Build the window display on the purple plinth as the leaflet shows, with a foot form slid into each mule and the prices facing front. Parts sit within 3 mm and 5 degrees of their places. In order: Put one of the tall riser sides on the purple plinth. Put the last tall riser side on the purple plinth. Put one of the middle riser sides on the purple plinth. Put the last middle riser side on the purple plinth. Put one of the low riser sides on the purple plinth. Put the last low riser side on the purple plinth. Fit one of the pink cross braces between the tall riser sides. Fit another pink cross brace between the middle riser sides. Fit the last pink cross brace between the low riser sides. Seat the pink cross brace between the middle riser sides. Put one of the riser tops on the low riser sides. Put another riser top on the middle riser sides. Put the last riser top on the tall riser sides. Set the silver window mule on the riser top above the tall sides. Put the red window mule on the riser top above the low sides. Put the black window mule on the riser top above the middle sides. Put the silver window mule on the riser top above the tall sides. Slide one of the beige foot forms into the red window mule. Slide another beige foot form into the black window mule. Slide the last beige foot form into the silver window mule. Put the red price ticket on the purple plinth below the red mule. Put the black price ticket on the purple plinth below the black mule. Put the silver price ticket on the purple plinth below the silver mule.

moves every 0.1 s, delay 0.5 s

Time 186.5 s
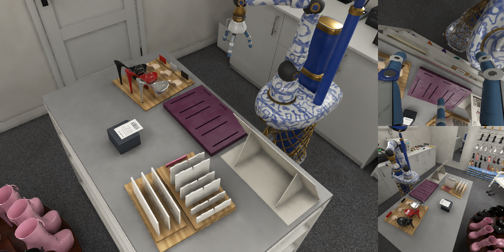C547 R563737608500600500557500418142t500418647i571541647m429541647e643674596

hold
R500497500
R500491500e500491500
R500483500e500482500
R500477500e500477500
R500474500e500478500
R500475500e500478500
R500476500e500478500
R500477500e500478500
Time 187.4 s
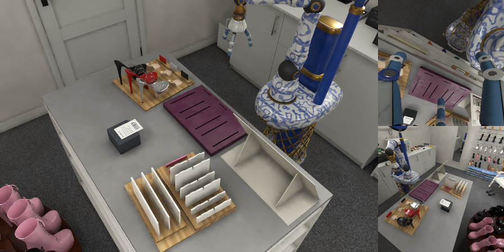C547 R563733608500600500557500418142t500418647i571541647m429541647e643670596

R500478500e500478500
R500483500e500478500
R500490500e500483500
hold
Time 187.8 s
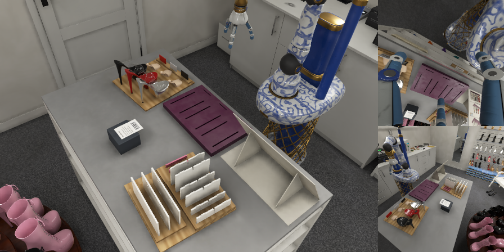C547 R563723609500600500557500418142t500418647i571541647m429541647e643661596

hold
hold
hold
R499499499
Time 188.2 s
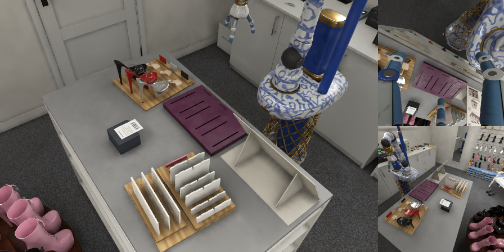C547 R563716608500600500557500418142t500418647i571541647m429541647e643652596

R497498495t500506500i495497500m505497500
R494499488499500501500t500512500i490494500m510494500
R487505474499501502500i490494500m510494500
R480512461498501503500t500509499i491495499m509495499
R475516450497501504500t500506500i491495500m509495500
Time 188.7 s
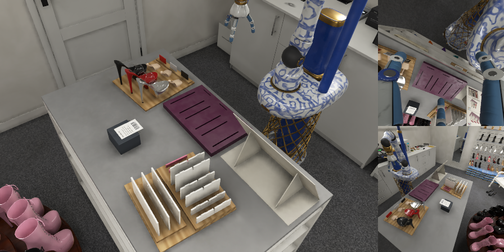C547 R563716608500600500557500418142t500418647i571541647m429541647e643652596

R473518445497501505500t500506500i490495500m510495500
R472519443497502505500t500506500i490494500m510494500
R471520441496502505500t500507500i490494500m510494500
R471520441496501505500t500507500i490494500m510494500
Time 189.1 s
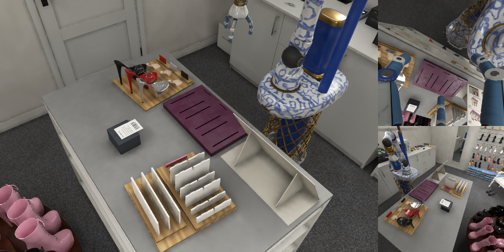C547 R559717601498600499556501417124t500430647i561535647m439535647e640652594

R471520442496501505500t500508500i490494500m510494500
R471519442496501505500t500508500i490494500m510494500
R470519441496502506500t500509500i490494500m510494500
R471520441496502506500t500509500i489494500m511494500
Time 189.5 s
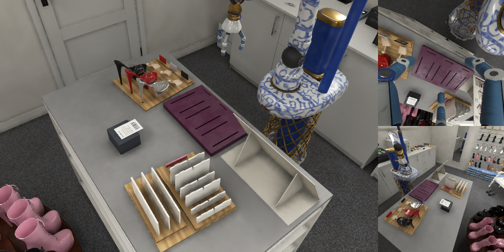C547 R547725578492600496554501416102t500437647i550529647m450529647e631651587

R472520442496501506500t500509500i489494500m511494500
R471519443496501506500t500512500i489494500m511494500
R471519443496501505500t500512500i489494500m511494500
R473518446497501505500t500512500i490494500m510494500
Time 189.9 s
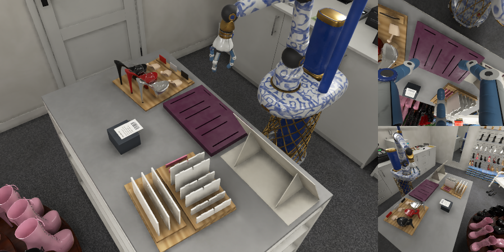C547 R534733554487599492553500415078t500447647i538522647m462522647e618652575

R475517450497501505500t500512500i495497500m505497500
R483515464497501504500t500512500i496497500m504497500
R489512478t500510500i499499500m501499500
R495506491t500505498i490494496m510494496
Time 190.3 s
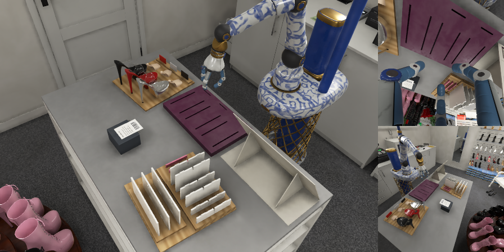C547 R522741530479597489551501414051t500459647i526515647m474515647e606657562

R498502498499500502500t500502500i499500500m501500500
Rt500503499i496498498m504498498
R500499501t500510497i491495495m509495495
Rt500502501i503501501m498501501
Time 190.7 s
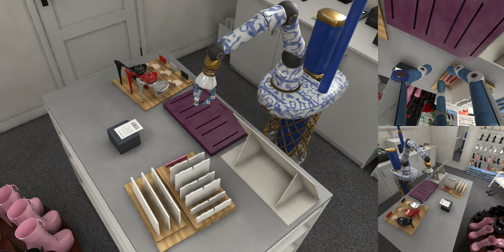C547 R513749512475596486550500413030t500474647i519511647m481511647e599664552

Rt500500501
B502503500
Rm496502501 B506513501
Rt500499500i501501500 B512527502
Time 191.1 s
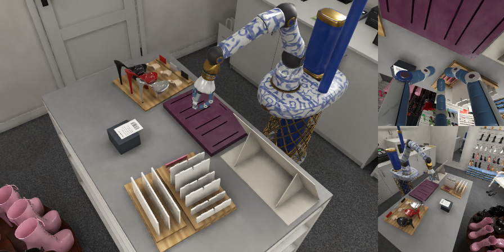C547 R512750511473595485550501413020t500479646i514508645m486508645e599664552

B518540503
B522549504
B523552504
B522551504
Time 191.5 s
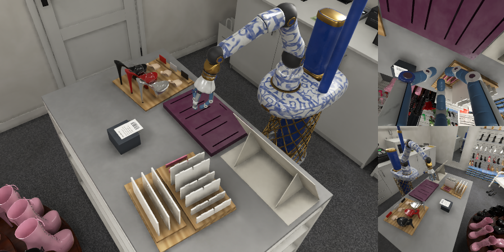C547 R512749510473595485550500413022t500481646i517509646m484509646e599664550

B520544504
B515534503
B510521502
hold
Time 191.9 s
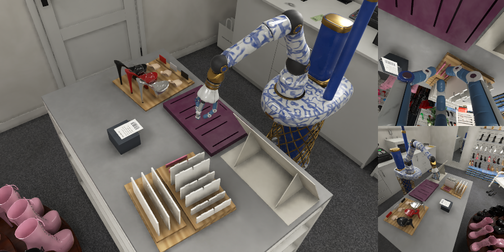C547 R516750490473595485551500414024t500480646i517510646m483510646e604664529

hold
hold
hold
hold
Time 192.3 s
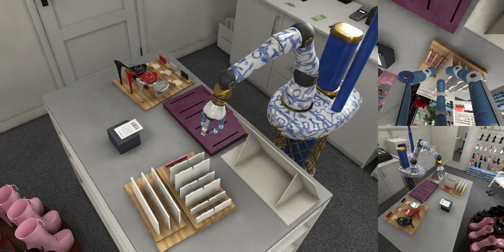C547 R520750470473595485551501414024t500480646i517510646m483510646e607664513

hold
R496498496
R491498488
R481503475
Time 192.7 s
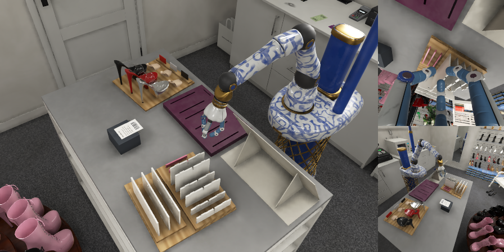C547 R521750469473595485551501414024t500480646i517510646m483510646e607664512

R472510464
R466514456
R465514455
R473513465
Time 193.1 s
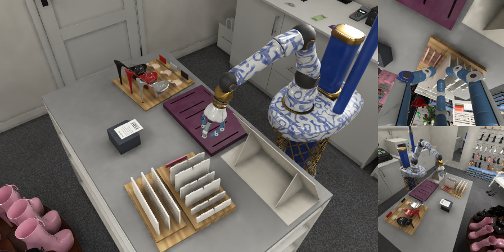C547 R520749468473595485551501414024t500480646i517510646m483510646e606665511

R483511478
R492506490
R497503496
hold
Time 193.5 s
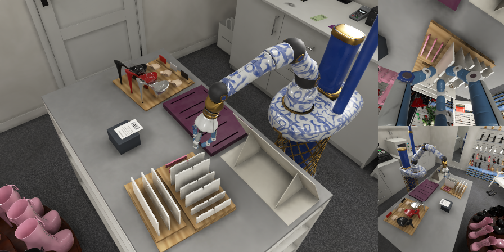C547 R508753453474596485551501414024t500480646i517510646m483510646e592681499

hold
hold
R500510501
R499521501
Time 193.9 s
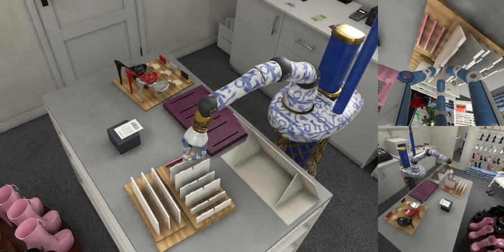C547 R501757445474595485551501414024t500480646i517510646m483510646e587689496

R499526500500501500500
R499523500
R500514500
hold
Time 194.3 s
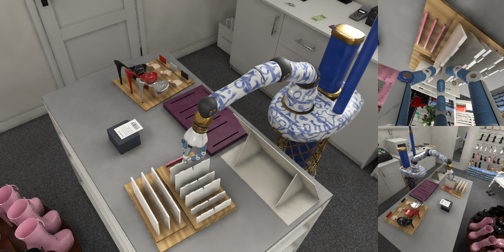C547 R501759445473595485551500414024t500480646i517510646m483510646e587689496

R500500500
hold
hold
hold
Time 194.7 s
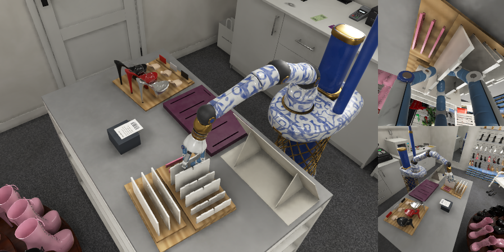C547 R501768445473595485551501414024t500480646i517510646m483510646e586691495

Rt500504500i496498500m504498500
hold
Rt500504500
Rt500504500i496498500m504498500
Rt500504500i496498500m504498500
Rt500504500i496498500m504498500
Rt500505500i496497500m504497500
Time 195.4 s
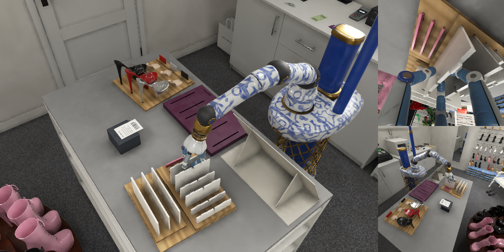C547 R501768445473595485551501414021t500482646i516509646m484509646e586691495

Rt500499500i498498500m504497500
Ri501500500m505497500
Ri501500499m506496499
Rt500502499i498499499m502498499
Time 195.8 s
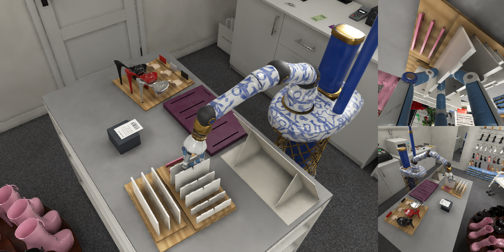C547 R501768445473595485551501414011t500486647i512507647m488507647e586691495

Rt500511495i487492493m512493492
Rt500520489i477486484m521487482
Rt500525485i472484477m527483475
R500494500m526484477
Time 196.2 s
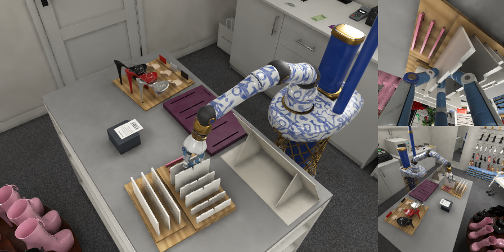C547 R501768445473595485551501414008t500485647i510506647m492505648e586691495

R500485500
R500478501
R501477502
R500478507
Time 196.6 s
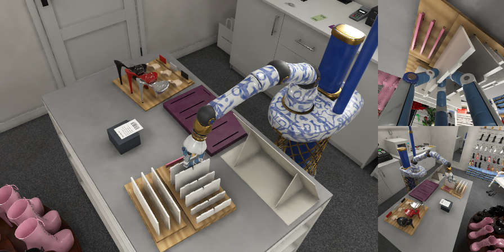C547 R501768445473595485551501414001t500487646i506504645m495504645e586691495

R499480517
R498484531500499501500e508479515
R498492546e509473521
R498498557499499500500e508473527
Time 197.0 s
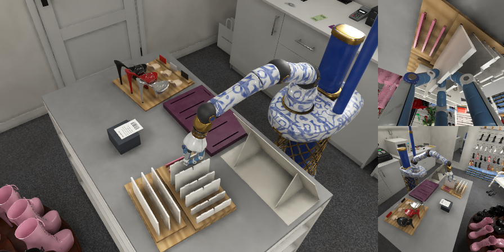C547 R501762445473595485551501414001t500488646i506504645m496504645e587689496

R497500563499499500500e506475531
R497500565500498500500
R498500565
R497501566500499500500
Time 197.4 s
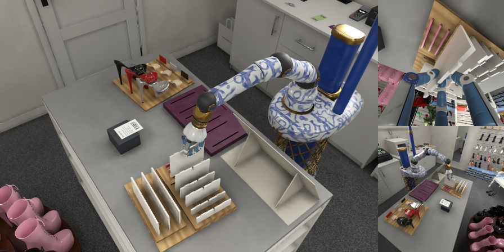C547 R500755454472595484551501414001t500488646i506504645m496504645e590681502

R497500565500499500500
R497500565500499500500
R497500565500499501500
R497501564500499501500
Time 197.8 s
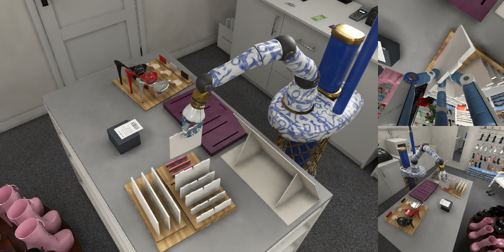C547 R499755477472594483553500415001t500488646i506504645m496504645e592673512

R497500565500498500500
R497501565
R497500565500499500500
R497500565500499501500e493503523
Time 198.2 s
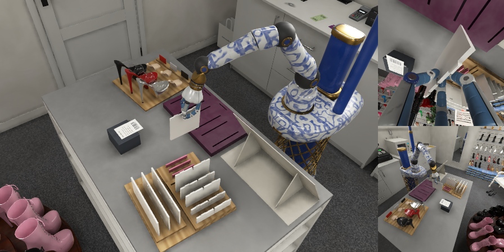C547 R499756508472594482554500416001t500488646i506504645m496504645e592667529

R497501564
R497501561500499501500
R497501554
R498503542
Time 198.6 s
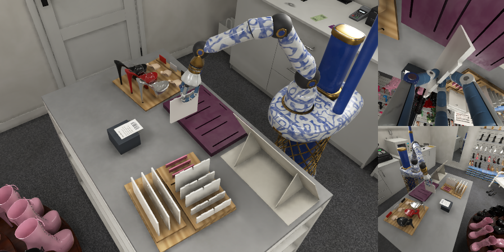C547 R498756535472594481556500417001t500488646i506504645m496504645e590667541

R499508524
R500510511
R500506504
R500503501
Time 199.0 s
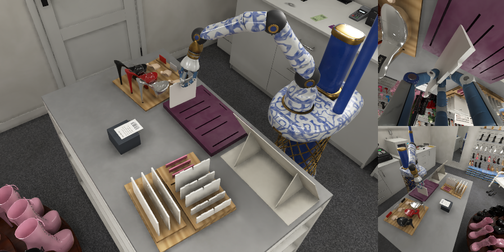C547 R497757562471594480558500418001t500488646i506504645m496504645e587669551

R500501500500499500500
hold
hold
hold
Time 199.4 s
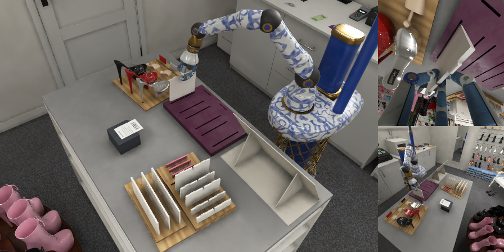C547 R497760571471594480558500418001t500488646i506504645m496504645e585672554

hold
R501499499
hold
hold
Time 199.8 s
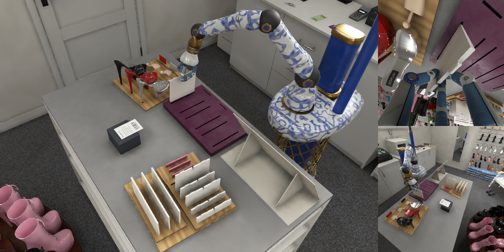C547 R496761571471594479558500419001t500488646i506504645m496504645e585672555

R500499500
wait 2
R501502501501501501500
R502505501502502501500
R501505501
R500504500
R500505500500501500500
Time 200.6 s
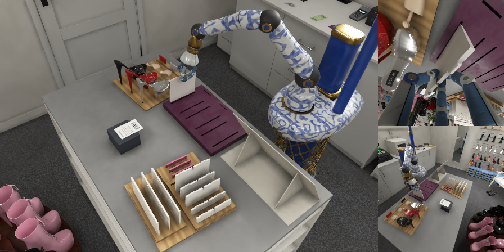C547 R497760571471594479558500419001t500488646i506504645m496504645e585672554

R501505500
R501504500501500499500
R501503501
R499502499502500498500
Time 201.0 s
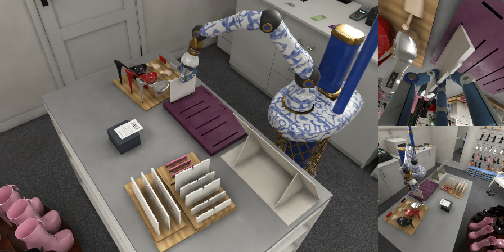C547 R497763571470594482557502418001t500488646i506504645m496504645e585672554

R497502498502500497500
R497502498502500497500
R499501499
hold
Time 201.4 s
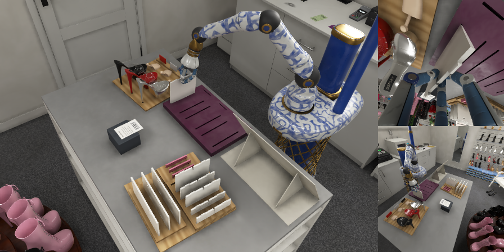C547 R497765571471594483557502418001t500488646i506504645m496504645e584672554

hold
R500502500
R500506500
R500508500
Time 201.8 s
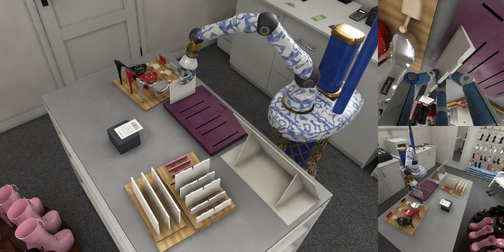C547 R496766571474595485557502418001t500488646i506504645m496504645e582674552

R499507500
R500504500
hold
hold
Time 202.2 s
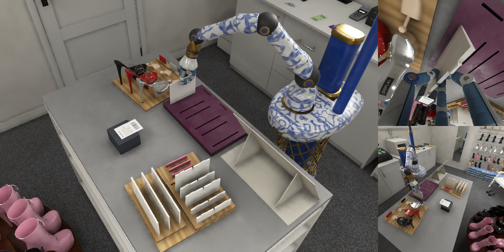C547 R496767571474595485557502418001t500488646i506504645m496504645e582674553

hold
Rt500512494i486492491m514491490
Rt500500501i499500500m501500500
Rt500499500i501500500m499500500
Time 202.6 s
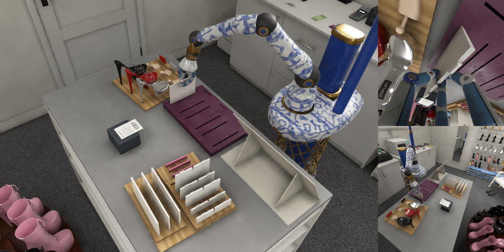C547 R496769571474595485557502418001t500488646i506505645m495505646e581675553

R500501500t500499500i501501500m499501500
Rt500499499i502501499m499500499
Rt500498499i502501499m498501499
Rt500493499i507503500m491504500
Rt500492500i508503502m489505501
Rt500495501i507503502m491504501
Rt500500501m495502501
R500494500i502501500
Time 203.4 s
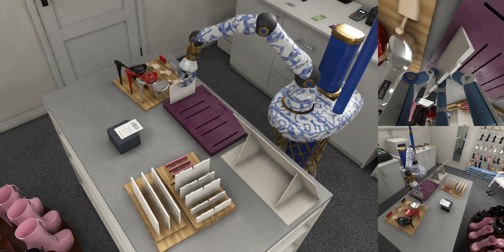C547 R496769571474595485557502418007t500485646i508506645m493506646e581675553

R500483500
R500476499
R500477498i501500500
R501483492
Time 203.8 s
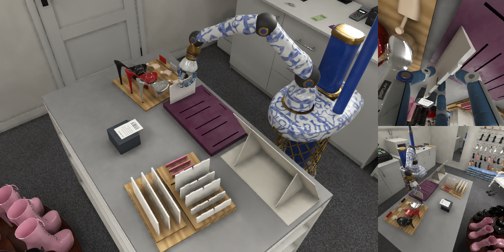C547 R496769571474595485557502418023t500478646i515509646m484510646e581675553

R502488481
R503492464500501500500
R504495447
R506497437e511491471
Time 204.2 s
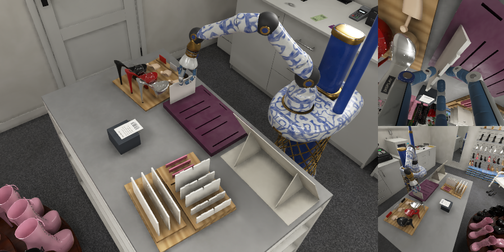C547 R496762570474595485557502418024t500480647i517510646m483510647e584672552

R507498433499501500500e510493470
R506498431
R506497433
R506498432500501499500
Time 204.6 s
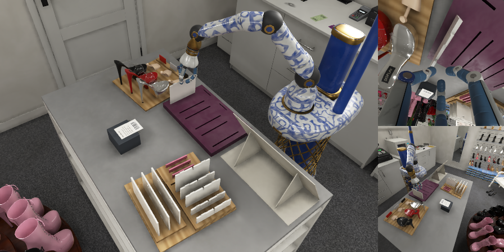C547 R497757560474595485556502417024t500480647i517510646m483510647e587669546

R506498432
R506498431499501500500
R506498433
R506497433499501500500
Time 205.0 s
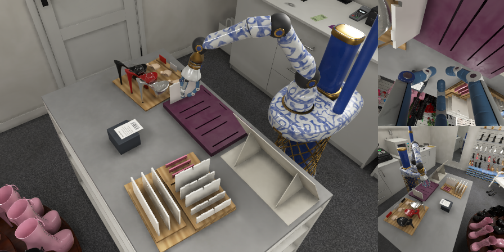C547 R499757531473595485555502416024t500480647i517510646m483510647e592666534

R506497432e502511467
R506498431500501500500
R506498431
R506498433499501500500
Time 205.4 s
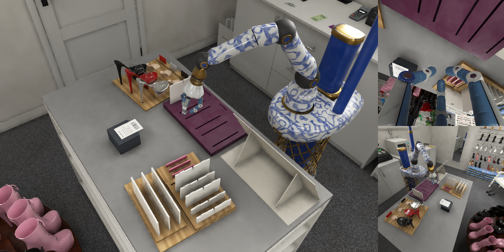C547 R501756503474595485554501416024t500480647i517510646m483510647e593668522

R507498432
R506498435499501501500
R505499443
R504502457
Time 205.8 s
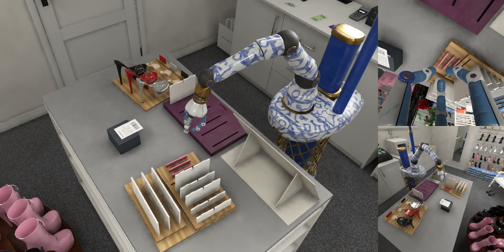C547 R503755474474595485552501415024t500480647i517510646m483510647e593674508

R502508473499500500500
R501510487
R500507496
R500502500
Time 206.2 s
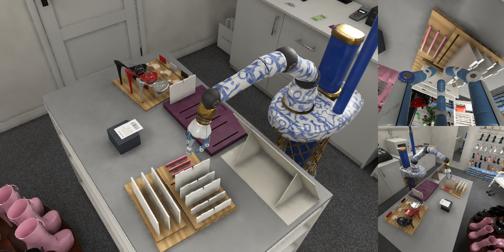C547 R505754446473595485551501414024t500480647i517510646m483510647e591685496

hold
hold
hold
R500511501
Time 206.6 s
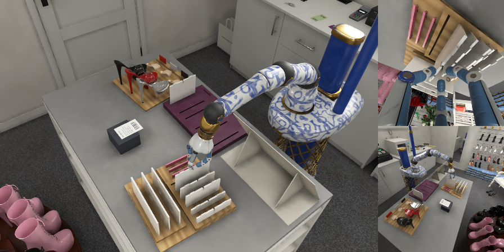C547 R506757436473595485551501414024t500480647i517510646m483510647e590691492

R500521501
R499526501
R499523501
R500514501
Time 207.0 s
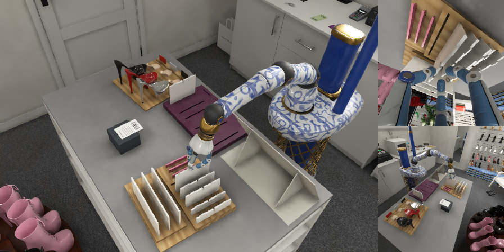C547 R506757436473595485551501414024t500480647i517510646m483510647e590690492

R500505501
hold
hold
Rt500503500i498499500m502498500
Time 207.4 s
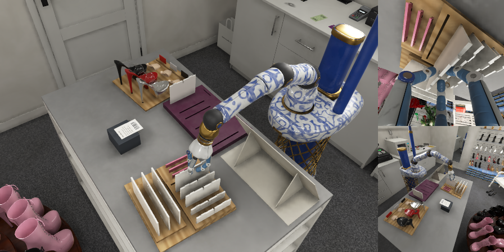C547 R506767437473595485551501414024t500480647i517510646m483510647e589692491

Rt500505500i496498500m504497500
Rt500505500
Rt500505500i496498500m505497500
Rt500505500i496498500m505497500
Rt500505500i496498500m505497500
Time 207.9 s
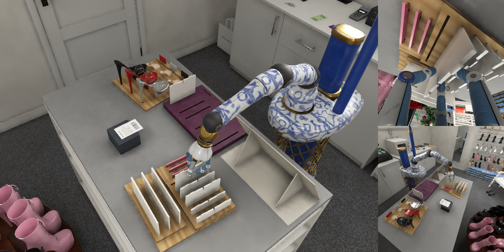C547 R506768437473595485551501414023t500481647i517510646m483510647e589692491

Rt500501499i496498500m501500499
Rt500500499i496497500m500500499
Ri495497500
Ri495496500
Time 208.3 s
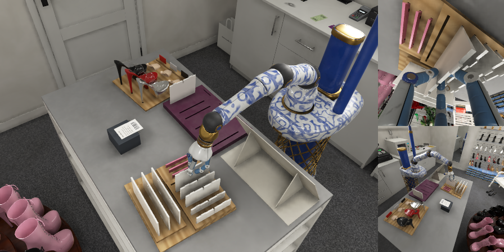C547 R506768437473595485551501414012t500487647i513507646m488507647e589692491

Ri495496499
Rt500506497i493495495m506496497
Rt500515493i483489487m517490490
Rt500523486i475484477m525485480
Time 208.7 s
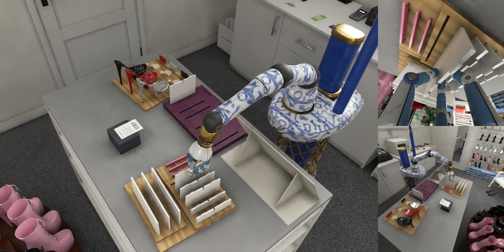C547 R506768437473595485551501414009t500486647i509506647m489507646e589692491

R500498500t500524485i475483476m525485479
R501489500t500524485i475483477
R501480500
R501477502t500523486
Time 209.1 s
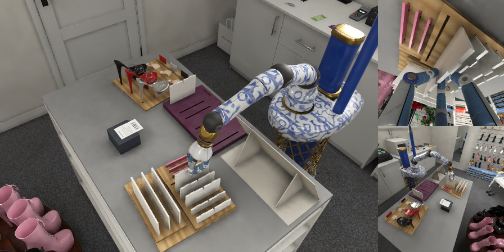C547 R506768437473595485551501414003t500487646i505505646m492505645e589692491

R500478504i475483478
R500479513i475483477
R500481525500499500500e509479512
R501488542e512470521
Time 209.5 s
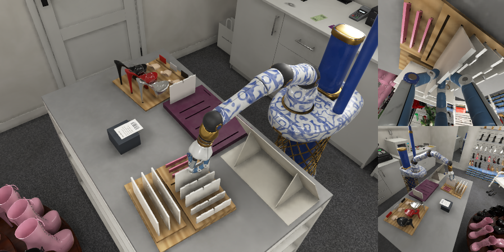C547 R506764437473595485551501414001t500489646i504504645m493505644e589691492

R501496555499499500500e512467529
R501500564500499501500
R501500568500499501500
R502500568500499500500
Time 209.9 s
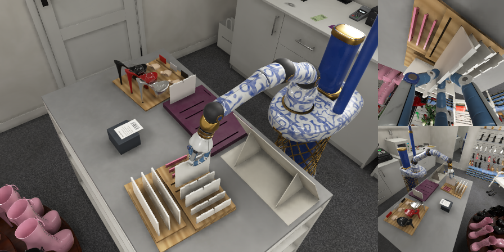C547 R506756442473595484551501414001t500489646i504505645m493505644e591685495

R502501567500498500500
R501501567
R501500567500499500500
R501500567500499500500
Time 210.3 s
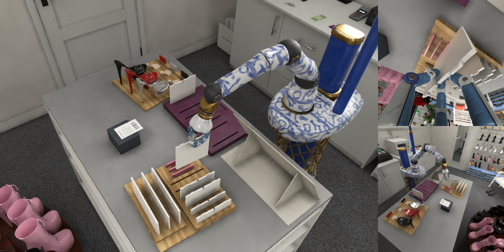C547 R506755467472594483553500415001t500489646i504505645m493505644e596672509

R501501567
R501501566501498500500
R501501566
R501500566500499500500
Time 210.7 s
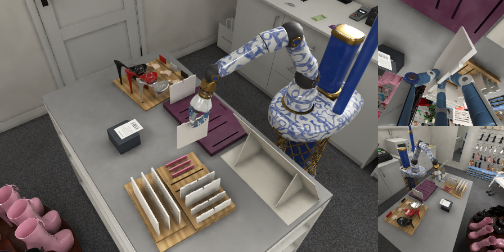C547 R507756496471594482555500416001t500489646i504505645m493505644e599664523

R501500566500499501500
R501501560500499501500e496501519
R501502552500499500500e494503515
R501506535
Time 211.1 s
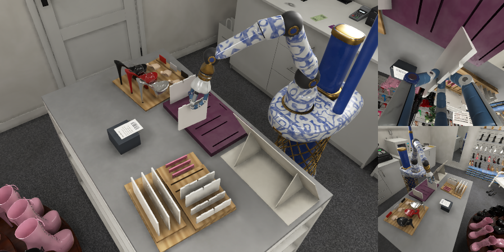C547 R508756524471594481556501417001t500489646i504505645m493505644e600661535

R500510520
R500509508
R500505502
hold
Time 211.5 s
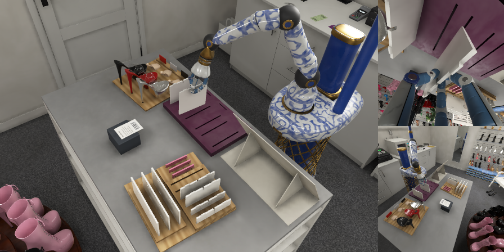C547 R509757549471594480558500418001t500489646i504505645m493505644e598662544

hold
hold
R500503500502498501500
R500506499503497502500
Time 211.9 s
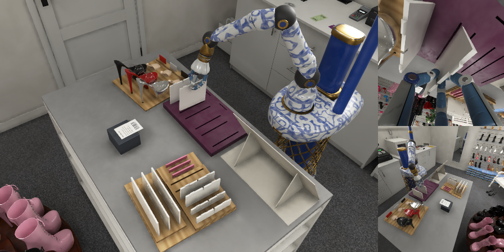C547 R509760554471594480558500418001t500489646i504505645m493505644e596663546

R501506499
R501504500501500501500
R500504501
R500505500
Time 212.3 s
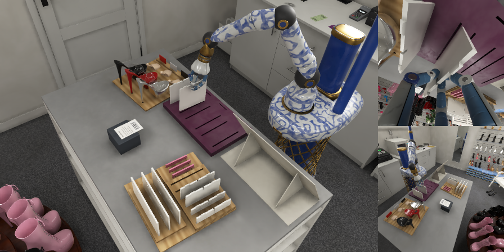C547 R509761554471594481559502419001t500489646i504505645m493505644e596663546

R501504500501500499500
R501503500501500498500
R499502499502500497500
R497503498503500497500
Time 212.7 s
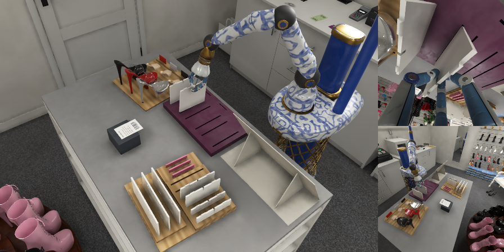C547 R509763554470594482560504420001t500489646i504505645m493505644e596663545

hold
hold
hold
R500503500
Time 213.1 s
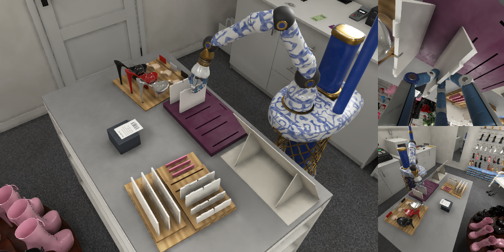C547 R509765554472595484560504420001t500489646i504505645m493505644e594664545

R499506500
R500507500
R500507500
hold
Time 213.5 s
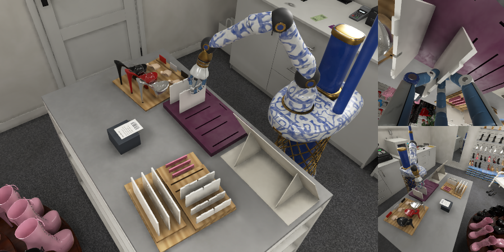C547 R509766554474595486560505420001t500489646i504505645m493505644e593665544

hold
hold
R500501500t500512494i486491490m513492492
Rt500500501i499500500m501500500
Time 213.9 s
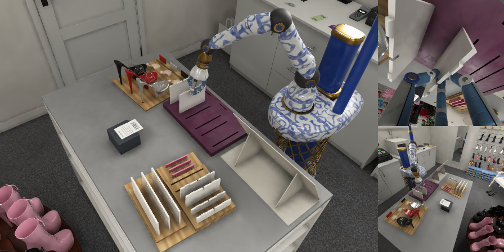C547 R509769554474595486560505420001t500489646i504505645m493505644e592665544

Rt500499500i501500500m499500500
Rt500499500i501501500m499501500
Rt500499499i502501499m499501499
Rt500498499i502501499m498501499
Rt500493499i510504500m494503500
Rt500492500i512504501m493503502
Rt500495500i510503501
Rt500500501m496502502
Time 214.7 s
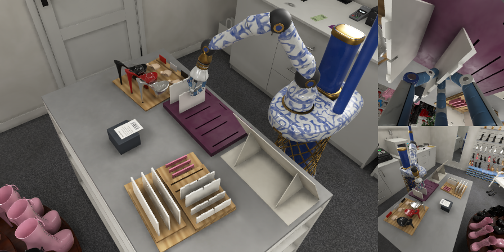C547 R509769554473595486560505420006t500486647i505506646m491506645e592666544

R500494500
R500484500i500500501
R501478499
R500479499
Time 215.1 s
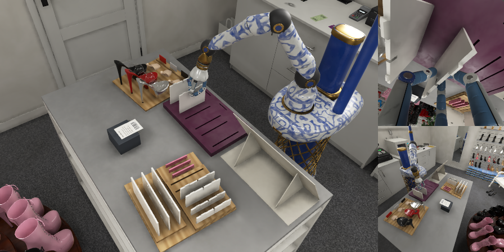C547 R509769554474595486560505420020t500479646i514509646m486509645e592666544

R500483494
R500488485
R501493470499500499500
R502498454499501499500
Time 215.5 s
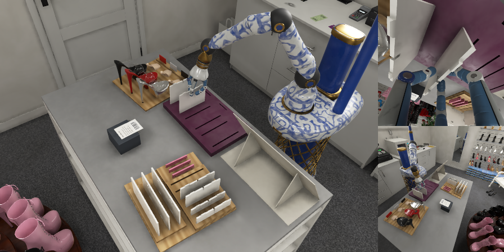C547 R509765554473595486560505420023t500480647i518510646m483510646e594664544

R502502443
R502503437500502500500
R502503435499502500500
R503503435499502500500e501504472
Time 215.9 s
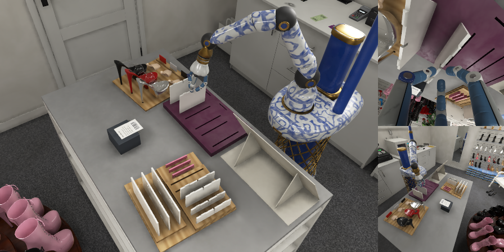C547 R509759549474595486560505420023t500480647i517510647m483510646e597662541

R503503435e500506470
R502502436499501500500
R502503436499502500500
R502503435499502500500
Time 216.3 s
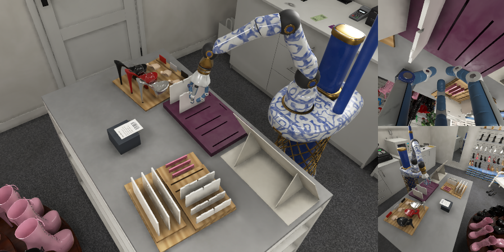C547 R509759525474595486558504419023t500480647i517510647m483510646e598662532

R502503435499501500500
R502502436499501500500
R502503435499502500500
R503503435
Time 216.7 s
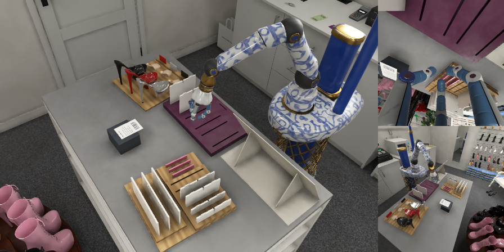C547 R510760498474595485556503417023t500480647i517510647m483510646e598666520

R502503435499501501500e498526465
R502502436498502501500
R502503439
R502503447499501500500
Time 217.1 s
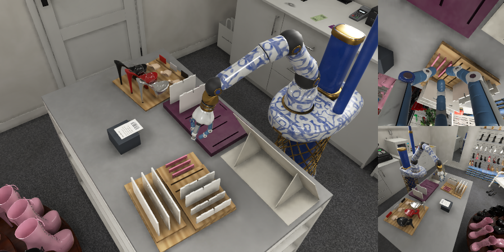C547 R510762471474595485554502416023t500480647i517510647m483510646e596673507

R501506459
R500510477
R500511489
R500507497
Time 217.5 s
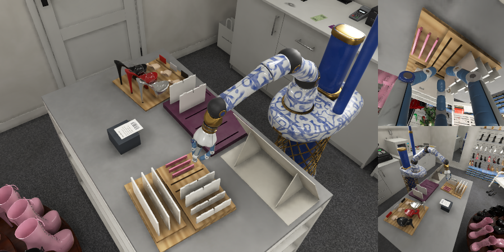C547 R511763443474595485552501415023t500480647i517510647m483510646e594685493

hold
hold
hold
R500500500
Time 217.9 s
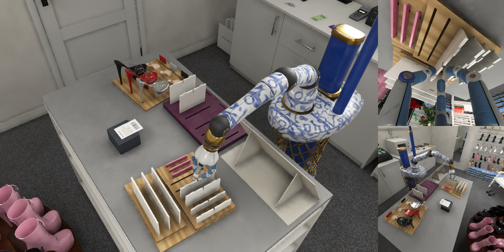C547 R511766429474595485551501414023t500480647i517510647m483510646e592695487

hold
R500505500
R500515500500501500500
R500523500
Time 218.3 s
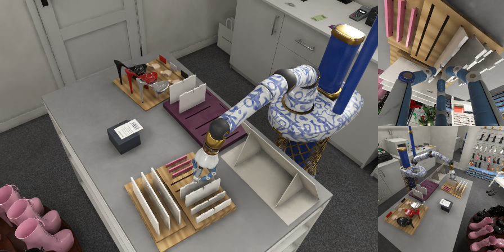C547 R511767428474595485551500414023t500480647i517510647m483510646e592695487

R500525500
R500519500
R500508500
hold
hold
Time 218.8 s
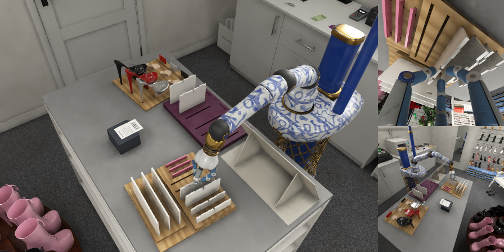C547 R511771428473595485551500414023t500480647i517510647m483510646e591697486

R500500500t500503500i497498500m502499500
Rt500506500i495497500m504497500
hold
Rt500506500i495497500m504497500
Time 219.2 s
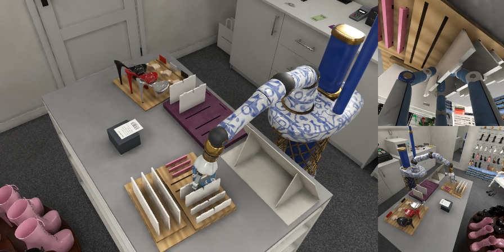C547 R511778428473595485551501414023t500480647i517510647m483510646e591698485

Rt500506500i495497500m504498500
Rt500506500i495497500m504498500
Rt500500499i499499499m505497500
Rm505496500
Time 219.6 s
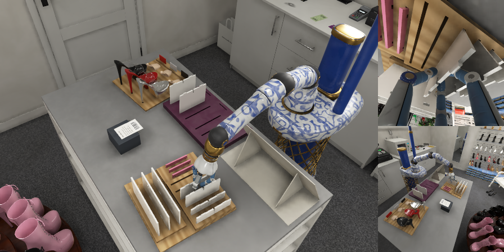C547 R511778428473595485551501414015t500485647i513508647m486508647e591698485

Rm506496499
Rm506496499
Rt500510495i489493493m511492492
Rt500519490i478487485m521487483
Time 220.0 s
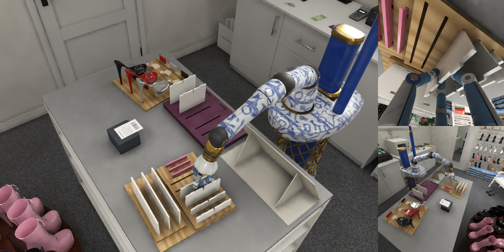C547 R511778428473595485551501414009t500488648i510507648m489507648e591698485

R500498500t500526484i472483477m527483474
R500488500t500525485m525484477
R500476501i475485479
R501466506499504499500m525484477
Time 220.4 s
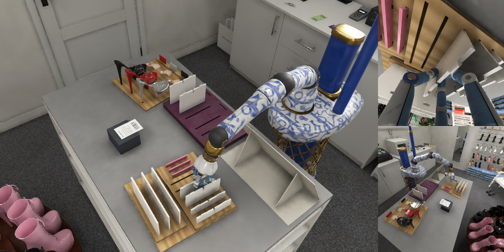C547 R511778428473595485551501414005t500486647i509506646m494505647e591698485

R501462512499509498500
R500469523498517496500
R500479533498524493500
R501490541497529491500e505484509
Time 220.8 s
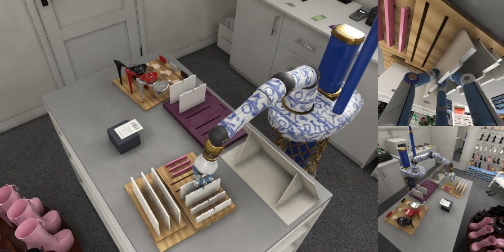C547 R511773428473595485551501414001t500489646i506505644m496504646e591697486

R500498544497532491500e504486509
R500502545497534491500
R500502545498534491500
R500502545499534492500
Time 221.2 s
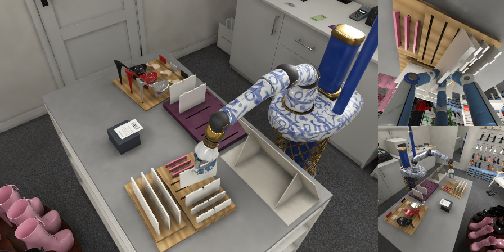C547 R511761437476596488530496405001t500489646i506505644m496505646e593689490

R501502542499532493500
R501502534500526494500
R500501527500521495500
R500501524501518496500
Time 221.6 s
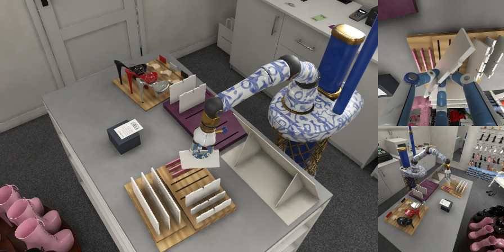C547 R512761456483598493482490402001t500489646i506505644m496505646e595683495

R500501525501518496500
R500502532501524496500
R500503540502530495500
R501502543503533495500e496501502
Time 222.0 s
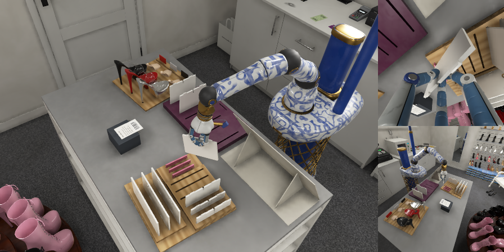C547 R512762470490599497444491417001t500489646i506505644m496505646e594680498

R500502543503532495500e496503501
R500502535503527497500e495502502
R500502528503521497500e495502503
R501501524503518498500e496502502
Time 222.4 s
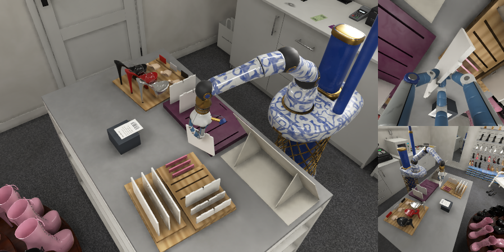C547 R513763484495600501419497441001t500489646i506505644m496505646e593679500

R500501524503519498500
R500501531504523498500
R500502539505529498500
R500503544506533498500
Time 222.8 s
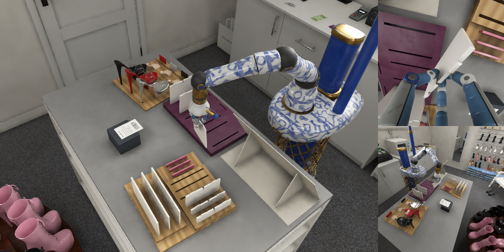C547 R513764499502600505403503477001t500489646i506505644m496505646e591680501

R500502545507534498500
R500502544508533498500
R500503544508533498500e485514504
R500503543508532499500e484515504
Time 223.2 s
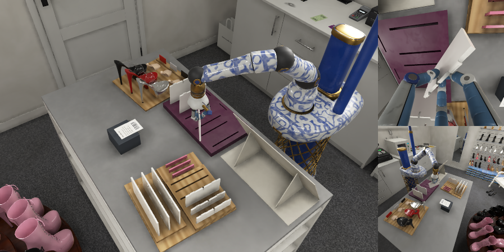C547 R514765512507599509401506512001t500489646i506505644m496505646e589682503

R500504539508529499500
R500507527506520499500
R500511516504512500500
R500509507
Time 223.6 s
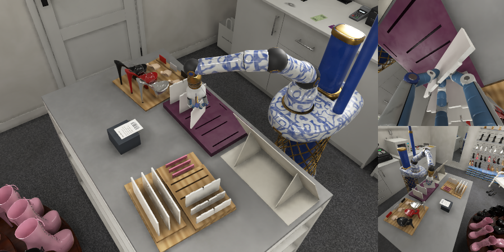C547 R514766531515598514419505558001t500489646i506505644m496505646e583686505

hold
R500501500500500500500
hold
hold
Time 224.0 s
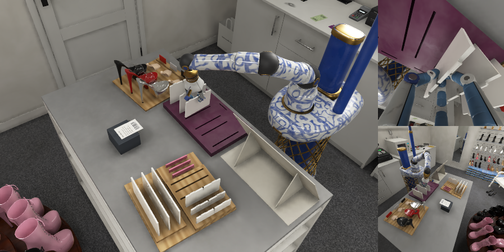C547 R514769544521596516441500581001t500489646i506505644m496505646e577691507

R501500500
hold
hold
R502501502498501500500
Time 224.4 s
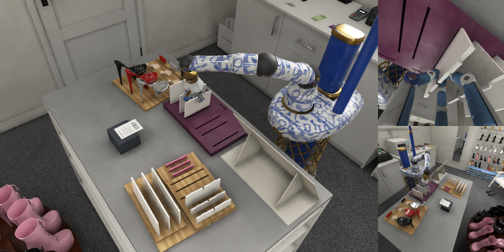C547 R514770544521596516442499581001t500489646i506505644m496505646e577692507

R503504504497502500500
R502505503
R501505501499500500500
R501505500
R500505500
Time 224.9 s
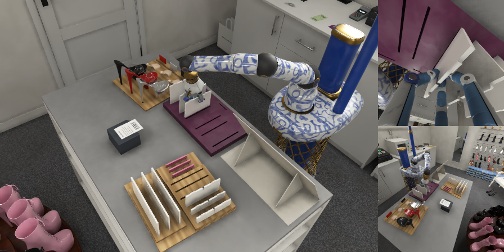C547 R515771544521596516442499581001t500489646i506505644m496505646e577692507

R501504501500500499500
R501503501501500498500
R500503500502500497500
R498503498503500497500
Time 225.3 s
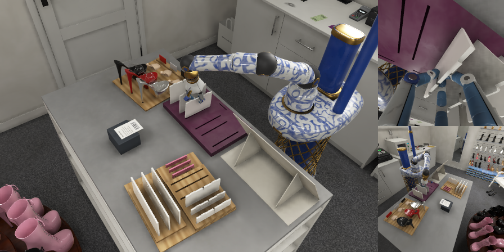C547 R516773545521597513443501582001t500489646i506505644m496505646e576692508

hold
hold
hold
R500503500
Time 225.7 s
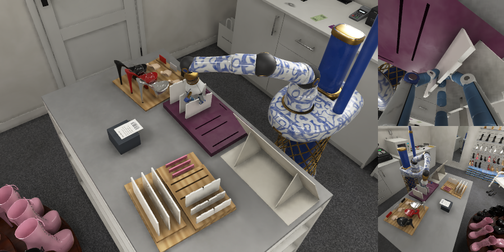C547 R516775545523596514443502582001t500489646i506505644m496505646e575694508

R500506500
R500508500
R500507500
R500504500
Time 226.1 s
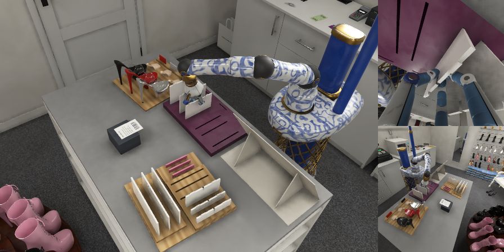C547 R515775545525595516443501582001t500489646i506505644m496505646e574695508

hold
hold
R500501499t500512494i487492491m514491490
Rt500499500i499500500m501500500
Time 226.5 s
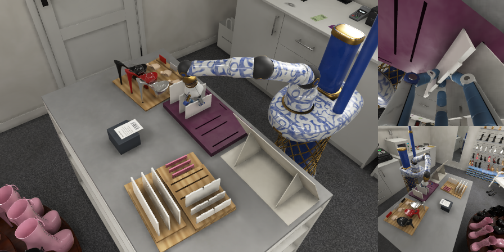C547 R515778545525595516443501582001t500489646i506505644m496505646e574696507

Ri501500500m499500500
Rt500499500i501500500m499500500
R500501500t500499499i502500499m499500499
Rt500498499i502501499m498501499
Rt500492500i507503501m490505500
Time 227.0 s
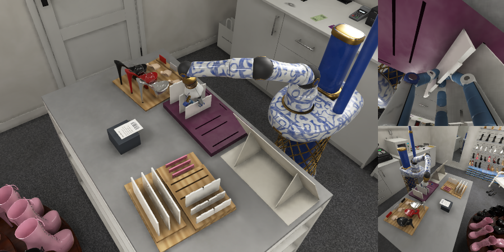C547 R515779545525595516443501582001t500488646i506505644m495505646e574696507

Rt500492500i508503502m487505500
Rt500495501i507503502m490504501
Rt500500501m495501500
R500494500m499500501
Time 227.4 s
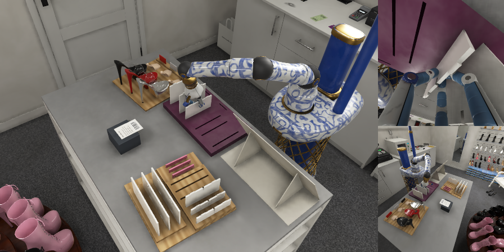C547 R515779545525595516443501582006t500486646i508506645m494506646e574696507

R500483500t500501500
R500477500i501500500
R500478499
R500482493499495500500
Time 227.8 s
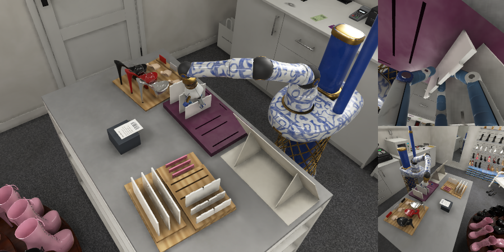C547 R515779545525595516443501582024t500478646i515509646m483511646e574696507

R501487483496488500500
R502492471494480500500
R502496462492474501500e516489488
R502497456491470502500
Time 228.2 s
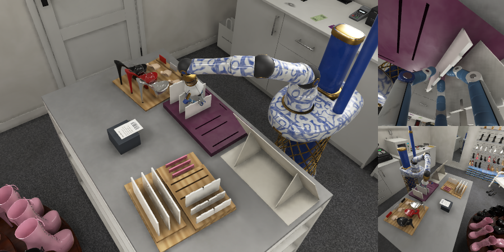C547 R515772545525596516443501582024t500480647i517510646m482511647e575693508

R502498453491467502500
R502498453491467502500
R501498453491468502500
R501498453492467503500
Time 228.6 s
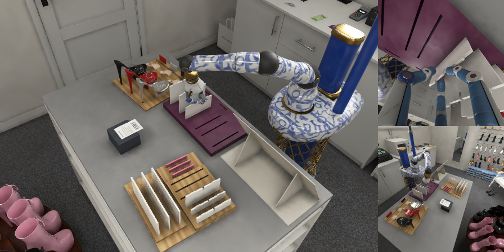C547 R515767536521597515427505568024t500480647i517510646m482511647e581688505

R502498454493467503500
R502498453494467504500
R502498453494467505500
R502498454495468505500e510498492
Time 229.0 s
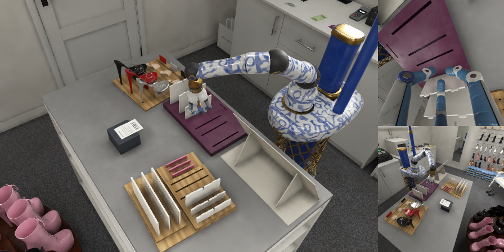C547 R515767516512599510404509527024t500480647i517510646m482510647e587683502

R502498454496468505500
R501498453497467505500
R501498453497467506500
R502498454498467507500
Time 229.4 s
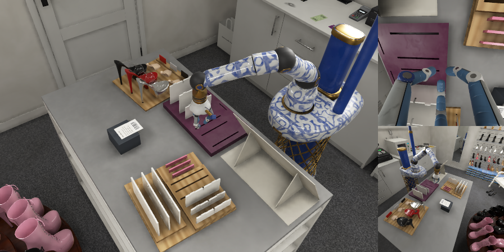C547 R515766496503600505403505478024t500480647i517510646m482510647e592680500

R502498453498467507500
R502498454499467508500
R501499454500467508500
R502499454501468509500
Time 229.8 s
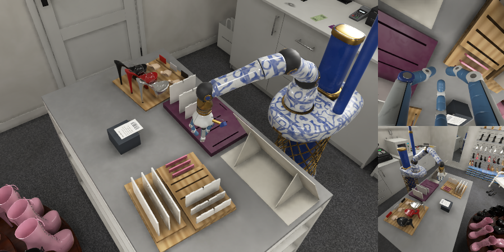C547 R515765477495600500424496436024t500480647i517510646m482510647e595681497

R502499454502468509500
R502498453502468509500
R502498454503468510500
R501499456503469510500
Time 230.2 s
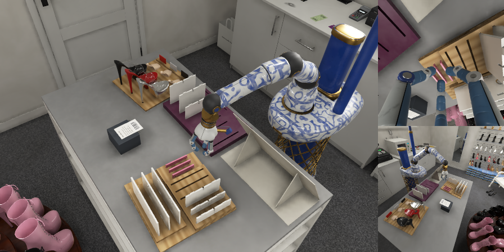C547 R516765459487599495458490410024t500480647i517510646m482510647e596682494

R501499458503471510500
R501503467502477508500
R501508479501485505500
R500510490500493503500
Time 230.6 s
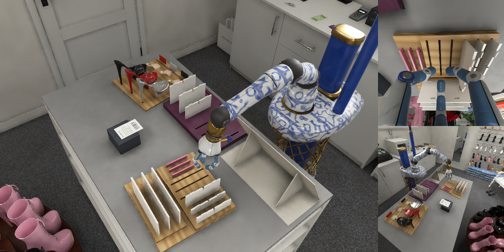C547 R516764437478597490510492401024t500480647i517510646m482510647e596688488

R499507496
R500503499499499500500
hold
hold
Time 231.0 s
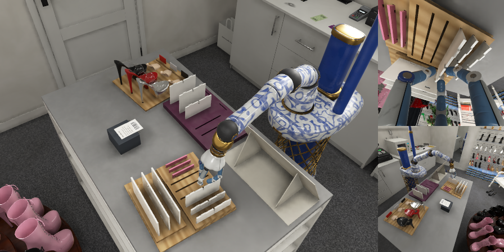C547 R516765421471594484547500412024t500480647i517510646m482510647e595695484

R500510500e503503496
R500521500
R500526500
R500523501
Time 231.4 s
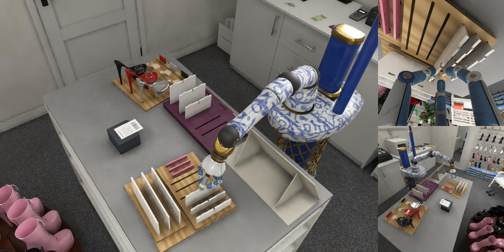C547 R516767419470594483551500414024t500480647i517510646m482510647e595696484

R500514501
hold
hold
hold
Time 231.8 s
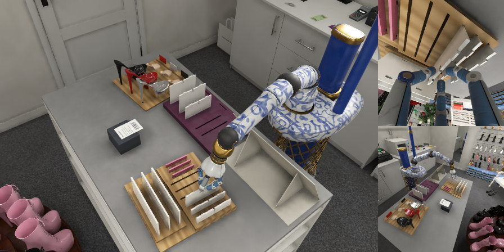C547 R516773419471594483551500414024t500480647i517510646m482510647e595698482

Rt500505500i496498500m505497500
hold
Rt500505500m505497500
Rt500505500i496498500m505497500
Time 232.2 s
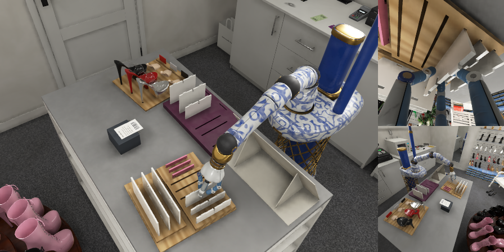C547 R516778419470594483551500414024t500480647i517510646m482510647e595699482

Rt500505500i496498500m505497500
Rt500505500m505497500
Rt500500499i496497500m506496499
Ri500499500m506496499
Rt500503499i499499499m503497498
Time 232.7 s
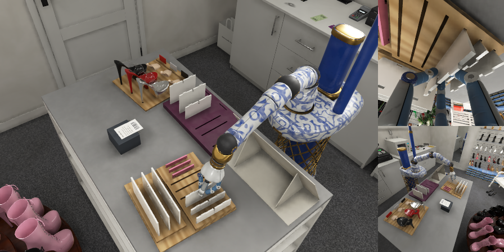C547 R516778419470594483551500414014t500486647i513508646m487507647e595699482

Rt500514494i489493493m511492492
Rt500523488i478487484m520487483
Rt500527483i473483478m526482476
R500494500i476484480m525482478
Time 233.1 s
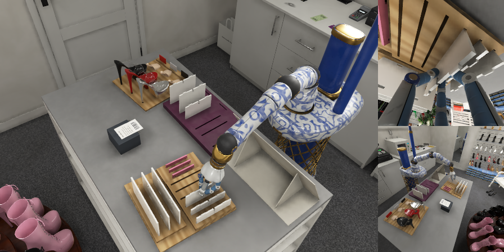C547 R516778419470594483551500414008t500486647i510506647m492506648e595699482

R501485500t500525484i478484480m524482478
R501479501t500524485
R501478502i478483481
R501481510
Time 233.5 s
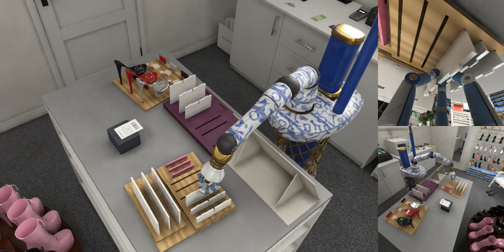C547 R516778419470594483551500414001t500489646i506505645m495505646e595699482

R502486523500499500500i476484480m523481479
R504488539m525483477
R505489553500499500500
R506489562500499501500
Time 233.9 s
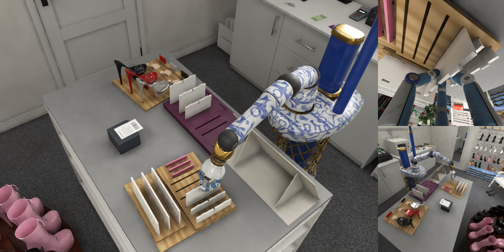C547 R516771420470594483551500414001t500489646i506505644m495505645e596696483

R507490566500498501500
R508490566
R507490566500499500500
R506489566500499500500
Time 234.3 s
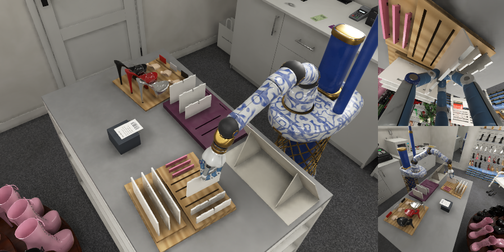C547 R518766434470594482552500415001t500489646i505505644m496505645e599682491

R506489566501498500500e514479536
R507489567
R507490565500499500500
R506490565500499500500
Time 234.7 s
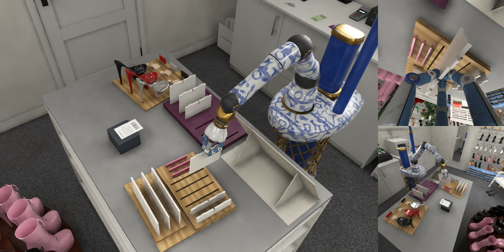C547 R521762461469593480554500416001t500489646i505505644m496505645e605666509

R506490566500498500500
R506493563
R505501559500499500500
R504513549
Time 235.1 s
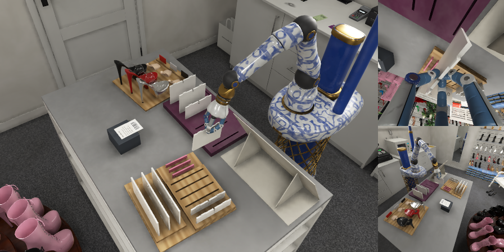C547 R524757489468592479556500417001t500489646i505505644m496505645e611658524

R503527536501499500500
R501533522
R500531511
R501521504
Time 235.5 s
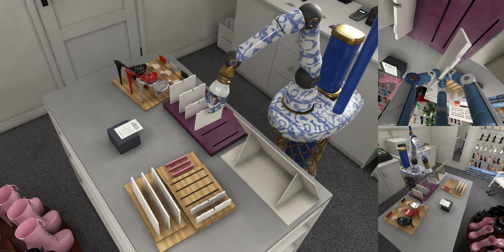C547 R527755515468592478558500418001t500489646i505505644m496505645e616654536

R501510501
R501503500
R500501500i477485480
hold
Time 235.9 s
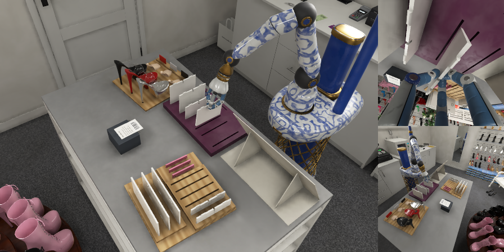C547 R528768526468592478559501419001t500489646i505505644m496505645e610656538

hold
hold
R500499500501502498500
R499498500503503496500
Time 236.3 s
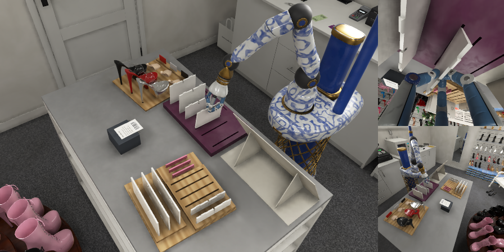C547 R529770526468592478558501419001t500489646i505505644m496505645e608657538

R499500500503502497500
R499502500502501499500
R500504501
R500505500
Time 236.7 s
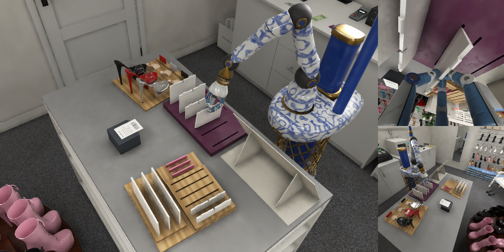C547 R529770526469593479557501418001t500489646i505505644m496505645e608657537

R501504500500500499500
R501503501501500498500
R500502500502500498500
R498503499503500497500
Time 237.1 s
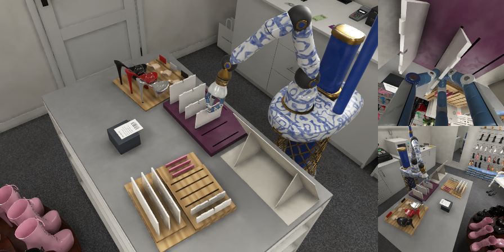C547 R528771526471594483556502417001t500489646i505505644m496505645e607658536

hold
hold
hold
R500503499
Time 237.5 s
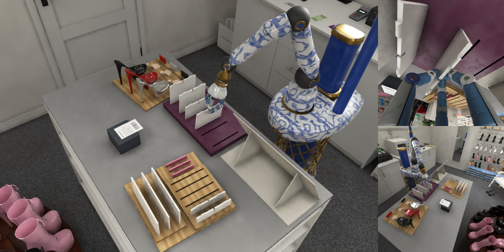C547 R528773527473595484556502417001t500489646i505505644m496505645e606658535

R500506499
R500508499
R500507500
R500504500
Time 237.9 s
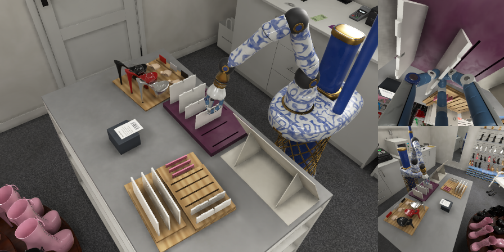C547 R528774526475596486556502417001t500489646i505505644m496505645e605659533

R500502500
hold
hold
Rt500513493i487492491m514490490
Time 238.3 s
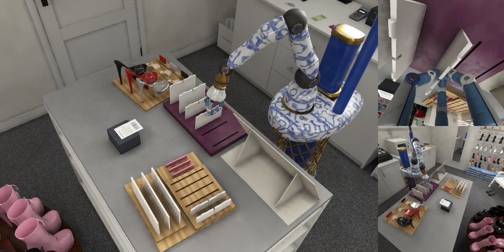C547 R528776526475596486556502417001t500489646i505505644m496505645e603660533

Rt500499500i499500500m501500500
Ri501500500m499500500
Rt500499500i501501500m499501500
R500502500t500499499i501501499m499501499
Rt500498499i502501499m498501499
Rt500492500i507503501m492503500
Rt500492500i508503502m491503501
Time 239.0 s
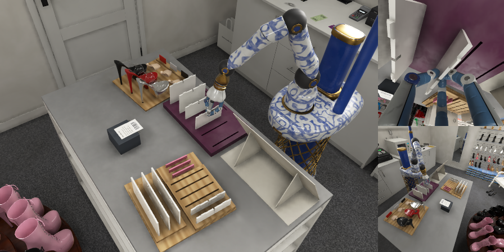C547 R528777526475596486556502417004t500487647i507506645m494506646e603660533

Rt500495500i507502502
Rt500499500m495501501
R500494500t500501500i503500500
R500483500i502500500
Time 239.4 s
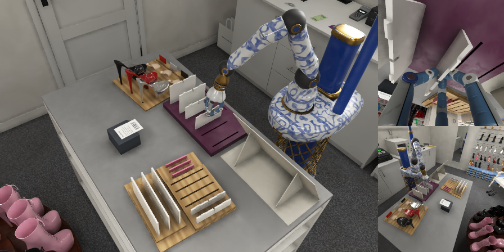C547 R528777526475596486556502417010t500484646i509508644m492508645e602660533

R500477500
R500478499
R500481491
R499482479
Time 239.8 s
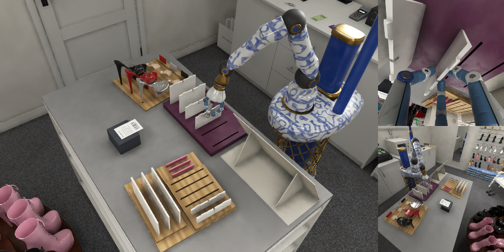C547 R528776526475596486556502417023t500479646i516509646m484510647e603660533

R499483463499501500500e508498486
R498484449
R497484438499500501500
R497484435499500501500
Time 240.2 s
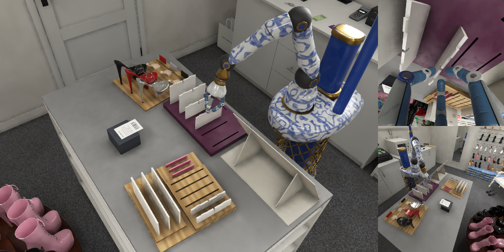C547 R528767525475596486556502417023t500480646i517509646m483510647e608657534

R498483434499501501500
R497483434498501502500
R497483434
R497483434498501501500
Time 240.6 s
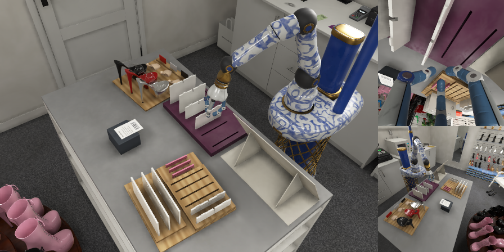C547 R527760505474595485555502416023t500480646i517509646m483510647e611657527

R498483434498501501500
R498483435e496517468
R497484435498501502500e495521465
R497488433
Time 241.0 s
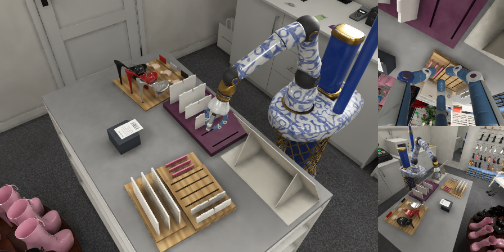C547 R525753477472595484554502416023t500480646i517509646m483510647e611660517

R497496434498500502500
R497507435498500502500
R497522440498501502500
R497538450
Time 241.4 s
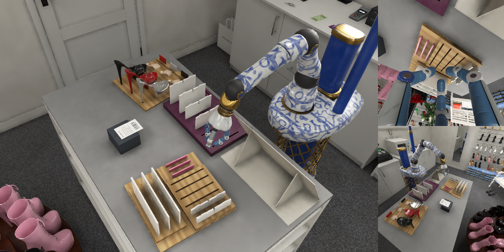C547 R523746449471594483552501415023t500480646i517509646m483510647e609668503

R498550463
R498558476
R498553488498500501500
R498541496
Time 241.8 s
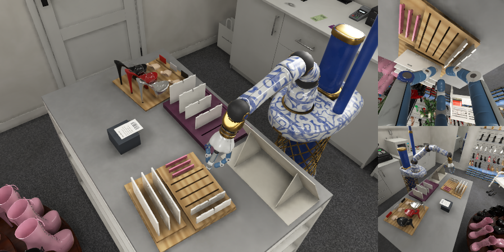C547 R522749423469593482551501414023t500480646i517509646m483510647e603684488

R499525500
R500512501
R500504501
hold
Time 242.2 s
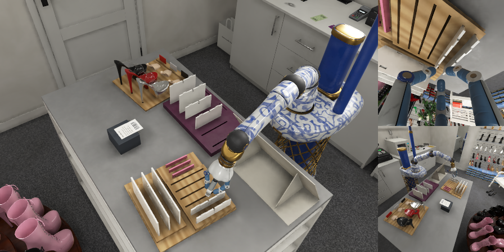C547 R521771411468593482551501414023t500480646i517509646m483510647e598699479

hold
hold
hold
R499510500
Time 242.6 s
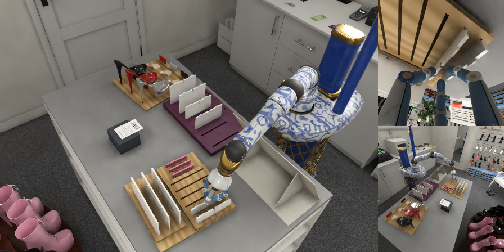C547 R521777411468593481551500414023t500480646i517509646m483510647e598700478

R499521500501500500500
R499525500
R500522500
R500514501
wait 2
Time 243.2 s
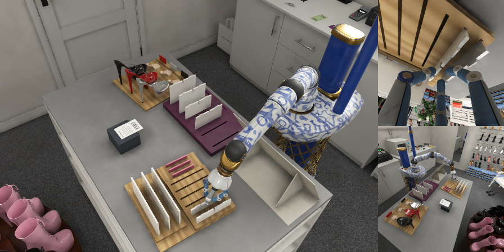C547 R521780411468593481551500414023t500480646i517509646m483510647e598703478

hold
Rt500504500i497498500m504497500
hold
Rt500504500i496498500m505497500
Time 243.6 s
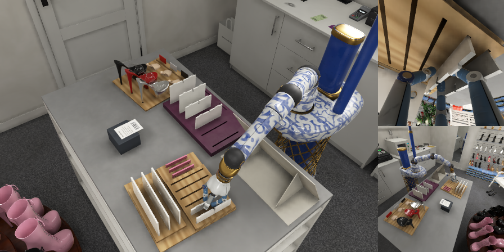C547 R521788411468593482551501414023t500480646i517509646m483510647e597705477

Rt500505500i496498500m505497499
Rm505497500
Rt500504500i496498500m505498500
Rt500499500i496498500m500501500
Ri496498500m499500499
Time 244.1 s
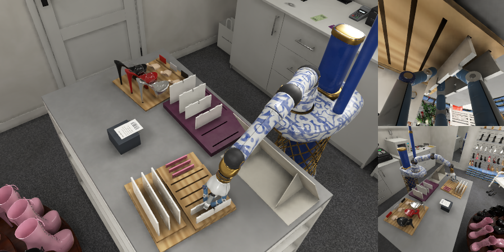C547 R521788411468593482551501414017t500483646i515508646m486508647e597705477

Rt500499500i496497500
Ri496497500
Ri495497500
Rt500501499i496497499
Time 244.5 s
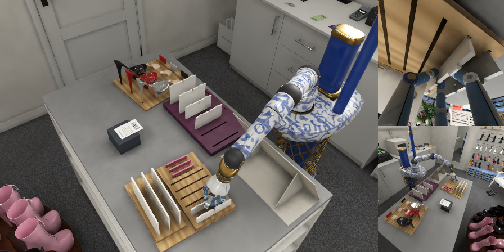C547 R521788411468593482551501414009t500487647i512507646m490506647e597705477

Rt500510495i488493492m511494494
Rt500519490i479487483m521488486
Rt500524485i473483474m527484478
Rt500523486i475483477
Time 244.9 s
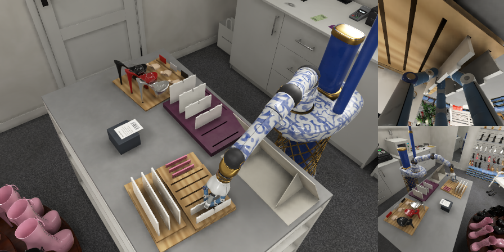C547 R521788411468593482551501414009t500485647i508505647m489506646e597705477

R500494500i475483477
R500485500m524486480
R500477501
R501476502500502500500
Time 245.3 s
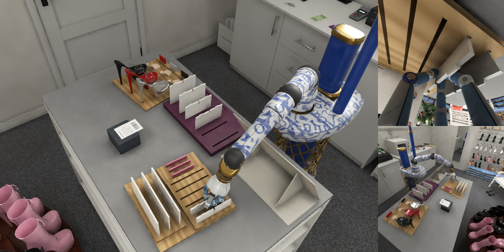C547 R521788411468593482551501414002t500488646i504504646m493504644e597705477

R501478509499507498500e506488501
R502480518498515495500
R503485529497523492500
R504492537496530490500
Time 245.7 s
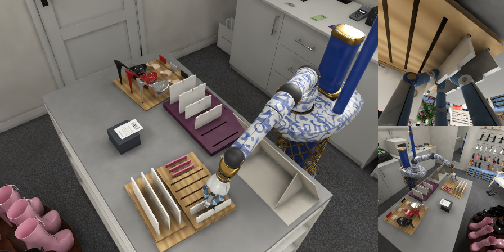C547 R521784411468593482551501414001t500488645i504504645m493504644e597703478

R504497542496534488500
R504499543497535488500
R504499543498535489500
R504499542498535490500
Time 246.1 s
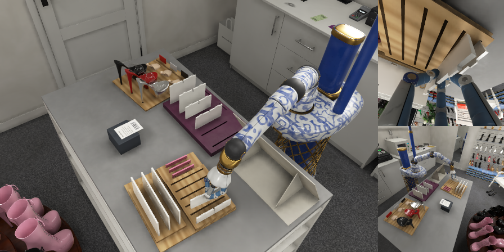C547 R521775416469594484538497408001t500488645i504504645m493504644e600696480

R504499539499532491500
R503499534500528492500
R502499527501522494500
R502500522501519495500
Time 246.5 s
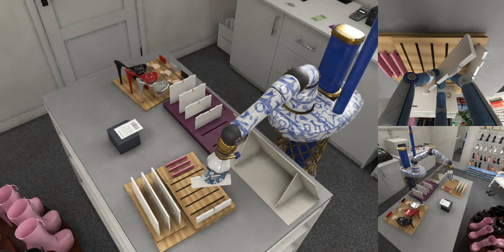C547 R523774433478597491489488401001t500488645i504504645m493504644e602688484

R503500525501521495500
R503499532502527495500e502497502
R504499539503532494500e502497502
R504499541503534494500e500497503
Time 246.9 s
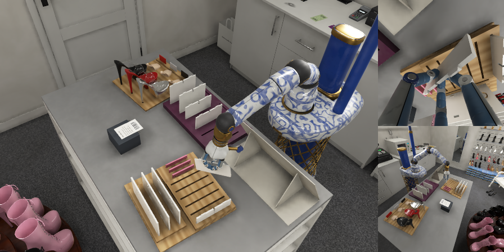C547 R525774449487599496447490416001t500488645i504504645m493504644e602684488

R503499538503531494500
R503499532504526495500
R502500525504521497500
R502500522504519498500
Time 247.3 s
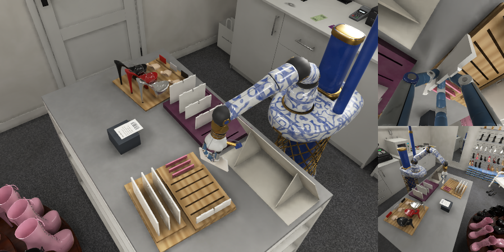C547 R527774461494600501421496439001t500488645i504504645m493504644e603682489

R503500526504521497500
R503499534506527497500
R503499540508532497500
R504499541509534497500e495506497
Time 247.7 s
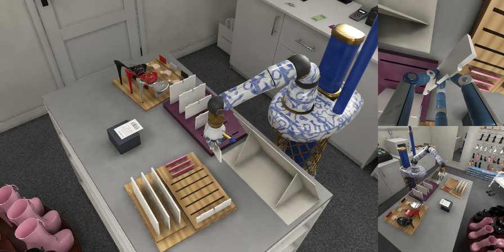C547 R529773476503600506403504477001t500488645i504504645m493504644e602681490

R504500542510534498500e494508496
R504500542510534498500e492509498
R503501541510533498500
R503505538510531499500
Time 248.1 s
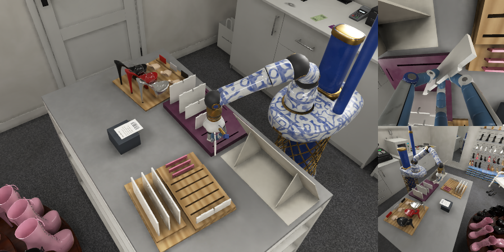C547 R530773488509599511401508513001t500488645i504504645m493504644e600682491

R502511529509524499500
R502517518506514499500
R501516508503506500500
R500510502501502500500
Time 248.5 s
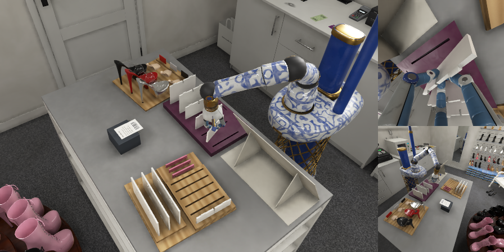C547 R533773506519597517420506560001t500488645i504504645m493504644e597685490

R500504500
hold
hold
hold
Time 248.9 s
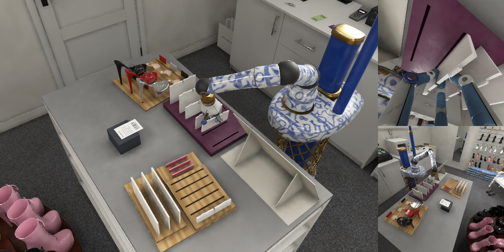C547 R534779517526594520441500581001t500488645i504504645m493504644e593690490

R500503501497498499500
R500506502496497498500
R500505502497498499500
R501504501
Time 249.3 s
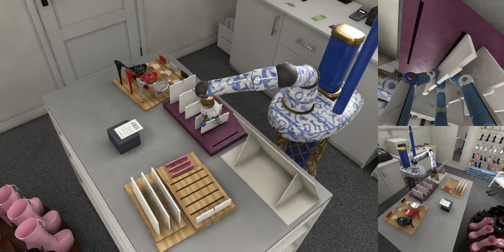C547 R534780517526594520442499581001t500488645i504504645m493504644e592691489

R501504500
R500505500
R500505501500500499500
R502504502501500498500
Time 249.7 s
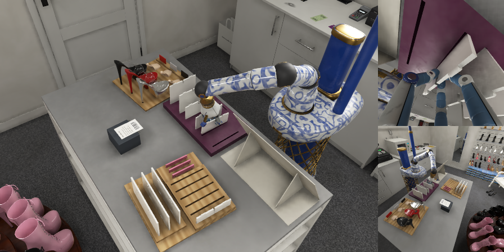C547 R534782517527595517440503580001t500488645i504504645m493504644e591691491

R501503501502500497500
R500503499502500497500
R499502499502500498500
R500501500
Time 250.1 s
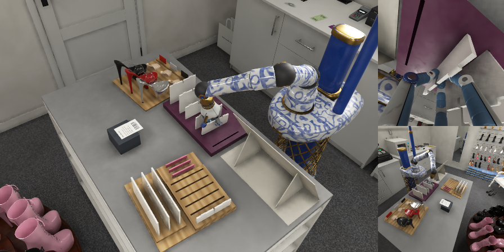C547 R534784517527595517439503579001t500488645i504504645m493504644e590691491

hold
hold
R500503500
R500506500
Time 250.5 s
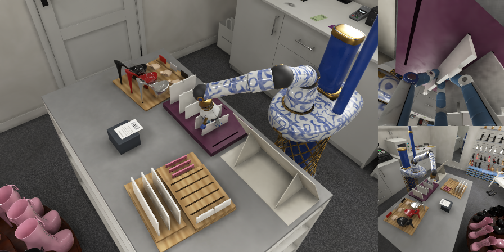C547 R534786518531593519440504580001t500488645i504504645m493504644e589694490

R500508500
R500507500
R500504500
hold
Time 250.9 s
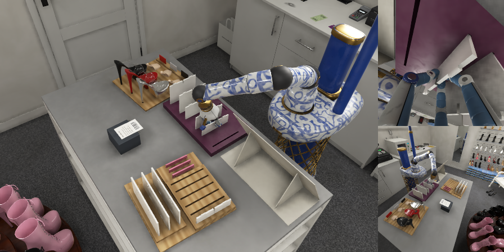C547 R534786518531593520440504580001t500488645i504504645m493504644e588694490

hold
Rt500511494i486491490m513492491
Rt500500501i499500500m501500500
Rt500499500i501500500m499500500
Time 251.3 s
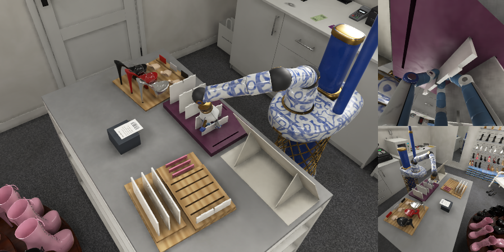C547 R534789517531593520440504580001t500488645i503504645m493504644e588696490

Rt500499500i501501500m499501500
Rt500498499i502500499m499500499
Rt500498499i502501499m498501499
Rt500493500i511504500m494503501
Rt500493501i513505501m493503502
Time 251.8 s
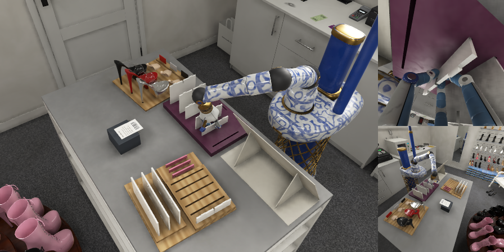C547 R534789517531593520440504580003t500487646i504505646m492505645e588696490

Rt500496501i511504501m494503502
Rt500500501i505502501
R500494500i501500501m498501501
R500484500
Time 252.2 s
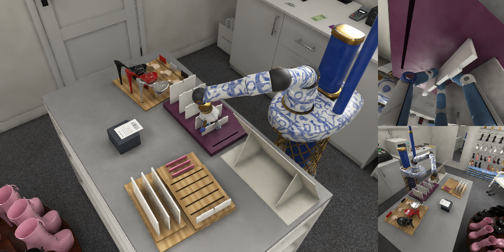C547 R534789518531593520440504580008t500485645i506507645m490506644e588696490

R500478500
R500478499500499500500e506491501
R500482493498495500500e507492499
R500486485496489500500
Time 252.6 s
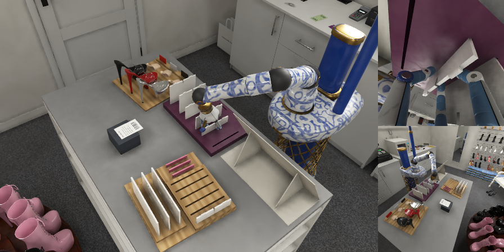C547 R534789517531593520440504580023t500480647i517511646m484509646e588695490

R499491475493482501500m499500500
R498495464490474502500
R499497458489470502500
R499498457489469502500
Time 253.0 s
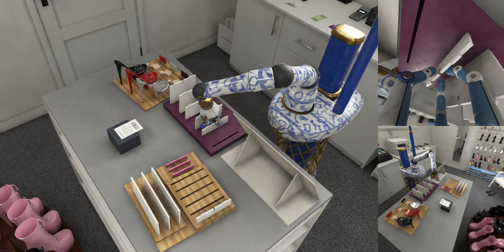C547 R534781517531593520438504579023t500480647i517510647m483510647e591691490

R498498457489468503500
R498497457489468503500
R499497459490469504500e510495498
R499498460492470504500
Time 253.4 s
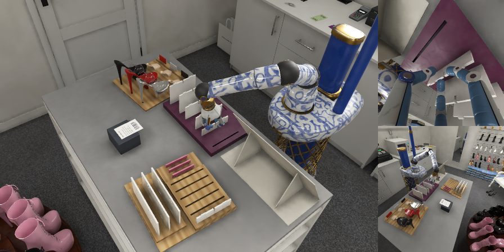C547 R533777505523596517418510556024t500480647i518510647m483510647e596686490

R499499467494475504500
R498499476495482503500
R499499479496483503500
R499499475496481504500
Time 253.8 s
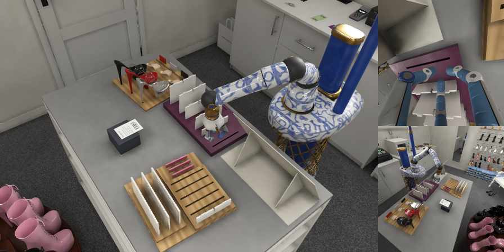C547 R532777487513599511401512512024t500480647i518510647m483510647e600683490

R499498468496476505500
R498498462496471506500
R499498459496469507500
R499498458497468507500
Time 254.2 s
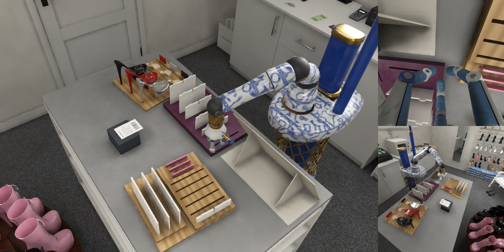C547 R531776474505600506403506478024t500480647i518510647m483510647e602683489

R499498464497473507500
R498499473498479506500
R499499478499483505500
R499499477499482505500
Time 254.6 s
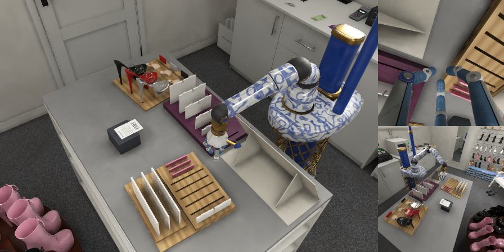C547 R530776460496600501418498443024t500480647i518510647m483510647e603683488

R499499471500479506500
R499498464501473509500e503509490
R499499459501469510500e503512488
R499499457502468511500
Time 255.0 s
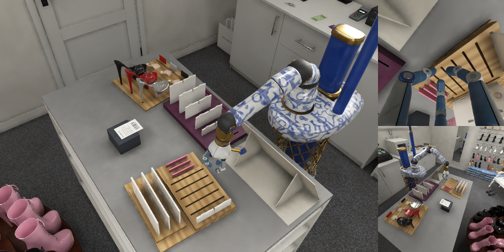C547 R529775446488599496444490418024t500480647i518510647m483510647e604685486

R498498458503469512500
R498498457503468513500
R498499458503469512500
R498500462504472511500
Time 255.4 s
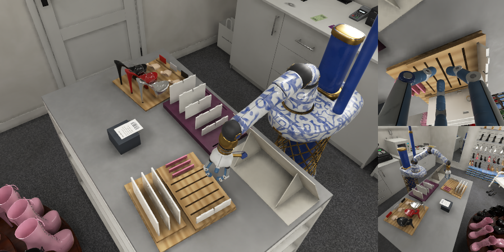C547 R528775432480598492476487404024t500480647i518510647m482510647e604689482

R498503470503478510500
R499508480501486507500
R499509490500492503500
R499507497
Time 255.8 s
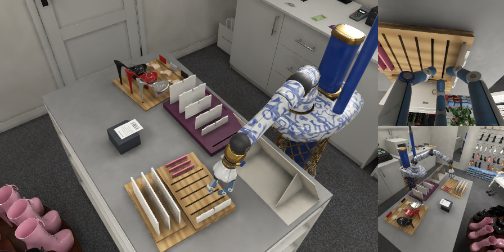C547 R527774414470594485524492403024t500480647i518510647m482510647e603697477

R500503500
hold
hold
hold
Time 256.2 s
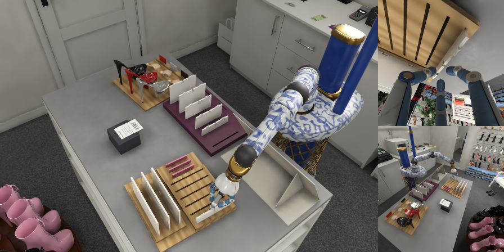C547 R526776403464591480550501414024t500480647i518510647m482510647e602703475

R500510500
R500521500500501501500
R500526500
R501522499
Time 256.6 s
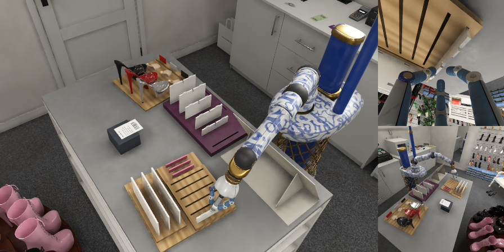C547 R526777402464591479552501414024t500480647i518510647m482510647e602703475

R501513500
hold
R500500500
hold
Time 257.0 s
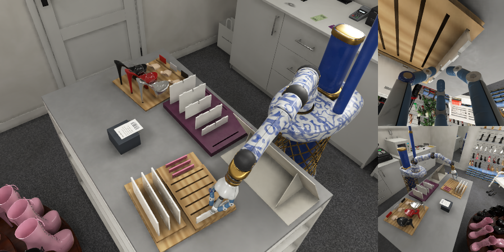C547 R526783402463591479551501414024t500480647i518510647m482510647e602706474

Rt500503500i497498500m503499500
Rt500506500i495497500m505498500
hold
Rt500506500i495497500m505497500
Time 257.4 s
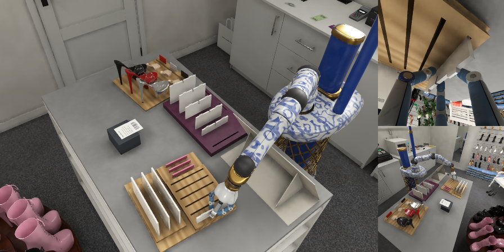C547 R526788402463591479551501414024t500480647i518510647m482510647e602707473

Rt500506500i495497500m505497500
Rt500504500i495497500m505497500
Rt500500499i494496499m505497499
Ri499499499m506496499
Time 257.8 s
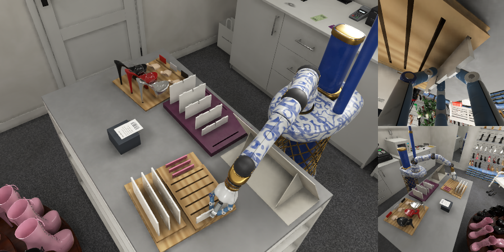C547 R526788402463591479551501414016t500485647i514508647m486508647e602707473

Rm506496499
hold
Rt500510495i488492493m510493493
Rt500520490i477486484m520487484
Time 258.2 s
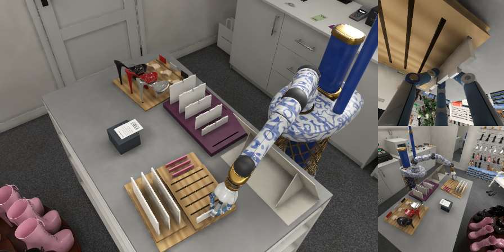C547 R526788402463591479551501414008t500487648i510506648m490507647e602707473

R500498500t500526484i470482475m527483475
R500489500
R500481501t500524485i473484477
R500477501
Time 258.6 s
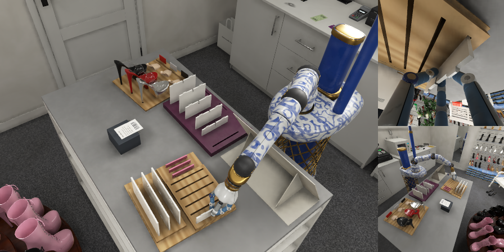C547 R526788402463591479551501414005t500486647i508505646m495505647e602707473

R500478502500502499500
R500476507499510496500
R499476513498517493500
R499482515497521492500
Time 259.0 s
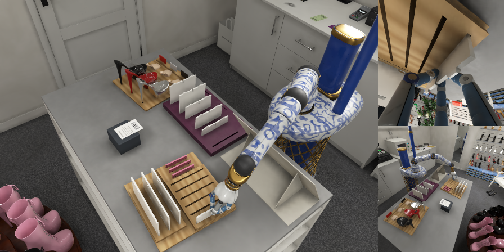C547 R526784402463591479551501414001t500488646i506504645m495504646e602705474

R498491516497521492500
R499497516497522491500
R499499518497524490500
R498499522497529490500
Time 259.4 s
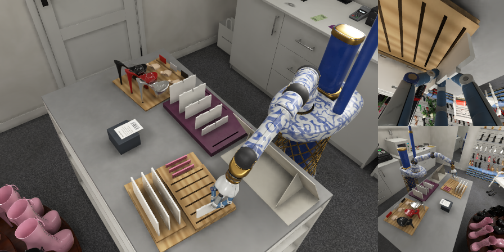C547 R526774405465592482540497408001t500488646i506504645m495504646e602702475

R498499526497534489500e496499503
R498499529497536488500e495498504
R498499528498534489500
R498499523499527492500
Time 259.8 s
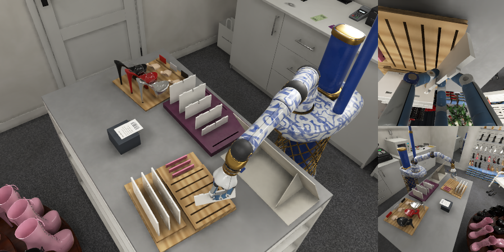C547 R526772412472595488507489401001t500488646i506504645m495504646e600701477

R499499519500521494500
R499499519501522494500
R498499523502526493500
R498500528503531493500
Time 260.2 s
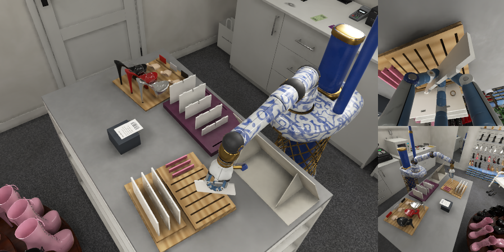C547 R525772423483598494457487411001t500488646i506504645m495504646e598699479

R498500532503534493500
R498499531504534494500
R498499528505530494500
R499499522504524495500
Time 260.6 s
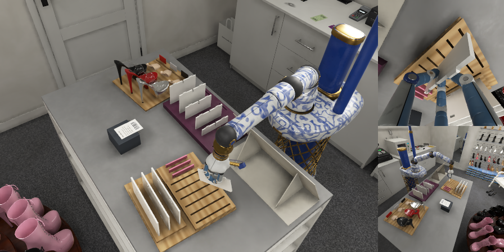C547 R525772432491600499428493431001t500488646i506504645m495504646e596699481

R499499519504520497500
R499499522505523497500
R498500527507529497500
R497500532509533497500
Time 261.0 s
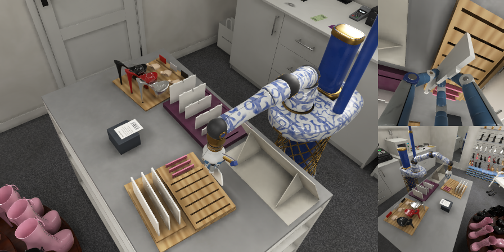C547 R525772445502600506404503471001t500488646i506504645m495504646e593698483

R498499534510534497500e492507503
R499499530509530497500e492507502
R499500524508525498500
R499500520507520499500
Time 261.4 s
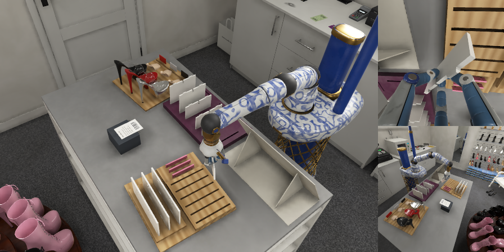C547 R525772454509599511401508507001t500488646i506504645m495504646e591699485

R500500521507518499500
R505501528508521499500
R512503537509523499500
R524506543507518499500
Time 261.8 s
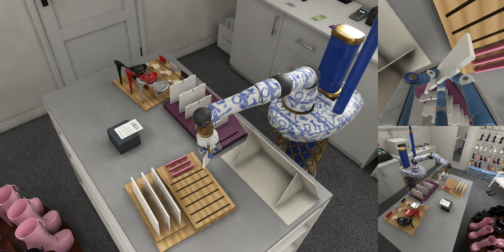C547 R524771467519597517414508550001t500488646i506504645m495504646e588701486

R534509546505512499500
R539510542e530472498
R537510537e527476499
R527512525
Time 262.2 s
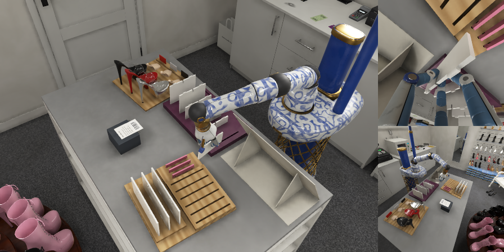C547 R527772479526594520433503574001t500488646i506504645m495504646e589699487

R515513514
R506510506
R502505502
hold
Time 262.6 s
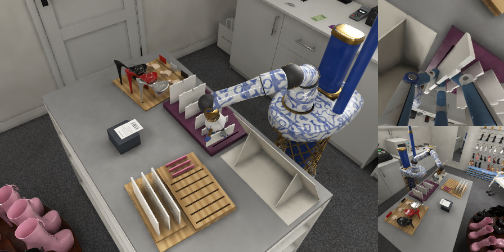C547 R542776496529593521442500581001t500488646i506504645m495504646e600687486

hold
hold
R500502500499501499500
R500505501
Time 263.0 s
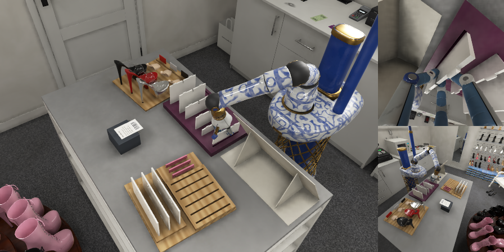C547 R546781500529593522441500581001t500488646i506504645m495504646e601686486

R500505501499500499500
R501504500
R500505500
R500505500
R501504501500500499500
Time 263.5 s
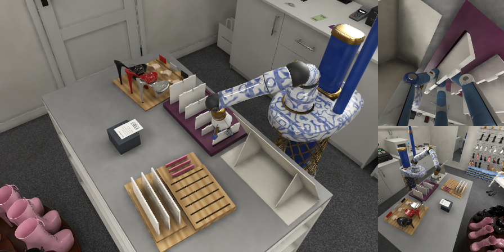C547 R546781500530593521442500581001t500488646i506504645m495504646e601686486

R502503501501500498500
R501503501502500497500
R499504500502500497500
hold
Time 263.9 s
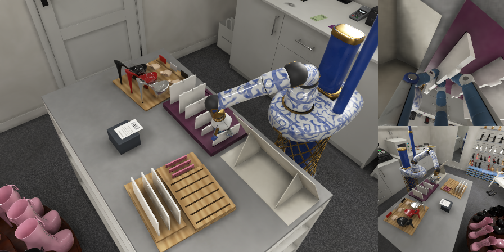C547 R546784500531593520442502581001t500488646i506504645m495504646e600687486

hold
hold
R500503499
R500506499
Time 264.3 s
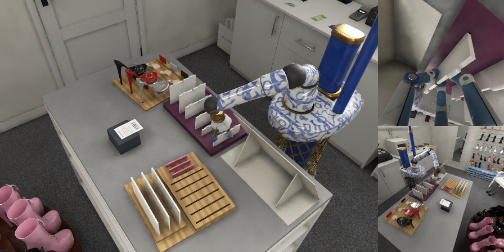C547 R547785500534592522442502581001t500488646i506504645m495504646e598690485

R499508500
R500507500
R500504500
hold
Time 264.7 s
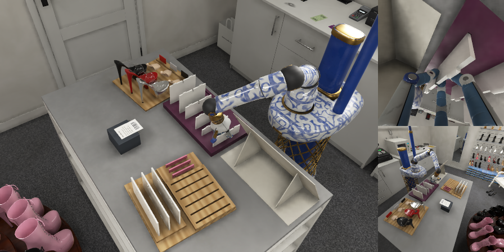C547 R546786500535591522442502581001t500488646i506504645m495504646e597691485

hold
R500503500
hold
R500503500
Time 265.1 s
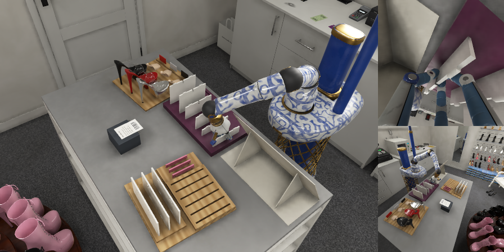C547 R546789500535591522442502581001t500488646i505504645m495504646e597692485

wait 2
R500502500t500512494i485491490m514491490
R500499500t500501500i499500500m501500500
R501492500t500499500i501500500m499500500
R501484500t500499500i501500500m499500500
R500479500t500499499i501500499m499500499
R498478500500499500500t500498499i502501499m498501499
R495478497498493499500t500495499i506503500m493504500
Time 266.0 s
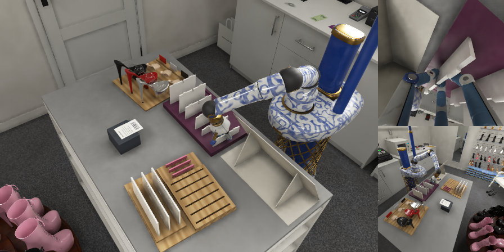C547 R546788500535591522442502581002t500487647i506505646m494505646e597692485

R491479494495487499500t500494499i506503500m493503500
R489486493493483499500t500497500i506502501
R488494492492481499500t500501501
R485499491491477499500t500503501e494502504
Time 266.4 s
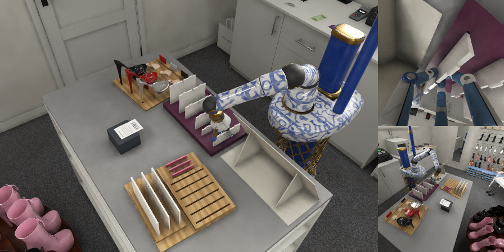C547 R546781500534591522441502581007t500485647i508506646m493506646e599688487

R482502489489473499500m499500500
R478503487488468499500
R475503485486464499500
R475503485487463499500
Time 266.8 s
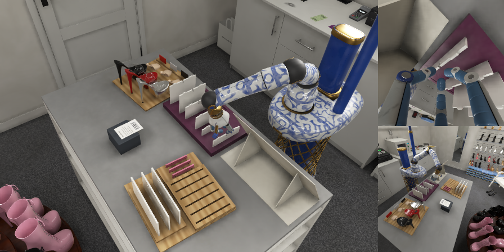C547 R542775497530593522425510565019t500480646i514508646m486508646e598685490

R477502486488465500500
R482502489491472501500
R486501491493478501500
R485501490493475501500
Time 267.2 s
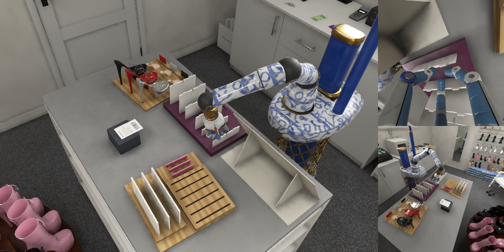C547 R532776492523596518404519523018t500483647i515508646m485508646e593686493

R480502488492469502500
R477503486491464502500
R476503486492463503500
R479502488493467503500e491508503
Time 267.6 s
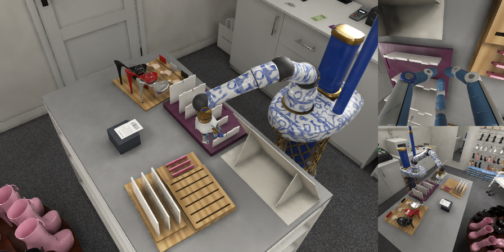C547 R524777487517598513404519478018t500483647i515508646m485508646e589688496

R483502489495473503500e493507501
R485502490496476503500
R484502490496475503500
R480502489496470504500
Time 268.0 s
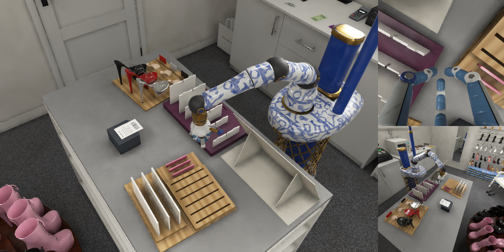C547 R515778481509599508426512434018t500483647i515508646m485508646e584691498

R476503485496463506500
R474503484497459507500
R474503484497459507500
R475504485498461507500
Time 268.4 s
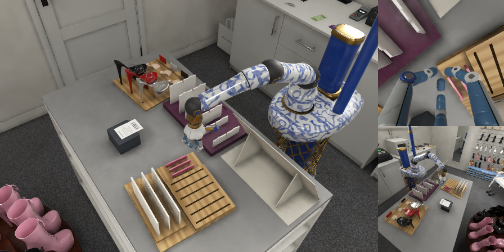C547 R507779477503600504456505410018t500483647i515508646m485508646e580694500

R477505486498464507500
R483508489498473506500
R489511494499484504500
R495509497499493502500
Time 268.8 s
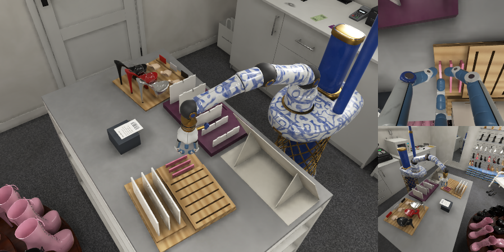C547 R497780470494600499511500401018t500483647i515508646m485508646e575701502

R498506499
hold
R500500501500500500500
hold
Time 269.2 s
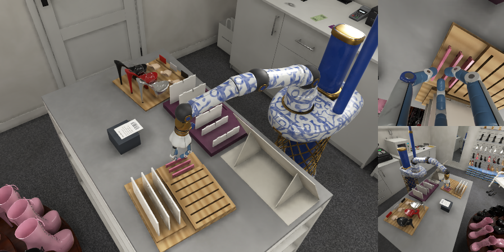C547 R489784466488599494549501413018t500483647i515508646m485508646e570709503

hold
R501506500
R501512500
R500515500
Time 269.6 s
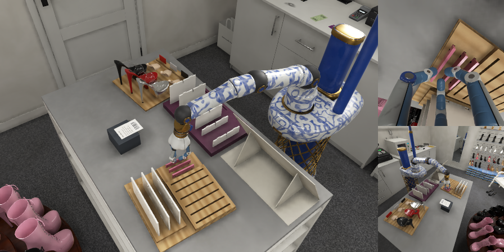C547 R489785466487599493551500414018t500483647i515508646m485508646e570710503

R500513500
R500508501
hold
hold
hold
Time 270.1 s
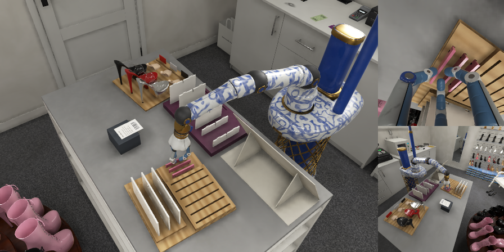C547 R489788466487599493551500414018t500483647i515508646m485508646e570711503

Rt500505500i496498500m504498500
hold
Rt500505500
Rt500506500i496498500m504498500
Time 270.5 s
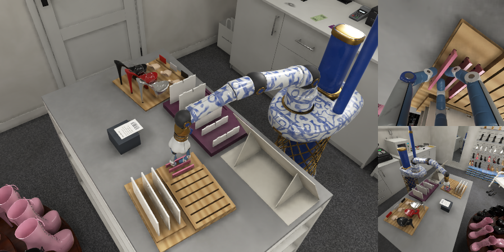C547 R489791466487599493551500414018t500483647i515508646m485508646e569712503

Rt500500499i496497500m504497500
Rt500500499i501500500m504497500
Rm505496499
Rm505496499
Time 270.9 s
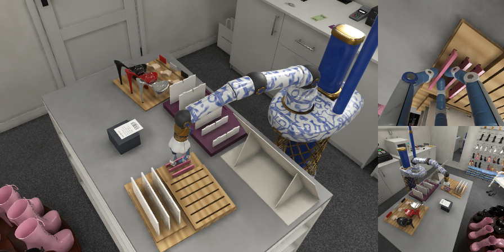C547 R489791466487599493551500414012t500486647i512507646m488507647e569712503

Ri499499500m502498499
Rt500510495i487492493m512492492
Rt500519489i477486484m522486482
Rt500525485i472484478m527483476
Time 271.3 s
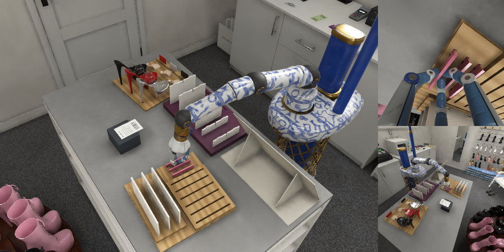C547 R489791466487599493551500414009t500486647i510506647m491506647e569712503

R500495500i475485479
R500488500t500523486
R501483503500501500500
R502483510500504500500
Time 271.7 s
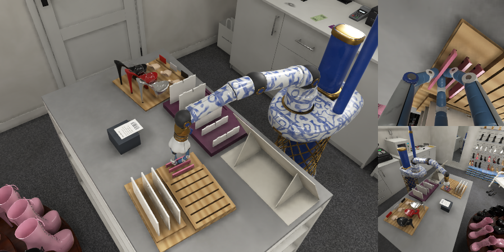C547 R489791466487599493551500414003t500487646i508505645m495505646e569712503

R503483522500509500500
R504481535500515500500
R505478545500520500500e514463511
R506476551501523500500
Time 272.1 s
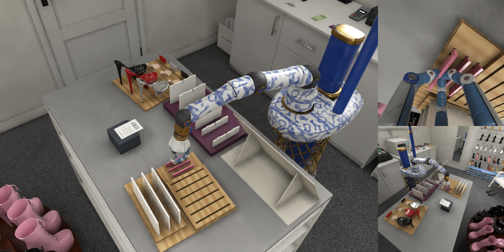C547 R489788466487599493551500414001t500488646i506505644m496505645e570709503

R507476553501523500500
R507476553501523499500
R506476553500524499500
R505476553500524499500
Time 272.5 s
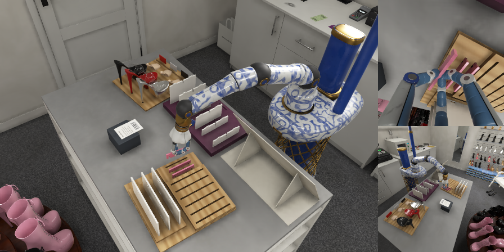C547 R490781477486599494536500407001t500488646i506505644m496505645e574696507

R506476553501523499500
R506476552501523500500
R506476553501524500500
R506476552501523499500
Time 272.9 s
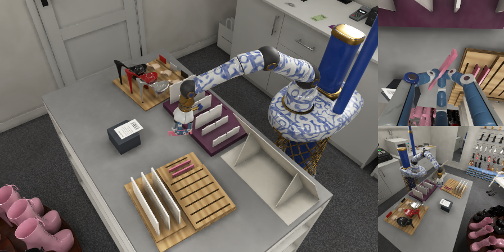C547 R493771499485599500504500400001t500488646i506505644m496505645e580683514

R505476553501523499500
R505476552500523500500
R506477552500523500500
R506480550500523499500
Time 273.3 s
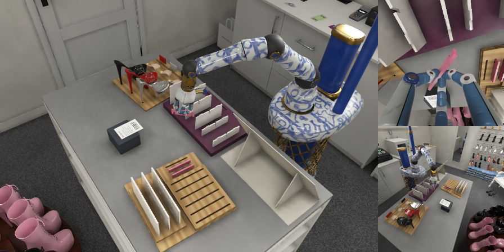C547 R496761521485599505470500405001t500488646i506505644m496505645e584676520

R504488545501520499500e496502508
R503501535501515500500
R502514523501510500500
R501521513500506500500
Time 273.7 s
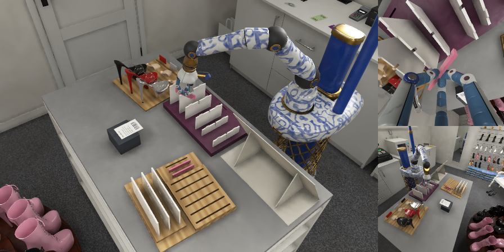C547 R499751543487599509440500420001t500488646i506505644m496505645e586672527

R501519506
R501511501
hold
R500501499
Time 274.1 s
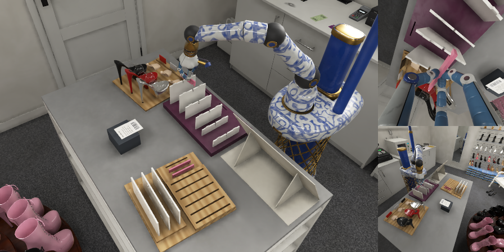C547 R501748560491599512421500439001t500488646i506505644m496505645e584673530

hold
R500500500
hold
hold
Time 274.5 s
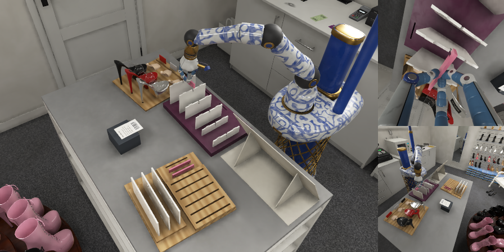C547 R501755563491599512419500441001t500489646i506505644m496505645e583674530

R499502501502501499500
R498505502503502498500
R498506502
R499505502
R500505501
R500505500
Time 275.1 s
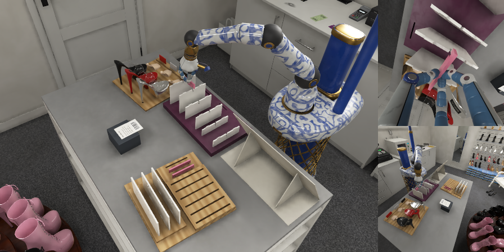C547 R501755563491599513419500441001t500489646i506505644m496505645e582675530

R500505499
R500503500
hold
R500500500
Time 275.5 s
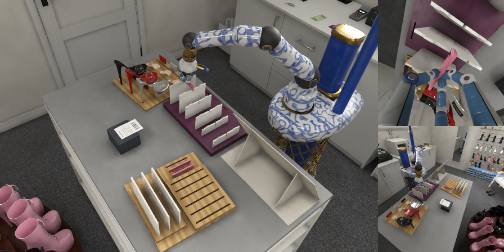C547 R501757563493599515418503443001t500489646i506505644m496505645e581676529

hold
hold
hold
R501502500
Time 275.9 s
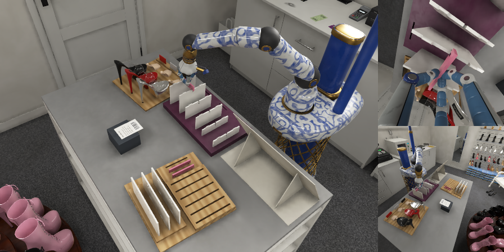C547 R501759563493599515418503443001t500489646i506505644m496505645e580677529

R501504499499500499500
R501505499
R500504500
R500503499
R501502499
R501502499
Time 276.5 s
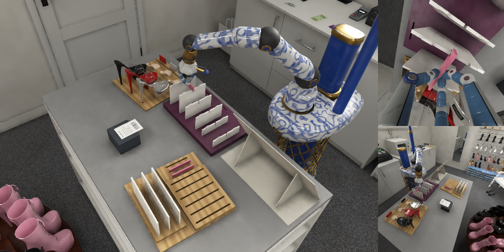C547 R501760563494599515418503443001t500489646i506505644m496505645e580677529

hold
R500501500
R500502500
hold
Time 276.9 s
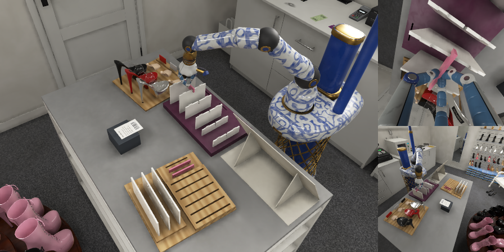C547 R501761563494599514418503443001t500489646i506505644m496505645e580677529

hold
hold
R500502500
R500504500
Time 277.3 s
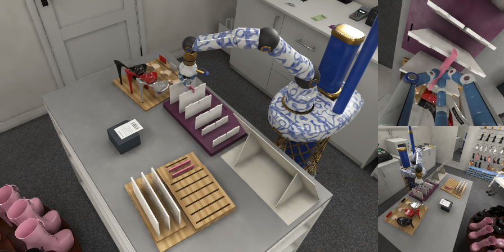C547 R501762563494599514418503443001t500489646i506505644m496505645e580678529

R500506500
R500505500
hold
hold
R500500500
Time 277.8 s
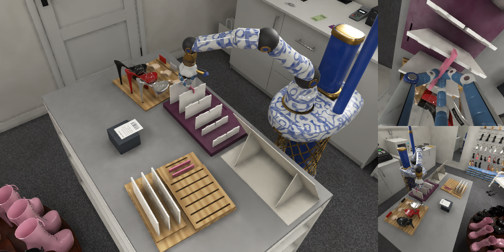C547 R501763563494599514418503443001t500489646i506505644m496505645e579678529

hold
Rt500517490i481488486m520487484
Rt500506497i493496496m507495495
Rt500499500i501500500m499500500
Rt500499500i501501500m499501500
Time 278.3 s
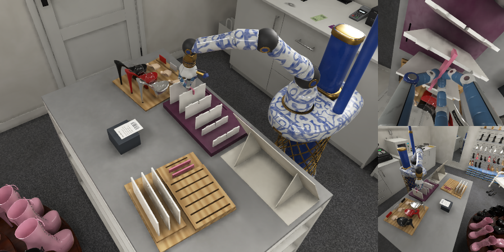C547 R501765563494599514418503443001t500489646i506505644m496505645e579678529

Rt500499500i502501500m499501500
Rt500498500m498501500
Rt500497500i503501500m497501500
Rt500496499
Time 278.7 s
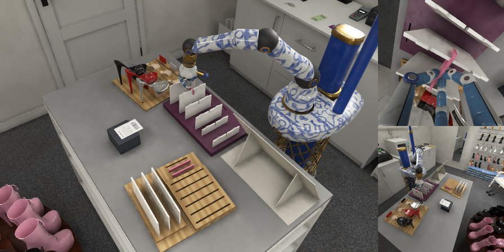C547 R501765563494599514418503443002t500488646i506505645m495505646e579678529

Rt500498500m497501500
Rt500501500i503501501m495502500
R500498500t500501500i504501501m495502500
R500491500
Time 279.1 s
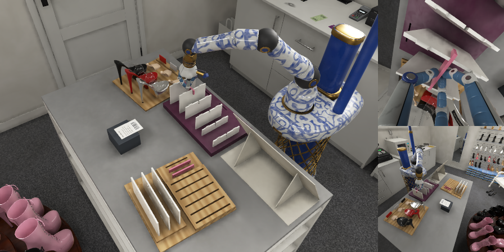C547 R501765563494599514418503443007t500485646i508506645m493507646e579678529

R500483500t500499501i503501501m497501501
R500478498500499500500t500499501m498500501
R500478493500497500500
R499485482500493500500
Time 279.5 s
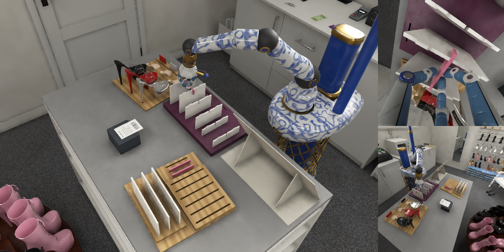C547 R501765563494599514418503443013t500483646i511507645m489508646e579678529

R498494470500488500500
R497504457500482500500
R497510448500478500500
R497513443499476500500
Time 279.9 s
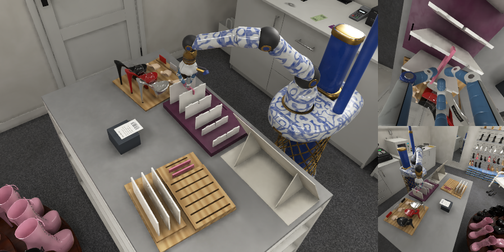C547 R501758562494599514419503442018t500483647i514508646m485509646e581676530

R497514443499476500500e502504482
R497514443499476500500e501507482
R496513443499476500500
R497513443499477500500
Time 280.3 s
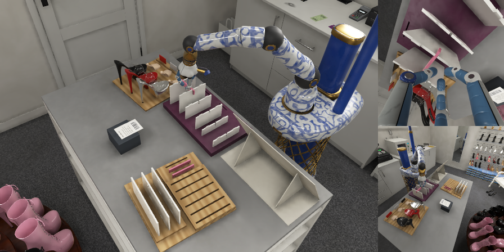C547 R500756548491599513433503426018t500483647i515508646m485509647e584675525

R497513444499477500500
R497514443499476501500
R496514443499476501500
R496514442499476500500
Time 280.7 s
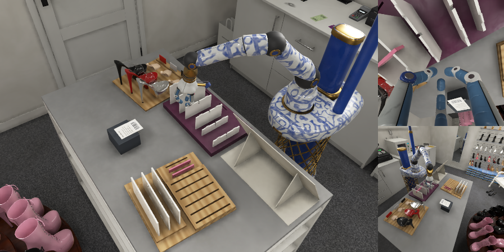C547 R498762523488599508462503407018t500483647i515508646m485509647e584678518

R496514443499476500500
R496514443498476500500
R496514444498476501500
R496516450499479501500
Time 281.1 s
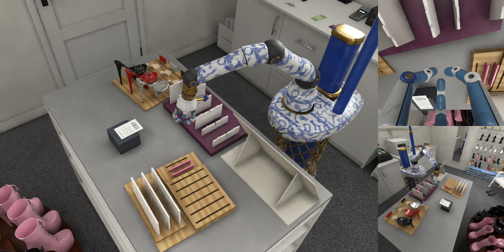C547 R496768499486599503496502400018t500483647i515508646m485509647e581683511

R497519458499482500500
R497522473499488500500
R498522487
R499515496499498501500
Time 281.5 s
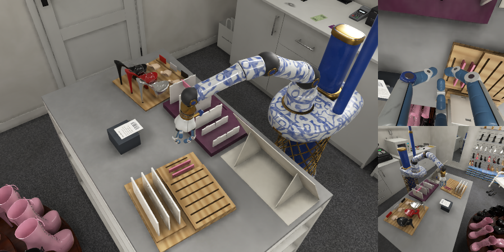C547 R494774475487599497530501405018t500483647i515508646m485509647e576695504

R500507499
hold
hold
hold
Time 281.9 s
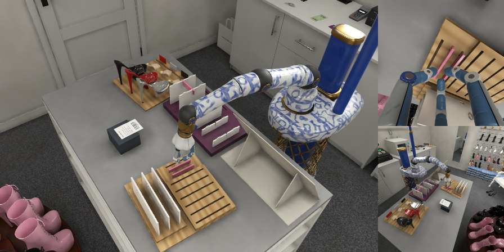C547 R493782460488599494551501414018t500483647i515508646m485509647e572709500

R500506501
R500512501
R500515501500501500500
R500513500
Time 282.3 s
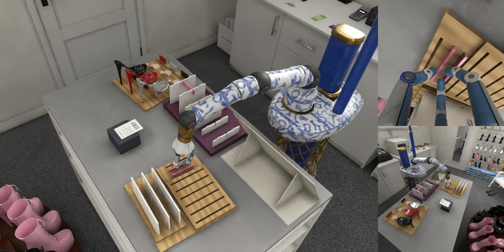C547 R493785459487599493552501414018t500483647i515508646m485509647e572709500

R500508500
hold
hold
hold
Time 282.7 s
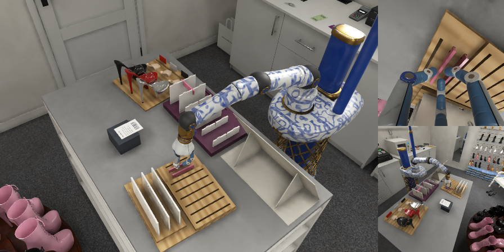C547 R493789459487599493551501414018t500483647i515508646m485509647e572710500

Rt500506500i496498500m504497500
hold
Rt500506500i496498500m505497500
Rt500501500i496497500m505497500
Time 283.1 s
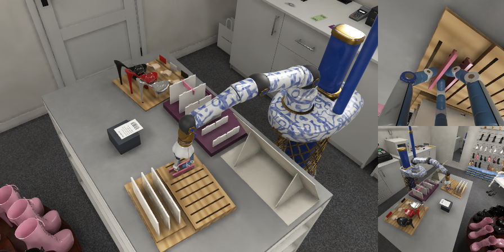C547 R493791459487599493551501414018t500483647i515508646m485509647e572711500

Ri500499500m505497499
Rt500500499m506496499
Rm506496499
Rt500506497i494497497m505496497
Rt500516492i483490490m515490489
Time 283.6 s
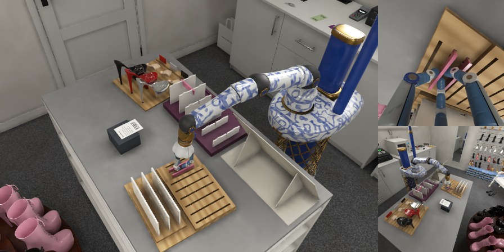C547 R493791459487599493551501414011t500487647i512507647m488507647e572711500

Rt500524486i474485480m524485479
R500496500t500525485i474484478m526483476
R500488500
R500480501t500524485
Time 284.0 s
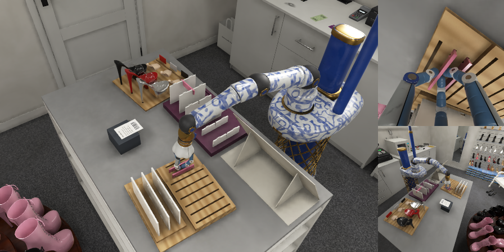C547 R493791459487599493551501414008t500486647i511506647m493505648e572711500

R501476504500502500500
R504476512500507499500
R509476523500513499500e515465505
R513479535500519500500
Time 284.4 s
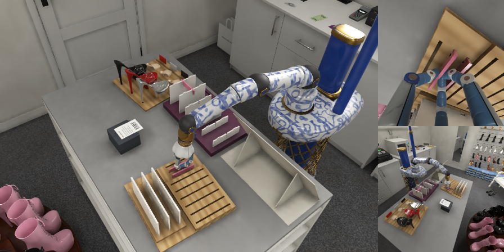C547 R493790459487599493551501414001t500489646i506505644m495505645e572710500

R515482543500524500500
R516485547500526500500
R517485548501527499500
R518485548501527499500
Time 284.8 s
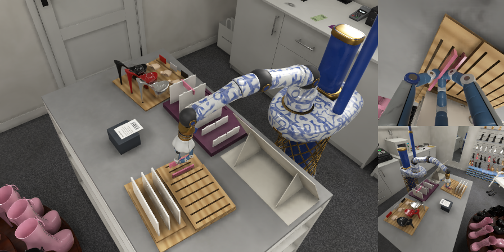C547 R494781463487599494545500411001t500489646i506505644m496505645e575700501

R517486548501527499500
R516486548501527499500
R517486548501527499500
R517485548501527499500
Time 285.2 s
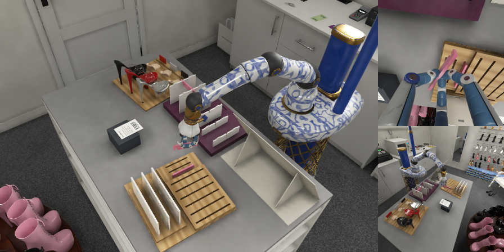C547 R500774481485599498512500401001t500489646i506505644m496505645e584683506

R516486547501527499500
R516486548501527499500
R517486548500527499500e513488509
R515489544500524500500
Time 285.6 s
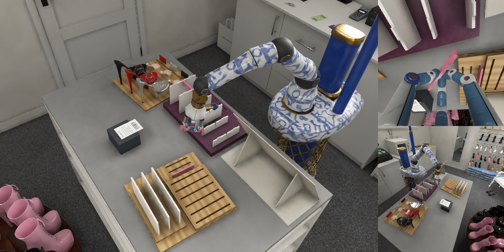C547 R508768501485599504473500404001t500489646i506505644m496505645e592673512

R512495537501521500500
R508504527501515499500
R505513515501509499500
R502514507
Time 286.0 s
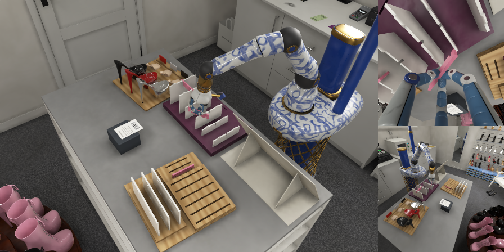C547 R515762521488599509439500421001t500489646i506505644m496505645e598666517

R501509502
R500504500
hold
hold
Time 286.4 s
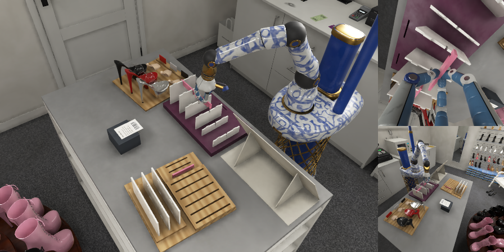C547 R520761535491599511420500440001t500489646i506505644m496505645e599665519

R500500500
hold
hold
R500502500502501499500
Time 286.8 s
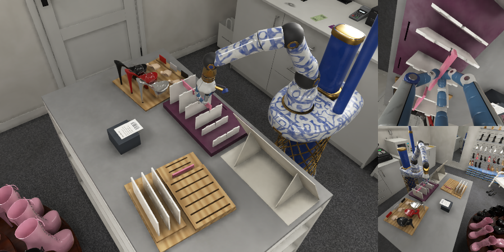C547 R520765536492599512419500441001t500489646i506505644m496505645e598666518

R500504500503502498500
R500505500
R500505500501501499500
R500505500
R500506500
R500505500
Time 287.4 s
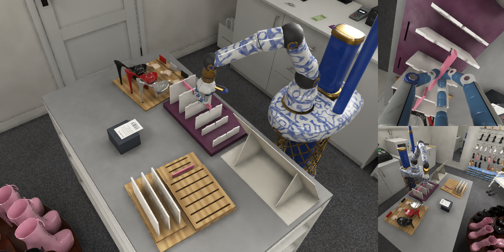C547 R520766536493599514419502442001t500489646i506505644m496505645e597667517

R500503500
hold
hold
hold
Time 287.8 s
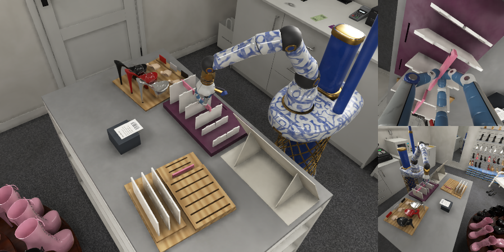C547 R520768535494599515418504443001t500489646i506505644m496505645e596668516

R501503500
R501506500
R500506500
R500504500
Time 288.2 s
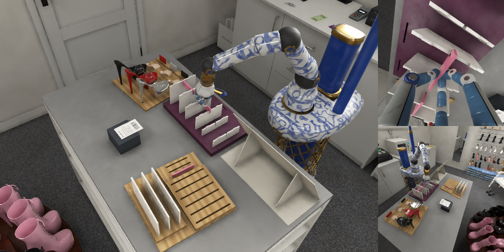C547 R520769535494599515418504443001t500489646i506505644m496505645e596669516

R500503499
R501502499
R501501499
R501501500
R500501500
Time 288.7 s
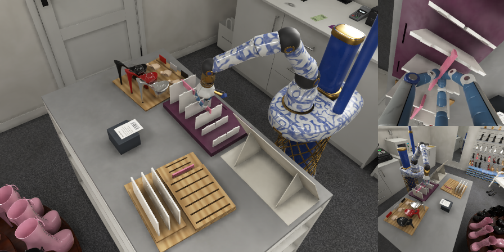C547 R520771535494599515418504443001t500489646i506505644m496505645e595669516

R499502501
hold
hold
hold
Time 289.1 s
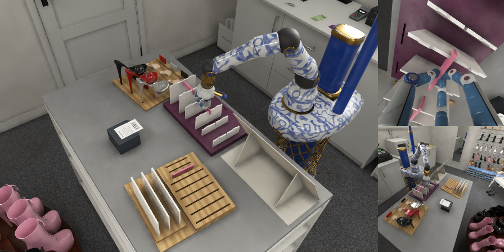C547 R521772535494599515418504443001t500489646i506505644m496505645e595669515

R500502500
R500504500
R500505500
R500505500
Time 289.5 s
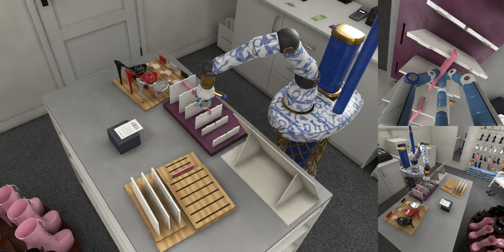C547 R521773535494599515418504443001t500489646i506505644m496505645e594670515

hold
hold
R500502500
R500503500
hold
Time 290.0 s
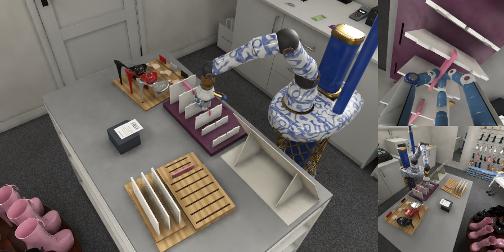C547 R521774535494599515418504443001t500489646i506505644m496505645e594670515

hold
R500501500t500512493i487491491m514491490
R500499500t500500501i499500500m501500500
R500493500t500499500i501500500m499500500
R500486500t500499500i501501500m499501500
R500479498500501500500t500499499i501500499m499500499
R499478495499503500500t500498499i502501499m498501499
R495483485498509501500t500496499i504502500m493503500
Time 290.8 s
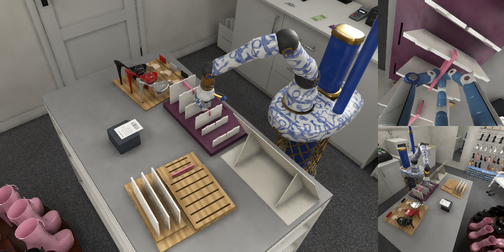C547 R520775535494599515418504443002t500489646i506505644m495505646e594670515

R491490474497516501500t500495500i505502502m493502501
R488499461496523501500t500498500i505501502m494502501
R487506454495527501500i504501502m496500501e490520475
R486508450494529502500
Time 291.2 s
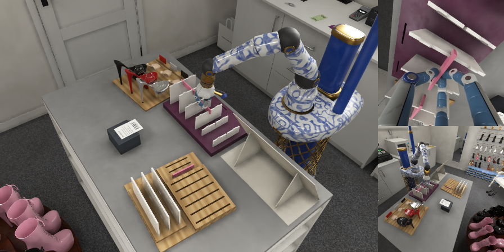C547 R520768535494599515417504444007t500486647i508507645m493507646e596668516

R485509450494529502500
R485509451494529503500i501500500
R485509451494529503500
R486509450494529502500
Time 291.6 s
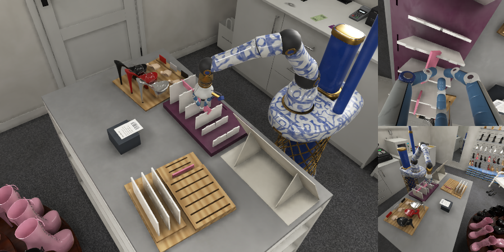C547 R516765522496599512406500467017t500482646i513508646m487509646e594673509

R485509450493530502500
R485509450493530503500
R486509451494529503500
R485509450494529503500
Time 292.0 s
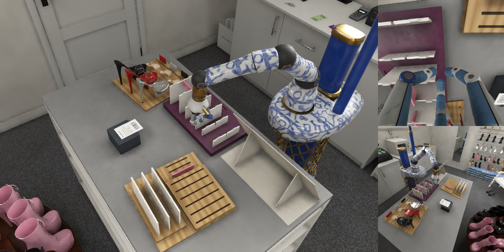C547 R510769501497600506400496509018t500482646i515509647m485508647e590683500

R485509452494529503500
R486512456494526503500
R488516462494522503500
R492520476496515502500
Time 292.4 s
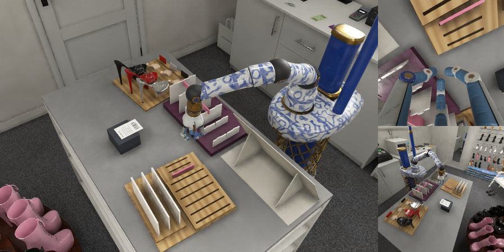C547 R504773480495600499414496550019t500482646i515509647m485508647e585694493

R495521488497508501500
R498514496
R499506499
hold
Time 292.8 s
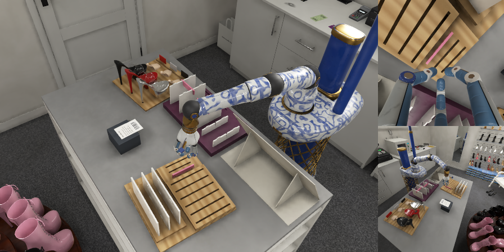C547 R498778461490599495440498580019t500482646i515509647m485508647e580708490

hold
hold
hold
R500506501
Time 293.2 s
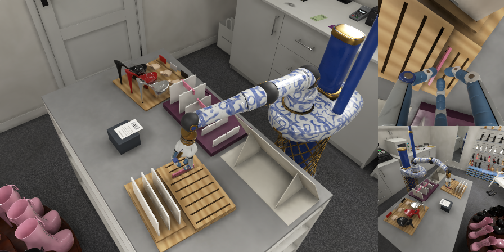C547 R496785456489599493449500586019t500482646i515509647m485508647e579713489

R499513501
R499515501
R500513501
R500508501500501500500
hold
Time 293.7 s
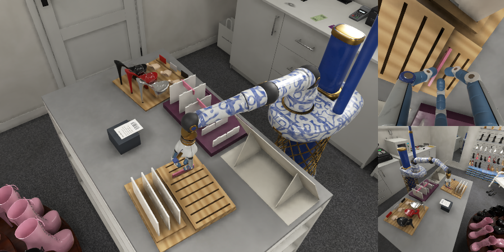C547 R496785456488599493449500586019t500482646i515509647m485508647e579713489

hold
hold
Rt500504500i496497500m505498500
hold
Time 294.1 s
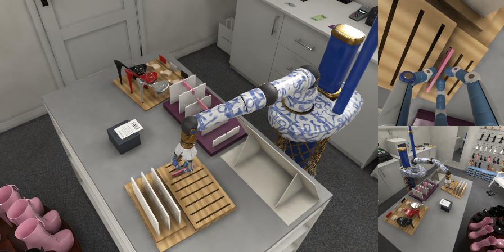C547 R496791456488599493449500586019t500482646i515509647m485508647e579715489

Rt500504500i496498500m505497500
Rt500499500i495498500m505497500
Rt500499500i495498500m505497500
R500500501i495497500m505497500
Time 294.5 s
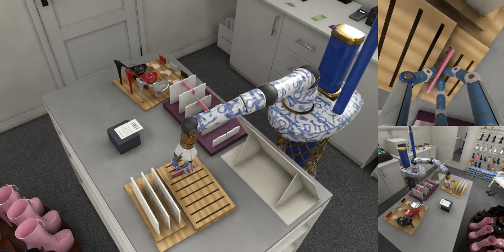C547 R496791456488599493449500586018t500483646i514508647m486508647e579715489

Ri495497499m505497499
Rt500504498i495497497m506496496
Rt500514494i484491489m517490488
Rt500522488i475486479m526485478
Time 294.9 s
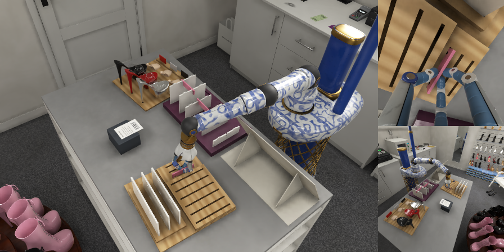C547 R496791456488599493449500586008t500484647i509506647m491505647e579715489

R500496500t500524486i472484476m528484475
R500488500m528484475
R501480501500499500500
R502475502500498500500
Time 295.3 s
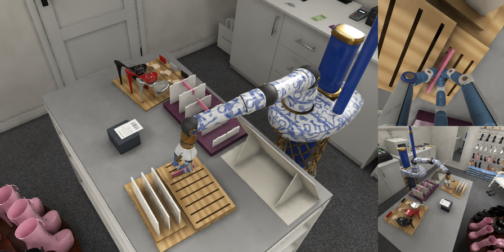C547 R496791456488599493449500586003t500485646i506503646m494503646e579715489

R506469507500494500500e510479499
R512464516500487500500
R519464524500479500500
R524472531501473500500
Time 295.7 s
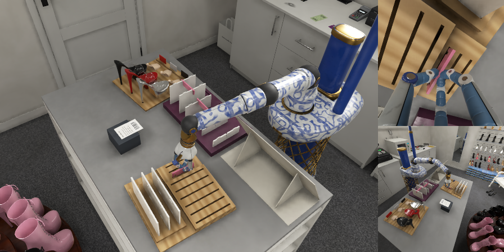C547 R496787456488599493449500586001t500487646i505503645m495503646e579713489

R527479535501469500500
R529482536501468499500
R529482536501468499500
R529483537501467499500
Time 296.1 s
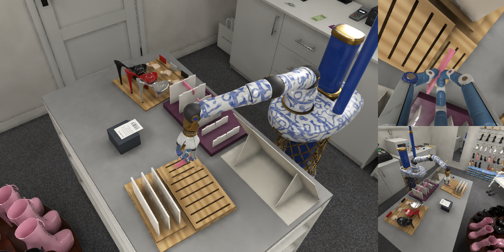C547 R500773462489599491435500576001t500487646i505503645m495503646e585699490

R528483537501467499500
R528483537501467499500
R528484536501468499500
R529487536501467499500
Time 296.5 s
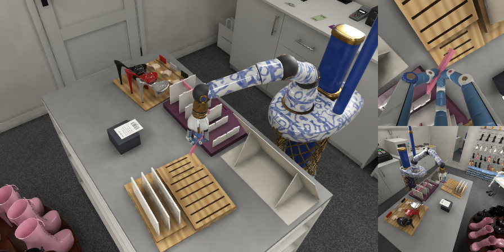C547 R512765476494599487408499539000t500487646i505503645m495503646e595681497

R528495536501468499500e514482521
R527505535501469499500
R523519530501473499500
R517533523501480499500
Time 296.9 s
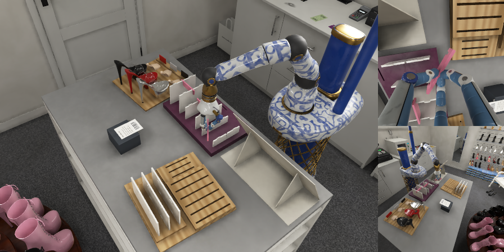C547 R525758491500599486400499494000t500487646i505503645m495503646e602668509

R510538514501488499500
R505533506501494500500
R502522502
R501511501500499500500
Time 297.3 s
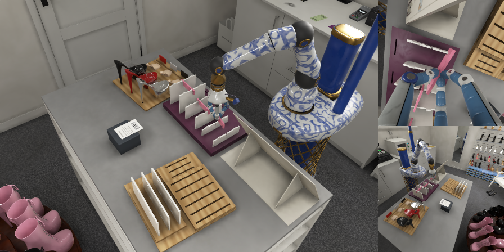C547 R536760505505599488412499452000t500487646i505503645m495503646e606662517

R500504501
R500501500
hold
hold
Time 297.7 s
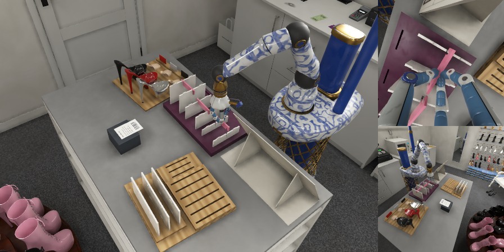C547 R539773509507599490419500442000t500487646i505503645m495503646e602664516

R500500500
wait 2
R500502500499501502500
R500505499498501503500
R500505499498500503500
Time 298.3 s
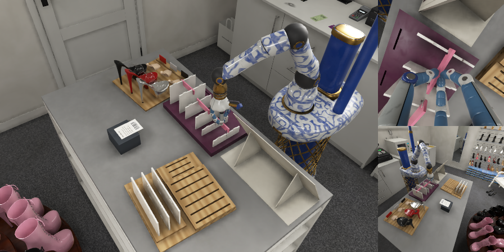C547 R539774509508599489419500441000t500487646i505503645m495503646e601665516

R500504499
R500505500
R500506500
R499505500
hold
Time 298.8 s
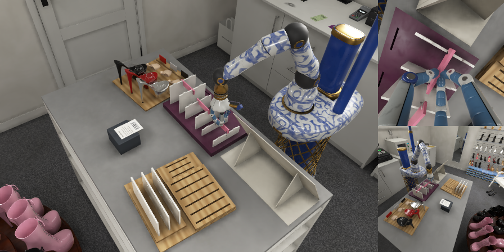C547 R539776508504599488419496442000t500487646i505503645m495503646e602665517

R500501501
hold
hold
hold
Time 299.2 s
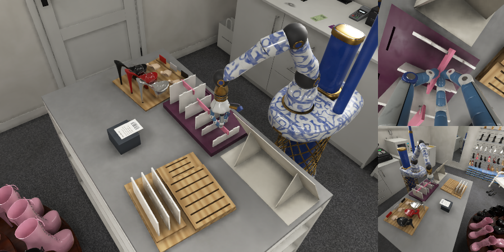C547 R539778508504599487419496442000t500487646i505503645m495503646e601665516

R500502499
R500505499
R500506500
R501505500
R501503499
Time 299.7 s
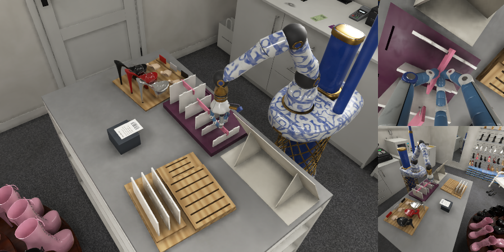C547 R539779508504599487419496442000t500487646i505503645m495503646e600665516

R501502499
hold
R500501500
R500502500
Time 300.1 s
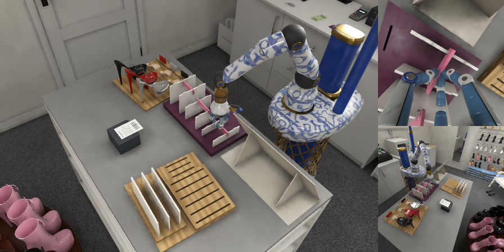C547 R539781508504599487419496442000t500487646i505503645m495503646e599666516

hold
hold
R500500501
hold
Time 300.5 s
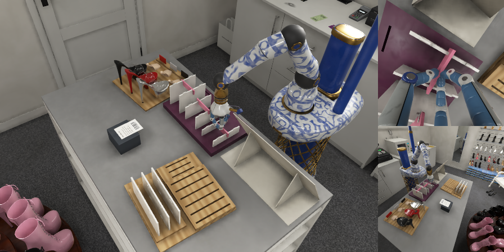C547 R539781508504599487419496442000t500487646i505503645m495503646e599666515

hold
R500502500
R500504500
R500505500
R500505500
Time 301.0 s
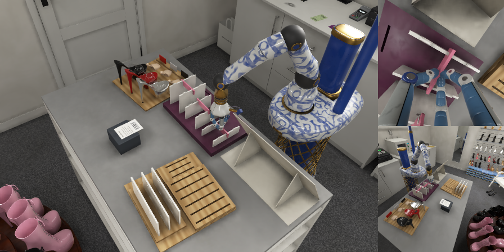C547 R539782508504599487419496442000t500487646i505503645m495503646e599667515

hold
R500501500
hold
hold
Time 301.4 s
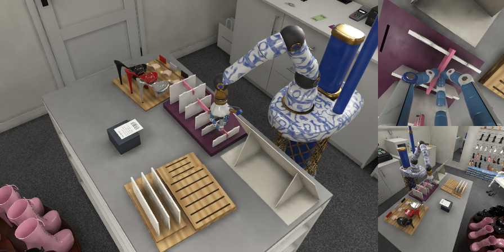C547 R539783508504599487419496442000t500487646i505503645m495503646e598667515

Rt500512494i485492490m515491490
Rt500499500i499500500m501500500
Ri501500500m499500500
Rt500499500i501500500m499501500
Rt500499499i501500499m499500499
Rt500498499i502501499m498501499
Rt500493500i508504500m492505500
Rt500492501i509505501m491505501
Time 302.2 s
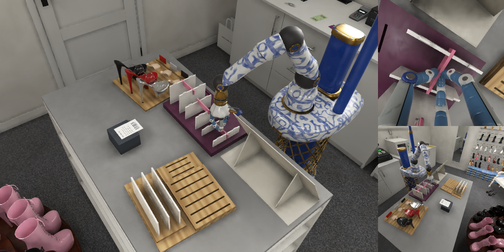C547 R539784508504599487419496442005t500485646i507504646m494504647e598667515

Rt500496501m492504501
Rt500501501
Rt500504500m497502500
Rm497502500
R500496500t500502500m496502501
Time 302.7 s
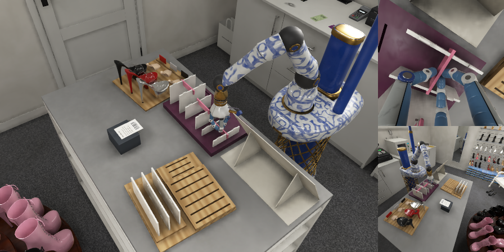C547 R539784508504599487419496442017t500479646i513507646m488507646e598667515

R500488500
R500481501
R500479501m500499500
R497475504500501499500m501499500
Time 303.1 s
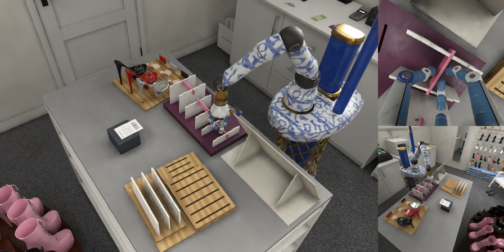C547 R539784508504599487419496442021t500480646i517509647m486509646e598667515

R492467510501502500500
R486466520503503500500e507495505
R479470531505504501500e499500503
R472477538506505501500
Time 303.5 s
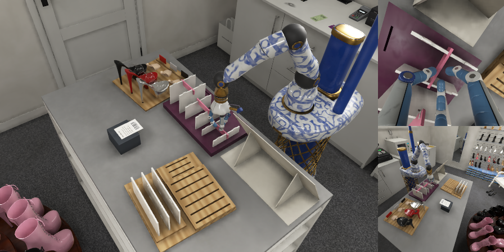C547 R539778508504599487419496442023t500481647i517509647m482510647e601665517

R469481542506506501500
R473488538506505501500
R479496531505504502500
R486506520503503501500
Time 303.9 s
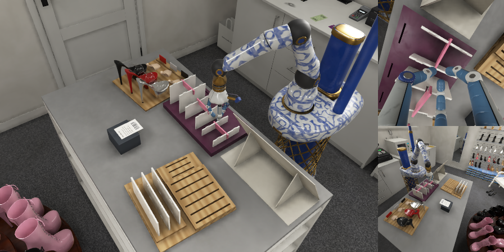C547 R534765516503600491416497445022t500481647i517509647m483509647e604663519

R492513512502502501500
R496514505
R499509501
hold
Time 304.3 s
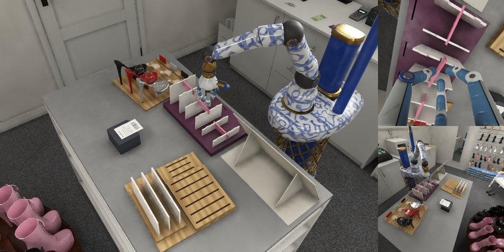C547 R523759532501600498413500451022t500481647i517509647m483509647e597666521

R500501500
hold
hold
hold
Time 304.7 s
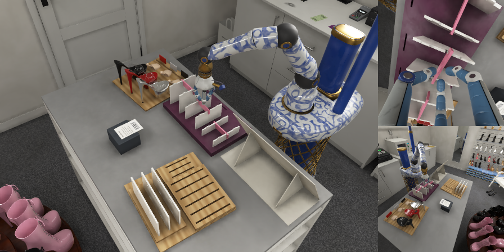C547 R521764535500600500412500453022t500481647i517509647m483509647e594668521

R500505500500499500500
R499511500
R499514500500498500500
R499513500
hold
R500502500
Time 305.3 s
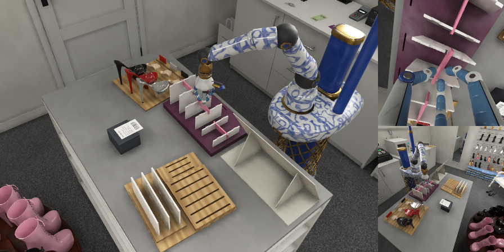C547 R521765535500600500412500452022t500481647i517509647m483509647e593668521

R500500500
hold
hold
hold
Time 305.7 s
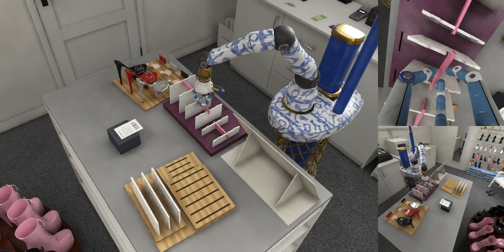C547 R520770535500600500413500451022t500481647i517509647m483509647e591670520

Rt500505500i495497500m505497500
hold
Rt500505500m505497500
Rt500505500i495497499m506497499
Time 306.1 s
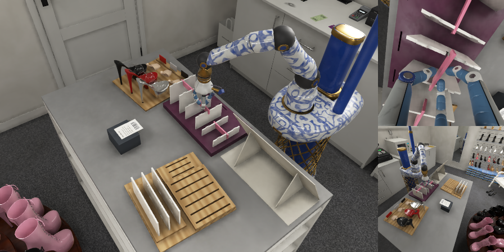C547 R520770535500600500413500451022t500481647i517509647m483510647e591670520

Rt500505500i495497499m506496499
Rt500505500i499500500m506496499
Rt500500499m505496499
Rm506495499
Rt500507497i493495497m507494496
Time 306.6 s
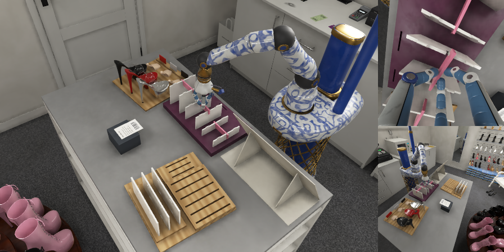C547 R520770535500600500413500451013t500486647i513507647m487508647e591670520

Rt500517492i482489488m517488487
Rt500525486i473484479m526483477
Rt500526484i474483478m527481475
Rm525481477
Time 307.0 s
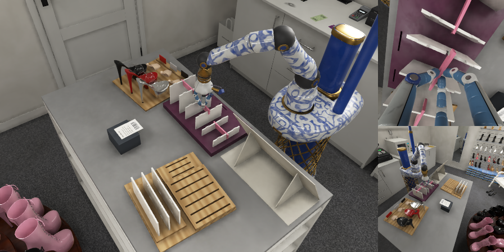C547 R520770535500600500413500451009t500488647i511508647m491507648e591670520

hold
R500499500500498500500
R500498500500496500500
R500496500500495500500
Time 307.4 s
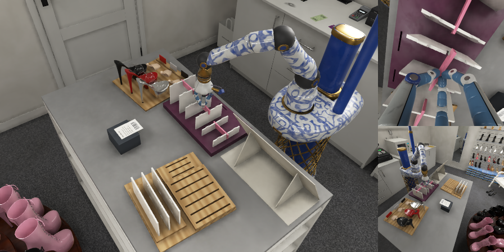C547 R520770535500600500413500451001t500490646i506506645m496506646e591670520

R500494500
R500493500500498500500
R500491500500497500500
R500491501500497500500
R500493503500497500500
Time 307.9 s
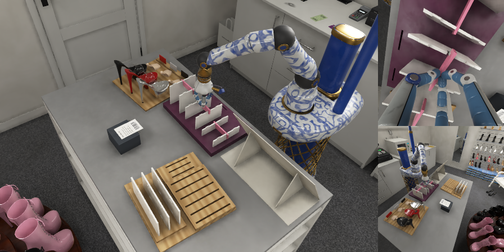C547 R520769535500600500415500447001t500490646i506506645m496506646e592670521

R500496503500498500500t500525484m524481478
hold
R500500500
hold
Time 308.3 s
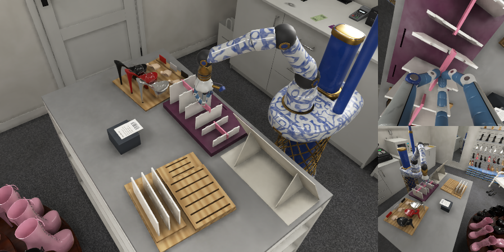C547 R520766535500600500417500444001t500490646i506506645m496506646e593668521

hold
hold
R501500498504501501500
R502500497508502501500t500526483m523481479
R502502497507501500500
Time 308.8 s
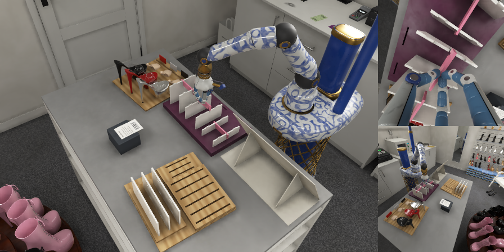C547 R520765536500600500418500442001t500490646i506506645m496506646e593668522

R501504499
R500505501
R500506501
R500505500
R500503500
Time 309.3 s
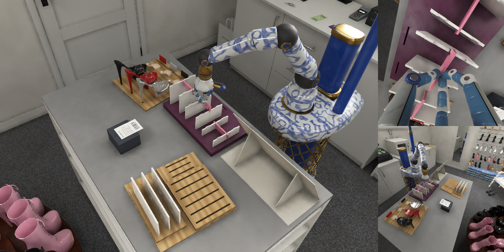C547 R521765536499600507418503443001t500490646i506506645m496506646e594668519

hold
Rm522480480
R500500500
hold
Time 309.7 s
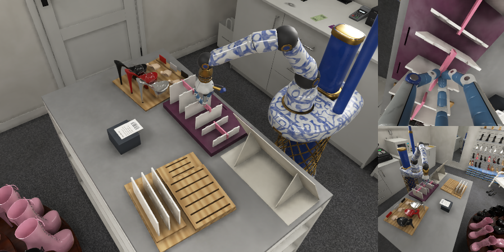C547 R521768536500600508418504443001t500490646i506506645m496506646e593669518

hold
R500502499
R500503499e499502496
R501504500499500500500e499502496
R501504500e499502498
R500503500e499501500
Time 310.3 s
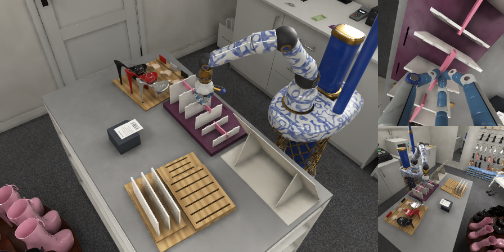C547 R521768536500600508418504443001t500490646i506506645m495506646e593669518

R500502499
R500502499
R501502499
R500502500t500527482m521480481
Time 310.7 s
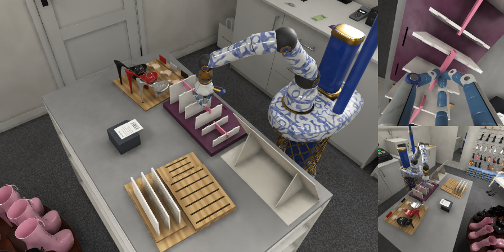C547 R521770535500600507418504443001t500490646i506506645m495506646e593670517

R499502501
R499502501
hold
hold
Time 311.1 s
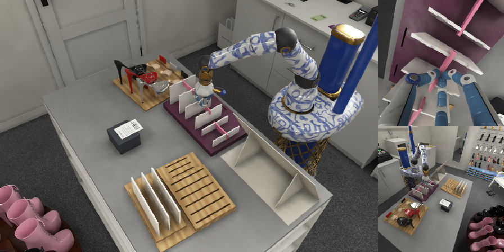C547 R521770535500600507418504443001t500490646i506506645m495506646e593670517

R500495501
R500489501498500499500
R499488501496500497500
R499489501494500496500
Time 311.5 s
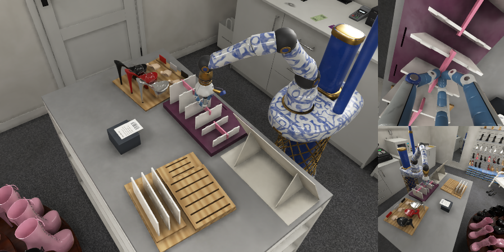C547 R521771535500600507418504443001t500490646i506506645m495506646e592670517

R499490501495500497500
R499491501497500498500
R499495501
hold
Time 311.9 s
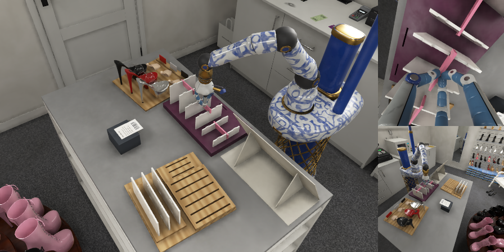C547 R521767535501600505418504443001t500490646i506506645m495506646e593670519

hold
Rt500527481i476483479m520480481
hold
hold
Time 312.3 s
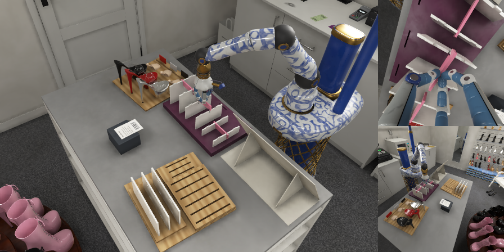C547 R520764536505600500418504443001t500490646i506506645m495506646e591670521

R501502499503499503500
R502503499506498505500
R502503499505499504500
R501504500
R500505500
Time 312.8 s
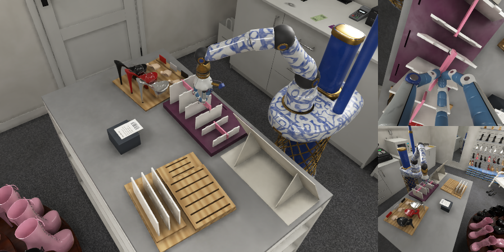C547 R520764536505600500418504443001t500490646i505506645m495506646e591670521

R500506500
R500505500
Rm519479482
R500501500
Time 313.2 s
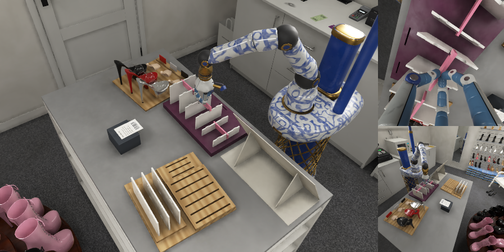C547 R521765536500600506419503442001t500490646i505506645m495506646e594669519

hold
Rt500524485m526482476
hold
hold
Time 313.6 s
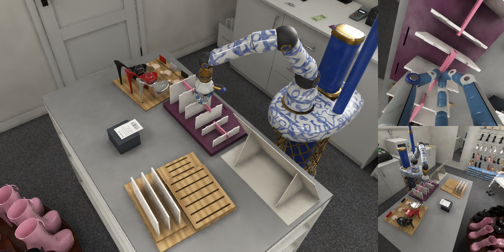C547 R521768536500600506419503442001t500490646i505506645m495506646e593669519

R500501500501500500500
R500502499
R500503499
R500502500
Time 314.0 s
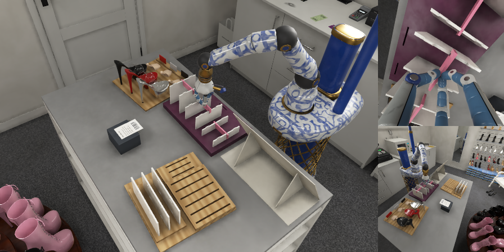C547 R521768536500600506419503442001t500490646i506506645m495506646e593669519

R500503501
R501503500
R501503499
R500502499
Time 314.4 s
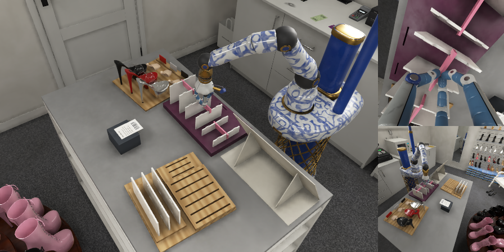C547 R521769535500600507419504442001t500490646i506506645m496506646e593670518

R500502499
hold
R501502500
R500502501
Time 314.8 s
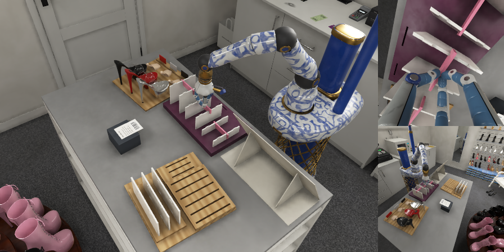C547 R521770535500600507419504442001t500490646i506506645m496506646e593670518

hold
R500502500
hold
hold
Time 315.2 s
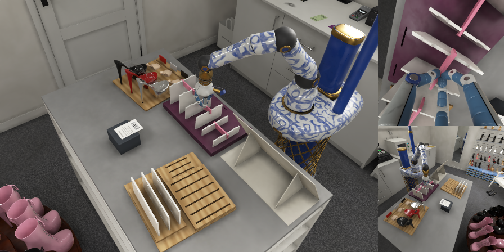C547 R521770535500600507419504442001t500490646i506506645m495506646e592670518

R500495500501500501500
R501489499502500502500
R501487499503500503500
R501489500505501504500
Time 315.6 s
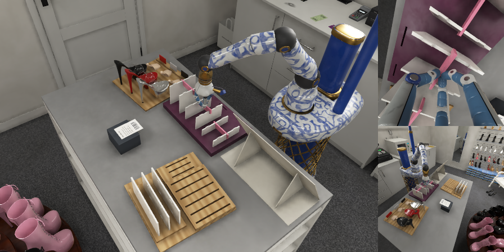C547 R521771536500600506419504442001t500490646i506506645m495506646e592670518

R500491500504501503500
R499491501503501502500
hold
hold
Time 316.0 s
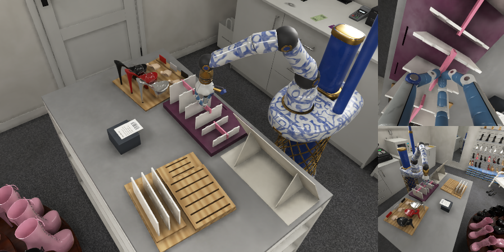C547 R521767535497600509418503442001t500490646i506506645m496506646e595668518

hold
hold
hold
R499502500497500497500
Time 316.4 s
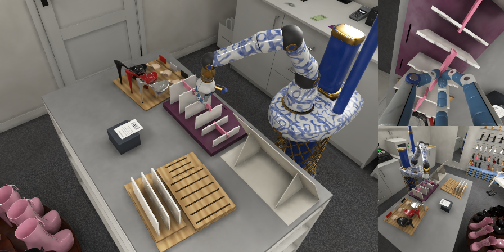C547 R521764536494599513418503443001t500490646i506506645m496506646e598667516

R498503500495500495500
R498504501496500495500
R500504501
R501505500
R501505500
R500505500
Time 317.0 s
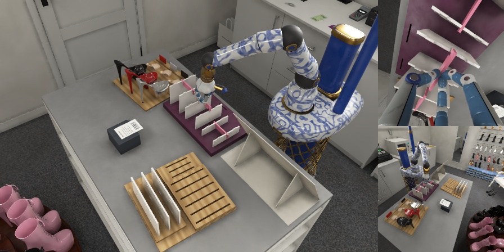C547 R521765536497599511418504443001t500490646i506506645m496506646e595668517

R500503500
hold
R500500500
hold
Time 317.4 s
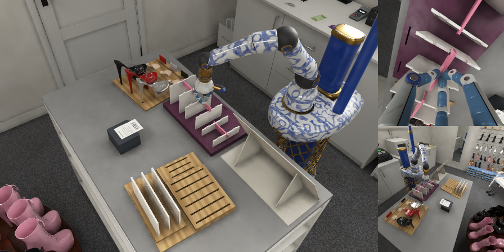C547 R520767536500600509418505443001t500490646i506506645m496506646e593669518

R500500500
hold
hold
R501501500
R501502500
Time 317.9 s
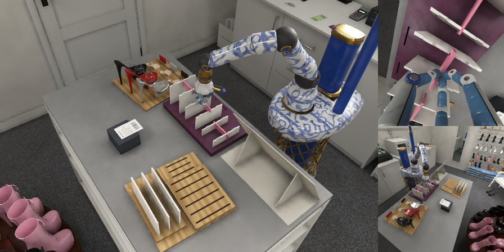C547 R520768536500600509418505443001t500490646i506506645m496506646e593670518

R500503500499501500500
R500503500
R500503500500500500500
R500503500
R500503499
hold
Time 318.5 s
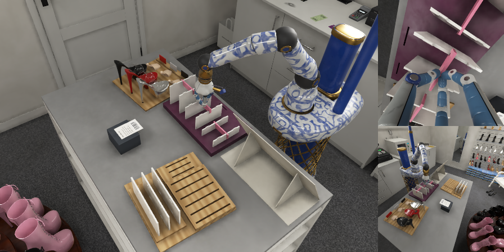C547 R521769536500600508418505443001t500490646i506506645m496506646e593670518

R501502499
hold
R500502500
hold
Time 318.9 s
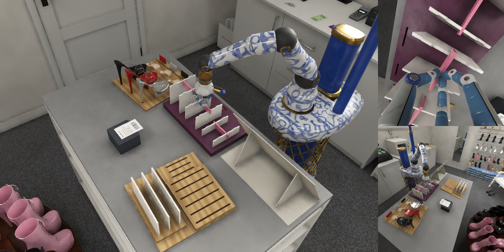C547 R521770536500600508417505444001t500490646i506506645m496506646e592670517

hold
R500500500
hold
hold
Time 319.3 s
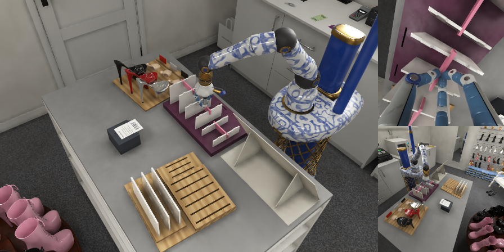C547 R521771535500600508417505444001t500490646i506506645m496506646e592670517

R500502500
R500504500
R500506500
R500505500
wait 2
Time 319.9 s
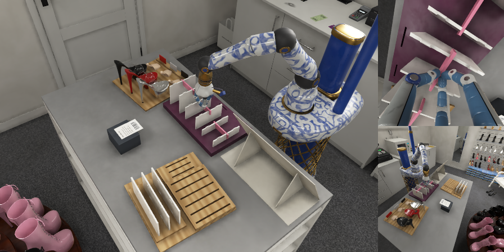C547 R521771535500600508417505444001t500490646i506506645m496506646e592671517

hold
R500500500t500513493i487491491m514490490
Rt500501500i499500500m501500500
Rt500499500i501500500m499500500
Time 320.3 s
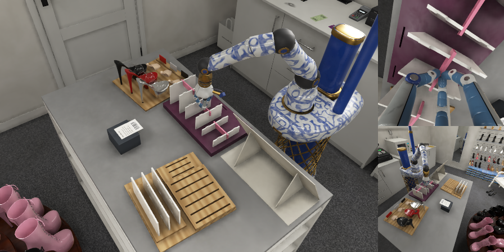C547 R521773535500600508417505444001t500490646i506506645m496506646e591671517

Rt500499500i501501500m499500500
Rt500498499i501500499m499500499
Rt500498499i502501499m498501499
Rt500492499i508503500m491503499
Rt500492500i508502501m490503500
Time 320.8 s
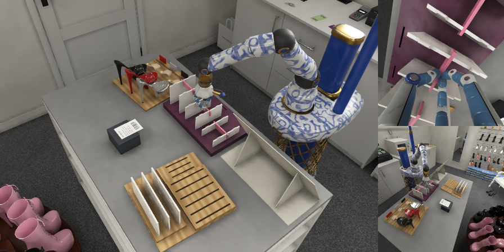C547 R521773535500600508417505444004t500489647i507507645m495507647e591671517

Rt500495500m491502501
Ri504501501
hold
hold
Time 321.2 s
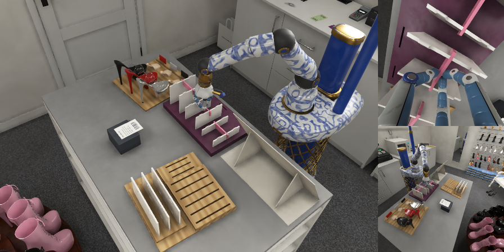C547 R521773535500600508417505444010t500485646i510508645m492508646e591671517

R500494500
R500484500
R501477496500496500500
R501476488500490500500
R502474478499482499500
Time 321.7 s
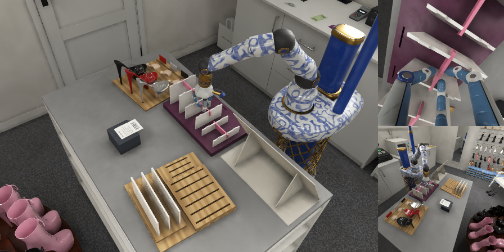C547 R521773535500600508417505444023t500480646i516510646m483510647e591671517

R502470470499475498500e514492499
R503466465499470498500e514492498
R503465463499468499500
R502466463498469499500
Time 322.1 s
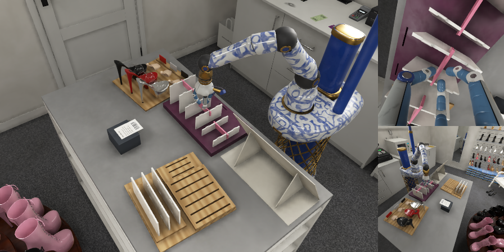C547 R521767534499600508420504440024t500480646i517510646m483510647e595668518

R502466463498469498500
R502466462499468498500
R503465463499468498500
R503465463498469498500
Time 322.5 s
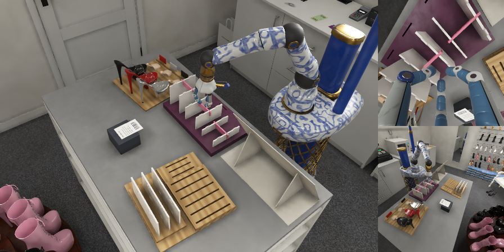C547 R521754521499600506448505415024t500480646i517510646m483510647e601664518

R502465463498469498500
R502468465498470499500
R502471467499472499500
R502479475499478499500
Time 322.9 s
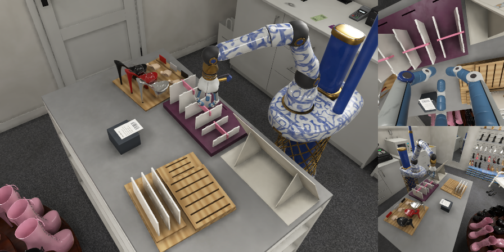C547 R522739505498600504491504400024t500480646i517510646m483510647e603664518

R500490484499486499500
R500498492499493499500
hold
hold
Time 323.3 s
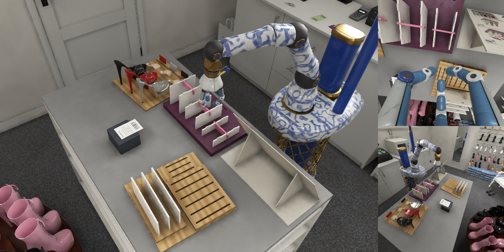C547 R523725490499600501535502406024t500480646i517510646m483510647e600666516

hold
hold
hold
B500502499
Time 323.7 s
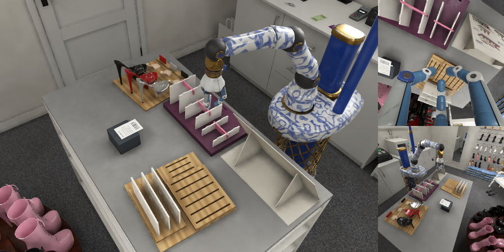C547 R523721484500600501552501415024t500480646i517510646m483510647e598667514

B499505497
B497508495
B496511492
B496514490
B495517488
B493520486
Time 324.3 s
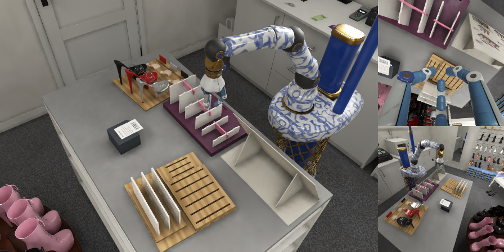C547 R523721484500600500551500414024t500480646i517510646m483510647e599667514

B492523483
B492527481
B491529480
B490532478
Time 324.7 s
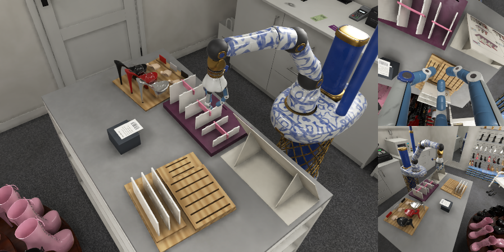C547 R526721483500600500549500413024t500480646i517510646m483510647e603667512

B490534476
B489537474
B488539473
B487541471
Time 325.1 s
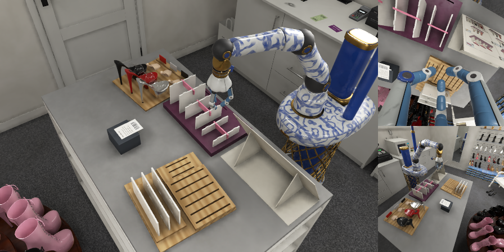C547 R531721483500600500545500411024t500480646i517510646m483510647e609667508

B487543469
B487544469
B487546468
B486548467
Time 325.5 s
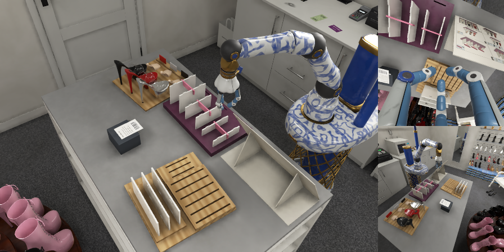C547 R539721483500600500538500408024t500480646i517510646m483510647e619667501

B485549466
B485550465
B485550464
B485550464
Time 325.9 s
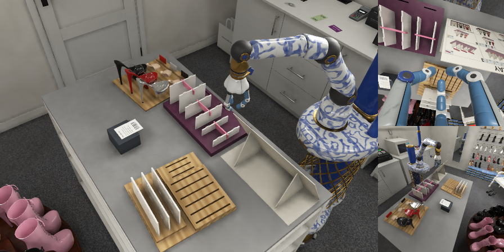C547 R548721482500600500530500405024t500480646i517510646m483510647e630667493

B485552464
B485552464
B485551465
B485551464
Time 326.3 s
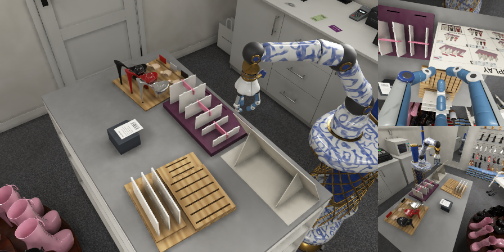C547 R558721479500600500520500402024t500480646i517510646m483510647e641667482

B485549465
B485549465
B486548467
B486548467
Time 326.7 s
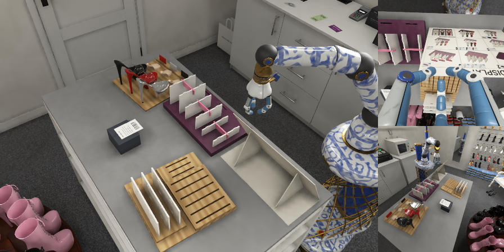C547 R569721475500600500510500400024t500480646i517510646m483510647e651667469

B486546468
B487545468
B488541471
R499500501 B488541471
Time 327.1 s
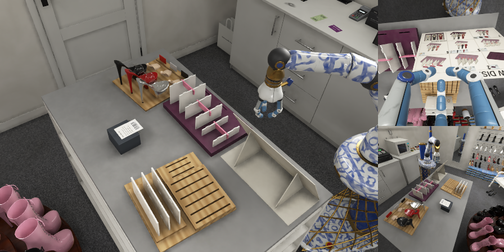C547 R578721471500600500500500400024t500480646i517510646m483510647e659667456

B488538473
B489536475
B489534477
B490531478
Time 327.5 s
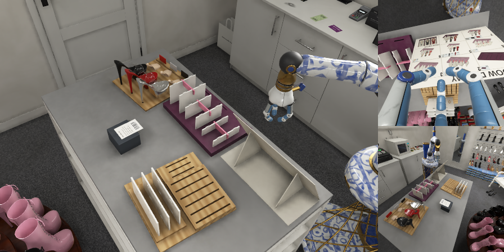C547 R587721465500600500490500400024t500480646i517510646m483510647e666667444

B491529479
B493525482
B493523484
B494519487
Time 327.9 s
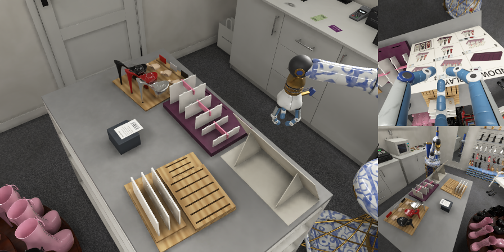C547 R593721460500600500483500402024t500480646i517510646m483510647e670667433

B495516489
B496513491
B496510492
B497507495
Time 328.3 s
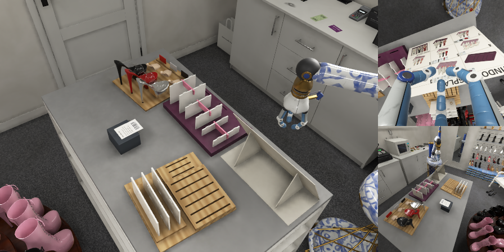C547 R597721457500600500477500403024t500480646i517510646m483510647e673667426

hold
B501503499
B502505497
B504510494
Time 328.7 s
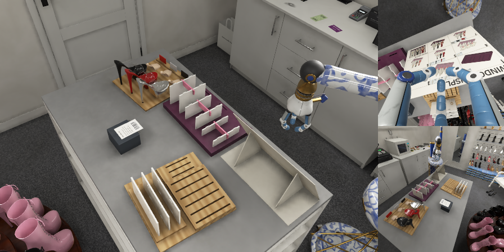C547 R600721454500600500474500403024t500480646i517510646m483510647e674667421

B506516491
B508522488
B510527484
B513532481
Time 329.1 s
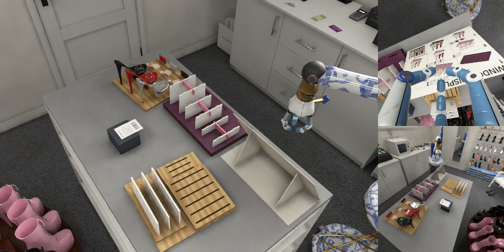C547 R600721454500600500473500404024t500480646i517510646m483510647e674667420

B515537479
B516542476
B518546474
B520550472
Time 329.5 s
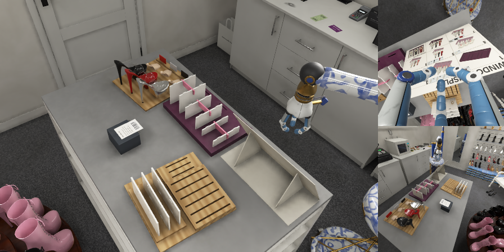C547 R598721451500600500470500404024t500480646i517510646m483510647e670667414

B521554469
B523558466
B524561465
B525563464
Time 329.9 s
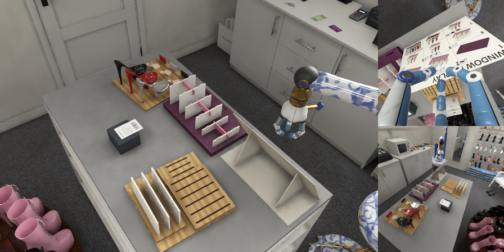C547 R591721445500600500464500407024t500480646i517510646m483510647e660667404

B526566462
B528568461
B529570460
B529571460
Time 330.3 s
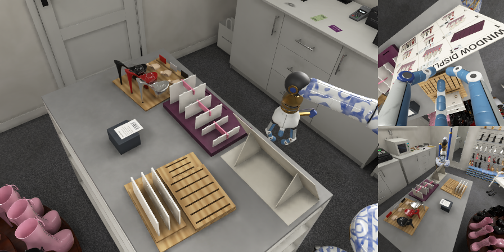C547 R582721438500600500456500410024t500480646i517510646m483510647e646667390

B528571459
B529572458
B529571459
B529571460
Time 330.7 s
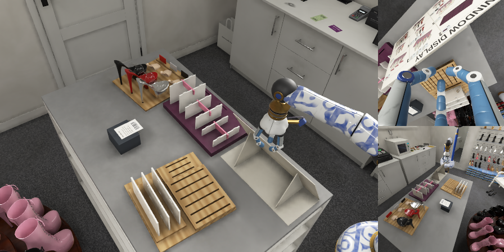C547 R570721430500600500446500416024t500480646i517510646m483510647e628667375

B528570460
B527568461
B527567462
B526563464
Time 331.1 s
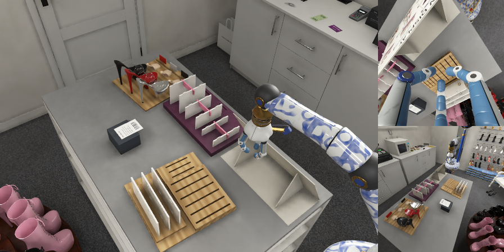C547 R556721424500600500436500423024t500480646i517510646m483510647e607667362

B525562464
B523558467
B522555469
B520550471
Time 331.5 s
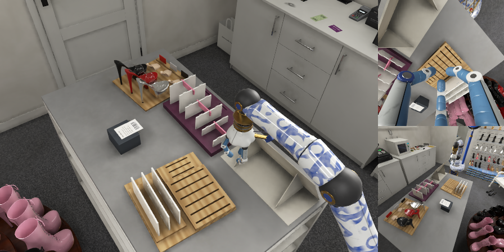C547 R541721419500600500428500431024t500480646i517510646m483510647e585667351

B518547473
B516542476
B515539478
B513533481
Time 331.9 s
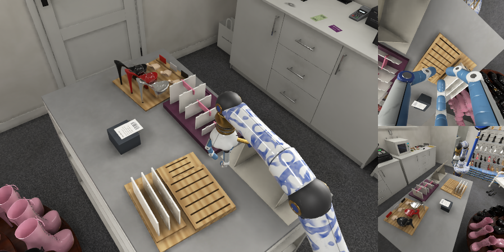C547 R528721416500600500421500438024t500480646i517510646m483510647e566667345

B511528484
B508522488
B506517490
B504512493
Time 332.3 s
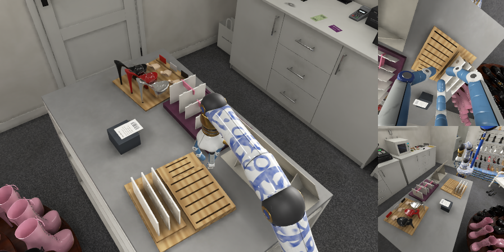C547 R519721415500600500417500444024t500480646i517510646m483510647e551667341

B502506497
hold
hold
hold
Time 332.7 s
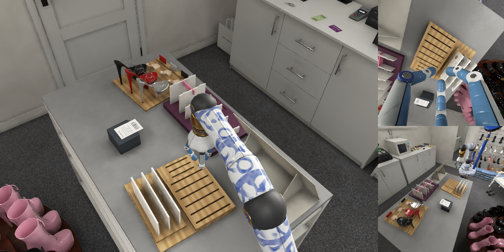C547 R513721414500600500415500448024t500480646i517510646m483510647e543667339

hold
hold
R500500500
R497501500
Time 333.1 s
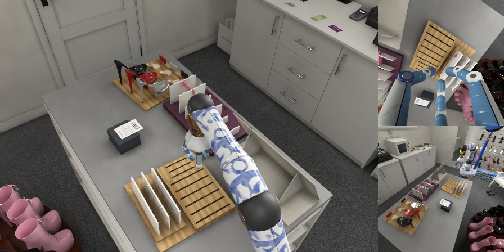C547 R512721414500600500414500449024t500480646i517510646m483510647e542667339

R494503500
R486515501
R478528501
R470540502
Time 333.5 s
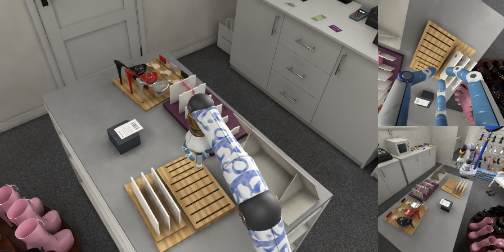C547 R512721414500600500414500449024t500480646i517510646m483510647e542667339

R466547502
R464550502
R463551501
R465548501
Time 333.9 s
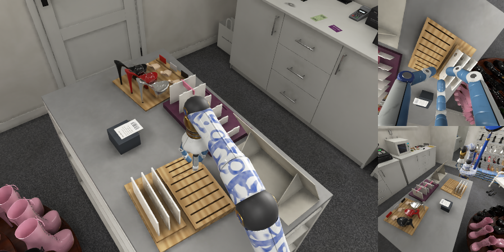C547 R506727415501600500414500449024t500480646i517510646m483510647e539669340

R467545502
R476535502
R485524501
R493513500
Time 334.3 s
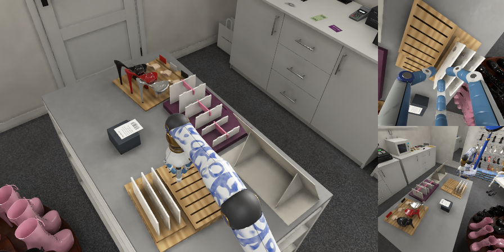C547 R492747416501600499414500449024t500480646i517510646m483510647e531678345

R498505500
hold
hold
hold
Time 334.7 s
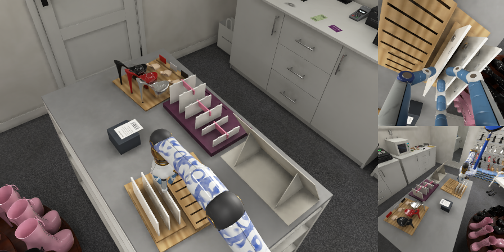C547 R481763416501600500414501449024t500480646i517510646m483510647e524687348

R500500500
hold
hold
hold
R501500500
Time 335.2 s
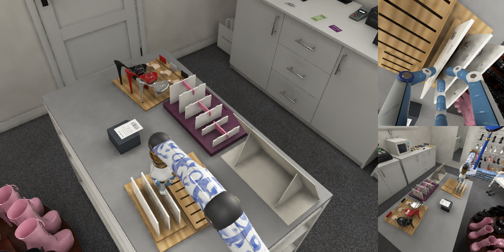C547 R481764416500600500414500449024t500480646i517510646m483510647e524687348

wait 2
R500500500
R500504500
R500511501
R500516501
R499518500
R500513500500500500500
R500506500
hold
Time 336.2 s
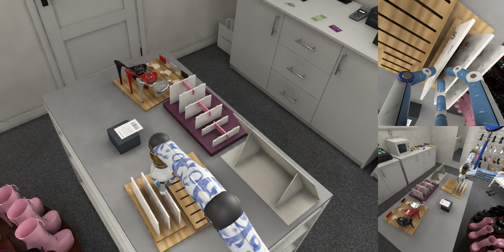C547 R481766416500600500414500449024t500480646i517510646m483510647e523688349

hold
Rt500502500i499499500m502498500
Rt500504500i497498500m504497500
Rt500504500
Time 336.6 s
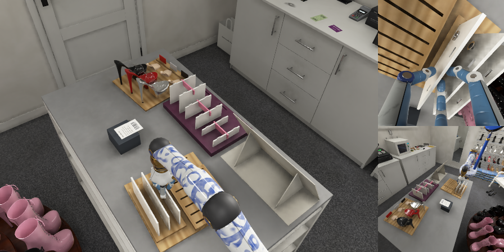C547 R481772417501600500414500449024t500480646i517510646m483510647e523689350

Rt500504500i497498500m504497500
Rt500504500i497498500m505497500
Rt500504500i497498500
Rt500504500i497498500m505497499
Rt500499500i496498500m500500499
Rt500499500i496498500
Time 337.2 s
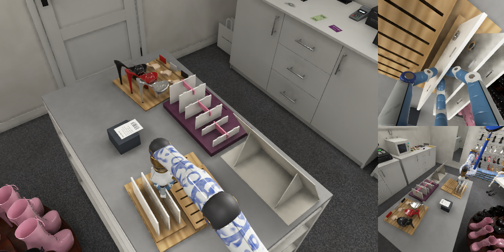C547 R481772417501600500414500449016t500484646i514508646m487508647e523689350

Ri496497500
Ri496497500
Ri496497500
Ri495497500
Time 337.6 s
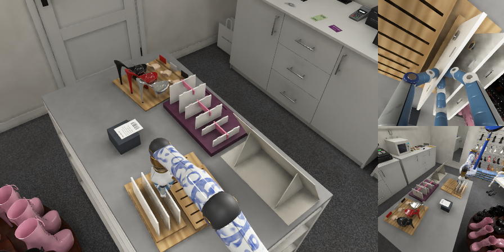C547 R481772417501600500414500449009t500487647i511507647m490506647e523689350

Rt500510495i489493492m510494494
Rt500519490i479487483m521488486
Rt500525484i474483474m527484478
R500498500t500523486i475484477m524486480
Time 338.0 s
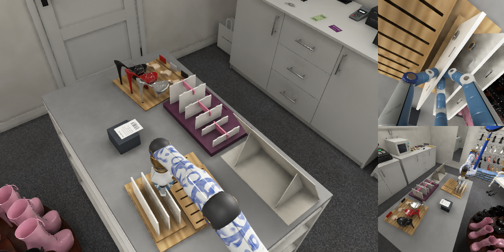C547 R481772416501600500414500449008t500485647i508505647m489507646e523689350

R500489500t500523486i475484477m524486481
R501480500
R505476499
R511475499e505488493
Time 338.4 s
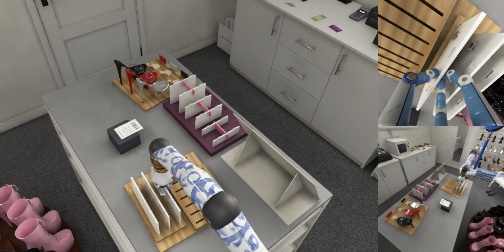C547 R481772417501600500414500449001t500488646i504504645m493504644e523689350

R523467498
R534457496
R543450496
R546448495
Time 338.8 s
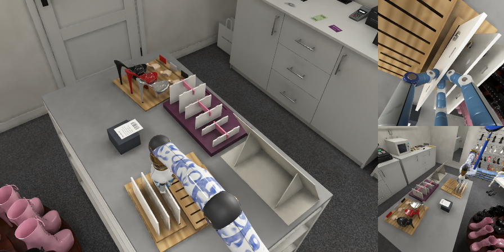C547 R481766416500600500414500449001t500488646i503504645m493504644e524687349

R546447495
R547446495
R547446496
R547447496
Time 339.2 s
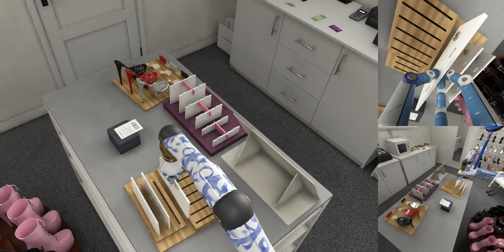C547 R494749415500600500414500449001t500488646i503504645m493504644e532676343

R547447496
R545448496
R542451496
R536459496
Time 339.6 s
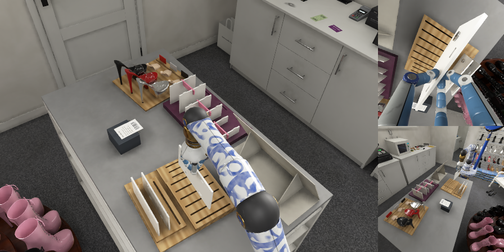C547 R513727413500600500414500449001t500488646i503504645m493504644e544666337

R526474497
R515488499
hold
R501499500
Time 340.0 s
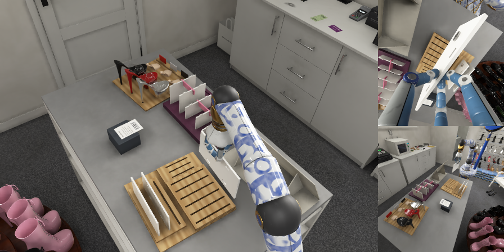C547 R532706411500600500414500449001t500488646i503504645m493504644e552661334

hold
hold
hold
B500499501
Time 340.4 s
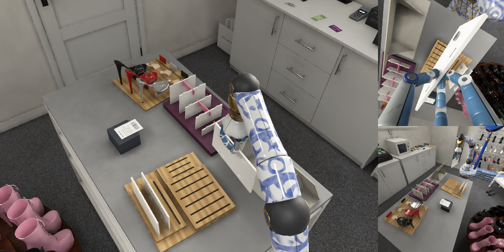C547 R539699410500600500414500449001t500488646i503504645m493504644e555661334

B499497502
B497494503
B496490505
B495487507
B494485508
B493483509
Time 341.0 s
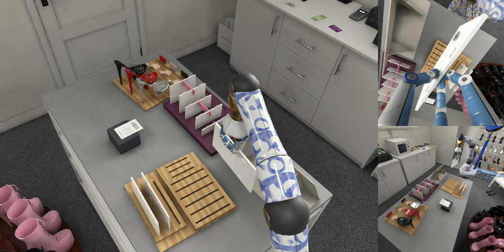C547 R539699410501600500414500449001t500488646i503504645m493504644e555661334

B493480511
B492477512
B490475513
R501499500 B489472515
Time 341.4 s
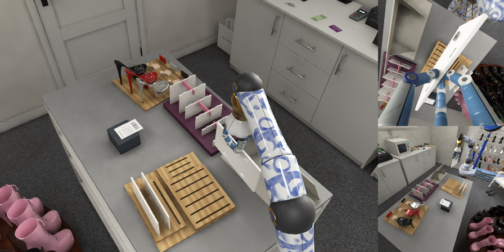C547 R542699411501600500415500447001t500488646i503504645m493504644e559661335

B489470516
B488467518
B487465519
B486463520
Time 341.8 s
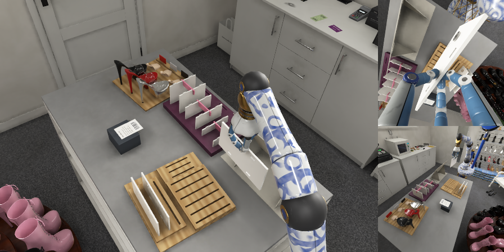C547 R547699412501600500417500444001t500488646i503504645m493504644e567661337

B485462520
B485460521
B485458522
B484455524
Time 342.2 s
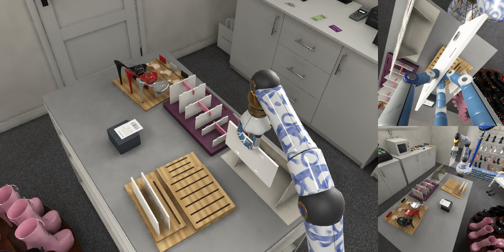C547 R555699414501600500420500440001t500488646i503504645m493504644e579661340

B483455524
B482453525
B482452526
B482451526
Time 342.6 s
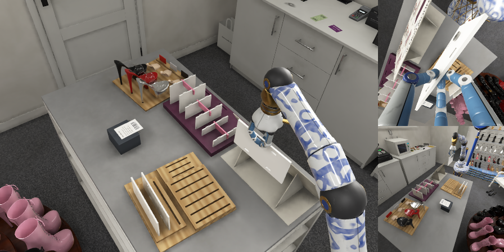C547 R564699417501600500424500435001t500488646i503504645m493504644e592661345

B482449527
B482449527
B481448528
B481448528
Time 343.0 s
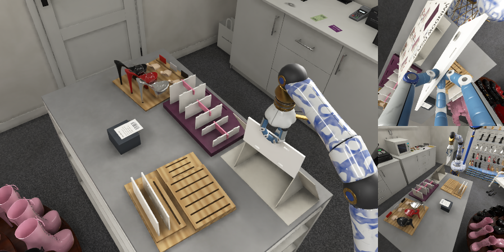C547 R575699421501600500429500430001t500488646i503504645m493504644e608661351

B481447528
B480447528
B480447528
B481448528
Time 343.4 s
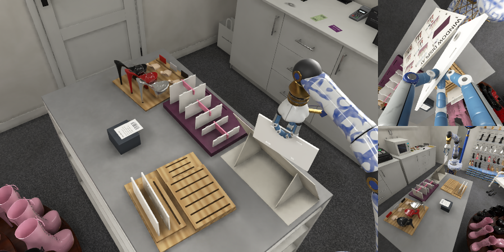C547 R586699427501600500435500424001t500488646i503504645m493504644e625661360

B481448528
B481447528
B481448527
B481449527
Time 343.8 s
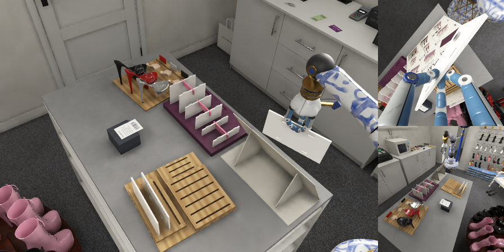C547 R597699434501600500441500419001t500488646i503504645m493504644e641661370

B482451527
B482451526
B482453525
B483453525
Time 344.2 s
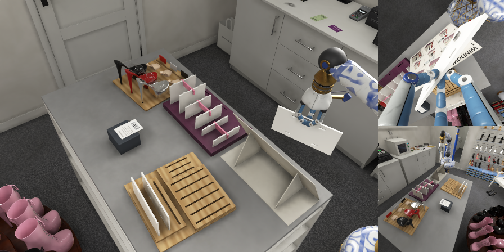C547 R607699442501600500448500415001t500488646i503504645m493504644e656661381

B484455524
B484456523
B484458522
B485460522
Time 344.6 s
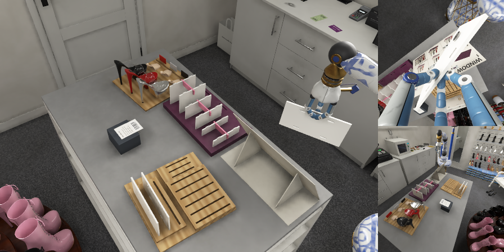C547 R616699449501600500454500411001t500488646i503504645m493504644e670661393

B486462521
B487464519
B487466518
B488468517
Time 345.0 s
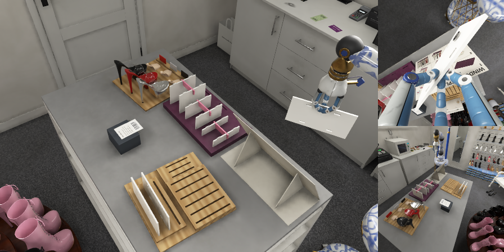C547 R624699457501600500461500408001t500488646i503504645m493504644e681661404

B489470516
B490473514
B490476513
B491478512
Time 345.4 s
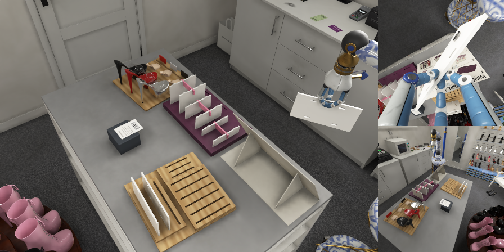C547 R629699463501600500466500406001t500488646i503504645m493504644e690661414

B492480511
B494483509
B495486507
B496489506
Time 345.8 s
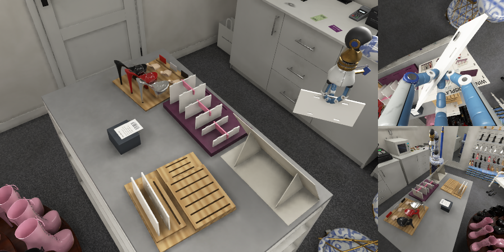C547 R634699469501600500470500405001t500488646i503504645m493504644e696661422

B497492504
B498495503
B499497502
B500497502
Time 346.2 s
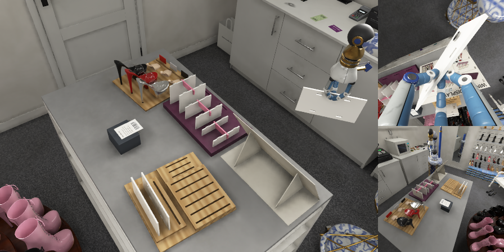C547 R636699472501600500473500404001t500488646i503504645m493504644e700661427

B502494503
B504489506
B506482510
B508476514
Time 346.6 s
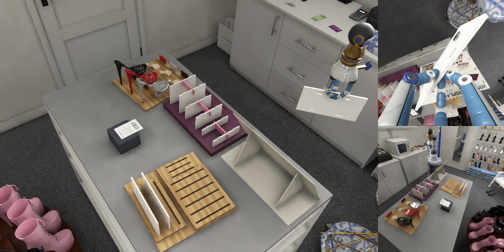C547 R637699473501600500474500404001t500488646i503504645m493504644e701661429

B509471517
B511466520
B513460523
B516456526
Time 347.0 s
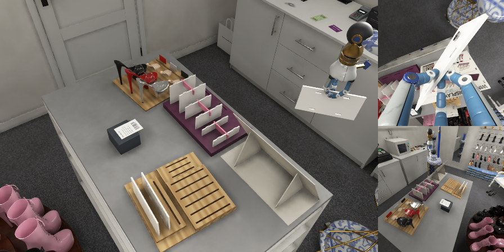C547 R635699476501600500475500403001t500488646i503504645m493504644e700661433

B517451528
B518447531
B520443533
B521440535
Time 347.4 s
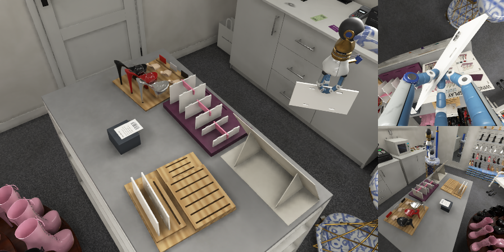C547 R630699483500600500481500402001t500488646i503504645m493504644e697661445

B523435538
B524433539
B524432539
B524431540
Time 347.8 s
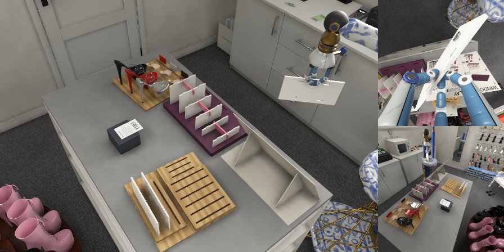C547 R620699495500600500489500401001t500488646i503504645m493504644e690661462

B525429542
B526428543
B526428542
B526427542
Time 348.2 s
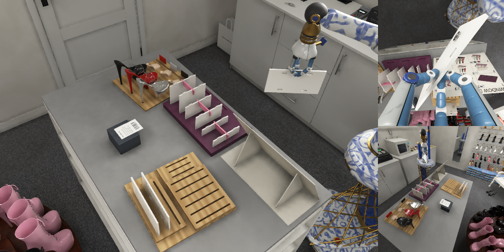C547 R606699509500600500501500400001t500488646i503504645m493504644e680661484

B525429541
B525430541
B524433539
B524433539
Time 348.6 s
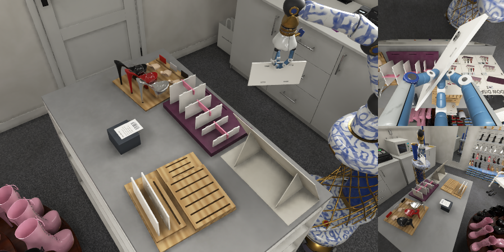C547 R589699521500600500513500401001t500488646i503504645m493504644e665661506

B523436537
B521440535
B520444533
B519446531
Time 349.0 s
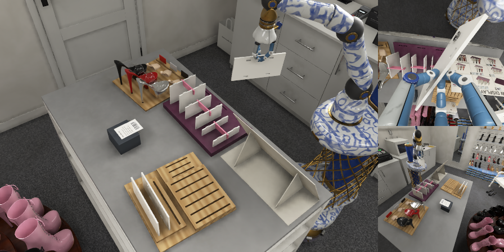C547 R572699532500600500525500403001t500488646i503504645m493504644e649661525

B517451528
B515455526
B513460523
B511466520
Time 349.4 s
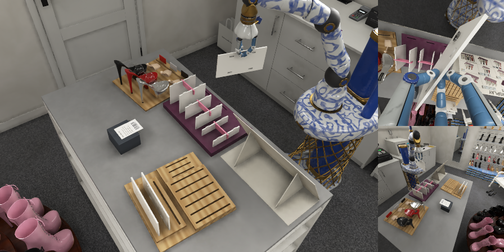C547 R555699539500600501535500406001t500488646i503504645m493504644e633661540

B510471517
B508476514
B506481511
B504488507
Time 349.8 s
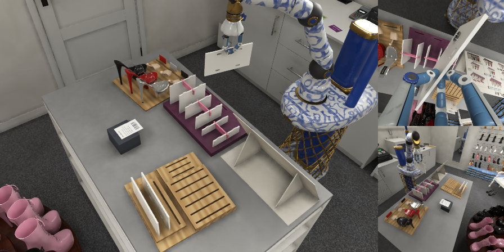C547 R543699543500600500542500409001t500488646i503504645m493504644e620661551

B502494503
hold
hold
hold
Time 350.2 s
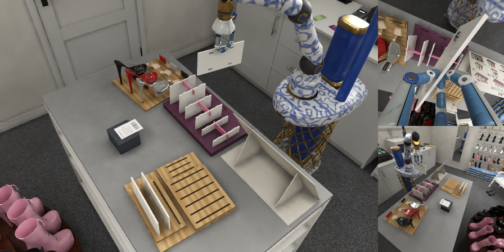C547 R535699545500600500546500411001t500488646i503504645m493504644e613661556

hold
R499499500502500501500
R498500501504499503500
R496507502506499505500
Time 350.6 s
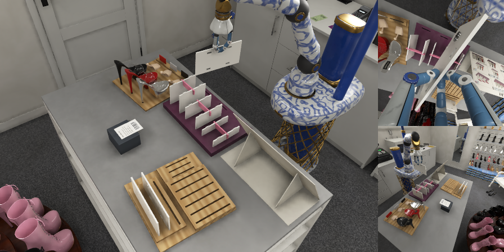C547 R535699546500600501546500411001t500488646i503504645m493504644e612661557

R495515503509499507500
R492524503514498510500
R489530503518497512500
R489530503518497513500
R490527503516498512500
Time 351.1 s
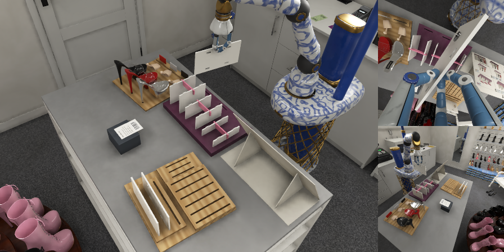C547 R533700546497600506547507412001t500488646i503504645m493504644e613660556

R493521503513499510500
R494517502510499507500
R493518503511499508500
R492523503514498509500
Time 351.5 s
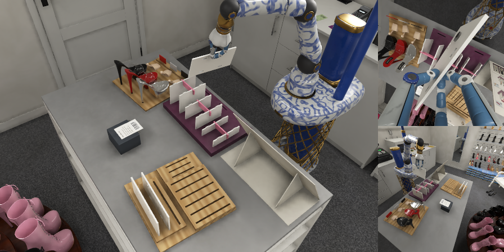C547 R529712548482595527547533418001t500488646i503504645m493504644e619658553

R491526503515498510500
R491526503515498510500
R492521503512499508500
R494516502510499507500
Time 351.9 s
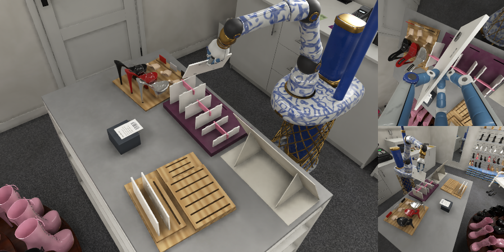C547 R526720550470586542543551426001t500488646i503504645m493504644e621658551

R493519502512499508500
R492525503515499509500
R489531503518499511500
R488533504519498512500
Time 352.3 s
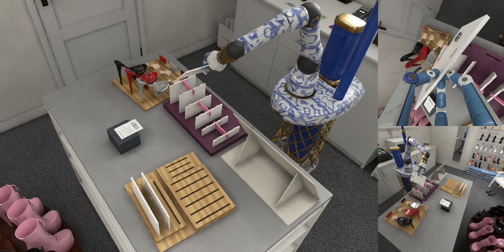C547 R522730552459571557538570439001t500488646i503505645m493504644e620660544

R490529504517498511500e489532460
R492523503513499508500
R495517502510499506500
R496514502507500504500
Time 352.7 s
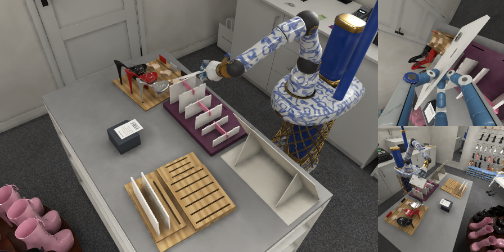C547 R518740554451553569529585455001t500488646i503505645m493504644e616667534

R499508501
R500504500501500501500
R500501500
hold
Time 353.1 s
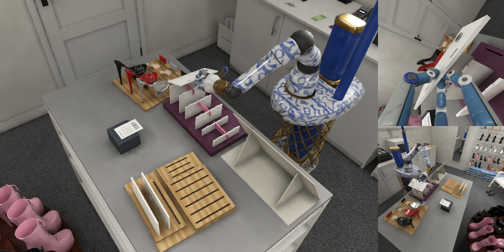C547 R514750555445532577519595474001t500488646i503505645m493504644e611678521

hold
hold
R502503501503496500500
R503508502506493499500
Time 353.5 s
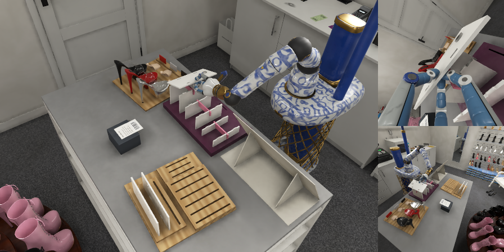C547 R513752555444529578517596477001t500488646i503505645m493504644e610681519

R504513501506493499500
R503517500505495500500
R503519499503497500500
R503519498
R502512498
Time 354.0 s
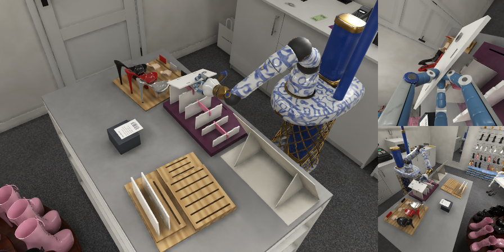C547 R514753556441527576519596480001t500488646i503505645m493504644e611682517

hold
R500501500m524485480
hold
Rt500516491i481486484m519488486
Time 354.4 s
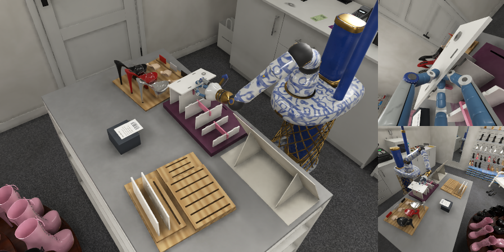C547 R515760555437523574520597487001t500489645i503505645m493505644e611687513

Rt500506497i493495495m507496496
Rt500499500i501500500m499500500
Rt500499500i501500500m499500500
Rt500498500i501500500m499500500
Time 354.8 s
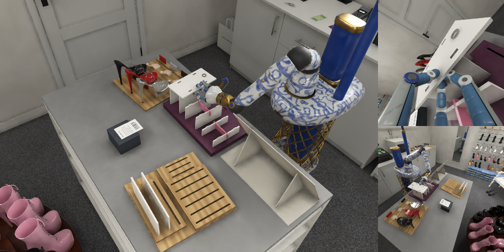C547 R515763555437523574520597487001t500489645i503505645m493505644e610688512

Rt500498499i501501499m498500499
Rt500494500i506503499m495502500
Rt500492501i513505500m494503501
Rt500494501i515504500m494503501
Rt500499501i509502501m495502501
R501500499i503500501m497501501
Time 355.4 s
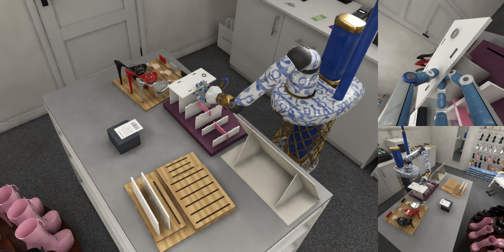C547 R515763555437524574520597487006t500486646i505507646m491507645e610688513

R506501494500497500500i499499501
R511501489500493500500m498500501
R513498487500492500500
R512492488500492500500
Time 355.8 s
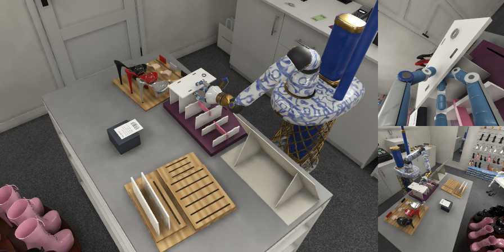C547 R515763555437524574521597487023t500479646i517511646m485509646e610688513

R509482490500494500500
R507472493500495500500
R504470497
R502473499500499500500
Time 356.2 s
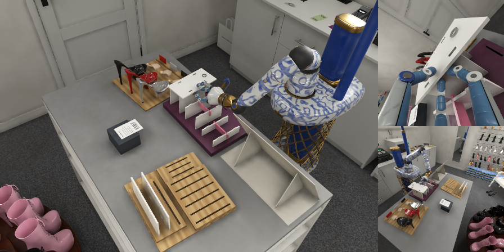C547 R518763552432524570521597488023t500480647i517510647m483510646e615685512

R501484499
hold
R499499500
hold
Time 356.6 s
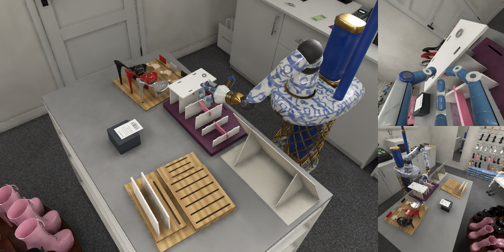C547 R521754548427524563522597490023t500480647i517510647m483510647e622677516

hold
R500493500496501502500t500497500i502501500m498502500
R498487501491504504500t500491500i507504500m493504500
R496489502482509509500t500486500i512507500m488507500
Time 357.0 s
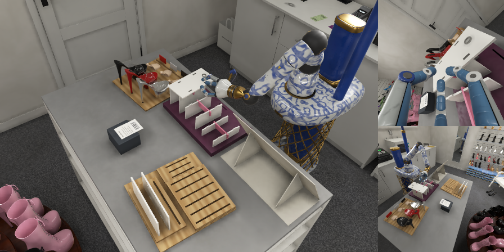C547 R522749547426524563523597490023t500480647i517510647m483510647e623674519

R494496503473513513500t500483500i515509500m485509500
R493499502468514515500t500482500i517510500m484510500
R493498503465515516500t500482500i517510500m483510500
R493499503465517517500t500482500i517510500m483510500
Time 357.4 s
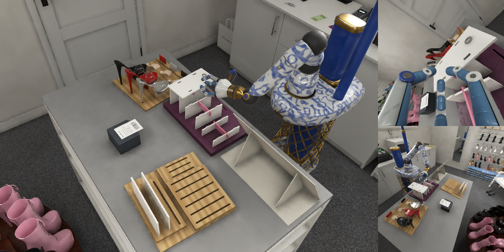C547 R521747547427525563521597486025t500479647i518510647m482510647e624672521

R493499503465518517500t500482500i517509500m483509500
R492499503465519517500t500482500i517509500m483509500
R493499504466520516500t500485500i517509500m483509500
R493499503467522515500t500484500i516510499m484510499
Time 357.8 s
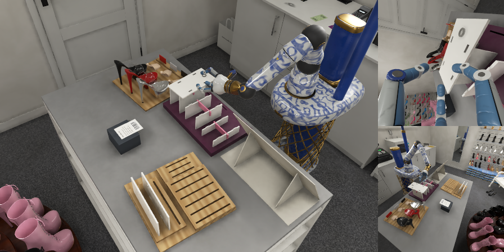C547 R519745549433536564496585448064t500459647i534520647m466520647e622669525

R493499503468524514500t500484500i514509499m486508499
R492499503469525514500t500489500
R492499504470526513500t500494500
R493499503471527512500
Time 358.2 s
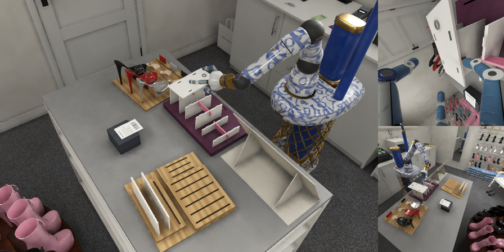C547 R516745550438551560460544420109t500437647i554531647m446531647e620667530

R493499503471529512500
R493500504472530511500
R493500504473531510500
R492499503475532510500
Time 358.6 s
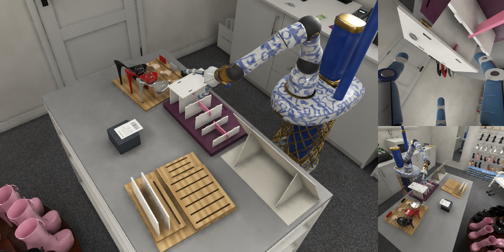C547 R513746551446565554428496431142t500419647i571541646m430540646e617666533

R492499503476533509500
R492500504476534508500
R493500504477535507500
R493499504479536505500
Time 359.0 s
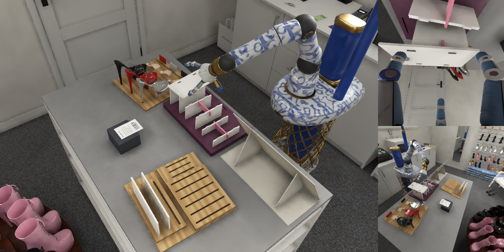C547 R511746552455577546411461477142t500418647i571541646m429541646e613667536

R493499503480536504500
R492500503481537504500
R493500503482538504500
R492500503484539503500
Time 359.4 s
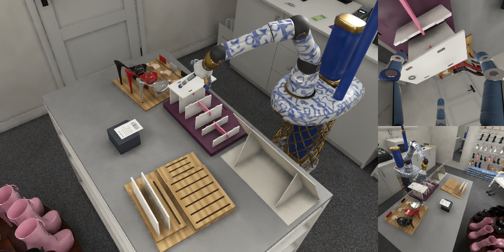C547 R508746553465586537420452536142t500418647i571541646m429541646e607670538

R492500504485540501500
R492500504486539499500
R492500504487540499500
R493500503488540498500
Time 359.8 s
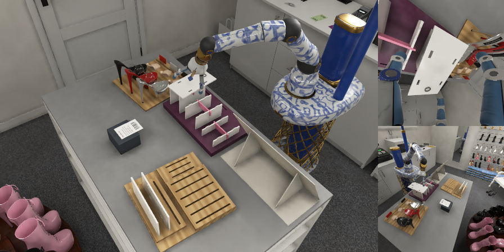C547 R505746554476593528457464583142t500418647i571541646m429541646e600674539

R493501503489541497500
R493505504489539497500
R494510504490534497500
R496515503493523498500
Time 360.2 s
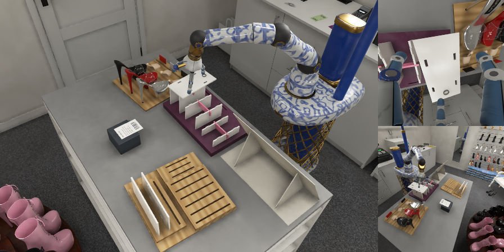C547 R502746555488598517512484598142t500418647i571541646m429541646e590682542

R497518501496513499500
R499514500
hold
R500501500
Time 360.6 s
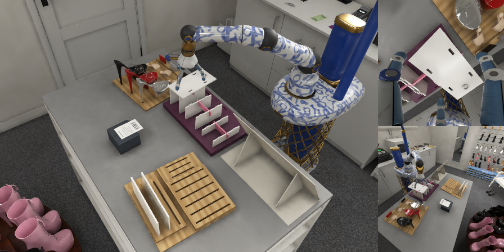C547 R499748556498600505564497577142t500418647i571541646m429541646e581690548

hold
hold
R501509501500501501500
R502517502
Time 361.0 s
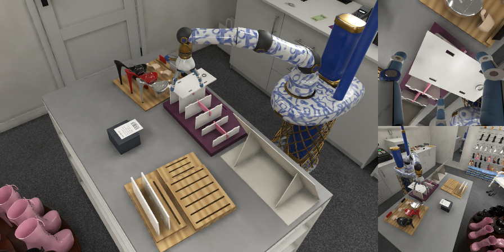C547 R498754557500600500576499565142t500418647i571541646m429541646e580692549

R502520501501500501500
R501516500
R500510500
hold
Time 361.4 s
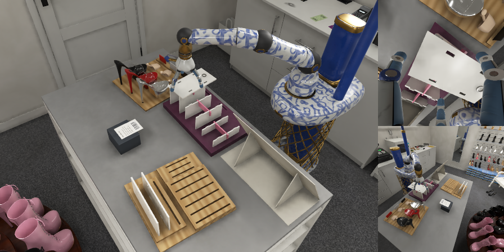C547 R498755557500600500576500565142t500418647i571541646m429541646e580692548

hold
hold
Rt500503499i497498500m503498500
Rt500508499i492495500m508496500
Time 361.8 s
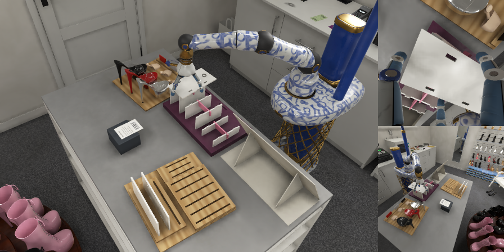C547 R499762557499600501576500565142t500418647i571541646m429541646e581692547

Rt500511499i489493500m511494500
Rt500511500i491494500m506497500
Rt500504501i499499501m502499501
Rt500503502i491495503m510495503
Rt500508503i482490504m521489504
Rt500513503i475487503m525486503
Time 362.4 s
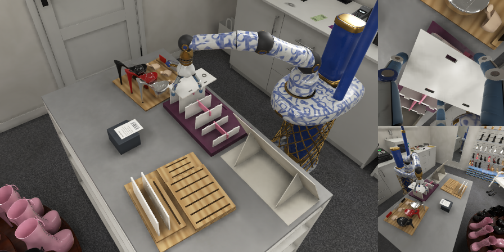C547 R499762557499600501576500565133t500425646i564537646m436537646e581692547

R500498500m524488503
R501489499500498500500
R503479498500495500500i476489503
R508478494500488500500i476490503m523490503
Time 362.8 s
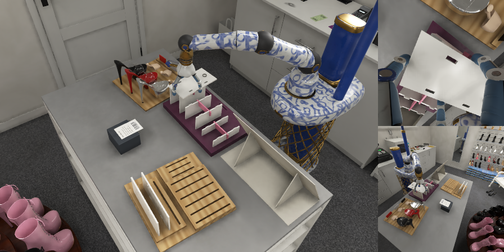C547 R499762557499600501576500565129t500428647i564536647m437536647e581692547

R512484491500481499500
R513492490500478499500
R513497490500478499500
R516501488501474500500e514487491
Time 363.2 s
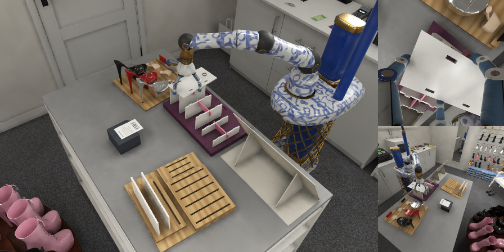C547 R499758557499600501574500567127t500429648i563535647m437534647e582690547

R520502484501466500500i475491502m524491502e518484490
R524503481501461499500
R525503481500459499500
R522503484500464499500
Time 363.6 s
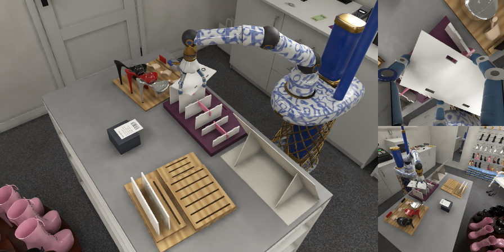C547 R504754553499600500551500586127t500429648i563535647m437534647e586685546

R518501486500470499500
R515501488501475499500
R514502489500476500500i475491503m525491503
R518502486500470500500
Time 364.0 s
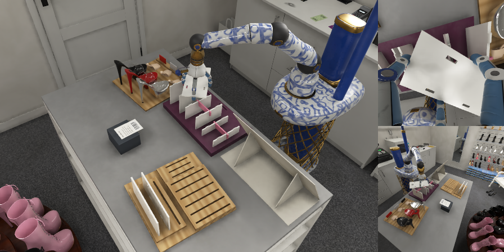C547 R513756545499600500500500600127t500429648i563535647m437535647e595677543

R521502483500464500500
R523502482501463499500
R521502484501465499500
R517502487500472500500
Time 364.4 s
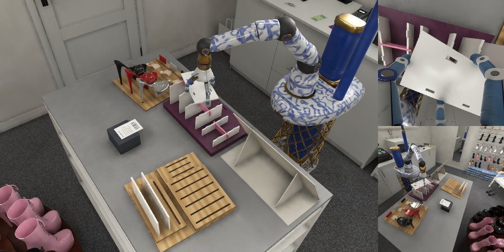C547 R520757540499600500460499592127t500429648i563535647m437535647e600672543

R514502489500476500500i474491503m526491503
R516502487500473499500
R520502484500467499500
R522502483500464500500
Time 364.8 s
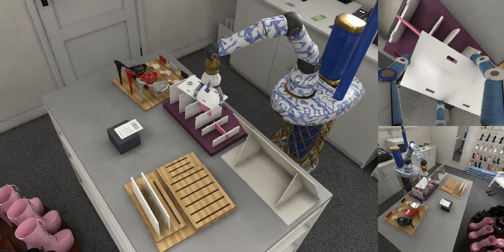C547 R529758533499600500420499560127t500429648i563536647m437535647e606668544

R521502483500464500500
R517502486500471500500
R513503490500478500500
R514507490500478500500t500510501m527491502
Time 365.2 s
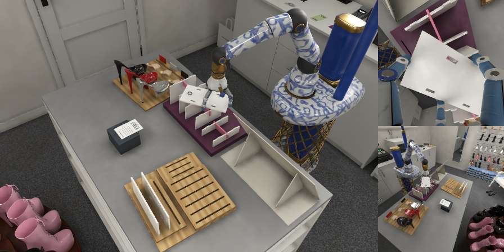C547 R536759527500600500402500522127t500430648i563536647m437536647e609665545

R516513488500474500500
R515527487500475499500
R512539490500479499500
R507538494500487500500t500509502i473491502m526492502
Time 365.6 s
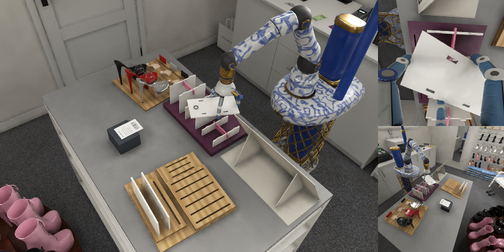C547 R543761521500600500402500478127t500430648i563536647m437536647e613663547

R504529498
R502516500499499501500
R500506500
R500501500
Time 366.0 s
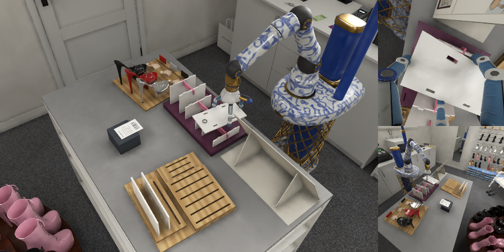C547 R549771516501600501416501446127t500430648i563536647m438536647e611664545

R500500500
R500500500
hold
hold
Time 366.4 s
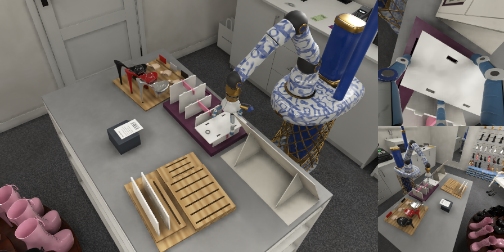C547 R550780515500600500419500442127t500430648i563536647m438536647e608667543

R501502500499500499500
R501506500t500509501i473492502
R500508500499500499500
R500507500
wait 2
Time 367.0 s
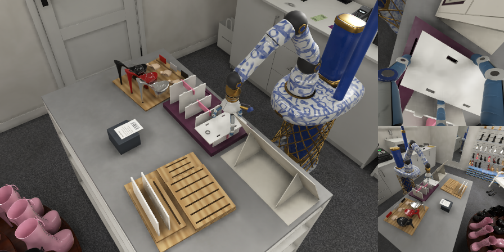C547 R550780515500600500419500442127t500430648i563536647m438536647e608667543

hold
R500501500t500506501i480492503m519493503
Rt500502501i493498502m507498502
Rt500499500i501500500m499500500
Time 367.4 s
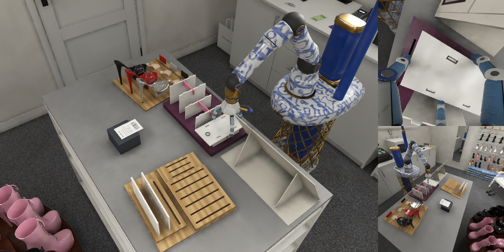C547 R550783515501600499419501442127t500430648i563536647m438536647e606668542

Rt500499500i501501500m499501500
Rt500498500i501501500m499501500
Rt500498500i501501500m499501500
Rt500494500i504503500m496503500
Rt500492499i505503500m495503500
Rt500493499
Rt500496499m498501500
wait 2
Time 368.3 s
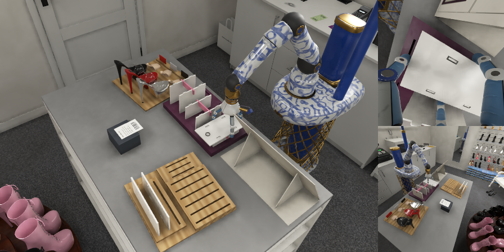C547 R550784515501600499419500442134t500427648i566538647m434538647e606668542

hold
hold
R500498500
R500488500
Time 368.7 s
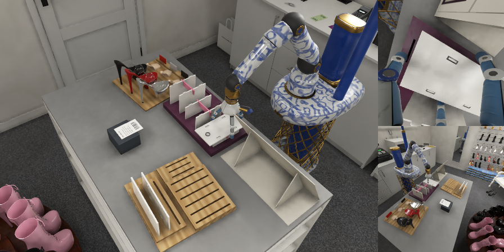C547 R550784515501600499419500442142t500418647i571541647m429541647e606668542

R500477500
R501472501
R501474501
R500483500
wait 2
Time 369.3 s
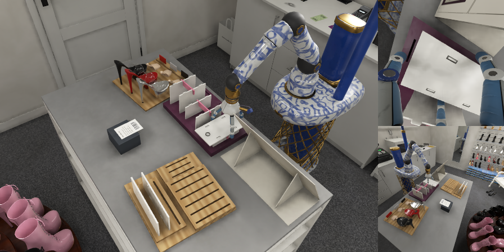C547 R550780515501600499419500442142t500418647i571541647m429541647e608666544

R500500500
hold
hold
R500487500500499500500t500503500i498499500m502499500
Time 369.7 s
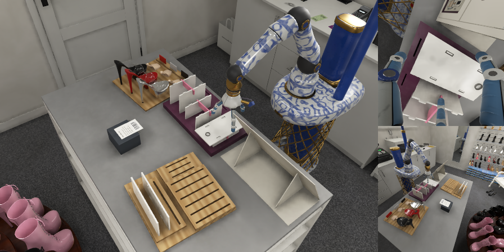C547 R550772515501600499419500442142t500418647i571541647m429541647e611664546

R501473500500498500500t500509500i493496500m507496500
R503457501500495500500t500512500i490494500m510494500
R504449501500490500500t500511500i490494500m510494500
R505457502500487500500t500508500i491495500m509495500
R507471502501485499500t500505500i490495500m509495500
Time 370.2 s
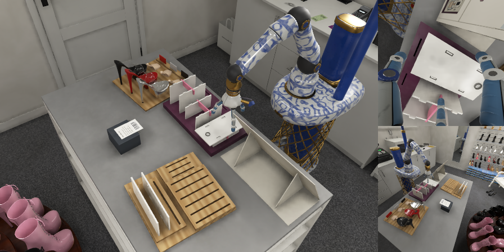C547 R550770515501600499419500441142t500419647i570541647m430541647e612663546

R506481501501482499500t500504500i490495500m510494500
R506483500500479500500t500505500i491495500m510494500
R504483499500477500500t500507500i491494500m510494500
R502483497500477500500t500508500i490494500m510494500
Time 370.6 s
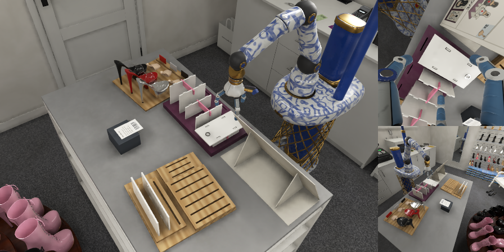C547 R552752515501600499427500432119t500432647i559534647m441534647e619659551

R498482494500476500500t500508500i490494500m510494500
R496481494500475500500t500508500i490494500m510494500
R494482492500476500500t500508500i490494500m511494500
R493484491500478500500t500508500i489494500m511494500
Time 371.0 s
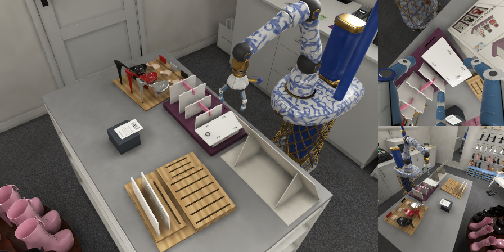C547 R554744516501600499450500414098t500439647i548528647m453527647e622657554

R491486490500480500500t500510500i489494500m511494500
R489486490500481501500t500512500i489494500m511494500
R483483485500477501500t500512500i489493500m511493500
R478479480500472500500t500513500i490494500m505497500
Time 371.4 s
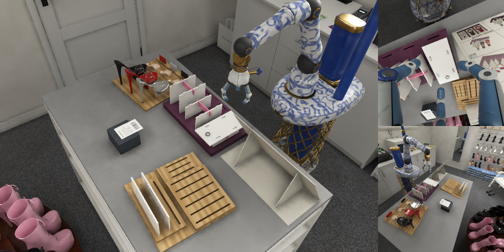C547 R553736513501600500483500402074t500449647i536521647m464520647e621657554

R477481480500473500500t500513499i495497499m506497499
R481486484499479501500t500513499i496498499
R487493490499487501500t500503499i495497498m506497498
R492499494500492500500t500508496i486492493m515491493
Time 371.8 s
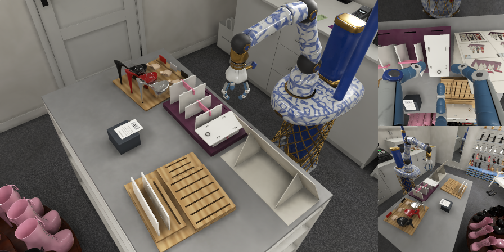C547 R548730508500600500514500401046t500462647i524514647m477513647e616660551

R496502497t500503500i500500501m500499500
Rt500502501i503502502
Rt500500502
Rt500501500i499500499m501500500
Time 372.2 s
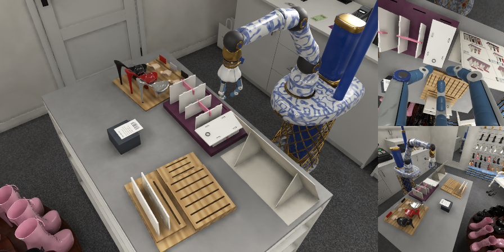C547 R540723501500600500544500410027t500476646i517510646m482510646e608666546

Rt500501500i501501500m499501501
Rt500504498i495497497m505498498 B500501499
Rt500501501i502501501m498501501 B499504498
Rm498501501 B498507496
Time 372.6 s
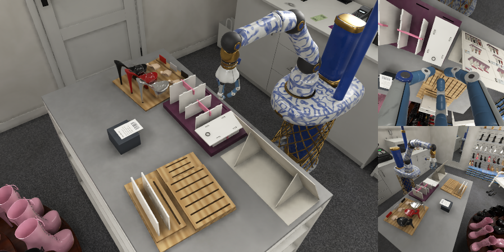C547 R539724501501600500547500411023t500478646i516509646m484509646e606667546

B497510494
Ri502501501 B497513493
B496516491
B495519489
B494522487
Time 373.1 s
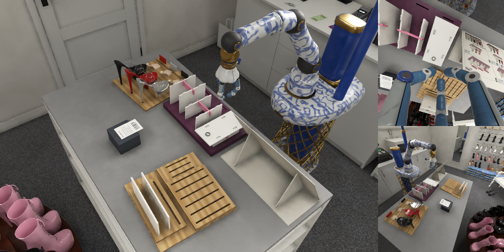C547 R539724500501600500546500411019t500481646i514508645m485508646e607667545

B494525486
B493527485
B492530483
B492532481
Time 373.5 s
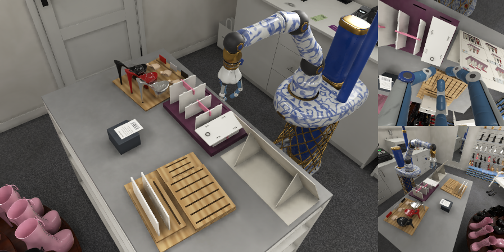C547 R542724499501600500544500410023t500480647i517510647m483510647e611667542

B492535480
B491537479
B490539478
B489541477
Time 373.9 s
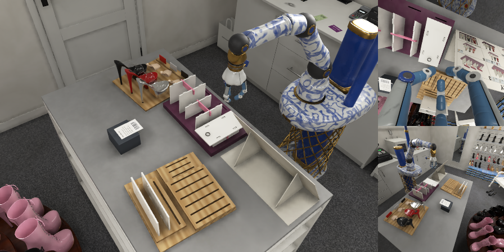C547 R547724496501600500540500408023t500480647i517510647m483510647e618667536

B489543476
B489544475
B489547473
B489548473
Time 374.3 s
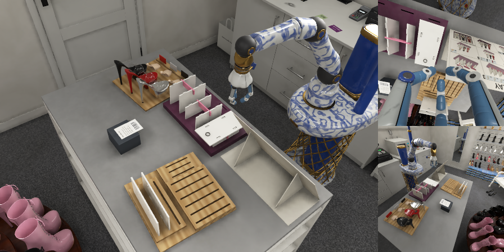C547 R553724493501600500535500406023t500480647i517510647m483510647e627667528

B488549472
B488549472
B488551471
B488551471
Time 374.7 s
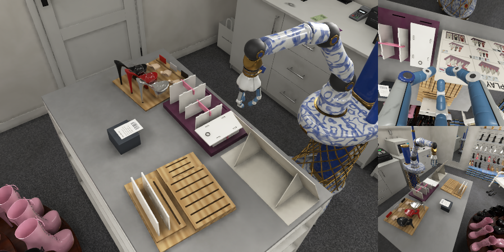C547 R560724488501600500528500404023t500480647i517510647m483510647e637667517

B487552471
B487552471
B488553470
B488553470
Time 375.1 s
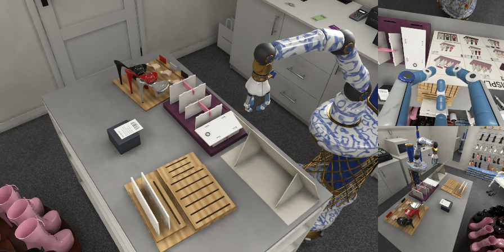C547 R568724482500600500520500402023t500480647i517510647m483510647e647667504

B487552470
B487551471
B488551471
B488550472
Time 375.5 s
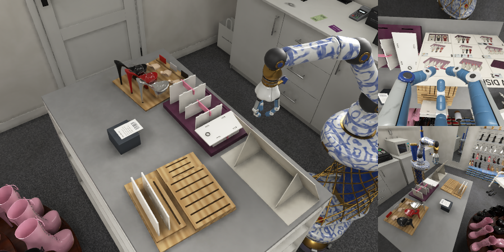C547 R576724474500600500511500401023t500480647i517510647m483510647e656667490

B488549472
B488548473
B489547473
B489546474
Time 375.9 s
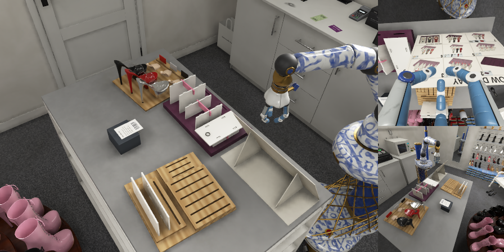C547 R583724466500600500503500400023t500480647i517510647m483510647e665667475

B489544475
B489543476
B490540477
B491539478
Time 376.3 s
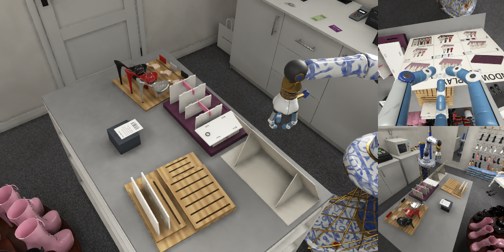C547 R589724458501600500495500400023t500480647i517510647m483510647e671667460

B491536480
B491534481
B492531482
B493529483
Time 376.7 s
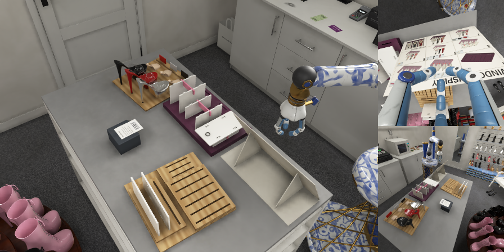C547 R594724450500600500487500401023t500480647i517510647m483510647e676667447

B494527485
B494524486
B494521488
B495518490
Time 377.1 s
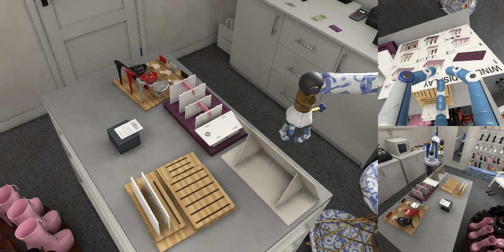C547 R598724443501600500481500402023t500480647i517510647m483510647e679667436

B496515491
B497512493
B498510495
B498507497
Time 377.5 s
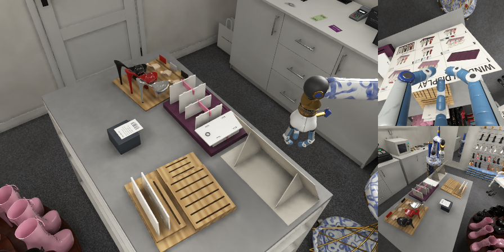C547 R600724438501600500477500403023t500480647i517510647m483510647e681667428

hold
B500502499
B502505497
B504510494
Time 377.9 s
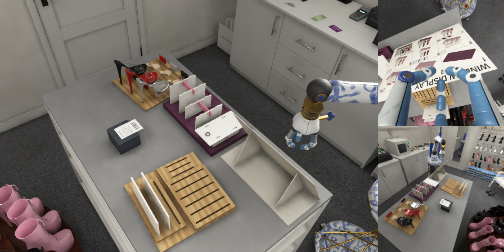C547 R601724436501600500475500403023t500480647i517510647m483510647e681667424

B505515492
B507520489
B509525487
B511530484
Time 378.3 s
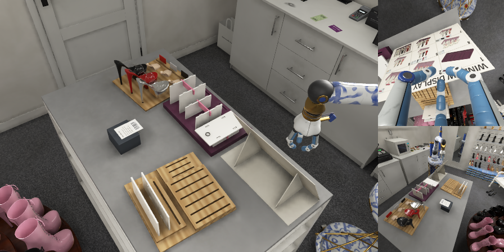C547 R601724435500600500474500403023t500480647i517510647m483510647e681667422

B512535481
B513539479
B515544477
B517548475
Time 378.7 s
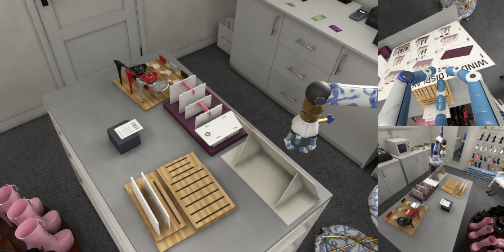C547 R599724432500600500472500404023t500480647i517510647m483510647e677667417

B519551473
B520555471
B521559469
B522561468
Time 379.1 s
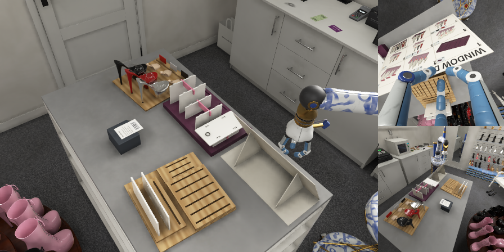C547 R592724427500600500466500406023t500480647i517510647m483510647e669667406

B523564466
B524566465
B525569463
B526569463
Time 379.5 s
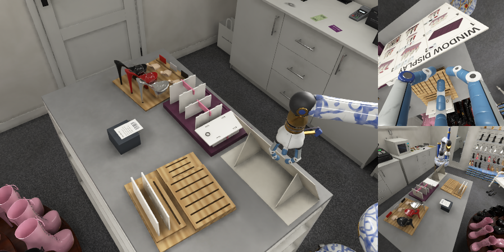C547 R582724419501600500459500409023t500480647i517510647m483510647e657667392

B527572462
B526572462
B526572462
B527572461
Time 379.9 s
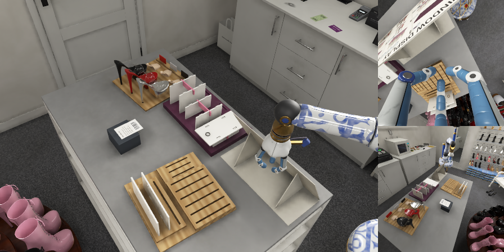C547 R569724410500600500450500413023t500480647i517510647m483510647e640667376

B527572461
B526572462
B526571463
B526570463
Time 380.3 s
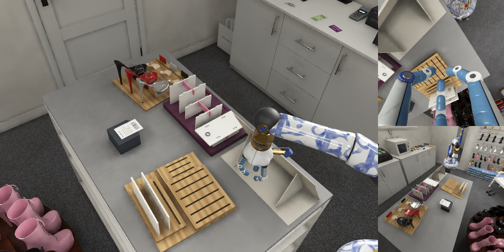C547 R553724402501600500441500419023t500480647i517510647m483510647e620667360

B525568464
B524566465
B523564466
B522560468
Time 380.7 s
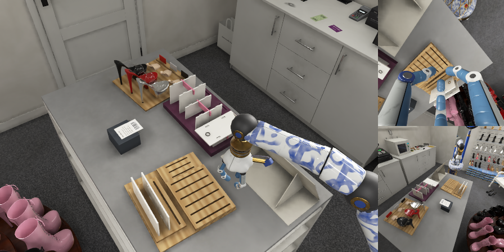C547 R537724397500600500432500427023t500480647i517510647m483510647e599667347

B521558469
B520556470
B518552472
B517547475
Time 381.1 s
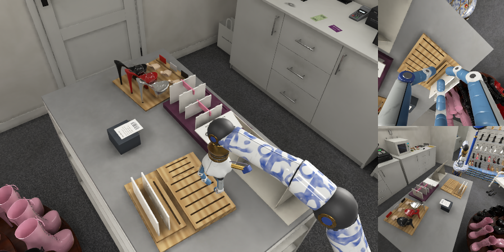C547 R520724393500600500425500434023t500480647i517510647m483510647e578667337

B516544477
B514539480
B512535482
B510530484
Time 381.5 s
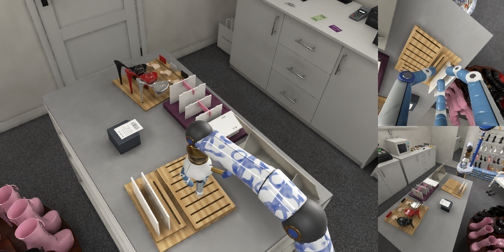C547 R507724391500600500419500441023t500480647i517510647m483510647e559667330

B508525487
B507520489
B505514492
B504510495
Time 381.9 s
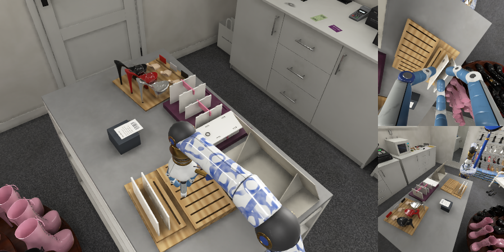C547 R496724390500600500416500446023t500480647i517510647m483510647e546667327

hold
hold
hold
hold
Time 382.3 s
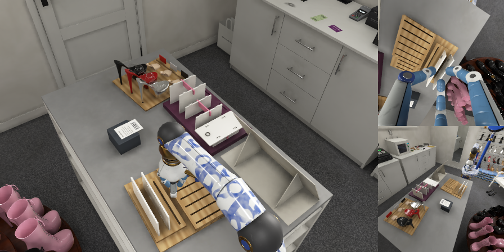C547 R491724390500600500414500449023t500480647i517510647m483510647e540667325

hold
R498502502
R495506506
R487521513
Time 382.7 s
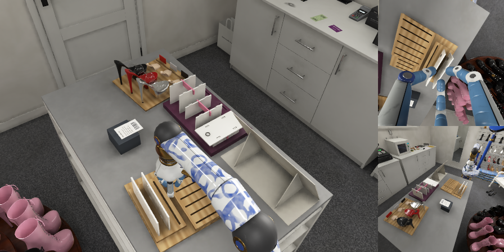C547 R490724390500600500413500450023t500480647i517510647m483510647e538667325

R481537520
R476550526500499500500
R473555528
R473557528
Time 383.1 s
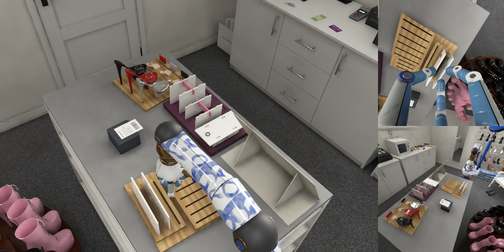C547 R489725391500600500413500450023t500480647i517510647m483510647e537668326

R474553527
R480543521
R487531514
R494516507
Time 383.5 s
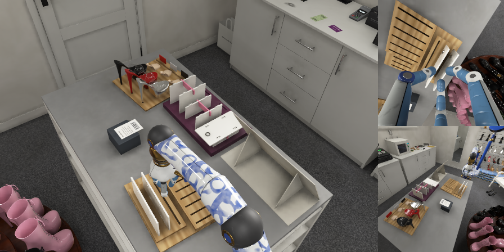C547 R481741400501600499414500449023t500480647i517510647m483510647e528681337

R498507502501499501500
hold
R500499500
hold
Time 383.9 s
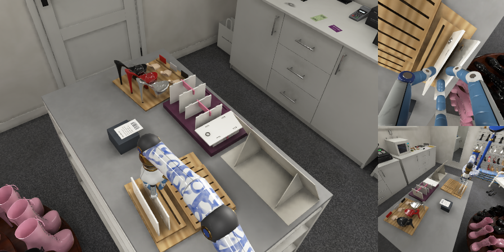C547 R472761410501600499414500449023t500480647i517510647m483510647e520699345

hold
R499507500
R499515500
R499518500
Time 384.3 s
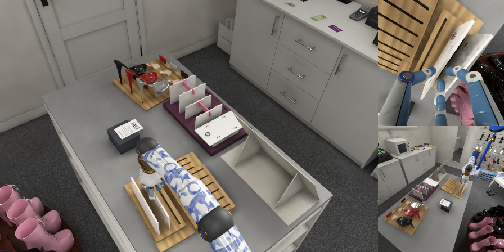C547 R471764411500600499414500449023t500480647i517510647m483510647e520700346

R499515500
R500509500
R500504500
R500500500501501500500
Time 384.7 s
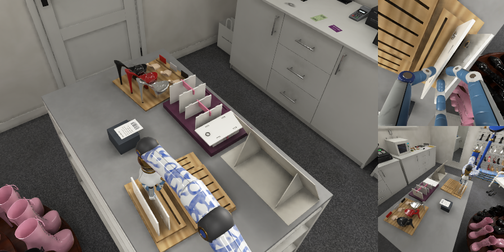C547 R471766411500600500414500449023t500480647i517510647m483510647e520701346

hold
hold
Rt500504500i497498500m503499500
Rt500506500i495497500m505497500
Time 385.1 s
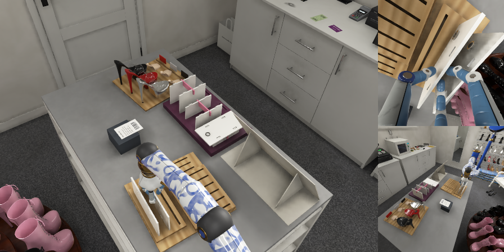C547 R471771411500600499414500449023t500480647i517510647m483510647e519702346

hold
Rt500506500i495497500m505497500
Rt500506500i495497500m505497500
Rt500506500i495497500m505497500
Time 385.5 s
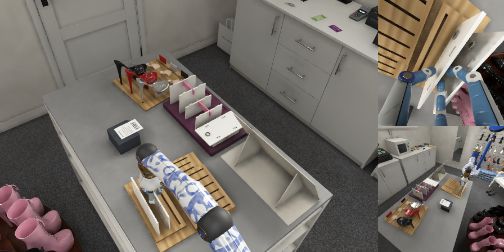C547 R471771411500600500414500449023t500480647i517510647m483510647e519701346

Rt500500499i499499499m506497499
Rm506496499
Rt500504498i497497498m503497498
Rt500514494i486491492m512492491
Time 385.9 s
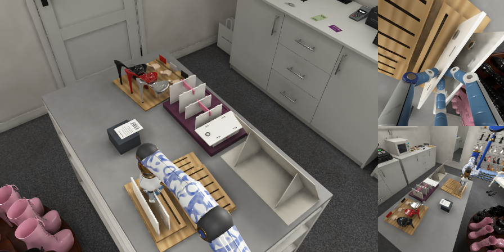C547 R471771411500600500414500449011t500487647i512507647m488507647e519701346

Rt500523489i476486484m522486483
Rt500528483i471482476m528482475
R500498500i474482477m526482476
R500490500
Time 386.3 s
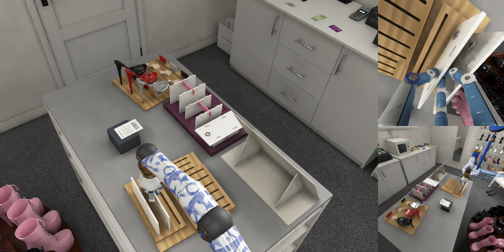C547 R471771411500600500414500449007t500486647i510506647m493506648e519701346

R501482500i475482478m525482477
R503479499
R508478498
R519472496i474483477
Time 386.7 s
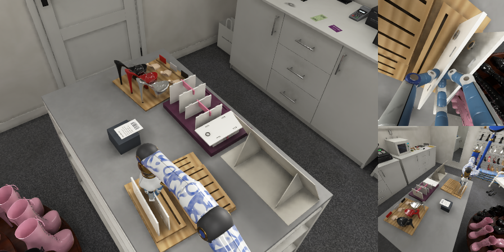C547 R471772411500600500414501449001t500490647i506506645m495506646e519701346

R531464493
R540457491m526482477
R544454490
R544453491499499499500
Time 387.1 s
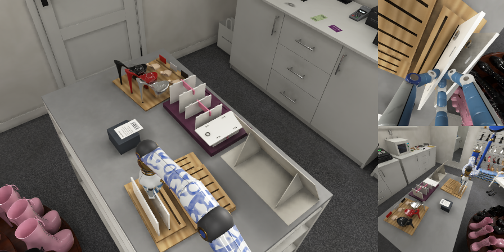C547 R471765411500600500414500449001t500490647i506505645m495506646e521698345

R545452491
R546452491
R546453490
R545452490
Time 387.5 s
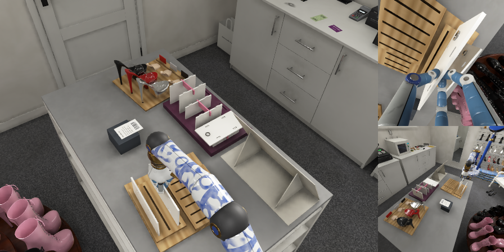C547 R485750408500600501414500449001t500490647i506506645m495506646e532680339

R544452490
R545453491
R544454491
R540458492
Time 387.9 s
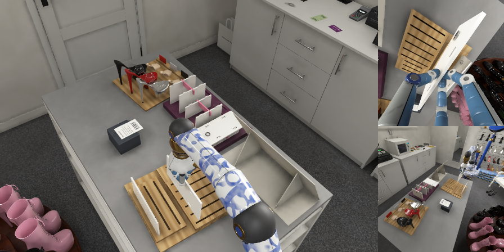C547 R503730404500600501414500449001t500490647i506506645m495506646e543668330

R533465493
R522480496
R513492498
hold
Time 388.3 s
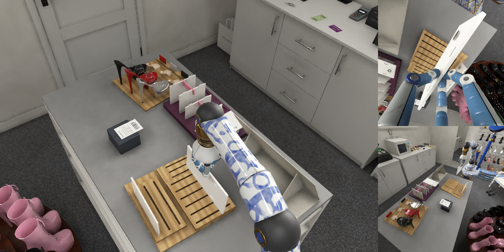C547 R522711399500600501414500449001t500490647i506506645m495506646e552662324

hold
hold
hold
B500499501
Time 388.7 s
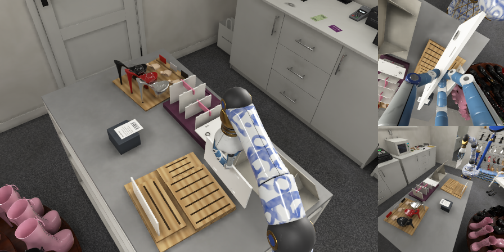C547 R534699397500600500414500449001t500490647i506506645m495506646e555660322

B499497502
B498494503
B497491504
B496488506
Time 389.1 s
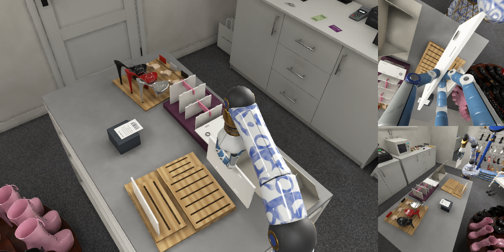C547 R534699397501600500414501449001t500490647i506506645m495506646e555661322

B495486508
B494484509
B493481510
B492478512
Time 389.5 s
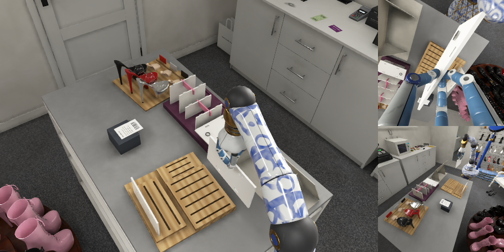C547 R536699397501600500415501448001t500490647i506506645m495506646e557661322

B491475513
B491473514
B490471516
B489469517
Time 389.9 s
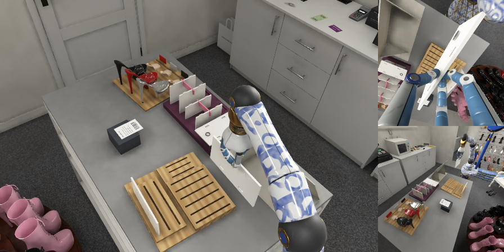C547 R539699398501600500416501446001t500490647i506506645m495506646e563661324

B488467518
B488465519
B488463520
B487460522
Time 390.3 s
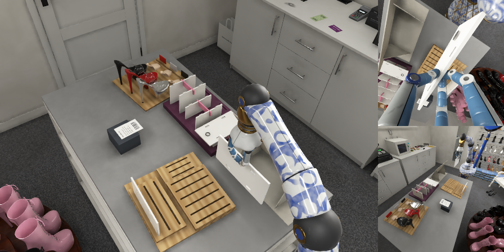C547 R545699400501600500418501442001t500490647i506506645m495506646e572661326

B486459522
B485457523
B485456524
B484454525
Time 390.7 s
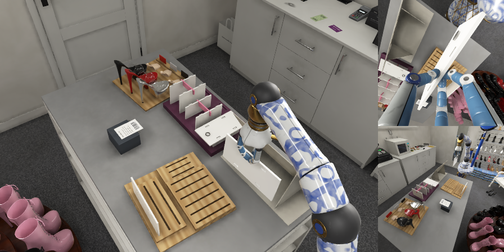C547 R553699402501600500422501438001t500490647i506506645m495506646e584661331

B484452525
B484452526
B484451527
B483449528
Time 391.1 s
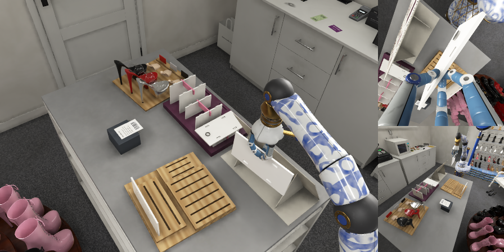C547 R562699406501600500426501433001t500490647i506506645m495506646e597661336

B483448527
B482449527
B482448528
B482447529
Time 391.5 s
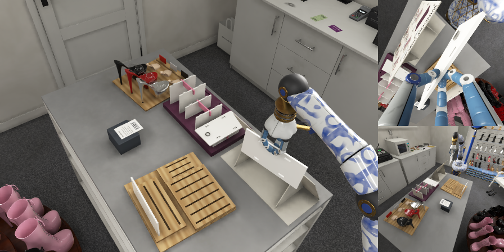C547 R572699411501600500431501427001t500490647i506506645m495506646e613661344

B483447529
B483447528
B482447528
B482446529
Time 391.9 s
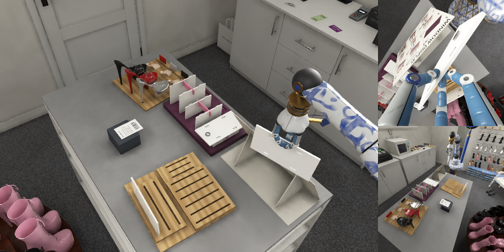C547 R583699417501600500438501422001t500490647i506506645m495506646e629661354

B482447528
B482447529
B483448528
B483448528
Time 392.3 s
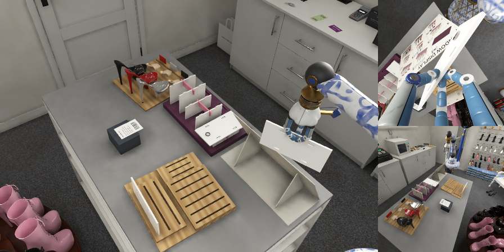C547 R593699424501600500444501417001t500490647i506506645m495506646e644661365

B483450527
B483451527
R500499499 B483451527
B484452525
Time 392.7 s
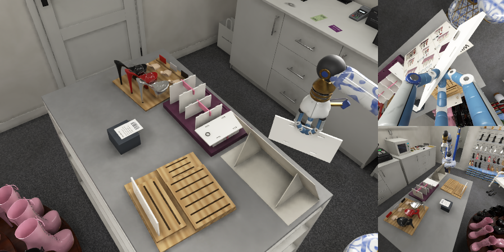C547 R603699432501600500451501413001t500490647i506506645m495506646e658661378

B485453524
B485454524
B485457523
B486459523
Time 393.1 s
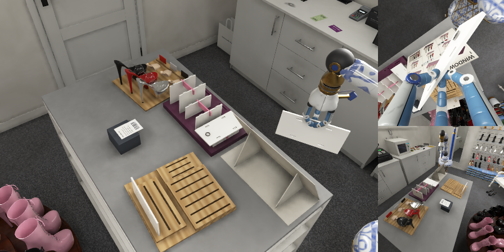C547 R611699440501600500458501409001t500490647i506506645m495506646e671661390

B486460522
B487462520
B488464519
B489466519
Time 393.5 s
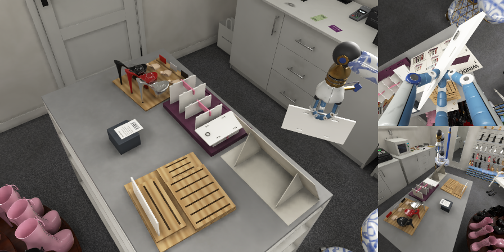C547 R619699449501600500465501406001t500490647i506506645m495506646e681661403

B489468518
B489471516
B490472514
B491475513
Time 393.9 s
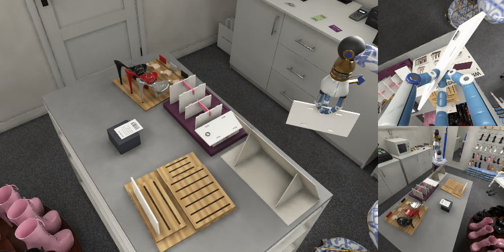C547 R624699456501600500471501404001t500490647i506506645m495506646e689661414

B492477512
B493480511
B494482510
B495485508
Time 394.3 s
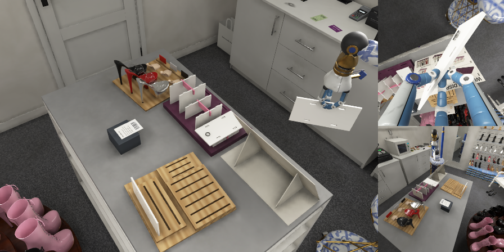C547 R628699462501600500475501403001t500490647i506506645m495506646e695661423

B496488507
B497491505
B497493504
B498495502
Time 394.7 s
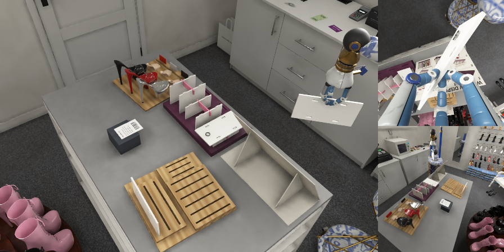C547 R630699466501600500478501402001t500490647i506506645m495506646e699661430

hold
B501497502
B503493505
B505486508
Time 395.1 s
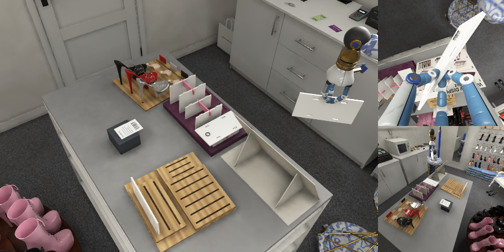C547 R632699468501600500480501402001t500490647i506506645m495506646e701661433

B507480511
B509474515
B511470519
B513465522
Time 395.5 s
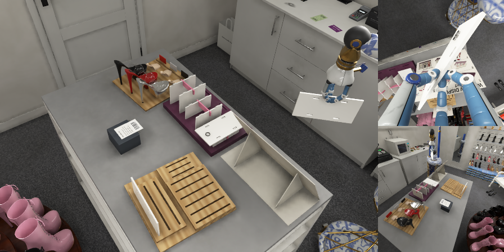C547 R631699469501600501481501402001t500490647i506506645m495506646e701660434

B515459525
B517454528
B518450530
B520445533
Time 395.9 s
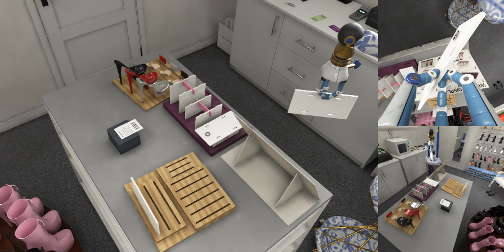C547 R627699475501600501485501401001t500490647i506506645m495506646e697660443

B522441535
B523439536
B524436539
B525433541
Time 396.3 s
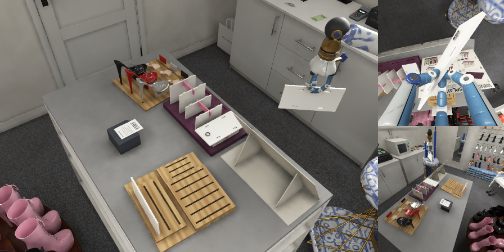C547 R617699484501600501493501400001t500490647i506506645m495506646e691660458

B526431541
B526430542
B527429543
B527429543
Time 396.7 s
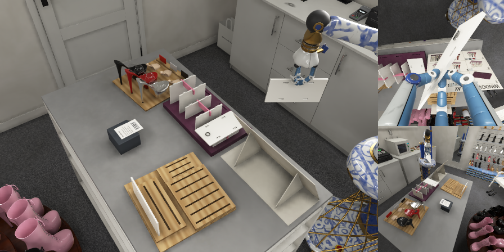C547 R604699496500600501504501400001t500490647i506506645m495506646e679660478

B527429543
B527429543
B527429543
B526431541
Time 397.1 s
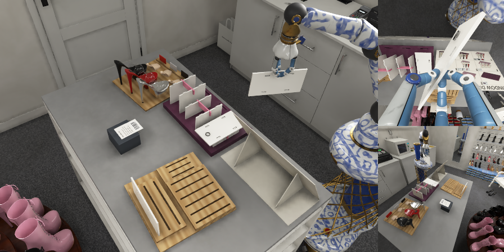C547 R587699507500600501516501401001t500490647i506506645m495506646e664661499

B525433540
B524436539
B523439537
B522441535
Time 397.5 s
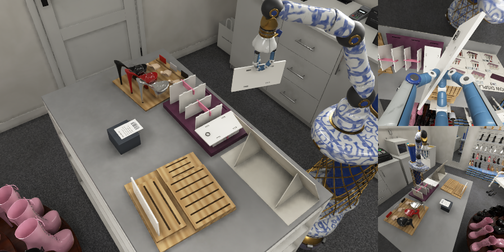C547 R569699517500600501528501404001t500490647i506506645m495506646e646660518

B520446532
B518449530
B517454528
B515458526
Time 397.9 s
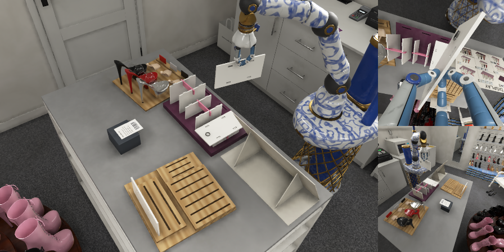C547 R551699524500600501539501408001t500490647i506506645m495506646e628660534

B513464522
B511468519
B509474515
B507480511
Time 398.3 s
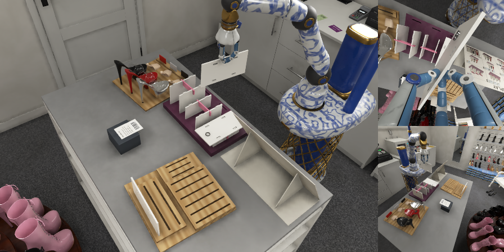C547 R536699528500600501547501412001t500490647i506506645m495506646e612661544

B505486508
B503492505
hold
hold
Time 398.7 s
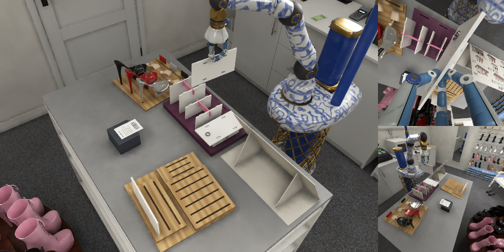C547 R526699530500600501552500414001t500490647i506506645m495506646e602661550

hold
R500499501501500501500
R499500503503499503500
R499507505506499506500
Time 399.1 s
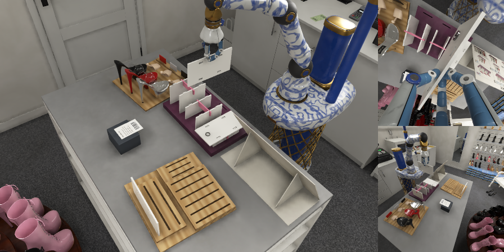C547 R524699530500600501553501415001t500490647i506506645m495506646e598661552

R498515507510499508500
R497524511513498511500
R495530513516497513500
R496530513517498514500
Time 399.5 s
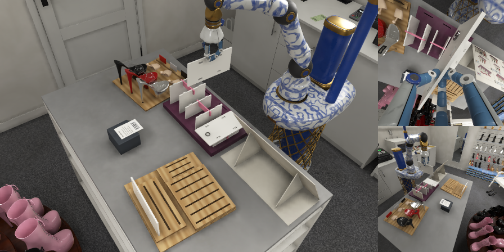C547 R523699530498600503554503416001t500490647i506506645m495506646e599660552

R496527511516498513500
R497521509512498510500
R498517507509499508500
R497518508510499508500
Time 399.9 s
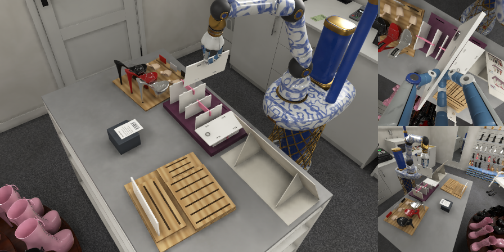C547 R522709535484597520554525420001t500490647i506506645m495506646e607656552

R497522510513499510500
R496526511514498511500
R496526510514498511500
R497521509512499509500
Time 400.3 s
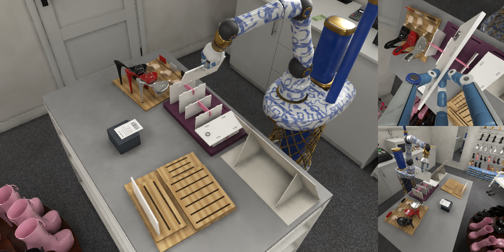C547 R520718540470588536551547428001t500490647i506506645m495506646e612655552

R498516507510499507500
R497519508511499508500
R496525511514499510500
R495531512517498512500
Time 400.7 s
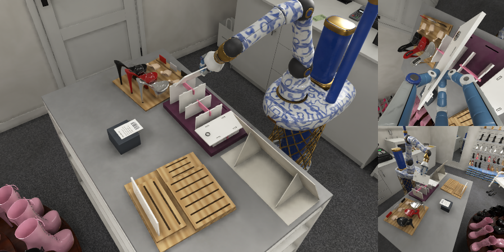C547 R518728544457575551544566440001t500490647i506506645m495506646e613655549

R495533514518498513500
R495529512516499512500
R496524509513499510500
R498518506509499507500
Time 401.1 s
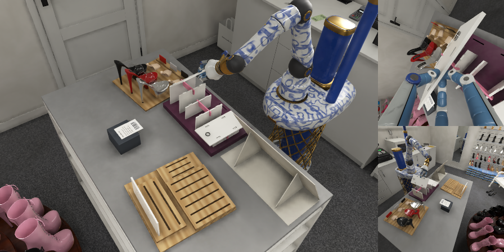C547 R516737549449560562536580453001t500490647i506506645m495506646e609657545

R499513505506499505500
R500508502
R500504501
R500501500501500500500
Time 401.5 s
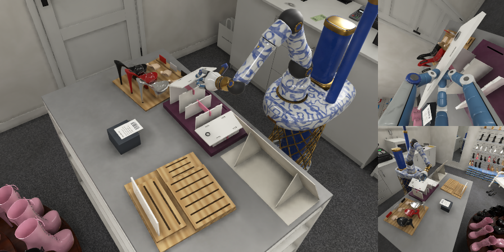C547 R514748554440536571524593473001t500490647i505506645m495506646e599664535

hold
hold
hold
R501504501502501503500
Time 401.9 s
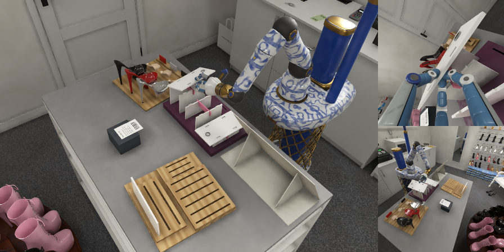C547 R514752555438530572520596478001t500490647i505506645m495506646e596668532

R502509500504502504500
R503515498505502504500
R503518498
R503519498
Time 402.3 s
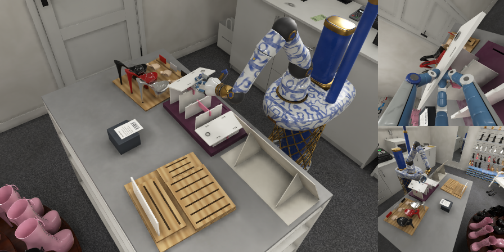C547 R514752555438529573520596479001t500490647i505506645m495506646e596668532

R503517498
R502511498500500500500
hold
hold
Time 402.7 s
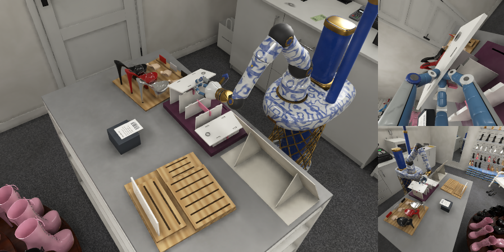C547 R515757555438522575515597483001t500490647i505506645m495506646e591673526

Rm526481476
Rt500524485m525482477
Rt500517489i482486485m518486484
Rt500502497i498495496m501495496
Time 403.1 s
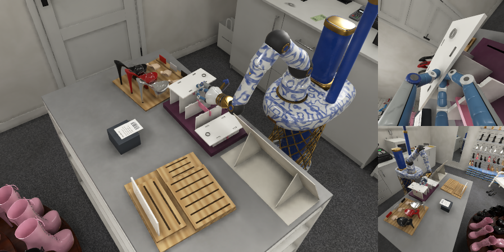C547 R516762554438521575514598484001t500491646i505507645m495507646e589677524

Rt500491500i510502501m489502500
Rt500489501i512503501m488503501
Rt500490501i514504502m487504502
Rt500495500i511504501m490503501
Rt500499500i505502501m492502501
R500500499t500501500i499500500m492502501
R505501493500497500500i497499500m493502502
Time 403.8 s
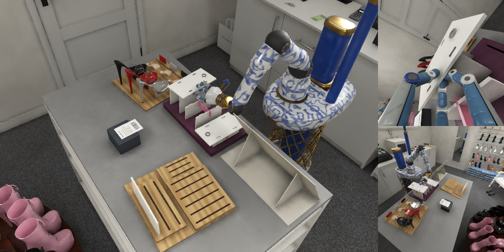C547 R516762554438522575514598484009t500486646i509507645m491507645e589677524

R510502488500493500500t500501500
R513498486500492500500m498501501
R512492488500492500500m504499500
R509482491500493500500
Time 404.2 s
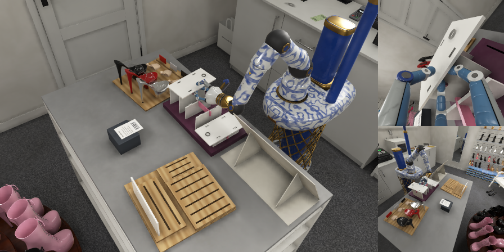C547 R516762554438522575515598484027t500479647i521511647m483510645e589677524

R507472493500495500500m504499500
R504469496
R503473498500499500500
R501485499
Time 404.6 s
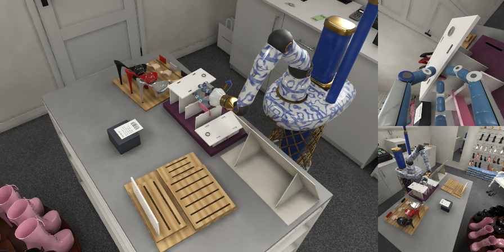C547 R519762549432522570516598485028t500480647i518510647m478511647e594674523

R500494500
hold
hold
R499493500496502502500t500497500i502501500m498501500
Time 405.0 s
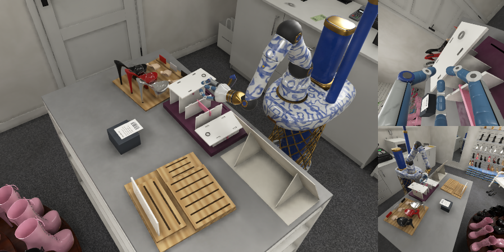C547 R522751547427522565517597486025t500480647i518510647m482510647e602666529

R498488500491504504500t500492500i507504500m493504500
R496490502482507508500t500486500i511507500m488507500
R495496503474511513500t500483500i515509500m485509500
R493499503469514516500t500482500i516510500m484509500
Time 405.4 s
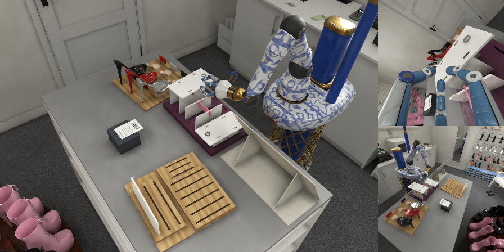C547 R522748547427522565517597486025t500480647i518510647m482510647e603665530

R492500502466515517500t500482500i517510500m484510500
R492499503466516516500t500482500i517510500m483510500
R493499504466517517500t500482500i517509500m483510500
R493500504467518517500t500482500i517509500m483510500
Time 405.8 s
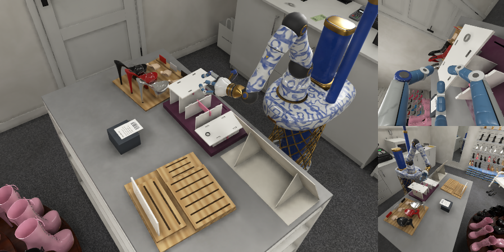C547 R521745547430528566507594467043t500470647i525514647m475514647e605662534

R493501503467519516500t500483500i517509499m483509499
R492500503467521516500t500482499i516510499m484509499
R492500503468522515500t500484500i514509499m486508499
R492500504469524514500t500491500
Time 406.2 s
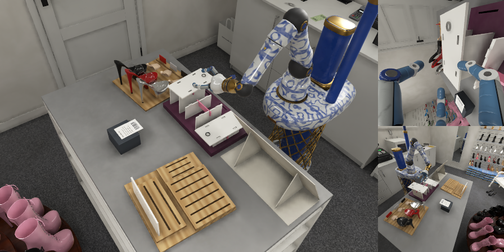C547 R518746548436543564473566430087t500448647i544526647m456526647e606660539

R493501504470525513500t500496500i504502500
R493501504471527513500t500498499
R493500503471527512500t500499499
R493500503473528512500t500499500
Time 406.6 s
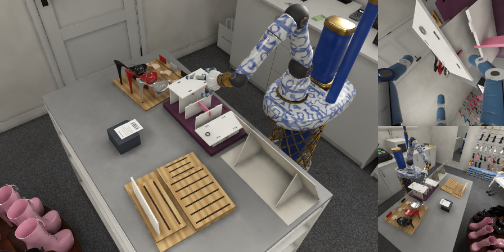C547 R515746549442557559440518422133t500425647i564537647m436537647e607659542

R493500504473530511500
R492501504475531510500
R492501504476532509500
R493501503477533508500
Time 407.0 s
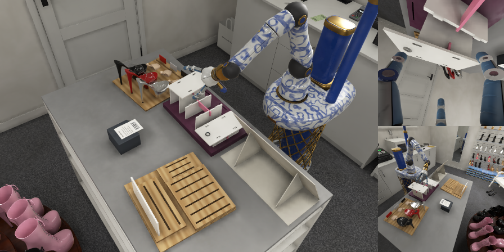C547 R512747550451570552415475453142t500418646i571541646m429541646e606658545

R493501503478534507500
R493501504479535506500
R492501504479535505500
R492501503481536505500e486506506
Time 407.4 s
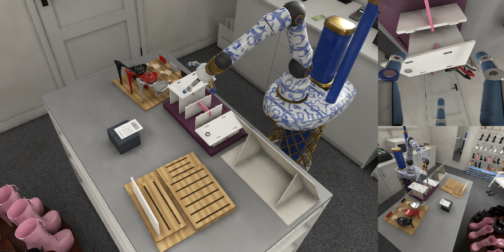C547 R509748552460580544412452507142t500418647i571541646m429541646e603659546

R493501504482537504500
R493501504484538503500
R493501503485538502500
R492501503486539500500
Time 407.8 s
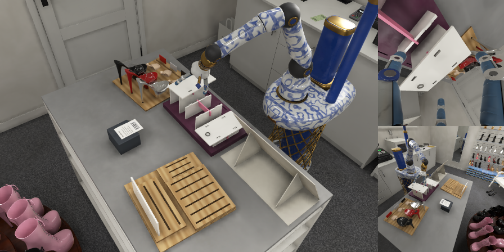C547 R506748553471589534436455562142t500418647i571541646m429541646e598661547

R492501503487539499500
R492501504488540498500
R493501504488539498500
R493502504489538498500
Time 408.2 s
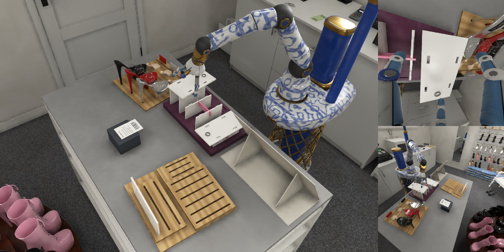C547 R504749554481595524483472595142t500418647i571541646m429541646e592665548

R494503503490534498500
R495507502493525498500
R497511501495515499500
R499509501498507500500
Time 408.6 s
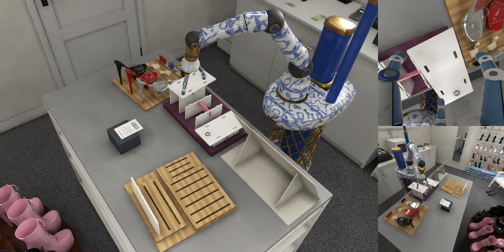C547 R501750555494599513539490592142t500418647i571541646m429541646e584671549

R500505501
hold
hold
hold
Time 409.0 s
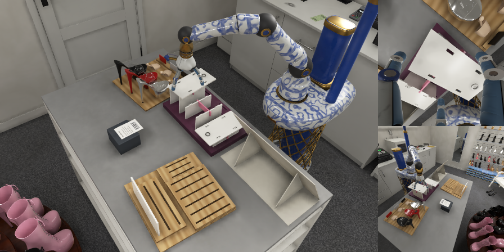C547 R499752556500600502574499568142t500418647i571541646m429541646e579675550

R500508501500499500500
R500517501
R500520501500499500500
R500517501
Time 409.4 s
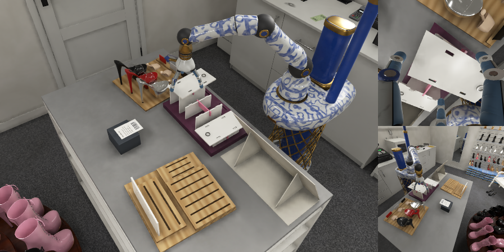C547 R498754556500600501576500565142t500418647i571541646m429541646e579675550

R501510500
hold
hold
hold
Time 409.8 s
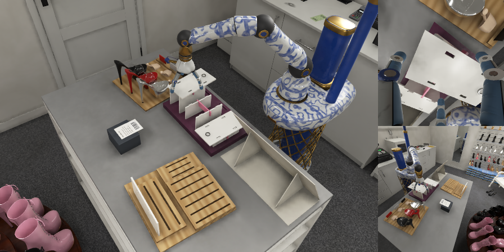C547 R498759557500600501576499565142t500418647i571541646m429541646e577676550

Rt500503500i497498500m503498500
Rt500509500i492496500m507496500
Rt500512500i489494500m510494500
Rt500511500i491495500m509495500
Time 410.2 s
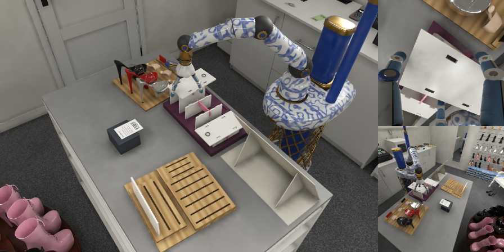C547 R499762557500600501575500566142t500418647i571541646m429541646e577676550

Rt500500501i498499501m502499501
Rt500502503i491494504m508496504
R500497500t500503502i489493504m510495504
R500489500500498500500t500509501i485491503m514492503
R501480499500495500500t500510501i484492502m515493502
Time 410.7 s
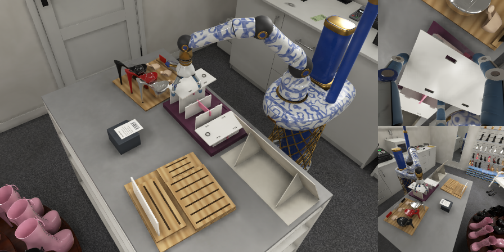C547 R499762557500600501575500566132t500427647i564537646m436537646e577676550

R505478498500488500500t500511501i483492502m516493502
R508482497500480500500t500511501i482492502m517493502
R509490497500477499500t500512501i480491502m519492502
R510497496500475499500t500512502i479490502m520491502
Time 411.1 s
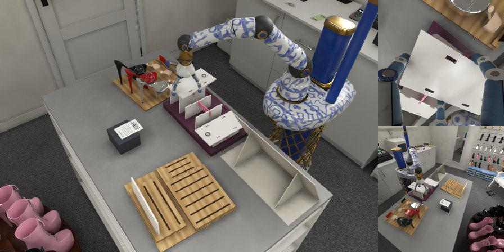C547 R499761557500600501575500566131t500427648i564536647m436536648e578676550

R511501495500469499500t500513502i477489502m522490502
R514501494500464499500t500514502i476488502m523489502
R515501494500460500500t500515502i475488502m524489502e511490509
R515501494500460500500e511491509
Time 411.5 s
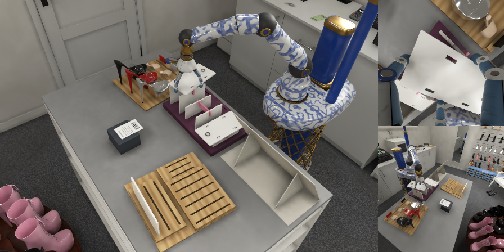C547 R501754556499600501560500580128t500428647i563536647m437535647e581672551

R513501495500465500500e509493507
R511501495500471499500
R510501496501473499500i474490502m525490502
R511501495501470499500
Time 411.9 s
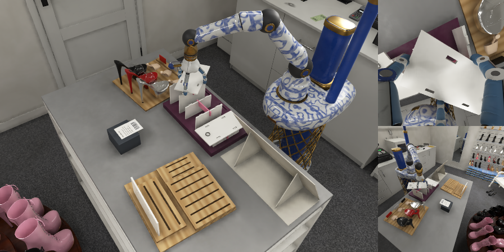C547 R506754553500600500517500599127t500429647i563535647m437535647e585668554

R513500494500465500500
R514501494500462500500
R513501495500465499500
R512501495500469499500
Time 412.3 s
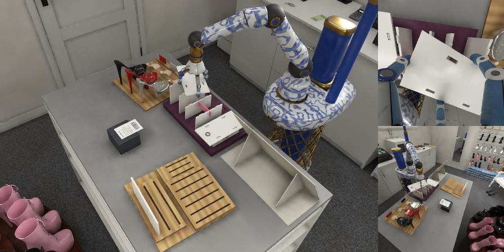C547 R511755551500600500468500595126t500430648i563535647m437535647e589666556

R510501496500471500500t500513502i474491502m526491502
R511500496500471500500
R513501495500467499500
R514501493500462499500
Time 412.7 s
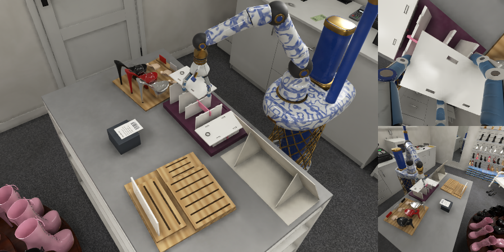C547 R516756548500600501426499567126t500430648i563535647m437535647e592663558

R514501494500462500500
R513501495500466500500
R510502495500472500500i473491502m526492502
R509504496500475500500
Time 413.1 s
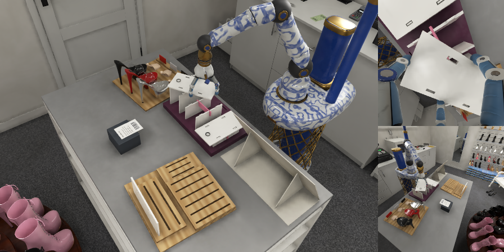C547 R521756547500600500404500528126t500431648i563536647m437535647e596661559

R509514496500476499500
R509523496500476500500
R506527497500484500500e491504505
R503524499499492500500
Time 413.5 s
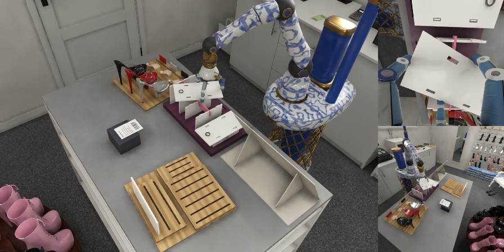C547 R527757544500600500403500476126t500431648i563536647m437535647e599660560

R501514501t500511501i473491502
R500506500
R500501500
R500500500
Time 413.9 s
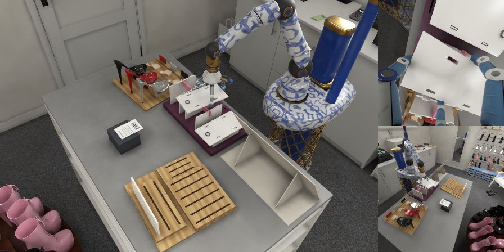C547 R530764542500600501417501445126t500432648i563536647m437536647e597661561

hold
Rt500510501m527492502
hold
hold
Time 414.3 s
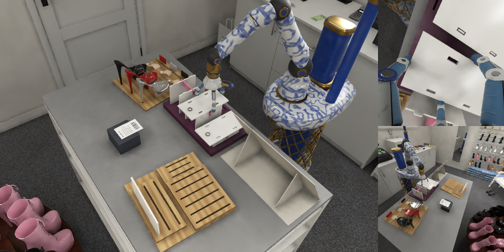C547 R530770542501600500419501442126t500432648i562537647m437536647e595662562

R502503500499499500500
R503507500
R502508501t500509501i472492502
R501507500
R500504500
hold
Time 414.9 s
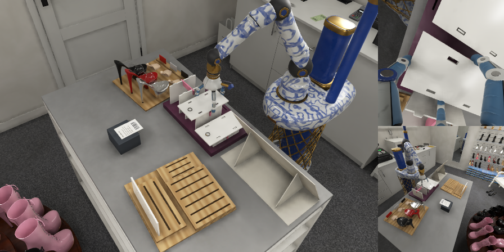C547 R530770542501600500419500442126t500432648i563537647m437536647e595662562

hold
hold
Rt500504501i486496503m514496503
Rt500500501i500500501m500500501
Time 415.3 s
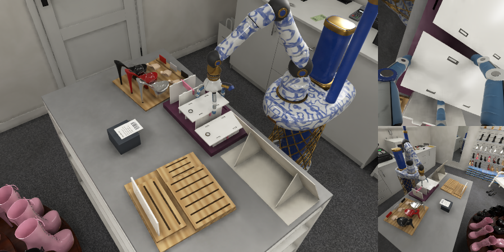C547 R531774542501600499419500441126t500432648i562537647m437536647e593662562

Rt500499500i501500500m499500500
Rt500499500i501501500m499501500
Rt500498500i501501500m499501500
Rt500497500i501501500m498501500
Rt500492500i506504500m494504500
R500500500t500491499i505503500m495503500
Ri504502500
Rt500496499
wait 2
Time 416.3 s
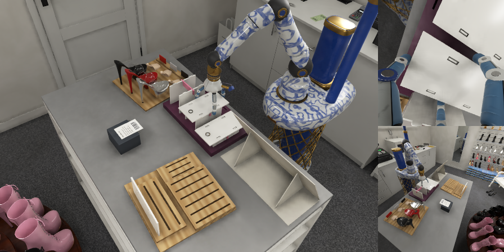C547 R531774542501600499419500441137t500426648i567539646m432539647e593662562

hold
hold
R500493500
R500482500
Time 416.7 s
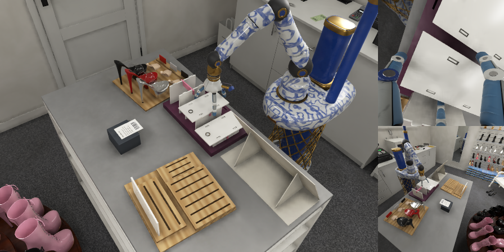C547 R531774542501600499419500441142t500418647i571542646m429541646e593662562

R501474500
R501472500
R500479500
R499489500
R500497500
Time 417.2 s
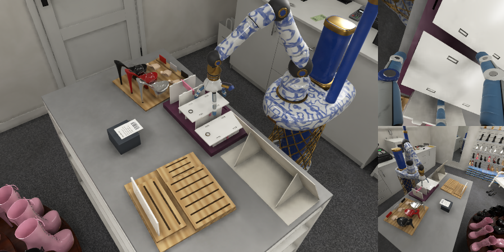C547 R531770542500600499419500441142t500418647i571541646m429541646e595661562

hold
hold
R499493496500495500500t500506500i495497500m505497500
R497485490500490500500t500511500i490494500m510494500
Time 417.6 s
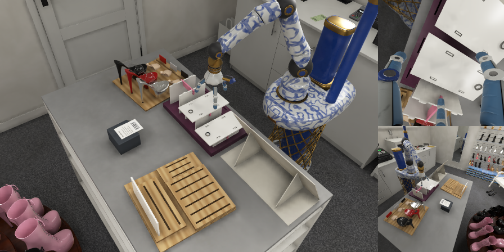C547 R531762542500600499419500441142t500418647i571541646m429541646e599659562

R495477482500481500500t500512500i490494500m510494500
R493474475500474500500t500509500i490494500m510495500
R492472471500470500500t500507500i490494500m510495500
R492470470500468500500t500505500i490494500m510494500
R492470470500467500500t500505500i490494500m510494500
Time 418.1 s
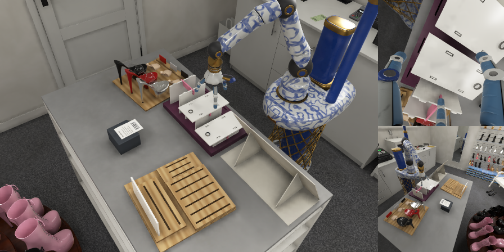C547 R531760541501600499422500437142t500421647i568540647m432539647e600659562

R492470469500467500500t500506500i490494500m510494500
R491470469500467500500t500507500i490494500m510494500
R491470469500467500500t500508500i490494500m510494500
R491470470500468500500t500509500i490494500m510494500
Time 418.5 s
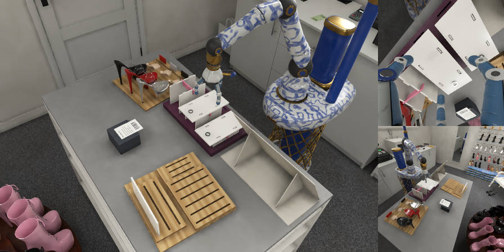C547 R528749531500600500451500413114t500434647i555532647m445532647e599660560

R492470470500468500500t500509500i490494500m510494500
R493473473500471500500t500509500i489494500m511494500
R494478476500475500500t500509500i489494500m511494500
R495487483500483500500t500512500i489494500m511494500
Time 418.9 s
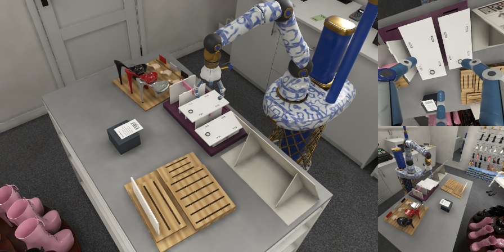C547 R524736518501600500497500400091t500441647i544525647m456525647e593663557

R497496490500490500500t500512500i489494500m511494500
R498500496500495500500t500513500i490494500m510494500
Rt500513500i495497500m505497500
R500500500t500513500i496498500m504497500
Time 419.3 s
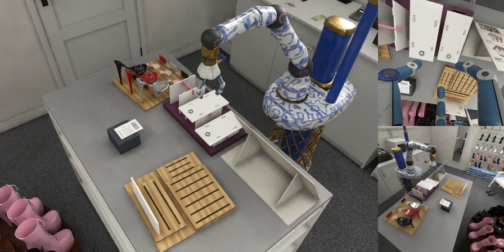C547 R521724506501600501540500408066t500452647i532518647m468519647e587668551

Rt500503499i496498499m504497499
Rt500509496i486492493m514492493
Rt500505500i499499500m501500500
Rt500508498i493496497m507496497 B499502499
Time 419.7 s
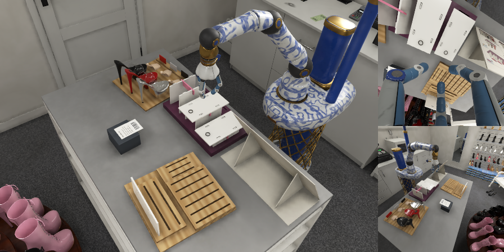C547 R520722502501600501552500415037t500466647i520512647m480512647e584670549

Rt500497502i507504503m494504503 B498505497
Rt500499500i503502501m497502501 B497508495
Rt500499501i506503502m494503502 B497511493
B496515491
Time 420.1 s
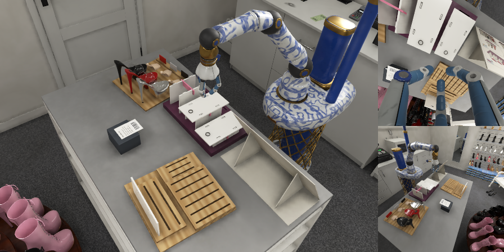C547 R520722502501600501552500415018t500477645i512507644m488507644e585670549

B494518489
B493520487
B493523486
B492526484
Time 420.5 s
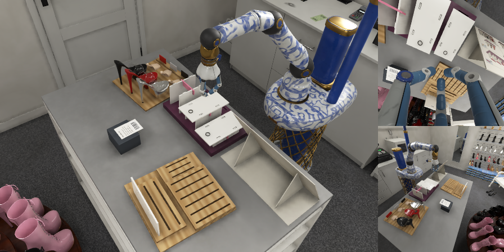C547 R521722502501600501551500414021t500478646i515509646m485509646e587670548

B491529482
B490531481
B489533480
B489536478
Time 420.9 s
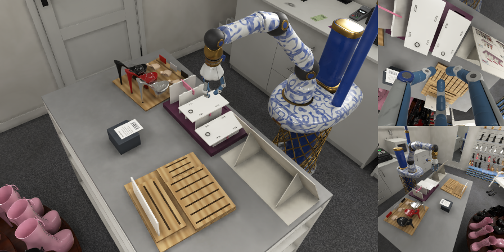C547 R525722502501600501548500412024t500480646i517510646m483510646e593670545

B488538477
B488540475
B487542474
B487543473
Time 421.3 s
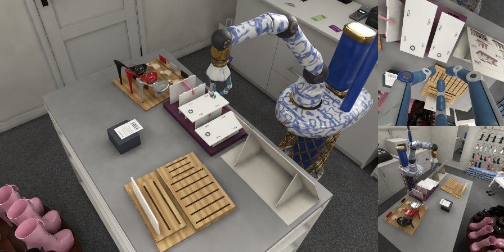C547 R532722501501600501544500410024t500480646i517510646m483510646e603670540

B486546472
B485548471
B485549470
B485549470
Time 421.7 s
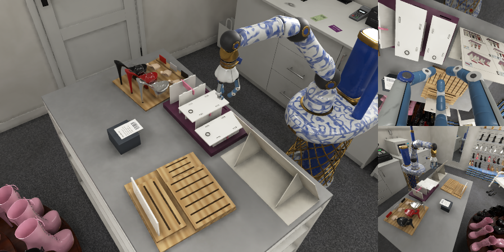C547 R541722499501600501537500407024t500480646i517510646m483510646e614670532

B485550469
B485550469
B484552468
B484552468
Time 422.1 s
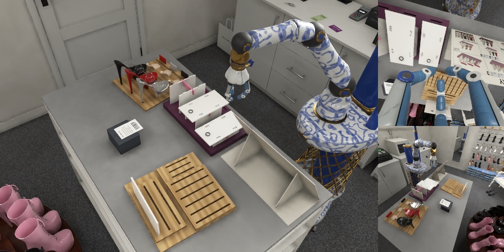C547 R551722495501600501530500404024t500480646i517510646m483510646e627670523

B484552468
B484552468
B484553468
B485552468
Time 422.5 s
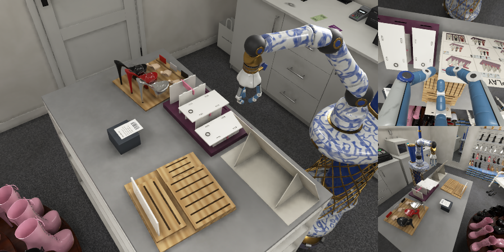C547 R560722491501600500522500402024t500480646i517510646m483510646e637670514

B485551469
B484550469
B484550469
B485549470
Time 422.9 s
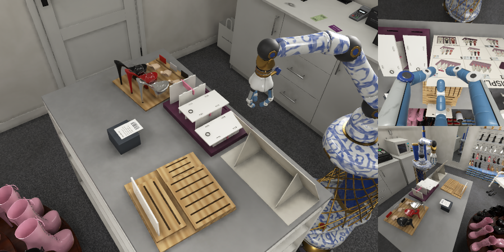C547 R573722485501600500511500401024t500480646i517510646m483510646e653670498

B486548471
B486546471
B487544473
B487543474
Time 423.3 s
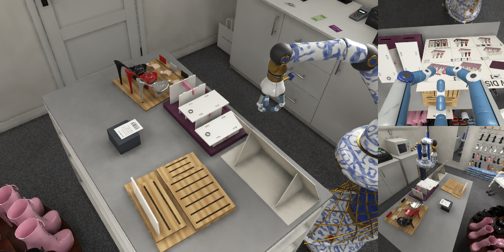C547 R583722479501600500502500400024t500480646i517510646m483510646e664670484

B487541475
B488539476
B489537477
B489535478
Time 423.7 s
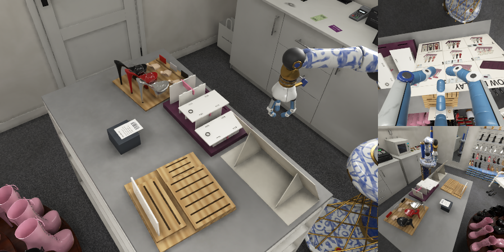C547 R592722472501600500494500400024t500480646i517510646m483510646e672670471

B489532480
B490530482
B491528483
B493524485
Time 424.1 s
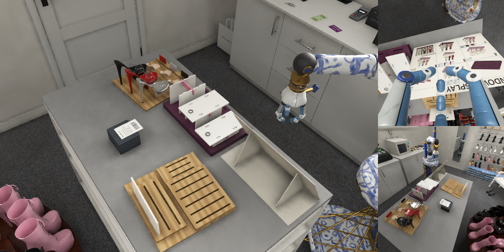C547 R598722465501600500486500401024t500480646i517510646m483510646e679670459

B493521487
B494519488
B495517490
B496513492
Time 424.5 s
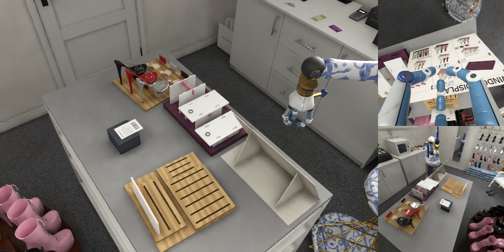C547 R604722460501600500481500402024t500480646i517510646m483510646e684670449

B496510494
B498507496
B499504498
B500502499
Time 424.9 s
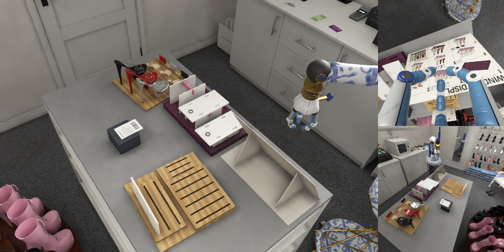C547 R607722456501600500477500403024t500480646i517510646m483510646e686670443

B501504498
B503508496
B505513493
B507519491
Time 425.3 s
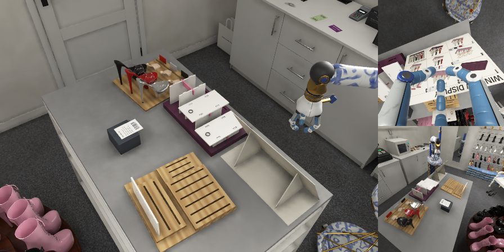C547 R608722454501600500476500403024t500480646i517510646m483510646e687670440

B509524488
B511528486
B513533483
B514537482
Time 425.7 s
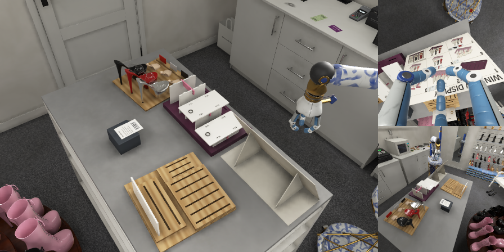C547 R607722453501600500475500403024t500480646i517510646m483510646e686670438

B516543479
B518547477
B520550475
B521552474
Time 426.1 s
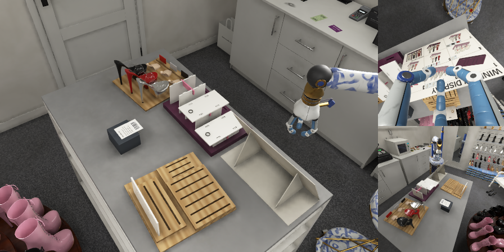C547 R603722449501600500471500404024t500480646i517510646m483510646e680670430

B523557472
B523559471
B525563469
B526565468
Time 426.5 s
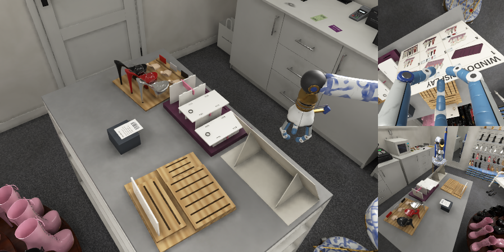C547 R596722441501600500465500406024t500480646i517510646m483510646e671670417

B527568467
B527568467
B528569466
B528571465
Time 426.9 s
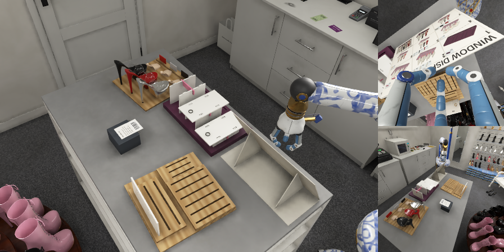C547 R585722432501600500458500409024t500480646i517510646m483510646e658670401

B528571465
B529571464
B530572464
B529571465
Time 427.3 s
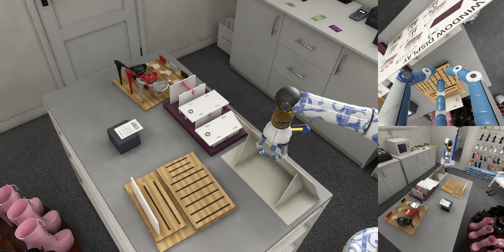C547 R572722422501600500449500414024t500480646i517510646m483510646e641670384

B528571465
B528570465
B527568467
B527567468
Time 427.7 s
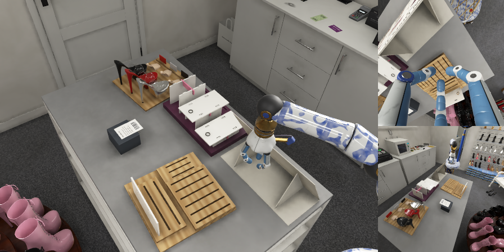C547 R556722413501600500440500420024t500480646i517510646m483510646e621670368

B526565468
B524561469
B523560470
B522557472
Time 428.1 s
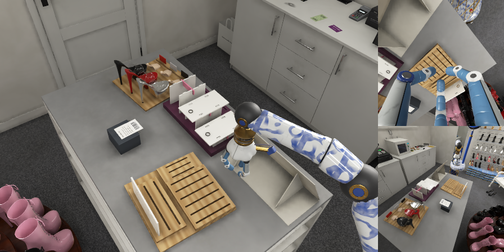C547 R540722405501600500433500426024t500480646i517510646m483510646e600670354

B521554474
B519548476
B518546477
B516542480
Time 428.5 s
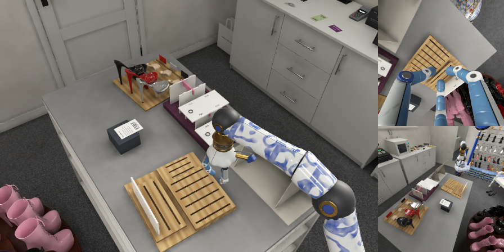C547 R525722400501600499426500433024t500480646i517510646m483510646e581670344

B514537482
B513532484
B511529486
B509524489
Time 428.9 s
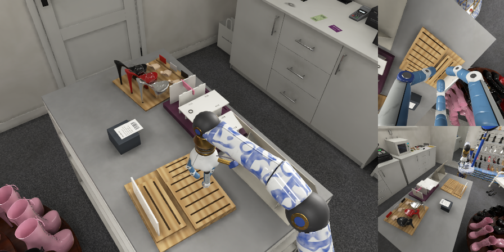C547 R513722397501600499421500439024t500480646i517510646m483510646e565670337

B507518491
B505513493
B503509496
hold
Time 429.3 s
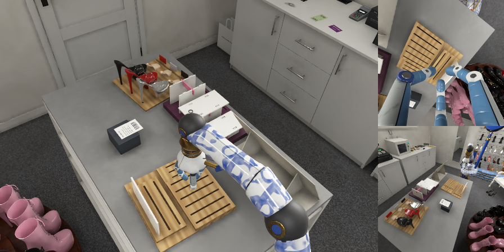C547 R504722395501600499418500443024t500480646i517510646m483510646e553670333

hold
hold
hold
hold
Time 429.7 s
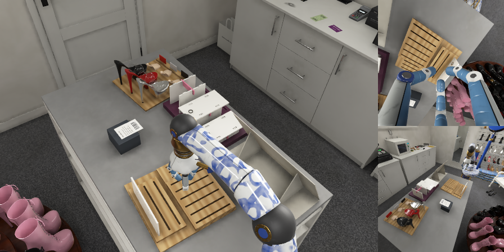C547 R500722395501600499417500445024t500480646i517510646m483510646e548670331

B502503500
B508509500
B512515500
B511513500
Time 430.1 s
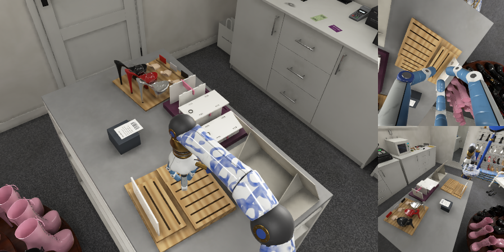C547 R499722395501600499417500445024t500480646i517510646m483510646e548670331

hold
hold
hold
hold
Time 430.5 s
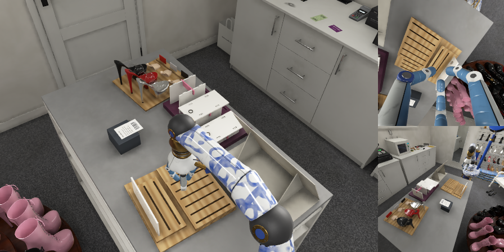C547 R496722395500600499417500445024t500480646i517510646m483510646e544670331

hold
hold
hold
hold
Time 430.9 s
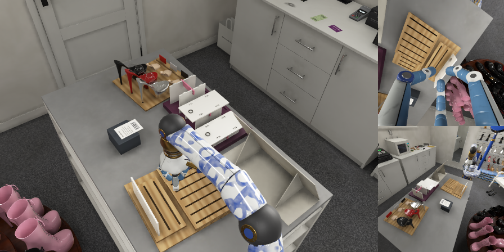C547 R493722395501600499417500445024t500480646i517510646m483510646e542670332

R497500501
R494503502
R486515504500501500500
R478528507
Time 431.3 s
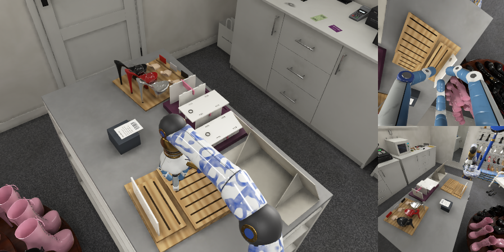C547 R493722395501600499417500445024t500480646i517510646m483510646e542670332

R470539509500501500500
R465546511500501500500
R462549511501502501500
R463549512501502501500
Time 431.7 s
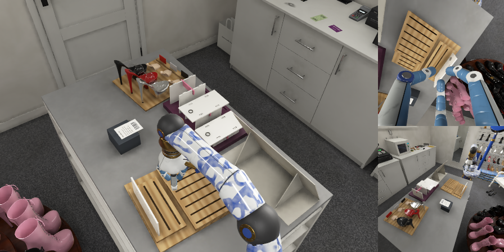C547 R490724396501600499416500445024t500480646i517510646m483510646e540672333

R464548511501502501500
R466545510
R474535507501501500500
R484524505
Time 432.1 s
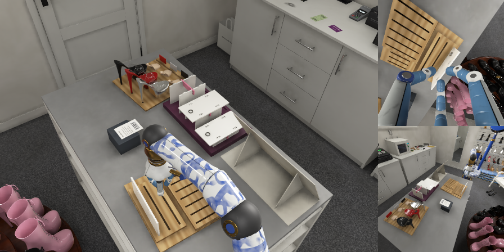C547 R476742400501600499415500447024t500480646i517510646m483510646e530682340

R493513503
R498506501
hold
hold
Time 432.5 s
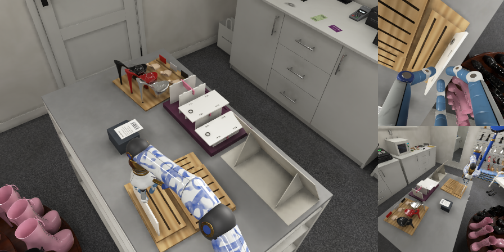C547 R463760404501600499414500448024t500480646i517510646m483510646e518698345

hold
hold
R500507500
R500514500
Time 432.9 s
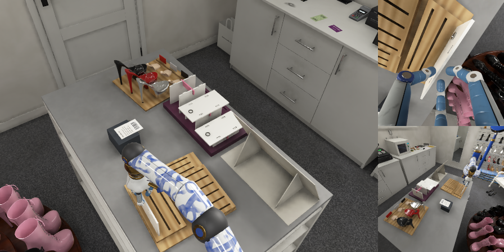C547 R461764405501600499414501449024t500480646i517510646m483510646e516701346

R500518500
R499516501500500501500
R500509500
R500503500
hold
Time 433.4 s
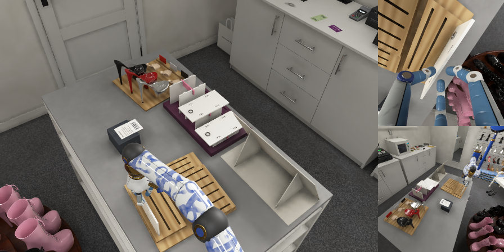C547 R461766405501600500414500449024t500480646i517510646m483510646e516701346

hold
Rt500504500i496498500m504498500
hold
Rt500504500m504498500
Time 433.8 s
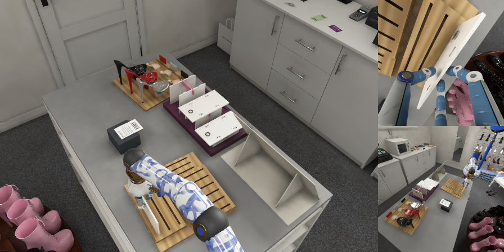C547 R461772405500600499414500449024t500480646i517510646m483510646e517702347

Rt500504500i496498500m504498500
Rt500504500i496498500m504498500
Rt500504500i496498500m504498500
Rt500504500i496498500m504497500
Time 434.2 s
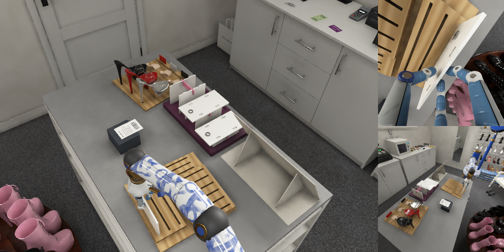C547 R461771405500600500414500449019t500482646i515509646m485508647e517702347

Rt500499500i496497500m500499500
Ri496497500
Ri495496499
Ri495496500
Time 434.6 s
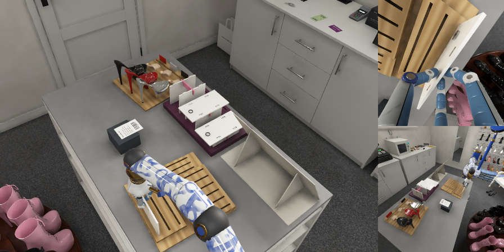C547 R461771405500600500414500449011t500486647i511507647m489507647e517702347

Rt500510496i489493493m512494494
Rt500519490i480488484m522488485
Rt500525485i473484474m529484477
R500494500i474484476m526485478
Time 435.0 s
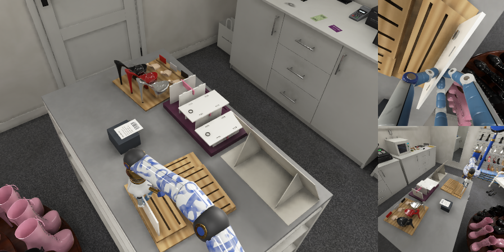C547 R461771405500600500414500449008t500485647i508505647m489506647e517702347

R500484500t500523486
R504476499
R511472497
R522466495
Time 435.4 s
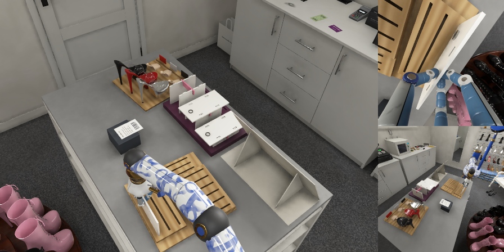C547 R461772405500600500414500449001t500488646i504504646m493504645e517702347

R534458493
R543451491
R546448490
R546448490
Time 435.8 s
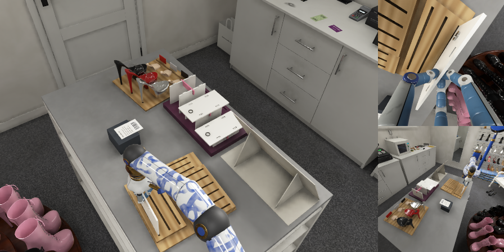C547 R463763404500600500414500449001t500488646i504504645m494504645e519698345

R546448490e532470482
R547448490
R547448490499500499500
R546448490
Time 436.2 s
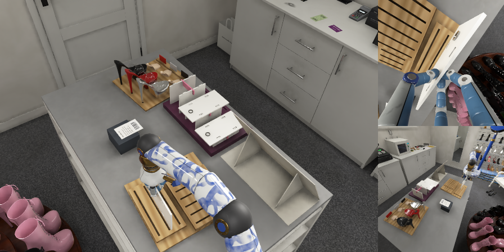C547 R479745401499600500414500449001t500488646i504504645m494504645e532681340

R546448490
R544451491
R539456492
R529468494
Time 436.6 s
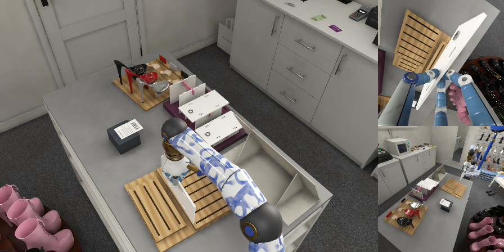C547 R498723397500600500414500449001t500488646i504504645m494504645e545668331

R518484497
R509495498
R503499499
hold
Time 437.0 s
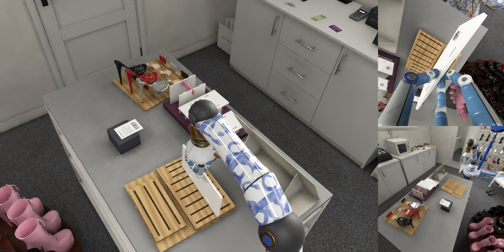C547 R516703393500600500414500449001t500488646i504504645m494504645e552663323

hold
hold
hold
B499498501
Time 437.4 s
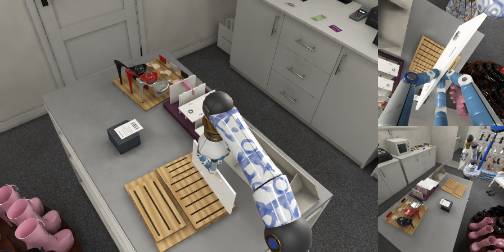C547 R521699391500600500414500449001t500488646i504504645m494504645e553662322

B498495502
B497493504
B496490505
B495488506
B494485507
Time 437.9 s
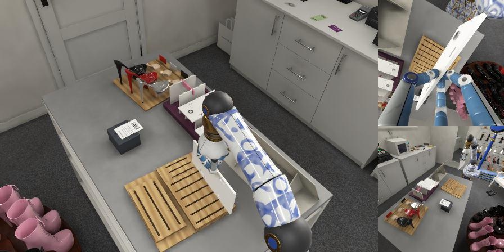C547 R521699392500600499414500449001t500488646i504504645m494504645e553662322

B493483509
B492481510
B491479511
B490476512
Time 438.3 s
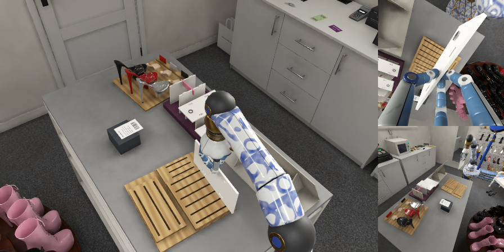C547 R523699392500600499415500447001t500488646i504504645m494504645e557662323

B490473514
B489471515
B488470515
B487467516
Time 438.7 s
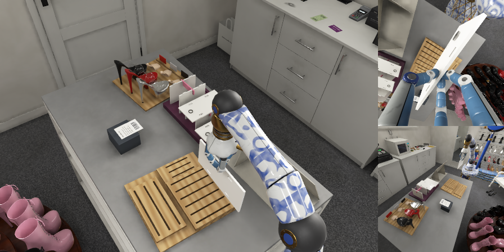C547 R528699393500600500416500445001t500488646i504504645m494504645e563662325

R501499500 B486465518
B485464518
B485462519
B485460520
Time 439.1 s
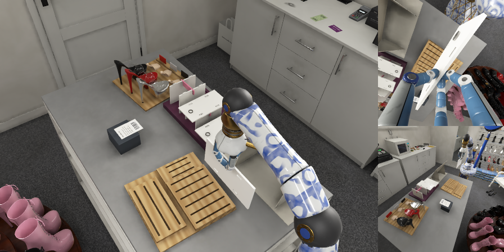C547 R535699395500600499419500442001t500488646i504504645m494504645e573662329

B484458521
B483457522
B482456523
B482455523
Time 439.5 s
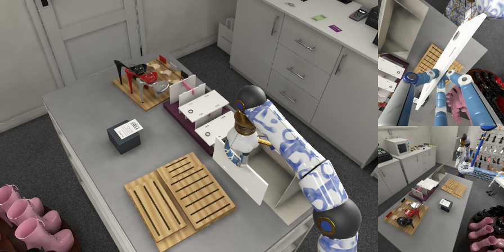C547 R544699398500600500422500437001t500488646i504504645m494504645e585662334

B482454523
B481452524
B481452524
B481451525
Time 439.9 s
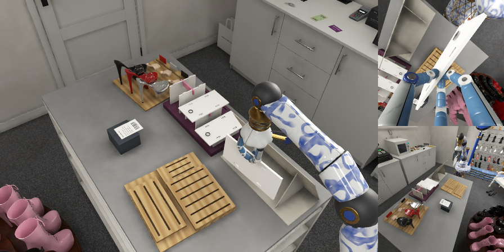C547 R554699402500600500426500433001t500488646i504504645m494504645e600662340

B481450525
B480448526
B480449526
B479448527
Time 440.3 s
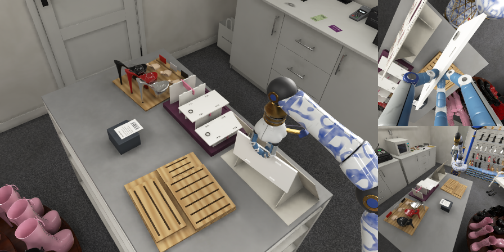C547 R565699407500600500431500428001t500488646i504504645m494504645e615662349

B480449526
B480449525
B480449526
B480448526
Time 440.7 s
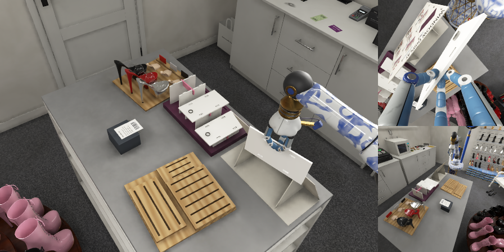C547 R576699414500600500437500423001t500488646i504504645m494504645e631662359

B480448526
B480450525
B480450525
B481450525
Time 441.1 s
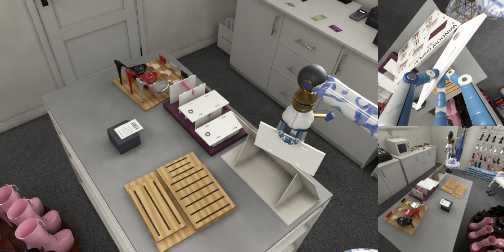C547 R587699421501600500443500418001t500488646i504504645m494504645e646662371

B482452525
B482453524
B481453523
B482454523
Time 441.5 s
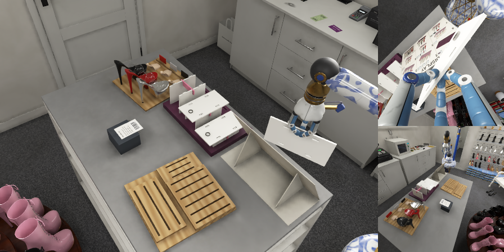C547 R598699429501600500449500414001t500488646i504504645m494504645e660662384

B483456522
B483457522
B484460521
B484461520
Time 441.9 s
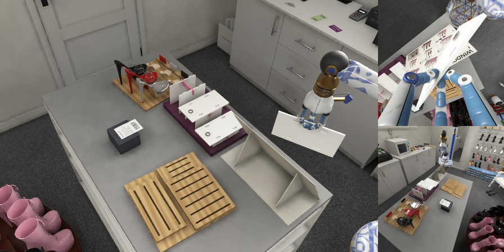C547 R607699437501600500455500411001t500488646i504504645m494504645e672662396

B485461519
B485463518
B486466518
B487468517
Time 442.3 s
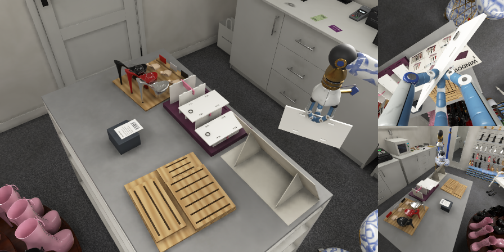C547 R615699445501600500461500408001t500488646i504504645m494504645e682662409

B488469515
B489471514
B490474513
B490477512
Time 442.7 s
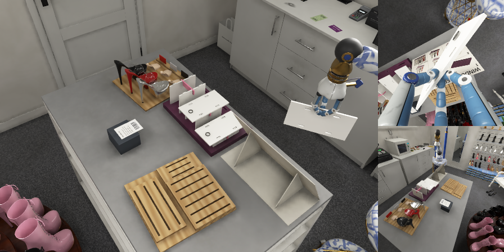C547 R621699453501600500466500406001t500488646i504504645m494504645e690662419

B491479511
B492481510
B493483509
B494486507
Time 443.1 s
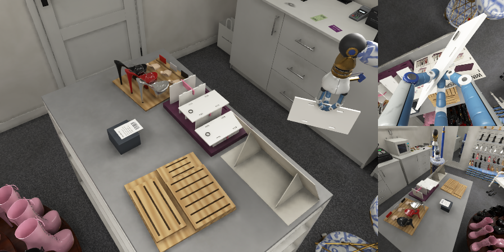C547 R625699459501600500470500405001t500488646i504504645m494504645e696662429

B495488506
B497490505
B498493504
B498496502
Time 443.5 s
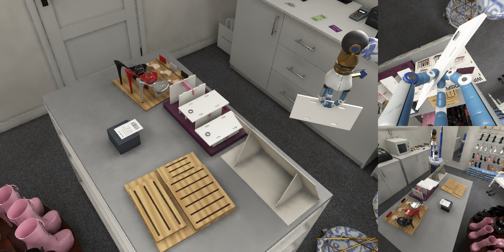C547 R628699463501600500473500404001t500488646i504504645m494504645e700662435

hold
B500497502
B502493504
B505487507
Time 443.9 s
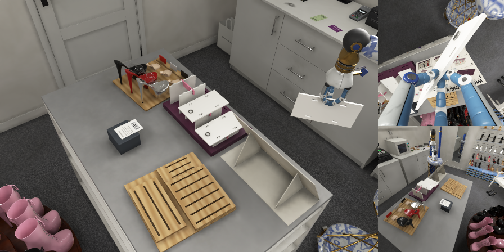C547 R630699465501600500475500403001t500488646i504504645m494504645e702662438

B507481511
B508476515
B510470518
B512465521
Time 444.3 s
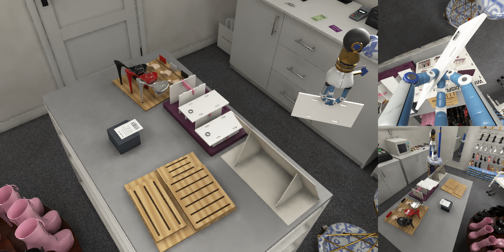C547 R629699465501600500475500403001t500488646i504504645m494504645e702662439

B513460523
B515455526
B517450530
B519447532
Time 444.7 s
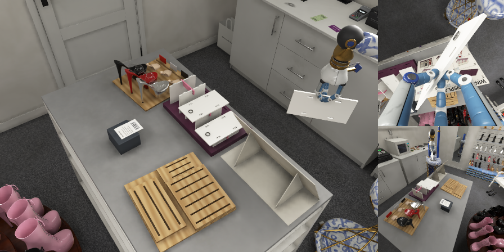C547 R625699471501600500479500402001t500488646i504504645m494504645e698662447

B520443534
B521439535
B522437537
B524433540
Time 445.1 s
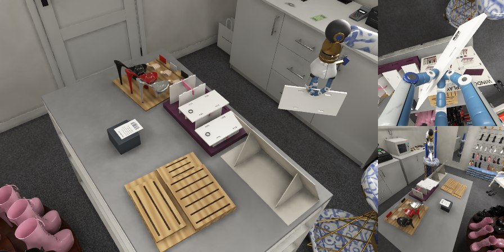C547 R617699480501600500487500401001t500488646i504504645m494504645e692662462

B525431541
B526429542
B526429542
B525429542
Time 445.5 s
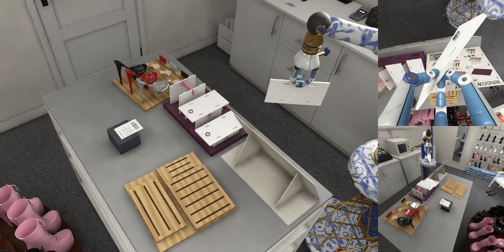C547 R604699492501600500497500400001t500488646i504504645m494504645e680662482

B526428543
B526427544
B526429542
B526429542
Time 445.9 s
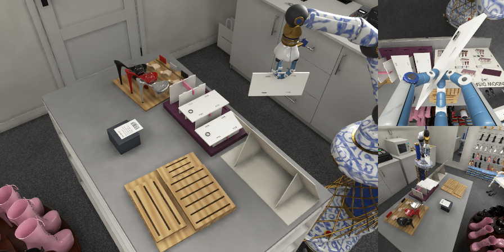C547 R588699504501600500509500400001t500488646i504504645m494504645e665662503

B524432540
B523433540
B523436538
B522439536
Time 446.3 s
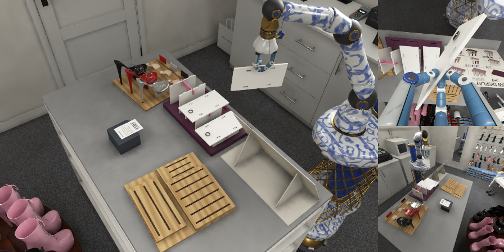C547 R570699514501600500522500402001t500488646i504504645m494504645e646662523

B520443534
B518446532
B517450529
B516455526
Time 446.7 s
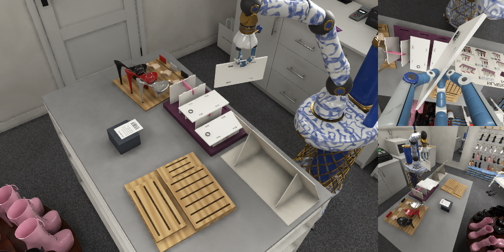C547 R552699522500600500533500405001t500488646i504504645m494504645e626662540

B515459524
B512464521
R501499500 B510469519
B508475515
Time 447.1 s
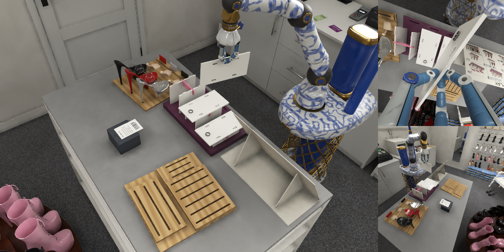C547 R536699527501600500541500409001t500488646i504504645m494504645e609662551

B507481511
B505486508
B502492505
hold
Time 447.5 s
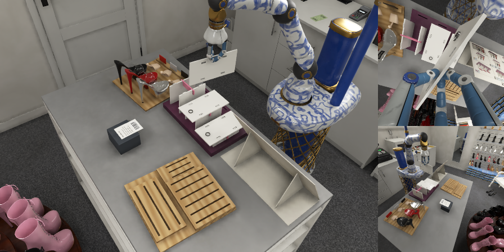C547 R526699529501600500547500412001t500488646i504504645m494504645e597662558

hold
hold
hold
hold
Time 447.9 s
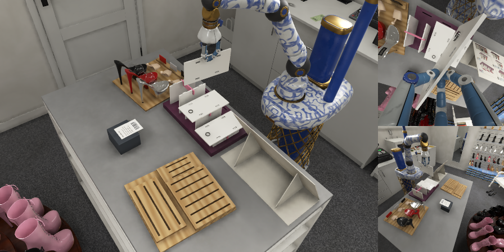C547 R521699529501600500549500413001t500488646i504504645m494504645e592662560

hold
hold
R500499501501500501500
R500500503503499503500
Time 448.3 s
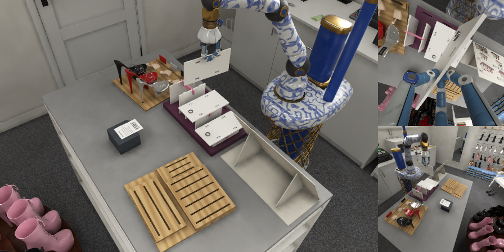C547 R521699529501600500550500413001t500488646i504504645m494504645e592662560

R499507505507499505500
R498515508510498508500
R498523510513497511500
R498529513516497514500
R498530514517497514500
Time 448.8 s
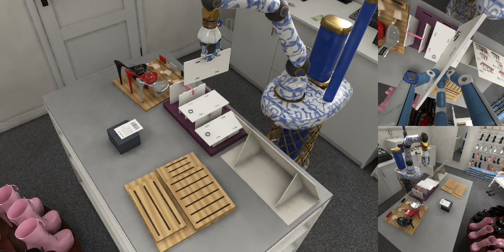C547 R521699530500600501550501413001t500488646i504504645m494504645e593661560

R497528512516497513500
R498521509512498510500
R498516507509499508500
R498518509511499508500
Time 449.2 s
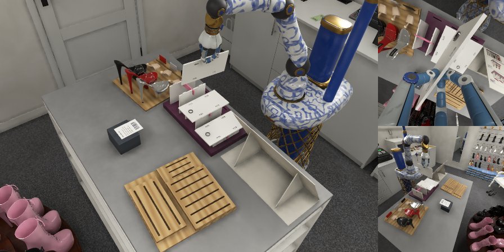C547 R520707534487598517551521417001t500488646i504504645m494504645e601657560

R498523510513498510500
R498525511514498511500
R498525511514498510500
R498521509512498508500
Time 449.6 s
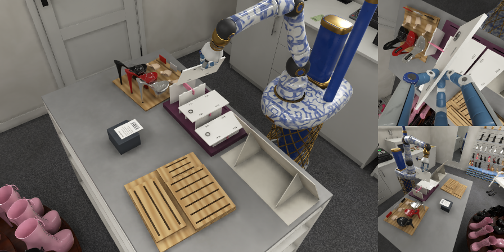C547 R519717539471589535549545425001t500488646i504504645m494504645e607655559

R498517507510498507500
R498518508512499508500
R497524511515499510500
R496531513517498512500
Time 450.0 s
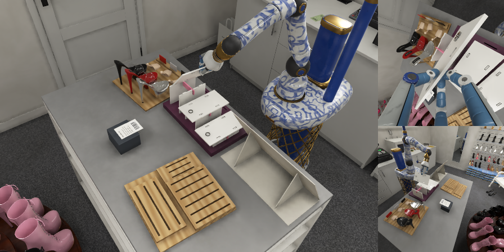C547 R518727544459577549543564436001t500488646i504504645m494504645e607655557

R496533514518498513500
R497529512517498511500
R497524509514499509500
R499518506509499506500e477517490
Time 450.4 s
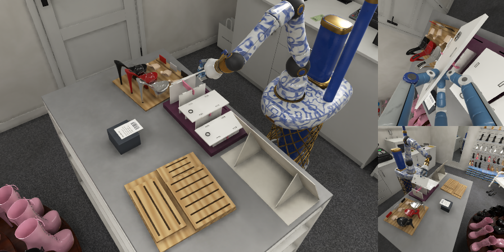C547 R516735548450562560537578450001t500488646i504504645m494504645e602657554

R500513504506499504500
R500508503
R500504501
hold
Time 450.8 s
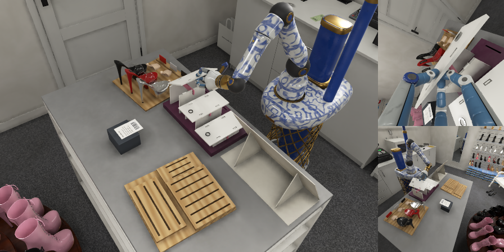C547 R514747553441538571525593471001t500488646i504504645m494504645e590665547

R500500500
hold
hold
R501505501504500501500
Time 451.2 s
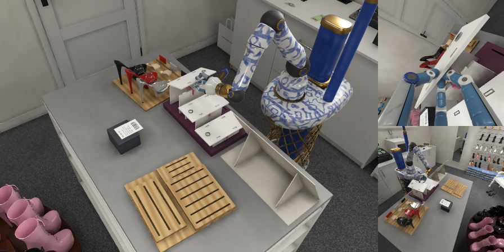C547 R514752555438530573520596478001t500488646i504504645m494504645e586668545

R502510501507499501500
R502516499506499500500
R502519498504499500500
R503519498
R502517498
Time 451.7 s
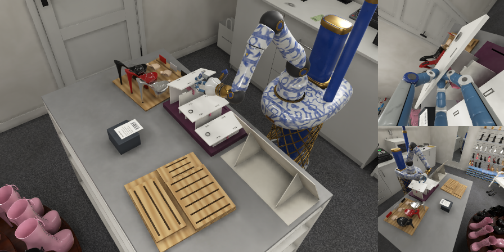C547 R514752555438529573520596479001t500488646i504504645m494504645e585669545

R501511499
hold
hold
hold
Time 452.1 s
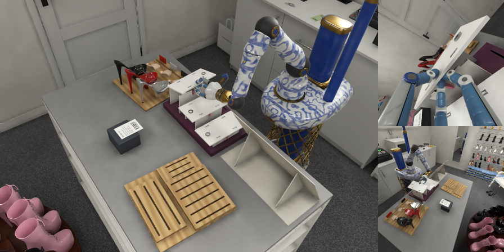C547 R515759555437523574520597486001t500488646i504504645m494504645e579675540

Rt500511495i486490490m514491491
Rt500499500i499500500m501500500
Ri501500500m499500500
Rt500499499i501500499m499500499
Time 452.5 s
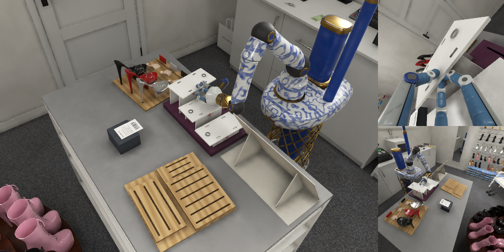C547 R515763554437523574520597487001t500489645i504505646m494505645e578677539

Rt500499500i501500499m499500499
Rt500498500i502501499m498501499
Rt500492500i511504499m493503500
Rt500490501i513505500m492503501
Rt500494501i513504500
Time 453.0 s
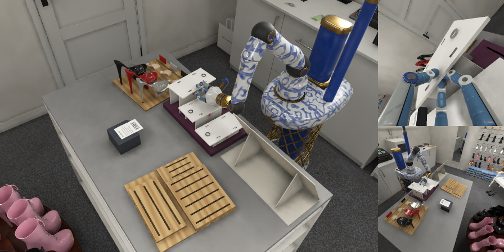C547 R515763554437523574520597487006t500486646i506507647m492506646e578677539

Rt500500501i505501501
R503500496500498500500
R509501490500495500500i499499501m498501501
R513500487500493500500
R513496487499492500500
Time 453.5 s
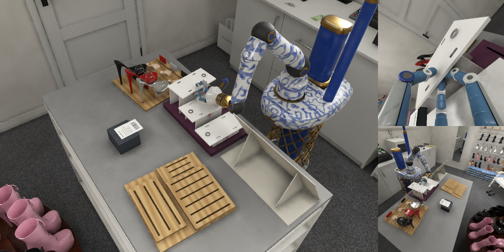C547 R515763554437523574520597487022t500478646i515510646m485509646e578677539

R510487489499493500500
R508476492500495500500
R505471495500497500500e521480512
R503471497500498500500e520482513
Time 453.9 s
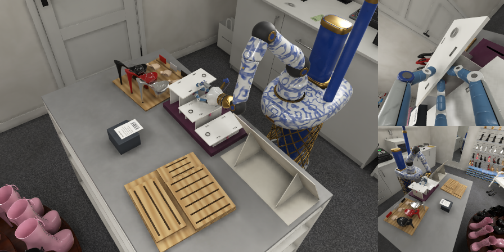C547 R518763552434523571521597487024t500480647i518510646m483510646e579676538

R501478499
hold
R500497500
hold
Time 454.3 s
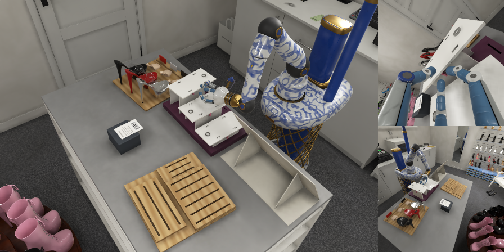C547 R521756547428524565522597489024t500480647i518510647m483510647e587669541

hold
R499494500496501502500t500495500i505503500m495503500
R498488501491504504500t500489500i509505500m490505500
R497489502482508508500t500484500i514508500m486508500
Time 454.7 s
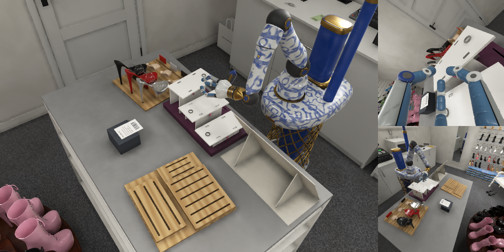C547 R522749546427524564522597489024t500480647i518510647m483510647e591665543

R494495502474512513500t500482500i516509500m484509500
R492499502469514515500t500482500i517510500m483510500
R492500503466516516500t500482500i517510500m483510500
R493500503465517517500t500482500i517510500m483510500
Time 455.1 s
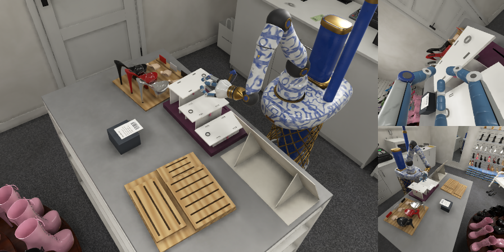C547 R522748546427525564520597485029t500478647i519511647m481511647e593664544

R493500503465517517500t500482500i517510500m483510500
R493500503465519517500t500482500i516509500m484510500
R493500504466520516500t500482499i516509499m484509499
R493500503468521515500t500481499i516509499m484509499
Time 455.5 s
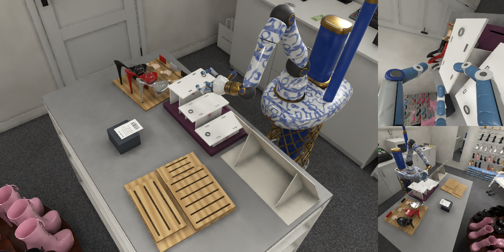C547 R519746547433536565496585448070t500456647i537521647m463521647e596661548

R492500503469523515500t500490500
R492500503470525514500t500495501i507504500
R492500504469526513500t500496500m498501500e500499510
R493500504470527513500t500498499
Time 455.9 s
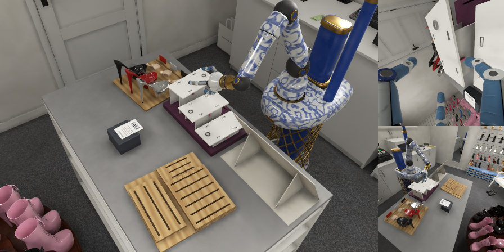C547 R516746549439551560460545420116t500434647i557533647m443533647e600659552

R494501504471528512500t500499499
R493501503473529511500
R492500504474531511500
R492500504475532510500
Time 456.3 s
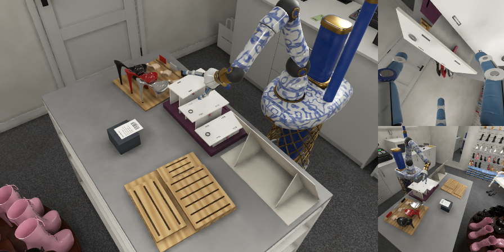C547 R513747550446564555428498431142t500420647i571541646m429541646e600658555

R493501503475532509500
R493501503476533508500
R493501503478534507500
R493501503479536506500
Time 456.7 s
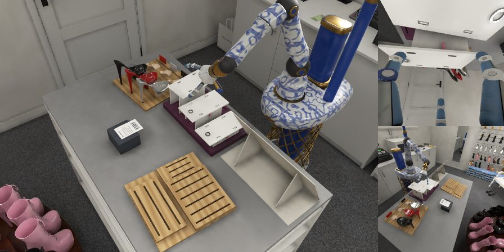C547 R511748551455576547411463475142t500418646i571541647m429541646e599658557

R492501504480537505500e488505507
R492501504481537505500
R492501504482538504500
R493501503484538503500
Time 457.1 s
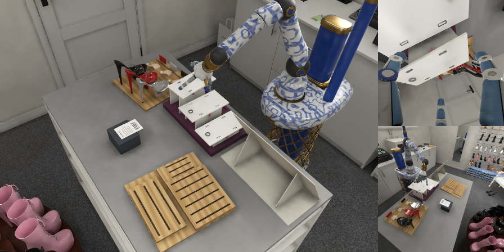C547 R508748552465586538419452533142t500418646i571541647m429541646e597659559

R493501503485538502500
R493501503486539500500
R493501504487540499500
R492501504488540498500
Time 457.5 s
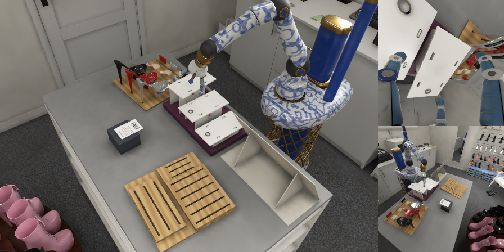C547 R505749554476593528455463582142t500418646i571541647m429541646e592662561

R492501503489540498500e483513505
R493502503489539497500e484512507
R494503503490535497500e487510506
R496507503493525498500e491507504
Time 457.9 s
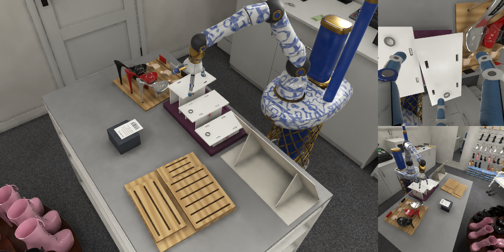C547 R502749555488598518509483598142t500418646i571541647m429541646e585666561

R498511502496515499500e495505503
R499509500498507500500
R500505500
hold
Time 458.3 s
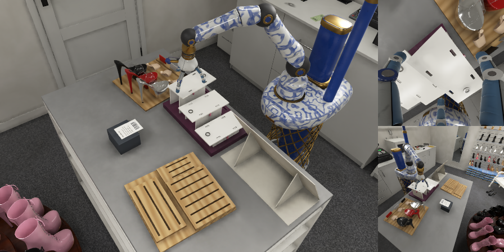C547 R500750556498600506561496579142t500418646i571541647m429541646e579671563

hold
hold
R500508501500499500500
R500517502500498501500
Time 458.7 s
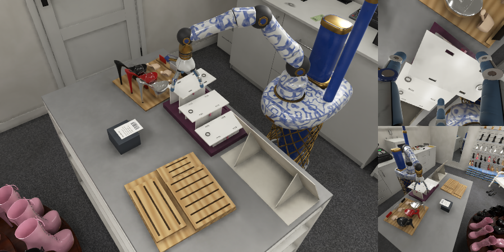C547 R499754556500600501576499565142t500418646i571541647m429541646e577672564

R500520502
R500517501
R500510500
hold
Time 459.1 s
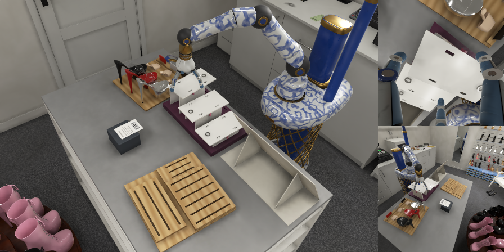C547 R499755556500600501576500565142t500418646i571541647m429541646e577672564

hold
hold
Rt500507500i495497500m505497500
Rt500512500i490494500m510494500
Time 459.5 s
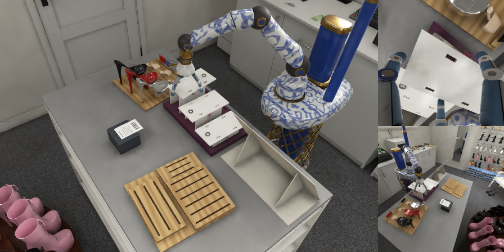C547 R499762557499600501575500566142t500418646i571541647m429541646e576673564

Rt500512500m510494500
Rt500506500i499499500m503498500
Rt500502502i494496503m507497503
Rt500507504i484491505m515492505
Rt500512504i476487505m522489505
hold
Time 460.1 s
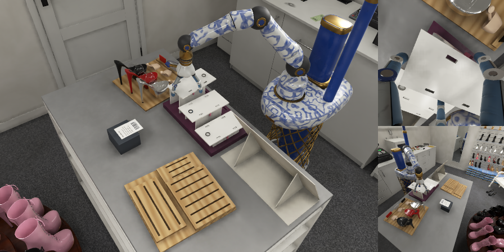C547 R499762557499600501575500566133t500427646i565538647m435537647e576673564

R500496500500498500500m520491503
R501488501500496500500
R502484502500489500500m521492503
R503488503500480500500i478490503
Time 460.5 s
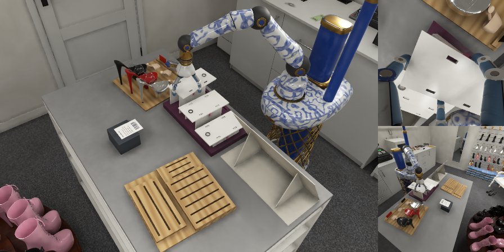C547 R499762557499600501575500566129t500429648i565537647m437535648e576673564

R504494505501470499500
R505497506501463499500
R506498506500460499500e504498513
R506499506500459499500e504498514
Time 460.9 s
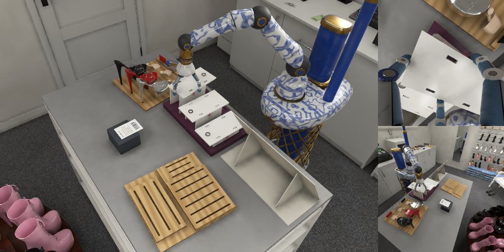C547 R499759557499600500572501569127t500429649i564535648m438534648e578672564

R506499506500460499500e504498512
R505499506500464500500e504498510
R505499505500467500500e504498509
R505499505500469499500i477491503m522493502e503499508
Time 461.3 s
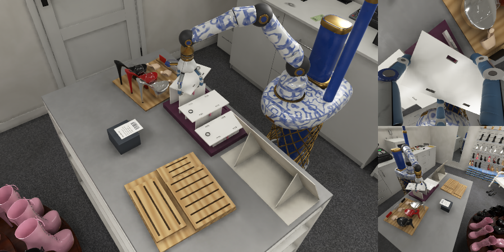C547 R501757559499600501534500594127t500430649i564535648m438534648e579671568

R504499505501468499500e502499508
R505499505501464500500e503499510
R505499506500463500500
R506499506500464499500
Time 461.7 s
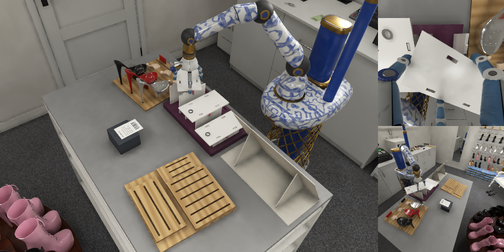C547 R503757561499600500479500598127t500430649i564535648m438534648e581670573

R505499505500466499500
R504499505500468500500
R504499505500467500500
R505499505500464500500i476492503
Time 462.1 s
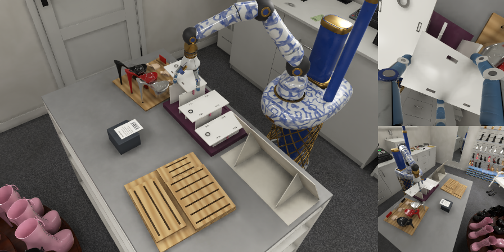C547 R505757563499600501435499576127t500430649i564536648m438535648e582669577

R506500506500461500500
R506499507500460500500e504501514
R506499506500460499500e503502515
R505500506500462500500m523494503
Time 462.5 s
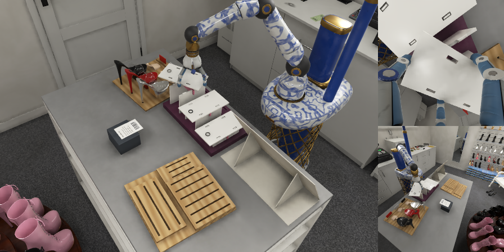C547 R507756565500600500407500536127t500430649i564536648m438535648e584669580

R504503504500469500500
R503508503500479500500
R502509501500489500500
R501506500
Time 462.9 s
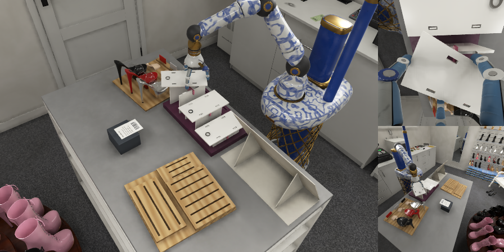C547 R510756568500600500402500479127t500430649i563536648m438535648e585669586

R501502500t501509501i475491504m524493503
R500501501
hold
hold
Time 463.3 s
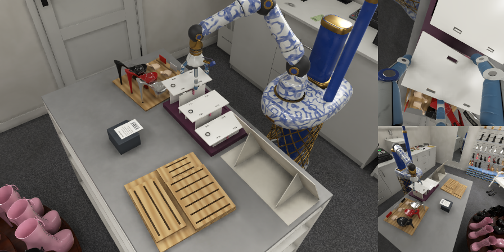C547 R511759570500600500418500443127t500431649i563536648m438536648e585670588

hold
R500502500499500500500
R501505500498500499500
R501507501
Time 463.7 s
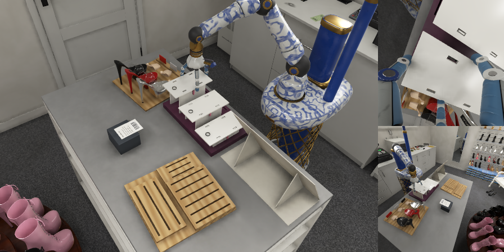C547 R511760570500600500419500442127t500431649i564537648m438536648e585670589

R501506501
hold
R500501500
R500500500
Rt501507501i473490503m525493503
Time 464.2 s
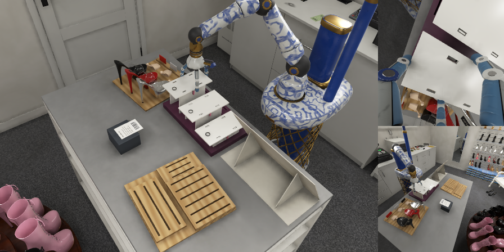C547 R511762570501600499419500442127t500431649i564537648m438536648e584671589

Rt500506501i480493503m518494503
Rt500502501i493498502m506498502
Rt500499500i501500500m499500500
Rt500499500i501501500m499501500
Rt500498500i501501500m499501500
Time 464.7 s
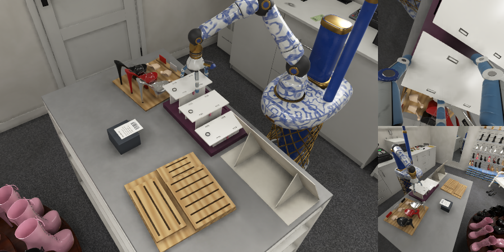C547 R512763570501600499419500442130t500430649i565538648m436537648e584672590

Rt500498500i501501500m499501500
Rt500493500i502501501m497502501
Rt500492499i503502500m496503500
Rt500493498i503502499m496503499
Rt500496499
Rt500497499i502501499m498501499
hold
R500498500
R500487500
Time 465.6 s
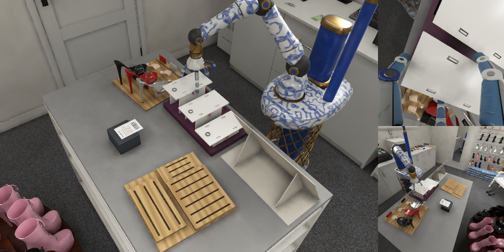C547 R512763570501600499419500442142t500422648i569540648m431540648e584672590

R500472500
R500458500
R501451500e511491495
R500456499e508494496
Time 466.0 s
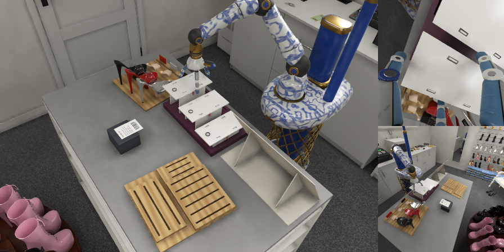C547 R512763570501600499419500442142t500418647i571541647m429541647e584671590

R500467500e504496497
R500481499
R500493500
hold
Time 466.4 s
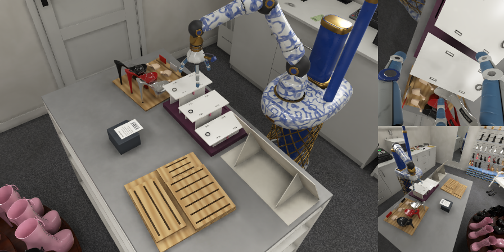C547 R512748570501600499419500442142t500418647i571541647m429541647e589668587

R500500500
hold
hold
Rt500502499i501500498m500500498
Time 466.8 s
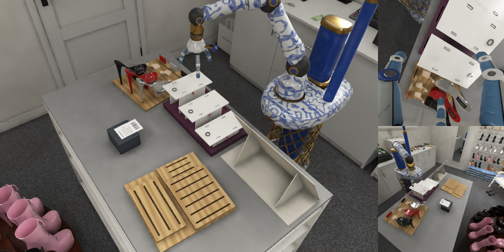C547 R512738570501600499419500442142t500418647i571541647m429541647e590666587

Ri493496502m508495503
Rt500503499i484491505m516491505
Rt500505501i484491505m516491505
Rt500505501i484491504m516491504
Ri488493502m511493502
Rt500502500i491494501m509495501
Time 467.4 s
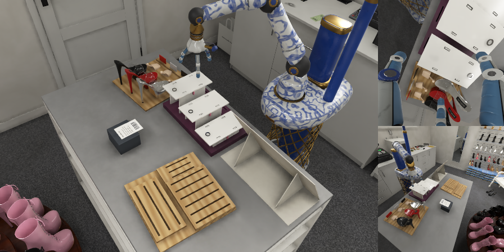C547 R512738570501600499419500442142t500419647i571541646m430540646e590666587

Ri493496500m506497500
Ri495497499m504498499
Ri495498499m504498499
Rt500499500i496498499m504498499
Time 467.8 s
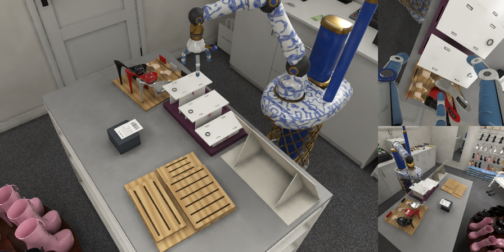C547 R512738570501600499419500442116t500424647i553531652m447530652e590666587

Rt500498500i495497499m504497499
Rt500498500i496497498m504497498
Rt500498500i496497498m504497498 B500497500
Ri496498498m504498498 B500491500
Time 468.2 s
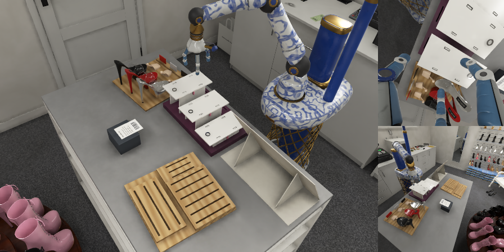C547 R512738570501600499419500442101t500425647i543525651m456525652e590666587

Rt500499500i495498498m505498498 B500485499
Ri495497498m505498498 B499480499
Rt500499500m504498498 B499474499
B499468499
B499463498
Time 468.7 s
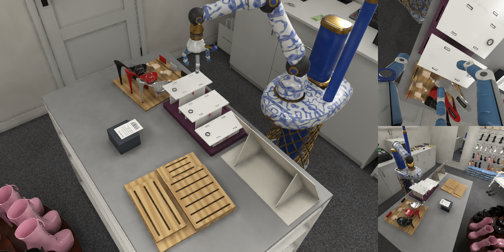C547 R511738571501600499419500442094t500423647i537521649m462522649e589666588

B499459498
B499455498
B499451498
B498449498
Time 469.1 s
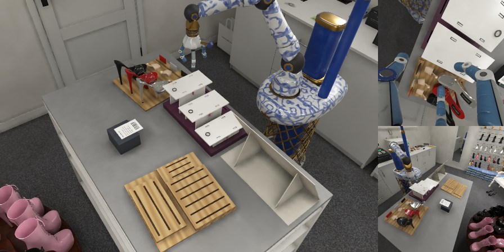C547 R505738580501600499419500442087t500422647i533519647m467519647e583666597

B498446498
B498445498
B499445498
B499444498
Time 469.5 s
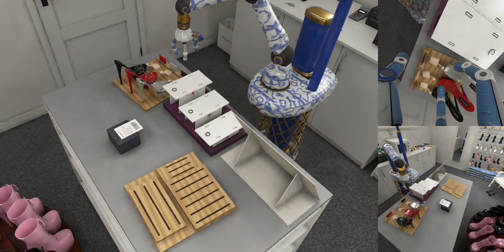C547 R494738596501600499418500443087t500421647i533519647m467519647e572666612

B498445498
B498447498
B499450498
B499452498
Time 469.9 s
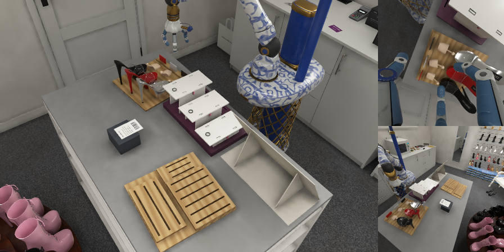C547 R481738616501600499418500443087t500421647i533519647m467519647e559666631

B498456498
B498459498
B499465499
B500469499
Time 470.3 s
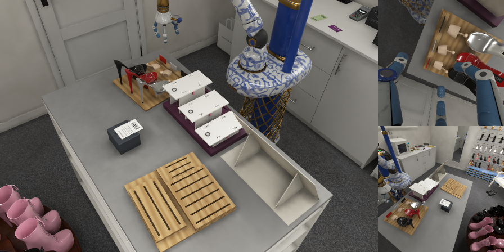C547 R468738635501600499418500443087t500421647i533519647m467519647e547666650

B500475499
B499481499
B499487499
B500493500
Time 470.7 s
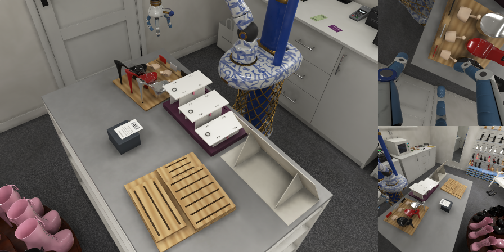C547 R459738650501600498417500444087t500421647i533519647m467519647e538666665

hold
hold
hold
hold
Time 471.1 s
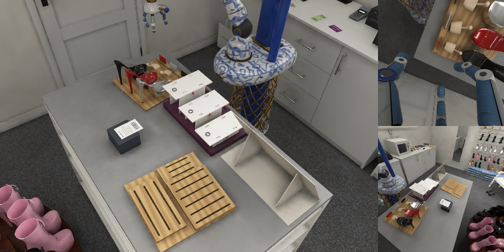C547 R454738657501600498417500444087t500421647i533519647m467519647e533666672

hold
R500500499t500499500
R501499495500497500500
R502499490499493500500
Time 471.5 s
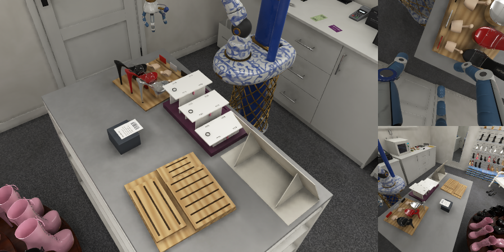C547 R454738658501600499417500444087t500421647i533519647m467519647e532666672

R504505478499486499500
R506513468498479499500
R506518459498473499500
R507519457497471499500
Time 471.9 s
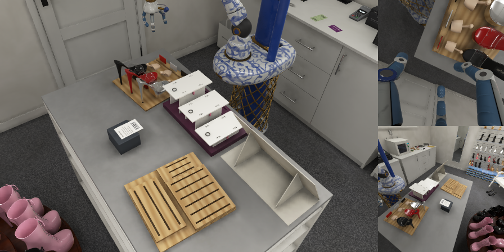C547 R454738657501600498418500443087t500421647i533519647m467519647e532666672

R507518459497473499500
R507516463497476500500
R505512472498482500500e490507499
R504509479498486500500
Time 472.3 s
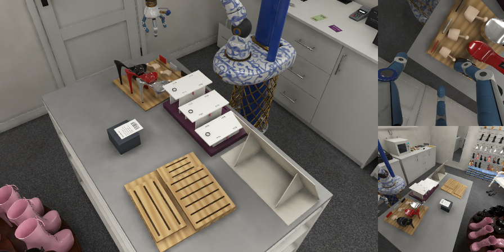C547 R456743644503600497437499422087t500420647i533519647m467519647e530667670

R504510477498485500500
R505513470497480500500
R506516464497477500500
R506516464497477500500
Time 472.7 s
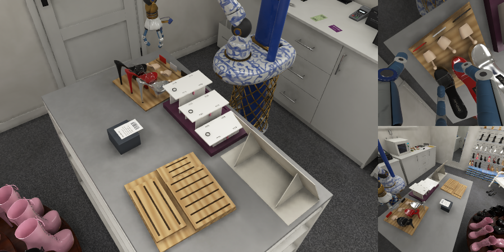C547 R458749629505600495467497405087t500420647i533519647m467519647e525670669

R505512470497481500500
R504509479497486500500
R504510478497485500500
R505512472497482501500
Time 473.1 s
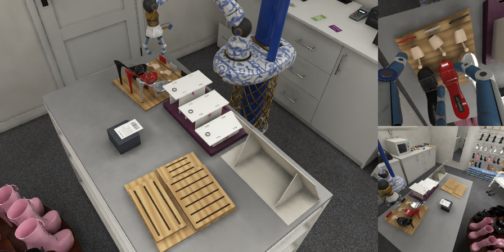C547 R460755617507600493494494400087t500420647i533519647m467519647e520674666

R506516464496477501500e482518489
R508518458496473501500e479522485
R507520456495472501500
R507519459495473501500
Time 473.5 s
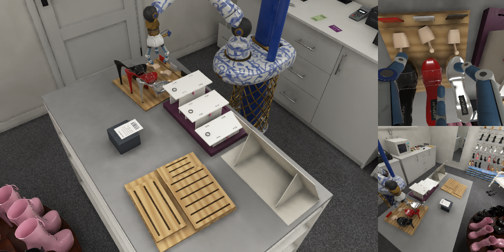C547 R462760606509599491520490402087t500420647i533519647m467519647e515678663

R506516470496480501500
R504512480497487501500
R502507490
R500503497499498501500
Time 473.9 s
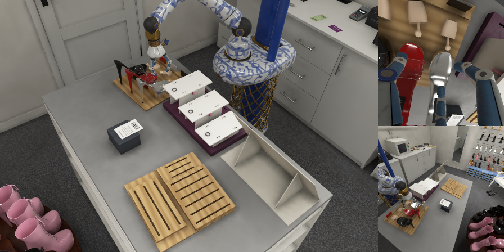C547 R465767589511599490554485417087t500420647i533519647m467519647e507687657

hold
hold
R500500500
hold
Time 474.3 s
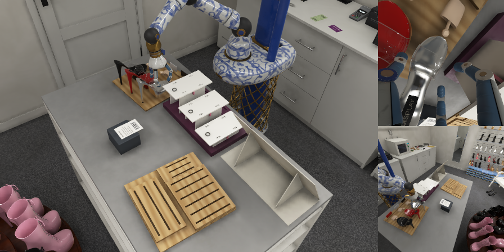C547 R466773579513598488571483431087t500420647i533519647m467519647e503692651

R500501500
R501509500500499500500
R502518500
R503525500500499500500
R502529500500499500500
R501526501
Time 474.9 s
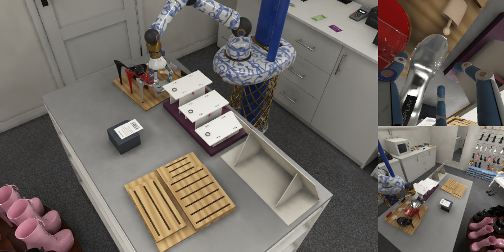C547 R466773579512599488571483432087t500420647i533519647m467519647e503692651

R500520501t500499499
R500511500t500498499
Rt500497498
Rt500497499
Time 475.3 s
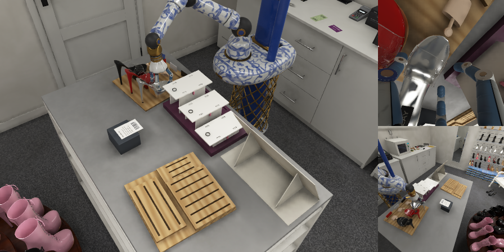C547 R467781579513599488572483433087t500420647i533519647m467519647e501696651

Rt500498499
Rt500501501
Rt500504502
hold
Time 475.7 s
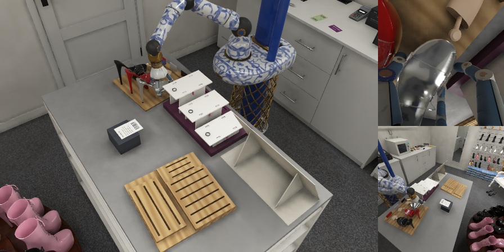C547 R467788579513598488572483433089t500418645i533519647m467519647e500698651

Rt500503501
Rt500503501
hold
Rt500502500
Rt500501500
Ri496498501m503498501
Rt500508501
R500499500t500514504m503498501
Ri496498501m503498501
Rm503498501
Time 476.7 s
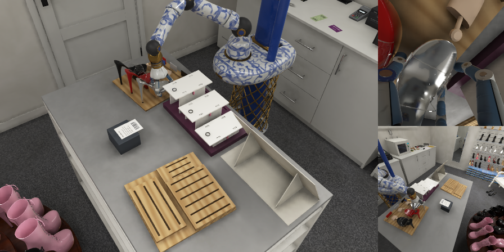C547 R467788579513598488572483433088t500419646i533519647m467519647e500698651

Ri497497501m503498501
Ri498495501m503498501
Ri499494501
Ri499493501m503497501
Ri499493501
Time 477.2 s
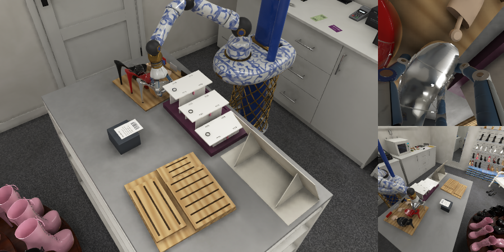C547 R467788580513598488572483433077t500429648i529518649m471517649e500698651

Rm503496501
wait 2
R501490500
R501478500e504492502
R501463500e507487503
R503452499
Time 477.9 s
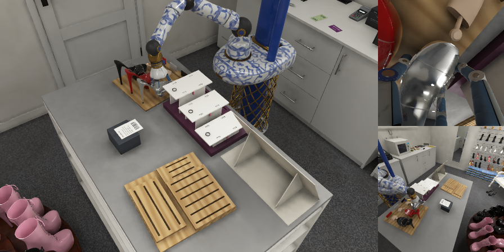C547 R467788579513598488572483433075t500428648i530516652m473516651e500698651

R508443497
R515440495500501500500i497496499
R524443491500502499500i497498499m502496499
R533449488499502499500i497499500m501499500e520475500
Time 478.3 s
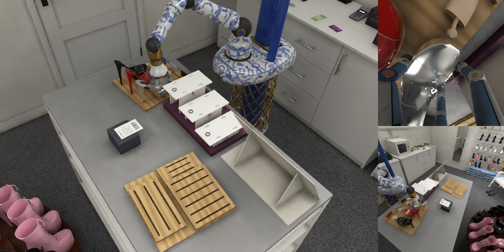C547 R467780579513598488572483433076t500428648i531516652m473517652e501695652

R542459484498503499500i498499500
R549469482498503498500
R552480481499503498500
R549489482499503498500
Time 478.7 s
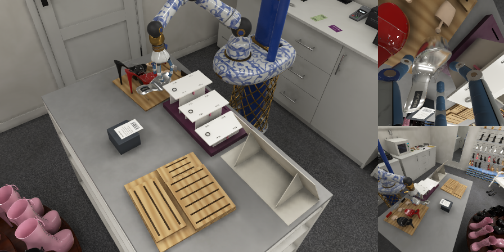C547 R471759578512599488571483432069t500432649i528512652m475513651e507686652

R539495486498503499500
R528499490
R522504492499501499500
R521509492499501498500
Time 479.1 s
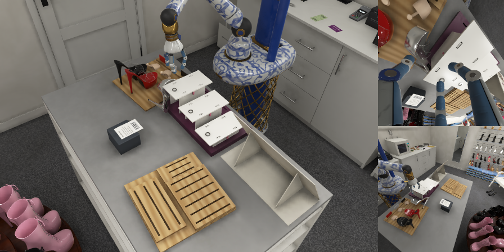C547 R492742570512598485568481429066t500433649i526511651m475513651e519673652

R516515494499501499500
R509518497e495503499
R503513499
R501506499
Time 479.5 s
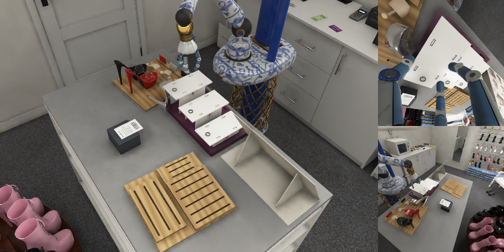C547 R505742564512598483566479428066t500433650i526511651m475513651e524668650

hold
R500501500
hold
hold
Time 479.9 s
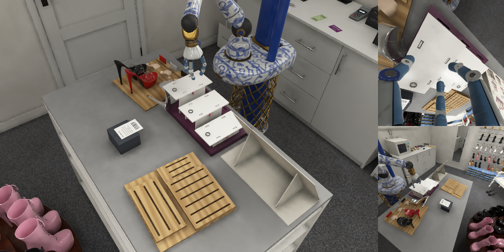C547 R510748563513598482565478427066t500433650i526511651m475513651e523669650

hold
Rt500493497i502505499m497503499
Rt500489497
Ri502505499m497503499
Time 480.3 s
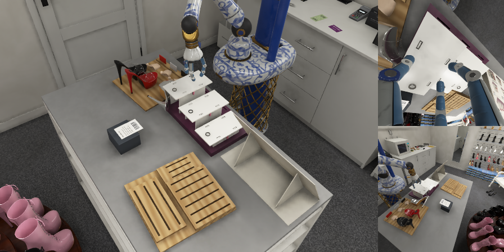C547 R510749563513598482565478427066t500433650i526511651m475513651e523669650

Ri503503499m497503499
Rt500497499i503503499m497502499
Ri503502499m497502499
Ri503502499m497502499
Rt500499500i503502499m497502499
Ri503502499m497502499
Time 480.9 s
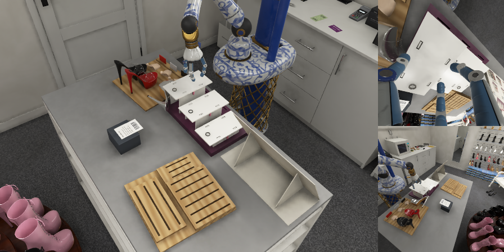C547 R510749563513598482565478427077t500423647i528515650m473515650e523669650

Ri503502498
Rm499501498
Ri500500498
R500499500m500500499
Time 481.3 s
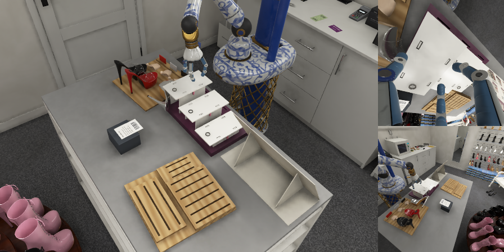C547 R510749563513598482565478427084t500421646i531518649m469518649e523669650

R497494502
R493490505
R483496511
R472505516501499500500
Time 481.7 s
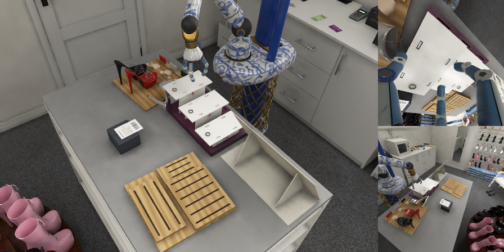C547 R510749563513598482565478427088t500420646i534519647m468519647e523669650

R459513523502498500500
R451516528502497500500
R449517530501497501500
R448518531501498501500e481521513
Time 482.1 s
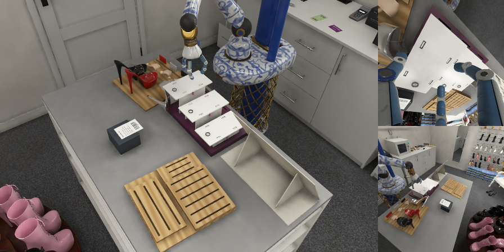C547 R507746565513598482565478427088t500420646i533519646m467519647e523669651

R448518531502498501500e480523511
R447518531502498501500e481524508
R448518530502498502500e483524505
R449518530502497502500
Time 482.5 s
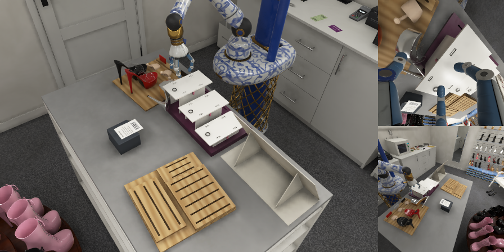C547 R488752576514598484568479430088t500420646i533519646m467519647e516675656

R457519525
R466522520501499501500
R479523512
R490520505
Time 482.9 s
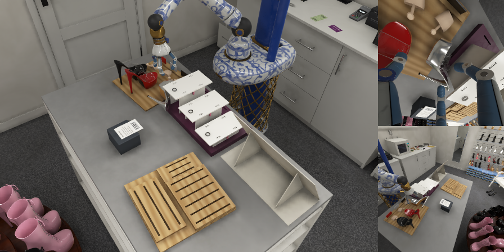C547 R466760589513598487570481431088t500420646i533519646m467519647e508686660

R497513501
R499506500500499501500
hold
hold
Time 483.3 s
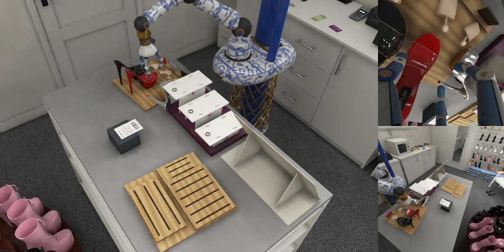C547 R452769598514598488572482433088t500420646i533519646m467519647e502695660

R501500500
hold
R500501500
R500507499
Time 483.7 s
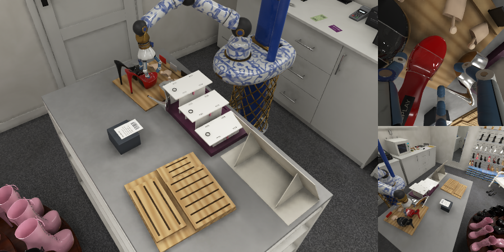C547 R451773599513598488573483433088t500420646i533519646m467519647e501696660

R500514498
R500518498
R500519499
R500519500500501501500
R500519500
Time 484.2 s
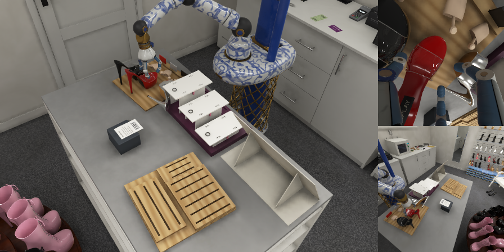C547 R451773599513599488572483433088t500420646i533519646m467519647e501697660

R501518500
R500516500t500499500
R500510500t500499500
hold
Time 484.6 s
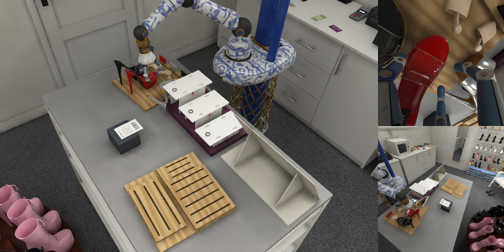C547 R451781598513599488572483433088t500420646i533519646m467519647e500700659

Rt500502501
Rt500504502
Rt500505502i495497501m505497500
Rt500506501i497498501m503498501
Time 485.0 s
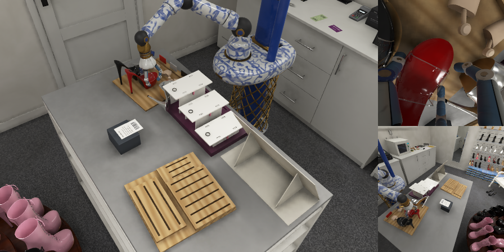C547 R451788598512599489572483433090t500417645i533519646m467519647e499702659

R501500499t500511503i497498501m503498501
Ri496498501m503498501
Rm503498501
Rt500506502m503498501
Rt500506501i497498501m504498501
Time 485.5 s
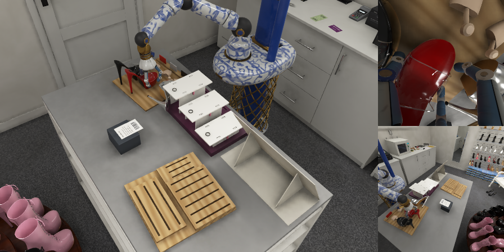C547 R451788598512599488572484433087t500418646i531518647m469518647e499702659

Ri497497501
Rm503498501
Ri498495501m503497501
hold
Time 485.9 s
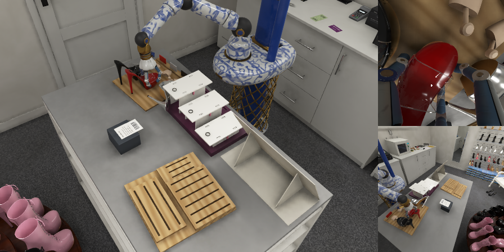C547 R451788598512599488572483433077t500425648i528517648m473516648e499702659

Ri499494501m502496501
hold
R500499500e499503502
R500492500
R500484500
R500479500
R500479500
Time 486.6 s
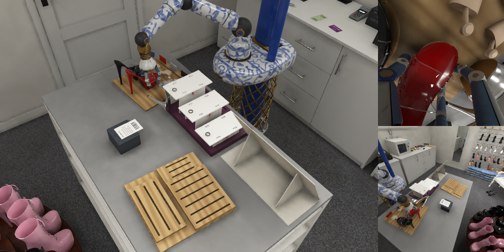C547 R451788598512599488572483433073t500426647i527515651m475515651e499702659

R500485501
hold
hold
R500499500
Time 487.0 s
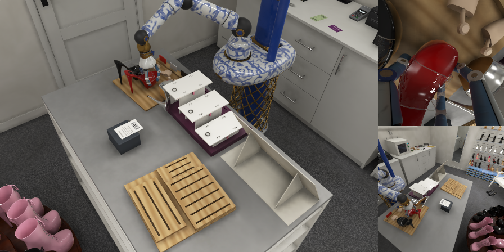C547 R451783598512599488572483433074t500426647i528515652m474515652e499701660

hold
hold
hold
hold
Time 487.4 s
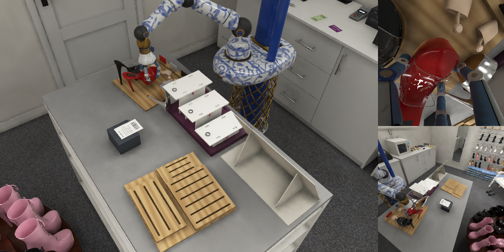C547 R451780598512599488572483433074t500426647i528515652m475515652e500699660

R501499500
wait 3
R500505500
R500512500
R500516500
R500516500
R500513500
R500510499
R501507498i497497499m502497499
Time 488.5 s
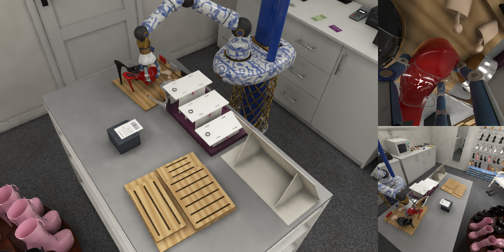C547 R451781598512599488572483433074t500426647i529515652m475515652e500700660

R501503499i497497499m503498499
Ri496497499m504497499
hold
hold
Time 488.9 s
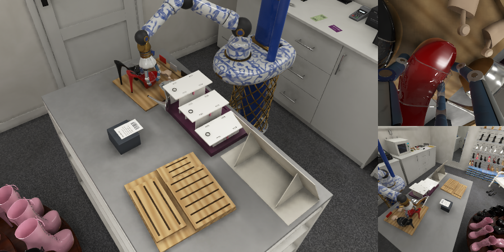C547 R451787598512599488572483433074t500425647i528514652m475514651e499702660

Rt500499500i503502499m496502499
Rt500499501
Rt500501501
Rt500501502i505502500m495503500
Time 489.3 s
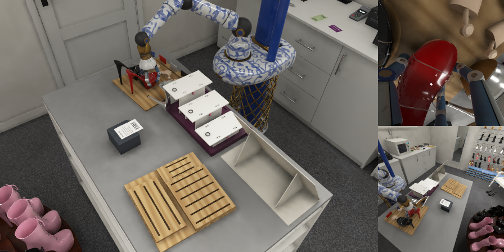C547 R451788598512599488572483433072t500425647i527514651m476514651e499702660

R500501499t500500501i503501500
Rt500499500i501501500m498501500
Rt500497499
Rt500496498i499500500
hold
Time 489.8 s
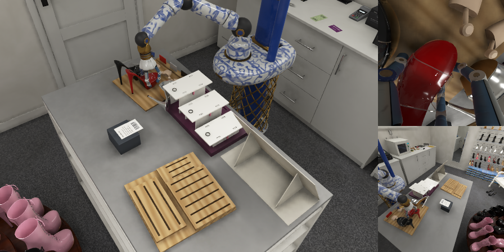C547 R451788598512599488572483433079t500422647i529516650m473516650e499702660

Rt500499498
Rt500502500i500501499m499501499
Rt500503501i503503499m497502499
Rt500504502i503502498m497502498
R499499497i502502498m498501498
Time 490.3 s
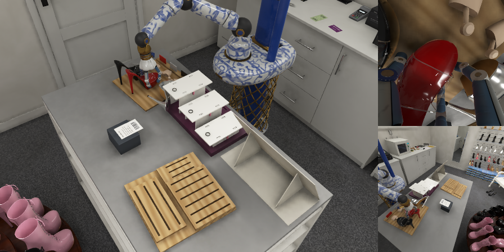C547 R451789598512599488572483433085t500417646i531517651m470517650e498703659

R497499494i500500498m499500498
R498499494t500499499
Rt500497499i500500499m500500499
Rt500496498
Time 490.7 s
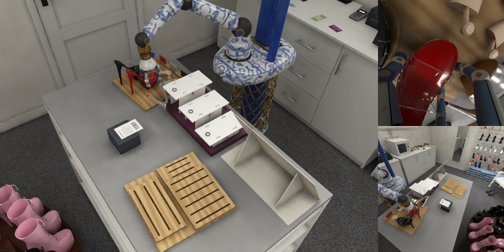C547 R451789598512599488572483433087t500420646i532518649m468518649e498703659

Rt500496499
Rt500505501i491495499m509495499
Rt500522505i494497502m506497502
Rt500526506i494497502m506497502
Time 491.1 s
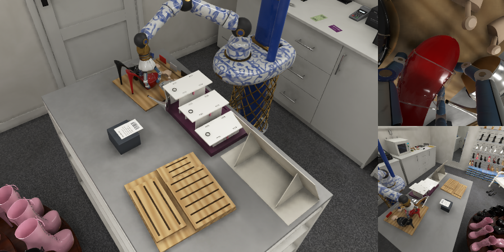C547 R450788596512599488572483433088t500419645i532518648m468518647e498703658

Rt500526505i494496502m506497502
Rt500526502i496493501m506496501
R501501499t500527501i498489501m505495501
Rt500527500i500486501m504493501
Rt500527500i499485501m502489501
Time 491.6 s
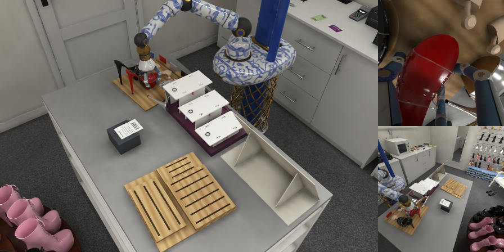C547 R450788596512599488572483433076t500425647i528518648m473515648e498703658

Rt500527499i497484500m502485500
Rt500527499i494484499m503485499
hold
hold
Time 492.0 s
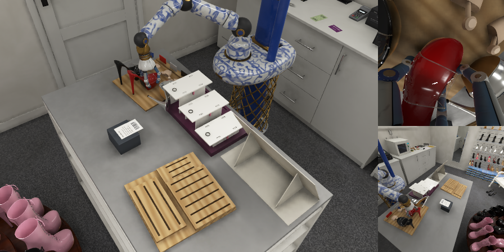C547 R450788596512599488572484433072t500437649i530523652m475519651e498703658

R501495499
R501489499
R500484500
R500485501
R500489500
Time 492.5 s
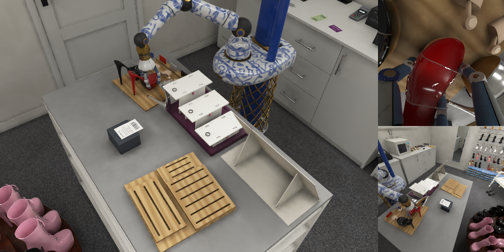C547 R450788596512599488572483433073t500439649i532523654m473519653e498703658

R500494500
R500497500
hold
hold
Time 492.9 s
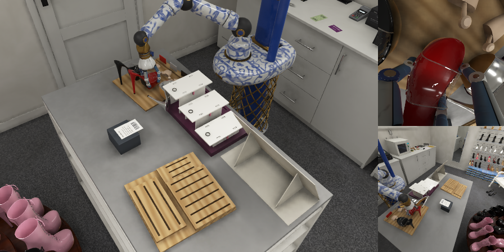C547 R450784596512599488572483433073t500440649i533523654m473519653e499701658

R501486500e500498502
R501472500e503492502
R503460498e507484499
R506454495
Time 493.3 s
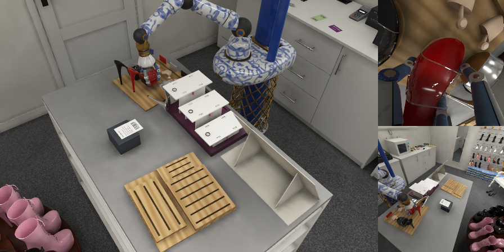C547 R450782596512599488572483433073t500440649i533523654m473519653e499700658

R510451490
R515454486
R521459481500501500500
R527465476
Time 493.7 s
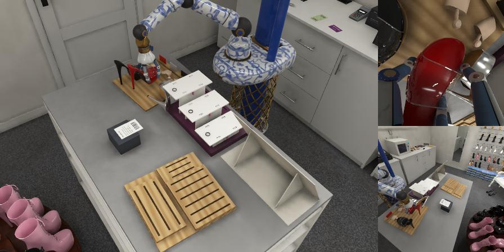C547 R451773596512599488572483433073t500440649i533523654m473519653e501697658

R532474473500501500500
R535481469500501500500
R536487467500501500500e508489488
R536492467500502500500
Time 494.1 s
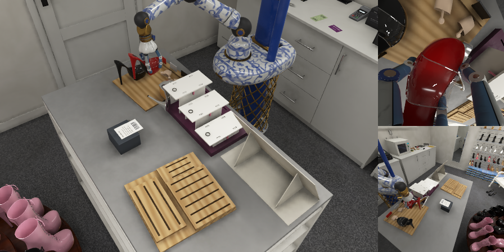C547 R457754590512599488572483432073t500440649i533523654m473519653e506688655

R536496467
R538498467
R537498467499501500500
R537498468499502500500
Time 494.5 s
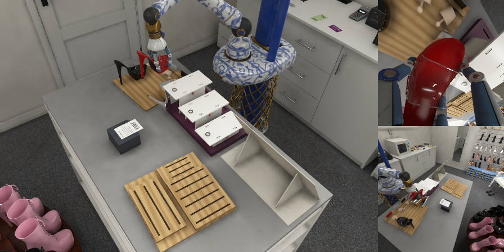C547 R470746577511599488570484431073t500440649i533523654m473519653e511681650

R537497467500502500500
R537497467e506499478
R537497466500501500500
R537498467499502500500
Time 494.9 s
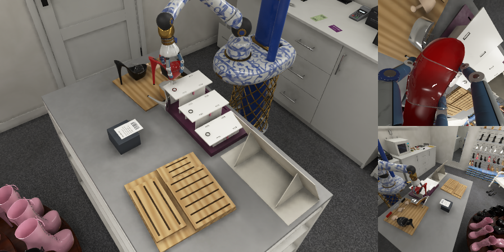C547 R486745563511599488569484430073t500440649i533523654m473519653e514677643

R537498467
R538497467499501500500
R537497467500502500500
R537497467
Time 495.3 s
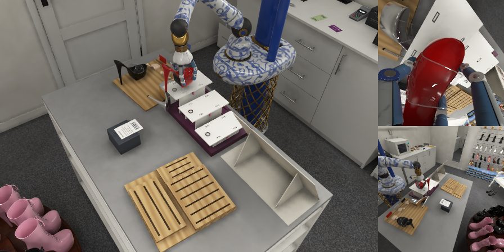C547 R501745548511599488567484428073t500440649i533523654m473519653e517676633

R537498467499501500500
R537498467499501500500e511507471
R536502468499502500500e511510470
R537507468e513511469
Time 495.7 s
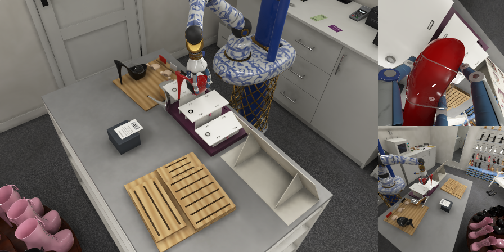C547 R517744534511599488565484426073t500440649i533523654m473519653e522676622

R534516470499501501500
R530524474499501501500
R522535480
R514540486500501500500
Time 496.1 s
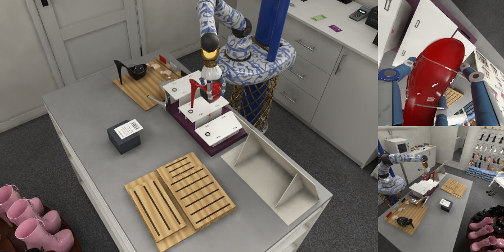C547 R530744522511599487564483425073t500440649i533523654m473519653e525678612

R507537493
R504529498
R501517501
R499506501
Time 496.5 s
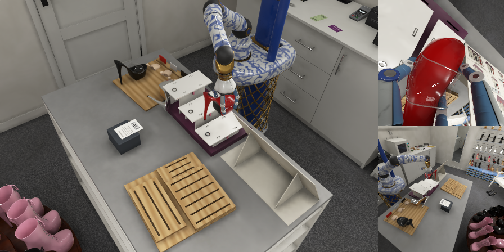C547 R545755508510599487563484424073t500440649i533523654m473519653e531685597

hold
R500499501
R500499500
R500499500
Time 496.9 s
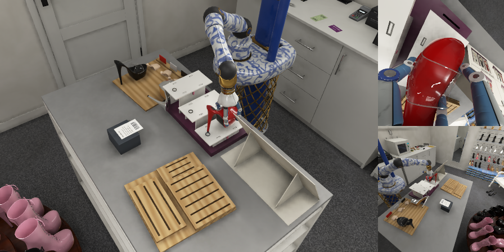C547 R547768506510599487562484424073t500440649i533523654m473519653e531689593

hold
hold
hold
hold
R500498501
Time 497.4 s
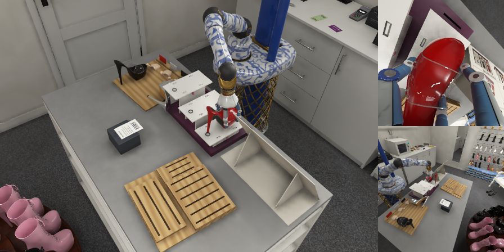C547 R547768506510599487562484424073t500440649i533523654m473519653e531690593

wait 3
R500500501498501499500
R500503502497502498500
R500504502497502498500
R501505502497502499500
R501506501498501499500e494503502
R500506501
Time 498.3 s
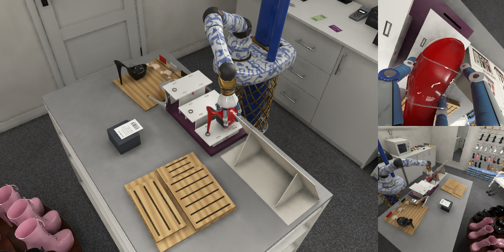C547 R547769506511598486562482423073t500440649i533523654m473519653e530689594

hold
hold
hold
hold
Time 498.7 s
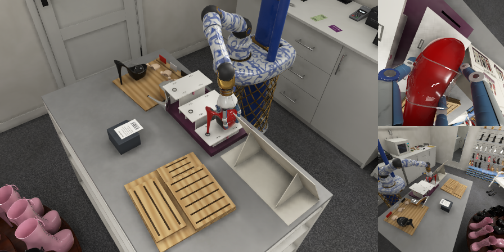C547 R547771507512598482560478423073t500440649i533523654m473519653e528689596

Rt500486498i503502500m493504500
Rt500480495i507502498m493502498
Rt500478494i508501498m493502498
R500501500t500483495i508501498m494503498
Rt500495500i502500499m499501500
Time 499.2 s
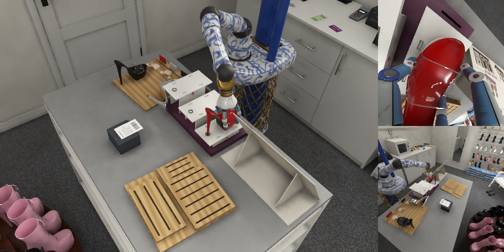C547 R547772507513598482559478423073t500440649i533523654m473519653e527690595

Rt500500502i498500500m501500500
Rt500501502i496499500
Rm502499500
hold
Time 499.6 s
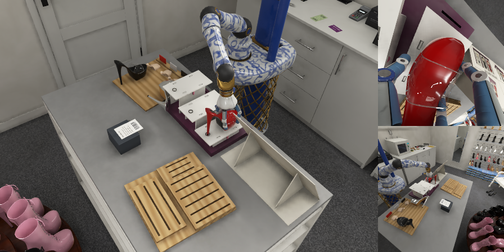C547 R547772507513598482560478423094t500420644i538524652m467521652e527690595

Rt500501500
Rt500501500
hold
R500498500
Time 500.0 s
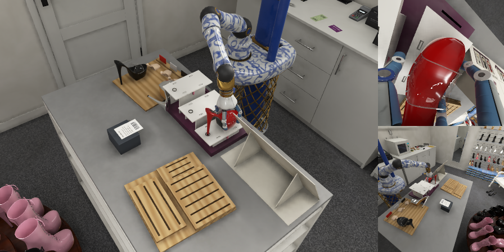C547 R547772507513598482560478423096t500417645i538524652m467521652e527690595

R502493498
R503485496
R503474497t500501500i500500499m500500499
R501466500t500504501i503501498m497501498
R498461503t500505501i506502498m494502498
R495460508i505501498m495501498
R488467518501499500500i503500498m497500498
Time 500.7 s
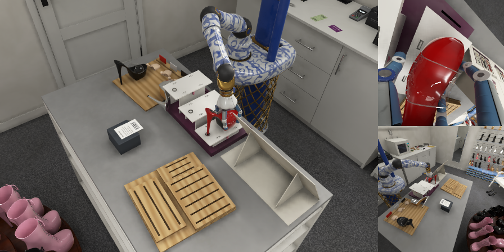C547 R547771506513598482560478423094t500418645i537524652m467521652e528689595

R480478530t500501500i501499498m500499498
R470491542501498500500t500501500i500499498m501499498e483484540
R465500551501498500500i499499498e480486547
R461505555501498500500
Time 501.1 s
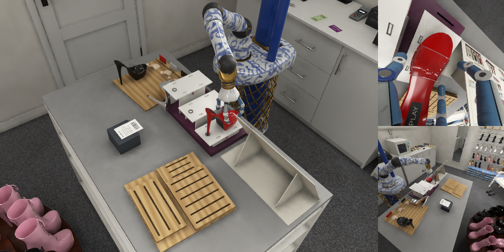C547 R547756507513597482560478423095t500422646i540525650m464522650e531683599

R459506555501498500500m500500499
R457506554502497500500
R455506553e488498544
R455506551502498500500
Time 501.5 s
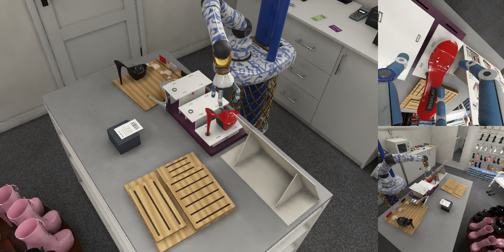C547 R538749521512598482561478424095t500424646i541524648m464521648e525676615

R453507551502498500500
R453506549502497500500
R451506548
R450506547501498500500e490511532
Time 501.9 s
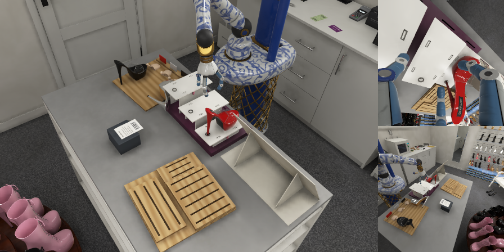C547 R521751543512598483564479426093t500424646i540523647m464521647e521672635

R450506546501498500500e489514529
R449506544501498501500e489515524
R448506544501498501500
R446506542501498501500
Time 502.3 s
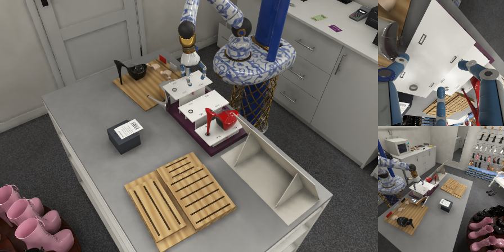C547 R502753565513598485566480428093t500424646i540523647m464521647e517674651

R445506541501498501500
R443506539501498501500
R443506537501498501500
R442507536502498501500e482528496
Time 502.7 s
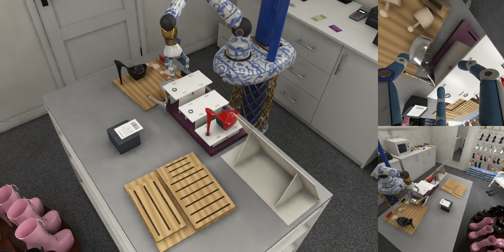C547 R481755584513598486568480429093t500424646i540523647m464521647e513680662

R446509532e481531492
R456518526501499502500
R468527520
R482529511
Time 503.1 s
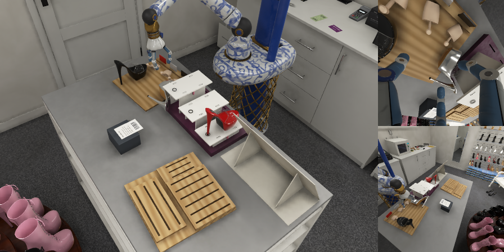C547 R458758601513598486570481431093t500424646i540523647m464521647e507689665

R491526504
R497516500
R499508500
hold
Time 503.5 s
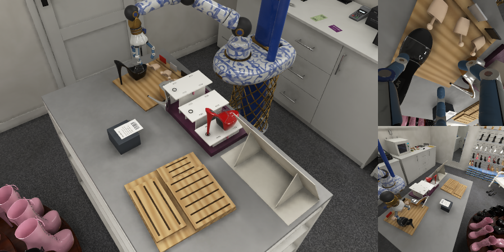C547 R438764615513598488572482433093t500424646i540523647m464521647e499701662

hold
R500499499500499500500
hold
R500500500500500500500
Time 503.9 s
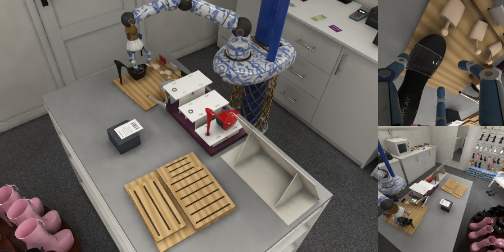C547 R434773617513599488572483433093t500424646i540523647m464521647e498705662

R500502500
R496509500
R492517500
R493524500
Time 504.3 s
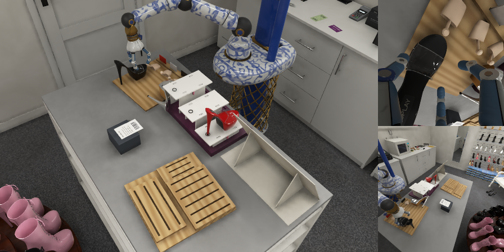C547 R434773617512599488573483433093t500424646i540523647m464521647e498705662

R496527500
R499526501
R499521501
R500512500
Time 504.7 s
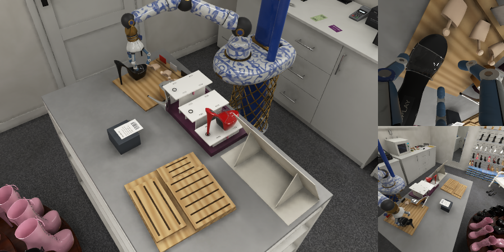C547 R433775617512599488572483433093t500424646i540523647m464521647e497708661

hold
hold
R500500500
hold
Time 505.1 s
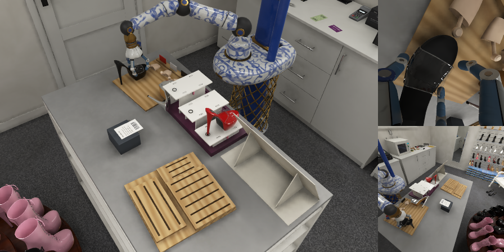C547 R432786617513599488572483433093t500424646i540523647m464521647e495713660

hold
Rt500518503i491495501m507496502
Rt500526504i494497503m506497503
Rt500526503i494497503m506497502
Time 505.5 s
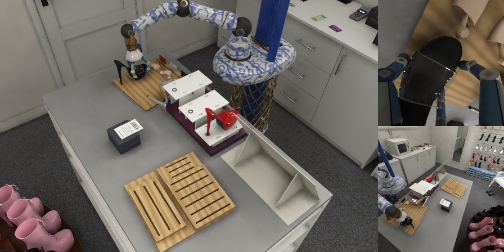C547 R432788617512599488572483433093t500424646i540523647m464521647e495713661

Rt500526500i495495502m506497502
Rt500526499i497492502m505495502
R501500500t500526498i499488502m504493502
Rt500526497i500486502m502489501
Rt500526497i497484501m502485500
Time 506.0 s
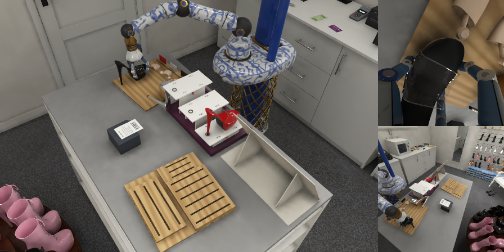C547 R431788617512599488572483433079t500439649i538525649m469519649e495713661

Rt500526497m503484500
hold
hold
R500493500
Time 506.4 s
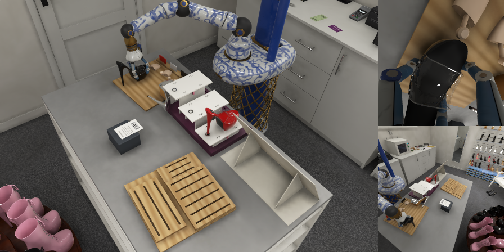C547 R432788617512599488572483433079t500445649i541528652m469522652e495713661

R500487500
R500484500
R500484500
R500489500
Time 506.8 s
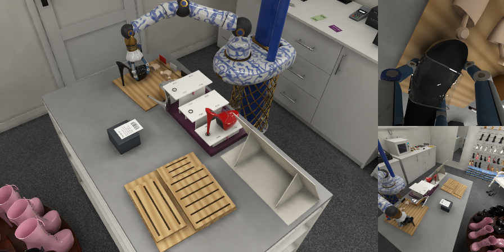C547 R432789617512599488573483433079t500445649i541527653m467521653e495713661

R500494500
hold
hold
hold
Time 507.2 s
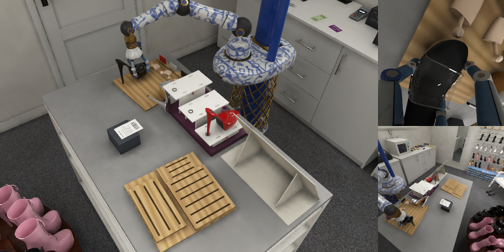C547 R432783617512599488572483433079t500445649i541527653m466520653e496711660

R500505500e499506503
R500511500
R500514500
R501512501
R501507500
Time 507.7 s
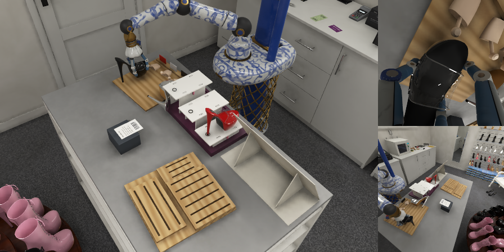C547 R431782617512599488572483433080t500445649i541527653m466520653e496710660

hold
R500499500
hold
Rt500500499i507500497m494502498
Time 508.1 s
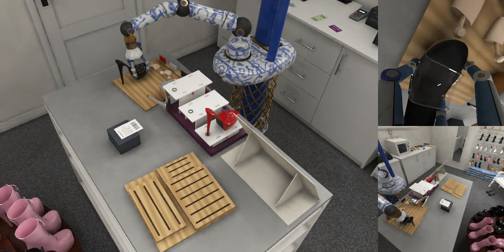C547 R431787617513599488572483433080t500445649i541527653m466520653e495714661

Rt500480496i508499497m494503498
Rt500478496
Rt500478495i505499499m496502499
Rt500489498i504499499m497501499
Rt500496500i504499498m497501498
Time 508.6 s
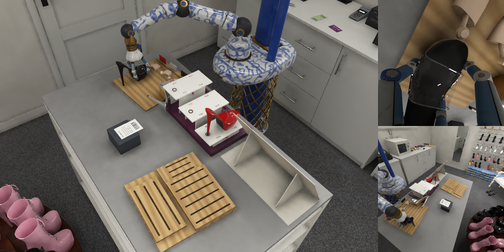C547 R432788617512599488572483433080t500445649i541527653m466520653e495714661

Ri504500498m496501498
Rt500498501i504500498m496501499
Rt500497500i504500498m496502499
R500501500t500496500m497501499
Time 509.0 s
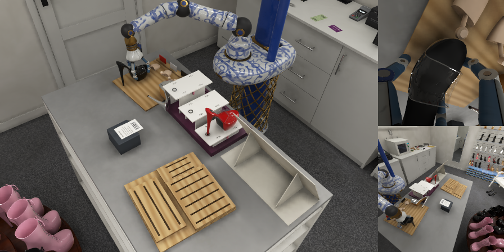C547 R432788617512599488572483433103t500422645i549527650m461523651e495714661

Rt500497499m497501498
R500500500m497501498
Rt500500499m497501498
R501499500t500501500m496502498
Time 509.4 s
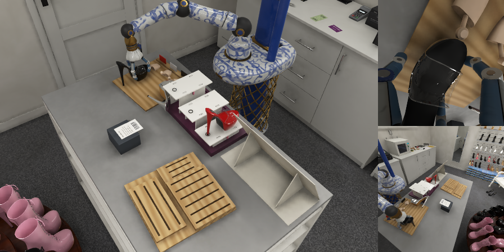C547 R432788617512599488572483433110t500419645i553526648m457524650e495714661

R504500498500498500500
R508500496500497500500t500503501m498501499
R509500495500497500500t500506502
R508499495500498500500t500508502
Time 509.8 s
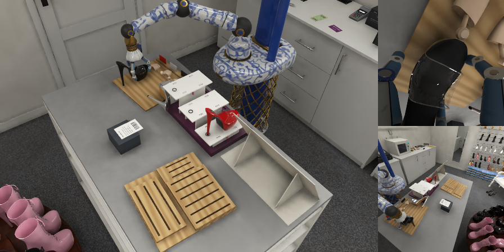C547 R432788617512599488573483433116t500415645i555526647m454526648e495714661

R505500497t500507501
R502500499500499500500t500505500
Rt500504500
hold
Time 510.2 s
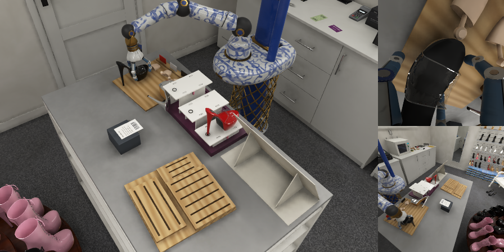C547 R434788616512599489574483435117t500417645i555526647m451527646e495712662

Rt500505501i492500499m510495500
Ri483495500m511495501
Rt500505500i492500503m506497503
Rt500518502i493499503m506497503
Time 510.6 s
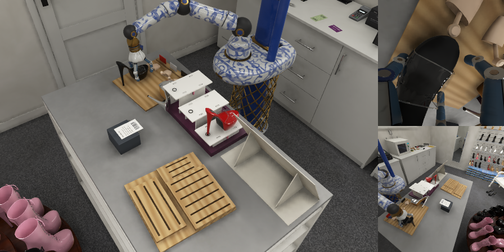C547 R435788615512599489576483437113t500424646i555526647m451527646e496712663

Rt500523503i494498503m506497503
Rt500523502i493497502m506497502
Rt500524499i494496502m506496502
Rt500525498i496493502m507495501
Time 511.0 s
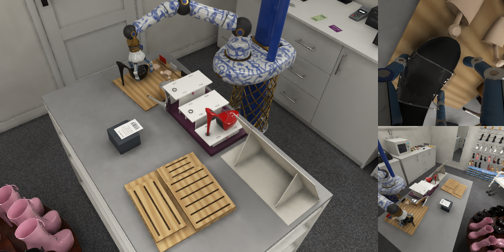C547 R435788615513599489576483437098t500427646i546525646m459524647e496712663

Rt500525498i496489502m506494502
Rt500525497i496485501m506491501
Rt500525497m505489500
Ri493485501
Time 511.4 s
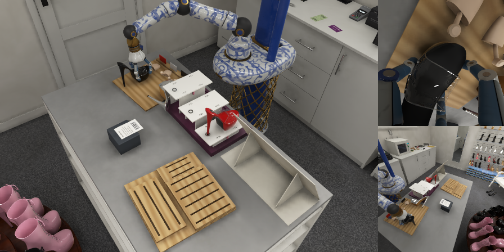C547 R435788615513599489576483437084t500443649i543528650m464522650e496712662

hold
R501498500
R501493500
R500487500
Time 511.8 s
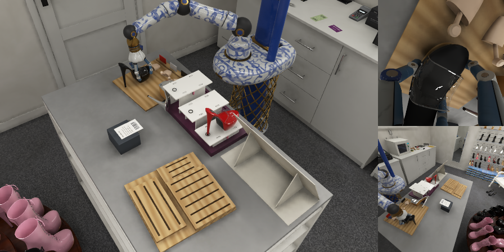C547 R435788615513599489576483437084t500448649i546530652m465525653e496712662

R500484500
R500485500
R500489500
R500494500
hold
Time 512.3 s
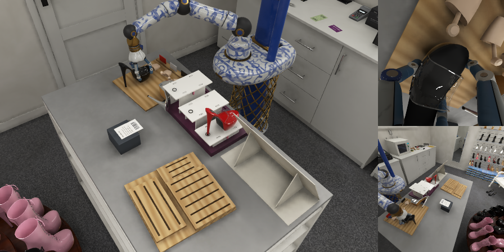C547 R436786615513599489576483437084t500449649i547530652m465525653e496710662

hold
R500487500
R501474500
R503462498
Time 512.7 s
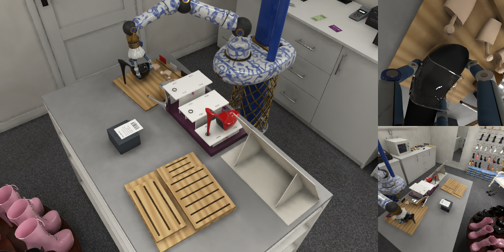C547 R435782615513599489576483437084t500449649i547530652m465525653e497708662

R505456496
R509453492e508481496
R514455489500501500500
R520459484
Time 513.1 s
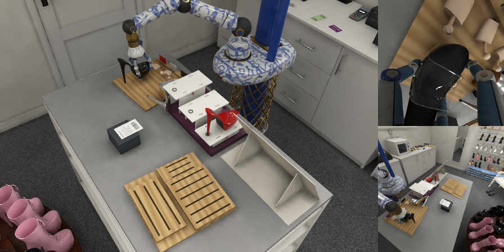C547 R435777615513599489576483437084t500449649i547530652m465525653e497706662

R526465479
R531473475500501500500
R533480473
R535487471499502499500e510484499
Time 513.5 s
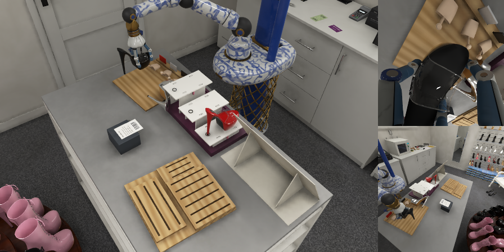C547 R439759612512599489575484436084t500449649i547530652m465525653e501698660

R536492470e509487499
R537497470499502500500
R537498470
R537499470
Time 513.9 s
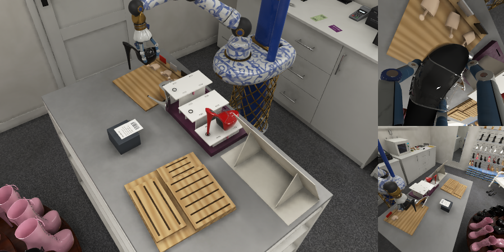C547 R451748601512599489574484435084t500449649i547530652m465525653e506688659

R537499470499501499500
R536499469499502499500
R537498469e506493488
R537499470500502500500e505494487
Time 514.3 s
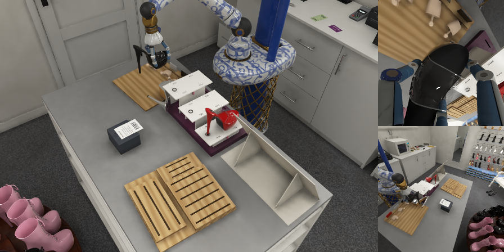C547 R466746588511599488573484433084t500449649i547530652m465525653e511682658

R536499470e506493485
R537498469499501500500
R538499469499501500500
R537499470499502500500
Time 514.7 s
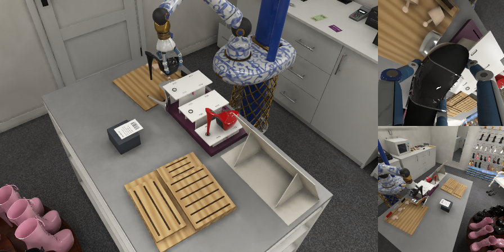C547 R481746575512598487571483432084t500449649i547530652m465525653e514677653

R536498471
R536498470499501500500
R537499470499501500500
R537500470499502500500
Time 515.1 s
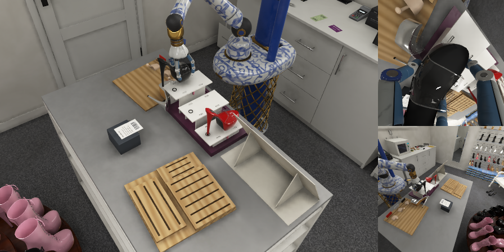C547 R497746562511599487570483430084t500449649i547530652m465525653e517674645

R536503471e505502476
R531512474499501500500
R524521480499501500500
R515524488
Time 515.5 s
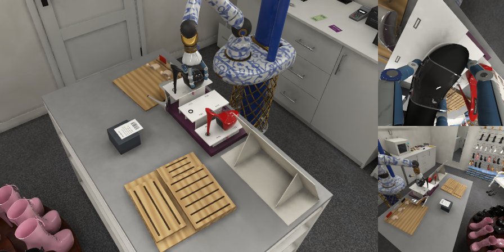C547 R512746549511598486568482429084t500449649i547530652m465525653e520672636

R507522495
R502514499
R500506501
R500501501
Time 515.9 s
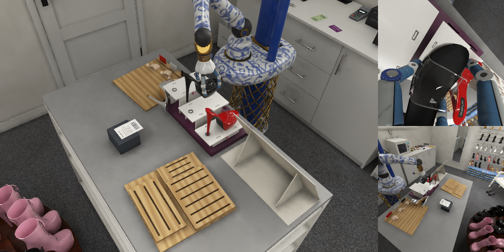C547 R525752538511598486567482428084t500449649i547530652m465525653e522674626

hold
hold
hold
R500503500500501500500
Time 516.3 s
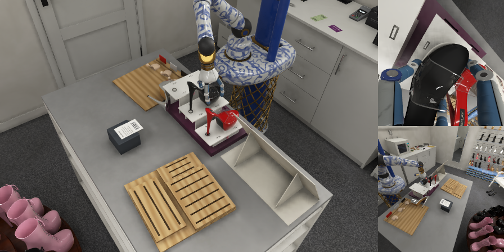C547 R527759536511598486566482428084t500449649i547530652m465525653e521676624

R500508500501502499500
R500509500
R500506500
hold
hold
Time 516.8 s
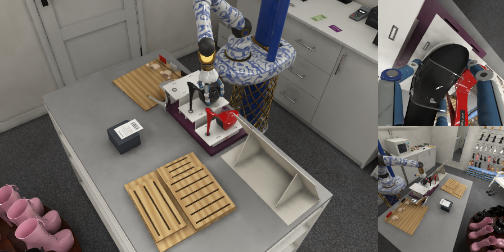C547 R527759536511598485566482427084t500449649i547530652m465525653e521676623

hold
Rt500482498i509505499m494503500
Rt500478497i514507498m490505499
Rt500478496i516508496m490504498
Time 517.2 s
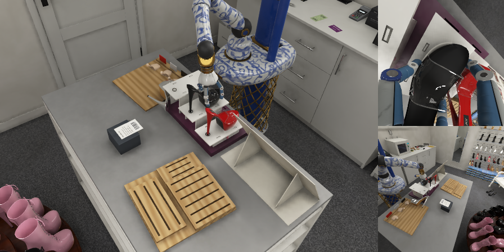C547 R527762536512598486565482426084t500449649i547530652m465525653e520677622

R500501500t500482496i507504497
Rt500492499i502500498m498500498
R500501500t500500501m499499498
Rt500506502i500498499m499499498
Rt500508502m499499498
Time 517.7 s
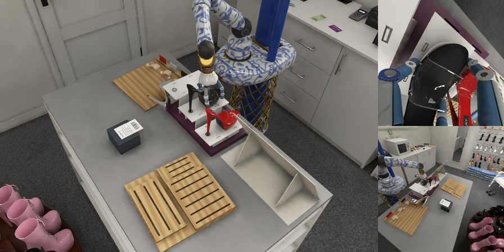C547 R527762536512598486565482426105t500433647i555534651m459527652e520677622

Rt500506501i499499499m500498498
Ri498499499m502498498
Ri497498499
Ri497498499
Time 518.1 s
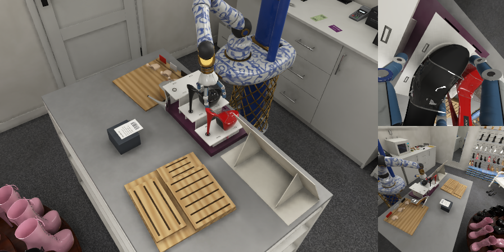C547 R527763536512598486565482426116t500423646i560536649m456528650e520677622

R500498500
R502493498i499499500
R503485496i499499500
R503475497m499500500
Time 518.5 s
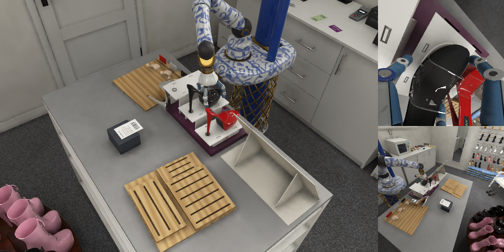C547 R527763536512598486565482426107t500431647i557533648m457525647e520677622

R501469499
R500471501
R500474501500501500500e503495504
R502470504501505499500
R503465508501509497500
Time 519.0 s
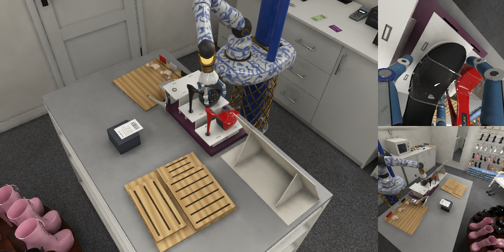C547 R528759535512598486565482426106t500431647i555532647m457525647e522675622

R504471512502512497500
R504483513502514496500
R503491515503518495500
R502492517503523495500
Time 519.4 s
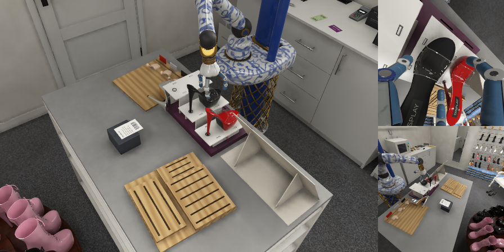C547 R528746535511598486564482425106t500431647i555532647m456525647e524672625

R498492516504525494500
R493492513504525494500
R487493508503523494500
R485493504503522495500
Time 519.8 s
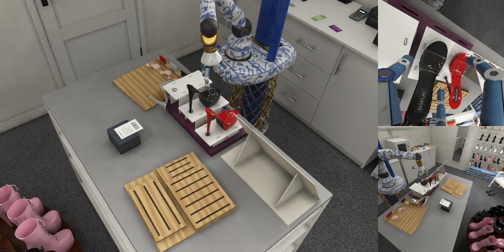C547 R529736540513598486548481414106t500431647i555532647m456525647e529666630

R479492501503523494500
R475492498503524494500e492506496
R476494497503520495500e491507495
R479495496502516497500e492506494
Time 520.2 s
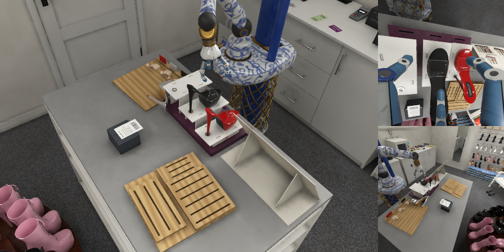C547 R528733546516598485513483402106t500431647i555532647m456525647e534662635

R474495493502517497500
R466494489503521496500
R466495488502519496500
R471496488502515497500
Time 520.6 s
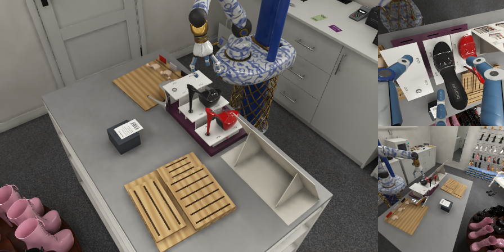C547 R519730547519597483479487403106t500431647i555532647m456525647e532664634

R476497490501512498500
R476500490501511498500
R472509488501512498500
R469521486501514497500
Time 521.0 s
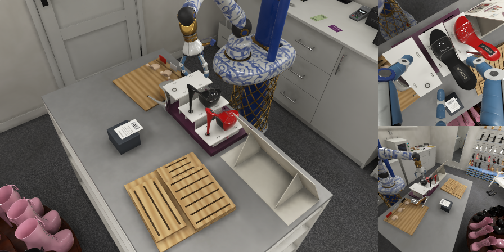C547 R507727543520596482453493412106t500431647i555532647m456525647e527669628

R473538487501512498500
R480549491501509499500
R490545496
R497531499e491508504
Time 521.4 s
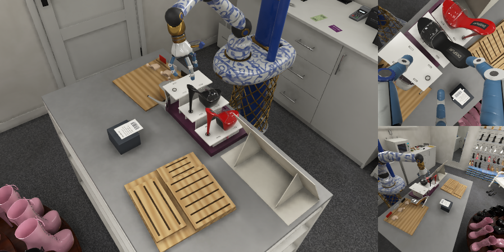C547 R496727539521596480438497422106t500431647i555532647m456525647e522676621

R499516501e495504505
hold
R500500500
hold
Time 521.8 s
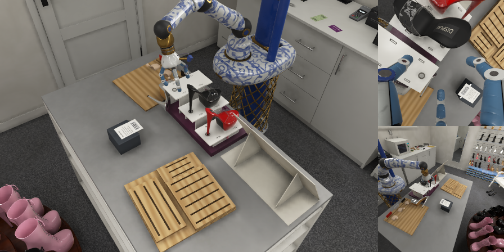C547 R486741535521595479427501432106t500431647i555532647m456525647e517683616

B500499500
B502491500
B505476500
B508461500
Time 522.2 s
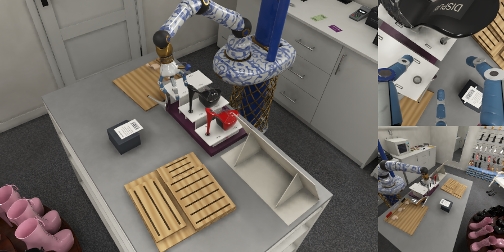C547 R485749534520595478426501432106t500431647i555532647m456525647e515685617

B510452499
B512448499
B511452499
B509460500
B505474500
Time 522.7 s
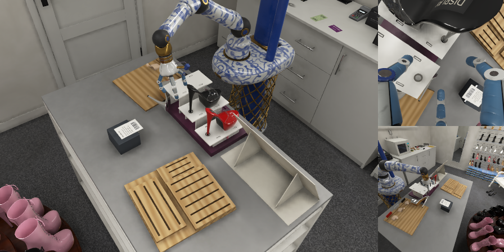C547 R481749539520596479426500432106t500431647i555532647m456525647e508685623

hold
hold
hold
hold
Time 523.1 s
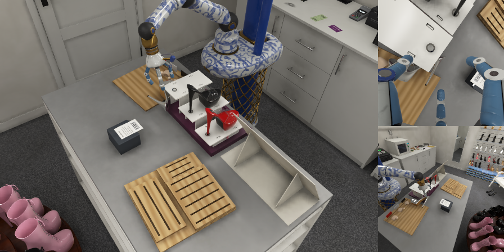C547 R464749553521595478426501433106t500431647i555532647m456525647e493685637

R499498501t500506500m501499500
Rt500513500i495497500m506497500
R500499501t500517500i491495500m510494500
R498502502t500514499i491495499m510494499
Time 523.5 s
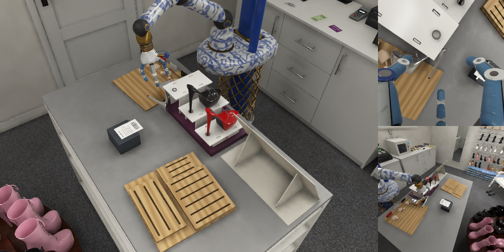C547 R462749556520595478426500432106t500431647i555532647m456525647e491685639

R497506502t500509499i491495499m511494499
R496510503t500506500i490494500m511494500
R495513504t500505500i490494500m510494500
R494515504t500509500i490494500m510494500
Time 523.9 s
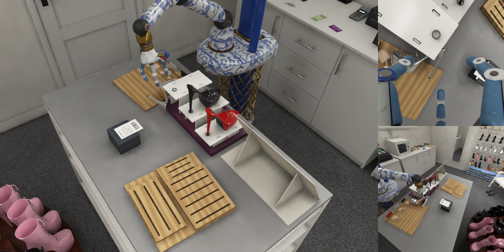C547 R462749556520595478426500432097t500439647i553530647m459524647e491685639

R493518505t500512500i490494500m505497500
R492521506t500512500i490494500m504498500
R491523507t500512500i490494500m503498500
R491524507t500512500i490494500
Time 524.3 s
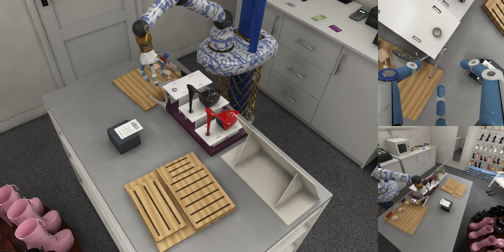C547 R460752558521595479426501432070t500451647i541524647m472516647e490686640

R492524507t500512500i491495500m502499500
R492523506t500505498i493496497m508495497
R492520506t500501500i499499500m501500500
R493517505t500502499i497498499m503499499
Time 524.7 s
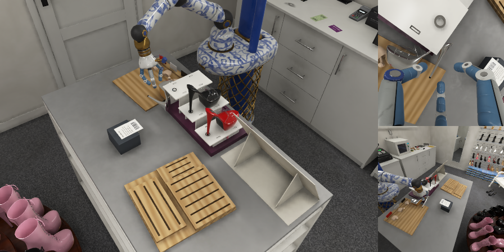C547 R457760560521595479426501432047t500464647i530517647m479512647e487689641

R495514504t500511497i488493495m510494495
R496512503t500500501i500500501m497501501
R497509502t500501500i498499500m501499500
R499506501t500496502i505503503m492505503
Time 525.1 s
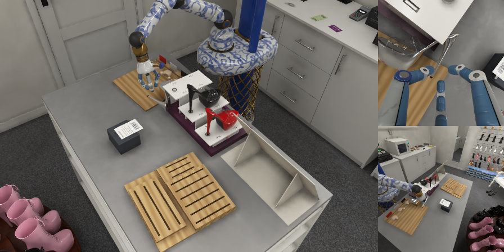C547 R454770562521595478426501432028t500476646i520511645m483509646e485693642

R500504501
R500503500
Rm498501501
hold
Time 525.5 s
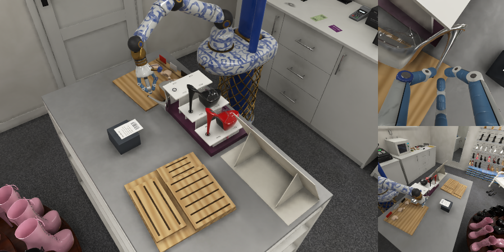C547 R452776564521595478426501432019t500480645i515508644m487507644e483695642

hold
R499506501499500500500
R499513502
R499518502
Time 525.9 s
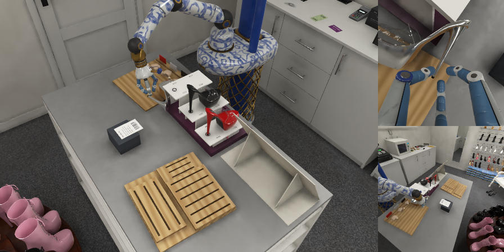C547 R451778564520595478426501432027t500478646i518510646m481511646e483696642

R499520501e494511502
R500519500
R500516500
R500509500
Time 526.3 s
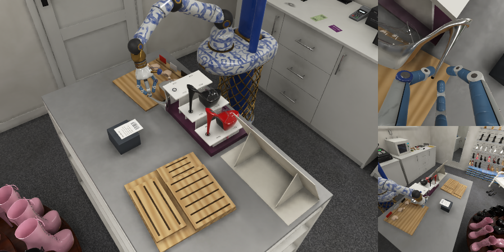C547 R451780564520595478426500432028t500478646i518510646m481511647e482697642

hold
hold
hold
Rt500502500i498499500m503498500
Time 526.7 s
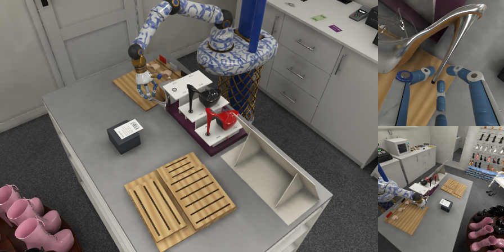C547 R451788565521595478426500432028t500478646i518510646m481511647e480701642

Rt500504500i496498500m505497500
Rt500504500
Rt500504500i496498500m505497499
Rt500504500i496498500m505497499
Rt500499500i496498500m505498500
Rt500499500i496498500m504498500
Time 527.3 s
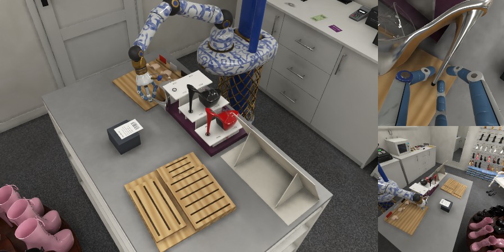C547 R451789565520595478426500432026t500479646i518510646m482510647e480701642

Ri496498500m504498500
Ri496497500m504497500
Ri496497500m504497500
Ri495497500m500499500
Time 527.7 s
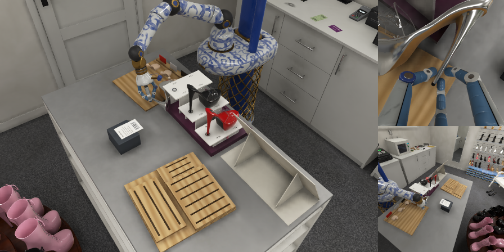C547 R451789565520595478426500432015t500482647i513508646m488507646e480701642

Ri495497500
Rt500505498i494496496m506496496
Rt500514493i485490488m519489488
Rt500522488i476485479m528484478
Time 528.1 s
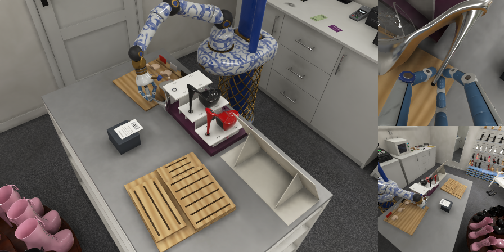C547 R451789565520595478426500432011t500481647i509506647m491505647e480701642

Rt500524487i473484476m529484476
Rt500523487
hold
Rm527484477
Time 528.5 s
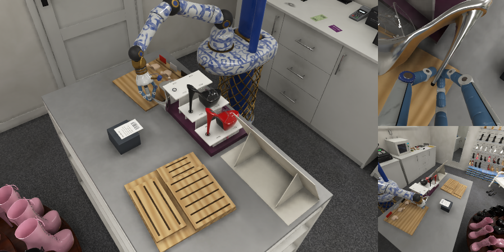C547 R451789565520595478426500432007t500482646i506505647m492504646e480701642

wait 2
R495499498
R491500496
R488500495
R488500496
R488499498500502500500
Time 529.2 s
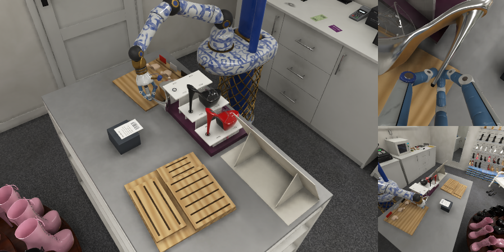C547 R451789565521595478426500432003t500484645i505504646m495503645e480701642

R488500499500503500500
R488499501500503501500
R489499503500504501500
R490499505500505501500
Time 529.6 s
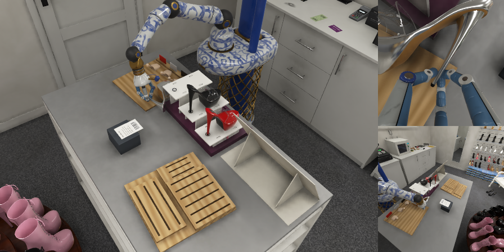C547 R447789563521595478426500432003t500484645i505504646m495503645e479705640

R491500506500505501500
R491500506501505501500
R491499506501506500500
R491499506500506500500
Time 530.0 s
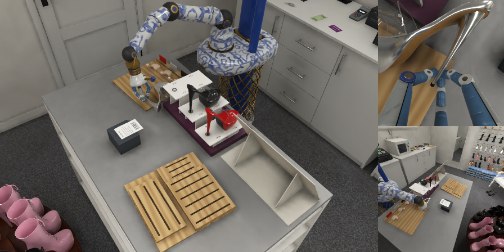C547 R442789564519595477423500436003t500484645i505504646m495503645e479707639

R491499507500505501500
R491499507501505501500
R491500506501506501500
R491500506501506501500
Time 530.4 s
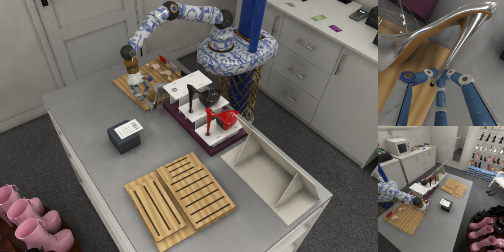C547 R438789566517596477418500443003t500484645i505504645m495503645e479707640

R491499507501505500500
R491499506500505500500
R492500505500504501500
R495499503
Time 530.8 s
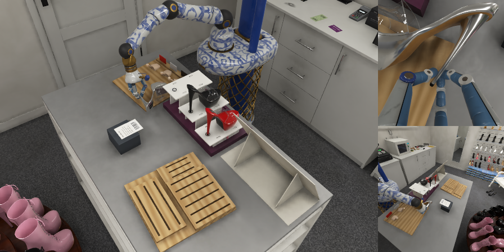C547 R434789569514596476414500450003t500484645i505504645m495503645e478706641

hold
R499499501500500500500
hold
hold
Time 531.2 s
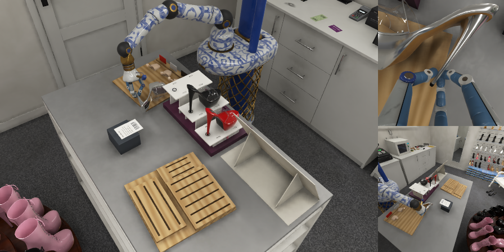C547 R431789571512596476410500456003t500484645i505504645m494503645e478706642

hold
Rt500512495i486491490m515492490
Rt500500501i499500500m501500500
Rt500499500i501500500m499500500
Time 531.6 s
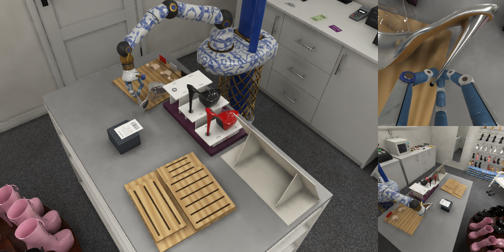C547 R431789572512596476410500457003t500484645i505504645m494503645e478706642

R500500500t500499499i501501499m499501499
Rt500499499i502500499m499500499
Rt500498499i502501499m498501499
Rt500495500i509504500m493505500
Rt500494500i512505501m491506501
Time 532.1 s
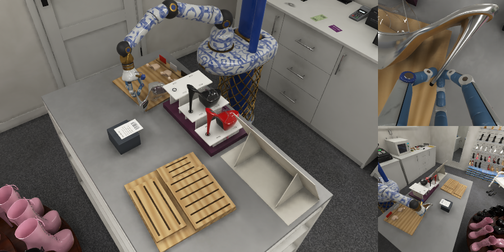C547 R430789572512596476410500457007t500482647i506505646m493504647e478706642

Rt500496501i510504501
Rt500500501i505502501
Rt500503500i501500500
Rt500504500
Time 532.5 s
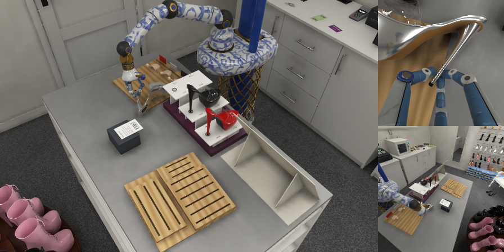C547 R430789572512596476410500456012t500479646i508507645m491505645e478706642

Rt500504500
hold
R500495500
R500485500
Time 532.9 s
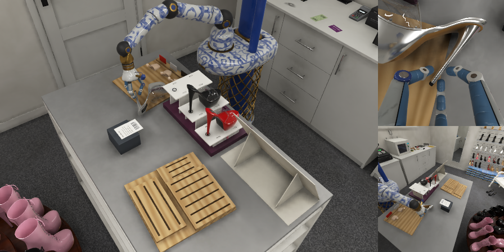C547 R430789572512596476410500456027t500476647i518511646m483510647e478706642

R501476500500501500500
R502471500501501500500
R506471498503505500500
R513475494506512499500
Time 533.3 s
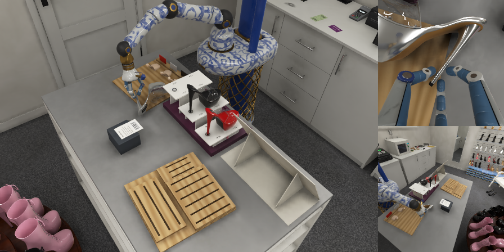C547 R430788572512596476410500456024t500480647i518510646m483510647e478705642

R520483491509518499500
R524491489511521499500
R525496488512522499500e516492480
R525497488512523500500e515495478
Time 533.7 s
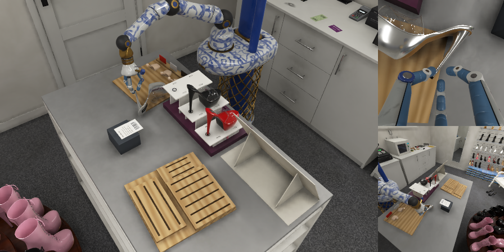C547 R431777571511597477409500459024t500480647i518510646m483510647e481700642

R523498489511521500500
R520498491509517499500
R512499494506511499500
R506500498
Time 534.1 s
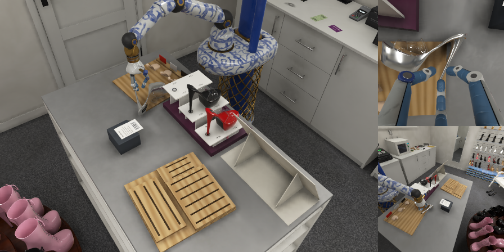C547 R440772567507599488401506488024t500480647i518510646m483510647e487694635

R502501499
hold
hold
hold
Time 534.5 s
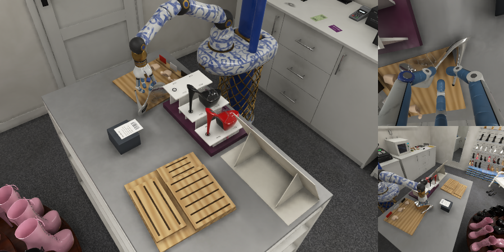C547 R448772564507600500401507513024t500480647i518510646m483510647e492693628

R499505498503503502500
R498511495507505504500
R499515492509506504500
R499517492510507504500
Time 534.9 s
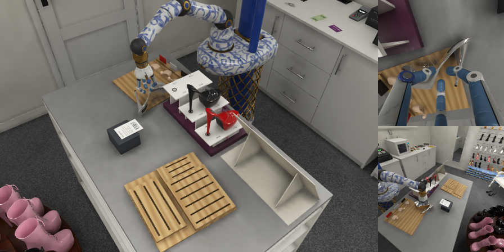C547 R449772563507600500401507514024t500480647i518510646m483510647e492694627

R498518494508506504500
R499518496506504504500
R500517500504502503500
R500517502
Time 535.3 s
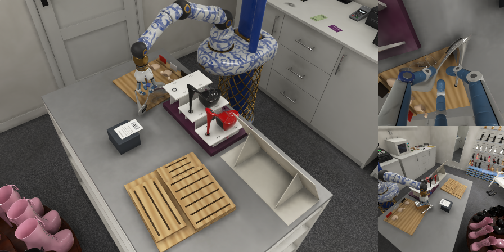C547 R448776562503600508402502520024t500480647i518510646m483510647e494699621

R499515503500500500500
R499513503
R500508501
hold
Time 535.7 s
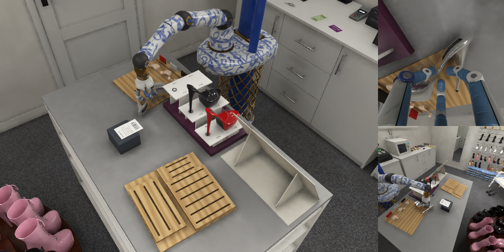C547 R447783560500599517404495527024t500480647i518510646m483510647e495707614

R500500500
hold
Rt500503500i498499500m502499500
Rt500505500i497498500m504498500
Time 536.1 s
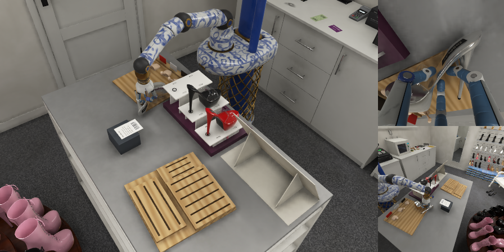C547 R447789561500598517404495527024t500480647i518510646m483510647e494709614

Rt500505500i497498500
Rt500505500i496498500m505497500
Rt500505500i496498500m505497500
Rt500505500i496498500
Rt500501500i496498501m505497500
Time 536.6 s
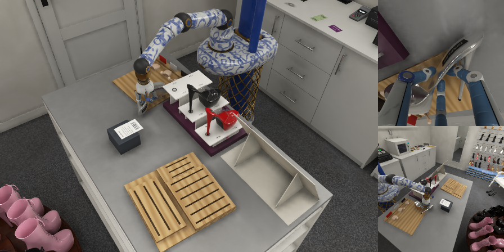C547 R447789561500598517404495527022t500481647i517510646m483509647e494708614

Ri496497500m506496499
Rt500499499i501500500
Rm506495499
Rt500511495i489493493m512492492
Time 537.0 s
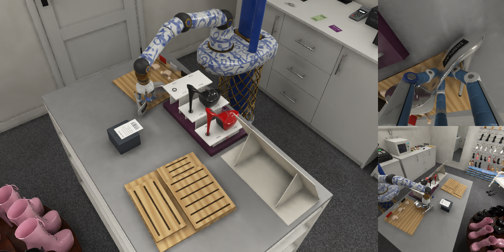C547 R447789561500598517404495527012t500487647i513508646m488507647e494708614

Rt500521489i477487484m521487483
Rt500527484i470483477m527483474
Rt500525485i474484479m526483476
hold
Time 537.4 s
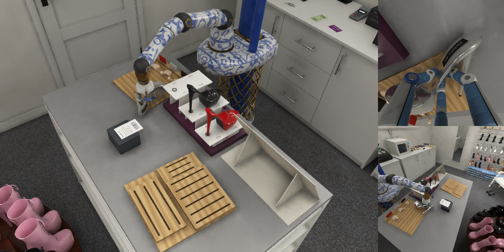C547 R447789561500599517404495526008t500486647i510506647m492506647e494708614

hold
hold
R500499501499500500500
R500499501498500500500
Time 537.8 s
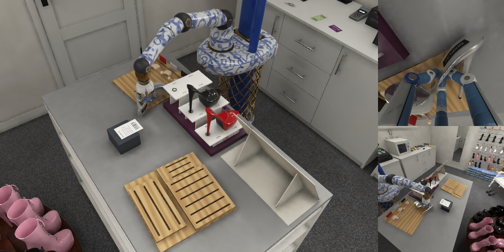C547 R447789561500598517404495526001t500489646i506505644m496504646e494708614

R500498501498500500500
R500498501497500500500
R500498501497499500500
R500498502497499499500
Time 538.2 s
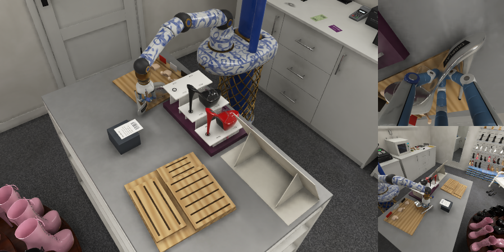C547 R447789561500599517404495527001t500489646i506505644m496504646e494708615

R500498502497500499500
R500498502497500500500
R500498502497500500500
R500498501496500499500
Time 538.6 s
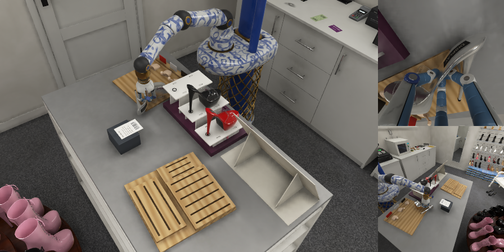C547 R447788562500599514404496527001t500489646i506505644m496504646e494705617

R499498502496499499500
R499498502497499500500
R500498501497500500500
R500498501497500499500
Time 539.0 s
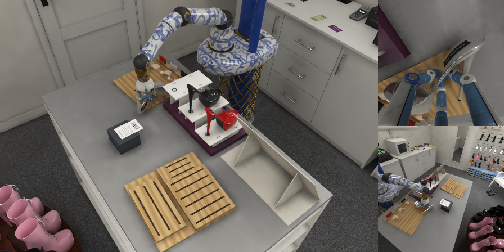C547 R447788562500600509404498526001t500489646i506505644m496504646e493702620

R500498502497500499500
R500498502497499499500
R499498502497499499500
R499498502497500499500
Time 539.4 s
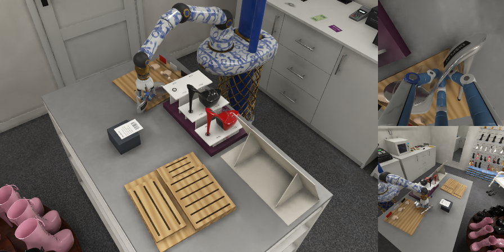C547 R447787563501600505403500526001t500489646i506505644m496504646e492699623

R500499502496500499500
R500499501496500499500
R499499502497500499500
R499499502497499499500
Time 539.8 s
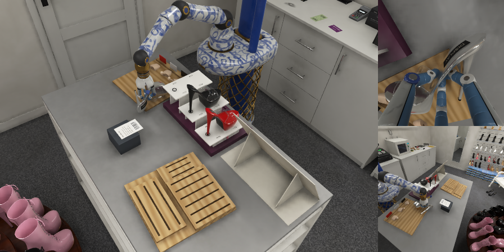C547 R447787563502600500403502525001t500489646i506505644m496504646e491697625

R499498502497499499500
R499498502497500499500
R500498502497500499500
R500498502497500499500
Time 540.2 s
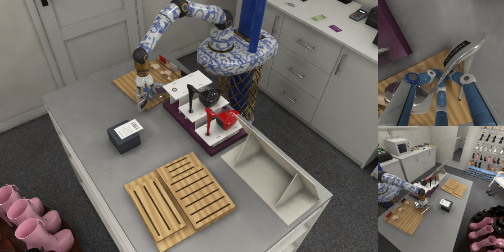C547 R447786564504600495403505525001t500489646i506505644m496504646e490695628

R499498502497500499500
R499499502497499499500
R500498502497499499500
R500498503497500499500
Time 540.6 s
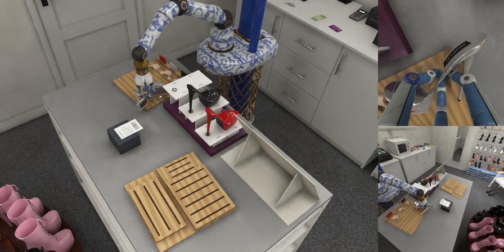C547 R447786564505599491403507524000t500489646i506505644m496504646e489694631

R500498502497500499500
R499498502497500499500e496499510
R499498503497499499500
R500498503496499499500
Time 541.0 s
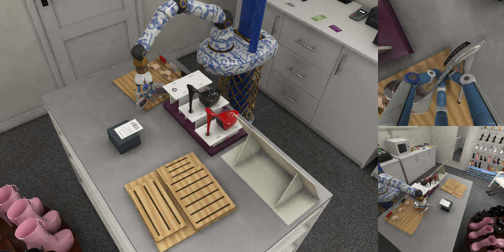C547 R446785565506599486403510523000t500489646i506505644m496504646e488693634

R500498502496500499500
R500497502497500499500
R499497502497499499500
R499498502497499499500
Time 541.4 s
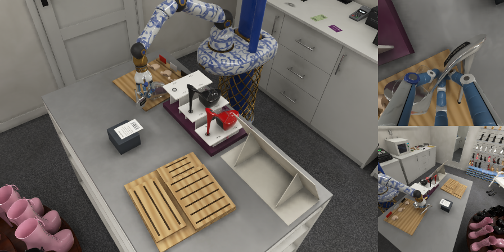C547 R446785565507598482403512523000t500489646i506505644m496504646e487692637

R499498502497500499500
R499498503497500498500
R500497503496499498500
R500498502496499499500
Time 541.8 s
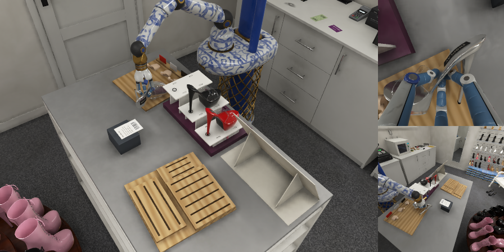C547 R446784566509597477403514522000t500489646i506505644m496504646e486692640

R499498502497500499500
R499498502497500499500
R499498503497500499500
R499498503497499499500
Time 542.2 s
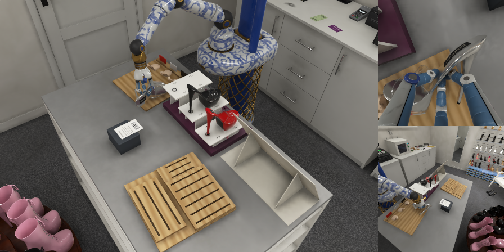C547 R446783567511596473404517521000t500489646i506505644m496504646e485691643

R500498502497499499500
R499498502497500499500
R499498502497500499500
R499498503496499499500
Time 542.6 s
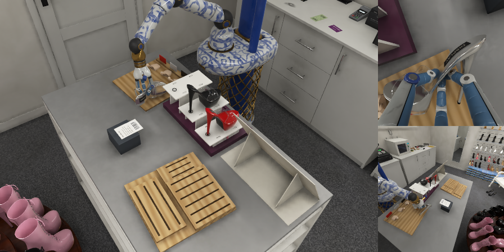C547 R446783567512594469404519520000t500489646i505505644m495504646e484691646

R499498503496499499500
R500498503497500499500
R500498502497500499500
R499498502497499498500
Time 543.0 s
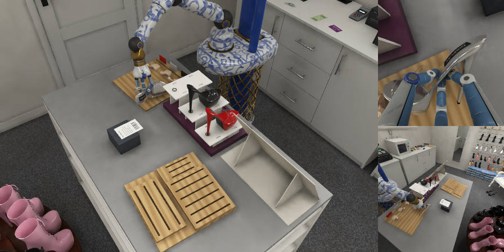C547 R446782568513593465404521518000t500489646i505505644m495504646e483691649

R499498503497499498500
R499498503497500499500
R500498502497500499500
R499498502496499499500
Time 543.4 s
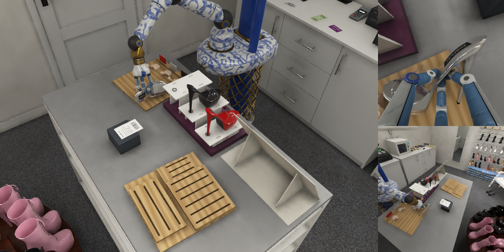C547 R445781569515591461404523517000t500489646i505505644m495504646e482691652

R499499502496499499500
R499499502497500499500
R499498503497500499500
R499498503497499499500
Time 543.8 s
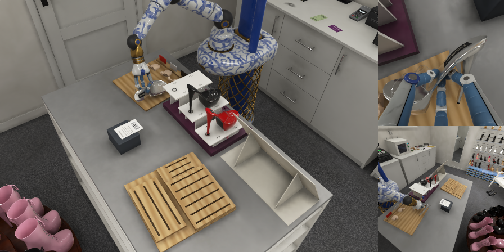C547 R445780570516589457404525515000t500489646i505505644m495504646e481692655

R499498503497499499500
R499499502497500499500
R499499502497500499500
R499498503497500499500
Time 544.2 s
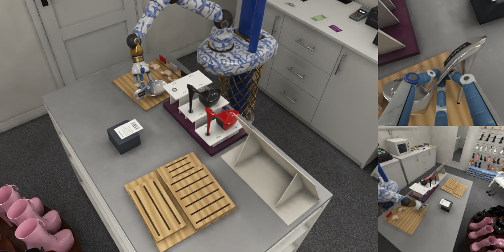C547 R445780570518586453405527514000t500489646i505505644m495504646e480693658

R499498503496499499500
R500499502496499499500
R499499502497500498500
R499499503497500498500
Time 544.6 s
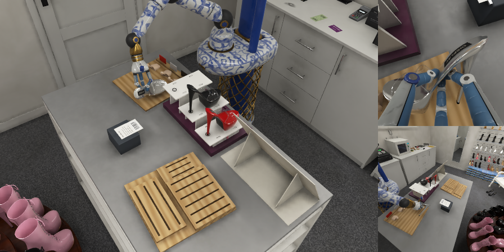C547 R444779571519584449405529512000t500489646i505505644m495504646e479694661

R499498503497499499500
R500498502497499499500
R499499502497500499500
R499499502497500499500
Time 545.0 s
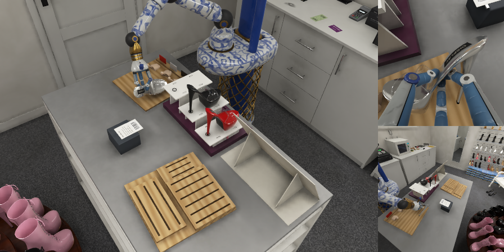C547 R444779572521581445405531510000t500489646i505505644m495504646e478695664

R499499502
hold
hold
hold
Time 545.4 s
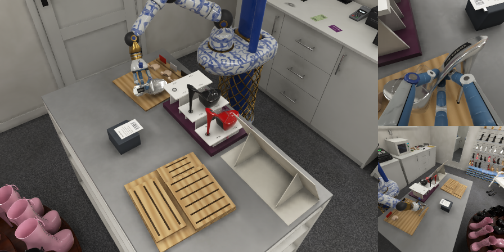C547 R444778573523578442406533508000t500489646i505505644m495504646e477697667

R500499501498500500500
R499499502497500499500
R499499503497500499500
R499499502497499499500
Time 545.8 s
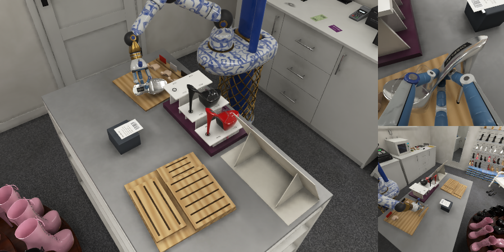C547 R444778574523577441406534507000t500489646i505505644m495504646e477697668

R499499502497499499500
R499499503497500499500
R499499502497500499500
R499499502497499499500
R499499502497499499500
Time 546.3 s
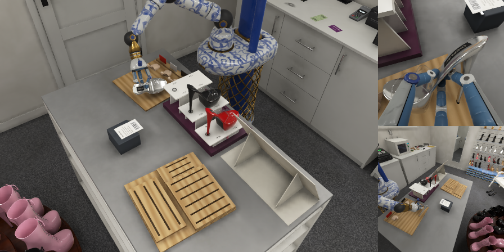C547 R444778574524575438407535506000t500489646i505505644m495504646e476699670

R499499502498500499500
hold
hold
R499499503495499499500
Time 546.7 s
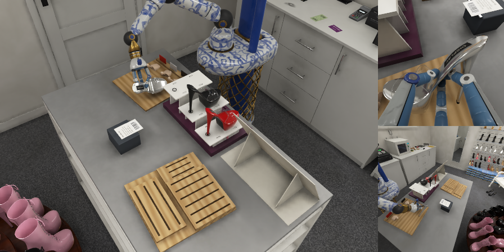C547 R443777575526572435407537504000t500489646i505505644m495504646e475701673

R497499507490499498500
R496500511487498496500e493527526
R496500511486498496500e493532527
R495501511486498496500
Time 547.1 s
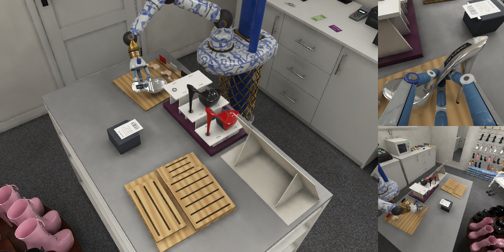C547 R443777576526570433408538503000t500489646i505505644m495504646e475702674

R495501512485498496500
R495502511485498496500
R495502511485498496500
R496503511485497496500
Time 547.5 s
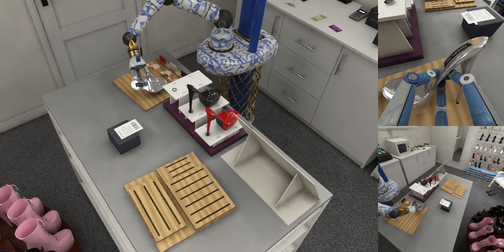C547 R442776578530559425409541496000t500489646i505505644m495504646e472711683

R495503511486497496500
R495504510487498496500
R496504508487499497500
R496504508488499497500
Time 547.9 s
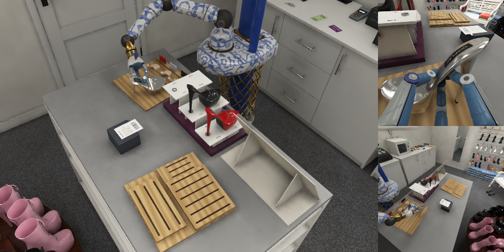C547 R440776583535540415411544484000t500489646i505505644m495504646e471725691

R496505507489498497500
R496504505490498497500
R497504504492499498500
R498503502
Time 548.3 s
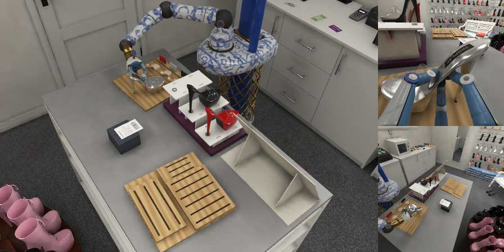C547 R438777587539521410415544473000t500488646i505505644m495503646e471738693

R499503501499500500500
hold
R499503501500500500500
hold
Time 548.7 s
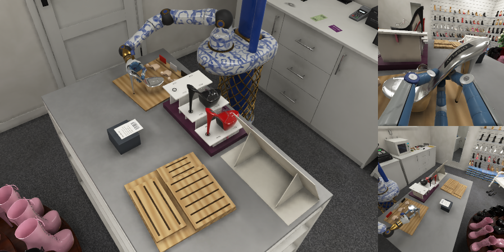C547 R437778590542505409417543464000t500488647i505505644m495503646e471747692

hold
hold
Rt500513493i487492491m514491490
Rt500501500i499500500m501500500
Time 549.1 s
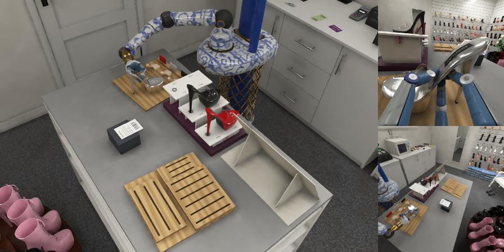C547 R437778590542502409417542463000t500488647i505505644m495503646e471748692

Rt500499500i501500500m499500500
Rt500499500i501501500m499501500
Rt500499499i501501499m499501499
Rt500499498i502501499m498501499
Rt500493499i508504501m490506500
Rt500492499i509504502
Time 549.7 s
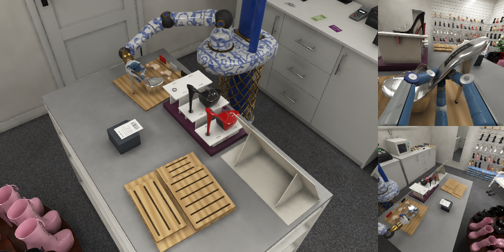C547 R437778590542502409417542462003t500486648i507505645m494504646e471749692

Rt500494500i508504502m491505501
Rt500499500
Rt500502500
Ri502501500
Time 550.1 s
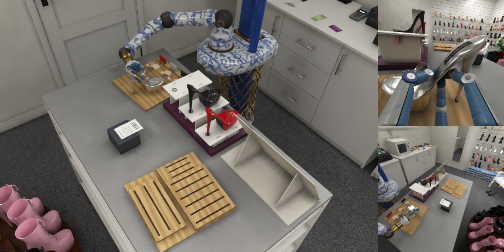C547 R437779591542502409417542463008t500483647i508506644m492505646e471749692

hold
hold
R499499503
R496498509
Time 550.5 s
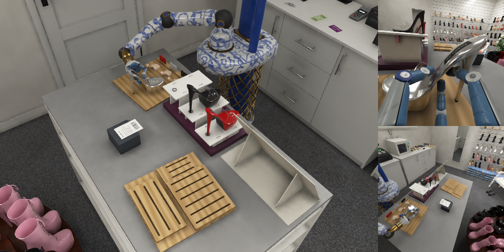C547 R437779591542502409417542463026t500477647i517510646m483510647e471749692

R493498516
R492499521
R492498521
R493493517
R496485511
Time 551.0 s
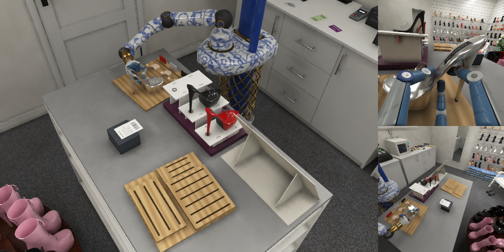C547 R436778592542502409417542463026t500479646i518511646m482510647e472748692

R499476505e501487508
R502463501501499503500e502478511
R506449499502499506500e502466514
R510445500502498512500e505458515
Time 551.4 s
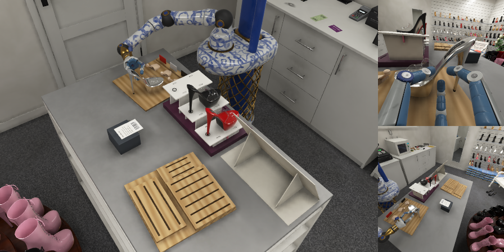C547 R433777600542502409417542463026t500479646i518511646m482510647e472747695

R516451501503496519500e508457515
R518466502503495523500e509461513
R517484502503496522500
R515495501502496520500
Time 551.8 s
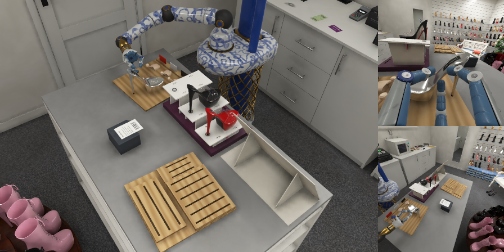C547 R433762601542506410416539463026t500479646i518511646m482510647e473738699

R514500501502495520500
R515502500503492523500
R516503499505490528500
R515504497505488528500
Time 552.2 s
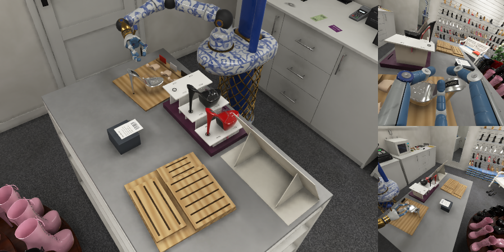C547 R440748602543523412410515460026t500479646i518511646m482510647e476722705

R513503496505489524500
R511503495505488523500
R512503494506484526500
R512503492507481528500
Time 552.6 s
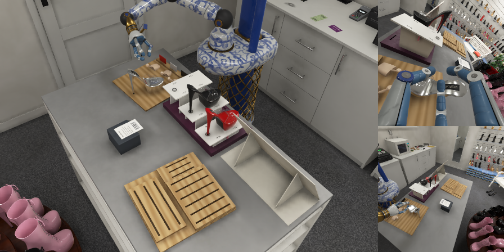C547 R446749602540541418414486451026t500479646i518511646m482510647e480713707

R511504491508481527500
R508503491507482523500e501483481
R506503492507482519500
R504503490508480518500
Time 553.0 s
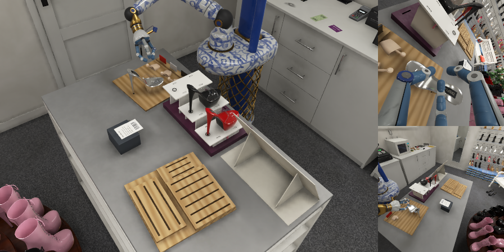C547 R451751600536561430435462434026t500479646i518511646m482510647e482704704

R503504486510476521500
R502504483512473522500
R501504481512472521500
R500504483511475518500
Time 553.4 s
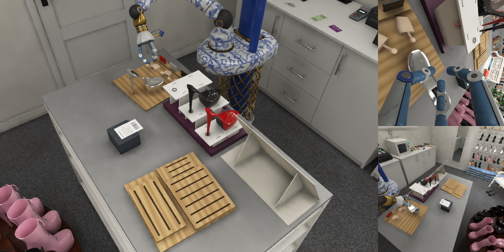C547 R455753597529579446471454416026t500479646i518511646m482510647e482696697

R499504486509480514500
R499506490507486510500e498501478
R499512493505490507500
R500513496503494504500
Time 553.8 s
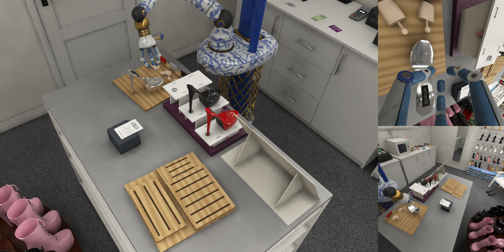C547 R455756591519593469517466408026t500479646i518511646m482510647e481690681

hold
hold
R499500501500500500500
hold
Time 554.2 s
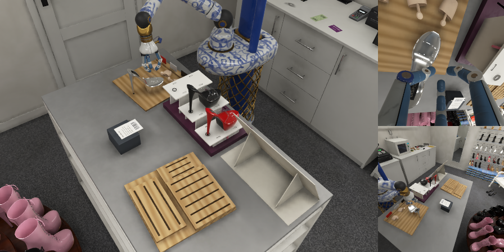C547 R454759587510598483543480412026t500479646i518511646m482510647e481690671

R500500500
hold
hold
hold
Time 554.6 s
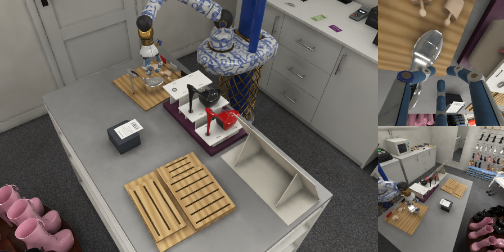C547 R455761586509598484545482413026t500479646i518511646m482510647e480691670

R501500500
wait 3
Rt500487500i508505500m492504499
Rt500479504
Rt500479503i509505500m492505500
Rt500478501i509505500m490506500
Rt500478499i507504500
Rt500478498m494503500
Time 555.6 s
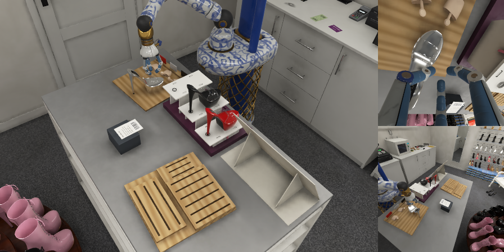C547 R455761586509598484545482413026t500479646i518511646m482511647e480691670

Rt500484498
Rt500488499
Rt500492499
Rt500494500
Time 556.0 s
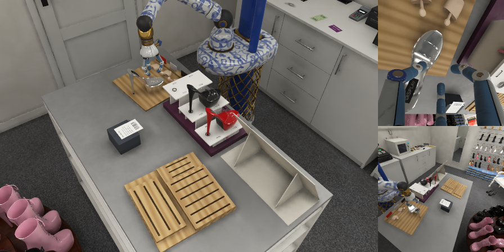C547 R455761586509598484545482413060t500452649i529517646m472516646e480691670

Rt500494499
Rt500494499
R500502500t500494499
R500512500t500495499
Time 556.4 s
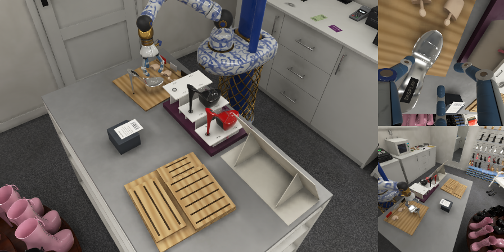C547 R455761586509598484545482413079t500431648i532519646m468518646e480691670

R500523500t500496500
R500528500
R500525500
R500516500500500501500
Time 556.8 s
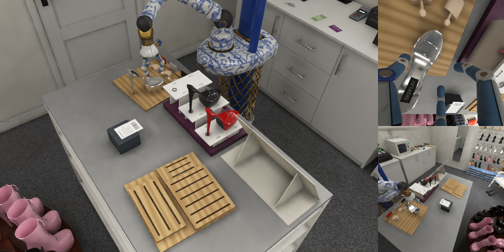C547 R455761586509598484545482413084t500424647i532519646m468518646e480691670

R500507500
hold
R500500500
hold
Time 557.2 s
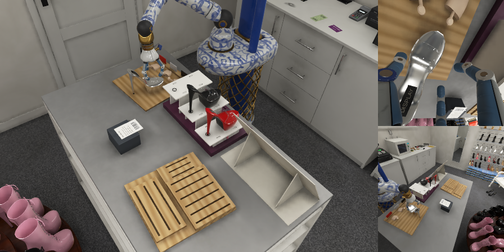C547 R455770586509598484545482413088t500419646i532519646m468518646e478694670

hold
R499508503500499500500
R498518505500498500500
R498525505e493514503
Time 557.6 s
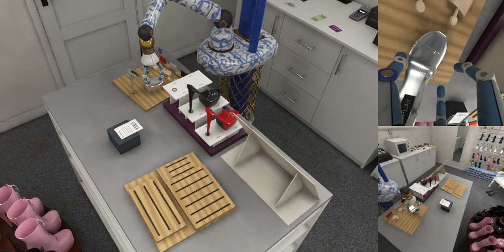C547 R455773586508598484545482413088t500419646i532519646m468518646e478694670

R499527503500499500500
R499525501
R500521500
R500512500
hold
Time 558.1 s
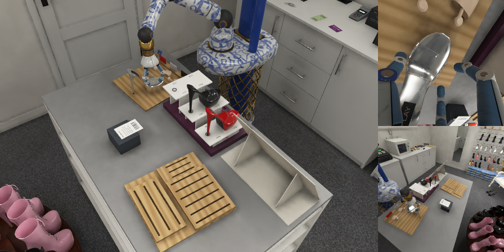C547 R454780588509598484547482413088t500419646i532519646m468518646e476698671

hold
hold
R500500500t500510502i494496502m506497502
Rt500526506
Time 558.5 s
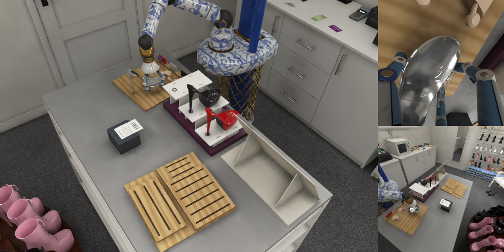C547 R454789588509598484547482414088t500419646i532519646m468518646e475702670

Rt500526505i494496502m506497502
Rt500526503i494495502m506497502
Rt500526502i497491502m506496502
Rt500526501i499487502m504493502
Rt500527500i499485501m503490501
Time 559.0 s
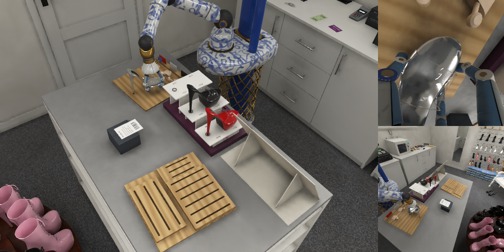C547 R454789588508598484547482414079t500426648i530518648m471517648e475702670

Rt500527500i496484500m502486501
Rt500527499m503484499
hold
hold
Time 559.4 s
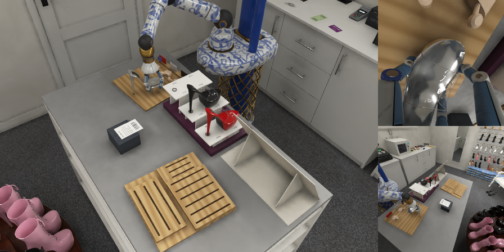C547 R453788589508598484547482414074t500439651i532524652m473520651e475701670

R501495499
R502489499
R501485500
R500485501
R499488500
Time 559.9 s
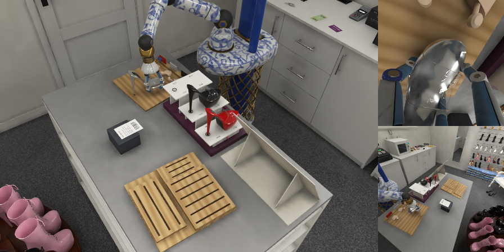C547 R454788588508598484547482414074t500441651i534524653m471519653e475702670

R500493500
hold
hold
hold
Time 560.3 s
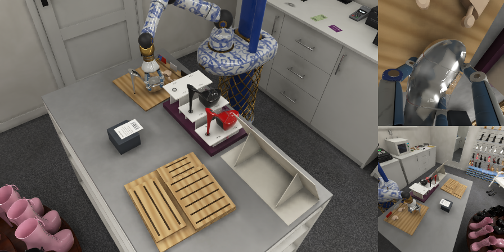C547 R454784588509598484547482414075t500441651i534524654m471519653e476699671

R500491500
R500482500
R501474500e504492503
R502469499
R506461498500499500500
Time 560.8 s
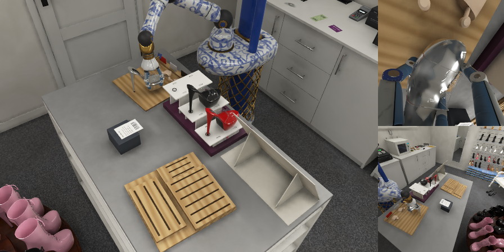C547 R454782588509598484547482414075t500441651i534524654m471519653e476698671

R511456495
R518455492500498499500
R523458489500497499500
R530465486500496499500e509487492
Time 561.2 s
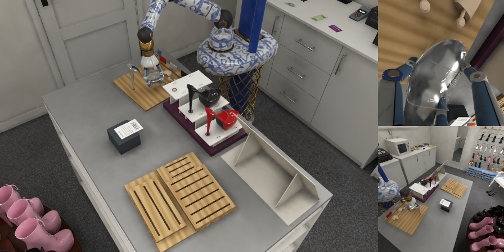C547 R454775588508598484547482414075t500441651i534524654m471519653e478695671

R535472484500495499500
R539481482500494498500
R541487481500494498500
R543492480500494498500
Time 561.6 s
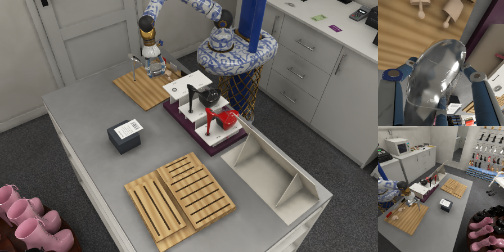C547 R460757585509598484549481415075t500441651i534524654m471519653e483687670

R544495480500494498500
R544497480500495498500e504498482
R543498480499495499500
R542499480499494499500
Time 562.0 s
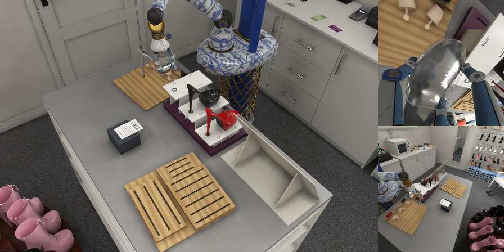C547 R474747578512598485555480419075t500441651i534524654m471519653e486682665

R539499482500495498500
R528504487500496499500
R516508493
R506507498499499499500
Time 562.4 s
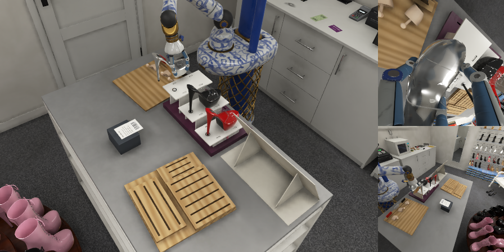C547 R493745569516598486560479423075t500441651i534525654m471519653e489681658

R501503500
R500501500
hold
hold
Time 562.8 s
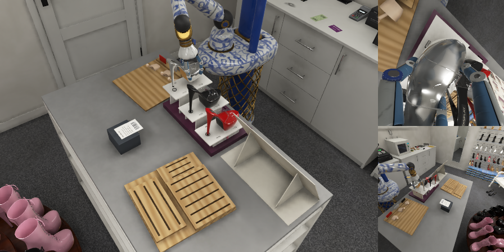C547 R507747563518598487565478427075t500441651i534525654m471519653e491680651

hold
hold
hold
R500500500499501502500
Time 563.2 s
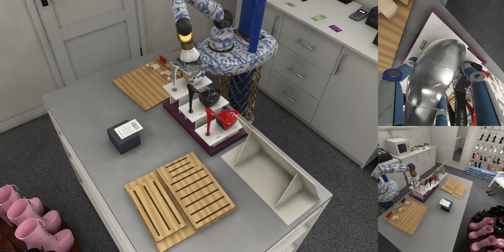C547 R508749562519597486565477428075t500441651i534525654m471519653e490681651

R500501500497502504500
R500502501497502504500
R500502501497501503500
R500504500498501502500
R500505500
hold
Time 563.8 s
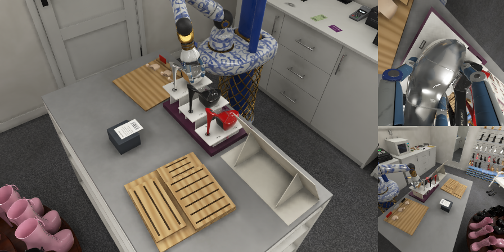C547 R508749562517597485565477427075t500441651i534525654m471519653e491680652

R500500500
hold
hold
R500499500500501500500
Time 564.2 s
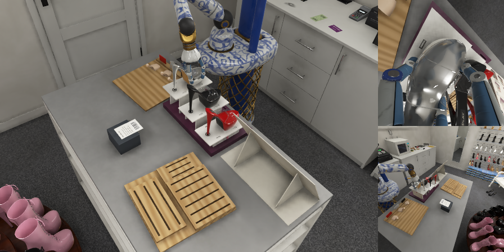C547 R508751562513597481564477427075t500441651i534525654m471519653e491679653

R500499500500502500500
R500499500500503500500
hold
R500498501500501500500
Re498502500
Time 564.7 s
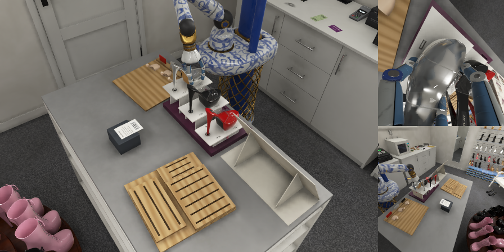C547 R508752562513597481564477426075t500441651i534525654m471519653e492679653

hold
R500499500
Rt500501500i506504500m495503500
Rt500478495i510505499m492504499
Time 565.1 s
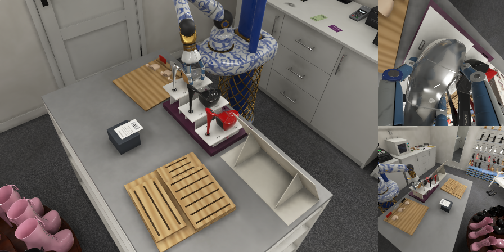C547 R507752562513597481562477425075t500441651i534525654m471519653e492678653

Ri507501498m493502498
Rt500478494i508500498m493502498
R500501500t500485494i502499498m499500498
Rt500492497i500500499m501500499
Rt500497499i498500500m503499500
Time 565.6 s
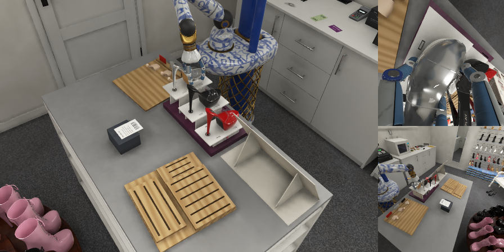C547 R508752562513597481562477425078t500440651i536526654m470521653e491679653

Rt500501501
Rt500502502i498500501
Rt500502501i499500500
hold
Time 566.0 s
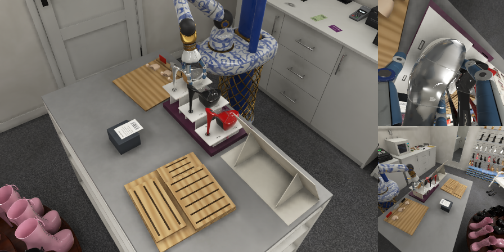C547 R508752562513597481562477425104t500414644i543527652m464522651e491679653

hold
R502493498
R503484496
R503474497t500503501i501500499m499500499
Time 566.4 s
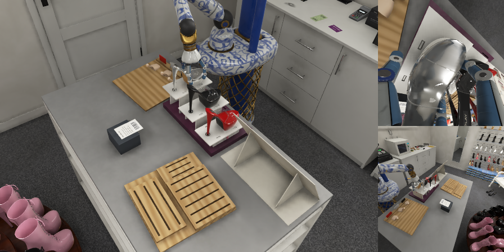C547 R508752562513597481562477425101t500414645i541527652m466522651e491679653

R501466499500501500500t500507502i503500498m497500498
R500460503501503500500t500509502i505501498m495501498
R500458507502506500500t500508501i504500497m496501497e512487506
R500468513502512499500t500506500
R500482518503517499500t500503500i500499498m500500498
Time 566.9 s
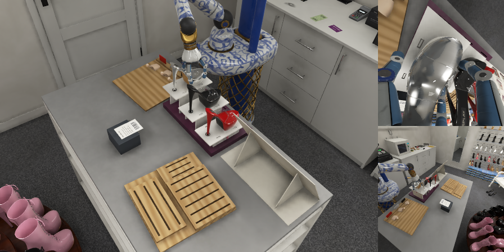C547 R508748561513597481562477425100t500415645i541527652m466522651e493677653

R500493519503517499500i499499498
R500500518503517499500
R497505523504522499500m500500499
R495506529505529499500
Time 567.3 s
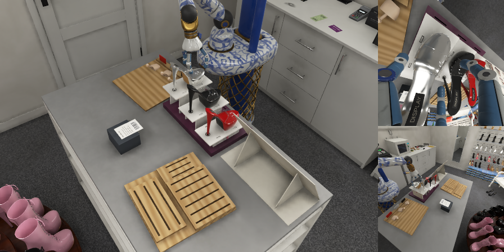C547 R508731563511598481556478420098t500425647i545527649m462522649e498672656

R494506529505530499500e522486520
R493505525504527499500
R491505520503523499500
R491504517503522500500
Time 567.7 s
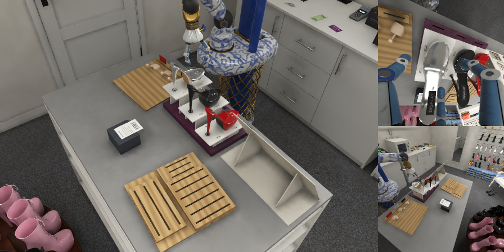C547 R508729570508598482533481408095t500427647i543525647m463522647e505665664

R488505520503526500500
R484506523503531500500
R484506521502529500500
R486505516502524501500
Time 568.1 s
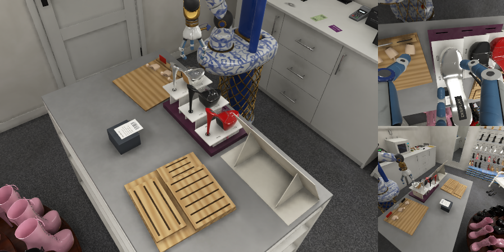C547 R505732582503599486493486401095t500427647i544525647m463522647e514660671

R485504514501523501500
R483504514501525501500
R482504513501524502500e513496496
R482505511501523502500
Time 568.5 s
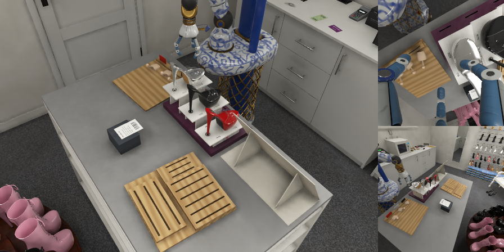C547 R500734591498599489455490411095t500427647i544525647m463522646e524656674

R483505509500519502500
R484508507500517501500
R481520507500518502500
R478535507499520502500
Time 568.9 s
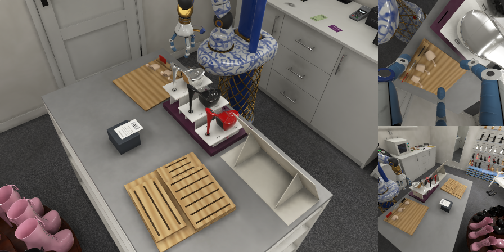C547 R493736597494599492427490432095t500427647i544525647m463522646e530654673

R481550507499518502500
R486559506499514502500e463513493
R491564503499509502500e461516490
R495562501499505501500e464518486
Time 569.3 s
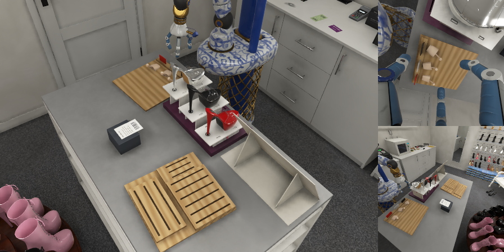C547 R487738600491599494413489452095t500427647i544525647m463522646e532653671

R499549501e474515486
R501533500e483510490
R501517500
R500507500
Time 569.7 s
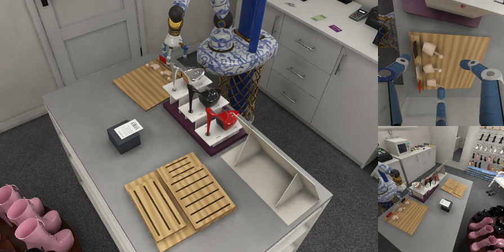C547 R478761604488599497403487478095t500427647i544525647m463522646e516659667

hold
hold
hold
Rt500500502i489494501m508495502
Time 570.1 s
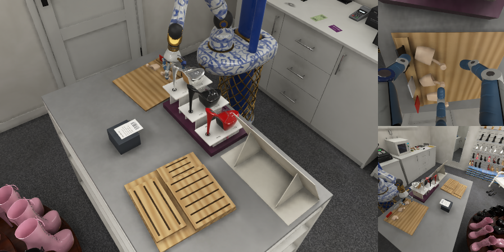C547 R478779604487599497403487480095t500427647i544525647m463522646e507664663

Ri491495502
Rt500498501i491495501m508495501
Rt500495499i490494500m510494499
Rt500493499i490494500m511494499
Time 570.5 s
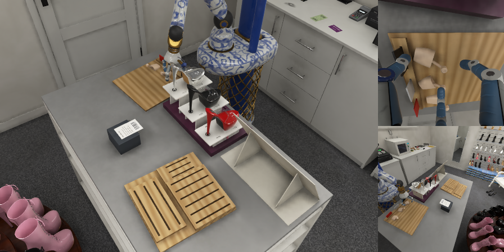C547 R478780604487599496403486480095t500427647i544525647m463522646e507664663

Rt500494499i490494500m510494499
Rt500494499i490494499m507496499
Rt500496499i491495499
hold
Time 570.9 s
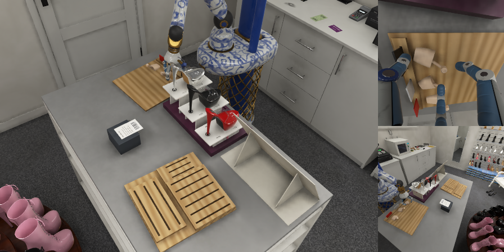C547 R478780604487599496403486480082t500425648i533520648m471517648e507664663

hold
hold
hold
hold
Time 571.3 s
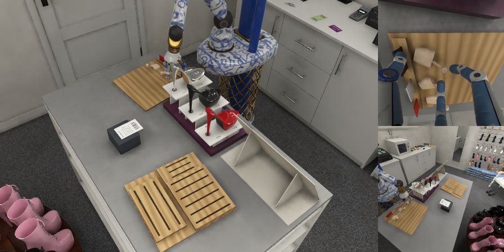C547 R478780604487599496403486480071t500416646i522513647m481511647e507664663

hold
R499506499500498500500
R498512499500497501500
R499515499
R500514499
R500509500
hold
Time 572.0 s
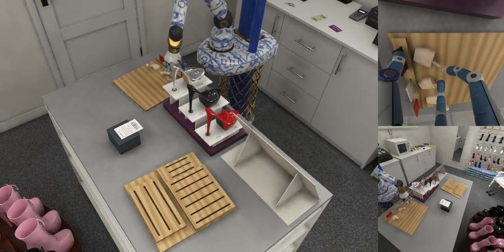C547 R478780604487599496403486480068t500416646i518511647m482511647e507664662

hold
hold
Ri493495500m507496500
Ri494496501m506496501
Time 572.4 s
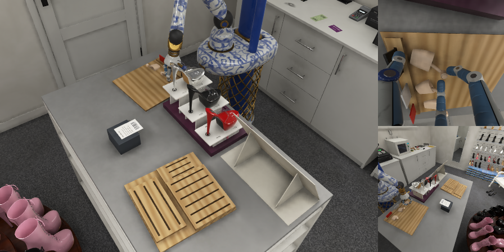C547 R477786603486599496404486478068t500416646i518511647m482511647e504666660

Ri494496501m506496501
Ri493496500m507496501
Ri492496499
Ri490496498m508497499
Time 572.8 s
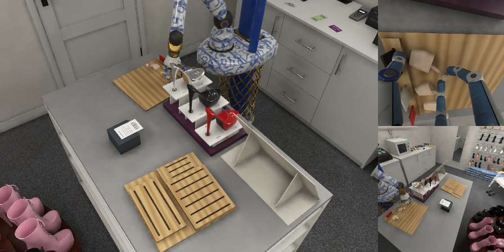C547 R477787603486599496404486478067t500416646i517510647m483510647e504666660

Ri489496497m511497497
hold
hold
hold
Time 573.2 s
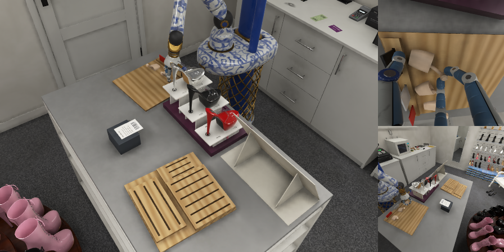C547 R477786603486599496404486478061t500416646i514507650m486507650e504666660

R501489501
R501476500
R501459500e520486518
R502446499500500499500
R503437499
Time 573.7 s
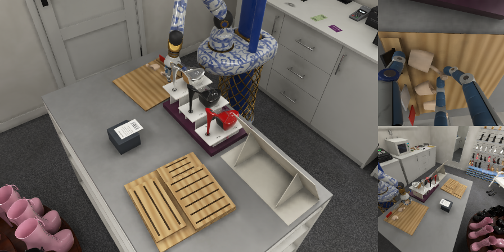C547 R477786603486599496404485478060t500416646i514507651m486507651e504666660

R506435497
R509435495e540484506
R514437493e539487501
R520444489
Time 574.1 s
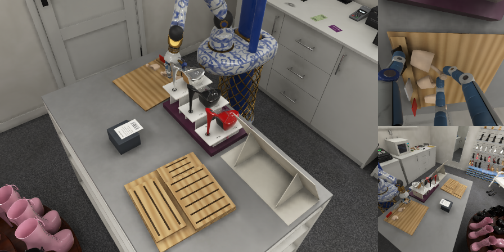C547 R478774603486599496404485478060t500416646i514505651m486506651e513661666

R525455486
R524472487501500499500
R520486490
R521493486
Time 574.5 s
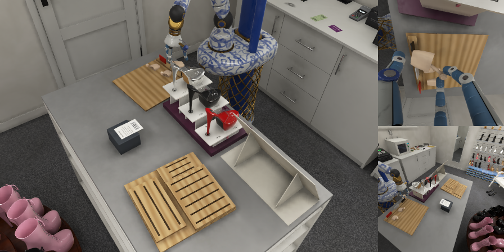C547 R480747602486599495404485478060t500416646i514505651m486506651e531653669

R525495481
R523496481
R519496482
R519495479
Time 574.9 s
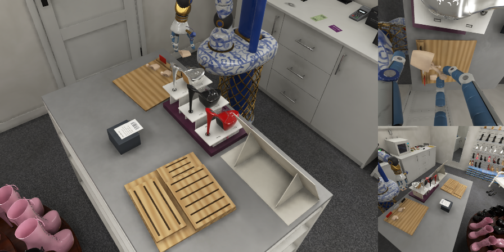C547 R489731597486599496404486478060t500416646i514505651m486506651e544651664

R521494475
R521494471
R520495469
R516496473
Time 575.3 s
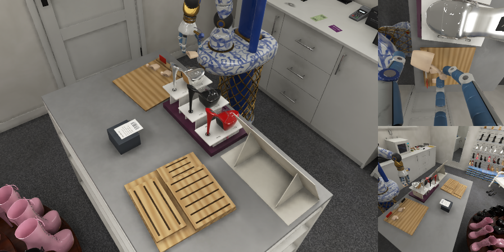C547 R499729589486599497404486478060t500416646i514505651m486506651e540652664

R512496476
R511494469
R513492457e478520459
R512493450
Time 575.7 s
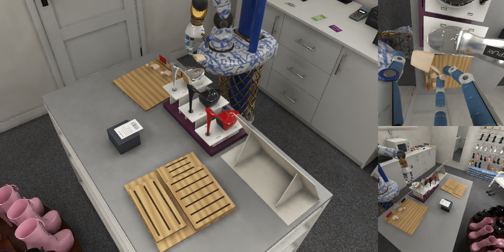C547 R507727578487599497403487478060t500416646i514505651m486506651e529655658

R510495452
R507499466
R504503481
R500502493
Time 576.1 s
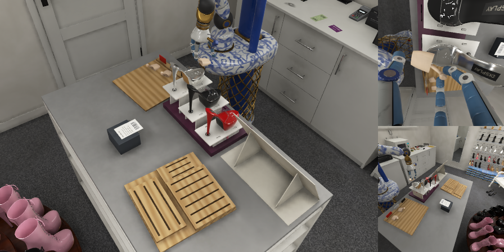C547 R513725565487599497403487478060t500416646i514505650m486506651e521661645

hold
R500500500
hold
hold
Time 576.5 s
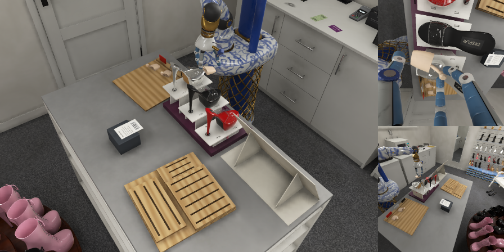C547 R516724548487599498403487478060t500416646i514505650m486506651e519669630

B499505500
B497514500
B496523500
B495530500
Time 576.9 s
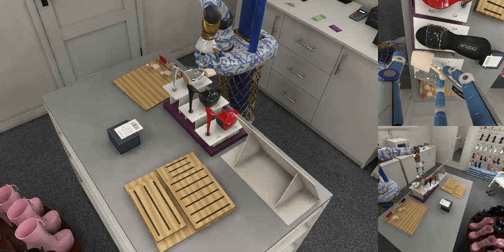C547 R516724547487599497403487477060t500416646i514505650m486506651e519669630

B493535500
B492538500
B493537501
B494534501
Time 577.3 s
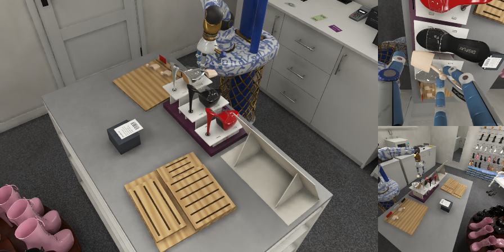C547 R520724544487599497403487477060t500416646i514505650m486506651e523669626

B495528500
B496520500
B498510500
hold
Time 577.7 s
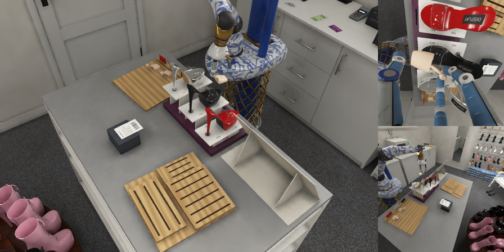C547 R531724533487599497404487477060t500416646i514505650m486506651e534669616

hold
hold
hold
hold
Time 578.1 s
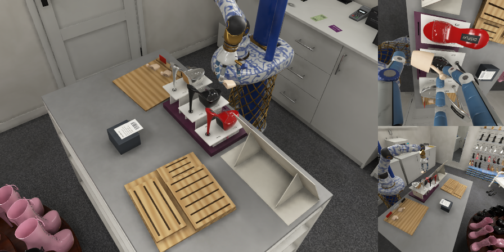C547 R538724526487599497404486477060t500416646i514505650m486506651e540669609

hold
R500499500
hold
hold
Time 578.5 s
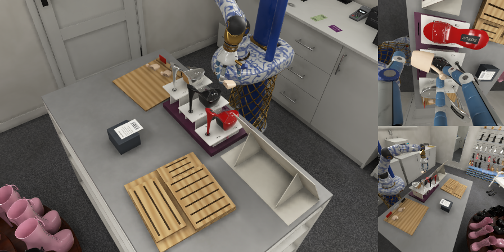C547 R538724526487599497404487477060t500416646i514505650m486506651e540669609

R500499496499499503500
R500499491497497506500
R499504483493495511500
R498511476490494516500
R498515471489492519500
R498517469488491521500
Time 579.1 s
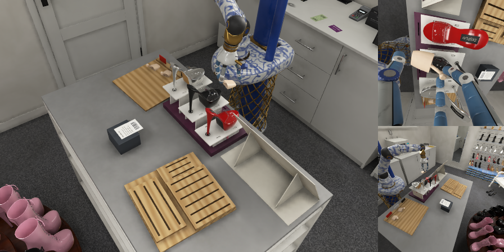C547 R537724526487599497404486477060t500416646i514505650m486506651e541669609

R498516469488491521500
R499515471488492519500
R500514478490493515500e506504492
R500511486493495510500e502503494
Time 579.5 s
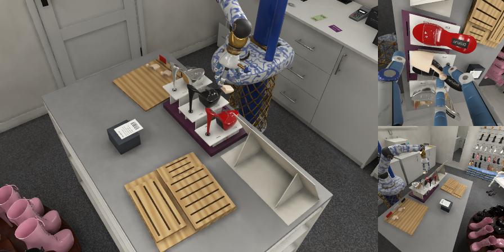C547 R536727518470594485410467473060t500416646i514505650m486506651e545668607

R499506493
R500503498499499502500
hold
R500500500
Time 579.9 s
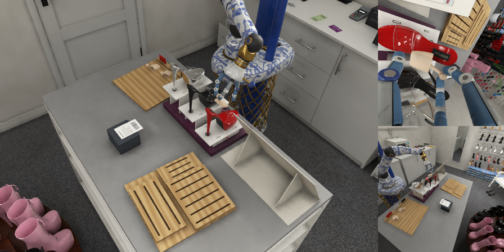C547 R535734505448579468426439470060t500416646i513505650m486506651e549669603

hold
hold
hold
R501509502498502500500
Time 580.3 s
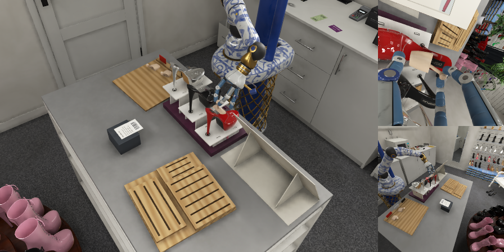C547 R534736502444574463432433470060t500416646i513505650m486506651e549670602

R503518503496504500500
R506523504498504498500
R507523506501502496500
R506519505504501493500
R504513503506501491500
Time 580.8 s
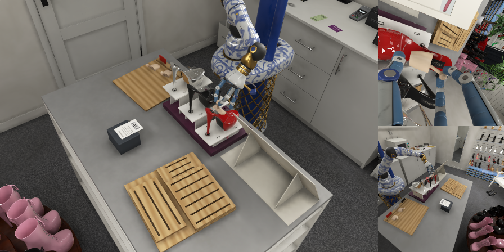C547 R534736502444574463432433471060t500416646i513505650m486506651e549670601

R502510502507500490500
R501509501507500490500
R500507501508500489500
R500507500508500489500
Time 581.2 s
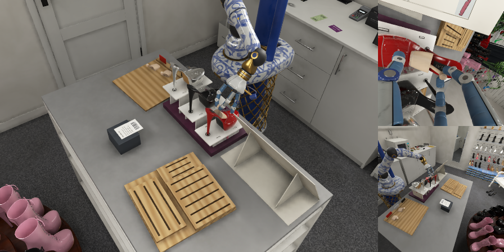C547 R537746504445575464428435475060t500416646i513505650m486506651e549671600

R499507499508500489500
R499506499508500489500
R499506500508500488500e486517491
R499506500507500489500e487518491
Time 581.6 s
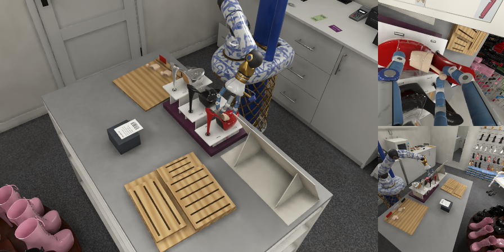C547 R538750505456585472420449470060t500416646i514505650m486506651e545675597

R499506500507500490500
R499505500506500492500
R500503500504500495500
hold
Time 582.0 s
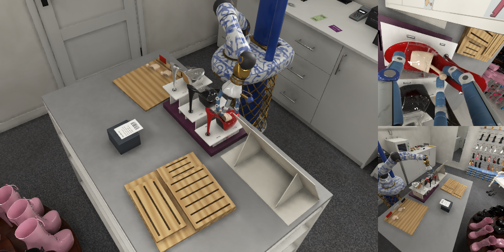C547 R538754505471594483413466465060t500416646i514505650m486506651e540681594

hold
R500500500
hold
hold
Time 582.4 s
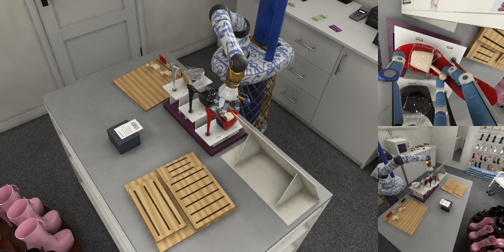C547 R538756505484598491409482462060t500416646i514505650m486506651e537687591

R500501500501500498500
R500502500501499497500
R500503501502499496500
R500502501503499496500
R500503500503499495500
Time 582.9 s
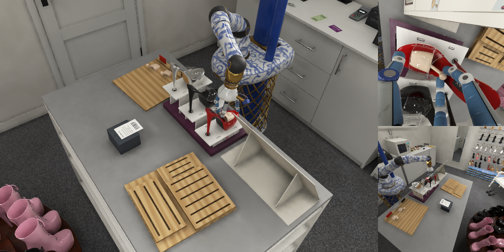C547 R538756505484598492409482462060t500416646i514505650m486506651e537687590

R500503500502499495500
R500502501502499496500
R500502501502499497500
hold
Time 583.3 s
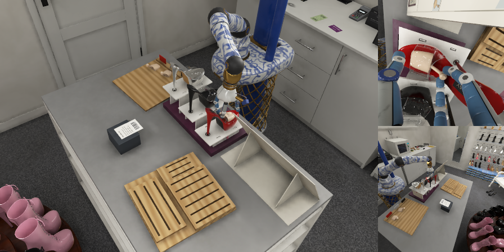C547 R539757506490599495409488461060t500416646i514505650m486506651e536689589

hold
hold
hold
hold
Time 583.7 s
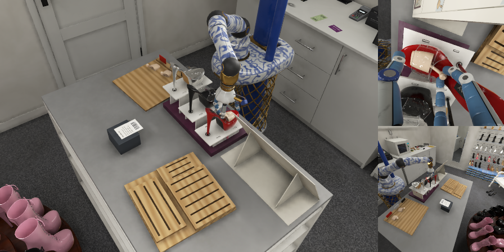C547 R539759506496600497409495459060t500416646i514505650m486506651e535692588

Ri503502500m497502500
Ri505503500m495503500
Ri506504500m494504500
hold
Ri501502499m500501499
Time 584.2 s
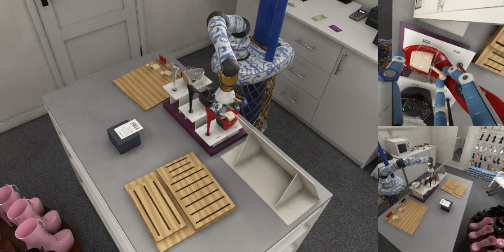C547 R539759506496600498409495459060t500416646i514505650m486506651e535692588

Ri499502499m502499499
Ri497502499m503498499
Ri496501500
Ri496500501
Ri495498501
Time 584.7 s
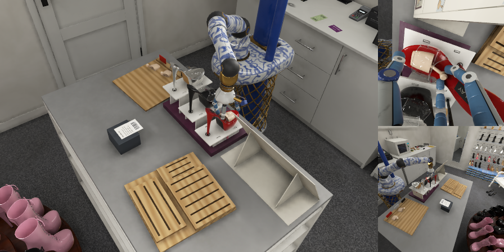C547 R539759506496600498409495459067t500416646i518507649m481509650e535692588

Ri497498501
Ri500497501
R501499501i502498500m502500501
R502494502i505498499m502501501
R504489503i503501499
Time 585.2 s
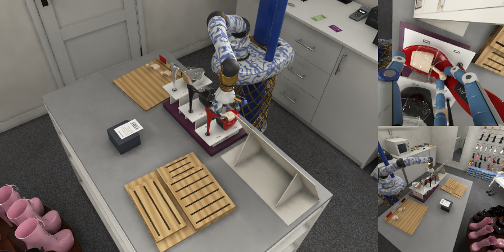C547 R539759506496600498409495459063t500416646i514507650m483508650e535692588

R503491502i501502499
Ri500503499m499500498
Ri501504499m495503499
Ri502504499
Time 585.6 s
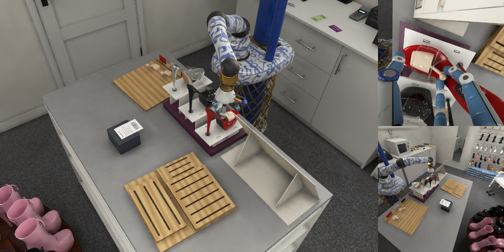C547 R539758506496600498409495459063t500416646i515505650m484508651e535691588

Ri502503499m497502499
Ri501502498m499501498
Rm501500498
Rm501500498
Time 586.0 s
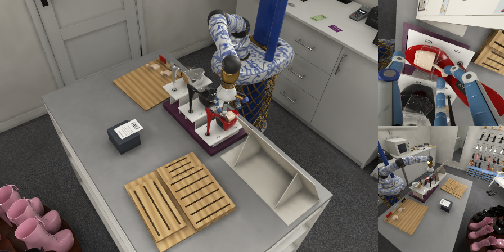C547 R540756506496600498409495459064t500416646i516507649m484508649e536690589

R500497500
R500487501
R500474502
R499458508500499500500
R498450516500498500500e502481514
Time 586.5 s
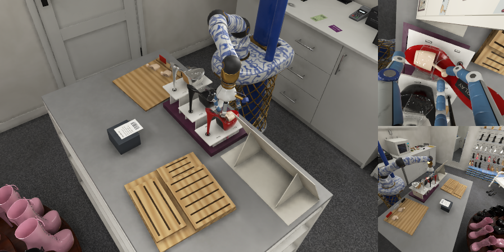C547 R540756506496600498409495459068t500416646i518510647m482510647e536690589

R496454529500496500500e494474527
R494466540500494501500e490469539
R494481545500493501500e489470545
R495492544500493500500
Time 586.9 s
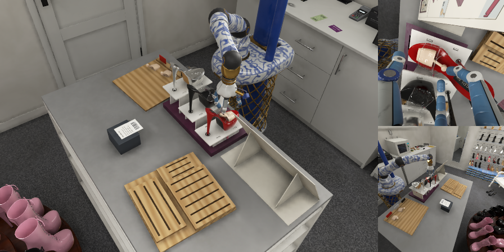C547 R540745508496600498409495458068t500416646i518511647m482510647e538687590

R496500535501495500500
R495503529501496500500
R493505535501494500500
R488507547500493500500e498482547
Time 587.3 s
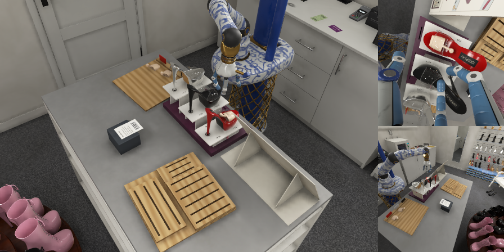C547 R538731522495600496413494452068t500416646i518511647m482510647e534675605

R482508557500491500500e501482556
R476509560500490500500e504485559
R472510561501489500500e503490559
R469511560501489500500e497498557
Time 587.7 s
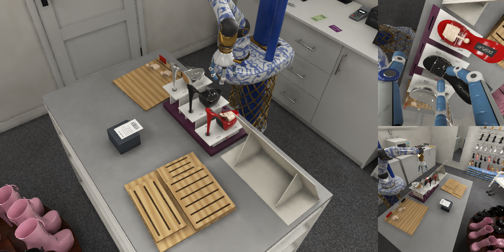C547 R536731536495600495417493445068t500416646i518511647m482510647e533667620

R465510557500489500500e490507555
R462510554500490501500e486514554
R458510553500490501500
R455510550500489501500
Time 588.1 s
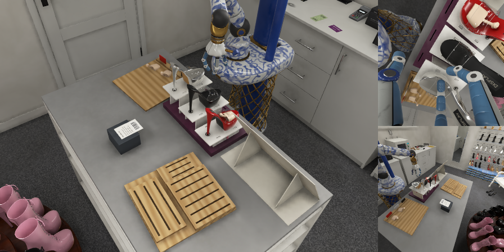C547 R527735561494600493426491434068t500416646i518511647m482510647e535660645

R453510547500489501500
R453509543500490501500
R456508535500492501500e488523527
R462507526501493501500
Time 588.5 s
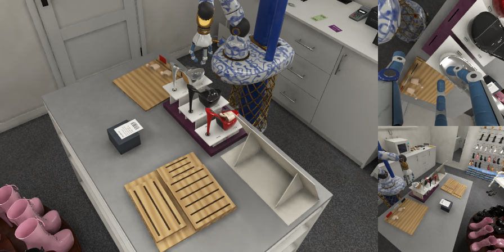C547 R512739584494599491437489423068t500416646i518511647m482510647e530665668

R470505518501495501500
R475505514500496501500
R469511516500495501500
R460521520500494501500e484522509
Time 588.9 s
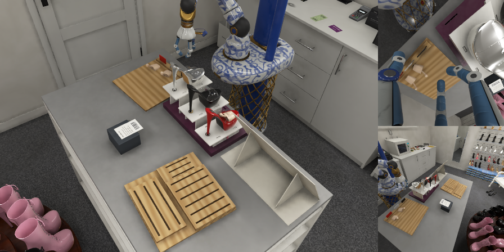C547 R494743602495599488449488415068t500416646i518511647m482510647e525675684

R458536521500494501500e480529510
R463549519499494501500e480532510
R474556514499496501500e483529508
R483558509500497501500e485527505
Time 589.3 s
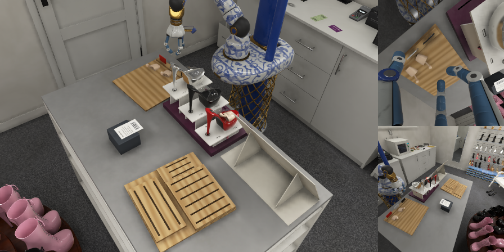C547 R483745608495599488455487412068t500416646i518511647m482510647e523679687

R492548504e489521503
R497534501e493514502
R500518500e497507502
R500507500
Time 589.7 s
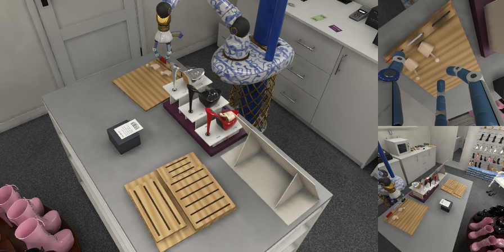C547 R467764617496599487463486408068t500416646i518511647m482510647e513693692

R500502500
hold
hold
hold
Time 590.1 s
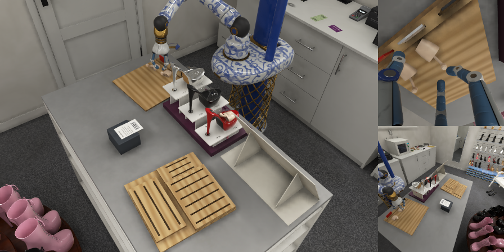C547 R464779618496599487464486408068t500416646i518511647m482510647e509700692

R502507499
R503514497499500500500
R502517497
R500516499
R500510500
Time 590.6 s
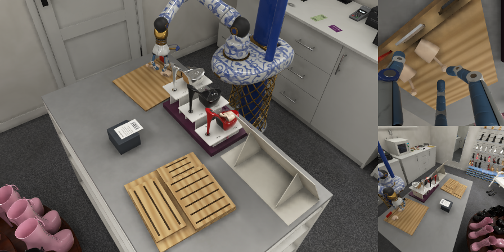C547 R464780618495599487464486408068t500416646i518511647m482510647e509700692

R500504501
hold
hold
Ri494496501m506496501
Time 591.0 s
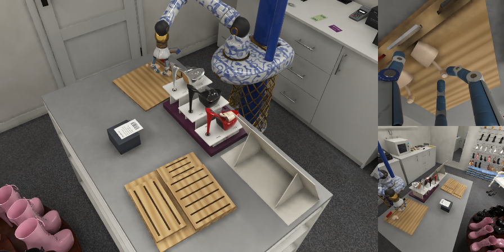C547 R465786617496599486464485408068t500416646i518511647m482510647e508703692

hold
Ri494496501m506496501
Ri492495499m508496499
Ri492496499m508496499
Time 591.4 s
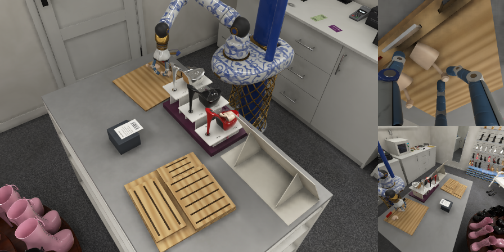C547 R465788617496599486464485408068t500416646i518511647m482510647e508703692

R500500500i491496498m509496498
Ri489496497m510497497
hold
hold
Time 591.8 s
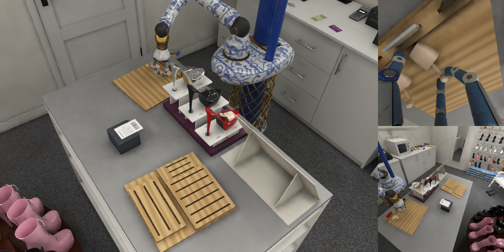C547 R465787617495599486464485408062t500416646i514508649m486507649e508703692

R500493501m511497497
R500485501e503496502
R501476500e505493502
R502470499
R505457498499500500500
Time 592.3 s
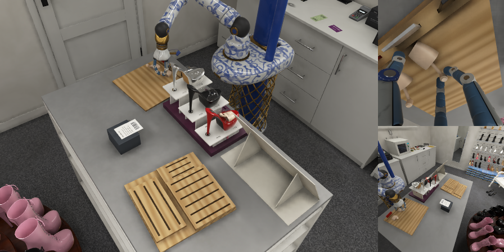C547 R465787617495599486464485408060t500416646i513507650m486506650e508703692

R509444496499501501500e516476501
R517440493498502502500e519473501
R524443490497502502500e522473501
R532452487497503502500e524475502
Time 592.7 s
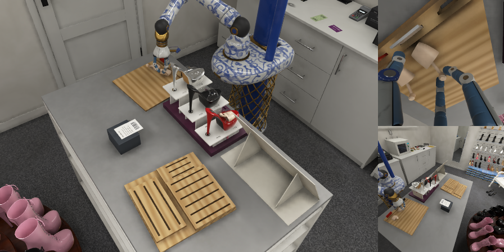C547 R465780617495599486464485408060t500416646i514505650m487505651e510699693

R535463485496504503500e523479503
R529477488497504502500
R523487490497503501500
R523490488497503502500
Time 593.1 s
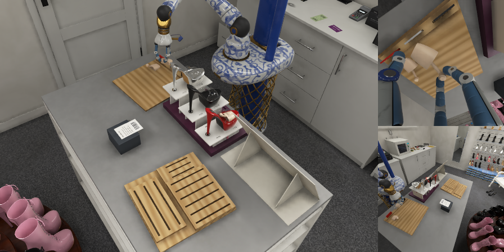C547 R470757615493598484463482409059t500416646i514505650m487505651e518688693

R529487483496503503500
R533483477495504504500
R534482473494505504500
R526486476495505503500e510488492
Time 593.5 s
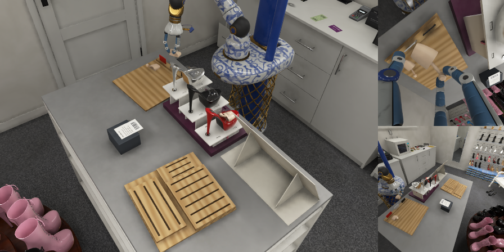C547 R483744610487597480459477412059t500416646i514505650m487505651e527681694

R518489481496503503500
R517488479496503503500
R521485473495504504500
R525482463494505505500
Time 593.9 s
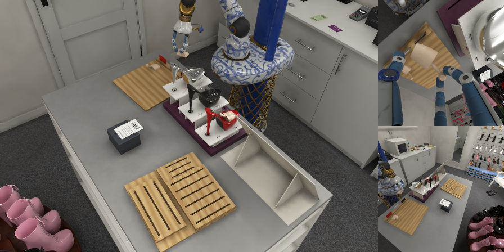C547 R494738601481595475455469416059t500416646i514505650m487505651e534674692

R525480458494506505500
R519483464495505504500
R513487472496504503500
R508489476496503503500
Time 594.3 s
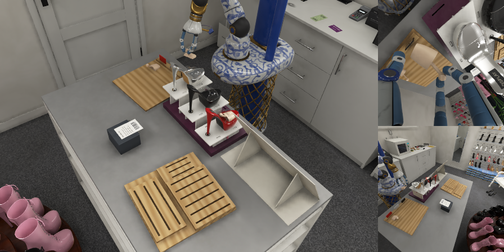C547 R503732592474592471452462421059t500416646i514505650m487505651e537669687

R508488472495503503500
R509485462495504504500
R509481452494505505500
R506482452494505506500
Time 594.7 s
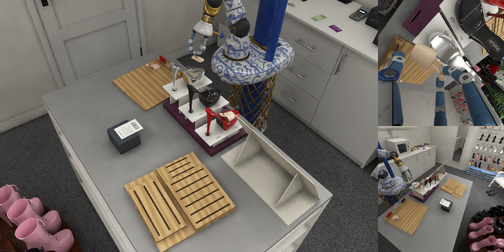C547 R511725576466588468449453428059t500416646i514505650m487505651e544660675

R503485459495504505500
R500489470496503503500
R499493475496502502500
R498498470496503503500
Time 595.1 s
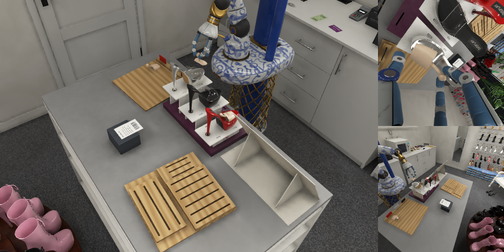C547 R514719562459584465447447434059t500416646i514504650m487505651e551654661

R498503464496504504500e554503451
R500514464496503504500
R497528474497502503500
R496531486
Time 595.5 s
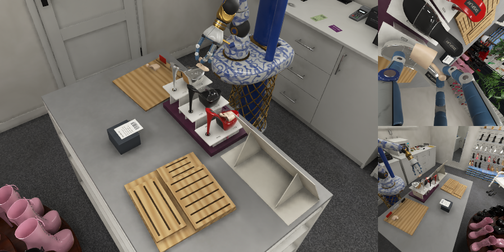C547 R515713546453580463447440440059t500416646i514504650m487505651e563651647

R499526494
R500516500499500500500
R500507501
R500502501
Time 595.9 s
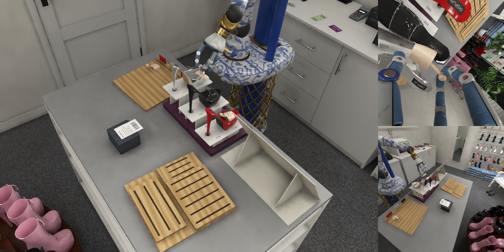C547 R515717532447575461447435446059t500416646i514504650m487505651e583654627

hold
hold
hold
R502507501498503500500
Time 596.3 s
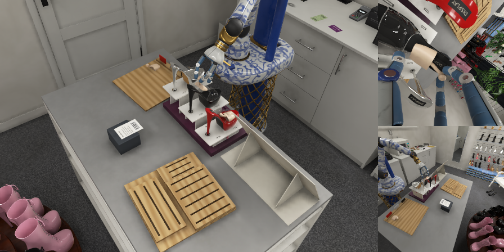C547 R514726530446574461447434447059t500416646i514504650m487505651e585656623

R505515502497506500500
R507520503499505499500
R508521504502503496500
R506518505505502493500
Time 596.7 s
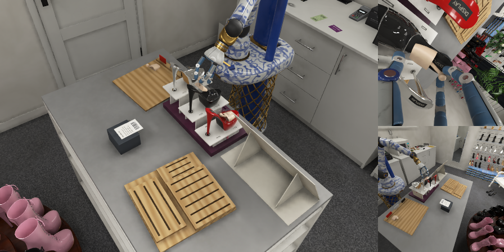C547 R514727530446574461447434447059t500416646i514504650m487505651e585656623

R504514504506501491500
R502510502507500490500
R501508500507500489500
R500507500508500489500
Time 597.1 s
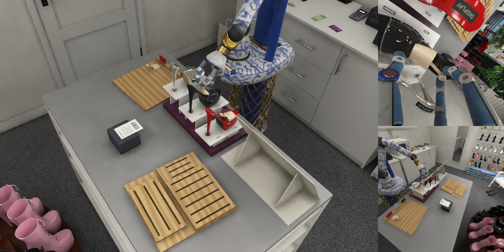C547 R517734531445575463442434451059t500416646i514504650m487505651e589658620

R500507500508499489500
R500506500507499488500e493508482
R499506499507500488500e496510479
R499506499507500489500e496512478
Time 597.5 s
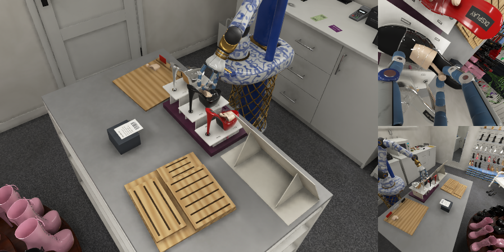C547 R518739532455585471434447447059t500416646i514504650m487506651e584658616

R499506500508500489500e495513478
R500505500507500490500e495513479
R500504500506500492500e497512481
R500503500503500495500e500509487
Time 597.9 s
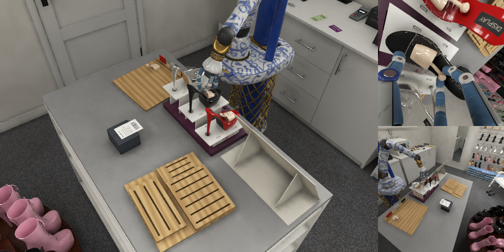C547 R518742532470594481427465442059t500416646i514504650m487506651e581661609

hold
Re504503496
hold
hold
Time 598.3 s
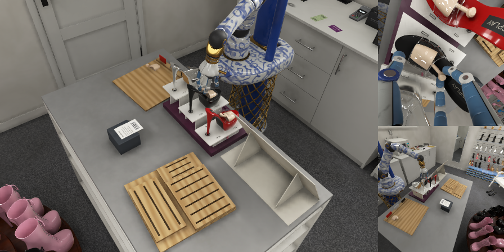C547 R519745532484598491423481439059t500416646i514504650m487506651e580667600

hold
hold
R500500500
R500501500501500499500
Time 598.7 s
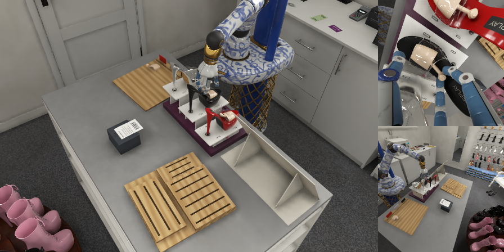C547 R519745532485599491423483439059t500416646i514504650m487506651e581668598

R500502501502500498500
R499503500503500497500
R499503500503500497500
R500503500503500496500
R500502500503500496500
R500503500503499496500
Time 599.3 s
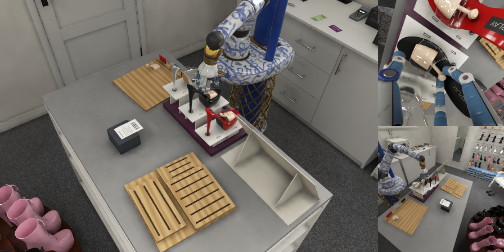C547 R519746533487599493423485438059t500416646i514504650m487506651e580669598

R500503501503499497500
R500502501502500498500
R500500500501500499500e502505495
R500500500e504505496
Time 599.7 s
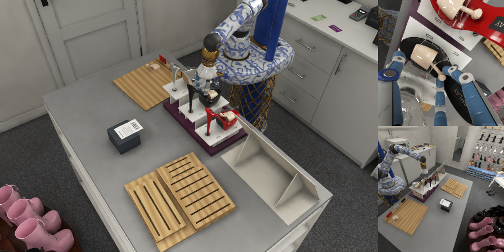C547 R519747533491600496422491438059t500416646i514504650m487506651e579670595

Re505504497
hold
hold
hold
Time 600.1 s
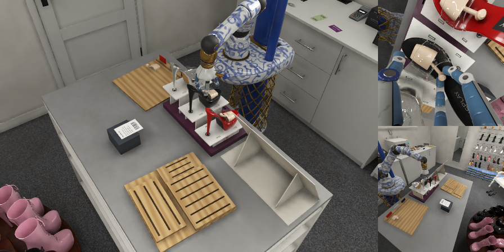C547 R519748533495600500422496437059t500416646i514504650m487506651e577673592

Ri506504500m496503500
Rm494504500
Ri506505500m494504500
Ri504504499m496503499
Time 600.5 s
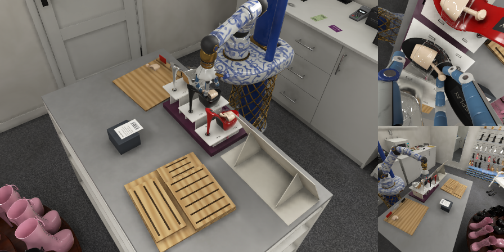C547 R519748533495600500422496437059t500416646i514504650m487506651e578674591

Ri500501499m499502498
Rm501501498
Ri498499500m503500498
Ri498499500m503499500
Rm501499501
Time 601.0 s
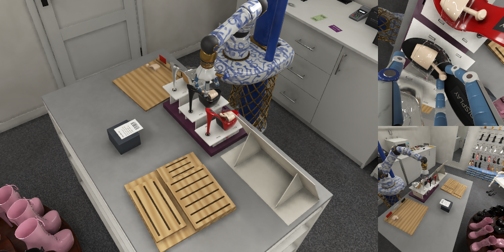C547 R519748533495600500422496437067t500416646i519508650m482508650e578674591

Ri500501499m499501500
Ri500502498m498501499
Ri501502498m498502498
R500499500
R502494502
R504489503
R503491502
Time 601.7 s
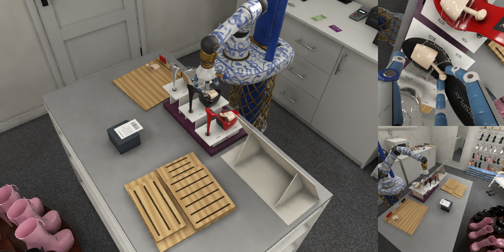C547 R519748533495600500422496437066t500416646i517509648m484509648e578674591

R501496501
R500499500
hold
hold
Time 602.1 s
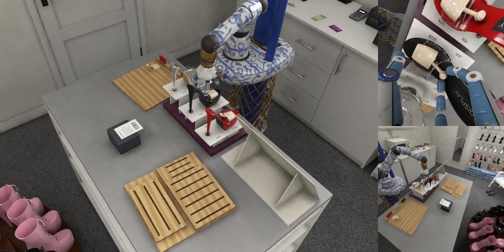C547 R520746534495600500422496437068t500416646i518510647m482510647e579673593

hold
R500491500
R500480500
R500466500
R500457500
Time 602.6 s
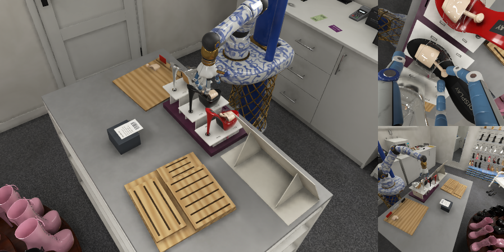C547 R520745534495600500422496437068t500416646i518510647m482510647e579673593

R500453500
R500455500
R500464500
R500477500
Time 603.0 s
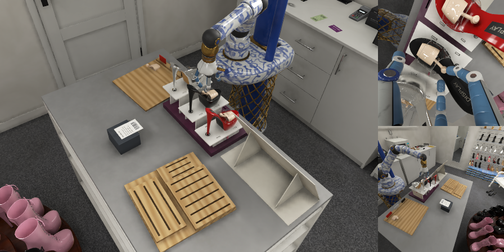C547 R520737534495600500422496437068t500416646i518510647m482510647e578672594

R500489500
R500496500
hold
hold
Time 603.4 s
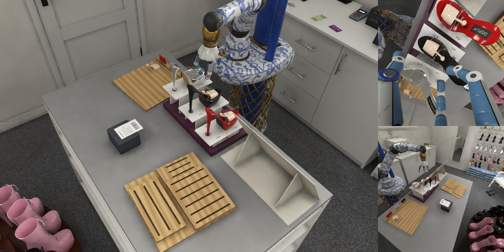C547 R520719534495600500422496437068t500416646i518510647m482510647e575670595

hold
R500497501500500501500
R498489504498499502500
R496477507496498505500
R494466512494498507500
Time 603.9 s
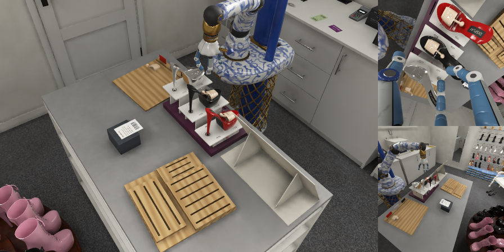C547 R520716533495600500422496437068t500416646i518510647m482510647e574671595

R492456518492498509500e511483524
R488448525490498510500e513481530
R484441533489498511500e511479536
R478440543488499510500e506479543
R470444551487499508500e500480547
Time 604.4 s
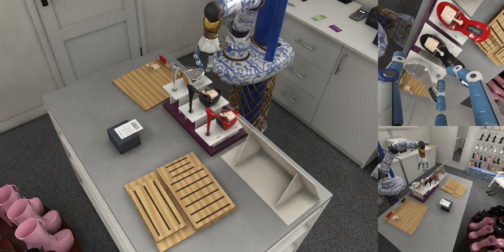C547 R519710535490599496424490436068t500416646i518510647m482510647e576667600

R461452559487500506500e492482550
R452465566488501505500
R444484568491502502500e476489549
R438504566493502498500e466494544
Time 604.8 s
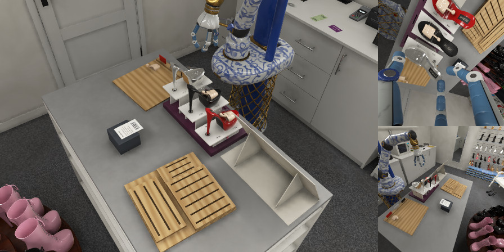C547 R513687547476595481429469437068t500416646i518510647m482511647e580658615

R434524563496502496500e460499538
R435541559500502495500e456503530
R438552556504501494500e455506522
R444560552508500494500e456509513
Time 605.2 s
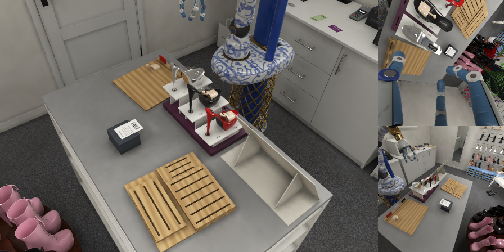C547 R496669572468588464432452444068t500416646i518510647m482511647e574652637

R453560551511499495500e461511507
R462557549512499496500e465512502
R470550545513498496500e470512499
R477543539513498496500e474511496
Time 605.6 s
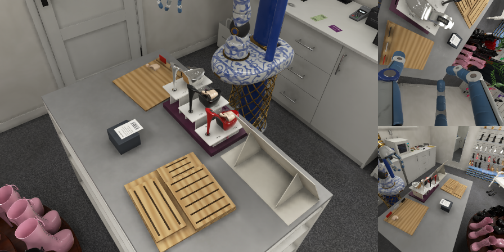C547 R469681598474588461428455448068t500416646i518510647m482511647e556653650

R483536533512498496500e479509495
R488528526510498497500e484507495
R493519519507498498500e490506496
R496510511505499499500
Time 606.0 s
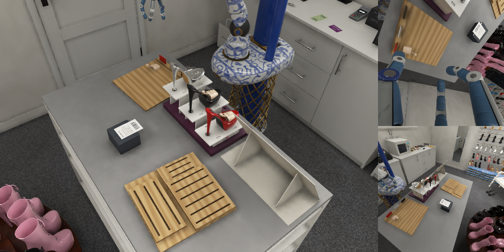C547 R451707620482595473426469441068t500416646i518510647m482511647e540658652

R499504505
hold
hold
hold
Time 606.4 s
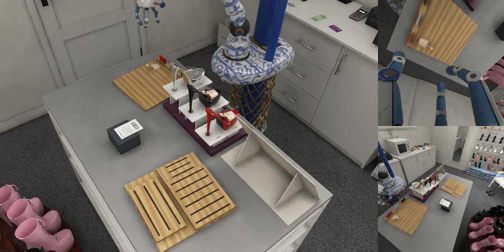C547 R445722633489599488427484434068t500416646i518510647m482511647e532661651

R500502500
R500508500
R500524500
R500541500
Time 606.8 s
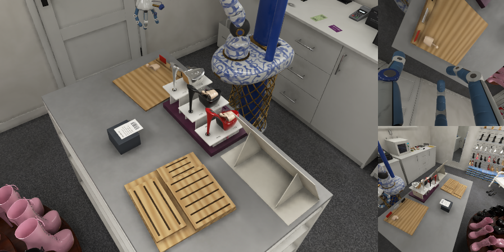C547 R444724635490599491427486433068t500416646i518510647m482511647e532662650

R500555500
R500561500
R500563500499499500500
R500564500
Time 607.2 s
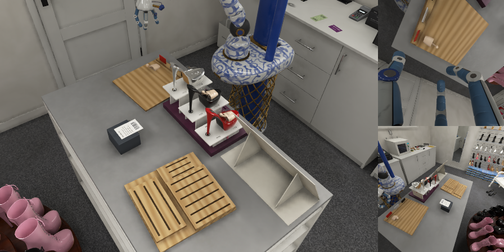C547 R444726635490599491427486433068t500416646i518510647m482511647e532662650

R500562501
R501557500
R501544500
R501531500
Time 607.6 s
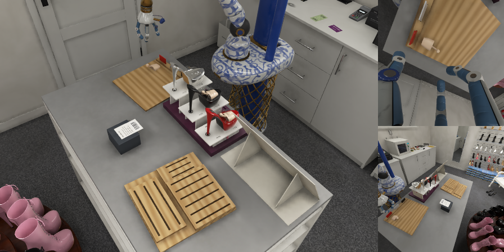C547 R444749635490599491427486433068t500416646i518510647m482511647e527665651

R500516500
R500507500
hold
hold
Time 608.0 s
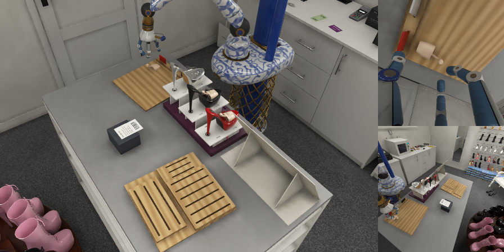C547 R445774635491599490427486433068t500416646i518510647m482511647e519671651

hold
R500506500500499500500
R500512501
R500515501500499500500
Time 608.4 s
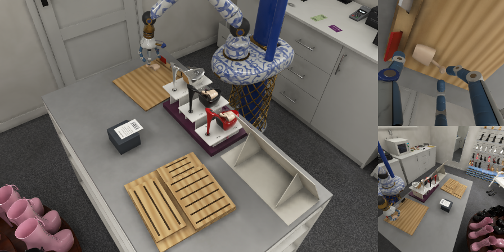C547 R445781635490599490427486433068t500416646i518510647m482511647e517672651

R500513501
R500509500
hold
hold
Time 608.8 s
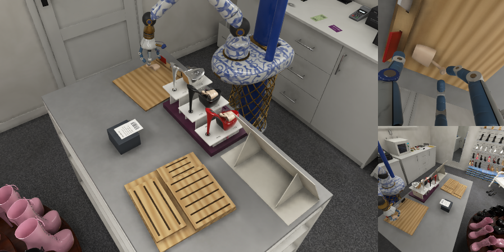C547 R445783636490599490428486432068t500416646i518510647m482511647e516673651

hold
Ri493496501m506496501
hold
Rm506496501
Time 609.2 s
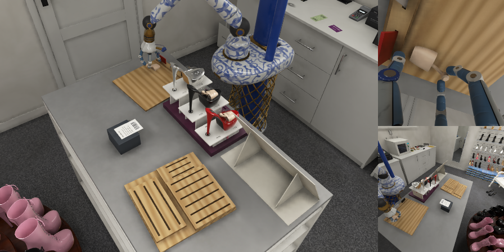C547 R445787636490599490428486432068t500416646i518510647m482511647e514675651

Ri491495498m509495499
Ri490495497m510496498
Ri489496497m511496497
hold
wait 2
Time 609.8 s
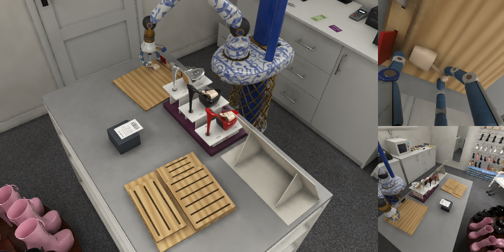C547 R444787636490599490428486432062t500416646i514508649m485508649e514675651

R501493501
R502486500
R505481497499500501500
R511480492499500502500
R521474485497501503500
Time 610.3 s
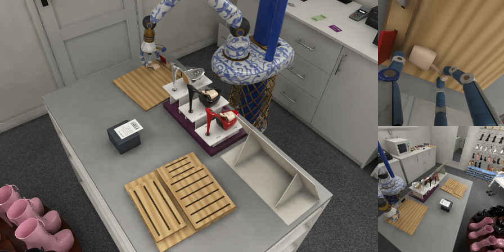C547 R444787636490599489428486432060t500416646i514506650m486507650e514675651

R531469478496501504500
R537464473495502506500
R538463471494502506500
R537461468494502506500
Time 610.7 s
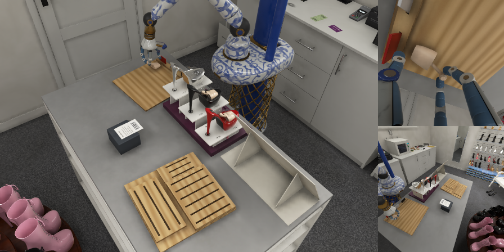C547 R447780634489599489428484432060t500416646i514505650m486505650e519670651

R536460467494502506500
R534460465494502506500
R531460464494501505500
R529461462494501505500
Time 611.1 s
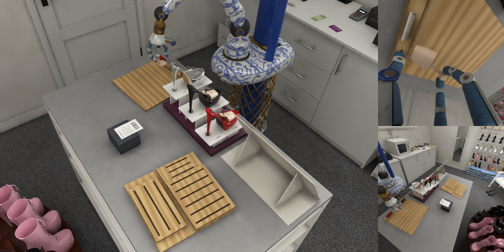C547 R460766623480596483428473435060t500416646i514505650m486505650e538658649

R528460460494501506500
R526460460494502506500
R523460459494502506500
R521461457494501506500
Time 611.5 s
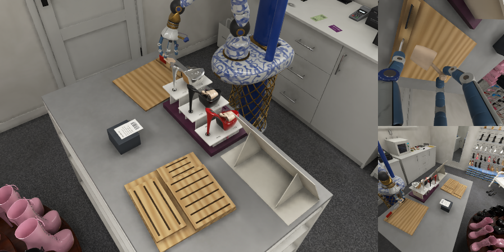C547 R474749609470592476430462440060t500416646i513505650m486505650e560652647

R520461456494501506500
R517461455494502507500
R515463455494502507500
R513467456495501506500e506501493
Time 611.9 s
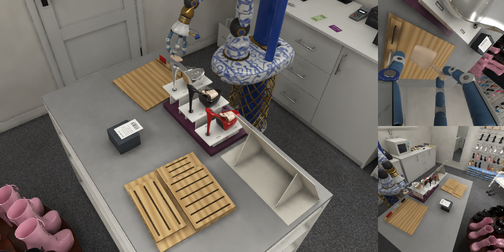C547 R484732592461587470432450446060t500416646i513505650m486505650e577651646

R511473460495501505500
R508488468496501504500
R505503477496500503500
R502514486498500502500
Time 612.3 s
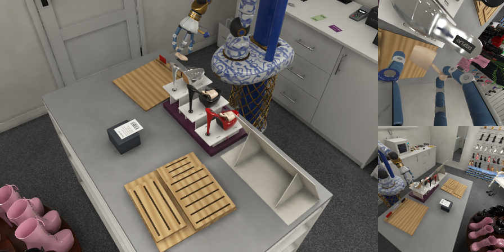C547 R491716573451580465436440452060t500416646i513505650m486505650e584652645

R501519493499500501500
R501515498
R500507500
hold
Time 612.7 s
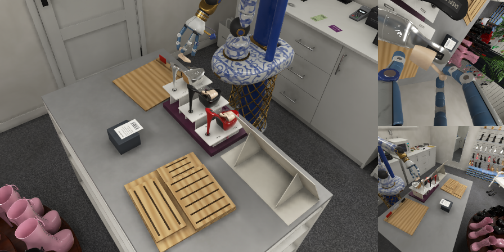C547 R494710559446575461439434456060t500416646i514505650m486505650e583652642

hold
hold
R503509502499498502500
R505518504499497503500
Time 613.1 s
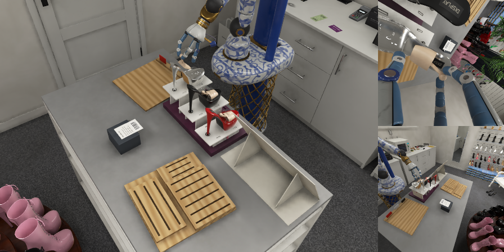C547 R495716557446574461440433457060t500416646i513505650m486505650e581652642

R508523505500497501500
R508522506503498497500
R506519505505500494500
R504514504506500492500
R502511502507500490500
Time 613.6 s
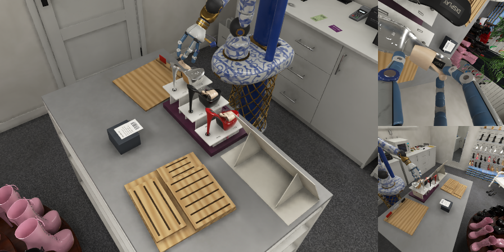C547 R495718558445573459442432456060t500416646i513505650m486505650e583652642

R501509501508500489500
R500507500508500489500
R500506499508500489500
R499506500508500489500
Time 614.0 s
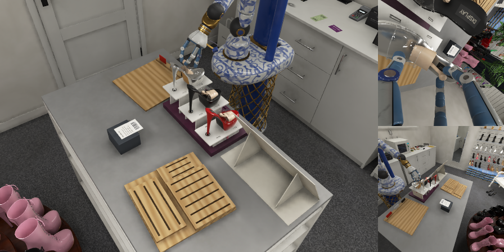C547 R498727560449577462439437452060t500416646i513505650m486505650e580651642

R498506500508500489500
R498506500508500490500
R500506500508500490500
R500506499508501490500e465510495
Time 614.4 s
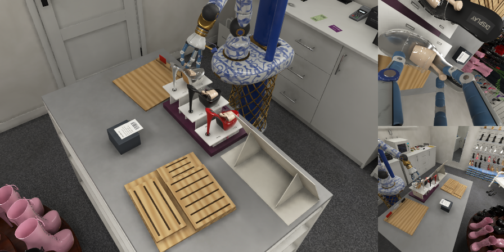C547 R499731560462588470431452446060t500416646i513505650m486505650e566651642

R500505500506501492500
R499503500504500495500
hold
R501500500
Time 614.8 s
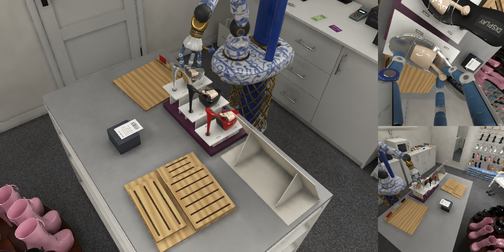C547 R499734560477595481425470441060t500416646i513505650m486505650e551654641

hold
R500500500
hold
hold
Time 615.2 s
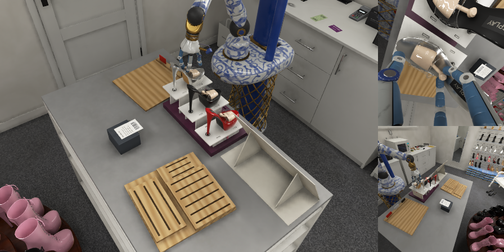C547 R499736561486598488422482440060t500416646i513505650m486505650e543657639

R500500500501500498500
R500501500502500497500
R500503500502500496500
R500503500502500496500
R500502500503500496500
R499502500503500496500
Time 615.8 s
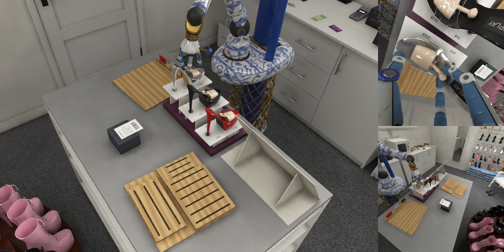C547 R499736560486598489422482440060t500416646i513505650m486505650e542657639

R499502500503500497500
R500502500502500497500
R501502500502500497500
R500502500502500497500
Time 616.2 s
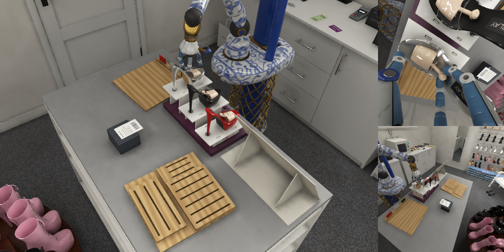C547 R500737561492599492421488439060t500416646i513505650m486505650e538659637

hold
hold
hold
hold
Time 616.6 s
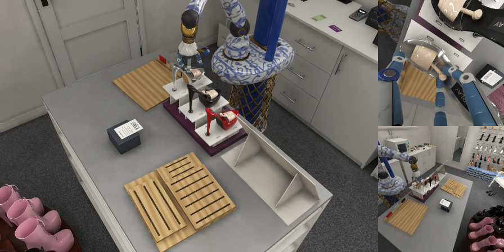C547 R500738561497600495421495439060t500416646i513505650m486505650e535661636

hold
R500499501
R500499502500501500500
hold
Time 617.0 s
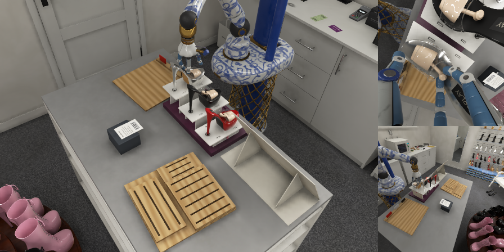C547 R500738561499600497421497439060t500416646i513505650m486505650e534662635

hold
hold
Ri506503500m497502500
Ri507504500m496503500
Rm494503501
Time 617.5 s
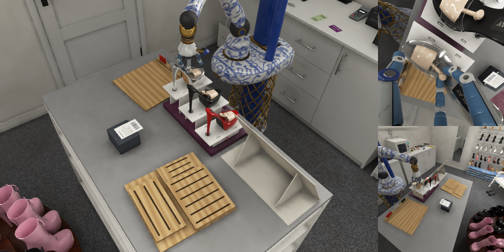C547 R500738561499600497420497440060t500416646i513505650m486505650e534661636

Ri505503500m496502500
Ri500502499m499502499
Ri498501498m499502498
Ri498501498m500502498
Ri499501498m500501498
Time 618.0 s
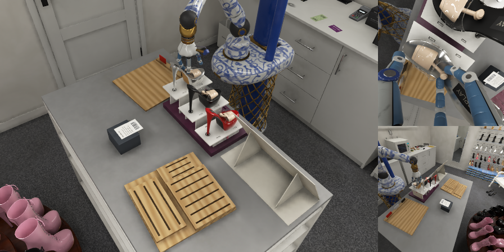C547 R500738561499600497420497440066t500416646i519508650m483507650e534661636

hold
Rm500501499
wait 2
R503494502
R504489503
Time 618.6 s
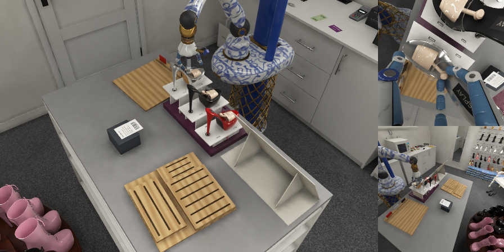C547 R500738561499600497420497440068t500416646i518510647m482510647e534661636

R503491502
hold
R500499500
hold
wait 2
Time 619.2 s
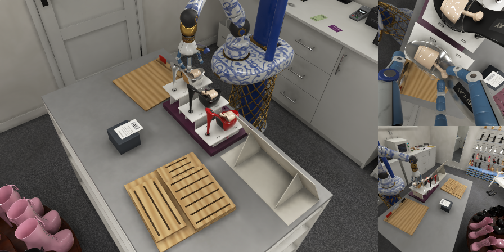C547 R501736562499600497420497440068t500416646i518510647m482511647e536660636

R500493500t500498499
R500486501
R499481504
R497482510
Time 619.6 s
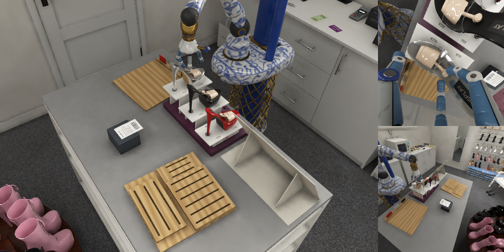C547 R501735562499600497420497440068t500416646i518510647m482511647e536660636

R492495522499499501500
R488510535
R484523547499499502500e519491523
R481529553499499502500
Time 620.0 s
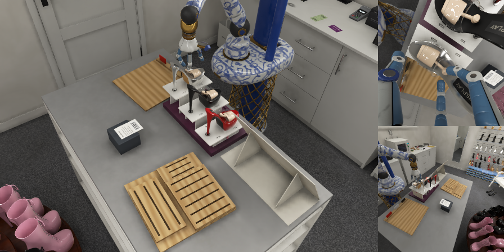C547 R501731562499600497420497440069t500414645i518510647m482511647e538659637

R480532557498499502500
R480533558498499503500
R481533557499499503500
R480533557499499503500
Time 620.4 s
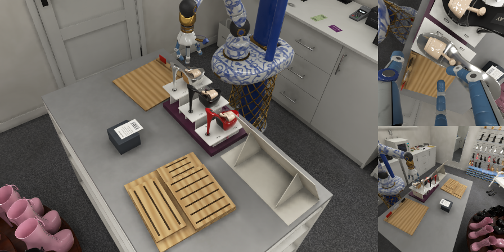C547 R497731573498600495421495439069t500414645i518510647m482511647e545656644

R479533558499498503500
R480532558499498503500e491503520
R480532557498499503500
R480533557498499503500
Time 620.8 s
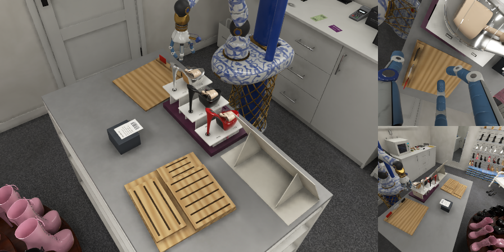C547 R489745597494599492422490438069t500414645i518510647m482511647e552653650

R480533558499499503500
R480532557499499503500
R481531554499499503500
R483529548499499502500
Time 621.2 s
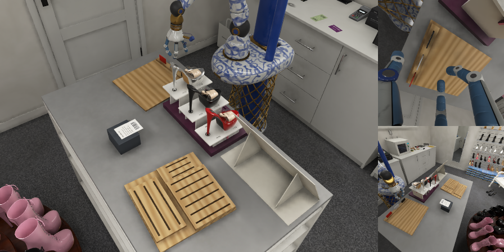C547 R482757618491599490424486436069t500414645i518510647m482511647e551654655

R488526533
R493521518500500501500
R497513506
R499505502501500501500
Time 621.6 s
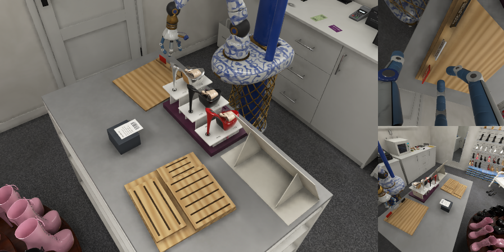C547 R473773645487598486426481435069t500414645i518510647m482511647e541660672

hold
R500500500
hold
hold
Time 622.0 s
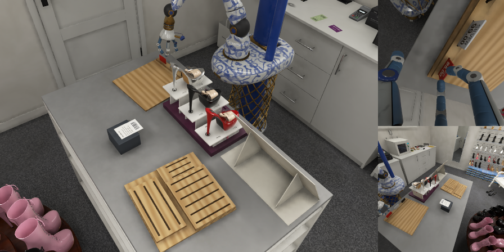C547 R469783657486598484427479435069t500414645i518510647m482511647e535666679

Rt500501499i503502499m496502499
Ri504503500m496502500
Rt500503500i505503500m495503500
Rt500506502i506503501m494503501
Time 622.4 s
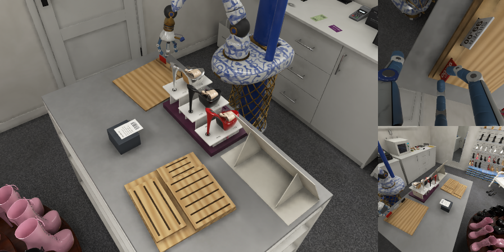C547 R469784658485598485427479435069t500414645i518510647m482511647e535666679

Rt500508502i506503501m494503501
Rt500507501i506503500m494503500
Rt500506500i506503500m495503500
Rt500506500i506503500m495503500
Rt500508500i506504500m494504500
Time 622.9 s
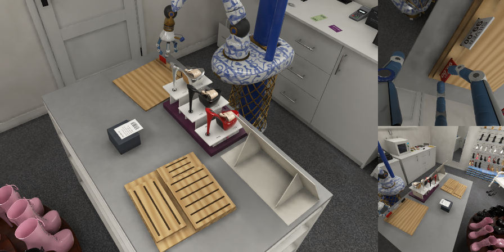C547 R469784658485598485427479435075t500417645i523513647m477513647e535666679

Rt500508500i506504500m494504500
Rt500507500i506504500m494504500
Ri506504500m494504500
Ri506504500m494504500
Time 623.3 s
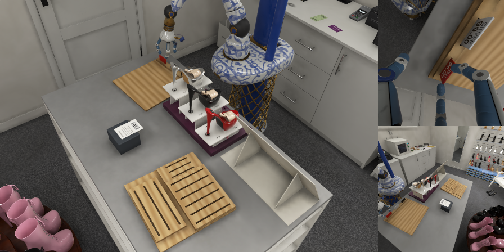C547 R469784658485598485427479435078t500426646i530517647m471517647e535666679

Ri506504500m494503500
Ri506503499m494503499
hold
hold
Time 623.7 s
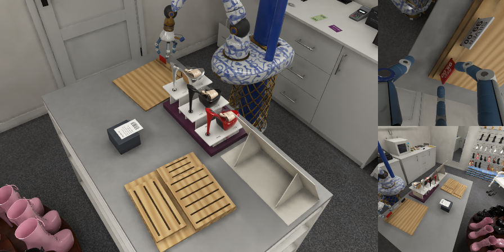C547 R469784658485598485427479435083t500435646i536521647m464521647e535666679

hold
hold
R499506499
R498512499500501500500
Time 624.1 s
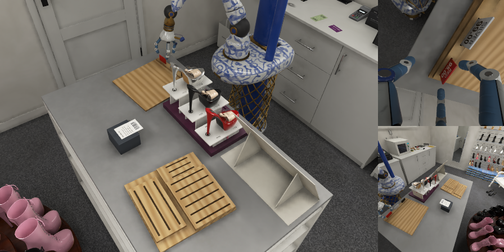C547 R469784658485598485427479435093t500435646i543525647m457525647e535666679

R497515499
R499513500
R500508500
hold
hold
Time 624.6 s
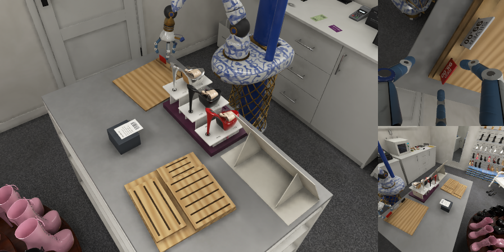C547 R469786657485598485427479435094t500435646i544525646m456525646e533667679

hold
Ri494497501m506497501
hold
Rm506497500
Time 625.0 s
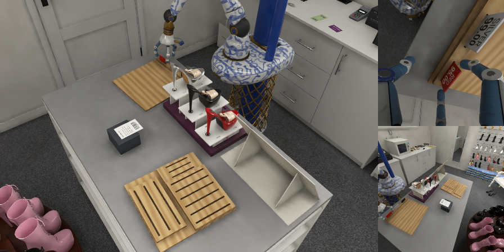C547 R468790657485598485427479435094t500435646i544525646m456525646e531669679

Ri494496500m506496500
Ri494496500m506496500
Ri494496500m506497500
Ri493497500m506497500
Rm507498500
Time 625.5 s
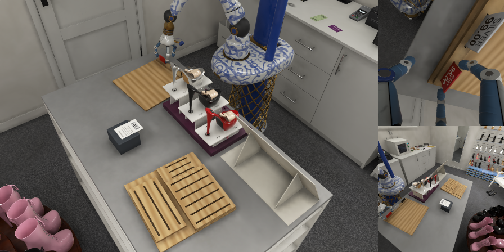C547 R468790657485598485427479435088t500435646i540523647m461523647e531668679

hold
hold
hold
Re498496487
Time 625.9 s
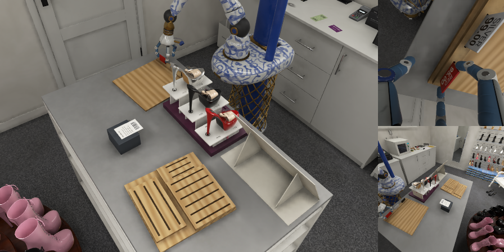C547 R468790657485598485427479435082t500435646i537520647m464520647e531668679

Re497493477
R500500499e496493473
R500500499e496494474
Re496495474
R500500499500500500500e496497474
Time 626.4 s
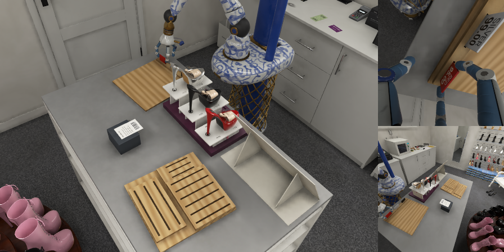C547 R468790657485598485427479435082t500435646i537520648m465519648e530668678

Re496498474
Re496499474
Re495500474
R500500499500500500500e495501473
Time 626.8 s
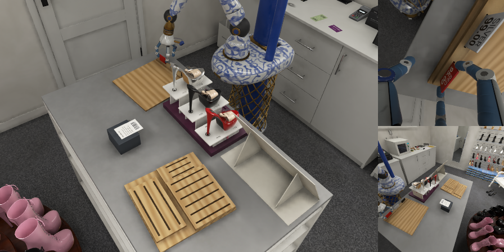C547 R468790657485598486427479435082t500435646i537520648m464519648e529665667

Re495502472
Re494504471
Re494505469
R500496500500500500500e498504473
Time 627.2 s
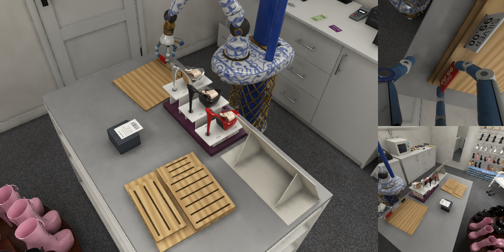C547 R468790657485598486427479436081t500435646i536519648m464519648e527665656

R500484500
R501469499
R503453498
R506442494
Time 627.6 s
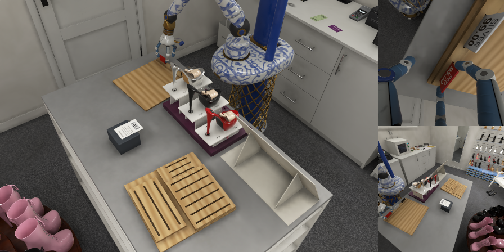C547 R468790657485598485427479436081t500435646i536519648m464519648e525666644

R510436488500500500500
R516437482500500501500
R523442474499500501500
R529451467499501501500
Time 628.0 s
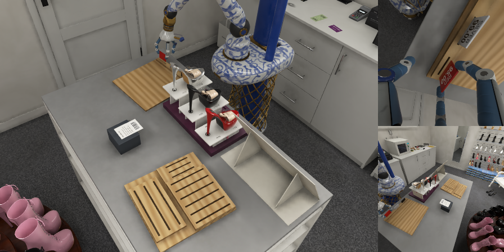C547 R469778657484598485427478436081t500435646i537519648m465519648e533661640

R535461460499501502500
R539471455499501502500
R542480450499501503500
R543489448499501503500
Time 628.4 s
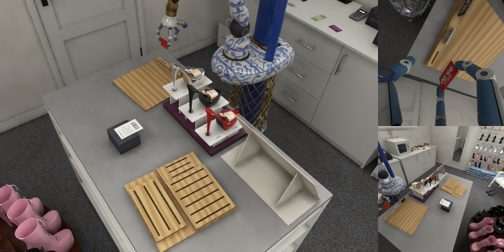C547 R475752649482597485427476436081t500435646i537519648m465519648e557653646

R544496448499500503500
R544500448499500502500
R545502447499500502500
R544503446498501503500
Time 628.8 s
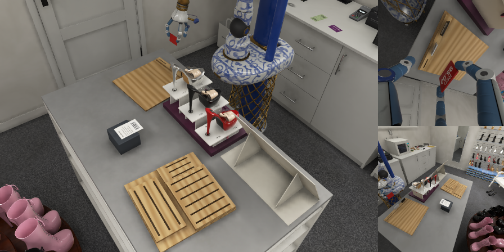C547 R490739630478596484427473437081t500435646i537519648m465519648e578652660

R544503447498501503500
R545503447498500503500e497498494
R544503447498500503500
R544503447498500503500
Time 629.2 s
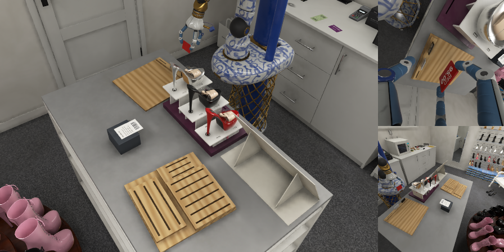C547 R508739608473595484428469438081t500435646i537519648m465519648e587653664

R544504447498500503500
R545504446498500503500
R545504445497501502500
R545506446497501502500
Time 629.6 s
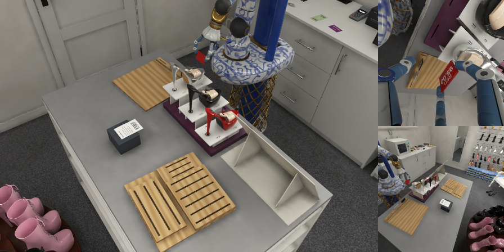C547 R526740586468593483429464440081t500435646i537519648m465519648e587653661

R544510447498500503500
R544517448498500503500
R541527450497500502500
R537538456497500502500e486524434
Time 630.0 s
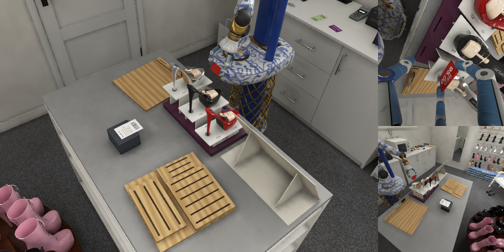C547 R543741564463591482429460442081t500435646i537519648m465519648e580651649

R531548463498500502500
R525557472498500502500
R517561481
R510557489498499500500
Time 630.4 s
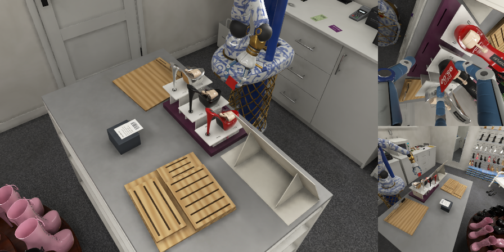C547 R560748543459589481430456443081t500435646i537519648m465519648e565655624

R505545495
R502530498
R501515500
R501506501
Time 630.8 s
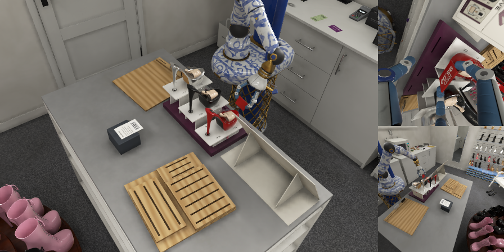C547 R570770530456588481431453444081t500435646i537519648m465519648e565667600

hold
R500500500
hold
R500500500
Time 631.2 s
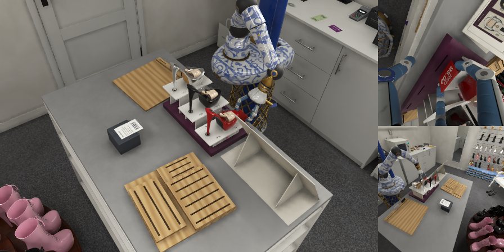C547 R572784529456587480432453444081t500435646i537519648m465519648e567674592

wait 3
R500501499501501498500
R501502499502502497500
R501503500
R501503501
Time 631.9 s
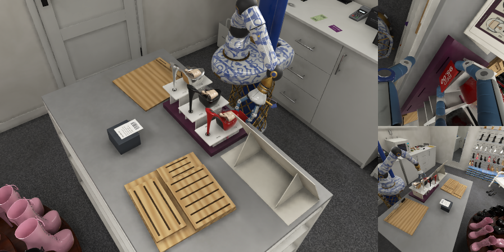C547 R572784529456588480432453444081t500435646i537519648m465519648e567674592

R500502501
R500502500
R501502501
R503502502
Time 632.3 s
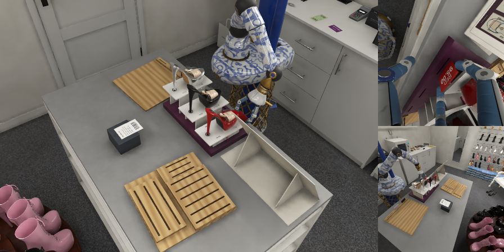C547 R572785529458589482429456445081t500435646i537519648m465519648e566675591

R503501502
hold
R501500501
R501500502501500499500
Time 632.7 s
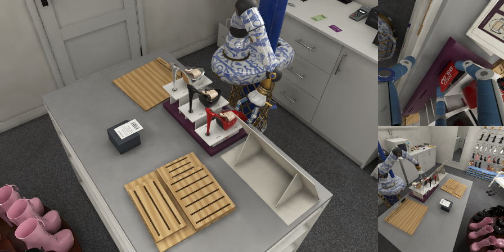C547 R572786529458589482429456445081t500435646i537519648m465519648e566675591

R499499500503501495500e488502499
R497498497506501491500
R494497496508501489500
R494497496509501488500
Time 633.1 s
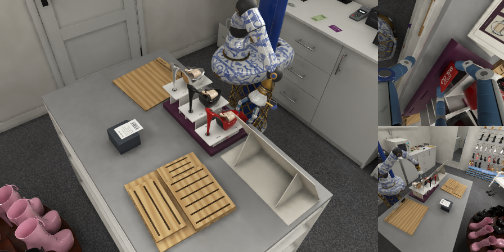C547 R573787530458589482429456445081t500435646i537519648m465519648e566675590

R494497496509502488500
R494498495508502489500
R497499497505501493500
hold
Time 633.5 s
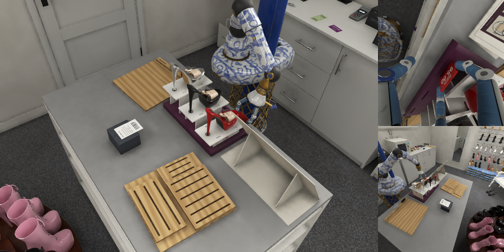C547 R573786529468594489425467443081t500435646i537519648m465519648e560676590

hold
hold
R499500500
hold
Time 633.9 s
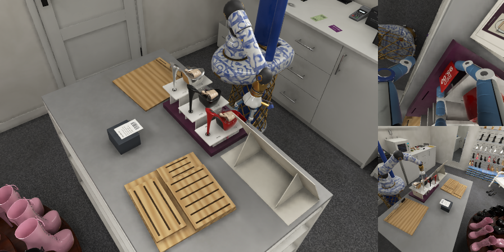C547 R571785528481598499420485442081t500435646i537519648m465519648e552680589

R499500500
R499501500501500500500
hold
hold
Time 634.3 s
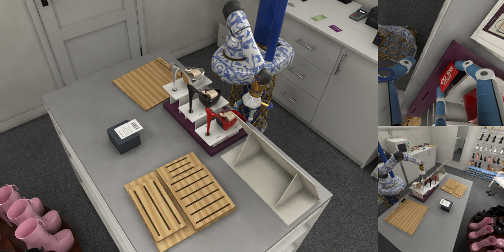C547 R571785528482598500420485442081t500435646i537519648m465519648e552680589

hold
R500499500
R501499499
R501499498
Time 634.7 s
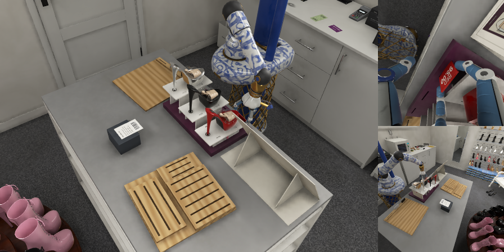C547 R571786528482598501420486442081t500435646i537519648m465519648e552680589

R501500498499500500500
R500501500497500498500
R499501502495500496500
R498502503494500496500
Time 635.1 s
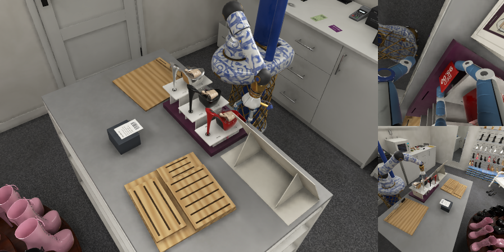C547 R571786528482598500420485442081t500435646i537519648m465519648e552680589

R497503503495500496500
R498503502497500497500
R499504501
R499505501
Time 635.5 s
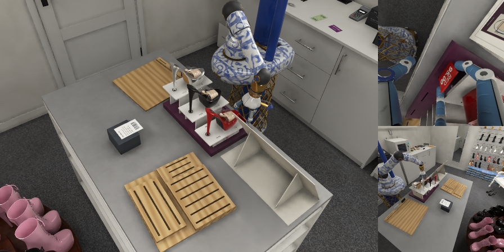C547 R571786527484599497420485442081t500435646i536519648m464519648e551679590

hold
R500501501
hold
hold
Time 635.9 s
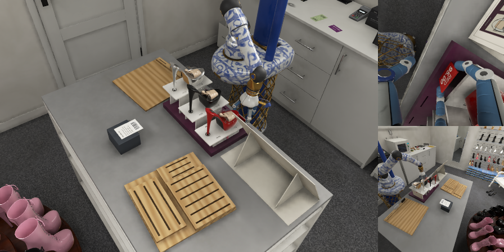C547 R570787528488599492419486443081t500435646i536519648m464519648e549678592

hold
Ri508505500m492505500
hold
Ri509505500m491505500
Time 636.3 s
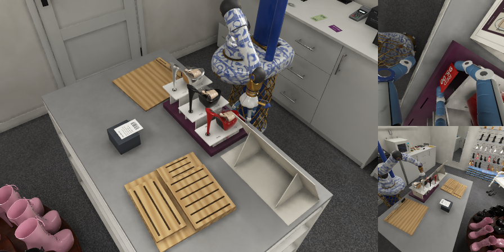C547 R570788528488599492419486443081t500435646i536519648m464519648e549678592

Ri507504499m493504499
R500500500i503503499m498502499
Ri501504498
Ri499504498
Ri498504499m501500500
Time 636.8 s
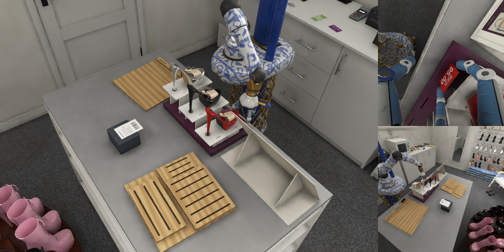C547 R570788528488599492419486443090t500435646i542522648m459523648e549678592

Ri497503500
Ri497502501
Ri496500502
Ri496499502
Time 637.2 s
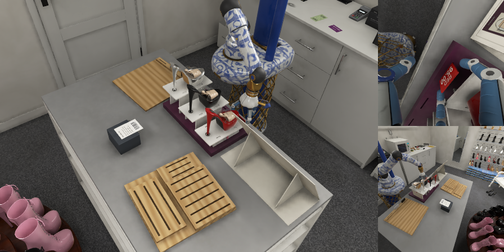C547 R570788528488599492419486443095t500435646i545525646m455525647e549678592

R499498500i498498502
R501489501i501498501
R502480502i505498500
R502477502i504500499e499491510
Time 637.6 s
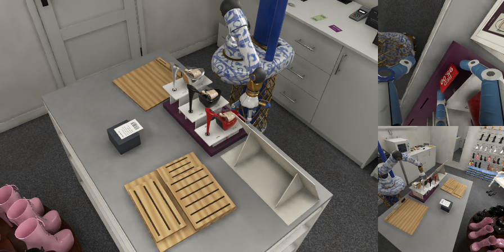C547 R570788528488599492419486443094t500436646i543525647m456525647e549678592

R500479504i502502498e498491511
R498479514m500500499e499485519
R495477528500499501500e501477530
R492477545500498501500
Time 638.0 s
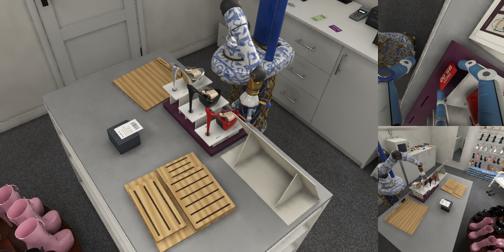C547 R571784529488599492419486443093t500435646i542523649m456525647e550676594

R488480557500498501500
R483482563500498500500
R479483560500498500500
R478485550
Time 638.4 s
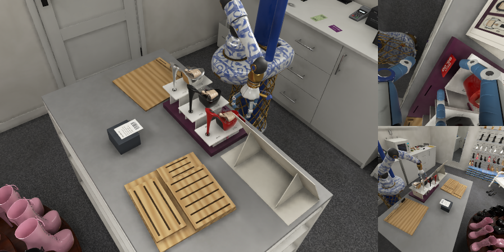C547 R570776533488599492419485443094t500435646i544524647m456525647e549672599

R480488539
R483491528502499500500
R483492523
R475489529501499501500
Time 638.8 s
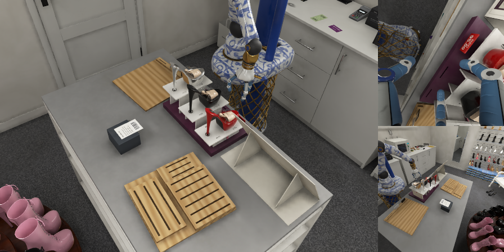C547 R564767558487599489421483441094t500435646i544525647m456525646e558655628

R467486537500499501500
R464484537
R465486531500499500500
R471490522500499501500
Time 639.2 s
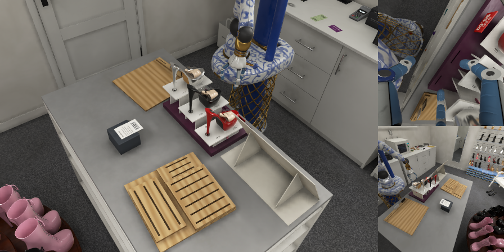C547 R556762572487599489422483439094t500435646i544525647m456525646e577651642

R476492517500499501500
R471491518
R460488522501499501500
R455487522500499501500
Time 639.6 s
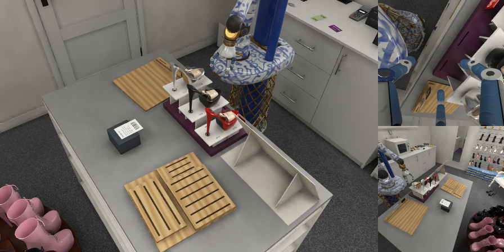C547 R542757586487598488423482438094t500435646i544525647m456525646e591653651

R457488519500499501500
R467492512
R473496508
R468499508500499502500
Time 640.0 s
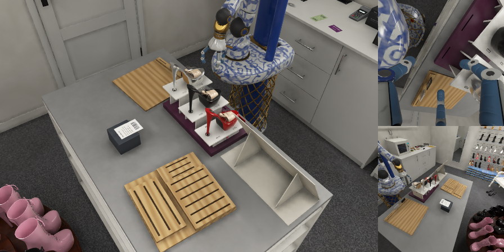C547 R530752594487598487425481437094t500435646i544525647m456525646e591652652

R459505511
R457519511
R462533509500499501500
R472548507
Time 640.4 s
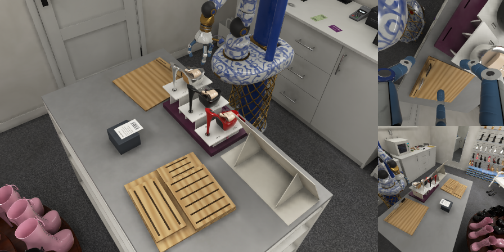C547 R515749600487598486425481436094t500435646i544525647m456525646e584651650

R483554505
R492546502
R497533501
R500517500
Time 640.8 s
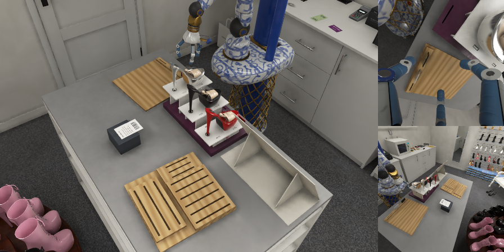C547 R498756605486598486427480435094t500435646i544525647m456525646e568651646

R501506500
hold
hold
hold
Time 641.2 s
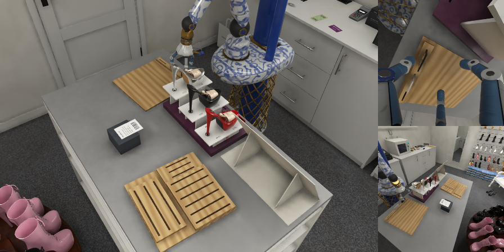C547 R493775606486598486427480435094t500435646i544525647m456525646e552654642

hold
B498498500
B493492500
R500500501499500500500 B486483500
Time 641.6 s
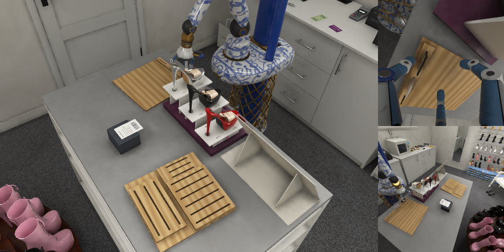C547 R494776606485598486427479435094t500435646i544525647m456525646e551654641

B480475500
B477470500
B476469500
B477471500
B481476500
B487484500
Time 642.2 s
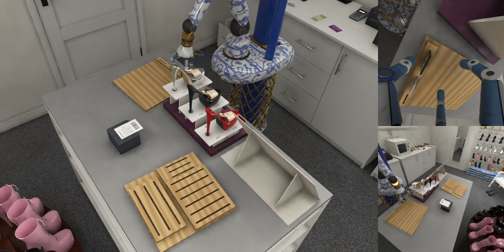C547 R494777612485598485427479435094t500435646i544525647m456525646e551654650

hold
hold
hold
hold
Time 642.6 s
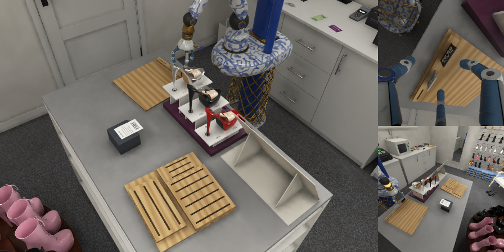C547 R495776628485598485427479435094t500435646i544525647m456525646e552654665

hold
hold
hold
R502499497
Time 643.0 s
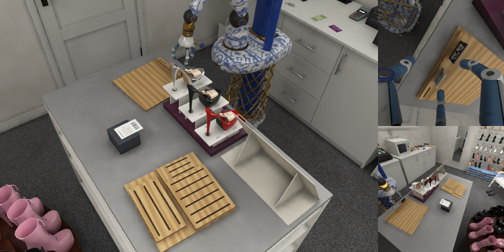C547 R495776631485598485427479435094t500435646i544525647m456525646e552654667

R504499492
R509506482
R513513475
R512515477
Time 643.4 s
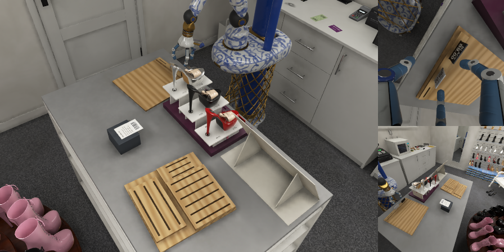C547 R495776631485598485427479435094t500435646i544525647m456525646e552654667

R509513483
R505509491500500500500
hold
R500501500
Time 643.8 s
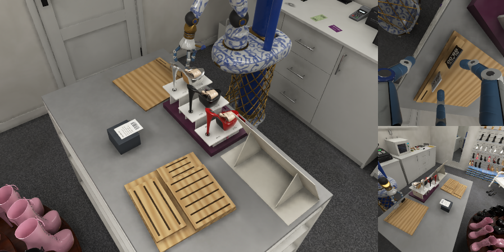C547 R498779625485598485427479435094t500435646i544525647m456525646e551655664

hold
hold
hold
hold
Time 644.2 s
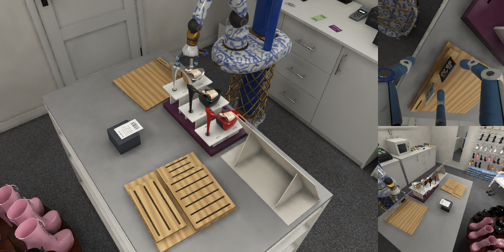C547 R501783620485598486427479435094t500435646i544525647m456525646e548656660

hold
R501500501
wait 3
R500506499
R500513499
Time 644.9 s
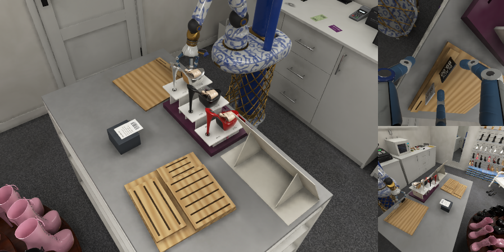C547 R501783620485598485427479435094t500435646i544525647m456525646e548656660

R500516500
R500514500
R501508500
hold
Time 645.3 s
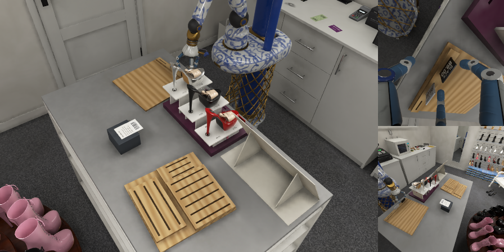C547 R501784620485598485427479435094t500435646i544525647m456525646e548657660

hold
hold
R500500500i492496500m507496500
Ri493497500m506497500
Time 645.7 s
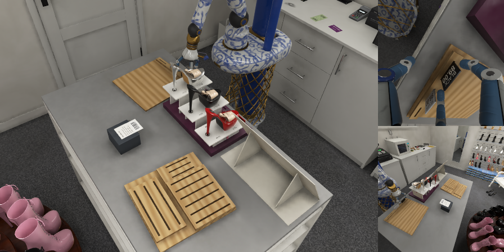C547 R501789620485598485427479435094t500435646i544525647m456525646e544659657

Ri494497500m506497500
Ri494497500m506497500
Ri495497500
Ri495497500m505497500
Ri495497500m505498501
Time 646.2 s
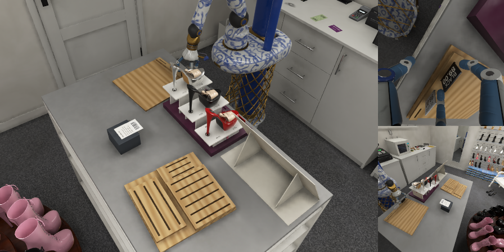C547 R501790620485598485427479435088t500435646i539523647m460523646e544659657

Ri495498500m505499501
hold
Ri495499500
hold
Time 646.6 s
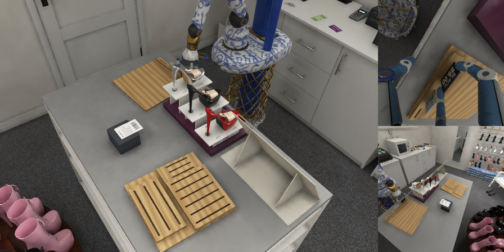C547 R501789620485598485427479435083t500435646i536520647m463520647e544659657

hold
R500489500
R502479499
R511480495500500501500
R522487489500500502500
R537493480499501504500
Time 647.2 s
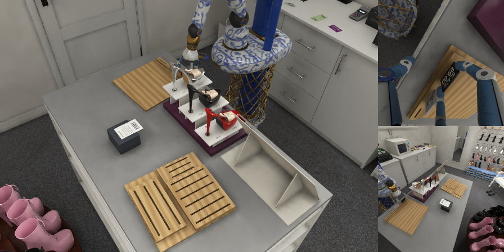C547 R501789620485598485427479435082t500435646i536520648m464520648e544659657

R548496473498502505500
R550498470498502505500
R544499470498501505500
R533500476498501504500
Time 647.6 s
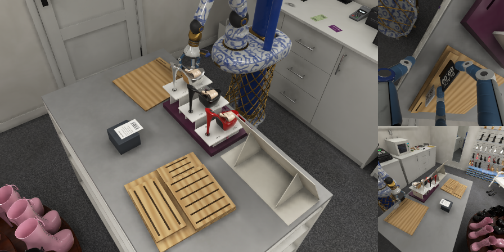C547 R506782618484598485427478435082t500435646i536519648m463520648e552655659

R524500481
R523500477499501502500
R528499469498502504500
R529499467498502505500
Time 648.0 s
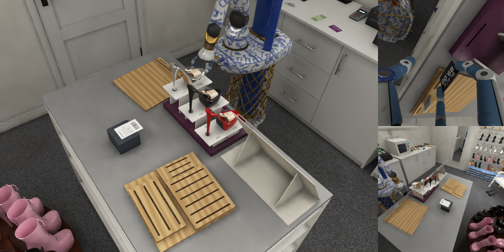C547 R524781606476596484428471437082t500435646i536519648m463520648e564654655

R525499470498501504500
R518499474498500503500
R515499475498500502500
R518499464498501504500
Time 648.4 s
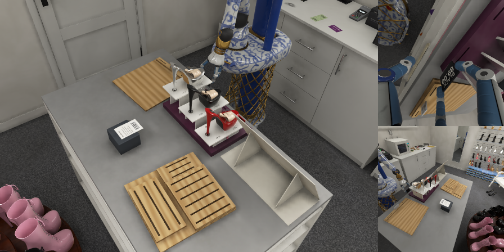C547 R535781595471594483428466439082t500435646i536519648m463520648e570655650

R522499452498502505500
R522499446498502506500
R517500451498501505500
R511505465498501503500
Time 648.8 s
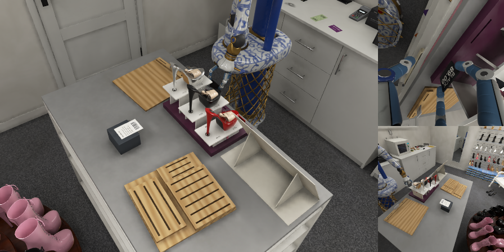C547 R543781583466592481429462441082t500435646i536519648m463520648e575657643

R506509481498500502500
R502508492
R500504498
hold
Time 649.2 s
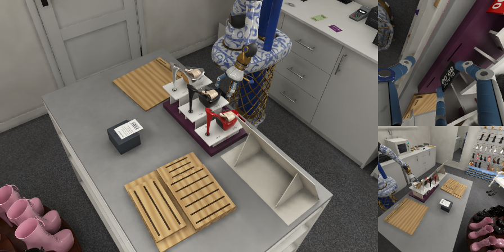C547 R551780563458589481431455443082t500435646i536519648m463520648e580664630

R500500501
R500500500
hold
hold
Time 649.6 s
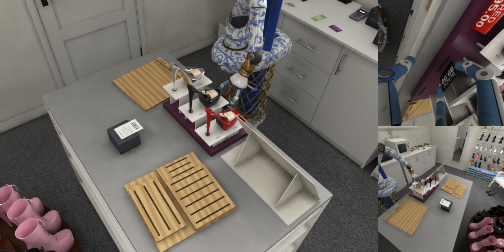C547 R553783557457588479432453444082t500435646i536519648m463520648e583668625

hold
R501503499500502501500
R502505498
R502505499
R500503501499501500500
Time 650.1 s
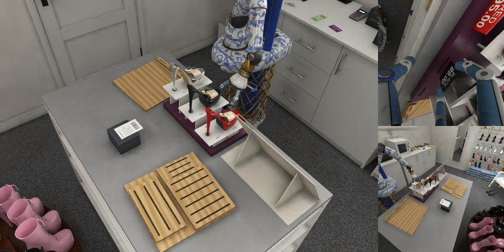C547 R552784557457588479432453444082t500435646i536519648m463520648e583668625

R500502501
R501502501500500500500
R502502501
R502501502
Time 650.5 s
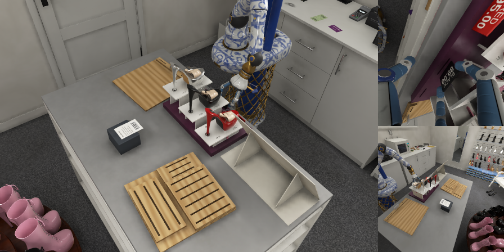C547 R553785557456587480431453445082t500435646i536519648m463520648e584669623

R502501502
R502501501
R502501501
R501500501501500499500
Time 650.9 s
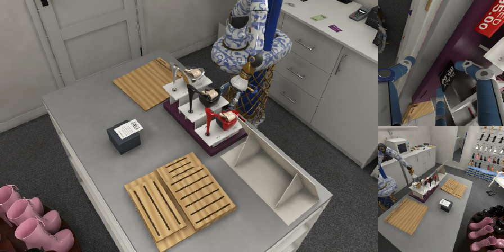C547 R553786557456587480431452446082t500435646i536519648m463520648e585669623

R499499499504501495500
R496497497507502491500
R494496496508502489500
R494497496508501488500
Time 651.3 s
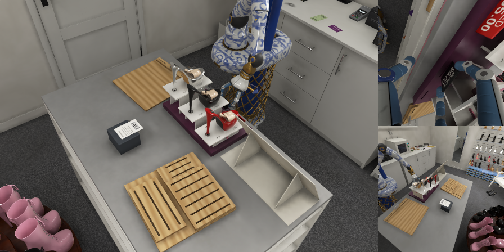C547 R554787558455587480431452446082t500435646i536519648m463520648e585669623

R494497496509501488500
R494498496508501489500
R497499497505501492500
hold
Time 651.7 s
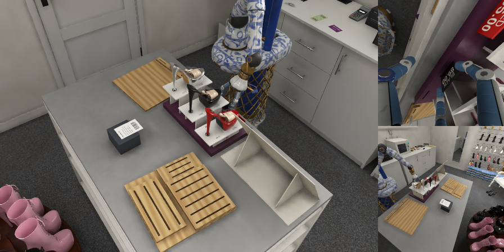C547 R553786557464593488425464444082t500435646i536519648m463520648e577669622

hold
hold
R499496500
R500492500
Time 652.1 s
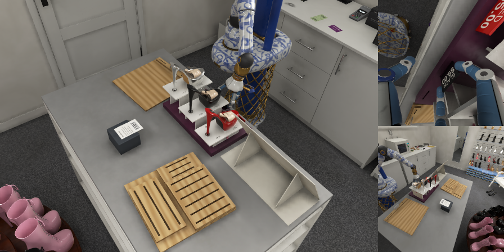C547 R552785556478598498420481443082t500435646i535519648m463520648e568671620

R500493500
R500496500
hold
hold
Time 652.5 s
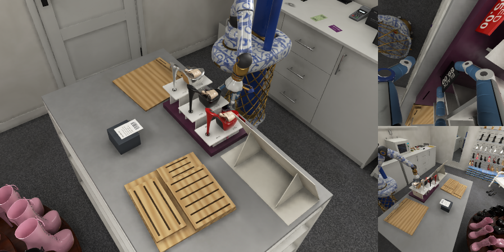C547 R552785556479598498420481443082t500435646i536519648m463520648e567671620

hold
R500500501499500502500
R501500501498499504500
R502501501498499506500
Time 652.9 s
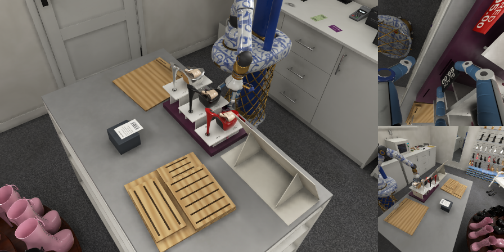C547 R552783556479598498420481443082t500435646i536519648m463520648e567670621

R502501501497500506500
R501502501497500506500
R501501502497500506500
R502501502497500507500
R502500501497499507500
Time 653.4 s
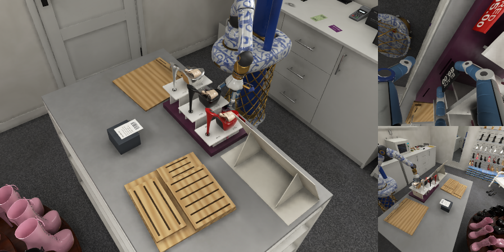C547 R552783556475597496422477442082t500435646i536519648m463520648e570670621

R502501501497499506500
R501501501497500506500
R502500501497500506500
R502500501497499505500
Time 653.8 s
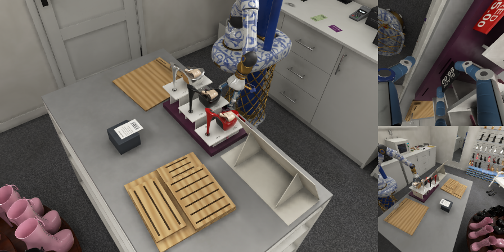C547 R552783556467594492424468443082t500435646i536519648m463520648e575669622

hold
R500501500
hold
hold
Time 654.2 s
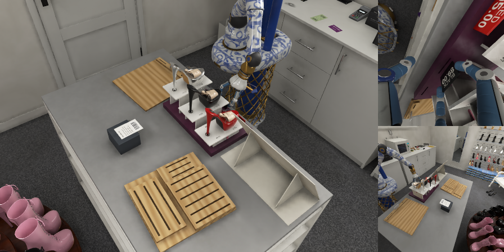C547 R553784556459590488427459444082t500435646i536519648m463520648e580669622

hold
R500502501500501501500
R500504501
R501505501
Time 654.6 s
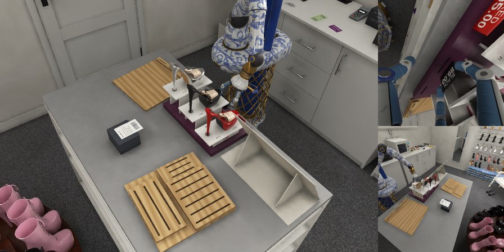C547 R553784557456589486429456445082t500435646i536519648m463520648e582669622

R500504501
R500502501
R501501500
R502502501
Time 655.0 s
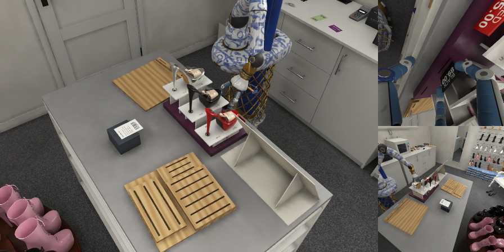C547 R553785557455588486429455445082t500435646i536519648m463520648e582670621

R502502502
R502501502
R502500501
R502500501
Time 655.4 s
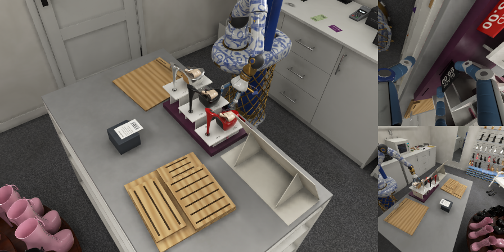C547 R553786557455588486429455445082t500435646i536519648m463520648e583671621

hold
R499499499503501496500
R497498497507501491500
R494497496509501488500
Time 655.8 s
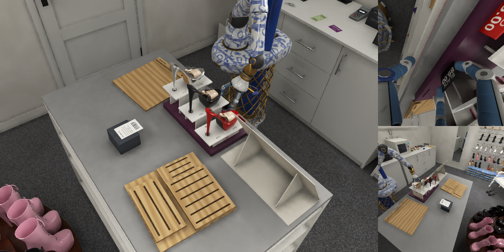C547 R554787558455588486429455445082t500435646i536519648m463520648e583671621

R494497496509502488500
R494497496509502488500
R495497496508501488500
hold
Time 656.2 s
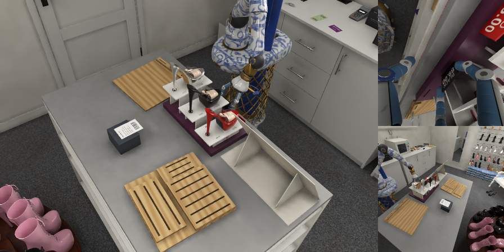C547 R554787557460591491426462444082t500435646i536519648m463520648e579671620

R499499500502500497500
R500500500
hold
hold
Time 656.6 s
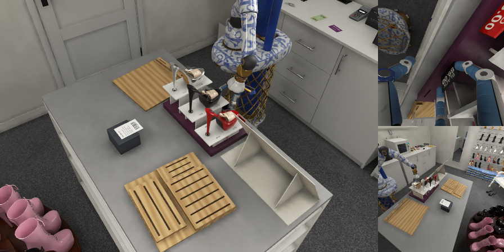C547 R552785556476597503420482442082t500435646i536519648m463520648e569673618

R500500500
R500500498
hold
R501500498
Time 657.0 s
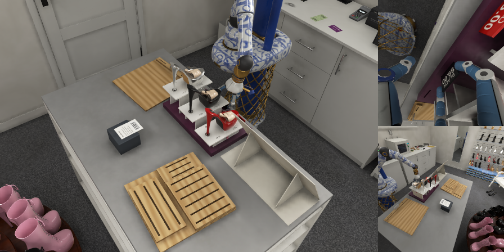C547 R552785556479598505420485442082t500435646i536519648m463520648e567674617

R500500500497500499500
R499501502495500497500
R498502503494500496500
R498502503494500496500
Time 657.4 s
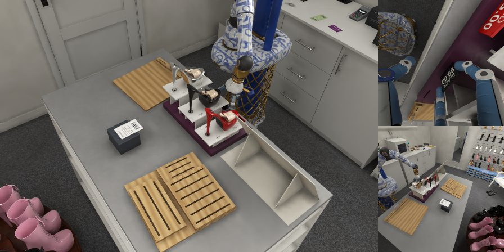C547 R552786555479598505420485442082t500435646i536519648m463520648e567674617

R499503502496500497500
R499504502
R499505501
R499504501
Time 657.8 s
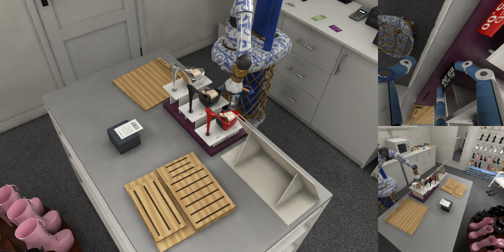C547 R552786556482598499419485443082t500435646i535519648m463520648e566672619

hold
hold
hold
Ri508505500m492505500
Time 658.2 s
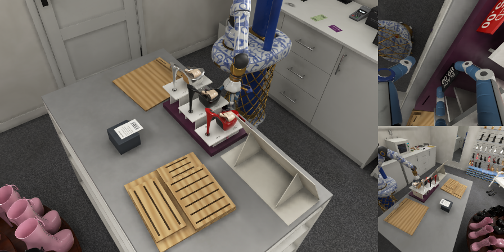C547 R551788556484599496419485443082t500435646i535519648m463520648e565672620

hold
Ri509505500m491505500
Ri507504499m495503499
Ri502502499m499501499
Rm501500499
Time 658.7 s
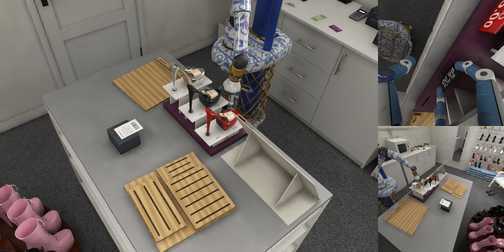C547 R551788556484599496419484443082t500435646i535519648m463520648e565672620

Rm502500499
hold
hold
hold
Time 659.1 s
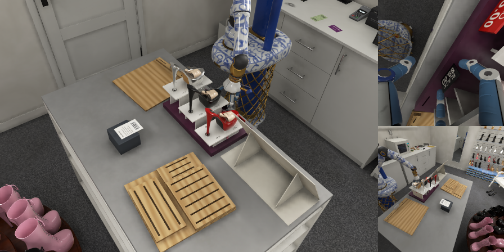C547 R551788556484599496419485443096t500435646i545525647m454525648e565672620

R502489500
R503479501
R503477502
R500480504
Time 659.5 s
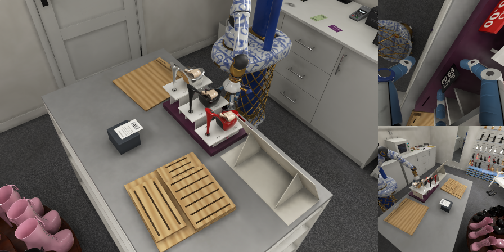C547 R551788556484599496419485443094t500436646i544525647m456525647e564672620

R495482511
R490485523
R484491539499499500500
R478497551499498500500
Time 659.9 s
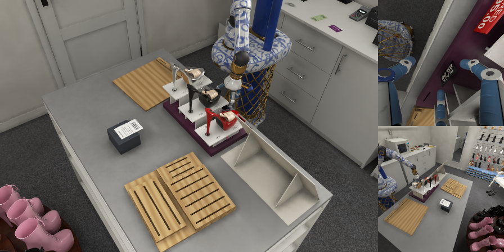C547 R552782557484599496419484443094t500436646i544525647m456525647e565669623

R473501558499497500500
R471502557
R475502546500499500500
R480502535500499500500
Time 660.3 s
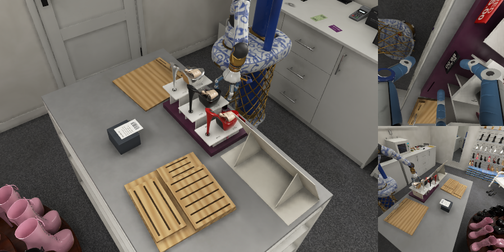C547 R549776566484599495419484443094t500436646i544525647m456525647e565663632

R483501526
R483501524500499500500
R476501530500498500500
R468502539500498500500
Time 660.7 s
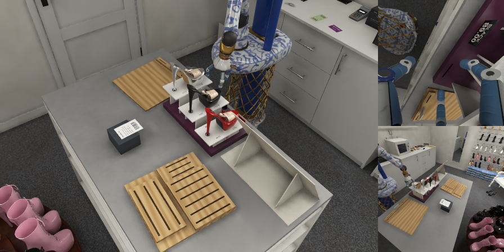C547 R538776588484598492421483441094t500436646i544525647m456525647e564656648

R466502539499499500500
R471501532499499500500
R477501524
R480501520500499501500
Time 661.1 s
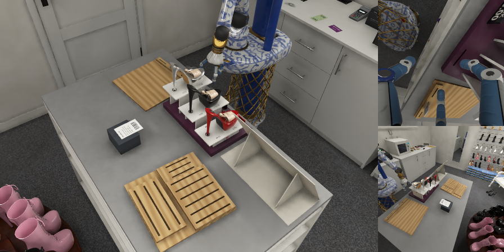C547 R530777600485598491423482439094t500436646i544525647m456525647e563654654

R473501524500499501500
R462501531499498500500
R452502536499498500500
R448503537499498500500
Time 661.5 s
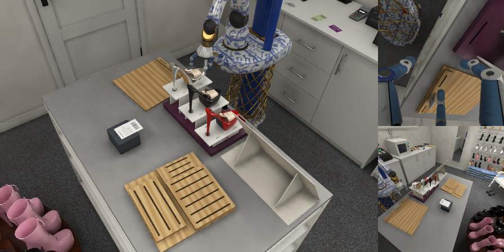C547 R518778614485598489424482438094t500436646i544525647m456525647e561653660

R451502533499498501500
R458503528499498501500
R471507518
R485511509
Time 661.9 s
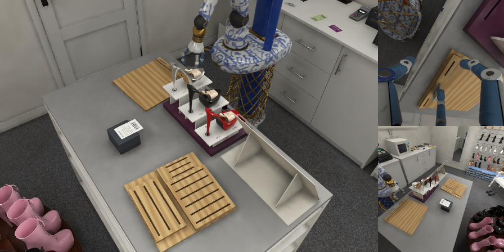C547 R503778626485598487425481436094t500436646i544525647m456525647e556654663

R494509503
R499505501
hold
hold
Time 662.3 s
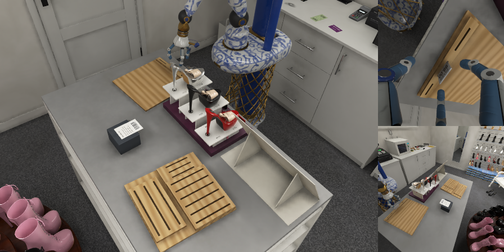C547 R486780638486598485427480435094t500436646i544525647m456525647e545657665

hold
R500507499
R500514499
R500517499
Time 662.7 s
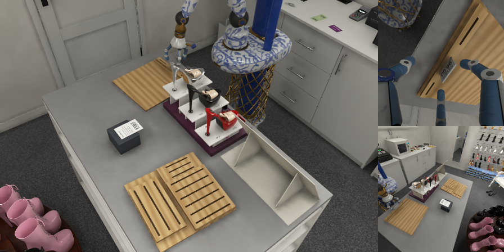C547 R485783639485598486427479435094t500436646i544525647m456525647e542658665

R499515500
R500509500
R500503500
hold
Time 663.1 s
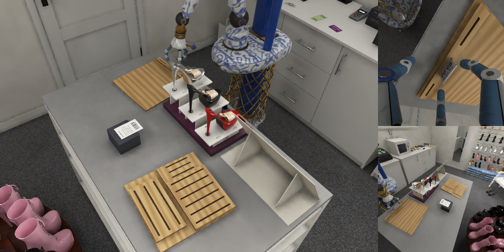C547 R485786639485598486427480435094t500436646i544525647m456525647e540659664

hold
Ri492496500m508496500
Ri493496500m507496500
Ri493496500
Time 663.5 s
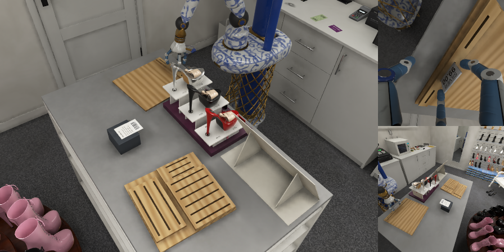C547 R485790639485598486427480435094t500436646i544525647m456525647e536661664

Ri494497500m506496500
Ri494497500m506497500
Ri494497500m506497500
Ri494497500m506498500
Rm507498500
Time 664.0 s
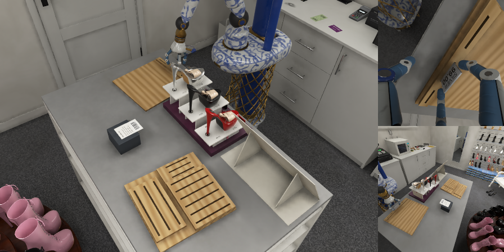C547 R485790639485598486427479435086t500436646i539522647m462522647e536661664

hold
Ri494499499
hold
hold
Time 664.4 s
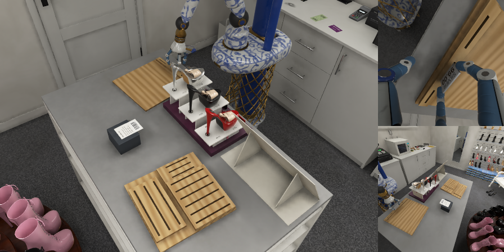C547 R485790639485598486427479435082t500436646i536520647m464520647e536661664

R500493500
R500486500
R502482498500500501500
R506484494
R515488484499501502500
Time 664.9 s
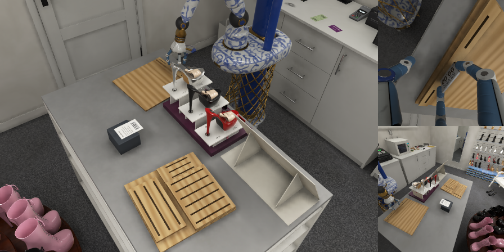C547 R485790639485598486427479435082t500436646i536519648m464519648e536661664

R523493474498501504500
R533497465498502505500
R539499459498502506500
R541499457498502506500
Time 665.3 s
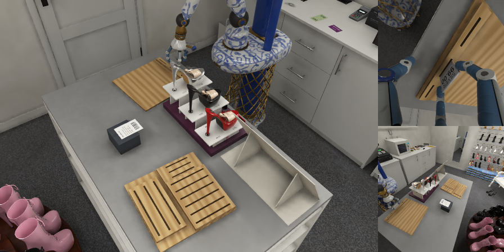C547 R486784638484598486427479435081t500436646i536519648m464519648e542658664

R539498458497502506500e529498481
R538498459497502506500e530499480
R538498460498502506500e532501478
R539498459498502506500e535503477
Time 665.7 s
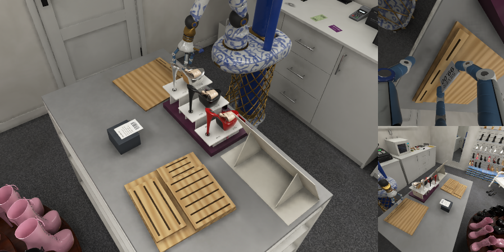C547 R498782624477596484427472437081t500436646i536519648m464519648e552655659

R541498456497502507500e539506476
R540499457497502507500e540508477
R536499462497501506500e537510480
R527502471498501504500
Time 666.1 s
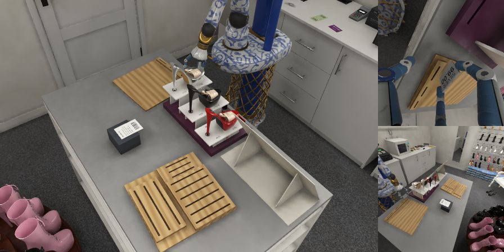C547 R513781607468593482428464440081t500436646i536519648m464519648e565655650

R517507483
R508510492499500501500
R502507497
hold
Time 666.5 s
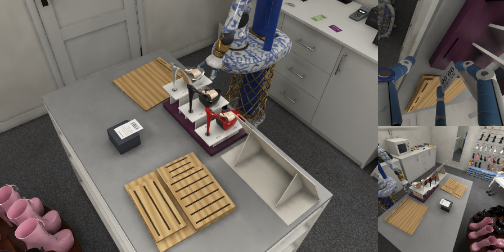C547 R528780589459589480431455443081t500436646i537519648m464519648e581658641

hold
hold
R500501500
hold
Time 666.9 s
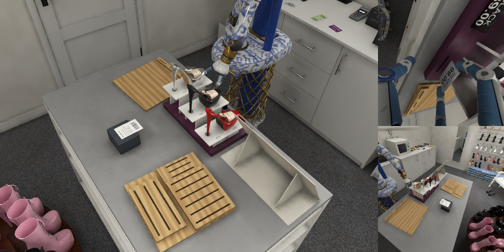C547 R533783584456588480432453444081t500436646i537519648m464519648e587661635

hold
hold
R501502500501501501500
R502505500
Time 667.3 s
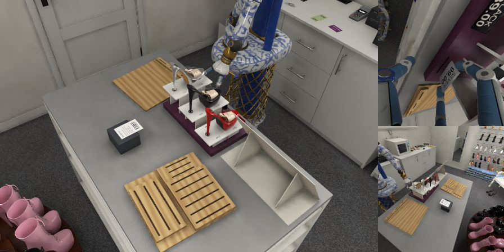C547 R533784584457588479432453444081t500436646i537519648m464519648e587661635

R502505500
R500504501
R500502501
R501502501
R502502501
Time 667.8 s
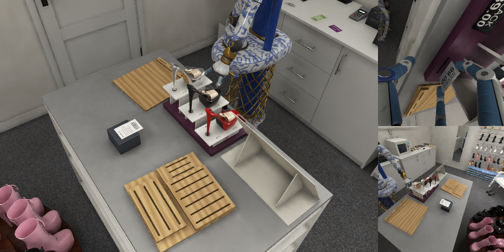C547 R533785584456587480432453444081t500436646i537519648m464519648e589663634

R502502502
R502501501
R502501501
R502501501
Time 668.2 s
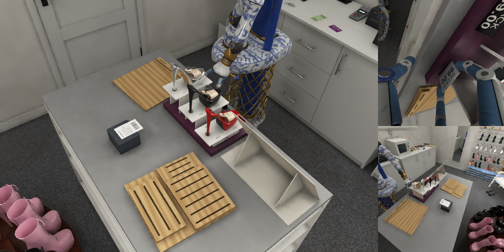C547 R533786585456587481431453444081t500436646i537519648m464519648e590663633

R501501501501500499500
R498499500504501495500
R496497498507502491500
R494496496508502489500
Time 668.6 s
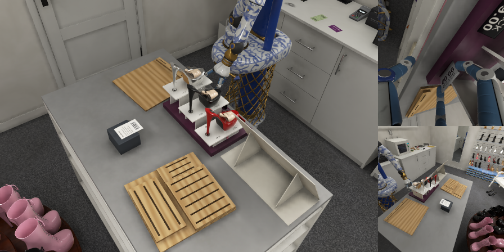C547 R534787585456587480431453445081t500436646i536519648m464519648e591664632

R495496496509501488500
R495497495509501488500
R495497496508501488500
R497498497505501492500
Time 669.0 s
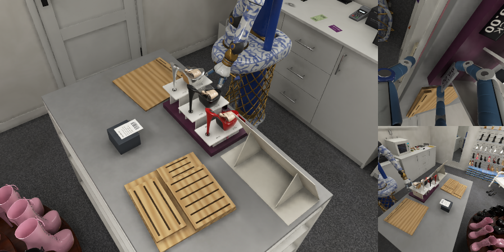C547 R534787585459590484429458444081t500436646i536519647m464519648e581662634

R499499499
hold
hold
R500500499
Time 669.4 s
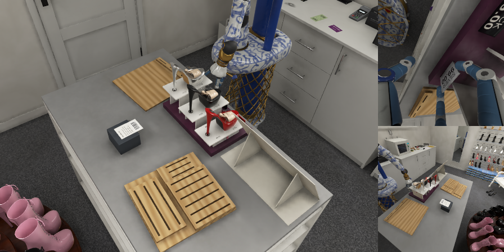C547 R532786584474596496423477441081t500436646i536519647m464519648e567662634

R501500498
hold
R501500499499500499500
R500501500497500498500
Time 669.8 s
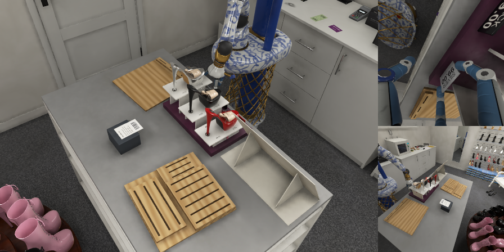C547 R532786583479598499421482441081t500436646i536519647m464519648e565662633

R499501501495500497500
R498502503494499496500
R498502503495500496500
R499503502497500497500
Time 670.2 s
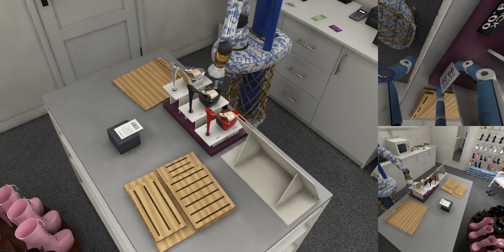C547 R532786583479598499421482441081t500436646i536519647m464519648e565662633

R500505501
R499505501
R499503500
hold
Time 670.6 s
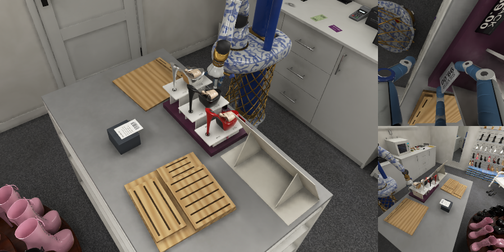C547 R532786584483598492420482442081t500436646i536519647m464519648e562661636

R500500500
hold
hold
Ri508505500m492505500
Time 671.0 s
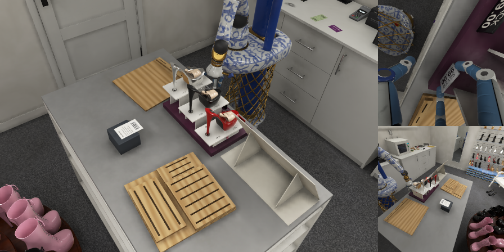C547 R532788584485598491420482443081t500436646i536519647m464519648e561662635

hold
Ri509505500m491505500
Ri507504499m494504499
Ri502502499m498502499
Rm500501499
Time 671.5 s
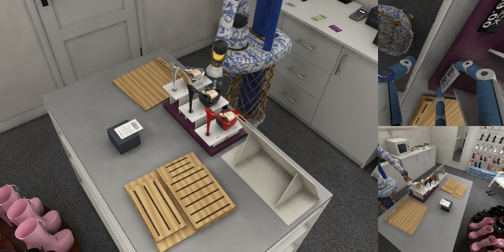C547 R532788584485598491420482443081t500436646i536519647m464519648e561662635

Ri498500500m501500499
hold
hold
hold
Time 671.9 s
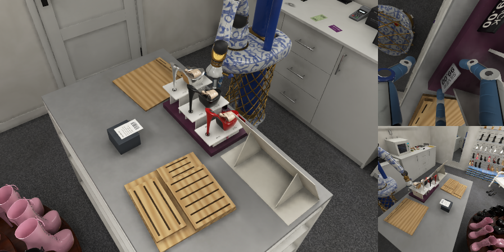C547 R532788584485598491420482443096t500436646i545525647m455525648e561662635

hold
R502490501
R503479504
R505468511
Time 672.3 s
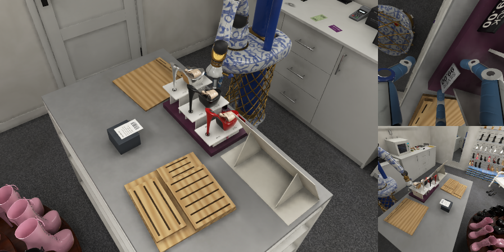C547 R532788584485598491420482443095t500436646i544525647m456525647e561662635

R506462518
R506456527
R506452533
R506452536
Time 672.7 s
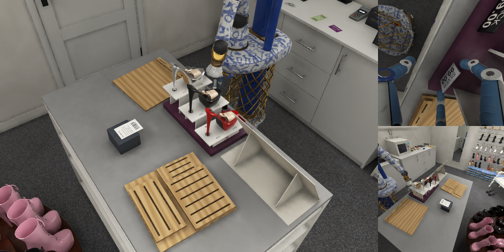C547 R532786584485598491420482443094t500436646i544525647m456525647e562660639

R506457534
R505467526
R503477517
R501488509
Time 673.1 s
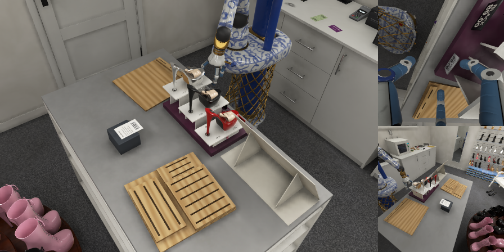C547 R534769593485598490420482443094t500436646i544525647m456525647e569652659

hold
hold
hold
hold
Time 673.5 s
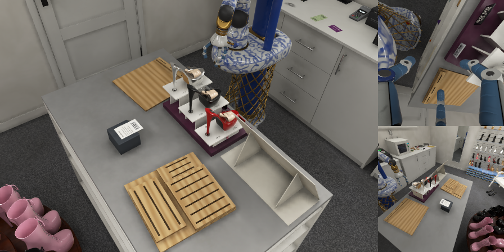C547 R537753605485598490420481443094t500436646i544525647m456525647e576651677

hold
hold
hold
hold
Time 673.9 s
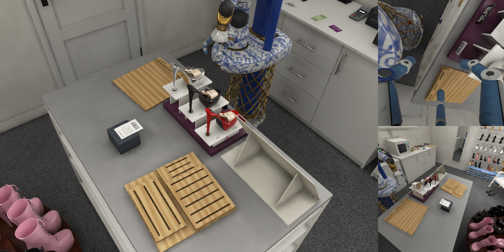C547 R537751606485598491420482443094t500436646i544525647m456525647e576651678

hold
hold
hold
hold
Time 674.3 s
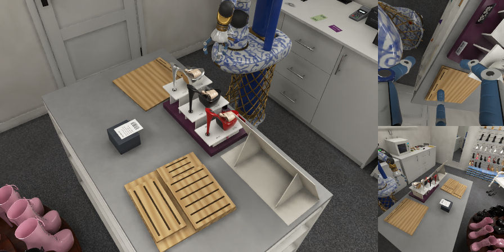C547 R537751606485598491420482443094t500436646i544525647m456525647e576651678

hold
hold
hold
hold
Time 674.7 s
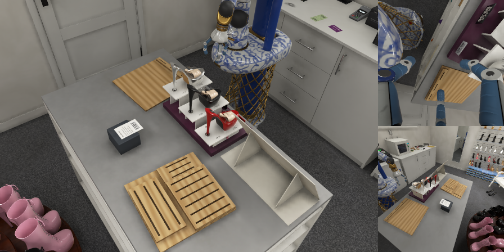C547 R537751606485598491420482443094t500436646i544525647m456525647e576651678

done
